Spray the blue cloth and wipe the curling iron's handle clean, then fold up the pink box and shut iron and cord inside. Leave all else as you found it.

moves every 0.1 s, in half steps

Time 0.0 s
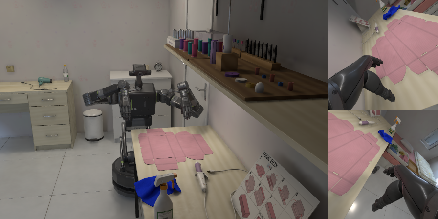C518 R436684774500600500515500401096t515488623i521606624m504606625r487607622l472604602e362666819 L537693800500600500485500599096t515512623i521394624m504394625r487393622l472396602e568703862

R499498502 L499498502
B500498500
B500492500
B499483500
B499473500
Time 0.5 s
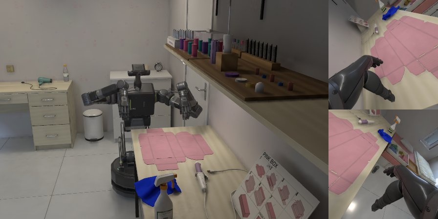C518 R433684773500600500515500401096t515488623i521606624m504606625r487607622l472604602e359666818 L534693800500600500485500599096t515512623i521394624m504394625r487393622l472396602e564703862

B499465500
B498457500
B498450500
B498444500
B498439500
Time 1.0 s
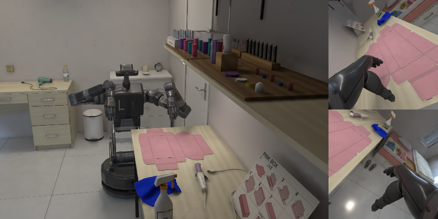C518 R408684770500600500515500401096t515488623i521606624m504606625r487607622l472604602e336666816 L509693797500600500485500599096t515512623i521394624m504394625r487393622l472396602e542703859

B497433499
B497430500
B497427500
B497426500
R499498502 B497425499
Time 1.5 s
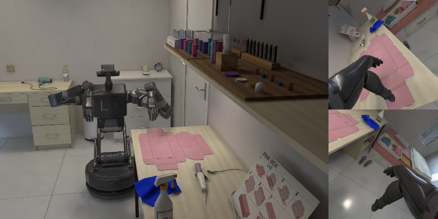C518 R371684766500600500515500401096t515488623i521606624m504606625r487607622l472604602e300666812 L472693793500600500485500599096t515512623i521394624m504394625r487393622l472396602e506703855

B497426500
B497427500
B497430500
B498435499
L501498503 B498440500
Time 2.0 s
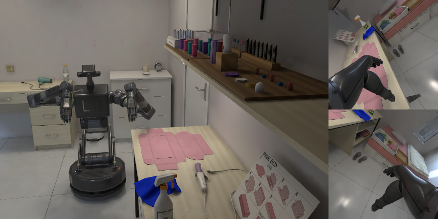C518 R334684762500600500515500401096t515488623i521606624m504606625r487607622l472604602e264666808 L436692788500600500485500599096t515512623i521394624m504394625r487393622l472396602e469703851

B498446500
B498453500
B498460499
B498467500
B499475500
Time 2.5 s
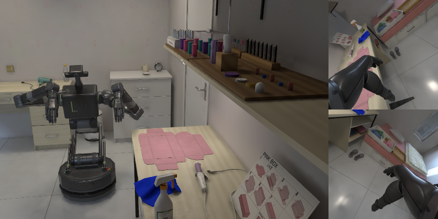C518 R313684760500600500515500401096t515488623i521606624m504606625r487607622l472604602e240666805 L414692786500600500485500599096t515512623i521394624m504394625r487393622l472396602e446703848

B500484500
hold
hold
hold
hold
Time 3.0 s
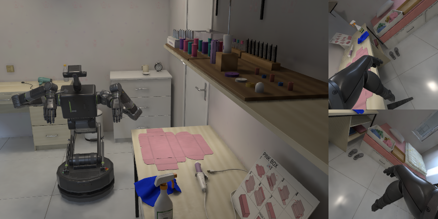C518 R311684760500600500515500401096t515488623i521606624m504606625r487607622l472604602e236666804 L412693786500600500485500599096t515512623i521394624m504394625r487393622l472396602e442703848

hold
hold
hold
hold
R499496502 L499496502
R498488504e501492503 L498488504e497492501
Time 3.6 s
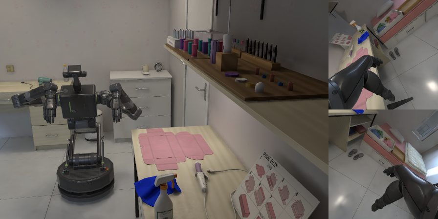C518 R311684759500600500515500401096t515488623i521606624m504606625r487607622l472604602e236666804 L412692786500600500485500599096t515512623i521394624m504394625r487393622l472396602e442703847

R498474506498500499500e503478508 L498474506498500499500e496480505
R499458508e503462514 L498458506e493464512
R499448508e505450519 L498448506e491450516
R498440506498500499500e506442520 L498440506e489442515
R497438501e507442518 L498438504e488442512
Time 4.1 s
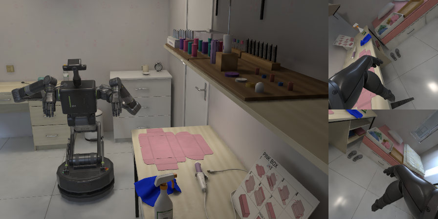C518 R310672761500600499515499401096t515488623i521606624m504606625r487607622l472604602e237656808 L412681787500600499485501599096t515512623i521394624m504394625r487393622l472396602e440693850

R498444499e507444518 L499444502498500499500e490446513
R500450500e507446518 L500450500e491448516
R499456502e505450518 L499454502e491452516
R499454502e505448518 L497452501e490448513
R497454501e506450516 L497452501500500500500e490450513
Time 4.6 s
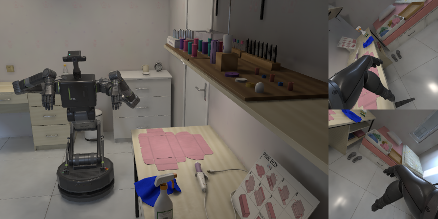C518 R311661761500600499515499401096t515488623i521606624m504606625r487607622l472604602e238642813 L412670787500600499485501599096t515512623i521394624m504394625r487393622l472396602e438680853

R497454501e506450516 L500454500e490450513
R498452499e506448516 L500452500e490448513
R497452501e506446516 L497454501e491448511
R499456502500500500500e507450514 L497454501500500500500e492450509
R499458502e508454512 L498456499e491454507
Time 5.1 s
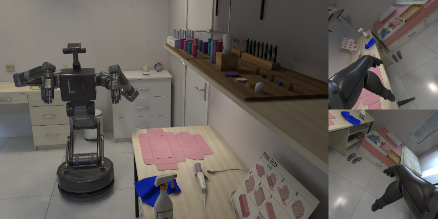C518 R311649760500600499515499401096t515488623i521606624m504606625r487607622l472604602e239629817 L412658786500600499485501599096t515512623i521394624m504394625r487393622l472396602e436667856

R500460500e509456510 L500458500e491456507
R498460499500500500500e507456509 L499460502e491458507
R498462499e507456509 L499462502502500501500e491458507
R498466499e505458509 L498466499e491460507
R498476499502500501500e503466508 L498476499e492470509
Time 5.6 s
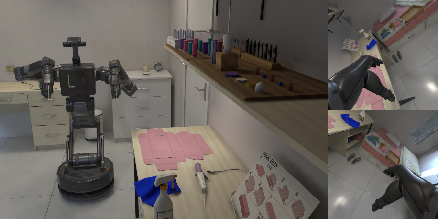C518 R311640760500600499515499401096t515488623i521606624m504606625r487607622l472604602e240618820 L412649786500600500485500599096t515512623i521394624m504394625r487393622l472396602e434657858

Re503482503 L498490499e493488506
hold
R499502502
R499496502
hold
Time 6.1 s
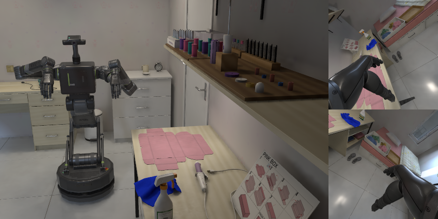C518 R311640759500600500515500401096t515488623i521606624m504606625r487607622l472604602e240616820 L412649785500600500485500599096t515512623i521394624m504394625r487393622l472396602e433656859

hold
hold
B503498502
B506495504
B510492507
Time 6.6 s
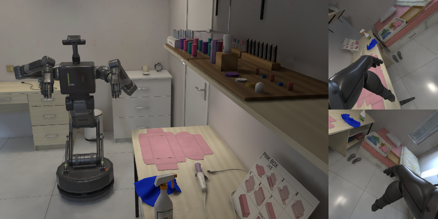C518 R311640759500600500516500401096t515488623i521606624m504606625r487607622l472604602e240616818 L412648785499600500484500599096t515512623i521394624m504394625r487393622l472396602e432655858

B513490509
B517488511
B521485513
B525483516
B527481519
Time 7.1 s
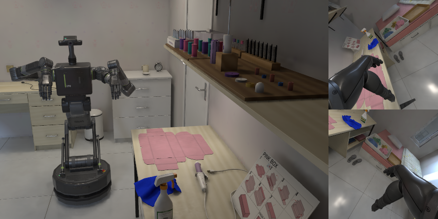C518 R312640748500600500520500402096t515488623i521606624m504606625r487607622l472604602e239616805 L412649779500600500480500598096t515512623i521394624m504394625r487393622l472396602e429655853

B530478520
B533475522
B537473524
B540472527
B544470529
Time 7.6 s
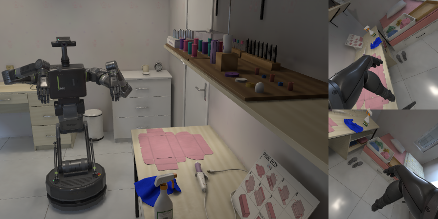C518 R317640726500600500529500404096t515488623i521606624m504606625r487607622l472604602e239616779 L413648766500600500471500596096t515512623i521394624m504394625r487393622l472396602e424655843

B546468530
B548466532
B551464534
B553463535
B555462536
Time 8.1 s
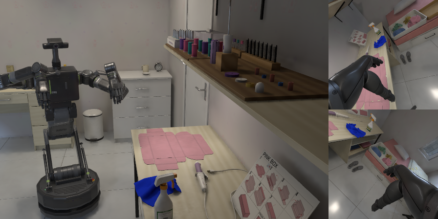C518 R326640698500600500540500408096t515488623i521606624m504606625r487607622l472604602e242616743 L417648750500600500460500592096t515512623i521394624m504394625r487393622l472396602e419655827

B557461537
B559459539
B561457540
B561457541
B563457541
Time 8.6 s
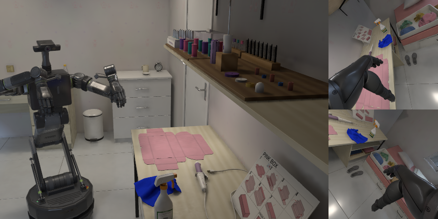C518 R340640667500600500552500415096t515488623i521606624m504606625r487607622l472604602e251616700 L423649731500600500448500585096t515512623i521394624m504394625r487393622l472396602e414655809

B565456543
B566455543
B565455543
B566455543
B567454543
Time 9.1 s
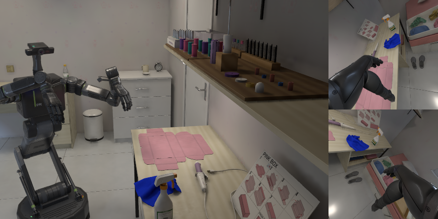C518 R361640636500600500565500424096t515488623i521606624m504606625r487607622l472604602e268616655 L433648712500600500435500576096t515512623i521394624m504394625r487393622l472396602e412655787

B566454543
B566454543
B565456543
B564456542
B564456542
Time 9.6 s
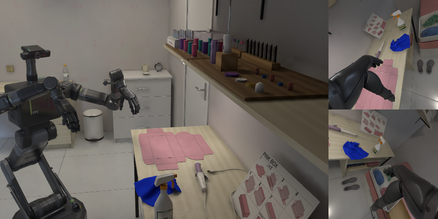C518 R386640609500600500576500435096t515488623i521606624m504606625r487607622l472604602e291616613 L446648694500600500424500565096t515512623i521394624m504394625r487393622l472396602e414655766

B563456541
B562457541
B560459540
B559460539
B556461536
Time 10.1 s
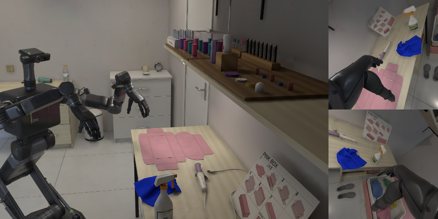C518 R414640586500600500584500446096t515488623i521606624m504606625r487607622l472604602e319616577 L460649680500600500416500554096t515512623i521394624m504394625r487393622l472396602e418655746

B554462535
B552463535
B550465534
B547467531
B545468530
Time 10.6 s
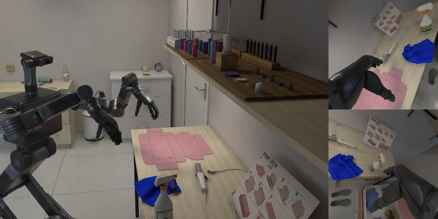C518 R438640571500600500590500457096t515488623i521606624m504606625r487607622l472604602e346616550 L474648670500600500410500543096t515512623i521394624m504394625r487393622l472396602e424655730

B542470527
B539472526
B536475524
B533477522
B530479520
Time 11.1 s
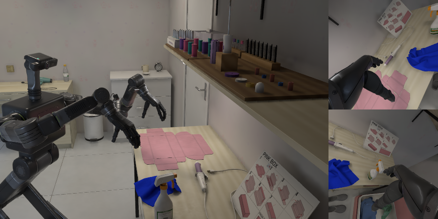C518 R457640563500600500594500465096t515488623i521606624m504606625r487607622l472604602e368616532 L484648663500600500406500535096t515512623i521394624m504394625r487393622l472396602e430655719

B526481518
B522484515
B519486512
B516488510
B512491508
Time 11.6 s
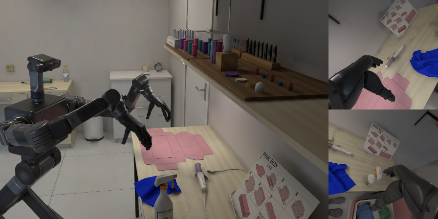C518 R468640558500600500595500469096t515488623i521606624m504606625r487607622l472604602e382616523 L490648660500600500405500531096t515512623i521394624m504394625r487393622l472396602e434655712

B509494506
B505496504
hold
hold
hold
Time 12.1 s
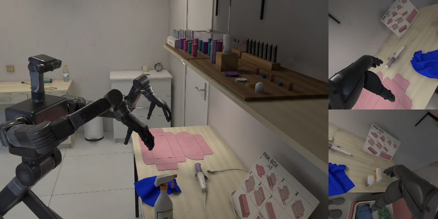C518 R470640558500600500595500470096t515488623i521606624m504606625r487607622l472604602e385616521 L491648660500600500405500530096t515512623i521394624m504394625r487393622l472396602e434655711

hold
hold
hold
hold
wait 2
R497500503502500501500
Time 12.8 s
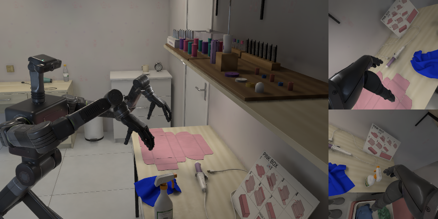C518 R470640558500600500595500470096t515488623i521606624m504606625r487607622l472604602e385616521 L491648660500600500405500530096t515512623i521394624m504394625r487393622l472396602e434655711

R495504511507498503500
R491508520513496506500e498498499 Le500500500
R486512531519494506500e496494498
R482512540526492509500e492496494
R478514551534490512500e495498496 Le499498502
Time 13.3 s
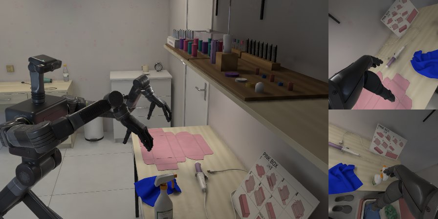C518 R468643564494599512596509474096t515488623i521606624m504606625r487607622l472604602e385616521 L491649660500600500405500530096t515512623i521394624m504394625r487393622l472396602e434656711

R475510559539492515500e495496496 Le500496500
R470512565545494517500e493498495
R468500569549494517500e493496495
R466492573555496519500e490494493
R464484572558500523500e492496494
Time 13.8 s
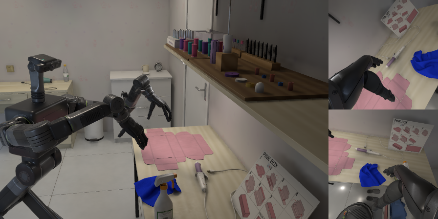C518 R460644582478586547594531488096t515488623i521606624m504606625r487607622l472604602e383614519 L491649660500600500405500530096t515512623i521394624m504394625r487393622l472396602e434655711

R467470571561502524500e490496493
R471460568565506526500e492496494
R476448560565510526500e490494493
R483440549566514529500e492494494
R490434537564516528500e492494494
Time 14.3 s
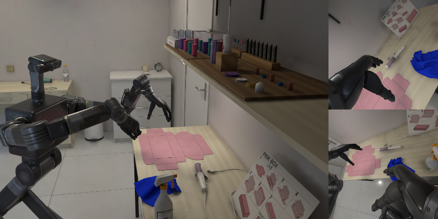C518 R454635598467549581585552503096t515488623i521606624m504606625r487607622l472604602e380613518 L491649660500600500405500530096t515512623i521394624m504394625r487393622l472396602e434655711

R499432528563518530500e492496494
R506432516559520530500e492496494
R513434506555520528500e490496493
R517440496552520527500e492498494
R519448491545520526500e495500496
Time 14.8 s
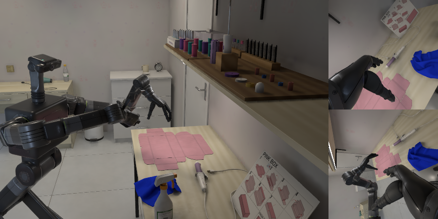C518 R455617603476496597572566521096t515488623i521606624m504606625r487607622l472604602e378611516 L491648660500600500405500530096t515512623i521394624m504394625r487393622l472396602e434655711

R521456487540518524500e495502496
R520462485532516521500e497502497
R517470486526514516500e497502497
R513478486520510513500e496498498
R507486490514506508500
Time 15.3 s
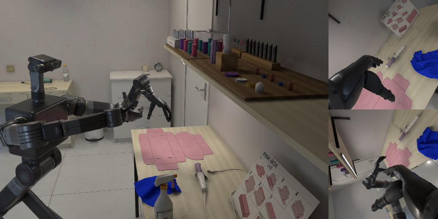C518 R462606600494464593562572532096t515488623i521606624m504606625r487607622l472604602e377611515 L491648660500600500405500530096t515512623i521394624m504394625r487393622l472396602e434655711

R503492493507504505500
R499494497
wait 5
R496498500
hold
R496496500
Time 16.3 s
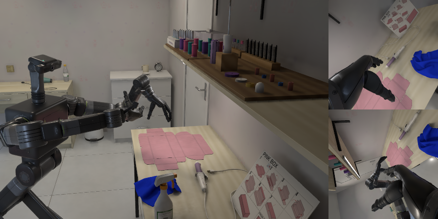C518 R463605599496461592560572533096t515488623i521606624m504606625r487607622l472604602e376611515 L491649660500600500405500530096t515512623i521394624m504394625r487393622l472396602e435655711

hold
hold
hold
R496498498502500501500
R497498497504500502500
R501498494506502507500
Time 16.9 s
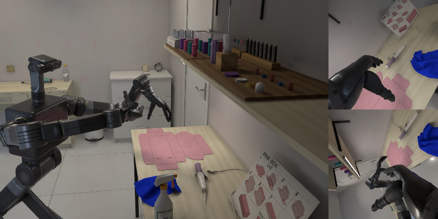C518 R462605599497460591560572534096t515488623i521606624m504606625r487607622l472604602e376611515 L491649660500600500405500530096t515512623i521394624m504394625r487393622l472396602e435655711

R504498491510504513500
R506496485513506521500
R508498482517506527500
R510498476521508531500
R515500471527508538500
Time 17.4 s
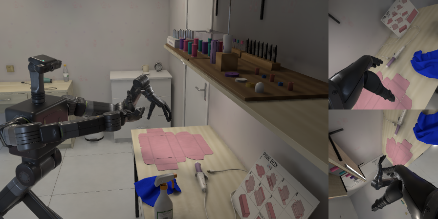C518 R466604594511449585546579541096t515488623i521606624m504606625r487607622l472604602e375612514 L491648660500600500405500530096t515512623i521394624m504394625r487393622l472396602e435655711

R517502466531510544500e498520490
R517504461535510550500e495526487
R518506458540510554500e492522488
R518512453544508558500e489524486
R520516448549508563500
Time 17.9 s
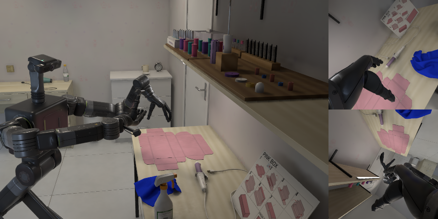C518 R473606584544438565513576564096t515488623i521606624m504606625r487607622l472604602e373617511 L491649660500600500405500530096t515512623i521394624m504394625r487393622l472396602e434655711

R522518444554508567500
R518522443555508570500e486520487
R517528442560506572500e485528485 Le499504497
R513532440564504574500e487530485
R511540439568502575500e482528486
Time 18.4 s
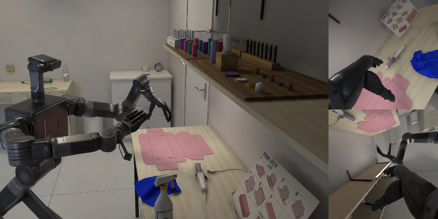C518 R479614568583455534481533592096t515488623i521606624m504606625r487607622l472604602e370623507 L491649660500600500405500530096t515512623i521394624m504394625r487393622l472396602e434656711

R507536438572502575500e482524486
R502538440577502575500e476524485
R499548443579500574500e482530486
R496540444582496573500e481528488
R494546443585496572500e481530488
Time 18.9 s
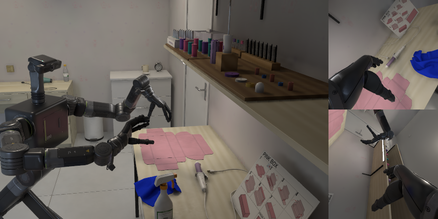C518 R481627553598501519483457589096t515488623i521606624m504606625r487607622l472604602e365629503 L491649660500600500405500530096t515512623i521394624m504394625r487393622l472396602e435656711

R491536446584496567500e479526489
R486538448586496563500
R485532450587494560500
R482530451588494558500
R482528451588494553500e474522491
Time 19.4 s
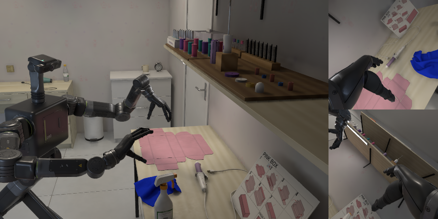C518 R478637540587533538519409536096t515488623i521606624m504606625r487607622l472604602e359634500 L491648660500600500405500530096t515512623i521394624m504394625r487393622l472396602e434656711

R482526451585496550500e474524491
R484522452585496546500e479522493
R483516453581496539500e481516494
R483516453580496537500e476516494
R483514453573498532500
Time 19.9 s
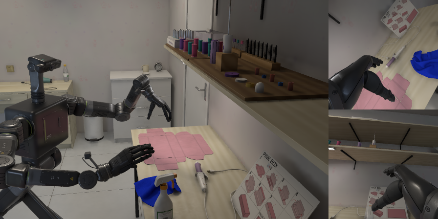C518 R474642529572528563554419475096t515488623i521606624m504606625r487607622l472604602e352639498 L491648660500600500405500530096t515512623i521394624m504394625r487393622l472396602e434656711

R484514456571498528500
R483512458566498524500
R486512461560498522500
R486508461555500519500
R488508467547500516500
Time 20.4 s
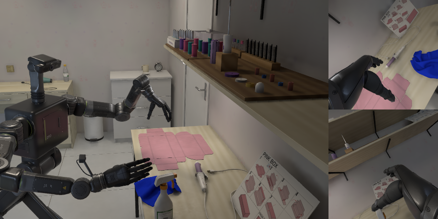C518 R471644519568507573568455442096t515488623i521606624m504606625r487607622l472604602e348640497 L491648660500600500405500530096t515512623i521394624m504394625r487393622l472396602e434656711

R489508471543500512500e486512498
R491508476535500509500e487512499
R494504480527500507500e494508499
R495502487521500507500
R495500491514500504500
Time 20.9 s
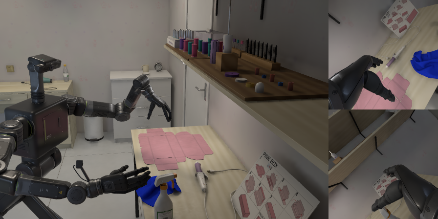C518 R470646514567494574570475433096t515488623i521606624m504606625r487607622l472604602e345642496 L491648660500600500405500530096t515512623i521394624m504394625r487393622l472396602e434656711

hold
hold
R499496502500500500500
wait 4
R498496504
hold
hold
R498498504
hold
hold
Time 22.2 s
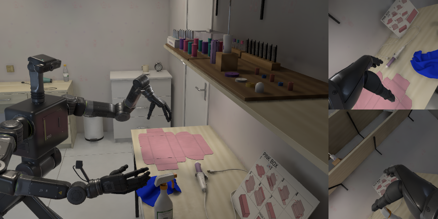C518 R470646514568492573571478433096t515488623i521606624m504606625r487607622l472604602e345642496 L491648660500600500405500530096t515512623i521394624m504394625r487393622l472396602e434656711

R513536516
R528576532
R539606541
R540602539
R537596540
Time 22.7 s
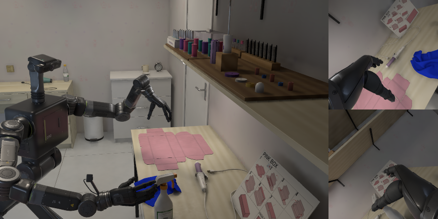C518 R477665521567492574571478433096t515488623i521606624m504606625r487607622l472604602e354652500 L491649660500600500405500530096t515512623i521394624m504394625r487393622l472396602e434656711

R536590542500500500500e557548534
R537576545e558540536
R543564547
R544548550
R543536547
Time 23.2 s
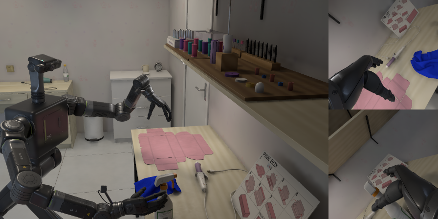C518 R487682532567492574571478433096t515488623i521606624m504606625r487607622l472604602e367662509 L491648660500600500405500530096t515512623i521394624m504394625r487393622l472396602e434656711

R528518532
R511506514
hold
hold
hold
hold
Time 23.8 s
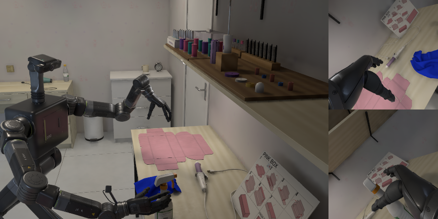C518 R490684535567492574571478433096t515488623i521606624m504606625r487607622l472604602e371665513 L491648660500600500405500530096t515512623i521394624m504394625r487393622l472396602e434656711

hold
R498496499
hold
R496498498
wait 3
R517500521
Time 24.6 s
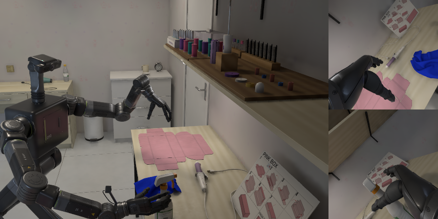C518 R490684535567492574571478433096t515488623i521606624m504606625r487607622l472604602e371665513 L491648660500600500405500530096t515512623i521394624m504394625r487393622l472396602e434656711

R535502539
R547502553
R545502548500502500500
R540500544
R533500538
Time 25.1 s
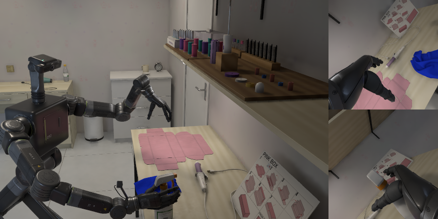C518 R500685546567492573571478433096t515488623i521606624m504606625r487607622l472604602e380668522 L491649660500600500405500530096t515512623i521394624m504394625r487393622l472396602e434656711

R527496529
R520492524
R516490518
R511490514
R505492509
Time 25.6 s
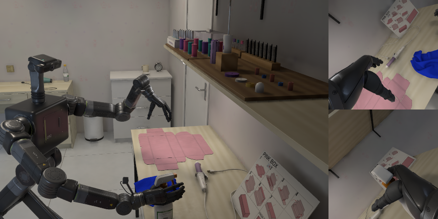C518 R505684552568492573570478433096t515488623i521606624m504606625r487607622l472604602e384668527 L491648660500600500405500530096t515512623i521394624m504394625r487393622l472396602e434656711

hold
hold
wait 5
Rt502510502m500487501r500492501l500492504
Rt503518503i501498500m500485501r499485503l497488506
Rt503522503m500485501r497485503l496487506
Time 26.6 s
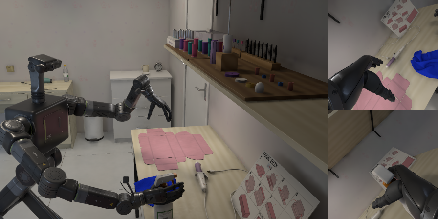C518 R505684552568492573570478432089t517497625i521605624m504596626r487599623l471598606e385668528 L491648660500600500405500530096t515512623i521394624m504394625r487393622l472396602e434656711

Rt503521500i500497500m500485499r496485501l497487505
Rt503518499i500493502m500486499r498485500l498486504
Ri499491501r500485500l499486503
Ri500492501m500495500r501485499l500486502
Rr502486498l502487501
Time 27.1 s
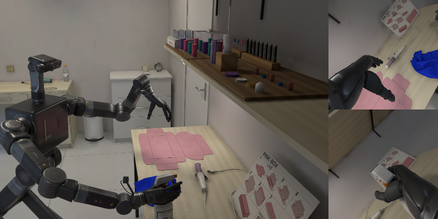C518 R505684552568492573570478432051t520521625i521594626m504579625r485576624l467576612e385668528 L491648660500600500405500530096t515512623i521394624m504394625r487393622l472396602e434656711

Ri500495500r502486497l504487500
Ri500495500r502486496l504488499
Ri500495500r502487495l505488498
Ri500497500r502487494l505488497
Rr502488494l505489497
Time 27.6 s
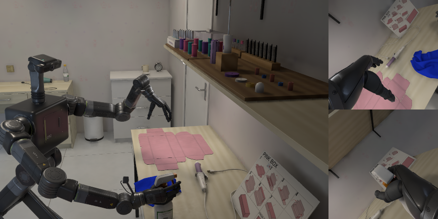C518 R505684552568492573570478432046t521522625i521588626m504578626r488554618l474557611e385668528 L491648660500600500405500530096t515512623i521394624m504394625r487393622l472396602e434656711

Rr501488493l504489496
Rr501489492l504489495
Rr502489492l504489495
Rr501490491l504490494
Rr501491491l504491494
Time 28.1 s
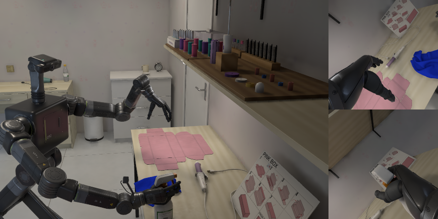C518 R505684552568492573570478432046t521522625i521587626m504578626r490536606l480540604e385668528 L491648660500600500405500530096t515512623i521394624m504394625r487393622l472396602e434656711

Rr501491490l503494495
Rr501492490l503496496
Rr501493490l504496495
Rr501494490l504497495
Rr501496492l505497495
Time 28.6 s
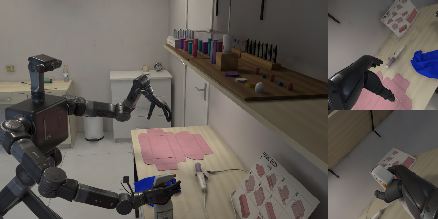C518 R506684552568492573570478433046t520522625i521587626m504578626r492525591l482531596e385668528 L491649660500600500405500530096t515512623i521394624m504394625r487393622l472396602e434656711

Rr500498493l504498496
Rr500499494l503499496
Rr500500495
R496496500r500500495
R493482501499500502500r500500495e497486488
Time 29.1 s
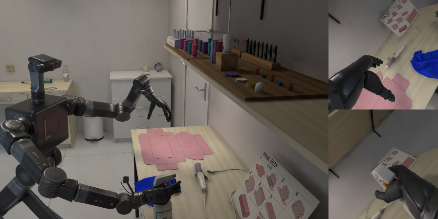C518 R505684552568492573570478433046t520522625i521587626m504578626r492524583l482529591e385668528 L491649660500600500405500530096t515512623i521394624m504394625r487393622l472396602e434656711

R488468502498498504500r500500495l503500499e489480476
R481460509495494507500t499500500r500500495l503500498e479474463
R470462520493490512500t499500499r500501495e469476456
R457466529488486517500t498500499r499501496e462470451
R448474534487484520500t498500499r499501496e458468451
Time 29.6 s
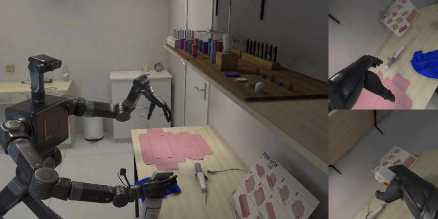C518 R500678555564500577576480438046t519522624i521587626m504578626r492524578l483528589e379663519 L491648660500600500405500530096t515512623i521394624m504394625r487393622l472396602e434656711

R445486537485482524500t498500499r499501496
R444498539485482524500t498500500r500501495
R446502540483482523500t498502500
R446508540483482523500t499503500
R448506540485480524500e470508485
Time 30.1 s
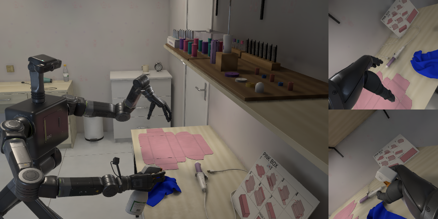C518 R486679564550520584587488451044t515523624i521587626m504578626r491526577l482528590e369659510 L491648660500600500405500530096t515512623i521394624m504394625r487393622l472396602e434656711

R449508537485482524500e474516491
R447516536483482523500e479500489
R448524534483484523500e488486488
R448534539483482523500e492490492
R448542539483482523500e495494496
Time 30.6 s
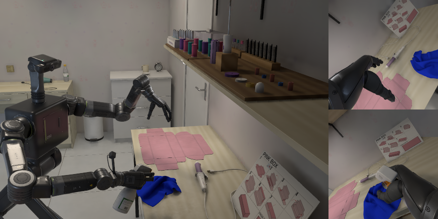C518 R475684572534536587593498464043t515525624i521587626m504578626r491526577l483529590e364660507 L491648660500600500405500530096t515512623i521394624m504394625r487393622l472396602e434656711

R448546539483482523500e500490496
R449548537483482523500t500497501e503490497
R449548537483482523500t500495502e506492501
R452544536483484523500t499493502r500500495
R467528525488488517500
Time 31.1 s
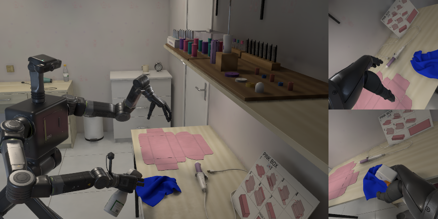C518 R460699582512552584597513478048t514520625i521587626m504578626r492526575l483528589e364659506 L491648660500600500405500530096t515512623i521394624m504394625r487393622l472396602e434655711

Rt500498500
R497498501t501503499i500499500
Rt502504498r500501497l502500499
R498496499495500502500
hold
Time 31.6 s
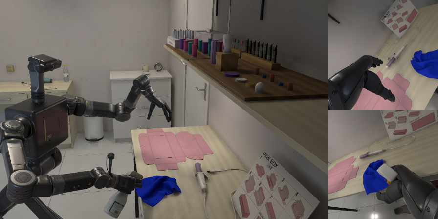C518 R458701583508554584597516481046t515521624i521587626m504578626r492527574l483529590e364659507 L491649660500600500405500530096t515512623i521394624m504394625r487393622l472396602e434656711

R498494499495500502500
Rt500501501
hold
Rt500502502m500491501r500501496
Rt501502501m499489498
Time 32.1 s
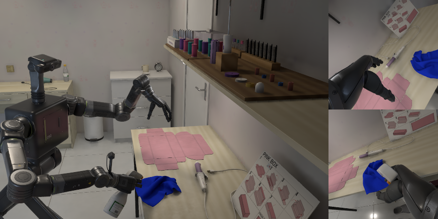C518 R458701583508555583597516480045t515522625i521587626m504576626r492527574l483529590e364659507 L491648660500600500405500530096t515512623i521394624m504394625r487393622l472396602e434656711

Ri499499499m500486496
Rm501486495
Rt501500498m502487494
Rt500496498m501487494
R498496499495500502500t499493498i501501500m501487493
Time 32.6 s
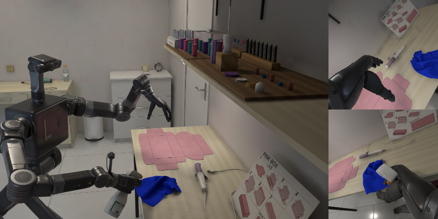C518 R458701583508555583597516480036t516523624i520586625m505561621r492527573l483529590e364659507 L491648660500600500405500530096t515512623i521394624m504394625r487393622l472396602e434656711

Rt499495499m500488493r500501496
Rt500500499m500488493
Rt501504500m500488493
hold
hold
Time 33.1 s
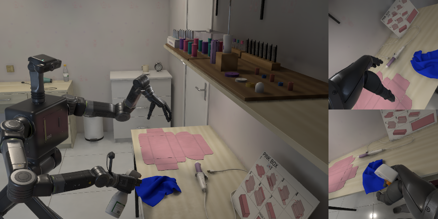C518 R458701583508556583597516480035t515520623i521587625m506553616r492526571l483529589e365659507 L491648660500600500405500530096t515512623i521394624m504394625r487393622l472396602e434656711

Rm499492498
Rm498490492r499502498
Rr499502497
Rt501500500
Rm499493495
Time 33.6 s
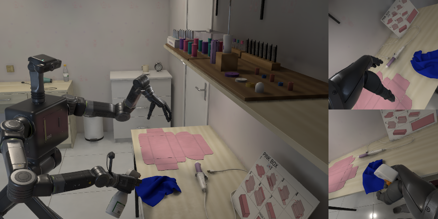C518 R458701583508556583597516480032t515521623i521587625m506548613r492526569l483529590e365659507 L491648660500600500405500530096t515512623i521394624m504394625r487393622l472396602e434656711

Rm499494496
hold
hold
hold
Ri499493501m503511507
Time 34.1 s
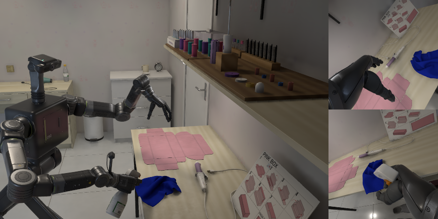C518 R458701583508556583597516480032t516521623i522587625m506548612r492526569l483529590e365659507 L491648660500600500405500530096t515512623i521394624m504394625r487393622l472396602e434656711

hold
Rm502512507
Rm502512504r499502497
Rm503510502
Rt500501500m503508500
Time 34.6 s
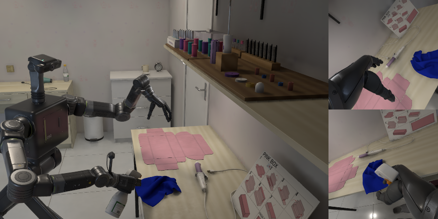C518 R458701583508556583597516480038t516521623i522582626m509565622r492526569l483530590e365659507 L491649660500600500405500530096t515512623i521394624m504394625r487393622l472396602e434656711

Rm503508500r500502496
hold
hold
hold
R517474486503506493500
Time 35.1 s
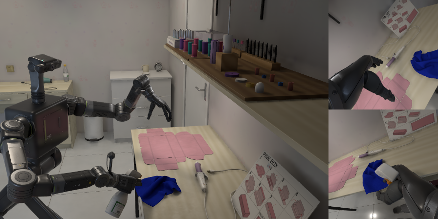C518 R458701583508555583597516480040t516521623i523583626m510569621r492527569l483530590e365659507 L491648660500600500405500530096t515512623i521394624m504394625r487393622l472396602e434656711

R538452473506514485500
R551436463509518480500
R551436463509518480500
R551438463510518478500
R550442465510518478500
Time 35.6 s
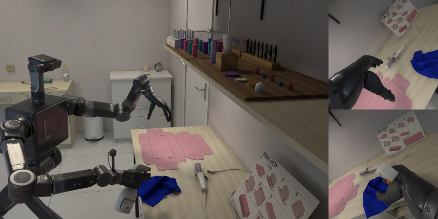C518 R472686575529543586594502467040t516522623i523583626m510570621r492527569l483530590e365659507 L491648660500600500405500530096t515512623i521394624m504394625r487393622l472396602e434656711

R552448466510518478500
R555456463511518479500
R556468461511518479500m501503500
R558474462512520477500t500501500
R558480462512520477500t500502500
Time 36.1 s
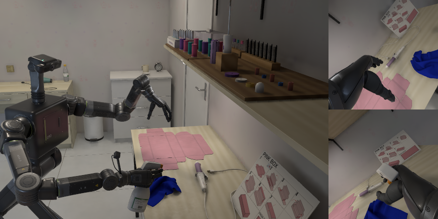C518 R487677567549525584587489453040t516522623i523583626m510570621r492527568l483530590e368665511 L491649660500600500405500530096t515512623i521394624m504394625r487393622l472396602e434656711

R559486460512520477500 L497498501
R560490458510522476500r500502496
R561502461512522477500
R562512462513522475500
R559516465512520477500
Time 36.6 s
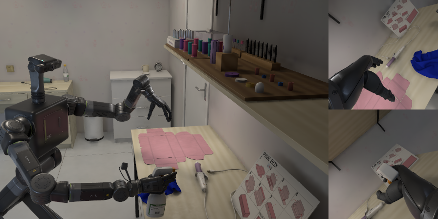C518 R503677557565503576575479437038t516523623i523583626m510570621r492528568l483530590e377672522 L491649660500600500405500530096t515512623i521394624m504394625r487393622l472396602e434656711

R536512478
R512502492502506496500
hold
hold
R498494499
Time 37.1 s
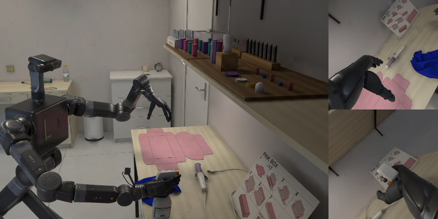C518 R507679555568498573571478433038t516523623i523583626m510570621r492528567l483530590e381673527 L491648660500600500405500530096t515512623i521394624m504394625r487393622l472396602e434656711

R500500500499500502500
R498508499
R496516500500500500500
R494518499500498500500
R496516500
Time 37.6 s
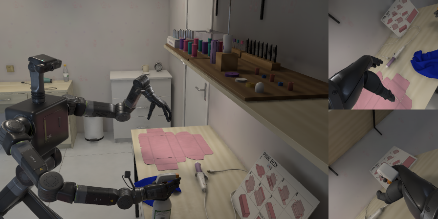C518 R506683555567497574572478434038t516523623i523583626m510570621r492528567l483530590e382673528 L491649660500600500405500530096t515512623i521394624m504394625r487393622l472396602e434656711

R496510498
R497510501
R497514501
R497516501t500501500
hold
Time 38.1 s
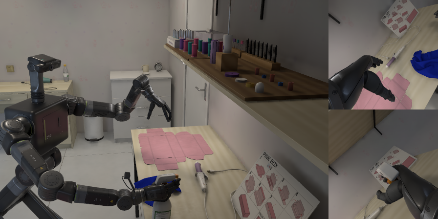C518 R506683555567498574572477434038t516524623i523583626m510570621r493528567l484530590e383673529 L491648660500600500405500530096t515512623i521394624m504394625r487393622l472396602e434656711

hold
Rr499502496
hold
Rt498488501i498509500m497502503r500500507l498505506
Rt496478502i498505501m497514504r499502510l497508508
Rt496481502m496514503r499502510l497508508
Rt497484500i499503500m497514502r498503510l498509507
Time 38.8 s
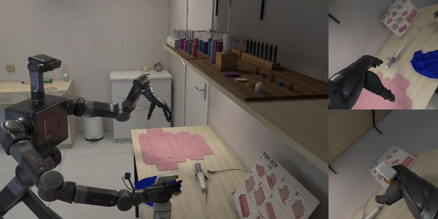C518 R506685555568499574572478434064t513506625i521589627m507581624r492529576l481537597e383673529 L491649660500600500405500530096t515512623i521394624m504394625r487393622l472396602e434656711

Rt497485498i499505500m497515501r498504510l498510506
R497502503503500497500t498485497i500505500m499515500r498504510l497510506
Rt498488497i500504500m499514500r498505510l499511505
Rt499492498i500504500r499506509l500512504
Rt500496499i500505499r500507509l500512504
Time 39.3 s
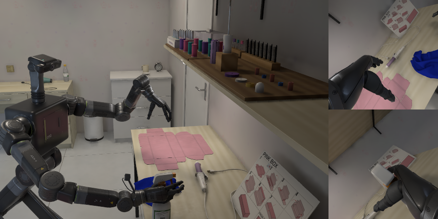C518 R506685555567497574572478434096t509487622i521596627m504601625r489535591l478553606e383673529 L491648660500600500405500530096t515512623i521394624m504394625r487393622l472396602e434656711

Rt500499500i500505499r500507509l501512503
Rt500501501i500504499r500508508l500512502
Rt500503501r499509508l500513501
Rt500503501r500509508l499513500
Rt500501500r499510507l498513500
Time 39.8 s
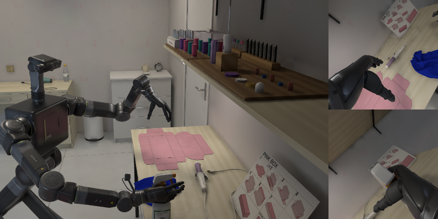C518 R506685555567498574572478434096t509488622i521602625m504602625r489547603l477570610e383673529 L491649660500600500405500530096t515512623i521394624m504394625r487393622l472396602e434656711

Rt500499500r500511507l499511499
Rt501497499r499511506l499508499
Rt500498499r500512505l500506499
Rr499512505
Rr499513504l500502500
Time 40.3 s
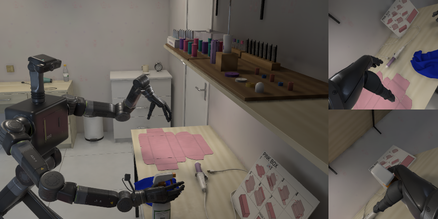C518 R506685555567498574572478434096t510486622i521602625m504602625r488565614l475586609e383673529 L491649660500600500405500530096t515512623i521394624m504394625r487393622l472396602e434656711

Rr499513503l500502500
Rt500500501r499513502l500502500
Rr499511502l500502500
Rl500503499
Rr500505502l500504499
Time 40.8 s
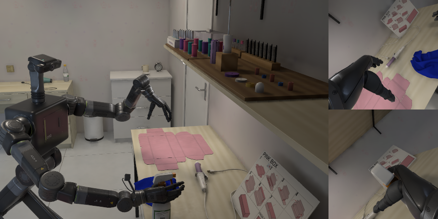C518 R506686555567498574572478434096t510486622i521602625m504602625r487583619l474589609e383673529 L491649660500600500405500530096t515512623i521394624m504394625r487393622l472396602e434656711

Rt500501500r500504502
Rr500504502
Rt500502500r500504502l499504499
Rt499500500r500504501l499505498
Rt500499500r499505501
R496498500t500499500r499505501
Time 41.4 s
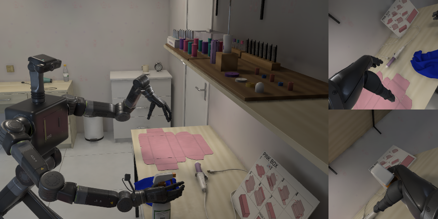C518 R506685555567497574572478434096t509487622i521602625m504602625r487592622l473596606e383673529 L491649660500600500405500530096t515512623i521394624m504394625r487393622l472396602e434656711

R493500497r499504501
R489500491r500504501
R486500487r500504501
R482500486r500505500
R479500482r500505500l500502499
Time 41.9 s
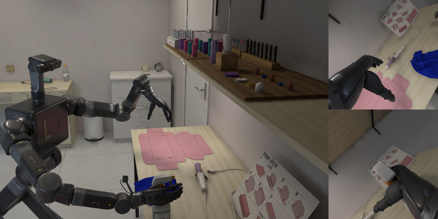C518 R504686552567497574572478434096t510487622i521602625m504602625r486600623l473597606e381674527 L491649660500600500405500530096t515512623i521394624m504394625r487393622l472396602e434656711

R474498475r501503499l499504498
R466498468r501502499
R456498455l499504498
R447496446
R439492439
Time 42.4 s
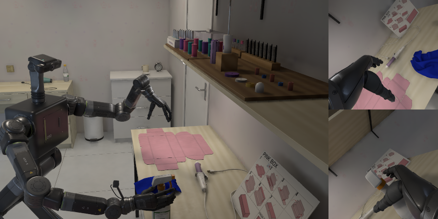C518 R496686543568497574571478433096t509487622i521602625m504602625r487603622l472600604e372674519 L491649660500600500405500530096t515512623i521394624m504394625r487393622l472396602e434656711

R433492434
R430488430
R430484430e441466450
R428476430e440460452
R427472427
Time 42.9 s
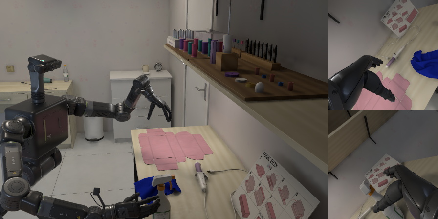C518 R478683524568497573571478433096t509487622i521602625m504602625r487603622l472601604e357667507 L491649660500600500405500530096t515512623i521394624m504394625r487393622l472396602e434656711

R440474441
R467486470
hold
hold
hold
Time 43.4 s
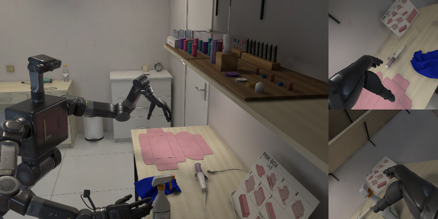C518 R473681518568497574572478434096t509487622i521602625m504602625r487603622l472601604e351663502 L491649660500600500405500530096t515512623i521394624m504394625r487393622l472396602e434656711

hold
hold
R497496501
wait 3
R499498502
R500500504499502502500
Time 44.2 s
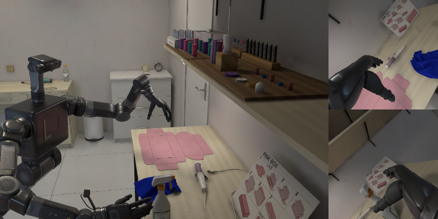C518 R472680518568497574572478434096t509487622i521602625m504602625r487603622l472601604e351663502 L491649660500600500405500530096t515512623i521394624m504394625r487393622l472396602e434656711

R501504507498504506500
R500506509495506507500e492512503
R500508509494506508500e489518504
R500510509492506509500e487522505
R498512510490506513500e485522504
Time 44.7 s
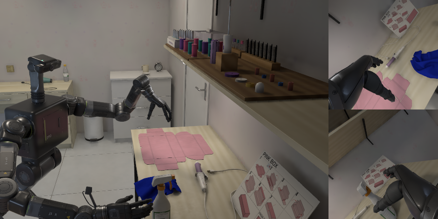C518 R473683520571504571570480431096t510487622i521602625m504602625r487603622l472601604e349666503 L491649660500600500405500530096t515512623i521394624m504394625r487393622l472396602e434656711

R493510510489508515500e481522505
R490510509487508516500e475524507
R486510507484506517500e473526508
R481510505480504520500
R472508503480504522500
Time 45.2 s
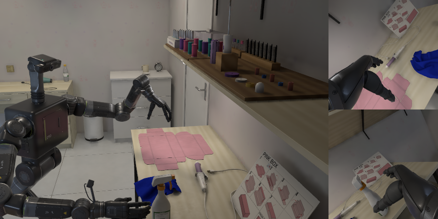C518 R471687521572523565569481430096t510487622i521602625m504602625r487603622l472601604e342672504 L491649660500600500405500530096t515512623i521394624m504394625r487393622l472396602e434656711

R463506499477502523500e461528509
R454504495474500524500e459526508
R445502491472498525500e457522508
R436502487469496526500e455520509
R428500484467494527500e454518511
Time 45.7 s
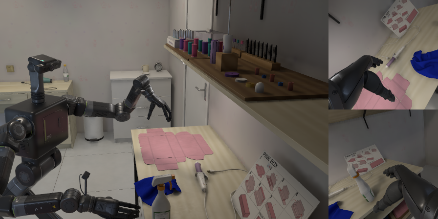C518 R461689519567548557572480434096t510487622i521602625m504602625r487603622l472601604e332679506 L491649660500600500405500530096t515512623i521394624m504394625r487393622l472396602e435656711

R421498481467492527500e452514510
R414498478466490529500e451512512
R407498477464490528500e451510512
R399496476463488530500e451508512
R396496474465488531500e452504510
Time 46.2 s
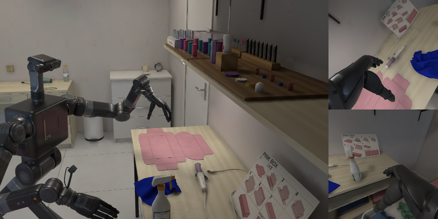C518 R437691511547579540582479447096t510487622i521602625m504602625r487603622l472601604e319682509 L491649660500600500405500530096t515512623i521394624m504394625r487393622l472396602e434656711

R397494477467486531500e455500509
R398492480467486531500e457498508
R401492481469486530500e460496507
R403490482470488528500e462494507
R409490484473488527500e465492506
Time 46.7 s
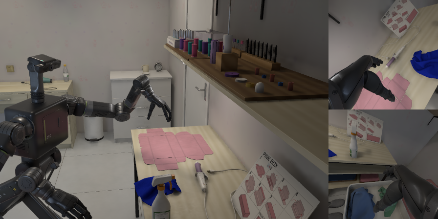C518 R411690504522596519591487461096t510487622i521602625m504602625r487603622l472601604e308682511 L491648660500600500405500530096t515512623i521394624m504394625r487393622l472396602e434656711

R417490486476490525500e469492506
R429490489481492524500e475492502
R438490493484492521500e480492502
R451492496488494517500e485492500
R464494497491496511500e486494503
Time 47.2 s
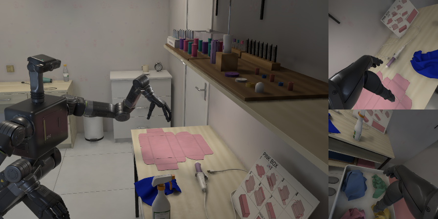C518 R394688500505600504595496468096t510487622i521602625m504602625r487603622l472601604e301680512 L491648660500600500405500530096t515512623i521394624m504394625r487393622l472396602e434656711

R477494499494498508500e492494499
R487494499498498506500e498496499
Re501498498
hold
hold
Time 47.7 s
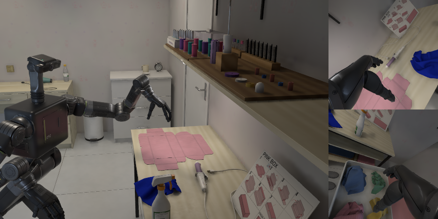C518 R390688499500600500595500470096t510487622i521602625m504602625r487603622l472601604e300680512 L491648660500600500405500530096t515512623i521394624m504394625r487393622l472396602e434656711

hold
hold
hold
R502500501
hold
hold
R501498503
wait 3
B500507504
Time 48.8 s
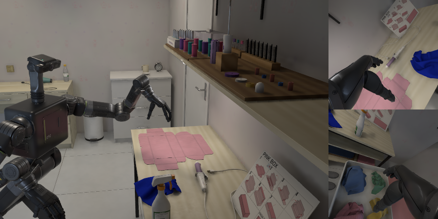C518 R390688499500600500595500470096t510487622i521602625m504602625r487603622l472601604e301680512 L491648660500600500405500530096t515512623i521394624m504394625r487393622l472396602e434656711

B500520510
B500535518
B499547524
B498556529
B498561532
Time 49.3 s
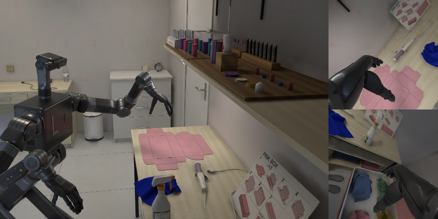C518 R404688521500600500597500476096t510487622i521602625m504602625r487603622l472601604e314679527 L494649688500600500403500523096t515512623i521394624m504394625r487393622l472396602e433656735

B499561532
B499559531
B499551526
B499542522
B499529515
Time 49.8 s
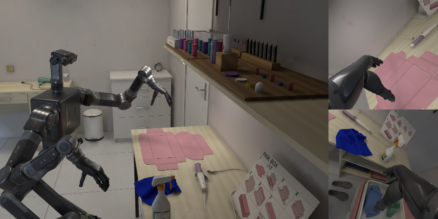C518 R422688556500600500599500486096t510487622i521602625m504602625r487603622l472601604e331680553 L494649731500600499401500513096t515512623i521394624m504394625r487393622l472396602e430656771

B500514508
B505507505
B514509508
R503500499500500500500 B525518515
B536526522
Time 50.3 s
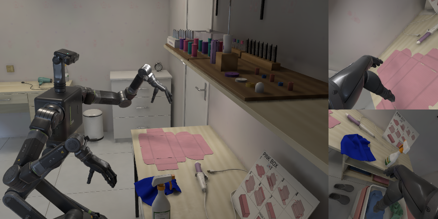C518 R428688562500600501599500489096t510487622i521602625m504602625r487603622l472601604e341680559 L495647738501600500401501511096t515512623i521394624m504394625r487393622l472396602e432656780

B545533527
B550538530
B551539531
B549537530
B544533527
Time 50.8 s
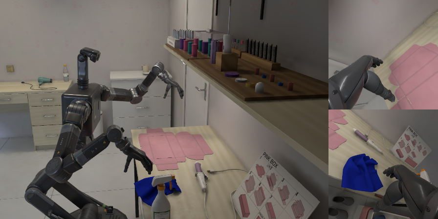C518 R470688591500600500600500500096t510487622i521602625m504602625r487603622l472601604e380680575 L518649774500600500400500499096t515512623i521394624m504394625r487393622l472396602e448656805

R494498498 B538528523
B528521517
B517513511
hold
hold
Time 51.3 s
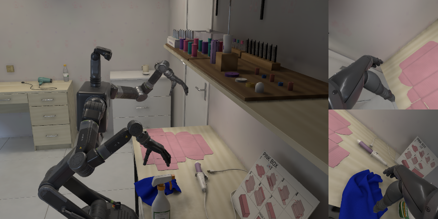C518 R489688606500600500600500506096t510487622i521602625m504602625r487603622l472601604e400680585 L526649792500600499400500494096t515512623i521394624m504394625r487393622l472396602e454656819

hold
hold
hold
hold
hold
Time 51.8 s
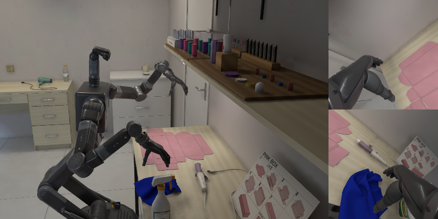C518 R488688605500600500600500506096t510487622i521602625m504602625r487603622l472601604e399680585 L525649790500600500400500494096t515512623i521394624m504394625r487393622l472396602e454656818

hold
hold
Lt502499500i500499499
Lt527482502i501494497m500494499r500498500
Lt554452492i503477488m500480496r499489496l498497498
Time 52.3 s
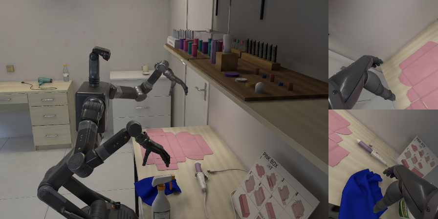C518 R488688605500600500600500506096t510487622i521602625m504602625r487603622l472601604e400680585 L525648790500600500400500494096t521509624i521393623m504393625r487393622l472396602e454656818

Lt557424473i504470481m500466487r497475488l495493495
Lt526411455i504473480m500466484r496471483l491486488
Lt490426458m500477485l490485486
Lt478456473m501489491r498489491l493487488
Lt487484490i501496495m501493492r499494493l496494493
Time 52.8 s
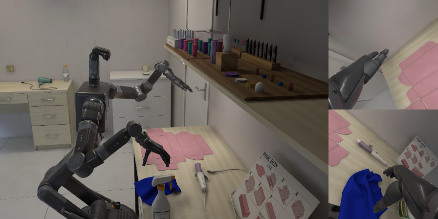C518 R488688605500600500600500506096t510487622i521602625m504602625r487603622l472601604e400680585 L525648790500600500400500494030t564401576i526360601m504352607r483361604l462382591e454656818

Lt491495499i501497496r499495494l498496496
R499512502t505510502i500496500m500496500r500497500l500497502 L497506488500502500500t495498500r499496495l499499499e497500503
R498544499i500495500m500495500r500496500 L492526453499508497500t496498500l499497497e494506504
R496576498t505506502i500498500m500499500r500495500 L486544422499512497500i500499499l500500499e495522496
R496594498t502511502i500496501m500497500 L482554405499514497500
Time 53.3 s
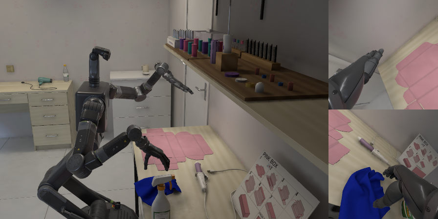C518 R488696605500600500600500506087t514496624i521597626m504598625r487599622l472598606e396683588 L524653783501600500400501498029t556396575i527357597m505347602r482355598l460379588e454657818

R498582499t501501500i500499500m500499500 L484554401500514496500
R500546500m500498500 L485554404499514497500t501500500l499496495
R499514502t500496499 L485554404497514497500
R499498502 L484552406497516497500
L483554403500516496500
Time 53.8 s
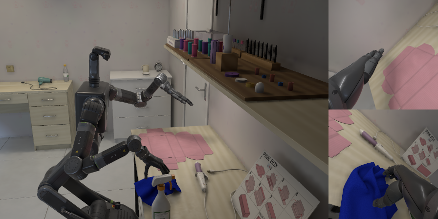C518 R487707604500600500600500506085t515497624i521596626m504597625r487597622l472598606e392687591 L521666758504600499401504510030t557397574i527356596m505347602r482355597l461380589e456667810

L484554406500514496500t498499500
L484554406499514497500
L484554406497514497500
L484552406497514497500t501500500
L484554406498514495500
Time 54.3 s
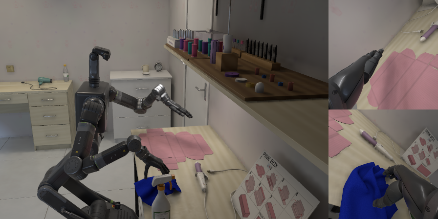C518 R487707604500600500600500506085t515497624i521596626m504597625r487597622l472598606e392687592 L518680734507600497403507522029t556396574i527356596m505347602r482355597l460380589e458676799

L484554406500516496500
L482554405500516496500t499500500
L484552406499514497500t498499500e503524449
L484552406497514497500e501522448
L486554407498514495500t499500500e500522445
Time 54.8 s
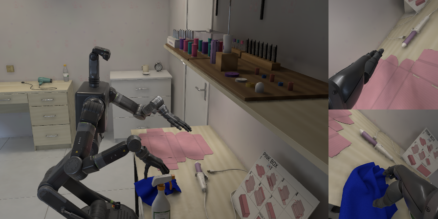C518 R487707604500600500600500506085t515497624i521596626m504597625r487597622l472598606e392687592 L515693710509599496407510534029t556396574i527356596m505347602r482355597l460380588e459682786

L484552406498514495500
L483554408498514495500
L484552406497514497500
L487544420499512497500
L492524453499508497500t500499500
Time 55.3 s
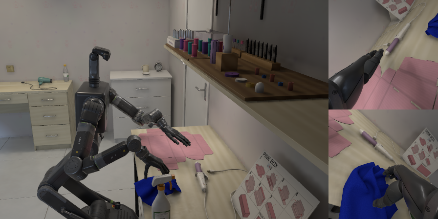C518 R487707604500600500600500506085t515497624i521596626m504597625r487597622l472598606e392687591 L513706687512599494412513545030t556397574i527356596m505347602r482355597l460380588e458687771

L497508486
hold
L498498504
hold
hold
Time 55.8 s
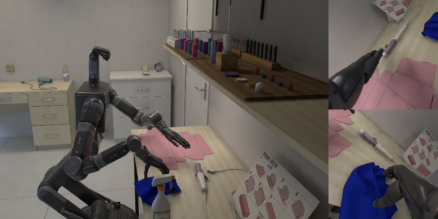C518 R487707604500600500600500506085t515497624i521596626m504597625r487597622l472598606e392687591 L512708685513599494412514546029t556396574i527356596m505347602r482355597l460379588e458688770

hold
L498496504
hold
hold
hold
R499522502t500502500i500499500m500498500r500499500l500501500
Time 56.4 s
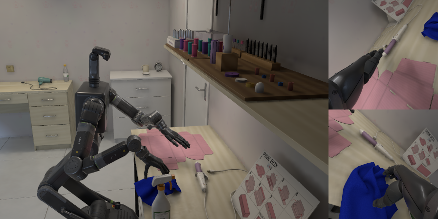C518 R487707604500600500600500506085t515497624i521596626m504597625r487597622l472598606e392687591 L512707685513599494412514546029t556396574i527356596m505347602r482355597l460379588e458688770

R499546502t500505500i500496500m500495500r500496500l500498501
R499560502t500505500
R499556502t500505500i500496500m500495500r500496500l500496502
R499548502t500505500i500496500m500495500r500496500l500496502
R499536502t500505500i500496500m500495500r500496500l500496502
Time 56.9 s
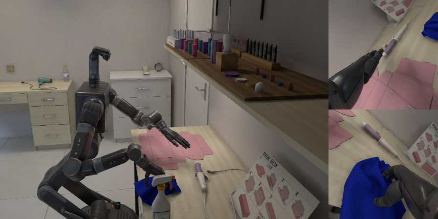C518 R487719604500600500600500506072t515504624i521591626m504590625r487592622l472594607e389691596 L512707685513599494412514546029t556396574i527356596m505347602r482355597l460379588e458688770

R501520503t500505500i500496500m500495500r500496500l501496501
R501508503t500505500i500496500m500495500r500496500l501496501
Rt500505500i500496500m500495500r500496500l500495500
R500500500t500504500i500496500m500495500r500496500l499498500
Rt500504500i500496500m500495500r500495500l499501499
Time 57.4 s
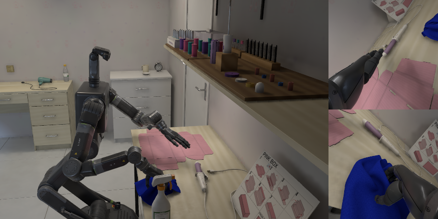C518 R488722604500600500600500506059t515510624i521585626m504583625r487586622l473583611e388692597 L512707685513599494412514546029t556396574i527356596m505347602r482355597l460379588e458688770

Rt500504500i500496500m500495500r500495500
Rt500504500i501496500m500495500r500495500
Rt500504500i501495500m500495500r500495500l499503498
Rt500504500i500495500m500495500r500495500l499508498
Rt500504500i500495500m500495500r500495500
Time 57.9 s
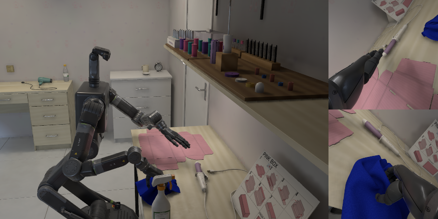C518 R488722604500600500600500506049t515515624i521580626m504577625r487579622l473583611e388692597 L512707685513599494412514546029t556396574i527356596m505347602r482355597l460379588e458688770

Rt500504500i500495500m500495500r500495500
Rt500504500i500495500m500495500r500494500
Rt500504500i500494500m500495500r500494500
Rt500504500i500494500m500495500r500494500
Rt500504500i500494500m500495500r500494500
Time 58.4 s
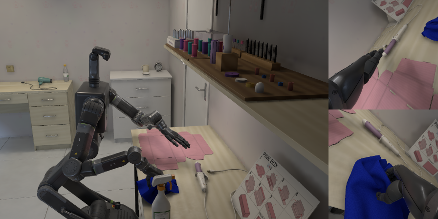C518 R488722604500600500600500506036t515520624i521572626m504569625r488570622l472590609e388692597 L512707685513599494412514546029t556396574i527356596m505347602r482355597l460379588e458688770

Rt500504500i500494500m500495500r500494500
R499500502t500504500i500494500m500495500r500494500
Rt500504500i500494500m500495500r500494500
Rt500505500i500494500m500495500r500494500
Rt500505500i500493500m500495500r500494500
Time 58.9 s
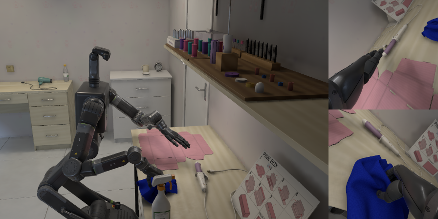C518 R488722604500600500600500506024t515524625i521564626m504562625r488562622l472590609e388692597 L512707685513599494412514546029t556396574i527356596m505347602r482355597l460379588e458688770

Rt500505500i500493500m500495500r500494500
R499500502t500505500i500493500m500495500r500494499
Rt500505500i500493499m500495500r500494499
Rt500505500i500492499m500495500r500494500
Rt500506500i500493499m500495500
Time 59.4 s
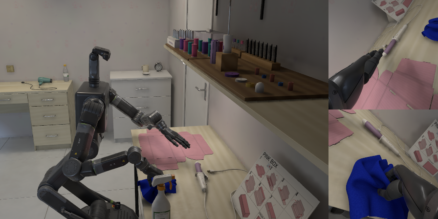C518 R487722604500600500600500506009t515531625i521555626m504555625r488553621l472590609e388692597 L512707685513599494412514546029t556396574i527356596m505347602r482355597l460379588e458688770

Rt500506499i500494499m500495500r500495500
Rt500507500i500494499m500495500
Rt500507499m500495499
R499496502t501507498i499496499m500498499
R499462502t502522492i498489495m501493497
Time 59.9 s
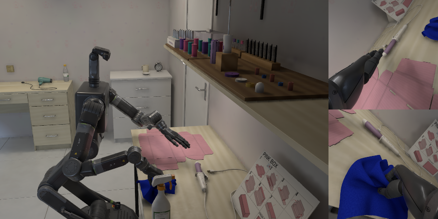C518 R487722604500600500600500506001t515533626i522549625m504549626r488547622l472590609e388692596 L512707685513599494412514546029t556396574i527356596m505347602r482355597l460379588e458688770

R501422503t504534485i497482492m501490495l501499500
R502390501t505539481i497479489m501489494
R501386503l500498500
R507394503l500498501
R517402505l500497501
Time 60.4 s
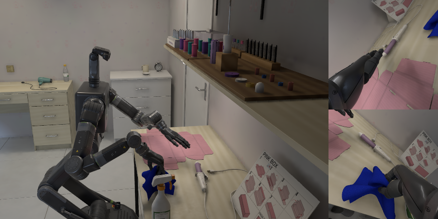C518 R488699604500600500600500506000t515537625i522550625m505549626r488547622l472588609e395684589 L512707685513599494413514546029t556396574i527356596m505347602r482355597l460379588e458688770

R538422508t505536482
R558442512l501500500
R582466516500502500500l500501500
R599480517e589452482
R606490518l500501500e598472501
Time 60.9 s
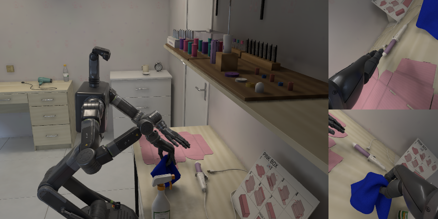C518 R503687607499600500600501505000t515537625i522550626m505549626r488547621l472588610e413671581 L512707685513599494412514546029t556396574i527356596m505347602r482355597l460379588e458688770

R609492519501502498500e604496521
R609492521
R610492522501502498500 L499498502
R610490522499502497500
R610492524499502497500
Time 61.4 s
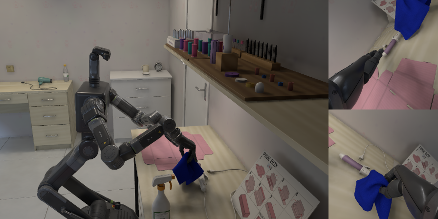C518 R530685612499600501600501503000t515537625i522550626m505549626r488547621l472588610e439671590 L512708685513599494412514546029t556396574i527356596m505347602r482355597l460379588e458688770

R610492524
R603492523
R571494518
R532496512499500497500
hold
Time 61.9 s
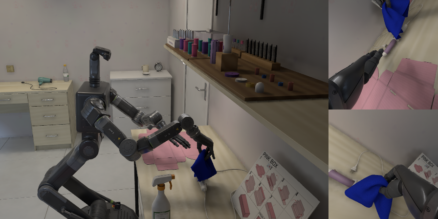C518 R550684616499600500600501502000t515537625i522550626m505549626r488547621l472588610e456668602 L513708685513599494412514546029t556396574i527356596m505347602r482355597l460379588e458688770

hold
hold
hold
hold
R498498504
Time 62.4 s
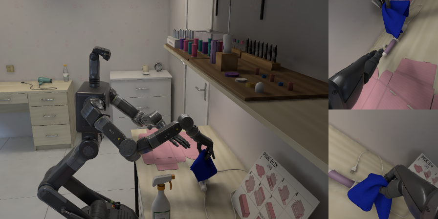C518 R550684616500600500600500502000t515537625i522550626m505549626r488547621l472588610e456668603 L512707685513599494412514546029t556396574i527356596m505347602r482355597l460379588e458688770

R498498504
hold
hold
hold
hold
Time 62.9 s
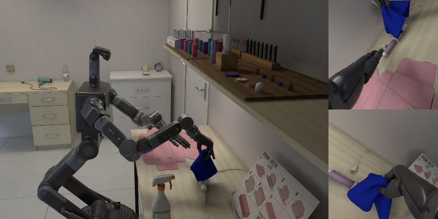C518 R550684616500600500600500502000t515537625i522550626m505549626r488547621l472588610e456668603 L512707685513599494412514546029t556396574i527356596m505347602r482355597l460379588e458688770

hold
hold
hold
hold
R498524490 L520514465
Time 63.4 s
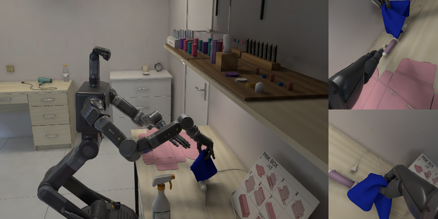C518 R550684616500600500600500502000t515537625i522550626m505549626r488547621l472588610e456668603 L512707685513599494412514546029t556396574i527356596m505347602r482355597l460379588e458688770

R497552477 L541532426e521474433
R497574466 L552544400e536448417
R498572464 L549544408e539434425
R497562472 L538544433e528442440
R496554479 L524548460e516460457
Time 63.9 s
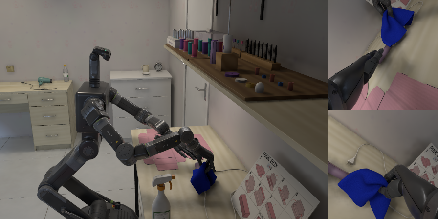C518 R550700609500600500600500502000t515537625i522550626m505549626r488547621l472588610e452673601 L524718666512599495413513547029t556396574i527356596m505347602r482355597l460379588e465677754

R495550481 L512550483e509476475
R497550481 L502550494e504490486
R499552482 L500536500e501498494
R498552488 L497522501m500499500
R498540510 L498512504m501503504
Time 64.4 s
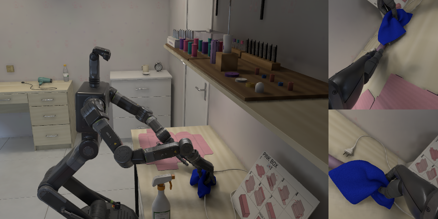C518 R550713605500600500600500502000t515537625i522550626m505549626r488547621l472588610e449677602 L525727664514599493413516546031t556396574i527356596m504343597r482354596l460379588e466674751

R499524537 Lm500504506
R500516561 Lm501504506r501503504
R498510575
R495508581 Lm501508510
R496508583 Lm501509510r502505506
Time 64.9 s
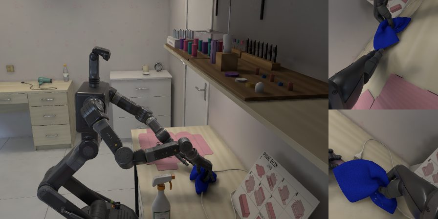C518 R551715617501600500600499502000t515537625i522550626m505549626r488547621l472588610e450681605 L526727664515599493413517546032t556396574i527356596m504342596r481352593l460379588e466674751

R496508583 Lm501509510r502506507
R494510585 Lm502509510
R494512569 Lr502504505
R495512548 Lr502504505
R493514506 Lm502508509
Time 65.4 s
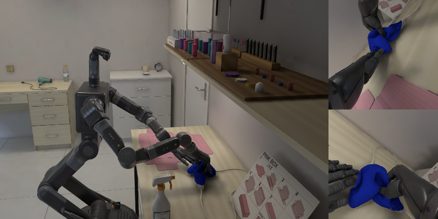C518 R550714631502600500600498502000t515537625i522550626m505549626r488547621l472588610e452683611 L526727664516599493413517546031t556396574i527356596m503344599r482355597l460379588e466675751

R494516473 Lm502509510r503503503
R493518445 Lm503509509
R492518427 Lm503509510l500501501
R492518418 Lr502503503l500498497
R491518420 Lm502509510
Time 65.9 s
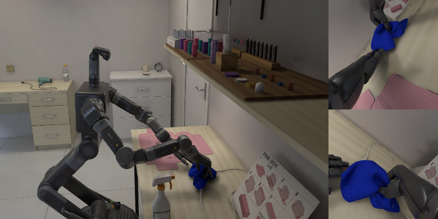C518 R550714620501600501600499503000t515537625i522550626m505549626r488547621l472588610e450681606 L526727664516598492413518546030t556396574i527356596m504345600r483355598l461381590e466675751

R492516422 Lm502510511
R492514427
R496506455 Lm501510510r500502503
R497498492
R498494534 Lm501510510r500502502
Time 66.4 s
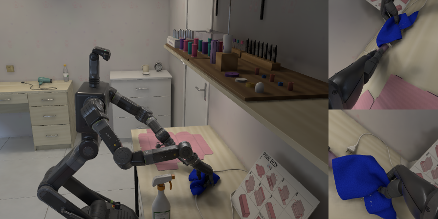C518 R550717607500600500600500502000t515537625i522550626m505549626r488547621l472588610e449679603 L526727663516598492413518546030t556396574i527356596m505346601r483356599l461379588e466675751

R498494560 Lm501510510
R500494576 Lr500502501
R498496580 Lm500511511r499502501
R497496577
R497496577 Lr499501502
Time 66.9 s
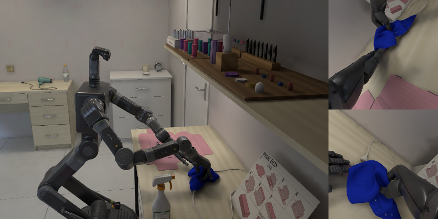C518 R549716623501600500600499502000t515537625i522550626m505549626r488547621l472588610e450683607 L526727663516598492413518546030t556396574i527356596m505346601r483356598l461379588e466675751

R497498573 Lr500500501
R498500565 Lr500501502
R499506528
R500510491
R499512456 Lr501501501
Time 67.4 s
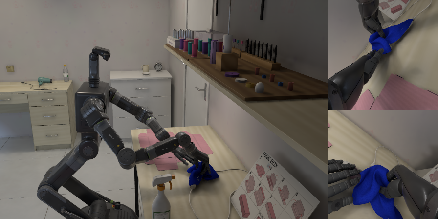C518 R549714633501600500600499502000t515537625i522550626m505549626r488547621l472588610e451684611 L526727664516598492413518546029t556396574i527356596m503347602r481356598l461379588e466675751

R498510438 Lm503511511
R499508452 Lr501501501
Lm503511511
R500500496
Lm504511511r501501501
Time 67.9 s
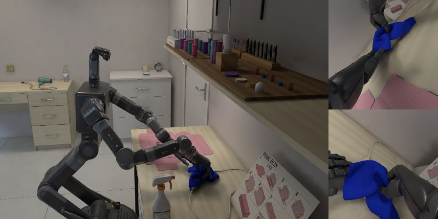C518 R550716624500600500600500502000t515537625i522550626m505549626r488547621l472588610e450683608 L526727664516598492413518546030t556396574i527356596m503346601r482356598l461379588e466675751

hold
R500500496 Lr501501501
R499500471
R501502444
R501502426
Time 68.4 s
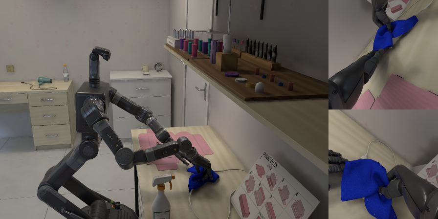C518 R550716619500600500600500502000t515537625i522550626m505549626r488547621l472588610e450682606 L526727664516598492413518546030t556396574i527356596m504346602r482356598l461379588e466675751

R503500427 Lr501500501l500501501
R502498440 Lm504511512l499498497
R500498459
R501496503 Lm504512512
R500496539 Lm504511511
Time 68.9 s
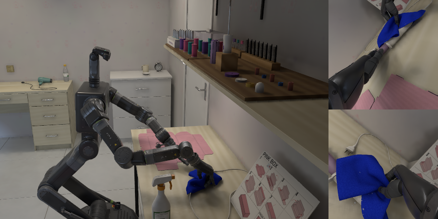C518 R551717607500600500600500502000t515537625i522550626m505549626r488547621l472588610e450679604 L526727664516598492413518545030t556396574i527356596m504346602r483355598l460380588e466675752

R500494570e502508512 Lm504511511
R499496574 Lm504510510r500500499
R500494576 Lr500501500
R499496578 Lr499500499
R499494578 Ll500498497
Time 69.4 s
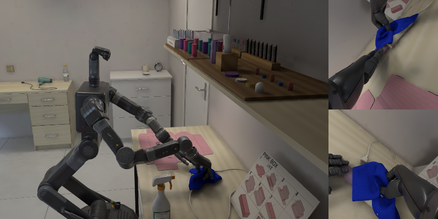C518 R550716624500600500600500502000t515537625i522550626m505549626r488547621l472588610e451682608 L526727664516598492413518545030t556396574i527356596m504346602r483356599l460379588e466674751

R499496574 Lr499499498
R497502553 Lm504510509
R497504523 Lr499499497
R495508482 Lm504511509r499499496
R494510454 Lr499498495
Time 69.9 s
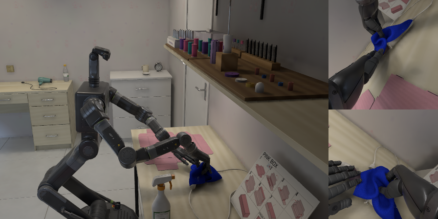C518 R550714633501600500600499502000t515537625i522550626m505549626r488547621l472588610e452683611 L526727664517598492413518545029t556396574i527356596m504347602r482356599l461380588e466674751

R493510447 Lm504511510r499496493
R493506466 Lm503512511r500499500
R495504507 Li500501501m503512511
R496500544 Lr501503504
R498490560 Lm503511511
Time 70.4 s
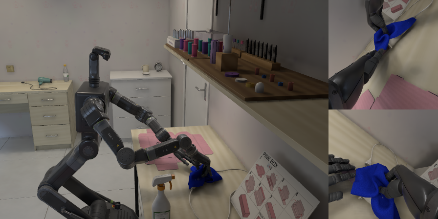C518 R550715629501600500600499502000t515537625i522550626m505549626r488547621l472588610e451683609 L526727664516598492413518545029t556396574i527356597m505347601r482354597l461380588e466674751

R497478551
R498454521
R497426492 Lm503511511
R498400469 Lm503511512
R497392466
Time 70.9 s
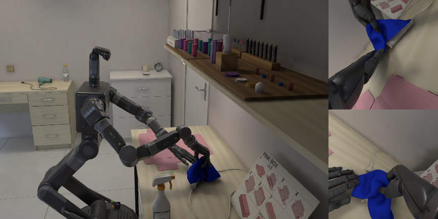C518 R549702632500600500600500502000t515537625i522550626m505549626r488547621l472588610e454679609 L526727664516598492413518545029t556396574i527356596m505347601r482355597l461380588e466674751

R489398465
R475410467 Lm503511511
R443440465
R414468463
R392492462500498500500
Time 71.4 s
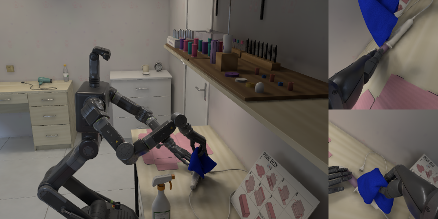C518 R543684624501600500600499502000t515537625i522550626m505549626r488547621l472588610e451673600 L526727664516598492413518545030t556396574i527356596m504346602r482355597l461379588e466674751

R386498461
R385502463501496503500
R383500462
R385500463
R384500465499498502500
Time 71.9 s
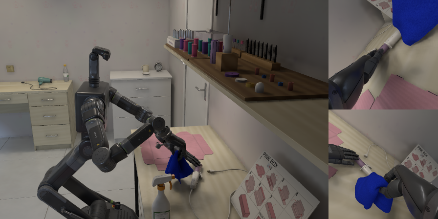C518 R513684612501600500600499504000t515537625i522550626m505549626r488547621l472588610e424672584 L526727664516598492413518545029t556396574i527357597m504346602r482355597l461379588e466674751

R384500465
R392500466502496501500
R429500478501498503500 Lm503512512
R470502489
hold
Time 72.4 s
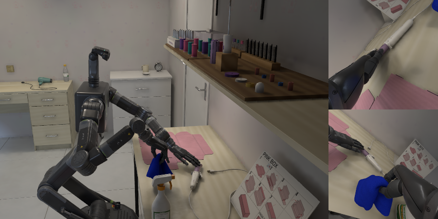C518 R492684605501600500600499506000t515537625i522550626m505549626r488547621l472588610e405675582 L526727664516598492413518545029t556396574i527357597m504346602r482355597l461379588e466674752

hold
hold
hold
hold
R502498501
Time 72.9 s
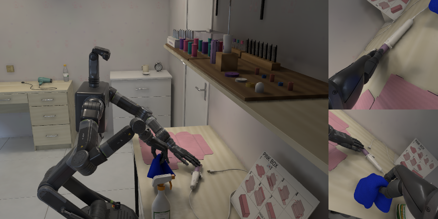C518 R492684605500600500600500506000t515537625i522550626m505549626r488547621l472588610e405675582 L526727664516598492413518546029t556396574i527357597m504346602r482355597l461379588e466674751

hold
hold
hold
hold
hold
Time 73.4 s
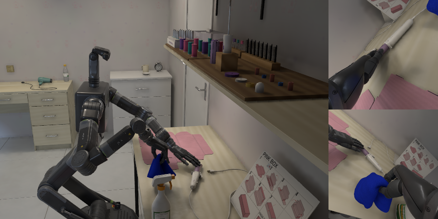C518 R492684605500600500600500506000t515537625i522550626m505549626r488547621l472588610e405675582 L526727664516598492413518545029t556396574i527357597m504346602r482355597l461379588e466674751

hold
Lm503513512
hold
hold
hold
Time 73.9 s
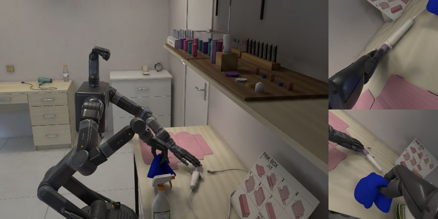C518 R492684605500600500600500506000t515537625i522550626m505549626r488547621l472588610e405675582 L526727664516598492413518546029t556396574i527357597m504347602r482355597l461379588e466674751

hold
hold
hold
hold
hold
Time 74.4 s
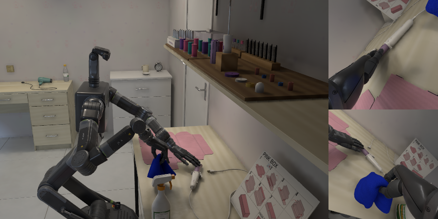C518 R492684605500600500600500506000t515537625i522550626m505549626r488547621l472588610e405675582 L526727664516598492413518546029t556396574i527357597m504347602r482355597l461379588e466674751

Lm503512511
hold
hold
hold
Lm503512512
hold
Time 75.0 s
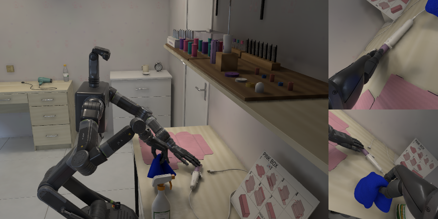C518 R492684605500600500600500506000t515537625i522550626m505549626r488547621l472588610e405675582 L526727664516598492413518546029t556396574i527357597m504347602r482355597l461379588e466674751

hold
hold
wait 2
R545502513500508500500
R588506523500516500500e571460483
R617508527500520500500e599462493 Lm504512512
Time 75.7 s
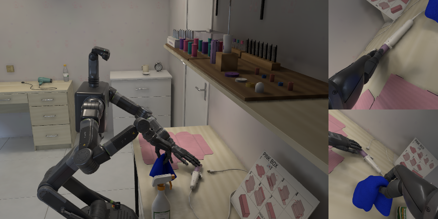C518 R500685607500600500600500501000t515537625i522550626m505549626r488546621l472588610e411671580 L526727664516598492413518545029t556396574i527357597m504347602r482355597l461379588e466675752

R615508526501522498500e608494518
R615506526499522497500e613518540
R615508530499522497500
R615508530499520497500 Lm503512512
R608514527500520500500
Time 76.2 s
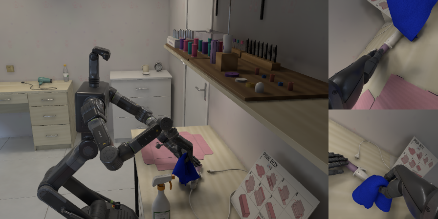C518 R527687614500600500599500484000t515537625i522550626m506549626r488546621l472588610e438673591 L526727664516598492413518545029t556396574i527357597m505346602r482355597l461379588e466674752

R580532513500514500500
R545554496499510497500 Lm503512511
R513570480
R497576472
R492574473500500500500
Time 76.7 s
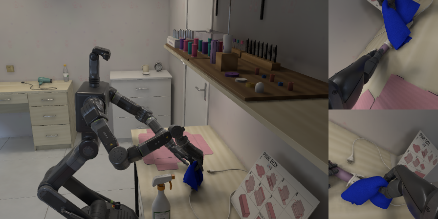C518 R538700613500600500597500476000t515537625i522550626m506549626r488546621l472588610e443678597 L526727664516598492413518546029t556396574i527357597m505347602r482355597l461379588e466674751

R492566477
R493556482 Lm503512512
R492550483
R496540494
R500530511
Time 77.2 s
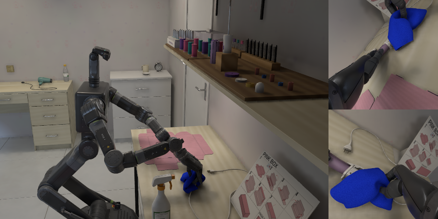C518 R537714608501600500597499476000t515537625i522550625m506549626r488546621l472588610e438681597 L526727664516598492413518546029t556396574i527357597m505346602r482355597l461379588e466674751

R506522531i496479490 Lm502512512
R513516551
R515512565 Lr500500501
R514512567 Lm502513513
R516512568 Lr500501502
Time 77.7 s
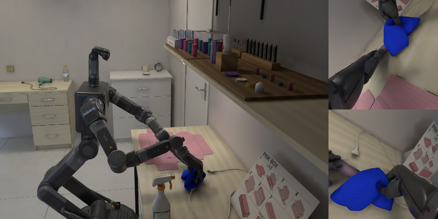C518 R540714618501600500597499476000t515537625i522549625m506549626r488546621l472588610e442684602 L526726663517598492413519546030t556396574i527357597m505346601r482354596l461379588e466674751

R514514567 Lm502514513
R514514569
R513516566
R509518550 Lm502513512l500501501
Ll499498497
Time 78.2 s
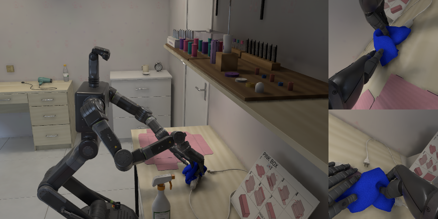C518 R543713630501600500597499476000t515537625i522549625m506549626r488546621l472588610e448686609 L526727664516598492413518546029t556396574i527357597m504347602r482355598l461379588e466674751

hold
hold
R499516517
R500514520 Lm503512512
R496514500
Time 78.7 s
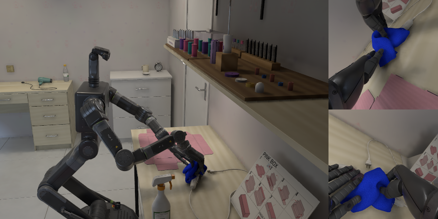C518 R543713633501600500597499476000t515537625i522549625m506549626r488546621l472588610e449686610 L526727663516598492413518546029t556396574i527357597m504347602r482355598l460379588e466674751

R489516469
R482518446 Ll500498497
R478518434e467490460
R479518432
R479518432
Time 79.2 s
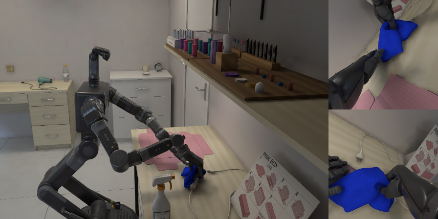C518 R540714620501600501597499476000t515537625i522549625m506549626r488546621l472588610e444684603 L526727664516598492413518546029t556396574i527357597m505346602r482355598l461380588e466675751

R478516434
R480514437 Lr500500499
R483512445
R488510462 Lm501513512
R498508499
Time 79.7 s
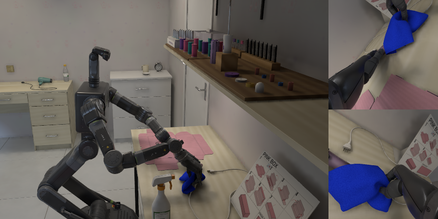C518 R537715607501600501597499476000t515537625i522549625m506549626r488546621l472588610e438681596 L526726663517598492413519546029t556396574i527357597m504346602r482355596l461380589e466675751

R509506530 Lr500500501
R511506544
R509508539
R499508506
R491510474
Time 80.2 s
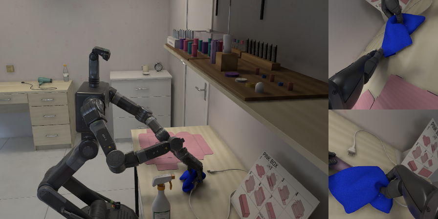C518 R538714612501600500597499476000t515537625i522549625m506549626r488546621l472588610e440682599 L526727663516598492413518546029t556396574i527357597m504347602r482355597l461380588e466675751

R488510462
R491510470 Lm502513513
R499508506
R508508536 Lr500501501
R513506560 Lm502513513
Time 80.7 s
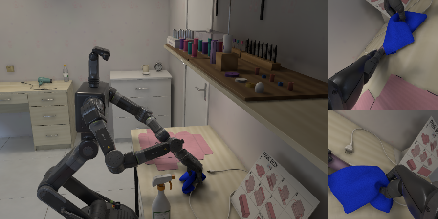C518 R538715611501600500597499476000t515537625i522549625m506549626r488546621l472588610e439682598 L526726663517598492413519546029t556396574i527357597m504346602r482355597l461380588e466675752

R515508572 Lr500501500
R516508573 Lr500499499
R516510573 Lr500500499
R516510573
R515510572 Lr500501501
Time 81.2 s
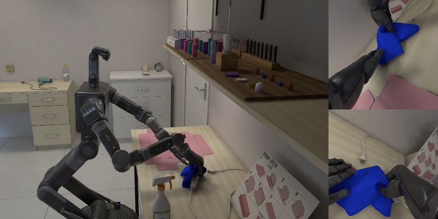C518 R542714627501600500597499476000t515537625i522549625m506549626r488546621l472588610e445685605 L526727663516598492413518546029t556396574i527357597m504347602r482355597l461380588e466675751

R514510563 Lm502512511
R511510550
R505510533
hold
hold
hold
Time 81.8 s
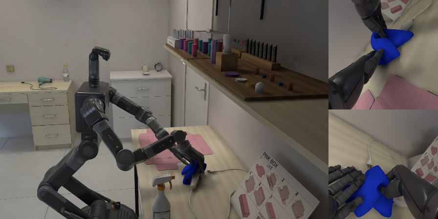C518 R543713634501600500597499476000t515537625i522549625m506549626r488546621l472588610e449686610 L526727663516598492413518546029t556396574i527357597m504347602r482355598l461380588e466675751

R494512489 Lm503511511
R488514467
R482514446
R481514444
R488514468
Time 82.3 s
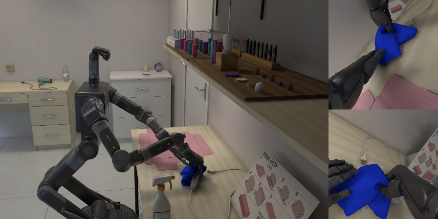C518 R541714626501600500597499476000t515537625i522549625m506549626r488546621l472588610e445685606 L526727664516598492413518546029t556396574i527357597m505347602r482355598l461380588e466675751

R499512502e497498497
R508510536 Lm502512511
R514510554
R513510556
R508510536
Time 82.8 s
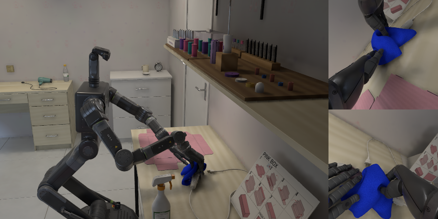C518 R543714632501600500597499476000t515537625i522549625m506549626r488546621l472588610e448685609 L526727663516598492413518546029t556396574i527357597m504347602r482355598l461380588e466675751

R497510501
R489512469 Lm502512512
R485506450
R485494450
R487470464 Lm502511511
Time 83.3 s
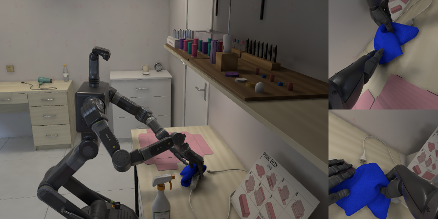C518 R541713624500600500597500476000t515537625i522549625m506549626r488546621l472588610e445684605 L526727663516598492413518546029t556396574i527357597m504347602r482355598l461379588e466675751

R494442480
R500412491
R499398493
R487400490500498500500
R469414486500494500500
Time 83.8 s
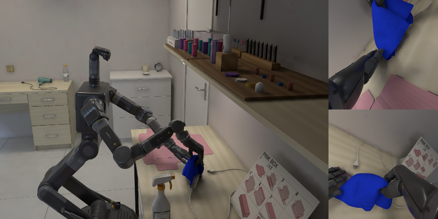C518 R539693621500600500597500477000t515537625i522549625m506549626r488546621l472588610e448678601 L526727664516598492413518546029t556396574i527357597m504347602r482355598l461379588e466675751

R437440479500488500500
R406468470500484500500
R387488464500482500500
R381490464501480503500
R385490468501478503500
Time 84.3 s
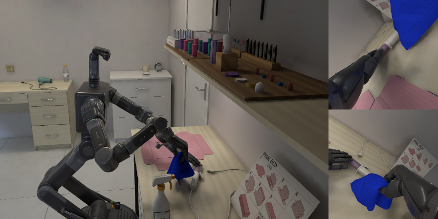C518 R516686612501600500600499491000t515537625i522549625m506549626r488546621l472588610e430673587 L526727663516598492413518546029t556396574i527357597m504347602r482355598l461379588e466675751

R386490470499478502500e383488462
R388490471500480500500e391518490
R389492469501480503500e400540509
R424494478e434530511
R465498489499494502500e471514507
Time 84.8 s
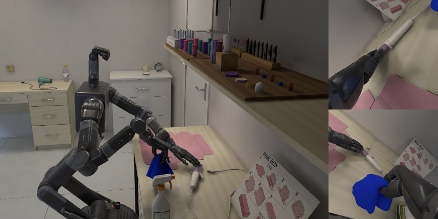C518 R492684605501600500600499505000t515537625i522549625m506549626r488546621l472588610e406676583 L526727664516598492413518546029t556396574i527357597m504347602r482355598l461379588e466674751

hold
hold
R502500501 Lm502512512
hold
hold
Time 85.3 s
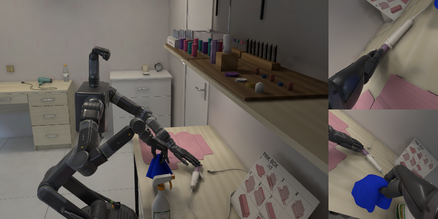C518 R492684605501600500600499506000t515537625i522549625m506549626r488546621l472588610e405676583 L526727663516598492413518546029t556396574i527357597m504347602r482355598l461379588e466674751

hold
hold
hold
hold
hold
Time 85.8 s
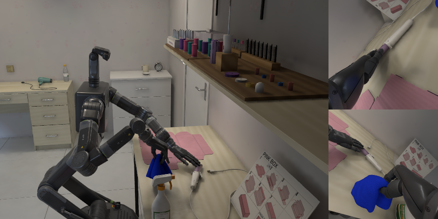C518 R492684605501600500600499506000t515537625i522549625m506549626r488546621l472588610e405676583 L526727663516598492413518546029t556396574i527357597m504347602r482355598l461379588e466674751

hold
hold
hold
hold
hold
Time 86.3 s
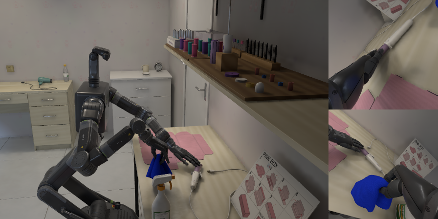C518 R492684605501600500600499506000t515537625i522549625m506549626r488546621l472588610e405676583 L526727663516598492413518546029t556396574i527357597m504347602r482355598l461379588e466674751

hold
hold
hold
hold
hold
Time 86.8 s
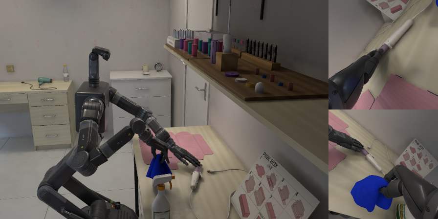C518 R492684605501600500600499506000t515537625i522549625m506549626r488546621l472588610e405676583 L526727663516598492413518546029t556396574i527357597m504347602r482355598l461379588e466674751

hold
hold
Lm503512511
hold
hold
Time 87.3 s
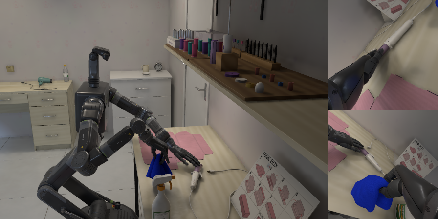C518 R492684605501600500600499506000t515537625i522549625m506549626r488546621l472588610e405676583 L526727663516598492413518546029t556396574i527357597m505347602r482355598l461379588e466674751

hold
Lm502512511
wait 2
R543502512497508501500 Lm502513512
R583506519495514502500 Lm502511512
R607506520493518501500e593450486
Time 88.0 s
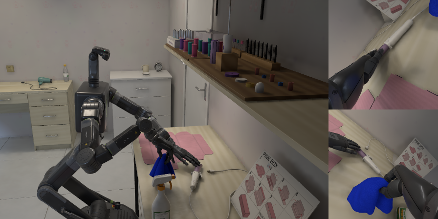C518 R499685607500600499600500501000t515537625i522549625m506549626r488546621l472588610e411671581 L526727663516598492413518546029t556396574i527357597m504347602r482355598l461379588e466674751

R607506520491520500500e604484510 Lm502512512
R610506522492520499500e615514537 Lm502512511
R616508524492520499500 Lm502511511
R617508527492520499500 Lm502512511
R614510528489520500500
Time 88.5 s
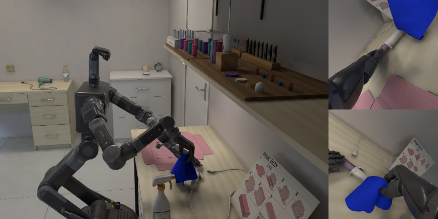C518 R529687613498600492599501483000t515537625i522549625m506549626r488546621l472588610e439672591 L526727663516598492413518546029t556396574i527357597m504347602r482355598l461379588e466674751

R593526521491518500500
R557554509
R523578501
R504586495499502497500 Lm502512512
R498580495
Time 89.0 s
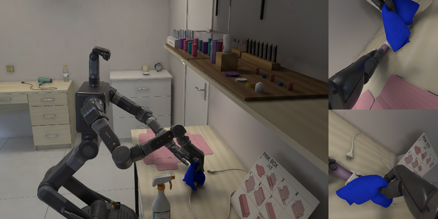C518 R539701614497599489597501476000t515537625i522549625m506549626r488546621l472588610e447677600 L526727663516598492413518546029t556396574i527357597m504347602r482355598l461379588e466674751

R498570495
R499558497
R499548497
R496534489
R492522479
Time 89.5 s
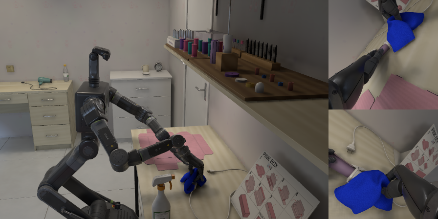C518 R539714612498599489597499476000t515537625i522549625m506549626r488546621l472588610e443681601 L526726663516598492413518546029t556396574i527357597m505346602r482355597l461379588e466674751

R488518467
R487516460 Lm501512512
R489514469
R493512491
R501512513 Lm501513513
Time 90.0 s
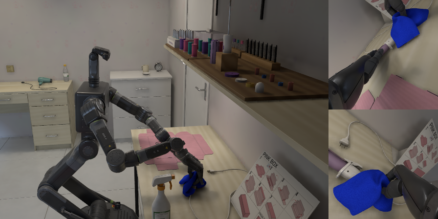C518 R538715606498599489597499476000t515537625i522549625m506549626r488546621l472588610e440681598 L526726663517598492413519546030t556396574i527357597m505346601r482354597l461379588e466674751

R507512529
Lm501513513l500501501
R499512506 Ll499498497
R491512485 Lr500502502
R489514476 Lm501514513
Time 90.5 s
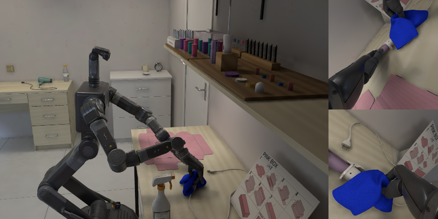C518 R539714607498599489597499476000t515537625i522549625m506549626r488546621l472588610e441681599 L526726663517598492413519546030t556396574i527357597m505346601r482355597l460380589e466674751

R492512483
R498512506 Lr500502502
R503512523 Ll500498497
R504510530
R501510527 Lm501514513r501502502
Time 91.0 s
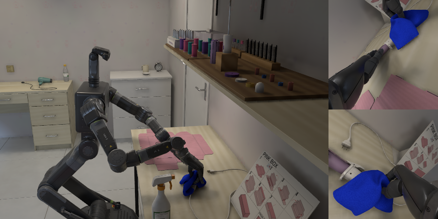C518 R539714609498599489597499476000t515537625i522549625m506549626r488546621l472588610e442681599 L526726663517598492413519546029t556396574i527357597m504347602r482355597l461380588e466674751

hold
Lr501502503
Lr501501502
Lr501502503
R498512504 Lr501502502
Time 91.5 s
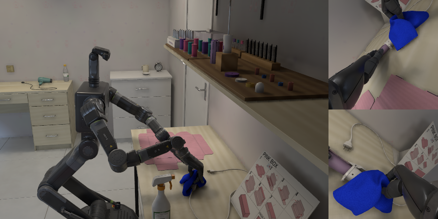C518 R539714610498599488597499476000t515537625i522549625m506549626r488546621l472588610e442681600 L526726663517598492413519546029t556396574i527357597m504347602r482355598l461380589e466674751

R493514491
R488514477
R487514475
R493514486
R500512509
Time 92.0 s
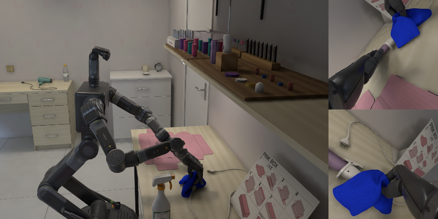C518 R538715606499599489597499476000t515537625i522549625m506549626r488546621l472588610e440681598 L526726663517598492413519546029t556396574i527357597m505347602r483355597l461380589e466674751

R506512527 Lm500513513
hold
R500512509
R494512489
R491514476
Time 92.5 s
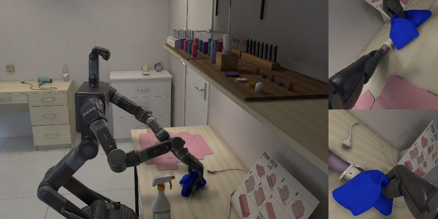C518 R539714608498599489597499476000t515537625i522549625m506549626r488546621l472588610e441681599 L526726663517598492413519546029t556396574i527357597m505346602r483355597l461380589e466674751

R494514484
R498512504 Lm500514514
R503510528e508502508
R506510542
R508506547
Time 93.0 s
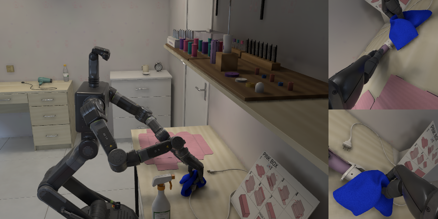C518 R539714610498599488597499476000t515537625i522549625m506549626r488546621l472588610e442681599 L526726663517598492413519546029t556396574i527357597m504346602r482355597l461380589e466674751

R509498545 Lm501514513r501501502
R505476533
R502450520
R498424510 Lr500500499
R497402507 Lm502512511r499498498
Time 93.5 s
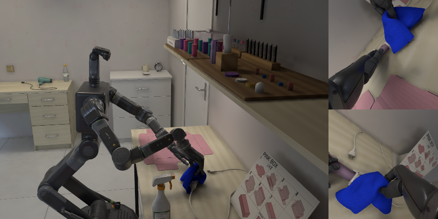C518 R540704616497599489597500476000t515537625i522549625m506549626r488546621l472588610e446679601 L526727663516598492413518546029t556396574i527357597m504348603r483356599l461380589e466674751

R489396504500498500500 Lr499498497
R480402502500496500500 Lr499500499
R445434491504490500500 Lm502512511
R411462483506484501500
R387484475508480501500
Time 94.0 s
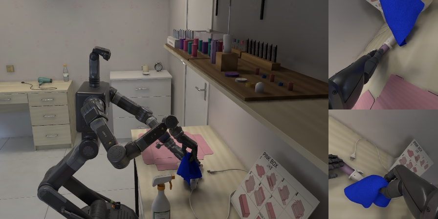C518 R531687614499600490598500482000t515537625i522549625m506549626r488546621l472588610e443673594 L526727663516598492413518546029t556396574i527357597m504347602r482356597l461380588e466674751

R380488474509480500500 Lm502511511
R384490476509480500500
R393490480509480500500e383482458
R393490480508480501500e392512484
R391492479508480501500e398544508
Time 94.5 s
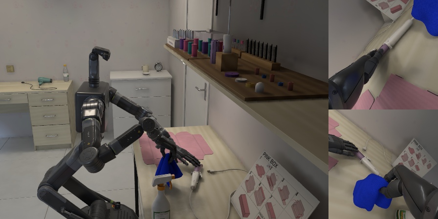C518 R503685608501600497600499499000t515537625i522549625m506549626r488546621l472588610e414670581 L526727663516598492413518546029t556396574i527357597m504347602r482356597l461380588e466674751

R414494482506484501500e424540515
R455496489
R488498497 Lm502511511
hold
hold
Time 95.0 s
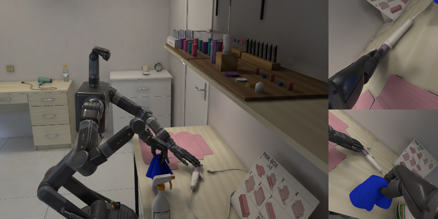C518 R492684605501600500600499506000t515537625i522549625m506549626r488546621l472588610e404676583 L526727663516598492413518546029t556396574i527357597m504347602r482356597l461379588e466675752

hold
hold
hold
hold
hold
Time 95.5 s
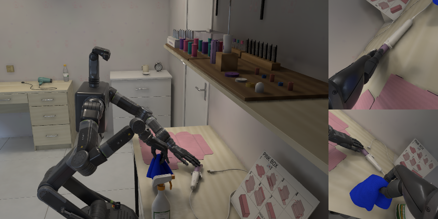C518 R492684605501600500600499506000t515537625i522549625m506549626r488546621l472588610e404675582 L526727663516598492413518546029t556396574i527357597m504347602r482356597l461379588e466675752

hold
hold
hold
hold
hold
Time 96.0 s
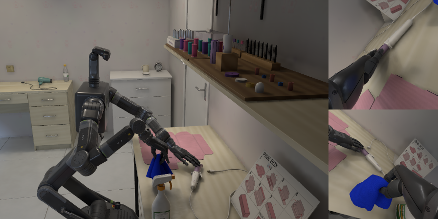C518 R492684605501600500600499506000t515537625i522549625m506549626r488546621l472588610e404675582 L526727663516598492413518546029t556396574i527357597m504347602r482356597l461379588e466675752

hold
hold
hold
hold
Li499500500
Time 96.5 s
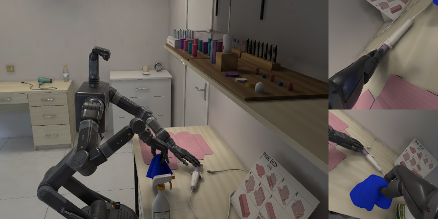C518 R492684605501600500600499506000t515537625i522549625m506549626r488546621l472588610e404675582 L526727663516598492413518546029t556396574i527357597m504347602r482356597l461379588e466675752

Lm502512510
hold
hold
Lm502511510
Li500500501m502510510
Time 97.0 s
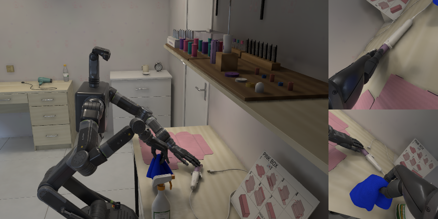C518 R492684605501600500600499506000t515537625i522549625m506549626r488546621l472588610e404675582 L526727663516598492413518546029t556396574i526356596m504347601r482356597l461379588e466674751

Lm502509510
R514500504500502500500
R554502512500508500500 Lm502510511
R594506519500516500500e575454482 Li501500500m502512512
R613508521500520500500e596466496
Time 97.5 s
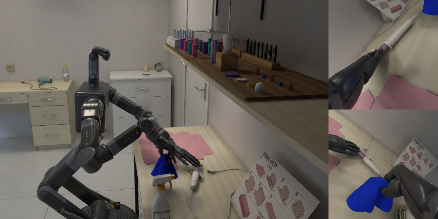C518 R504685607500600500600500499000t515537625i522549625m506549626r488546621l472588610e412670580 L526727663516598492413518546030t556396574i527356596m504346601r482355597l461379588e466675751

R613508521500522500500e607496520
R614506523501522498500
R616508524501522498500
R615510526499520497500
R606516522498518499500
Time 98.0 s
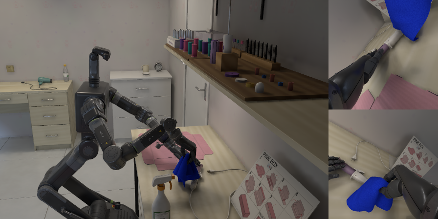C518 R532688613500600500598500481000t515537625i522549625m506549626r488546621l472588610e439673591 L526727663516598492413518546030t556396574i527356596m505347602r482355597l461379588e466674751

R574538515498512499500
R541564505501508498500 Li500501500
R512582498 Li500501500
R501582494 Li500501500m501512512
R496574494 Li500501499
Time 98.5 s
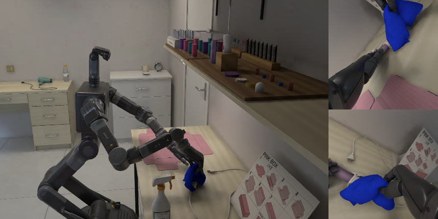C518 R539704613500600501597500476000t515537625i522549625m506549626r488546621l472588610e444678598 L526727663516598492413518546029t556396574i527357598m504347603r482355597l461379588e466674751

R498564495498500499500 Li500499498m501511511
R498550495 Li500499497
R496538494 Li500498496
R496528489 Li501498495m501510510
R495524487 Li501497494l500501500
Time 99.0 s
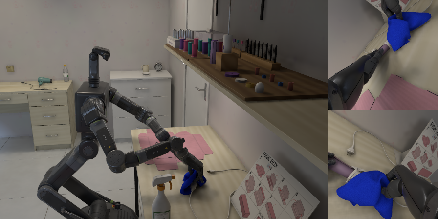C518 R539714611501600500597499476000t515537625i522549625m506549626r488546621l472588610e440682599 L526726663516598492413518546030t556396574i527356596m505346602r482355597l461379588e466674751

R494520484 Li501496493
R493516482 Li500500501r500499500l499498497
R493516486 Li499502504l499496495
R495514491 Lr501501502
hold
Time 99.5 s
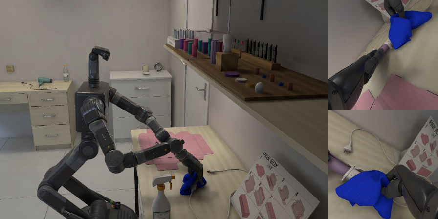C518 R539715609501600500597499476000t515537625i522549625m506549626r488546621l472588610e439682597 L526726663517598492413518546030t556396574i527356596m505346601r482354596l461380589e466674751

Li500501501
R496514498
Lm500512512
hold
R494514498 Lm500513512
R492514488 Lr500502501
R490514478
R490512474 Li500501501
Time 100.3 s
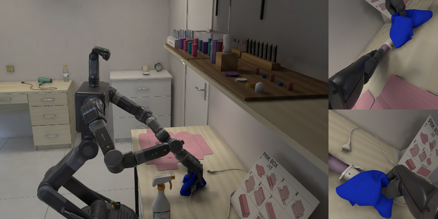C518 R538715606502600500597499476000t515537625i522549625m506549626r488546621l472588610e438681596 L526726663517598492413518546030t556396574i527356596m505346601r482355596l460380589e466674751

R489512476 Lm500513513r501502502
hold
hold
R501510513
R505510524
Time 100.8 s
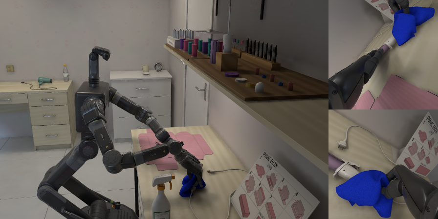C518 R537715603501600500597499476000t515537625i522549625m506549626r488546621l472588610e437680595 L526726663517598492413519546029t556396574i527357597m504346601r482355597l460380588e466674751

R506510531 Li500501501r500502503
R503510528
R498512510
R493512491 Li500501502r501501502
R490512478 Lm501513513
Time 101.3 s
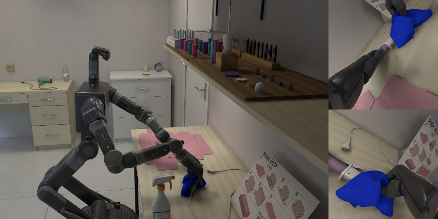C518 R538715607501600500597499476000t515537625i522549625m506549626r488546621l472588610e438681596 L526726663517598492413519546029t556396574i527357597m504346602r482355597l460380588e466674751

R490512474 Li500500501
R493512482 Lr500501501
R495510491 Li500500499m500514513r500500501
hold
Li500501501r500501500
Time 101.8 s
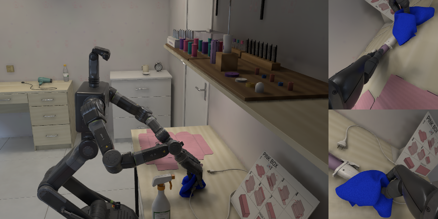C518 R537715603501600500597499476000t515537625i522549625m506549626r488546621l472588610e437680595 L526726663517598492413519546029t556396574i527357598m504347602r483354597l460379588e466674751

Li500499499r500502502
Lr500501500
Lm501513512
R500510515 Li500499498
R507510540 Li500498497r500500499
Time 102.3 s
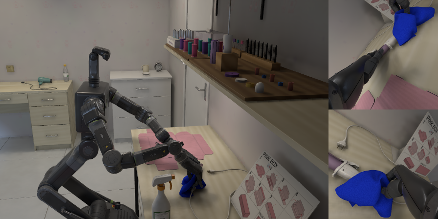C518 R537715603501600500597499476000t515537625i522549625m506549626r488546621l472588610e437680595 L526726663517598492413519546029t556396574i527357597m504347602r483356599l460379588e466674751

R511510559 Lr500500499
R511510566 Li500499499m501512512r500500498
R504512537 Li500499498r500500498
R493514497 Lr500500498
R484516462 Li500498497r500499497
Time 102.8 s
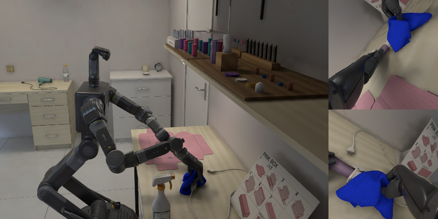C518 R539714612502600500597499476000t515537625i522549625m506549626r488546621l472588610e439682598 L526726663517598492413519546029t556396574i526357598m504347602r483356598l460379588e466674751

R479516443 Li500499498m501512511r500498495
R483514453 Lr499497494
R492514479 Li500499498r499496493l500501501
R501512513 Li501499497r500500501l500498497
R508512541 Lr500502504
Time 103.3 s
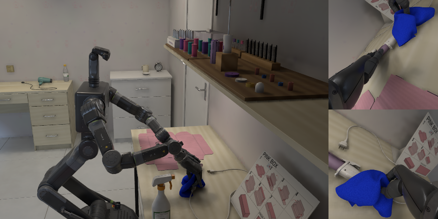C518 R537715604501600500597499476000t515537625i522549625m506549626r488546621l472588610e436681595 L526726663517598492413519546029t556396574i527357598m504347602r482351592l461381590e466674751

R513512556 Li501499497
R514512558 Li501499496
R507512529 Li501498495r500501501
R494514489 Li501498495
R486516457e480488476 Li500499499
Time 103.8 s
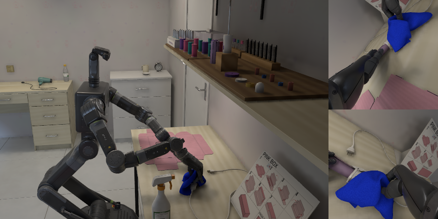C518 R539714611501600500597499476000t515537625i522549625m506549626r488546621l472588610e439682599 L526726663516598492413518546030t556396574i527355594m505346601r482354596l461379588e466674751

R482516442 Li499500502m501513513
R485514459 Lm500513513r500501502
R492512488 Li499502503
R502512520 Lr500502502
R508510547 Lm501514513r500503503
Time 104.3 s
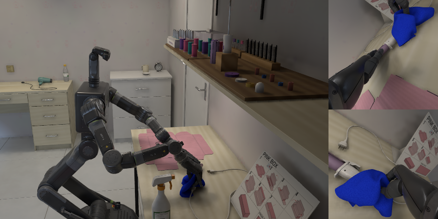C518 R537715604501600500597499476000t515537625i522549625m506549626r488546621l472588610e437680595 L526726663517598492413518546030t556396574i526356596m504346601r482354597l461379588e466674751

R510510557 Lm501514513r500503503
R508510552 Lm501514513r500502502
R500512520
R490514483
R482514455 Lm501513513
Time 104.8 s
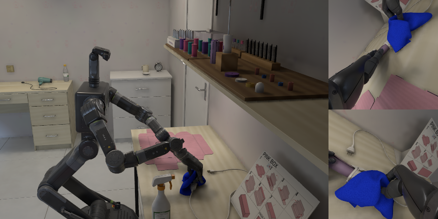C518 R538715611501600500597499476000t515537625i522549625m506549626r488546621l472588610e439682597 L526726663517598492413519546029t556396574i526356596m505347602r482355597l461379588e466674751

R478514445
hold
R495512496
R508510527
R513510549
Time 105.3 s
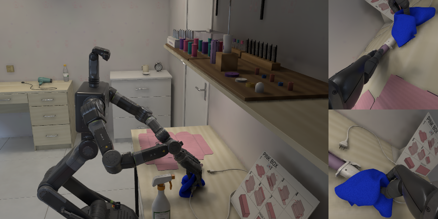C518 R537715605501600500597499476000t515537625i522549625m506549626r488546621l472588610e437681595 L526726663517598492413519546029t556396574i526356596m504346602r482355597l461379588e466674751

R516506564
R516500564
R513482551
R507458534
R504432517 Lr500499500
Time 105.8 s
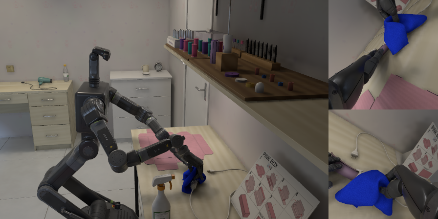C518 R539711617500600500597500476000t515537625i522549625m506549626r488546621l472588610e442682600 L526727663516598492413518546029t556396574i526356597m504347603r482356598l461379588e466675751

R501406507 Lm501512511r500499499
R495398502
R487396501500498500500
R459420493500492500500
R423452482500486500500 Ll500501501
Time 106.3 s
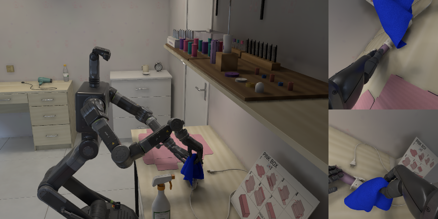C518 R537689617501600500598499478000t515537625i522549625m506549626r488546621l472588610e446675597 L526727663516598492413518546029t556396574i526356597m504348603r482355598l461379588e466675751

R394482474502482501500 Lm501511510l499498497
R381490472502480501500e383470428
R380490474501478503500e376464433
R383488478499478502500e383486458
R385490478499478502500e390512483
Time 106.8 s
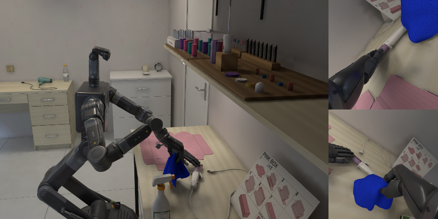C518 R510685609501600500600499494000t515537625i522549625m506549626r488546621l472588610e420670582 L526727663516598492413518546029t556396574i526356596m504347602r482355597l460380588e466674751

R386490477499478502500e396534503 Lm502511511
R407492479501484503500e419534511
R449496487501492503500e457520508
R485500495 Lm502511511
hold
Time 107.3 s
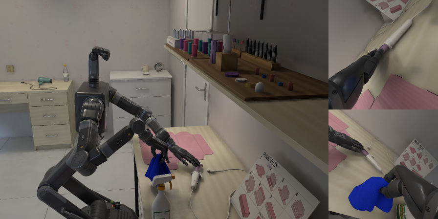C518 R492684605501600500600499506000t515537625i522549625m506549626r488546621l472588610e405676583 L526727663516598492413518546029t556396574i526356596m504347602r482355597l460379588e466674751

R502500501 Lm502511511
Li501500501
hold
Lm502510510
Li500502502
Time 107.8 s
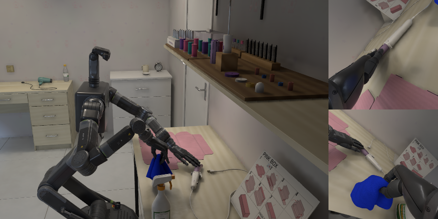C518 R492684605500600500600500505000t515537625i522549625m506549626r488546621l472588610e405675582 L526727663516598492413518546030t556396574i527356597m504347602r482355597l460379588e466674751

Li499503503
hold
Li500500499
Li500500499
hold
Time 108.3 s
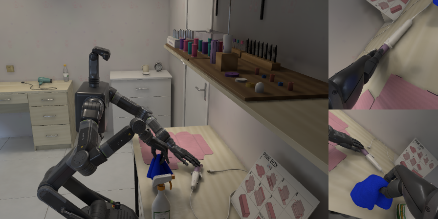C518 R492684605500600500600500505000t515537625i522549625m506549626r488546621l472588610e405675582 L526727663516598492413518546029t556396574i527357596m504347602r482355597l460379588e466674751

Li500501501
Li500500501
hold
hold
Lm502510509
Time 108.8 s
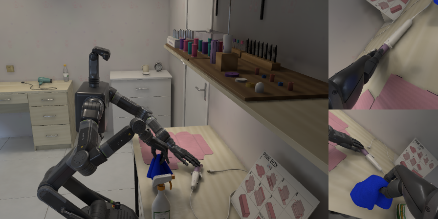C518 R492684605500600500600500505000t515537625i522549625m506549626r488546621l472588610e405675582 L526727663516598492413518546029t556396574i527356597m504347602r482355597l460379588e466674751

hold
hold
Lm502510510
Li500500499m502511511
hold
Li500501500m501510511
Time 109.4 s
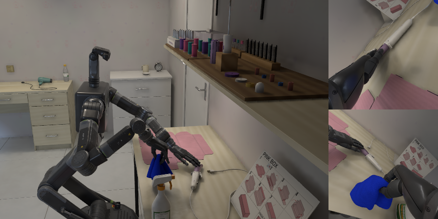C518 R492684605500600500600500505000t515537625i522549625m506549626r488546621l472588610e405675582 L526727663516598492413518546029t556396574i527356596m505347602r482355597l460379588e466674751

Li500501501l500501501
Lm501510510l500498497
Li500499500
Lm502509509
R501500503 Li500500501m502510510
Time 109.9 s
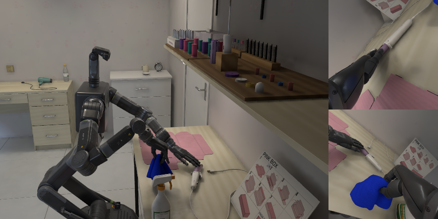C518 R492684605500600500600500505000t515537625i522549625m506549626r488546621l472588610e405675582 L526727663516598492413518546030t556396574i527356596m504347602r482355597l461380589e466674751

R496530500
R488566497
R485590495 Li500503503
R487590494
R493582497
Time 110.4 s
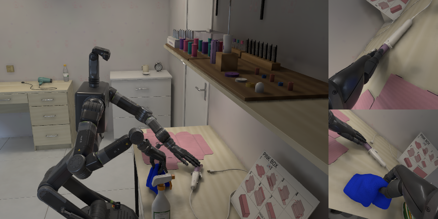C518 R490697604500600501600500505000t515537625i522549625m506549626r488546621l472588610e397684588 L526727663516598492413518546029t556396574i527356597m504347602r482355597l461379588e466674751

R497574501 Li500500499
R499568502
R501564503
R499544502 Li500501501
R500520500 Li500500501m501510510
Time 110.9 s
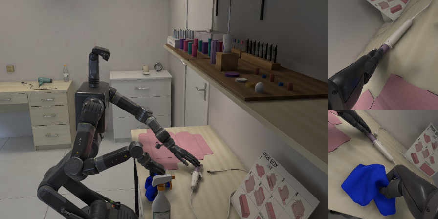C518 R489716604500600501600500505000t515537625i522549625m506549626r488546621l472588610e392689593 L526727663516598492413518546029t556396574i527356596m505347602r482355597l461379588e466674751

Li500501501
hold
R501498503 Li500501501
Li500501502
Lm501509509
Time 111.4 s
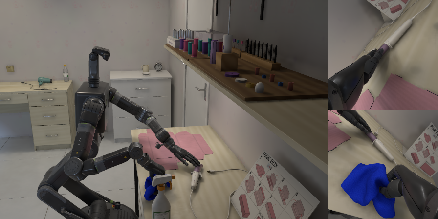C518 R489716603500600500600500505000t515537625i522549625m506549626r488546621l472588610e391690593 L526727663516598492413518546029t556396574i527357596m504347602r482355597l461379588e466674751

R503498503 Li500501501
hold
hold
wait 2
Rt504533485i497483492m499491496r499503501l500502499
Rt501508498i499506502m498513503r497521505l500506498 Li499501501
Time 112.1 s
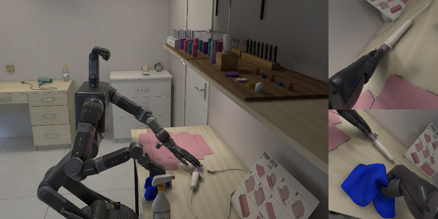C518 R490716604500600500600500505000t515537625i522549625m505549626r488547621l472588610e392690593 L526727663516598492413518546029t556396574i527357596m504347602r482355597l461379588e466674751

Rt500470502i501540503m498543503r497544504l499512495
Rt501454499i500553499m501555499r498552500l499515493 Li499501502m502509509
Rt501452498i499547496r502539496 Li500501502
Rt500471496m501520496r502517497l501507496
Rt500489497m500507498r502509497 Li500501501
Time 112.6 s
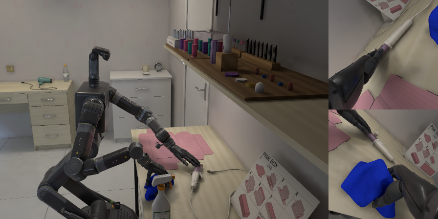C518 R490716604500600500600500505096t515491624i521602625m504604626r486603623l472600605e392690593 L526727663516598492413518546029t556396574i527356597m504347602r482355597l461379588e466674751

Rl500504498 Li501500500
Li501500500
Li500501501
Ll500501501
Li499500500l499498497
Li500501501
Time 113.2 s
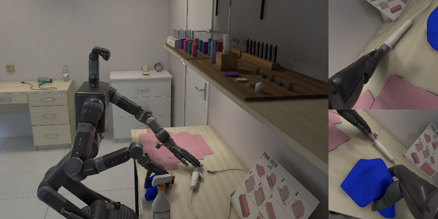C518 R490716604500600500600500505096t515488623i520603625m504606625r487607621l472604602e392690593 L526727663516598492413518546030t556396574i527356596m504347602r482355597l460380588e466674751

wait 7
Li499501502
hold
hold
hold
hold
Li500501500
Li500501501
Li500501500
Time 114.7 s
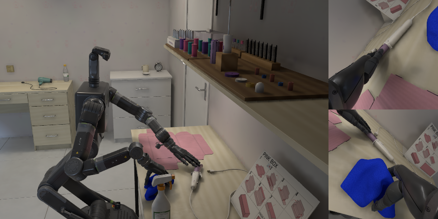C518 R490716604500600500600500505096t515488623i521604625m504606625r487607621l472604602e392690593 L526727663516598492413518546029t556396574i526357598m504347602r482355597l461379588e466674751

Ll500498497
Li500500499
Li500500499
Li500500498
Li500500497
Li501499496
Li501498496
Li500500497
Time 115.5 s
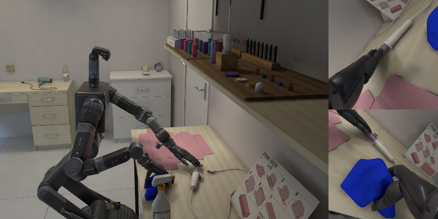C518 R490716604500600500600500505096t515488623i521604625m504606625r487607621l472604602e392690593 L526727663516598492413518546030t556396574i527355594m504347602r482355597l461380588e466674751

Li500502503
Li499502504
hold
Li500501502
Li500500501
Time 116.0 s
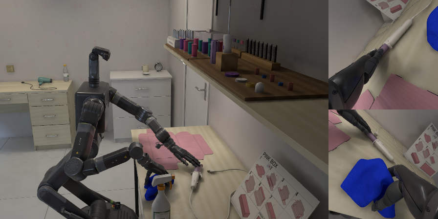C518 R490716604500600500600500505096t515488623i521604625m504606625r487607621l472604602e392690593 L526727663516598492413518546029t556396574i527357597m504347602r482355597l461380588e466674751

hold
hold
Li500501500
hold
hold
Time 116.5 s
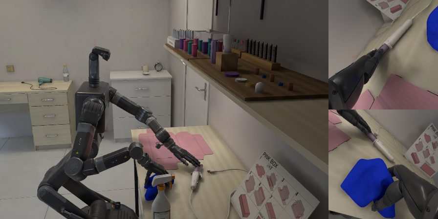C518 R490716604500600500600500505096t515488623i521604625m504606625r487607621l472604602e392690593 L526727663516598492413518546030t556396574i527356596m504347602r482355597l461380588e466674751

Lm501509510
Li500501502
Li500500501
Li500501502
hold
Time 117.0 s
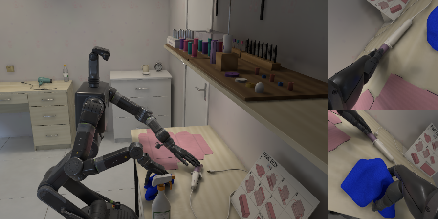C518 R490716604500600500600500505096t515488623i521604625m504606625r487607621l472604602e392690593 L526727663516598492413518546030t556396574i527356596m504346602r482355597l461379588e466674751

Li500501500
Li500500499
Li500501500
Li500501502
Li500501501
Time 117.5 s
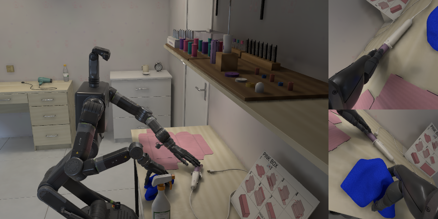C518 R490716604500600500600500505096t515488623i521604625m504606625r487607621l472604602e392690593 L526727663516598492413518546030t556396574i527356596m504346602r482355597l461379588e466674751

Lm502510509
Li500501501
R502496501 Li500501502m502509508
R501490503 Li500500501
R499478502 Li500501501m502509509
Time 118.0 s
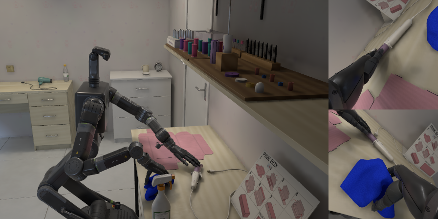C518 R490715604500600500600500505096t515488623i521604625m504606625r487607621l472604602e392689593 L526727663516598492413518546029t556396574i527356597m504347601r482355597l461379588e466674751

R499460502 Lm502510510
R502442501
R502424501 Ll500501501
R498414499501500498500 Lm502511511l499498497
R493412495506502496500 Li499501502
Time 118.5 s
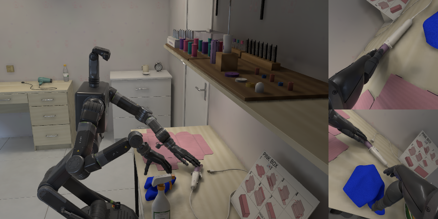C518 R489699603501600501600499505096t515488623i521604625m504607625r487607621l472604602e396685589 L526727663516598492413517546029t556396574i527356596m505347602r482355597l461380589e466674751

R486424487512504492500
R475444476520508489500 Lm501510511
R464466467526510485500 Li500500501
R458480460532512481500 Lm501510510l500498497
R457488459533512479500 Li500501501m502509510
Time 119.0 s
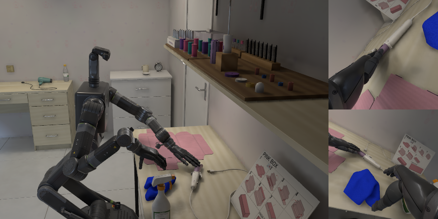C518 R483688598512598518599488498096t515488623i521604625m504607625r487607621l472604602e391689593 L526727663516598492413518546029t556396574i527356597m504347602r482355597l460379588e466674751

R457490459533512479500 Lm502509509
R457490459533512479500 Li500501501
R457490459535512480500 Lm502513512
R457490459535512480500 Li500500499m502510509
R458490460534514482500 Lm502509508
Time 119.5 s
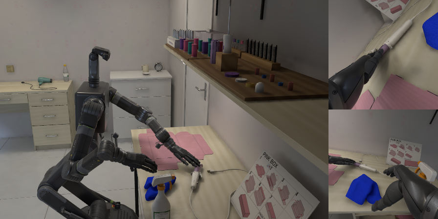C518 R473685588531585543595474482096t515488623i521604625m504607625r487607621l472604602e384698604 L526727663516598492413518546028t556396574i527358599m504348603r482355597l461380588e466674751

R459492458534514482500
R463492455533512479500 Li500499498m502508508
R468494449533512479500 Li500499498m502509509
R475496441533512479500 Li500499497
R483498434535514480500 Li500499496m502509509
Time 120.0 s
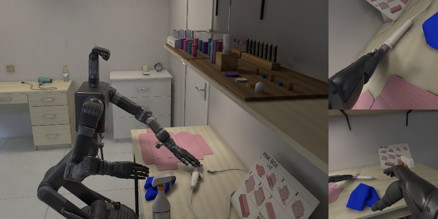C518 R465683576549563561587467463096t515488623i521604625m504607625r487607621l472604602e384702610 L526727663516598492413518546029t556396574i527357598m504347602r482355597l461380588e466674751

R488498427535514480500 Li500498495
R490498424533514479500 Li501498495m502509509
R490498424533512479500 Li500499498m502509509
R491500426533512479500 Li500500501
R491500424533512479500 Li500500502
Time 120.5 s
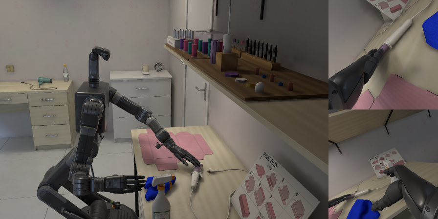C518 R463682557564533569576467444096t515488623i521604625m504607625r487607621l472604602e391701606 L526727663516598492413517546030t556396574i527355593m505347602r482355597l461380588e466674751

R495500426533514479500 Li500501503
R501500426532514481500 Li500502503
R516502428531512483500
R541506431527510483500 Lm501509510
R564508438523510486500
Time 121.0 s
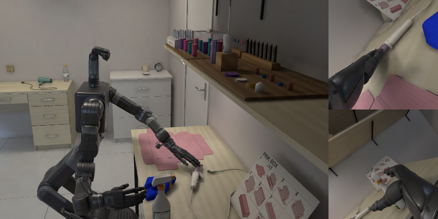C518 R466682539574503567565474429096t515488623i521604625m504607625r487607621l472604602e400696599 L526727663516598492413517546030t556396574i527356596m504346602r482355597l461379588e466674751

R581512454517508490500
R584510478511506494500
R579510504508504497500 Li500501502m502508509
R562506518
R534504517 Lm502509509
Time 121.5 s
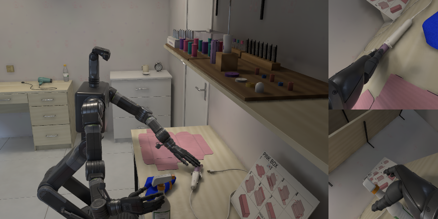C518 R486684535577492564561478424096t515488623i521604625m504607625r487607621l472604602e413693597 L526727663516598492413518546030t556396574i527356596m505346602r482355597l461379588e466674752

R512498507500502500500 Li500503503m501512511
Li499504504
Li499503503m501508508
Li500501500m501508508
hold
hold
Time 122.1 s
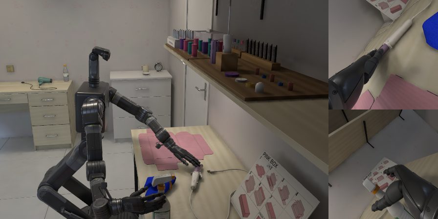C518 R486684535577491563560478423096t515488623i521604625m504607625r487607621l472604602e414693598 L526727663516598492413517546029t556396574i527357596m504347602r482355597l461379588e466674752

Li500502502
hold
hold
Lm502508508
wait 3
Ll500501501
Li499502503l499498497
Lm501508509
hold
Li500501502
Li500501502
Lm501508508
Li500501501m501507508l500498497
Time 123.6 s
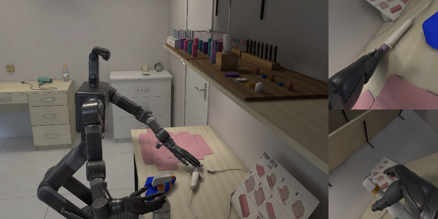C518 R486684535577491563560478423096t515488623i521604625m504607625r487607621l472604602e414693598 L526727663516598492413517546030t556396574i527356597m504346602r482355597l460379588e466674752

hold
Li500501502m502508508
R505500504 Li500501500
R521502518
R540504535 Li500500499
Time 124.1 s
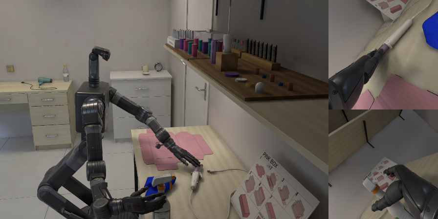C518 R487685536577491563560478423096t515488623i521604625m504607625r487607621l472604602e414694598 L526727663516598492413517546030t556396574i527356596m504346602r482355597l461380589e466674752

R553504545 Li500501501
R553502543 Li500502502
R549500539 Lm501509508
R540498533 Li500502503
R532496527 Li500502503
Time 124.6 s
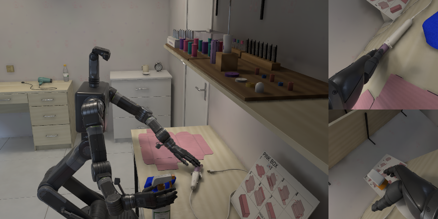C518 R499685546577491563560478423096t515488623i521604625m504607625r487607621l472604602e419699606 L526727663516598492413517546029t556396574i527356596m505347601r482355597l461380589e466674751

R525494522 Lm501508508
R521490518 Lm501507508
R516490513
R509492508
Li499502503m501509510
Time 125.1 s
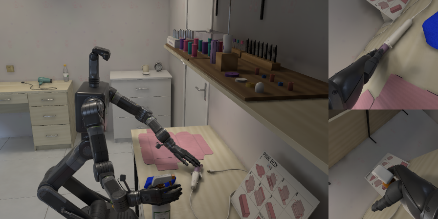C518 R504684549577491563560478423096t515488623i521604625m504607625r487607621l472604602e421700608 L526727663515598492413517546030t556396574i527356596m505346601r482355597l461380588e466674751

Lm501509509
Li499502502
Li500502502m501509509
Rt502511502i501503499m500493500r500494500l500495503 Li500501501
Rt504524503i501501500m500485501r500486503l499489505 Li500502502
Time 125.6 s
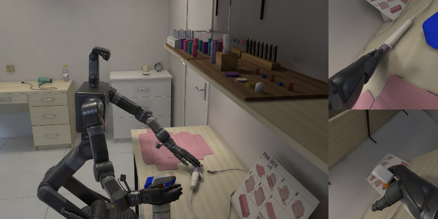C518 R504684549577491563560478423096t515488623i521604625m504606625r487607621l472604602e421700608 L526727663516598492413517546029t556396574i527356597m504347602r482355597l461380588e466674751

Rt504527503i501500500m500485501r499485503l496487506 Li500502502
Rt503524500i500498501m500485500r496485502l497487505
Rt502514499i500497501m500486500r497485501l498486504 Li500502502
Rm500488500r499485500l498486503
Ri500501500m500492500r501485499l499486502
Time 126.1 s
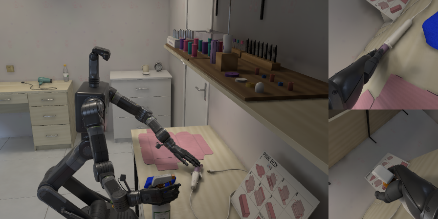C518 R504684549577491563560478423058t520520625i521603625m504583626r484584624l468584611e421700608 L526727663516598492413517546029t556396574i527356597m504347602r482355597l461379588e466674751

Rr502486498l501487501
Rr502486497l503488500
Ri500499500r502486496l505488499
Rr502487495l505488498
Ri500497501r502487495l505488498
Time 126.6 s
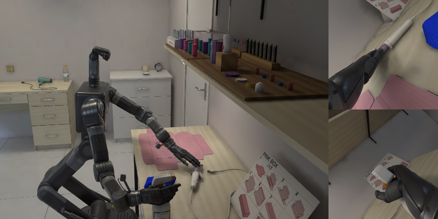C518 R504684549577492563560478423054t520522625i521603625m504578626r487559620l472562611e421700608 L526727663516598492413517546029t556396574i527356597m504347602r482355597l461379588e466674751

Ri500496501r502488494l504489497
Rr501488493l504489496
Ri500499500r501489493l504489495
Ri500498500r501489492l504490495
Ri500498500r502490491l504490494
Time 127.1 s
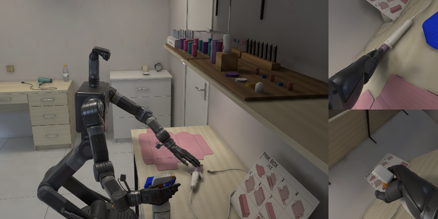C518 R504684549577492563560478423052t520522625i521599626m504578626r489541609l478544605e421700608 L526727663516598492413517546029t556396574i527356597m504347602r482355597l461379588e466674751

Ri500497500r501490491l505491493 Li500502503
Ri500496500r501491490l505491493
Ri500496500r501492490l506492492
Ri500495500r501493490l505492492 Li500501501
Ri500495500r501493489l504492491
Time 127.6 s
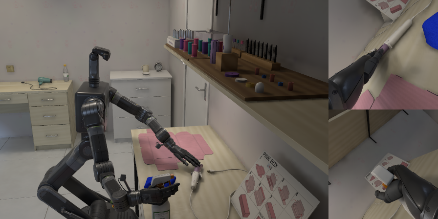C518 R504684549577491563560478423049t520522625i521593626m504578626r491527594l482531595e421700608 L526727663516598492413518546029t556396574i527356597m504347602r482355597l461379588e466674752

Ri500496500r501495491l504494492
Ri500496500r500498493l502496494 Li500502502
R499496502t499501500r500500495l501500497 Lm501508510
R497484503499500502500r500500496l501503500 Li500503502
R494470508498498504500r500501496l501505502
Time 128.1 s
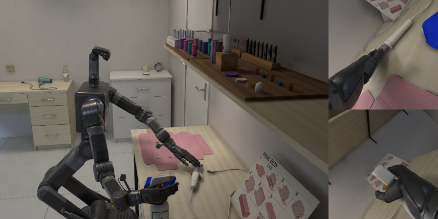C518 R504683550577492563560478423046t519522625i521587626m504578626r492523584l481526588e421701608 L526727663516598492413518546029t556396574i527357597m504346602r482355597l461379588e466674752

R487462516495494507500r500501495
R477462523493490512500 Li500501502
R480474520493492510500r499500495 Li500501501
R491484511r499500494l502501500 Li500501502m502508508
Rr499500494 Li500503503
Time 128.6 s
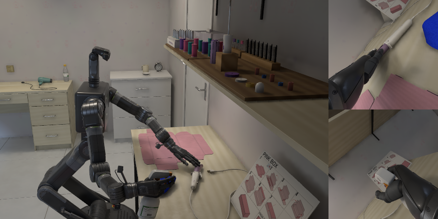C518 R500678553574498567565479427045t519522625i521587626m504578626r491524579l481529590e416701607 L526727663516598492413518546029t556396574i527357597m504346602r482355597l461379588e466674752

Rr500500493 Li500502503m502508508
L499498502500500500500m502507507
Li500503503
Li500502502m501507507l500501500
Li500499500m501505505
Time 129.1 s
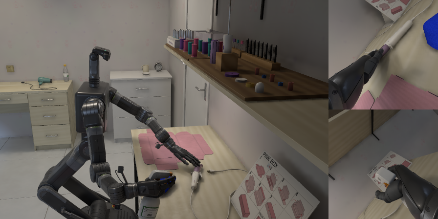C518 R500678553574497567565479427045t519522625i521587626m504578626r491525578l481529589e416701607 L526726663517598491413519546027t556396574i527359599m505349605r482355597l461379588e466675752

Li500499500l499498497
R492494508498498506500 L497506503502500505500i500499499m500504504l499496495
R480488522492490514500 L496514505504500511500i500499498m500504503
R465486535488484523500 L493518506505500513500i500500499m500503503
R456490542484480528500 L495518507506500511500i500499499
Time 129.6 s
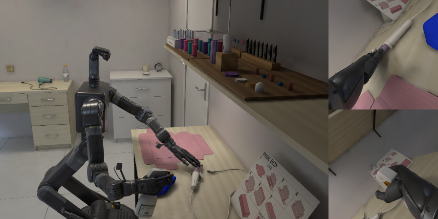C518 R498677555571502570569480431045t519522625i521587626m504578626r491525576l481529589e412701606 L526727663515599492413517546029t556396574i527357597m504347603r482355597l460380589e466674751

R454500545485478529500 Li500499499
R457504544486478527500 L498516506
R459508545486476527500
R459510545486476527500 Li501501501
R458514547484476526500 Lm501507508r501502502
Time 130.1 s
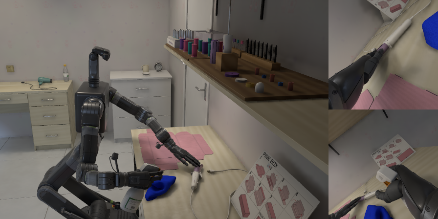C518 R484679567552526581585490448045t519522625i521587626m504578626r491525576l481529589e400699602 L525727663514599492413516546031t556396574i526354594m504345600r482354596l460380589e466675751

R458520547485478524500 Li501502501m501508508
R458528547486478527500 Li501502501m501508509r501502503
R459536545486478527500 Li501502501
R459544545486476527500 Li501501500m501508509
R458548547484476526500 Li501501499r500501501
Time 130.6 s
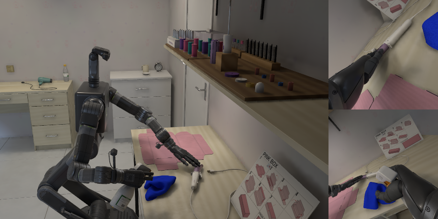C518 R472688578530543585594503465045t519522625i521587626m504578626r491525577l481529589e391697602 L525727663515599492413517546030t556396574i527355596m504346601r482354597l460380588e466675751

R460550548484476526500 Li501500498
R460550546484478526500r500499495 Li501500497m501509509
R465546541487480525500r500500495 Li502498496r501502501
R480526526491488516500 Li502499496r501502502
R493506510t501501500i500499499r500500497 Li501498495r501503503
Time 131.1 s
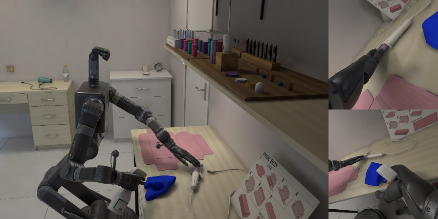C518 R462700588508554584597517480046t519522625i521587626m504578626r492525574l481530590e383697603 L525727663515599492413516546031t556396574i528354592m504345600r482354596l460379588e466675751

Rr500500497 Li499502503
Li498505507m502510511
R502496501495500502500r500500496 Li499503506m502511511r501503504
Li500499500
Rm500499500 Li500499500
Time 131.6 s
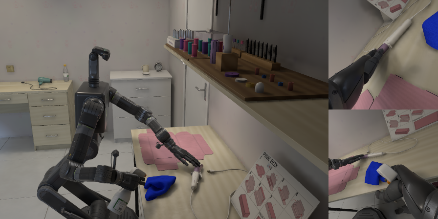C518 R462701588507555583597517480045t519522625i521586625m504578626r492525573l481530590e383697603 L525727663515599492413517546030t556396574i527355594m504346601r482355597l460379588e466674751

Rm500492501 Li499502503m502511511
Rm500486496 Li499503504
Rm500486496r500500497 Li499504504r500503504
Rm501486495 Li499504504
Rm501487494r500500498 Li499503504m501511511r500503503
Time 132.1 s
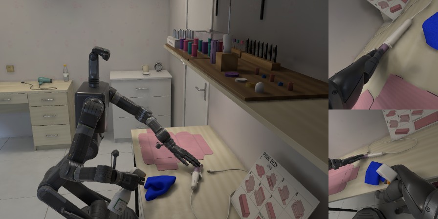C518 R462701588507555583597517480039t519522625i521586625m504566623r492525572l481530590e383697603 L526727663515599492413517546030t556396574i527355595m504346601r482355598l460379588e466674751

Rm501487494 Li499503504m501511511l500501501
Rm501487494 Li499504505r501505505l500498497
Rm501488493r500500498 Lr501503502
Rm500488493r500500497
Li500503503m502510511
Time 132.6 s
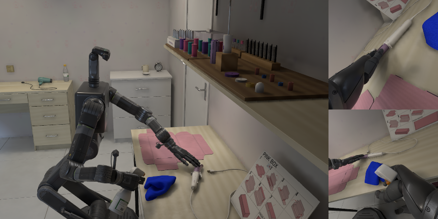C518 R462701588507555583597517480034t519523625i521586625m506556618r492525571l481530590e383697603 L526727663515599492413517546030t556396574i527356596m504347602r482356598l461380588e466674751

R502496501496500500500
Lr501501502
Li500504504m502509510
Rm500489493
Rm500489492 Lm502510511r500502503
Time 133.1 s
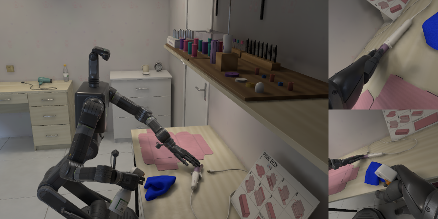C518 R462701588508555583597516480033t519523625i521586625m505555617r492524570l481530590e383697603 L526727663515599492413517546030t556396574i527356596m504346602r483355598l461379588e466674751

Li499504505m502510510
Rt501501500m500492495 Lm502511510r500502502
Rr500501498 Lm502510509r500501501
Rm500494496r500501497 Lm502509509
Lm502510509
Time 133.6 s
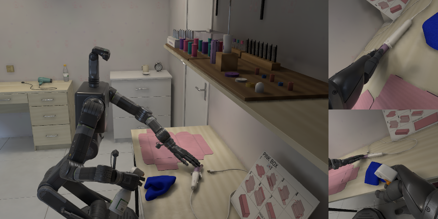C518 R462701588508555583597516480030t520523625i521586625m503550613r492524568l481530590e383697603 L526727663515599492413517546029t556396574i527356597m504347602r482355598l461379588e466674751

hold
hold
hold
Ri500494500m497510506 Lm502511510
Rm498510504
Rm498510504r500501498 Lm502511511
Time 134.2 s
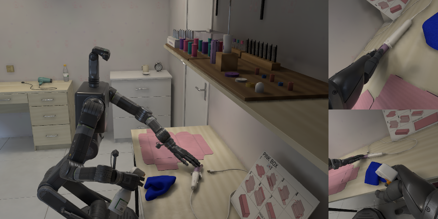C518 R462701588507555583597516480032t520523625i521581625m501559618r492525568l482530590e383697603 L526727663515599492413517546029t556396574i527356597m504347602r482355598l461379588e466674751

Rm499509501r500501497 Lm502512511
Rm499509501r500501496
Rm498509500r500500495 Lm502511511
Rm498508500 Lm502512512r501501501
Li500505505
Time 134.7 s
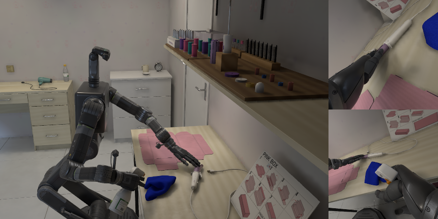C518 R462701588507555583597516480037t520523625i521581625m499571619r492525566l482530590e383697603 L526727663515599492413517546029t556396574i527356597m504347602r482355598l461379588e466674751

Lm502510511
hold
Lm502510510r500501500l500501501
Ll499498497
hold
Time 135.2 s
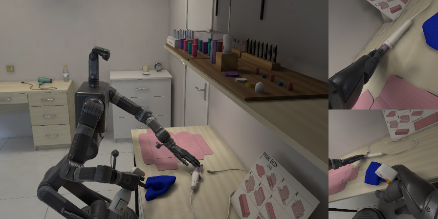C518 R462701588507555583597516480039t520523625i521581625m498574619r492525566l482530590e383697603 L526727663515599492413517546029t556396574i527357597m504347603r483356597l461381590e466674751

Rm504494502 Lm502509509r500502502
Rm505489496 Lr500502502
Rm505488495
Rm503488494
Rm502489493
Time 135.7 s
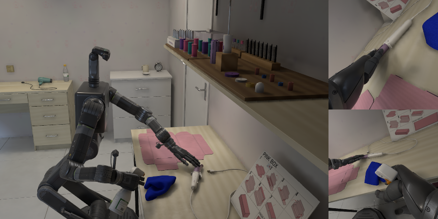C518 R462701588507555583597516480033t520523625i521581625m504561615r492525566l482530590e383697603 L526727663515599492413517546029t556396574i527357597m504347602r483356598l460379588e466674751

Rm502489493 Lr500501501
Rm501489493
Rm500490492
Rm500490493
Lm502509509r500500501
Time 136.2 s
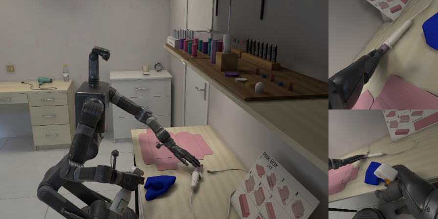C518 R462701588507555583597516480029t520523625i521581625m507553610r492524565l482530590e383697603 L526727663515599492413517546029t556396574i527357597m504347602r483356597l460379588e466674751

hold
Lm502509508r500501502
Li499504505r500500501
Rm498492498
Rm497491492 Lm502510509
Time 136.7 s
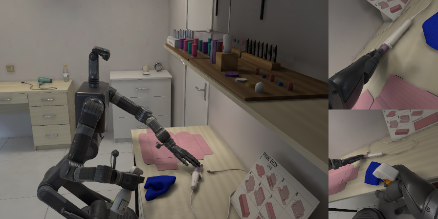C518 R462701588507555583597516480027t520523625i523580625m507551610r493524564l482530590e383697603 L526727663515599492413517546030t556396574i527356596m504347601r482355597l460379588e466674751

Lm502510510r500502503
Li500504505m502511510r500503504
Rm499494494 Lr500504504
Li500503503m502511511r500500499
Li500504504r500502502
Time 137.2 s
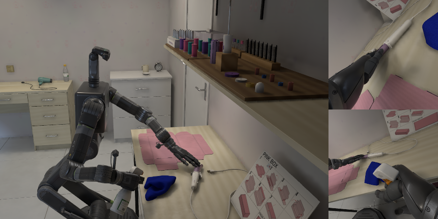C518 R462701588507555583597516480026t520523625i521581625m505548607r493524564l482530590e383697603 L526727663515599492413517546029t556396574i527356597m504347602r482355598l460379588e466674751

Lr500499499l500498497
Lm502510511
Li499505505
Lm502509510
hold
Lm502509509
Lm502508508
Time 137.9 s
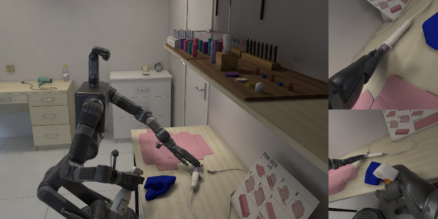C518 R462701588507555583597516480026t520523625i521581625m505548607r493524564l482530590e383697603 L525727663515599492413517546030t556396574i527356596m504346602r482355597l461379588e466675751

Rm501510507
Lm502509509
Rm501511507
Rm501512506r500501497
Rm501512505 Lm502510509
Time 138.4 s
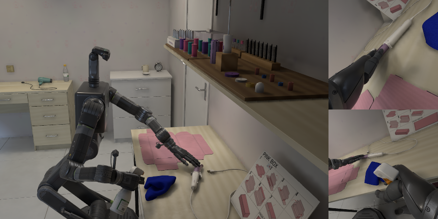C518 R462701588507555583597516480033t520524625i521581625m506561616r493524565l482531590e383697603 L525727663515599492413517546030t556396574i527356596m504346602r482354597l461379588e466675751

Rm501512504 Li499505506
Rm501510501
Li499506506m502510510
hold
hold
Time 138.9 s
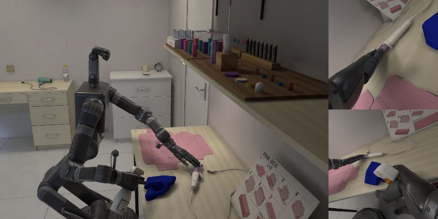C518 R462701588507555583597516480040t520523625i521581625m507576620r493524565l482531590e383697603 L526727663515599492413517546029t556396574i527356596m504347602r482354597l461379588e466674751

Li500506506m502510511
Li499507507
Lm502510510
R505492498497500501500 Li499506507
R520474485501506494500 Lm502509509
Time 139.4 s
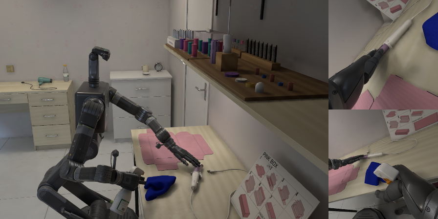C518 R462700588508555583597516480040t520523625i521581625m508576620r493524565l482531590e383697603 L526727663515599492413517546029t556396574i527357597m504347602r482355597l461379588e466674751

R539452471506512485500 Lm502509509
R549438462509516480500
R552436461509518480500
R549440462509518480500
R549442462511518481500
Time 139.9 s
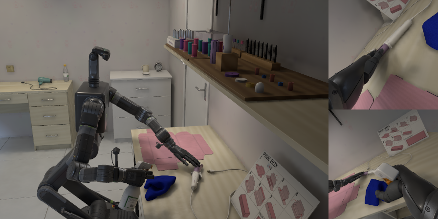C518 R475686579528543586595502468040t520523625i521581625m508576620r493524564l482531590e392696600 L526727663515599492413517546029t556396574i527357597m504347602r482355597l461379588e466675751

R550448461511518479500
R552458460510520478500
R555470458510520478500 Li500506507
R557476459510520478500 Lm502509509
R557480459512520477500
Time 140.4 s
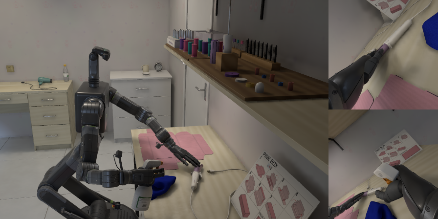C518 R487678570546527584588490454040t520523625i521581625m508576620r493524564l482531590e403697600 L526727663515599492413517546029t556396574i527356597m504347602r482355597l461379588e466675751

R555484458512520477500
R555494458512520477500 Li499507507
R557502459511522479500
R558512462511522479500
R553516464511520479500 Li500506505m502508508
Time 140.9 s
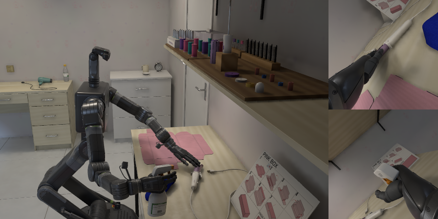C518 R502676559563505577576480438040t520523625i521581625m508576620r493524564l482531590e416698603 L526727663515599492413517546029t556396574i527357597m504347602r482355597l461379588e466675751

R536514477 Li500506506
R517504492502506496500
hold
R498496504497502501500 Li499506506l500501501
Ll499498497
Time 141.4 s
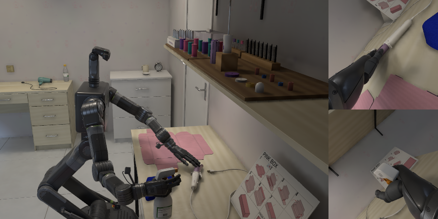C518 R507678556568498573571478433040t520523625i521581625m508576620r493524564l482531590e421698604 L526727663515599492413517546029t556396574i527357597m505347602r482355597l461380589e466675751

Rm500498500
R500500500501502503500 Li499506507
R501508498503506503500 Li499507507
R500516496504510502500
R502516496504510502500 Li499506507
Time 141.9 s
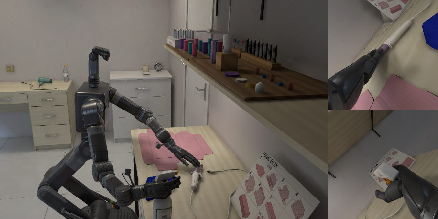C518 R507681555571496570568480429039t520523625i521580625m507575620r493524564l482531590e420699606 L526727663515599492413517546029t556396574i527357597m505347602r482355597l460379588e466675751

R502516496 Li499507507
R501512498501504503500 Li499507507m501508508
R500510500 Ll500498497
R501510503 Li499506507
R503510503 Li499507508m501507507
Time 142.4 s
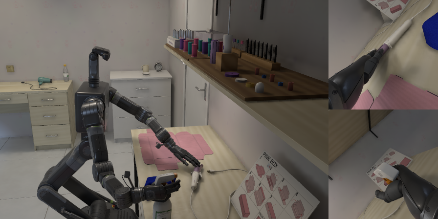C518 R507683554573495568566481428039t520523625i521580625m507575620r493524564l482531590e420700607 L526727663515599492413517546029t556396574i527356597m504347602r482355597l461380588e466675751

R503510503 Li499507507
Li499507507
hold
hold
Rt499494500i500506500m497500503r500499507l499505506 Lm502507508
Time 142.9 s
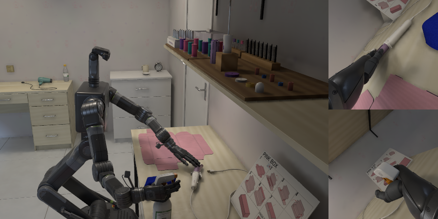C518 R507684554573496568566481428039t520523625i521580625m507575620r493524564l483531590e420700607 L525727663515599492413517546029t556396574i527357597m504347602r482355597l461380588e466674751

Rt497478501i499504501m497513503r500501510l498508508
Ri499504501m497514502r499502510l498509508
Rt497482501i499502501m499514502r498502510l498509507
R503506503503500497500t497485498i500504501m500513501r497503510l499510506
Rt497485497i500504501m500510501r497504510l500511505 Lm502507507
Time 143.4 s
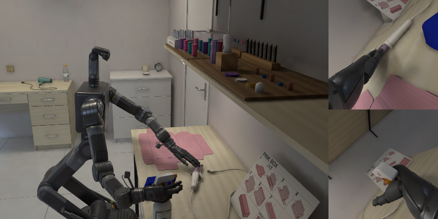C518 R507684554573496568566481427080t516496625i520588626m504594624r491527581l479545602e420700607 L525727663515599492413517546029t556396574i527357597m504346602r482355597l461380588e466675751

Ri500504501m500509501r498505510l501511505
R504502506t499493498i500505500m500506501r499505510l500512504
Rt499497499i500506499m500504501r500506510l500512503
Ri500507499r500507510l499512503
Rm500501500r500508509l499512502 Li500507508
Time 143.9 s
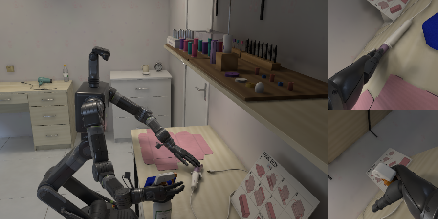C518 R507684554573496568566481427096t514487623i520597626m504602625r489536597l478564609e420700607 L525727663515599492413517546029t556396574i527357597m504347602r482355597l461380588e466674751

Rr500508509l499512501
Ri501503499r500509508l499513500
Ri501504499r500510508l498513500 Li499506507
Rr500510507l499513499
Ri500501500r500511507l498512498 Li500506506
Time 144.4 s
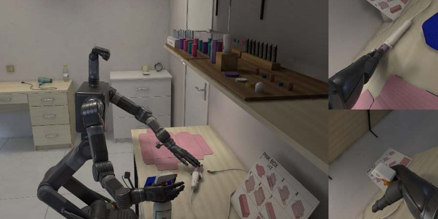C518 R507684554573496568566481427096t514486622i521602625m504602625r489551610l476583609e420700607 L525727663515599492413517546030t556396574i527356597m504346602r482355597l461380588e466675751

Ri500501500r500511506l498510498
Rr500512506l499507499
Rr500512505l499504499 Li499507507
Rr500513504l500504499 Lm502508508
Ri500499500r499513503l499504499
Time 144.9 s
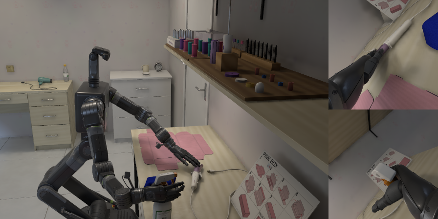C518 R507684554573496568566481427096t514486622i521603625m504602625r489570618l474594607e420700607 L525727663515599492413517546029t556396574i527356597m505347602r482355597l461380588e466675751

Rr499514503
Rr499514502l499503499
Rr500514501l499504499
Rr500514500
Rr500511500l499503499
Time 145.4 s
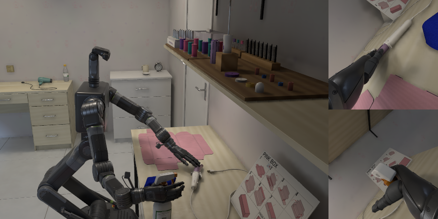C518 R507684554573496568566481427096t514486622i521602625m504602625r488592621l472600605e420700607 L526727663515599492413517546029t556396574i527357597m505347602r482355597l461380588e466674751

Rr499508500l500503499 Lm501507508
Rr499506501
Rr500505501
R501502503r500504501 Lm502507507
R496502498r500504500 Li499507508
R493502495
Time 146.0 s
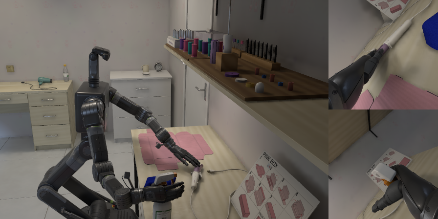C518 R507684554573496568566481427096t513486622i521602625m504602625r488601622l473600604e420700607 L525727663515599492413517546029t556396574i527356597m504346602r482355597l461380588e466674751

R491502492
R489500491
R484500487
R479500482
R471500477
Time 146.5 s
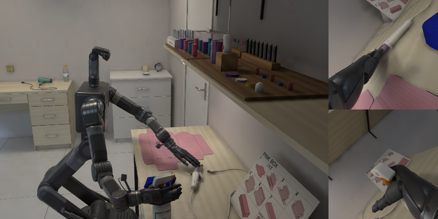C518 R503685550573495568566482427096t513486622i521602625m504602625r488603622l473600604e419699605 L525727663515599492413517546029t556396574i527356597m504347602r482355597l461379588e466675751

R465500470
R458498462
R448496454 Li500508507
R440496448
R432496451 Li500507506
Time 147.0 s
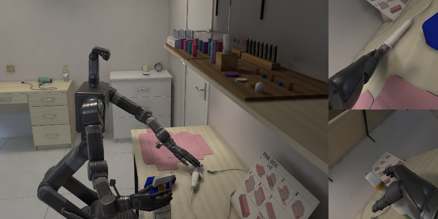C518 R492685540573495568566482427096t513486622i521602625m504602625r487603622l473600604e415693598 L526727663515599492413517546029t556396574i527357597m504347602r482355597l461379588e466675751

R427492462497498503500 Lm501507507
R422488484494498504500
R416482507489496506500
R414482528488494508500 Li499506507
R411478540485494509500
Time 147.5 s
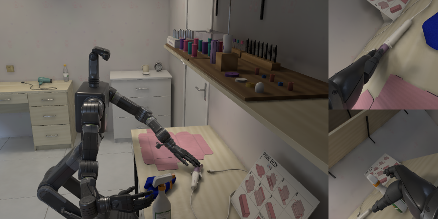C518 R474683535572500569568480429096t513486622i521602625m504602625r487603622l473600604e404692595 L526727663515599492413517546029t556396574i527357596m504347602r482355597l461379588e466675751

R427482538489494506500
R462488523 Li499508508
R492496508
R503500503500500500500
hold
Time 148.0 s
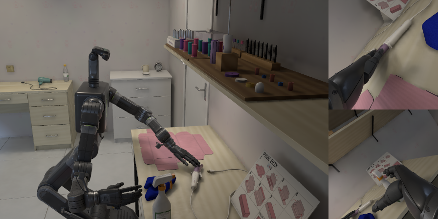C518 R462681540570507571571478433096t513486622i521602625m504602625r487603622l473600604e397694597 L525727663515599492413517546029t556396574i527357597m504347602r482355597l461379588e466674751

Li499508508
R502498505497498501500t502509502i500496500m500497500r500497500l499497501 Lm502507508
R507498529486494507500t502509503i500497501m500499500r500494500 Li500508509
R511498555475490513500t501519504i500492502m500495501
R512498573469490517500t500504500i500499500m500499500 Li500508508
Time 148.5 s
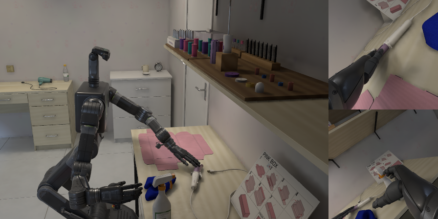C518 R462681544568513572573476435091t515494625i521599626m504601625r488599621l473595607e395696599 L525727663515599492413517546029t556396574i527357597m504346602r482355597l461379588e466674751

R512496577468488519500t500510501i500494500m500496500
R512496577468488519500t501517501i499491501m500495500
R513498575468488519500t500497499i500502499m500499500 Lm501506507
R513500575468488519500t500491498i500504499 Li499507508
R513498575468486519500 Lm501507507
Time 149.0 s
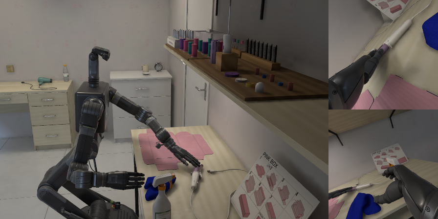C518 R464682564556545569583471452077t515503626i521595626m504596625r488597621l473594607e388700606 L525727663515599492413517546029t556396574i527357597m504346602r482355597l461379588e466674751

R513498575468486519500 Li499507508
R516500574466488518500i500501500 Li499507507m501509509
R523502569467488516500 Li499506506m501506506
R530504566469488517500 Lm501507507l500501501
R538506558468486519500 Li500507507l499498497
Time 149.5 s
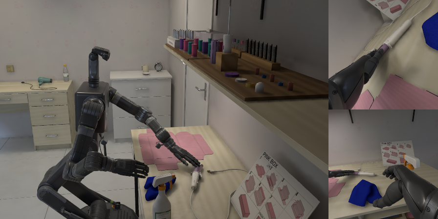C518 R467684581541571558591473469085t515497624i521597625m504597625r488597621l473594607e384700608 L525727663515599492413517546030t556396574i527356597m504346602r482355597l461379588e466674751

R543508551468488519500
R547510549469488517500 Lm502507507
R548510549469488517500
R548512551468488519500
R548512549466488518500 Ll500498497
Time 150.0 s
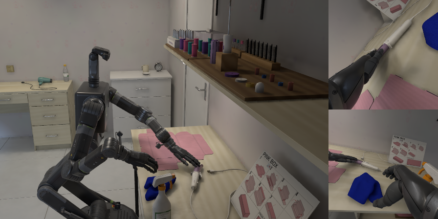C518 R476687593523589539597481486085t515497624i521597625m504597625r488597621l473594607e386696601 L525727663515599492413517546029t556396574i527356597m504347602r482355597l460379588e466674751

R548512551466488518500
R548512551467488516500
R548512551469488517500
R547514549469488517500
R542524544471490516500e541452455
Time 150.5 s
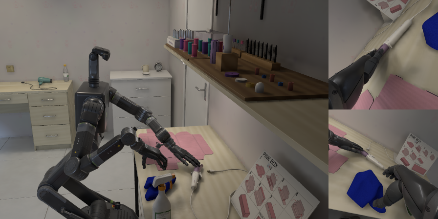C518 R487691604507599513600493500085t515497624i521597625m504597625r488597621l473594607e394686590 L525727663515599492413517546029t556396574i527356597m505347602r482355597l461380588e466674751

R534540537475492513500
R524562526483494508500
R514574517489496504500 Li499508508
R507556509 Lm501507508
hold
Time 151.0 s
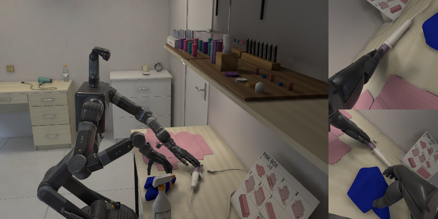C518 R491705609499600500600501505085t515497624i521597625m504597625r488597621l473594607e397684588 L526727663515599492413517546029t556396574i527357597m504347602r482355597l461380588e466675751

R502502501
hold
Lm501507507
hold
R501502503t500503500i500498500m500497500r500497500l500496502 Li499507508
R501524503t500506500i500495500m500495500r500495500l500494502
R502546501r500495500
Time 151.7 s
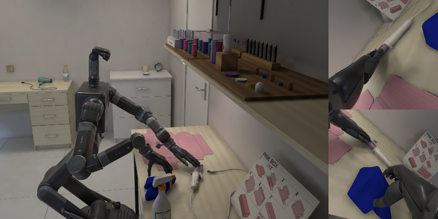C518 R491707609500600500600500505080t515500624i521595626m504595625r488595621l473591609e397685589 L525727663515599492413517546029t556396574i527356597m504347602r482355597l461380588e466675751

R500562500t500505500i500496500m500495500r500495500l500495501 Li499507507
R500562500t500505500i500495500m500495500r500495500l500495500 Li500506507
R501554503t500505500m500495500r500495500
R501540503t500505500i500495500m500495500r500495500l499497500
R502526501t500505500i500495500m500495500r500495500l499496500 Li500507507
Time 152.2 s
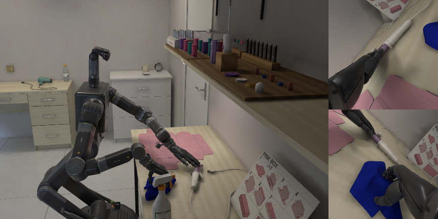C518 R491720609500600500600500505065t515507624i521588625m504587625r488587621l473583609e393689593 L525727663515599492413517546029t556396574i527356597m504347602r482355597l461380588e466675751

R502514501t500505500i500495500m500495500r500495500l500496500 Li500507507
Rt500505500i500495500m500495500r500495500l500496500 Li500507506
Rt500505500i500495500m500495500r500495500l500496500 Li500506506
Rt500505500i500495500m500495500r500495500l500496500 Li499507507
R499504502t500505500i500495500m500495500r500495500l500496500
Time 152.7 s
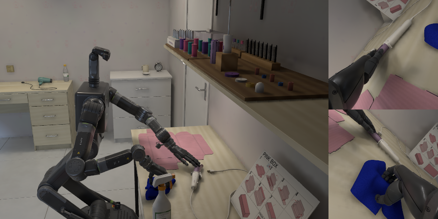C518 R492722609500600500600500505055t515512624i521582625m504581625r488580621l472578609e393690593 L525727663515599492413517546029t556396574i527356596m504346602r482355597l461380588e466675751

Ri500495500m500495500r500495500l500496500
Rt500505500i500495500m500495500r500495500l500495500 Lm502507508
Ri500495500m500495500r500495500
Rt500505500i500495500m500495500r500495500l500495500 Lr500499499
Rt500505500i500495500m500495500r500495500l500495500 Li500508508m502507507r500501500
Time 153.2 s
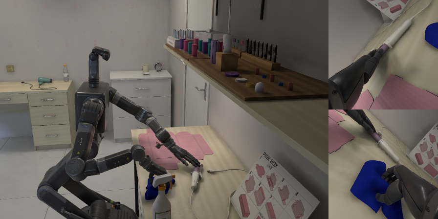C518 R491722609500600500600500505043t515516624i521575626m504574625r488572622l473571609e393690593 L525727663515599492413517546030t556396574i527356596m504346602r482354597l461380588e466675751

Rt500505500i500495500m500495500r500495500l500495500 Lm502506506r500501500
Rt500505500i500494500m500495500r500495500l500495500
Rt500506500i500494500m500495500r500495500l500494500 Lm501507507
Rt500506500i500494500m500495500r500495500l500495500 Lr500500501
Rt500506500i500494500m500495500r500495500l500494500
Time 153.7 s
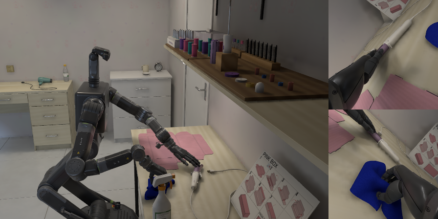C518 R491722609500600500600500505031t514521625i521568626m504566625r488565622l472562609e393690593 L525727663515599492413517546029t556396574i527357597m505347602r482355597l461379588e466675751

Rt501507500i500494500m500495500r500495500l500494500
Rt501507500i500493500m499495500r500495500l500494500
Rt500508499i500493499m499495500r500495500l500494500
Rt500508499i500492499m500495500r500495500l500494500 Li499507508
Rt500508499i500492499m500495500r500495500l500494500
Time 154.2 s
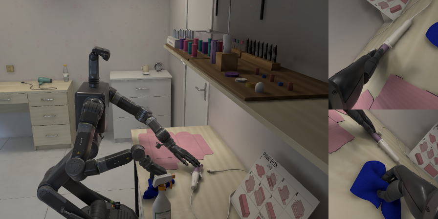C518 R491722609500600500600500505019t514526625i521560626m504560626r488557622l472553610e393690593 L525727663515599492413517546029t556396574i527357597m505347602r482355597l461379588e466675751

Rt501503500m500494500r500494500
Rm500494499r500494500 Lm501507508r500499499
Ri500498499m500494499r500494499 Li499507507r500501500
Rm500493499r500494499 Lr500501500
R499504502 Lm501507507
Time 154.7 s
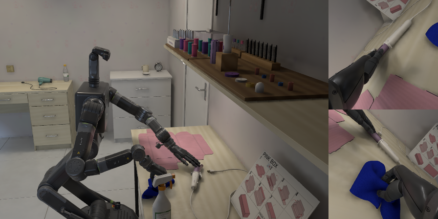C518 R492722609501600500600499505016t515526625i521558626m504555626r487551622l472549610e393690593 L525727663515599492413517546029t556396574i527356597m504346602r482355597l461379588e466675751

Rt500506499m500498499r500499500 Lm501506507
Rt501521495i500491497m501495497l500501500
R499472502t503534488i499484494m501492495r500500499 Lm501507507
R501428503t505541482i499480491m501489494
R504392502i498480491r501498499 Lm502507507
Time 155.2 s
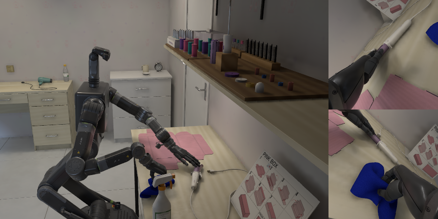C518 R491716609500600500600500505010t515530625i522556625m503554626r487551622l472550610e394688591 L525727663515599492413517546029t556396574i526356597m504346602r482355597l461379588e466675751

R504384502t505538483 Lm502507507
R514392504i493483493m502488495r501496499l500499500 Li500508508
R529406504499504502500t503539483
R557432505501510503500t503539482i492482492m502487494
R580458506502514501500i499478491 Ll500501501
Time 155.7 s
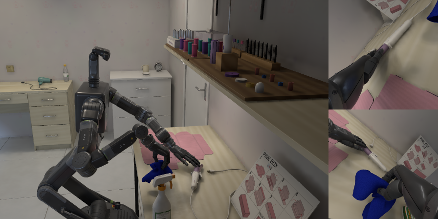C518 R496692610500600499600500502009t516532625i520557626m505554626r487550622l472549610e407676583 L525727663515599492413517546029t556396574i527357597m504347602r482355597l461379588e466675751

R601478509500518500500t503538482i500477490e601470498 Li500507507l500498497
R612488509500520500500e610496522
R618494510500522500500e617514542
R618496510501520498500
R619496512499520497500
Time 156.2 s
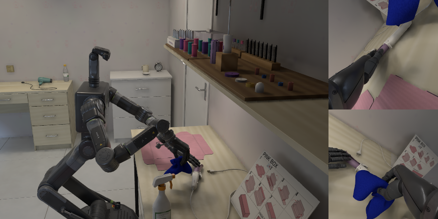C518 R523689612499600500599501486009t516531625i520556626m507553626r487550622l472549610e434674589 L526727663515599492413517546029t556396574i527357597m505347602r482355597l461379588e466674751

R616494513499520497500 Ll499498497
R587496511498516499500t504539482
R543498508m498486493
hold
Lm501506506
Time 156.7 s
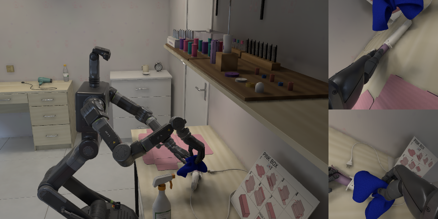C518 R540688614499600500597501476008t515532625i519556626m502553626r487550622l472549610e449674599 L526727663515599491413517546029t556396574i527357597m505347602r482355597l461380589e466674751

Ri500477490 Li499507508
Rt505539482m504487494
Li499507508
R499500502 Li499507507
Rm502486493 Lm501506507
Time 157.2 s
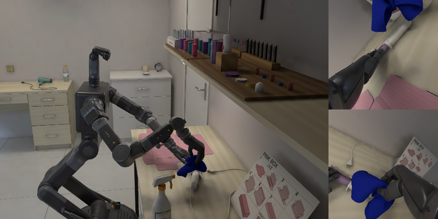C518 R539688614500600500597500476008t516531625i521556626m503553627r487550622l472549610e449674599 L526727663515599491413517546029t556396574i527356597m505347602r482355597l461380589e466675751

R500500500t504540482
hold
Ri498477490
R499498502
hold
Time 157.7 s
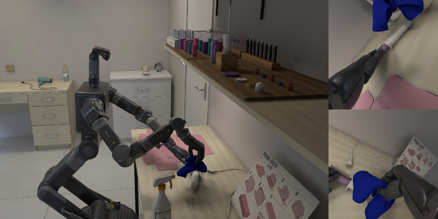C518 R540688614500600500597500476008t515531625i521556627m501552626r487549622l472549610e449674599 L526727663515599491413517546029t556396574i527356597m504346602r482355597l461380589e466675751

Rt504541481i498476489m504486493
Lm501506506
hold
R499524502500498500500 Li499507508
R501558503500496500500
R501580503500494500500 Lm501506507
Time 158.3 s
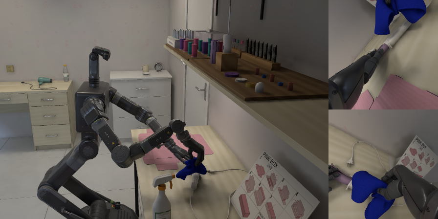C518 R539693614500600500597500477008t515531625i521556627m502552627r487549622l472549610e447676599 L526727663515599491413517546030t556396574i527356597m504346602r482355597l461380589e466674751

R499580502
R498570499500496500500 Lr500499500
R498562499t504541481 Li499508508m501506506r500500501
R499550497
R499542497 Li499508507
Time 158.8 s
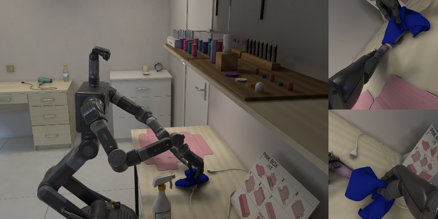C518 R539711614499600500598500480008t516531625i521556627m502552627r487549622l472549610e442682600 L526727663515599491413517546029t556396574i527356597m504347602r482355597l461380588e466675751

R499530493 Li499507506m501506506
R497522492 Li499507507
R494520484 Li499508508
R492516477 Li499507507r501500500
R492512477 Li499508509
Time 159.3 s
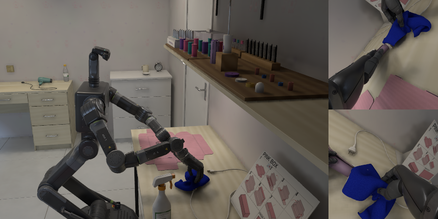C518 R539714611500600500598499480008t516531625i521556627m502552627r487549622l472549610e440683599 L525727663515599491413517546030t556396574i527356596m504346601r482354596l461380588e466674751

R495512487 Lm501507508r500501501
R496510494 Lm501508508
hold
Lr500502502
Lm500508509
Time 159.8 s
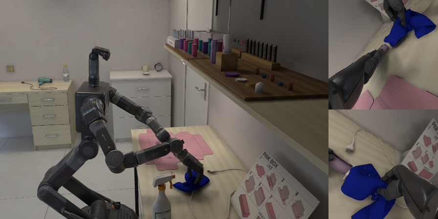C518 R539715609500600500598500480008t516531625i521556627m502552627r487549622l472549610e439682598 L525727663515598491413518546030t556396574i527356596m505346601r482354596l461379588e466674751

Lm500509509r500502502
R497510497
R496510485 Li499509509r500502503
R495510482 Lm501509509
R497510501 Lm501509510
R504508526 Lm501508509r500502502
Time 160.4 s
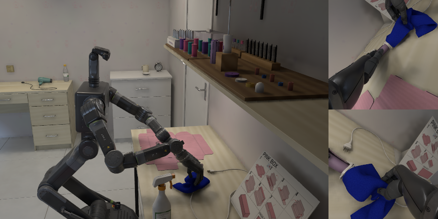C518 R538715607500600500598500480008t516531625i521556627m502552627r487549622l472549610e439682598 L526726663515598491413518546029t556396574i527357597m504347602r482355597l461379588e466674751

R508508541 Lm501509510r501502502
R507508534 Li499508508m501508509
R499510502
R491512474 Lm501507508
R489514465 Li498507507
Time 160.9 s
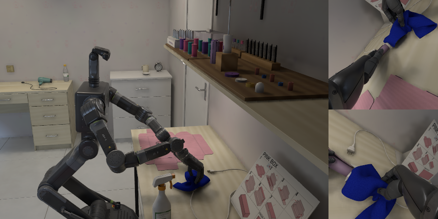C518 R539714610500600500598499480008t516531625i521556627m502552627r487549622l472549610e440682599 L526727663515598491413518546029t556396574i527357597m504347602r482355598l461379588e466674751

R494512478 Lm501508509
R501510507 Lm501508508r500502501l500501500
R506508531 Lm501509508
R507508538 Lm501508507l499498497
R504510526 Li499506506m501507507r500500501l499496495
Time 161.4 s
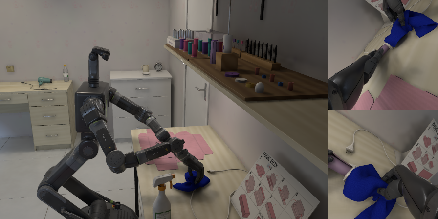C518 R539714609500600499598499480008t516531625i521556627m502552627r487549622l472549610e440683600 L526726663516598491413518546028t556396574i526358598m504347603r482356598l461382591e466674751

R495512496 Lm501507506r500499500
R488514473 Li499505505m501507506
R488514468 Lm501506505
R495512487 Lm501505504
R502510520 Lm501504503
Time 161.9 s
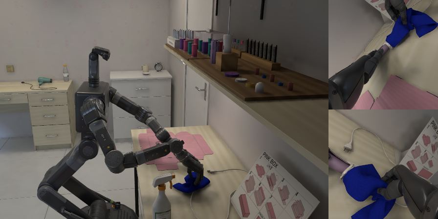C518 R538715607500600500598500480008t516531625i521556627m502552627r487549622l472549610e439682598 L526726663516598491413518546029t556396574i526358598m504347603r482355598l460380589e466674751

R509510550 Li499504505m501503502
R513508566 Lm501503501
R513508571 Li500505505m502502500
R513508571 Li500504504m502502500r500501501
R512510573 Lm501503501
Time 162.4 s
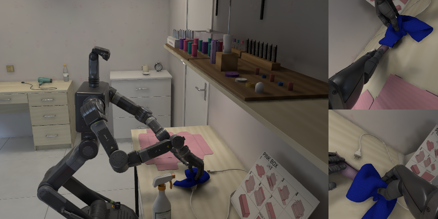C518 R541714618500600499598499480008t516531625i521556627m502552627r487549622l472549610e444685604 L525727663515599492413517546030t556396574i527355596m505345599r482354596l460380588e466675751

R512510573 Li499507507m501503503
R511510570 Lr500502503
R509512560 Lm501503505r500502503
R504512537 Li500507508m500504505
R494512498 Lr500503503
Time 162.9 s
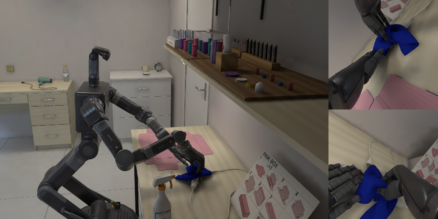C518 R543713633501600499598499480008t516531625i521556627m502552627r487549622l472549610e449687611 L525727663514599492413516546030t556396574i526356595m505345599r482354597l460379588e466674751

R487514464e479494473 Li500508508m500504505
R483512443 Li500508509m500504505
R483502443
R488480458 Lm500504505
R494450473 Lm500504506
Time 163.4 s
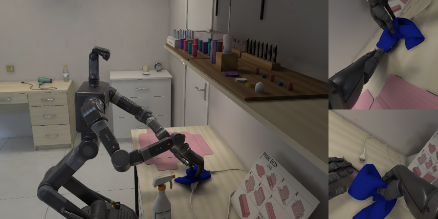C518 R541712623500600500598500480008t516531625i521556627m502552627r487549622l472549610e445684604 L525727663515599492413517546030t556396574i526356596m505346600r482355597l460379588e466674751

R499418487 Lm500503504r501502502
R497402492 Li500508508m500505505
R488404493 Lm500505505
R467418490500496500500
R430452485500490500500 Li500508508m500505506
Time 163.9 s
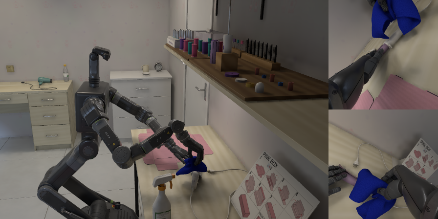C518 R539694620500600500598500480008t516531625i521556627m502552627r487549622l472549610e447677600 L526727663515599491413517546029t556396574i527356597m505346601r482355597l460379588e466674751

R400482479500484500500
R381500477501482503500
R379502478501482503500
R380502481501482503500e376478444
R382502481499482502500e376490464
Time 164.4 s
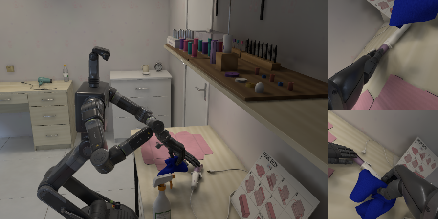C518 R511690613500600500600500495008t517532625i521556627m502552627r487549622l472549610e422674585 L526727663515599492413517546029t556396574i526357597m504346602r482356598l460379588e466674751

R383502482499482502500e380510485
R394502482501484503500
R431502488501490503500 Lm500505506
hold
hold
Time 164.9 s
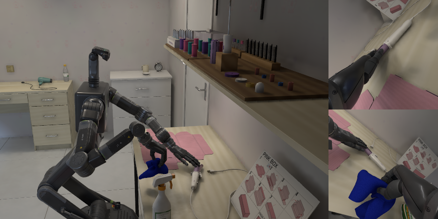C518 R491690609500600500600500505007t517532625i521556627m502552627r487549622l472549610e402678584 L525727663515599492413517546029t556396574i527357597m504346602r482355597l460379588e466675751

Lm500505505
R502500501 Lm500506506l500501501
Lm500505505r500501502l500498497
Lm500505506
hold
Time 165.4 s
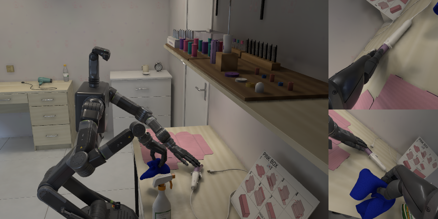C518 R491690609500600500600500505007t517532625i521556627m502552627r487549622l472549610e402677583 L525727663515599492413517546029t556396574i527357597m504346602r482355598l461380589e466675751

R501500503500498500500 Li501507508
Lm500505505r501502502
Lm500504504
R502498501
Li500508508m500506506r500501501
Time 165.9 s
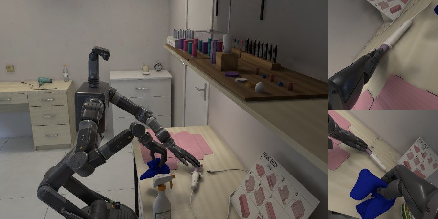C518 R491691609500600500600500506007t518532625i521556627m502552627r487549622l472549610e402677584 L525727663515599492413517546030t556396574i527356597m505346601r483355598l461379588e466675751

hold
hold
Li501506506
Li501507506
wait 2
Li500507507
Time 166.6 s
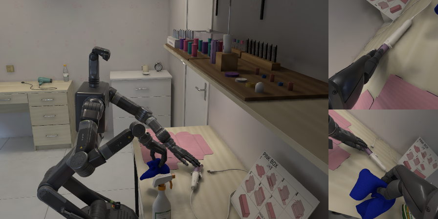C518 R491690609500600500600500506007t518532625i521556627m502552627r487549622l472549610e402677583 L526727663515599492413517546029t556396574i527357596m505346601r482355598l461379588e466675751

R499506497 L497508507i500506507m499506506
R490532483 L494476513r500501501e519466506
R480558470 L490446522i500507508m499506507e529450523
R479570469 L483430539e529454543
R481566479 L471434551i500496496m500498498r500499499e520472559
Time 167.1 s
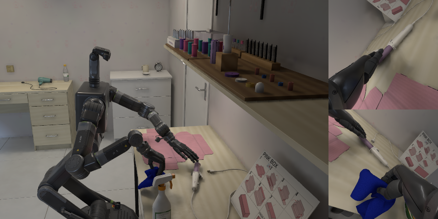C518 R488702603500600500600500506007t518532625i521556627m502552627r487549622l472549610e395683587 L523718668512599494412513546023t556396574i527363604m504352608r482356599l461379588e470668756

R489560491 L463446571i500494493m501495495
R494556498 L458458582i500494494
R499554502 L454464591i500497497m500497497
R500550500 L455468583m500499499
R499530502 L470480554
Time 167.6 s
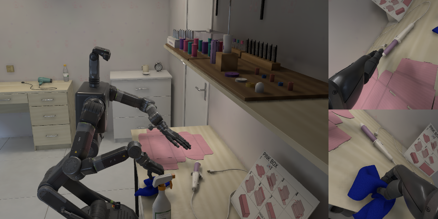C518 R488715603500600500600500506007t518532625i521556627m502552627r487549622l472549610e390688592 L512708686512599494412513546029t556396574i527356597m504346602r482355598l461379588e470666778

hold
R500500500
R500500500
hold
hold
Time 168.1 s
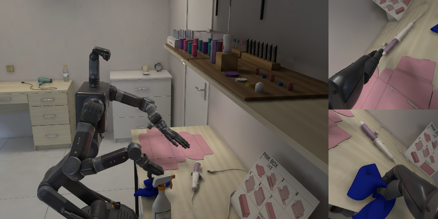C518 R488716602500600500600500506007t518532625i521556627m502552627r487549622l472549610e389689593 L512708687511599494412512546029t556396574i527356597m504346602r482355598l461379588e470666780

R509498504
R518502503
R526502505
R524502504
R515500505
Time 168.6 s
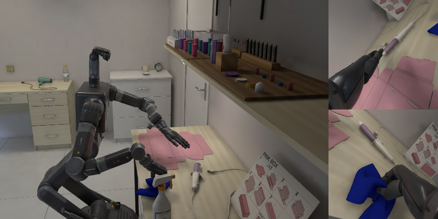C518 R492717603500600500600500506007t518532625i521556627m502552627r487549622l472549610e393689592 L512708687511599494412512546029t556396574i527356597m504346602r482355598l461379588e470666780

L499498502
R499498502
hold
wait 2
Rt502539482i498476490m503487493r500499500 L512494542500496504500e500486530
Rt500523493i500492497m502502499r498512504l495512503 L522490584503490508500e493478560
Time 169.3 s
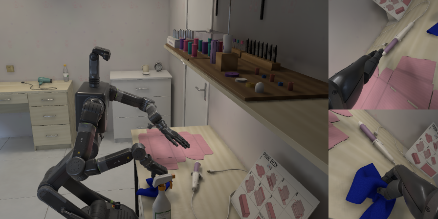C518 R492717603500600500600500506007t518532625i521557627m503552627r487549622l472549610e394689592 L512708689510599494412511546029t556396574i527356597m504346602r482355598l461379588e470666782

Rt497485502i500524502m500532502r498538504l494534501 L532486612505486509500e487476580
Rt497459499i499544499m499548500r498548501l499548495 L528486610502488510500e485478574
Rt497453497i498542497m500543498r500539497l504541491 L529488609504488511500
Ri499530494m501523497r503520496 L531486609504488511500
Rt500487497i500511497m500511497r503512496l503510495 L530484607504488511500
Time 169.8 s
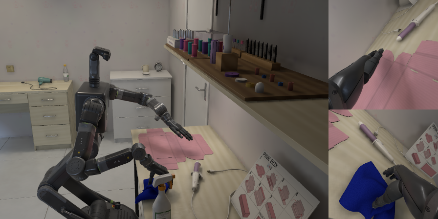C518 R492717603500600500600500506096t515490624i521603625m504602627r486599624l471600604e394689592 L518705716502600498407503536029t556396574i527356597m504346602r482355598l461379588e465660800

L529486609504486511500
L528486610505486509500
Rr500502500 L529488609503488508500e475474552
R499492502 L531488609502488510500
R499484502 L531488609504486511500
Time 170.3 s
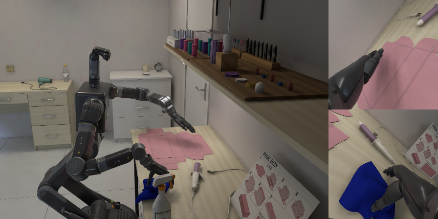C518 R492717603500600500600500506096t515487623i521606624m504606625r488607622l472605602e394689592 L525702743494600501404494526029t556396574i527356597m504346602r482355598l461379588e458655814

R499468502 L528488606504488511500
R499450502 L529486609505488509500
R499430502 L531486609503488508500
R501418503 L526488601503488508500e483480523
R505412504 L516492568502492505500
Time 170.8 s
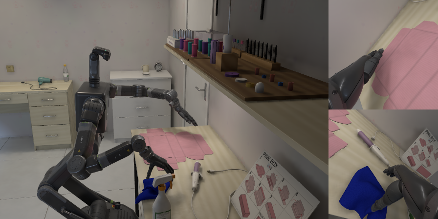C518 R492704603500600500600500506096t515487623i521606624m504606625r488607622l472605602e397684588 L531699769486599502402486515029t556396574i527356597m504346602r482355598l461379588e453651822

R514412508 L507494529501496503500
R533434519
R556458531499500502500
R579488543500498504500
R595510552e601484504
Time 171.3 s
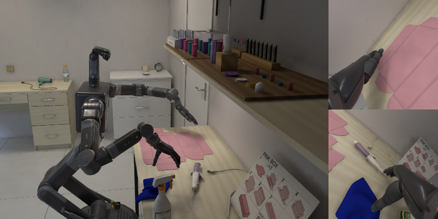C518 R500691608499600499600501506096t515487623i521606624m504606625r488607622l472605602e412673582 L532699773484599502402484514029t556396574i527356597m504346602r482355598l461379588e452650822

R602522555501498503500e608516532 L499500502
R605524559
R603522560500498500500
R604524562499496502500
R604524562
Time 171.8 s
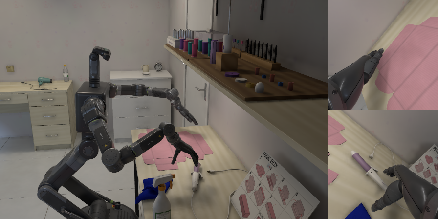C518 R527697623495600500600505508096t515487623i521606624m504606625r488607622l472605602e439678594 L532699773484599502402484514029t556396574i527356597m504346602r482355598l461379588e452650822

R597522557
R564516539498498499500
R527506518
hold
R497498503501500498500
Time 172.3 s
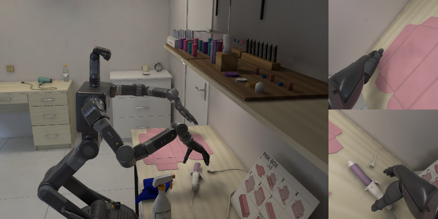C518 R541700631494600499599506509096t515487623i521606624m504606625r488607622l472605602e451678604 L532699773484599502402484514029t556396574i527356597m504346602r482355598l461379588e452650822

R497498501
hold
hold
R498498499
hold
hold
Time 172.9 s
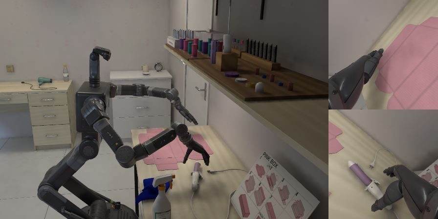C518 R541700631494600499599506509096t515487623i521606624m504606625r488607622l472605602e451678604 L532699773484599502402484514029t556396574i527356597m504346602r482355598l461379588e452650822

B497501502
B487504508
B472508517
B457511525
B447513532
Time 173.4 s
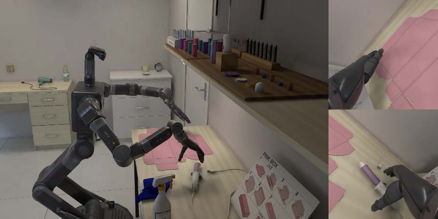C518 R532700641494600499599506514096t515487623i521606624m504606625r488607622l472605602e444679608 L516699783484599502402484508029t556396574i527356597m504346602r482355598l461379588e437650827

B441515536
B440515536
B442515534
B449513531
B459510525
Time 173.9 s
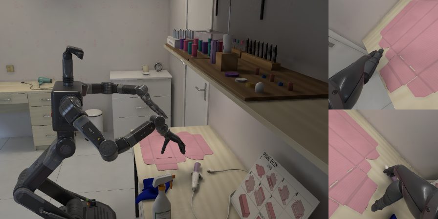C518 R511700662494600498597506525096t515487623i521606624m504606625r488607622l472605602e427679621 L479699801484599500401484497029t556396574i527356597m504346602r482355598l461379588e393650836

B473507517
hold
hold
hold
hold
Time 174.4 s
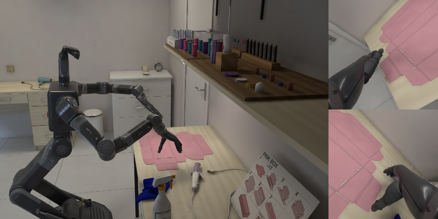C518 R506700667494600498596506528096t515487623i521606624m504606625r488607622l472605602e423679624 L470699805484599499401484494029t556396574i527356597m504346602r482355598l461379588e382650838

hold
hold
hold
hold
hold
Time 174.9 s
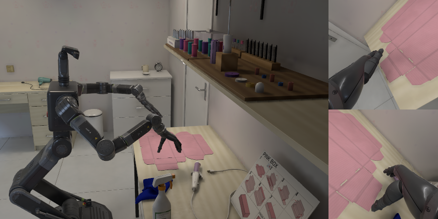C518 R506700667495600498596506528096t515487623i521606624m504606625r488607622l472605602e423679624 L470699805484599499401484494029t556396574i527356597m504346602r482355598l461379588e382650838

hold
hold
Rt500501500
Rt517506502i501507497m500503500
Rt546537498i502520490m500512497r499507497l499501499
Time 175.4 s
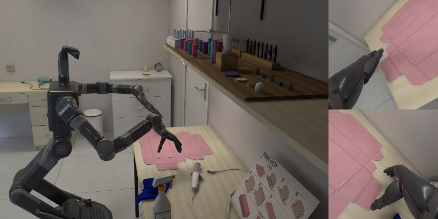C518 R506700667495600498596506528096t525490624i522608623m504608625r488607622l472605602e423679624 L470699805484599499401484494029t556396574i527356597m504346602r482355598l461379588e382650838

Rt559568481i504529482m500528492r498517493l495507495
Rt540590461i505531476m501536484r496524488l491513489
Rt499584454m501529484r496526484l490514487
Rm500519485r497517487l493509491
Rt479525485i500503497m500506494r498512489l496506494
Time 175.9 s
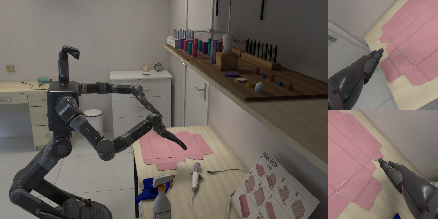C518 R506700667494600498596506528034t567595579i526640601m504648607r483638605l462619589e423679624 L470699805484599499401484494029t556396574i527356597m504346602r482355598l461379588e382650838

Rt490507496i499493505m500498501
Rt499500501i498472513m500479513r500493504l500498502
Rt504496503i497451509m500455513r503467514l503482511
Rt504495504i498451497m500444504r504449509l506462511
Rm500457494r503450499l507455501
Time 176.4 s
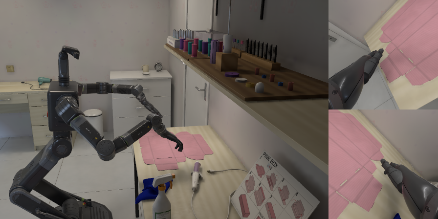C518 R506700667495600498596506528000t561598579i523587609m504597617r486600613l465594599e423679624 L470699805484599499401484494029t556396574i527356597m504346602r482355598l461379588e382650838

Rt504497501r501470494
Rt503498501i500497498m500493496l502485495
Rr500495498l500495497
R500504500l500497498 L500504500
R514532502l500498498 L514534502
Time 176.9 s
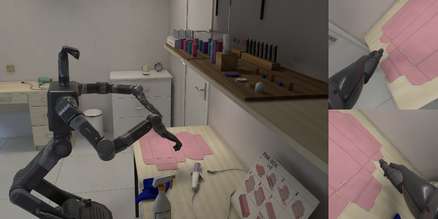C518 R506700667495600498596506528000t564596580i523581605m504585611r486579607l468570592e423679624 L470699805484599499401484494029t556396574i527356597m504346602r482355598l461379588e382650838

R529564504 L529566504501500498500
R538584503 L536588503499500497500
R535584504501500498500 L534584502500500496500l500501501
R523572501 L523572501l499498497
R511558500 L511558500
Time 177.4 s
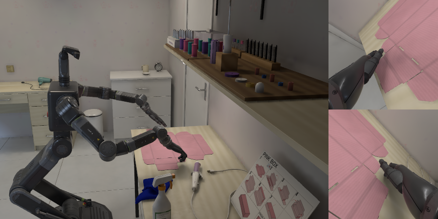C518 R514720668494600498596506528000t564596580i523581605m504585611r486579606l468569591e423683630 L478719806486599499401486494029t556396574i527356597m504346602r482355598l461380589e386658832

R500544500 L497546501
R491534500 L490534498
R481520498 L481520498
R473510497 L475510498e485498513
R465502496 L465502496m500499499
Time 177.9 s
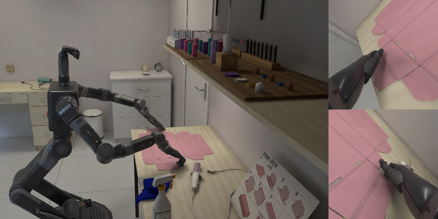C518 R511726668496600498596505528000t564596580i523581605m504585611r486579606l468569591e420686629 L475726805486599500401486494030t556396574i527356597m504345601r482355598l460379588e385662832

R457502494 L457500494m500499499
R444502493m501499500 L446498494m500500499
R436502492 L437498494m500501501
R425500492m501498501 L427498492m500502502
R421500492 L423500491
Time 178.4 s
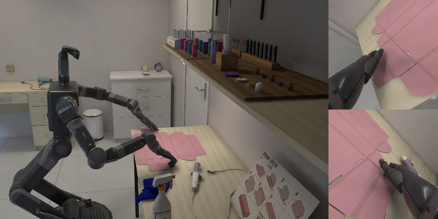C518 R497726665496600498596504528000t564596580i523581605m505584611r486579606l468569591e410689620 L460725803487599500401487494029t556396574i527356597m504347602r482355598l460379588e375661839

R419500491 L421502492m500502501
R423502491 L423502493m500500499
R425502492501500503500 L425502492
R429502493m499499501 L431502492m500500498
R438502493 L440500493m501500497e464488517
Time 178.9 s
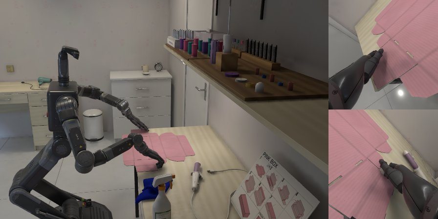C518 R479726663496600499596504528000t564596580i523581605m505584611r486579606l468569591e398688609 L443725800488599500401488494029t556396574i527356597m504347603r482355598l460379588e362660845

R451496496 L450496494m501499496e472486514
R481472509500498500500 L472476490500504500500m501498496
R511446529501496498500m501500500 L487456484499508497500m500500498
R538440553503494493500m500501499 L493454475498514495500m500502503
R546454575504492491500m500501499 L486468466496520494500m500501503
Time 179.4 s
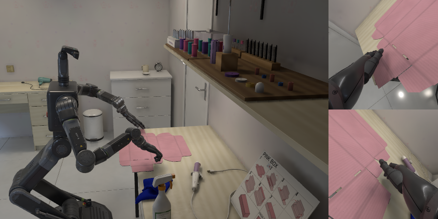C518 R479718670499600500595501531000t564596580i523581605m505584611r486579606l468569591e399687609 L437719796490599500401490501029t556396574i527356597m505347601r482355598l460379588e358657847

R549470589506490487500 L479482458497524492500l500498497
R549476593506488485500 L474488454498526490500
R550480596506486485500 L471492451498526488500
R551478598507486483500 L469492450497526488500
R552480597507488483500 L471492451496526489500
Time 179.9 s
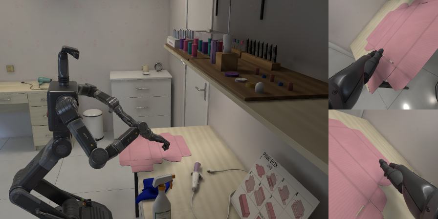C518 R491713691509599505591490540000t564596580i523581605m505584611r486579606l468569591e411692626 L432716786498600500402498521030t556396574i527356597m505346602r482355598l461379588e355657848

R550480596507488483500 L471494452496528489500
R551482594506488485500 L471494451497526488500
R551482590507490483500 L470496448498526488500
R554488578507492483500 L472498438498526490500
R559496560507494483500 L472504429495528491500e517516490
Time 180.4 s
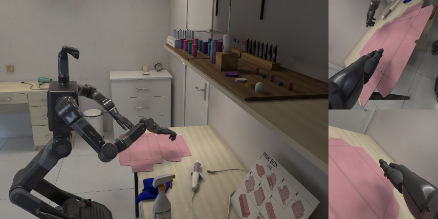C518 R505708716522597513584475547000t564596580i523581605m505584611r486579606l468569591e421692644 L425716771507600496411508544030t556396574i527356597m505346602r482355598l461379588e354659847

R564506539506496485500 L469514415494528493500e529528482
R567514521506498485500 L468520403494528493500
R570518511508500486500 L467524394494528493500
R569520506508500486500 L468524392494528493500
R568520503509500484500 L467526394494530493500
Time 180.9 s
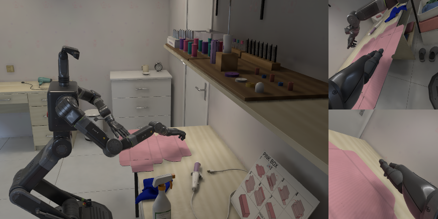C518 R522712722532593519580463547000t564596580i523581605m505584611r486579606l468569591e426689653 L419721746511599490424515564030t556396574i527356597m505346602r482355598l461379588e363670841

R570520504509500484500 L467526394494530493500
R570522504508500486500 L469524395494528493500e546550444
R566520504508500486500 L469524400496526494500
R543514501 L480514435497518497500
R519504497502502494500 L490506472
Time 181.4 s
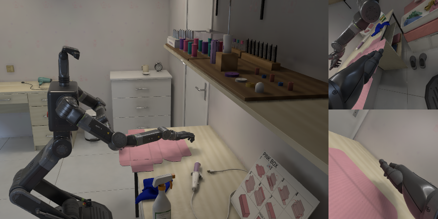C518 R537717724540588524576453545000t564596580i523581605m505584611r486579606l468569591e432683662 L414727725513598484440521577030t556396574i527356597m505346602r482355598l461379588e373681828

R501498498
hold
hold
hold
R505526498501502498500 L503504503
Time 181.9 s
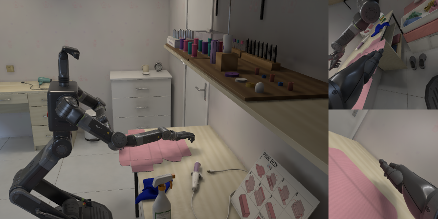C518 R537717724541588524576453544000t564596580i523581605m505584611r486579606l468569591e432683662 L414727725513598484440521577030t556396574i527356597m505346602r482355598l461379588e373682828

R509552500502502496500 L505512504
R511564500502502496500 L506520507500502500500
R511552500 L505524504
R506532496502502496500 L503532503
R502514496 L500538500
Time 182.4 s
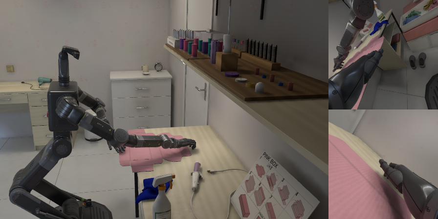C518 R540729724544587525575450543000t564596580i523581605m505584611r486579606l468569591e433681668 L415733726513598484440521578030t556396574i527356597m505346602r482355598l461379588e372682828

R494500498500500500500 L498532499
R489494500498498504500 L498522499
R481492498497498507500 L498512499m500501501
R473490497495500511500 L498504499
R474482495493500512500 L498494499502498501500
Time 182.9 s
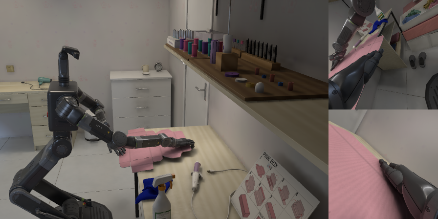C518 R536729724540589523577454544000t564596580i523581605m505584611r486579606l468569591e431684665 L415737726513598483441522577030t556396574i527356597m504345600r482354597l461379588e370685827

R478476495492502514500 L500486500502496501500m500502502
R486478498493500510500 L510466498500486500500r500501501
R492486499497500507500 L521450496500476500500
R496492498 L538456493502466501500
L552472490501462503500m500499499e522522459
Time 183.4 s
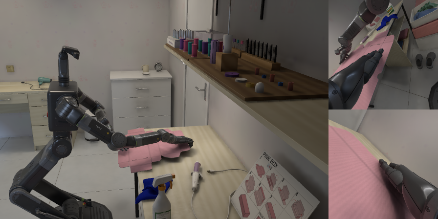C518 R533725723533593519580462546000t564596580i523581605m505584611r486579606l468569591e431684663 L421729725515598486427520566029t556396574i527356597m504347602r483355598l461379588e371687825

L560488487501460503500e526526450
L566492487502460501500e528526445
L564494488504460502500e528528440
L559496489502462501500e525524441
L546510489502468501500
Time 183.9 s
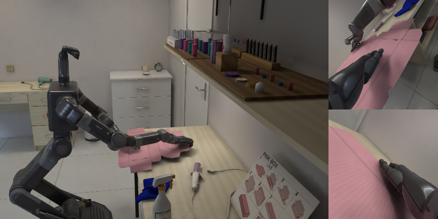C518 R533725723533593519580462546000t564596580i523581605m505584611r486579606l468569591e431684663 L436728723516598493409518538029t556396574i527356597m504346602r482355598l461379588e378693812

L532528492500478500500
R497492497 L518540495500488500500
R497484492 L508544497501494498500
R493458482 L501536498501496498500
R488434473502500496500 L498528499m499503504
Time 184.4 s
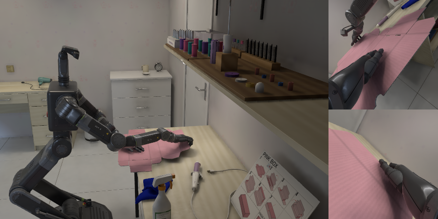C518 R533720721533592519580462546000t564596580i523581605m505584611r486579606l468569591e431684661 L440735722520598494407521530032t556396574i527354594m505343597r482353595l461379588e377698805

R476412474504500491500i500499500 Lm499504505
R462400481508500486500 Li500503503r500503504
R448394490511498481500 Li500504504m499505507r500504505l499498497
R439398491511494479500 Lm499506507l499498496
R427404492511492479500i500498499 Lm499507508l499498496
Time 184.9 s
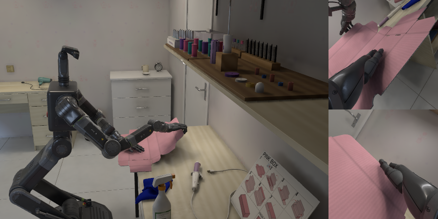C518 R522697717545585526573448544000t564596580i523582605m505584611r486579606l468569591e425689648 L441736722522597493407523530032t556396574i527354594m505342597r482353594l460379587e376698805

R427416492512490483500 Li500503504r500505506l499498496
R449444497507492488500i499497499e478506460 Lm499508509l500501500
R477476499504496495500 Lr500506506
Li500505505m499508510r500506507l500498497
Ri500498499 Li500505506m499508510r500506507
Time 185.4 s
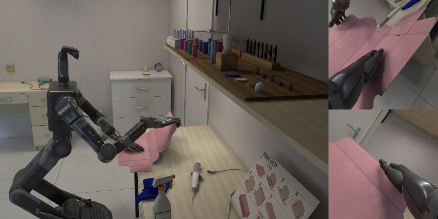C518 R514688716549581532568441544000t564596580i522580605m505584611r486579606l468569591e421691640 L441736722522597493407523530032t556396574i527355595m504343598r482354596l460380589e376698805

Li500505506m499509510r501506507l500496495
R479484498502498496500 Lm499510511r501507507l500497496
R446462494503492493500 Li500505506m499510511
R413444490506486492500 Lm499511512l500501501
R396442488506484492500 Li500505506m499512512r501506507l499498498
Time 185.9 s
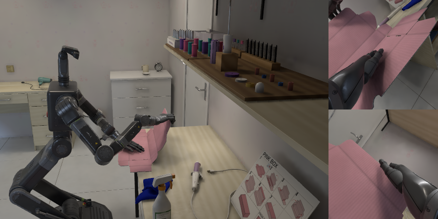C518 R503680715550578537563437546000t564596580i523581604m505584611r486579606l468569591e417692635 L441735722523597493408524530031t556396574i526356596m504345600r482355597l461380589e376698805

R390452487505480493500 Lm499512512r501506507l500501501
R390466487503476497500 Li501505505m500512513l499497496
R388476486500472500500 Li501504504m500512512l500501500
R388486486499470502500i501499500 Lm500513513l499497496
R391496490499466502500 Li501504504
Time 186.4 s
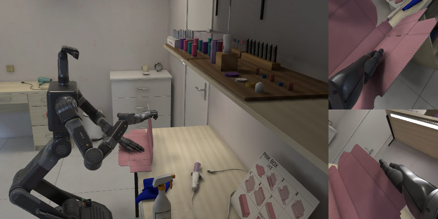C518 R475673711543577548551436557000t564596580i523580605m505584611r486579606l468569591e407688616 L441735722523597493407524530030t556396574i527357597m504346601r482355598l461381590e376698805

R391508494497462503500
R396516494494460504500
R403524493493460506500 Lm499513513r501505505
R414532491491460507500i500499500 Lm499514513
R425540487486462507500
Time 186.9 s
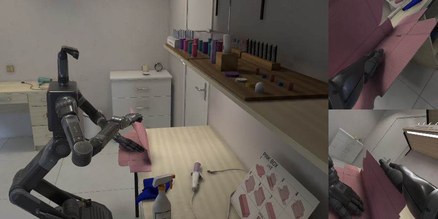C518 R450679708523581554530441575000t564596580i523580605m505584611r486579606l468569591e399670597 L441735722523597493407524529029t556396574i527357597m504346601r482356598l460380589e376698805

R436548487483464508500
R440556487482464507500
R450556489482468505500 Lm500514514
R460550491485474504500 Li501503504
R486520498492490503500 Lr501504504
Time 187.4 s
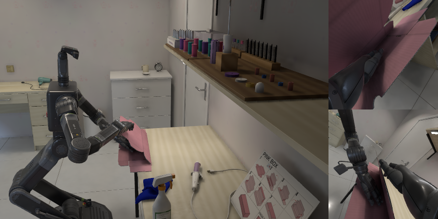C518 R438691704508588547513452587000t564596580i523580605m505584611r486579606l468569591e397664593 L441735722523597493407524529030t556396574i527357597m504346601r482356598l460380589e376698805

R515480506504508500500i499500500 Lm499515514
R541450511514524497500 Li501502503
R555440515518532495500
R562444518518534495500
R567450521516536494500e517544527 Li501502502m500516515
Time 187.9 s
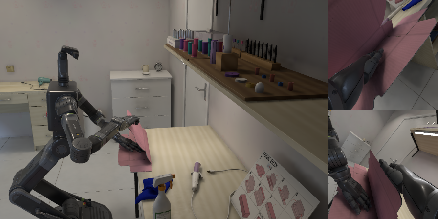C518 R449681707520582553528443577000t564596580i522580605m505584611r486579606l468569591e398664594 L441735722523597493407524530030t556396574i527357597m504346601r482356598l460380588e376698805

R578454521516536494500e522568544
R589460521511538494500i501500501e529580563
R602466522509536495500 Li501502502
R610474524506532496500 Li500502501r501503504
R611484520503524497500
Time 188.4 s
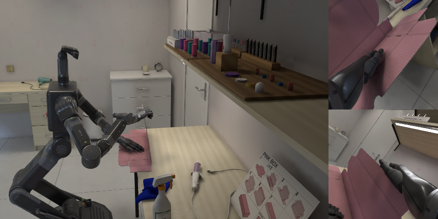C518 R472672713538577552546436561000t564596580i523580606m505584611r486579606l468569591e407681609 L441735722523597493407524530030t556396574i527357597m504346601r482355598l460380588e376698805

R608486518502516496500i500500499 Li500503502m499517516
R586472513499510497500 Lr501503503
R555440509499506497500 Li500502502
R526432505 Li500501501
R509456504
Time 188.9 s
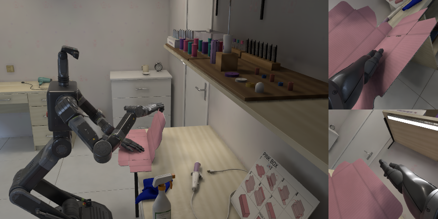C518 R488662715542576549549435558000t564596580i523580605m505584611r486579606l468569591e419679619 L441735722523597493407524530029t556396574i527357596m504346601r482355598l460379588e376698805

Lm500518516
Li501501501
Li501500501
Lm500518517
Li500501502m499519517
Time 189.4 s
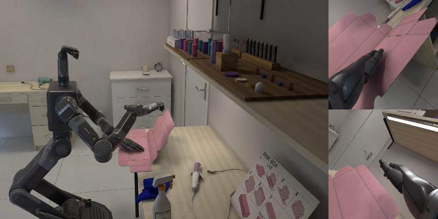C518 R488661715542576549549435558000t564596580i523580605m505584611r486579606l468569591e420679620 L441735722523597493407524530030t556396574i527356596m504346601r482355598l460379588e376698805

Li500503503
R501498503
Li500502503
Li499503504m500519517r501502503
R501500503 Li499502503
Lm500520518r501502502
Li500502502r501504503
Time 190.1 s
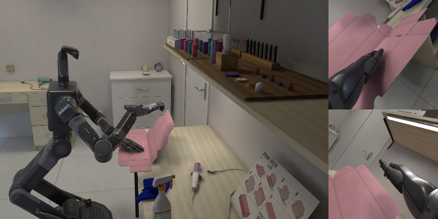C518 R488661715542576549549435558000t564596580i523580605m505584611r486579606l468569591e420679620 L441735722523597493408524530029t556396574i527357597m504346601r482355598l460379588e376698805

Rt507491506i499503507m500496499r500499499 Li500501501
Rt512463524i497511516m500481493r501489497l501496499 Lr501502502
Rt495431540i494520519m500470482r502475486l503487495 Li500501502r501503503
Rt457411538i493521511m501468472r503466469l507474484
Rt446426522i495512503m503478472r503473466l509474476 Li500501501r501502503
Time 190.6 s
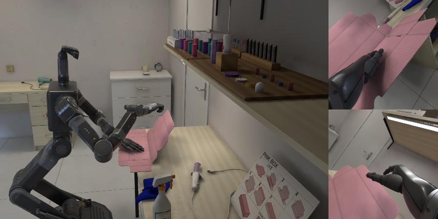C518 R488661715542576549549435558015t572549611i519598624m503560599r488560598l470560588e420679620 L441735722523597493408524530030t556396574i527356597m504346601r483356598l460379588e376698805

Rt457459506i498504499m502490484r502487478l508484478 Li499504504r500501502l500501500
Rt481480497m500496492r501497491l506496484 Lm500521518
Rt490492498m500498496r500499495l502500492 Li500501501l500501500
Rt494495498m500499497l501500496 Ll499496495
hold
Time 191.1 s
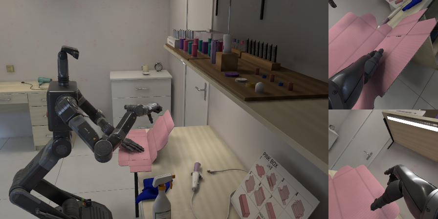C518 R488661715542576549549435558070t517488623i516603625m506543575r490540567l479539560e420679620 L441735721523597493408524530029t556396574i527357597m504346602r482356598l461382591e376698805

R481504498494496504500 Lr501501501
R448512495484486511500 Li500501501
R423522493477478518500
R414526491473476521500 L493518506i500501500r500501501
R424534495472474519500 L493510506
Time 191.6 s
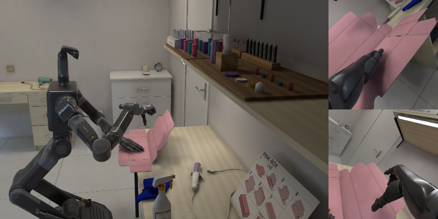C518 R477665713531584544548446569071t515488623i516603625m506544574r490540566l478539560e419673614 L441735721523597493408524530029t556396574i527357597m504346602r483356598l460380589e376698805

R437544503473474517500 L493498506
R457556514473472517500 L491484505
R471564522474472515500 L492468508r500499499e524482504
R482566527475472513500 L487464514502504510500i500499500m500517513
R486564531476474509500 L481466529500510504500m500511507
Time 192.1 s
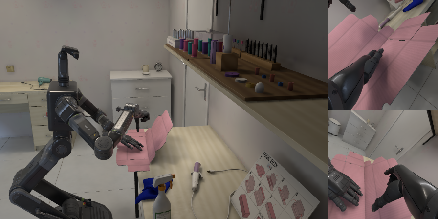C518 R464678714512595528535470589071t515488623i516603625m506544574r490540566l478539560e422672616 L440730722520598494407521530022t556396574i527358597m505360614r483356598l460380589e379696807

R489556535480478506500 L467474547498520499500i500499500m500501500
R490548539485480504500 L455482570496528494500m500489492
R491542540488482503500 L444492585496536494500m500482486
R492538543488484502500 L436500592494538493500m500487489e421424623
R494538545488486502500 L434502587492538492500m500491491
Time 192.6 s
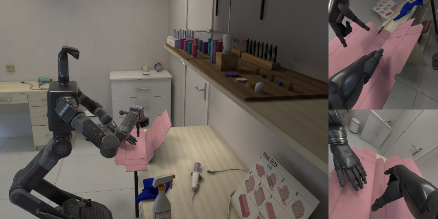C518 R462692723503599515519485597071t515488623i516603625m506544574r490540566l478539560e427675627 L430726736521597488416524548026t556396574i527356597m505353609r483355598l460380588e366685829

R492542549489486500500 L425506583492538492500m500495495
R491546555489484495500 L415510570494534493500
R489552561489484491500 L404512556494530493500
R487556566490486487500 L397516542493526495500
R485560570491486485500 L393520536495524496500
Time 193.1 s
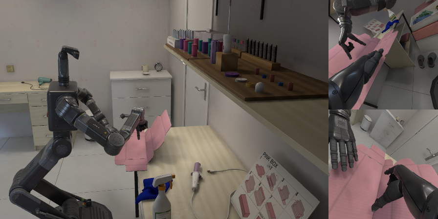C518 R459705737506600505505495600071t515488623i516604624m506544574r490540566l478539560e431679641 L407728754523594476436533570030t556396574i527356597m505346602r483355598l460379588e343667846

R487562564491488485500 L403526528494520498500
R492562549493490491500 L423532521496516498500
R495562531496494494500 L452540514498510499500
R498558514 L476548505
R498548504 L496550498
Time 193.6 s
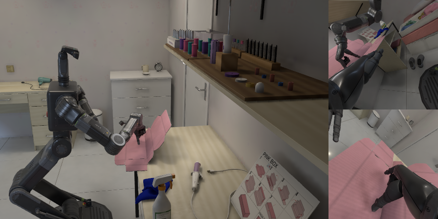C518 R457720748513599500497500600071t515488623i516604624m506544574r490540566l478539560e430684652 L391737758522593471446536576030t556396574i527356597m505346602r483355598l460379588e331663848

R501536498501500498500 L505550498
R499524497 L507538499
Ri500502499 L506520501
R500518496t500502501i500503499
Rt501503501
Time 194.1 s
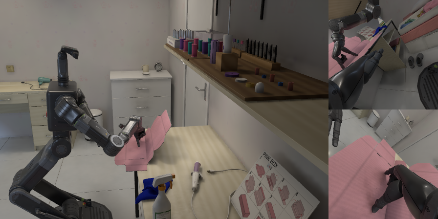C518 R457723749515599502497499600073t514486622i514603624m506544574r490540566l478539560e429685651 L391744758522593471446536576030t556396574i527356597m505346602r483355598l460379588e332668846

Ri501504499
hold
Rt502504502i502504499
R502518496 L503500499
Rt503505501 L505500498
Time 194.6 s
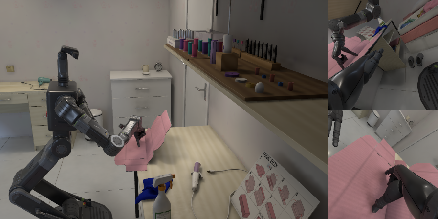C518 R457723749515599501497499600073t514486622i514605624m506544574r490540566l478539560e429685652 L391744758522593471446536576030t556396574i527356597m505346602r483355598l460379588e332668846

hold
Ri502503499
Rt504504501
Rt503501500
Rt502497499
Rt502497499
hold
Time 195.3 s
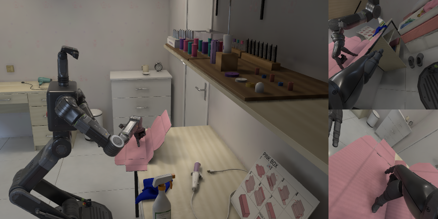C518 R457723749515599502497499600074t515486621i515607623m506544574r490540566l478539560e429686651 L392745758521593471446536576030t556396574i527356597m505346602r483355598l460379588e332668846

Ri502501500
Rt502498500
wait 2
Ri502501500 L529498499500502500500
L552498501
L564496499500504500500
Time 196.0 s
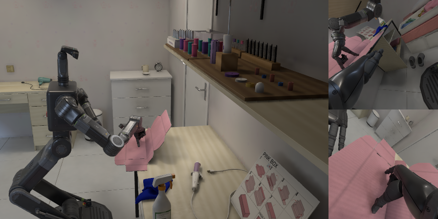C518 R457723749515599502497499600075t515485621i515606624m506544574r490540566l478539560e429686652 L398744758521593471446536576030t556396574i527356597m505346602r483355598l460379588e337668846

L553496499
L532480496501498503500
Ri502500500 L512464497501494503500
L507444494504490502500l499497496
L511434494506488502500l499497495
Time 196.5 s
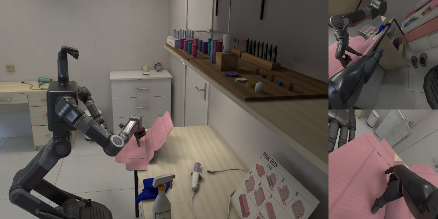C518 R457722749515599502497498600076t514484620i515606623m506544574r490540566l478539560e429685652 L403737758521594473443534575030t556396574i527356597m505346602r483356598l461380589e344664847

L524432491505488504500r499499499l499496494
L537436490507486505500l499496494
L554446491507484505500r498499498l499496493e542486499
L568460490507482505500r497499498l499496493
Rt506501501i505499501 L576478491507484505500l498496493
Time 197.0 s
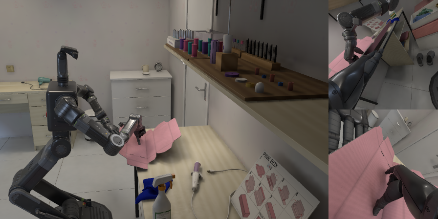C518 R457720750516599503497498600078t511482619i513606623m506544574r490540566l478539560e429685652 L411726757520596479433529569030t556396574i527356597m505346602r484357599l463379588e350661847

Ri506498501 L576494491507484505500l496496492
Rt509502502i507496502 L561500496505488504500r497498497l495496491
Rt511502502i508495502 L537498496r496497496l495496490
Rt513503502i509493503 L504488502500502500500r500499500l495497493
Rt514503503i509492504 L481482505499508497500r501500501l494496493
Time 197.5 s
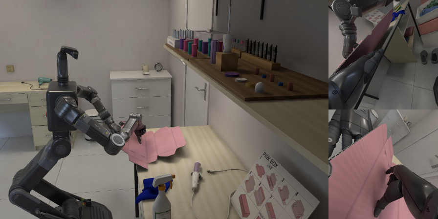C518 R458719750517598503497498600080t508481618i511607622m506544574r490540566l478539560e430684652 L419727756519597484428525565030t556396574i527356597m505346602r481354595l461378584e357664845

Rt515503503i510490504 L460480507495512496500l495496495
Ri510487505 L449484506494514493500r501501501
Ri510486505 L446496509494514493500
Ri510485505 L452502514496512494500l499497496
L458506521498510495500l499497496
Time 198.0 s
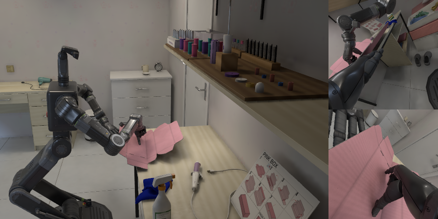C518 R458720750516599503497498600080t514480618i515606623m506544574r490540566l478539560e430685652 L406727758519596478436529571030t556396574i527356597m505346602r482355597l458376582e346659849

L466506529l500497497
Ri508485504 L482496547504506500500
Rt508503502 L501482564507506503500
Rt507503502 L516472573511504505500l499498498e491420516
L522470570510502507500e489430510
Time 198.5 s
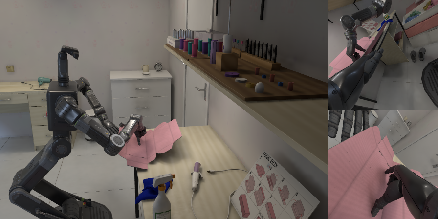C518 R458721750516599503498497600080t514480618i516607623m506544574r490540566l478539560e429685652 L403726770516597481439525575030t556396574i527356597m505346602r482355597l461376583e341647852

L522470564509500508500l497498498e488440508
Rt507504502 L525468568510500507500l496499498e481452505
Rt507504502i507485504 L528464575512502507500l495500500e466470503
Rt507504502 L532460582511502509500e458488501
Rt506504502 L535454589513502510500
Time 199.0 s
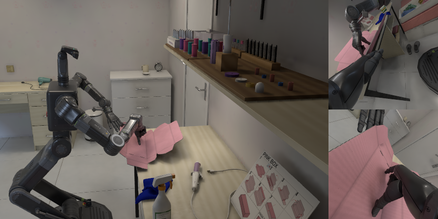C518 R458720750516599503498497600080t513480618i515607623m506544574r490540566l478539560e429685652 L406718790507599492440510579030t556396574i527356597m505346602r486358601l459377585e335638853

L536454594513502510500r497499498l496499498
L528462567508502506500r496498497
Rt505504502 L516478529m496498497r497497496l501500500
Rt502503502 Li500499499m498497496r500498498l503500500
Rt497504503i502489503 Li500499499m500499498r501499499l503501501
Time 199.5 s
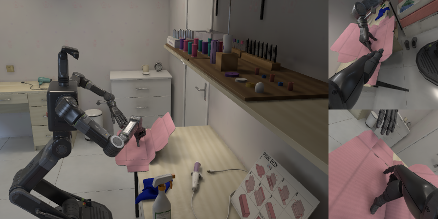C518 R457723749515599504497496600075t518483619i520603625m506544574r490540566l478539560e428686651 L410713801503600497441504581028t556396574i527357598m504348603r481355597l459377584e332636853

hold
Rt497505502i501488503 Li500499499m501500500
Rt497505502i502489503
Rt497505501 L501502498502500501500
Rt497504501i502489502
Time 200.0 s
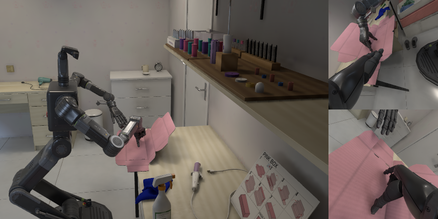C518 R457723749515599504497497600075t516483620i519603625m506544574r490540566l478539560e428686651 L410713801503600497441504580029t556396574i527356597m505347602r482355597l460378585e332636853

Ri501489502
Rt497502500
Rt497500500i500489502
hold
Rt499501501i500489503
Ri500489503
hold
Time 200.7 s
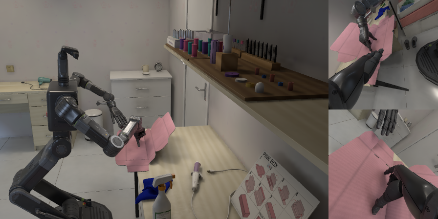C518 R457723749515599504497496600074t513483620i517602625m506544574r490540566l478539560e428686651 L410713801503600497441504580029t556396574i527356597m505347602r482355597l460378585e332636853

Rt500501500i500490502
hold
Rt501501500i500490502
hold
Rt501501501
Ri500490502
hold
Rt502501500
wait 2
Rt502501501
hold
Rt502500501
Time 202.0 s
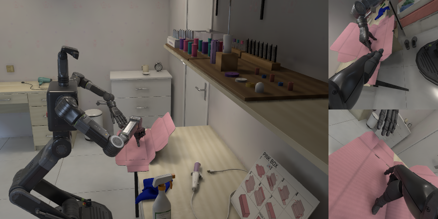C518 R457723750515599504496496600074t514484620i516602625m506544574r490540566l478539560e428686651 L410713801503600497441504580029t556396574i527356597m505347602r482355597l460378585e332636853

Ri500489502
hold
Rt503501500
hold
Rt503501501
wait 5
Ri499490502
hold
hold
hold
hold
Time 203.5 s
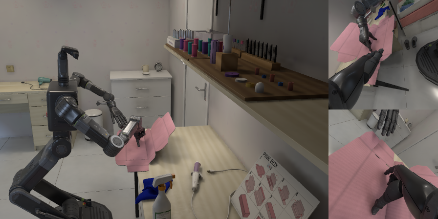C518 R456723750515599504495497600075t514483620i515602625m506544574r490540566l478539560e428686651 L410713801503600497441504580029t556396574i527356597m505347602r482355597l460378585e332636853

Rt503501500
hold
hold
Rt503501501
hold
Ri500490503
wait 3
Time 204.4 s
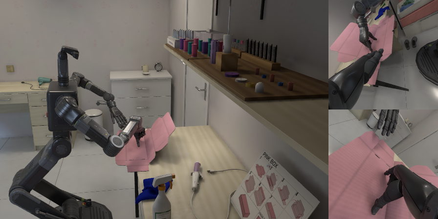C518 R457723750515599504496497600074t515483620i515601625m506544574r490540566l478539560e429686651 L410713801503600497441504580029t556396574i527356597m505347602r482355597l460378585e332636853

Ri500492501
Ri500493501
Ri501494501 Le494510498
hold
Le490516498
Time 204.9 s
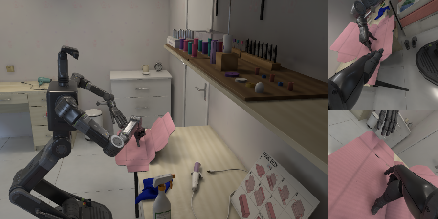C518 R457723749515599504496497600075t515483620i515602624m506544574r490540566l478539560e429686651 L410713801502600497441504580029t556396574i527356597m505347602r482355597l460378585e331638852

Ri500492502
Ri500491502 Le490516498
Ri501490502
Ri501489502 Le492514499
hold
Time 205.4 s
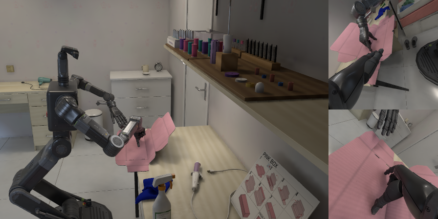C518 R457723750515599504496497600075t515483620i516602624m506544574r490540566l478539560e428686651 L410713801503600497441504580029t556396574i527356597m505347602r482355597l460378585e330641852

Le492514499
L503498499
Le494514498
Le494516498
Ri500489502 Le493520497
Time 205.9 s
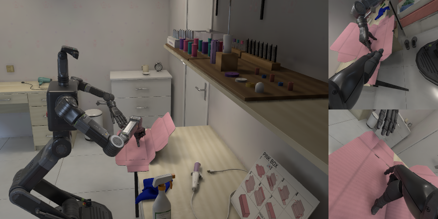C518 R457723750515599504496497600075t515483620i516602624m506544574r490540566l478539560e428686651 L410713801503600497441504580029t556396574i527356597m505347602r482355597l460378585e329644852

hold
Rt502501500 Le493518497
Ri500489503 Le491524496
hold
Le491522496
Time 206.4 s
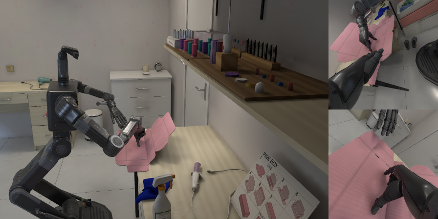C518 R457723749515599504496497600074t515483620i515602625m506544574r490540566l478539560e428686651 L410713801503600497441504580029t556396574i527356597m505347602r482355597l460378585e327649851

Le490530493
Le489538491
Le490540489
Ri500490502 Le489546486
Rt501501501 Le488556482
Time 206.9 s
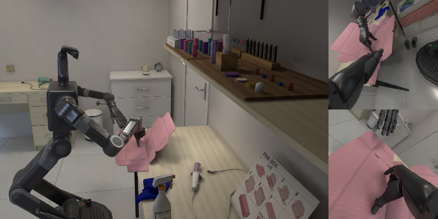C518 R457723750515599504496497600074t515483620i515601625m506544574r490540566l478539560e428686651 L410713801503600497441504580029t556396574i527356597m505347602r482355597l460378585e325658848

Le491564476
R504518491 Le490568472
R504506491
R504492491 L499502497500500500500e494522489
R501484492494502504500 L488506488496500498500
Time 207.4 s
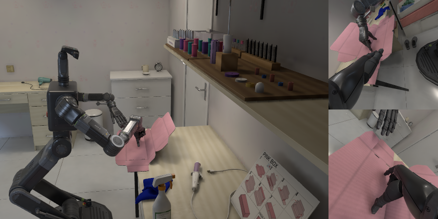C518 R457722749514599502496498600071t515484620i515596626m506544574r490540566l478539560e429685651 L410713801503600497441504580029t556396574i527356597m505347602r482355597l460378585e323669844

R497482492496502505500t500502502 L470514474492500494500
R489484495497500507500t500503502i501501500 L448522460487500490500
R485490495499500508500i500511498 L430530450481500488500
R482494497500498511500i500513497 L419536441478500486500
R483498495502500512500 L416540437479500484500
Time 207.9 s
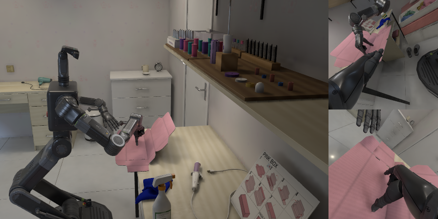C518 R454720748508600500496500600071t516487623i515602625m506544574r490540566l478539560e430684651 L398719791511598485442519579029t556396574i527356597m505347602r482355597l460378585e307669839

R483500493500500511500 L420540439480500485500
R485502494500500511500 L428538440481500488500
R489502495500498509500 L447534440484500491500
R494504498 L470530443491502496500
R498506499 L491524446496502498500
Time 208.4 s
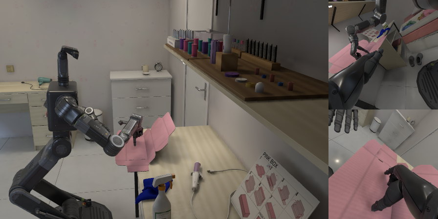C518 R451721747501600501496500600071t516487622i515603625m506544574r490540566l478539560e429685651 L383729774522593472445536575029t556396574i527356597m505347602r482355597l460378585e289675823

R502508501 L502522446
R503508499 L505520448
R501508498 L505520448e506538472
R499510497 L505524454
R501512498 L507528459
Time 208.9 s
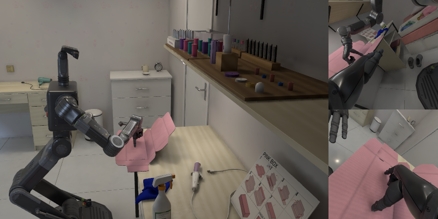C518 R451723747501600501496499600072t515487622i515604624m506544574r490540566l478539560e428685651 L384735762521593471445536575029t556396574i527356597m505347602r482355597l460378585e290683818

R501514498i500502499 L508534471
R501516498t500501501i500502499 L510538478
R501522498i500503499 L511540485
R502528496497500501500t500502501 L511540485
Rt499503501i500505498 L508528491
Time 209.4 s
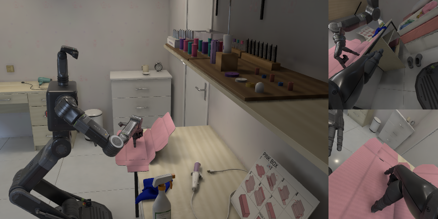C518 R451723747501600501496499600073t515485622i515603624m506544574r490540566l478539560e428686651 L386743758521593471445536575029t556396574i527356597m505347602r482355597l460378585e293690813

R502528494t499504501
L504502500
Rt500505501i501505498
hold
Ri500506498
Rt499506502i500506498
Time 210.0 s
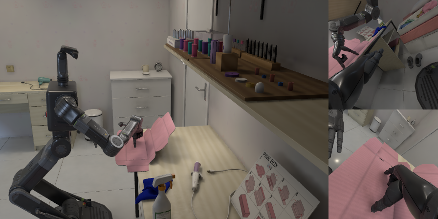C518 R451723747501600501496499600073t516486622i516604624m506544574r490540566l478539560e428686651 L386745757522593471445536575029t556396574i527356597m505347602r482355597l460378585e294691812

Rt499506502 L504496502
Rt499507501i500505498
L504498502
Rt498507501
Rt498506501
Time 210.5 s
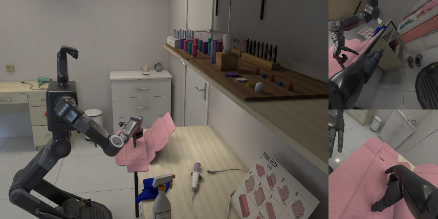C518 R451723747501600499496501600074t516487622i515607623m506544574r490540566l478539560e429685652 L387745757522593471445536575029t556396574i527356597m505347602r482355597l460378585e294691812

hold
Rt498506501i500502499
hold
Ri500501499
Rt497507502
Ri499500500
hold
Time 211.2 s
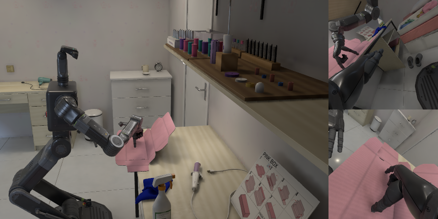C518 R451723747501600500496500600075t516486622i515607623m506544574r490540566l478539560e429686652 L387745757522593471445536575029t556396574i527356597m505347602r482355597l460378585e294691812

Rt497507501i500500501
hold
hold
Ri500499500
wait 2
Rt496508502i500499500
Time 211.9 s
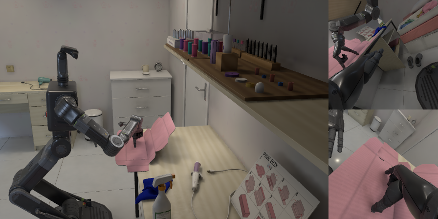C518 R451723747501600500496500600074t515485622i515606624m506544574r490540566l478539560e429686652 L387745757522593471445536575029t556396574i527356597m505347602r482355597l460378585e294691812

hold
hold
Ri501500500
Rt497508502
Ri501501500
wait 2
Rt496507501
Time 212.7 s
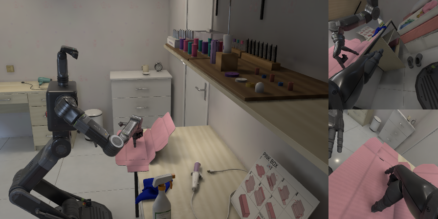C518 R451723747501600500496500600074t515486622i515607623m506544574r490540566l478539560e428686652 L387745757522593471445536575029t556396574i527356597m505347602r482355597l460378585e294691812

hold
hold
hold
Ri501498501
hold
Ri501497501
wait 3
Ri501496501
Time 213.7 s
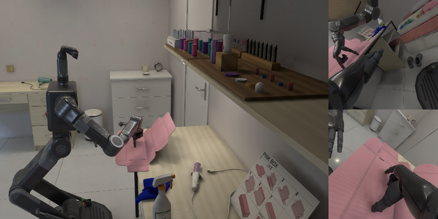C518 R451723747501600500496500600075t515486622i515607623m506544574r490540566l478539560e428686652 L387745757522593471445536575029t556396574i527356597m505347602r482355597l460378585e294691812

hold
Rt495507501
Ri501495502
L506500501
Ri501493502 L526500496
Ri501491502 L548500490
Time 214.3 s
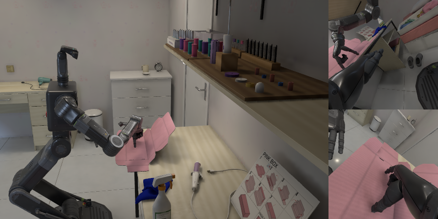C518 R451723747501600500496500600075t515485622i515607623m506544574r490540566l478539560e428686652 L389745757522593471445536575029t556396574i527356597m505347602r482355597l460378585e295692812

Rt495508501i501490503 L562498488
Ri501488503 L562498488
Ri501486504 L552496490
Ri501485504 L539494491500498500500e527524483
Rt495508501 L520482494500496500500
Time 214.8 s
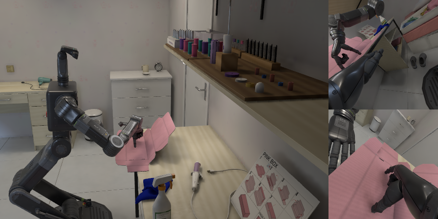C518 R451723748501600501496499600075t515485621i515606623m506544574r490540566l478539560e428686652 L401744755522593472444536575029t556396574i527356597m505347602r482355597l460378585e306700809

Rt495508501 L506470496502496501500
R501528494 L501460498502494501500
L502454496504494502500
L508452497504492502500l500499499
Ri501486504 L515450496504492502500
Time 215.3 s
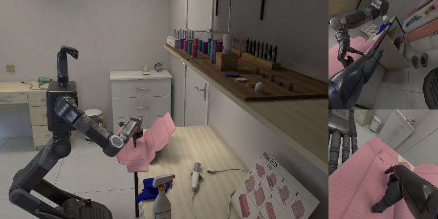C518 R451723748501600501496499600075t515485621i515606623m506544574r490540566l478539560e428686651 L401735754520595475440532573029t556396574i527356597m505347602r482355597l461381589e306701808

L521452496502492501500l499497496
L524454495503492499500l499496496
L520466498503494499500
Ll498495495
Lr499499499l497492491
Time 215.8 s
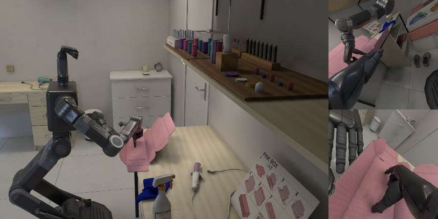C518 R451723748501600501496499600074t514485621i515605624m506544574r490540566l478539560e428686651 L404728754519596478436530571029t556396574i527356597m505347602r483357599l463382591e310703807

Lr499499499l496492490
Lr499499499l496491489
Lr500499499
Ll496493489
Ll495493489
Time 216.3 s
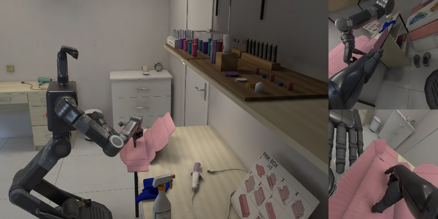C518 R451723748501600501496499600074t514485621i515605624m506544574r490540566l478539560e428686651 L404728754519596478436529571029t556396574i527356597m505347602r482355597l462380589e310703807

Ll495493489
Rt496508501 Ll495493489
L509492500l495493488
L522484499500496496500l495493488e511512485
L538476497501492498500l495492487
Rt497508501 L552474496503488499500l495492487
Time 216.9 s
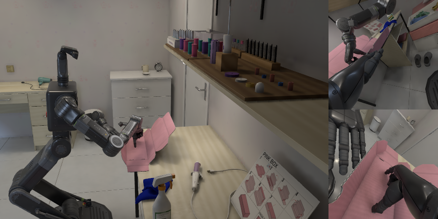C518 R451723748501600501496499600074t514485621i515605624m506544574r490540566l478539560e428686651 L406727754520596479434529569029t556396574i527356597m505347602r482355597l461379588e312706805

L556478496504488502500l495492486
L556490496504488502500l495494488
Rt498508502 L556500496503486503500l495497493
Ri505487504 L549508497503488503500r499500500l494498493
Rt506506502 L543512497505490504500l493499494
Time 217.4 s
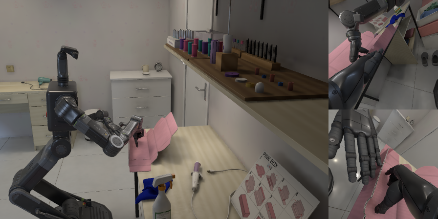C518 R452723747502600501497499600071t506487620i511603624m506544574r490540566l478539560e428686651 L416725753521596482428527564029t556396574i527356597m505347602r486355597l462374582e323710799

Rt510506502i507489503 L530512500504492506500
Rt512505502i508489503 L522512501l492499494
Rt513504502 Ll492499495
Rt514504502i508489503
Rt515503502 Lr493500501l492500498
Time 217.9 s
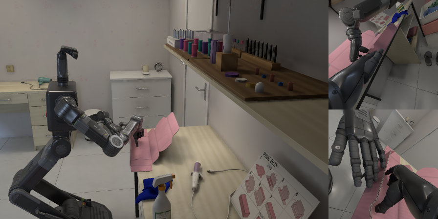C518 R452723747503600502496498600069t506489621i513602624m506544574r490540566l478539560e429686651 L420725752523596484427528562029t556396574i527356597m505347602r488355597l461373577e324711798

Rt516503502i508489503 Ll491500499
Rt516503501 Lr492501501l491501500
Rt515503501i507490503 Lr492500499l491501501
Rt515503501 Lr491500500l491501501
Lr490501500l491502502
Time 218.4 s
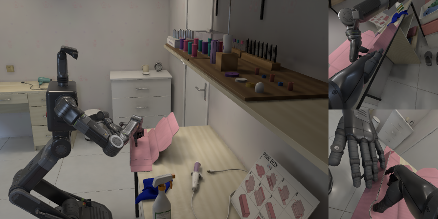C518 R452722747503600502496498600069t513488622i516601625m506544574r490540566l478539560e429686651 L420725752524596484427528562029t556396574i527356597m505347602r487355597l460373578e324711798

Rt514502501 Lr490501500
Lr489500499l492502502
Lr489501499l492503502
Lr488501499l492503503
Ll493503503
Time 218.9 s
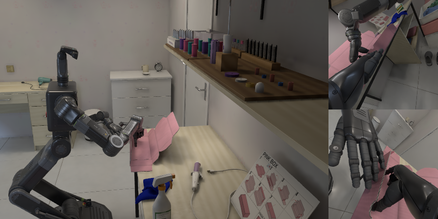C518 R452722748502600502496498600070t517488622i516601625m506544574r490540566l478539560e429686651 L420725752524596484427528563029t556396574i527356597m505347602r485356598l459374580e324711798

Lr488501501l493503503
Rt509503500 L514510508r488500500l494504503
Lr488501500l494504504
Lr488499498l495505505
Rt510503500
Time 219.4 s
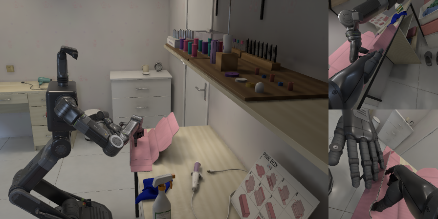C518 R452722747502600502496498600070t517488622i516601625m506544574r490540566l478539560e429686651 L420725752524596484428529563029t556396574i527356597m505347602r484357599l458375582e324711798

Ri505490503 Lr487499497l495506506
Rt509503501 Lr487499497l496505505
hold
Rt508503501i505490502 Lr486498496l496505505
Rt507504501i504491502 Ll497505505
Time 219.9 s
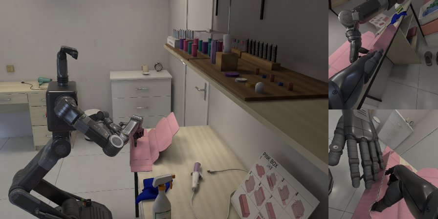C518 R452722748502600502496498600070t517487622i516601625m506544574r490540566l478539560e429686651 L420725752524596484428529563029t556396574i527356597m505347602r484357599l458376584e324711798

Ri505492502 Lr485497495
Rt507504501
Ri504492502
Rt506503501i504491502 Lr485499496l498506505
hold
Lr484498495
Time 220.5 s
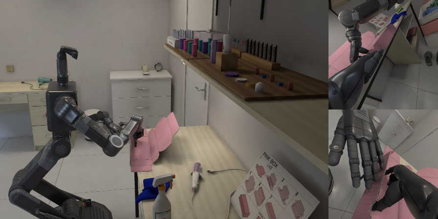C518 R452722748502600502496498600070t516488622i516601625m506544574r490540566l478539560e429686651 L420725752524596484428529563029t556396574i527356597m505347602r484357600l458376584e324711798

Rt506504501i504490503 Lr484496492l499505505
Lr483495491
Ll499504505
Lr483495491l500505506
Rt506503500
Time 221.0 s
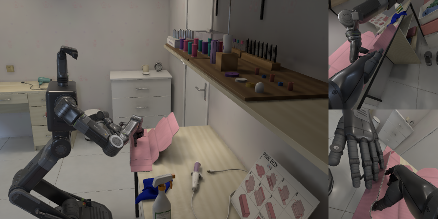C518 R452723748502600502496498600069t516488623i515601625m506544574r490540566l478539560e429686651 L420725752524596484428528563029t556396574i527356597m505347602r484356599l459376583e324711798

Ri505491502 Lr482496492l500507507
hold
Rt507503501i504492502 Ll501506506
Rt506503501 Lr481497493l501497497
Rt507503501 Ll501495496
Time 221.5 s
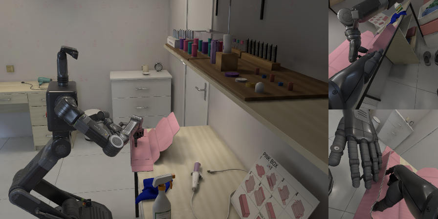C518 R452723748502600502496498600069t514488622i515601625m506544574r490540566l478539560e429686651 L419726752523596484428528563029t556396574i527356597m505347602r484354596l459381588e324711799

Rt509503501i504491502 Lr481498494l501495496
Rt510503500i505491502 Ll501498498
Rt509503500 Lr480499494l500499498
Rt508503501i505490503
Rt505504501 Ll500498498
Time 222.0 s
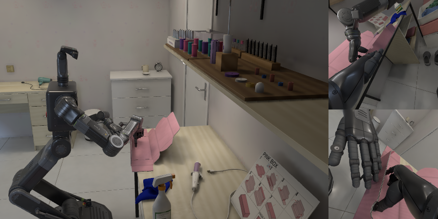C518 R452723748502600502496498600069t515488622i515601625m506544574r490540566l478539560e429686651 L419726752522596484428527563029t556396574i527356597m505347602r483354596l460379587e324711799

Rt504504501 Ll500498498
Lr480499494
Ri505491502 Lr479500495l499498498
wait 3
Rt505504501 Lr479500496
Ri506490503
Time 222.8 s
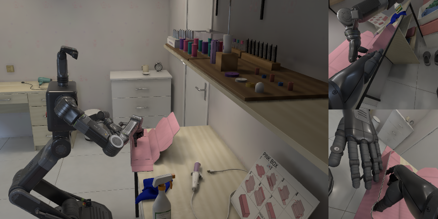C518 R452723747502600501497499600069t514488622i515601625m506544574r490540566l478539560e429686651 L419726752522596484428527564029t556396574i527356597m505347602r483354596l460377585e324711799

Lr479501496
hold
Lr479501496
L515506506r479501497
hold
Ri505491502
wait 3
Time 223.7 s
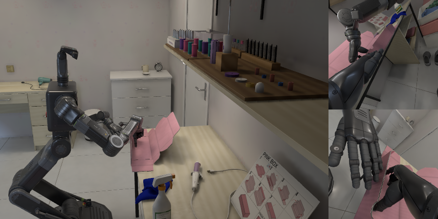C518 R452723747502600501497499600069t514489622i516601625m506544574r490540566l478539560e429686651 L419725752523596484428528564029t556396574i527356597m505347602r483355597l460377585e324711799

hold
L502504512499502506500r478501497
L486504518496512505500
Ri503490503 L476506520495516502500
R491530496i503490502 L471510516493514501500r486501496e468480528
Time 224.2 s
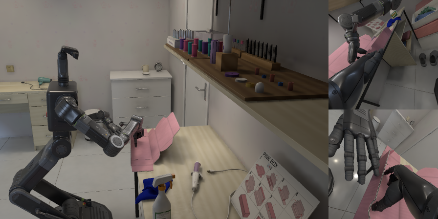C518 R452723747502600501496499600069t515489622i517600626m506544574r490540566l478539560e429686651 L416726754522595480435530570029t556396574i527356597m505347602r466355595l459377585e322708804

R491528496i502491502 L466520509496512500500r493501498
R492526494 L466530507496508500500r496499497l501500500
R492524494 L469538506496506500500r500500499
R492522494i501491502 L474538504497506501500r503500501
R487522494497498503500 L478526499497502501500r508500503
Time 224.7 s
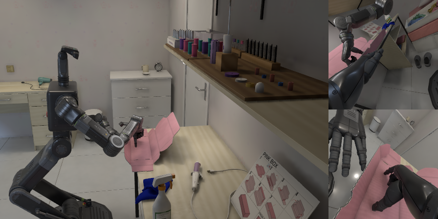C518 R452723747501600501496499600069t514489622i516601625m506544574r490540566l478539560e429686651 L408733755521594475441533574029t556396574i527356597m505347602r465355594l460378587e313704808

R483522495497496503500 L482512492r513500503l500497497
R477522492497494503500 L483502488500496500500r512501503l500498497
R475522491498492504500 L484498487502494501500r509501502
R476522490 L483500488500494500500r506500500l500501500
R480520491497494503500 L487498490500494500500r504499500
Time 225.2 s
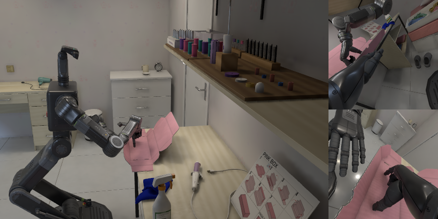C518 R449723747501600501492499600067t513490623i515600625m506544574r490540566l478539560e428686650 L404734753522594476438533571029t556396574i527356597m505347602r480356597l460377584e308703805

R485506494 L492500494
R493490495
R512482497499502502500
R530480500t498498500
R540492502500502500500t497496500i499509498
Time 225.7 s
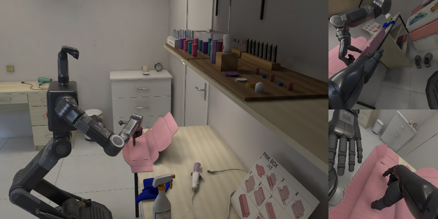C518 R450720746500600500491500600062t518491623i518592627m506544574r490540566l478539560e429685650 L403734752523594476437533570029t556396574i527356597m505347602r482355597l460378585e306703804

R538504503500502500500t497496500i498512497 L501500498
R528518501t498498500i498512497
R513528499
R504536500
R501536498
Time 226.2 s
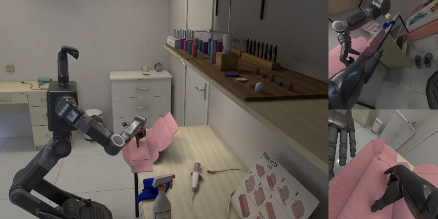C518 R455723747500600501492499600074t516486622i516605624m506544574r490540566l478539560e430684653 L403734752523594476437533570029t556396574i527356597m505347602r482355597l460378585e306703804

R502536496i499501500
Rt499504501
R502536494
Rt500506502i500503499
hold
Rt499508503i499503499
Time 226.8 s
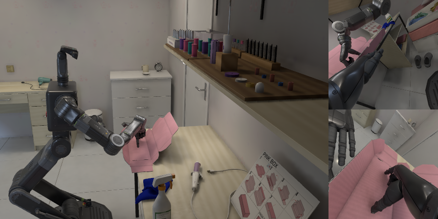C518 R455723747501600502492499600075t516484622i516604624m506544574r490540566l478539560e430685653 L403734752523594476437533570029t556396574i527356597m505347602r482355597l460378585e306703804

Rt499508503i499503499
Rt499509503i499503499 L512492498
R501538494497502501500t499509503 L528476495501496503500
Rt499510503i499503499 L545464491503492503500e542530473
L553462494505490504500e553534468
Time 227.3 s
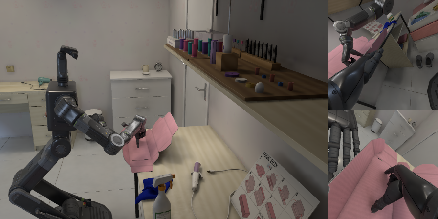C518 R455723747501600501492499600074t515485622i516605624m506544574r490540566l478539560e430685653 L407730751522595477435532569029t556396574i527356597m505347602r482355597l461378585e311706802

R502540494t499510503 L556472496505488504500l499499499
Rt500510503 L559484499505486504500l499498499
Rt500511503 L562500498504486506500r500499499l498498498
L562516498504484506500
Rt503512503 L552522496504486506500l496499499
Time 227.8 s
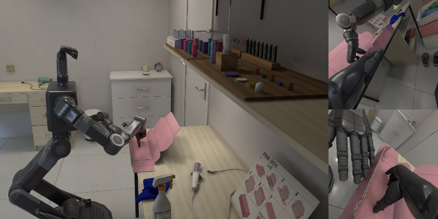C518 R457724747502600500493500600074t508486621i510607623m506544574r490540566l478539560e430685653 L419727751522596482427528563029t556396574i527356597m505347602r488355597l465377586e323712795

Rt508512504 L536520498r496499499l496499499
Rt515513505i505499501 L522514501r493500500l492500500
Rt518514506i506497502 Lr492501500l491500499
Rt521514506i507497502 Lr490501500l490500499
Rt523515507i508496503 L514508504r490501500
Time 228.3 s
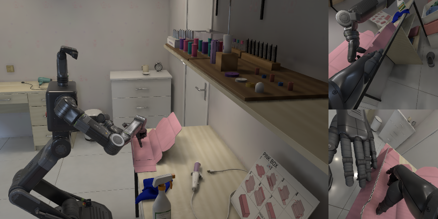C518 R457724747503600501493500600076t502485620i510609622m506544574r490540566l478539560e430685653 L422728750525595484426530561029t556396574i527356597m505347602r489355597l465376585e324713793

Rt526516506i509496503 L504502506502504512500r489500499l491500499
Rt528516506i510495503 L492496509500510509500r488500498l491500498
R484534497t529516506i510494504 L479494513497516507500r489500497l491500498
R480534496t529516505i508492504 L468494512494516504500r491499496l492500498
R477530497t528517505i507491504 L461506509495514502500r494498495
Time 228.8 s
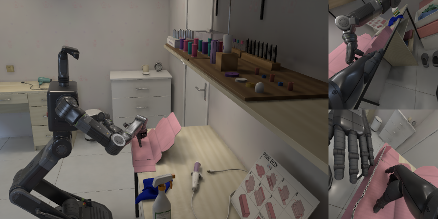C518 R458724747503600500493500600075t512487622i517609622m506544574r490540566l478539560e430684654 L418727751522595480432530567029t556396574i527356597m505347602r478357598l457379587e322710799

R481528494 L460522507496510500500r495498495e460482517
R483526495t523517504i503490504 L461536505496508498500r496498495l496499496e453482512
R485524494i503490504 L461544505496508498500r499500498l498498496e453480512
R483524493t518517503i502489504 L466534509r501500499l500498496
R481524494501500503500t512518503i501489504 L469520517r507501503l505497498
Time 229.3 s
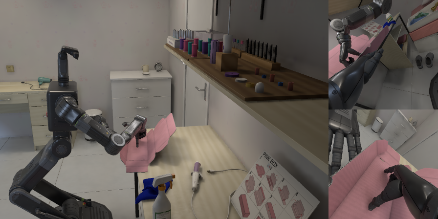C518 R456723747502600500492500600074t524487623i521608623m506544574r490540566l478539560e430684653 L409734752523594476438533571029t556396574i527356597m505347602r473355593l453379586e311706803

R476524494t509517503i499489504 L469508521r508501504l506498498
R473524493t506517502 L469506521499502502500r507501504l505498498
R472526494501500503500i499490503 L471506522r504502504l502498498
R475526493t506516502i499491502 L471506522l501499498
R485526495t506515503i499493502 L471506522498500499500r501500501
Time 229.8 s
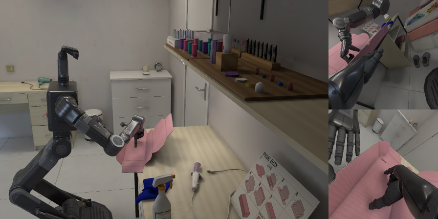C518 R453723747502600500491500600071t523488623i517604625m506544574r490540566l478539560e429685652 L401736757522594475439533572029t556396574i527356597m505347602r482356598l460377585e303699808

R493526497t505515503i499493502 L471506522r500499499l500500499
Rt505515504i500495502 L480504515r500498499l500500501
Rt503516504 Ll500500501
R496526494t501516504i501496501
Rt500515503i501496501 Lr500500499l500500499
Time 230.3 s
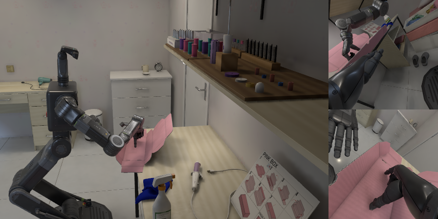C518 R452723747501600500491500600070t522489624i515604624m506544574r490540566l478539560e429685652 L396737760523594474439534571029t556396574i527356597m505347602r482355597l460377585e299695811

Rt498515503i501496501 Lr500499498l500499498
R497526497t497514503 Lr500499499
Rt497514503i501496502 Lr500500501l500499499
Rt496513503 L503502499l500499498
Rt495513503
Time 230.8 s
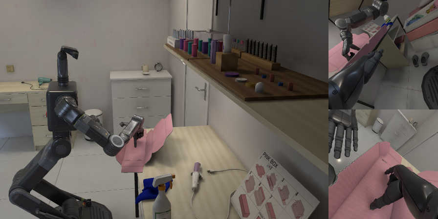C518 R452723746501600500492500600070t520489624i515605624m506544574r490540566l478539560e429685652 L396737760522594474439534571029t556396574i527356597m505347602r482355597l460378586e299695811

Rt495513503
Rt494513503i502497502 L503500499
Rt493513502
hold
Rt492512502i502498501 Lt502501501r500499498
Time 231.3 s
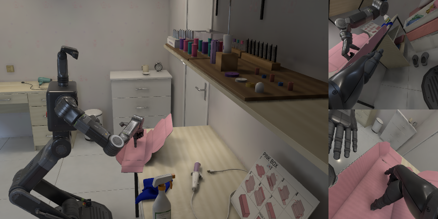C518 R452723747501600500492500600070t518488623i514604624m506544574r490540566l478539560e429685652 L396737760522594474439534571029t556396574i527356597m505347602r482355598l461379588e299696811

Ri503499501 Lt517516510i497507508m499518515r500505505l499498498
Rt492513503 Lt522544528i492519517m499564523r502543523l501517511
Rt491513503 Lt504573543i490529522m500600495r505589509l510558514
Ri503499500 Lt463590542i492529518m502587459r507596467l517579487
Rt490512502i503500500 Lt446575525i496521511r506561446l515562461
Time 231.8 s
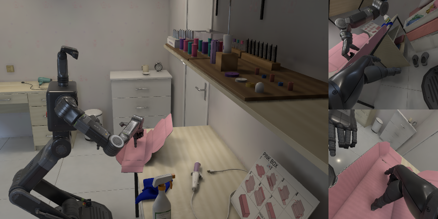C518 R452723747501600500493500600070t518489623i515604624m506544574r490540566l478539560e429685652 L396737760522594474439534571043t555478623i516387621m506453592r489454593l469451592e299696811

Lt456547507m503510475l512526462
Rt490512502i503501500 Lt474522498m500501492l505502481
Rt490512502 Lt487509497m500501495l501500493
R502526496499494502500t489512502i503502500 L505492513504500502500
R504526495499492502500 L512474538514500504500e510490522
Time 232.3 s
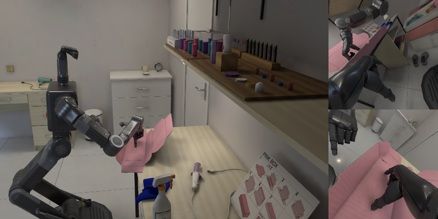C518 R452723747501600500493500600070t517489623i515604624m506544574r490540566l478539560e429685652 L396737760522594475439534572072t516512623i516394624m506457575r490460566l479461560e299695811

R503526497500488500500i504502500 L519456561519500506500l500500499e521484537
R505524498500484500500t488511501 L523450573523500508500e529480548
R507524499502482501500t487510501 L522450575522498510500
R510524498502482501500t486510501 L523450573522498510500
R508524497502484501500t485510501 L522450570522498510500
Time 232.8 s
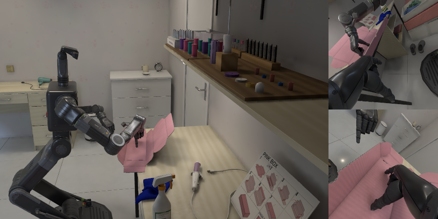C518 R453723747501600500485500599071t518488623i516606624m506544574r490540566l478539560e430684653 L399726778516598492436517575072t515512623i516394624m506457574r490460566l478461560e306690823

R506524496502484501500t485510501 L522448570524500510500
R504524495t486510500 L518458558520500509500
Rt484510500 L512476533
hold
Rt485510500i502500500
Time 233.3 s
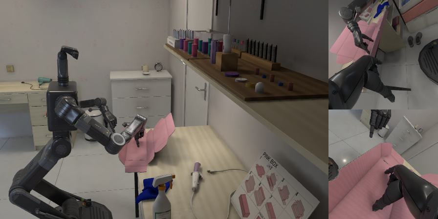C518 R453723747501600500480500598071t513489623i516606624m506544574r490540566l478539560e431684654 L402718790510599504436504577072t515512623i516394624m506457574r490460566l478461560e312684832

R502524494502494501500
Rt489509501
Ri502500500
Rt492509501
Rt494509501
R503526493t495509501 L518506503502504494500
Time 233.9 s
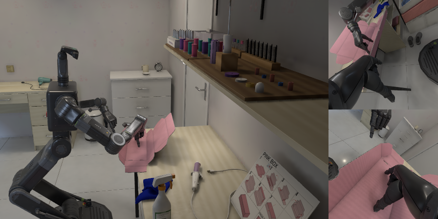C518 R453723747501600500479500598071t510488623i515605624m506544574r490540566l478539560e431684654 L402718790511599504436504577072t515512623i516394624m506457574r490460566l478461560e312684832

R503528493t496509502 L550520515503512482500e517518492
R503528493499496502500t496510502 L577528524507520473500e531526489
Rt497510502 L590528528508524471500e543526490
Rt498510502 L592506525510524478500e565518500
R501528494t499510502 L594476515509524493500e598510510
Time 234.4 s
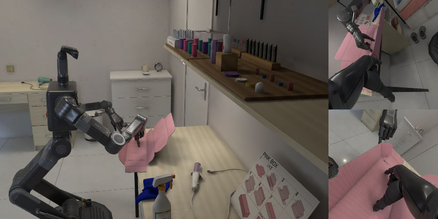C518 R454723747501600500479500598071t511489623i516605624m506544574r490540566l478539560e431684654 L416723795528596506448509585072t515512623i516394624m506457574r490460566l478461560e321689830

Rt499510502 L589454495509524508500
Rt500510502 L575452472506522522500
Rt501509502 L556462452504520530500
Ri501501499 L537472444505516535500
Rt501509502 L519486441506514537500i499498499
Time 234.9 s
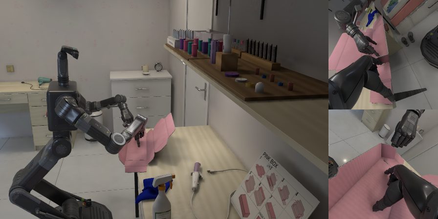C518 R454723747501600500478500598072t512488622i516605624m506544574r490540566l478539560e431683655 L434714790513599507466498594070t515512623i516396625m506457574r490460566l478461560e353689830

Rt501509502i500502499 L501502437506512537500
Rt502508502 L489512445504510530500i500496499
Rt502508502i500503498 L485512463503506519500i500495498
Rt503507502 L489508480500502509500i501495498
Ri500503498
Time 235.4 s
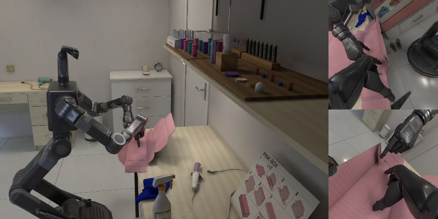C518 R454723747501600500477500597071t513488623i516606624m506544574r490540566l478539560e431683655 L432715779493599510474489596072t515512623i514394623m506457574r490460566l478461560e366689825

L501502498
Rt504506502i500503498 L503500503501500498500
Ri499504498 L509494515501498494500
Rt504506501 L519484537499494482500
Rt505505501 L524480556497490472500i501501501
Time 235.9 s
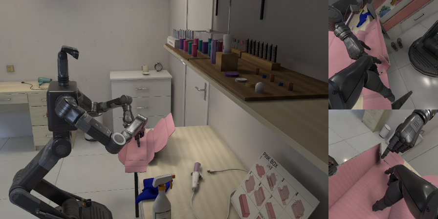C518 R454723747501600500477500597072t513488623i516606623m506544574r490540566l478539560e431683655 L433714781497600510472490595073t515512623i515392622m506457574r490460566l478461560e364689827

Ri499505497 L521486568495488467500i500502501
Rt505504501 L529498569495490476500
Rt505503500 L553512569498492495500
Rt506503500 L580522567500494511500
L597526564499494522500
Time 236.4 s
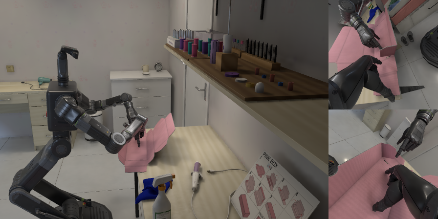C518 R454723747502600499477501597072t513488622i515607623m506544574r490540566l478539560e431683655 L444714799509599507463497593072t515512623i515394623m506457574r490460566l478461560e361686830

Rt507504501 L584522552499496522500
Rt507504502 L549510528
hold
Ri499505497
hold
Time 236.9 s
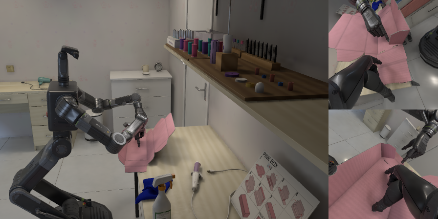C518 R454723747501600500476501597073t514488622i516607623m506544574r490540566l478539560e431683655 L454717806499600506462494592072t515512623i515394623m506457574r490460566l478461560e374682827

Rt507505501i499506497
Rt507504501
hold
Rt507503501
Ri498506497
Rt508503501
hold
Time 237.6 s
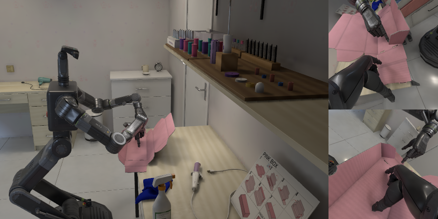C518 R454723747501600499476501597073t514488622i515609622m506544574r490540566l478539560e431683655 L454717806500600507462494592072t515512623i515394623m506457574r490460566l478461560e374682827

hold
Ri499504498 L499498497
Ri499503498 L517500505
L558506521501500503500
Rt508503501 L588508519499498506500
Ri500503498 L589510491499498508500
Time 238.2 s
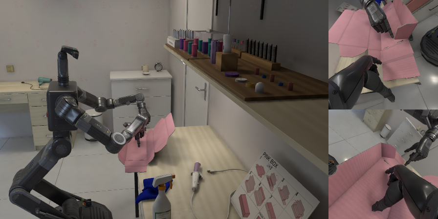C518 R454723747502600499476501597073t514488622i514609622m506544574r490540566l478539560e431683655 L460718809499600507462493592072t515512623i515394623m506457574r490460566l478461560e383678823

Ri500503498 L556506461500498509500
Rt508504501i500503498 L504496441503496514500
Ri500502499 L462484438503490512500
Ri499502498 L435470433502484501500
Rt507504501 L432466427502478490500i504485496
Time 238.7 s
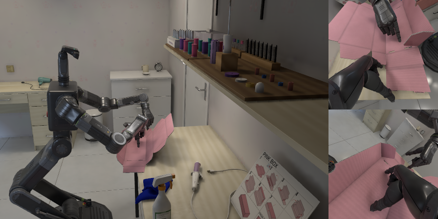C518 R454723747501600500476501597074t520486622i516607623m506544574r490540566l478539560e431683655 L464716800490599507455490588063t515512623i512410627m506457574r490460566l478461560e386679820

Rt504505501 L443478414503474484500i504479494
L462498407503472482500i505477493
Rt504505501 L485510419505468483500i504487495
Rt502505501 L500514430504466486500
Rt501505501i499503498 L509518443501468492500i502497499
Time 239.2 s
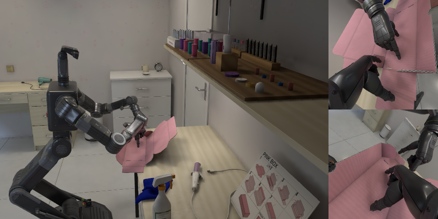C518 R454723747501600500477501597074t519487622i515608623m506544574r490540566l478539560e431683655 L457714780502600510433494574074t515512623i518387620m506457574r490460566l478461560e373690819

L513518460500476496500i500502501
Rt500505501 L509512480500486500500i499506502
L505506493i499508503
Ri500503498 L503502499500500500500i498509503
Rt500504500i500503498 L500500504i498509503
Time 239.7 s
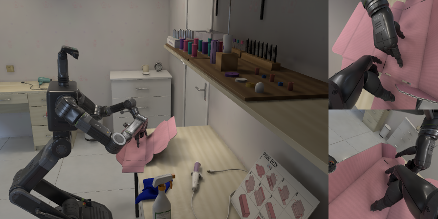C518 R454723747501600499477501597074t518487622i515608623m506544574r490540566l478539560e431683655 L458717775503599510424496565071t515512623i517395623m506457574r490460566l478461560e374693816

L495492515497506501500i499508502
Rt500505500 L489484535496514505500i499507502
Rt500505501i500503498 L483476565493522510500i500505501
Rt501506502i500503498 L482474586491520511500i500501501
Rt504505501 L490482589492506509500i500493499
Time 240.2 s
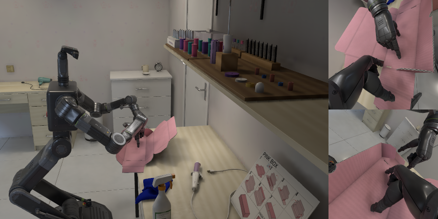C518 R454723747501600499477501597075t518486621i515608623m506544574r490540566l478539560e431683655 L455713786499600505433496574066t515512623i516404626m506457574r490460566l478461560e371688822

Rt501506501i500503498 L499494578495486507500i500491498
Ri500503498 L506502566498470504500i500493498
Rt500506501 L508506552502468501500
L506504531503478499500
L504502511i500499500
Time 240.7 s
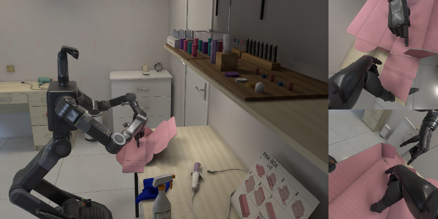C518 R454723747501600499477501597075t518486621i515608623m506544574r490540566l478539560e431683655 L454713801496600503421495561071t515512623i516395624m506457574r490460566l478461560e367687827

Rt499506501
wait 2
Rt499506501
Rt498506501
hold
Ri500502498
Rt497506501
Ri500502499
hold
Rt496506501
hold
Ri500501499
Rt496506501
Rt495506501
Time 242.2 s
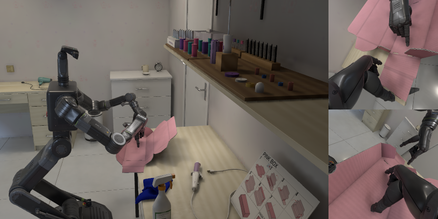C518 R454723747501600499478501597075t517486621i515608623m506544574r490540566l478539560e431683655 L454713801497600503421495561071t515512623i516396624m506457574r490460566l478461560e367687827

L504500502501494503500e505504493
L510498507501480507500
L517496512504468511500
Rt494507501 L521494516506462511500
L520496515506462511500
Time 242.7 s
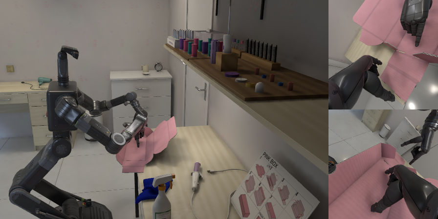C518 R454723747501600499478501598075t517486621i515607623m506544574r490540566l478539560e431683655 L457712803489599504410488542071t515512623i516396624m506457574r490460566l478461560e370686826

L518500514505464509500
L513510510504472506500
Rt494507501i501502499 L510524507504480506500
L505534504503490503500
Rt493507501 L501540503
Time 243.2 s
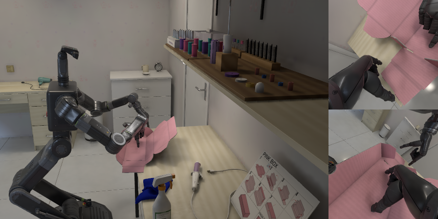C518 R454723747501600499478501598075t517486621i515607623m506544574r490540566l478539560e431683655 L459716805484599504405483525071t515512623i516396624m506457574r490460566l478461560e372687824

L493536501
L485526500500500500500
L480514500
Rt492507501
hold
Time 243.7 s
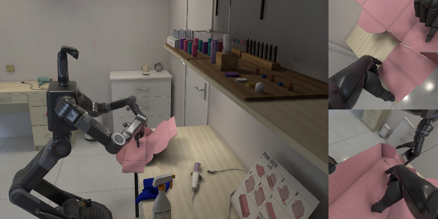C518 R454723747501600499478501598075t516486621i515607623m506544574r490540566l478539560e431683655 L455721806484599505405483525071t515512623i516395624m506457574r490460566l478461560e367689824

hold
Rt492507501
hold
Rt491507500i501503498 L502502501
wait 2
Rt491507501 Li499499499
hold
Ri502502499 Li499498499
Rt491508501
R502524494502496501500 L500502500500498500500i500497499
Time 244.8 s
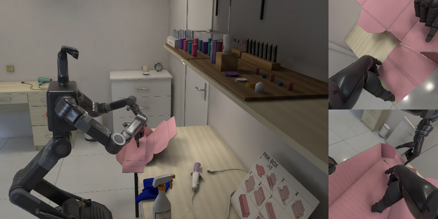C518 R453723747501600500479501598075t516486621i515607623m506544574r490540566l478539560e431683655 L455721806484599504405483525071t515512623i515395624m506457574r490460566l478461560e367689824

R502516494502494501500i502503498 L496502500500496500500
R502512496502490501500t490507500 L491500500500494500500
R502512496502488501500t490507500 L487500501500492500500
R499512497502488501500 L482500501499490502500
R497512497502488501500 L480500500499490502500
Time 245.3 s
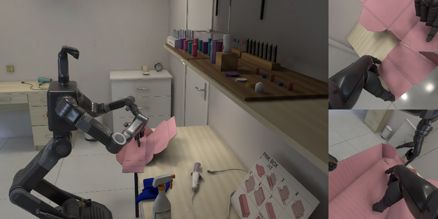C518 R454723747500600499474501597072t513489622i515608623m506544574r490540566l478539560e431683655 L453721806484599504403484520073t515512623i515391622m506457574r490460566l478461560e365690825

R497512497502488501500t494504500 L480500500501492503500i501504501
R499514497502488501500t496504501 L483502499502494501500i501505502
R499516497t496504501 L487490499500496500500i501505502
R499522497t496504501 L493464501498502499500i501503501
R500526496502496501500t496505500 L494448504498508495500
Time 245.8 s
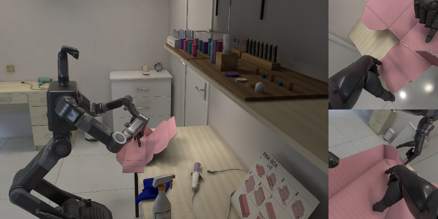C518 R454723747501600499469501595072t513489622i515607623m506544574r490540566l478539560e432682656 L449720806484599502402484515070t515512623i516396624m506457574r490460566l478461560e362690826

R501528494t497505500 L486454507496516489500i500498499
L472478510493522486500i499495498
Rt496505501 L462498512492526483500
R498528495t496505501i501503498 L457508514491528481500
Rt497505501 L454512515491530481500
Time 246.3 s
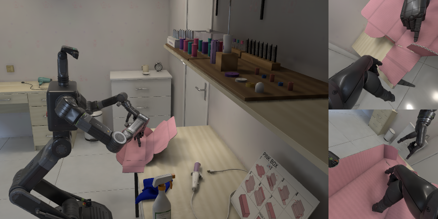C518 R454723747501600499468501595073t514488622i515607623m506544574r490540566l478539560e432682657 L442713808497600499406498533069t515512623i515398625m506457574r490460566l478461560e350688831

L454512515491530481500
L455512513491530481500
Rt498505501 L455512513492530479500
L454512515492530479500
Ri501504498 L456512516491530481500
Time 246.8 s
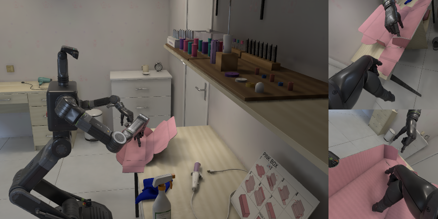C518 R454723747501600499468501595073t514488622i515607623m506544574r490540566l478539560e432682657 L431716811514599491419517556069t515512623i515398625m506457574r490460566l478461560e331686834

L457514514491530481500
Rt499505501 L457512514491530481500
L457514514491530481500
L464510513492526483500
Ri502505498
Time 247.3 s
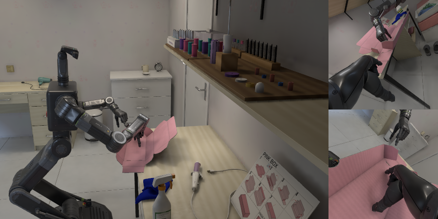C518 R454723747501600499468501595073t514488622i515607623m506544574r490540566l478539560e432682657 L421719814526594480437532571069t515512623i515398625m506457574r490460566l478461560e320687832

L497502501
Rt500505501
hold
Rt500504501
hold
Ri501504498
Ri501503498
hold
Rt500504501
hold
Rt501504501
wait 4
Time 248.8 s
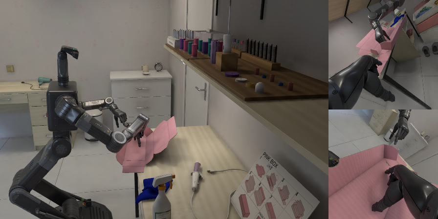C518 R454723747501600499467501594073t515488622i515607623m506544574r490540566l478539560e432682657 L420719814527594478440534573070t515512623i515398625m506457574r490460566l478461560e320687832

R499520493 L519492495505490509500
R499510493 L534486491510480517500
R499500493 L544480489514474523500
R499492493i502504498 L546480489514472523500
R499484493502502501500t502503501 L547478488514472523500
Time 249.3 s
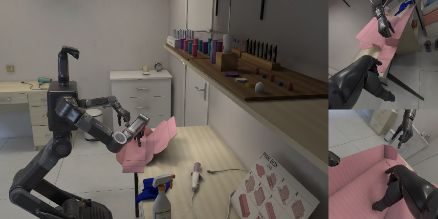C518 R454723747500600499467501594070t515491623i516608623m506544574r490540566l478539560e432682656 L427716813516598489426520564070t515512623i515398625m506457574r490460566l478461560e327683836

R502480490503504497500t501501501i500502499 L550480485512472523500
R508484482503506493500t500498500i499499500 L561484481512470523500
R515492470503510488500t499496500 L571490476510468522500
R519498462504514486500i499500500 L579492473511468520500
R519500460504516486500e491498450 L582492472511470520500
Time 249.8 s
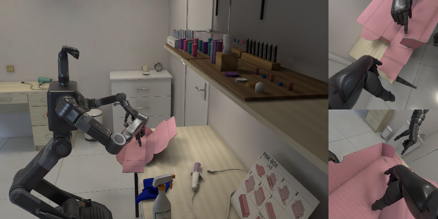C518 R456720743506600501472501596070t515489623i516603625m506544574r490540566l478539560e431682649 L440714811500600498411501547070t515512623i515397625m506457574r490460566l478461560e349684835

R519500460504516486500e489498454 L581494474511470520500
R520500463504514486500 L574498475510472517500
R518500473503510488500 L554508480508480512500
R517504481501506494500 L534522486505488509500
R515504491 L511534494503494503500
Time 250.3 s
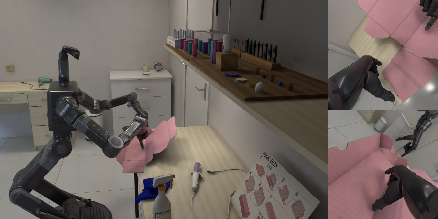C518 R463721735517599503484500599072t515488623i515606624m506544574r490540566l478539560e429682641 L458715806484599504405483525070t515512623i515397625m506457574r490460566l478461560e370685827

R514504497 L499536497
R513500499 L487528501
R513500499501500498500 L480518502
R513500501501496498500 L476506500500496500500
R511500505500492500500 L475502498500492500500
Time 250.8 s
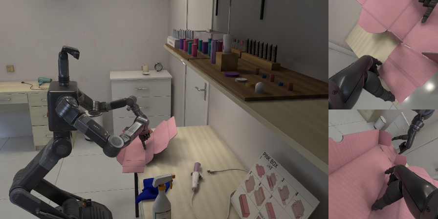C518 R466721734517598503483500599072t515488623i515606624m506544574r490540566l478539560e429681642 L455721806484599504404483523070t515512623i515396624m506457574r490460566l478461560e367687827

R511498505500490500500 L474500500500488500500
R511498505500490500500 L476500500500488500500i501497499
R511498505500490500500 L476500500500490500500
R513498506500490500500 L477500499499490502500
R509498504500492500500 L480500500499492502500i500498499
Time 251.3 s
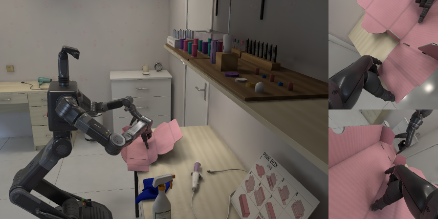C518 R470721736517599504475500597072t515488623i515606624m506544574r490540566l478539560e431680646 L450721805484599502402484514071t515512623i516394624m506457574r490460566l478461560e361689828

R501496503501494498500 L485494500
R478490501500498500500 L490472502501500498500
R455484502500504500500 L489452504499506493500
R452484510499510502500 L473454506497516486500i500497499
R462490518501514503500 L451476507495524481500i500498499
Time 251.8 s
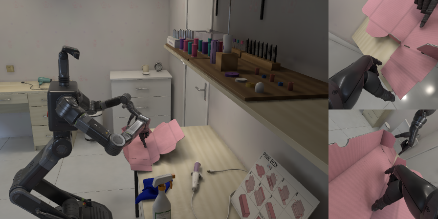C518 R464719737517598504475500597072t515488623i515606624m506544574r490540566l478539560e431681644 L446715806488599502402488517070t515512623i515396624m506457574r490460566l478461560e357687831

R470496524501516503500 L437494510495528476500
R474498526501516503500 L434500511493528475500
R475498526499516502500 L432502510495528476500
R477500523498516504500 L435502509495528476500e394468524
R481506518499512502500 L435504509493528475500e398462519
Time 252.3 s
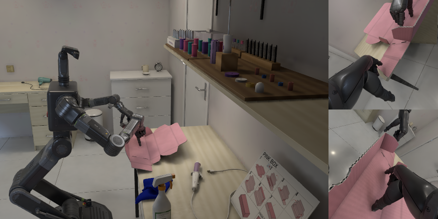C518 R458719743515599502487500599072t515488623i515606624m506544574r490540566l478539560e430683647 L433715808507600499408506538069t515512623i516399625m506457574r490460566l478461560e332681838

R485512513501508503500 L436508507491530476500e407458514
R491518511 L437514505490530478500
R495520507500502500500 L439516504489530480500
R498524506 L441518505491530481500
R498524506 L446516505491528481500
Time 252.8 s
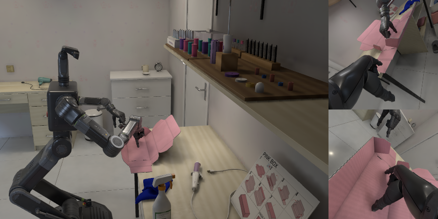C518 R455723746514599501493500600073t515487623i515606624m506544574r490540566l478539560e428686649 L417718809526596487425529560069t515512623i516399625m506457574r490460566l478461560e311674838

R498520504 L464510502495518487500
hold
R501518498
Rt503504502i502502500
Rt503505502 L504500500499500502500
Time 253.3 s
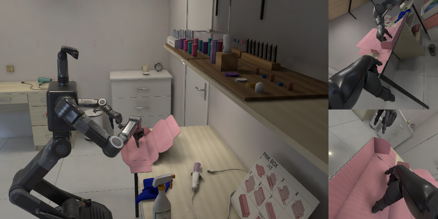C518 R455723747515599502493499600074t513485622i514604624m506544574r490540566l478539560e428686650 L412719809531594483432534565069t515512623i516399625m506457574r490460566l478461560e307676835

Rt503506502i502503499
Rt503506502i502503499
Rt504507502i503503499
Rt504507503 L502500501
Rt504508503
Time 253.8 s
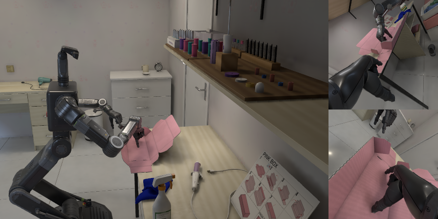C518 R455723747515599502493499600075t514485622i515606623m506544574r490540566l478539560e428686650 L412719809530594482432534564069t515512623i516399625m506457574r490460566l478461560e307676835

hold
Rt503509503
hold
Rt504509503
Ri503499500
Rt504509503i503498501
Rt504510503i503496501
Ri502494502 L499510497498498495500
Ri502493502 L489534495495494482500
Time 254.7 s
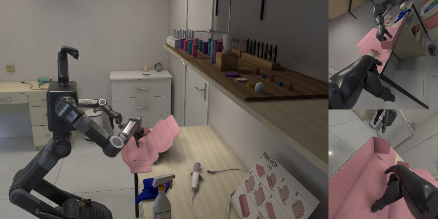C518 R455723747515599502493499600074t515486622i516606623m506544574r490540566l478539560e428686650 L412719809531593482432535564069t515512623i516399625m506457574r490460566l478461560e306677834

Rt504511503i502491503 L484564497490490472500
Rt503512504i502489504 L493584501486488466500
Ri502487504 L514586504486490466500
Rt504513504i502486504 L536578503488492473500
L551554503493496482500
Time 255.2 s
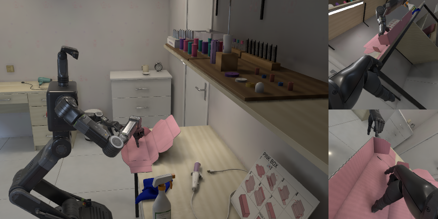C518 R455723747515599502493499600073t515486622i515604624m506544574r490540566l478539560e428686650 L413737810556580477439558554069t515512623i516399625m506457574r490460566l478461560e303698812

Rt504514504 L555522504498498490500
L546490505e534506512
L527468503
Rt504514504 L515448500501502503500
L510430498501510503500
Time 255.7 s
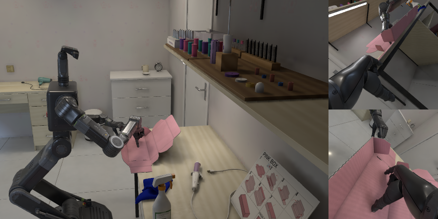C518 R455723747515599502493499600072t515486623i515603624m506544574r490540566l478539560e428686650 L422736811559577477441561553069t515512623i516399625m506457574r490460566l478461560e310700813

Rt503514504 L513418495500518504500i500495498
L517418490500528511500
Rt504515504 L520428485502532516500i499493497
L521436483505534519500i499492497e563450571
L522446479508534521500i499491497e569452563
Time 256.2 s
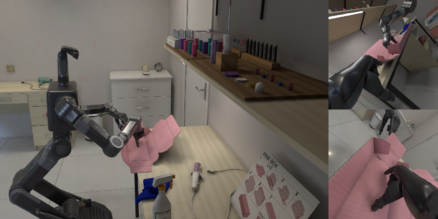C518 R455723747515599502493499600071t515487623i515603624m506544574r490540566l478539560e428686650 L425717808545583466449555566070t515512623i515397625m506457574r490460566l478461560e319690829

L525450478510534522500
L527456477515532522500i500494497
L530460476517532521500
L532462472520530520500i500497499
Rt503514504 L533464469523530518500i500498500
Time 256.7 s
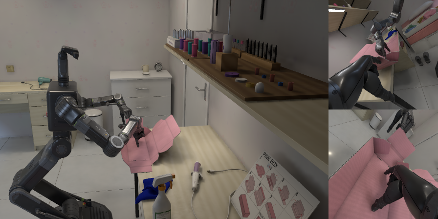C518 R455723747515599502493499600071t515488623i515603624m506544574r490540566l478539560e428686650 L430708803522592467460539583073t515512623i515392622m506457574r490460566l478461560e340682838

L535464459526528516500i500500501
L537462440529526513500
L534466441528522510500i500501500
L529476464524518506500
L520496509515514505500
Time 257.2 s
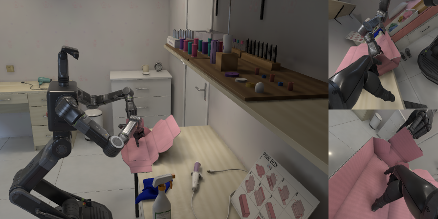C518 R455723747515599502493499600070t515488623i516603624m506544574r490540566l478539560e428686650 L438700793504599486476515596071t515512623i515396624m506457574r490460566l478461560e363677836

L512520558506510501500
Rt503513503 L505544589500506500500
L498562600i500494498
L497560577
L498536540i500497499
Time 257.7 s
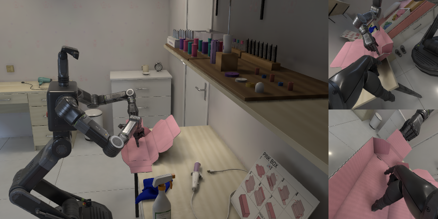C518 R455723747515599502493499600071t515488623i516603625m506544574r490540566l478539560e428686650 L439709809502599489483511598071t515512623i515395624m506457574r490460566l478461560e362677837

Li500501500
hold
Rt502514503
hold
Ri501488503
Rt502514504
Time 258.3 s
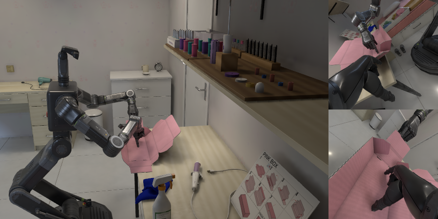C518 R455723747515599502493499600071t515488623i516603625m506544574r490540566l478539560e428686650 L438712812502599490483511598071t515512623i515395623m506457574r490460566l478461560e362677837

L501498498
hold
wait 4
Rt503512503i502489502
hold
hold
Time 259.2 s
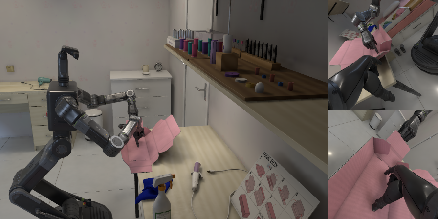C518 R455723747515599502493499600070t515488623i515603625m506544574r490540566l478539560e428686650 L438711812502599490483511598071t515512623i515395623m506457574r490460566l478461560e362677837

hold
hold
hold
hold
Rt503512503
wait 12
R499512493 L500476526502500501500
R499500493 L496452550504500502500
R498482490t503511503 L495424546
R498464484t502507502 L496416514
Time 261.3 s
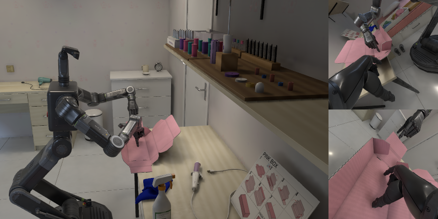C518 R455722747514599501493500600058t517496625i517595626m506544574r490540566l478539560e429685650 L438704819502600491482509598071t515512623i515394623m506457574r490460566l478461560e362673839

R500452465t500499500i500500501 L502418470
R501452444t498492498i499510498 L504434434
R498464423t498490497i499512497 L508458405
R499470412i499509497 L512476387e528508481
R500474410 L515490380501500498500e533514475
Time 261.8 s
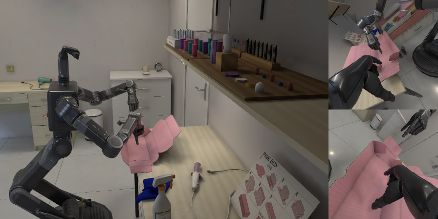C518 R455713735514599501493500600066t516491624i516599626m506544574r490540566l478539560e428681637 L440690806502600491482509598071t515512623i515394623m506457574r490460566l478461560e368671838

R501474418 L517496381504500495500
R500474430 L521508381505498493500
R500472439 L523516381507496490500
R500470445 L526524380507496490500
R499470447 L526524385507496488500
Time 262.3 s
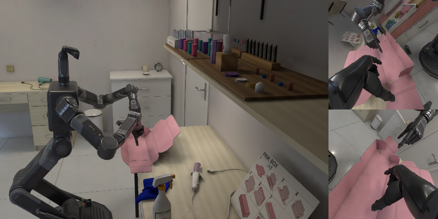C518 R456706716514599501493500600070t516488623i516603625m506544574r490540566l478539560e424675623 L447693775507600497481504598071t515512623i515394623m506457574r490460566l478461560e378676829

R498470445500502500500 L524526388508496491500
R494472439501504503500 L523528392507498490500
R484474426502508505500 L518532403506498492500
R475478413503512508500e448454423 L514536417
R465480400502516510500 L510542428
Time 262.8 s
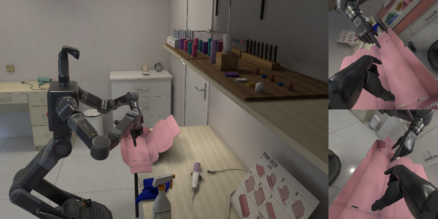C518 R455700701512599502496499600070t516488623i516603625m506544574r490540566l478539560e416668608 L453700752513599503479500598071t515512623i515394623m506457574r490460566l478461560e388681816

R459484393502520512500 L506544437
R456484391503522512500 L504544441
R453488392504522511500 L503542443
R448496394501522507500 L504542445501500498500
R440508402501522503500 L504538450
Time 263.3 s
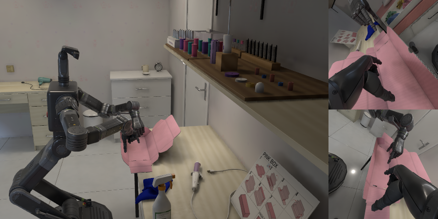C518 R444697672504600503516496599070t516488623i516603625m506544574r490540566l478539560e394642586 L456712735513599503479500598071t515512623i515394623m506457574r490460566l478461560e391686805

R431522409499524497500e407320484 L503536453
R428532414497526492500 L504534456
R432542431496524489500 L502534460
R439550450496522489500 L503534462
R457546475497514492500 L505528469
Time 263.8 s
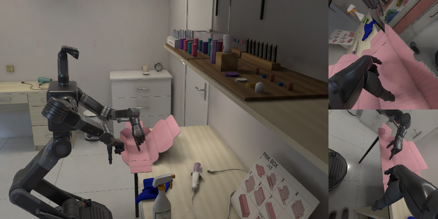C518 R428706652510599500535496594070t516488623i516603625m506544574r490540566l478539560e376610585 L457721724514599503479499598071t515512623i515394623m506457574r490460566l478461560e393689797

R472536494497508497500e509494504 L504520480
R482528505499504497500e493530491 L501516487
R483530508497504497500e477552482 L501518487
R485528509e475556483 L499522487
R491522507497502497500e487538490 L498524488t500498501
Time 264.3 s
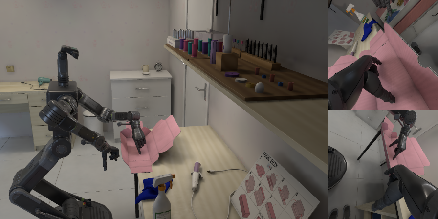C518 R423714652514599498539496592070t516488623i516603625m506544574r490540566l478539560e374616583 L458723719515599503479501598074t514515622i514395623m506457574r490460566l478461560e393690793

Lt501497501
R504502502 Lt502495502i503500501
Lt502493502i504499500
Lt502492503i504499500
Lt503491503i505499500
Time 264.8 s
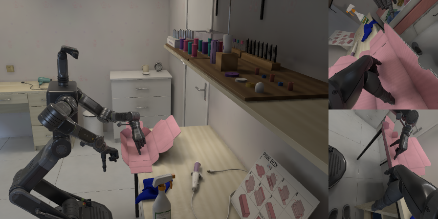C518 R422715652515599498540496592070t516488623i516603625m506544574r490540566l478539560e374618583 L458724718515599502479501598076t514517621i513396624m506457574r490460566l478461560e393690793

Lt503490503
Lt503489503
R504498502 Lt503488503
Lt503487504i504498499
Lt503489503i504498499
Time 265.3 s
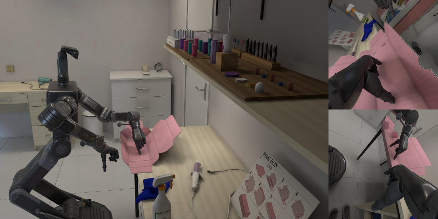C518 R423715652515599498540496592070t516488623i516603625m506544574r490540566l478539560e374618583 L458723718515599503479501598075t514516622i515395624m506457574r490460566l478461560e393690793

Lt503490503
Lt503491502
Lt502492502
hold
Li504498499
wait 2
R519516506501498487500
R536534511501494477500
R554540517500490470500
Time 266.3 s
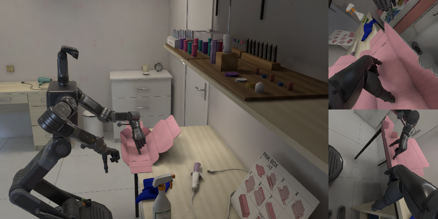C518 R426718653522598499538493592070t516488623i516603625m506544574r490540566l478539560e373624582 L458723718515599503478500598074t515515622i515395624m506457574r490460566l478461560e394690793

R561530515498488471500 Lt503494501
R560512513496486479500 Li504497499
R546494509495488491500
R535482509495490502500
R533476510494492504500 Lt503493502
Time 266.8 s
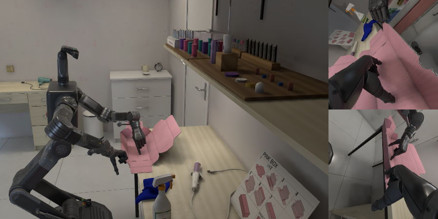C518 R438721656535594499527490596070t516488623i516603625m506544574r490540566l478539560e380631582 L458723718515599503479500598074t515515622i515395624m506457574r490460566l478461560e394690793

R532474512496492505500i499504499 Lt503492502
R532474512496492505500i499505498
R534472523494490515500
R534470541493488525500i498504498
R527472558491486535500
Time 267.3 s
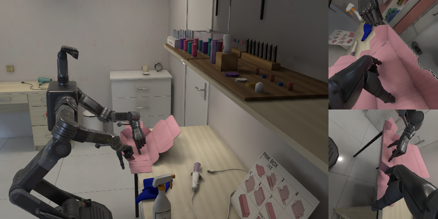C518 R445715661526597497520498598071t516488623i515605624m506544574r490540566l478539560e387634584 L458723718515599503479500598074t515515621i515395624m506457574r490460566l478461560e394690793

R518480560492486538500i499503499e569574526
R501494559490488537500
R484510556491490535500i500503499 Lt502492502
R480514546491492525500
R484512528494496513500i501502499
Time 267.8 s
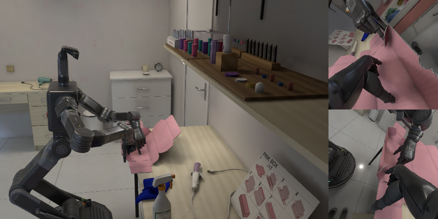C518 R443714674498600491509510599072t516488623i514607623m506544574r490540566l478539560e403651591 L458723718515599503479500598074t515515621i516395624m506457574r490460566l478461560e394690793

R491508511498498506500i501502499
hold
R503500499500500500500i502503499
R505496493500502496500 Li503497499
R514488478503504488500
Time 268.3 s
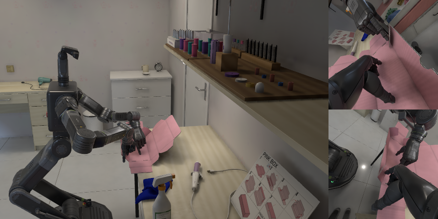C518 R442715675497599490508511599071t516488623i515605624m506544574r490540566l478539560e403652592 L458723718515599503478500598074t515515622i516395624m506457574r490460566l478461560e394690793

R525480458506508476500
R529482443509510469500
R527490438510510467500
R543504442505508483500i499501500 Li503497498
R570514445502508501500 Li503496498
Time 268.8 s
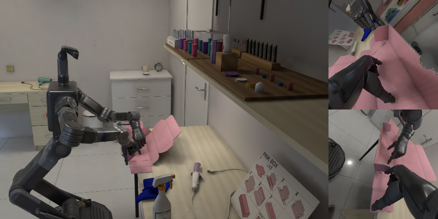C518 R450712662517598496517502599071t516488623i516605624m506544574r490540566l478539560e392640585 L458723718515599503479500598074t515515622i515395624m506457574r490460566l478461560e394690793

R598522449499506517500 Li503496498
R608526453497506527500 Li503495498
R616524459498504525500
R615518465497502516500
R605512489498500510500e579544560 Li503494498
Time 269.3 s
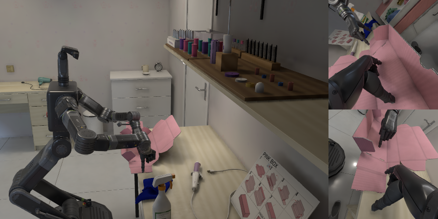C518 R475718651500600494520505598072t516488623i515606624m506544574r490540566l478539560e407654595 L458723718515599503479500598074t515515622i515394624m506457574r490460566l478461560e394690793

R593508516497500507500 Li503494497
R562508538496502514500 Li503494497
R524508545494502524500
R489500541494504530500
R468488538494504530500
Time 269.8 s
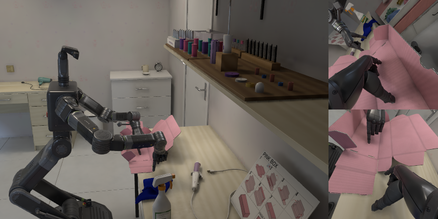C518 R487719657487599492520511597070t516488623i513601625m506544574r490540566l478539560e422660609 L458723718515599504479499598075t515515622i515393623m506457574r490460566l478461560e394690793

R449470543495510515500i503508498
R430454550496514498500i504513497 Lt501492502
R438458547500512491500i505520495
R463482534500504496500i506523493
Ri504513495
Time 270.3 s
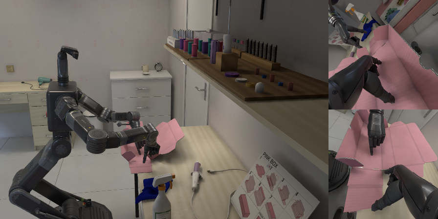C518 R475711665481598491530514594073t515488623i516608623m506543574r490540566l478539560e417656602 L458723718515599504478500598074t514514622i515393623m506457574r490460566l478461560e394690793

hold
R500500500
Ri500504498
Ri499502499
R498498499i499501499
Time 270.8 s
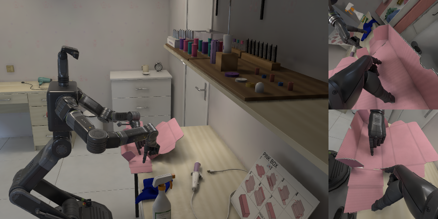C518 R475712665481598491529514595074t516488623i518611622m506543574r490540566l478539560e417656602 L458723718515599504479499598075t515514622i515393623m506457574r490460566l478461560e394690793

Ri499500500
Ri499500500
R499500502i499501500
Ri499500500
Ri499499500
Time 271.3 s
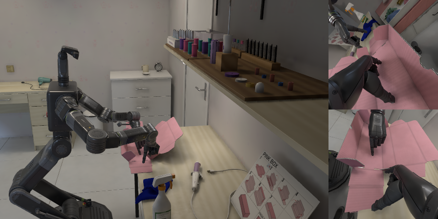C518 R474712665481598491529514595073t516488623i516609623m506543574r490540566l478539560e416656602 L458723718515599504479499598075t515514622i515393623m506457574r490460566l478461560e394690792

hold
R489496519497508492500i500498501 Lt502493502
R475492543495518481500
R468496563497526472500
R475504568497530472500 Lt502493501
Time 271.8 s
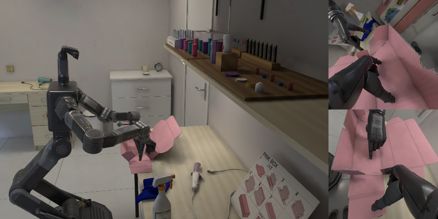C518 R470711673493599491543511590071t516488623i515605624m506543574r490540566l478539560e413655599 L458723718515599504479500598075t515515622i515393623m506457574r490460566l478461560e394690793

R487516564498532480500
R498524560498532488500 Li502495497
R504522545499526493500 Lt503493502
R505514524499514497500
R503506508500506500500i500502499
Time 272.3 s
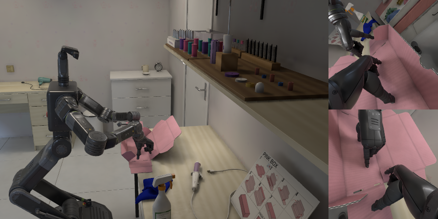C518 R469715683499600490561508579071t516488623i515605624m506543574r490540566l478539560e415660602 L458723718515599504479499598075t515515621i515393623m506457574r490460566l478461560e394690792

hold
R501498498
R501496494500496500500
R497486472502488505500i500504498
R494472443505480513500i500505498 Li503495498
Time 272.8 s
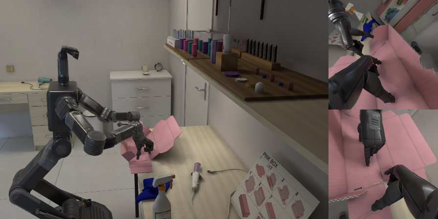C518 R469714680497600491557509582070t516488623i515603625m506543574r490540566l478539560e414659601 L458723718515599504479499598075t515514622i515393623m506457574r490460566l478461560e394690792

R492468418508478517500
R489476406512478518500
R472498405513484506500i500502499
R451518407514490489500
R446528422515496485500
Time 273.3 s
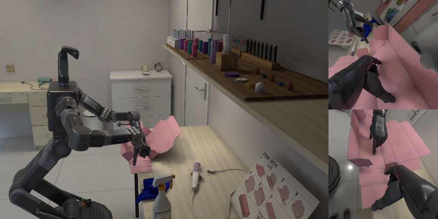C518 R462713658495600500545502589070t516488623i515602625m506543574r490540566l478539560e400647589 L458723718515599504479499598075t515515622i515393623m506457574r490460566l478461560e394690792

R463522445517504492500i500503499
R492514473522510505500
R516506494523516517500
R529502508526518525500
R532500512526520526500
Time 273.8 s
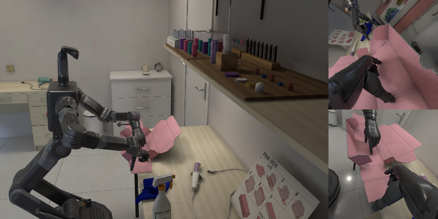C518 R462715654487597520555490583071t516488623i515604624m506543574r490540566l478539560e395643587 L458723718515599504479499598075t515514622i515392623m506457574r490460566l478461560e394690793

R528500510526520526500
R528500510526520525500
R528500510526520525500e523520512
R528502510526520526500e522524514
R528500510526518526500e521526516 Lt504493502
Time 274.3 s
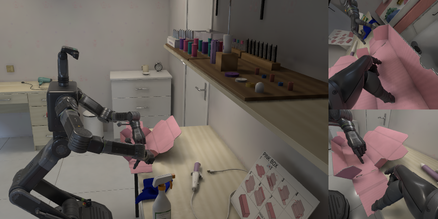C518 R468715657471585544571488570071t516488623i515604624m506543574r490540566l478539560e400650590 L458723718515599504479499598075t515514622i515392623m506457574r490460566l478461560e394690793

R526502509526518526500
R526502509526520525500
R526504511526520525500 Lt504493501
R526502511526520525500
R526504511526520526500e507544518
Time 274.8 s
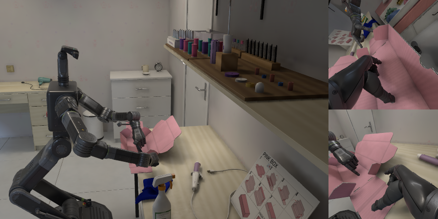C518 R473714660464568564582490556071t516488623i515604624m506543574r490540566l478539560e404657594 L458723718515599504479499598074t515514622i515392623m506457574r490460566l478461560e394690793

R526504511526520526500e505550519
R524504510526520526500e502552520
R518500508520514520500e501538518 Li503497498
R509502504e500520509 Li502497498
R504500502502502501500
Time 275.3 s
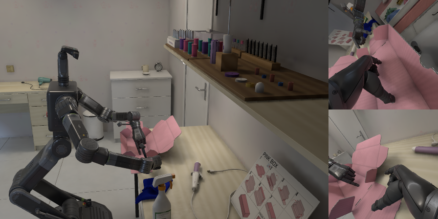C518 R478715662462548579590498544071t516488623i515604624m506543574r490540566l478539560e404667598 L458723718515599504479499598075t515514621i515392623m506457574r490460566l478461560e394690793

hold
hold
Li502497498
hold
R501500503
hold
hold
hold
hold
hold
R502500501
hold
hold
hold
hold
hold
hold
Lt504493502
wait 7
Li503496498
hold
hold
hold
hold
hold
hold
Li502495498
hold
hold
hold
hold
Li502496498
hold
Li502497498
hold
hold
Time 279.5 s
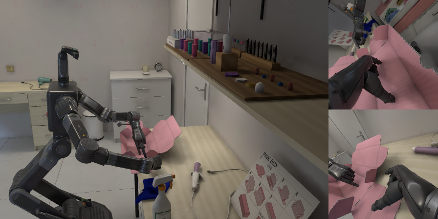C518 R478715663463549579590497544071t516488623i515604624m506543574r490540566l478539560e405667598 L458723718515599504479499598075t515514622i515393623m506457574r490460566l478461560e394690793

Rt500499500i500503499
Rt500494498i501509496m499503510r500500503
Rt499486493i503517492m498523533r499505523l501499512
Rt501481488i505521487m497561540r495540547l497518539
Rt502482486i505520485m499575524r497574541l493559541
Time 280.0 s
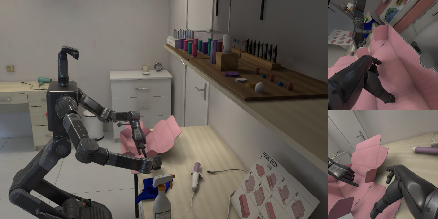C518 R478715663463549579590497544096t515475617i518618618m504564607r489545591l479538575e405667598 L458723718515599504479499598075t515514621i515393623m506457574r490460566l478461560e394690793

Rt502489490m500566501r498584514l489583513
Rt500494494m500531491l492569486
Rt498498498m500513495r501523490l499530483
Rt497499499m500504498r501507495l501509491
Rl501504495
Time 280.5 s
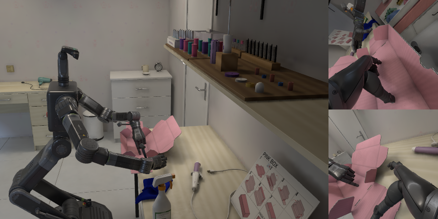C518 R478715663463549579590497544096t515464607i521630607m504630608r487630605l470623586e405667598 L458723718515599504479499598075t515514621i515393623m506457574r490460566l478461560e394690793

R506502520
R518504554501500498500t501500500e514528523 L497526501
R520504580 L497530501i503496498
R510502583 L497532503
R493502571501502498500t500500499 L495534502
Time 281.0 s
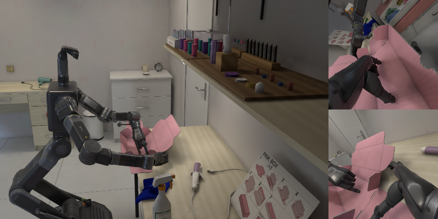C518 R480715677463548579590496544096t516464607i520630607m504630608r488631604l469625583e407672603 L458723718515599504479499598075t515515621i515393623m506457574r490460566l478461560e394690792

R479502558502502494500 Li502495498
R466508538504506491500
R454510519504508486500e451514481
R447514507505508485500e434522480
R442516503507508483500e427530483
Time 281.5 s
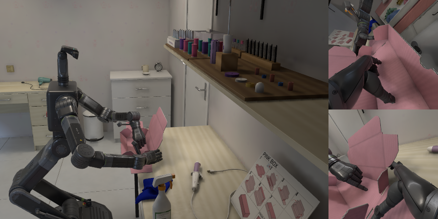C518 R470717683473549583591486538096t515464606i521630607m504630608r488631604l469625583e399675600 L458723718515599504479499598075t515515621i515393623m506457574r490460566l478461560e394690792

R446516505507510483500e423536491
R448514508508514486500e420540498
R460508513508520491500i502498501e421540505
R471508518510528498500e427540512
R485500520508528506500e448524508 Li503496498
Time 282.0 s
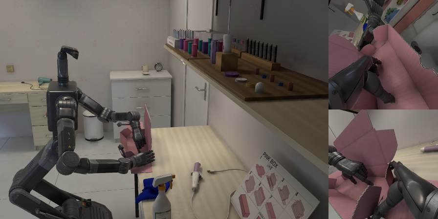C518 R461719685489545589594476523096t515464606i522632605m504630608r488631604l469625583e380684599 L458723718515599504479499598075t515515621i515393623m506457574r490460566l478461560e394690792

R493490517507522518500i500496503e478498495
R498478514505512528500i499495503e515466476
R500472515506506535500i499496503e541438466
R503472514510502537500t511500502i499496503 Lt504492502
R503480512516502533500t514500502 Li504495498
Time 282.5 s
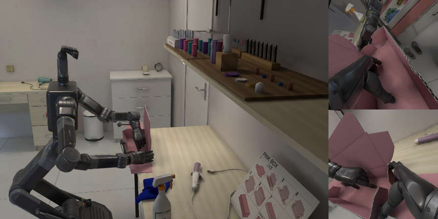C518 R460715686488538592599498514096t503464605i521630607m504630608r488631604l469625583e382677594 L458723718515599503479500598075t515516621i515394623m506457574r490460566l478461560e394690792

R503494512526500525500t517500502e495528517
R503508512535498515500t519499502e470574544 Li504494497
R502512512531498509500t521500501e470574548
R502508512t520500501
R501504513506502507500t517501501l500499501
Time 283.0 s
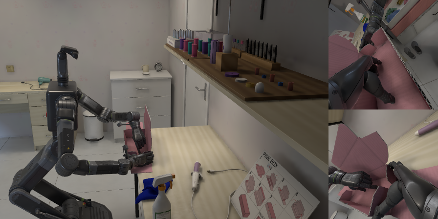C518 R460715686484519597599501517096t514463605i522629607m504630608r488631604l469626582e378687601 L458723718516599504479500598075t515515621i515393623m506457574r490460566l478461560e394690792

hold
Li504494497
Rt513502501i499498502l500499502
hold
Rt512502501
Rl499500501
Rt510503502 Li504493497
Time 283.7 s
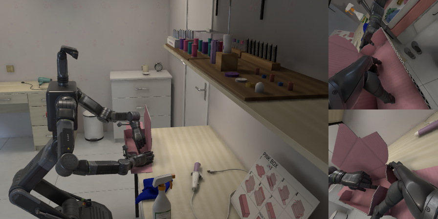C518 R460715686484519597599501516096t517462605i521630608m504630608r488631604l470625583e378688601 L458723718515599504479500598075t515515621i515393623m506457574r490460566l478461560e394690792

Ri499498501
Rl499500500
R500504515t509504502
Ri499498500
Rt508504502l498500499 Li504493497
hold
Rl498501499
Rt507504502i499499501l498500499
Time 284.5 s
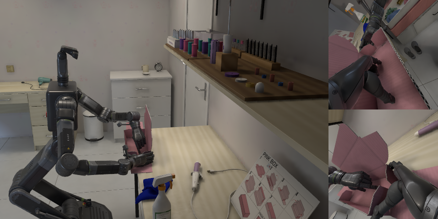C518 R460715686484519597599501516096t517462605i521629607m504630608r488631604l470625584e378688601 L458723718515599504479500598075t515515621i515393623m506457574r490460566l478461560e394690792

Rt506505502l498501499
hold
Rt506504503l498499501
Ri500498502l498500500
Rl498500500
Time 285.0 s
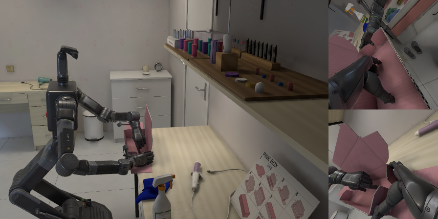C518 R460715686483519597599501517096t515463605i520631606m504630608r488631604l470625583e378687601 L458723718515599504479500598075t515515621i515393623m506457574r490460566l478461560e394690792

Rt506504502
Rt506504502l498499501 Li504493497
Rt505504502l498500501
Ri501497503
hold
R501504513503502508500i501496503
Rl497500500
Rt505504503
hold
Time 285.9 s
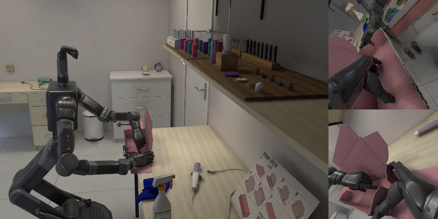C518 R460715686484519597599501516096t515463605i521630607m504630608r488631604l470625583e378687601 L458723718515599504479500598075t515515621i515393623m506457574r490460566l478461560e394690792

Rl497501499
hold
Rt505504503
Ri501496502l497500500
hold
R501506513t502507506i500498501m500495504r500495505l500496505
R503506514t501506506i500500501l501496505
R504506515m500496504e499510508
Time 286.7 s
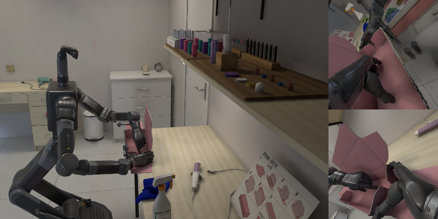C518 R460715686484519597599502516096t514463606i521630607m504628610r488627608l470624585e379687601 L458723718515599504479500598075t515515621i515393623m506457574r490460566l478461560e394690792

R504506515m500501499e497514512
R504506515t501503502i500497501m500499500l501496504e497516512
Rt501505503i500495502m500498500
Rl500498503
Ri500497502m500498501r500499501l500500501
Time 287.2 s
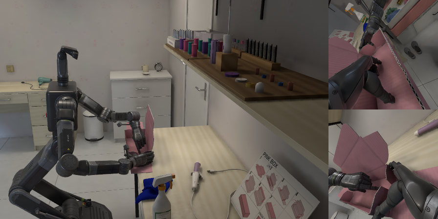C518 R461715686484519597599502516096t514463606i521629607m504627610r488626609l471621588e378689602 L458723718515599504479500598075t515515621i515393623m506457574r490460566l478461560e394690792

Rt502506505i500498502l499500500
Rt501506505r500499501l500498502
Rt501505504r500498501
hold
Rl499501500
Rl499501499 Li503493497
hold
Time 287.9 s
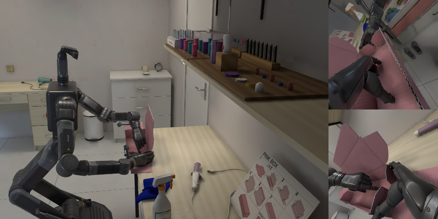C518 R461715686484518597599503516096t514464606i521628608m504626611r488625610l472620590e378689602 L458723718515599504479500598075t515515621i515393623m506457574r490460566l478461560e394690792

hold
hold
hold
hold
hold
hold
hold
Rl499501499
hold
hold
hold
hold
hold
hold
hold
hold
hold
hold
hold
hold
Li504494497
Rt502504503i501497502r500498501
hold
hold
hold
hold
hold
hold
hold
hold
hold
hold
hold
hold
Rm500498501r501497502
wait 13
Li503494497
hold
Rt503505504i500498502m501499501r500497502l499501499
hold
hold
hold
hold
hold
hold
Rt498505505i503496504m499496505r500500501l494498502
Rt492505505i505496504l497493507
Rt492507506i507496504m498496504 Li504494497
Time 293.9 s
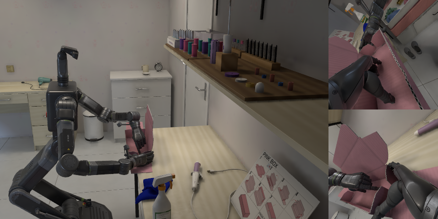C518 R461714686484518597599503516096t513465608i523628610m504625614r488625611l471619590e378689602 L458723718515599504479500598075t515515621i515393623m506457574r490460566l478461560e394690792

Rt492508507i507496504m499496504r500499500 Li504494497
Rt492510507i505496504m499496504l497495505 Li504494497
Rt491511507i501496504m500496504l496495504 Li504494497
Rt488514505i497496503m501496504l496495505 Li504494497
Li504494497
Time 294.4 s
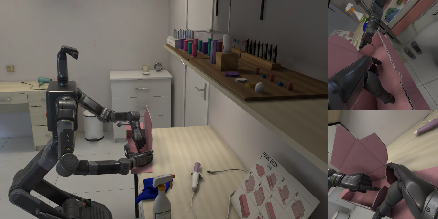C518 R461714686484518597599504516096t506471614i527628612m503624618r488624611l472613596e378688602 L458723718515599504479500598075t515515621i515393623m506457574r490460566l478461560e394690792

Li504494497
Rt482504497i497496503m501497503
Rt485503498i495496503m501496504l496496504
Rt485504497i494496503l497495504
Rt486505496i494496503m501496504l497494504
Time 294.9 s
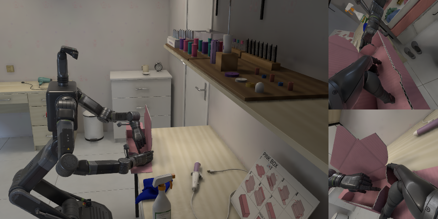C518 R461714687485518597599503515096t492472611i523628611m504624621r488624611l472611598e378689602 L458723718515599504479500598075t515515621i515393623m506457574r490460566l478461560e394690792

Rt486506497l496495504
Rt491509501i499496503m501497503
R500508511
R500508509
hold
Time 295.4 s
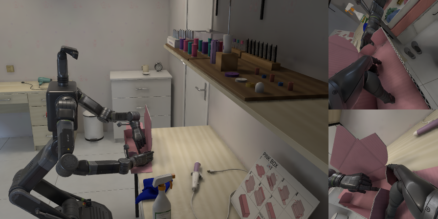C518 R461714687485518597599503515096t479474606i521629611m505625622r488624611l473607600e378689602 L458723718515599504479500598075t515515621i515393623m506457574r490460566l478461560e394690792

R502508510 Li503495498
hold
R500508509
hold
hold
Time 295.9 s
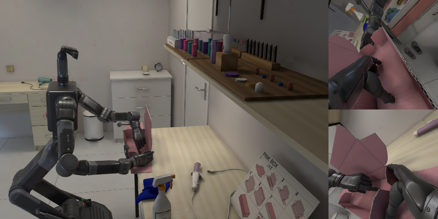C518 R461714686485518597599503515096t479475606i521629612m505625623r488624611l473607601e378689602 L458723718515599504479500598075t515515621i515393623m506457574r490460566l478461560e394690792

hold
hold
hold
hold
hold
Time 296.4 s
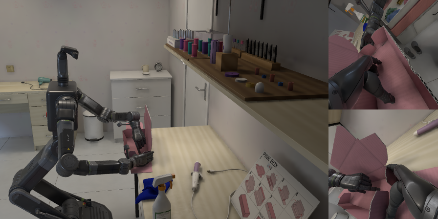C518 R462714686485518597599503515096t478475606i521628612m505625623r488624611l473607601e378689602 L458723718515599504479500598075t515515621i515393623m506457574r490460566l478461560e394690792

hold
hold
hold
hold
hold
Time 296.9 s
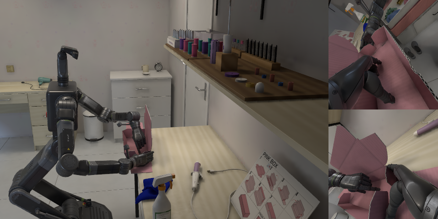C518 R462714686485518597599503515096t478475606i521628612m505624623r488624611l473607601e378689602 L458723718515599504479500598075t515515621i515393623m506457574r490460566l478461560e394690792

hold
hold
Li504495498
hold
hold
hold
hold
hold
hold
hold
hold
hold
Li504494497
Li504494497
Li504494497
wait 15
R501504503494488499500
R501500494485476494500
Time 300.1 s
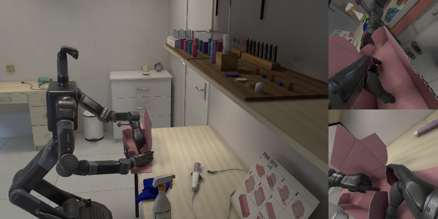C518 R462714686484518597599503515096t478475606i521628612m505624623r488624611l473607601e379689602 L458723718515599504479500598075t515515621i515393623m506457574r490460566l478461560e394690792

R502496486481468489500t501501502m499502498
R498494484481468489500t501498499i501496503m499504496 Li503494497
R498494490488478493500m499504496l499501499 Li503494497
Ri502496503m500502498l499500500
Rt500499500m500499501
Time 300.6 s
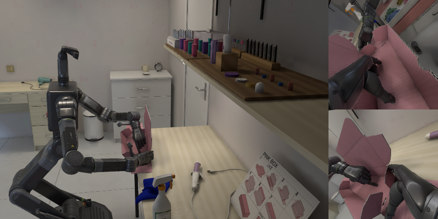C518 R461714682468532589594498534096t479477608i518630610m503628619r488624611l469606602e385684600 L458723718515599504479500598075t515515621i516393623m506457574r490460566l478461560e394690792

R501500503500500500500m501497502 L501500503500500500500
R502500501
Li502495497
Ri502497502 L499504502t500498501
Ri502496502 Lt499497501i499496498
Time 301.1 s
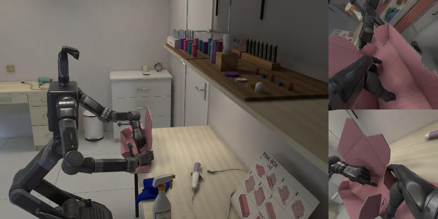C518 R462714682468532589594498534096t479479609i519627613m504625621r488624611l468606602e385684600 L459723718515599504479499598072t518511622i518391623m506457574r490460566l478461560e394690792

Ri502496503 Lt499496501i499497498
R498498504i502497503 L498508504t498496501i498497498
R498498506498498499500i502496503 L495524507497500503500
R497498507498496499500i503495503 L493540510t498496501i498497498
L494542513497500503500t498495501i498497498
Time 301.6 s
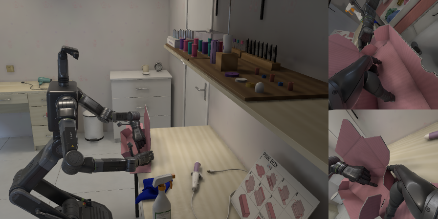C518 R462714682468533589594498534096t479479609i519625614m504625621r488624611l468606602e386683600 L458723717515599504479500598073t515513622i516392623m506457574r490460566l478461560e394690792

L496542514
hold
R498500510
Ri503497502
Rt500498499i502500500 Li502497499
Rt500499499i501500500 Lt502495501
Rt500499500i500501500m500501500r500501500
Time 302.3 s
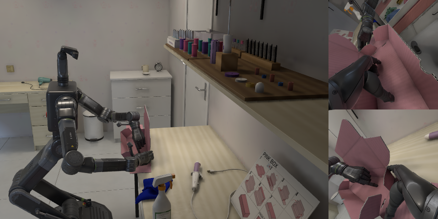C518 R461714682468532589594498534096t479479609i519625614m504625621r488624611l468606602e386683600 L458723717515599505478498598073t514512622i514391622m506457574r490460566l478461560e394690792

Rt500499500i501502499m500502499r500502499l500502499 Li502498499
Rt500497499i501503498m500502498r500503498l500503498 Lt503495501i503499499
Rt500493496m500503498r500503497l500503498 Li503500500
Rt510492499i502498501m500503497r500505495l501504497
Rt518488499i503496501m500499496r500504495l502509492
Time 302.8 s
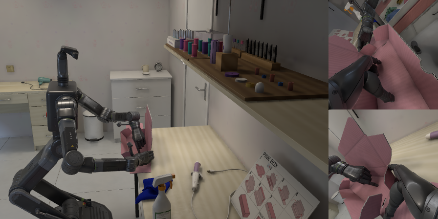C518 R461714682468532589594498535096t482479610i518630610m504629619r488628607l468609599e386684600 L458723717515599505478498598073t514512622i515392622m506457574r490460566l478461560e394690792

Rt524489499i504498497m500501494l502513488 Lt503495501
Rt519488495i505503493m500504492r500501499l500515485
R502502505497498497500t515492495i504503492m500501494
R503512503491502485500t511496497i503502495m500502494 Li502500500
R502518505487506475500t507498498i502499499m500500497
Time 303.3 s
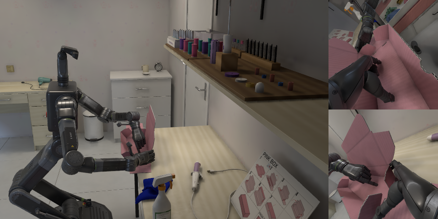C518 R461715683470537588594494535096t512464607i523631603m504630609r488631604l469625583e386684600 L458723717515599505478498598073t515512622i515392623m506457574r490460566l478461560e394690792

R499520506487510470500t504499499i501500501
R497518512490516474500i500502500 Lt503495501
R494514519496522485500 Lt504495501
R492506523502528496500i500499502
R493496521505524509500i499496504
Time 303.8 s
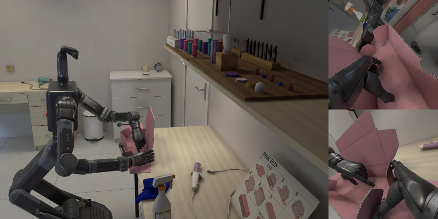C518 R460719686491544589597482519096t513463605i523635601m504630608r488631604l469625583e378687600 L458723717515599505478499598073t515512622i515392623m506457574r490460566l478461560e394690792

R497486518507518518500
R501476518507510529500t504501501i499494505
R504474517509506534500i499493506
R507478514517504531500t514500502i499494506
R507492514524502526500t516500502i500495505
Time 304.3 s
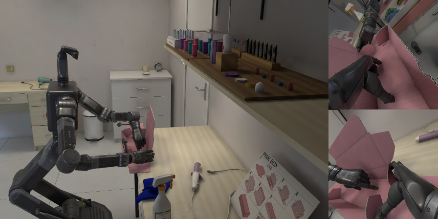C518 R460714688486534593599502514096t511463605i521629607m504630608r488631604l469625583e382679596 L458723718515599504479499598074t515514621i515393623m506457574r490460566l478461560e394690792

R506508511532500516500t514500502e480554535 Li502499499
R507514505531500509500t508501501e474566545
R505514504522500505500i500498502e479548534
R503506503e492518514 Li502499499
Rt502500501i499500500
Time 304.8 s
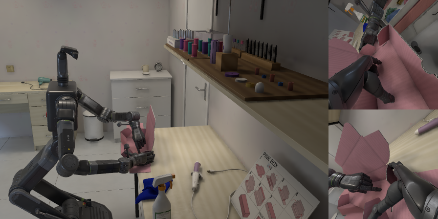C518 R461714688485518597599504515096t522464606i521628609m504630608r488631604l469625583e379689603 L458723718515599504479499598074t514513621i515393623m506457574r490460566l478461560e394690792

Rt501500501
Ri500500499
Rt494503503i500498501m500497503r500496503l501497504 Li502498499
Rt493506505i500499500m500495504r500494505l501496505
Ri500501500m500495504l501495505
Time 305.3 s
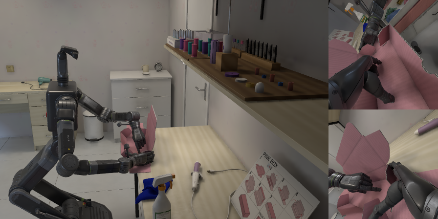C518 R461714688485519597599504515096t518467610i521628608m504627611r488627608l470623586e379689602 L458723718515599504479499598074t514514621i515393623m506457574r490460566l478461560e394690792

Rt497503503i500501500m500501500r500495504l501496505
Rt498503501i500498502m500501499
hold
Rt499504502i500495504m500498501r500498501l501497503
Ri500495503r500499501
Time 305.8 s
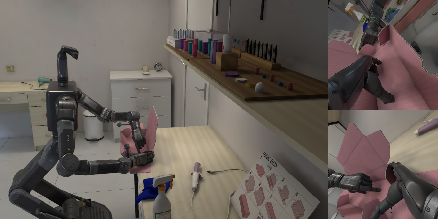C518 R462714688485519597599504515096t515470612i520628609m504626611r488623611l471620589e379689602 L458723718515599504479499598074t514514621i515393623m506457574r490460566l478461560e394690792

hold
Rm500499501r500499501l500498502 Li501498499
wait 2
Rt500501501
hold
Rt500501501i500497502m500499500 Li502497499
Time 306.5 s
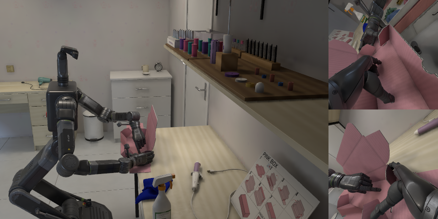C518 R462714688485518597599504515096t515472613i520627610m504625612r488621612l472619591e379689603 L458723718515599504479499598074t514514621i515393623m506457574r490460566l478461560e394690792

Rt500501501i500496503r500499501l500498502
Rm500499501
Rt500502501
Rm500499501r500499501l500498502 Li502498499
Rt500502501i500495503 Li502499499
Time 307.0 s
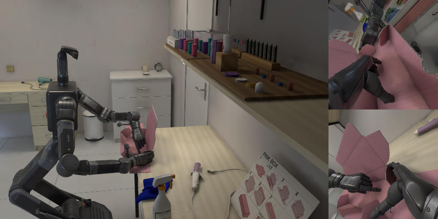C518 R462714688485518597599504515096t516473614i520626610m504624613r488620613l472618592e379689603 L458723718515599504479499598074t514513621i515392623m506457574r490460566l478461560e394690792

hold
hold
Rt500501501m500499501
Rr500499500
Ri500496503
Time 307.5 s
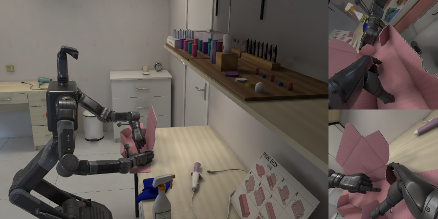C518 R462714688485518597599504514096t515474615i521625611m504623614r488620614l472617592e379689603 L458723718515599504479499598074t514513621i515392623m506457574r490460566l478461560e394690792

Rr500499501l500498502
hold
Rt500499499i500496502
R498504506501498503500t499498499i500497502
Rm500501500
Rt500498499 Li501498499
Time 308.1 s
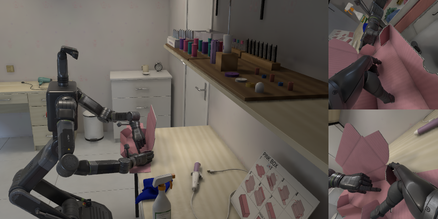C518 R462714688485518597599504514096t515474615i521625611m504622614r488619615l473616593e378689603 L458723718515599504479499598074t514513621i515392623m506457574r490460566l478461560e394690792

hold
R498504504499496502500t500498499i500497502r499500500l499500500
R497502497491486496500t500496497i500499500m500502498r500503497l498503497
R496502489482478490500t499493494i500502498m500505495r500508493l497507493
R496500483478474486500t500493493i500503497m500507494r500507494
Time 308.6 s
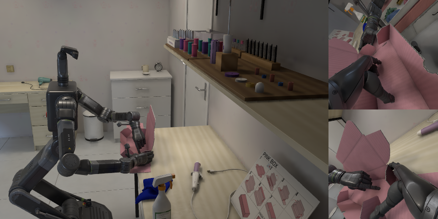C518 R461715687481522596598502519096t516470613i520627610m504624613r488621613l472616593e381687601 L458723718515599504479499598074t514513621i515392623m506457574r490460566l478461560e394690792

R496498483479476484500r500508493l499505494
R498504488481482479500i502501499r500505495l499504495
R500510496483492473500t500499499 Li502498499
R500518500488500468500
R500520504491504470500i502498501r500501500
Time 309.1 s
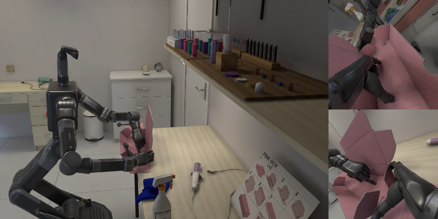C518 R460717683475543587593487533096t515464607i520632605m504630608r488630604l470624585e382686600 L458723718515599504479499598074t514513621i515392623m506457574r490460566l478461560e394690792

R499516506495508476500i503497502
R497512512498514484500
R495506517503522493500e461514505
R492502523507528499500i502497503e459512504
R491500520507526503500i502496503
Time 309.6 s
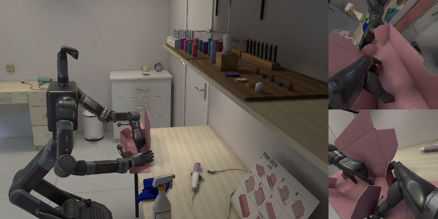C518 R459720686493545589595476520096t515464606i521632605m504630608r488631605l470624585e374690602 L458723718515599504479499598074t514513621i515392623m506457574r490460566l478461560e394690792

R493496517506518507500i502495504
R496486514505510518500i501494504
R497478516505506528500i501494504
R499470517506504535500t509499501i500494505
R500470515510504537500t514499501i500494505
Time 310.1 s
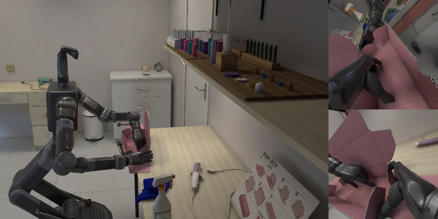C518 R458717687493541591599490512096t503465605i522631606m504630608r488631605l470624585e378681596 L458723718515599504479499598074t514514621i515393623m506457574r490460566l478461560e394690792

R503478514517504531500t516499501
R504490515523502523500t521499501i501495503
R507506514530500515500t522499500
R507512514533500510500t522499501
R505508513523502508500t521500500
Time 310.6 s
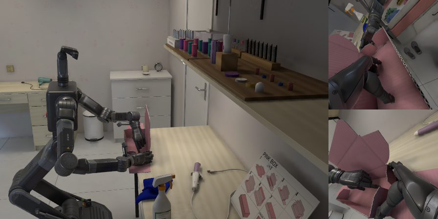C518 R459715687485524596599503514096t509463605i523627609m504630608r488631605l470624585e377687601 L458723718515599504479499598074t514514621i515393623m506457574r490460566l478461560e394690793

Rt519501501i499499501l499501498
Rt517501500i499499500 Li501497498
Rt515502501i499500500
Rl499501499 Li502496498
Rt513503501i499500500
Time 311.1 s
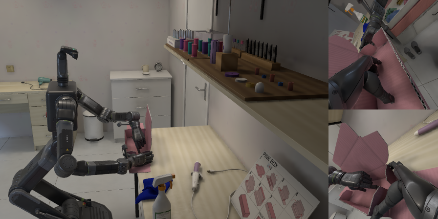C518 R459715687485520597599501515096t517462605i522628608m504630608r488631605l470624585e376689602 L458723718515599504479499598074t514514621i515393623m506457574r490460566l478461560e394690793

Rt512503502i499500500l498502498
Rt511503502i499500500l498502497
Rt511504502i499500500
Rt510504502l498502497 Li502496498
hold
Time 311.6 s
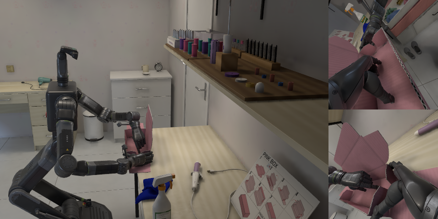C518 R459715687485519597599501515096t517462605i521630607m504630608r488631605l470625584e377689602 L458723718515599504479499598074t514514621i515393623m506457574r490460566l478461560e394690793

Rt509504502l498503496
hold
Rt509505502
R503504514503504508500t508505502i500498501
hold
R503504512t507505503l498501498
Ri500497502
Rt506505503
hold
R503504512l497503496
Rt506505503i501497503
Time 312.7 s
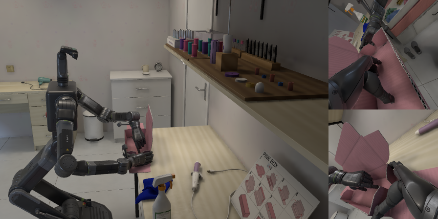C518 R459715688484519597599502516096t516463605i520631606m504630608r488631605l470625583e377689602 L458723718515599504479499598074t514514621i515393623m506457574r490460566l478461560e394690792

hold
Rt506505503i501496503 Li503496498
Rt503506505i501497502m500497503r500496503l499498503
R506504511t501506506i501498501m500495504r500494505l501496506
R508504512t500506506m500495504
R508504512m500496503 Li502495498
R506506511t501503503m499500500r500497502l501496504
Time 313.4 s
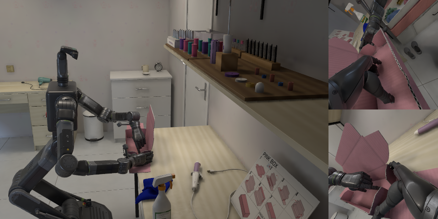C518 R460715687485519597599503515096t514464606i521630607m504626612r488625609l471622587e377689602 L458723718515599504479499598074t514514621i515392623m506457574r490460566l478461560e394690792

R503506512t501505504i500497502m500499500
Rl500499501
Rl499502498 Li502496498
Ri500497502
hold
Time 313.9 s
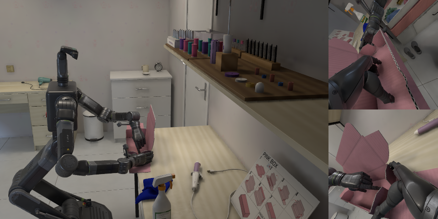C518 R460715688484519597599503515096t514464607i521629607m504626612r488624610l472620589e378689602 L458723718515599504479499598074t514514621i515392623m506457574r490460566l478461560e394690792

Rt502504503 Li502496498
hold
Rm500499501 Li502496498
hold
hold
Li502496498
hold
Li501497498
hold
hold
Ri500496503m500498501r500498501
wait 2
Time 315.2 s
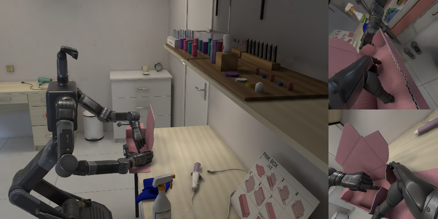C518 R460715688485518597599503515096t514464607i521628608m504625613r488623611l471620589e378689602 L458723718515599504479499598074t514514621i515393623m506457574r490460566l478461560e394690792

Li502496498
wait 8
Rt503505503i501498501
hold
Rt503505504i503496504m500496504r497496504l495495505
Ri505496504r495496504l497492507
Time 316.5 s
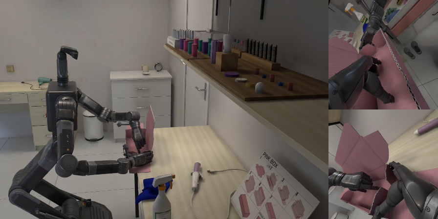C518 R460715688485518597599503515096t514463605i521628608m504625613r488623611l472620589e378689602 L458723718515599504479499598074t514514621i515392623m506457574r490460566l478461560e394690792

Ri507496504m500496504r494496504l497494506
Rt502505504i507496504m500496504r496496504l496497503
Ri504496504m501496504r498496504l496500501
Ri500496503m501496504r501496504
Ri495496503m501496504r503496503l496501500 Li502497498
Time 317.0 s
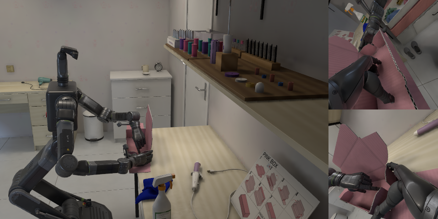C518 R461715687486519597599503514096t515464607i528626612m504621619r483620616l472616594e377689602 L458723718515599504479499598074t514514621i515392623m506457574r490460566l478461560e394690792

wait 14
Li503496498
hold
hold
Li502496498
hold
hold
hold
hold
hold
hold
hold
hold
hold
hold
R499504513
R500502511 Li501496498
R498502510
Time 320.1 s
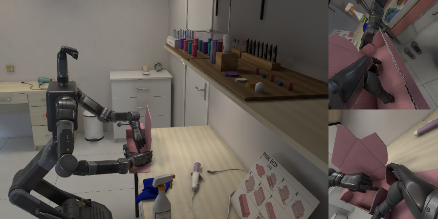C518 R461714687486519597599503514096t514464607i524624613m505620621r485620617l472616593e377689602 L458723718515599504479499598074t514514621i515392623m506457574r490460566l478461560e394690792

R499500508i499496504m499500502r501504498l496499501
Rm498498503r502506497l497497503
Rm498496503r502507496l497496504
R499504508t504504503i500496503m499500501r501502499l497496504
R499508508i500495503m500504499r499498501
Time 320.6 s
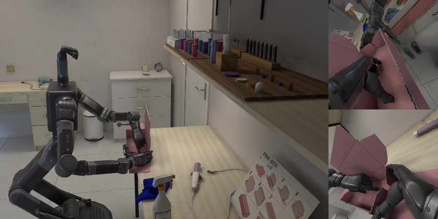C518 R461714687486518597599503514096t513464607i523626614m503619623r487626613l471614595e377689602 L458723718515599504479499598074t514514621i515392623m506457574r490460566l478461560e394690792

Rm501507498r499496502l497496503
R500510509
hold
hold
hold
hold
hold
Li502496498
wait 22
Li503497498
hold
hold
hold
hold
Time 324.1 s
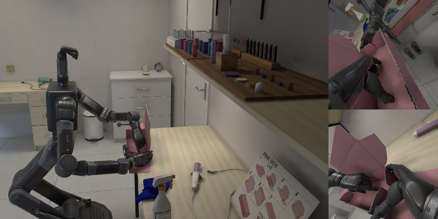C518 R461715687486518597599502514096t516464607i524625614m504624622r486622615l473609599e377690603 L458723718515599504479499598074t514514621i515392623m506457574r490460566l478461560e394690792

hold
hold
Li502496498
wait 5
Ri499497502m500497500l498496503
Ri498496503l498494504
Li501496498
Ri497496503l497497502
Ri496492505
Rt502504503i496489506l497500500
Ri496490506
R498508510
hold
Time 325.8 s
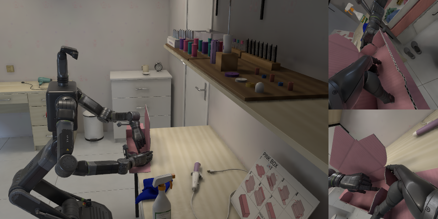C518 R461715687487518597599502513096t516464607i522625614m504623622r486622615l474607600e377690603 L458723718515599504479499598074t514514621i515392623m506457574r490460566l478461560e394690792

hold
L498530510
L498520510
L499506508i502497498
L499488508
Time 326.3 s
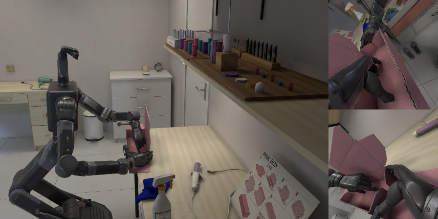C518 R461715687487518597599502513096t516464607i522624615m504623622r486622615l474606601e377690603 L458723719514599504479499598072t515511622i516391622m506457574r490460566l478461560e394690793

L498462510
L497436518t502498501i501498499
Ri503502498 L494424539t498502501i499500500
Ri506504497 L491424561499502502500t497503500i498501500
Rt500501500i508504497 L488434588
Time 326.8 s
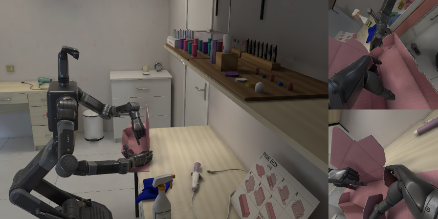C518 R461715688486518597599503514096t517467609i524623615m504623622r486622615l475606601e377690603 L456708727514599502479501598069t516510623i515395624m506457574r490460566l478461560e395686799

Rt500499499i507504497 L486446603t498502499
Rt500501501i504504497 L485454611500502500500t499502500
Ri500505497 L484456613i500497499
Ri496505496 L482460612498502504500
Ri492503497 L487476575
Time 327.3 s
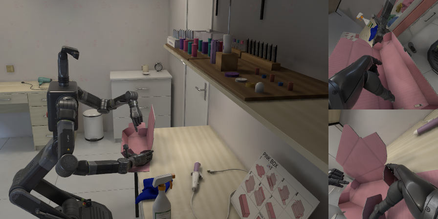C518 R461715688486518597599503514096t517467610i525630611m504623622r486622615l476606600e377690602 L451697754513599501481501598071t515512623i515396624m506457574r490460566l478461560e387681817

Ri492495503 L495492533498502504500
Ri493493505
Ri497494504m500499501
Ri499496503
Ri501497502
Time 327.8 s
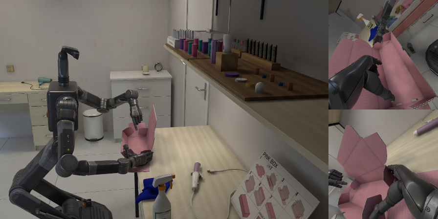C518 R461715688486518597599503513096t517468610i518627612m504623622r486622615l475605601e377690602 L451697755512599501481501598071t515512623i515395624m506457574r490460566l478461560e386680819

R499498502500500500500i502498501 L499498502
Ri502499501l495501500
hold
Ri503501499l497500500 L499500502
hold
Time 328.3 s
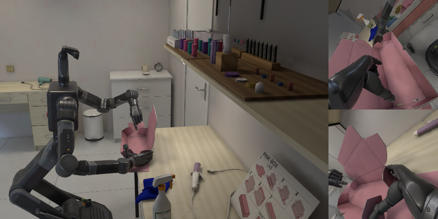C518 R461715688486518597599503513096t517468610i520627613m504623622r486622615l474606601e377690602 L451696755512599501481501598071t515512623i515395624m506457574r490460566l478461560e386680819

Ri503500500
hold
R497504501501500503500l496501500 L495494515
R497510501502500505500i502501499 L493486536497500501500
Ri502502499l496500500 L487478571496502505500
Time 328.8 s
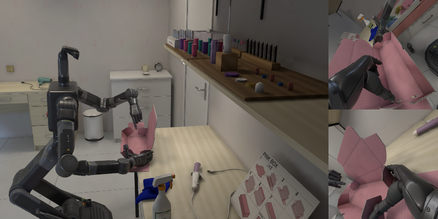C518 R461715688486518597599504513096t517468610i522626614m504623622r486622615l476605601e377690603 L450695760512599500482502598071t515512623i515395624m506457574r490460566l478461560e385679821

L480478600494502508500
R497508501500500504500i501503498l495499501 L478480617492504509500
R497508501 L478482621491504511500
Ri501500500 L479484619492504509500
L480488618493502510500
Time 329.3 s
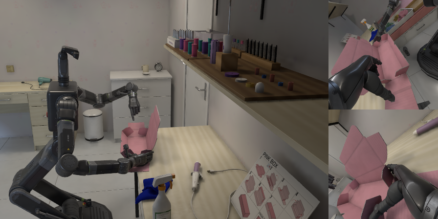C518 R461715688486518597599504513096t517468610i522629611m504623622r486622615l476605601e377690602 L444690784505600493484507598071t515512623i515395624m506457574r490460566l478461560e375674832

L482494621
Rl495498501 L486502618498502506500
L487512614
L491522607
L493544591
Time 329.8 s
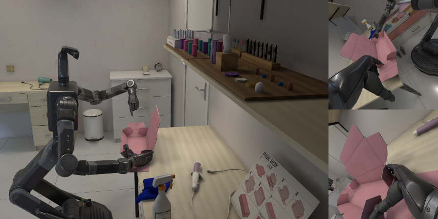C518 R461715688486519597599504513096t517468610i523629611m504623622r486622615l477604601e377689602 L439692813501600490485510598071t515512623i515395624m506457574r490460566l478461560e367670839

Rl494500501 L494564569
Rm500500499 L496556540
L499526517
Rl495499501 L501504503
L501498498
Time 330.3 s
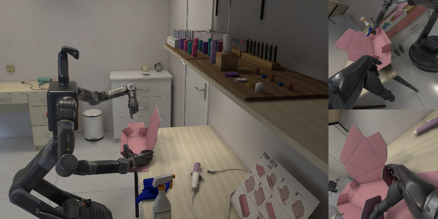C518 R461715688486519597599504513096t517468610i523629611m504623621r486622615l477604601e377689602 L438702823501600491485509598071t515512623i515395624m506457574r490460566l478461560e365671839

Rm500500501
hold
Li501499500m500500502
Li502499500m499498516r500501506l501500502
Li504499500m498486536r499497529l502503517
Li505500500m498455546r496466553l498485542
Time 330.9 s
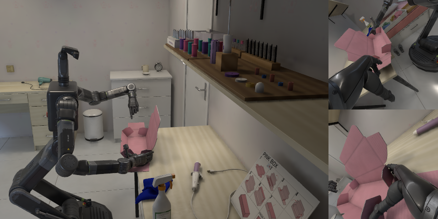C518 R461715688486519597599504513096t517468610i523629611m504623622r486622615l477604601e377689602 L438702823501600491485509598074t515512623i518394624m505451601r490462585l480464570e365671839

Lm499441534r496438548l493451545
Lm500451515r498442526l492437526
Lm500476502r501462503l495454504
Lm500492499r501485498l499478494
Ll500490495
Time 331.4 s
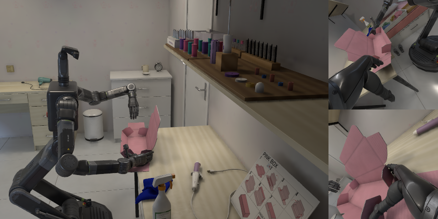C518 R461715688486519597599504513096t517468610i523629611m504623622r486622615l477604601e377689602 L438702823501600491485509598096t515512623i521399626m504395625r487395622l472400605e365671839

Lr500497499
hold
hold
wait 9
L514468478500502500500
L524442454500504500500
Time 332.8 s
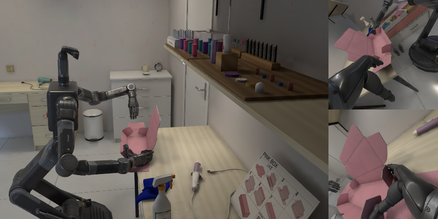C518 R461715688486519597599504513096t517468610i523629611m504623622r486622615l477604601e377689602 L439700822501600491485509598096t515512623i521399626m504394625r487393622l472396602e366671839

L527434427501506498500
L521454411
L514474397
L510490391501500498500
L511502389502498496500e521518476
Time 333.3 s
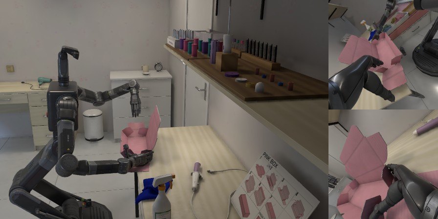C518 R461715688486519597599504513096t517468610i523629611m504623622r486622615l477604601e377689602 L444690803502600492488508599096t515512623i521399626m504394625r487393622l472396602e374672834

L515508389505498493500
L517516390506498492500
L517522390507498490500
L519524391507496490500
L519524391507496490500
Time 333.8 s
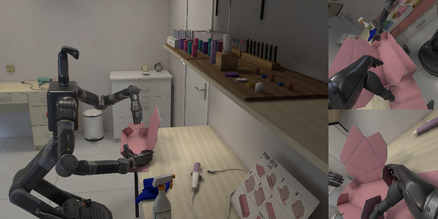C518 R461715688486519597599504513096t517468610i523629611m504623622r486622615l477604601e377689602 L449694776507600497486504599096t515512623i521399626m504394625r487393622l472396602e381677826

L518530392506498492500
L514538397506498492500
L511550404
L508558405
L506564411499500497500
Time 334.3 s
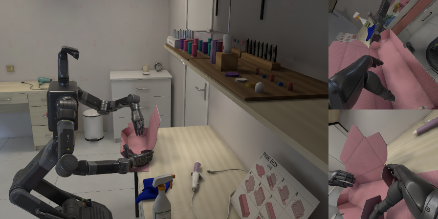C518 R461715688486518597599504513096t517468610i523629611m504623622r486622615l477604601e377689602 L454705748513599502484500599096t515512623i521399626m504394625r487393622l472396602e389683813

L505568413
L504564421
L504558430
L504548441
L502540451
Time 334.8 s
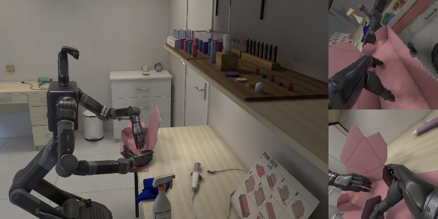C518 R461715688486518597599504513096t517468610i523629611m504623622r486622615l477604601e377689602 L456720729514599502484500599096t515512623i521399626m504394625r487393622l472396602e391689800

R496506500501498503500 L500534459
R496504498497494501500 L501528468
R496500498490488498500 L501526478i501494498
R497498497485482495500 L499528487i501492497m500496500
R497494497480478491500i501497502m501498500 L499528493t501497501i502490497m500497501
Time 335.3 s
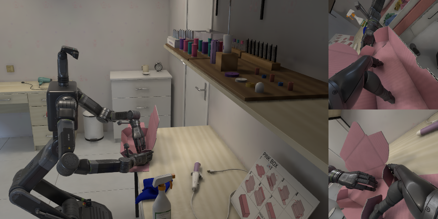C518 R460715687482523595598502518096t517468610i522631610m504624622r486622615l475604602e380687601 L457723722515599500484503599096t514515622i519401626m504395625r487393622l472396602e392691795

R495490496479476489500m501497500l498500500 Lt501495502i503489496
R496492498484482491500m502496500l500501500 Lt501493503i503489496
R499494502493490497500m502496501l499500500 Lt502491503i502493497
Ri502499501m503496502 Lt502489504m501496501
Rm503496504 Lt502488504i500499500m501495501
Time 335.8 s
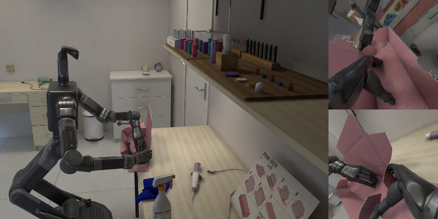C518 R459715686472536589595499530096t517468610i522629611m504623621r486622615l472603602e384682598 L457723721516599499484504599096t514518621i522392623m504396625r487393622l472396602e391692795

Lt502487504i499502501
Ri500499501m501498501 Lt502487504m501494501
Ri499500500m499500498 Lt502486505
Rt500499499i500501499r500501499l500501500 Lm501494501
Rt500498498i501503498m499502498r500502498l500502499 Lt503486505m501493501
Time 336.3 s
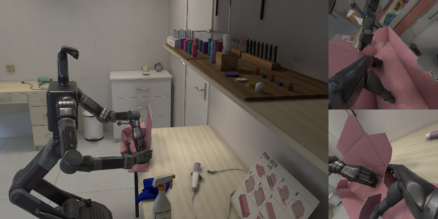C518 R459714686472536589595499530096t517468610i521631610m505624621r486622615l471604602e384682598 L457723721516599499484503599096t514515622i521393624m504395625r487393622l472396602e392691795

Rt500497497i501503497m500502498r500503498l500503498 Lt503486504
Ri501499500m500503497r500503497l500503498 Lt503486504
Rt499498499i501505494m500507493r501506493l499513490 Lt503486504m501493500
Rt499499499i501503494m500507490r501509490l498516486 Lm501493500
Rt498499499i502501493m500504492r501507492l499514487 Lm501492500
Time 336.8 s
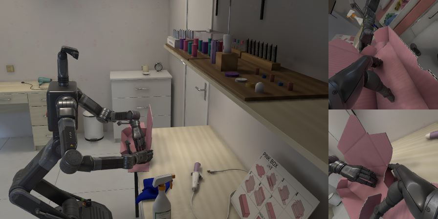C518 R459714686472536589595499531096t517465607i520635606m504631613r487629608l470616593e384682598 L457723721516599499484503599096t515511622i521394624m504394625r487393622l472396602e392691795

Ri502497495m500503494r501502496l499508491
Rm500499498 Lt504489503
R503502499499500497500i501499498l500502498 Lt505491503i500501500m501496500
R500510500496502485500i500495502r500499501 Lt506494502
R499518502492504473500i500498503 Lt505497501m500497500
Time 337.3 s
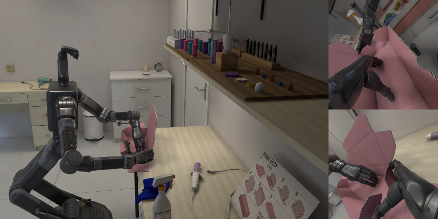C518 R459715686472537589595498531096t515464606i522632601m504631608r488631604l470624585e384683599 L457723721516599500484503599096t515510622i521394624m504391625r487393622l472396602e392691795

R497524503492504468500i500498504 Lt505500500m500498500
R497524503491504470500i500498504 Lt505503500i500501501
R495520507494508478500i500496505 Lt504505499
R493512512497512486500i500494505 Lt505504499m500497501
R492506518503520493500i500496505e466514507 Lt503502499
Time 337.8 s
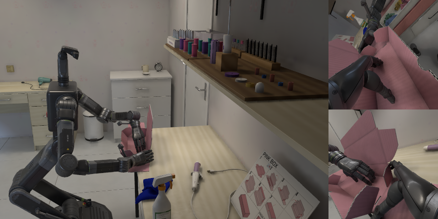C518 R459720687488546588594477525096t515464606i522632603m504631608r488631605l469625583e376689602 L457723721516599499485503599096t515515621i521396625m504394625r487393622l472396602e392691795

R490504522507526499500i500495505 Lt504501499i500499499
R490502522507524505500i500495505 Lt505501499m501496501
R492496518507518509500 Li500498499
R496486514505510518500i500494505 Lt504501500
R498478514506504527500 Lt502501500m501495501
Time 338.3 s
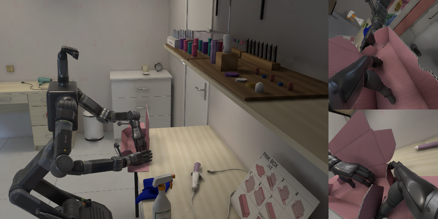C518 R458719689501542591598480508096t508464605i522631606m504631608r488631605l469625583e372689601 L457723720516599498485504599096t517516620i521394624m504395625r487393622l472396602e392692795

R500472515507502534500t508500501i499494504
R500470515510504537500 Lt502500500
R503476512516502533500t516499502 Lt502499500m501493500
R506486511522500525500t518499502
R509498510530500515500t519499502i501498501 Lm501492500
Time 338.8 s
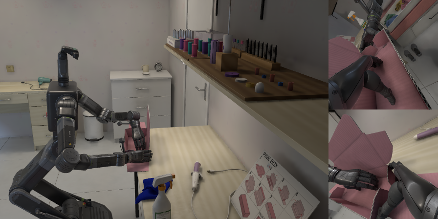C518 R458715690491535593600501509096t504464605i520628609m504631608r488631605l469625583e381679595 L457723721517599498485505599096t516517619i521394624m504396625r487393622l472396602e391692795

R509506510533500510500t520500501 Lm501492500
R507504509524502506500t521500501i500499501
Rt520500500 Lm501492500
R504500511i500501500 Lm502492500
hold
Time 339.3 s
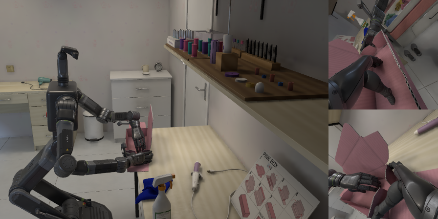C518 R459715690488519598599502511096t516462605i521628609m504631608r488631605l470625583e375690602 L457723721517599498484504599096t515516619i521394624m503393625r487393622l472396602e391692795

Rt512502502
Ri500500499l499500499 Li500501501
Rt506505504i500498501m500496503r500497503l500498502 Lm502495500
Rt501506506i500499501m500494505r500495505l501497504 L497528503
R506500511t500506506i501500500r500495505 L497530503
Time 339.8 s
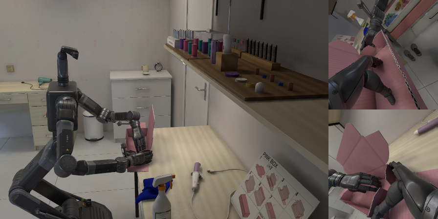C518 R459715690488519598599503511096t515463606i521629608m504628611r488628607l470623585e376690602 L457723721517599498484504599096t515517619i521394624m503391625r487393622l472396602e391692795

R506500511t500505505m500496503r500496503 L496532505m503497501
R506500511t502504502i500497502m500499499r500496503l501496505 L496534505m503498501
Rt502504502i500495503m500499499 L496536505i501500500m503499501
Rt503504503l500498502
Rt502505504i500497502l500498502 Lm503500501
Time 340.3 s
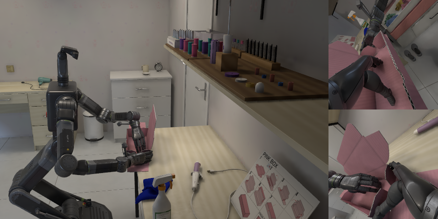C518 R460714690488518598599504511096t513463605i521628608m504625612r488623612l471620590e377689602 L457723721517599498484505599096t515518619i521395624m504391625r487393622l472396602e391692795

Rt502506505
Rt502505504 Lm503501502
Ri504496504m500496504r498496504l496495505
Ri507496504l496496504
Ri507496504m500496504r499496504l496497503 Lt502498502m503502502
Ri507496504m500496504r499496504l496499501 Li500499499
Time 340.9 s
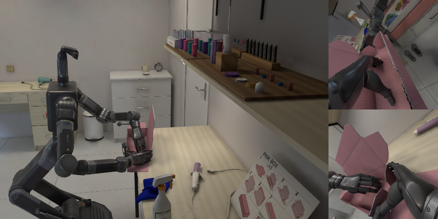C518 R460714690489518598599504511096t513464606i526626611m504622615r486620615l471617592e377689602 L457723720517599498484505599096t515519618i521395624m504391625r487393622l472396602e391692795

Ri503496504m499496505r500496504l497500500 Lm503503502
Ri499496503m499496504 Li500499499
Ri494496503m499496504r500499501 Li500501500
Li500502501m503503502
Li500504501
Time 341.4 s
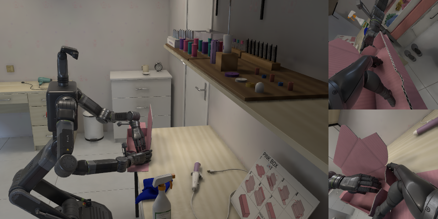C518 R460714690489518598599504510096t512464606i524625613m503619620r486619617l470617592e376689602 L457723720517598498484505599096t515520619i521395624m504392625r487393622l472396602e391692795

Li500505502
Ri499496504m502496504r501505497 Li500507502m503504502
Rr501506496 Li500508502
Ri500496503m503495504r501505496 Li500509502
Ri500494504m502498503r500501499 Li500510502
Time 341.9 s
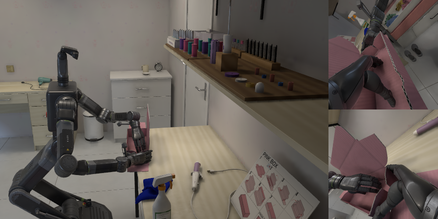C518 R460714690489518598599504510096t512464606i523625614m505617624r486625614l470617592e376689602 L457723720517599497484505599096t515520618i521396624m504393625r487393622l472396602e391692795

Ri500493505m501502501r499498501 Li500511503
Rm499507498 Li500512503m503503502
R499502513
R499500513m498503497r500499501 L495536511i500512503m503503502
R499498513
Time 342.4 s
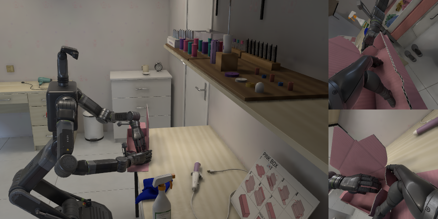C518 R460714690489518598599504510096t512464606i523623615m504622623r486623615l470617592e376689602 L457723720517599497484506599096t515521618i521397625m504394625r487393622l472396602e391692795

R499496513
Rt504505504 Lt502495502
Rl498499501
Rl498498502
R500502511
R499506513
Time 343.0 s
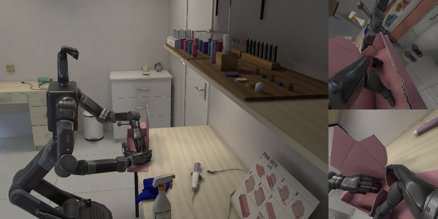C518 R460714690489518598599504510096t511464606i522623615m504622622r486622616l469616593e376689602 L457723720517598497484506599096t515520618i521398625m504394625r487393622l472396602e391692795

R499510513
R499514513
R499516513t502505504
R499518513i499495503l496499501
R499522513t499505504 Li500511502
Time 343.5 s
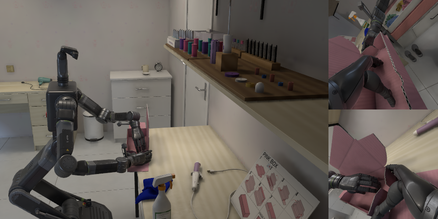C518 R460715690489518598599503510096t515464606i524623615m504622622r486622616l472616593e376690603 L457723720517598497484506599096t515520618i521398625m504394625r487393622l472396602e391692795

R499522513t501505504
hold
R499520513
Li500512503m504503501
hold
R499520513505502509500
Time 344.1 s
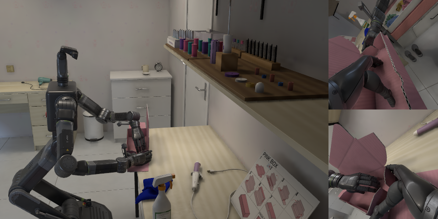C518 R460715690489520597599502511096t518464607i524624615m504622622r486622616l474615594e376690603 L457723720517598497484506599096t515520618i521397625m504393625r487393622l472396602e391692795

Li500511502
R500520511508502508500
R498522510509502508500
R499524508511502509500 Li500512503
R499524508511500509500
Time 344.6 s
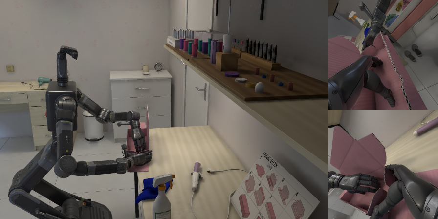C518 R460715690489517598599502511096t518464607i524623615m504622622r487622616l474615594e375692604 L457723720517599497484506599096t515520618i521397625m504393625r487393622l472396602e391692794

R499526508511500509500e491518516
R499526508 Li501511502
hold
hold
Ri500502499m500503499 Li501513503
Lm505504501
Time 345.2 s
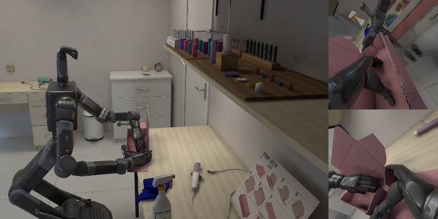C518 R460715690490517598599501510096t518464607i523623615m504622622r487622616l474615594e376692604 L457723720517599497484506599096t515520618i521397625m504393625r487393622l472396602e391692794

Ri500502498l495500501
Ri499502498 Li501512503
Ri499501499
Ri499497502
Lm503505502
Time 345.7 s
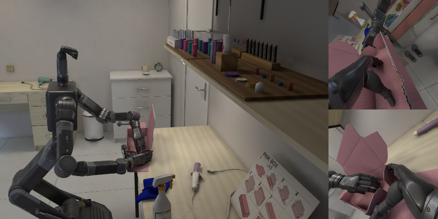C518 R460715690490517598599501510096t518464607i523628612m504625621r487622616l474617593e376692604 L457723720517599497484506599096t515520618i521397625m505393625r487393622l472396602e391692794

hold
Ri501496503
Ri502496503
R499524508510500511500i503495503
Ri503495503 Lm502505502
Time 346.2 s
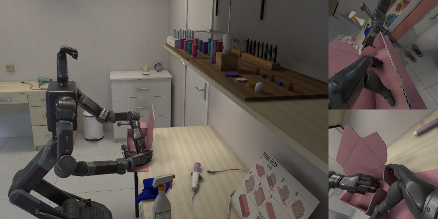C518 R460715690490517598599501510096t518464607i523627613m504625621r487622616l474616593e375692604 L457723720517599497484506599096t515520618i521398625m505393625r487393622l472396602e391692794

Ri503495503l496499501
Ri502495503
hold
L495528511
L495518511
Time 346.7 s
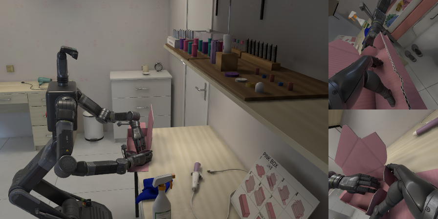C518 R460715690490517598600501510096t518464607i524625614m504625621r487622616l474616593e375692604 L457723720517599497484506599096t515520618i521398625m505393625r487393622l472396602e391692794

L496508509
L496498509m502506501
L498486510
L500476509t499497503i501507501
L504478506t498497503i501500500m498497499
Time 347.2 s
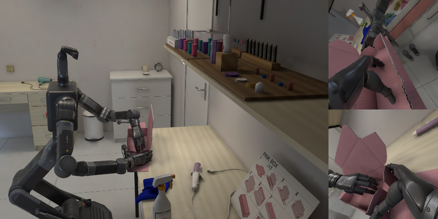C518 R460715690490517598600501510096t518464607i524624614m504625621r487622616l474616593e375692604 L456720721514599501484501599096t517515621i522408628m506399627r487393622l472396602e393690795

Lt498497502i500489498m498496499
Li499487497m498496499
L502500501i499490497
hold
Li500498499m500499500
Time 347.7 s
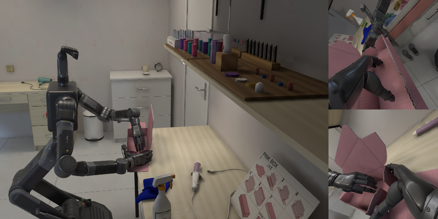C518 R460715690490517598600501510096t518464607i524624614m504625621r487622616l474616593e375692604 L456719721514599502484500599096t515512623i521396625m504394625r487393622l472396602e394690795

hold
hold
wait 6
L504466517
L503432534
L502418562
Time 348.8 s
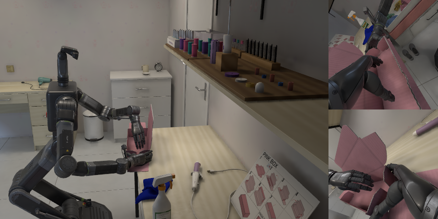C518 R460715690490517598600501510096t518464607i524624614m504625621r487622616l474616593e375692604 L456712724515599502484500599096t515512623i521394624m504394626r487393622l472396602e395687797

L498436584
L499448602499502502500
L498456610
L498460615
L496464614498502504500
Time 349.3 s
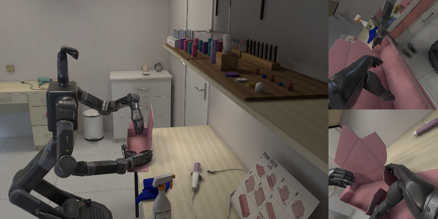C518 R460715690490517598600501510096t518464607i524624614m504625621r487622616l474616593e375692604 L454699747514599501485501599096t515512623i521394624m504394625r487393622l472396602e390682813

L494468615498504506500
L491474616496504509500
L490478620493504510500
L490482620493502512500
L488484619493502512500
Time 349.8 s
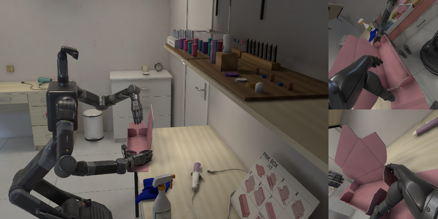C518 R460715690490517598600501510096t518464607i524624614m504625621r487622616l474616593e375692604 L450692776509600496488505599096t515512623i521394624m504394625r487393622l472396602e382676826

L487486621493504512500
L490492620493504510500
L492500619496502509500
L495508618
L498518615
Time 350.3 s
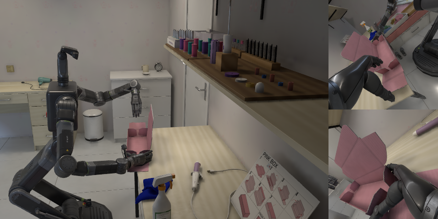C518 R460715690490517598600501510096t518464607i524624614m504625621r487622616l474616593e375692604 L445690805501600491490509599096t515512623i521394624m504394625r487393622l472396602e375670834

L500532611
L499546598
L500568581
L501580564
L502560536
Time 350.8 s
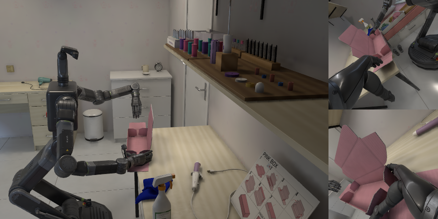C518 R460715690490517598600501510096t518464607i524624614m504625621r487622616l474616593e375692604 L444701826501600491489509599096t515512623i521394624m504394625r487393622l472396602e373669836

L503528514
hold
L504500500
hold
hold
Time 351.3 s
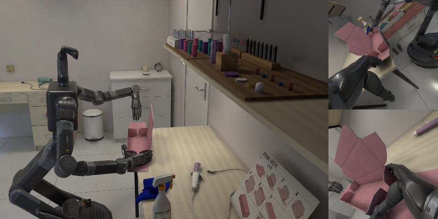C518 R460715690490517598600501510096t518464607i524624614m504625621r487622616l474616593e375692604 L444706829501600491490509599096t515512623i521394624m504394625r487393622l472396602e373669836

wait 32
Ri498496503m500498501
Ri497496503
Ri496496503
hold
Ri498494504l497499501
Ri499491506
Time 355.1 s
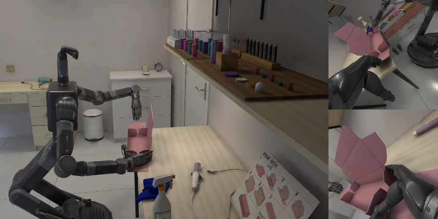C518 R460715690491517598600501509096t518464607i522626614m504623622r487622616l474616593e375692604 L444706829501600491490509599096t515512623i521394624m504394625r487393622l472396602e374669836

hold
hold
hold
L504508500497500501500
L506538502491500500500
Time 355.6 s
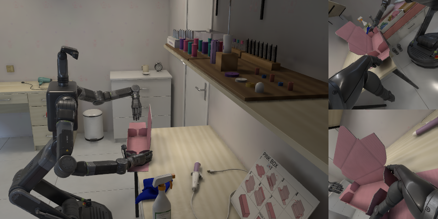C518 R460715690491516598600501509096t518464607i522624615m504623622r487622616l474616593e375692604 L444706829501600491489509599096t515512623i521394624m504394625r487393622l472396602e374670836

L507570503485502500500
L506576492485500500500
L508558477487500499500
L506534466
L504518460
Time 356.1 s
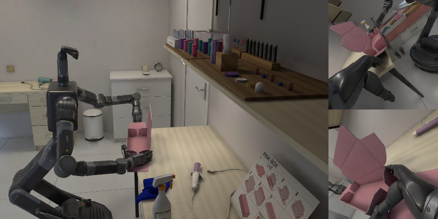C518 R460715690491517598600501509096t518464607i522624615m504623622r487622616l474616593e375692604 L445720826502598481490519598096t515512623i521394624m504394625r487393622l472396602e376675831

L503494462504500500500e482508505
L503474468508500501500
L504456471511500500500
L505450469508500501500
L505446463504500500500
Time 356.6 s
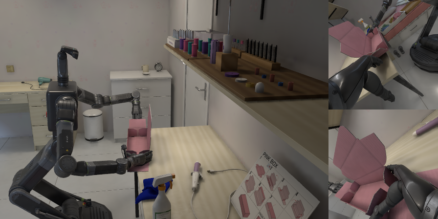C518 R460715690491516598600501509096t518464607i522624615m504623622r487622616l474616593e375692604 L445715818502599486490514599096t515512623i521394624m504394626r487393622l472396602e372675833

L505444459502500501500
L506444446
L506446437
L505466452
hold
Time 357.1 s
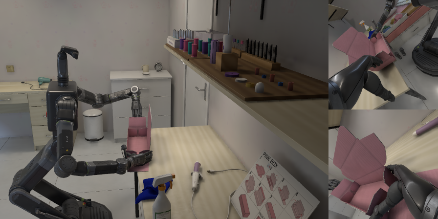C518 R460715690491516598600501509096t518464607i522624615m504623622r487622616l474616593e375692604 L446701805502599488490512599096t515512623i521394624m504394626r487393622l472396602e373675833

L505498498
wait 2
Lm500499499
L504502502
L506504502
hold
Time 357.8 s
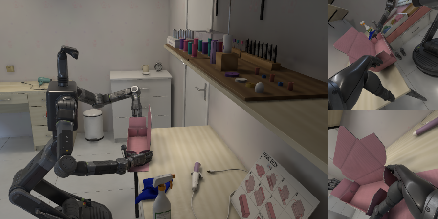C518 R460715690491516598600501509096t518464607i522624615m504623622r487622616l474616593e375692604 L446701805501599487490513599096t515512623i521394624m504393625r487393622l472396602e374675833

hold
hold
hold
Lm499500500
hold
hold
hold
hold
Lm500500501
hold
Lm501500501
hold
hold
hold
Lm500499499
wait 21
L509494469491500496500t500492502i500508502m500503500r500504500l500502501
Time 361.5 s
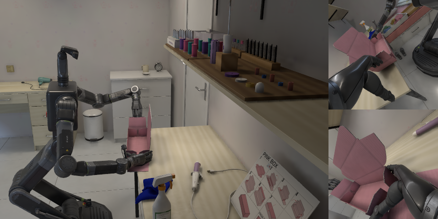C518 R460715690491516598600501509096t518464607i522624615m504623622r487622616l474616593e375692604 L446701804502599487490513599096t515512623i521395624m504394625r487393622l472396602e374675832

L512488438482500492500t500490502i500510502m500505500r500505500l500503502
L513488425478500490500t500491501m500505500r500505500
L511494439475502491500t500495500i500505500m500505500r500505500
L509500458472502494500t500497500i500503500m500505500r500505500l500503502
L506506470470502498500t500496500i500503500m500505500r500505500l500503502
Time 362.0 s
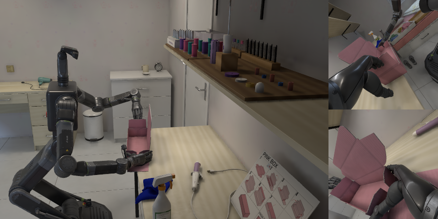C518 R460715690491516598600501509096t518464607i522624615m504623622r487622616l474616593e375692604 L449699789509594467493533594081t515501625i521406626m504404625r488402622l472400605e374681828

L506510476472500499500t500495500i500504500m500505500r500505500l500503502
L505514474472502499500m500505500r500505500l500503502
L506516470475502498500t500496500i500503500m500505500r500505500l500504502
L506518466477502499500t500496500i500503500m500505500r500505500e496522483
L506520466480500500500t500496500i500503500m500505500r500505500l500505502
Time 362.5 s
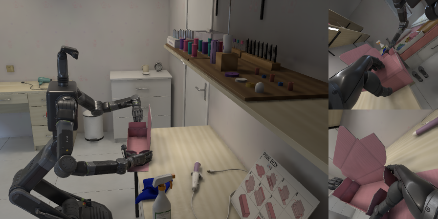C518 R460715690491517598600501509096t518464607i522624615m504623622r487622616l474616593e375692604 L450701781510585448495553585066t515494624i521416626m504412625r488410621l472405607e373686823

L504524465485500500500t500496500i500503500m500505500r500505500l500504502
L505526467489500500500t500496500i500504500m500505500r500505500l500504501
L504530471t500496500i500504500m500505500r500505500l500505501
L503530477502500501500t500496500i500505500m500505500r500505500l500504500
L504532480508500501500t500496500i500505500m500505500r500505500l500501499
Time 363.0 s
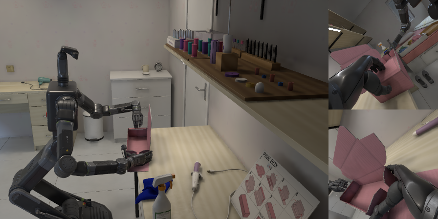C518 R460715690491517598600501509096t518464607i522624615m504623622r487622616l474616593e375692604 L450707774510582443495558582053t515489624i521423626m504419626r488417621l473417611e373691819

L504528486515500500500t500496500i500506500m500505500r500505500l500498499
L504526491523498501500t500496500i500506500m500505500r500505500l499497498
L504520495528498501500t500501500i500499500m500505500r500505500l499497498
L504520495529498504500i500499500m500505500r500505500l499497498
L505520498527498503500m500505500r500505500l499492498
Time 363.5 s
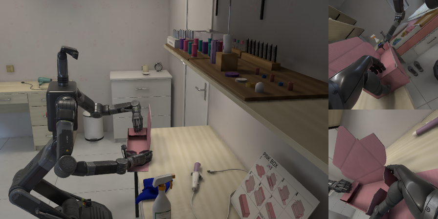C518 R460715690491516598600501509096t518464607i522623615m504623622r487622616l474616593e375692604 L450713773509590458493542590046t515487624i521426626m504426625r488424622l473418611e373690820

L504520502525498502500t500493499i500505499m500502499r500507500
L503518503523498501500t501491499i500506499r500506500
L504516502521500502500t501491499m500501499r500505500
L504514502519500502500t500494500i500505500m500502500r500504500
L504512502519500502500i500504500r500501500
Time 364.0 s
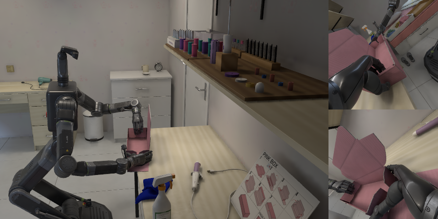C518 R460715690491516598600501509096t518464607i522623615m504623622r487622616l474616593e375692604 L450717774508597478492523597034t515479624i521431625m504429625r488432622l472410609e375688821

L503510503519498502500i500504500m500502500r500501500
L505510504517498501500t500495499i500505499m500503500r500501500
L505506504514498502500t500494499i500506499m500504500
L504504506514500502500t501493499i500506499m500504500
L502502505513500501500t501493499i500506499m500503500r500501500
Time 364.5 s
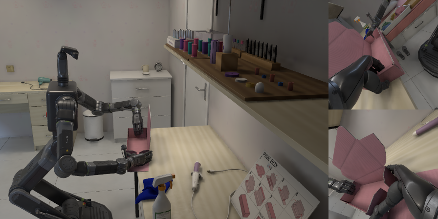C518 R460715690491516598600501509096t518464607i522623616m504623622r487622616l474616593e375692604 L450718775506599491490509599024t516473623i521435625m504433625r488433622l472410609e376686822

L502500505511500500500t500493499i500507499m500504500r500501500
L502500505508500501500t500492498i500508498m500504499r500502500
L503500508506500501500t500491498i500509498m500505499
L503500508504500502500t501490497i499511497m500506498l500501500
L503498508504500502500t501490497r500502499
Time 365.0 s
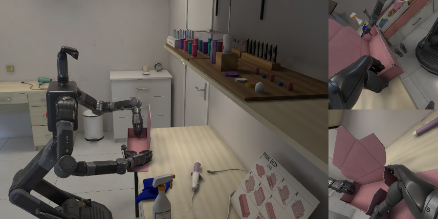C518 R460715690491516598600501509096t518464607i522623616m504623622r487622616l474616593e375692604 L450718775506600497490504599019t516470623i521436625m504435625r488435622l472411609e377685822

L502498510t501489497i499512497m500506498r500503499
L502498510t501488497i500513497m500506498l500502500
L503498508502498501500t501486496i500514496m500507498r500501500
Ri503500500 Lt501485496r500501500
Ri504500500 Lt501484495i499515495m500508498l500502500
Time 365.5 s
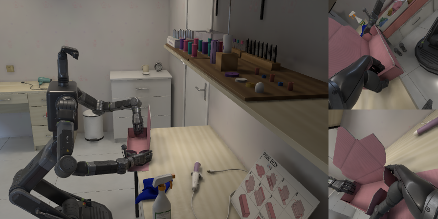C518 R460715691490516598599501510096t517465608i523624615m504623622r487622616l474616593e375692605 L450718776505600498490502599018t515470623i521437626m504436625r488436621l472413609e377684822

Ri505499500 Lt501483494m500508497r500502500
Ri504497502 Lt501482494
Ri502496503 L502498505t502481493i499516494r500503499l500502500
Ri500496503 Lt502480492
L503496503t502479492i499517494m501509497r500503499l500502500
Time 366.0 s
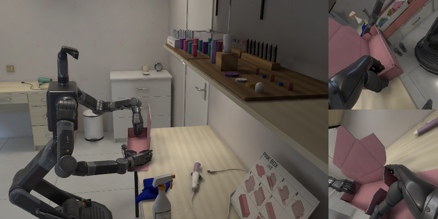C518 R460715691490516598599501510096t517465608i525625615m504623622r487622616l474616594e375692605 L450717776505600498490502599017t515469623i521437625m504436625r487437621l472416609e377684823

Ri497498501 Lt502478492l500502500
Ri496499501l497499501 Lt502477491i500518493m501509496
Ri495500500 Lt503476490m500509496l500502500
Lt503473489i499521492m500512495l500502500
Ri498499501 L503498503500500500500
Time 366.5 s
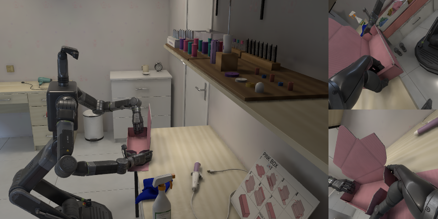C518 R460715691489516598599501511096t517465608i520626614m504623622r487622616l474616594e375692605 L450717777505600499490502599011t515467622i520441624m504440624r488439621l472419609e377684823

Ri501498501 Lt503473489i499519493r500502500l500502500
hold
Lt503476490m500505499r500502500l500502500
hold
L502502494t503475489i499515494m500507498r500503499l500502500
L502504494
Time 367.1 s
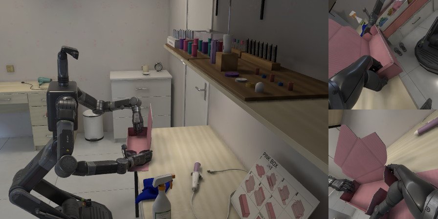C518 R460715691489517598599501511096t517465608i521625614m504623622r487622616l474616593e375692605 L450717778505600499490502599004t515463622i520445624m504444624r488441621l472422609e377684823

L502508494t503474488i500516493m501508497l500502500
L504510495
Ri502496503 L504512495i500516493l500502500
Ri504495504 L502512496
Ri505495504 L502516496i498515494l500502500
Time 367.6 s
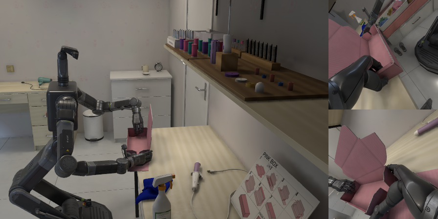C518 R460715691489517598599501511096t517465608i523625614m504623622r487622616l474616593e375692605 L450718777506600498490502599004t515464623i519446624m505445624r487443620l472425609e377685823

Ri505494504 L503518497
Ri504491506 L504522495l500502500
Ri503490506
Lt503472487l501502500
hold
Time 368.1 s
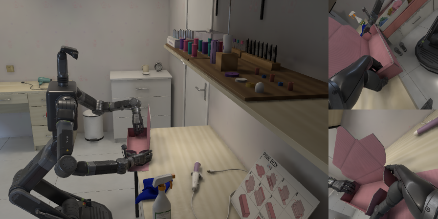C518 R460715691490516598599501510096t517465608i525623616m504623622r487622616l474615594e375692605 L450718777506600498490502599003t516464622i521446624m505445624r487443620l472427609e377685823

hold
Ll500502500
hold
Ri498502499
R496520500i496505497
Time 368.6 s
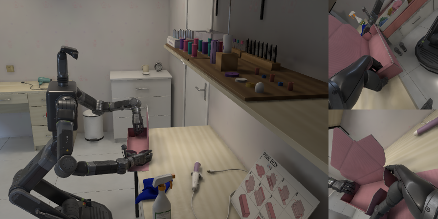C518 R460715691490516598600501510096t517465608i525622617m504623622r487622616l474615594e375692605 L450718777506600498490502599003t516464622i521446624m505445624r487443620l472429609e377685823

R496512500i495506496 Ll500502500
R497506497i496505496
R499500493i500499500
R499494487i503497502 L502520496i499515493l500502500
R501490478
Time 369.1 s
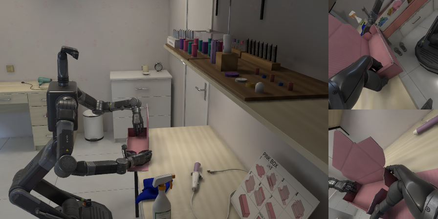C518 R460714689489514598599503511096t516468610i522622616m504623622r486622616l473614595e375691604 L450718777506600498490502599003t516464623i522446624m505445624r487443620l472431609e377685823

R502488470
R501484463500500500500i502503498 Ll500502500
R501484463493496495500i501503498
R500490476493496495500
Ri500502499 Ll501502500
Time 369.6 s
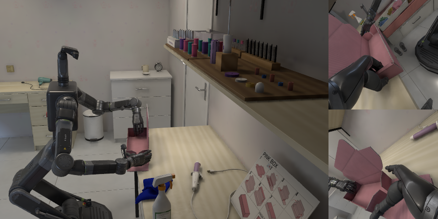C518 R459711681488516598599502512096t516469610i523621617m504623622r486622616l472614595e373687600 L450718777506600499490502599003t517464623i523446624m505445624r487443620l472434609e377685823

hold
hold
L502500501500500500500l500502500
hold
R502500501
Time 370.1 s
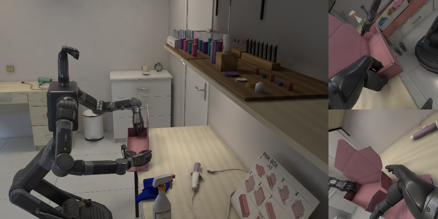C518 R460711682488516598599502512096t516469610i523623616m504623622r486622616l472614595e373687600 L451718777506600499490502599004t517464623i523446625m505444624r487442620l473436609e377685823

hold
Ll500502500
R497496497497498497500 L498508499
R496490485492496492500 L497516497
R493482475484492487500 L495522496501502503500
R489478471477490482500 L495522496l500502500
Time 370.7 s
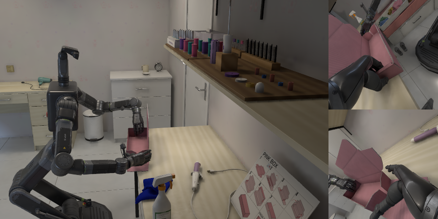C518 R459709679486522597599498515096t516469610i523623616m504623622r486622616l472614595e373685598 L451718777507600499490502599003t516464623i523446624m505445624r487442620l473439609e377685823

R488476468473486477500
R486476468471486477500 L495520496499500502500
R490478474476488479500
R495488487488492488500 Ll500502500
hold
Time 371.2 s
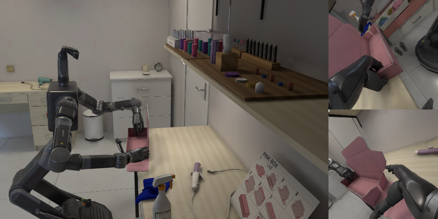C518 R456705672483542589595484526096t516469610i523623616m504623622r486622616l472614595e372676592 L451718777507600499490502599003t516464623i523446624m505445624r487443620l472441609e377685823

R502500501
Ll500502500
hold
Rt500502501i498498501m500494502r500499500
Rt500506506i496492504m500468503r500481505l500495504 Ll501502499
Rt500512509i494487506m501432483r502439497l502467513
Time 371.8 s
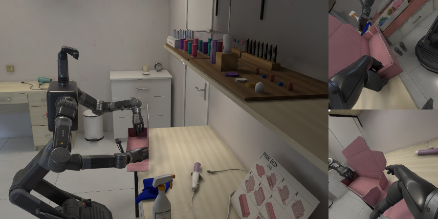C518 R456705672482542589595484526096t516472614i521618618m504603625r486611619l472611598e372676592 L451718777507600499490502599003t516464623i523446624m505445624r487443620l472443609e377685823

Rt499514510i494486506m502430457r504423468l506435499
Rt498513507m502457454r504442448l507432467
Rt501508504i498495502m501486469r502476458l505459455
Rt500504502r501496482l502489465
Rm500499495l500500489
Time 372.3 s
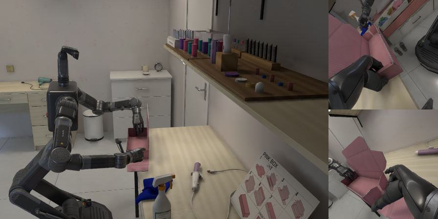C518 R456705672482542589595484526073t516487623i516606623m506544577r490539571l478538563e372676592 L451718777506600499490502599003t516464623i523446624m505445624r487443620l472443609e377685823

Rr500500498l501500498
Rr500501495l500501497 Lt502476490i497513495m500505498l500501500
Lt501489497i498505498m500502499
L494516498t500501500i501500500m500499500r500499500l500499500
L496514498i501499500
L498506499t501501499i501498500m500498500r500497500l500497500
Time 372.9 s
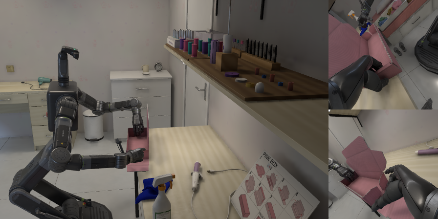C518 R456705672482542589595485526073t515487623i516606623m506544575r490540566l478539560e372676592 L450720777506600499490502599006t515466623i523446625m505444624r487442620l472443609e377685822

L500494500t501501500i500497500m500497500r500497500l500497500
L498488499t500503500i501495500m500494500r500495500l500495500
R498498499498500499500 L500474500t500511501i500486500m500488501r500489501l501490500
R497500497494498498500 L501462498501500498500t500516501i499482500m499485501r500488501l500486501
R491500492491496492500 L505444489502498496500t500519501i499479501m499485501r500485502l499483501
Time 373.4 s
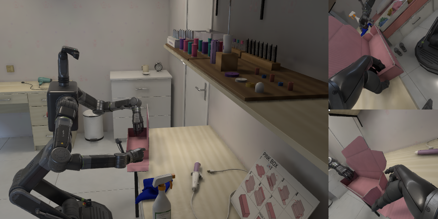C518 R456705671482543589595484526073t515487623i516606623m506544575r490540566l478539559e372676592 L450717776506600499490502599023t516473623i524436625m505435624r487433620l473434609e377684823

R486502487484494487500 L509434475503496493500t499519501i498481501m499483501r500482501l499479500
R479504482479492482500e487474485 L512432453502494490500t499518501i499482501m500481501r500483501l501483498
R476504479475490478500 L512444433503496488500t500517500i499482500m500480500r500483500l501485496
R475504478472488475500 L509468414501498492500t500517499i499482499m500480500r500479500l501489495
R473506477470486474500 L506492400t500513498i499487498m500484499l499485493
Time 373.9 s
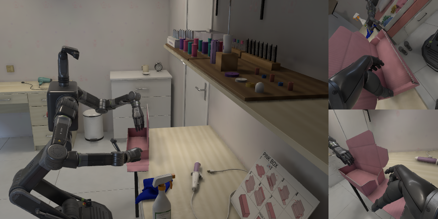C518 R452707666485561578589475537073t515487623i516606623m506544575r490540566l478539559e369670589 L454702764513599502487500599087t515505625i521401626m504403626r487404622l473408608e384682820

R473506477470486474500 L503518397m500490500r500489499
R473506477472488475500 L504534399i500498499
R474504480472488475500 L503552408m500499500
R472506479472488475500 L501562413
R472506479471488477500e469482495 L500566426
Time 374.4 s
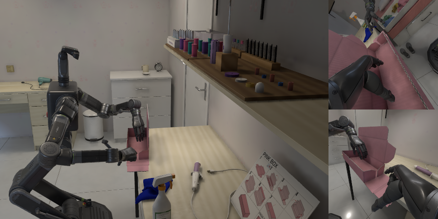C518 R446710659494580560578466553073t515487623i516606623m506544575r490540566l478539559e361666587 L455712739513599502487500599096t515512623i521398625m504394625r487393622l473397603e390687806

R473508477471488477500e467484496 L501566437
R472506479470486474500e466486498 L502562455
R472508479472486475500e461496505 L500558470
R472506479472488475500e456506511 L500538485
R475508478471488477500e448522519 Li500495498
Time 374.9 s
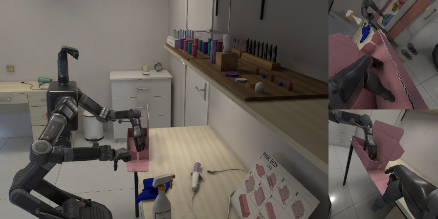C518 R439712653508592539563465569073t515487623i516606623m506544575r490540566l478539559e352664587 L456723728515599500487502599096t514514622i520399626m504396625r487393622l473397603e390692798

R475512478469488476500e445532526 L497526501506498502500i501493498m500497501
R477510477471488477500e445534531 Lt502498501i502492497m501496501
R485506485479492482500e459522524 Lt502497501i502491497m501495501
R494502493 Lt503497501i501493497m500494501
R502500501498498499500 Lt503496502i501494498m500493501
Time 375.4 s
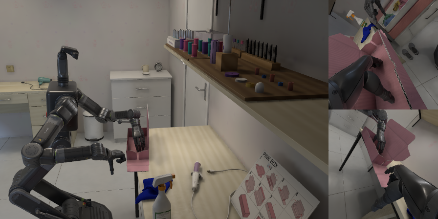C518 R435714647522595523552469579073t515487623i516606623m506544575r490540566l478539559e341670592 L456723728516599499486503599096t513515622i521394624m504397625r487393622l473397603e389692798

Li500498499m500492501
R504500502 Lt504495502i500501500
Lt504494502m500491501
L498526504507500505500m500490500
Lt504494502m500489500
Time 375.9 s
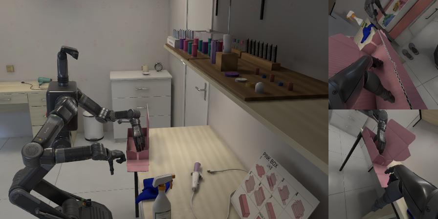C518 R435714647522595523552469580073t515487623i516606623m506544575r490540566l478539559e342670592 L456723728516599499486503599096t514514622i521397625m504397626r487393622l473397603e389692798

L497528501i500497499
Li500496499m501492500
Lt504493503
Li500497499
Lt505493502i500498499m501495499
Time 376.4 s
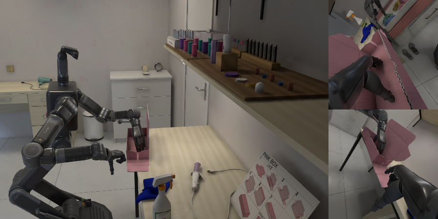C518 R435714647522595523552469580073t515487623i516606623m506544575r490540566l478539559e342670592 L456723728516599499486503599096t514513623i521393624m504391626r487393622l473397603e389692798

Lt505493503i500499500
Li500501501m501496500
Lt505492503m502497500
Lt505492503
Lt505492503i500501500m502498500
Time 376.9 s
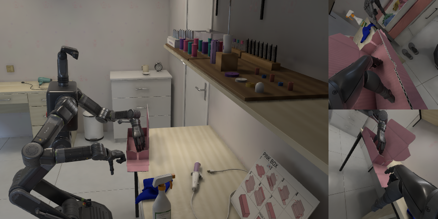C518 R435714647522595523552469580073t515487623i516606623m506544575r490540566l478539559e342670592 L456723728516599500486503599096t515513622i521394624m504391625r487393622l473397603e390692798

Lt505491503m502498501
R496506498501502498500 Lm502499501
R476528490504506491500 L497526503
R457554484510512482500 Lt505490503m502499501
R460572482513514475500 Lt505489503i500498499
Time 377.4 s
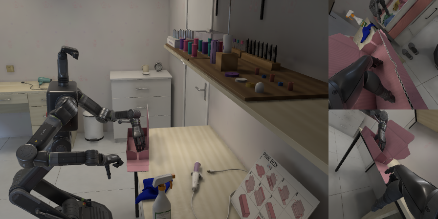C518 R431719645528593525553464577073t515487623i516606623m506544575r490540566l478539559e333674598 L457723728516599500486503599096t515514622i521396625m504392625r487393622l473397603e390692798

R479580489517514470500 Lm502500501
R504586495518510469500 Lt505488503m502500501
R524588500517508470500 Lt505488504m502501501
R544566504511506479500 Li500497499
R555536504505504489500
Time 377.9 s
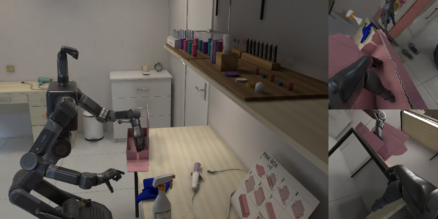C518 R434739645552578535548440564073t515487623i516606623m506544575r490540566l478539559e326695622 L457723728516599500486502599096t515514623i521395624m504392625r487393622l473397603e390692798

R551506503502502496500 Lt505487504m502502502
R537484501
R520462500500498500500e507486475 Lm502503502
R510444502500496500500e500476465 Lm502504502
R511426505499488502500
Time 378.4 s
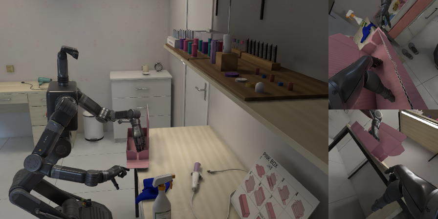C518 R440732645552578536546439565072t515487623i516605624m506544575r490540566l478539559e332696619 L457723728516599500486502599096t515513623i521394624m504391625r487393622l473397603e390692798

R514420508499480506500 Lm502505502
R517422512497472512500i499500500
R517432516495468515500 Lm502506502
R519440521492466518500
R520448524489466519500i499502499 Lt505487504
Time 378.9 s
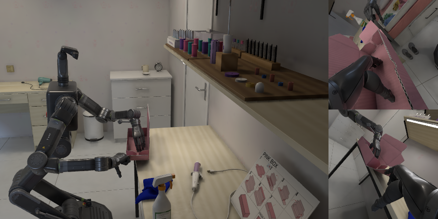C518 R443715649533584543535447578072t515487623i515604624m506544575r490540566l478539559e344686602 L457723728516599500486502599096t515513623i521394624m504392625r487393622l473397603e390692798

R521454527485468520500e588440433 Li500500499m501506502
R523458527483468519500e595436441 Lm501507502
R526462531480468515500i500503499e600434450
R528466532478470515500i501503499
R529468534477472514500 Lm502507502
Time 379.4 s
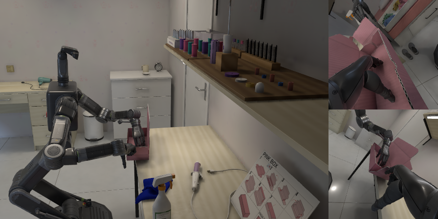C518 R447707655512593535519464591072t515488623i515605624m506544575r490540566l478539559e368670589 L457723728516599500486502599096t515513623i521396625m504393625r487393622l473397603e390692798

R527472529479474513500i501501499
R516482518485484509500i500499500 Lt504487503
Ri500499500 Li501497498
Ri500498501
R502500501i500497501 Lt504487503i501496498m501508502
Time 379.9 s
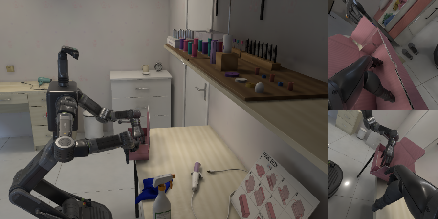C518 R449703658503597525510475596071t515487623i515602624m506544575r490540566l478539559e382659586 L457723728516599500486502599096t515513623i521396625m504393625r487393622l473397603e390692798

Ri500497501 Li500495497
Ri500497501
Ri500497501 Lt504486504i500494497
Li501494497
Ri500508498 Li501493497
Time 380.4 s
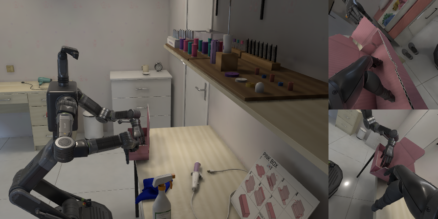C518 R450703658503597525510474596068t515488623i515597626m506544575r490540566l478539559e382659586 L457723728516599500486502599096t515513623i521394624m504393625r487393622l473397603e390692798

Ri502509498m500501510r500500503l501499501 Li501494497
Rm499513533r499502526l502497513 Li501494497m502509502
Ri502503499m498543548r496528551l499509538 Li500499500
Ri502502500m498557539r496552551l494540547 Li500501501
Ri502502499m499550517r498563529l491566528 Lt504486504
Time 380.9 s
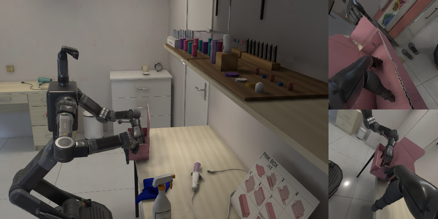C518 R450703658503597525510474596089t515487623i517604624m504579623r487562616l478547598e382659586 L457723727516599500486502599096t515513623i521392623m504393625r487393622l473397603e390692798

Ri503502500m500525502l494556506 Li500502501m502509503
Ri504502500m500510499r501518499l499527495
Ri503502499m500506499r501507498l501507497
R504498506t500502501i501498501m500499500r500501499l500501499
R514492523499494497500t500505502i500494501m500496500r500497499l500497502 Lt503486503
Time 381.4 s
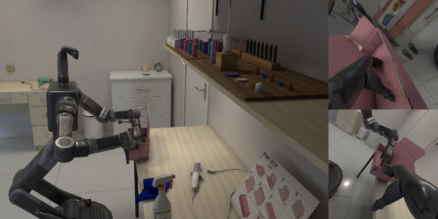C518 R450703659503597525510474596096t515488623i521603625m504604625r487605622l473600604e382659586 L457723728516599500486503599096t515512623i521394624m504393625r487393622l473397603e390692798

R524484545498488495500m500495500l500496502
R531478559498484495500t500505501i500495500m500495500r500495500l500495502e557532525 Lm502510502
R529480563502484494500t500505500i500496500m500496500r500495500l500497501e553560538
R528482562509484495500t500505500i500496500m500495500r500495500
R520490550517488496500t500504500i500496500m500495500r500495500l500497502 Lt503486504
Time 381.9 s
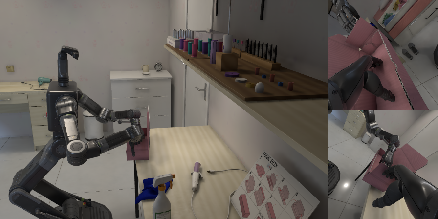C518 R455699672504596528496472596082t515497624i521595626m504594626r487597622l472595607e394667593 L457723727516599500486502599096t515512623i521394624m504393625r487393622l473397603e390692798

R511500535523494497500t500505500i500496500m500495500r500495500l500492503
R503508528527498499500t500505500i500496500m500495500r500495500l500488502
R501510527529500499500i500496500m500495500r500495500l500492501
R502514531526500500500t500504500i500497500m500495500r500495500l500495500
R503516534523500501500t500504500i500497500m500495500r500495500l500495500 Lt503488503i499501500
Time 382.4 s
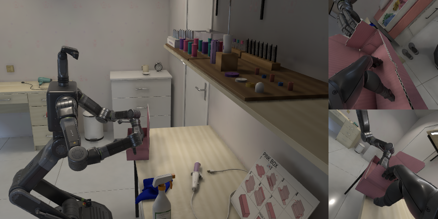C518 R456700680503587549495451587068t515503625i521586626m504586626r487589622l472583609e393678598 L457723727516599500486502599096t515511623i521394624m504394625r487393622l473397603e390692798

R501518538520498500500t500504500i500496500m500495500r500495500l500495500
R501522538517498501500t500504500i500496500m500495500r500495500l500495500
R500526535511500500500t500504500i500496500m500495500r500495500l500495500
R502528531t500505500i500495500m500495500r500495500l500495500
R501530527t500505500i500495500m500495500r500495500l500495500 Lt503488503i501500500
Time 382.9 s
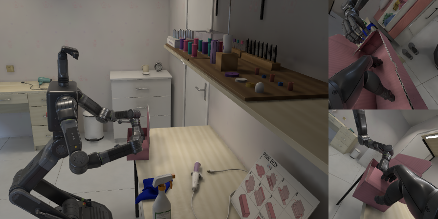C518 R455706688503581558494442581053t515510625i521577626m504579626r488581622l472575609e392686604 L457723727516599500486502599096t515512623i521395624m504394625r487393622l473397603e390692798

R501530522494500499500t500505500i500495500m500495500r500495500l500495500
R501528518487500501500t500505500i500495500m500494500r500495500l500495500
R503524514478502501500t500505500i500495500m500494500r500495500l500495500
R503520508471502501500t500505500i500501500m500494500r500495500l500495500
R502518505470502498500i500498499m500499499r500493500l501500500 Lt503489503
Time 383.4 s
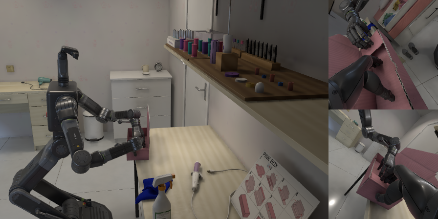C518 R455711690503588547495453588041t515515625i521571625m504571626r488575622l472568609e395686605 L457723727516599500486502599096t515512623i521395624m504394625r487393622l473397603e390692798

R502518505472502499500t500507499i500497499r500492500
R502518505476502500500m500500499l500502500
R503518503478502501500t500506499i500495500m500497500r500495500l500499500
R504518502478500501500l500498500
R502516501478500501500t501505500i500496500r500499500l500497500 Lm503509502
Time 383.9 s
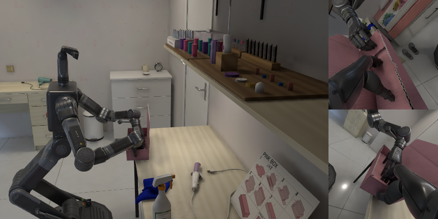C518 R455715690504596526495474596032t515521624i521568625m504569625r488566622l473567609e399682605 L457723727516599500486502599096t515512623i521395624m504394625r487393622l473397603e390692798

R502514501480500500500t501505500i500496500m500498500r500499500l500497500
R500510500482502501500t500505500i500495500m500497500l500497500
R501510498482502501500t500506499i500494499m500497500r500498499
R501506498484500502500t500508499i500493499m500496500r500498499l500497500
R503504499487500501500t501508498i500493498m500496499r500499500l500497500 Lt503490503
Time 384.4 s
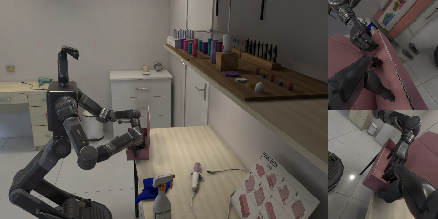C518 R456717689505599512496488599022t515527623i521563625m504565625r488564621l472563609e403681606 L457723727516599500486502599096t515512623i521395624m504394625r487393622l473397603e390692798

R503502499487500499500t501508498i499493498m500496499l500497500 Lm502509502
R501502498487502499500t501509498i499492498m500496499l500498500
R502500496489500500500t501509498i499491498r500499500
R502500494491500500500t501510498m500496499l500499500
R503500493t501511498i500489497m500495499r500498500
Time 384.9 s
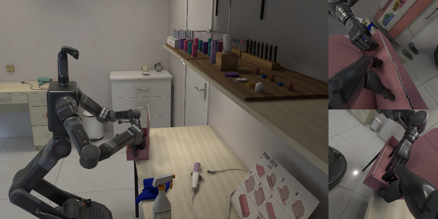C518 R456717688505600504496496600019t515529623i521563625m504564625r487564621l472560609e405680607 L457723727516599500486502599096t515511623i521394624m504393625r487393622l473397603e390692798

R501500492496500500500t501511497i500488496m500494498
R502500490t501512496r500498499
R502498490496500500500t501512496i499487496r500497499 Lt502491502
Rt501513496i499486495m500493497
Rt501513496i499485495m501492497
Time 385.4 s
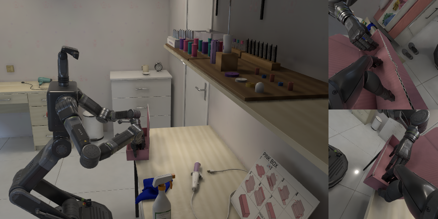C518 R455717688505600502496498600018t515531623i520563625m504564625r487564622l472560609e406679607 L457723727516599500486502599096t515511623i521394624m504393625r487393622l473397603e390692798

Rt501514496i500484495
Rt502515495i500484494m501491497r501496499 Lt502492502
Rt502516495i500483494
Rt501517494i499482494m500491496
Rt501518493m500491496 Lm501511501
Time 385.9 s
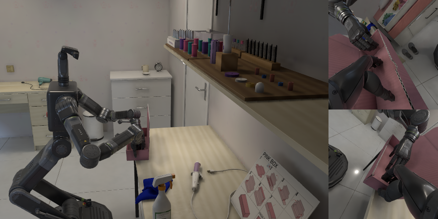C518 R456717688505600502496498600017t516531623i521563625m504564625r488563622l472560609e406679607 L457723727515599500486502599096t515511623i521394624m504393625r487393622l473397603e390692797

R502498494t501519493i499482493m500490496 Lt502493502
R503496493t502520493i499481493r500496499
Rt502521492i499480492 Lm502511502
hold
Rt502522491i499479492m500489495r500495498 Li499500500
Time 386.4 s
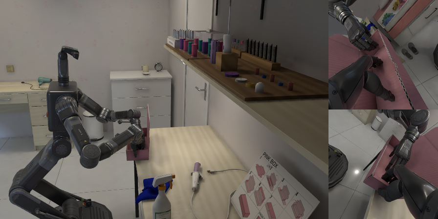C518 R456717687505600502496498600015t516533623i521562625m504563625r488563622l472560609e406679607 L457723727515599501486502599096t515512623i521395624m504393625r487393622l473397603e390692797

R502496494t502523490 Lm502511503
Rt502525490i499477491m501487495r500495498l500496500
hold
Rt502522491i498484494m500493499r500499500l500496500
Rt502523490i496482492m500493498l501498499
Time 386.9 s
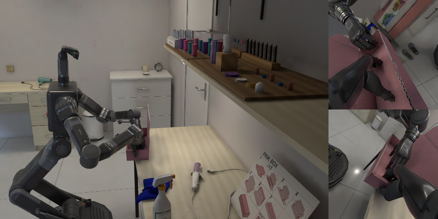C518 R456717687505600502496499600004t516536622i521555624m504556624r487558620l472557610e406679606 L457723727515599500486502599096t515512623i520394624m504394625r487393622l473397603e390692797

Rt502524490m500492498l501497499 Lt502493501i501500500
Rt503526489i498481492m501491497r500499500 Lt502494501
R500498500 Lt502495501
R498502499
R502506501
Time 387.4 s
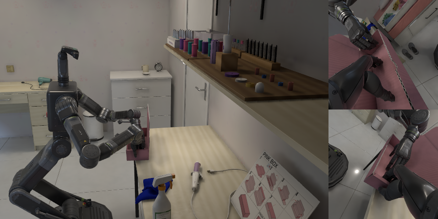C518 R455717687505600502496498600004t515536623i522554625m505555624r487558620l472556609e406679606 L457723727516599500486502599096t515512623i521394624m504393625r487393622l473397603e390692797

R503510499 Lt502496500m501511502
R503514499i497481491m500491496r500499500l503499500
R503516499
R503520499 Lt503495501
R503524499 Lt503495502
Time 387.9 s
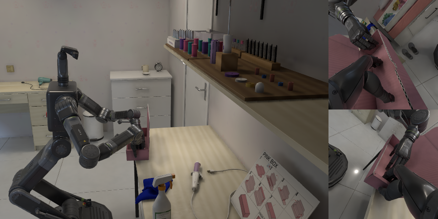C518 R456717687506600502496498600004t515536623i523554625m505555624r487557620l474557609e405679606 L456723727516599500486502599096t514512622i521394624m503393625r487393622l473397603e390692797

R503526499t504529486i496484492m500492496r500499500l499499499
hold
Lt504494502m503511503
Lt504495502
Lt504496501
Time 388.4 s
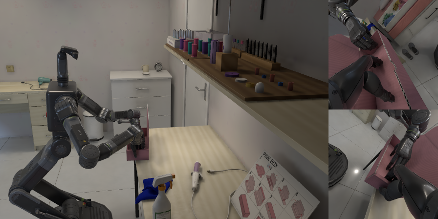C518 R455718687506600502496498600003t514537622i517554624m504555624r487557620l472557609e405679606 L456723727516599500486503599096t514513622i521394624m503394626r487393622l473397603e390692797

Lm503511502
Lt504496501
hold
Lm503511502
Lt505496501
hold
Lm504510501
hold
hold
Lm503511502
hold
Li499500500
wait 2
R504518500t503522491i503485494m500493498
R504514500t501509497i501494498m500497499l500499500 Lm503512502
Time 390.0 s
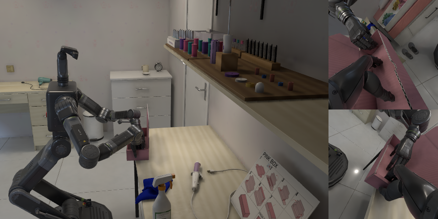C518 R455718687506600502496498600003t514537622i517554625m504555624r487557620l472557609e405679606 L457723727516599500486502599096t515512623i521394624m504393625r487393622l473397603e390692797

R504508502t500499500i499500500m500501500r500501500l500501500 Li500501500
R502502501i498501500
R502488501t500499500i499502500m500502500r500503500l500502500 Lt504496500
R502472501t500499500i499502500m500502500r500503500l500503500
R502456501t500495500i499506499m500506500r500506500l500507500 Lt504496500i500499500
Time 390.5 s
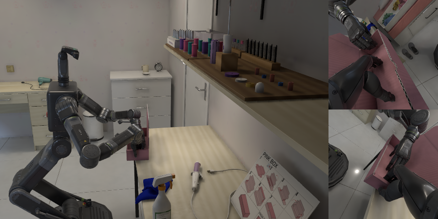C518 R456716687506600502496499600009t515534623i517558625m504558624r487560620l473559609e406678606 L457723727516599500486502599096t516512622i521395624m505393625r487393622l473397603e390692798

R502448496502502501500t500488501i500513500m500509500r500511501l498513500 Lt503496501
R499442478504506502500t500483501i502517500m500514500r500514501l499516501
R497442457508512501500t500481502i502518501m500517501r500517501l500515501e476452455 Lt504496501m501512502
R492448429512520503500t500481501i502519500m500518501r500514501l499519500 Lt503495501
R490452413515524505500t501481500i503519500m500519501r500516501l501516498 Lm501512503
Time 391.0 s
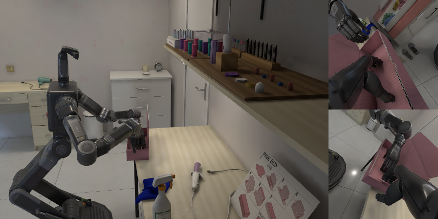C518 R455704681505600505502495600046t514515624i518577625m504576625r487577622l472578610e402669598 L457723727515599500486502599096t516513622i521394624m505394625r487393622l473397603e390692797

R490460417514522504500t501482500i503517500m500520500r500517500l501515496
R492470438512516503500t501481498i502515500m500520499r500518499l502511495e447406451
R494480454507512503500i501511500m500516500r500517499l499514493e466388463
R496480459507508503500t500493499m500509500l499511495e479344473
R499482462506510502500i500505499l499506497e495324491
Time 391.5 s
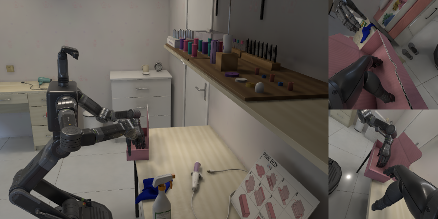C518 R453695663503599515517484597096t515488623i521603625m504606626r487605622l473601604e391641585 L457723727516599500486502599096t515513622i521394624m504394625r487393622l473397603e390692798

R503488473l499504498e497378501
R504498491502504501500e504448506
Re500498500
hold
hold
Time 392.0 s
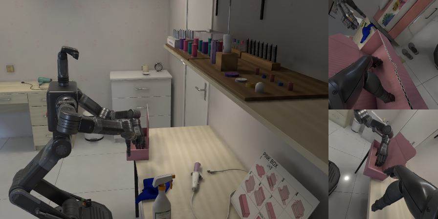C518 R453693660504598517521482596096t515488623i521605624m504606626r487606622l472604602e391625585 L457723727516599500486502599096t516513622i521394624m504393625r487393622l473397603e390692798

Lm501512502
hold
hold
R502500505
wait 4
Rm500498500
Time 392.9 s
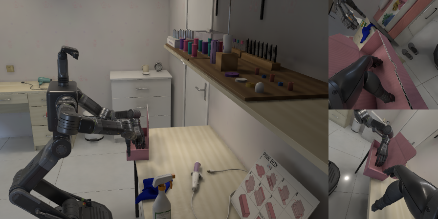C518 R453694660504598517521482596096t515488623i521605624m504606626r487606622l472604602e391626585 L457723727516599500486502599096t515513622i521394624m504393625r487393622l473397603e390692798

Ri498501500m500481498r500491502l500498501
Ri496501499m501451483r501458494l502476507
Ri495500499m502443459r502436467l506446496
Rm502460453r503447447l508438468 Lm502512501
Ri498500500r501476454l505460455
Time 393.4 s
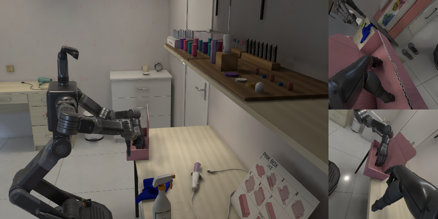C518 R453694660504598517521482596073t515488623i516605623m506545582r490540581l478542588e391626585 L457723727516599500486502599096t515513622i521394624m504393625r487393622l473397603e390692798

Rm501497487r501497475l501487463
Rm500499496l500501483
hold
Rr500500498l500501497 Lm502512502
Rr500500499l500500498 Li501501500
Lm502513503
Rl501500500
hold
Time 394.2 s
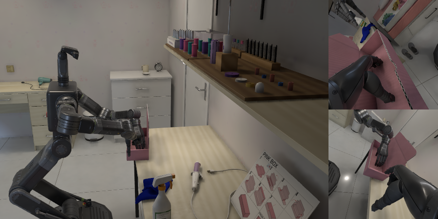C518 R453694660504598517521482596072t515488623i515606624m506543575r490540566l479539560e391626585 L457723727516599500486502599096t515513622i521394624m504393625r487393622l473397603e390692798

R504498502
R520498494509506504500
R542496483520514509500
R561496476526520511500
R567496477525520513500
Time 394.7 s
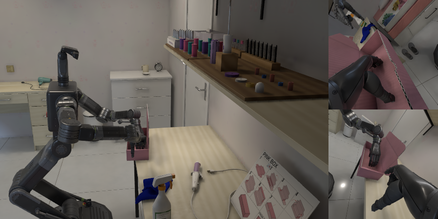C518 R461693657501596529531472591072t515488623i515606624m506543575r490540566l479539560e390636585 L457723727516599500486502599096t515513622i522395624m504394625r487393622l472397603e390692798

R569498491519516511500
R571500507515512506500
R557500529507508503500
R531500544502506501500
R490500548500508500500
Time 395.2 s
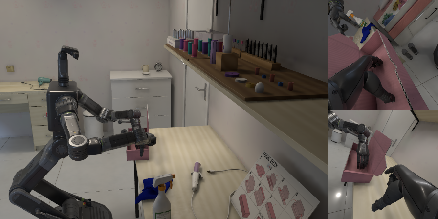C518 R473693662499593538540466585072t515488623i515606624m506543575r490540566l479539560e397659591 L457723727516599500486502599096t516513622i522395624m504394625r487393622l473397603e390692798

R451500547500514500500e466446472
R432500551500516500500e460418465
R430498561500514500500
R451496568500510500500
R475496572500506500500
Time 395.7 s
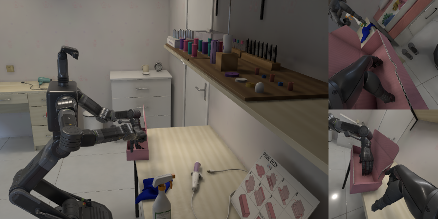C518 R459692674503593537550466580070t515488623i513602624m506543575r490540566l479539560e391645585 L457723727516599500486502599096t516513622i522395624m504394625r487393622l473397603e390692798

R495496561i504504499
R504496541i504505499
R498494510496496498500i504506498
R483494484492492499500i502505498
R464492456484486497500
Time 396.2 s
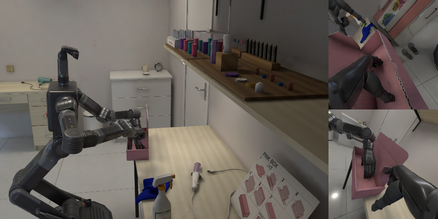C518 R456691678503594535547468582071t515488623i517604624m506543575r490540566l479539560e393649587 L457723727516599500486502599096t516513622i522395624m504394625r487393622l473397603e390692798

R451490442480480496500e476342485
R462490453485484495500i500505498e482366497
R484494476i499504499
Ri498502499
R504500502
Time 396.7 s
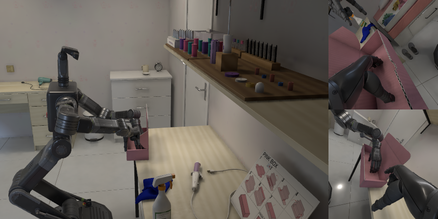C518 R450690670503596527539474588072t515488623i516607623m506543575r490540566l479539560e389626585 L457723727516599500486502599096t515513622i522395624m504393625r487393622l473397603e390692798

hold
hold
hold
Lm501513502
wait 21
Lm502513503
hold
hold
hold
hold
hold
hold
Lm502512502
hold
hold
hold
hold
Lm502512501
hold
hold
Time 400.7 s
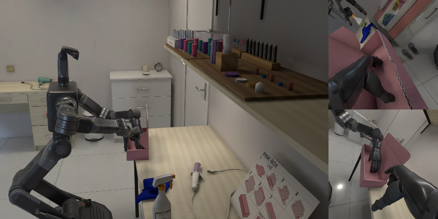C518 R450690670503596527539474588072t515488623i515606623m506543575r490540566l479539560e389626585 L457723727516599500486502599096t515513622i522395624m504394625r487393622l473397603e390692798

R494502519491488496500 L496520509
R485504535482476492500 L495512511i499502501
R482508542476470490500 L496504509
R483506539475470487500 L496496509i499500500
R485506539473470486500 L497488507i500499500m501509502
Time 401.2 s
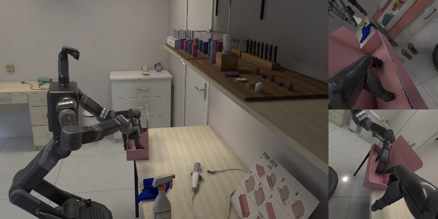C518 R447692675505598517524483596072t515488623i515606623m506543575r490540566l479539560e392648586 L456722727514599501486501599096t517509622i521396624m505398625r487393622l473397603e390692798

R484506543473470486500 L498480510t498502501
R483508554479474489500 L498468521t497503501m499496500
R486508563484480491500 L496456535t497503500m498491499
R492512579489488495500 L493442556m498490498
R500516591494494498500 L490434574
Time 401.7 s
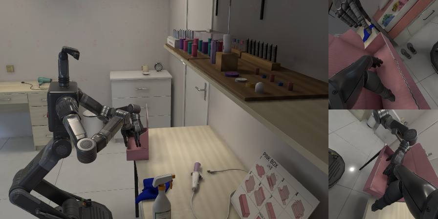C518 R444694687513599501502499600072t515488623i515606623m506543575r490540566l479539560e406668599 L455716732514599502486500599096t516512623i521394624m504398626r487393622l473397603e391689803

R506522601 L488434588m500497499
R515528602 L487440595
R522538599 L486454597
R530548596 L485464600
R533554589 L484474602499500502500
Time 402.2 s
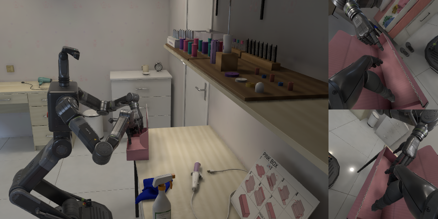C518 R448702713513599500501500600072t515488623i515606623m506543575r490540566l479539560e419682622 L452701757514599502486500599096t515512623i521394624m504394625r487393622l472397603e385683817

R535558581 L484480602497498503500
R529558565 L483484604491492505500
R522558551 L484484607489488506500
R513556536 L485484609485484509500
R508552527 L486484607483482510500
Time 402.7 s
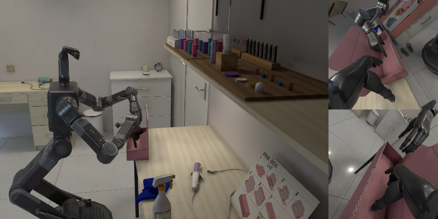C518 R454717729513599500501500600072t515488623i515606623m506543575r490540566l479539560e421689636 L447697782510599495479507597096t515512623i521395624m504394625r487393622l472397603e373679830

R508552523 L486486607480480511500
R506550522 L487486601483482510500
R503532514 L492490564489488506500
hold
R499520497497500501500t499507502i501500500 L502500501
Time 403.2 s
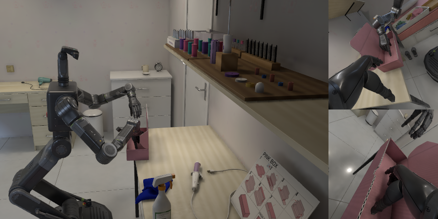C518 R455723734515599501501499600077t515482621i514606623m506543575r490540566l479539560e420692640 L444694801506598483467518593096t515512623i521395624m504394625r487393622l472397603e365677836

Rt500508503 L503502499
R501520498t500509503i502500500
Rt501510504i503500501
Rt500511504 Lm500505500r500501500
Rt500512504 Li498500500m500528496r500518501l500505503
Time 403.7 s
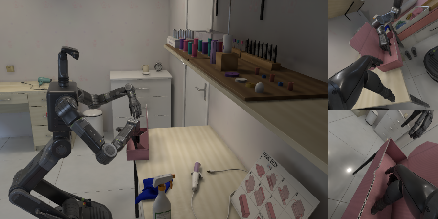C518 R455723734515599501501499600077t515483621i514606623m506543575r490540566l479539560e420692640 L444694801506598484467518593096t515512623i521395624m504395625r487393622l472397603e365677836

Rt500513504 Li496500499m501553477r501547490l502530505
Rt500514504i503499500 Li495500499m502553460r502563461l506559489
Rt500515504 Lm502533455r502547449l506558461
Ri503499500 Lr502520459l504531455
Rt500516505i503497501 Lr501503482l501507470
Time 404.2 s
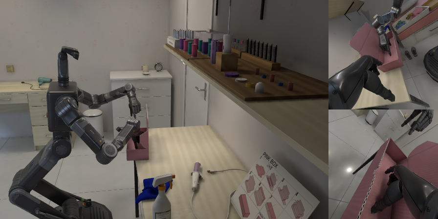C518 R455723733515599501501499600077t515483621i515607623m506543575r490540566l479539560e420692640 L444694801506598484467517593069t515512623i516399625m506456578r490461574l479462573e365677836

Rt500517505i503495502 Lm500501496l500499488
Rt500518505i503493503 Lm500500499r500499496l501500495
Rt500518505i503491503 Lr500499496
Rt500519505i503489503 Lr500500498
Rt500519505i503487504 Lr500500499l500500499
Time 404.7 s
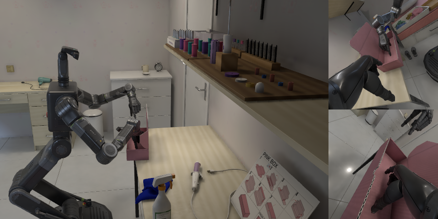C518 R456723734515599501501499600075t515485622i515605623m506543575r490540566l479539560e420692640 L444694801506598484467517593069t515512623i516399625m506456575r490460567l479461560e365677836

Rt500520505i503487504
Ri503486504 L507500503497498501500
L525498517487490505500
Rt501519505 L544496530476482509500
Rt501519505 L559496534471480511500
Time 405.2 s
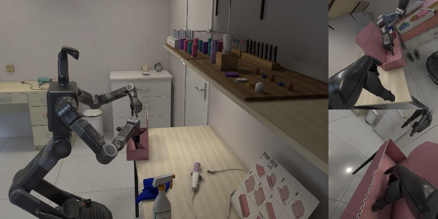C518 R456723734515599501501499600072t514487623i515604624m506543575r490540566l479539560e420692641 L448694804504597476461524589069t515512623i516399625m506456575r490460566l479461560e368677835

L567498527474482510500
L572498510482486507500
Rt502518504 L568498488489490504500
L544498469496492500500
L508498456498490499500
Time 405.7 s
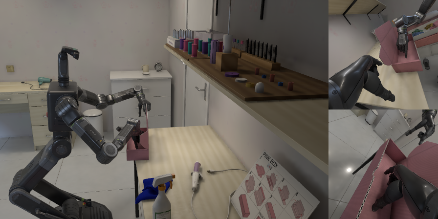C518 R456723734515599501501499600071t514488623i516604624m506543575r490540566l479539560e421692641 L463693805503592462450534579069t515512623i516399625m506456575r490460566l479461560e380675828

Rt502518504 L463502449501486498500
Rt502518504 L435502444501484498500
L431500433500486500500i501494498
Ri502488503 L445494430502490501500i501493498e442518512
L465490445504498500500i502492497e470502509
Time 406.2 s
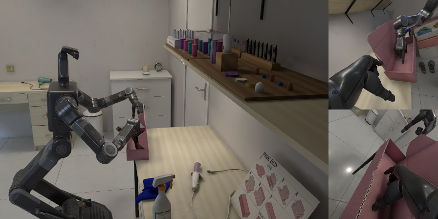C518 R456723734515599501501499600070t514488623i516603624m506543575r490540566l479539560e421692641 L451693790508593463441534573069t515512623i513399625m506456575r490460566l479461560e364683831

L472488470509506500500i503491497
Rt503517504 L473488506511510500500i503493498
Ri502488503 L476484531508508501500i502493498
L490484539499498506500
R498522495 L504484532490486513500
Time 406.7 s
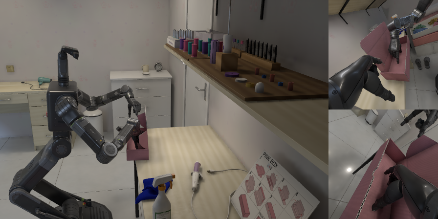C518 R456723734515599501501499600070t514489623i516603624m506543575r490540566l479539560e420692641 L445690791506595469444529577073t515512623i516392623m506456575r490460566l479461560e360680835

R499520493 L518486523484478517500
Rt504516504 L527488518479472517500i501499499
L530488515478470516500i500499500
R498518495i501488503 L530488515478470516500i499501500
Rt503514504 L529488515479470517500i499501500
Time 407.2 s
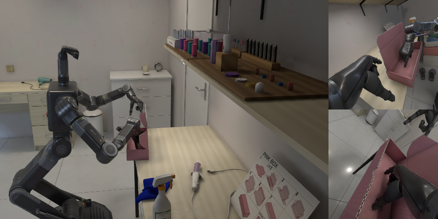C518 R456723734515599501501499600069t515490624i516603624m506543575r490540566l479539560e421691641 L450687796502588453423531556073t515512623i516392623m506456575r490460566l479461560e361680835

R498516495 L527488514479470517500
R501516494 L527488514479472517500
R507514494t503513503 L525490513480474515500
R518514495t503512503 L519492511486480511500
R532514496 L513494506491486507500
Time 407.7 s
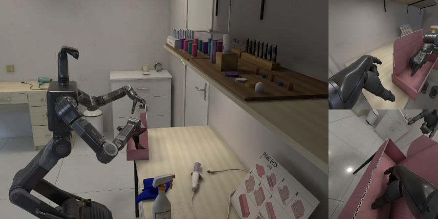C518 R456723734515599501500499600068t516490624i517602625m506543575r490540566l479539560e421691641 L456684799503580440410528534072t515512623i516394623m506456575r490460566l479461560e362680834

R548516495t501511502 L508496501496492505500
R557518494t497509502i498491502
R542518494i498493501
Rt493506501i498494501
Rt492505501
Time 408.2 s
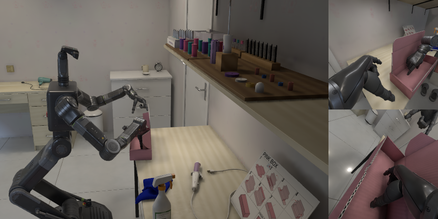C518 R464722735514599500500500600064t521492625i517598626m506543575r490540566l479539560e424689644 L456683800504578438408527528072t515512623i516394623m506456575r490460566l479461560e362680834

Rt492504500i498496500
R504518491t492504500
Rt492503500i499497500 L503500499
Rt492502500
Ri500496501
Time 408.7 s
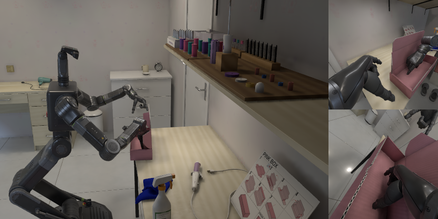C518 R465723735514599501500499600064t514492624i514598625m506543575r490540566l479539560e424689644 L457683800504578438408527529072t515512623i516394623m506456575r490460566l479461560e362680835

Rt496500500
Ri501495501
Rt498499499
Rt499498499i500494501
Rt500498499i500494501
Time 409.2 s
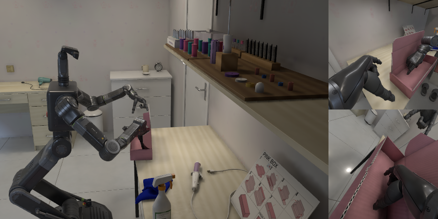C518 R465723735515599502500498600065t512491623i515598625m506543575r490540566l479539560e424689644 L457683800504578438408527529072t515512623i516394623m506456575r490460566l479461560e362680834

Rt501498499
Rt501498500i500493502
Rt502497500
Rt503497499
Ri501494501
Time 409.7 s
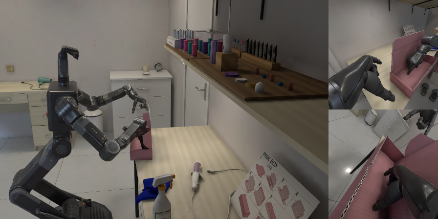C518 R465723735515599502500498600067t513488623i515597626m506543575r490540566l479539560e424689644 L457683800503578438408527529072t515512623i516394623m506456575r490460566l479461560e362680834

Rt503498499
Ri500495501
Rt503500500i500495501 B501500500
B503500500
Rt504501500 B504499500
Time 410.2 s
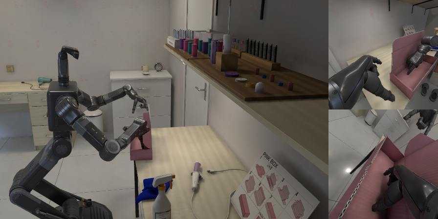C518 R465723735515599502500498600068t514487622i516598626m506543575r490540566l479539560e424689644 L457683800504578438408527529072t515512623i516394623m506456575r490460566l479461560e362680835

Rt503503501i499496501 B505499500
Rt503504501 B507499500
Rt503504501 B509499500
Rt501504500i499496500 B509499500
Rt499503500i499496500 L503500499500500500500 B509499500
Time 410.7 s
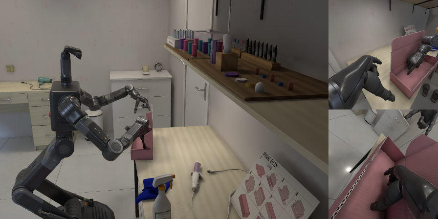C518 R469723735515599501500499600068t520489622i516600625m506543575r490540566l479539560e428689644 L461683800504578438408527529072t515512623i516394623m506456575r490460566l479461560e366680835

Ri499496500 B510499500
Rt498503501 B511499500
Rt496503501 B511499500
Rt495504501i499494502 B511499500
Ri499493502 B511499500
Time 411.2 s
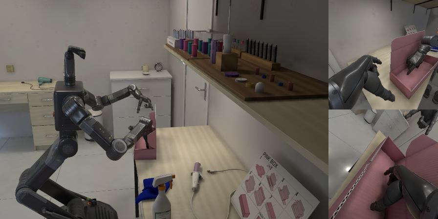C518 R475723736514599501500499600068t519489622i515600625m506543575r490540566l479539560e433689645 L466683801504578438408527529072t515512623i516394623m506456575r490460566l479461560e371680836

Rt495504500 B510499500
Rt495503500i500492501 B509499500
Rt495503500i500493501 B509499500
B508499500
B506499500
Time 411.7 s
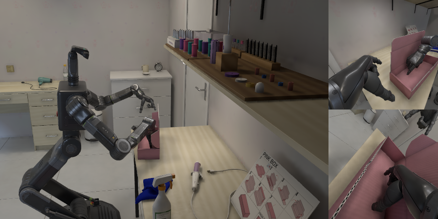C518 R479723737514599501500499600067t516490622i515599625m506543575r490540566l479539560e438689646 L471683802504578438408527529072t515512623i516394623m506456575r490460566l479461560e376680837

Ri500493502 L503500497 B505499500
Ri500492502 B504499500
Rl499500500
hold
Ri500493501 B502500500
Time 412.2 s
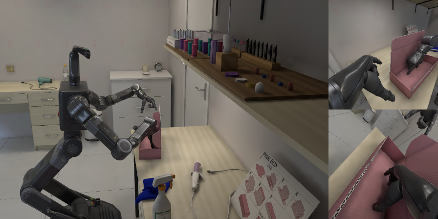C518 R481723737515599501500499600066t514490622i515599626m506543575r490540566l478539560e440689646 L473684802504578438408527529072t515512623i516394623m506456575r490460566l479461560e378680837

Rl501500500 B504500500
Ri501494501l501500500 B506500500
Rt500502500 B507499500
B508499500
B510499500
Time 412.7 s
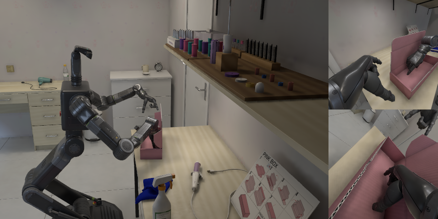C518 R484723738515599501500499600066t515490622i516598626m506543575r490540566l479539560e443689647 L476683802504578438408527529072t515512623i516394623m506456575r490460566l479461560e380680837

Ri500494501 B510499500
Rt500502501 B511499500
B510499500
Rt501502501 B509499500
Ri500494501 B507499500
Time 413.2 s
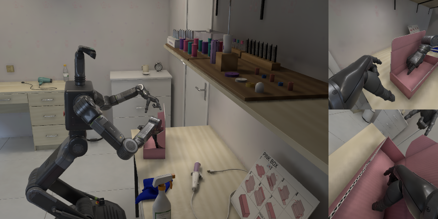C518 R489722738515599501500499600065t516490623i516598626m506543575r490540566l479539559e448689647 L481684803504578438408527529072t515512623i516394623m506456575r490460566l479461560e386680838

B505499500
B503499500
hold
hold
Rt501501500
Ri500493502
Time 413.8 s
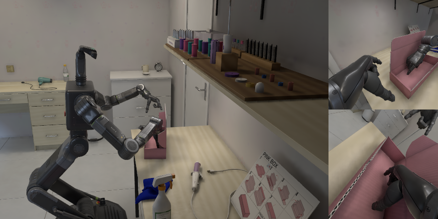C518 R490722738515599501500499600065t516491623i515598625m506543575r490540566l479539559e449689648 L482683803504578438408527529072t515512623i516394623m506456575r490460566l479461560e387680838

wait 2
Ri500494501
Rt502501500
Ri500495500
Ri500496500
hold
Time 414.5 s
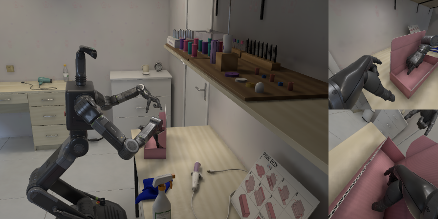C518 R490722738515599501500499600066t516490622i515598625m506543575r490540566l479539560e449689648 L482683803504578438408527529072t515512623i516394623m506456575r490460566l479461560e387680838

R501500498500500500500i500495501l500500501
Rt503501501
Ri500494502
Rt502501500i500495501
Ri500496501
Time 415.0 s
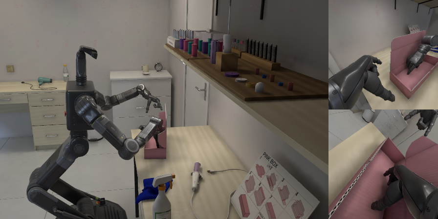C518 R490722739515599502500498600064t517491623i515595626m506543575r490540566l479539560e449689648 L482684803504578438408527529072t515512623i516394623m506456575r490460566l479461560e387680838

Rt501501500
hold
Rt501501500i500498500
Rt500501500l500500499
Ri501499500
Rt501500500
hold
Rt500501500
hold
hold
Rl501500500
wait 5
Ri502499501l500500501
hold
Rl499500501
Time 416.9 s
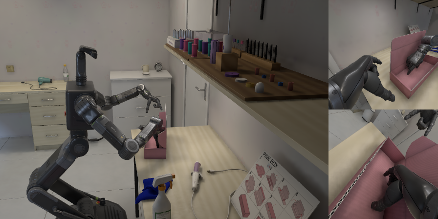C518 R490722739515599502500498600063t519491622i515595626m506543575r490540566l479539560e449689648 L482684803504578438408527529072t515512623i516394623m506456575r490460566l479461560e387680838

Ri502500500
Ri501501500
Rt499500500
Ri501502499
Rl500500499
Ri500503499
hold
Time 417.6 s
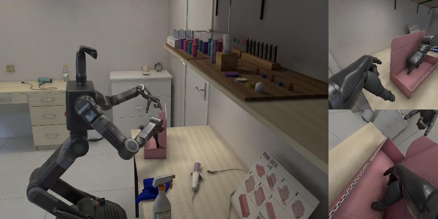C518 R491722739515599501500499600064t518491622i516597626m506543575r490540566l478539560e449689648 L482684803504578438408527529072t515512623i516394623m506456575r490460566l479461560e387680838

hold
Ri500502500l501500500
Ri500503499
hold
hold
Ri499503499
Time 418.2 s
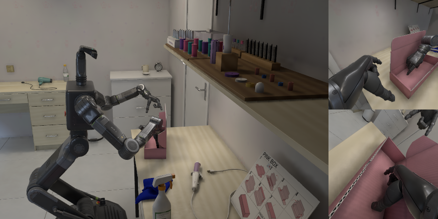C518 R490722739515599501500499600067t518491622i516602624m506543575r490540566l479539559e449689648 L482684803504578438408527529072t515512623i516394623m506456575r490460566l479461560e387680838

R500500496i499504499 L499498497t500496501i500505501
R490476489 L500514496493494506500t500490501i500512502
R476442479502502501500t499501501 L502536494485488515500
R462416466502506501500t498498501 L503554493477482523500t499493501
R452414455499508502500t498497501 L503556493475482522500
R451424442498510504500t498497500 L501558492475480522500
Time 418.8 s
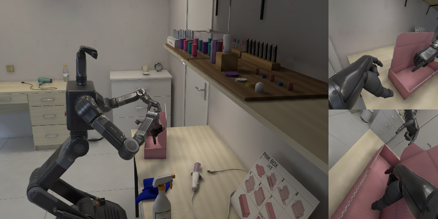C518 R484710733515599501503499600070t516489623i515605624m506543575r490540566l479539559e450686641 L483693802501570428403518516056t515502625i516405625m506456575r490460566l479461560e385685835

R453436432500514504500 L503556493477480523500t500499500i499500500
R460450422503520508500 L503558488477482523500
R466460413504526511500 L503560484478484521500
R473470407506530511500 L501560472482486516500
R476474405508532512500 L499556462489490510500
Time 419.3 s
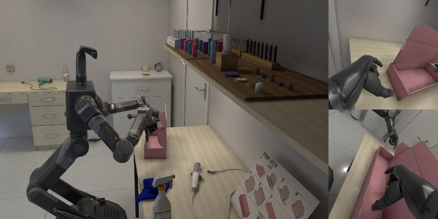C518 R476698714509600501521497598071t515488623i515605624m506543575r490540566l479539559e443681623 L484707798502554416400503500055t515501625i515405625m506456575r490460566l479461560e382691830

R479480402508534512500 L497546453495494507500
R483482399507534509500 L496534448
R486486396504534506500 L499518452500500500500
R489490395502532505500 L499506458
R493494412501528503500 L499500473
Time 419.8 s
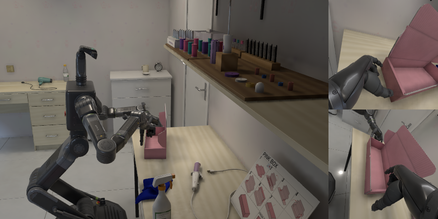C518 R472694689503600505548494587071t515488623i515605624m506543575r490540566l479539559e425667599 L484714787502552415400500497055t515501625i515405625m506456575r490460566l479461560e381696825

R497496437499520502500 L498498488
R499496456500514500500
R501498461500512500500e471420472
R498498469498508499500e485378478
R497498457498512499500e487322490
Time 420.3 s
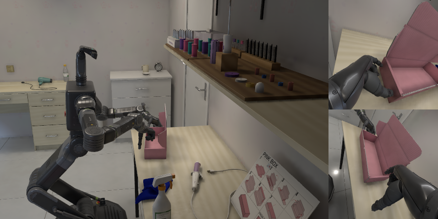C518 R472694677503600505559495580071t515488623i515605624m506543575r490540566l479539559e416644589 L484715785502552415400500497055t515501625i515405625m506456575r490460566l479461560e381697825

R498494429500522500500e472290505
R498496414502526501500e458322517
R498494440500518500500e469400515
hold
hold
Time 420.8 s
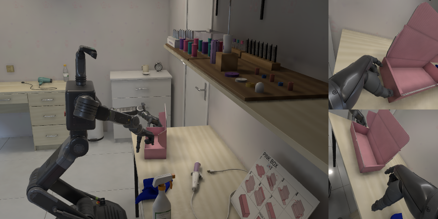C518 R472693663504600504570495571071t515488623i515605624m506543575r490540566l479539559e410611590 L484714785502552415400500497055t515501625i515405625m506456575r490460566l479461560e381696825

R502500501
hold
hold
hold
R498496499 L496496500
L495496502
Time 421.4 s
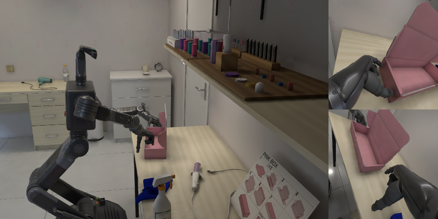C518 R472693663503600504570495571071t515488623i515605624m506543575r490540566l479539559e410611590 L484714785502552415400500497055t515501625i515405625m506456575r490460566l479461560e381696825

hold
hold
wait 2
Ri501500500m500500501
Ri503501500m500502515
Ri506501501m499515536
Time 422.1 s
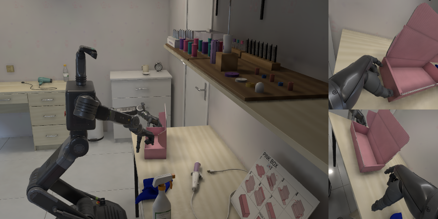C518 R472693663503600504570495571071t515488623i516605624m506543578r490540566l479539559e410610590 L484714785502552415400500497055t515501625i515405625m506456575r490460566l479461560e381696825

Ri507501501m500547547
Ri506499501m501559534
Rm502543514
Ri501500500m501524501
hold
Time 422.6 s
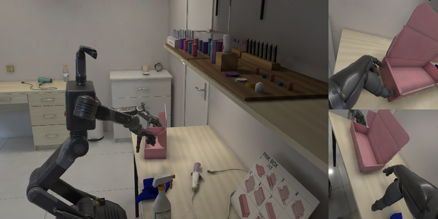C518 R472693663503600504570495571096t515488623i524605624m506604625r490540566l479539559e410610590 L484714785502552415400500497055t515501625i515405625m506456575r490460566l479461560e381696825

hold
hold
R539506491500516500500t500507501i500495501m500498500
R579512480500532500500t500513501i500489501m500492500
R606518472500540500500t500516501i500485501m500488500
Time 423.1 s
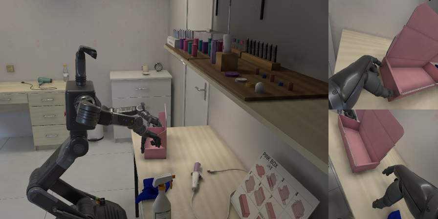C518 R481695661504600503579495561087t515497624i524597626m506601625r490540566l479539559e412618589 L483714786502552415400500497055t515501625i515405625m506456575r490460566l479461560e381696825

R607518470500540500500t500514500i500488500m500488500
R605516469500542500500t500507500i500491500m500488500
R604514471499542497500t500504500m500494500
R606516472499542497500i500497500m500495500
R605516474498542499500t500504500i500499500m500499500
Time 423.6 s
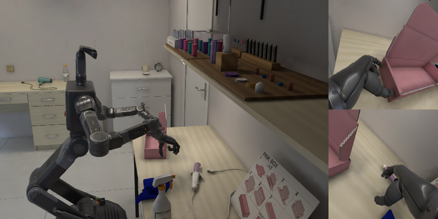C518 R505699654504600503594495534065t515508624i524586625m506589625r490540566l479539559e421656593 L484714785502552415400500497055t515501625i515405625m506456575r490460566l479461560e381696825

R605516474498542499500t500508500i500498500m500498500r500500498l500500499
R605516474498540499500t500501500i500499500r500500499l500500501
R606516472498540499500t500498500m500498500r500500501l500500501
R605514474498540499500i500501500m500498500r500500501l500500501
R605514474497542497500
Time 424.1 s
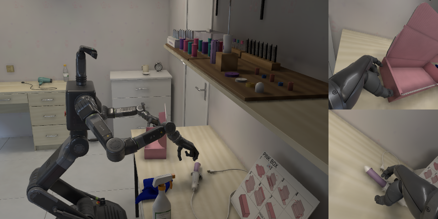C518 R531703648504600501600496501061t515509624i523585625m506586625r490540566l479539560e437671609 L484714785502552415400500497055t515501625i515405625m506456575r490460566l479461560e381696825

R598514475497540497500
R564508482497526497500
hold
R503494499499502497500
R498494499
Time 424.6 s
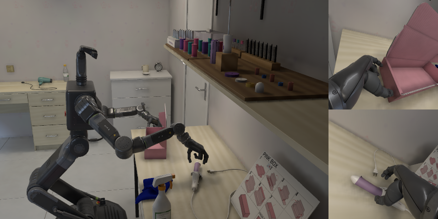C518 R545706645505600499598495482062t515509624i524585625m506585625r490540566l479539560e446673620 L484714785502552415400500497055t515501625i515405625m506456575r490460566l479461560e381696825

hold
hold
hold
hold
hold
R496496498
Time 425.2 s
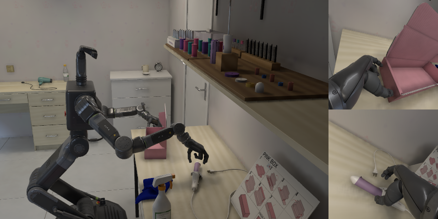C518 R545706645505600499598495482062t515509624i524585625m506585625r490540566l479539560e446673620 L484714785502552415400500497055t515501625i515405625m506456575r490460566l479461560e381696825

hold
R498496499
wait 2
R496522498t500504500i500495500m500495500
R497548497
R496562494
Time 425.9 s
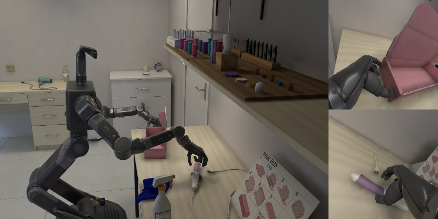C518 R545710644505600499598495482056t515511624i524582625m506582625r490540566l479539560e445675620 L484714786502552415400500497055t515501625i515405625m506456575r490460566l479461560e381696825

R498554495t500507500i500498500m500498500r500500499l500500499
R496546498t500501500r500500499e493510501
R497538501r499500500
R498522499r500500501
hold
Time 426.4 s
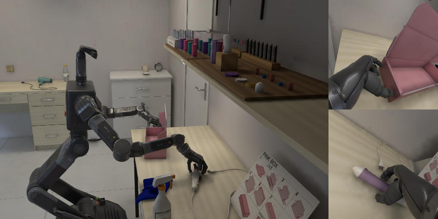C518 R545721643505600499598495482052t515514624i523580626m506580625r490540566l478539559e444678621 L484714785502552415400500497055t515501625i515405625m506456575r490460566l479461560e381696825

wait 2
R497496501t500505500i500495500m500495500
hold
Rt500505500i500495500m500495500
Rt500504500i500495500m500495500
Rt500504500i500495500m500495500
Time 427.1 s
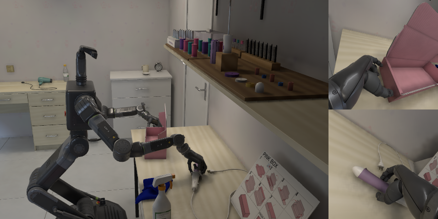C518 R545721643505600499598495482041t515519624i523574626m506574625r490540566l478539559e444678621 L484714785502552415400500497055t515501625i515405625m506456575r490460566l479461560e381696825

Ri500495500m500495500
Rt500504500i500494500m500495500
Rt500504500i500494500m500499500
Rt500499500i500494500m500501500
Ri500494500
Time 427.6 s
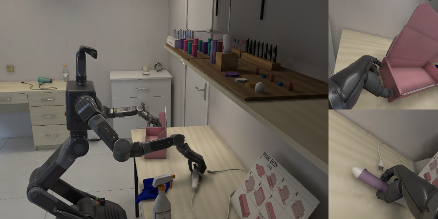C518 R545721643505600499598495482031t515522624i524566626m506570626r490540566l478539559e444678621 L484714785502552415400500497055t515501625i515405625m506456575r490460566l479461560e381696825

Rt500506499i500497499m500496499r500500499
Rt501521495i499492497m500489496r500500497l501500498
Rt503534489i498487495m499484494
Rt504536487i498484494m499483493r500500497l501501497
Ri498483494r500500497
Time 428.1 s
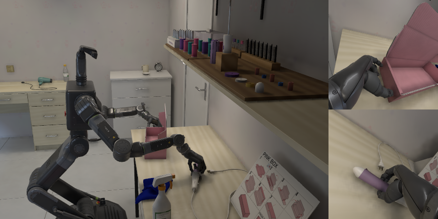C518 R545722643505600499598495482025t514525624i524564625m506567624r490540564l479539557e444678621 L484714785502552415400500497055t515501625i515405625m506456575r490460566l479461560e381696825

Ri497482493r500500497l501500498
Rr500500497l500500498
Rr500500497l500500498
hold
Rm500486495r500501497l500501498
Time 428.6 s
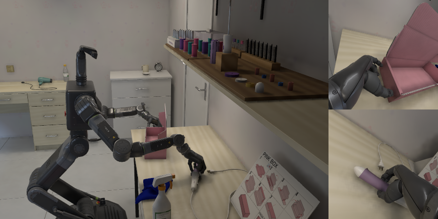C518 R545722643505600499598495482025t514525624i522564625m506566624r490540559l479540554e444678621 L484714785502552415400500497055t515501625i515405625m506456575r490460566l479461560e381696825

hold
hold
R497494501r499501499l500501499
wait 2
Rt505534487r500501499l500501499
hold
R497492501
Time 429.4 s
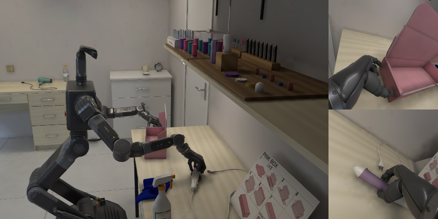C518 R544721643505600499598495482025t515525624i522564625m507566625r490542556l478542551e444678621 L484714785502552415400500497055t515501625i515405625m506456575r490460566l479461560e381696825

R497478501
R498460499
R500448500
R499444502
R497444501
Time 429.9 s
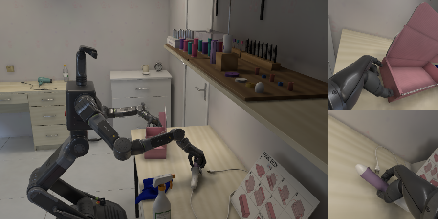C518 R545712643505600500598495482025t515525624i522564625m507566625r490542556l478542551e445675619 L484714785502552415400500497055t515501625i515405625m506456575r490460566l479461560e381696825

R497444501
R497462501
hold
R497494501
hold
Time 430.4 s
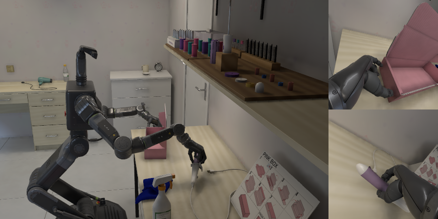C518 R545706643505600500598495482025t516525624i522564625m507566625r490542556l478542551e446673619 L484714785502552415400500497055t515501625i515405625m506456575r490460566l479461560e381696825

hold
hold
R470466504498498504500
R440438507499496506500
R418422508501494507500
R411432509500492509500
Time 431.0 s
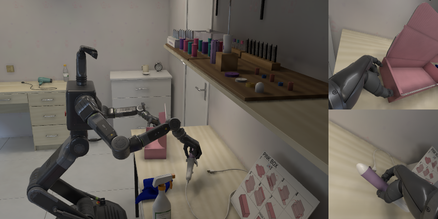C518 R535697644502600500599498484025t516525624i522564625m507566625r490542556l478542551e442670613 L484714785502552415400500497055t515501625i515405625m506456575r490460566l479461560e381696825

R406446510500492509500
R402458510500492509500e453466447
R397468512500490509500e448460445
R394474513500490509500
R391478514502490512500
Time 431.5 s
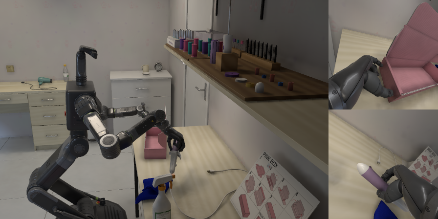C518 R512688646496600500600504492025t516525624i522564625m507566625r490542556l478542551e430662600 L484714785502552415400500497055t515501625i515405625m506456575r490460566l479461560e381696825

R393480517502490512500
R392484523500490511500
R396488529500490511500
R410492542500492511500i499483494m498485493r500501500
R424494554500494511500
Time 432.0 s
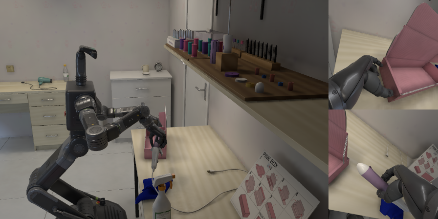C518 R486685651488599500599512500025t516525624i523564625m507566625r490542556l478542551e419646590 L484714785502552415400500497055t515501625i515405625m506456575r490460566l479461560e381696825

R447496577500496509500
R467496592501498507500
R480496607t502532487m500486494e599592578
R487496610498500504500t500522491i498490497m500483494e605548580
R491496612t501515493i498490497m500491497e603518579
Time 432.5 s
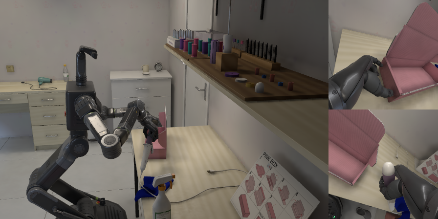C518 R477685673484599500599516502000t517545618i522554622m506556621r490543556l478542551e436664604 L484714785502552415400500497055t515501625i515405625m506456575r490460566l479461560e381697825

R495496611e598496582
R498496610501500498500t502518492i499488496m500492497e591484581
R501496609t503520491i499488496m500491497e584474582
R501496609500500496500t503521490i498487495e580466587
R501496609t503522489i497487495m499490496e573456588
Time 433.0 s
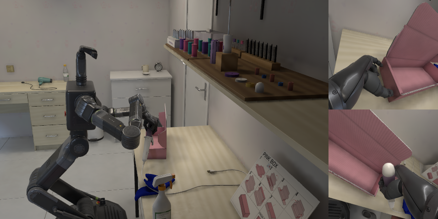C518 R476685700485599500599515502000t517544620i523552623m507554623r490543556l478542551e457659625 L484714786502552415400500497055t515501625i515405625m506456575r490460566l479461560e381696825

R501500607500500496500t503523488i497486494e565448591
R504500606500500496500i498485494e556442592
R505502609501500494500t504523488i499484493e550434596
R506502607501500492500e540432598
R506504607501500492500t505525487e531448600
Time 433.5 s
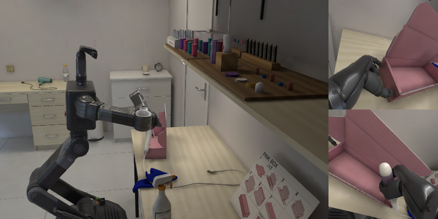C518 R477686724489599499599512502000t516543621i518552624m506550622r490544555l478542551e470645649 L484714786502552415400500497055t514501625i515405625m506456575r490460566l479461560e381696825

R507506604504500491500m500492495e518474599 Lt501500500
R509518591505500493500m500494497e508500586
R509530576506500492500t503526487m499495497
R512546553504500491500t502526487r500500501
R513554536506500492500
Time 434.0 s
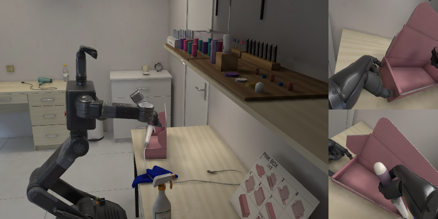C518 R479692748496600498600505502000t518541622i519552624m505546620r490544555l478542551e472643670 L484714786502552415400500497055t514501624i515405625m506456575r490460566l479461560e381696825

R508538517i501485494 Lt502500500
R502516505m500499499
Ri498486494
R499498497505500498500i493490495
Lt499500500
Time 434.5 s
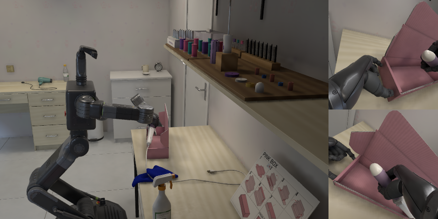C518 R481697750497600498600503502000t519539622i522552624m505546620r490544555l478542551e471646673 L484714786503552415400500497055t516501624i514404625m506456575r490460566l479461560e381696825

R499498497i498486494m500499500 Lt499500500i501502501
hold
R500496500494494498500 Li502502501
R502496505481486498500 Li502503500
R504502515474482495500t500528486i500484493
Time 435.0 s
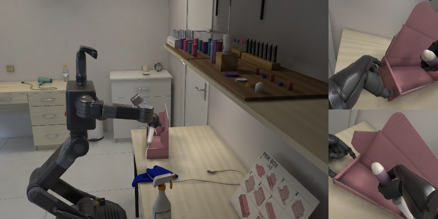C518 R481697750498600494600502505000t519541622i520553624m505546620r490544556l478542551e471645675 L484714786503552415400500497055t515501624i515405626m506456575r490460566l479461560e380696825

R508510521475480493500
R509524519483484495500
R511530514491488496500e495504526
R509538510497492497500e496512520 Li499499500
R508538508500494496500e496516514 Li499498500
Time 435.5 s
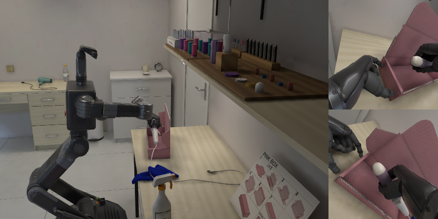C518 R483703754504598478598500517000t518542621i522552624m505547621r490544556l478542551e470645683 L484714786502552415400500497054t515501624i516407625m506456575r490460566l479461560e381696825

R504528506 Li499498500
hold
hold
R499498497
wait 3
R500500496
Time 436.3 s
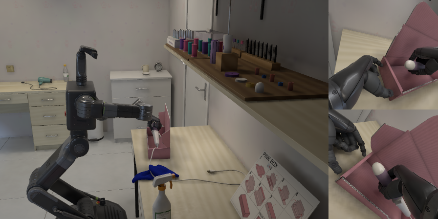C518 R484708756506597478598499519000t518542621i522553624m505547621r490544555l478542551e470647684 L484714786502552415400500497055t515501624i515405625m506456575r490460566l479461560e381697825

Rt500527486m500499499
hold
hold
R503514499501498498500t500526487m500499500 L499498497500492500500
R508528501498498499500 L499498497500486500500
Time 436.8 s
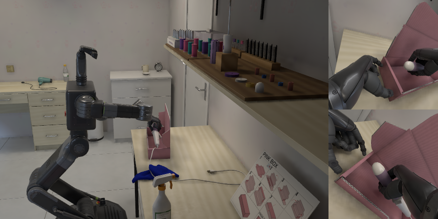C518 R485710755506597477598498519000t518542621i522553624m505547621r490544555l478542551e470647684 L484714786505552415400500494055t515501624i515405625m506456575r490460566l479461560e380697825

R509538504496498498500
R511536505499498497500i497483492m500496497 L498496499
R510536502
R509530500503498497500
R504526500i494487494
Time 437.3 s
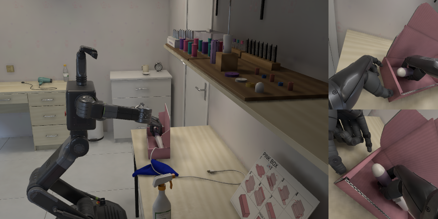C518 R488719757508597476598497520000t518542621i526550623m506547621r490544556l478542551e468653686 L484714786508552415400500491055t515501624i515405625m506456575r490460566l479461560e378697826

R503522499505498498500e497508501
hold
Ri498483492m500497498
hold
R499500497
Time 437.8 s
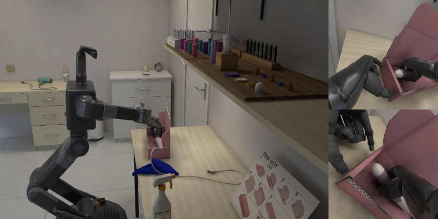C518 R488721757508597476598497521000t518541621i525551624m506547621r490544556l478542551e468653686 L484714786508552415400500491055t515501624i515405625m506456575r490460566l479461560e378697826

Ri495485493
hold
hold
L500496496
hold
Rt501526487m500498499 L498496495
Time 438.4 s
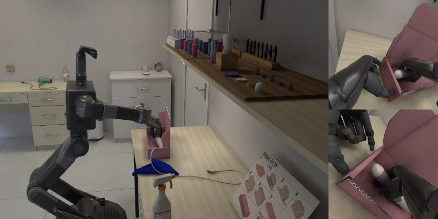C518 R488721757508597476598497520000t518541621i526551624m506547621r490544555l478542551e468654686 L484714785508552415400500491055t515501624i515405625m506456575r490460566l479461560e378697825

hold
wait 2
R499498497502500501500t500514495i496492497m500499500
R499498497504500502500t499500500i500499500m500499500
R499498497506500501500t500499500i500501500m500501500
R499498497506500501500t500499499i500501499m500502499
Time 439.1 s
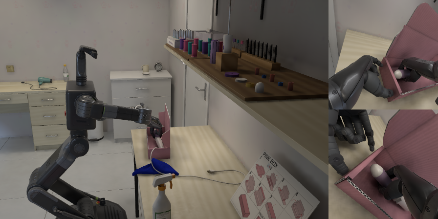C518 R488721757508597477598497520000t519539622i526552624m506547621r490544555l478542551e468654686 L484714785508552415400500491055t515501624i515405625m506456575r490460566l479461560e378697825

R499496497506500501500t500500499i500502499m500503499
Rt500499500i501502500m500503500
R499496497504500500500t498490502i502513501m501515503r500500503l500498503
R499498497504500500500t497479502i499521501m501520503r500498506l500499503
R499498497504500500500t496475502i497524501m500527503r500496505l500499503
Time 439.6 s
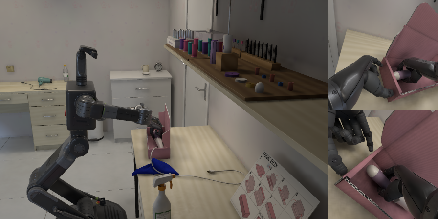C518 R488721757507598481598497520012t518533623i528560624m507558623r490543557l478541552e468654684 L484714785508552415400500491055t515501624i515405625m506456575r490460566l479461560e378697825

R499496497504500502500i497514501m499526500r500498504l501498504
R499496497504500502500i498505501m498513501
R499498497504500502500t499500500m499500500r500500502l501499503
R499498497504500500500t500504500m500494501r500500502l501499502
R499498497504500500500r500500502l500500502
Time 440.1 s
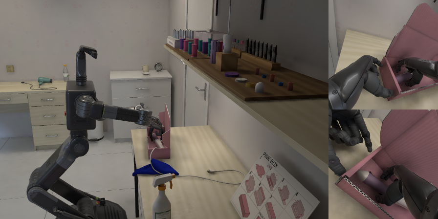C518 R488721757506599484598497519051t515513624i524578626m506580625r490541563l479539557e468654682 L484714785508552415400500491055t515501624i515405625m506456575r490460566l479461560e378697825

Rr500500502l500500502
Rm500499500r500500502
hold
hold
R496476494504500502500
R494452489510502502500
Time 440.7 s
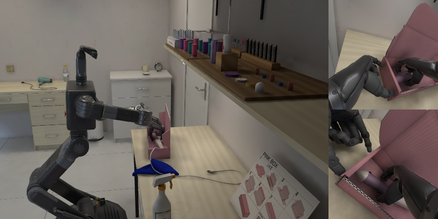C518 R488720757506599486598497519048t515515624i524578626m506578625r490541566l478539559e469654681 L484714785508552415400500491055t515501624i515405625m506456575r490460566l479461560e378697825

R490430478515502505500
R484428467517500507500e513466440
R478424449514496508500
R474424434511490509500
R472430418507482509500
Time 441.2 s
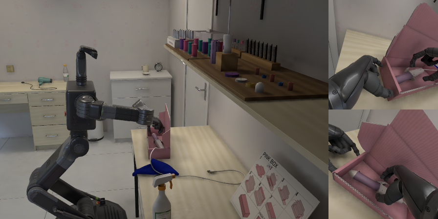C518 R484703748501600498598500521048t515515624i524578626m506578625r490541566l478539559e472646665 L484714785507552415400500491055t515501624i515405625m506456575r490460566l479461560e378697826

R473444407503476508500
R475460397499470506500e476470374
R477472392500468504500e462474366
R481482389499466502500e448478360
R483488388500466500500e433484364
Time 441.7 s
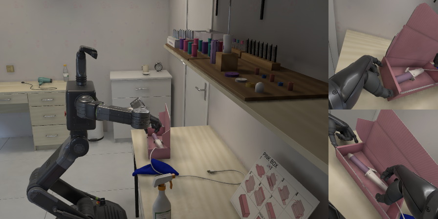C518 R479694723497600499590503544048t515515624i524578626m506578625r490541566l478539559e466640633 L484714785508552415400500491055t515501624i515405625m506456575r490460566l479461560e378697826

R484488386500466500500
R484488386500468500500
R487490385500470500500
R488490386503470499500
R491492385503472499500 Lt501500500
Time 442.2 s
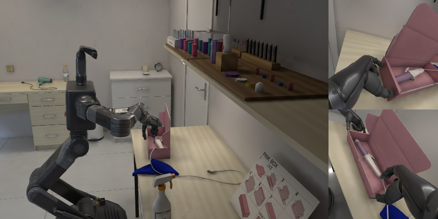C518 R477692698498600498576503565048t515515624i524578626m506578625r490541566l478539559e442637602 L484714785507552415400500491055t514501624i515405625m506456575r490460566l479461560e378697826

R493494386503472499500
R494496384501474498500 Lt502499500
R494494393502476496500
R496496429501484498500 L500500500500498500500
hold
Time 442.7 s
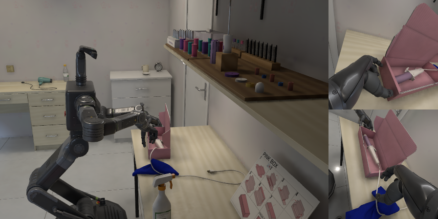C518 R476690671500600500560500580048t515515624i524578626m506578625r490541566l478539559e415636588 L484714785507552415400500491055t515501624i515405625m506456575r490460566l479461560e378697826

hold
hold
Lt501500500
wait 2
R499498502
L500498500
hold
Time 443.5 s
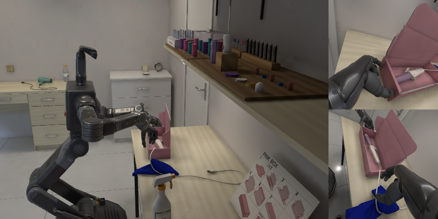C518 R476690669500600500559500581048t515515624i524578626m506578625r490541566l478539559e415636588 L484714785508552415400500491055t515501624i515405625m506456575r490460566l479461560e378697825

R499498502
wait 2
R530520480500510500500t500495500i499506500m500506500
R561540461500522500500t500490500i499511500m500510500
R580554447500530500500
R579554449500530500500 Lt500500501
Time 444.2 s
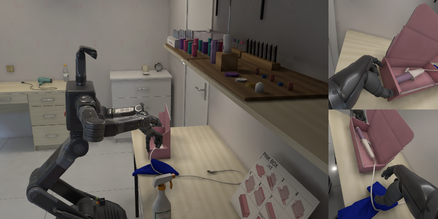C518 R485697664499600500568500573064t515508624i523587626m506586625r490541566l478539559e418636589 L484714785508552415400500490055t515501624i515405625m506456575r490460566l479461560e378697825

R573556453498528499500m500502500
R565558461498526499500
R551558472501522498500 Lt500499500
R540558483501516498500
R524554491499510497500e528506512 Lt500499499
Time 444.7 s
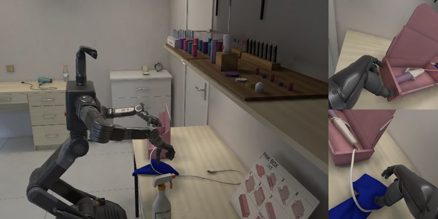C518 R500711655499600501581500558068t515505624i523588626m506588625r490541566l478539559e425639592 L484714785508552415400500491055t515501625i515405625m506456575r490460566l479461560e378697826

R514552497
R507544499
R502542501
R500526500500500500500
Lt500501500
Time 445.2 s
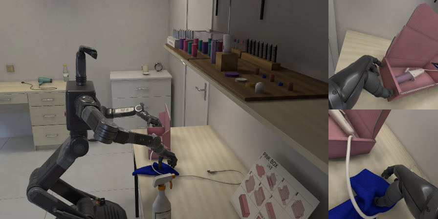C518 R503721655500600500582500557069t515504624i523588626m506588625r490541566l478539559e430641594 L484714785508552415400500490054t515500624i515405625m506456575r490460566l479461560e378697825

hold
hold
Rt501502501
Rt501507501i500496500m500495500
Rt501506500
Rt501505500m500495500
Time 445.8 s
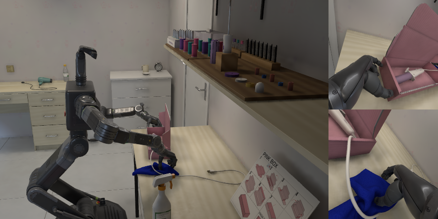C518 R503721655499600500582501557065t514505624i523586626m506585625r490541566l478539559e430641594 L484714785508552415400500490055t515501624i515405625m506456575r490460566l479461560e378697825

Ri500496500m500495500
Rt501506500i500496500m500495500
Ri500496500m500495500
Ri500496500m500495500
Rt500502501i500495500m500495500
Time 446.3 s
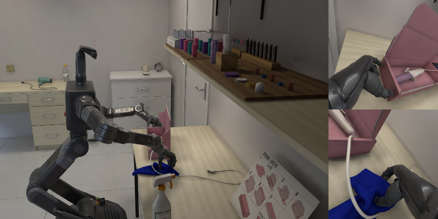C518 R502721655499600500582501557059t515505624i523580626m506578625r490541566l478539559e430641594 L484714785508552415400500490055t515501624i515405625m506456575r490460566l479461560e378697825

Ri500495500m500495500
Ri500495500m500495500
Rt501502500i500495500m500495500
Rt501501500i500494500m500495500
Ri500494500m500495500
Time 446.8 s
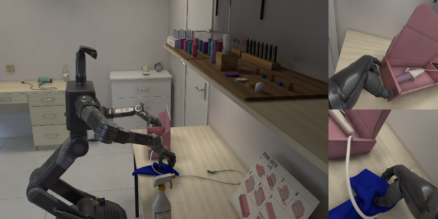C518 R503721655499600500582501557051t514504624i523571626m506569625r490541566l478539559e430641594 L484714785508552415400500490055t515501624i515405625m506456575r490460566l479461560e378697825

Ri500494500m500495500
Ri500494500m500495500
Ri500494500m500495500
Ri500494500m500495500
Ri500494500m500495500
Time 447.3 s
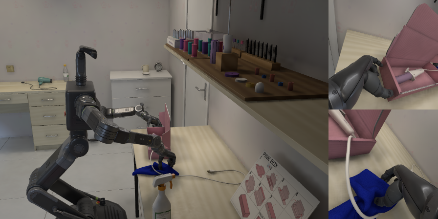C518 R503721655499600500582501557043t515504624i523562626m506561626r490541566l478539559e430641594 L484714785508552415400500490055t515501624i515405625m506456575r490460566l479461560e378697825

Ri500494500m500495500
Ri500494500m500494500
Ri500493499m500494499
Ri500493499m500494499
Ri500494500m500495500
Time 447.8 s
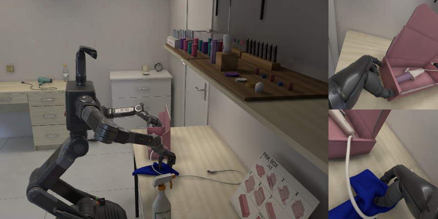C518 R503721655499600500582501557034t515504624i523552625m506553625r490541566l478539559e430641594 L484714785508552415400500490055t515501624i515405625m506456575r490460566l479461560e378697825

Ri500495500m500496500
Ri500495499m500495500
Rt500507500i500498499m500499499
Rt501521499i498493497m499494497r500500499l500500499
Rt502535495i496488495m499489493r500500497l501500497
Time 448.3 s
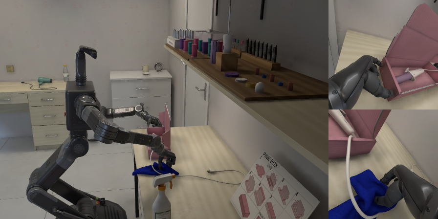C518 R503721655499600500582501557026t514507624i523547624m506548624r490541566l478539559e430641594 L484714785508552415400500490055t515501624i515405625m506456575r490460566l479461560e378697825

Rt504544490i495484492m498484491
R500508500t504537490i495487493m499486493r500500497
Rt504533490m499490495r500500497l501501497
Rt504533490m499490494
Rt504535488i496489494r500500497
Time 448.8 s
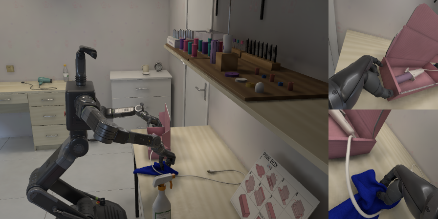C518 R502721655500600500582501557005t515521624i522542623m505541622r490541561l479540554e430641594 L484714785508552415400500490055t515501624i515405625m506456575r490460566l479461560e378697825

Rt504536488r500500497l500500498
Rt504536488l500500498
Rr500501497
Rl500501499
Rl500501499
Rr499501499
Rl500501499
Rr499501499
R500508500r500501499
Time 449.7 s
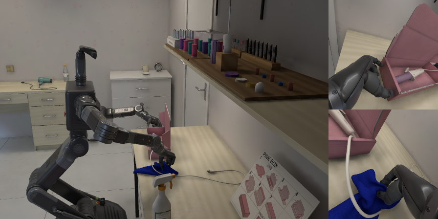C518 R502721655500600500582500557005t515522624i522543623m505541622r490542556l478542551e430641594 L484714785508552415400500490055t515501624i515405625m506456575r490460566l479461560e378697825

hold
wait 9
R501484503
R501462503
R503442503
R501432503t504535487
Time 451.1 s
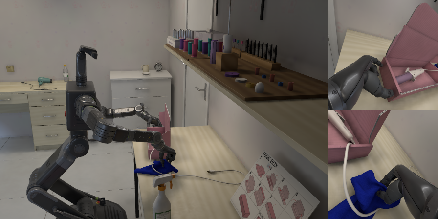C518 R503714655500600500582500557004t515523624i522543623m505542623r490543556l478542551e428639593 L484714785508552415400500490055t515501624i515405625m506456575r490460566l479461560e378697826

R499426502
R500424500
R498426499
R500424500
R500424500
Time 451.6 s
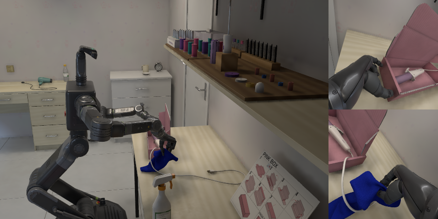C518 R503698655500600500582500557004t515524624i522543623m505542623r490543556l478542551e424637591 L484714785508552415400500490055t515501624i515405625m506456575r490460566l479461560e378697826

R500428500
R498452499
hold
hold
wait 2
Lt500499500
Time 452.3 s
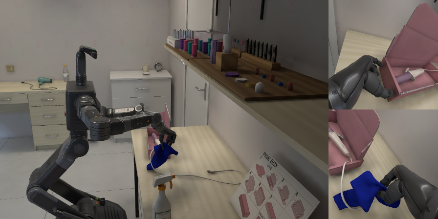C518 R503688655500600500582500557004t515524624i522543623m505542623r490543556l478542551e423636591 L484714785508552415400500490055t515501624i515405625m506456575r490460566l479461560e378697825

R502490501
R511466500
R517442501500498500500
R520430500
R519430497500496500500
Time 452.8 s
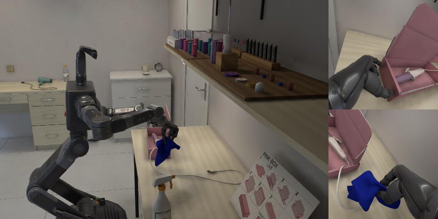C518 R506679654500600500582500557004t515524624i522543623m505542623r490543556l478542551e425635592 L484714785508552415400500490055t515500624i515405625m506456575r490460566l479461560e378697825

R516434494500494500500
R512440488500488500500
R505452474500482500500
R496464459500474500500
R487476444500468500500
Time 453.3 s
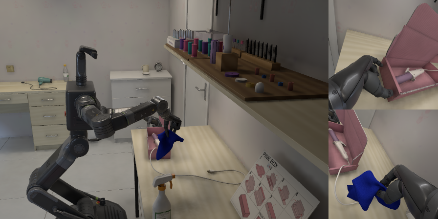C518 R508666648500600500572500569004t516524624i522544623m505542623r490543556l478542551e427633593 L484714785508552415400500490055t515500624i515405625m506456575r490460566l479461560e378697825

R482484436500464500500
R480488430500462500500
R479492432500460500500
R479500432498460499500
R475512428498458499500 Lt501501500
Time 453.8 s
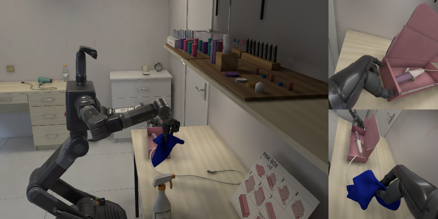C518 R504665631500600500546500589004t517524624i522544624m505542623r490543556l478542551e423633591 L484714785508552415400500490054t515500624i515405625m506456575r490460566l479461560e378697825

R471526426500460500500
R467534425499460502500
R465542424499460502500
R465546426498460499500
R470550434498466499500
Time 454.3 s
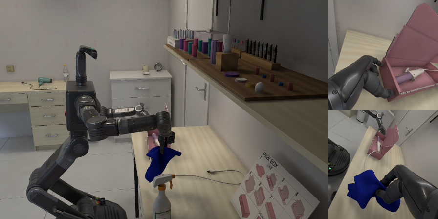C518 R497675612500600501514499599003t519525624i522545624m505541623r490543556l478542551e421635590 L484714785508552415400500490055t515501624i515405625m506456575r490460566l479461560e378697825

R477554453498472499500
R487560475499480502500 Lt500500501
R495566491499486502500
R500568504500492500500e512504503
R502568512498494499500e512504503
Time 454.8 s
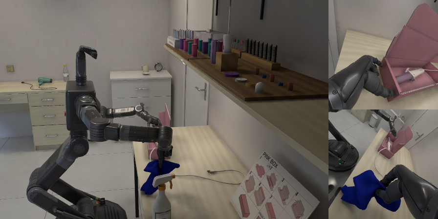C518 R495691607499600501501499600003t520525624i522545624m505541623r490543556l478542551e423636591 L484714785508552415400500490055t515501625i515405625m506456575r490460566l479461560e378697825

R504568515e513506506
R505566518e513506506
R505564518e517510507 Lt501499499
R507562518
R507560518
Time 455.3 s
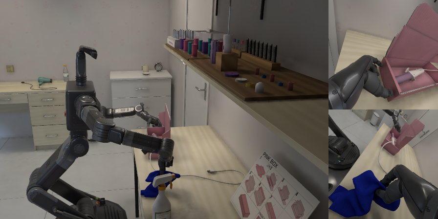C518 R496707611499600500500500600003t520525624i522545624m505541623r490543556l478542551e427638593 L484714785508552415400500491055t515500624i515405625m506456575r490460566l479461560e378697825

R506562520
R506562520
R505554518
R502530512
hold
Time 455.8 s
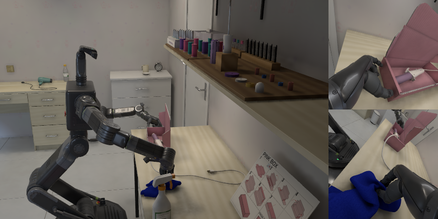C518 R498720615499600500500500600003t520525624i522545624m505541623r490543556l478542551e431642595 L484714785508552415400500490055t515500624i515405625m506456575r490460566l479461560e378697825

hold
hold
Lt500501501
Rt499528491i497491496m499496496r500500501l500500501
Rt497513497i501508501m501513501r500500503l501499503
Rt496498500i503526503m501529504r500498508l501498507
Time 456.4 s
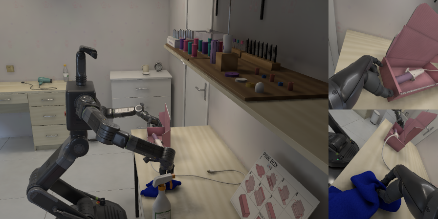C518 R497719615500600500500500600003t519526624i521546624m506542623r490543556l478542551e431642595 L484714785508552415400500490055t515501625i515405625m506456575r490460566l479461560e378697825

Rt496492501i503523501m501529503r500498505l500498505 Lt501500500
Rt496488501i501519499m499524501r500499503l500499503
Rt497489501i500511499m499510500r500500502l500500502
Rt498492500i500505499m499503499
Ri500501500m500499500r500500502 Lt501499499
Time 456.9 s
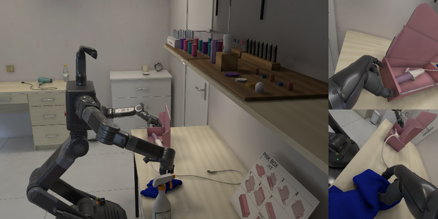C518 R497720615500600500500500600044t514517624i524575625m506576625r490541564l478539558e431642595 L484714785508552415400500491055t515501625i515405625m506456575r490460566l479461560e378697825

Rt500498500r500500502l500500501
Rt501501500i500500501r500499502
Rt502507500i500499500m500499500
R499496502t502512499i500497499m500496499r500500498l501500498
Rt502515498i500494498m500494498r500500497
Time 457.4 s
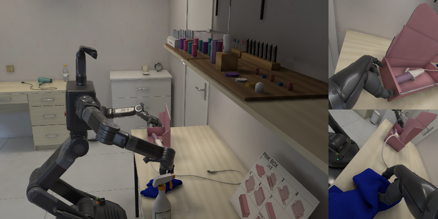C518 R497720615500600500500500600038t515520624i523573625m506574625r490540566l478539559e431642595 L484714785508552415400500491055t515501624i515405625m506456575r490460566l479461560e378697825

Rt501510499m500495499l501501497
R499496502t500503500i500498500m500498500r500500497
Rt500498501r500500497l500500498 Lt501500501
R499492502i500500501l500500498
R499486502r500501498
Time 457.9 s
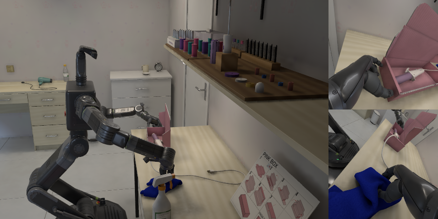C518 R498719615500600500500500600027t516527624i524570625m506569624r490540561l479540555e431642595 L484714785508552415400500491055t515501624i515405625m506456575r490460566l479461560e378697825

R499474502t500498500r500501500l500500501
R499462502i500499500r500501501
R498450506r500500502
R497442512500504500500r500500502l500499502
R496442529500512500500t499494501i500505501m500504501r500500502l500500502
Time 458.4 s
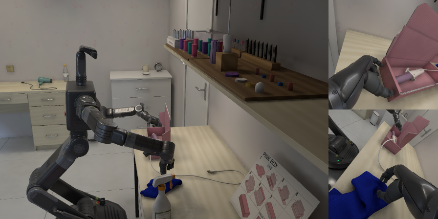C518 R497710616500600500500500600029t516525624i524569625m506569624r490541562l479540556e428640594 L484714785508552415400500491055t515501625i515405625m506456575r490460566l479461560e378697826

R495444546500520500500m500505501r500500502l500500502
R497462566500524500500i500505500r500500502l500500502
R501482583500528500500t500498500r500500502
R503506599502532501500 Lt500500499
R503522604503532499500r500500501l501500501
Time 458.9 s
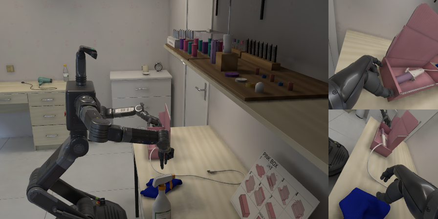C518 R497703629499600499519501598040t515520625i524574625m506574625r490541565l478539559e423638591 L484714785508552415400500491055t515500625i515405625m506456575r490460566l479461560e378697825

R501520579501524498500
R500510541
hold
Lt500500501
hold
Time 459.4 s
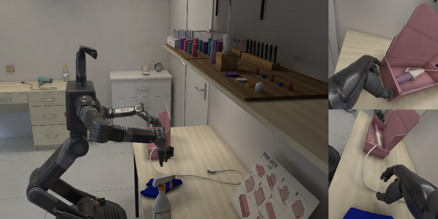C518 R497706642500600500532500595040t515520624i524575625m506574625r490541566l479539559e423638591 L484714785508552415400500490055t515500624i515405625m506456575r490460566l479461560e378697825

Rt500499500
Rt500495501i499506502m499494497
Rt500485502i497517502m498481485
Rt500475500i495522500m499471466
Rt501474498i495522498m501476459
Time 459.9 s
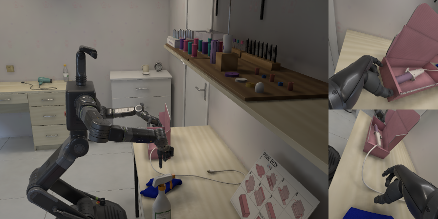C518 R497706642500600500532500595056t515501626i520594627m505549601r490541566l479539559e423638591 L484714785508552415400500490055t515500625i515405625m506456575r490460566l479461560e378697825

Ri494516497m501489466
Rt500491498m501498482 Lt500501499
Rm500500492
hold
R499500502t500508501i500497501m500500499
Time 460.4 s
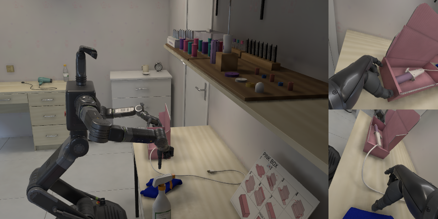C518 R497706642500600500532500595071t515488623i515605624m506543574r490541566l479539559e423638591 L484714785508552415400500490055t515501624i515405625m506456575r490460566l479461560e378697825

R499504502t500514501i500491501
R499510502t500515500i500488501 Lt500499501
R500512500t500512494i500488498
R500512500t500512488i500489491
R497510501t501511484i501487484
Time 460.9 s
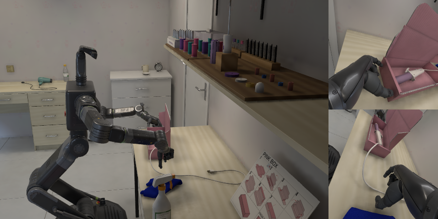C518 R497709642500600500532500595043t515508619i515588623m506544574r490541566l479539559e424639591 L484714785508552415400500490055t515501625i515405625m506456575r490460566l479461560e378697825

R497510501t501510488i501489485
R497512501t501511493i501490491
R499512502t501510497i501490497
R498510504t501506499i501494499
R499510502t500501500i501495500e508494501
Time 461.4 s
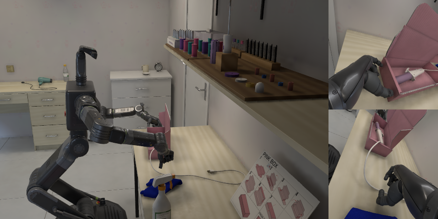C518 R497712642500600500532500595019t517524606i517570608m506544574r490541566l479539559e425639592 L484714785508552415400500490055t515501625i515405625m506456575r490460566l479461560e378697825

R499510502i501496500e507496503
R499510502500500500500t500499500i500497500
R497512501t500503500
R500512500
R499512502t500503499i500496499m500500499
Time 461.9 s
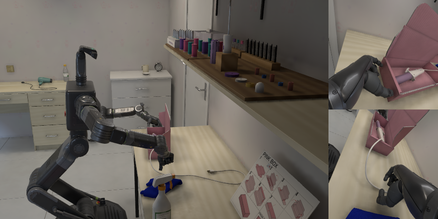C518 R497715642500600500532500595015t517525607i517567608m506544574r490541566l479539559e426639592 L484714785508552415400500490055t515501625i515405625m506456575r490460566l479461560e378697825

R499512502t500502500i500499500m501500500
R497510501t500502499i500497499m500500499
R497512501t501501500i500501500m500500501
R497512501
R499514502
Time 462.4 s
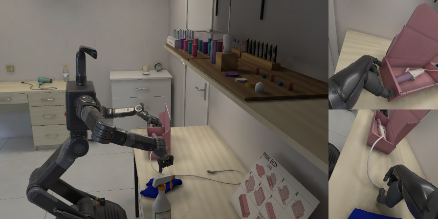C518 R497719642500600500532500595012t518528606i518566607m506543574r490541566l479539559e427640593 L484714785508552415400500490055t515500625i515405625m506456575r490460566l479461560e378697825

R499514502
R499516502
R500518500
R500518500
R499516502
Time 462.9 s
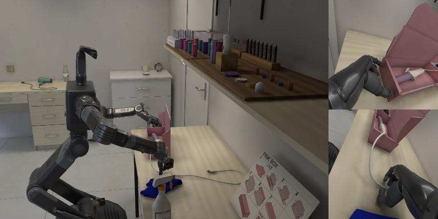C518 R497724642500600500532500595012t518528606i518566607m506543575r490541566l479539559e428641594 L484714785508552415400500490055t515500625i515405625m506456575r490460566l479461560e378697825

R497516501
R497516501
R499514502
R499508502
hold
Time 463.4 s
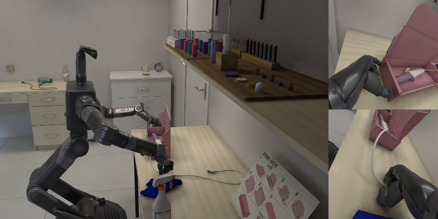C518 R497727642500600500532500595012t518528606i518566607m506543575r490541566l479539559e429642594 L484714785508552415400500490055t515500625i515405625m506456575r490460566l479461560e378697825

hold
Rt500504500i500497500
Ri500496500
Rt499504500i500496501
Rt500503500i501496501
Ri501496500
Rt500502500i500495500
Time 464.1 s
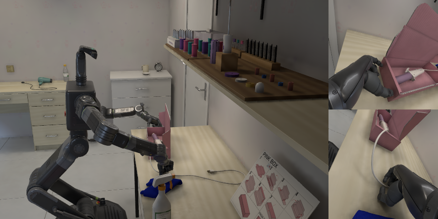C518 R497727642500600500532500595004t518533606i518561608m506543575r490541566l479539559e429642594 L484714785508552415400500490055t515500625i515405625m506456575r490460566l479461560e378697825

Rt500502500i500495500
Rt500503500i500496500
Rt500503500i501495500
Rt500503500i501495500
Rt500503500
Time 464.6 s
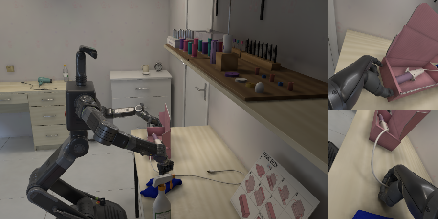C518 R497727642500600500532500595000t518536606i519555608m506543575r490541566l479539559e429642594 L484714785508552415400500490055t515500625i515405625m506456575r490460566l479461560e378697825

Ri500495500
Rt499504499i500495499
Rt500505499
Rt500502499i501498499
Rt500505497i501495497m500500498r500500499l500500499
Rt500507496i501493496m500500497r500500497l500500497
Rt500508496m500500497
Rm500500497r500500497
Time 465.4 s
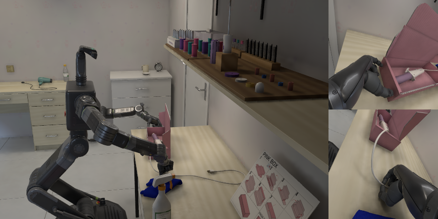C518 R497727642500600500532500595000t518537607i519553608m506544572r491541563l479540557e429642594 L484714785508552415400500490055t515500625i515405625m506456575r490460566l479461560e378697825

Rm500500497r499500497l501500498
Rm500500497l501501498
Rm500500497r500500497l501501498
Rm500500497r500501497l500500498
Rm500500497l500500498
R499486502m500500497r500501497l500500498
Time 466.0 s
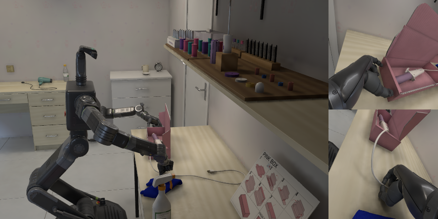C518 R497727642500600500532500595000t518537607i519553608m507544566r490541559l479540553e429642594 L484714785508552415400500490055t515500625i515405625m506456575r490460566l479461560e378697825

R497466503m500500497l500501498
R493444510500502500500m500501498r500501498
R484432517500506500500m500501498l500501499
R471422531500508500500r499501499
R460416542500510500500
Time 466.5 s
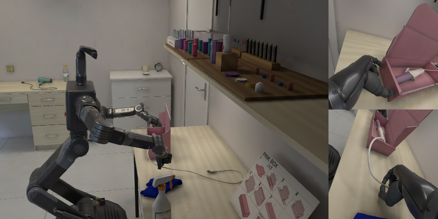C518 R494715645500600500535500594000t518537607i519553608m507545563r490542556l478541551e423639591 L484714785508552415400500490055t515501625i515405625m506456575r490460566l479461560e378697825

R452416555500512500500
R449422567500514500500
R450434581500512500500r500501500
R455448589502508501500
R463468600501500503500
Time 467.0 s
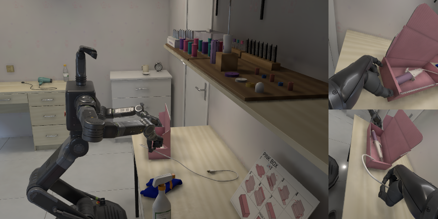C518 R483699659500600500543500590000t518537607i519553608m507545563r490543556l478542551e416636588 L484714785508552415400500490055t515501625i515405625m506456575r490460566l479461560e378697825

R475482609501492503500
R488498613500484500500e583504534
R498508615500478500500e597502547
R504514617500474500500
R505518613500472500500
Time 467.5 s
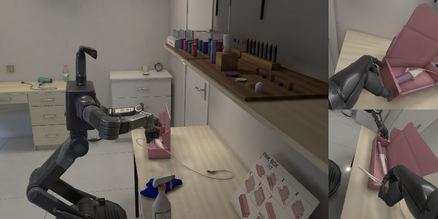C518 R478697685500600500533500594000t518537607i519553608m507545563r490543556l478542551e436637598 L484714785508552415400500490055t515500625i515405625m506456575r490460566l479461560e378697825

R506524607501472498500
R509530595501474498500
R509540585503476499500
R509546574502478501500
R509548569500480500500e550524565
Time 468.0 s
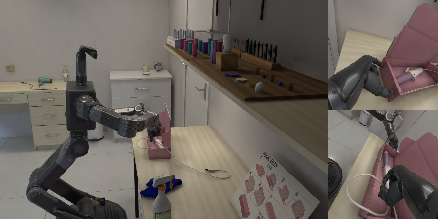C518 R480706711499600500509500600000t518537607i519553608m507545563r490543556l478542551e455643615 L484714785508552415400500490055t515500625i515405625m506456575r490460566l479461560e378697826

R506546566501482498500e544522565
R502546562501486498500
R497546557501490498500
R496538559501494498500
R495530561500496500500
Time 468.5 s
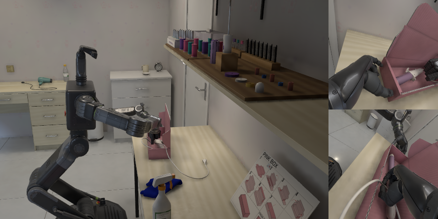C518 R480716725500600500498500600000t518537607i519553608m507545563r490543556l478542551e463649631 L484714785508552415400500490055t515500625i515405625m506456575r490460566l479461560e378697825

R494522565500498500500
R489512570e524510561
R489504571e523504562
R489500570e520504563
R491500570e516506564
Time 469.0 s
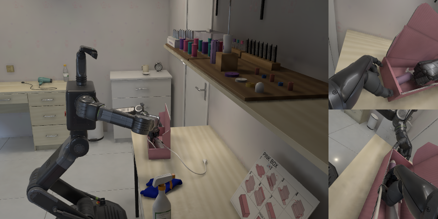C518 R478721744499600499497500600000t518537607i519553608m507545563r490543556l478542551e468652646 L484714785508552415400500490055t515500625i515405625m506456575r490460566l479461560e378697826

R492500569e513506565
R492500569e510506563
R494500563e509506560
R494498563e506506561
R495498561e503506558
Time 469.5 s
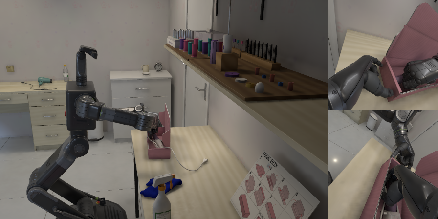C518 R476721760499600499497501600000t518537607i519553608m507545563r490543556l478542551e470653662 L484714785508552415400500490055t515501625i515405625m506456575r490460566l479461560e378697826

R495496546e501504544
Re499502522
R499498502
hold
hold
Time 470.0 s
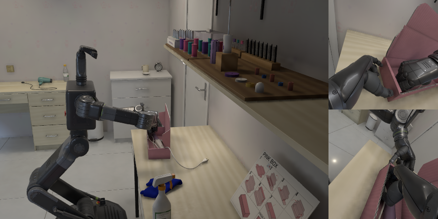C518 R476721766500600500497500600000t518537607i519553608m507545563r490543556l478542551e470654667 L484714785508552415400500490055t515501625i515405625m506456575r490460566l479461560e378697825

hold
hold
hold
R500496496
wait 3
R499498493t500506496i501494496
R498498490t499498499i500503499m500499503r500498502l500500501
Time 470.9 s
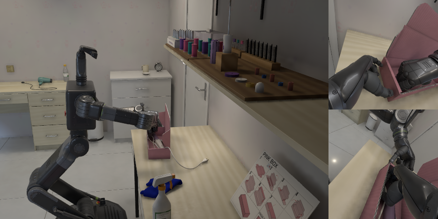C518 R476721766500600500497500600000t518537607i519553608m507545563r490543556l478542551e470654667 L484714785508552415400500490055t515501625i515405625m506456575r490460566l479461560e378697825

R499498487t498486502i498518501m500500505r500496505l501498505
R498498488t497478502i497521501m500499509r500498508l501498507
R499498487i497523501m500500506r500499507
R498498488t499489500m499500506l500499504
R500496491i499510499r500500502l500500502
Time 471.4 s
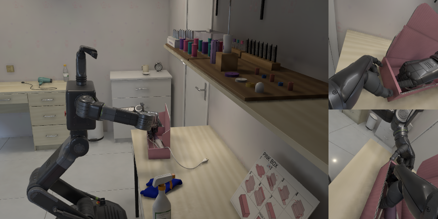C518 R476722763500600500497500600029t515516609i516577609m506544572r490540565l479539558e470654664 L484714785508552415400500491055t514501625i515405625m506456575r490460566l479461560e378697825

R500494491i499506499m500500503r500500502l500500501
R500486491r500500501 Lt501500499
R500478491
R501464494i500498501
R501454494i500497501
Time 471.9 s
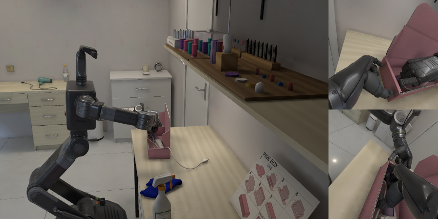C518 R476718761500600500497500600033t515515609i515582608m506544574r490540566l478539560e471652662 L484714785508552415400500491055t515501624i515405625m506456575r490460566l479461560e378697825

R501438492e506464487
R500426485500502500500e506456481
R500416474500504500500i500499500e503450468 Lt501500501
R499416458500508500500e498454454
R497428436500510500500e491458435
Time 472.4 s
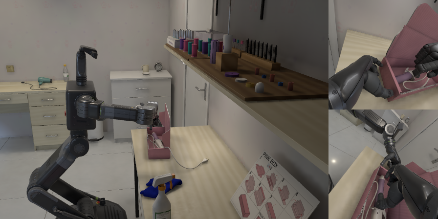C518 R477700757500600500500500600032t515515609i515579609m506544575r490540566l479539560e472642656 L484714785508552415400500490055t515501624i515405625m506456575r490460566l479461560e378697825

R495448415500512500500e484468417
R496466398499514502500e473478401
R496478389499516502500e464486397
R495482387499516502500e454488391
R494484384500518500500e444490393
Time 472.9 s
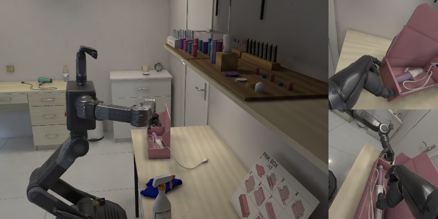C518 R477692733500600500512500599032t515515609i515579609m506544575r490540566l479539560e465636631 L484714785508552415400500491055t515501625i515405625m506456575r490460566l479461560e378697826

R493484386500516500500e437492399
R494484384500516500500e428494404
R494486384499516502500e421496407
R496486383499518502500
R497490385499520502500 L498498499
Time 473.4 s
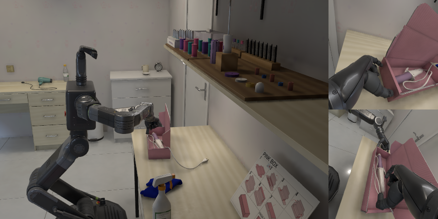C518 R477688704500600501526499596032t515515609i515579609m506544575r490540566l479539560e447635607 L484714785508552415400500491055t515501625i515405625m506456575r490460566l479461560e378697826

R500494384497522501500 Lt500499499
R500496384498524499500
R500498384498524499500
R499500386500524500500
R500498393499524502500
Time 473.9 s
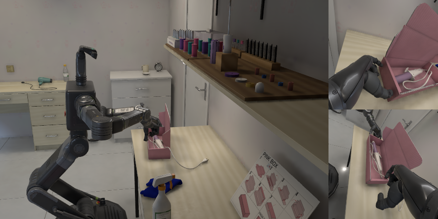C518 R477688679500600500543500590032t515515609i515579609m506544575r490540566l479539560e423635591 L484714785508552415400500491054t515500624i515405625m506456575r490460566l479461560e378697825

R502498431499516502500 Lt501500501
R500498470
R501500498
hold
Lt501500500
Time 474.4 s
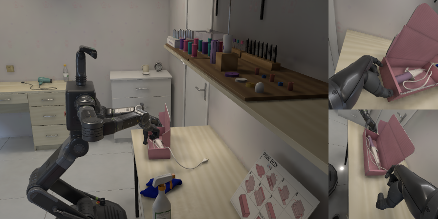C518 R478688667499600500551500586032t515515609i515579609m506544575r490540566l479539560e415635588 L484714785508552415400500491055t515501624i515405625m506456575r490460566l479461560e378697825

Lt501500500
hold
R500498504
hold
hold
hold
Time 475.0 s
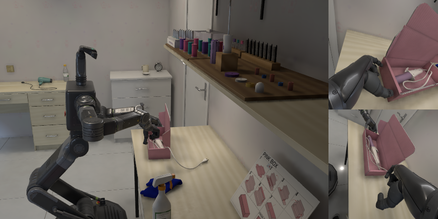C518 R478688667499600500551500586032t515515609i515579609m506544575r490540566l479539560e416635588 L484714785508552415400500491055t515501624i515405625m506456575r490460566l479461560e378697825

R522500485500516500500t501502498i501498498
R544504469500530500500t501508498i501492499
R559504460500540500500t501509499i501494500
R561504461500540500500t500503499i500497499m500500499r500500499l500500499
R561504461498540499500i500498499m499500500r500501500l501500500
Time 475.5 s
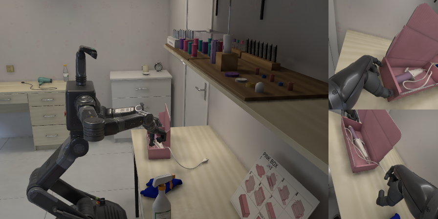C518 R490689660499600501572500569022t516522607i516573608m506544574r490540566l478539559e417635588 L484714785508552415400500491055t515501624i515405625m506456575r490460566l479461560e378697825

R561504461498540499500t500500499i500495499r500500501
R560504463499542497500t501502500i501495500r500500501l500500501
R559504465499540497500
R562508472498540499500t501504500i500498500m501500500
R566510483500540500500t500502499i500498499m501500499r500500499l500500499
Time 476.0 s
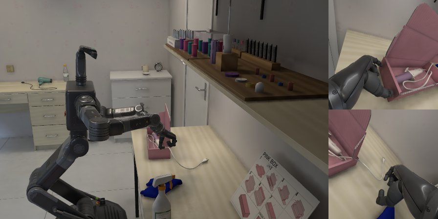C518 R505691652499600500591501541017t517524606i517568607m506544574r490540566l478539560e422636591 L484714785508552415400500491055t515501624i515405625m506456575r490460566l479461560e378697825

R571514498500540500500t500501500i500499500m501500500l501500500e559498525
R571514507498540499500e566496533
R572514514498540499500t500502500i500497500m500500499r500500499l500500499
R572516516498540499500t500501500i500499500m499500500r500500501l500499500
R574518515499540497500t500501500i500501500l500499500
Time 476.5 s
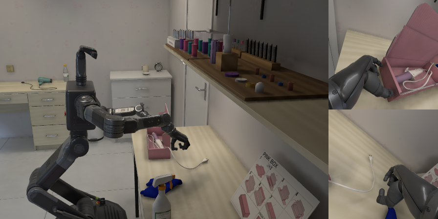C518 R521695654499600500599501511014t517526606i517566607m506544573r490540565l479539559e438636599 L484714785508552415400500491055t515501624i515405625m506456575r490460566l479461560e378697825

R573520517499540497500m500500501r500500501l500500501
R572526525500540500500
R573532534500542500500e577512575 Lt500499500
R575544543498542499500e577516588
R576550550498540499500e575524602
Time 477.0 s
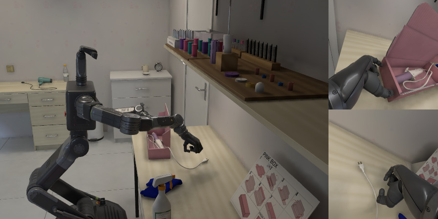C518 R542704662499600500596501473015t517526606i517568607m506544574r490540566l478539560e456639616 L484714785508552415400500491055t515501624i515405625m506456575r490460566l479461560e378697826

R576554555498540499500e575532620
R569550552498538499500
R543532536499524497500
R515512515
R500498500
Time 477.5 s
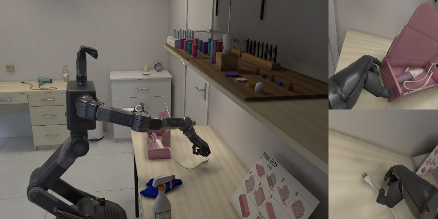C518 R553712671500600500588500453015t517526606i517568607m506544574r490540566l478539560e467645638 L484714785508552415400500490055t515500624i515405625m506456575r490460566l479461560e378697826

R496498498500500500500
hold
Lt500501500
R497512501
R496536500
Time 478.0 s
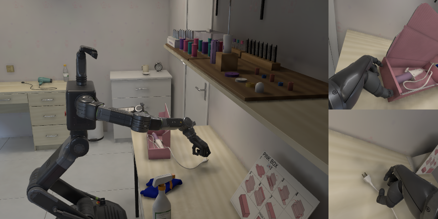C518 R553714671499600500588501453015t517526606i517568607m506544574r490540566l478539560e467646639 L484714785508552415400500490055t515501624i515405625m506456575r490460566l479461560e378697826

R494554499
R496556498
R496546498
R497538501
R497526501
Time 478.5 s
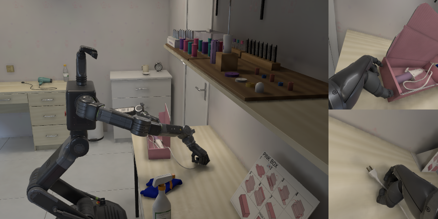C518 R553726671499600500588501453015t517526606i517568607m506544574r490540566l478539560e467652641 L484714785508552415400500490055t515501624i515405625m506456575r490460566l479461560e378697826

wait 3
Ri500500501
hold
R496500498
hold
Ri499500501
hold
hold
Rt500505500i500495501
hold
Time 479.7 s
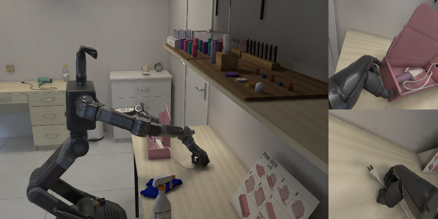C518 R553727671500600500588500453015t517526606i517567608m506544574r490540566l478539560e467653642 L484714785508552415400500490055t515501624i515405625m506456575r490460566l479461560e378697825

Ri501495500
Ri501495500
R498500499t500501500i500495500
Rt500502500i500495500
Rt500503500i500496500
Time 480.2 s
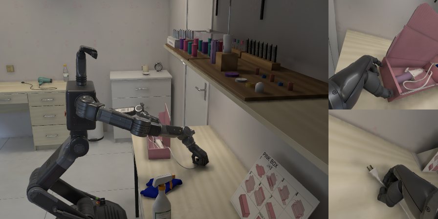C518 R553727670500600500588500453005t517531606i518559607m506544574r490540566l478539560e467653642 L484714785508552415400500490055t515501624i515405625m506456575r490460566l479461560e378697826

Rt500504500i500495500
Rt500504500i500496501
Ri500496501
Rt500503500i500496500
Rt501503499i501495499
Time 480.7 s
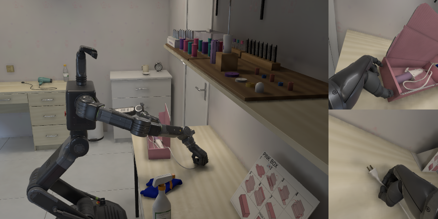C518 R553727670500600500588500453000t517536607i519554608m506544574r490540566l478539560e467653642 L484714785508552415400500490055t515501624i515405625m506456575r490460566l479461560e378697825

Rt501504499i501495499
Rt501505499i501495499
Rt500502498i500499499
Rt501505497i501496497m500500498r500500498l501500498
Rt501507496i501493496m500500497r500500497l501500497
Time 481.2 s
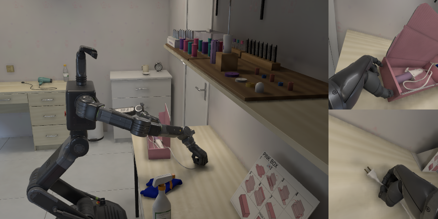C518 R553727670500600500588500453000t517537607i519553608m506544574r490540566l479539560e467653642 L484714785508552415400500490055t515501624i515405625m506456575r490460566l479461560e378697826

Rt501508496
Rm500500497r500500497l501500497
Rm500500497r500500497
Rm500500497l501500497
Rm500500497r500500497
Rm500500497l500500498
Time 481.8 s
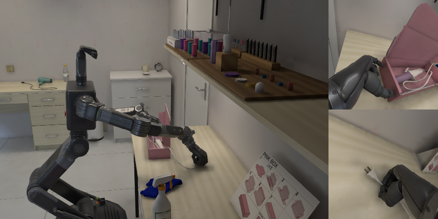C518 R553727670500600500588500453000t517537607i519552608m507544568r490540561l480539555e467653642 L484714785508552415400500490055t515501624i515405625m506456575r490460566l479461560e378697826

Rm500500497r500501497l500500498
R496492498m500500497l500501498
R496484498m500500497r500501498
R498472499m500501498l500501499e502480494
R500464500m500501498r500501499l500501499
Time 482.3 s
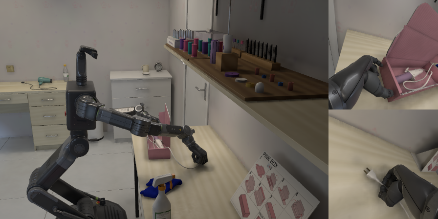C518 R552726670499600500588501453000t517537607i519552608m507544564r490541558l479540552e467652641 L484714785508552415400500490055t515501624i515405625m506456575r490460566l479461560e378697826

R500458500
R498456499r499501499l500501499
R498468499r499501499
R498484499
Rr500501499
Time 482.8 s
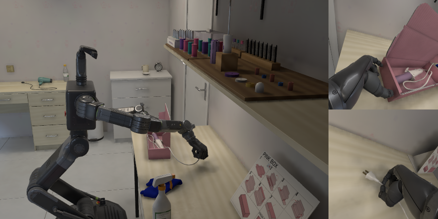C518 R553718670500600500588500453000t517537607i519552608m507545563r490542556l478541551e467648639 L484714785508552415400500490055t515501624i515405625m506456575r490460566l479461560e378697825

hold
hold
hold
Rr500501500
hold
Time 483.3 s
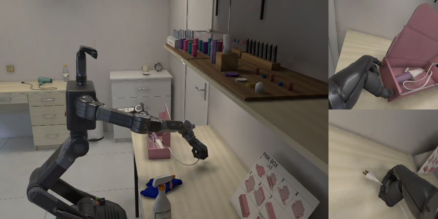C518 R553718670499600500588501453000t517537607i519552608m507545563r490543556l478541551e467648639 L484714785508552415400500490055t515501624i515405625m506456575r490460566l479461560e378697825

hold
hold
R472470479500486500500
R445442456500472500500
R427422438501464498500
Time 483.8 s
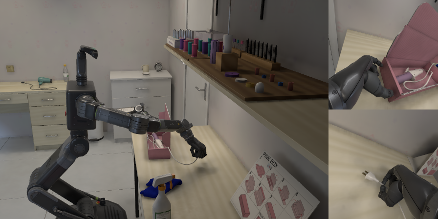C518 R548713666499600500592500461000t517537607i519552608m507545563r490543556l478541551e463645629 L484714785508552415400500490055t515501624i515405625m506456575r490460566l479461560e378697825

R424424443501464498500
R421428451500462500500e422462399
R415432461501460503500e421464411
R407436468501460503500
R400438474502462501500
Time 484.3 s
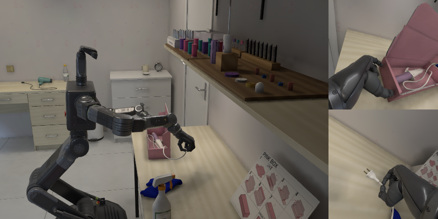C518 R529697655500600500600500492000t517537607i519552608m507545563r490543556l478541551e445637605 L484714785508552415400500490055t515501624i515405625m506456575r490460566l479461560e378697826

R398440480500462500500
R397442486500462500500
R400448500501466503500
R400450515501472503500
R402456534500478504500
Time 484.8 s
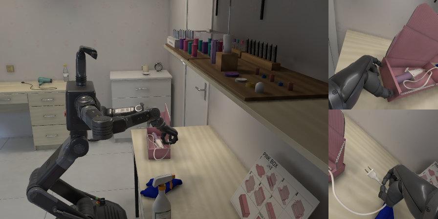C518 R507685651500600500598500518000t518537607i519552608m507545563r490543556l478541551e424635591 L484714785508552415400500490055t515501624i515405625m506456575r490460566l479461560e378697826

R403460547498484504500 Lt500499500
R406464555500488504500
R409464563500488504500
R425468572500492504500
R443474586
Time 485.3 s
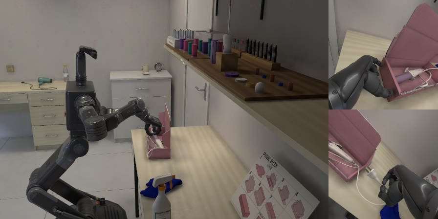C518 R482675665498600499595502531000t518537607i519552608m507545563r490543556l478541551e420634590 L484714785508552415400500490054t514500624i515405625m506456575r490460566l479461560e378697826

R466480599499502502500e588478538
R481484609499504502500e611470557 Lt501501500
R487486614499506502500
R489490615499506502500
R494490615500508500500
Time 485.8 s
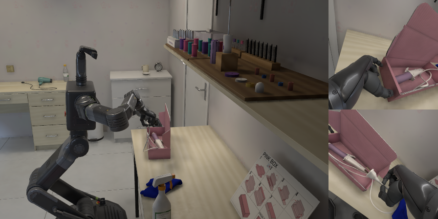C518 R476672690496600499596504527000t518537607i519552608m507545563r490543556l478541551e445628605 L484714785508552415400500490055t515501624i515405625m506456575r490460566l479461560e378697826

R496492614500508500500
R501498614503510499500e588476619
R503502613501510498500
R508506612501512498500
R510510613501512498500
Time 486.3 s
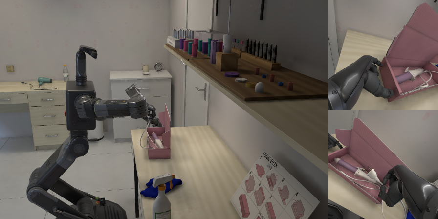C518 R476672716497600499598503520000t518537607i519552608m507545563r490543556l478541551e466623636 L484714785508552415400500490055t515501624i515405625m506456575r490460566l479461560e378697825

R512512612502512496500e540498629
R511512611502512496500e528496626
R510512607502512496500
R508516602502512496500
R507524595501510498500
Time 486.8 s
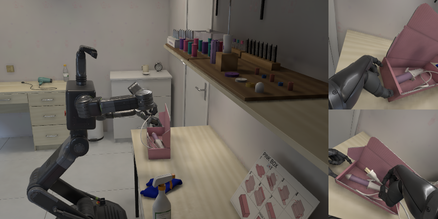C518 R478675744499600500600501510000t518537607i519552608m507545563r490543556l478541551e472624667 L484714785508552415400500490055t515501624i515405625m506456575r490460566l479461560e378697825

R506530587501510498500
R505534579501508498500
R505538574501508498500e489520580
R504540571503508499500e485520581
R504536567503508499500e483532573
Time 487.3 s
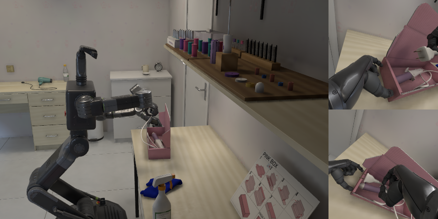C518 R479685767499600499600501501000t518537607i519552608m507545563r490543556l478541551e469629689 L484714785508552415400500490055t515501624i515405625m506456575r490460566l479461560e378697825

R501522544e487530549
R499508517e494518524
hold
hold
hold
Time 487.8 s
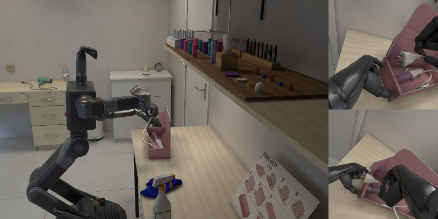C518 R479688773500600500600500499000t518537607i519552608m507545563r490543556l478541551e467633695 L484714785508552415400500490055t515501624i515405625m506456575r490460566l479461560e378697826

hold
R499498497
R500498496500500500500
hold
hold
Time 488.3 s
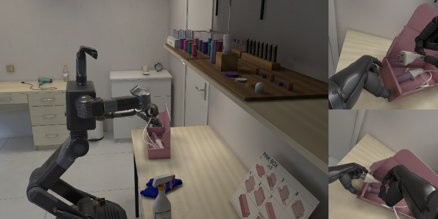C518 R480688773500600500600500499000t518537607i519552608m507545563r490543556l478541551e468633694 L484714785508552415400500490055t515501624i515405625m506456575r490460566l479461560e378697826

hold
hold
hold
R500488504498486495500
R503480512498472490500e501498498
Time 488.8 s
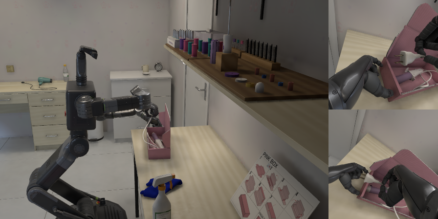C518 R480688773500600500600500499000t518537607i519552608m507545563r490543556l478541551e468633694 L484714785508552415400500490055t515501624i515405625m506456575r490460566l479461560e378697826

R505474518497464486500e502504490
R505476519497462486500e503504488
R505474518497462486500
R505474518497462486500
R506476516497464486500
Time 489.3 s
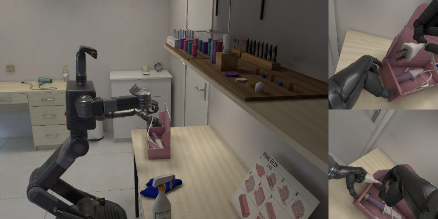C518 R482682778512599499594489533000t518537607i519552608m507545563r490543556l478541551e468631692 L484714785508552415400500490055t515501624i515405625m506456575r490460566l479461560e378697825

R504480515497464486500
R506486511497462488500
R507494505496462489500
R508504497493462491500e507492468
R506512492492462492500
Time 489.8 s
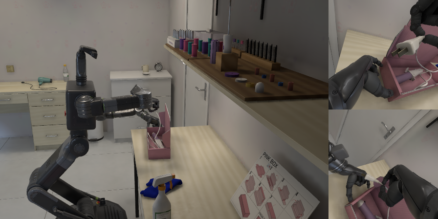C518 R484679781522598501579482558000t518537607i519552608m507545563r490543556l478541551e470629687 L484714785508552415400500490055t515501624i515405625m506456575r490460566l479461560e378697825

R507516488492462492500
R508518486492462492500
R508520486492462492500
R506520487492464494500
R502512490495476496500
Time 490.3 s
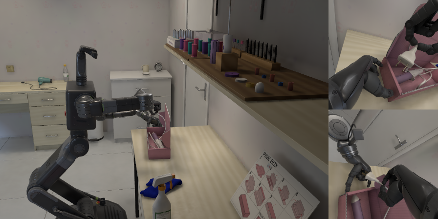C518 R486684779528596502555482582000t518537607i519552608m507545563r490543556l478541551e471631679 L484714785508552415400500490055t515501624i515405625m506456575r490460566l479461560e378697826

hold
R499498497
hold
hold
hold
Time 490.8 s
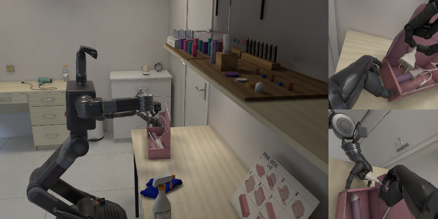C518 R487685778529596503549483586000t518537607i519552608m507545563r490543556l478541551e472631678 L484714785508552415400500490055t515501624i515405625m506456575r490460566l479461560e378697826

R502514479500506500500
R505532459502510501500
R506546446504512500500e504526460
R506546446504512500500
R506544455504514500500
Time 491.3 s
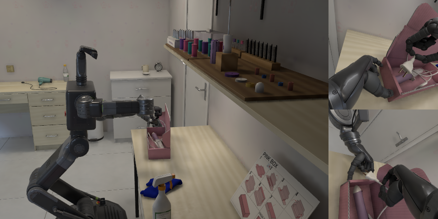C518 R488693770529596503555481582000t518537607i519552608m507545563r490543556l478541551e472635671 L484714785508552415400500490055t515501624i515405625m506456575r490460566l479461560e378697826

R507546459504516502500
R505548467504516500500
R504548471504516500500
R503548477504518500500
R503546482504518500500e496536500
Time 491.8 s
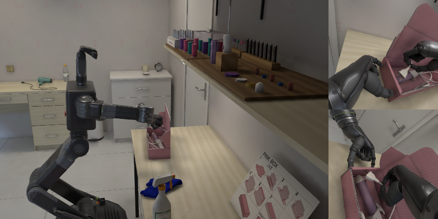C518 R490704762529596502565479573000t518537607i519552608m507545563r490543556l478541551e472645666 L484714785508552415400500490055t515501624i515405625m506456575r490460566l479461560e378697826

R501544487504516500500e494532504
R502542490504514502500e494530504
R501538494504512502500e493530506
R502534496504510502500e495526507
R499520497
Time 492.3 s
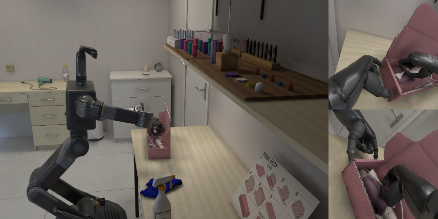C518 R491716760528596502574477563000t518537607i519552608m507545563r490543556l478541551e470653668 L484714785508552415400500490055t515501624i515405625m506456575r490460566l479461560e378697825

hold
hold
hold
hold
Rt500503498i500500498m500500503r500499502l500499501
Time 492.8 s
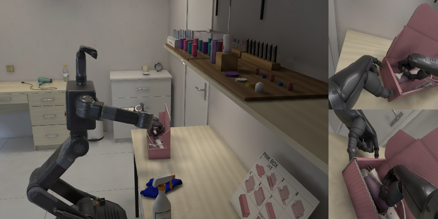C518 R491717760528596502574477563000t518537607i519552608m507545563r490543556l478541551e470654668 L484714785508552415400500490055t515501624i515405625m506456575r490460566l479461560e378697825

Rt500494501i499510500m500499506r500499503l501499503
Rt499488500i498517500m499499510r500498508l501498507
Rt500487501i498517500r500498507l500499505
Ri499510500m500500506l500499503
Rt500494500r500499503l500500502
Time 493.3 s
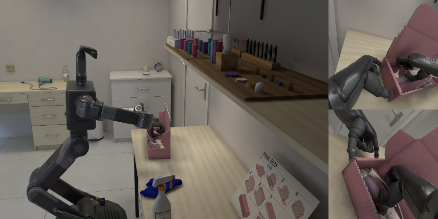C518 R491717760528596502574477563018t517524607i517571608m506544574r490540564l478539557e470654668 L484714785508552415400500490055t515501624i515405625m506456575r490460566l479461560e378697825

hold
Rt499497499
R497498497l500500502
Rt500500499
R497498497t500502500
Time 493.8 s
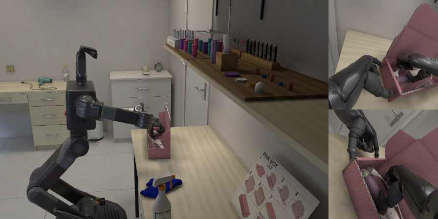C518 R491717760528596502574477563021t517521606i517571608m507544574r490540566l478539560e470654668 L484714785508552415400500490055t515501624i515405625m506456575r490460566l479461560e378697825

R497498497
hold
R495494496
R494486498499500502500
R493472497501498503500
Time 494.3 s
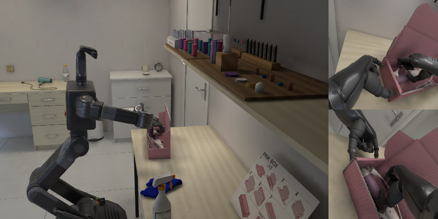C518 R490716760527596502575478563019t517523606i517571608m507544574r490540566l478539560e470653667 L484714785508552415400500490055t515501624i515405625m506456575r490460566l479461560e378697825

R491458496500498504500
R489446491500498504500
R485438485499496508500e507456479
R478436471497494512500e506450466
R469432452497492516500e502446446
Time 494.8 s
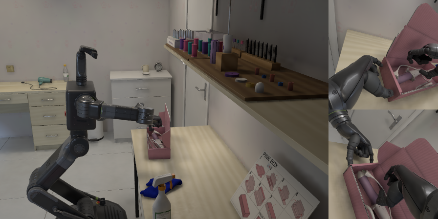C518 R486702756521598502573483566019t517523606i517571608m507544574r490540566l478539560e472645663 L484714785508552415400500490055t515501624i515405625m506456575r490460566l479461560e378697826

R460432430498492521500e494448423
R461440413498490521500e485454404
R466452402499488517500e474462393
R475468391498488514500e462472381
R481478383498488510500e448480373
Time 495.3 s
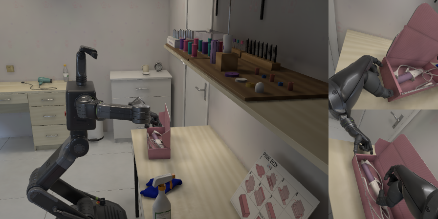C518 R478691733507600501569495572019t517523606i517571608m507544574r490540566l478539560e468635639 L484714785508552415400500490055t515501624i515405625m506456575r490460566l479461560e378697826

R487486379499490508500e435486374
R488490377499490508500e424488380
R489488380499490508500
R491488380499488508500
R493490379499490506500
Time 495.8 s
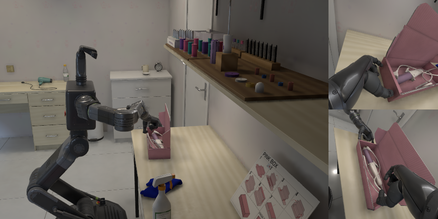C518 R476688703501600500562499578019t517523606i517571608m507544574r490540566l478539560e449632609 L484714785508552415400500490055t515501624i515405625m506456575r490460566l479461560e378697825

R498490379498492504500
R501490378499492502500
R504490380500492500500
R505490378500492500500
R505490387498494499500
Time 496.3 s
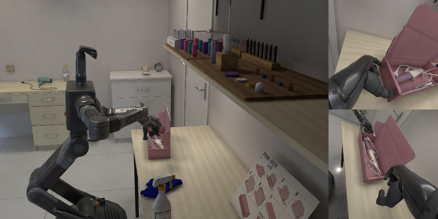C518 R478686673500600501557499582019t517523606i517571608m507544574r490540566l478539560e422634590 L484714785508552415400500490055t515501624i515405625m506456575r490460566l479461560e378697825

R501494426
hold
R501498498
hold
R502498501500498500500
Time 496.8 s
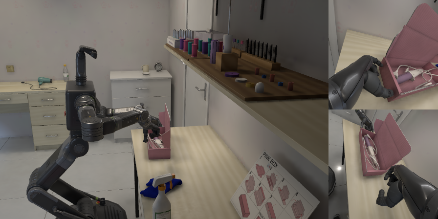C518 R478685667500600500556500583019t517523606i517571608m507544574r490540566l478539560e415635588 L484714785508552415400500490055t515501624i515405625m506456575r490460566l479461560e378697825

hold
hold
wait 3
R498498504
hold
Lt500499500
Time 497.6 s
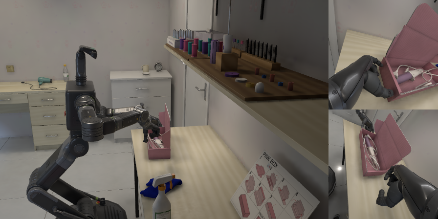C518 R478685667500600500556500583019t517523606i517571608m507544574r490540566l478539560e415635588 L484714785508552415400500490055t515501624i515405625m506456575r490460566l479461560e378697825

hold
hold
R500498535499486497500
R500496570499472497500
R501494592500462496500
R501496592500462496500e584486537 Lt500501500
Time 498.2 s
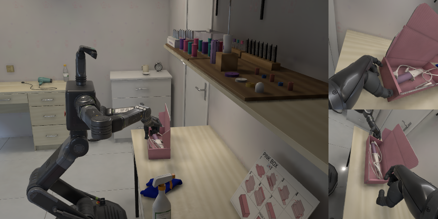C518 R478685680502600500539499592019t517523606i517571608m507544574r490540566l478539560e425634592 L484714785508552415400500490054t515500624i515405625m506456575r490460566l479461560e378697825

R503500589498462495500
R506504587498464495500
R512516588501464494500
R519528591501466494500
R526540592498466495500
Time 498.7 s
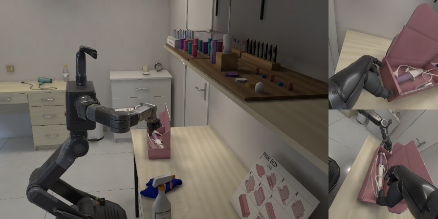C518 R481689702506600500509499600019t517523606i517571608m507544574r490540566l478539560e445632605 L484714785508552415400500490055t515501624i515405625m506456575r490460566l479461560e378697826

R528548591498468495500
R527552579498472495500e566518574
R522550566501476494500e550518565
R516548544500482496500
R510546526502488496500
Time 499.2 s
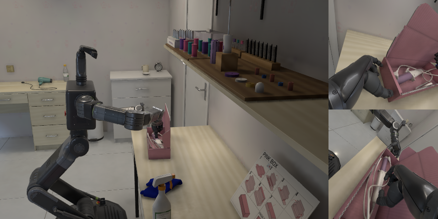C518 R487702719510600500488501599019t517523606i517571608m507544574r490540566l478539560e460637623 L484714785508552415400500490055t515501624i515405625m506456575r490460566l479461560e378697825

R504544511501494498500
R503542503
R501544498500498500500
R501544498
R500544500500498500500
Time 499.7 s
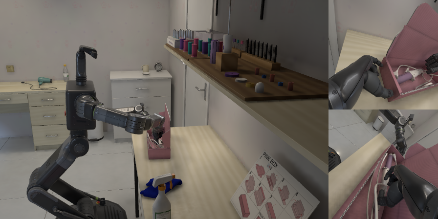C518 R487713720510600501485500599019t517523606i517571608m507544574r490540566l478539560e462643626 L484714785508552415400500490055t515501624i515405625m506456575r490460566l479461560e378697825

R500542500
R501528498501498498500
hold
hold
hold
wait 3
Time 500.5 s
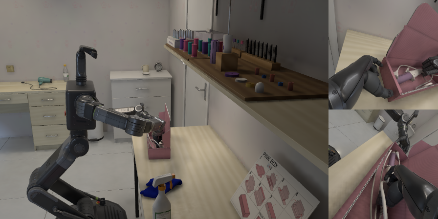C518 R488718719510599501484500599019t517523606i517571608m507544574r490540566l478539560e462646627 L484714785508552415400500490055t515501624i515405625m506456575r490460566l479461560e378697825

R496496498
Re504492502
hold
hold
hold
Rt500502500i500497500
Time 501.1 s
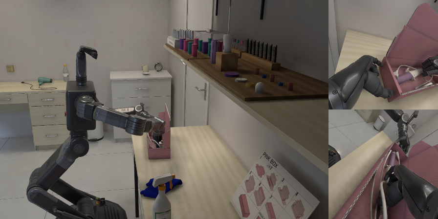C518 R488718719510599501484500599019t517523606i517571608m507544574r490540566l478539560e462645627 L484714785508552415400500490055t515501624i515405625m506456575r490460566l479461560e378697826

Rt500504500i500495500
hold
Rt501503500i501495500
Rt501502500i501495500
Rt501502500i501495500
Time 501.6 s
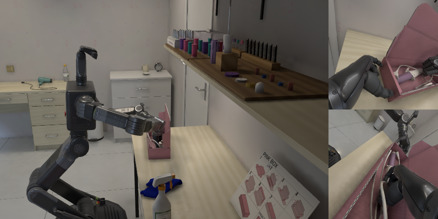C518 R488718719510599501484500599012t517527606i518565608m507544574r490540566l478539560e462645627 L484714785508552415400500490055t515501624i515405625m506456575r490460566l479461560e378697826

Rt500503500i500495500
Rt500503500i500495500
Rt500504500i500495500
Rt500504500i501495500
Rt500504500i501495500
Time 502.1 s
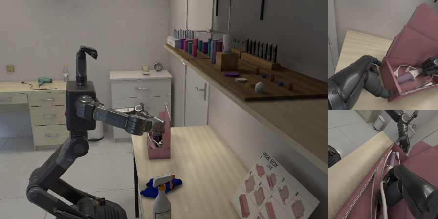C518 R488718719510599501484500599003t518532606i519557608m507544574r490540566l478539560e462645627 L484714785508552415400500490055t515501624i515405625m506456575r490460566l479461560e378697826

Rt500503500i501495500
Rt500503500i500495500
Rt500503500i500495499
Rt500504500i501495499
Rt500504500
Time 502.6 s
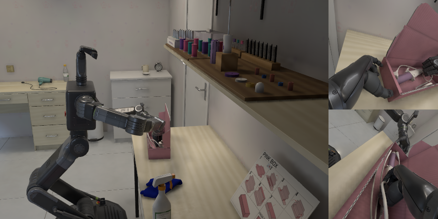C518 R488718719510599501484500599000t518537607i519550608m507544574r490540566l478539560e462645627 L484714785508552415400500490055t515501624i515405625m506456575r490460566l479461560e378697826

Rt500505500
Rt500505499
Rt500506499
Rt500506499i500498498
hold
Rt501502498i500500499
R491500507499502502500m500500499l501500499
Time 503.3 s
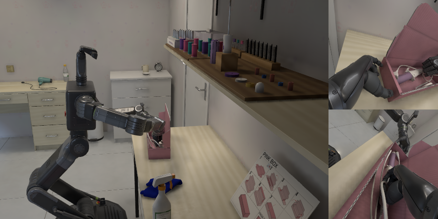C518 R488718719510599501484500599000t517541608i520551609m507544574r490540566l478539560e462645627 L484714785508552415400500490055t515501624i515405625m506456575r490460566l479461560e378697826

R484504517499504506500i500499498r500500499
R478506525499506506500t500503498i500497498m500500497r500501498l500500498
R477506527499508506500i501494497m500500497r500500497l500500498
R478506532499508506500t501506497i501492496m500500497r500500497l500500497
R480504535501508507500t501507496i501491495m500500497r500500497
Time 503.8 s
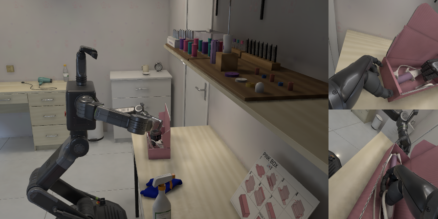C518 R482720726505600500490500600000t517540607i521550608m507544571r490540563l479539557e464646631 L484714785508552415400500490055t515501624i515405625m506456575r490460566l479461560e378697826

R483506539501508507500m500500497r500500497l501501498
R487506540499508506500m500500497r500500497l501501498
R488504543500506504500m500500497r500500497l501501498
R490502544501506503500m500500497l500500498e515498537
R492500543m500500497r500501497l500500498
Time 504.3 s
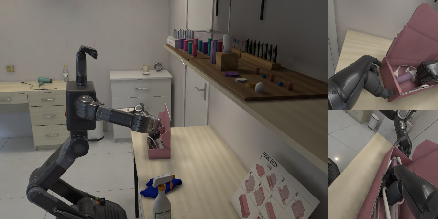C518 R479721735500600500496500600000t517540607i520550608m507544566r491540559l479540554e467647639 L484714785508552415400500490055t515501624i515405625m506456575r490460566l479461560e378697826

R494500543m500500497l500500498
R494500543500500500500m500501498l500501498
R494498543m500501498r499501499
R496496529r499501499
Rr499501499l500501499
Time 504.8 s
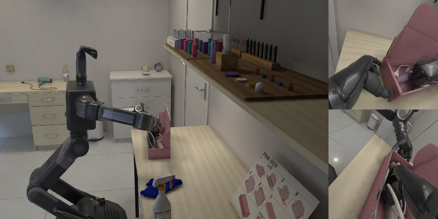C518 R478721745500600500496500600000t517540607i520550608m507545563r490542556l478541551e470648649 L484714785508552415400500490055t515501624i515405625m506456575r490460566l479461560e378697826

Rr500502499
R499498497
hold
hold
hold
R502480496500502500500
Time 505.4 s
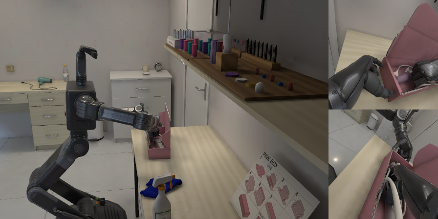C518 R478721745500600500496500600000t517540607i520550608m507545562r490543556l478542551e470648649 L484714785508552415400500490055t515501624i515405625m506456575r490460566l479461560e378697826

R504460495500504500500
R507446494500504500500e502466490
R503446493500506500500
R501446492500508500500
R497446492500512500500
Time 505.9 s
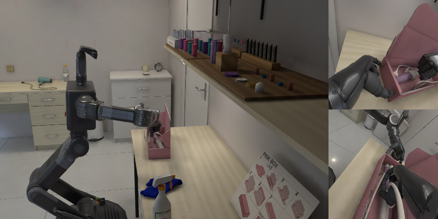C518 R479710744500600500501500600000t517540607i520550608m507545562r490543556l478542551e470641646 L484714785508552415400500490055t515501624i515405625m506456575r490460566l479461560e378697826

R491446492500514500500
R481450489500518500500
R470460485500520500500
R458474482500522500500e492474477
R450488479499524502500
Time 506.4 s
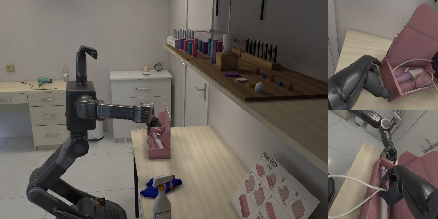C518 R474700741500600500516500599000t517540607i520550608m507545562r490543556l478542551e469634641 L484714785508552415400500490055t515501624i515405625m506456575r490460566l479461560e378697826

R449498478499524502500
R450512474500524500500
R455522474500522500500
R457530473500522500500
R464530473500520500500
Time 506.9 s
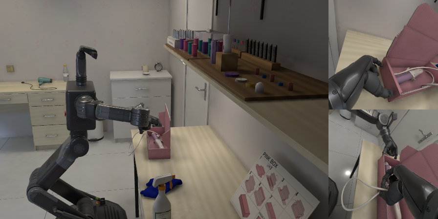C518 R464703736500600500534500594000t517540607i520550608m507545562r490543556l478542551e467638636 L484714785508552415400500490055t515501624i515405625m506456575r490460566l479461560e378697826

R475520483500512500500
R489508491
R496500498
hold
hold
hold
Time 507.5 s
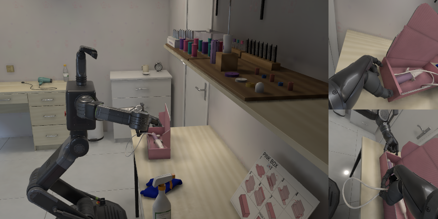C518 R460706733500600500540500592000t517540607i520550608m507545562r490543556l478542551e466642634 L484714785508552415400500490055t515501624i515405625m506456575r490460566l479461560e378697826

hold
hold
hold
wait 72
R501496477500488500500
R503494453500478500500e477470453
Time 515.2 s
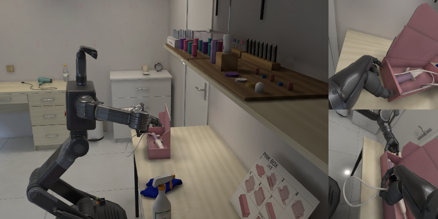C518 R460706732500600500538500592000t517540607i520550608m507545562r490543556l478542551e465641633 L484714785508552415400500490055t515501624i515405625m506456575r490460566l479461560e378697826

R507492438500472500500
R507492440500472500500
R509492445500474500500
R512492448500476500500
R513494449500478500500
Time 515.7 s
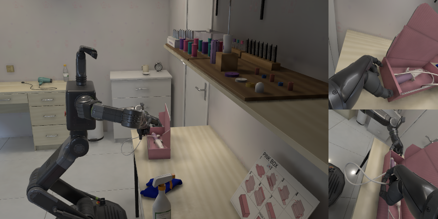C518 R463705718500600500516500599000t517540607i520550608m507545562r490543556l478542551e458633619 L484714785508552415400500490055t515501624i515405625m506456575r490460566l479461560e378697826

R515494450500480500500
R517494451500482500500
R515494454500484500500
R511496470500488500500e484494482
hold
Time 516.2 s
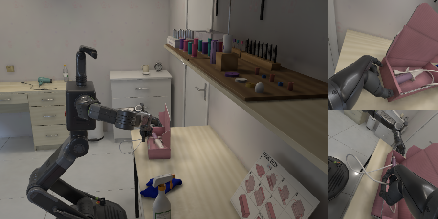C518 R467704707500600501501499600000t517540607i520550608m507545562r490543556l478542551e451632611 L484714785508552415400500490055t515501624i515405625m506456575r490460566l479461560e378697826

hold
hold
hold
hold
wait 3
R501466494500504500500
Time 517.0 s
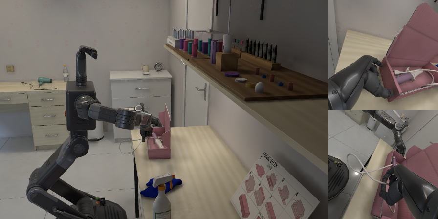C518 R467704707500600500501500600000t517540607i520550608m507545562r490543556l478542551e451631611 L484714785508552415400500490055t515501624i515405625m506456575r490460566l479461560e378697826

R506434487500506500500
R507412483500508500500
R505414483500508500500
R506414481500508500500
R508416477500510500500t502507496e471474481
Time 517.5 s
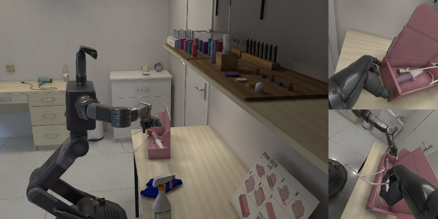C518 R469686703500600501508499600000t517540607i520549608m507545562r490543556l478542551e445626606 L484714785508552415400500490055t515501624i515405625m506456575r490460566l479461560e378697826

R505418467500510500500
R504422456500512500500
R502426444499512502500
R504428436499514502500
R505434433498514499500
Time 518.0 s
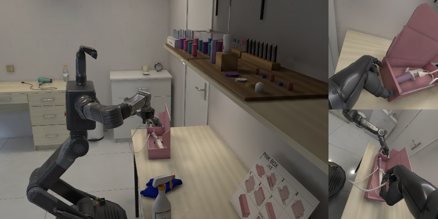C518 R471669693500600501517499599000t517540607i520549608m507545562r490543556l478542551e435624598 L484714785508552415400500490055t515501624i515405625m506456575r490460566l479461560e378697825

R508444431498514499500
R513456425500514500500
R517472420499514502500
R524486414499514502500
R527494412497514501500
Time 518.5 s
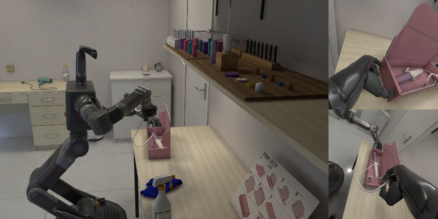C518 R474658675500600501529499596000t516540607i520549608m507545562r490543556l478542551e423629591 L484714785508552415400500490055t515501624i515405625m506456575r490460566l479461560e378697825

R530500411498514499500
R530502411498514499500
R532508420500512500500
R537518429500510500500
R543530440
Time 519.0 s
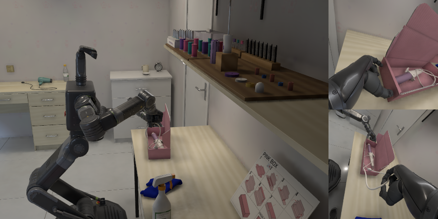C518 R483660652500600501540499592000t516540607i520549608m507545562r490543556l478542551e415634588 L484714785508552415400500490055t515501624i515405625m506456575r490460566l479461560e378697826

R548540449498504499500
R551548457498504499500
R554550460498504499500
R554550460498504499500
R549546462
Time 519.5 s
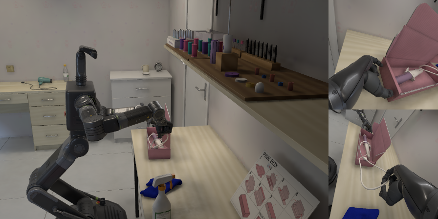C518 R497671641500600500543500590000t516540607i520549608m507545562r490543556l478542551e419633589 L484714785508552415400500490055t515501624i515405625m506456575r490460566l479461560e378697826

R533530475
R513512490
hold
hold
R497496501500502500500
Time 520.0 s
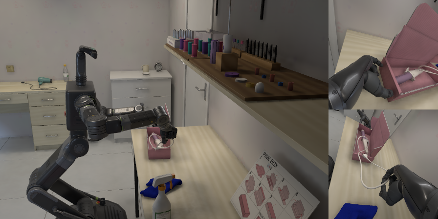C518 R501676638500600500543500590000t516540607i520549608m507545562r490543556l478542551e421633590 L484714785508552415400500490055t514501624i515405625m506456575r490460566l479461560e378697826

hold
hold
L490474509509502500500t500497500i500502500
L480448515518504499500t500492500i500508500
L471432516525506498500t500487500i500512500
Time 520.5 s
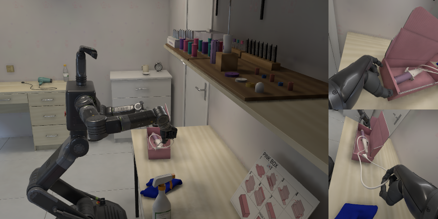C518 R501676637500600500544500590000t516540607i520549608m507545562r490543556l478542551e421633590 L483711786508555417400500491053t515500624i515406625m506456575r490460566l479461560e377694829

L470440504527508494500t500488500i500512500
L470446494529512489500t500488500i500512500
R499498502 L470452485531514485500t500489500i500512500
L468454479531516483500t500491500i500507500
L467456475532516481500t500493500i500505500
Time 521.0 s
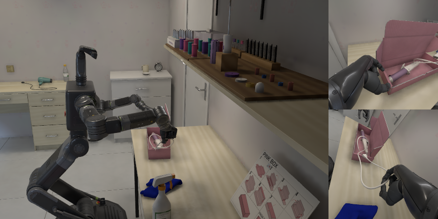C518 R501676637500600500544500590000t516540607i520549608m507545562r490543556l478542551e421633590 L475698785506575434401510502024t515480624i515427625m506456575r490460566l479461560e375687836

L473460471531518483500t501498500i500503500
R497494503 L481466468529520482500t501502500i500501500
R492488503500498500500 L491474461527524483500t501496499i501507499m500500499r500500499l500500499
R488478503 L499480458522528484500t500498500i500501500l500499500
R483470504500498500500 L505486454521532487500t500496499i500504499
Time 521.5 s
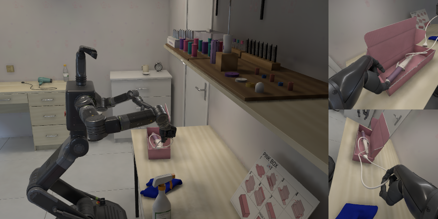C518 R500674638500600500543500590000t516540607i520549608m507545562r490543556l478542551e420633590 L471691777508588453405521524017t515476624i516432625m507456574r490460566l479461559e380683838

R479464504500498500500 L507488453521532487500t499501500i499498500l500500501
R477460503500496500500 L508488451521532487500m500500501
R475460502500496500500 L508488451522532485500t500501501
R473462501500494500500 L506488450522532485500
R472468499500494500500 L506488450522532485500
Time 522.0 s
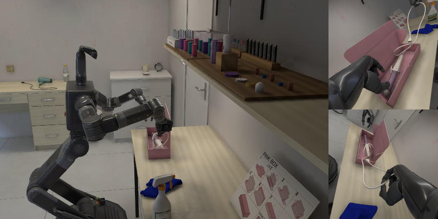C518 R495666638500600500541500591000t516540607i520549608m507545562r490543556l478542551e417633589 L474688766507594467417523550018t515477624i515430625m507456574r490460566l478461560e393682834

R470476494499492502500 L505488452522532485500
R470480489499490502500 L508490451521532487500
R469484486500488500500 L510494448518532488500
R469486486500488500500 L510496441518532488500
R478492490500492500500 L513500434517534490500
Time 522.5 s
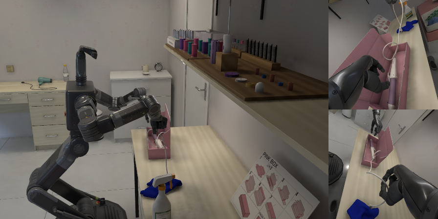C518 R487661634500600500533500595000t516540607i520549608m507545562r490543556l478542551e413635587 L477687752511598484439519577018t515476625i515430625m507456575r490460566l478461560e407679827

L516504428518534493500
R499498502 L519508426518536495500
L517508425518536495500
L517508427516536494500
L516512433515532496500
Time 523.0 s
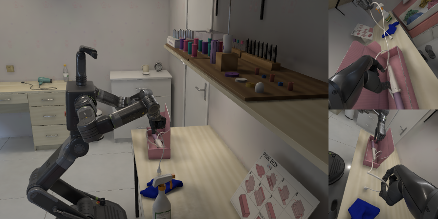C518 R486661634500600500531500595000t516540607i520549608m507545562r490543556l478542551e413635587 L482689734512599496466508594018t515476625i515430625m507456575r490460566l478461560e423674812

L512518448512524497500
L508528462508518497500
L502536481503510497500
L499542493501504498500
L498546499
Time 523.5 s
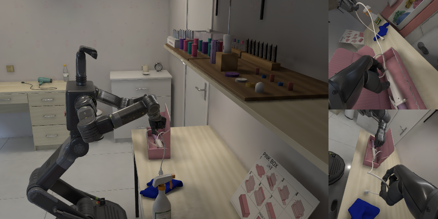C518 R486661634500600500531500595000t516540607i520549608m507545562r490543556l478542551e413635587 L484695726513599501479502598018t515476625i515430625m507456575r490460566l478461560e427675805

L499544502
L499530502
hold
hold
L497498501
hold
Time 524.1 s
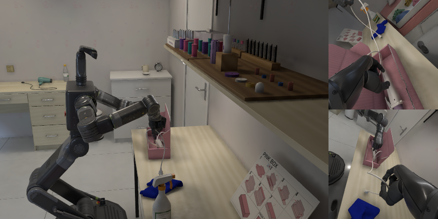C518 R486661634500600500531500595000t516540607i520549608m507545562r490543556l478542551e413635587 L484703726514599501479502598018t515476625i515430625m507456575r490460566l478461560e426678804

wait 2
R497496503 L498498504
L498498506
hold
R498498504
hold
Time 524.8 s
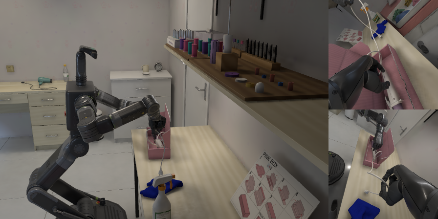C518 R486660634500600500531500595000t516540607i520549608m507545562r490543556l478542551e413635587 L484703726514599501479502598018t515476625i515430625m507456575r490460566l478461560e425678805

hold
hold
hold
hold
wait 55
L498456495499494497500
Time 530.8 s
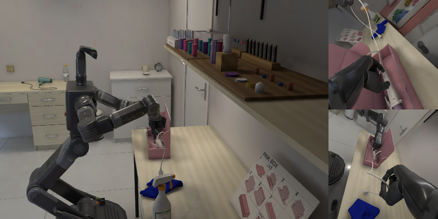C518 R486661634500600500531500595000t516540607i520549608m507545562r490543556l478542551e413635587 L484703726514599501479502598018t515476625i515430625m507456575r490460566l478461560e425678805

L499416487498488495500
L502396470495480491500
L506416455492474492500
L512446433488470493500
L517472420485468494500
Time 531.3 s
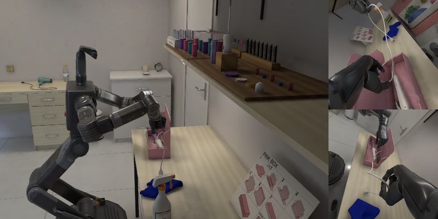C518 R486660634500600500531500595000t516540607i520549608m507545562r490543556l478542551e413635587 L486685717519598499463508592018t515476625i515430625m507456575r490460566l478461560e431672800

L517502427487472494500
L514520443489476495500
L510534467493486497500
L506542485
L507546499498498499500
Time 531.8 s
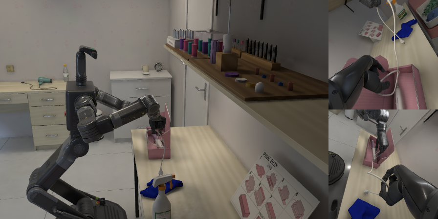C518 R486661634500600500531500595000t516540607i520549608m507545562r490543556l478542551e413635587 L490690705522597495448516584018t515476625i515430625m507456575r490460566l478461560e431676790

L506544501
L504528502
hold
L497498501
hold
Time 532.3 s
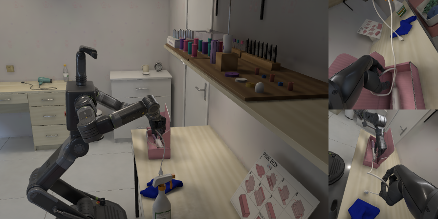C518 R486660634500600500531500595000t516540607i520549608m507545562r490543556l478542551e413635587 L491696704523597495448517584018t515476625i515430625m507456575r490460566l478461560e430679790

hold
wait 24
Lt500494500i500503501
Li500504501
Lt500494500i500505500
Lt500495500i501507500
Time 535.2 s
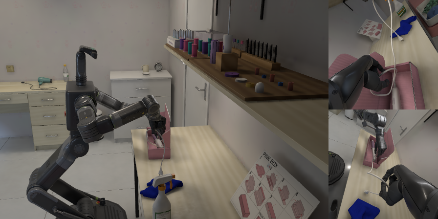C518 R486661634500600500531500595000t516540607i520549608m507545562r490543556l478542551e413635587 L491696704523597495448517584011t515471625i515433626m507456575r490460566l478461560e430679790

Lt500495500i501507500
Lt500495500i501506500
Lt500495500i501507500
Lt499495500i500507500
Lt499495500i500507500
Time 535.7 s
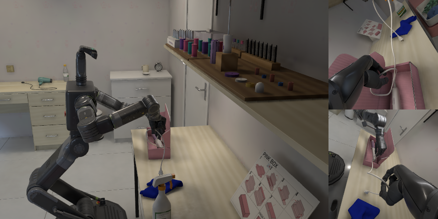C518 R486661634500600500531500595000t516540607i520549608m507545562r490543556l478542551e413635587 L491696704523597495448517584000t515463625i516444626m507456575r490460566l478461560e430679790

Lt500495500i501507499
Lt500494499i501507498
Lt500494499i501506498
Lt500493500
hold
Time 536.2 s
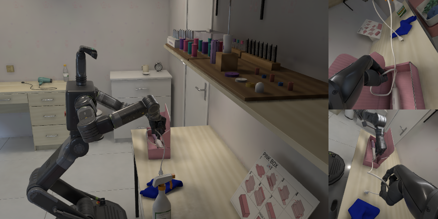C518 R486661634500600500531500595000t516540607i520549608m507545562r490543556l478542551e413635587 L491696704523597495448517584000t514459626i517448626m507456575r490460566l478461560e430679790

Lt501493499
Lt501492497i501507498m500500499l501500499
L498498504t502487496i502512496m500500497r500499498l501500497
L488500519504510502500t502485494i503516494r500500497
L477502538507520503500t502484495m500500497r500500497
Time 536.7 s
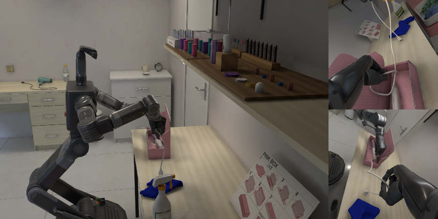C518 R486661634500600500531500595000t516540607i520549608m507545562r490543556l478542551e413635587 L490696706522597495452515586000t514458625i517448626m507456572r490460563l479461557e430679791

L471506551510524507500m500500497r500500497l501500497
L472508555509526508500m500500497r500500497
L473512556509524508500m500500497r500500497
L478516560508522508500m500500497r500500497l500500498
L479518563507520509500m500500497l500500498
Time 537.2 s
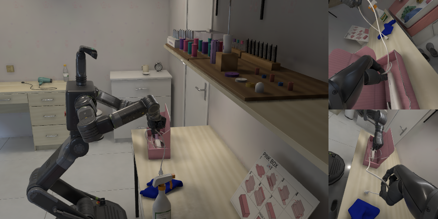C518 R486660634500600500531500595000t516540607i520549608m507545562r490543556l478542551e413635587 L483699720515599499469506595000t515457626i518448626m507456567r490460559l479461554e427677802

L481520564507520509500m500500497r500499497l500500498
L484522563505518509500m500500497l500499498
L488526558503514508500m500500497
L489528556501512507500m500499498r499499499
L490530552501510507500l500499499
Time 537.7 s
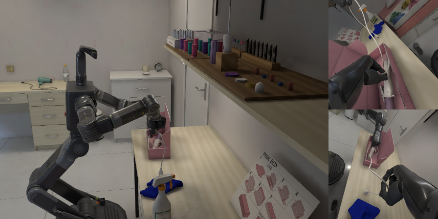C518 R486661634500600500531500595000t516540606i520549608m507545562r490543556l478542551e413635587 L479706734509600500482502598000t515457625i518448626m507455563r490459557l479460552e422678811

L492532553501508507500r499498499
L492532549502508505500
L495522533l500499500
L498508514499502502500
hold
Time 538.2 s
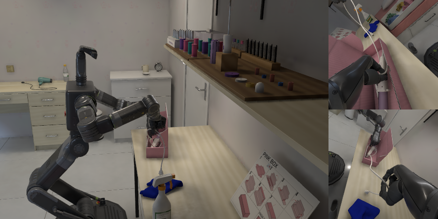C518 R486660634500600500531500595000t516540606i520549608m507545562r490543556l478542551e413635587 L478711742505600500486500599000t515457625i518448626m507455563r490457556l478458551e418679815

hold
hold
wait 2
R526496505500502500500 L494504498501506503500
R553496508500504500500 L493510495500510504500
R572496510500506500500 L494516493500510504500
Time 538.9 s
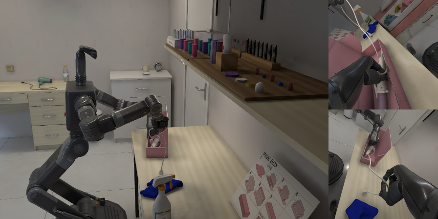C518 R489660635500600500532500595000t516540606i520549608m507545562r490543556l478542551e417633588 L477712741504600500488500599000t515457625i518448626m507455563r490457556l478458551e419679814

R574496510500508500500 L497518497500508504500
R574496510500508500500 L496516494500506504500
R571496511498508499500 L495514496
R570498511499506497500e556478531 L497516497499502502500
R571498513499506497500e557478534 L496516498499502502500
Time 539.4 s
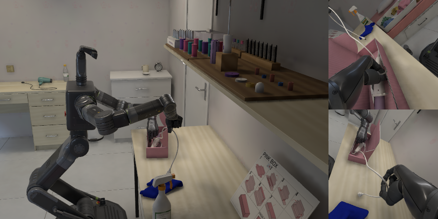C518 R509660638499600500538500593000t516540606i520549608m507545562r490543556l478542551e431628595 L477717740500600500493500600000t515457625i518448626m507455563r490457556l478458551e419681812

R570500515e556478537
R569504517500504500500
R567504516
R563506516501504498500 L499498502
R549512513
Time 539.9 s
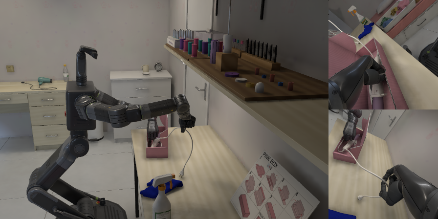C518 R527662642499600501541500591000t516540607i520549608m507545562r490543556l478542551e445625606 L477718739500600500494500600000t515457625i518448626m507455563r490457556l478458551e419681811

R535520511499502497500
R515532506498502499500
R500540504
R490546502
R484550502
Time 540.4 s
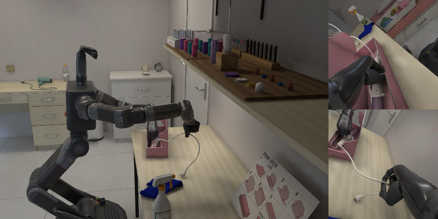C518 R531671643499600500542500591000t516540607i520549608m507545562r490543556l478542551e448628608 L477718739500600500494500600000t515457625i518448626m507455563r490457556l478458551e419681811

R479556504500502500500
R474560504e478518480
R470564504501504498500e477514477
R467564505501504498500
R464562508500504500500
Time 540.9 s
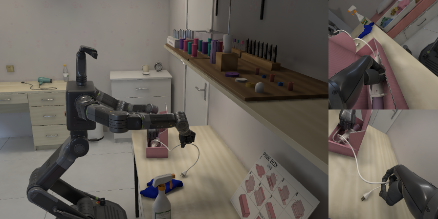C518 R526684643500600500544500590000t516540607i520549608m507545562r490543556l478542551e443632603 L477718739500600500494500600000t515457625i518448626m507455563r490457556l478458551e419681811

R464562508
R460560511500504500500
R458558512
R454556511
R453556512500502500500
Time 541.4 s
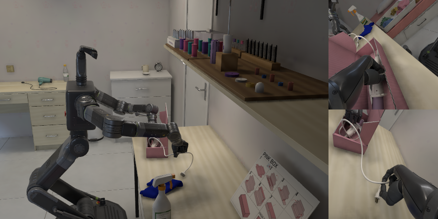C518 R516701646500600500546500589000t516540607i520549608m507545562r490543556l478542551e436636598 L477718739500600500494500600000t515457625i518448626m507455563r490457556l478458551e419681811

R455554513500504500500
R458552512
R458550510
R461546509
R465540511
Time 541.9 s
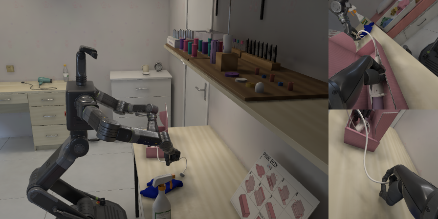C518 R506715648499600500548500588000t516540607i520549608m507545562r490543556l478542551e431639595 L477718739500600500494500600000t515457625i518448626m507455563r490457556l478458551e419681811

R470536509
R480522506500502500500
hold
hold
hold
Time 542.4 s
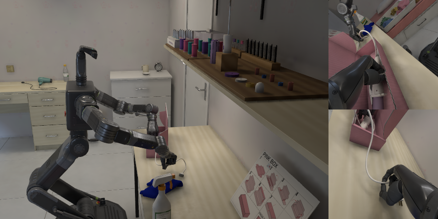C518 R502720649499600500548500588000t516540607i520549608m507545562r490543556l478542551e430640595 L477718739500600500494500600000t515457625i518448626m507455563r490457556l478458551e419681811

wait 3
Rt502504497i500496496m500500502r500499501l500499501
Rt501494500i499507500m500499506r500500503l500499503
Rt500485500i498519500m500499507r500497507l500499505
Rt500484500i497520500m500500506r500498506l501498505
Rt500488501i497519499m499500508l501499503
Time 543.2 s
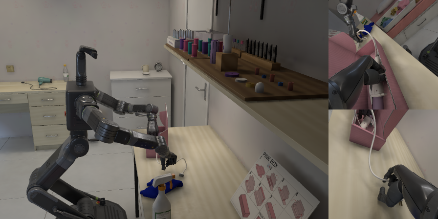C518 R502720649499600500548500588011t517528606i518565608m507544569r490541562l478540555e430640595 L477718739500600500494500600000t515457625i518448626m507455563r490457556l478458551e419681811

Rt500494501i497513499m499500508r500500502l500500502
Rt500497500m499500507r500500502l500500502
Rm500500504r500500502
Ri500498500m501500500r500500502
Ri500495501m500500497r500500502l500500501
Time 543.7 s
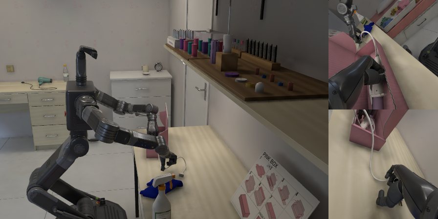C518 R502720649499600500548500588024t517522606i516577607m506544578r490540565l478540558e430640595 L477718739500600500494500600000t514457625i518448626m507455563r490457556l478458551e419681811

Ri501495501
Rm500500498
Ri500498500l501500501
R497494501
R497486501
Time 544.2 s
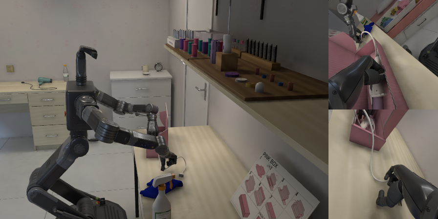C518 R502720649499600500548500588021t517522606i517572608m506544575r490540566l479540559e430640595 L477718739500600500494500600000t514457625i518448626m507455563r490457556l478458551e419681811

R499474502500502500500
R499460502500504500500
R497450503500504500500
R490440509500508500500
R481432518500512500500
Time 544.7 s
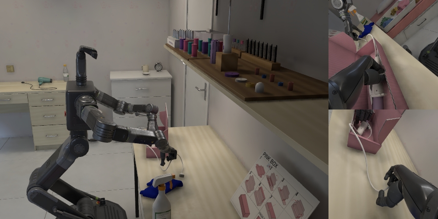C518 R501711649499600500551500586021t517522606i517571608m506544575r490540566l479540560e427638593 L477718739500600500494500600000t514457625i518448626m507455563r490457556l478458551e419681811

R469424532500516500500
R458418543500522500500m500500499
R451418548500526500500
R449416552500526500500
R461438540500520500500
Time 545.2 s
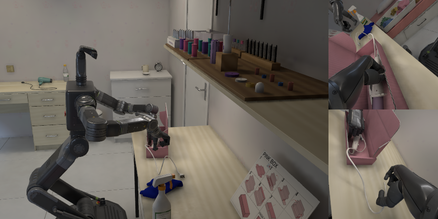C518 R492692658500600500566500575021t517522606i517571608m506544574r490540566l479540560e418635589 L477718739500600500494500600000t514457625i518448626m507455563r490457556l478458551e419681811

R480468520
hold
L500498500
hold
hold
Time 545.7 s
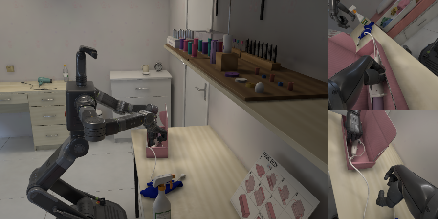C518 R489688661500600500569500572021t517522606i517571608m506544574r490540566l479540560e418635589 L477718739500600500494500600000t514457625i518448626m507455563r490457556l478458551e419681811

hold
hold
hold
hold
Lt502486495
Lt501495498i500506498m500501502r500500502l500501501
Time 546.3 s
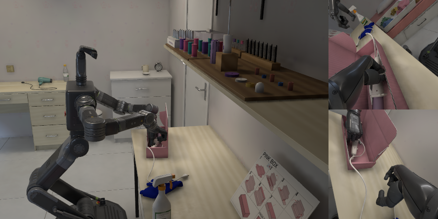C518 R489688661500600500569500572021t517522606i517571608m506544574r490540566l479540560e418635589 L477718739500600500494500600000t514457625i518448626m507455563r490457556l478458551e419681811

Lt501512500i498487501m500500506r500501504l501501502
Lt501521500i497475500m500501510r500501506l501502507
Lt501524499m500501509r500501504
Lt500519499i499484499m500500502l500501505
Lm500500502r500500502l500501503
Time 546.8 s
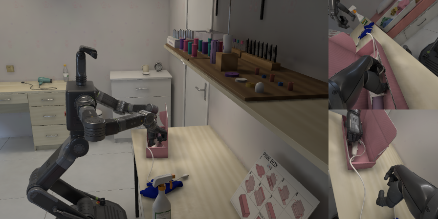C518 R489688661500600500569500572021t517522606i517571608m506544574r490540566l479540560e418635589 L477718739500600500494500600025t515480625i515424626m507457573r490459562l478460558e419681811

Li500498499l500500501
Lt500501500r500500502l501500501
Lr500500502
hold
hold
Lr500501501
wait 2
L497496501
L499490502
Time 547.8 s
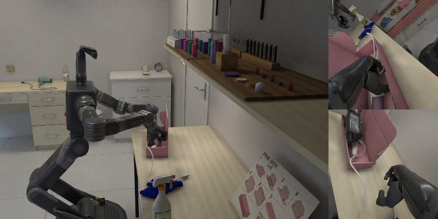C518 R489688661500600500569500572021t517522606i517571608m506544574r490540566l479540560e418635589 L477718739500600500494500600030t515484625i515422625m507456574r490460566l479461560e419681811

L498478504500498500500
L500466504
L501456507500494500500
L502452510501490498500
L504454517499482497500
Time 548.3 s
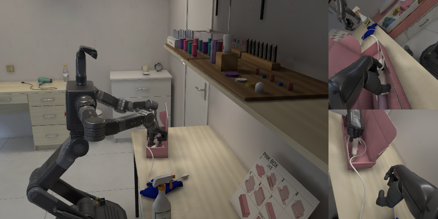C518 R489688661500600500569500572021t517522606i517571608m506544574r490540566l479540560e418635589 L477710740500600500490500600030t515484625i515422625m507456574r490460566l479461560e420678813

L506458522499476497500
L508462527499466497500
L509464530500462496500
L511474529500460496500e485492530
L512482527497458497500i499500501
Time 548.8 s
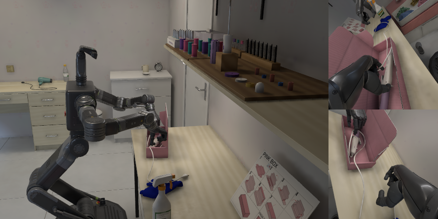C518 R489688661500600500569500572021t517522606i517571608m506544574r490540566l479540560e418635589 L479702746503600500464501593030t515484625i515422625m507456574r490460566l479461560e417676819

L512494527497458497500
L513500525497458497500
L513504525497458497500i500502500
L514504523497458497500
L515504526497458497500
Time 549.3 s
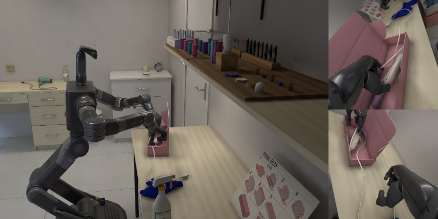C518 R489688661500600500569500572021t517522606i517571608m506544574r490540566l479540560e418635589 L483702752506600499433504574030t515484625i515422626m507456574r490460566l479461560e412678823

L515506526499458497500i500502500
L514506523497458497500
L514506523497458497500i500501499
L514506523497460497500
L515504522499462497500i500499499
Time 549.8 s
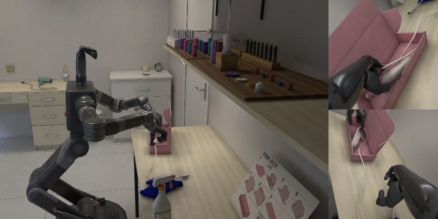C518 R489688661500600500569500572021t517522606i517571608m506544574r490540566l479540560e418635589 L486703758508600500413507549029t515484625i515424625m507456574r490460566l479461560e409681823

L509502515498474499500
hold
hold
Li500499501
Li499499501
L500496496t500506500i499493501
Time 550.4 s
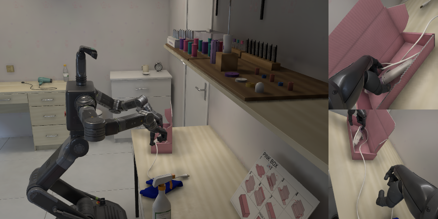C518 R489688661500600500569500572021t517522606i517571608m506544574r490540566l479540560e418635589 L488704760508600500407508536030t515484625i515422626m507456574r490460566l479461560e409683822

L499492482t500511500i499486500
L500488470t500515500i500480499
L501486463i501482498
R499498508500502500500 L502482466i501488498
R498500519500506500500 L501480468500502500500i500499500
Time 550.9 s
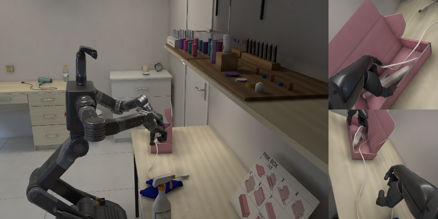C518 R489688661500600500570500571021t517522606i517571608m506544574r490540566l479540560e418635589 L489701752509600500407508536057t515500625i515399624m507456574r490460566l479461560e413683818

R496504533500512500500 L502474470500506500500i500506501
R496510550500520500500e535494511 L502470470500508500500i500508501
R496514566500526500500e549490517 L501464472500508500500
R497516582498532499500 L500458474500508500500
R498518586498534499500 L499454482500506500500
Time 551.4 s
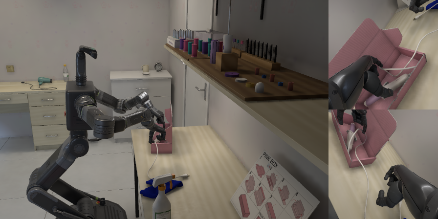C518 R488692676500600500583501556021t517522606i517571608m506544574r490540566l479540560e428634593 L489693745508600500409508542053t515500625i515407625m507456574r490460566l479461560e419679813

R496518590500536500500 L500448491501504498500
R496512570503530499500 L498446495500504500500
R496506540 L497442497500504500500
R497500512501506498500 L495440496500504500500
L495440496
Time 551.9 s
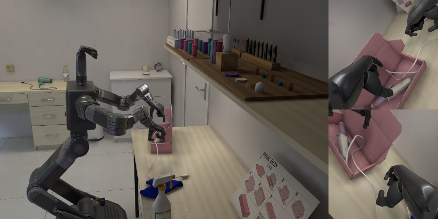C518 R488694687500600501591500542021t517522606i517571608m506544574r490540566l479540560e441634601 L490680743509600500411508545053t515500625i515407625m507456574r490460566l479461560e425673811

L494452498500502500500
hold
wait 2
L497498501
hold
hold
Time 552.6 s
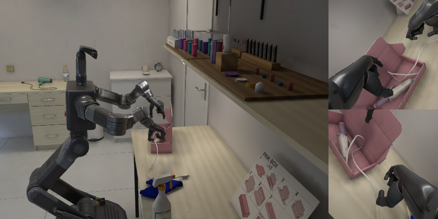C518 R488694687500600501591500542021t517522606i517571608m506544574r490540566l479540560e441634602 L489675743508600500411508545053t515500625i515407625m507456574r490460566l479461560e427670811

R498498499
hold
R498498499499500502500
R497498501
hold
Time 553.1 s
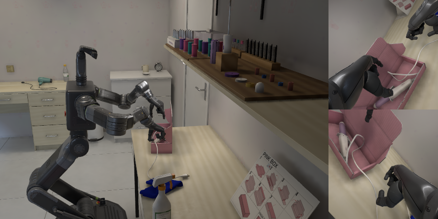C518 R488694686499600500591501542021t517522606i517571608m506544574r490540566l479540560e441634601 L489675743508600500411508545053t515500625i515407625m507456574r490460566l479461560e427670811

hold
L506508542500498496500t500496500i500506500
R498500504 L513520580500494491500t500490500i500512500
R499504508 L517536601498492490500t500489500i500513500
R500510515498502499500 L520546596498492488500t500490500i500506500
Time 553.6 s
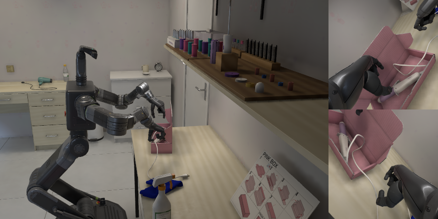C518 R488695687499600500591500542021t517522606i517571608m506544574r490540566l479540560e442634602 L492680757513599500410512542038t515491625i515419625m507456574r490460566l479461560e420673818

R503518519500504500500 L521558583498494488500t500492500i500505500
R506526522500506500500 L524566571498496488500t500499500i500504500e443526541
R506532522500506500500 L522572560498496488500t500496499i500509499m500500498r500500498l500500498
R503532523501506498500 L521574548500496491500t500499500i500501500m499500500r500500501l500501500
R502534516e520510520 L516570533499496493500t500498500i500502500r500500501l500500501
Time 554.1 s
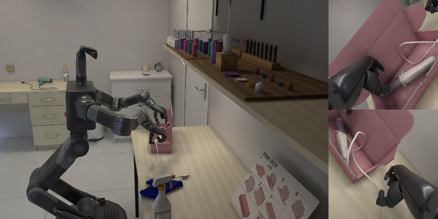C518 R489702693500600500593500538021t517522606i517571608m506544574r490540566l479540560e447637607 L498697773522598500410520538029t515485624i515425625m506456573r490460565l479461559e407680827

R500534511 L514564523500496496500t500499500i500497500m500500501l500500501
R500534504 L510556513
R497534503500500500500 L507550509i500498500
R498536499 L505544504
R498536499 L503536503
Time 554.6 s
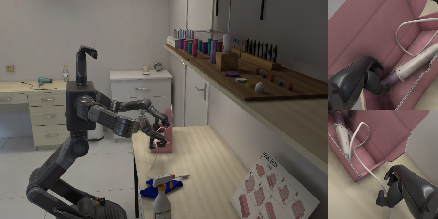C518 R490712693500600500593500537021t517522606i517571608m506544574r490540566l479540560e450640609 L500711776523597500410521537029t515484624i515423625m506456574r490460566l478461560e402685826

R498536499 L500532500
R497532501 L500530500
R497520501 L500528500499498502500
L500526500
L500516500
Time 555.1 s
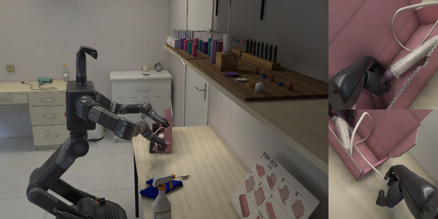C518 R490717693500600500593500537021t517522606i517571608m506544574r490540566l479540560e450643610 L501718776522598500409521536029t515484624i515422625m506456574r490460566l478461560e401687824

L500506500
hold
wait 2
Rt501505500i501495500 Lt500495500i500504500
hold
Ri501495500 Lt500495500i500504500
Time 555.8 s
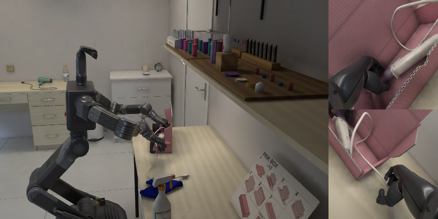C518 R490717693500600500593500537015t517526606i518567608m506544574r490540566l479540560e450643610 L501719776522598500409521536024t515480624i515426625m506456574r490460566l478461560e401688824

Rt500502500i500495500 Lt500496500i500504500
Ri500495500 Lt500496500i500504500
Rt500502500i500495500 Li500504500
Rt500503500i500495500 Lt500496500i500504500
Rt500504500i500495500 Lt500496500i500504500
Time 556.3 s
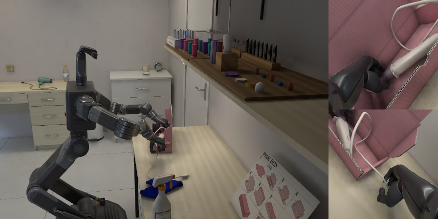C518 R490717693500600500593500537008t517529606i518560608m506544574r490540566l479540560e450643610 L501719776522598500409521536017t515476624i515431625m506456574r490460566l478461560e401688824

Rt500504500i501495500 Lt500501500i500504500
Rt500504500i501495500 Lt500495499i500505499r500500499
Rt500504500i501495500 L497498501t500489497i501511497m500500497r500500497l501500497
Ri500495500 Lt501482495i502516495
Rt500503500i500495499 Lm500500497r500500497
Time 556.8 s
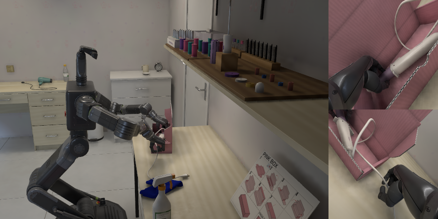C518 R490717693500600500593500537000t517534607i519554608m506544574r490540566l479540560e450643610 L501719776522598500409521536015t515474624i515432625m506456572r490460564l479461558e401688824

Rt500503500i500495499 Li502516496m500500497r500500497l501499497
Rt500504500i501495499 Lm500500497
Rt500504500 Lm500500497r500500497
Rt500505500 Li503517495m500500497r500500497l500500498
Rt500505499
Rt500506499i500498498 Lm500500497r500499497l500500498
Rt500506499
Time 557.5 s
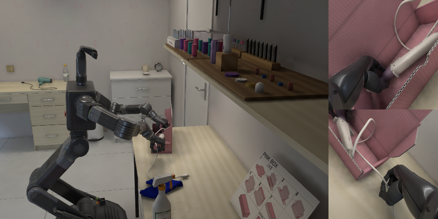C518 R490717693500600500593500537000t517540608i519550608m506544574r490540566l479540560e450643610 L501719776522597500409521536014t516474624i516432625m507456565r490459558l479460553e401688824

Rt501506499
Rt501507498 Lt500484496m500499498r500499499l500499499
R497496501t501503497i500498498
R499482497500494500500t501505496i501495497m500500499r500500499l500500499
R499464493500486500500t502509494i502491494m500500497r500500497l500500497 Lr499499499l500499499
R500450491500480500500t502511493i502489493
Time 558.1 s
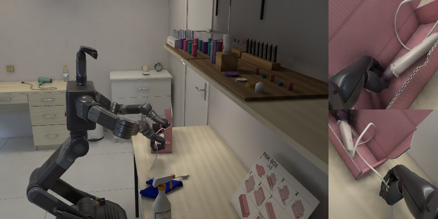C518 R490713692500600500590500543000t517541607i519551608m506544572r490540564l479540558e449642609 L501719776522598500409521536015t516474624i516432625m507455563r490458556l478459551e401688824

R498448490500478500500m500500497r500500497e479466478
R498450488500478500500m500500497r500500497l501500498
R501452483500476500500m500500497r500500497l501501498
R502454475500476500500m500500497r500500497l501501498
R504454465500474500500m500500497r500500497l500500498
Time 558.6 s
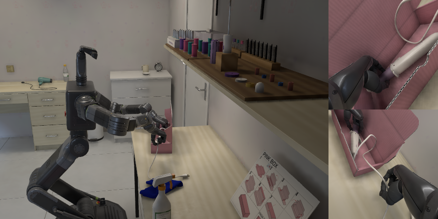C518 R490702688500600500580500560000t517541607i520551608m506544568r490540560l479540555e443635603 L501719776522598500409521536015t516474624i516432625m507455563r490458556l478458551e401688824

R506454457500474500500m500500497l500500498
R508456451500472500500m500500497r500501497l500500498
R509456449500472500500m500500497l500501498
R509458449500472500500m500501498
R510460448500474500500m500501498r499501499l500501499 L496496498
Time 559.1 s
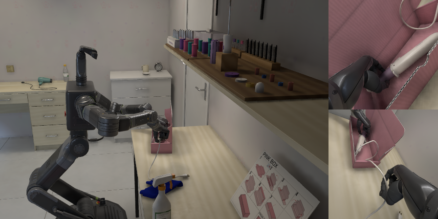C518 R493691676499600500564500577000t517541607i520551608m506545563r491541557l479541552e432633596 L501719776522598500409521536015t516474624i516432625m507455563r490458556l478458551e401688824

R510468448500478500500r499501499l500501499 L497496497499496502500
R512474446500482500500r499501499 L496494494498492504500
R513480449500486500500r500501499 L495490491498488504500
R515486445498490499500r500501499 L493490491498486506500
R514490447498492499500 L493494491498484506500
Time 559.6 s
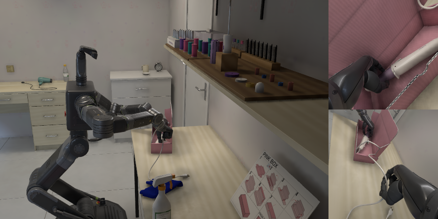C518 R497687664500600500554500584000t517541607i520551608m506545562r490542556l478542551e427633592 L500718774520598500406519529015t515474624i516433625m507455563r490458556l478458551e402689822

R514490447500492500500 L497496492498482506500
R515490450500492500500 L498496495497482503500
R511492465 L498496495497482503500
L497498497498482506500t504483496r500499500
R498498499 L497498497498482506500
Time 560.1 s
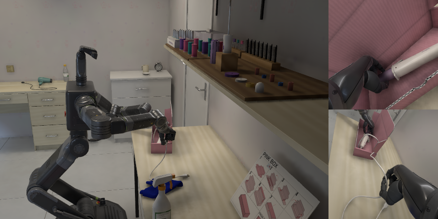C518 R500685654500600501550500586000t517541607i520551608m506545562r490543556l478542551e425634591 L500717772515599500402515512015t513474624i516433625m507455563r490457556l478458551e404691818

L499498497498482506500
L498498495498482504500
L498498495498482504500
L498498495498484504500
L497500497498484506500
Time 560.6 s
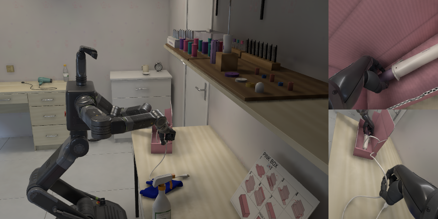C518 R500686654500600500550500586000t517541607i520551608m506545562r490543556l478542551e425634592 L499718771512599501401512498015t513474624i516433625m507455563r490457556l478458551e406693813

L499502497498488506500t505482495i501515496
L499506497498492506500
hold
L498502499499496502500
L497500501500498500500
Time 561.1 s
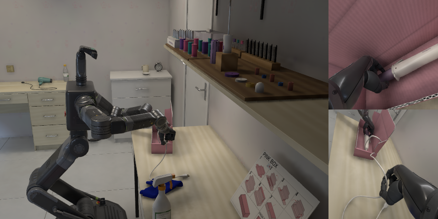C518 R500686654500600500550500586000t517541607i520551608m506545562r490543556l478542551e425634592 L499719770509600500401509492015t513474624i516433625m507455563r490457556l478458551e407693811

Lt507482495
hold
hold
R514518497500504500500
R528540495500506500500
R539554495500508500500e531498514
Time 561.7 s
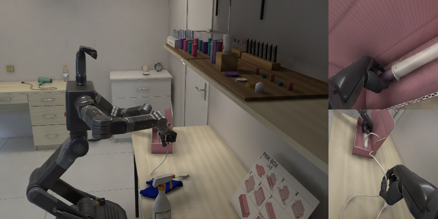C518 R503689653499600500552500585000t517541607i520551608m506545562r490543556l478542551e427634592 L499719770509600500401509492015t514475624i516433625m507455563r490457556l478458551e407693811

R539552495500508500500e530500515
R537550496499510497500e530500515
R532554496498512499500
R527550499499512497500
R522552499500514500500
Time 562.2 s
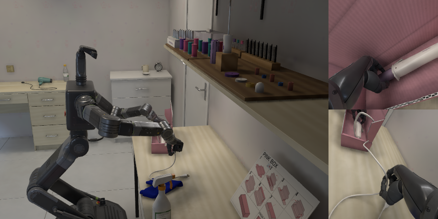C518 R512703653499600500559500581000t517541607i520551608m506545562r490543556l478542551e434635596 L499719770509600500401509492015t514475624i516433625m507455563r490457556l478458551e407693811

R520554500500516500500
R519552502500516500500
R517552501499516497500
R515548500499514497500
R509530500
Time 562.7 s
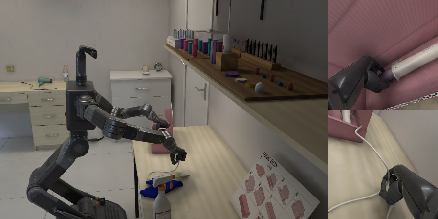C518 R517716652499600500569500572000t517541607i520551608m506545562r490543556l478542551e439638600 L499719770509600500401509492015t514475624i516433625m507455563r490457556l478458551e407693811

R504510502500504500500 Lt507482495i501514496
hold
hold
hold
hold
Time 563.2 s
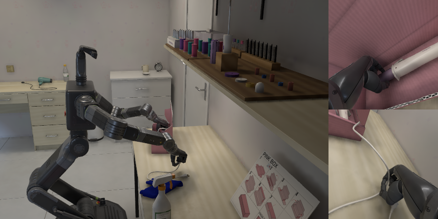C518 R517718652499600500571500571000t517541607i520551608m506545562r490543556l478542551e440639601 L499719770509600500401509492015t515475624i515433625m507455563r490457556l478458551e407693811

hold
Rt502510494i501491494m500500501
R497498501501502498500t501501498i500500497m500499504r500500503l501499502
R497498501500504500500t500487500i498515500m500499508r500499504l501499503
R497500501500504500500t500480499i498522500m500500508r500499506l501498507
Rt499480500i496522500m500500507r500499504l501498506
R499498502500502500500m500500505
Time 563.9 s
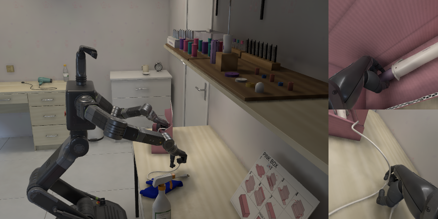C518 R517718652499600500572500569021t516522606i517573607m506544572r490541562l479539558e439638600 L499719770509600500401509492015t515475624i515433625m507455563r490457556l478458551e407693811

R499498502500504500500i499505500r500500502l500499502
Rr500500502l500500502
R497492501498504499500r500500502
R497484501498506499500i500499500r500500502
R497472503500508500500e495484496
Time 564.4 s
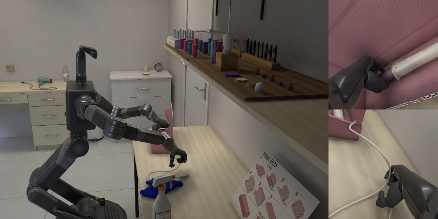C518 R517717652500600500575500566025t516520606i517575608m506544574r490541565l479539560e439638600 L499719770509600500401509492015t515475624i515433625m507455563r490457556l478458551e407693811

R498460506500510500500r500499501
R499446508500514500500r500499501
R496438514500516500500
R486432527500518500500
R477430542500520500500
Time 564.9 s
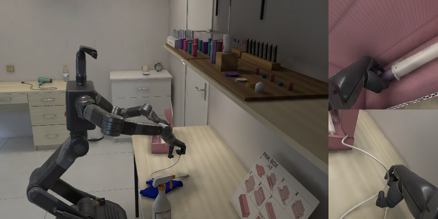C518 R516704656500600500583500556025t516520606i516574608m506544574r490540566l479539560e436633598 L499719770509600500401509492015t515475624i515433625m507455563r490457556l478458551e407693811

R467430562500522500500
R459434578500524500500
R454448591500526500500e522476514
R453464599500524500500
R449484607499522502500
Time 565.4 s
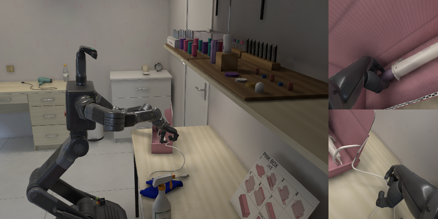C518 R505691676500600500592500538025t516520606i516574608m506544574r490540566l479539560e439629600 L499719770509600500401509492015t515475624i515433625m507455563r490457556l478458551e407693811

R453498604500520500500
R467502571500514500500
R485500530
hold
hold
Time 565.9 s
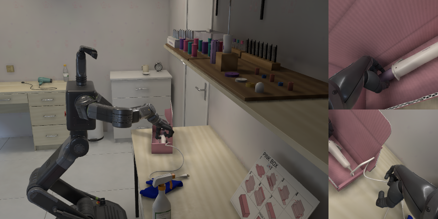C518 R500692687500600500595500531025t516520606i516574608m506544574r490540566l479539560e447628607 L499719770509600500401509492015t515475624i515433625m507455563r490457556l478458551e407693811

hold
hold
R509512510500490500500
R519524521500480500500
R522534525500476500500
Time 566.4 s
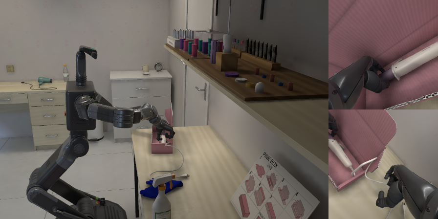C518 R502695690500600500592500539025t516520606i516574608m506544574r490540566l479539560e449628609 L499719770509600500401509492015t515475624i515433625m507455563r490457556l478458551e407693811

R518532523500480500500
R513532516500486500500
R508532512500492500500e511506509
R503532508e509508508
R499532506501498498500e508510508
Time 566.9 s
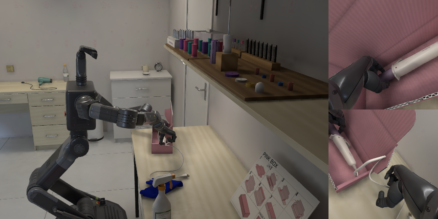C518 R505704693499600500588501547025t516520606i516574608m506544574r490540566l479539560e452631613 L499719770509600500401509492015t515475624i515433625m507455563r490457556l478458551e407693811

R500532504
R501532503
R500530504
R498528504
R498518504
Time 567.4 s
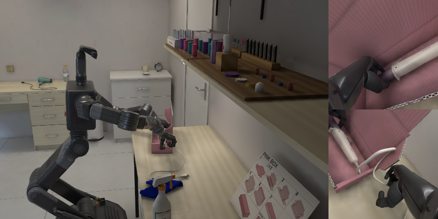C518 R505711694500600500588500547025t516520606i516574608m506544574r490540566l479539560e454634614 L499719770509600500401509492015t515475624i515433625m507455563r490457556l478458551e407693811

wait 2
R497498501
hold
Rt501504500i501495500
hold
Ri501495500
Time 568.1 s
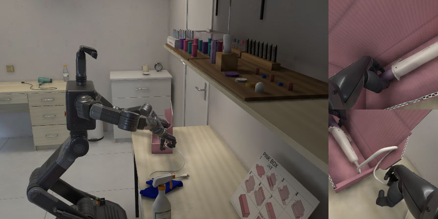C518 R505712694500600500588500547019t517523606i517570608m506544574r490540566l479539560e454635615 L499719770509600500401509492015t515475624i515433625m507455563r490457556l478458551e407693811

Ri500495500
Rt500502500i500495500
Rt500502500i500495500
Rt500503500i500495500
Rt501504500i501495500
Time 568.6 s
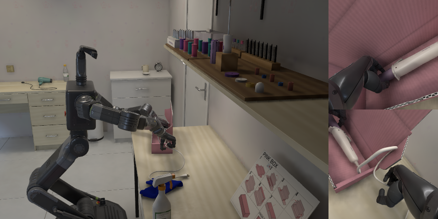C518 R505712694500600500588500547013t517526606i518564608m506544574r490540566l479539560e454635615 L499719770509600500401509492015t515475624i515433625m507455563r490457556l478458551e407693811

Ri501495500
Rt500504500i500495500 Lt505481495i502513497
Rt500504500i500495500
Rt500504500i501495500
Rt500504500i501495500
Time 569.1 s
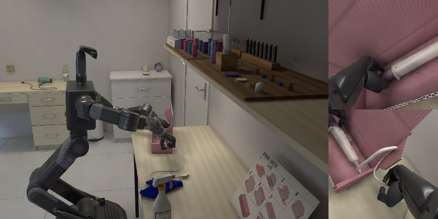C518 R505712694500600500588500547003t518532606i519556608m506544574r490540566l479539560e454635615 L499719770509600500401509492015t515474624i515433625m507455563r490457556l478458551e407693811

Rt500504500i501495500
Rt500504500i500495500
Rt500504500i500495499
Rt500504500i501495499
Rt500504500
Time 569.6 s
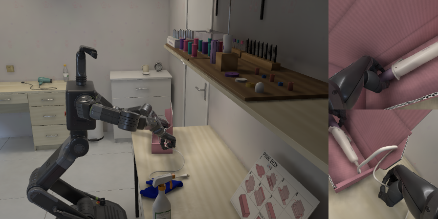C518 R505712694500600500588500547000t517536607i520551609m506544574r490540566l479539560e454635615 L499719770509600500401509492015t515474624i515433625m507455563r490457556l478458551e407693811

Rt500500499i500499499
Rt500504498i500496497m500500499r500500499l500500499
Rt501506496i501494495m500500497r500500497l500500497
Rt501508496i502493495
Rm500500497r500500497
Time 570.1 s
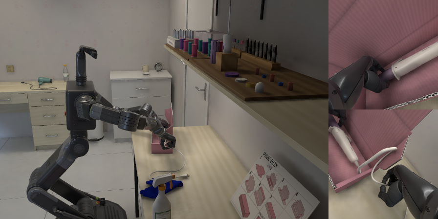C518 R505712694500600500588500547000t518537606i519550607m507544572r490540563l479539557e454635615 L499719770509600500401509492015t515474624i515433625m507455563r490457556l478458551e407693811

Rm500500497r500500497l501501497
Rm500500497
Rm500500497r500500497
Rm500500497r500500497l500500498
R496496500m500500497l500500498
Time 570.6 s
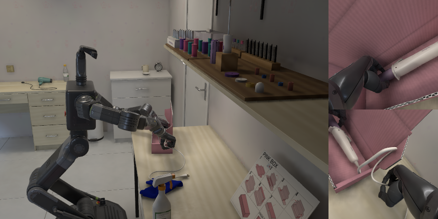C518 R505712694500600500588500547000t518537606i519550607m507544568r490540559l479540554e454635615 L499719770509600500401509492015t515474624i515433625m507455563r490457556l478458551e407693811

R484486497500492500500m500500497r500501498l500500498
R470472494500482500500m500500497r500501498l500501498
R462464492500476500500m500500497
R460464491500474500500m500501498r499501499
R457464492500474500500l500501499
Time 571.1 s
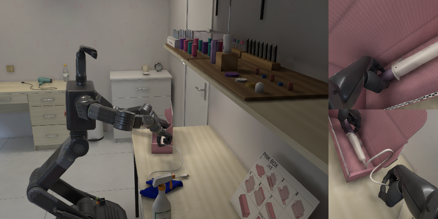C518 R499707692500600500581500559000t518537606i519550607m507544563r490541557l479541552e449632609 L499719770509600500401509492015t515474624i515433625m507455563r490457556l478458551e407693811

R457460494500474500500r499502499
R454454495500470500500
R453450497500468500500e466478472
R454444500500468500500e471476477
R459438504499470502500
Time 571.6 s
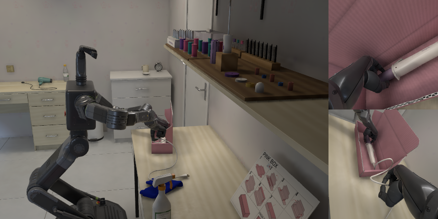C518 R488694690501600500562499579000t518537606i519550607m507545563r490543556l478542551e442628602 L499719770509600500401509492015t515474624i515433625m507455563r490457556l478458551e407693811

R470430509499470502500
R481422514499472502500
R489416519500474500500
R494412524500474500500
R498414530500474500500
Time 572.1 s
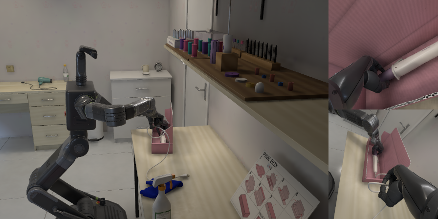C518 R484675694500600500542500591000t518537606i519550607m507545563r490543556l478542551e440623602 L499719770509600500401509492015t515474624i515433625m507455563r490457556l478458551e407693811

R499416537499476502500e524462526
R502422546499478502500
R504424552500480500500
R505428554500480500500
R504432552500482500500
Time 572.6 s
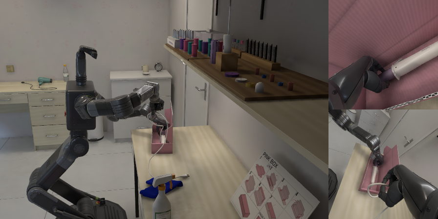C518 R485657705500600500524500597000t518537606i519551607m507545563r490543556l478542551e447614611 L499719770509600500401509492015t515474624i515433625m507455563r490457556l478458551e407693811

R502454536500488500500
R499478517
hold
hold
hold
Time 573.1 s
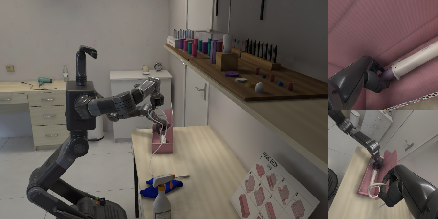C518 R485653709500600500521500598000t518537606i519551607m507545563r490543556l478542551e450612615 L499719770509600500401509492015t515474624i515433625m507455563r490457556l478458551e407693811

hold
hold
hold
hold
hold
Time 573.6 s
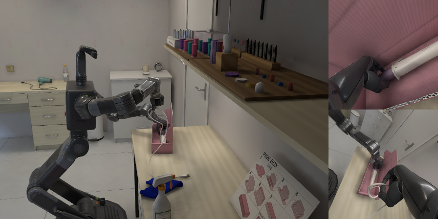C518 R485653709500600500521500598000t518537606i519551607m507545563r490543556l478542551e450612615 L499719770509600500401509492015t515474624i515433625m507455563r490457556l478458551e407693811

hold
hold
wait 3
Lt504484496i502512497
Lt502493499i501505499
L497498501t500501500i500499500
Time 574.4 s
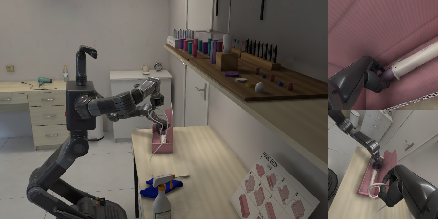C518 R485653709500600500521500598000t518537606i519551607m507545563r490543556l478542551e450612615 L499719770509600500401509492016t515475625i516432625m507455563r490457556l478458551e407693811

L496494498500498500500t500501500
L496488498t500501500i499498500
L496478500t501502500i500498500
L495468502t500505500i500496500m500500501
L494458504498500499500t500508500i500492500m500501505r500500503l500501501
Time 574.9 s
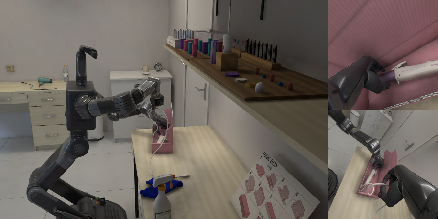C518 R485653709500600500521500598000t518537606i519551607m507545563r490543556l478542551e450612615 L499714770509600500401509491022t515479625i515428625m507455563r490457556l478458551e408693811

L490446509494502499500i500494500m500500506r500500504l501502505e507482518
L483434519487502501500m500500506r500501504l500502504
L476420531479504504500t500501500i500499500m500500506r500502507l501501506
L471418536473506506500m500501505r500503504
L477442527479506504500r500502503l501500504
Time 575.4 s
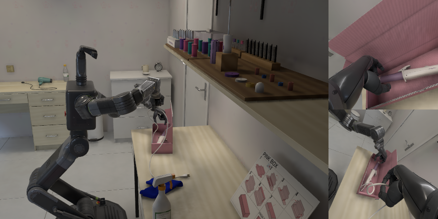C518 R485653709500600500521500598000t518537606i519551607m507545563r490543556l478542551e450612615 L494698775507599485400506493029t515484625i515423625m507456573r490460564l479460558e407688818

L488474512r500500502
Lr500500502
hold
hold
hold
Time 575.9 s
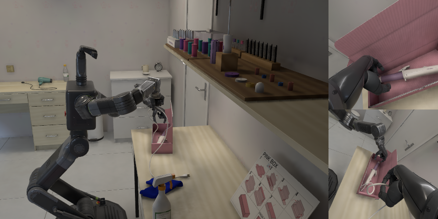C518 R485653709500600500521500598000t518537606i519551607m507545563r490543556l478542551e450612615 L493696775507598482400506494029t515484625i515423625m507457574r490460566l479460559e406687820

L486492533486502503500t500502500i500497500
L473484567471502507500t500508500i500492500
L467480590464504508500t500513500i500486500
L469482587462504507500t500515500i500486500
R497498501 L477490584461504505500
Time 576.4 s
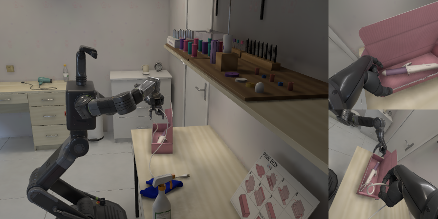C518 R485653709500600500521500598000t518537606i519551607m507545563r490543556l478542551e450612615 L487693791502591459400500496050t515498625i515408626m507457574r490460566l479460559e397687828

L485500579459502504500
L495510572460502502500
R500498504500498500500 L504518567462502501500
R500496520500496500500 L509522565461500499500
R500494539500494500500e520484530 L510524563461500499500
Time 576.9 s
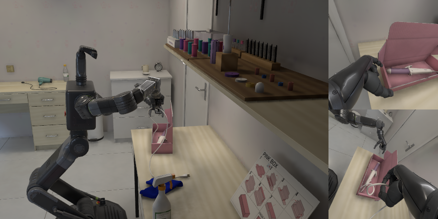C518 R485653711500600500519500598000t518537606i519551607m507545563r490543556l478542551e451612616 L487696807501572431400499497055t515501625i515406625m507457574r490460566l479460559e390688830

R502492562500492500500e532480551 L511528559461500499500
R504490582500490500500e539478565 L514532552466500498500
R505490594500488500500e544478580 L520542535472500499500
R504492597501488498500 L524550510480500500500
R504500596503490499500 L527556483489500500500
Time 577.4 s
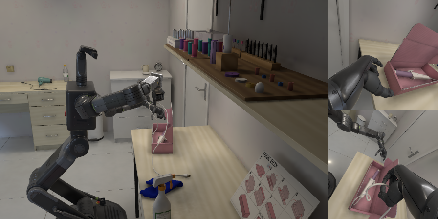C518 R486651730500600499511501599000t518537606i519550607m507545563r490543556l478542551e460606633 L491704815502554416400500498055t515501625i515406625m507457574r490460566l479460559e395689827

R502510595504492500500 L523552466
R502522590504494500500e530502581 L516540459
R500530590505494498500 L509526460500500500500
R499536589505494498500 L502512460
R498542586 L499508462
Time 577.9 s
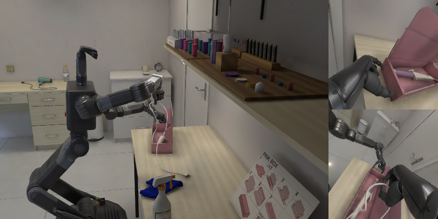C518 R486657753500600502505498600000t518537606i519550607m507545563r490543556l478542551e467608653 L495713807502552415400500498055t515501625i515406625m507457574r490460566l479460559e398693821

R501550579504496500500 L498504475
R500560570505498498500e516530564
R501570564507498499500i501494497e514536558
R501572559507500499500e511540555
R499578556507500499500e511550555
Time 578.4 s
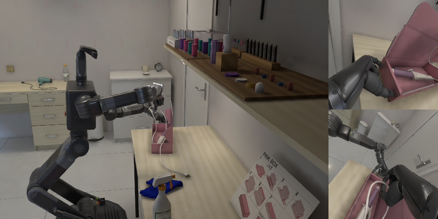C518 R486673771499600506503494600000t518539604i520549607m507545563r490543556l478542551e470617669 L495714804502552415400500498055t515501625i515406625m507457574r490460566l479460559e397694820

R500570555e506542553
R498548534i501495496
R499518513503502499500
R498496499
hold
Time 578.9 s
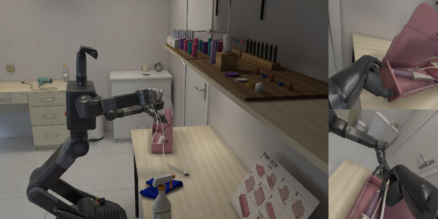C518 R486683779500600509504491600000t517539605i520549607m507545563r490543556l478542551e471622676 L495714804502552415400500498055t515501625i515406625m507457574r490460566l479460559e397694820

hold
hold
hold
R500498496 L500496496
hold
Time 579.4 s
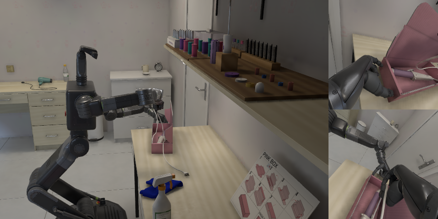C518 R486683779500600509504491600000t517539605i520549607m507545563r490543556l478542551e471622676 L495714804502552415400500498055t515501625i515406625m507457574r490460566l479460559e397694820

hold
R499496497
hold
Lt501499499
R499512502
R499536506
R500560509503500499500
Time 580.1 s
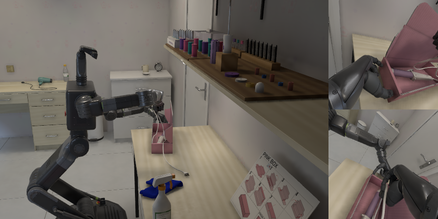C518 R486686779500600509504491600000t517539605i520549607m507545563r490543556l478542551e471624676 L495714804502552415400500498054t515501624i515406625m507457574r490460566l479460559e397694820

R502566512504500500500 L499498497
R502566510504500500500
R502562510e499546517 Lt501499501
R502560510503500499500e498538521
R500554509504500500500
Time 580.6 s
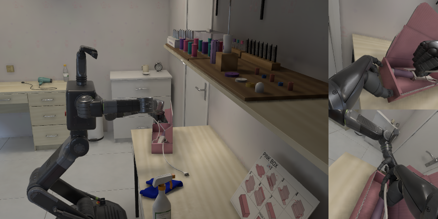C518 R487702783500599511504489599000t517539605i520549607m507545563r490543556l478542551e471635680 L495714804502552415400500498054t515500624i515406625m507457574r490460566l479460559e397694820

R499550506i501494496
R499546502504500500500 Lt501500500
R499542502
R501542503503500499500t501505498
R500542504503500499500
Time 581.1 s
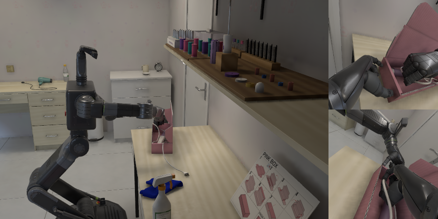C518 R487714784500599514503486599000t517539605i521549607m507545563r490543556l478542551e470645682 L495714804501552415400500498054t515500624i515406625m507457574r490460566l479460559e397694820

R501542503503500497500 Lt501500500
R500532500503500499500
R498516499
hold
hold
hold
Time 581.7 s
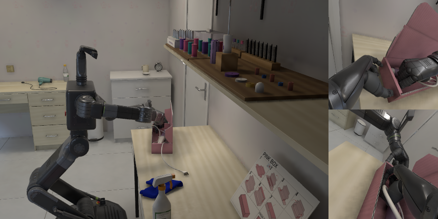C518 R487721785500599515503485599000t517539605i521549607m507545563r490543556l478542551e469651683 L495714804502552415400500498054t515500624i515406625m507457574r490460566l479460559e397694820

R498496495t501503499i500496497m500500501r500500501l500500501
R500496491498500499500t499493503i498507501m500499505r501498503e502490501 Lt501501500
R500498489t498481504i497522503m500499506r500498505l501499504
R498498490496500500500t498477503i496527502m500498508r500498508l501498505
R498498490t498484502i496523501m499499507r500499507
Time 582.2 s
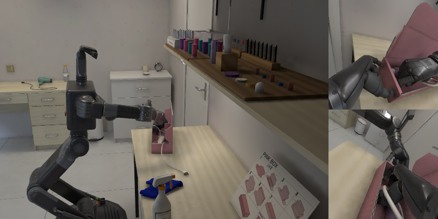C518 R488721784500599513503487599022t516520609i518571610m507543570r490540563l479540556e469649683 L495714804502552415400500498054t515501624i515406625m507457574r490460566l479460559e397694820

R498496490496500500500t500491500i497512499
R498498490r500500502l500500502 Lt501500500
R498496490496500500500
R500498491t500499499l500500502
R500496491496500500500
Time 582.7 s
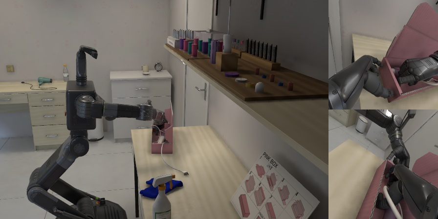C518 R488721782500599510503490599032t516515608i516579609m506543574r490540566l478540558e470647683 L495714804502552415400500498054t515501624i515406625m507457574r490460566l479460559e397694820

R498498490
R500496491496500500500l500499501
R498496490494500499500
R499494493491500500500
R497494492491500500500l501500500
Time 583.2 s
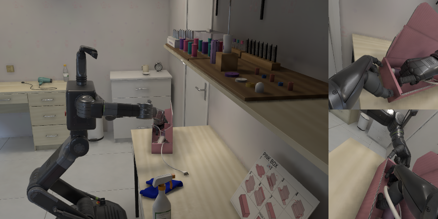C518 R488721780500600505503495600032t516515608i516579609m506543574r490540566l478539560e470645683 L495714804502552415400500498054t515501624i515406625m507457574r490460566l479460559e397694820

R499492493491500500500
R499486493491500500500
R499478493491500500500 Lt500499500
R498470495491500500500
R498464495491500500500
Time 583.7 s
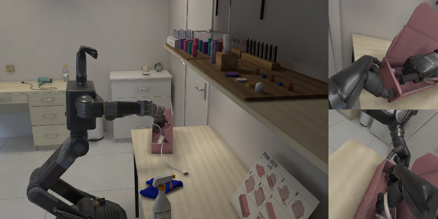C518 R488716779500600497503503600032t516515608i516579609m506543574r490540566l479539559e470641685 L495714804502552415400500498054t515501624i515406625m507457574r490460566l479460559e397694820

R497460497491500500500e500466511
R498458495491500500500e500464511
R498458495491500500500e498468510
R498462495493500501500e498474506
R499474497496500500500
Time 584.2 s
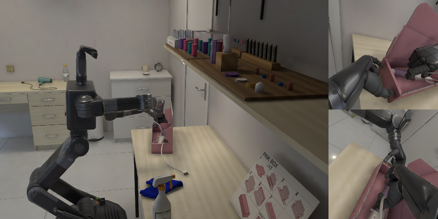C518 R488708778499600491504509599032t516515608i516579609m506543574r490540566l479539559e470633686 L495714804502552415400500498054t515500624i515406625m507457574r490460566l479460559e397694819

hold
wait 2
Lt500501500
R499496497498500499500t499494508i499506508
R499496497496500500500t499488515i499511517
R501494498494500499500t500483515i500512515
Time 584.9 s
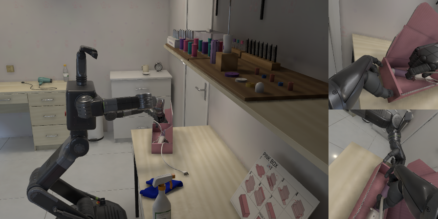C518 R488706778499599488503512599041t515509616i515586618m506543574r490540566l479539559e470632688 L495714804502552415400500498055t515501624i515406625m507457574r490460566l479460559e397694820

R501494498493500501500t498486508i500513507
R501494498491500500500t502493502
R499496497491500500500t500497500 Lt500499500
R501496498492500499500
R502496496494500499500
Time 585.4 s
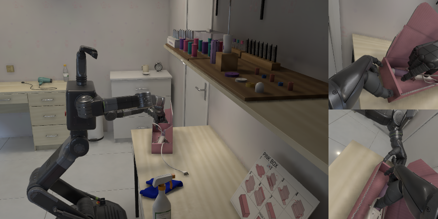C518 R488706777499598481504519598061t515495624i515599625m506543574r490540566l479539559e469631691 L495714804502552415400500498054t515501624i515406625m507457574r490460566l479460559e397694820

R501494498493500501500t500499500
R500492496491500500500
R500486496491500500500e496502514
R501478494491500500500e497502512
R499472493491500500500e498502510
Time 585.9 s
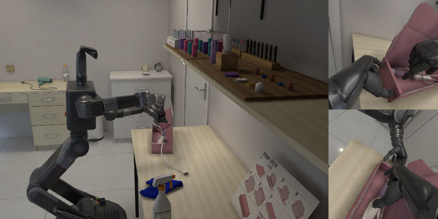C518 R489704777499597475504525597062t515494624i515599625m506543574r490540566l479539559e468631694 L495714804502552415400500498054t515501624i515406625m507457574r490460566l479460559e397694820

R500466491489500500500e497498512
R500462491487500501500e495502511
R500458491487500501500e495502515
R498456488489500500500e498500506
R499454487494500499500e500496500
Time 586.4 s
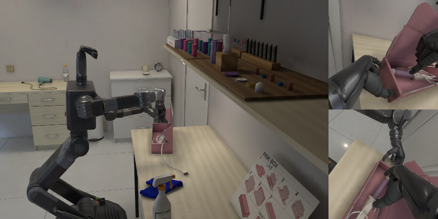C518 R489694775499594465503535594062t515494624i515599625m506543574r490540566l479539559e467631695 L495714804502552415400500498054t515500624i515406625m507457574r490460566l479460559e397694820

R498450484e504496495
R498446484e504496486
R496442483e503490482
R496440483502500501500
R496440483
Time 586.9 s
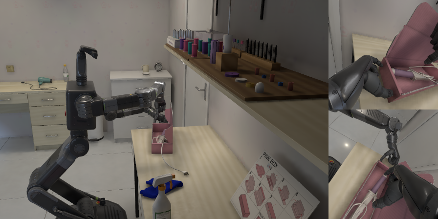C518 R489682771499593465503535593062t515494624i515599625m506543574r490540566l479539559e468628691 L495714804502552415400500498054t515500624i515406625m507457574r490460566l479460559e397694820

R496440483502500501500
R495452487
R498472490503500499500
hold
hold
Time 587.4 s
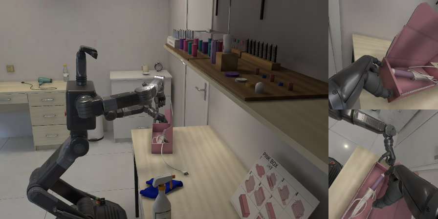C518 R489673769499594466504534594062t515494624i515599625m506543574r490540566l479539559e469624688 L495714804502552415400500498054t515500624i515406625m507457574r490460566l479460559e397694820

hold
R495496452507506499500t500506500i500494500
R489492406516514498500t500510499i500488495e519498371
R488490373521520496500t500512494i501488493e512498326
R483488373523520497500t500512488i501488486e497502337
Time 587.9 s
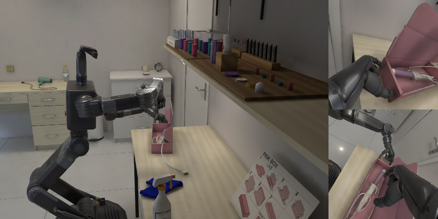C518 R488672755498597474511526596046t515504623i515587621m506543574r490540566l479539559e472624668 L495714804502552415400500498054t515500624i515406625m507457574r490460566l479460559e397694819

R483490377521518496500t500512484i501489486e482512342
R484490382520518498500t501510487i500495491e469516351 Lt501500500
R491498380516520498500t500506493i500497496e456516359
R495502380514522497500t499500500i500501500
R502510381510524498500t500503499i501496498m500500499r500500499l500500499
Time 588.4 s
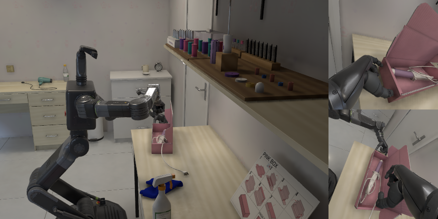C518 R486671726498600491528509596028t516517607i516577608m506543574r490540566l479539559e464627631 L495714804502552415400500498054t515500624i515406625m507457574r490460566l479460559e397694819

R506512385507524499500t500501499i500501500m500500501r500500501l500499500
R511516385505524498500t501504498i500499500m501500500r500500499l500500499
R511518385505526498500t501500499m500500501r500500501l500500501
R511518385505526498500t500499500i500499500
R513520386505524498500
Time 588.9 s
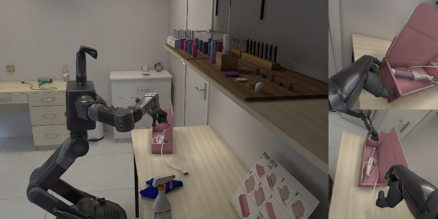C518 R489675698499600498548503588026t516519606i516576608m506543574r490540566l479539560e447633607 L495714804502552415400500498054t515501624i515406625m507457574r490460566l479460559e397694819

R523526392503522497500e427508442
R535534400503520499500e438506456
R547540411500518500500
R557548418500516500500
R562554422500514500500
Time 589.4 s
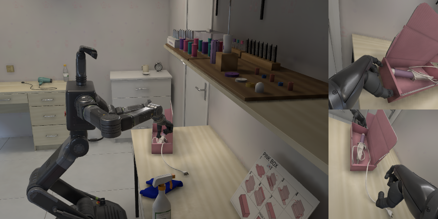C518 R499684675499600500562500579027t516518606i516576608m506543574r490540566l479539560e434635597 L495714804502552415400500498054t515501624i515406625m507457574r490460566l479460559e397694820

R567556422500514500500
R566554424498514499500
R565554426499514497500
R565552426499514497500
R564554423501514498500
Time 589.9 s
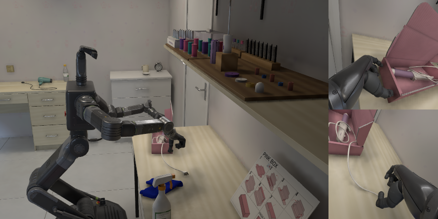C518 R515697658499600500570500572027t516518606i516576608m506543574r490540566l479539560e436639598 L495714804502552415400500498054t515501624i515406625m507457574r490460566l479460559e397694820

R564554423500514500500 Lt500500501
R560552428498514499500e530514522
R540532454498510499500
hold
R500496500
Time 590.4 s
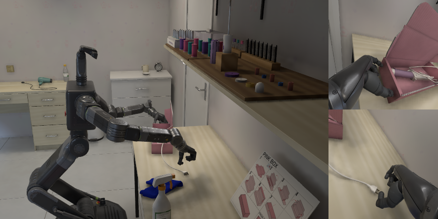C518 R529709643499600501577501564027t516518606i516576608m506543574r490540566l479539560e441642602 L495714804501552415400500498055t515501625i515406625m507457574r490460566l479460559e397694820

Lt501499500
R497496501
Lt501500499
hold
R497498503 L498498499
hold
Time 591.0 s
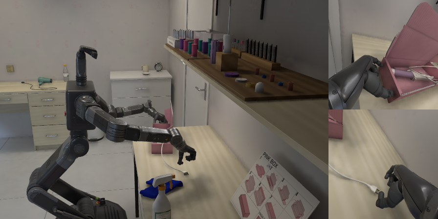C518 R529709643499600500577500564027t516518606i516576608m506543574r490540566l479539560e441642602 L495714803502552415400500498055t515501624i515406625m507457574r490460566l479460559e397694819

hold
hold
R497516501500514500500
R496534498500528500500
R494546499501532498500 Lt502499500
R494542498501528498500
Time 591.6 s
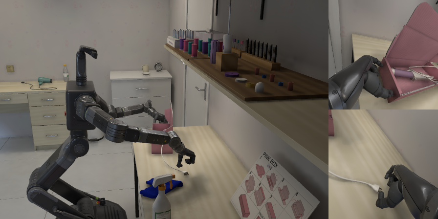C518 R529713643499600500584501555027t516518606i516576608m506543574r490540566l479539560e440643601 L495714803502552415400500498054t515501624i515406625m507457574r490460566l479460559e397694819

R494538499500522500500
R496532500498516499500 Lt502499501
R497530501
R498526499
R498524499
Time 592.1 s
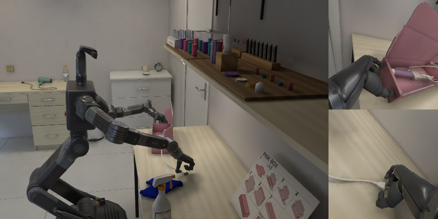C518 R528723643500600500591500542027t516518606i516576608m506543574r490540566l479539560e441645602 L495714803502552415400500498054t515501625i515406625m507457574r490460566l479460559e397694819

R497522501500500500500
R497514501
hold
hold
Lt501499500
hold
hold
R498496499
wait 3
Rt501504500i501495500
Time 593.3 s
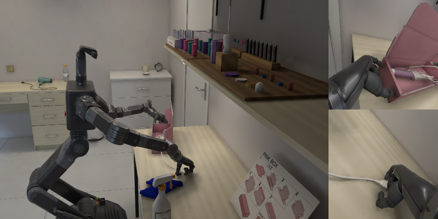C518 R528727642500600500591500542027t516518606i516576608m506543574r490540566l479539560e441646603 L495714803502552415400500498054t515501625i515406625m507457574r490460566l479460559e397694819

hold
Rt501504500i501495500
Ri500495500
Rt500502500i500495500
Rt499500500i501495500
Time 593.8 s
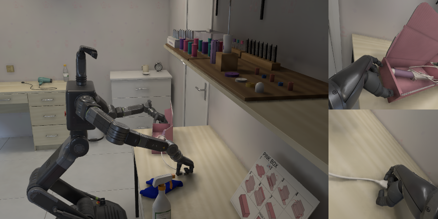C518 R528727642500600500591500542018t517523606i517568608m506543574r490540566l479539560e441646603 L495714803502552415400500498054t515501624i515406625m507457574r490460566l479460559e397694819

Rt499496500i501495500
Ri501495500
Ri500495500
Ri500495500 Lt500499500
Ri500494500
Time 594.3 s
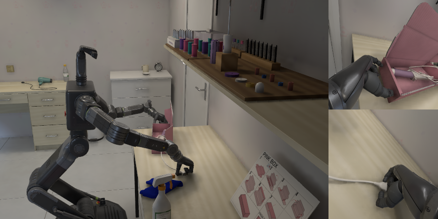C518 R528727642500600500591500542019t516519606i518562608m506543574r490540566l479539560e441646603 L495714803502552415400500498054t515501624i515406625m507457574r490460566l479460559e397694819

Ri501494500
Ri501494499
Ri501494499
Rt500503499i500498498m500501500r500500499l500500499
Rt501506499i501496497m500500497r500500497l500500497
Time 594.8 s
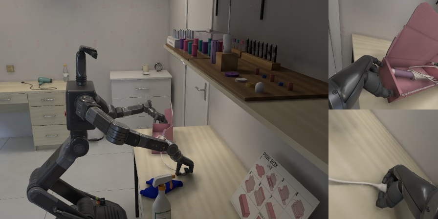C518 R528727642500600500591500542016t516519606i519556609m506543574r490540566l479539560e441646603 L495714803502552415400500498054t515500624i515406625m507457574r490460566l479460559e397694819

Rt501508499i501494496l501500497
Rt500506499i501493496m500500497r500500497
Rt499506498i501490495m500500497r500500497l501501497
Ri502489494m500500497
Rm500500497r500500497 Lt501500500
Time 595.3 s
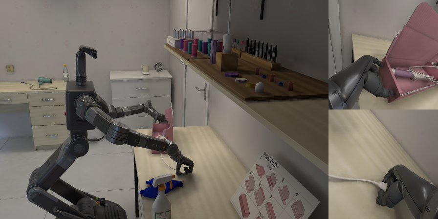C518 R528726642500600500591500542013t518523607i518559610m506543570r490540562l479540556e441646603 L495714803502552415400500498054t515500624i515406625m507457574r490460566l479460559e397694819

Rm500500497r500500497l500500498
Rm500500497l500500498
R500496500m500500497r500501497l500500498
R499480502
R498462504500498500500m500501498l500501498
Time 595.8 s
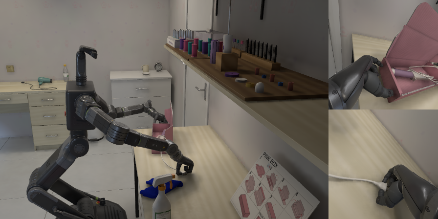C518 R528726642499600500591501542013t518524607i518559610m506543565r490541558l479540552e441646603 L495714803502552415400500498054t515501624i515406625m507457574r490460566l479460559e397694819

R498444510500492500500
R495440515500484500500t498504497m500501498r500501499
R495436526500474500500e501480498 Lt501500500
R496438535500466500500
R495436541500462500500r499501499l500501500
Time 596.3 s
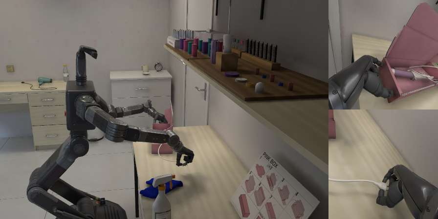C518 R527712647500600500583500556013t517524607i518559610m506545563r490541557l478541551e440641601 L495714803502552415400500498054t515501624i515406625m507457574r490460566l479460559e397694819

R494436543500460500500
R492434544500460500500
R490434548501460498500
R486436553501460498500
R481438559501458498500
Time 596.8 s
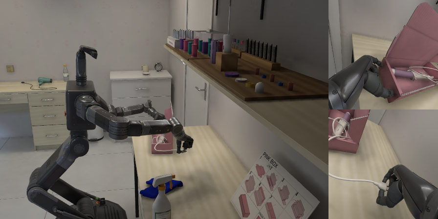C518 R526698657501600500562500579013t517524607i518559610m506545563r490542556l478542551e444639604 L495714803502552415400500498054t515501624i515406625m507457574r490460566l479460559e397694819

R477440562499460497500
R474438565499460497500e524482519 Lt500501500
R471440566499460497500t498504497i503488492r500501500e521480518
R471442566500460496500
R464448567498462495500
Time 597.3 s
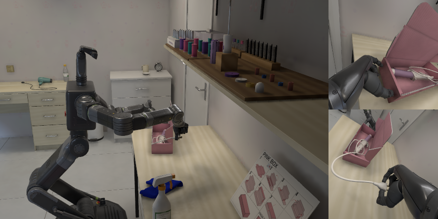C518 R519683674504600500528499596013t516524607i520559610m506545563r490543556l478542551e448636608 L495714803502552415400500498055t515501624i515406625m507457574r490460566l479460559e397694820

R457454569498464495500 Lt500499500
R447464571498466495500
R440470572498466495500
R436474572498468495500e513488515
R438478573498470495500e516486518
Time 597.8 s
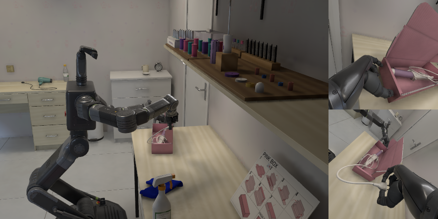C518 R506674690509600500499501600012t515524607i521559610m506545563r490543556l478542551e452634612 L495714803502552415400500498054t515501624i515406625m507457574r490460566l479460559e397694820

R445484576498474495500
R455494579498478495500
R469500580498482495500
R477506584499484497500t501504498
R482512586499486497500e540498559
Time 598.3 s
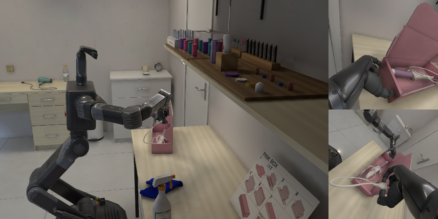C518 R496673710513599500480503598012t515524607i521559610m506545563r490543556l478542551e459632621 L495714803502552415400500498054t515501624i515406625m507457574r490460566l479460559e397694820

R485514585499488497500e537496560
R487518580499490497500e535500561
R491522577499492497500e531506559
R496530570499494497500e527510558
R497536568501496498500e525514559
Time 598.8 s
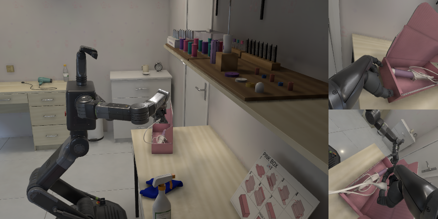C518 R494678728515599500472505596012t516525607i521559610m506545563r490543556l478542551e467633636 L495714804502552415400500498054t515501624i515406625m507457574r490460566l479460559e397694820

R497538566501498498500
R500538565501498498500t502503498
R501538564501498498500
R499538563501498498500
R500536561502498496500
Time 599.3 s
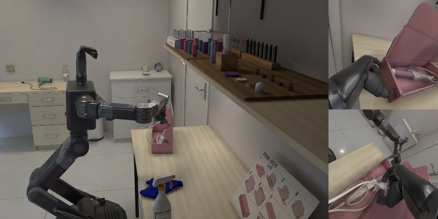C518 R494688744516599500470505595013t517524607i521559610m506545563r490543556l478542551e471637651 L495714804502552415400500498054t515501624i515406625m507457574r490460566l479460559e397694819

R501534557
R503534554e507514553
R503534549e506512553
R503534549
R502532551
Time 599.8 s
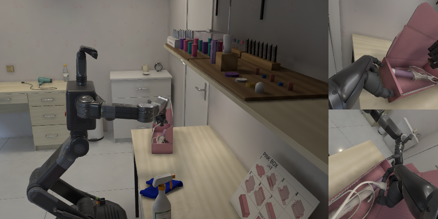C518 R494698760517599500470505595013t517524607i521559610m506545563r490543556l478542551e472642664 L495714804502552415400500498054t515501624i515406625m507457574r490460566l479460559e397694820

R502532551
R502530546
R501520529
hold
hold
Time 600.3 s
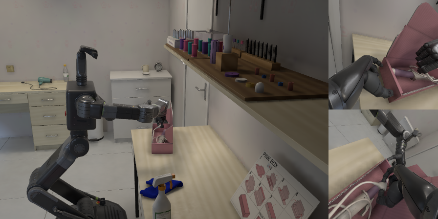C518 R494704769517599500470505595013t517524607i521559610m506545563r490543556l478542551e471646674 L495714804502552415400500498054t515501624i515406625m507457574r490460566l479460559e397694820

hold
hold
hold
hold
hold
R500510509
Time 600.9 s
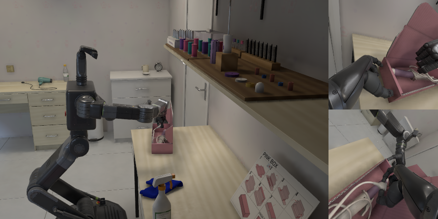C518 R494704769517599500470505595013t517524607i521559610m506545563r490543556l478542551e471646674 L495714804502552415400500498054t515501624i515406625m507457574r490460566l479460559e397694820

R503524523499500502500
R503534534
R503532534501500503500
R501530529501500503500
R499528523501502503500
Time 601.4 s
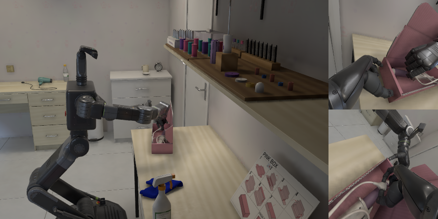C518 R495712776515599500469505595013t517524607i521559610m506545563r490543556l478542551e469651683 L495714804502552415400500498054t515501624i515406625m507457574r490460566l479460559e397694820

R494526519500504504500
R491522516502504505500
R488522512502504505500
R490520509502504505500e494508515
R489520506500506504500
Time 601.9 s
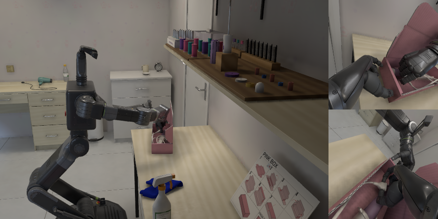C518 R493719781510600500472503596013t517524607i521559610m506545563r490543556l478542551e467655688 L495714804502552415400500498054t515501624i515406625m507457574r490460566l479460559e397694820

R489518506500506504500
R485520504500504504500
R488518503503504503500
R491510500
R496504498
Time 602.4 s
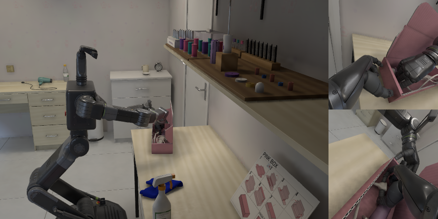C518 R491723782507600501476501597012t516524607i521559610m506545563r490543556l478542551e466657689 L495714804502552415400500498054t515501624i515406625m507457574r490460566l479460559e397694819

R497500497500500500500t503504498
hold
hold
hold
hold
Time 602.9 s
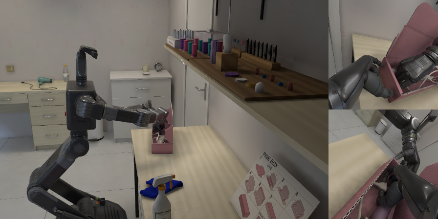C518 R490723782507600500475501597012t517525608i521559610m506545563r490543556l478542551e466658689 L495714804502552415400500498054t515501624i515406625m507457574r490460566l479460559e397694819

hold
hold
R499498497t501502499i499490494
Rt500501499i499497498
R500498496t500499500i501500500
Rt500499500i502501500
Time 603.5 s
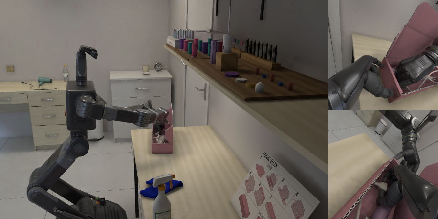C518 R491723782507600500475501597013t517524607i519559610m506545563r490543556l478542551e466658689 L495714804502552415400500498054t515501624i515406625m507457574r490460566l479460559e397694819

R498500495t500497500i501502500
R500498496t500497500i500502500
R500496496t500494501i500507499m500500502r500499501l500499501
R500492496t498491501i499516498m500499506r500500503l500500503
R500484496t497491500i497513497r500499504l500499504
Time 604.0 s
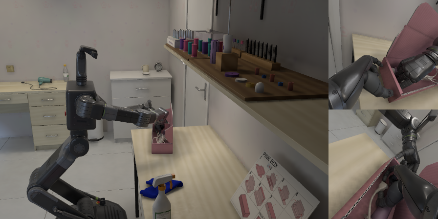C518 R491723781507600500476501597024t517517608i521568609m506544565r490542557l478541552e466658689 L495714804502552415400500498054t515501624i515406625m507457574r490460566l479460559e397694819

R500474496500502500500t498493499i497507498m500500506r500497504l501498506
R500462496i497500499m500500506r500498506
R500454496499502497500t501502499m500500505l500499502
R500446496499502497500t501505498i499498500l500500502
R496438494501504498500t501506498r500500502
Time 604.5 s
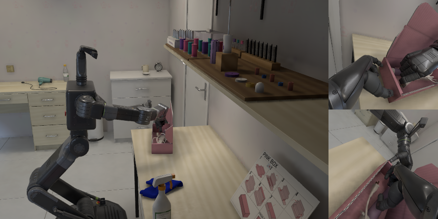C518 R491714780508600500477502597030t515514607i517574607m506544573r490540564l478540558e468653686 L495714804502552415400500498054t515501624i515406625m507457574r490460566l479460559e397694819

R496424489503506499500t502506499m500500501e514452478
R495414482500508500500
R493406471500512500500l501499501
R490406457502516501500t500501500
R489412439502518501500
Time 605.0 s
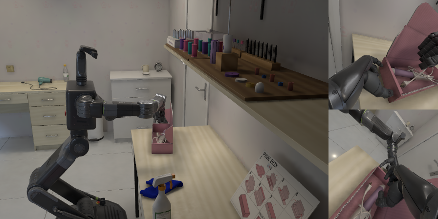C518 R490694775509600500486501599023t517520606i517573607m506544574r490540566l479539560e472640677 L495714804502552415400500498054t515501624i515406625m507457574r490460566l479460559e397694819

R490424424501520503500e505446419
R489434410502522505500e499450408
R488444403502524505500e491458400
R487450400502526505500e484464401
R488458403500528504500
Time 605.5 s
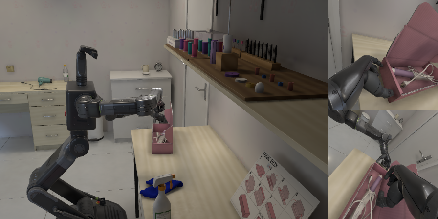C518 R488679754506600500505499600023t517520606i517573607m506544574r490540566l479539560e471628653 L495714804502552415400500498054t515501624i515406625m507457574r490460566l479460559e397694819

R489468406499532506500
R490478408499534506500
R490484413500536504500
R490484413500538504500
R487486414502538505500e459484428
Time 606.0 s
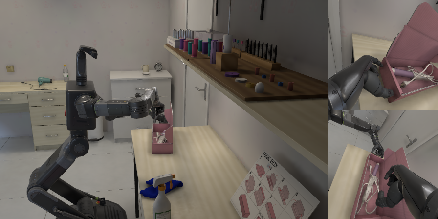C518 R486673732502600500534499594023t517520606i517573607m506544574r490540566l479539560e464624632 L495714804502552415400500498054t515501624i515406625m507457574r490460566l479460559e397694819

R489486421500536504500e460488432
R493492447500524504500
R496496479
hold
R499498502498500499500
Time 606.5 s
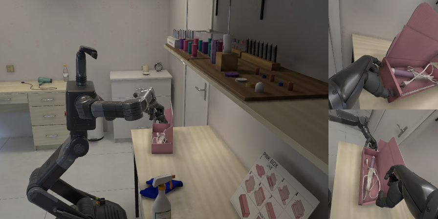C518 R485672721499600501550500587023t517520606i517573607m506544574r490540566l479539560e459623622 L495714804502552415400500498054t515501624i515406625m507457574r490460566l479460559e397694820

R497498501
hold
hold
hold
R506510501502514494500t500503500i500498500
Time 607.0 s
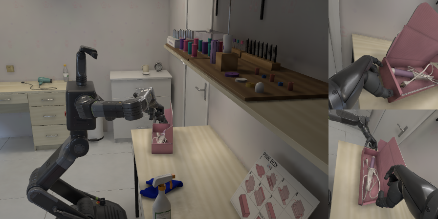C518 R485672721500600500550500587023t517520606i517573607m506544574r490540566l479539560e459623622 L495714803502552415400500498054t515501624i515406625m507457574r490460566l479460559e397694820

R514520504503528488500t500505500i500495500
R515528505504536486500
R517528507505538485500t500504500i500495500
R517528507506538485500i500495500
R517528507505538485500
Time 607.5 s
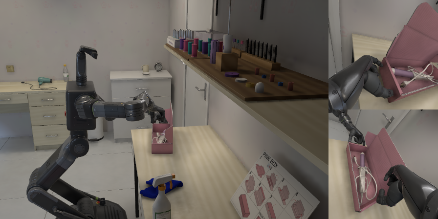C518 R489677722510600502569492571015t517525606i517568607m506544574r490540566l479539560e461626625 L495714804502552415400500498054t515501624i515406625m507457574r490460566l479460559e397694820

R517526505505538485500t501502500i501495500e520514530
R517528507505538485500t501503500i501495500
R517526507505538483500i501495500
R517532507506538485500t500503500i500495500
R517532505507538483500t500503500i500495500
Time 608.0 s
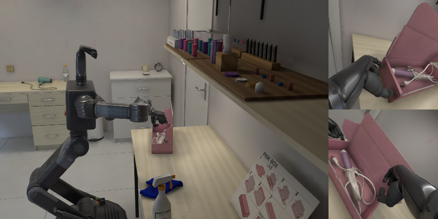C518 R494684724523597502587479545008t518529606i518561608m506544574r490540566l479539560e466631635 L495714804502552415400500498054t515501624i515406625m507457574r490460566l479460559e397694819

R518536503509536484500t500504500i500495500
R516540503511536485500t500504500i501495500
R516542503511536485500t500504500i501495500e515542546
R515544505511536485500t500504500i501495500e514542548
R515542505511534485500t500503500e511544546
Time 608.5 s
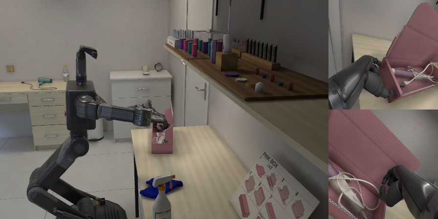C518 R499694726535594501593465515000t518535607i519553608m506544574r490540566l479539560e470642646 L495714804502552415400500498054t515501624i515406625m507457574r490460566l479460559e397694819

R510526502507522490500t500503500e505532528
Rt500503500e502512516
R499498497501502498500t500505500
Rt500505500
Rt500501499i500498499
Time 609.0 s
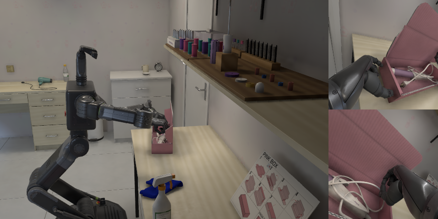C518 R501699726540591501591460501000t518540607i519552609m506544574r490540566l479539560e470646650 L495714804502552415400500498054t515501624i515406625m507457574r490460566l479460559e397694819

R501504498t500502498i500497498m500500498r500501498l500501498
R503516499m500500497r500500497l500500497
R503524497m500500497r500500497
R504526500m500500497r500500497l500500498
R507526499501498498500m500500497r500501498l501501498
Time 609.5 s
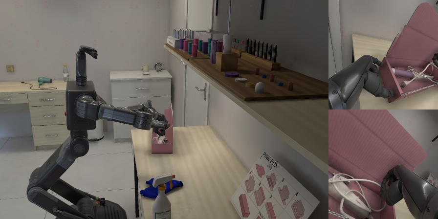C518 R502703726540592500592460501000t517540607i519551608m506544571r490540563l478539557e470648650 L495714804502552415400500498054t515501624i515406625m507457574r490460566l479460559e397694819

R507526499r500501498
R508526497500500496500m500500498l500501499
R507526499t501504498i501495498m500500499e500512509
R507528499500500496500t501507496i501493496m500500499r500501499l500500499e500510509
R507526499t501508495i502492495m500500497r500501498l500501498
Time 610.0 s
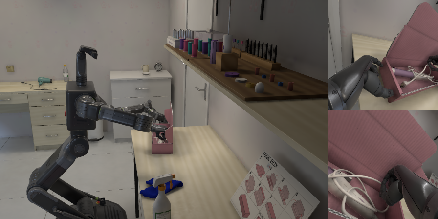C518 R505710726543590500590457501000t517540606i519550608m506544568r490541561l478540555e469651651 L495714804502552415400500498054t515501624i515406625m507457574r490460566l479460559e397694820

R505526498502500496500r500501497
R504526500m500500497l500501498
R503528499501500498500m500501497r500501497l500501498
R503526497499500497500
R501522498
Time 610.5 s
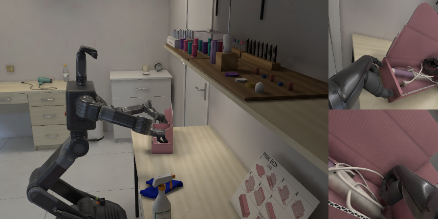C518 R506716726544590501590456501000t517540606i519550607m506544564r490542557l478542552e469656652 L495714804502552415400500498054t515501624i515406625m507457574r490460566l479460559e397694820

R501510498l500500499
hold
hold
hold
hold
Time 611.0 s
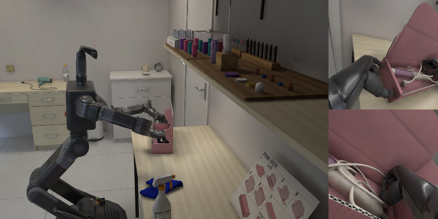C518 R506718726545589500589455502000t517540606i519550607m506545563r490543556l478542551e468657652 L495714804502552415400500498054t515501624i515406625m507457574r490460566l479460559e397694820

R496484498
R492472499501500503500e503480497
R487460499
R486456498500498504500
R483450499499498506500
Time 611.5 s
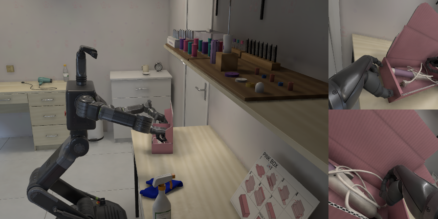C518 R504711726543590501590457502000t517540606i519550607m506545563r490543556l478542551e469653651 L495714804502552415400500498054t515501624i515406625m507457574r490460566l479460559e397694819

R483440499499496508500t501506497i501495497m500501498r499501499l500500499
R480436500499494508500t500501499i500499499m500500499l501500500e506458487
R481430498498494510500i500500499m500499502r500500501l501499501e505450489
R479430498496494509500m500499504r500499503l501499503
R481434498498494510500m500499504r500498504l501499503
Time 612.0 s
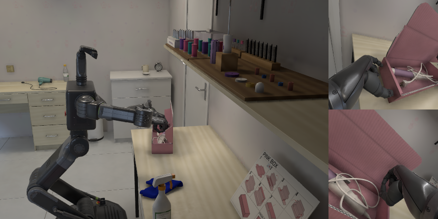C518 R499695726536593501593464507000t517539606i519551607m506544565r490543558l478541552e470643648 L495714804502552415400500498054t515501624i515406625m507457574r490460566l479460559e397694819

R485458500m500500503
Rm500500502l500499502
R498496499r500500501
Rm500500501
hold
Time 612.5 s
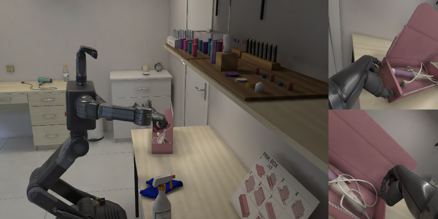C518 R498692726534594501594466508000t517539606i519551607m507544567r490542560l478540555e470640646 L495714804502552415400500498054t515501624i515406625m507457574r490460566l479460559e397694819

R481494488499494506500l501500500 L498486514501500498500t500494500i500505500
R453486473500482515500 L499470543503502497500t500488500i500511500
R433478453499474523500e472474418 L499452563507504494500t500487500i500512500
R433478438497470527500e460466402 L500446561509508489500t500488500i500512500
R448478423497468527500e441466385 L502444546513512484500t500489500i500512500
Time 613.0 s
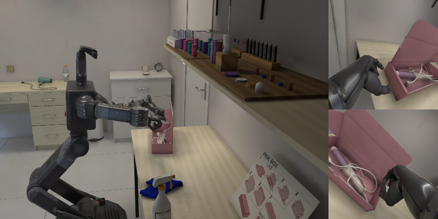C518 R486688717519598504595481525000t517539606i519551607m507544568r490542560l479540555e466636633 L495706815501556417400505502032t515486624i515421626m507457574r490460566l479460559e399689824

R467482410496466524500e421472374 L506444531518516479500t500495500i500503500
R485484398495468522500 L515442515520518478500t500497500i500505500r500500499
R498488394498470521500 L523442503521520476500t500501500r500499500
R512488403506476516500 L532440492519520476500t500497500i500504500r500499500
R524490423516482509500 L538442484519518476500i500503500r500500501
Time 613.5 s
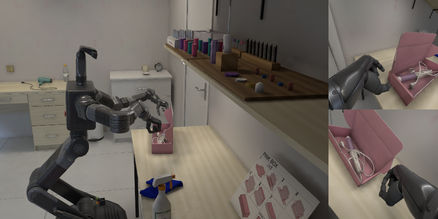C518 R485686694502600506588496548000t517539606i519551607m507544568r490542560l479540555e444632604 L500693818501569427404522520024t515481624i515428626m507457574r490459566l479460559e407679827

R534492441526490505500 L542440479519518476500t501490498i501510498m500500498r500500498l500500498
R542494457534496502500 L544440480521518476500t500499500i500501500m500500501r500501500l500501500
R546494463539502500500 L534452482517516481500t500500501i500498500
R547494468542504499500i501498499 L517472490t499503501i499495501r500500501
R547494468543504497500
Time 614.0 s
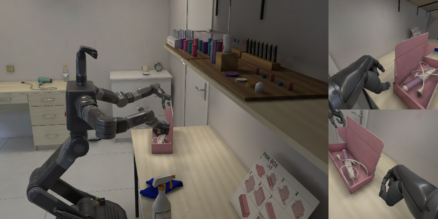C518 R495684686499595532587485547000t517539606i519551607m507544568r490542560l479540555e430635594 L508683814503577437411531534020t515478625i515429625m507457574r490460566l479461559e418669824

R548496469543502497500
R545496472538502497500i500498499
R542496473536504498500t501502499
R536496477531504498500
R524498484520502498500
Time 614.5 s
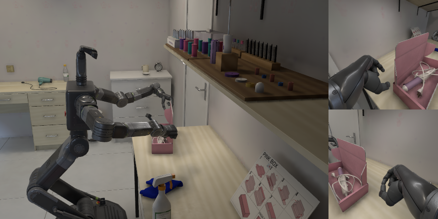C518 R507683679501579562588470537000t518539606i520551607m507544568r490542560l479540555e426638592 L508683814503577437411531534021t515478624i515428626m507457575r490460566l479461559e418669824

Rt500502499
hold
R495496502500500500500
hold
R498498499
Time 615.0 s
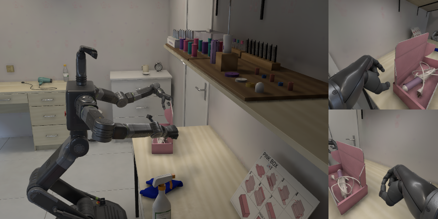C518 R508683679502577563588468536000t517539606i520551607m507544568r490542560l479540555e426638592 L508683814503577437411531534021t515478624i515428626m507457575r490460566l479461559e418669824

hold
L498498504
hold
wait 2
Rt501501500i500500501
Rt501495507i498509511m500500501
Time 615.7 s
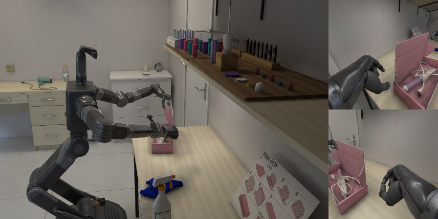C518 R508683679502577563588469536000t517539606i519552608m507544568r490542560l479540555e426638592 L508683815503577437411531534021t515478624i515428626m507457575r490460566l479461559e418669824

Rt497476518i495530519m500500502r500499502l500500501
Rt498458517i496545515m500500505r500498503l500500502
Rt497456509i498541505m500500505r500498504l501499503
Rt500471501i500523499m500500504l501499503
Rt500486498i501510498r500500502
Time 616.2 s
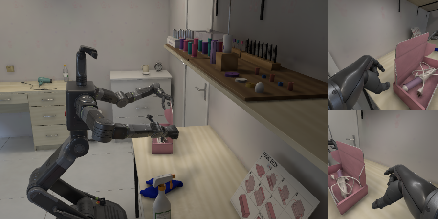C518 R508683679502577563588469536065t515493624i515601625m507544573r490539564l479539558e426638592 L508683815503577437411531534021t515478624i515428626m507457575r490460566l479461559e418669824

Rt500495499i500505499l500500502
Rr500501501
hold
B501507495
B504521486
B508536477
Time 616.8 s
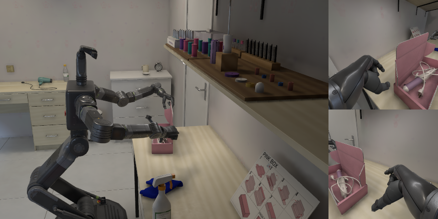C518 R507684679503577564588468534071t515488623i515604624m507544574r490540566l479539559e424638595 L510683814502578437412531535021t515478624i515428626m507457575r490460566l479461559e419669827

B510544473
B509542474
B506530481
hold
hold
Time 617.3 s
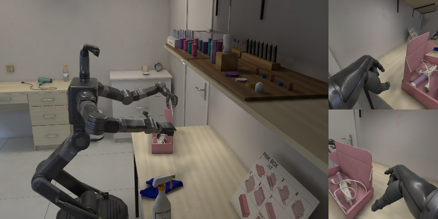C518 R503683689507578562591469529071t515488623i515604624m507544574r490540566l479539559e414638609 L516684824498577436415532541021t515478624i515428626m507457575r490460566l479461559e426669840

L496492483
hold
hold
hold
R498496506
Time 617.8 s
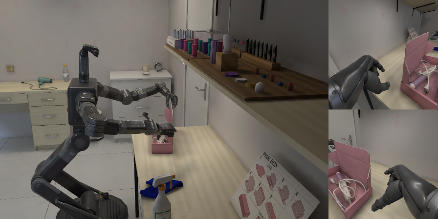C518 R504683688507577563591469529071t515488623i515604624m507544574r490540566l479539559e415638608 L516683823498577436415531541021t515478624i515428626m507457575r490460566l479461559e426669840

hold
hold
hold
hold
R505498509500498500500t500504501i500496501 L493498497500498500500
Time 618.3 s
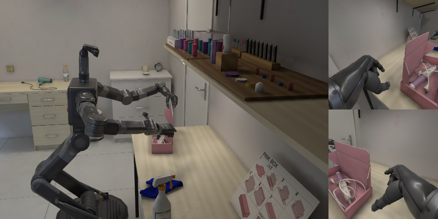C518 R503683687507577563591469528071t515488623i515604624m507544574r490540566l479539559e415638608 L516683822498577437415531541021t515478624i515428626m507457575r490460566l479461559e426669840

R511498514500496500500t500509501i500491501 L488498488500496500500
R516498518500494500500t500512501i500488500 L483500484500494500500
R514496517500494500500t500513500i500493499 L483500484
R515496515501494498500t500512500 L482498486498496499500
R514496517500494500500t500513500i500495499 L483498484498496499500
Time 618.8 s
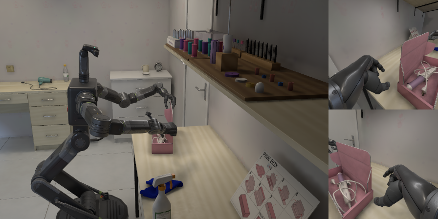C518 R507683691504577564589468533047t515505624i515590625m507544574r490540566l479539559e420640610 L512683818500577437413532538021t515478624i515428626m507457575r490460566l479461559e421675841

R514498517500494500500t500514500i500489500 L483498484500494500500
R514496519t500512500i500487500 L483498484500494500500
R508498517500496500500t500510500i500488500 L483498484
R505496519t499500500i500498500 L485498485498496499500
R502498520t500505499i500494499m500500499r500500499l500500499 L489498486
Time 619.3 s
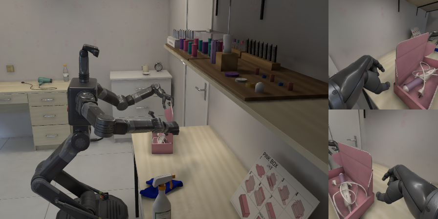C518 R510683695501577564588469536026t515519624i515576625m507544574r490540566l479539559e425641613 L509683814503577436412532534021t515478624i515428626m507457575r490460566l479461559e417681841

R501498522499500497500t500501500i500497500m500500501r500500501l501500500 L492498488500498500500
R499498523t501500500i500499500l501500500 L497498488
R498496521t500504500i500496500m499500500r500500499 L499500487
R498496519t500501500i500499500m499500500r500500499 L499498487
R497498518t500503500i500496500m500500499 L497498488
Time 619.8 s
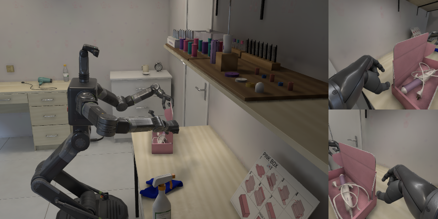C518 R510683700502577563588468536020t515522624i515571625m506544574r490540565l479539559e427640614 L509683811503577437411532534021t515478624i515428626m507457575r490460566l479461559e416682840

R497496516t500499500i500501500m500500501r500500501 L497498488
R497498516 L498498488
R498498514 L498498488
R498498514 L498498488
R498496510
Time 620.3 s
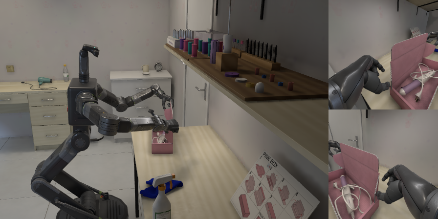C518 R510683704502577563588468536022t515522624i516572625m506544575r490540566l479539559e429640615 L509683808503577437411532534021t515478624i515428626m507457575r490460566l479461559e416683839

hold
hold
R497498501
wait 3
R497498503
hold
R498498504
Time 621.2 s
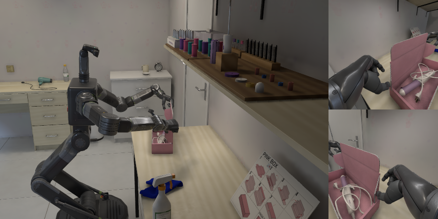C518 R510683704502577563588468536022t515522624i516572625m506544575r490540566l479539559e429639615 L509683808503577437411532534021t515478624i515428626m507457575r490460566l479461559e416683839

hold
hold
hold
R497498512t500504500i499496500 L496498483t500494500i500506500
R497496523 L495498465
R495496531499500502500t500504500e518482510 L496498455t500494500i500506500
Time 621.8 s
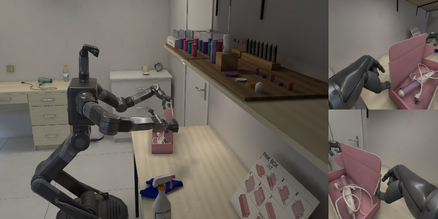C518 R510683706502577563588468536018t514524624i515570625m506544575r490540566l479539559e431639616 L509683805503577437411532534015t514475624i515432626m507457575r490460566l479461559e416684838

R496498529501504503500t500504500i500495500e522476514 L495496456499498502500t501495500i501506500
R499498528500508504500t501504500i501500500e522460514 L494496463500492504500t501495500i500506500
R497496523499512506500e521452516 L494496469499488506500t501495500i500502500
R495494515501514507500t501501500e517460512 L496496479499486508500t502495500
R495494511501514507500t502506499i500491499m500500499r500500499l500500499e509474508 L497496486497484507500t502493500
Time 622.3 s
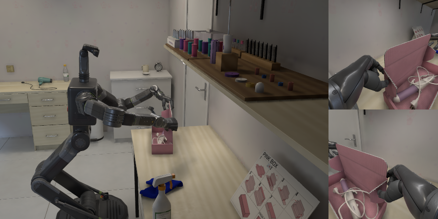C518 R509683712503578563591472531015t513526624i516569625m506544575r490540566l479539559e435630619 L509683797504578437409529529009t513471625i515437626m507457575r490460566l479461559e415686836

R496496509503514508500m500500497r500500497l500500498e502502501 L498496490497484507500t502492499
R498494510501516507500t503506499e499522497 L497496492499484506500t502491499
R498494510502522510500t503509498i501493498m500500497r500500497l500500498e497540497 L497496492498480510500t503491499
R498492510502528512500t502511497i501493498m500500497l500501498 L496494489497474512500i500501499
R498492510503528512500t502512497i501493498m500500497r500501498 L496492489496472514500t503492499
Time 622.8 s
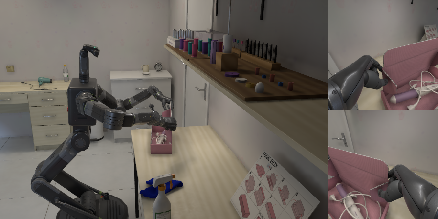C518 R509683713506577563596478517009t513529624i516562624m506544571r490540563l479539557e435635619 L509683795508577437404522514005t511466625i515435626m507457575r490460566l479461559e413688836

R500492511502526512500t502511497i501494498r500501498l500501498 L498494490497474512500t503491499
R500494509501518507500t502510497i501493498m500500498r500501498 L501494492499482508500t504495499i501503500
R503494508501512503500t502510497i501493498m500500498r500501498l500501498 L502496494498490504500t506488496i502512497m500500498r500500498l500499499
R502496505502506501500t501509498i501492498r500501498 L502496496499494502500t506482493i503520494m500500497r500500497l501500497
R502496505t501510498i501492498m500500499r500501498l500500498 L502496496498496499500t507478491i504522492m500500497l501499497
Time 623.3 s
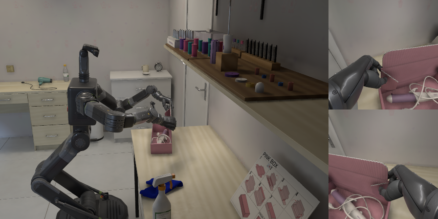C518 R510682715512577563599485500000t514537622i516556623m506544566r490542560l478541554e436637620 L509682794513577437401515498000t512460624i515438625m507457573r490460564l479461558e413689836

R501496503500502500500t501511497i501491497m500501499l500500499 L502496496t505480492m500500497r500500497
R501496503t501512496i502490497m500501499r499501498l500500499 L503496499499498497500t503481492m500500497r500500497l501499497
R501496503499502497500t501513495i502489496m500501498l500501499 Li501514494m500500497
Rt501515495i502487496 Lt501483492m500500497r500500497l500500498
Ri502486495r500500499l500501499 Lm500500497r500499497l500500498
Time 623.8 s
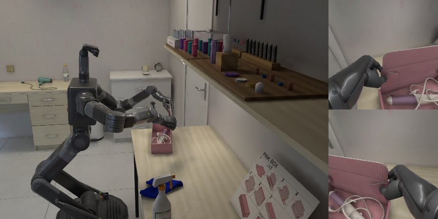C518 R511682715514577563599484498000t514538622i517555623m506545564r490543557l478542552e436638620 L510682793515577437401516496000t514457623i516443624m507456568r490460560l479460554e413689835

Rt502516494m500500499r500500499
Rt502517494i503484494 Lt502483493m500500497r500499498l500499498
Rr500501499l501500499
Lm500500497r500499498
R498498504
Lm500499498r499499499l500499499
R492500503500500496500 L494498499500500496500
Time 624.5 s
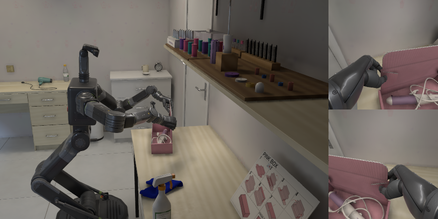C518 R511682715514577563599484498000t514539623i517555625m506545563r490543556l478542551e436638620 L510682793515577437401516496000t514457623i516443624m507456563r490458556l478459552e413689835

R478506501501500483500 L481502498497500481500
R465510500502500470500 L468508497496502468500
R457512499503500464500 L460510496497502462500t501483492i503515494r500499499
R457512499501500461500 L460510496497502462500
R461516500501500461500i502483492 L462512497494504463500
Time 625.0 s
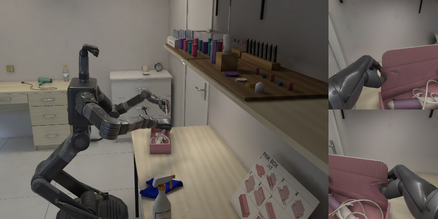C518 R505683714531571564593462497000t515540623i517556625m506545563r490543556l478542551e429646616 L505684793532571436408538496000t514457623i516443624m507455563r490457556l478458551e400698835

R463518504503498462500 L465514500494504463500
R464522502503498462500e472542494 L465518500494504463500
R464526502503496462500 L466522498494504463500t500485494
R467530501503496464500t500514494i504480491 L466524498494504463500
R471534501503496464500 L470528498494504463500
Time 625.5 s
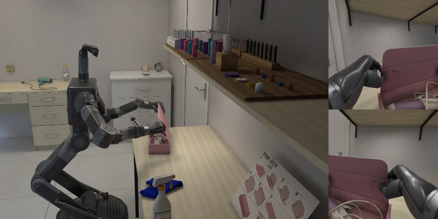C518 R497686714550555567576435497000t515541623i516557625m506545563r490543556l478542551e422656615 L497687793550555433424565497000t515456623i517442624m507455563r490457556l478458551e384705833

R473536501504496465500 L472532499494504465500
R478538501504494465500 L477536499494506465500
R480542500504492465500 L481538498494508465500
R485544500504492465500 L485540500494510465500
R487546501504492467500t499513495e509536519 L487540499494510465500t498486494i502518493e503522432
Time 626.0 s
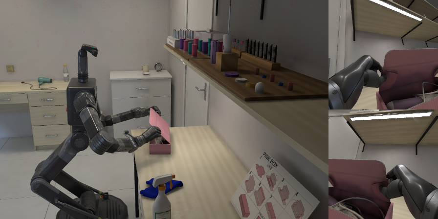C518 R491691714559536572555417497000t515541622i516556625m506545563r490543556l478542551e420666617 L491692793560537429444583496000t515456623i517442624m507455563r490457556l478458551e377713818

R488536502504492471500 L487532499494508469500e506512457
R493522501502494481500 L491518500497506481500
hold
hold
Lt499490496i502512495
Rt500512495i503483493 Lt500488495i503514494
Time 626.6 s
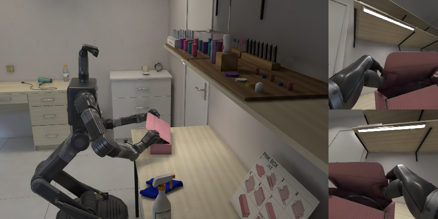C518 R489696714561524576540409496000t514540623i516556625m506545563r490543556l478542551e421669619 L489697793561525425459591497000t513457623i516442624m507455562r490457556l478458551e378714813

R501502498495502507500t500505498i501493497 Lt500486494i503516493
R497498492491504511500t500499500i500501500 Lt500485493i503517493
R495496487489506515500t500499500i500501500
R495494482488506512500t500498500i500501500
R494492478488506512500t500499500i500501500
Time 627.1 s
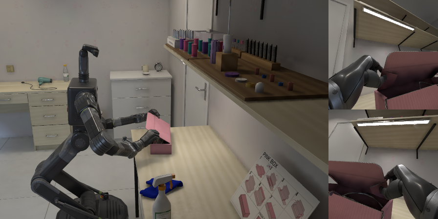C518 R488696712561533572548412500001t514537623i516560625m506545563r490543556l478542551e419665616 L489697793561525425459591497000t513456623i516442624m507455562r490457556l478458551e378714813

R495492476488504512500t500496500i500503500m500500501
R494494473486504511500t501488500i499510499m500501503r500500503l500499501
R495496472485502509500t502480500i499518499m500499506r500498506l501498505
R496496468484502511500t501479501i499519500m500499504r500496505l500498504
R497492462483502514500t501481501i500518501m500499506r500498505l500498506
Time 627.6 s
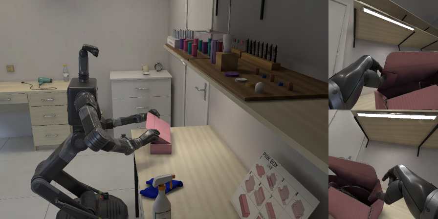C518 R487696706560546566555417508022t515522624i515573625m506545567r490542560l479540554e414657611 L489697793561525425459591497000t513456623i516442624m507455562r490457556l478458551e378714813

R499486456477502518500t500483501i500517501m500500505r500500502l500499504
R500480454472502519500t500482500i500517500m500499505r500500502l501500504
R508472462469498521500t500482499i500516499r500500502l501500502
R515466476469494521500t500485498i500513498r500500502
R518466488472492519500r500500502
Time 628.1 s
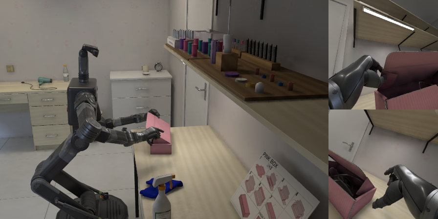C518 R488692695551567553567430525064t515493624i515601625m506543574r490540564l479539559e407642606 L489697793561525425459591497000t513456623i516442624m507455562r490457556l478458551e378714813

R515472500479492513500 Lt499486494
R514478504485494509500
R515478505485496509500
R515478505485496509500
R517476507485494509500
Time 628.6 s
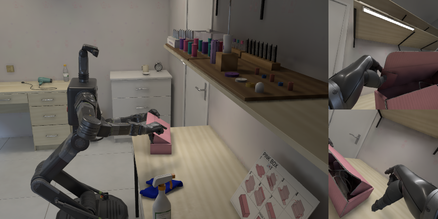C518 R492686694541581543572443540072t515488623i515606624m506543574r490540566l479539559e408640606 L489697793561525425459591497000t513456623i516442624m507455562r490457556l478458551e378714813

R514478508488494508500
R516478509486494507500
R513480510485494509500
R519472517479492513500
R522466529472490519500
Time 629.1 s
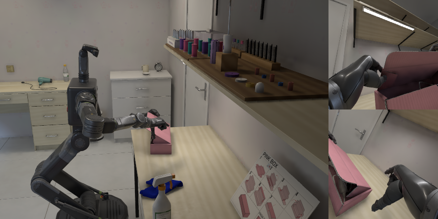C518 R495681696532588534573454550072t515488623i515606624m506543574r490540566l479539559e413639607 L489697792561525425459591497000t513456623i516442624m507455562r490457556l478458551e378714813

R527460544467486521500e582480531 Li504518492
R525460552467486521500
R517470540477490514500
R506486520 Lt498486494
Lt497486494i499517493
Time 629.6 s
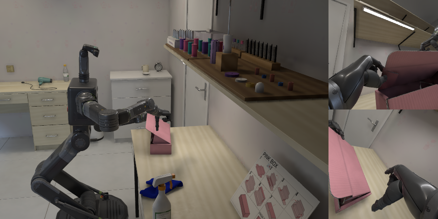C518 R499674704518597516572476565072t515488623i515606624m506543574r490540566l479539559e430635615 L489697793561525425459591496000t515456623i521442624m507455562r490457556l478458551e378714813

R498498499500500500500
R497498501
hold
Ri501500500
Ri502500500m499501508r500499503
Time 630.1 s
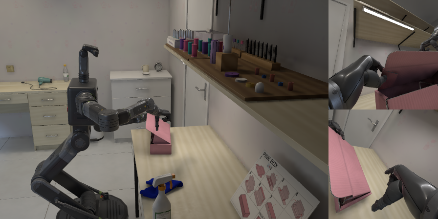C518 R499674704518597516572476565071t515488623i515605624m506543574r490540566l479539559e430635615 L489697793561525425459591497000t514456623i519442624m507455562r490457556l478458551e378714813

Ri504500500m498510530r500497518l501496509
Ri505502500m498538547r498518546l500505533
Rm498559541r495553552l496534548 Lt499487495i500518492
Rm499553521r497567535l492565533
Rm500525503r499550510l494555513
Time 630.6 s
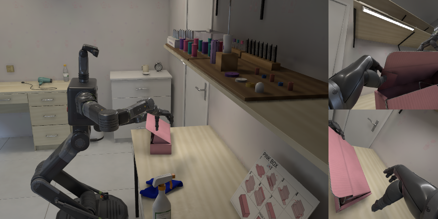C518 R499674704518597516572476565096t515487623i521605624m504601626r486594624l474583609e430635615 L489697792561525425459591497000t513456623i516442624m507455562r490457556l478458551e378714813

Rm500511499l497531496
Rr501507499l500510496
Rl499507496
hold
R501498507500502500500
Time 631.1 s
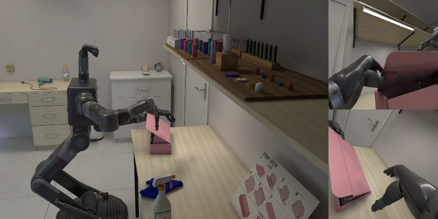C518 R499674704518597516572476565096t515487623i521605624m504607625r487607622l472603602e430635615 L489697792561525425459591497000t513456623i516442624m507455562r490457556l478458551e378714813

R503496543498510504500
R505492583497520507500
R507490610495526507500
R507490614495528507500e601486594
R507490610495528507500e593482602
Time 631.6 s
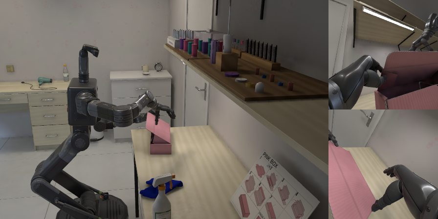C518 R500673725515598510584482551096t515487623i521605624m504607625r487607622l472604602e446633629 L489697792561525425459591497000t513456623i516442624m507455562r490457556l478458551e378714813

R503490608495528507500e587482612
R497494608496528505500e575482618
R490496609497526501500
R481496605501526498500
R474500604501524498500
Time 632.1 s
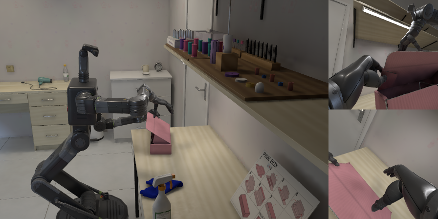C518 R497672750515599505594484531096t515487623i521605624m504607625r487607622l472604602e463630658 L489697792561525425459591497000t513456623i516442624m507455562r490457556l478458551e378714813

R472506590502522496500
R470516574500516496500e520500594
R465528550501512498500
R468534530
R477526512500504500500
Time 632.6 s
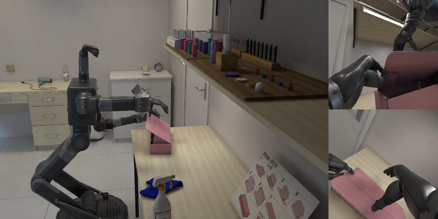C518 R489678765517599504596483520096t515487623i521605624m504607625r487607622l472604602e467632678 L489697792561525425459591497000t513456623i516442624m507455562r490457556l478458551e378714813

hold
R498500499
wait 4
R501500498 Li504519492
hold
hold
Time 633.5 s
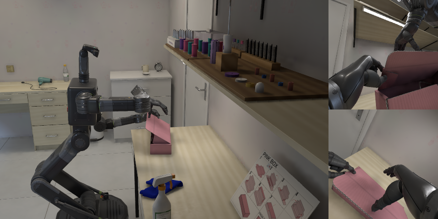C518 R489678765517598503597483520096t515487623i521605624m504607625r487607622l472604602e467633679 L489697793561525425459591497000t514457623i521442624m507455562r490457556l478458551e378714813

R501498498
hold
Li498518492
L496498498t498493497i498510496
L494496499501500503500t501500500i501500500
L492496503503500503500t501501500i504499500
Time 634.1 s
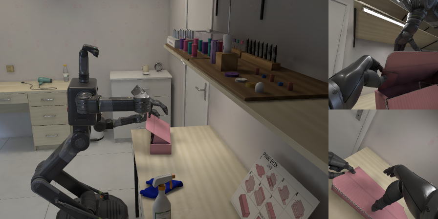C518 R489678764517598503597483519096t515487623i521605624m504607625r487607622l472604602e467633679 L489697793561525425458591497000t514457623i519441625m507455562r490457556l478458551e377714813

L491494505503500503500t501502500i503499500
L492494509503500503500t500502500i501500499
L493494517503502503500t500502500i501501499
L494496524t500513500i499493500m500501504r500501504l500501503
L496496529t501522500i498485500m500502507r500501503
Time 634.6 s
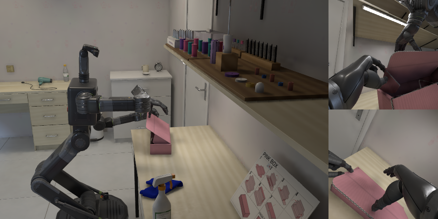C518 R489678765517599503597483519096t515488623i521605624m504607625r487607622l472604602e467632679 L487696795560529425455589499000t515461624i522436625m507455563r490457556l478458551e376713817

Rt501500500 L497496538502500501500t501524500i494476499m499502508r500502507l501502506
L497492553504502500500t500521500i495479500m499500506r500501504l500501503
R496502498501500498500 L501490557511504500500t500518500i496482500m499499505l500500503
R491510500 L511486550519506502500t499518500i498485500r500500502l500500502
R483526499501500494500 L519480532527508503500t500518500i499488499r500500502
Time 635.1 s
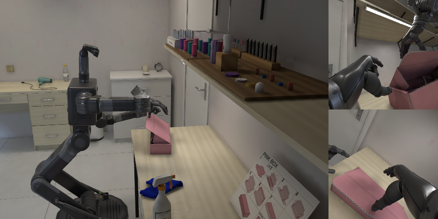C518 R489679765517598504596482519096t515488623i521605624m504607625r487607622l472604602e467633679 L488695808558535426455589506050t515496624i516405625m506457573r490459563l478460557e378710826

R474542500502500490500 L525478513533512504500t500516499i500490498r500500502
R467554501503500488500 L529478499538514503500r500500502l501500501
R464558502503500488500t501501500e500532515 L530478496540514504500
R467558501503500488500 L530478496540512504500
R472556499502500486500 L530478496540512504500t500501500r500500501l500501501
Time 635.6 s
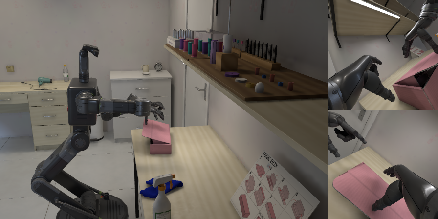C518 R483690765525597505595475519096t514489623i521605624m504607625r487607622l472604602e467640682 L494692810549556433453582534071t515511623i516395623m506456574r490459565l479460559e389700839

R479554498502500486500 L531480494540514504500
R486550498502500486500 L531480494540514504500
R490548498504500486500e496532514 L531478494540514504500
R495546496503500484500e496530514 L529480493540514504500
R500540496503500484500t502499499e495526511 L530480491540514504500
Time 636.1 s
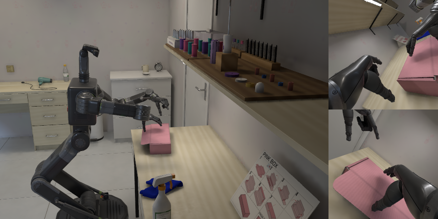C518 R480702765535593508591464519096t515488623i521605624m504607625r487607622l472604602e466648685 L501688810539578450456563564072t515512623i516395623m506456574r490460566l478461560e403687846

R506534496502500486500t502503500e496522509 L531482489540514504500
R511514496501500494500t501507501 L535490480537516505500
R510488498499502506500t503508502 L537506464534520506500
R512458497498502514500t502507502 L540518448532526507500
R514432497497500518500t502504502 L540526439529528508500
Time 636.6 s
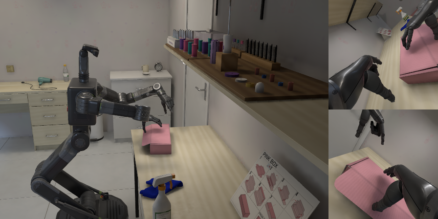C518 R480703765535593507592464519096t516489622i521605624m504607625r487607622l472604602e466648684 L510689805527593474467535588072t515512623i516395623m506456574r490460566l478461560e420675843

R516414498497500516500e506442485 L538528433527530507500
R513404499497500516500t500502501e505434489 L535530430527528507500
R491416500499500513500t499502500 L524532423528526506500
R458436501499500508500t499500499 L512538412526524505500
R445464500498500504500t499499499 L500544404523520503500
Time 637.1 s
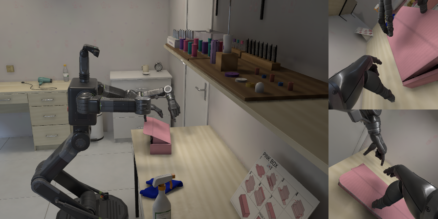C518 R479684765523597505595477519096t517493624i521605624m504607625r487607622l472604602e467636682 L518698788516598491487511598072t515512623i516395623m506456574r490460566l478461560e436666826

R463482499 L494548399519518502500
Rt499497500 L487550414515514500500
Rt499497500 L481552433509508500500
Rt499497500 L483540464504502500500
Rt500498500 L489518484e496508500
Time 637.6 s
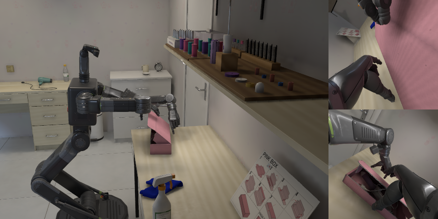C518 R475682765522597504595477519096t515489623i521605624m504607625r487607622l472604602e467635684 L516710770514599500497500600072t515512623i516395623m506456574r490460566l478461560e439669815

hold
hold
hold
hold
hold
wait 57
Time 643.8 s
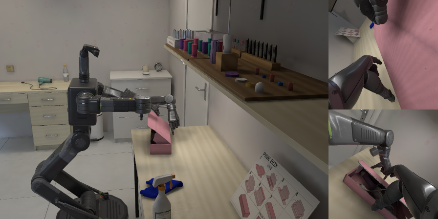C518 R475682765522597504595477519096t515488623i521605624m504607625r487607622l472604602e467635684 L516711769514599500497500600072t515512623i516395623m506456574r490460566l478461560e439669816

R502510501499500513500 L492498499
R504522500495498526500 L485498500500498500500
R507530499494498534500e498510488 L485498500
R507528499494498534500
R507528499494500534500
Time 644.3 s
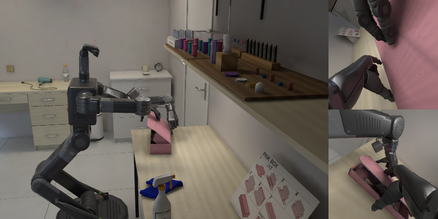C518 R476688765500600500598500521096t515488623i521606624m504607625r487607622l472604602e467637682 L514710769514599500496500600072t515512623i516395623m506456574r490460566l478461560e437670817

R505530498495500533500
R509524500497500527500
R510520498497498518500i501500500 L498498499
R512512498499500506500
R513508499502500496500
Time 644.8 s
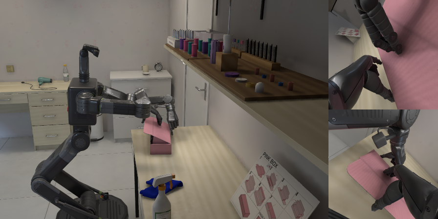C518 R478694765484599497596517521096t515488623i521605625m504607625r487607622l472604602e467641682 L514711769514599500496500600072t515512623i516395623m506456574r490460566l478461560e437670817

R514506497501500492500
R514504497500500489500
R514508497501500487500
R512512498504500486500t499504501
R512516498503500484500t499507502 Lt503500500
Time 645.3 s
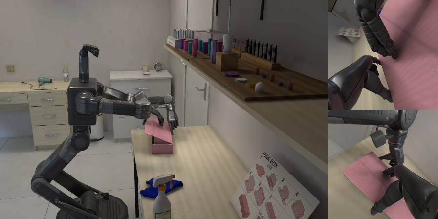C518 R481696765493600498597507522096t516480620i521604625m504607625r487607622l472604602e467642681 L514711769514599500496500600072t512512623i515395623m506456574r490460566l478461560e437670817

R510516498503502482500t499510503
R512516498503502482500t498511504 Lt505500500i501499500
R516516498503502482500t498512504 Lt507499501
R519516497503500482500t498515505e500506496 Lt508499501i503499500
R521518496504500480500t498520507e500506496 Lt510499501
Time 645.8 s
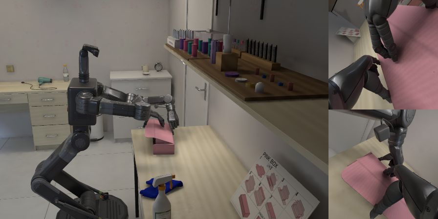C518 R483700765506600501597494522096t516474617i522604625m504607625r487607622l472604602e467645680 L515711770514599500496500600072t510512622i512395623m506456574r490460566l478461560e438670817

R524516495504500480500t498524508 Li505500500
R528512495504502480500t498530510 Lt511499501i505501501
R530510496503502482500t498534511i500502499 Li507502502
R535508495503502484500t497536511 Li508504502
R535506495502502486500t497536510 Lt513499500i509505502
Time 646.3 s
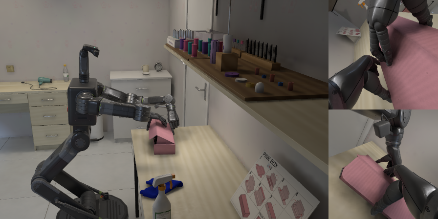C518 R488702765520598505596480521096t514485622i521607624m504608625r487607622l472604602e467647680 L515710770514599500495501600071t511512622i512397624m506456574r490460566l478461560e438670817

R530504496500500489500t498531508m501499501 Lt514499500i509506502
R523498497501500492500t499523504i499499500 Lt511498500i507505502
R519490497501500494500t501514502 Lt505498500i504505502
R514492497t501510501 Lt502497501i503506502
Rt502505501m499501499 Lt500497501i503507502
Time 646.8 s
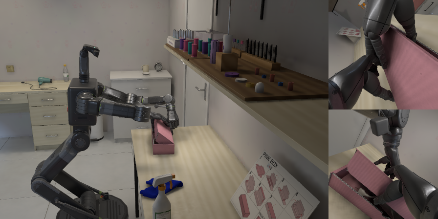C518 R492702764525597505594475521086t513502626i520602625m505604626r488605622l472604602e466647679 L515710769513599500495501600069t518512622i518401625m506456574r490460566l478461560e438670817

Rt502501500i501504499r500502499 Lt501498501i502507502
Rt502498500m499503499 Lt497498501i501507502
Rt501497500m499505499
Rt501496499r499503499 Lt500499500
Rt501498499m499506498r499504499 Lt501502500i501505501
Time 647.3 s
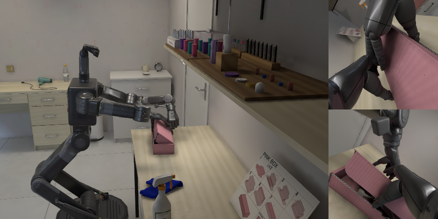C518 R492702764525597505594474521096t515492624i521606624m504604626r488605622l472604602e466647679 L514710769512599500495501600064t516510623i517404626m506456574r490460566l478461560e438670817

Rt501499500 Lt500502500i500504501
Rt500501500m499506498r499504498 Lt499502499i500503500
Rt500501500r499504498 Lt499501500i500501500
hold
Rt499503501m500506498 Li500499500
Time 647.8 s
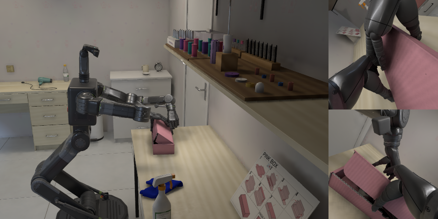C518 R492702765525597505594474521096t515487622i521606624m504605625r487606621l472604602e466647679 L514710769512599500495501600066t515512623i516405626m506456574r490460566l478461560e438669817

Rt501503501
hold
Rt501502501m499506498r499504499 Li501500500
Rt500503501 Li501499500
Rt499503501
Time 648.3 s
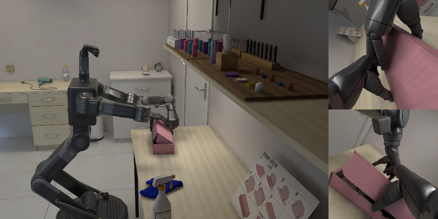C518 R492702765525597505594474521096t516486622i521606624m504606625r487607621l472604602e466647679 L514710769512599500495501600067t515512623i516403626m506456574r490460566l478461560e438669817

Rt498504501
Rm499506499 Li501499500
Rt499505501r500504499
hold
Rt499506502 Li501499499
hold
Rt499506502r499503499 Li501498499
Rm499504499 Lt501500500
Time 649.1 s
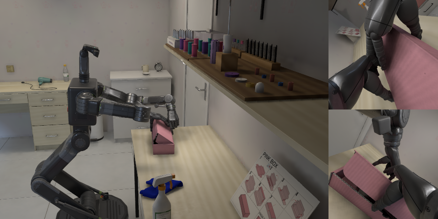C518 R492702765525597505594475521096t515488623i521606624m504608625r487608622l472604602e466647679 L514710769512599500495501600068t514512623i516403625m506456574r490460566l478461560e438669817

Rt499507502r500502499 Li500499500
Rm499503498
Li500501501
Li501501501
Rt500506501 Li501502501
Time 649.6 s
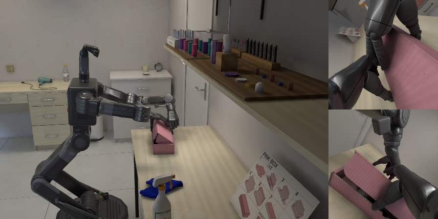C518 R492702765525597505594475521096t515489623i521606624m504606625r488607622l472604602e466647679 L514710769512599500495501600068t514512623i515402626m506456574r490460566l478461560e438669817

hold
Rr500502499 Lt502500500i502501500
hold
Li502500500
hold
Rm499506499
hold
Rt500504500 Li501500500
Rt499502500
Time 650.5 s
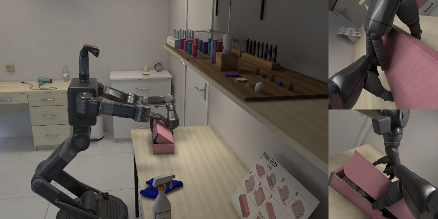C518 R492702765525597505594475521096t515491623i521606624m504607625r488607621l472604602e466647679 L514710769512599500495501600067t515512623i516403626m506456574r490460566l478461560e438669817

Lt502500499
Rr499503499 Lt502499499
hold
Lt503499500
Rt500503501 Lt503498501i501501500
Rm500504498 Lt502498501
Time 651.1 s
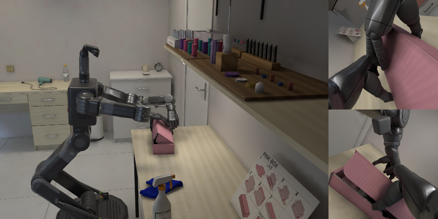C518 R492702765525597505594474521096t515490623i521606624m504607626r487607622l472604602e466647679 L514710769512599500495501600065t516510622i516403626m506456574r490460566l478461560e438669817

hold
Li501501501
Rt499503500r500504499
Rm499505499 Li501502501
hold
Rt499503501
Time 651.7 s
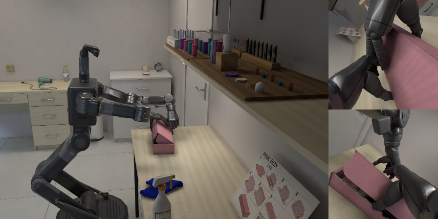C518 R492702765525597505594474521096t516491622i521606624m504607625r488607622l472604602e466647679 L514710769512599500495501600064t516509623i515403626m506456574r490460566l478461560e438669817

hold
Rt499503501r500503499 Li501501500
hold
Rr500502500 Li501500500
hold
Rr499502499
Lt501500500
hold
Rm498504498
hold
hold
Rr500502499
hold
Rm499505499
Lt502500500
Lt503500500
hold
hold
Rr500503499
hold
hold
hold
hold
Rm500505499
hold
hold
hold
Rm499504498
hold
Rm499504498
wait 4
Rr499503500
hold
hold
hold
Rm498505499r500502499
hold
hold
Rm499505499
hold
hold
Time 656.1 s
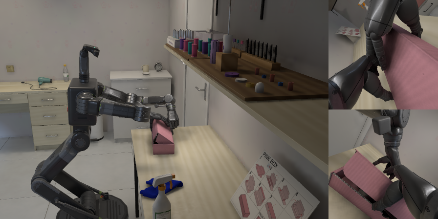C518 R492702765525597505594475521096t515490623i521606624m504607626r488607622l472604602e466647679 L514710769512599500495501600064t516509623i515403626m506456574r490460566l478461560e438669817

Rr500502498
hold
Rm499504498
Rm499503498
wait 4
Rm499505499r500503500
hold
Rr500503500
hold
Rt498503501
Rr499502499
hold
Rm500505499
Rt499504501
R508492497501502498500t500509503i500498501m500500499r500499499l500499501
R505490498503498493500t500507502i500492501m500492499r500493500l500495503
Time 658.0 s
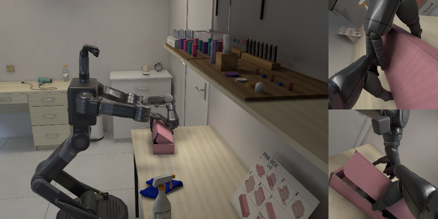C518 R492702765525597505594474521096t515489623i521605624m504606626r487606622l472604602e466647679 L514710769512599500495501600064t516509623i515403626m506456574r490460566l478461560e438669817

R500486496505496485500i500489501m500489500r500489500l501492505
R496486494504494480500t500504501i500487500m500488500r500488500
R493488495504494480500i500489500m500488500r500489500l501494503
R491492496503496484500t499504501i500501500m500501500r500495500l500495502e500498496
R489496495504498486500t499512502i500501501m500503500 Li502500500
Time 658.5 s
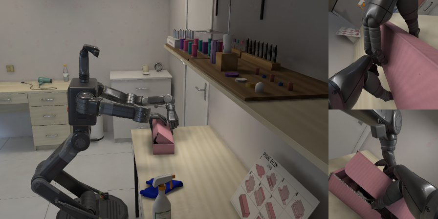C518 R491700764538592510589461524085t517492624i521591626m504591626r487590622l473593608e466648677 L514710769514599500496501600064t516509623i515403626m506456574r490460566l478461560e438670817

R489496495504498486500t499521503i500497501m500502500
R489496495504500486500t499526502i499490501m500496500
R491496496503500488500
R490498498503500488500i499489500m500496500r500498500l500498501
R490500498502500490500t499510499i500486499m500496499r500497500l500497501 Li502501501
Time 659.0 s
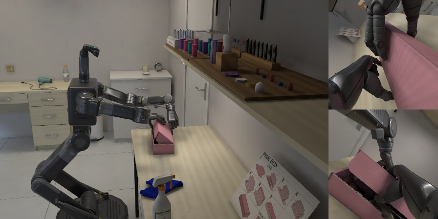C518 R490699763547587513584451522064t516511626i520590626m504590626r487590622l472591608e466650677 L514710769514599500496501600064t518509623i516403626m506456574r490460566l478461560e438670817

R490500498501500492500i500484499m500495499r500497500
R490500498t500509498i500484499m500494499r500497500l500497500 Lt499501501
R490500498502500496500t501512498i500484499m500494500r500495500l500496500 Lt497503500i500501500
R488502497502500496500t501514498i500482499m500493500r500493500l500494500 L498498499501500498500i498495499
R490502498i500484499m499492500r500493500l500493500 Li498491498
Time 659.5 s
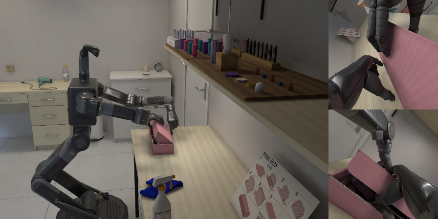C518 R488699763552585514582447521056t515514624i522586626m505585625r487583622l473584609e466651678 L514711769514599500496500600068t516511623i516401626m506456574r490460566l478461560e437670817

R494504499498500506500t502508499i499488499m499494500r500494500
R498506499496500514500t502504500i499491500m499496500r500499500 Li500496499
R500508500495500522500t502501500i499492500m500497500e502486496 Li500498499
R502510501493500527500t502501500i500493500m500498500e502482494
R504512502494500530500i500493500r500501500e502484494
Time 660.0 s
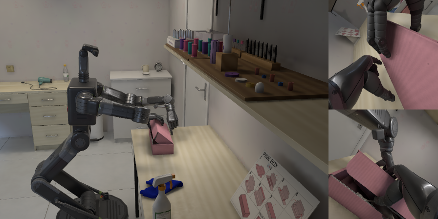C518 R487699763542590511587457524067t516505624i521588625m504586625r487583622l472580609e466649677 L514710769514599501496500600071t515512623i516395624m506456574r490460566l478461560e437670817

R506516501493500532500t501510500i500490500
R506518501493500532500t501519499i500484499m500494500r500501500
R504520502491500531500t501527498i500479499m501491500
R500524500493500525500t500527499i500480500m501488500r501497500
R497526501t499527498i500480500r501497500
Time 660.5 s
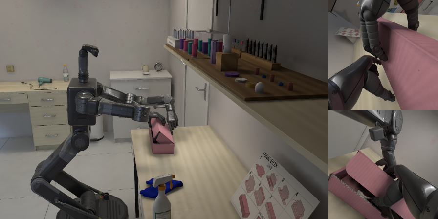C518 R489699763530595508592468524070t517506624i521592625m504590624r487587621l472580609e466646677 L514711769514599501496500600071t515512623i516395624m506456574r490460566l478461560e437670817

hold
hold
hold
hold
hold
hold
Rt500522498
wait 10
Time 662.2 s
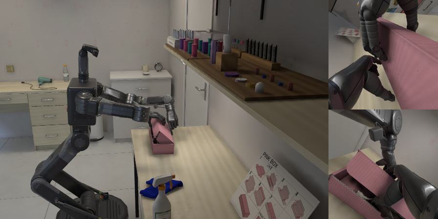C518 R489698763531595509592468524068t516508624i521592624m504590624r487587621l472580609e466646677 L514710769514599501496500600071t515512623i516395624m506456574r490460566l478461560e437670817

hold
hold
hold
hold
hold
hold
hold
hold
hold
Rt500521498i500481500m501488500
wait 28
R496528500t500519499i500482500 L501500503
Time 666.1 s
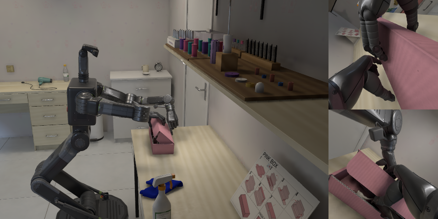C518 R489698763531595508592468524068t516508624i521592624m504590624r487587621l472580609e466646677 L514710769514599501496500600071t515512623i516395624m506456574r490460566l478461560e437670817

R497522501496498514500t500509500i500491501m500494501r500499500 L501500513500496500500
R500514500498500510500t500499500i500500501m500500501r500501500 L500500524500492500500
R502508501499500508500i500501500m500501500l500501500 L500500530500490500500
R506500501t500499500i500501500m500502500r500502500l500502500 L498498530500492500500
R510494502498500510500t500501500i500501500m500502500r500502500l500503500 L497498527500492500500
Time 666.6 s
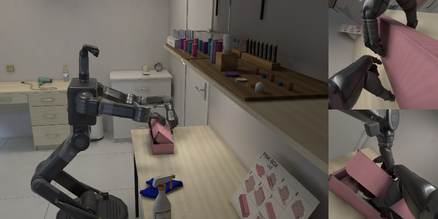C518 R489699763530595508592469524076t516503624i520594624m503593624r487589621l472581609e466647677 L514711774514599501490500600071t515512623i516395624m506456574r490460566l478461560e435671821

R512496503496500514500t499500500i500502500m500502500r500503500l500504500 L496498524500494500500
R512500503496498520500t499495500i500503500m501504500r500506500l500510499 L495498517500496500500
R512502503495498522500t498495501i501501501m501504501r500506500l500513498e503484503 L494498515t500501500
R514504504495498522500m501503501r500504500 L495500511t501501500
R514504504495498522500i501498502r501500500 L494500513
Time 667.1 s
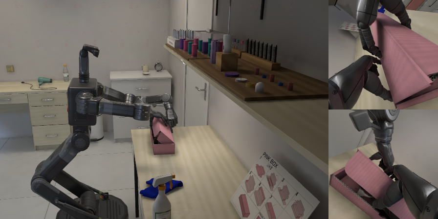C518 R491699764516599505595483526091t516493624i521599625m504599625r487596621l472595607e467644677 L513711779514599502488500599071t513512623i516395624m506456574r490460566l478461560e434672824

R512502503495498522500t499503501i500497501m500498500
R508500501495500522500t500511502i500492501r500496500l500499500 Lt503501500
R504502502494500524500t501521502i500488501m500496500
R502504501494500524500t502530502i500484502m500494501 Lt504502499
R500506500493500525500t502526502m500493501r500495501
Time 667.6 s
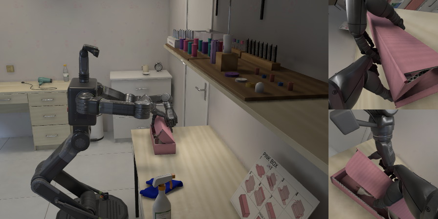C518 R493698765501600501596499527084t514500625i521600624m504598625r487594621l473590609e467642678 L512710780514599502487500599071t515512623i515395623m506456574r490460566l478461560e433672825

R498510499493500525500t503517501i499485502m500492501r500494501
R496514500495500522500t503509501i499487502m500495501r500495501 L496500498500500500500
R494516499495500517500t502505501i500489502m500496501r500496500
R492518499t500505501i500490502m500497501r500498500 Lt499499501
Ri501491502m501498501 Lt496499501i500501500
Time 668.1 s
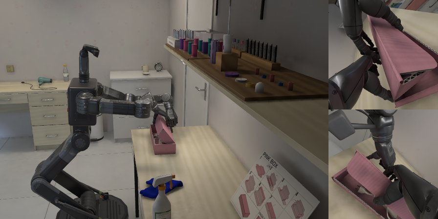C518 R494697765493600499596507527081t516502626i520599625m503597625r487592621l473590609e467641680 L513711780513599502486500599072t516513622i515395624m506456574r490460566l478461560e434672825

Rt498508500i501493501m501499500r501501500 Lt498499501i500502501
Rt498504500i501495501m501500500 Lt501500500i500503501
Li500504501
R494516498r500499500
Li501502500
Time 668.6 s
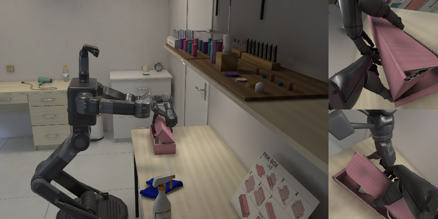C518 R493697765492600498596508526085t516499625i520600625m504598624r488593621l473590609e467641680 L512711780513599502486500599070t515513623i515399625m506456574r490460566l478461560e434672825

Li501502500
hold
Lt501500500i500502501
Li500502501
Li500503501
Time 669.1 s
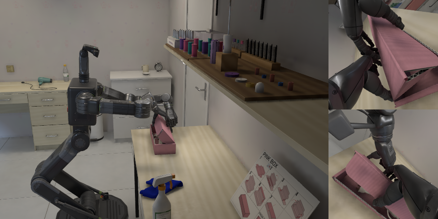C518 R493697765492600498596508526086t516499625i520600625m504599624r487593621l473590609e467641680 L512711780513599502487500599067t515512623i516402626m506456574r490460566l478461560e433672825

hold
hold
hold
Rt497507501 Lt501501500
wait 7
Lt502500500
hold
Lt502501500
hold
hold
hold
Rt496508500i502494501
Li499500500
hold
hold
hold
hold
Li501499500
hold
Lt501500499
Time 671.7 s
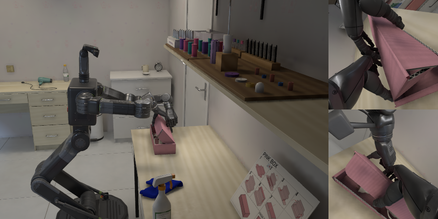C518 R493697765492600498596508526086t515498625i521600624m504599624r487593621l473591609e467641680 L513711780513599502487500599067t515512623i515404626m506456574r490460566l478461560e434672825

hold
Rt497508501
Lt501500500
Lt501499501i500499500
Lt501498501
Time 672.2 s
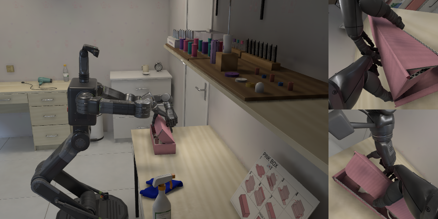C518 R493697765492600498596508526087t515498625i521600624m504599624r487593621l473591609e467641680 L512711780513599501487500599066t515512623i516404626m506456574r490460566l478461560e433672825

Lt501497501
Lt502497501
Lt502497500i500499499
hold
Lt501499500
Lt501500500
hold
Li500501501
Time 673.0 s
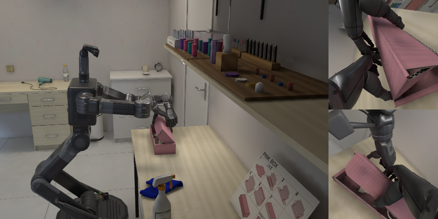C518 R493697765492600498596508526087t515498625i521600624m504599624r487593621l473592608e467641680 L512711780513599502487500599064t516508623i515402625m506456574r490460566l478461560e434672825

Li500502501
R494510498498498504500
R494502499500498496500 L498498495
R492496499500498489500e500492496
R487488499503498484500 L500498496
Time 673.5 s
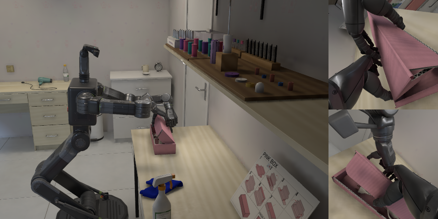C518 R493697765497600499596503526086t515499625i521600624m504599625r487593621l473592608e467641679 L513711780513599501487500599063t516508623i515404626m506456574r490460566l478461560e433672825

R481484498504498480500t498509501r500498500 Li500498500
R476484496506498476500t499511500i500494501m500497500 L499498497i500493499
R474486495507498475500t500511500i499494501m500497500r500498500l499501500 L500498496501502498500i500492498
R472486494507498475500t500511500i499492501m500496500r500498500 L501498494i500494498
R469484495508498477500t500509500i499490501m500495500r500498500l500499501 L501498494500502500500
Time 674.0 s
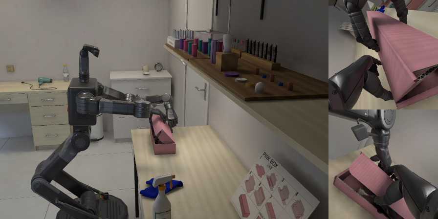C518 R488693764519598505594481527074t515507625i521596625m504595625r487590621l472592608e467640677 L513711779514599502488500599067t517508623i515397625m506456574r490460566l478461560e434672824

R469480495506500481500t500506500l500497501 L501498494t499503500
R467476496505500485500t500502500i500493501 L501498494500502500500t499504500
R468474497502500486500t500499500i500495501m500499501r500499500e502486505 L499496493t499503500
R473472497t500498500i500497500 L498496495500502500500i500497499
R479470498500500500500i500497500m500499500l500500499
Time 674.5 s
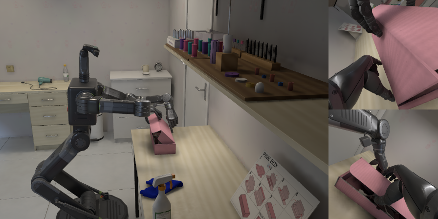C518 R482688763530595508591469526070t515507625i521591626m504593626r487589621l473588610e467639678 L513711778514599501489500599071t515512623i515396624m506456574r490460566l478461560e435672823

R487468501499500506500t500494500i500501500m500500499r500504500l500502499
R492468499499500508500t500493500i500504500m500502500r500506500l500507498
R494474499497498507500t500494499l499510497
R496486498
hold
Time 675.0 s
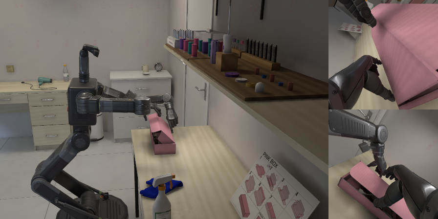C518 R480682763525597507593474527079t515500624i521594626m504594626r487595621l472594607e467635677 L513711778514599501490500599071t515512623i515394624m506456574r490460566l478461560e435671823

hold
R498498499
R497498497500502500500 L497498497
hold
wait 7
R511494505499500502500 L497498497
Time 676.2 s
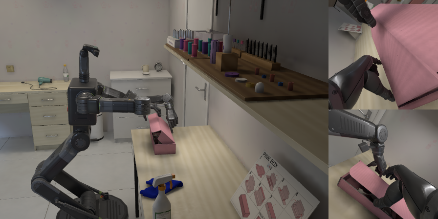C518 R480682763525597507593474526080t515499624i521594626m504594626r487595621l472595607e467635677 L513711777514599501490500599071t515512623i515394624m506456574r490460566l478461560e435672823

R525492509500498504500 L495498496
R531494509500498504500 L494498493
R528498506500498504500
R520502504499500502500 L496498494
R516504503 L495498496
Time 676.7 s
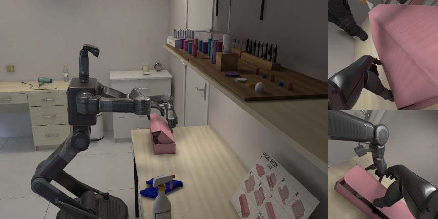C518 R486682765521597506594478527080t515499624i521594626m504594626r487595621l472595607e467635677 L513711776514599501489500599071t515512623i515394624m506456574r490460566l478461560e434672823

R511508500 L495498496
R509512500
R505516498 L496498498
R504518500
R503520499
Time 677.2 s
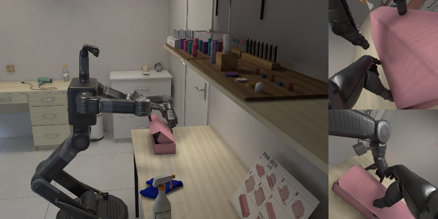C518 R488686765522597506594478527082t515497624i521594626m504594626r487595621l472595607e467638677 L513711776514599501489500599071t515512623i515395624m506456574r490460566l478461560e434672823

R503520499e499506502
R503520499t500503501 Lt500501500
R504516500t500504501
R506516501t500505501 Li501500500
R509514500t500507502
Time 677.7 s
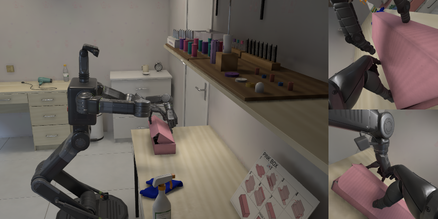C518 R489690766521597506594478527084t515495624i521594626m504594626r487595621l472595607e467639677 L512711776514599501489500599072t515513623i514395624m506456574r490460566l478461560e434672823

R507514499
R507516499t499509502 Li502499500
R506514501t499510501 Lt501499501i502498500
R504512500t499511501
R504512500t499512501
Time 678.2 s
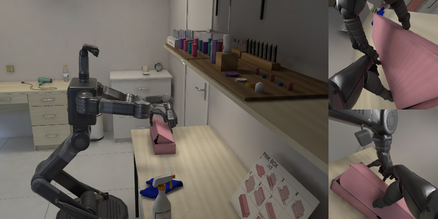C518 R491694766521598506594478527083t515496624i521594626m504594626r487595621l472595607e467642678 L512711776514599501489500599071t515512623i515395624m506456574r490460566l478461560e434672823

R505512498 Lt501500500
Rt499512501 Li502498499
Rt499511500
Rt499511500
Rt499511500 Lt501501500
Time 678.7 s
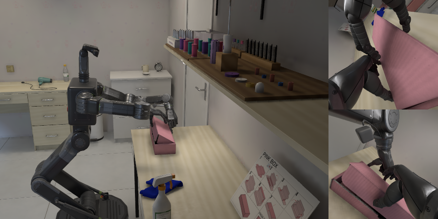C518 R491695766521598506594478527080t515499624i521594626m504593626r487595621l472595607e467643678 L513711776514599501489501599071t515512623i515395624m506456574r490460566l478461560e434672823

Rm500502500
R502500501m500502499
Rt499510501 Lt502500500
Li502497499
R503504499
R503508499m500502500
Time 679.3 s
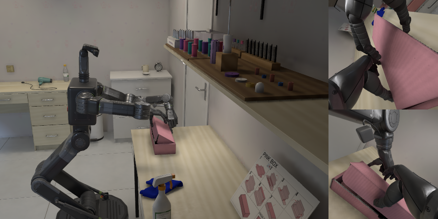C518 R491696766521598506594478527080t515500624i521594626m504594625r487595621l472595607e467643678 L513711776514599501489501599072t515512623i515395624m506456574r490460566l478461560e434672823

R501512498 Lt501500500
R500512500
R500514500t500510502
R501512498
R501512498m500499501
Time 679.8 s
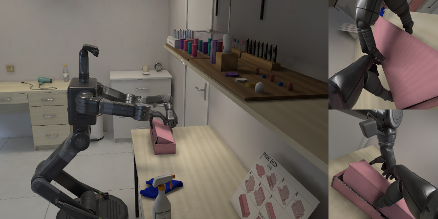C518 R490699766521598506594478527081t514499624i521594626m504596625r487595621l472595607e466645678 L513710776514599501489500599071t515512623i515395624m506456574r490460566l478461560e434672823

R501512498m500499500 Lt502500499
R501512498m500499500e501502503
R501510498
Lt503500500
Rt500511500 Lt502499501i503497499
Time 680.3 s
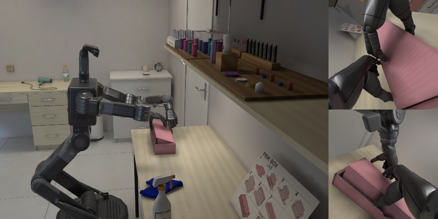C518 R490702766521598506594478527081t515499625i521594626m504594625r487595621l472595607e467646678 L513710776514599501489501599070t516511622i515395624m506456574r490460566l478461560e434672823

R503500499 Lt503498501
Lt503496501
Lt502497500
L496500500500500500500t502498500
hold
Li502497498
L496498498t502500500
hold
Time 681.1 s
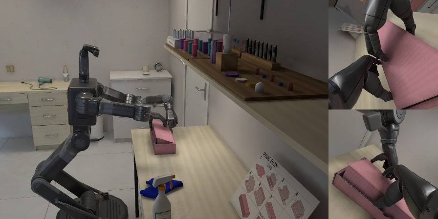C518 R490702766521598506594478528080t515499624i521594626m504594625r487595621l472595607e466646678 L513710776514599501489500599068t516509623i516394624m506456574r490460566l478461560e434672823

Rt500511501
Li502496498
Li501495498
Li501495497
hold
Rt500511502
Li501495497
hold
Lt503500500
hold
R496492498t500512501 Li502494497
R486486496
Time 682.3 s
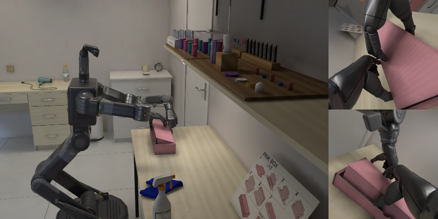C518 R490702766521598506594478528080t515500625i521594626m504594625r487595621l472595607e466646678 L513710776514599501489500599068t516508623i515393623m506456574r490460566l478461560e434672823

R479478493t500511500
R476476490500498500500
R471470481498496510500t500504499
R468464473493494521500t500498500
R466466463492496529500t499496500
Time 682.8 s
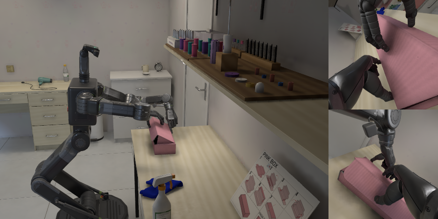C518 R484697763517598506594482529071t516508625i521594626m504595625r487595621l472595607e467642674 L513710776514599501489500599069t517508623i516392623m506456574r490460566l478461560e434672823

R461474464490496533500t499494500e496470468 Li500496498
R462490468491498531500t499494499e497478477
R466504477493498527500t500495499 Lt499501500i499497498
R476520485493500521500i500498500 Lt497503500i499501500
R483528493495500515500t500498500 Li499502501
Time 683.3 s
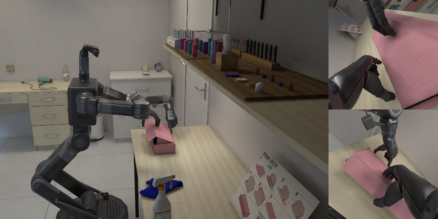C518 R475695755492600498594508532080t515500624i521595625m504596625r487595621l472596607e466639669 L512711776514599501489500599070t517510623i516393623m506456574r490460566l478461560e434672823

R488532497496500509500i500498500 Lt498502500
R489530500497500507500m500498500
R492528499498500506500m500498501
R494524499499500506500m500497501
R496522500i500501500
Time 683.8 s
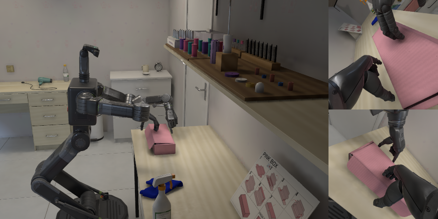C518 R473701755486599495594515532081t515499624i521594625m504596625r487595621l472596607e466643670 L512710776514599501489500599071t515512623i515394624m506456574r490460566l478461560e434672823

R496522500498500506500m500496501
R494520498
R494520498
Rm501498501
hold
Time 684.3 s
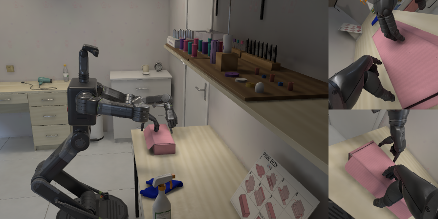C518 R474703755487599496594514532079t515499624i521593625m503594625r487595621l472596607e466644670 L512710776514599501489500599071t515512623i515394624m506456574r490460566l478461560e434672823

R493518497
Rm501499502
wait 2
Rm502499502
Ri500502500m502500502
hold
Ri500503500
hold
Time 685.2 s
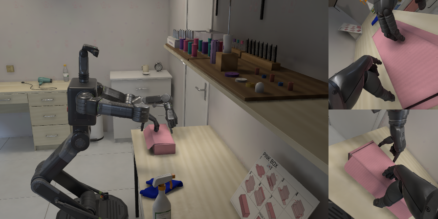C518 R474703755487599496594513531079t515499624i521593626m504594625r487595621l472596607e466644670 L512710776514599501489500599071t515512623i515394624m506456574r490460566l478461560e434672823

hold
R493506497t500503500i500500499m501497501r500497500
R492494499t500505500i500494500m500495501r500494500l500496502
R495480502498500504500t500505500i500490500m500495500l500492502
R496468505502500496500t500505500i500494500m500490500r500494500l500492502
R497458507506500487500t500505500i500496500m500495500r500495500e502474501
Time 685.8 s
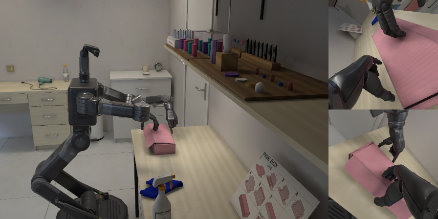C518 R473699755487599495594514531068t515504624i521586625m504589625r488589621l472588609e466642671 L513711776514599501489500599071t515512623i515394624m506456574r490460566l478461560e434672823

R498456510505500483500t500505500m500495500
R502456516507500479500t500506500i500496500m500499500
R504458521509502475500t501512500i500493500m500497500
R505458524508504471500t500501500i500499500m500499500
R505458524509504469500t500497500i500502500
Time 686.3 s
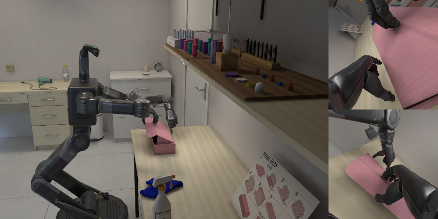C518 R475689759506600502595494530053t515515624i521581625m504584625r488585621l472587609e467637674 L512710776514599501489500599071t515512623i515394624m506456574r490460566l478461560e434672823

R506462520508504471500
R508464517507502475500
R510464511505502478500
R512468507505500483500e500482511
R507478503503500488500
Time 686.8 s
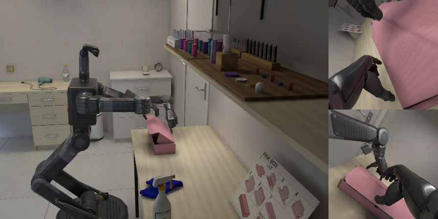C518 R478681764526596508592473527060t515509624i521584625m504584625r488585621l472587609e467634678 L512710776514599501489500599071t515512623i515394624m506456574r490460566l478461560e434672823

hold
hold
hold
hold
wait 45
R501508498 L494498499500498500500
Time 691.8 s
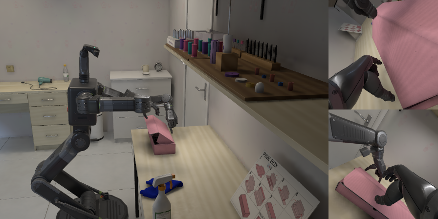C518 R479680764528596508592471527060t515509624i521584625m504584625r488585621l472587609e467633678 L512710776514599501489500599071t515512623i515394624m506456574r490460566l478461560e434673823

R505518498501498498500 L491498500
R508524497501496498500 L488498502500498500500
R507522499 L491498500500498500500
R505522498500498500500 L489498500500496500500
R504520500 L489498500
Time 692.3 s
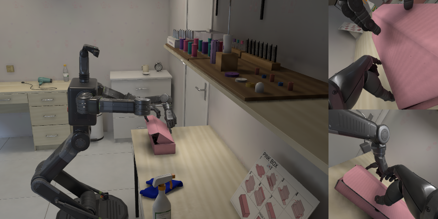C518 R481686764528595509591470529060t515509624i521584625m504584625r488585621l472587609e467636677 L510711776514599502486500599071t515512623i515394624m506456574r490460566l478461560e433674825

R507518499
R507518499
R507520499t500501500
R506518501
R509516500
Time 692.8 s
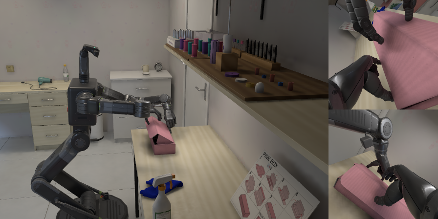C518 R482690764528596509591470529063t515507624i521584625m504584625r488585621l472587609e467640676 L510711776514599501486500599071t515512623i515394624m506456574r490460566l478461560e432675825

R511514500t500503500e499502502
R513514501t500504500 Li501500500
R513512501t499505500
R511512500t499507500 Lt500501500i501500500
R511510500
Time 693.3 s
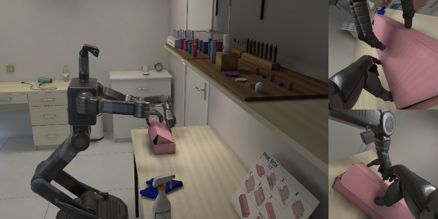C518 R485694764528596509591471529064t515505624i521584625m504584625r488585621l472587609e467641676 L510711776514599501486501599072t515512623i515395624m506456574r490460566l478461560e432674825

R509510500t499508500
R509510500t499509500 Lt501500500i502500500
R507506499t499510500
Rt499511500
Rt499511500 Li502499500
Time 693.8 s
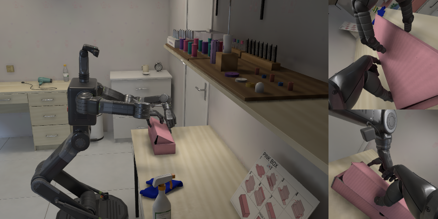C518 R486695764528596509591471529063t515506624i521584625m504584625r488585621l472587609e467642676 L510711776514599501486501599071t514512623i515395624m506456574r490460566l478461560e432674825

Rt499512500 Lt502500500
hold
Rt499512500 Lt502500499i502501500
Rt499512500 Lt502498500i502502501
Lt502497501i502503501
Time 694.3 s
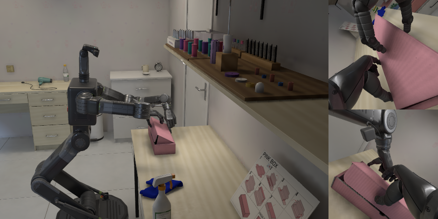C518 R486696764528596509591471529061t515509624i521584625m504584625r488585621l472587609e467642676 L510711776514599501486501599070t515511622i515396624m506456574r490460566l478461560e432674825

Lt503496501i502503501
Rt499511500 Lt504497501i502504501
Lt503497501i502504502
Li502505502
Li502506502
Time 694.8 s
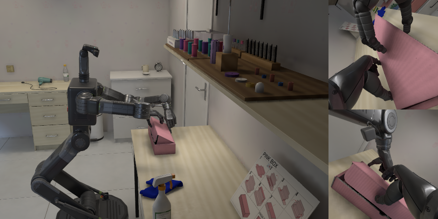C518 R486695764528596509591471529059t515510625i521584625m504584625r488585621l472587609e467642676 L510710776514599501486501599066t515509623i515399625m506456574r490460566l478461560e432674825

Lt503499500
L496500500
hold
Rt500509499
hold
Lt503499501
hold
R504498500 Lt503499500
R508498501t500508500 Lt503499500
R509500500501498498500
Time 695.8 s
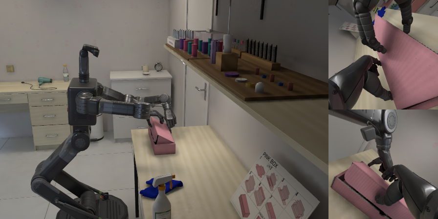C518 R486696764528596509591471529060t515510624i521584625m504584625r488585621l472587609e467642676 L510710776514599501486501599065t515509623i515400625m506456574r490460566l478461560e432674825

R509502500
R506506501 Li503503501
R504510500500500500500
R503514499
R503514499499502502500
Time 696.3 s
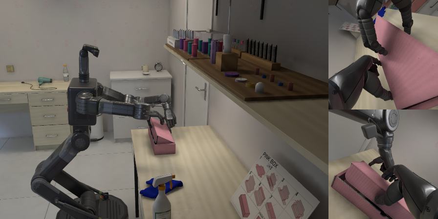C518 R487697765527596509591472531061t515509624i521584625m504584625r488585621l472587609e467643676 L510710776514599501486501599065t515508623i516401625m506456574r490460566l478461560e432674825

R503516499499502502500
R503514499499500502500
R503514499499500502500t499510499 Li502503501
R504512500498500504500
R504510502497500507500
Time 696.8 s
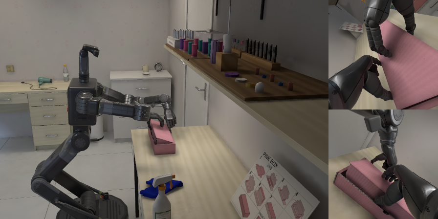C518 R486701764523597508592476531061t515508624i521584625m504584625r488585621l472587609e466645676 L510710776514599501486501599065t516508623i516400625m506456574r490460566l478461560e432674825

R502506501496500509500t499511500e501492503
R502504501498500510500e501490503
R502504501498500510500
R503506499
R501506498498500506500t499512500i500499500 Li501503501
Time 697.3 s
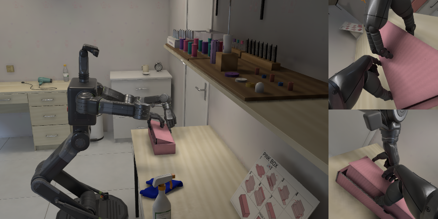C518 R486702765516598506593483531062t515508624i521585625m504585624r488585621l472587609e467643677 L510710776514599501486501599065t516508623i516400625m506456574r490460566l478461560e432674825

Rm500499501
Rt499509500m500500501r500499500l500499500
Rt500508500i500497500m500499501r500495500l500495500
Rt500511499i500494500m500498501
Rt501515499i500493500m500497501
Rt501516499i500492500 Li502502500
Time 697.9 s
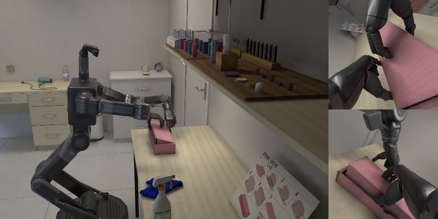C518 R486702765516599506593483531063t515507625i521584625m504585624r488580621l472582609e467643677 L510710776514599501486501599065t516508623i515400625m506456574r490460566l478461560e432674825

Ri500493500
Rt500514499
Ri500494500
Rt500513499i500495500 Li501502501
Rt500512499 Li501503501
Li502504501
Rt500511500i500496500
Rt500509500m500499501 Li502504501
Rt500508500i500497500 Li502504501
Rt500508500
Li502504501
Rt500509500 Li501505501
Rt500510500
R498506499497500507500t500506500i500500501m500502500r500503501l500503500
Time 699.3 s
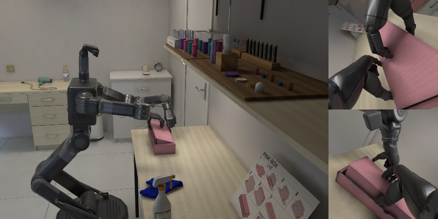C518 R486702765516598506593483531063t516506624i521584625m504584625r488580621l472582609e467643677 L510710776514599501486501599063t516508623i516404626m506456574r490460566l478461560e432674825

R496508500495502511500t499499501i500506501m500507501r500510501l501507500 Li501504501
R494508499496502514500t499493500i500510500m500510501r500514500l500513498
R494508499496500514500t499492500i500510500m500510501r500512499l501509498
R490506498495500515500i500508499m500507500l500506498
R487506499495500515500i500505499l500503499
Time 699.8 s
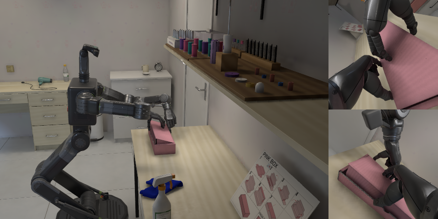C518 R485702764509600503595491531082t515499625i521596626m504597625r487595621l473594607e467643677 L510710776514599501486501599062t516508623i515406626m506456574r490460566l478461560e432674825

R487508499495500517500r500501500
R487510499495500517500
R490514498495498517500i500499500m500497501 Li502502501
R490514498495498517500i500498501m500495502
R492516499495500517500i500497501m500494502
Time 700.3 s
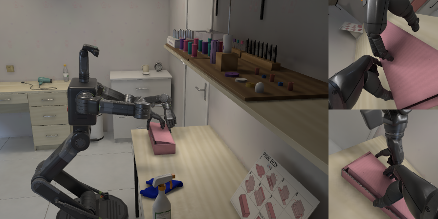C518 R484703764500600500595500531087t515498625i521599625m504601624r487596621l472596606e467642678 L510710776514599501486501599062t516508623i516405626m506456574r490460566l478461560e432674825

R492516499495500517500i500497501m500492502
R492518499495500517500i500496501m500491502 Li501502500
R490516498495500517500i500497500m500491502 Li501501500
R490516498495500515500m500490502 Li501499500
R490516498m501489502 Li500499500
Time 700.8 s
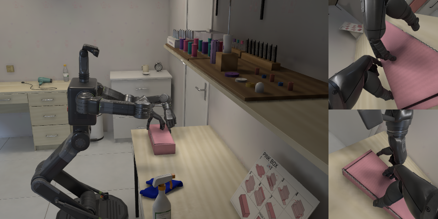C518 R484703764491600497595509530085t515498625i521595626m504600625r487596621l472596606e467642679 L510710776514599501486501599062t517508623i516406626m506456574r490460566l478461560e432674825

Ri500501500m501488502 Li500499500
Rm501488502
Rm501487501
Li500499500
Rm500486501
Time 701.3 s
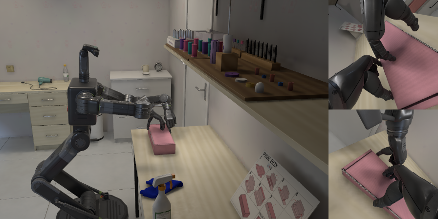C518 R484704764490599497595510530083t515498625i521595625m504597625r487596621l472596606e467642679 L510710776514599501486501599063t517508623i516404626m506456574r490460566l478461560e432674825

R488514497
Li500499500
Rm500489501 Li500499499
Li500499499
Li501498499
hold
Rm500492502
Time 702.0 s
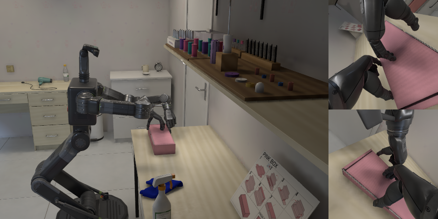C518 R484704764490599497595511530081t515498625i521595625m504592625r487596621l472596606e467642679 L510711776514599501486500599064t518508623i516402625m506456574r490460566l478461560e432674825

R491512496m500493502 Li501500500
R493506497498500504500m500494502 L504494500
R497500497499500502500m500495501 L508492501i500501501
R499494497m500496501 L512490503t499502500
R499488497501500503500m500498500e501488498 L511490505t497504500i499495499
R500480500500500500500m500501500 L513490506i499493498
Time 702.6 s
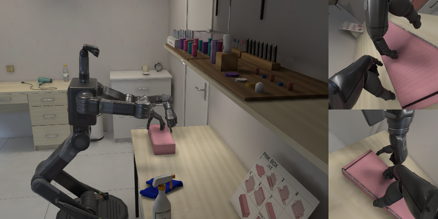C518 R484703764490599496595511530079t515498625i521595625m504588627r487596621l472596606e467641679 L512710777513599501486501599065t517509623i516402626m506456574r490460566l478461560e433673824

R498478499m500506499 L511490505
R497484501m500506499 Li500496499
Rm500505499
R498496499
hold
Rt500499500i500501500m500502500r500501500l500501499
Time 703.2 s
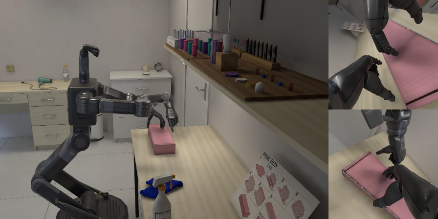C518 R484700764490599496595511530083t515498625i521595625m504595625r487596621l472596606e467639679 L514708778514599501486501599071t515512623i515395624m506456574r490460566l478461560e435671823

R497480481501496498500t500494500i500507500m500507500r500507500l500506497 L495480517500494500500
R494454454502490494500t501490499i500507500m500511500r500511500l500507496 L490452544497484501500
R491432431504486491500i500506499 L483430565495476502500
R489432421504484491500i500504499l499505497 L479428569492472503500
R491440415504482491500l499504498e468468392 L472432571492472503500
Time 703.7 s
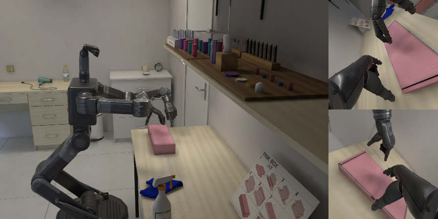C518 R483689753496600498592505538096t515488623i521602625m504606625r487607621l473600604e465634665 L511698788513599500473503596071t515512623i515395624m506456574r490460566l478461560e430670833

R495452411505480493500e457474388 L464440567492470503500
R500462404504478495500 L457448564494468504500
R502468400502476494500 L449456563494466504500
R501472398502476494500 L442458562494466504500
R500474395504476495500 L440460563494464504500
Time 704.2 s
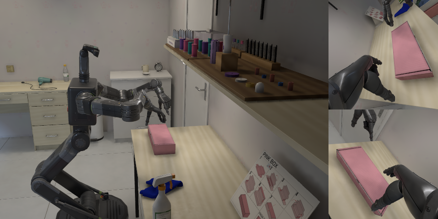C518 R484680730501600501583498555096t516488623i521605625m504606625r487607621l472604602e452631637 L500685804511599498448508585071t515512623i515395624m506456574r490460566l478461560e418671848

R501474396504476495500 L440460563496464505500
R501474396504474495500 L441462561496466505500
R503472397503474493500 L454470545497474503500
R503474397503476493500 L476484525
R503480423502482494500
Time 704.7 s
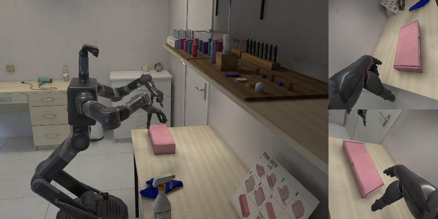C518 R485675707505600505571493570096t516488623i521605625m504606625r487607621l472604602e429632615 L488678816509599497429509570071t515512623i515395624m506456574r490460566l478461560e404669859

R502490460 L500498500499500502500
R500496491
hold
hold
hold
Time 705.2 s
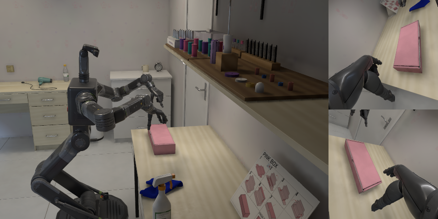C518 R486673699506600507567491574096t516488623i521605625m504606625r487607621l472604602e425633613 L488678816509600496428509569071t515512623i515395624m506456574r490460566l478461560e405669859

hold
hold
hold
hold
hold
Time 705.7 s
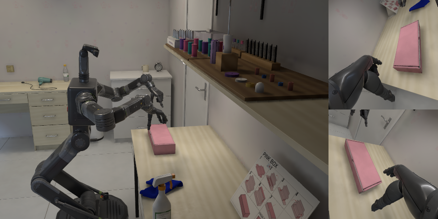C518 R486673699506600506567491574096t516488623i521605625m504606625r487607621l472604602e425633613 L488678816509600496428509569071t515512623i515395624m506456574r490460566l478461560e405669859

hold
hold
hold
hold
hold
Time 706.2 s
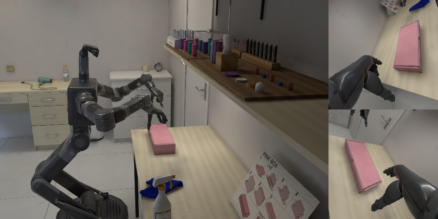C518 R486673700506600506567491574096t516488623i521605625m504606625r487607621l472604602e425633613 L488678816509600496428509569071t515512623i515395624m506456574r490460566l478461560e405669859

done
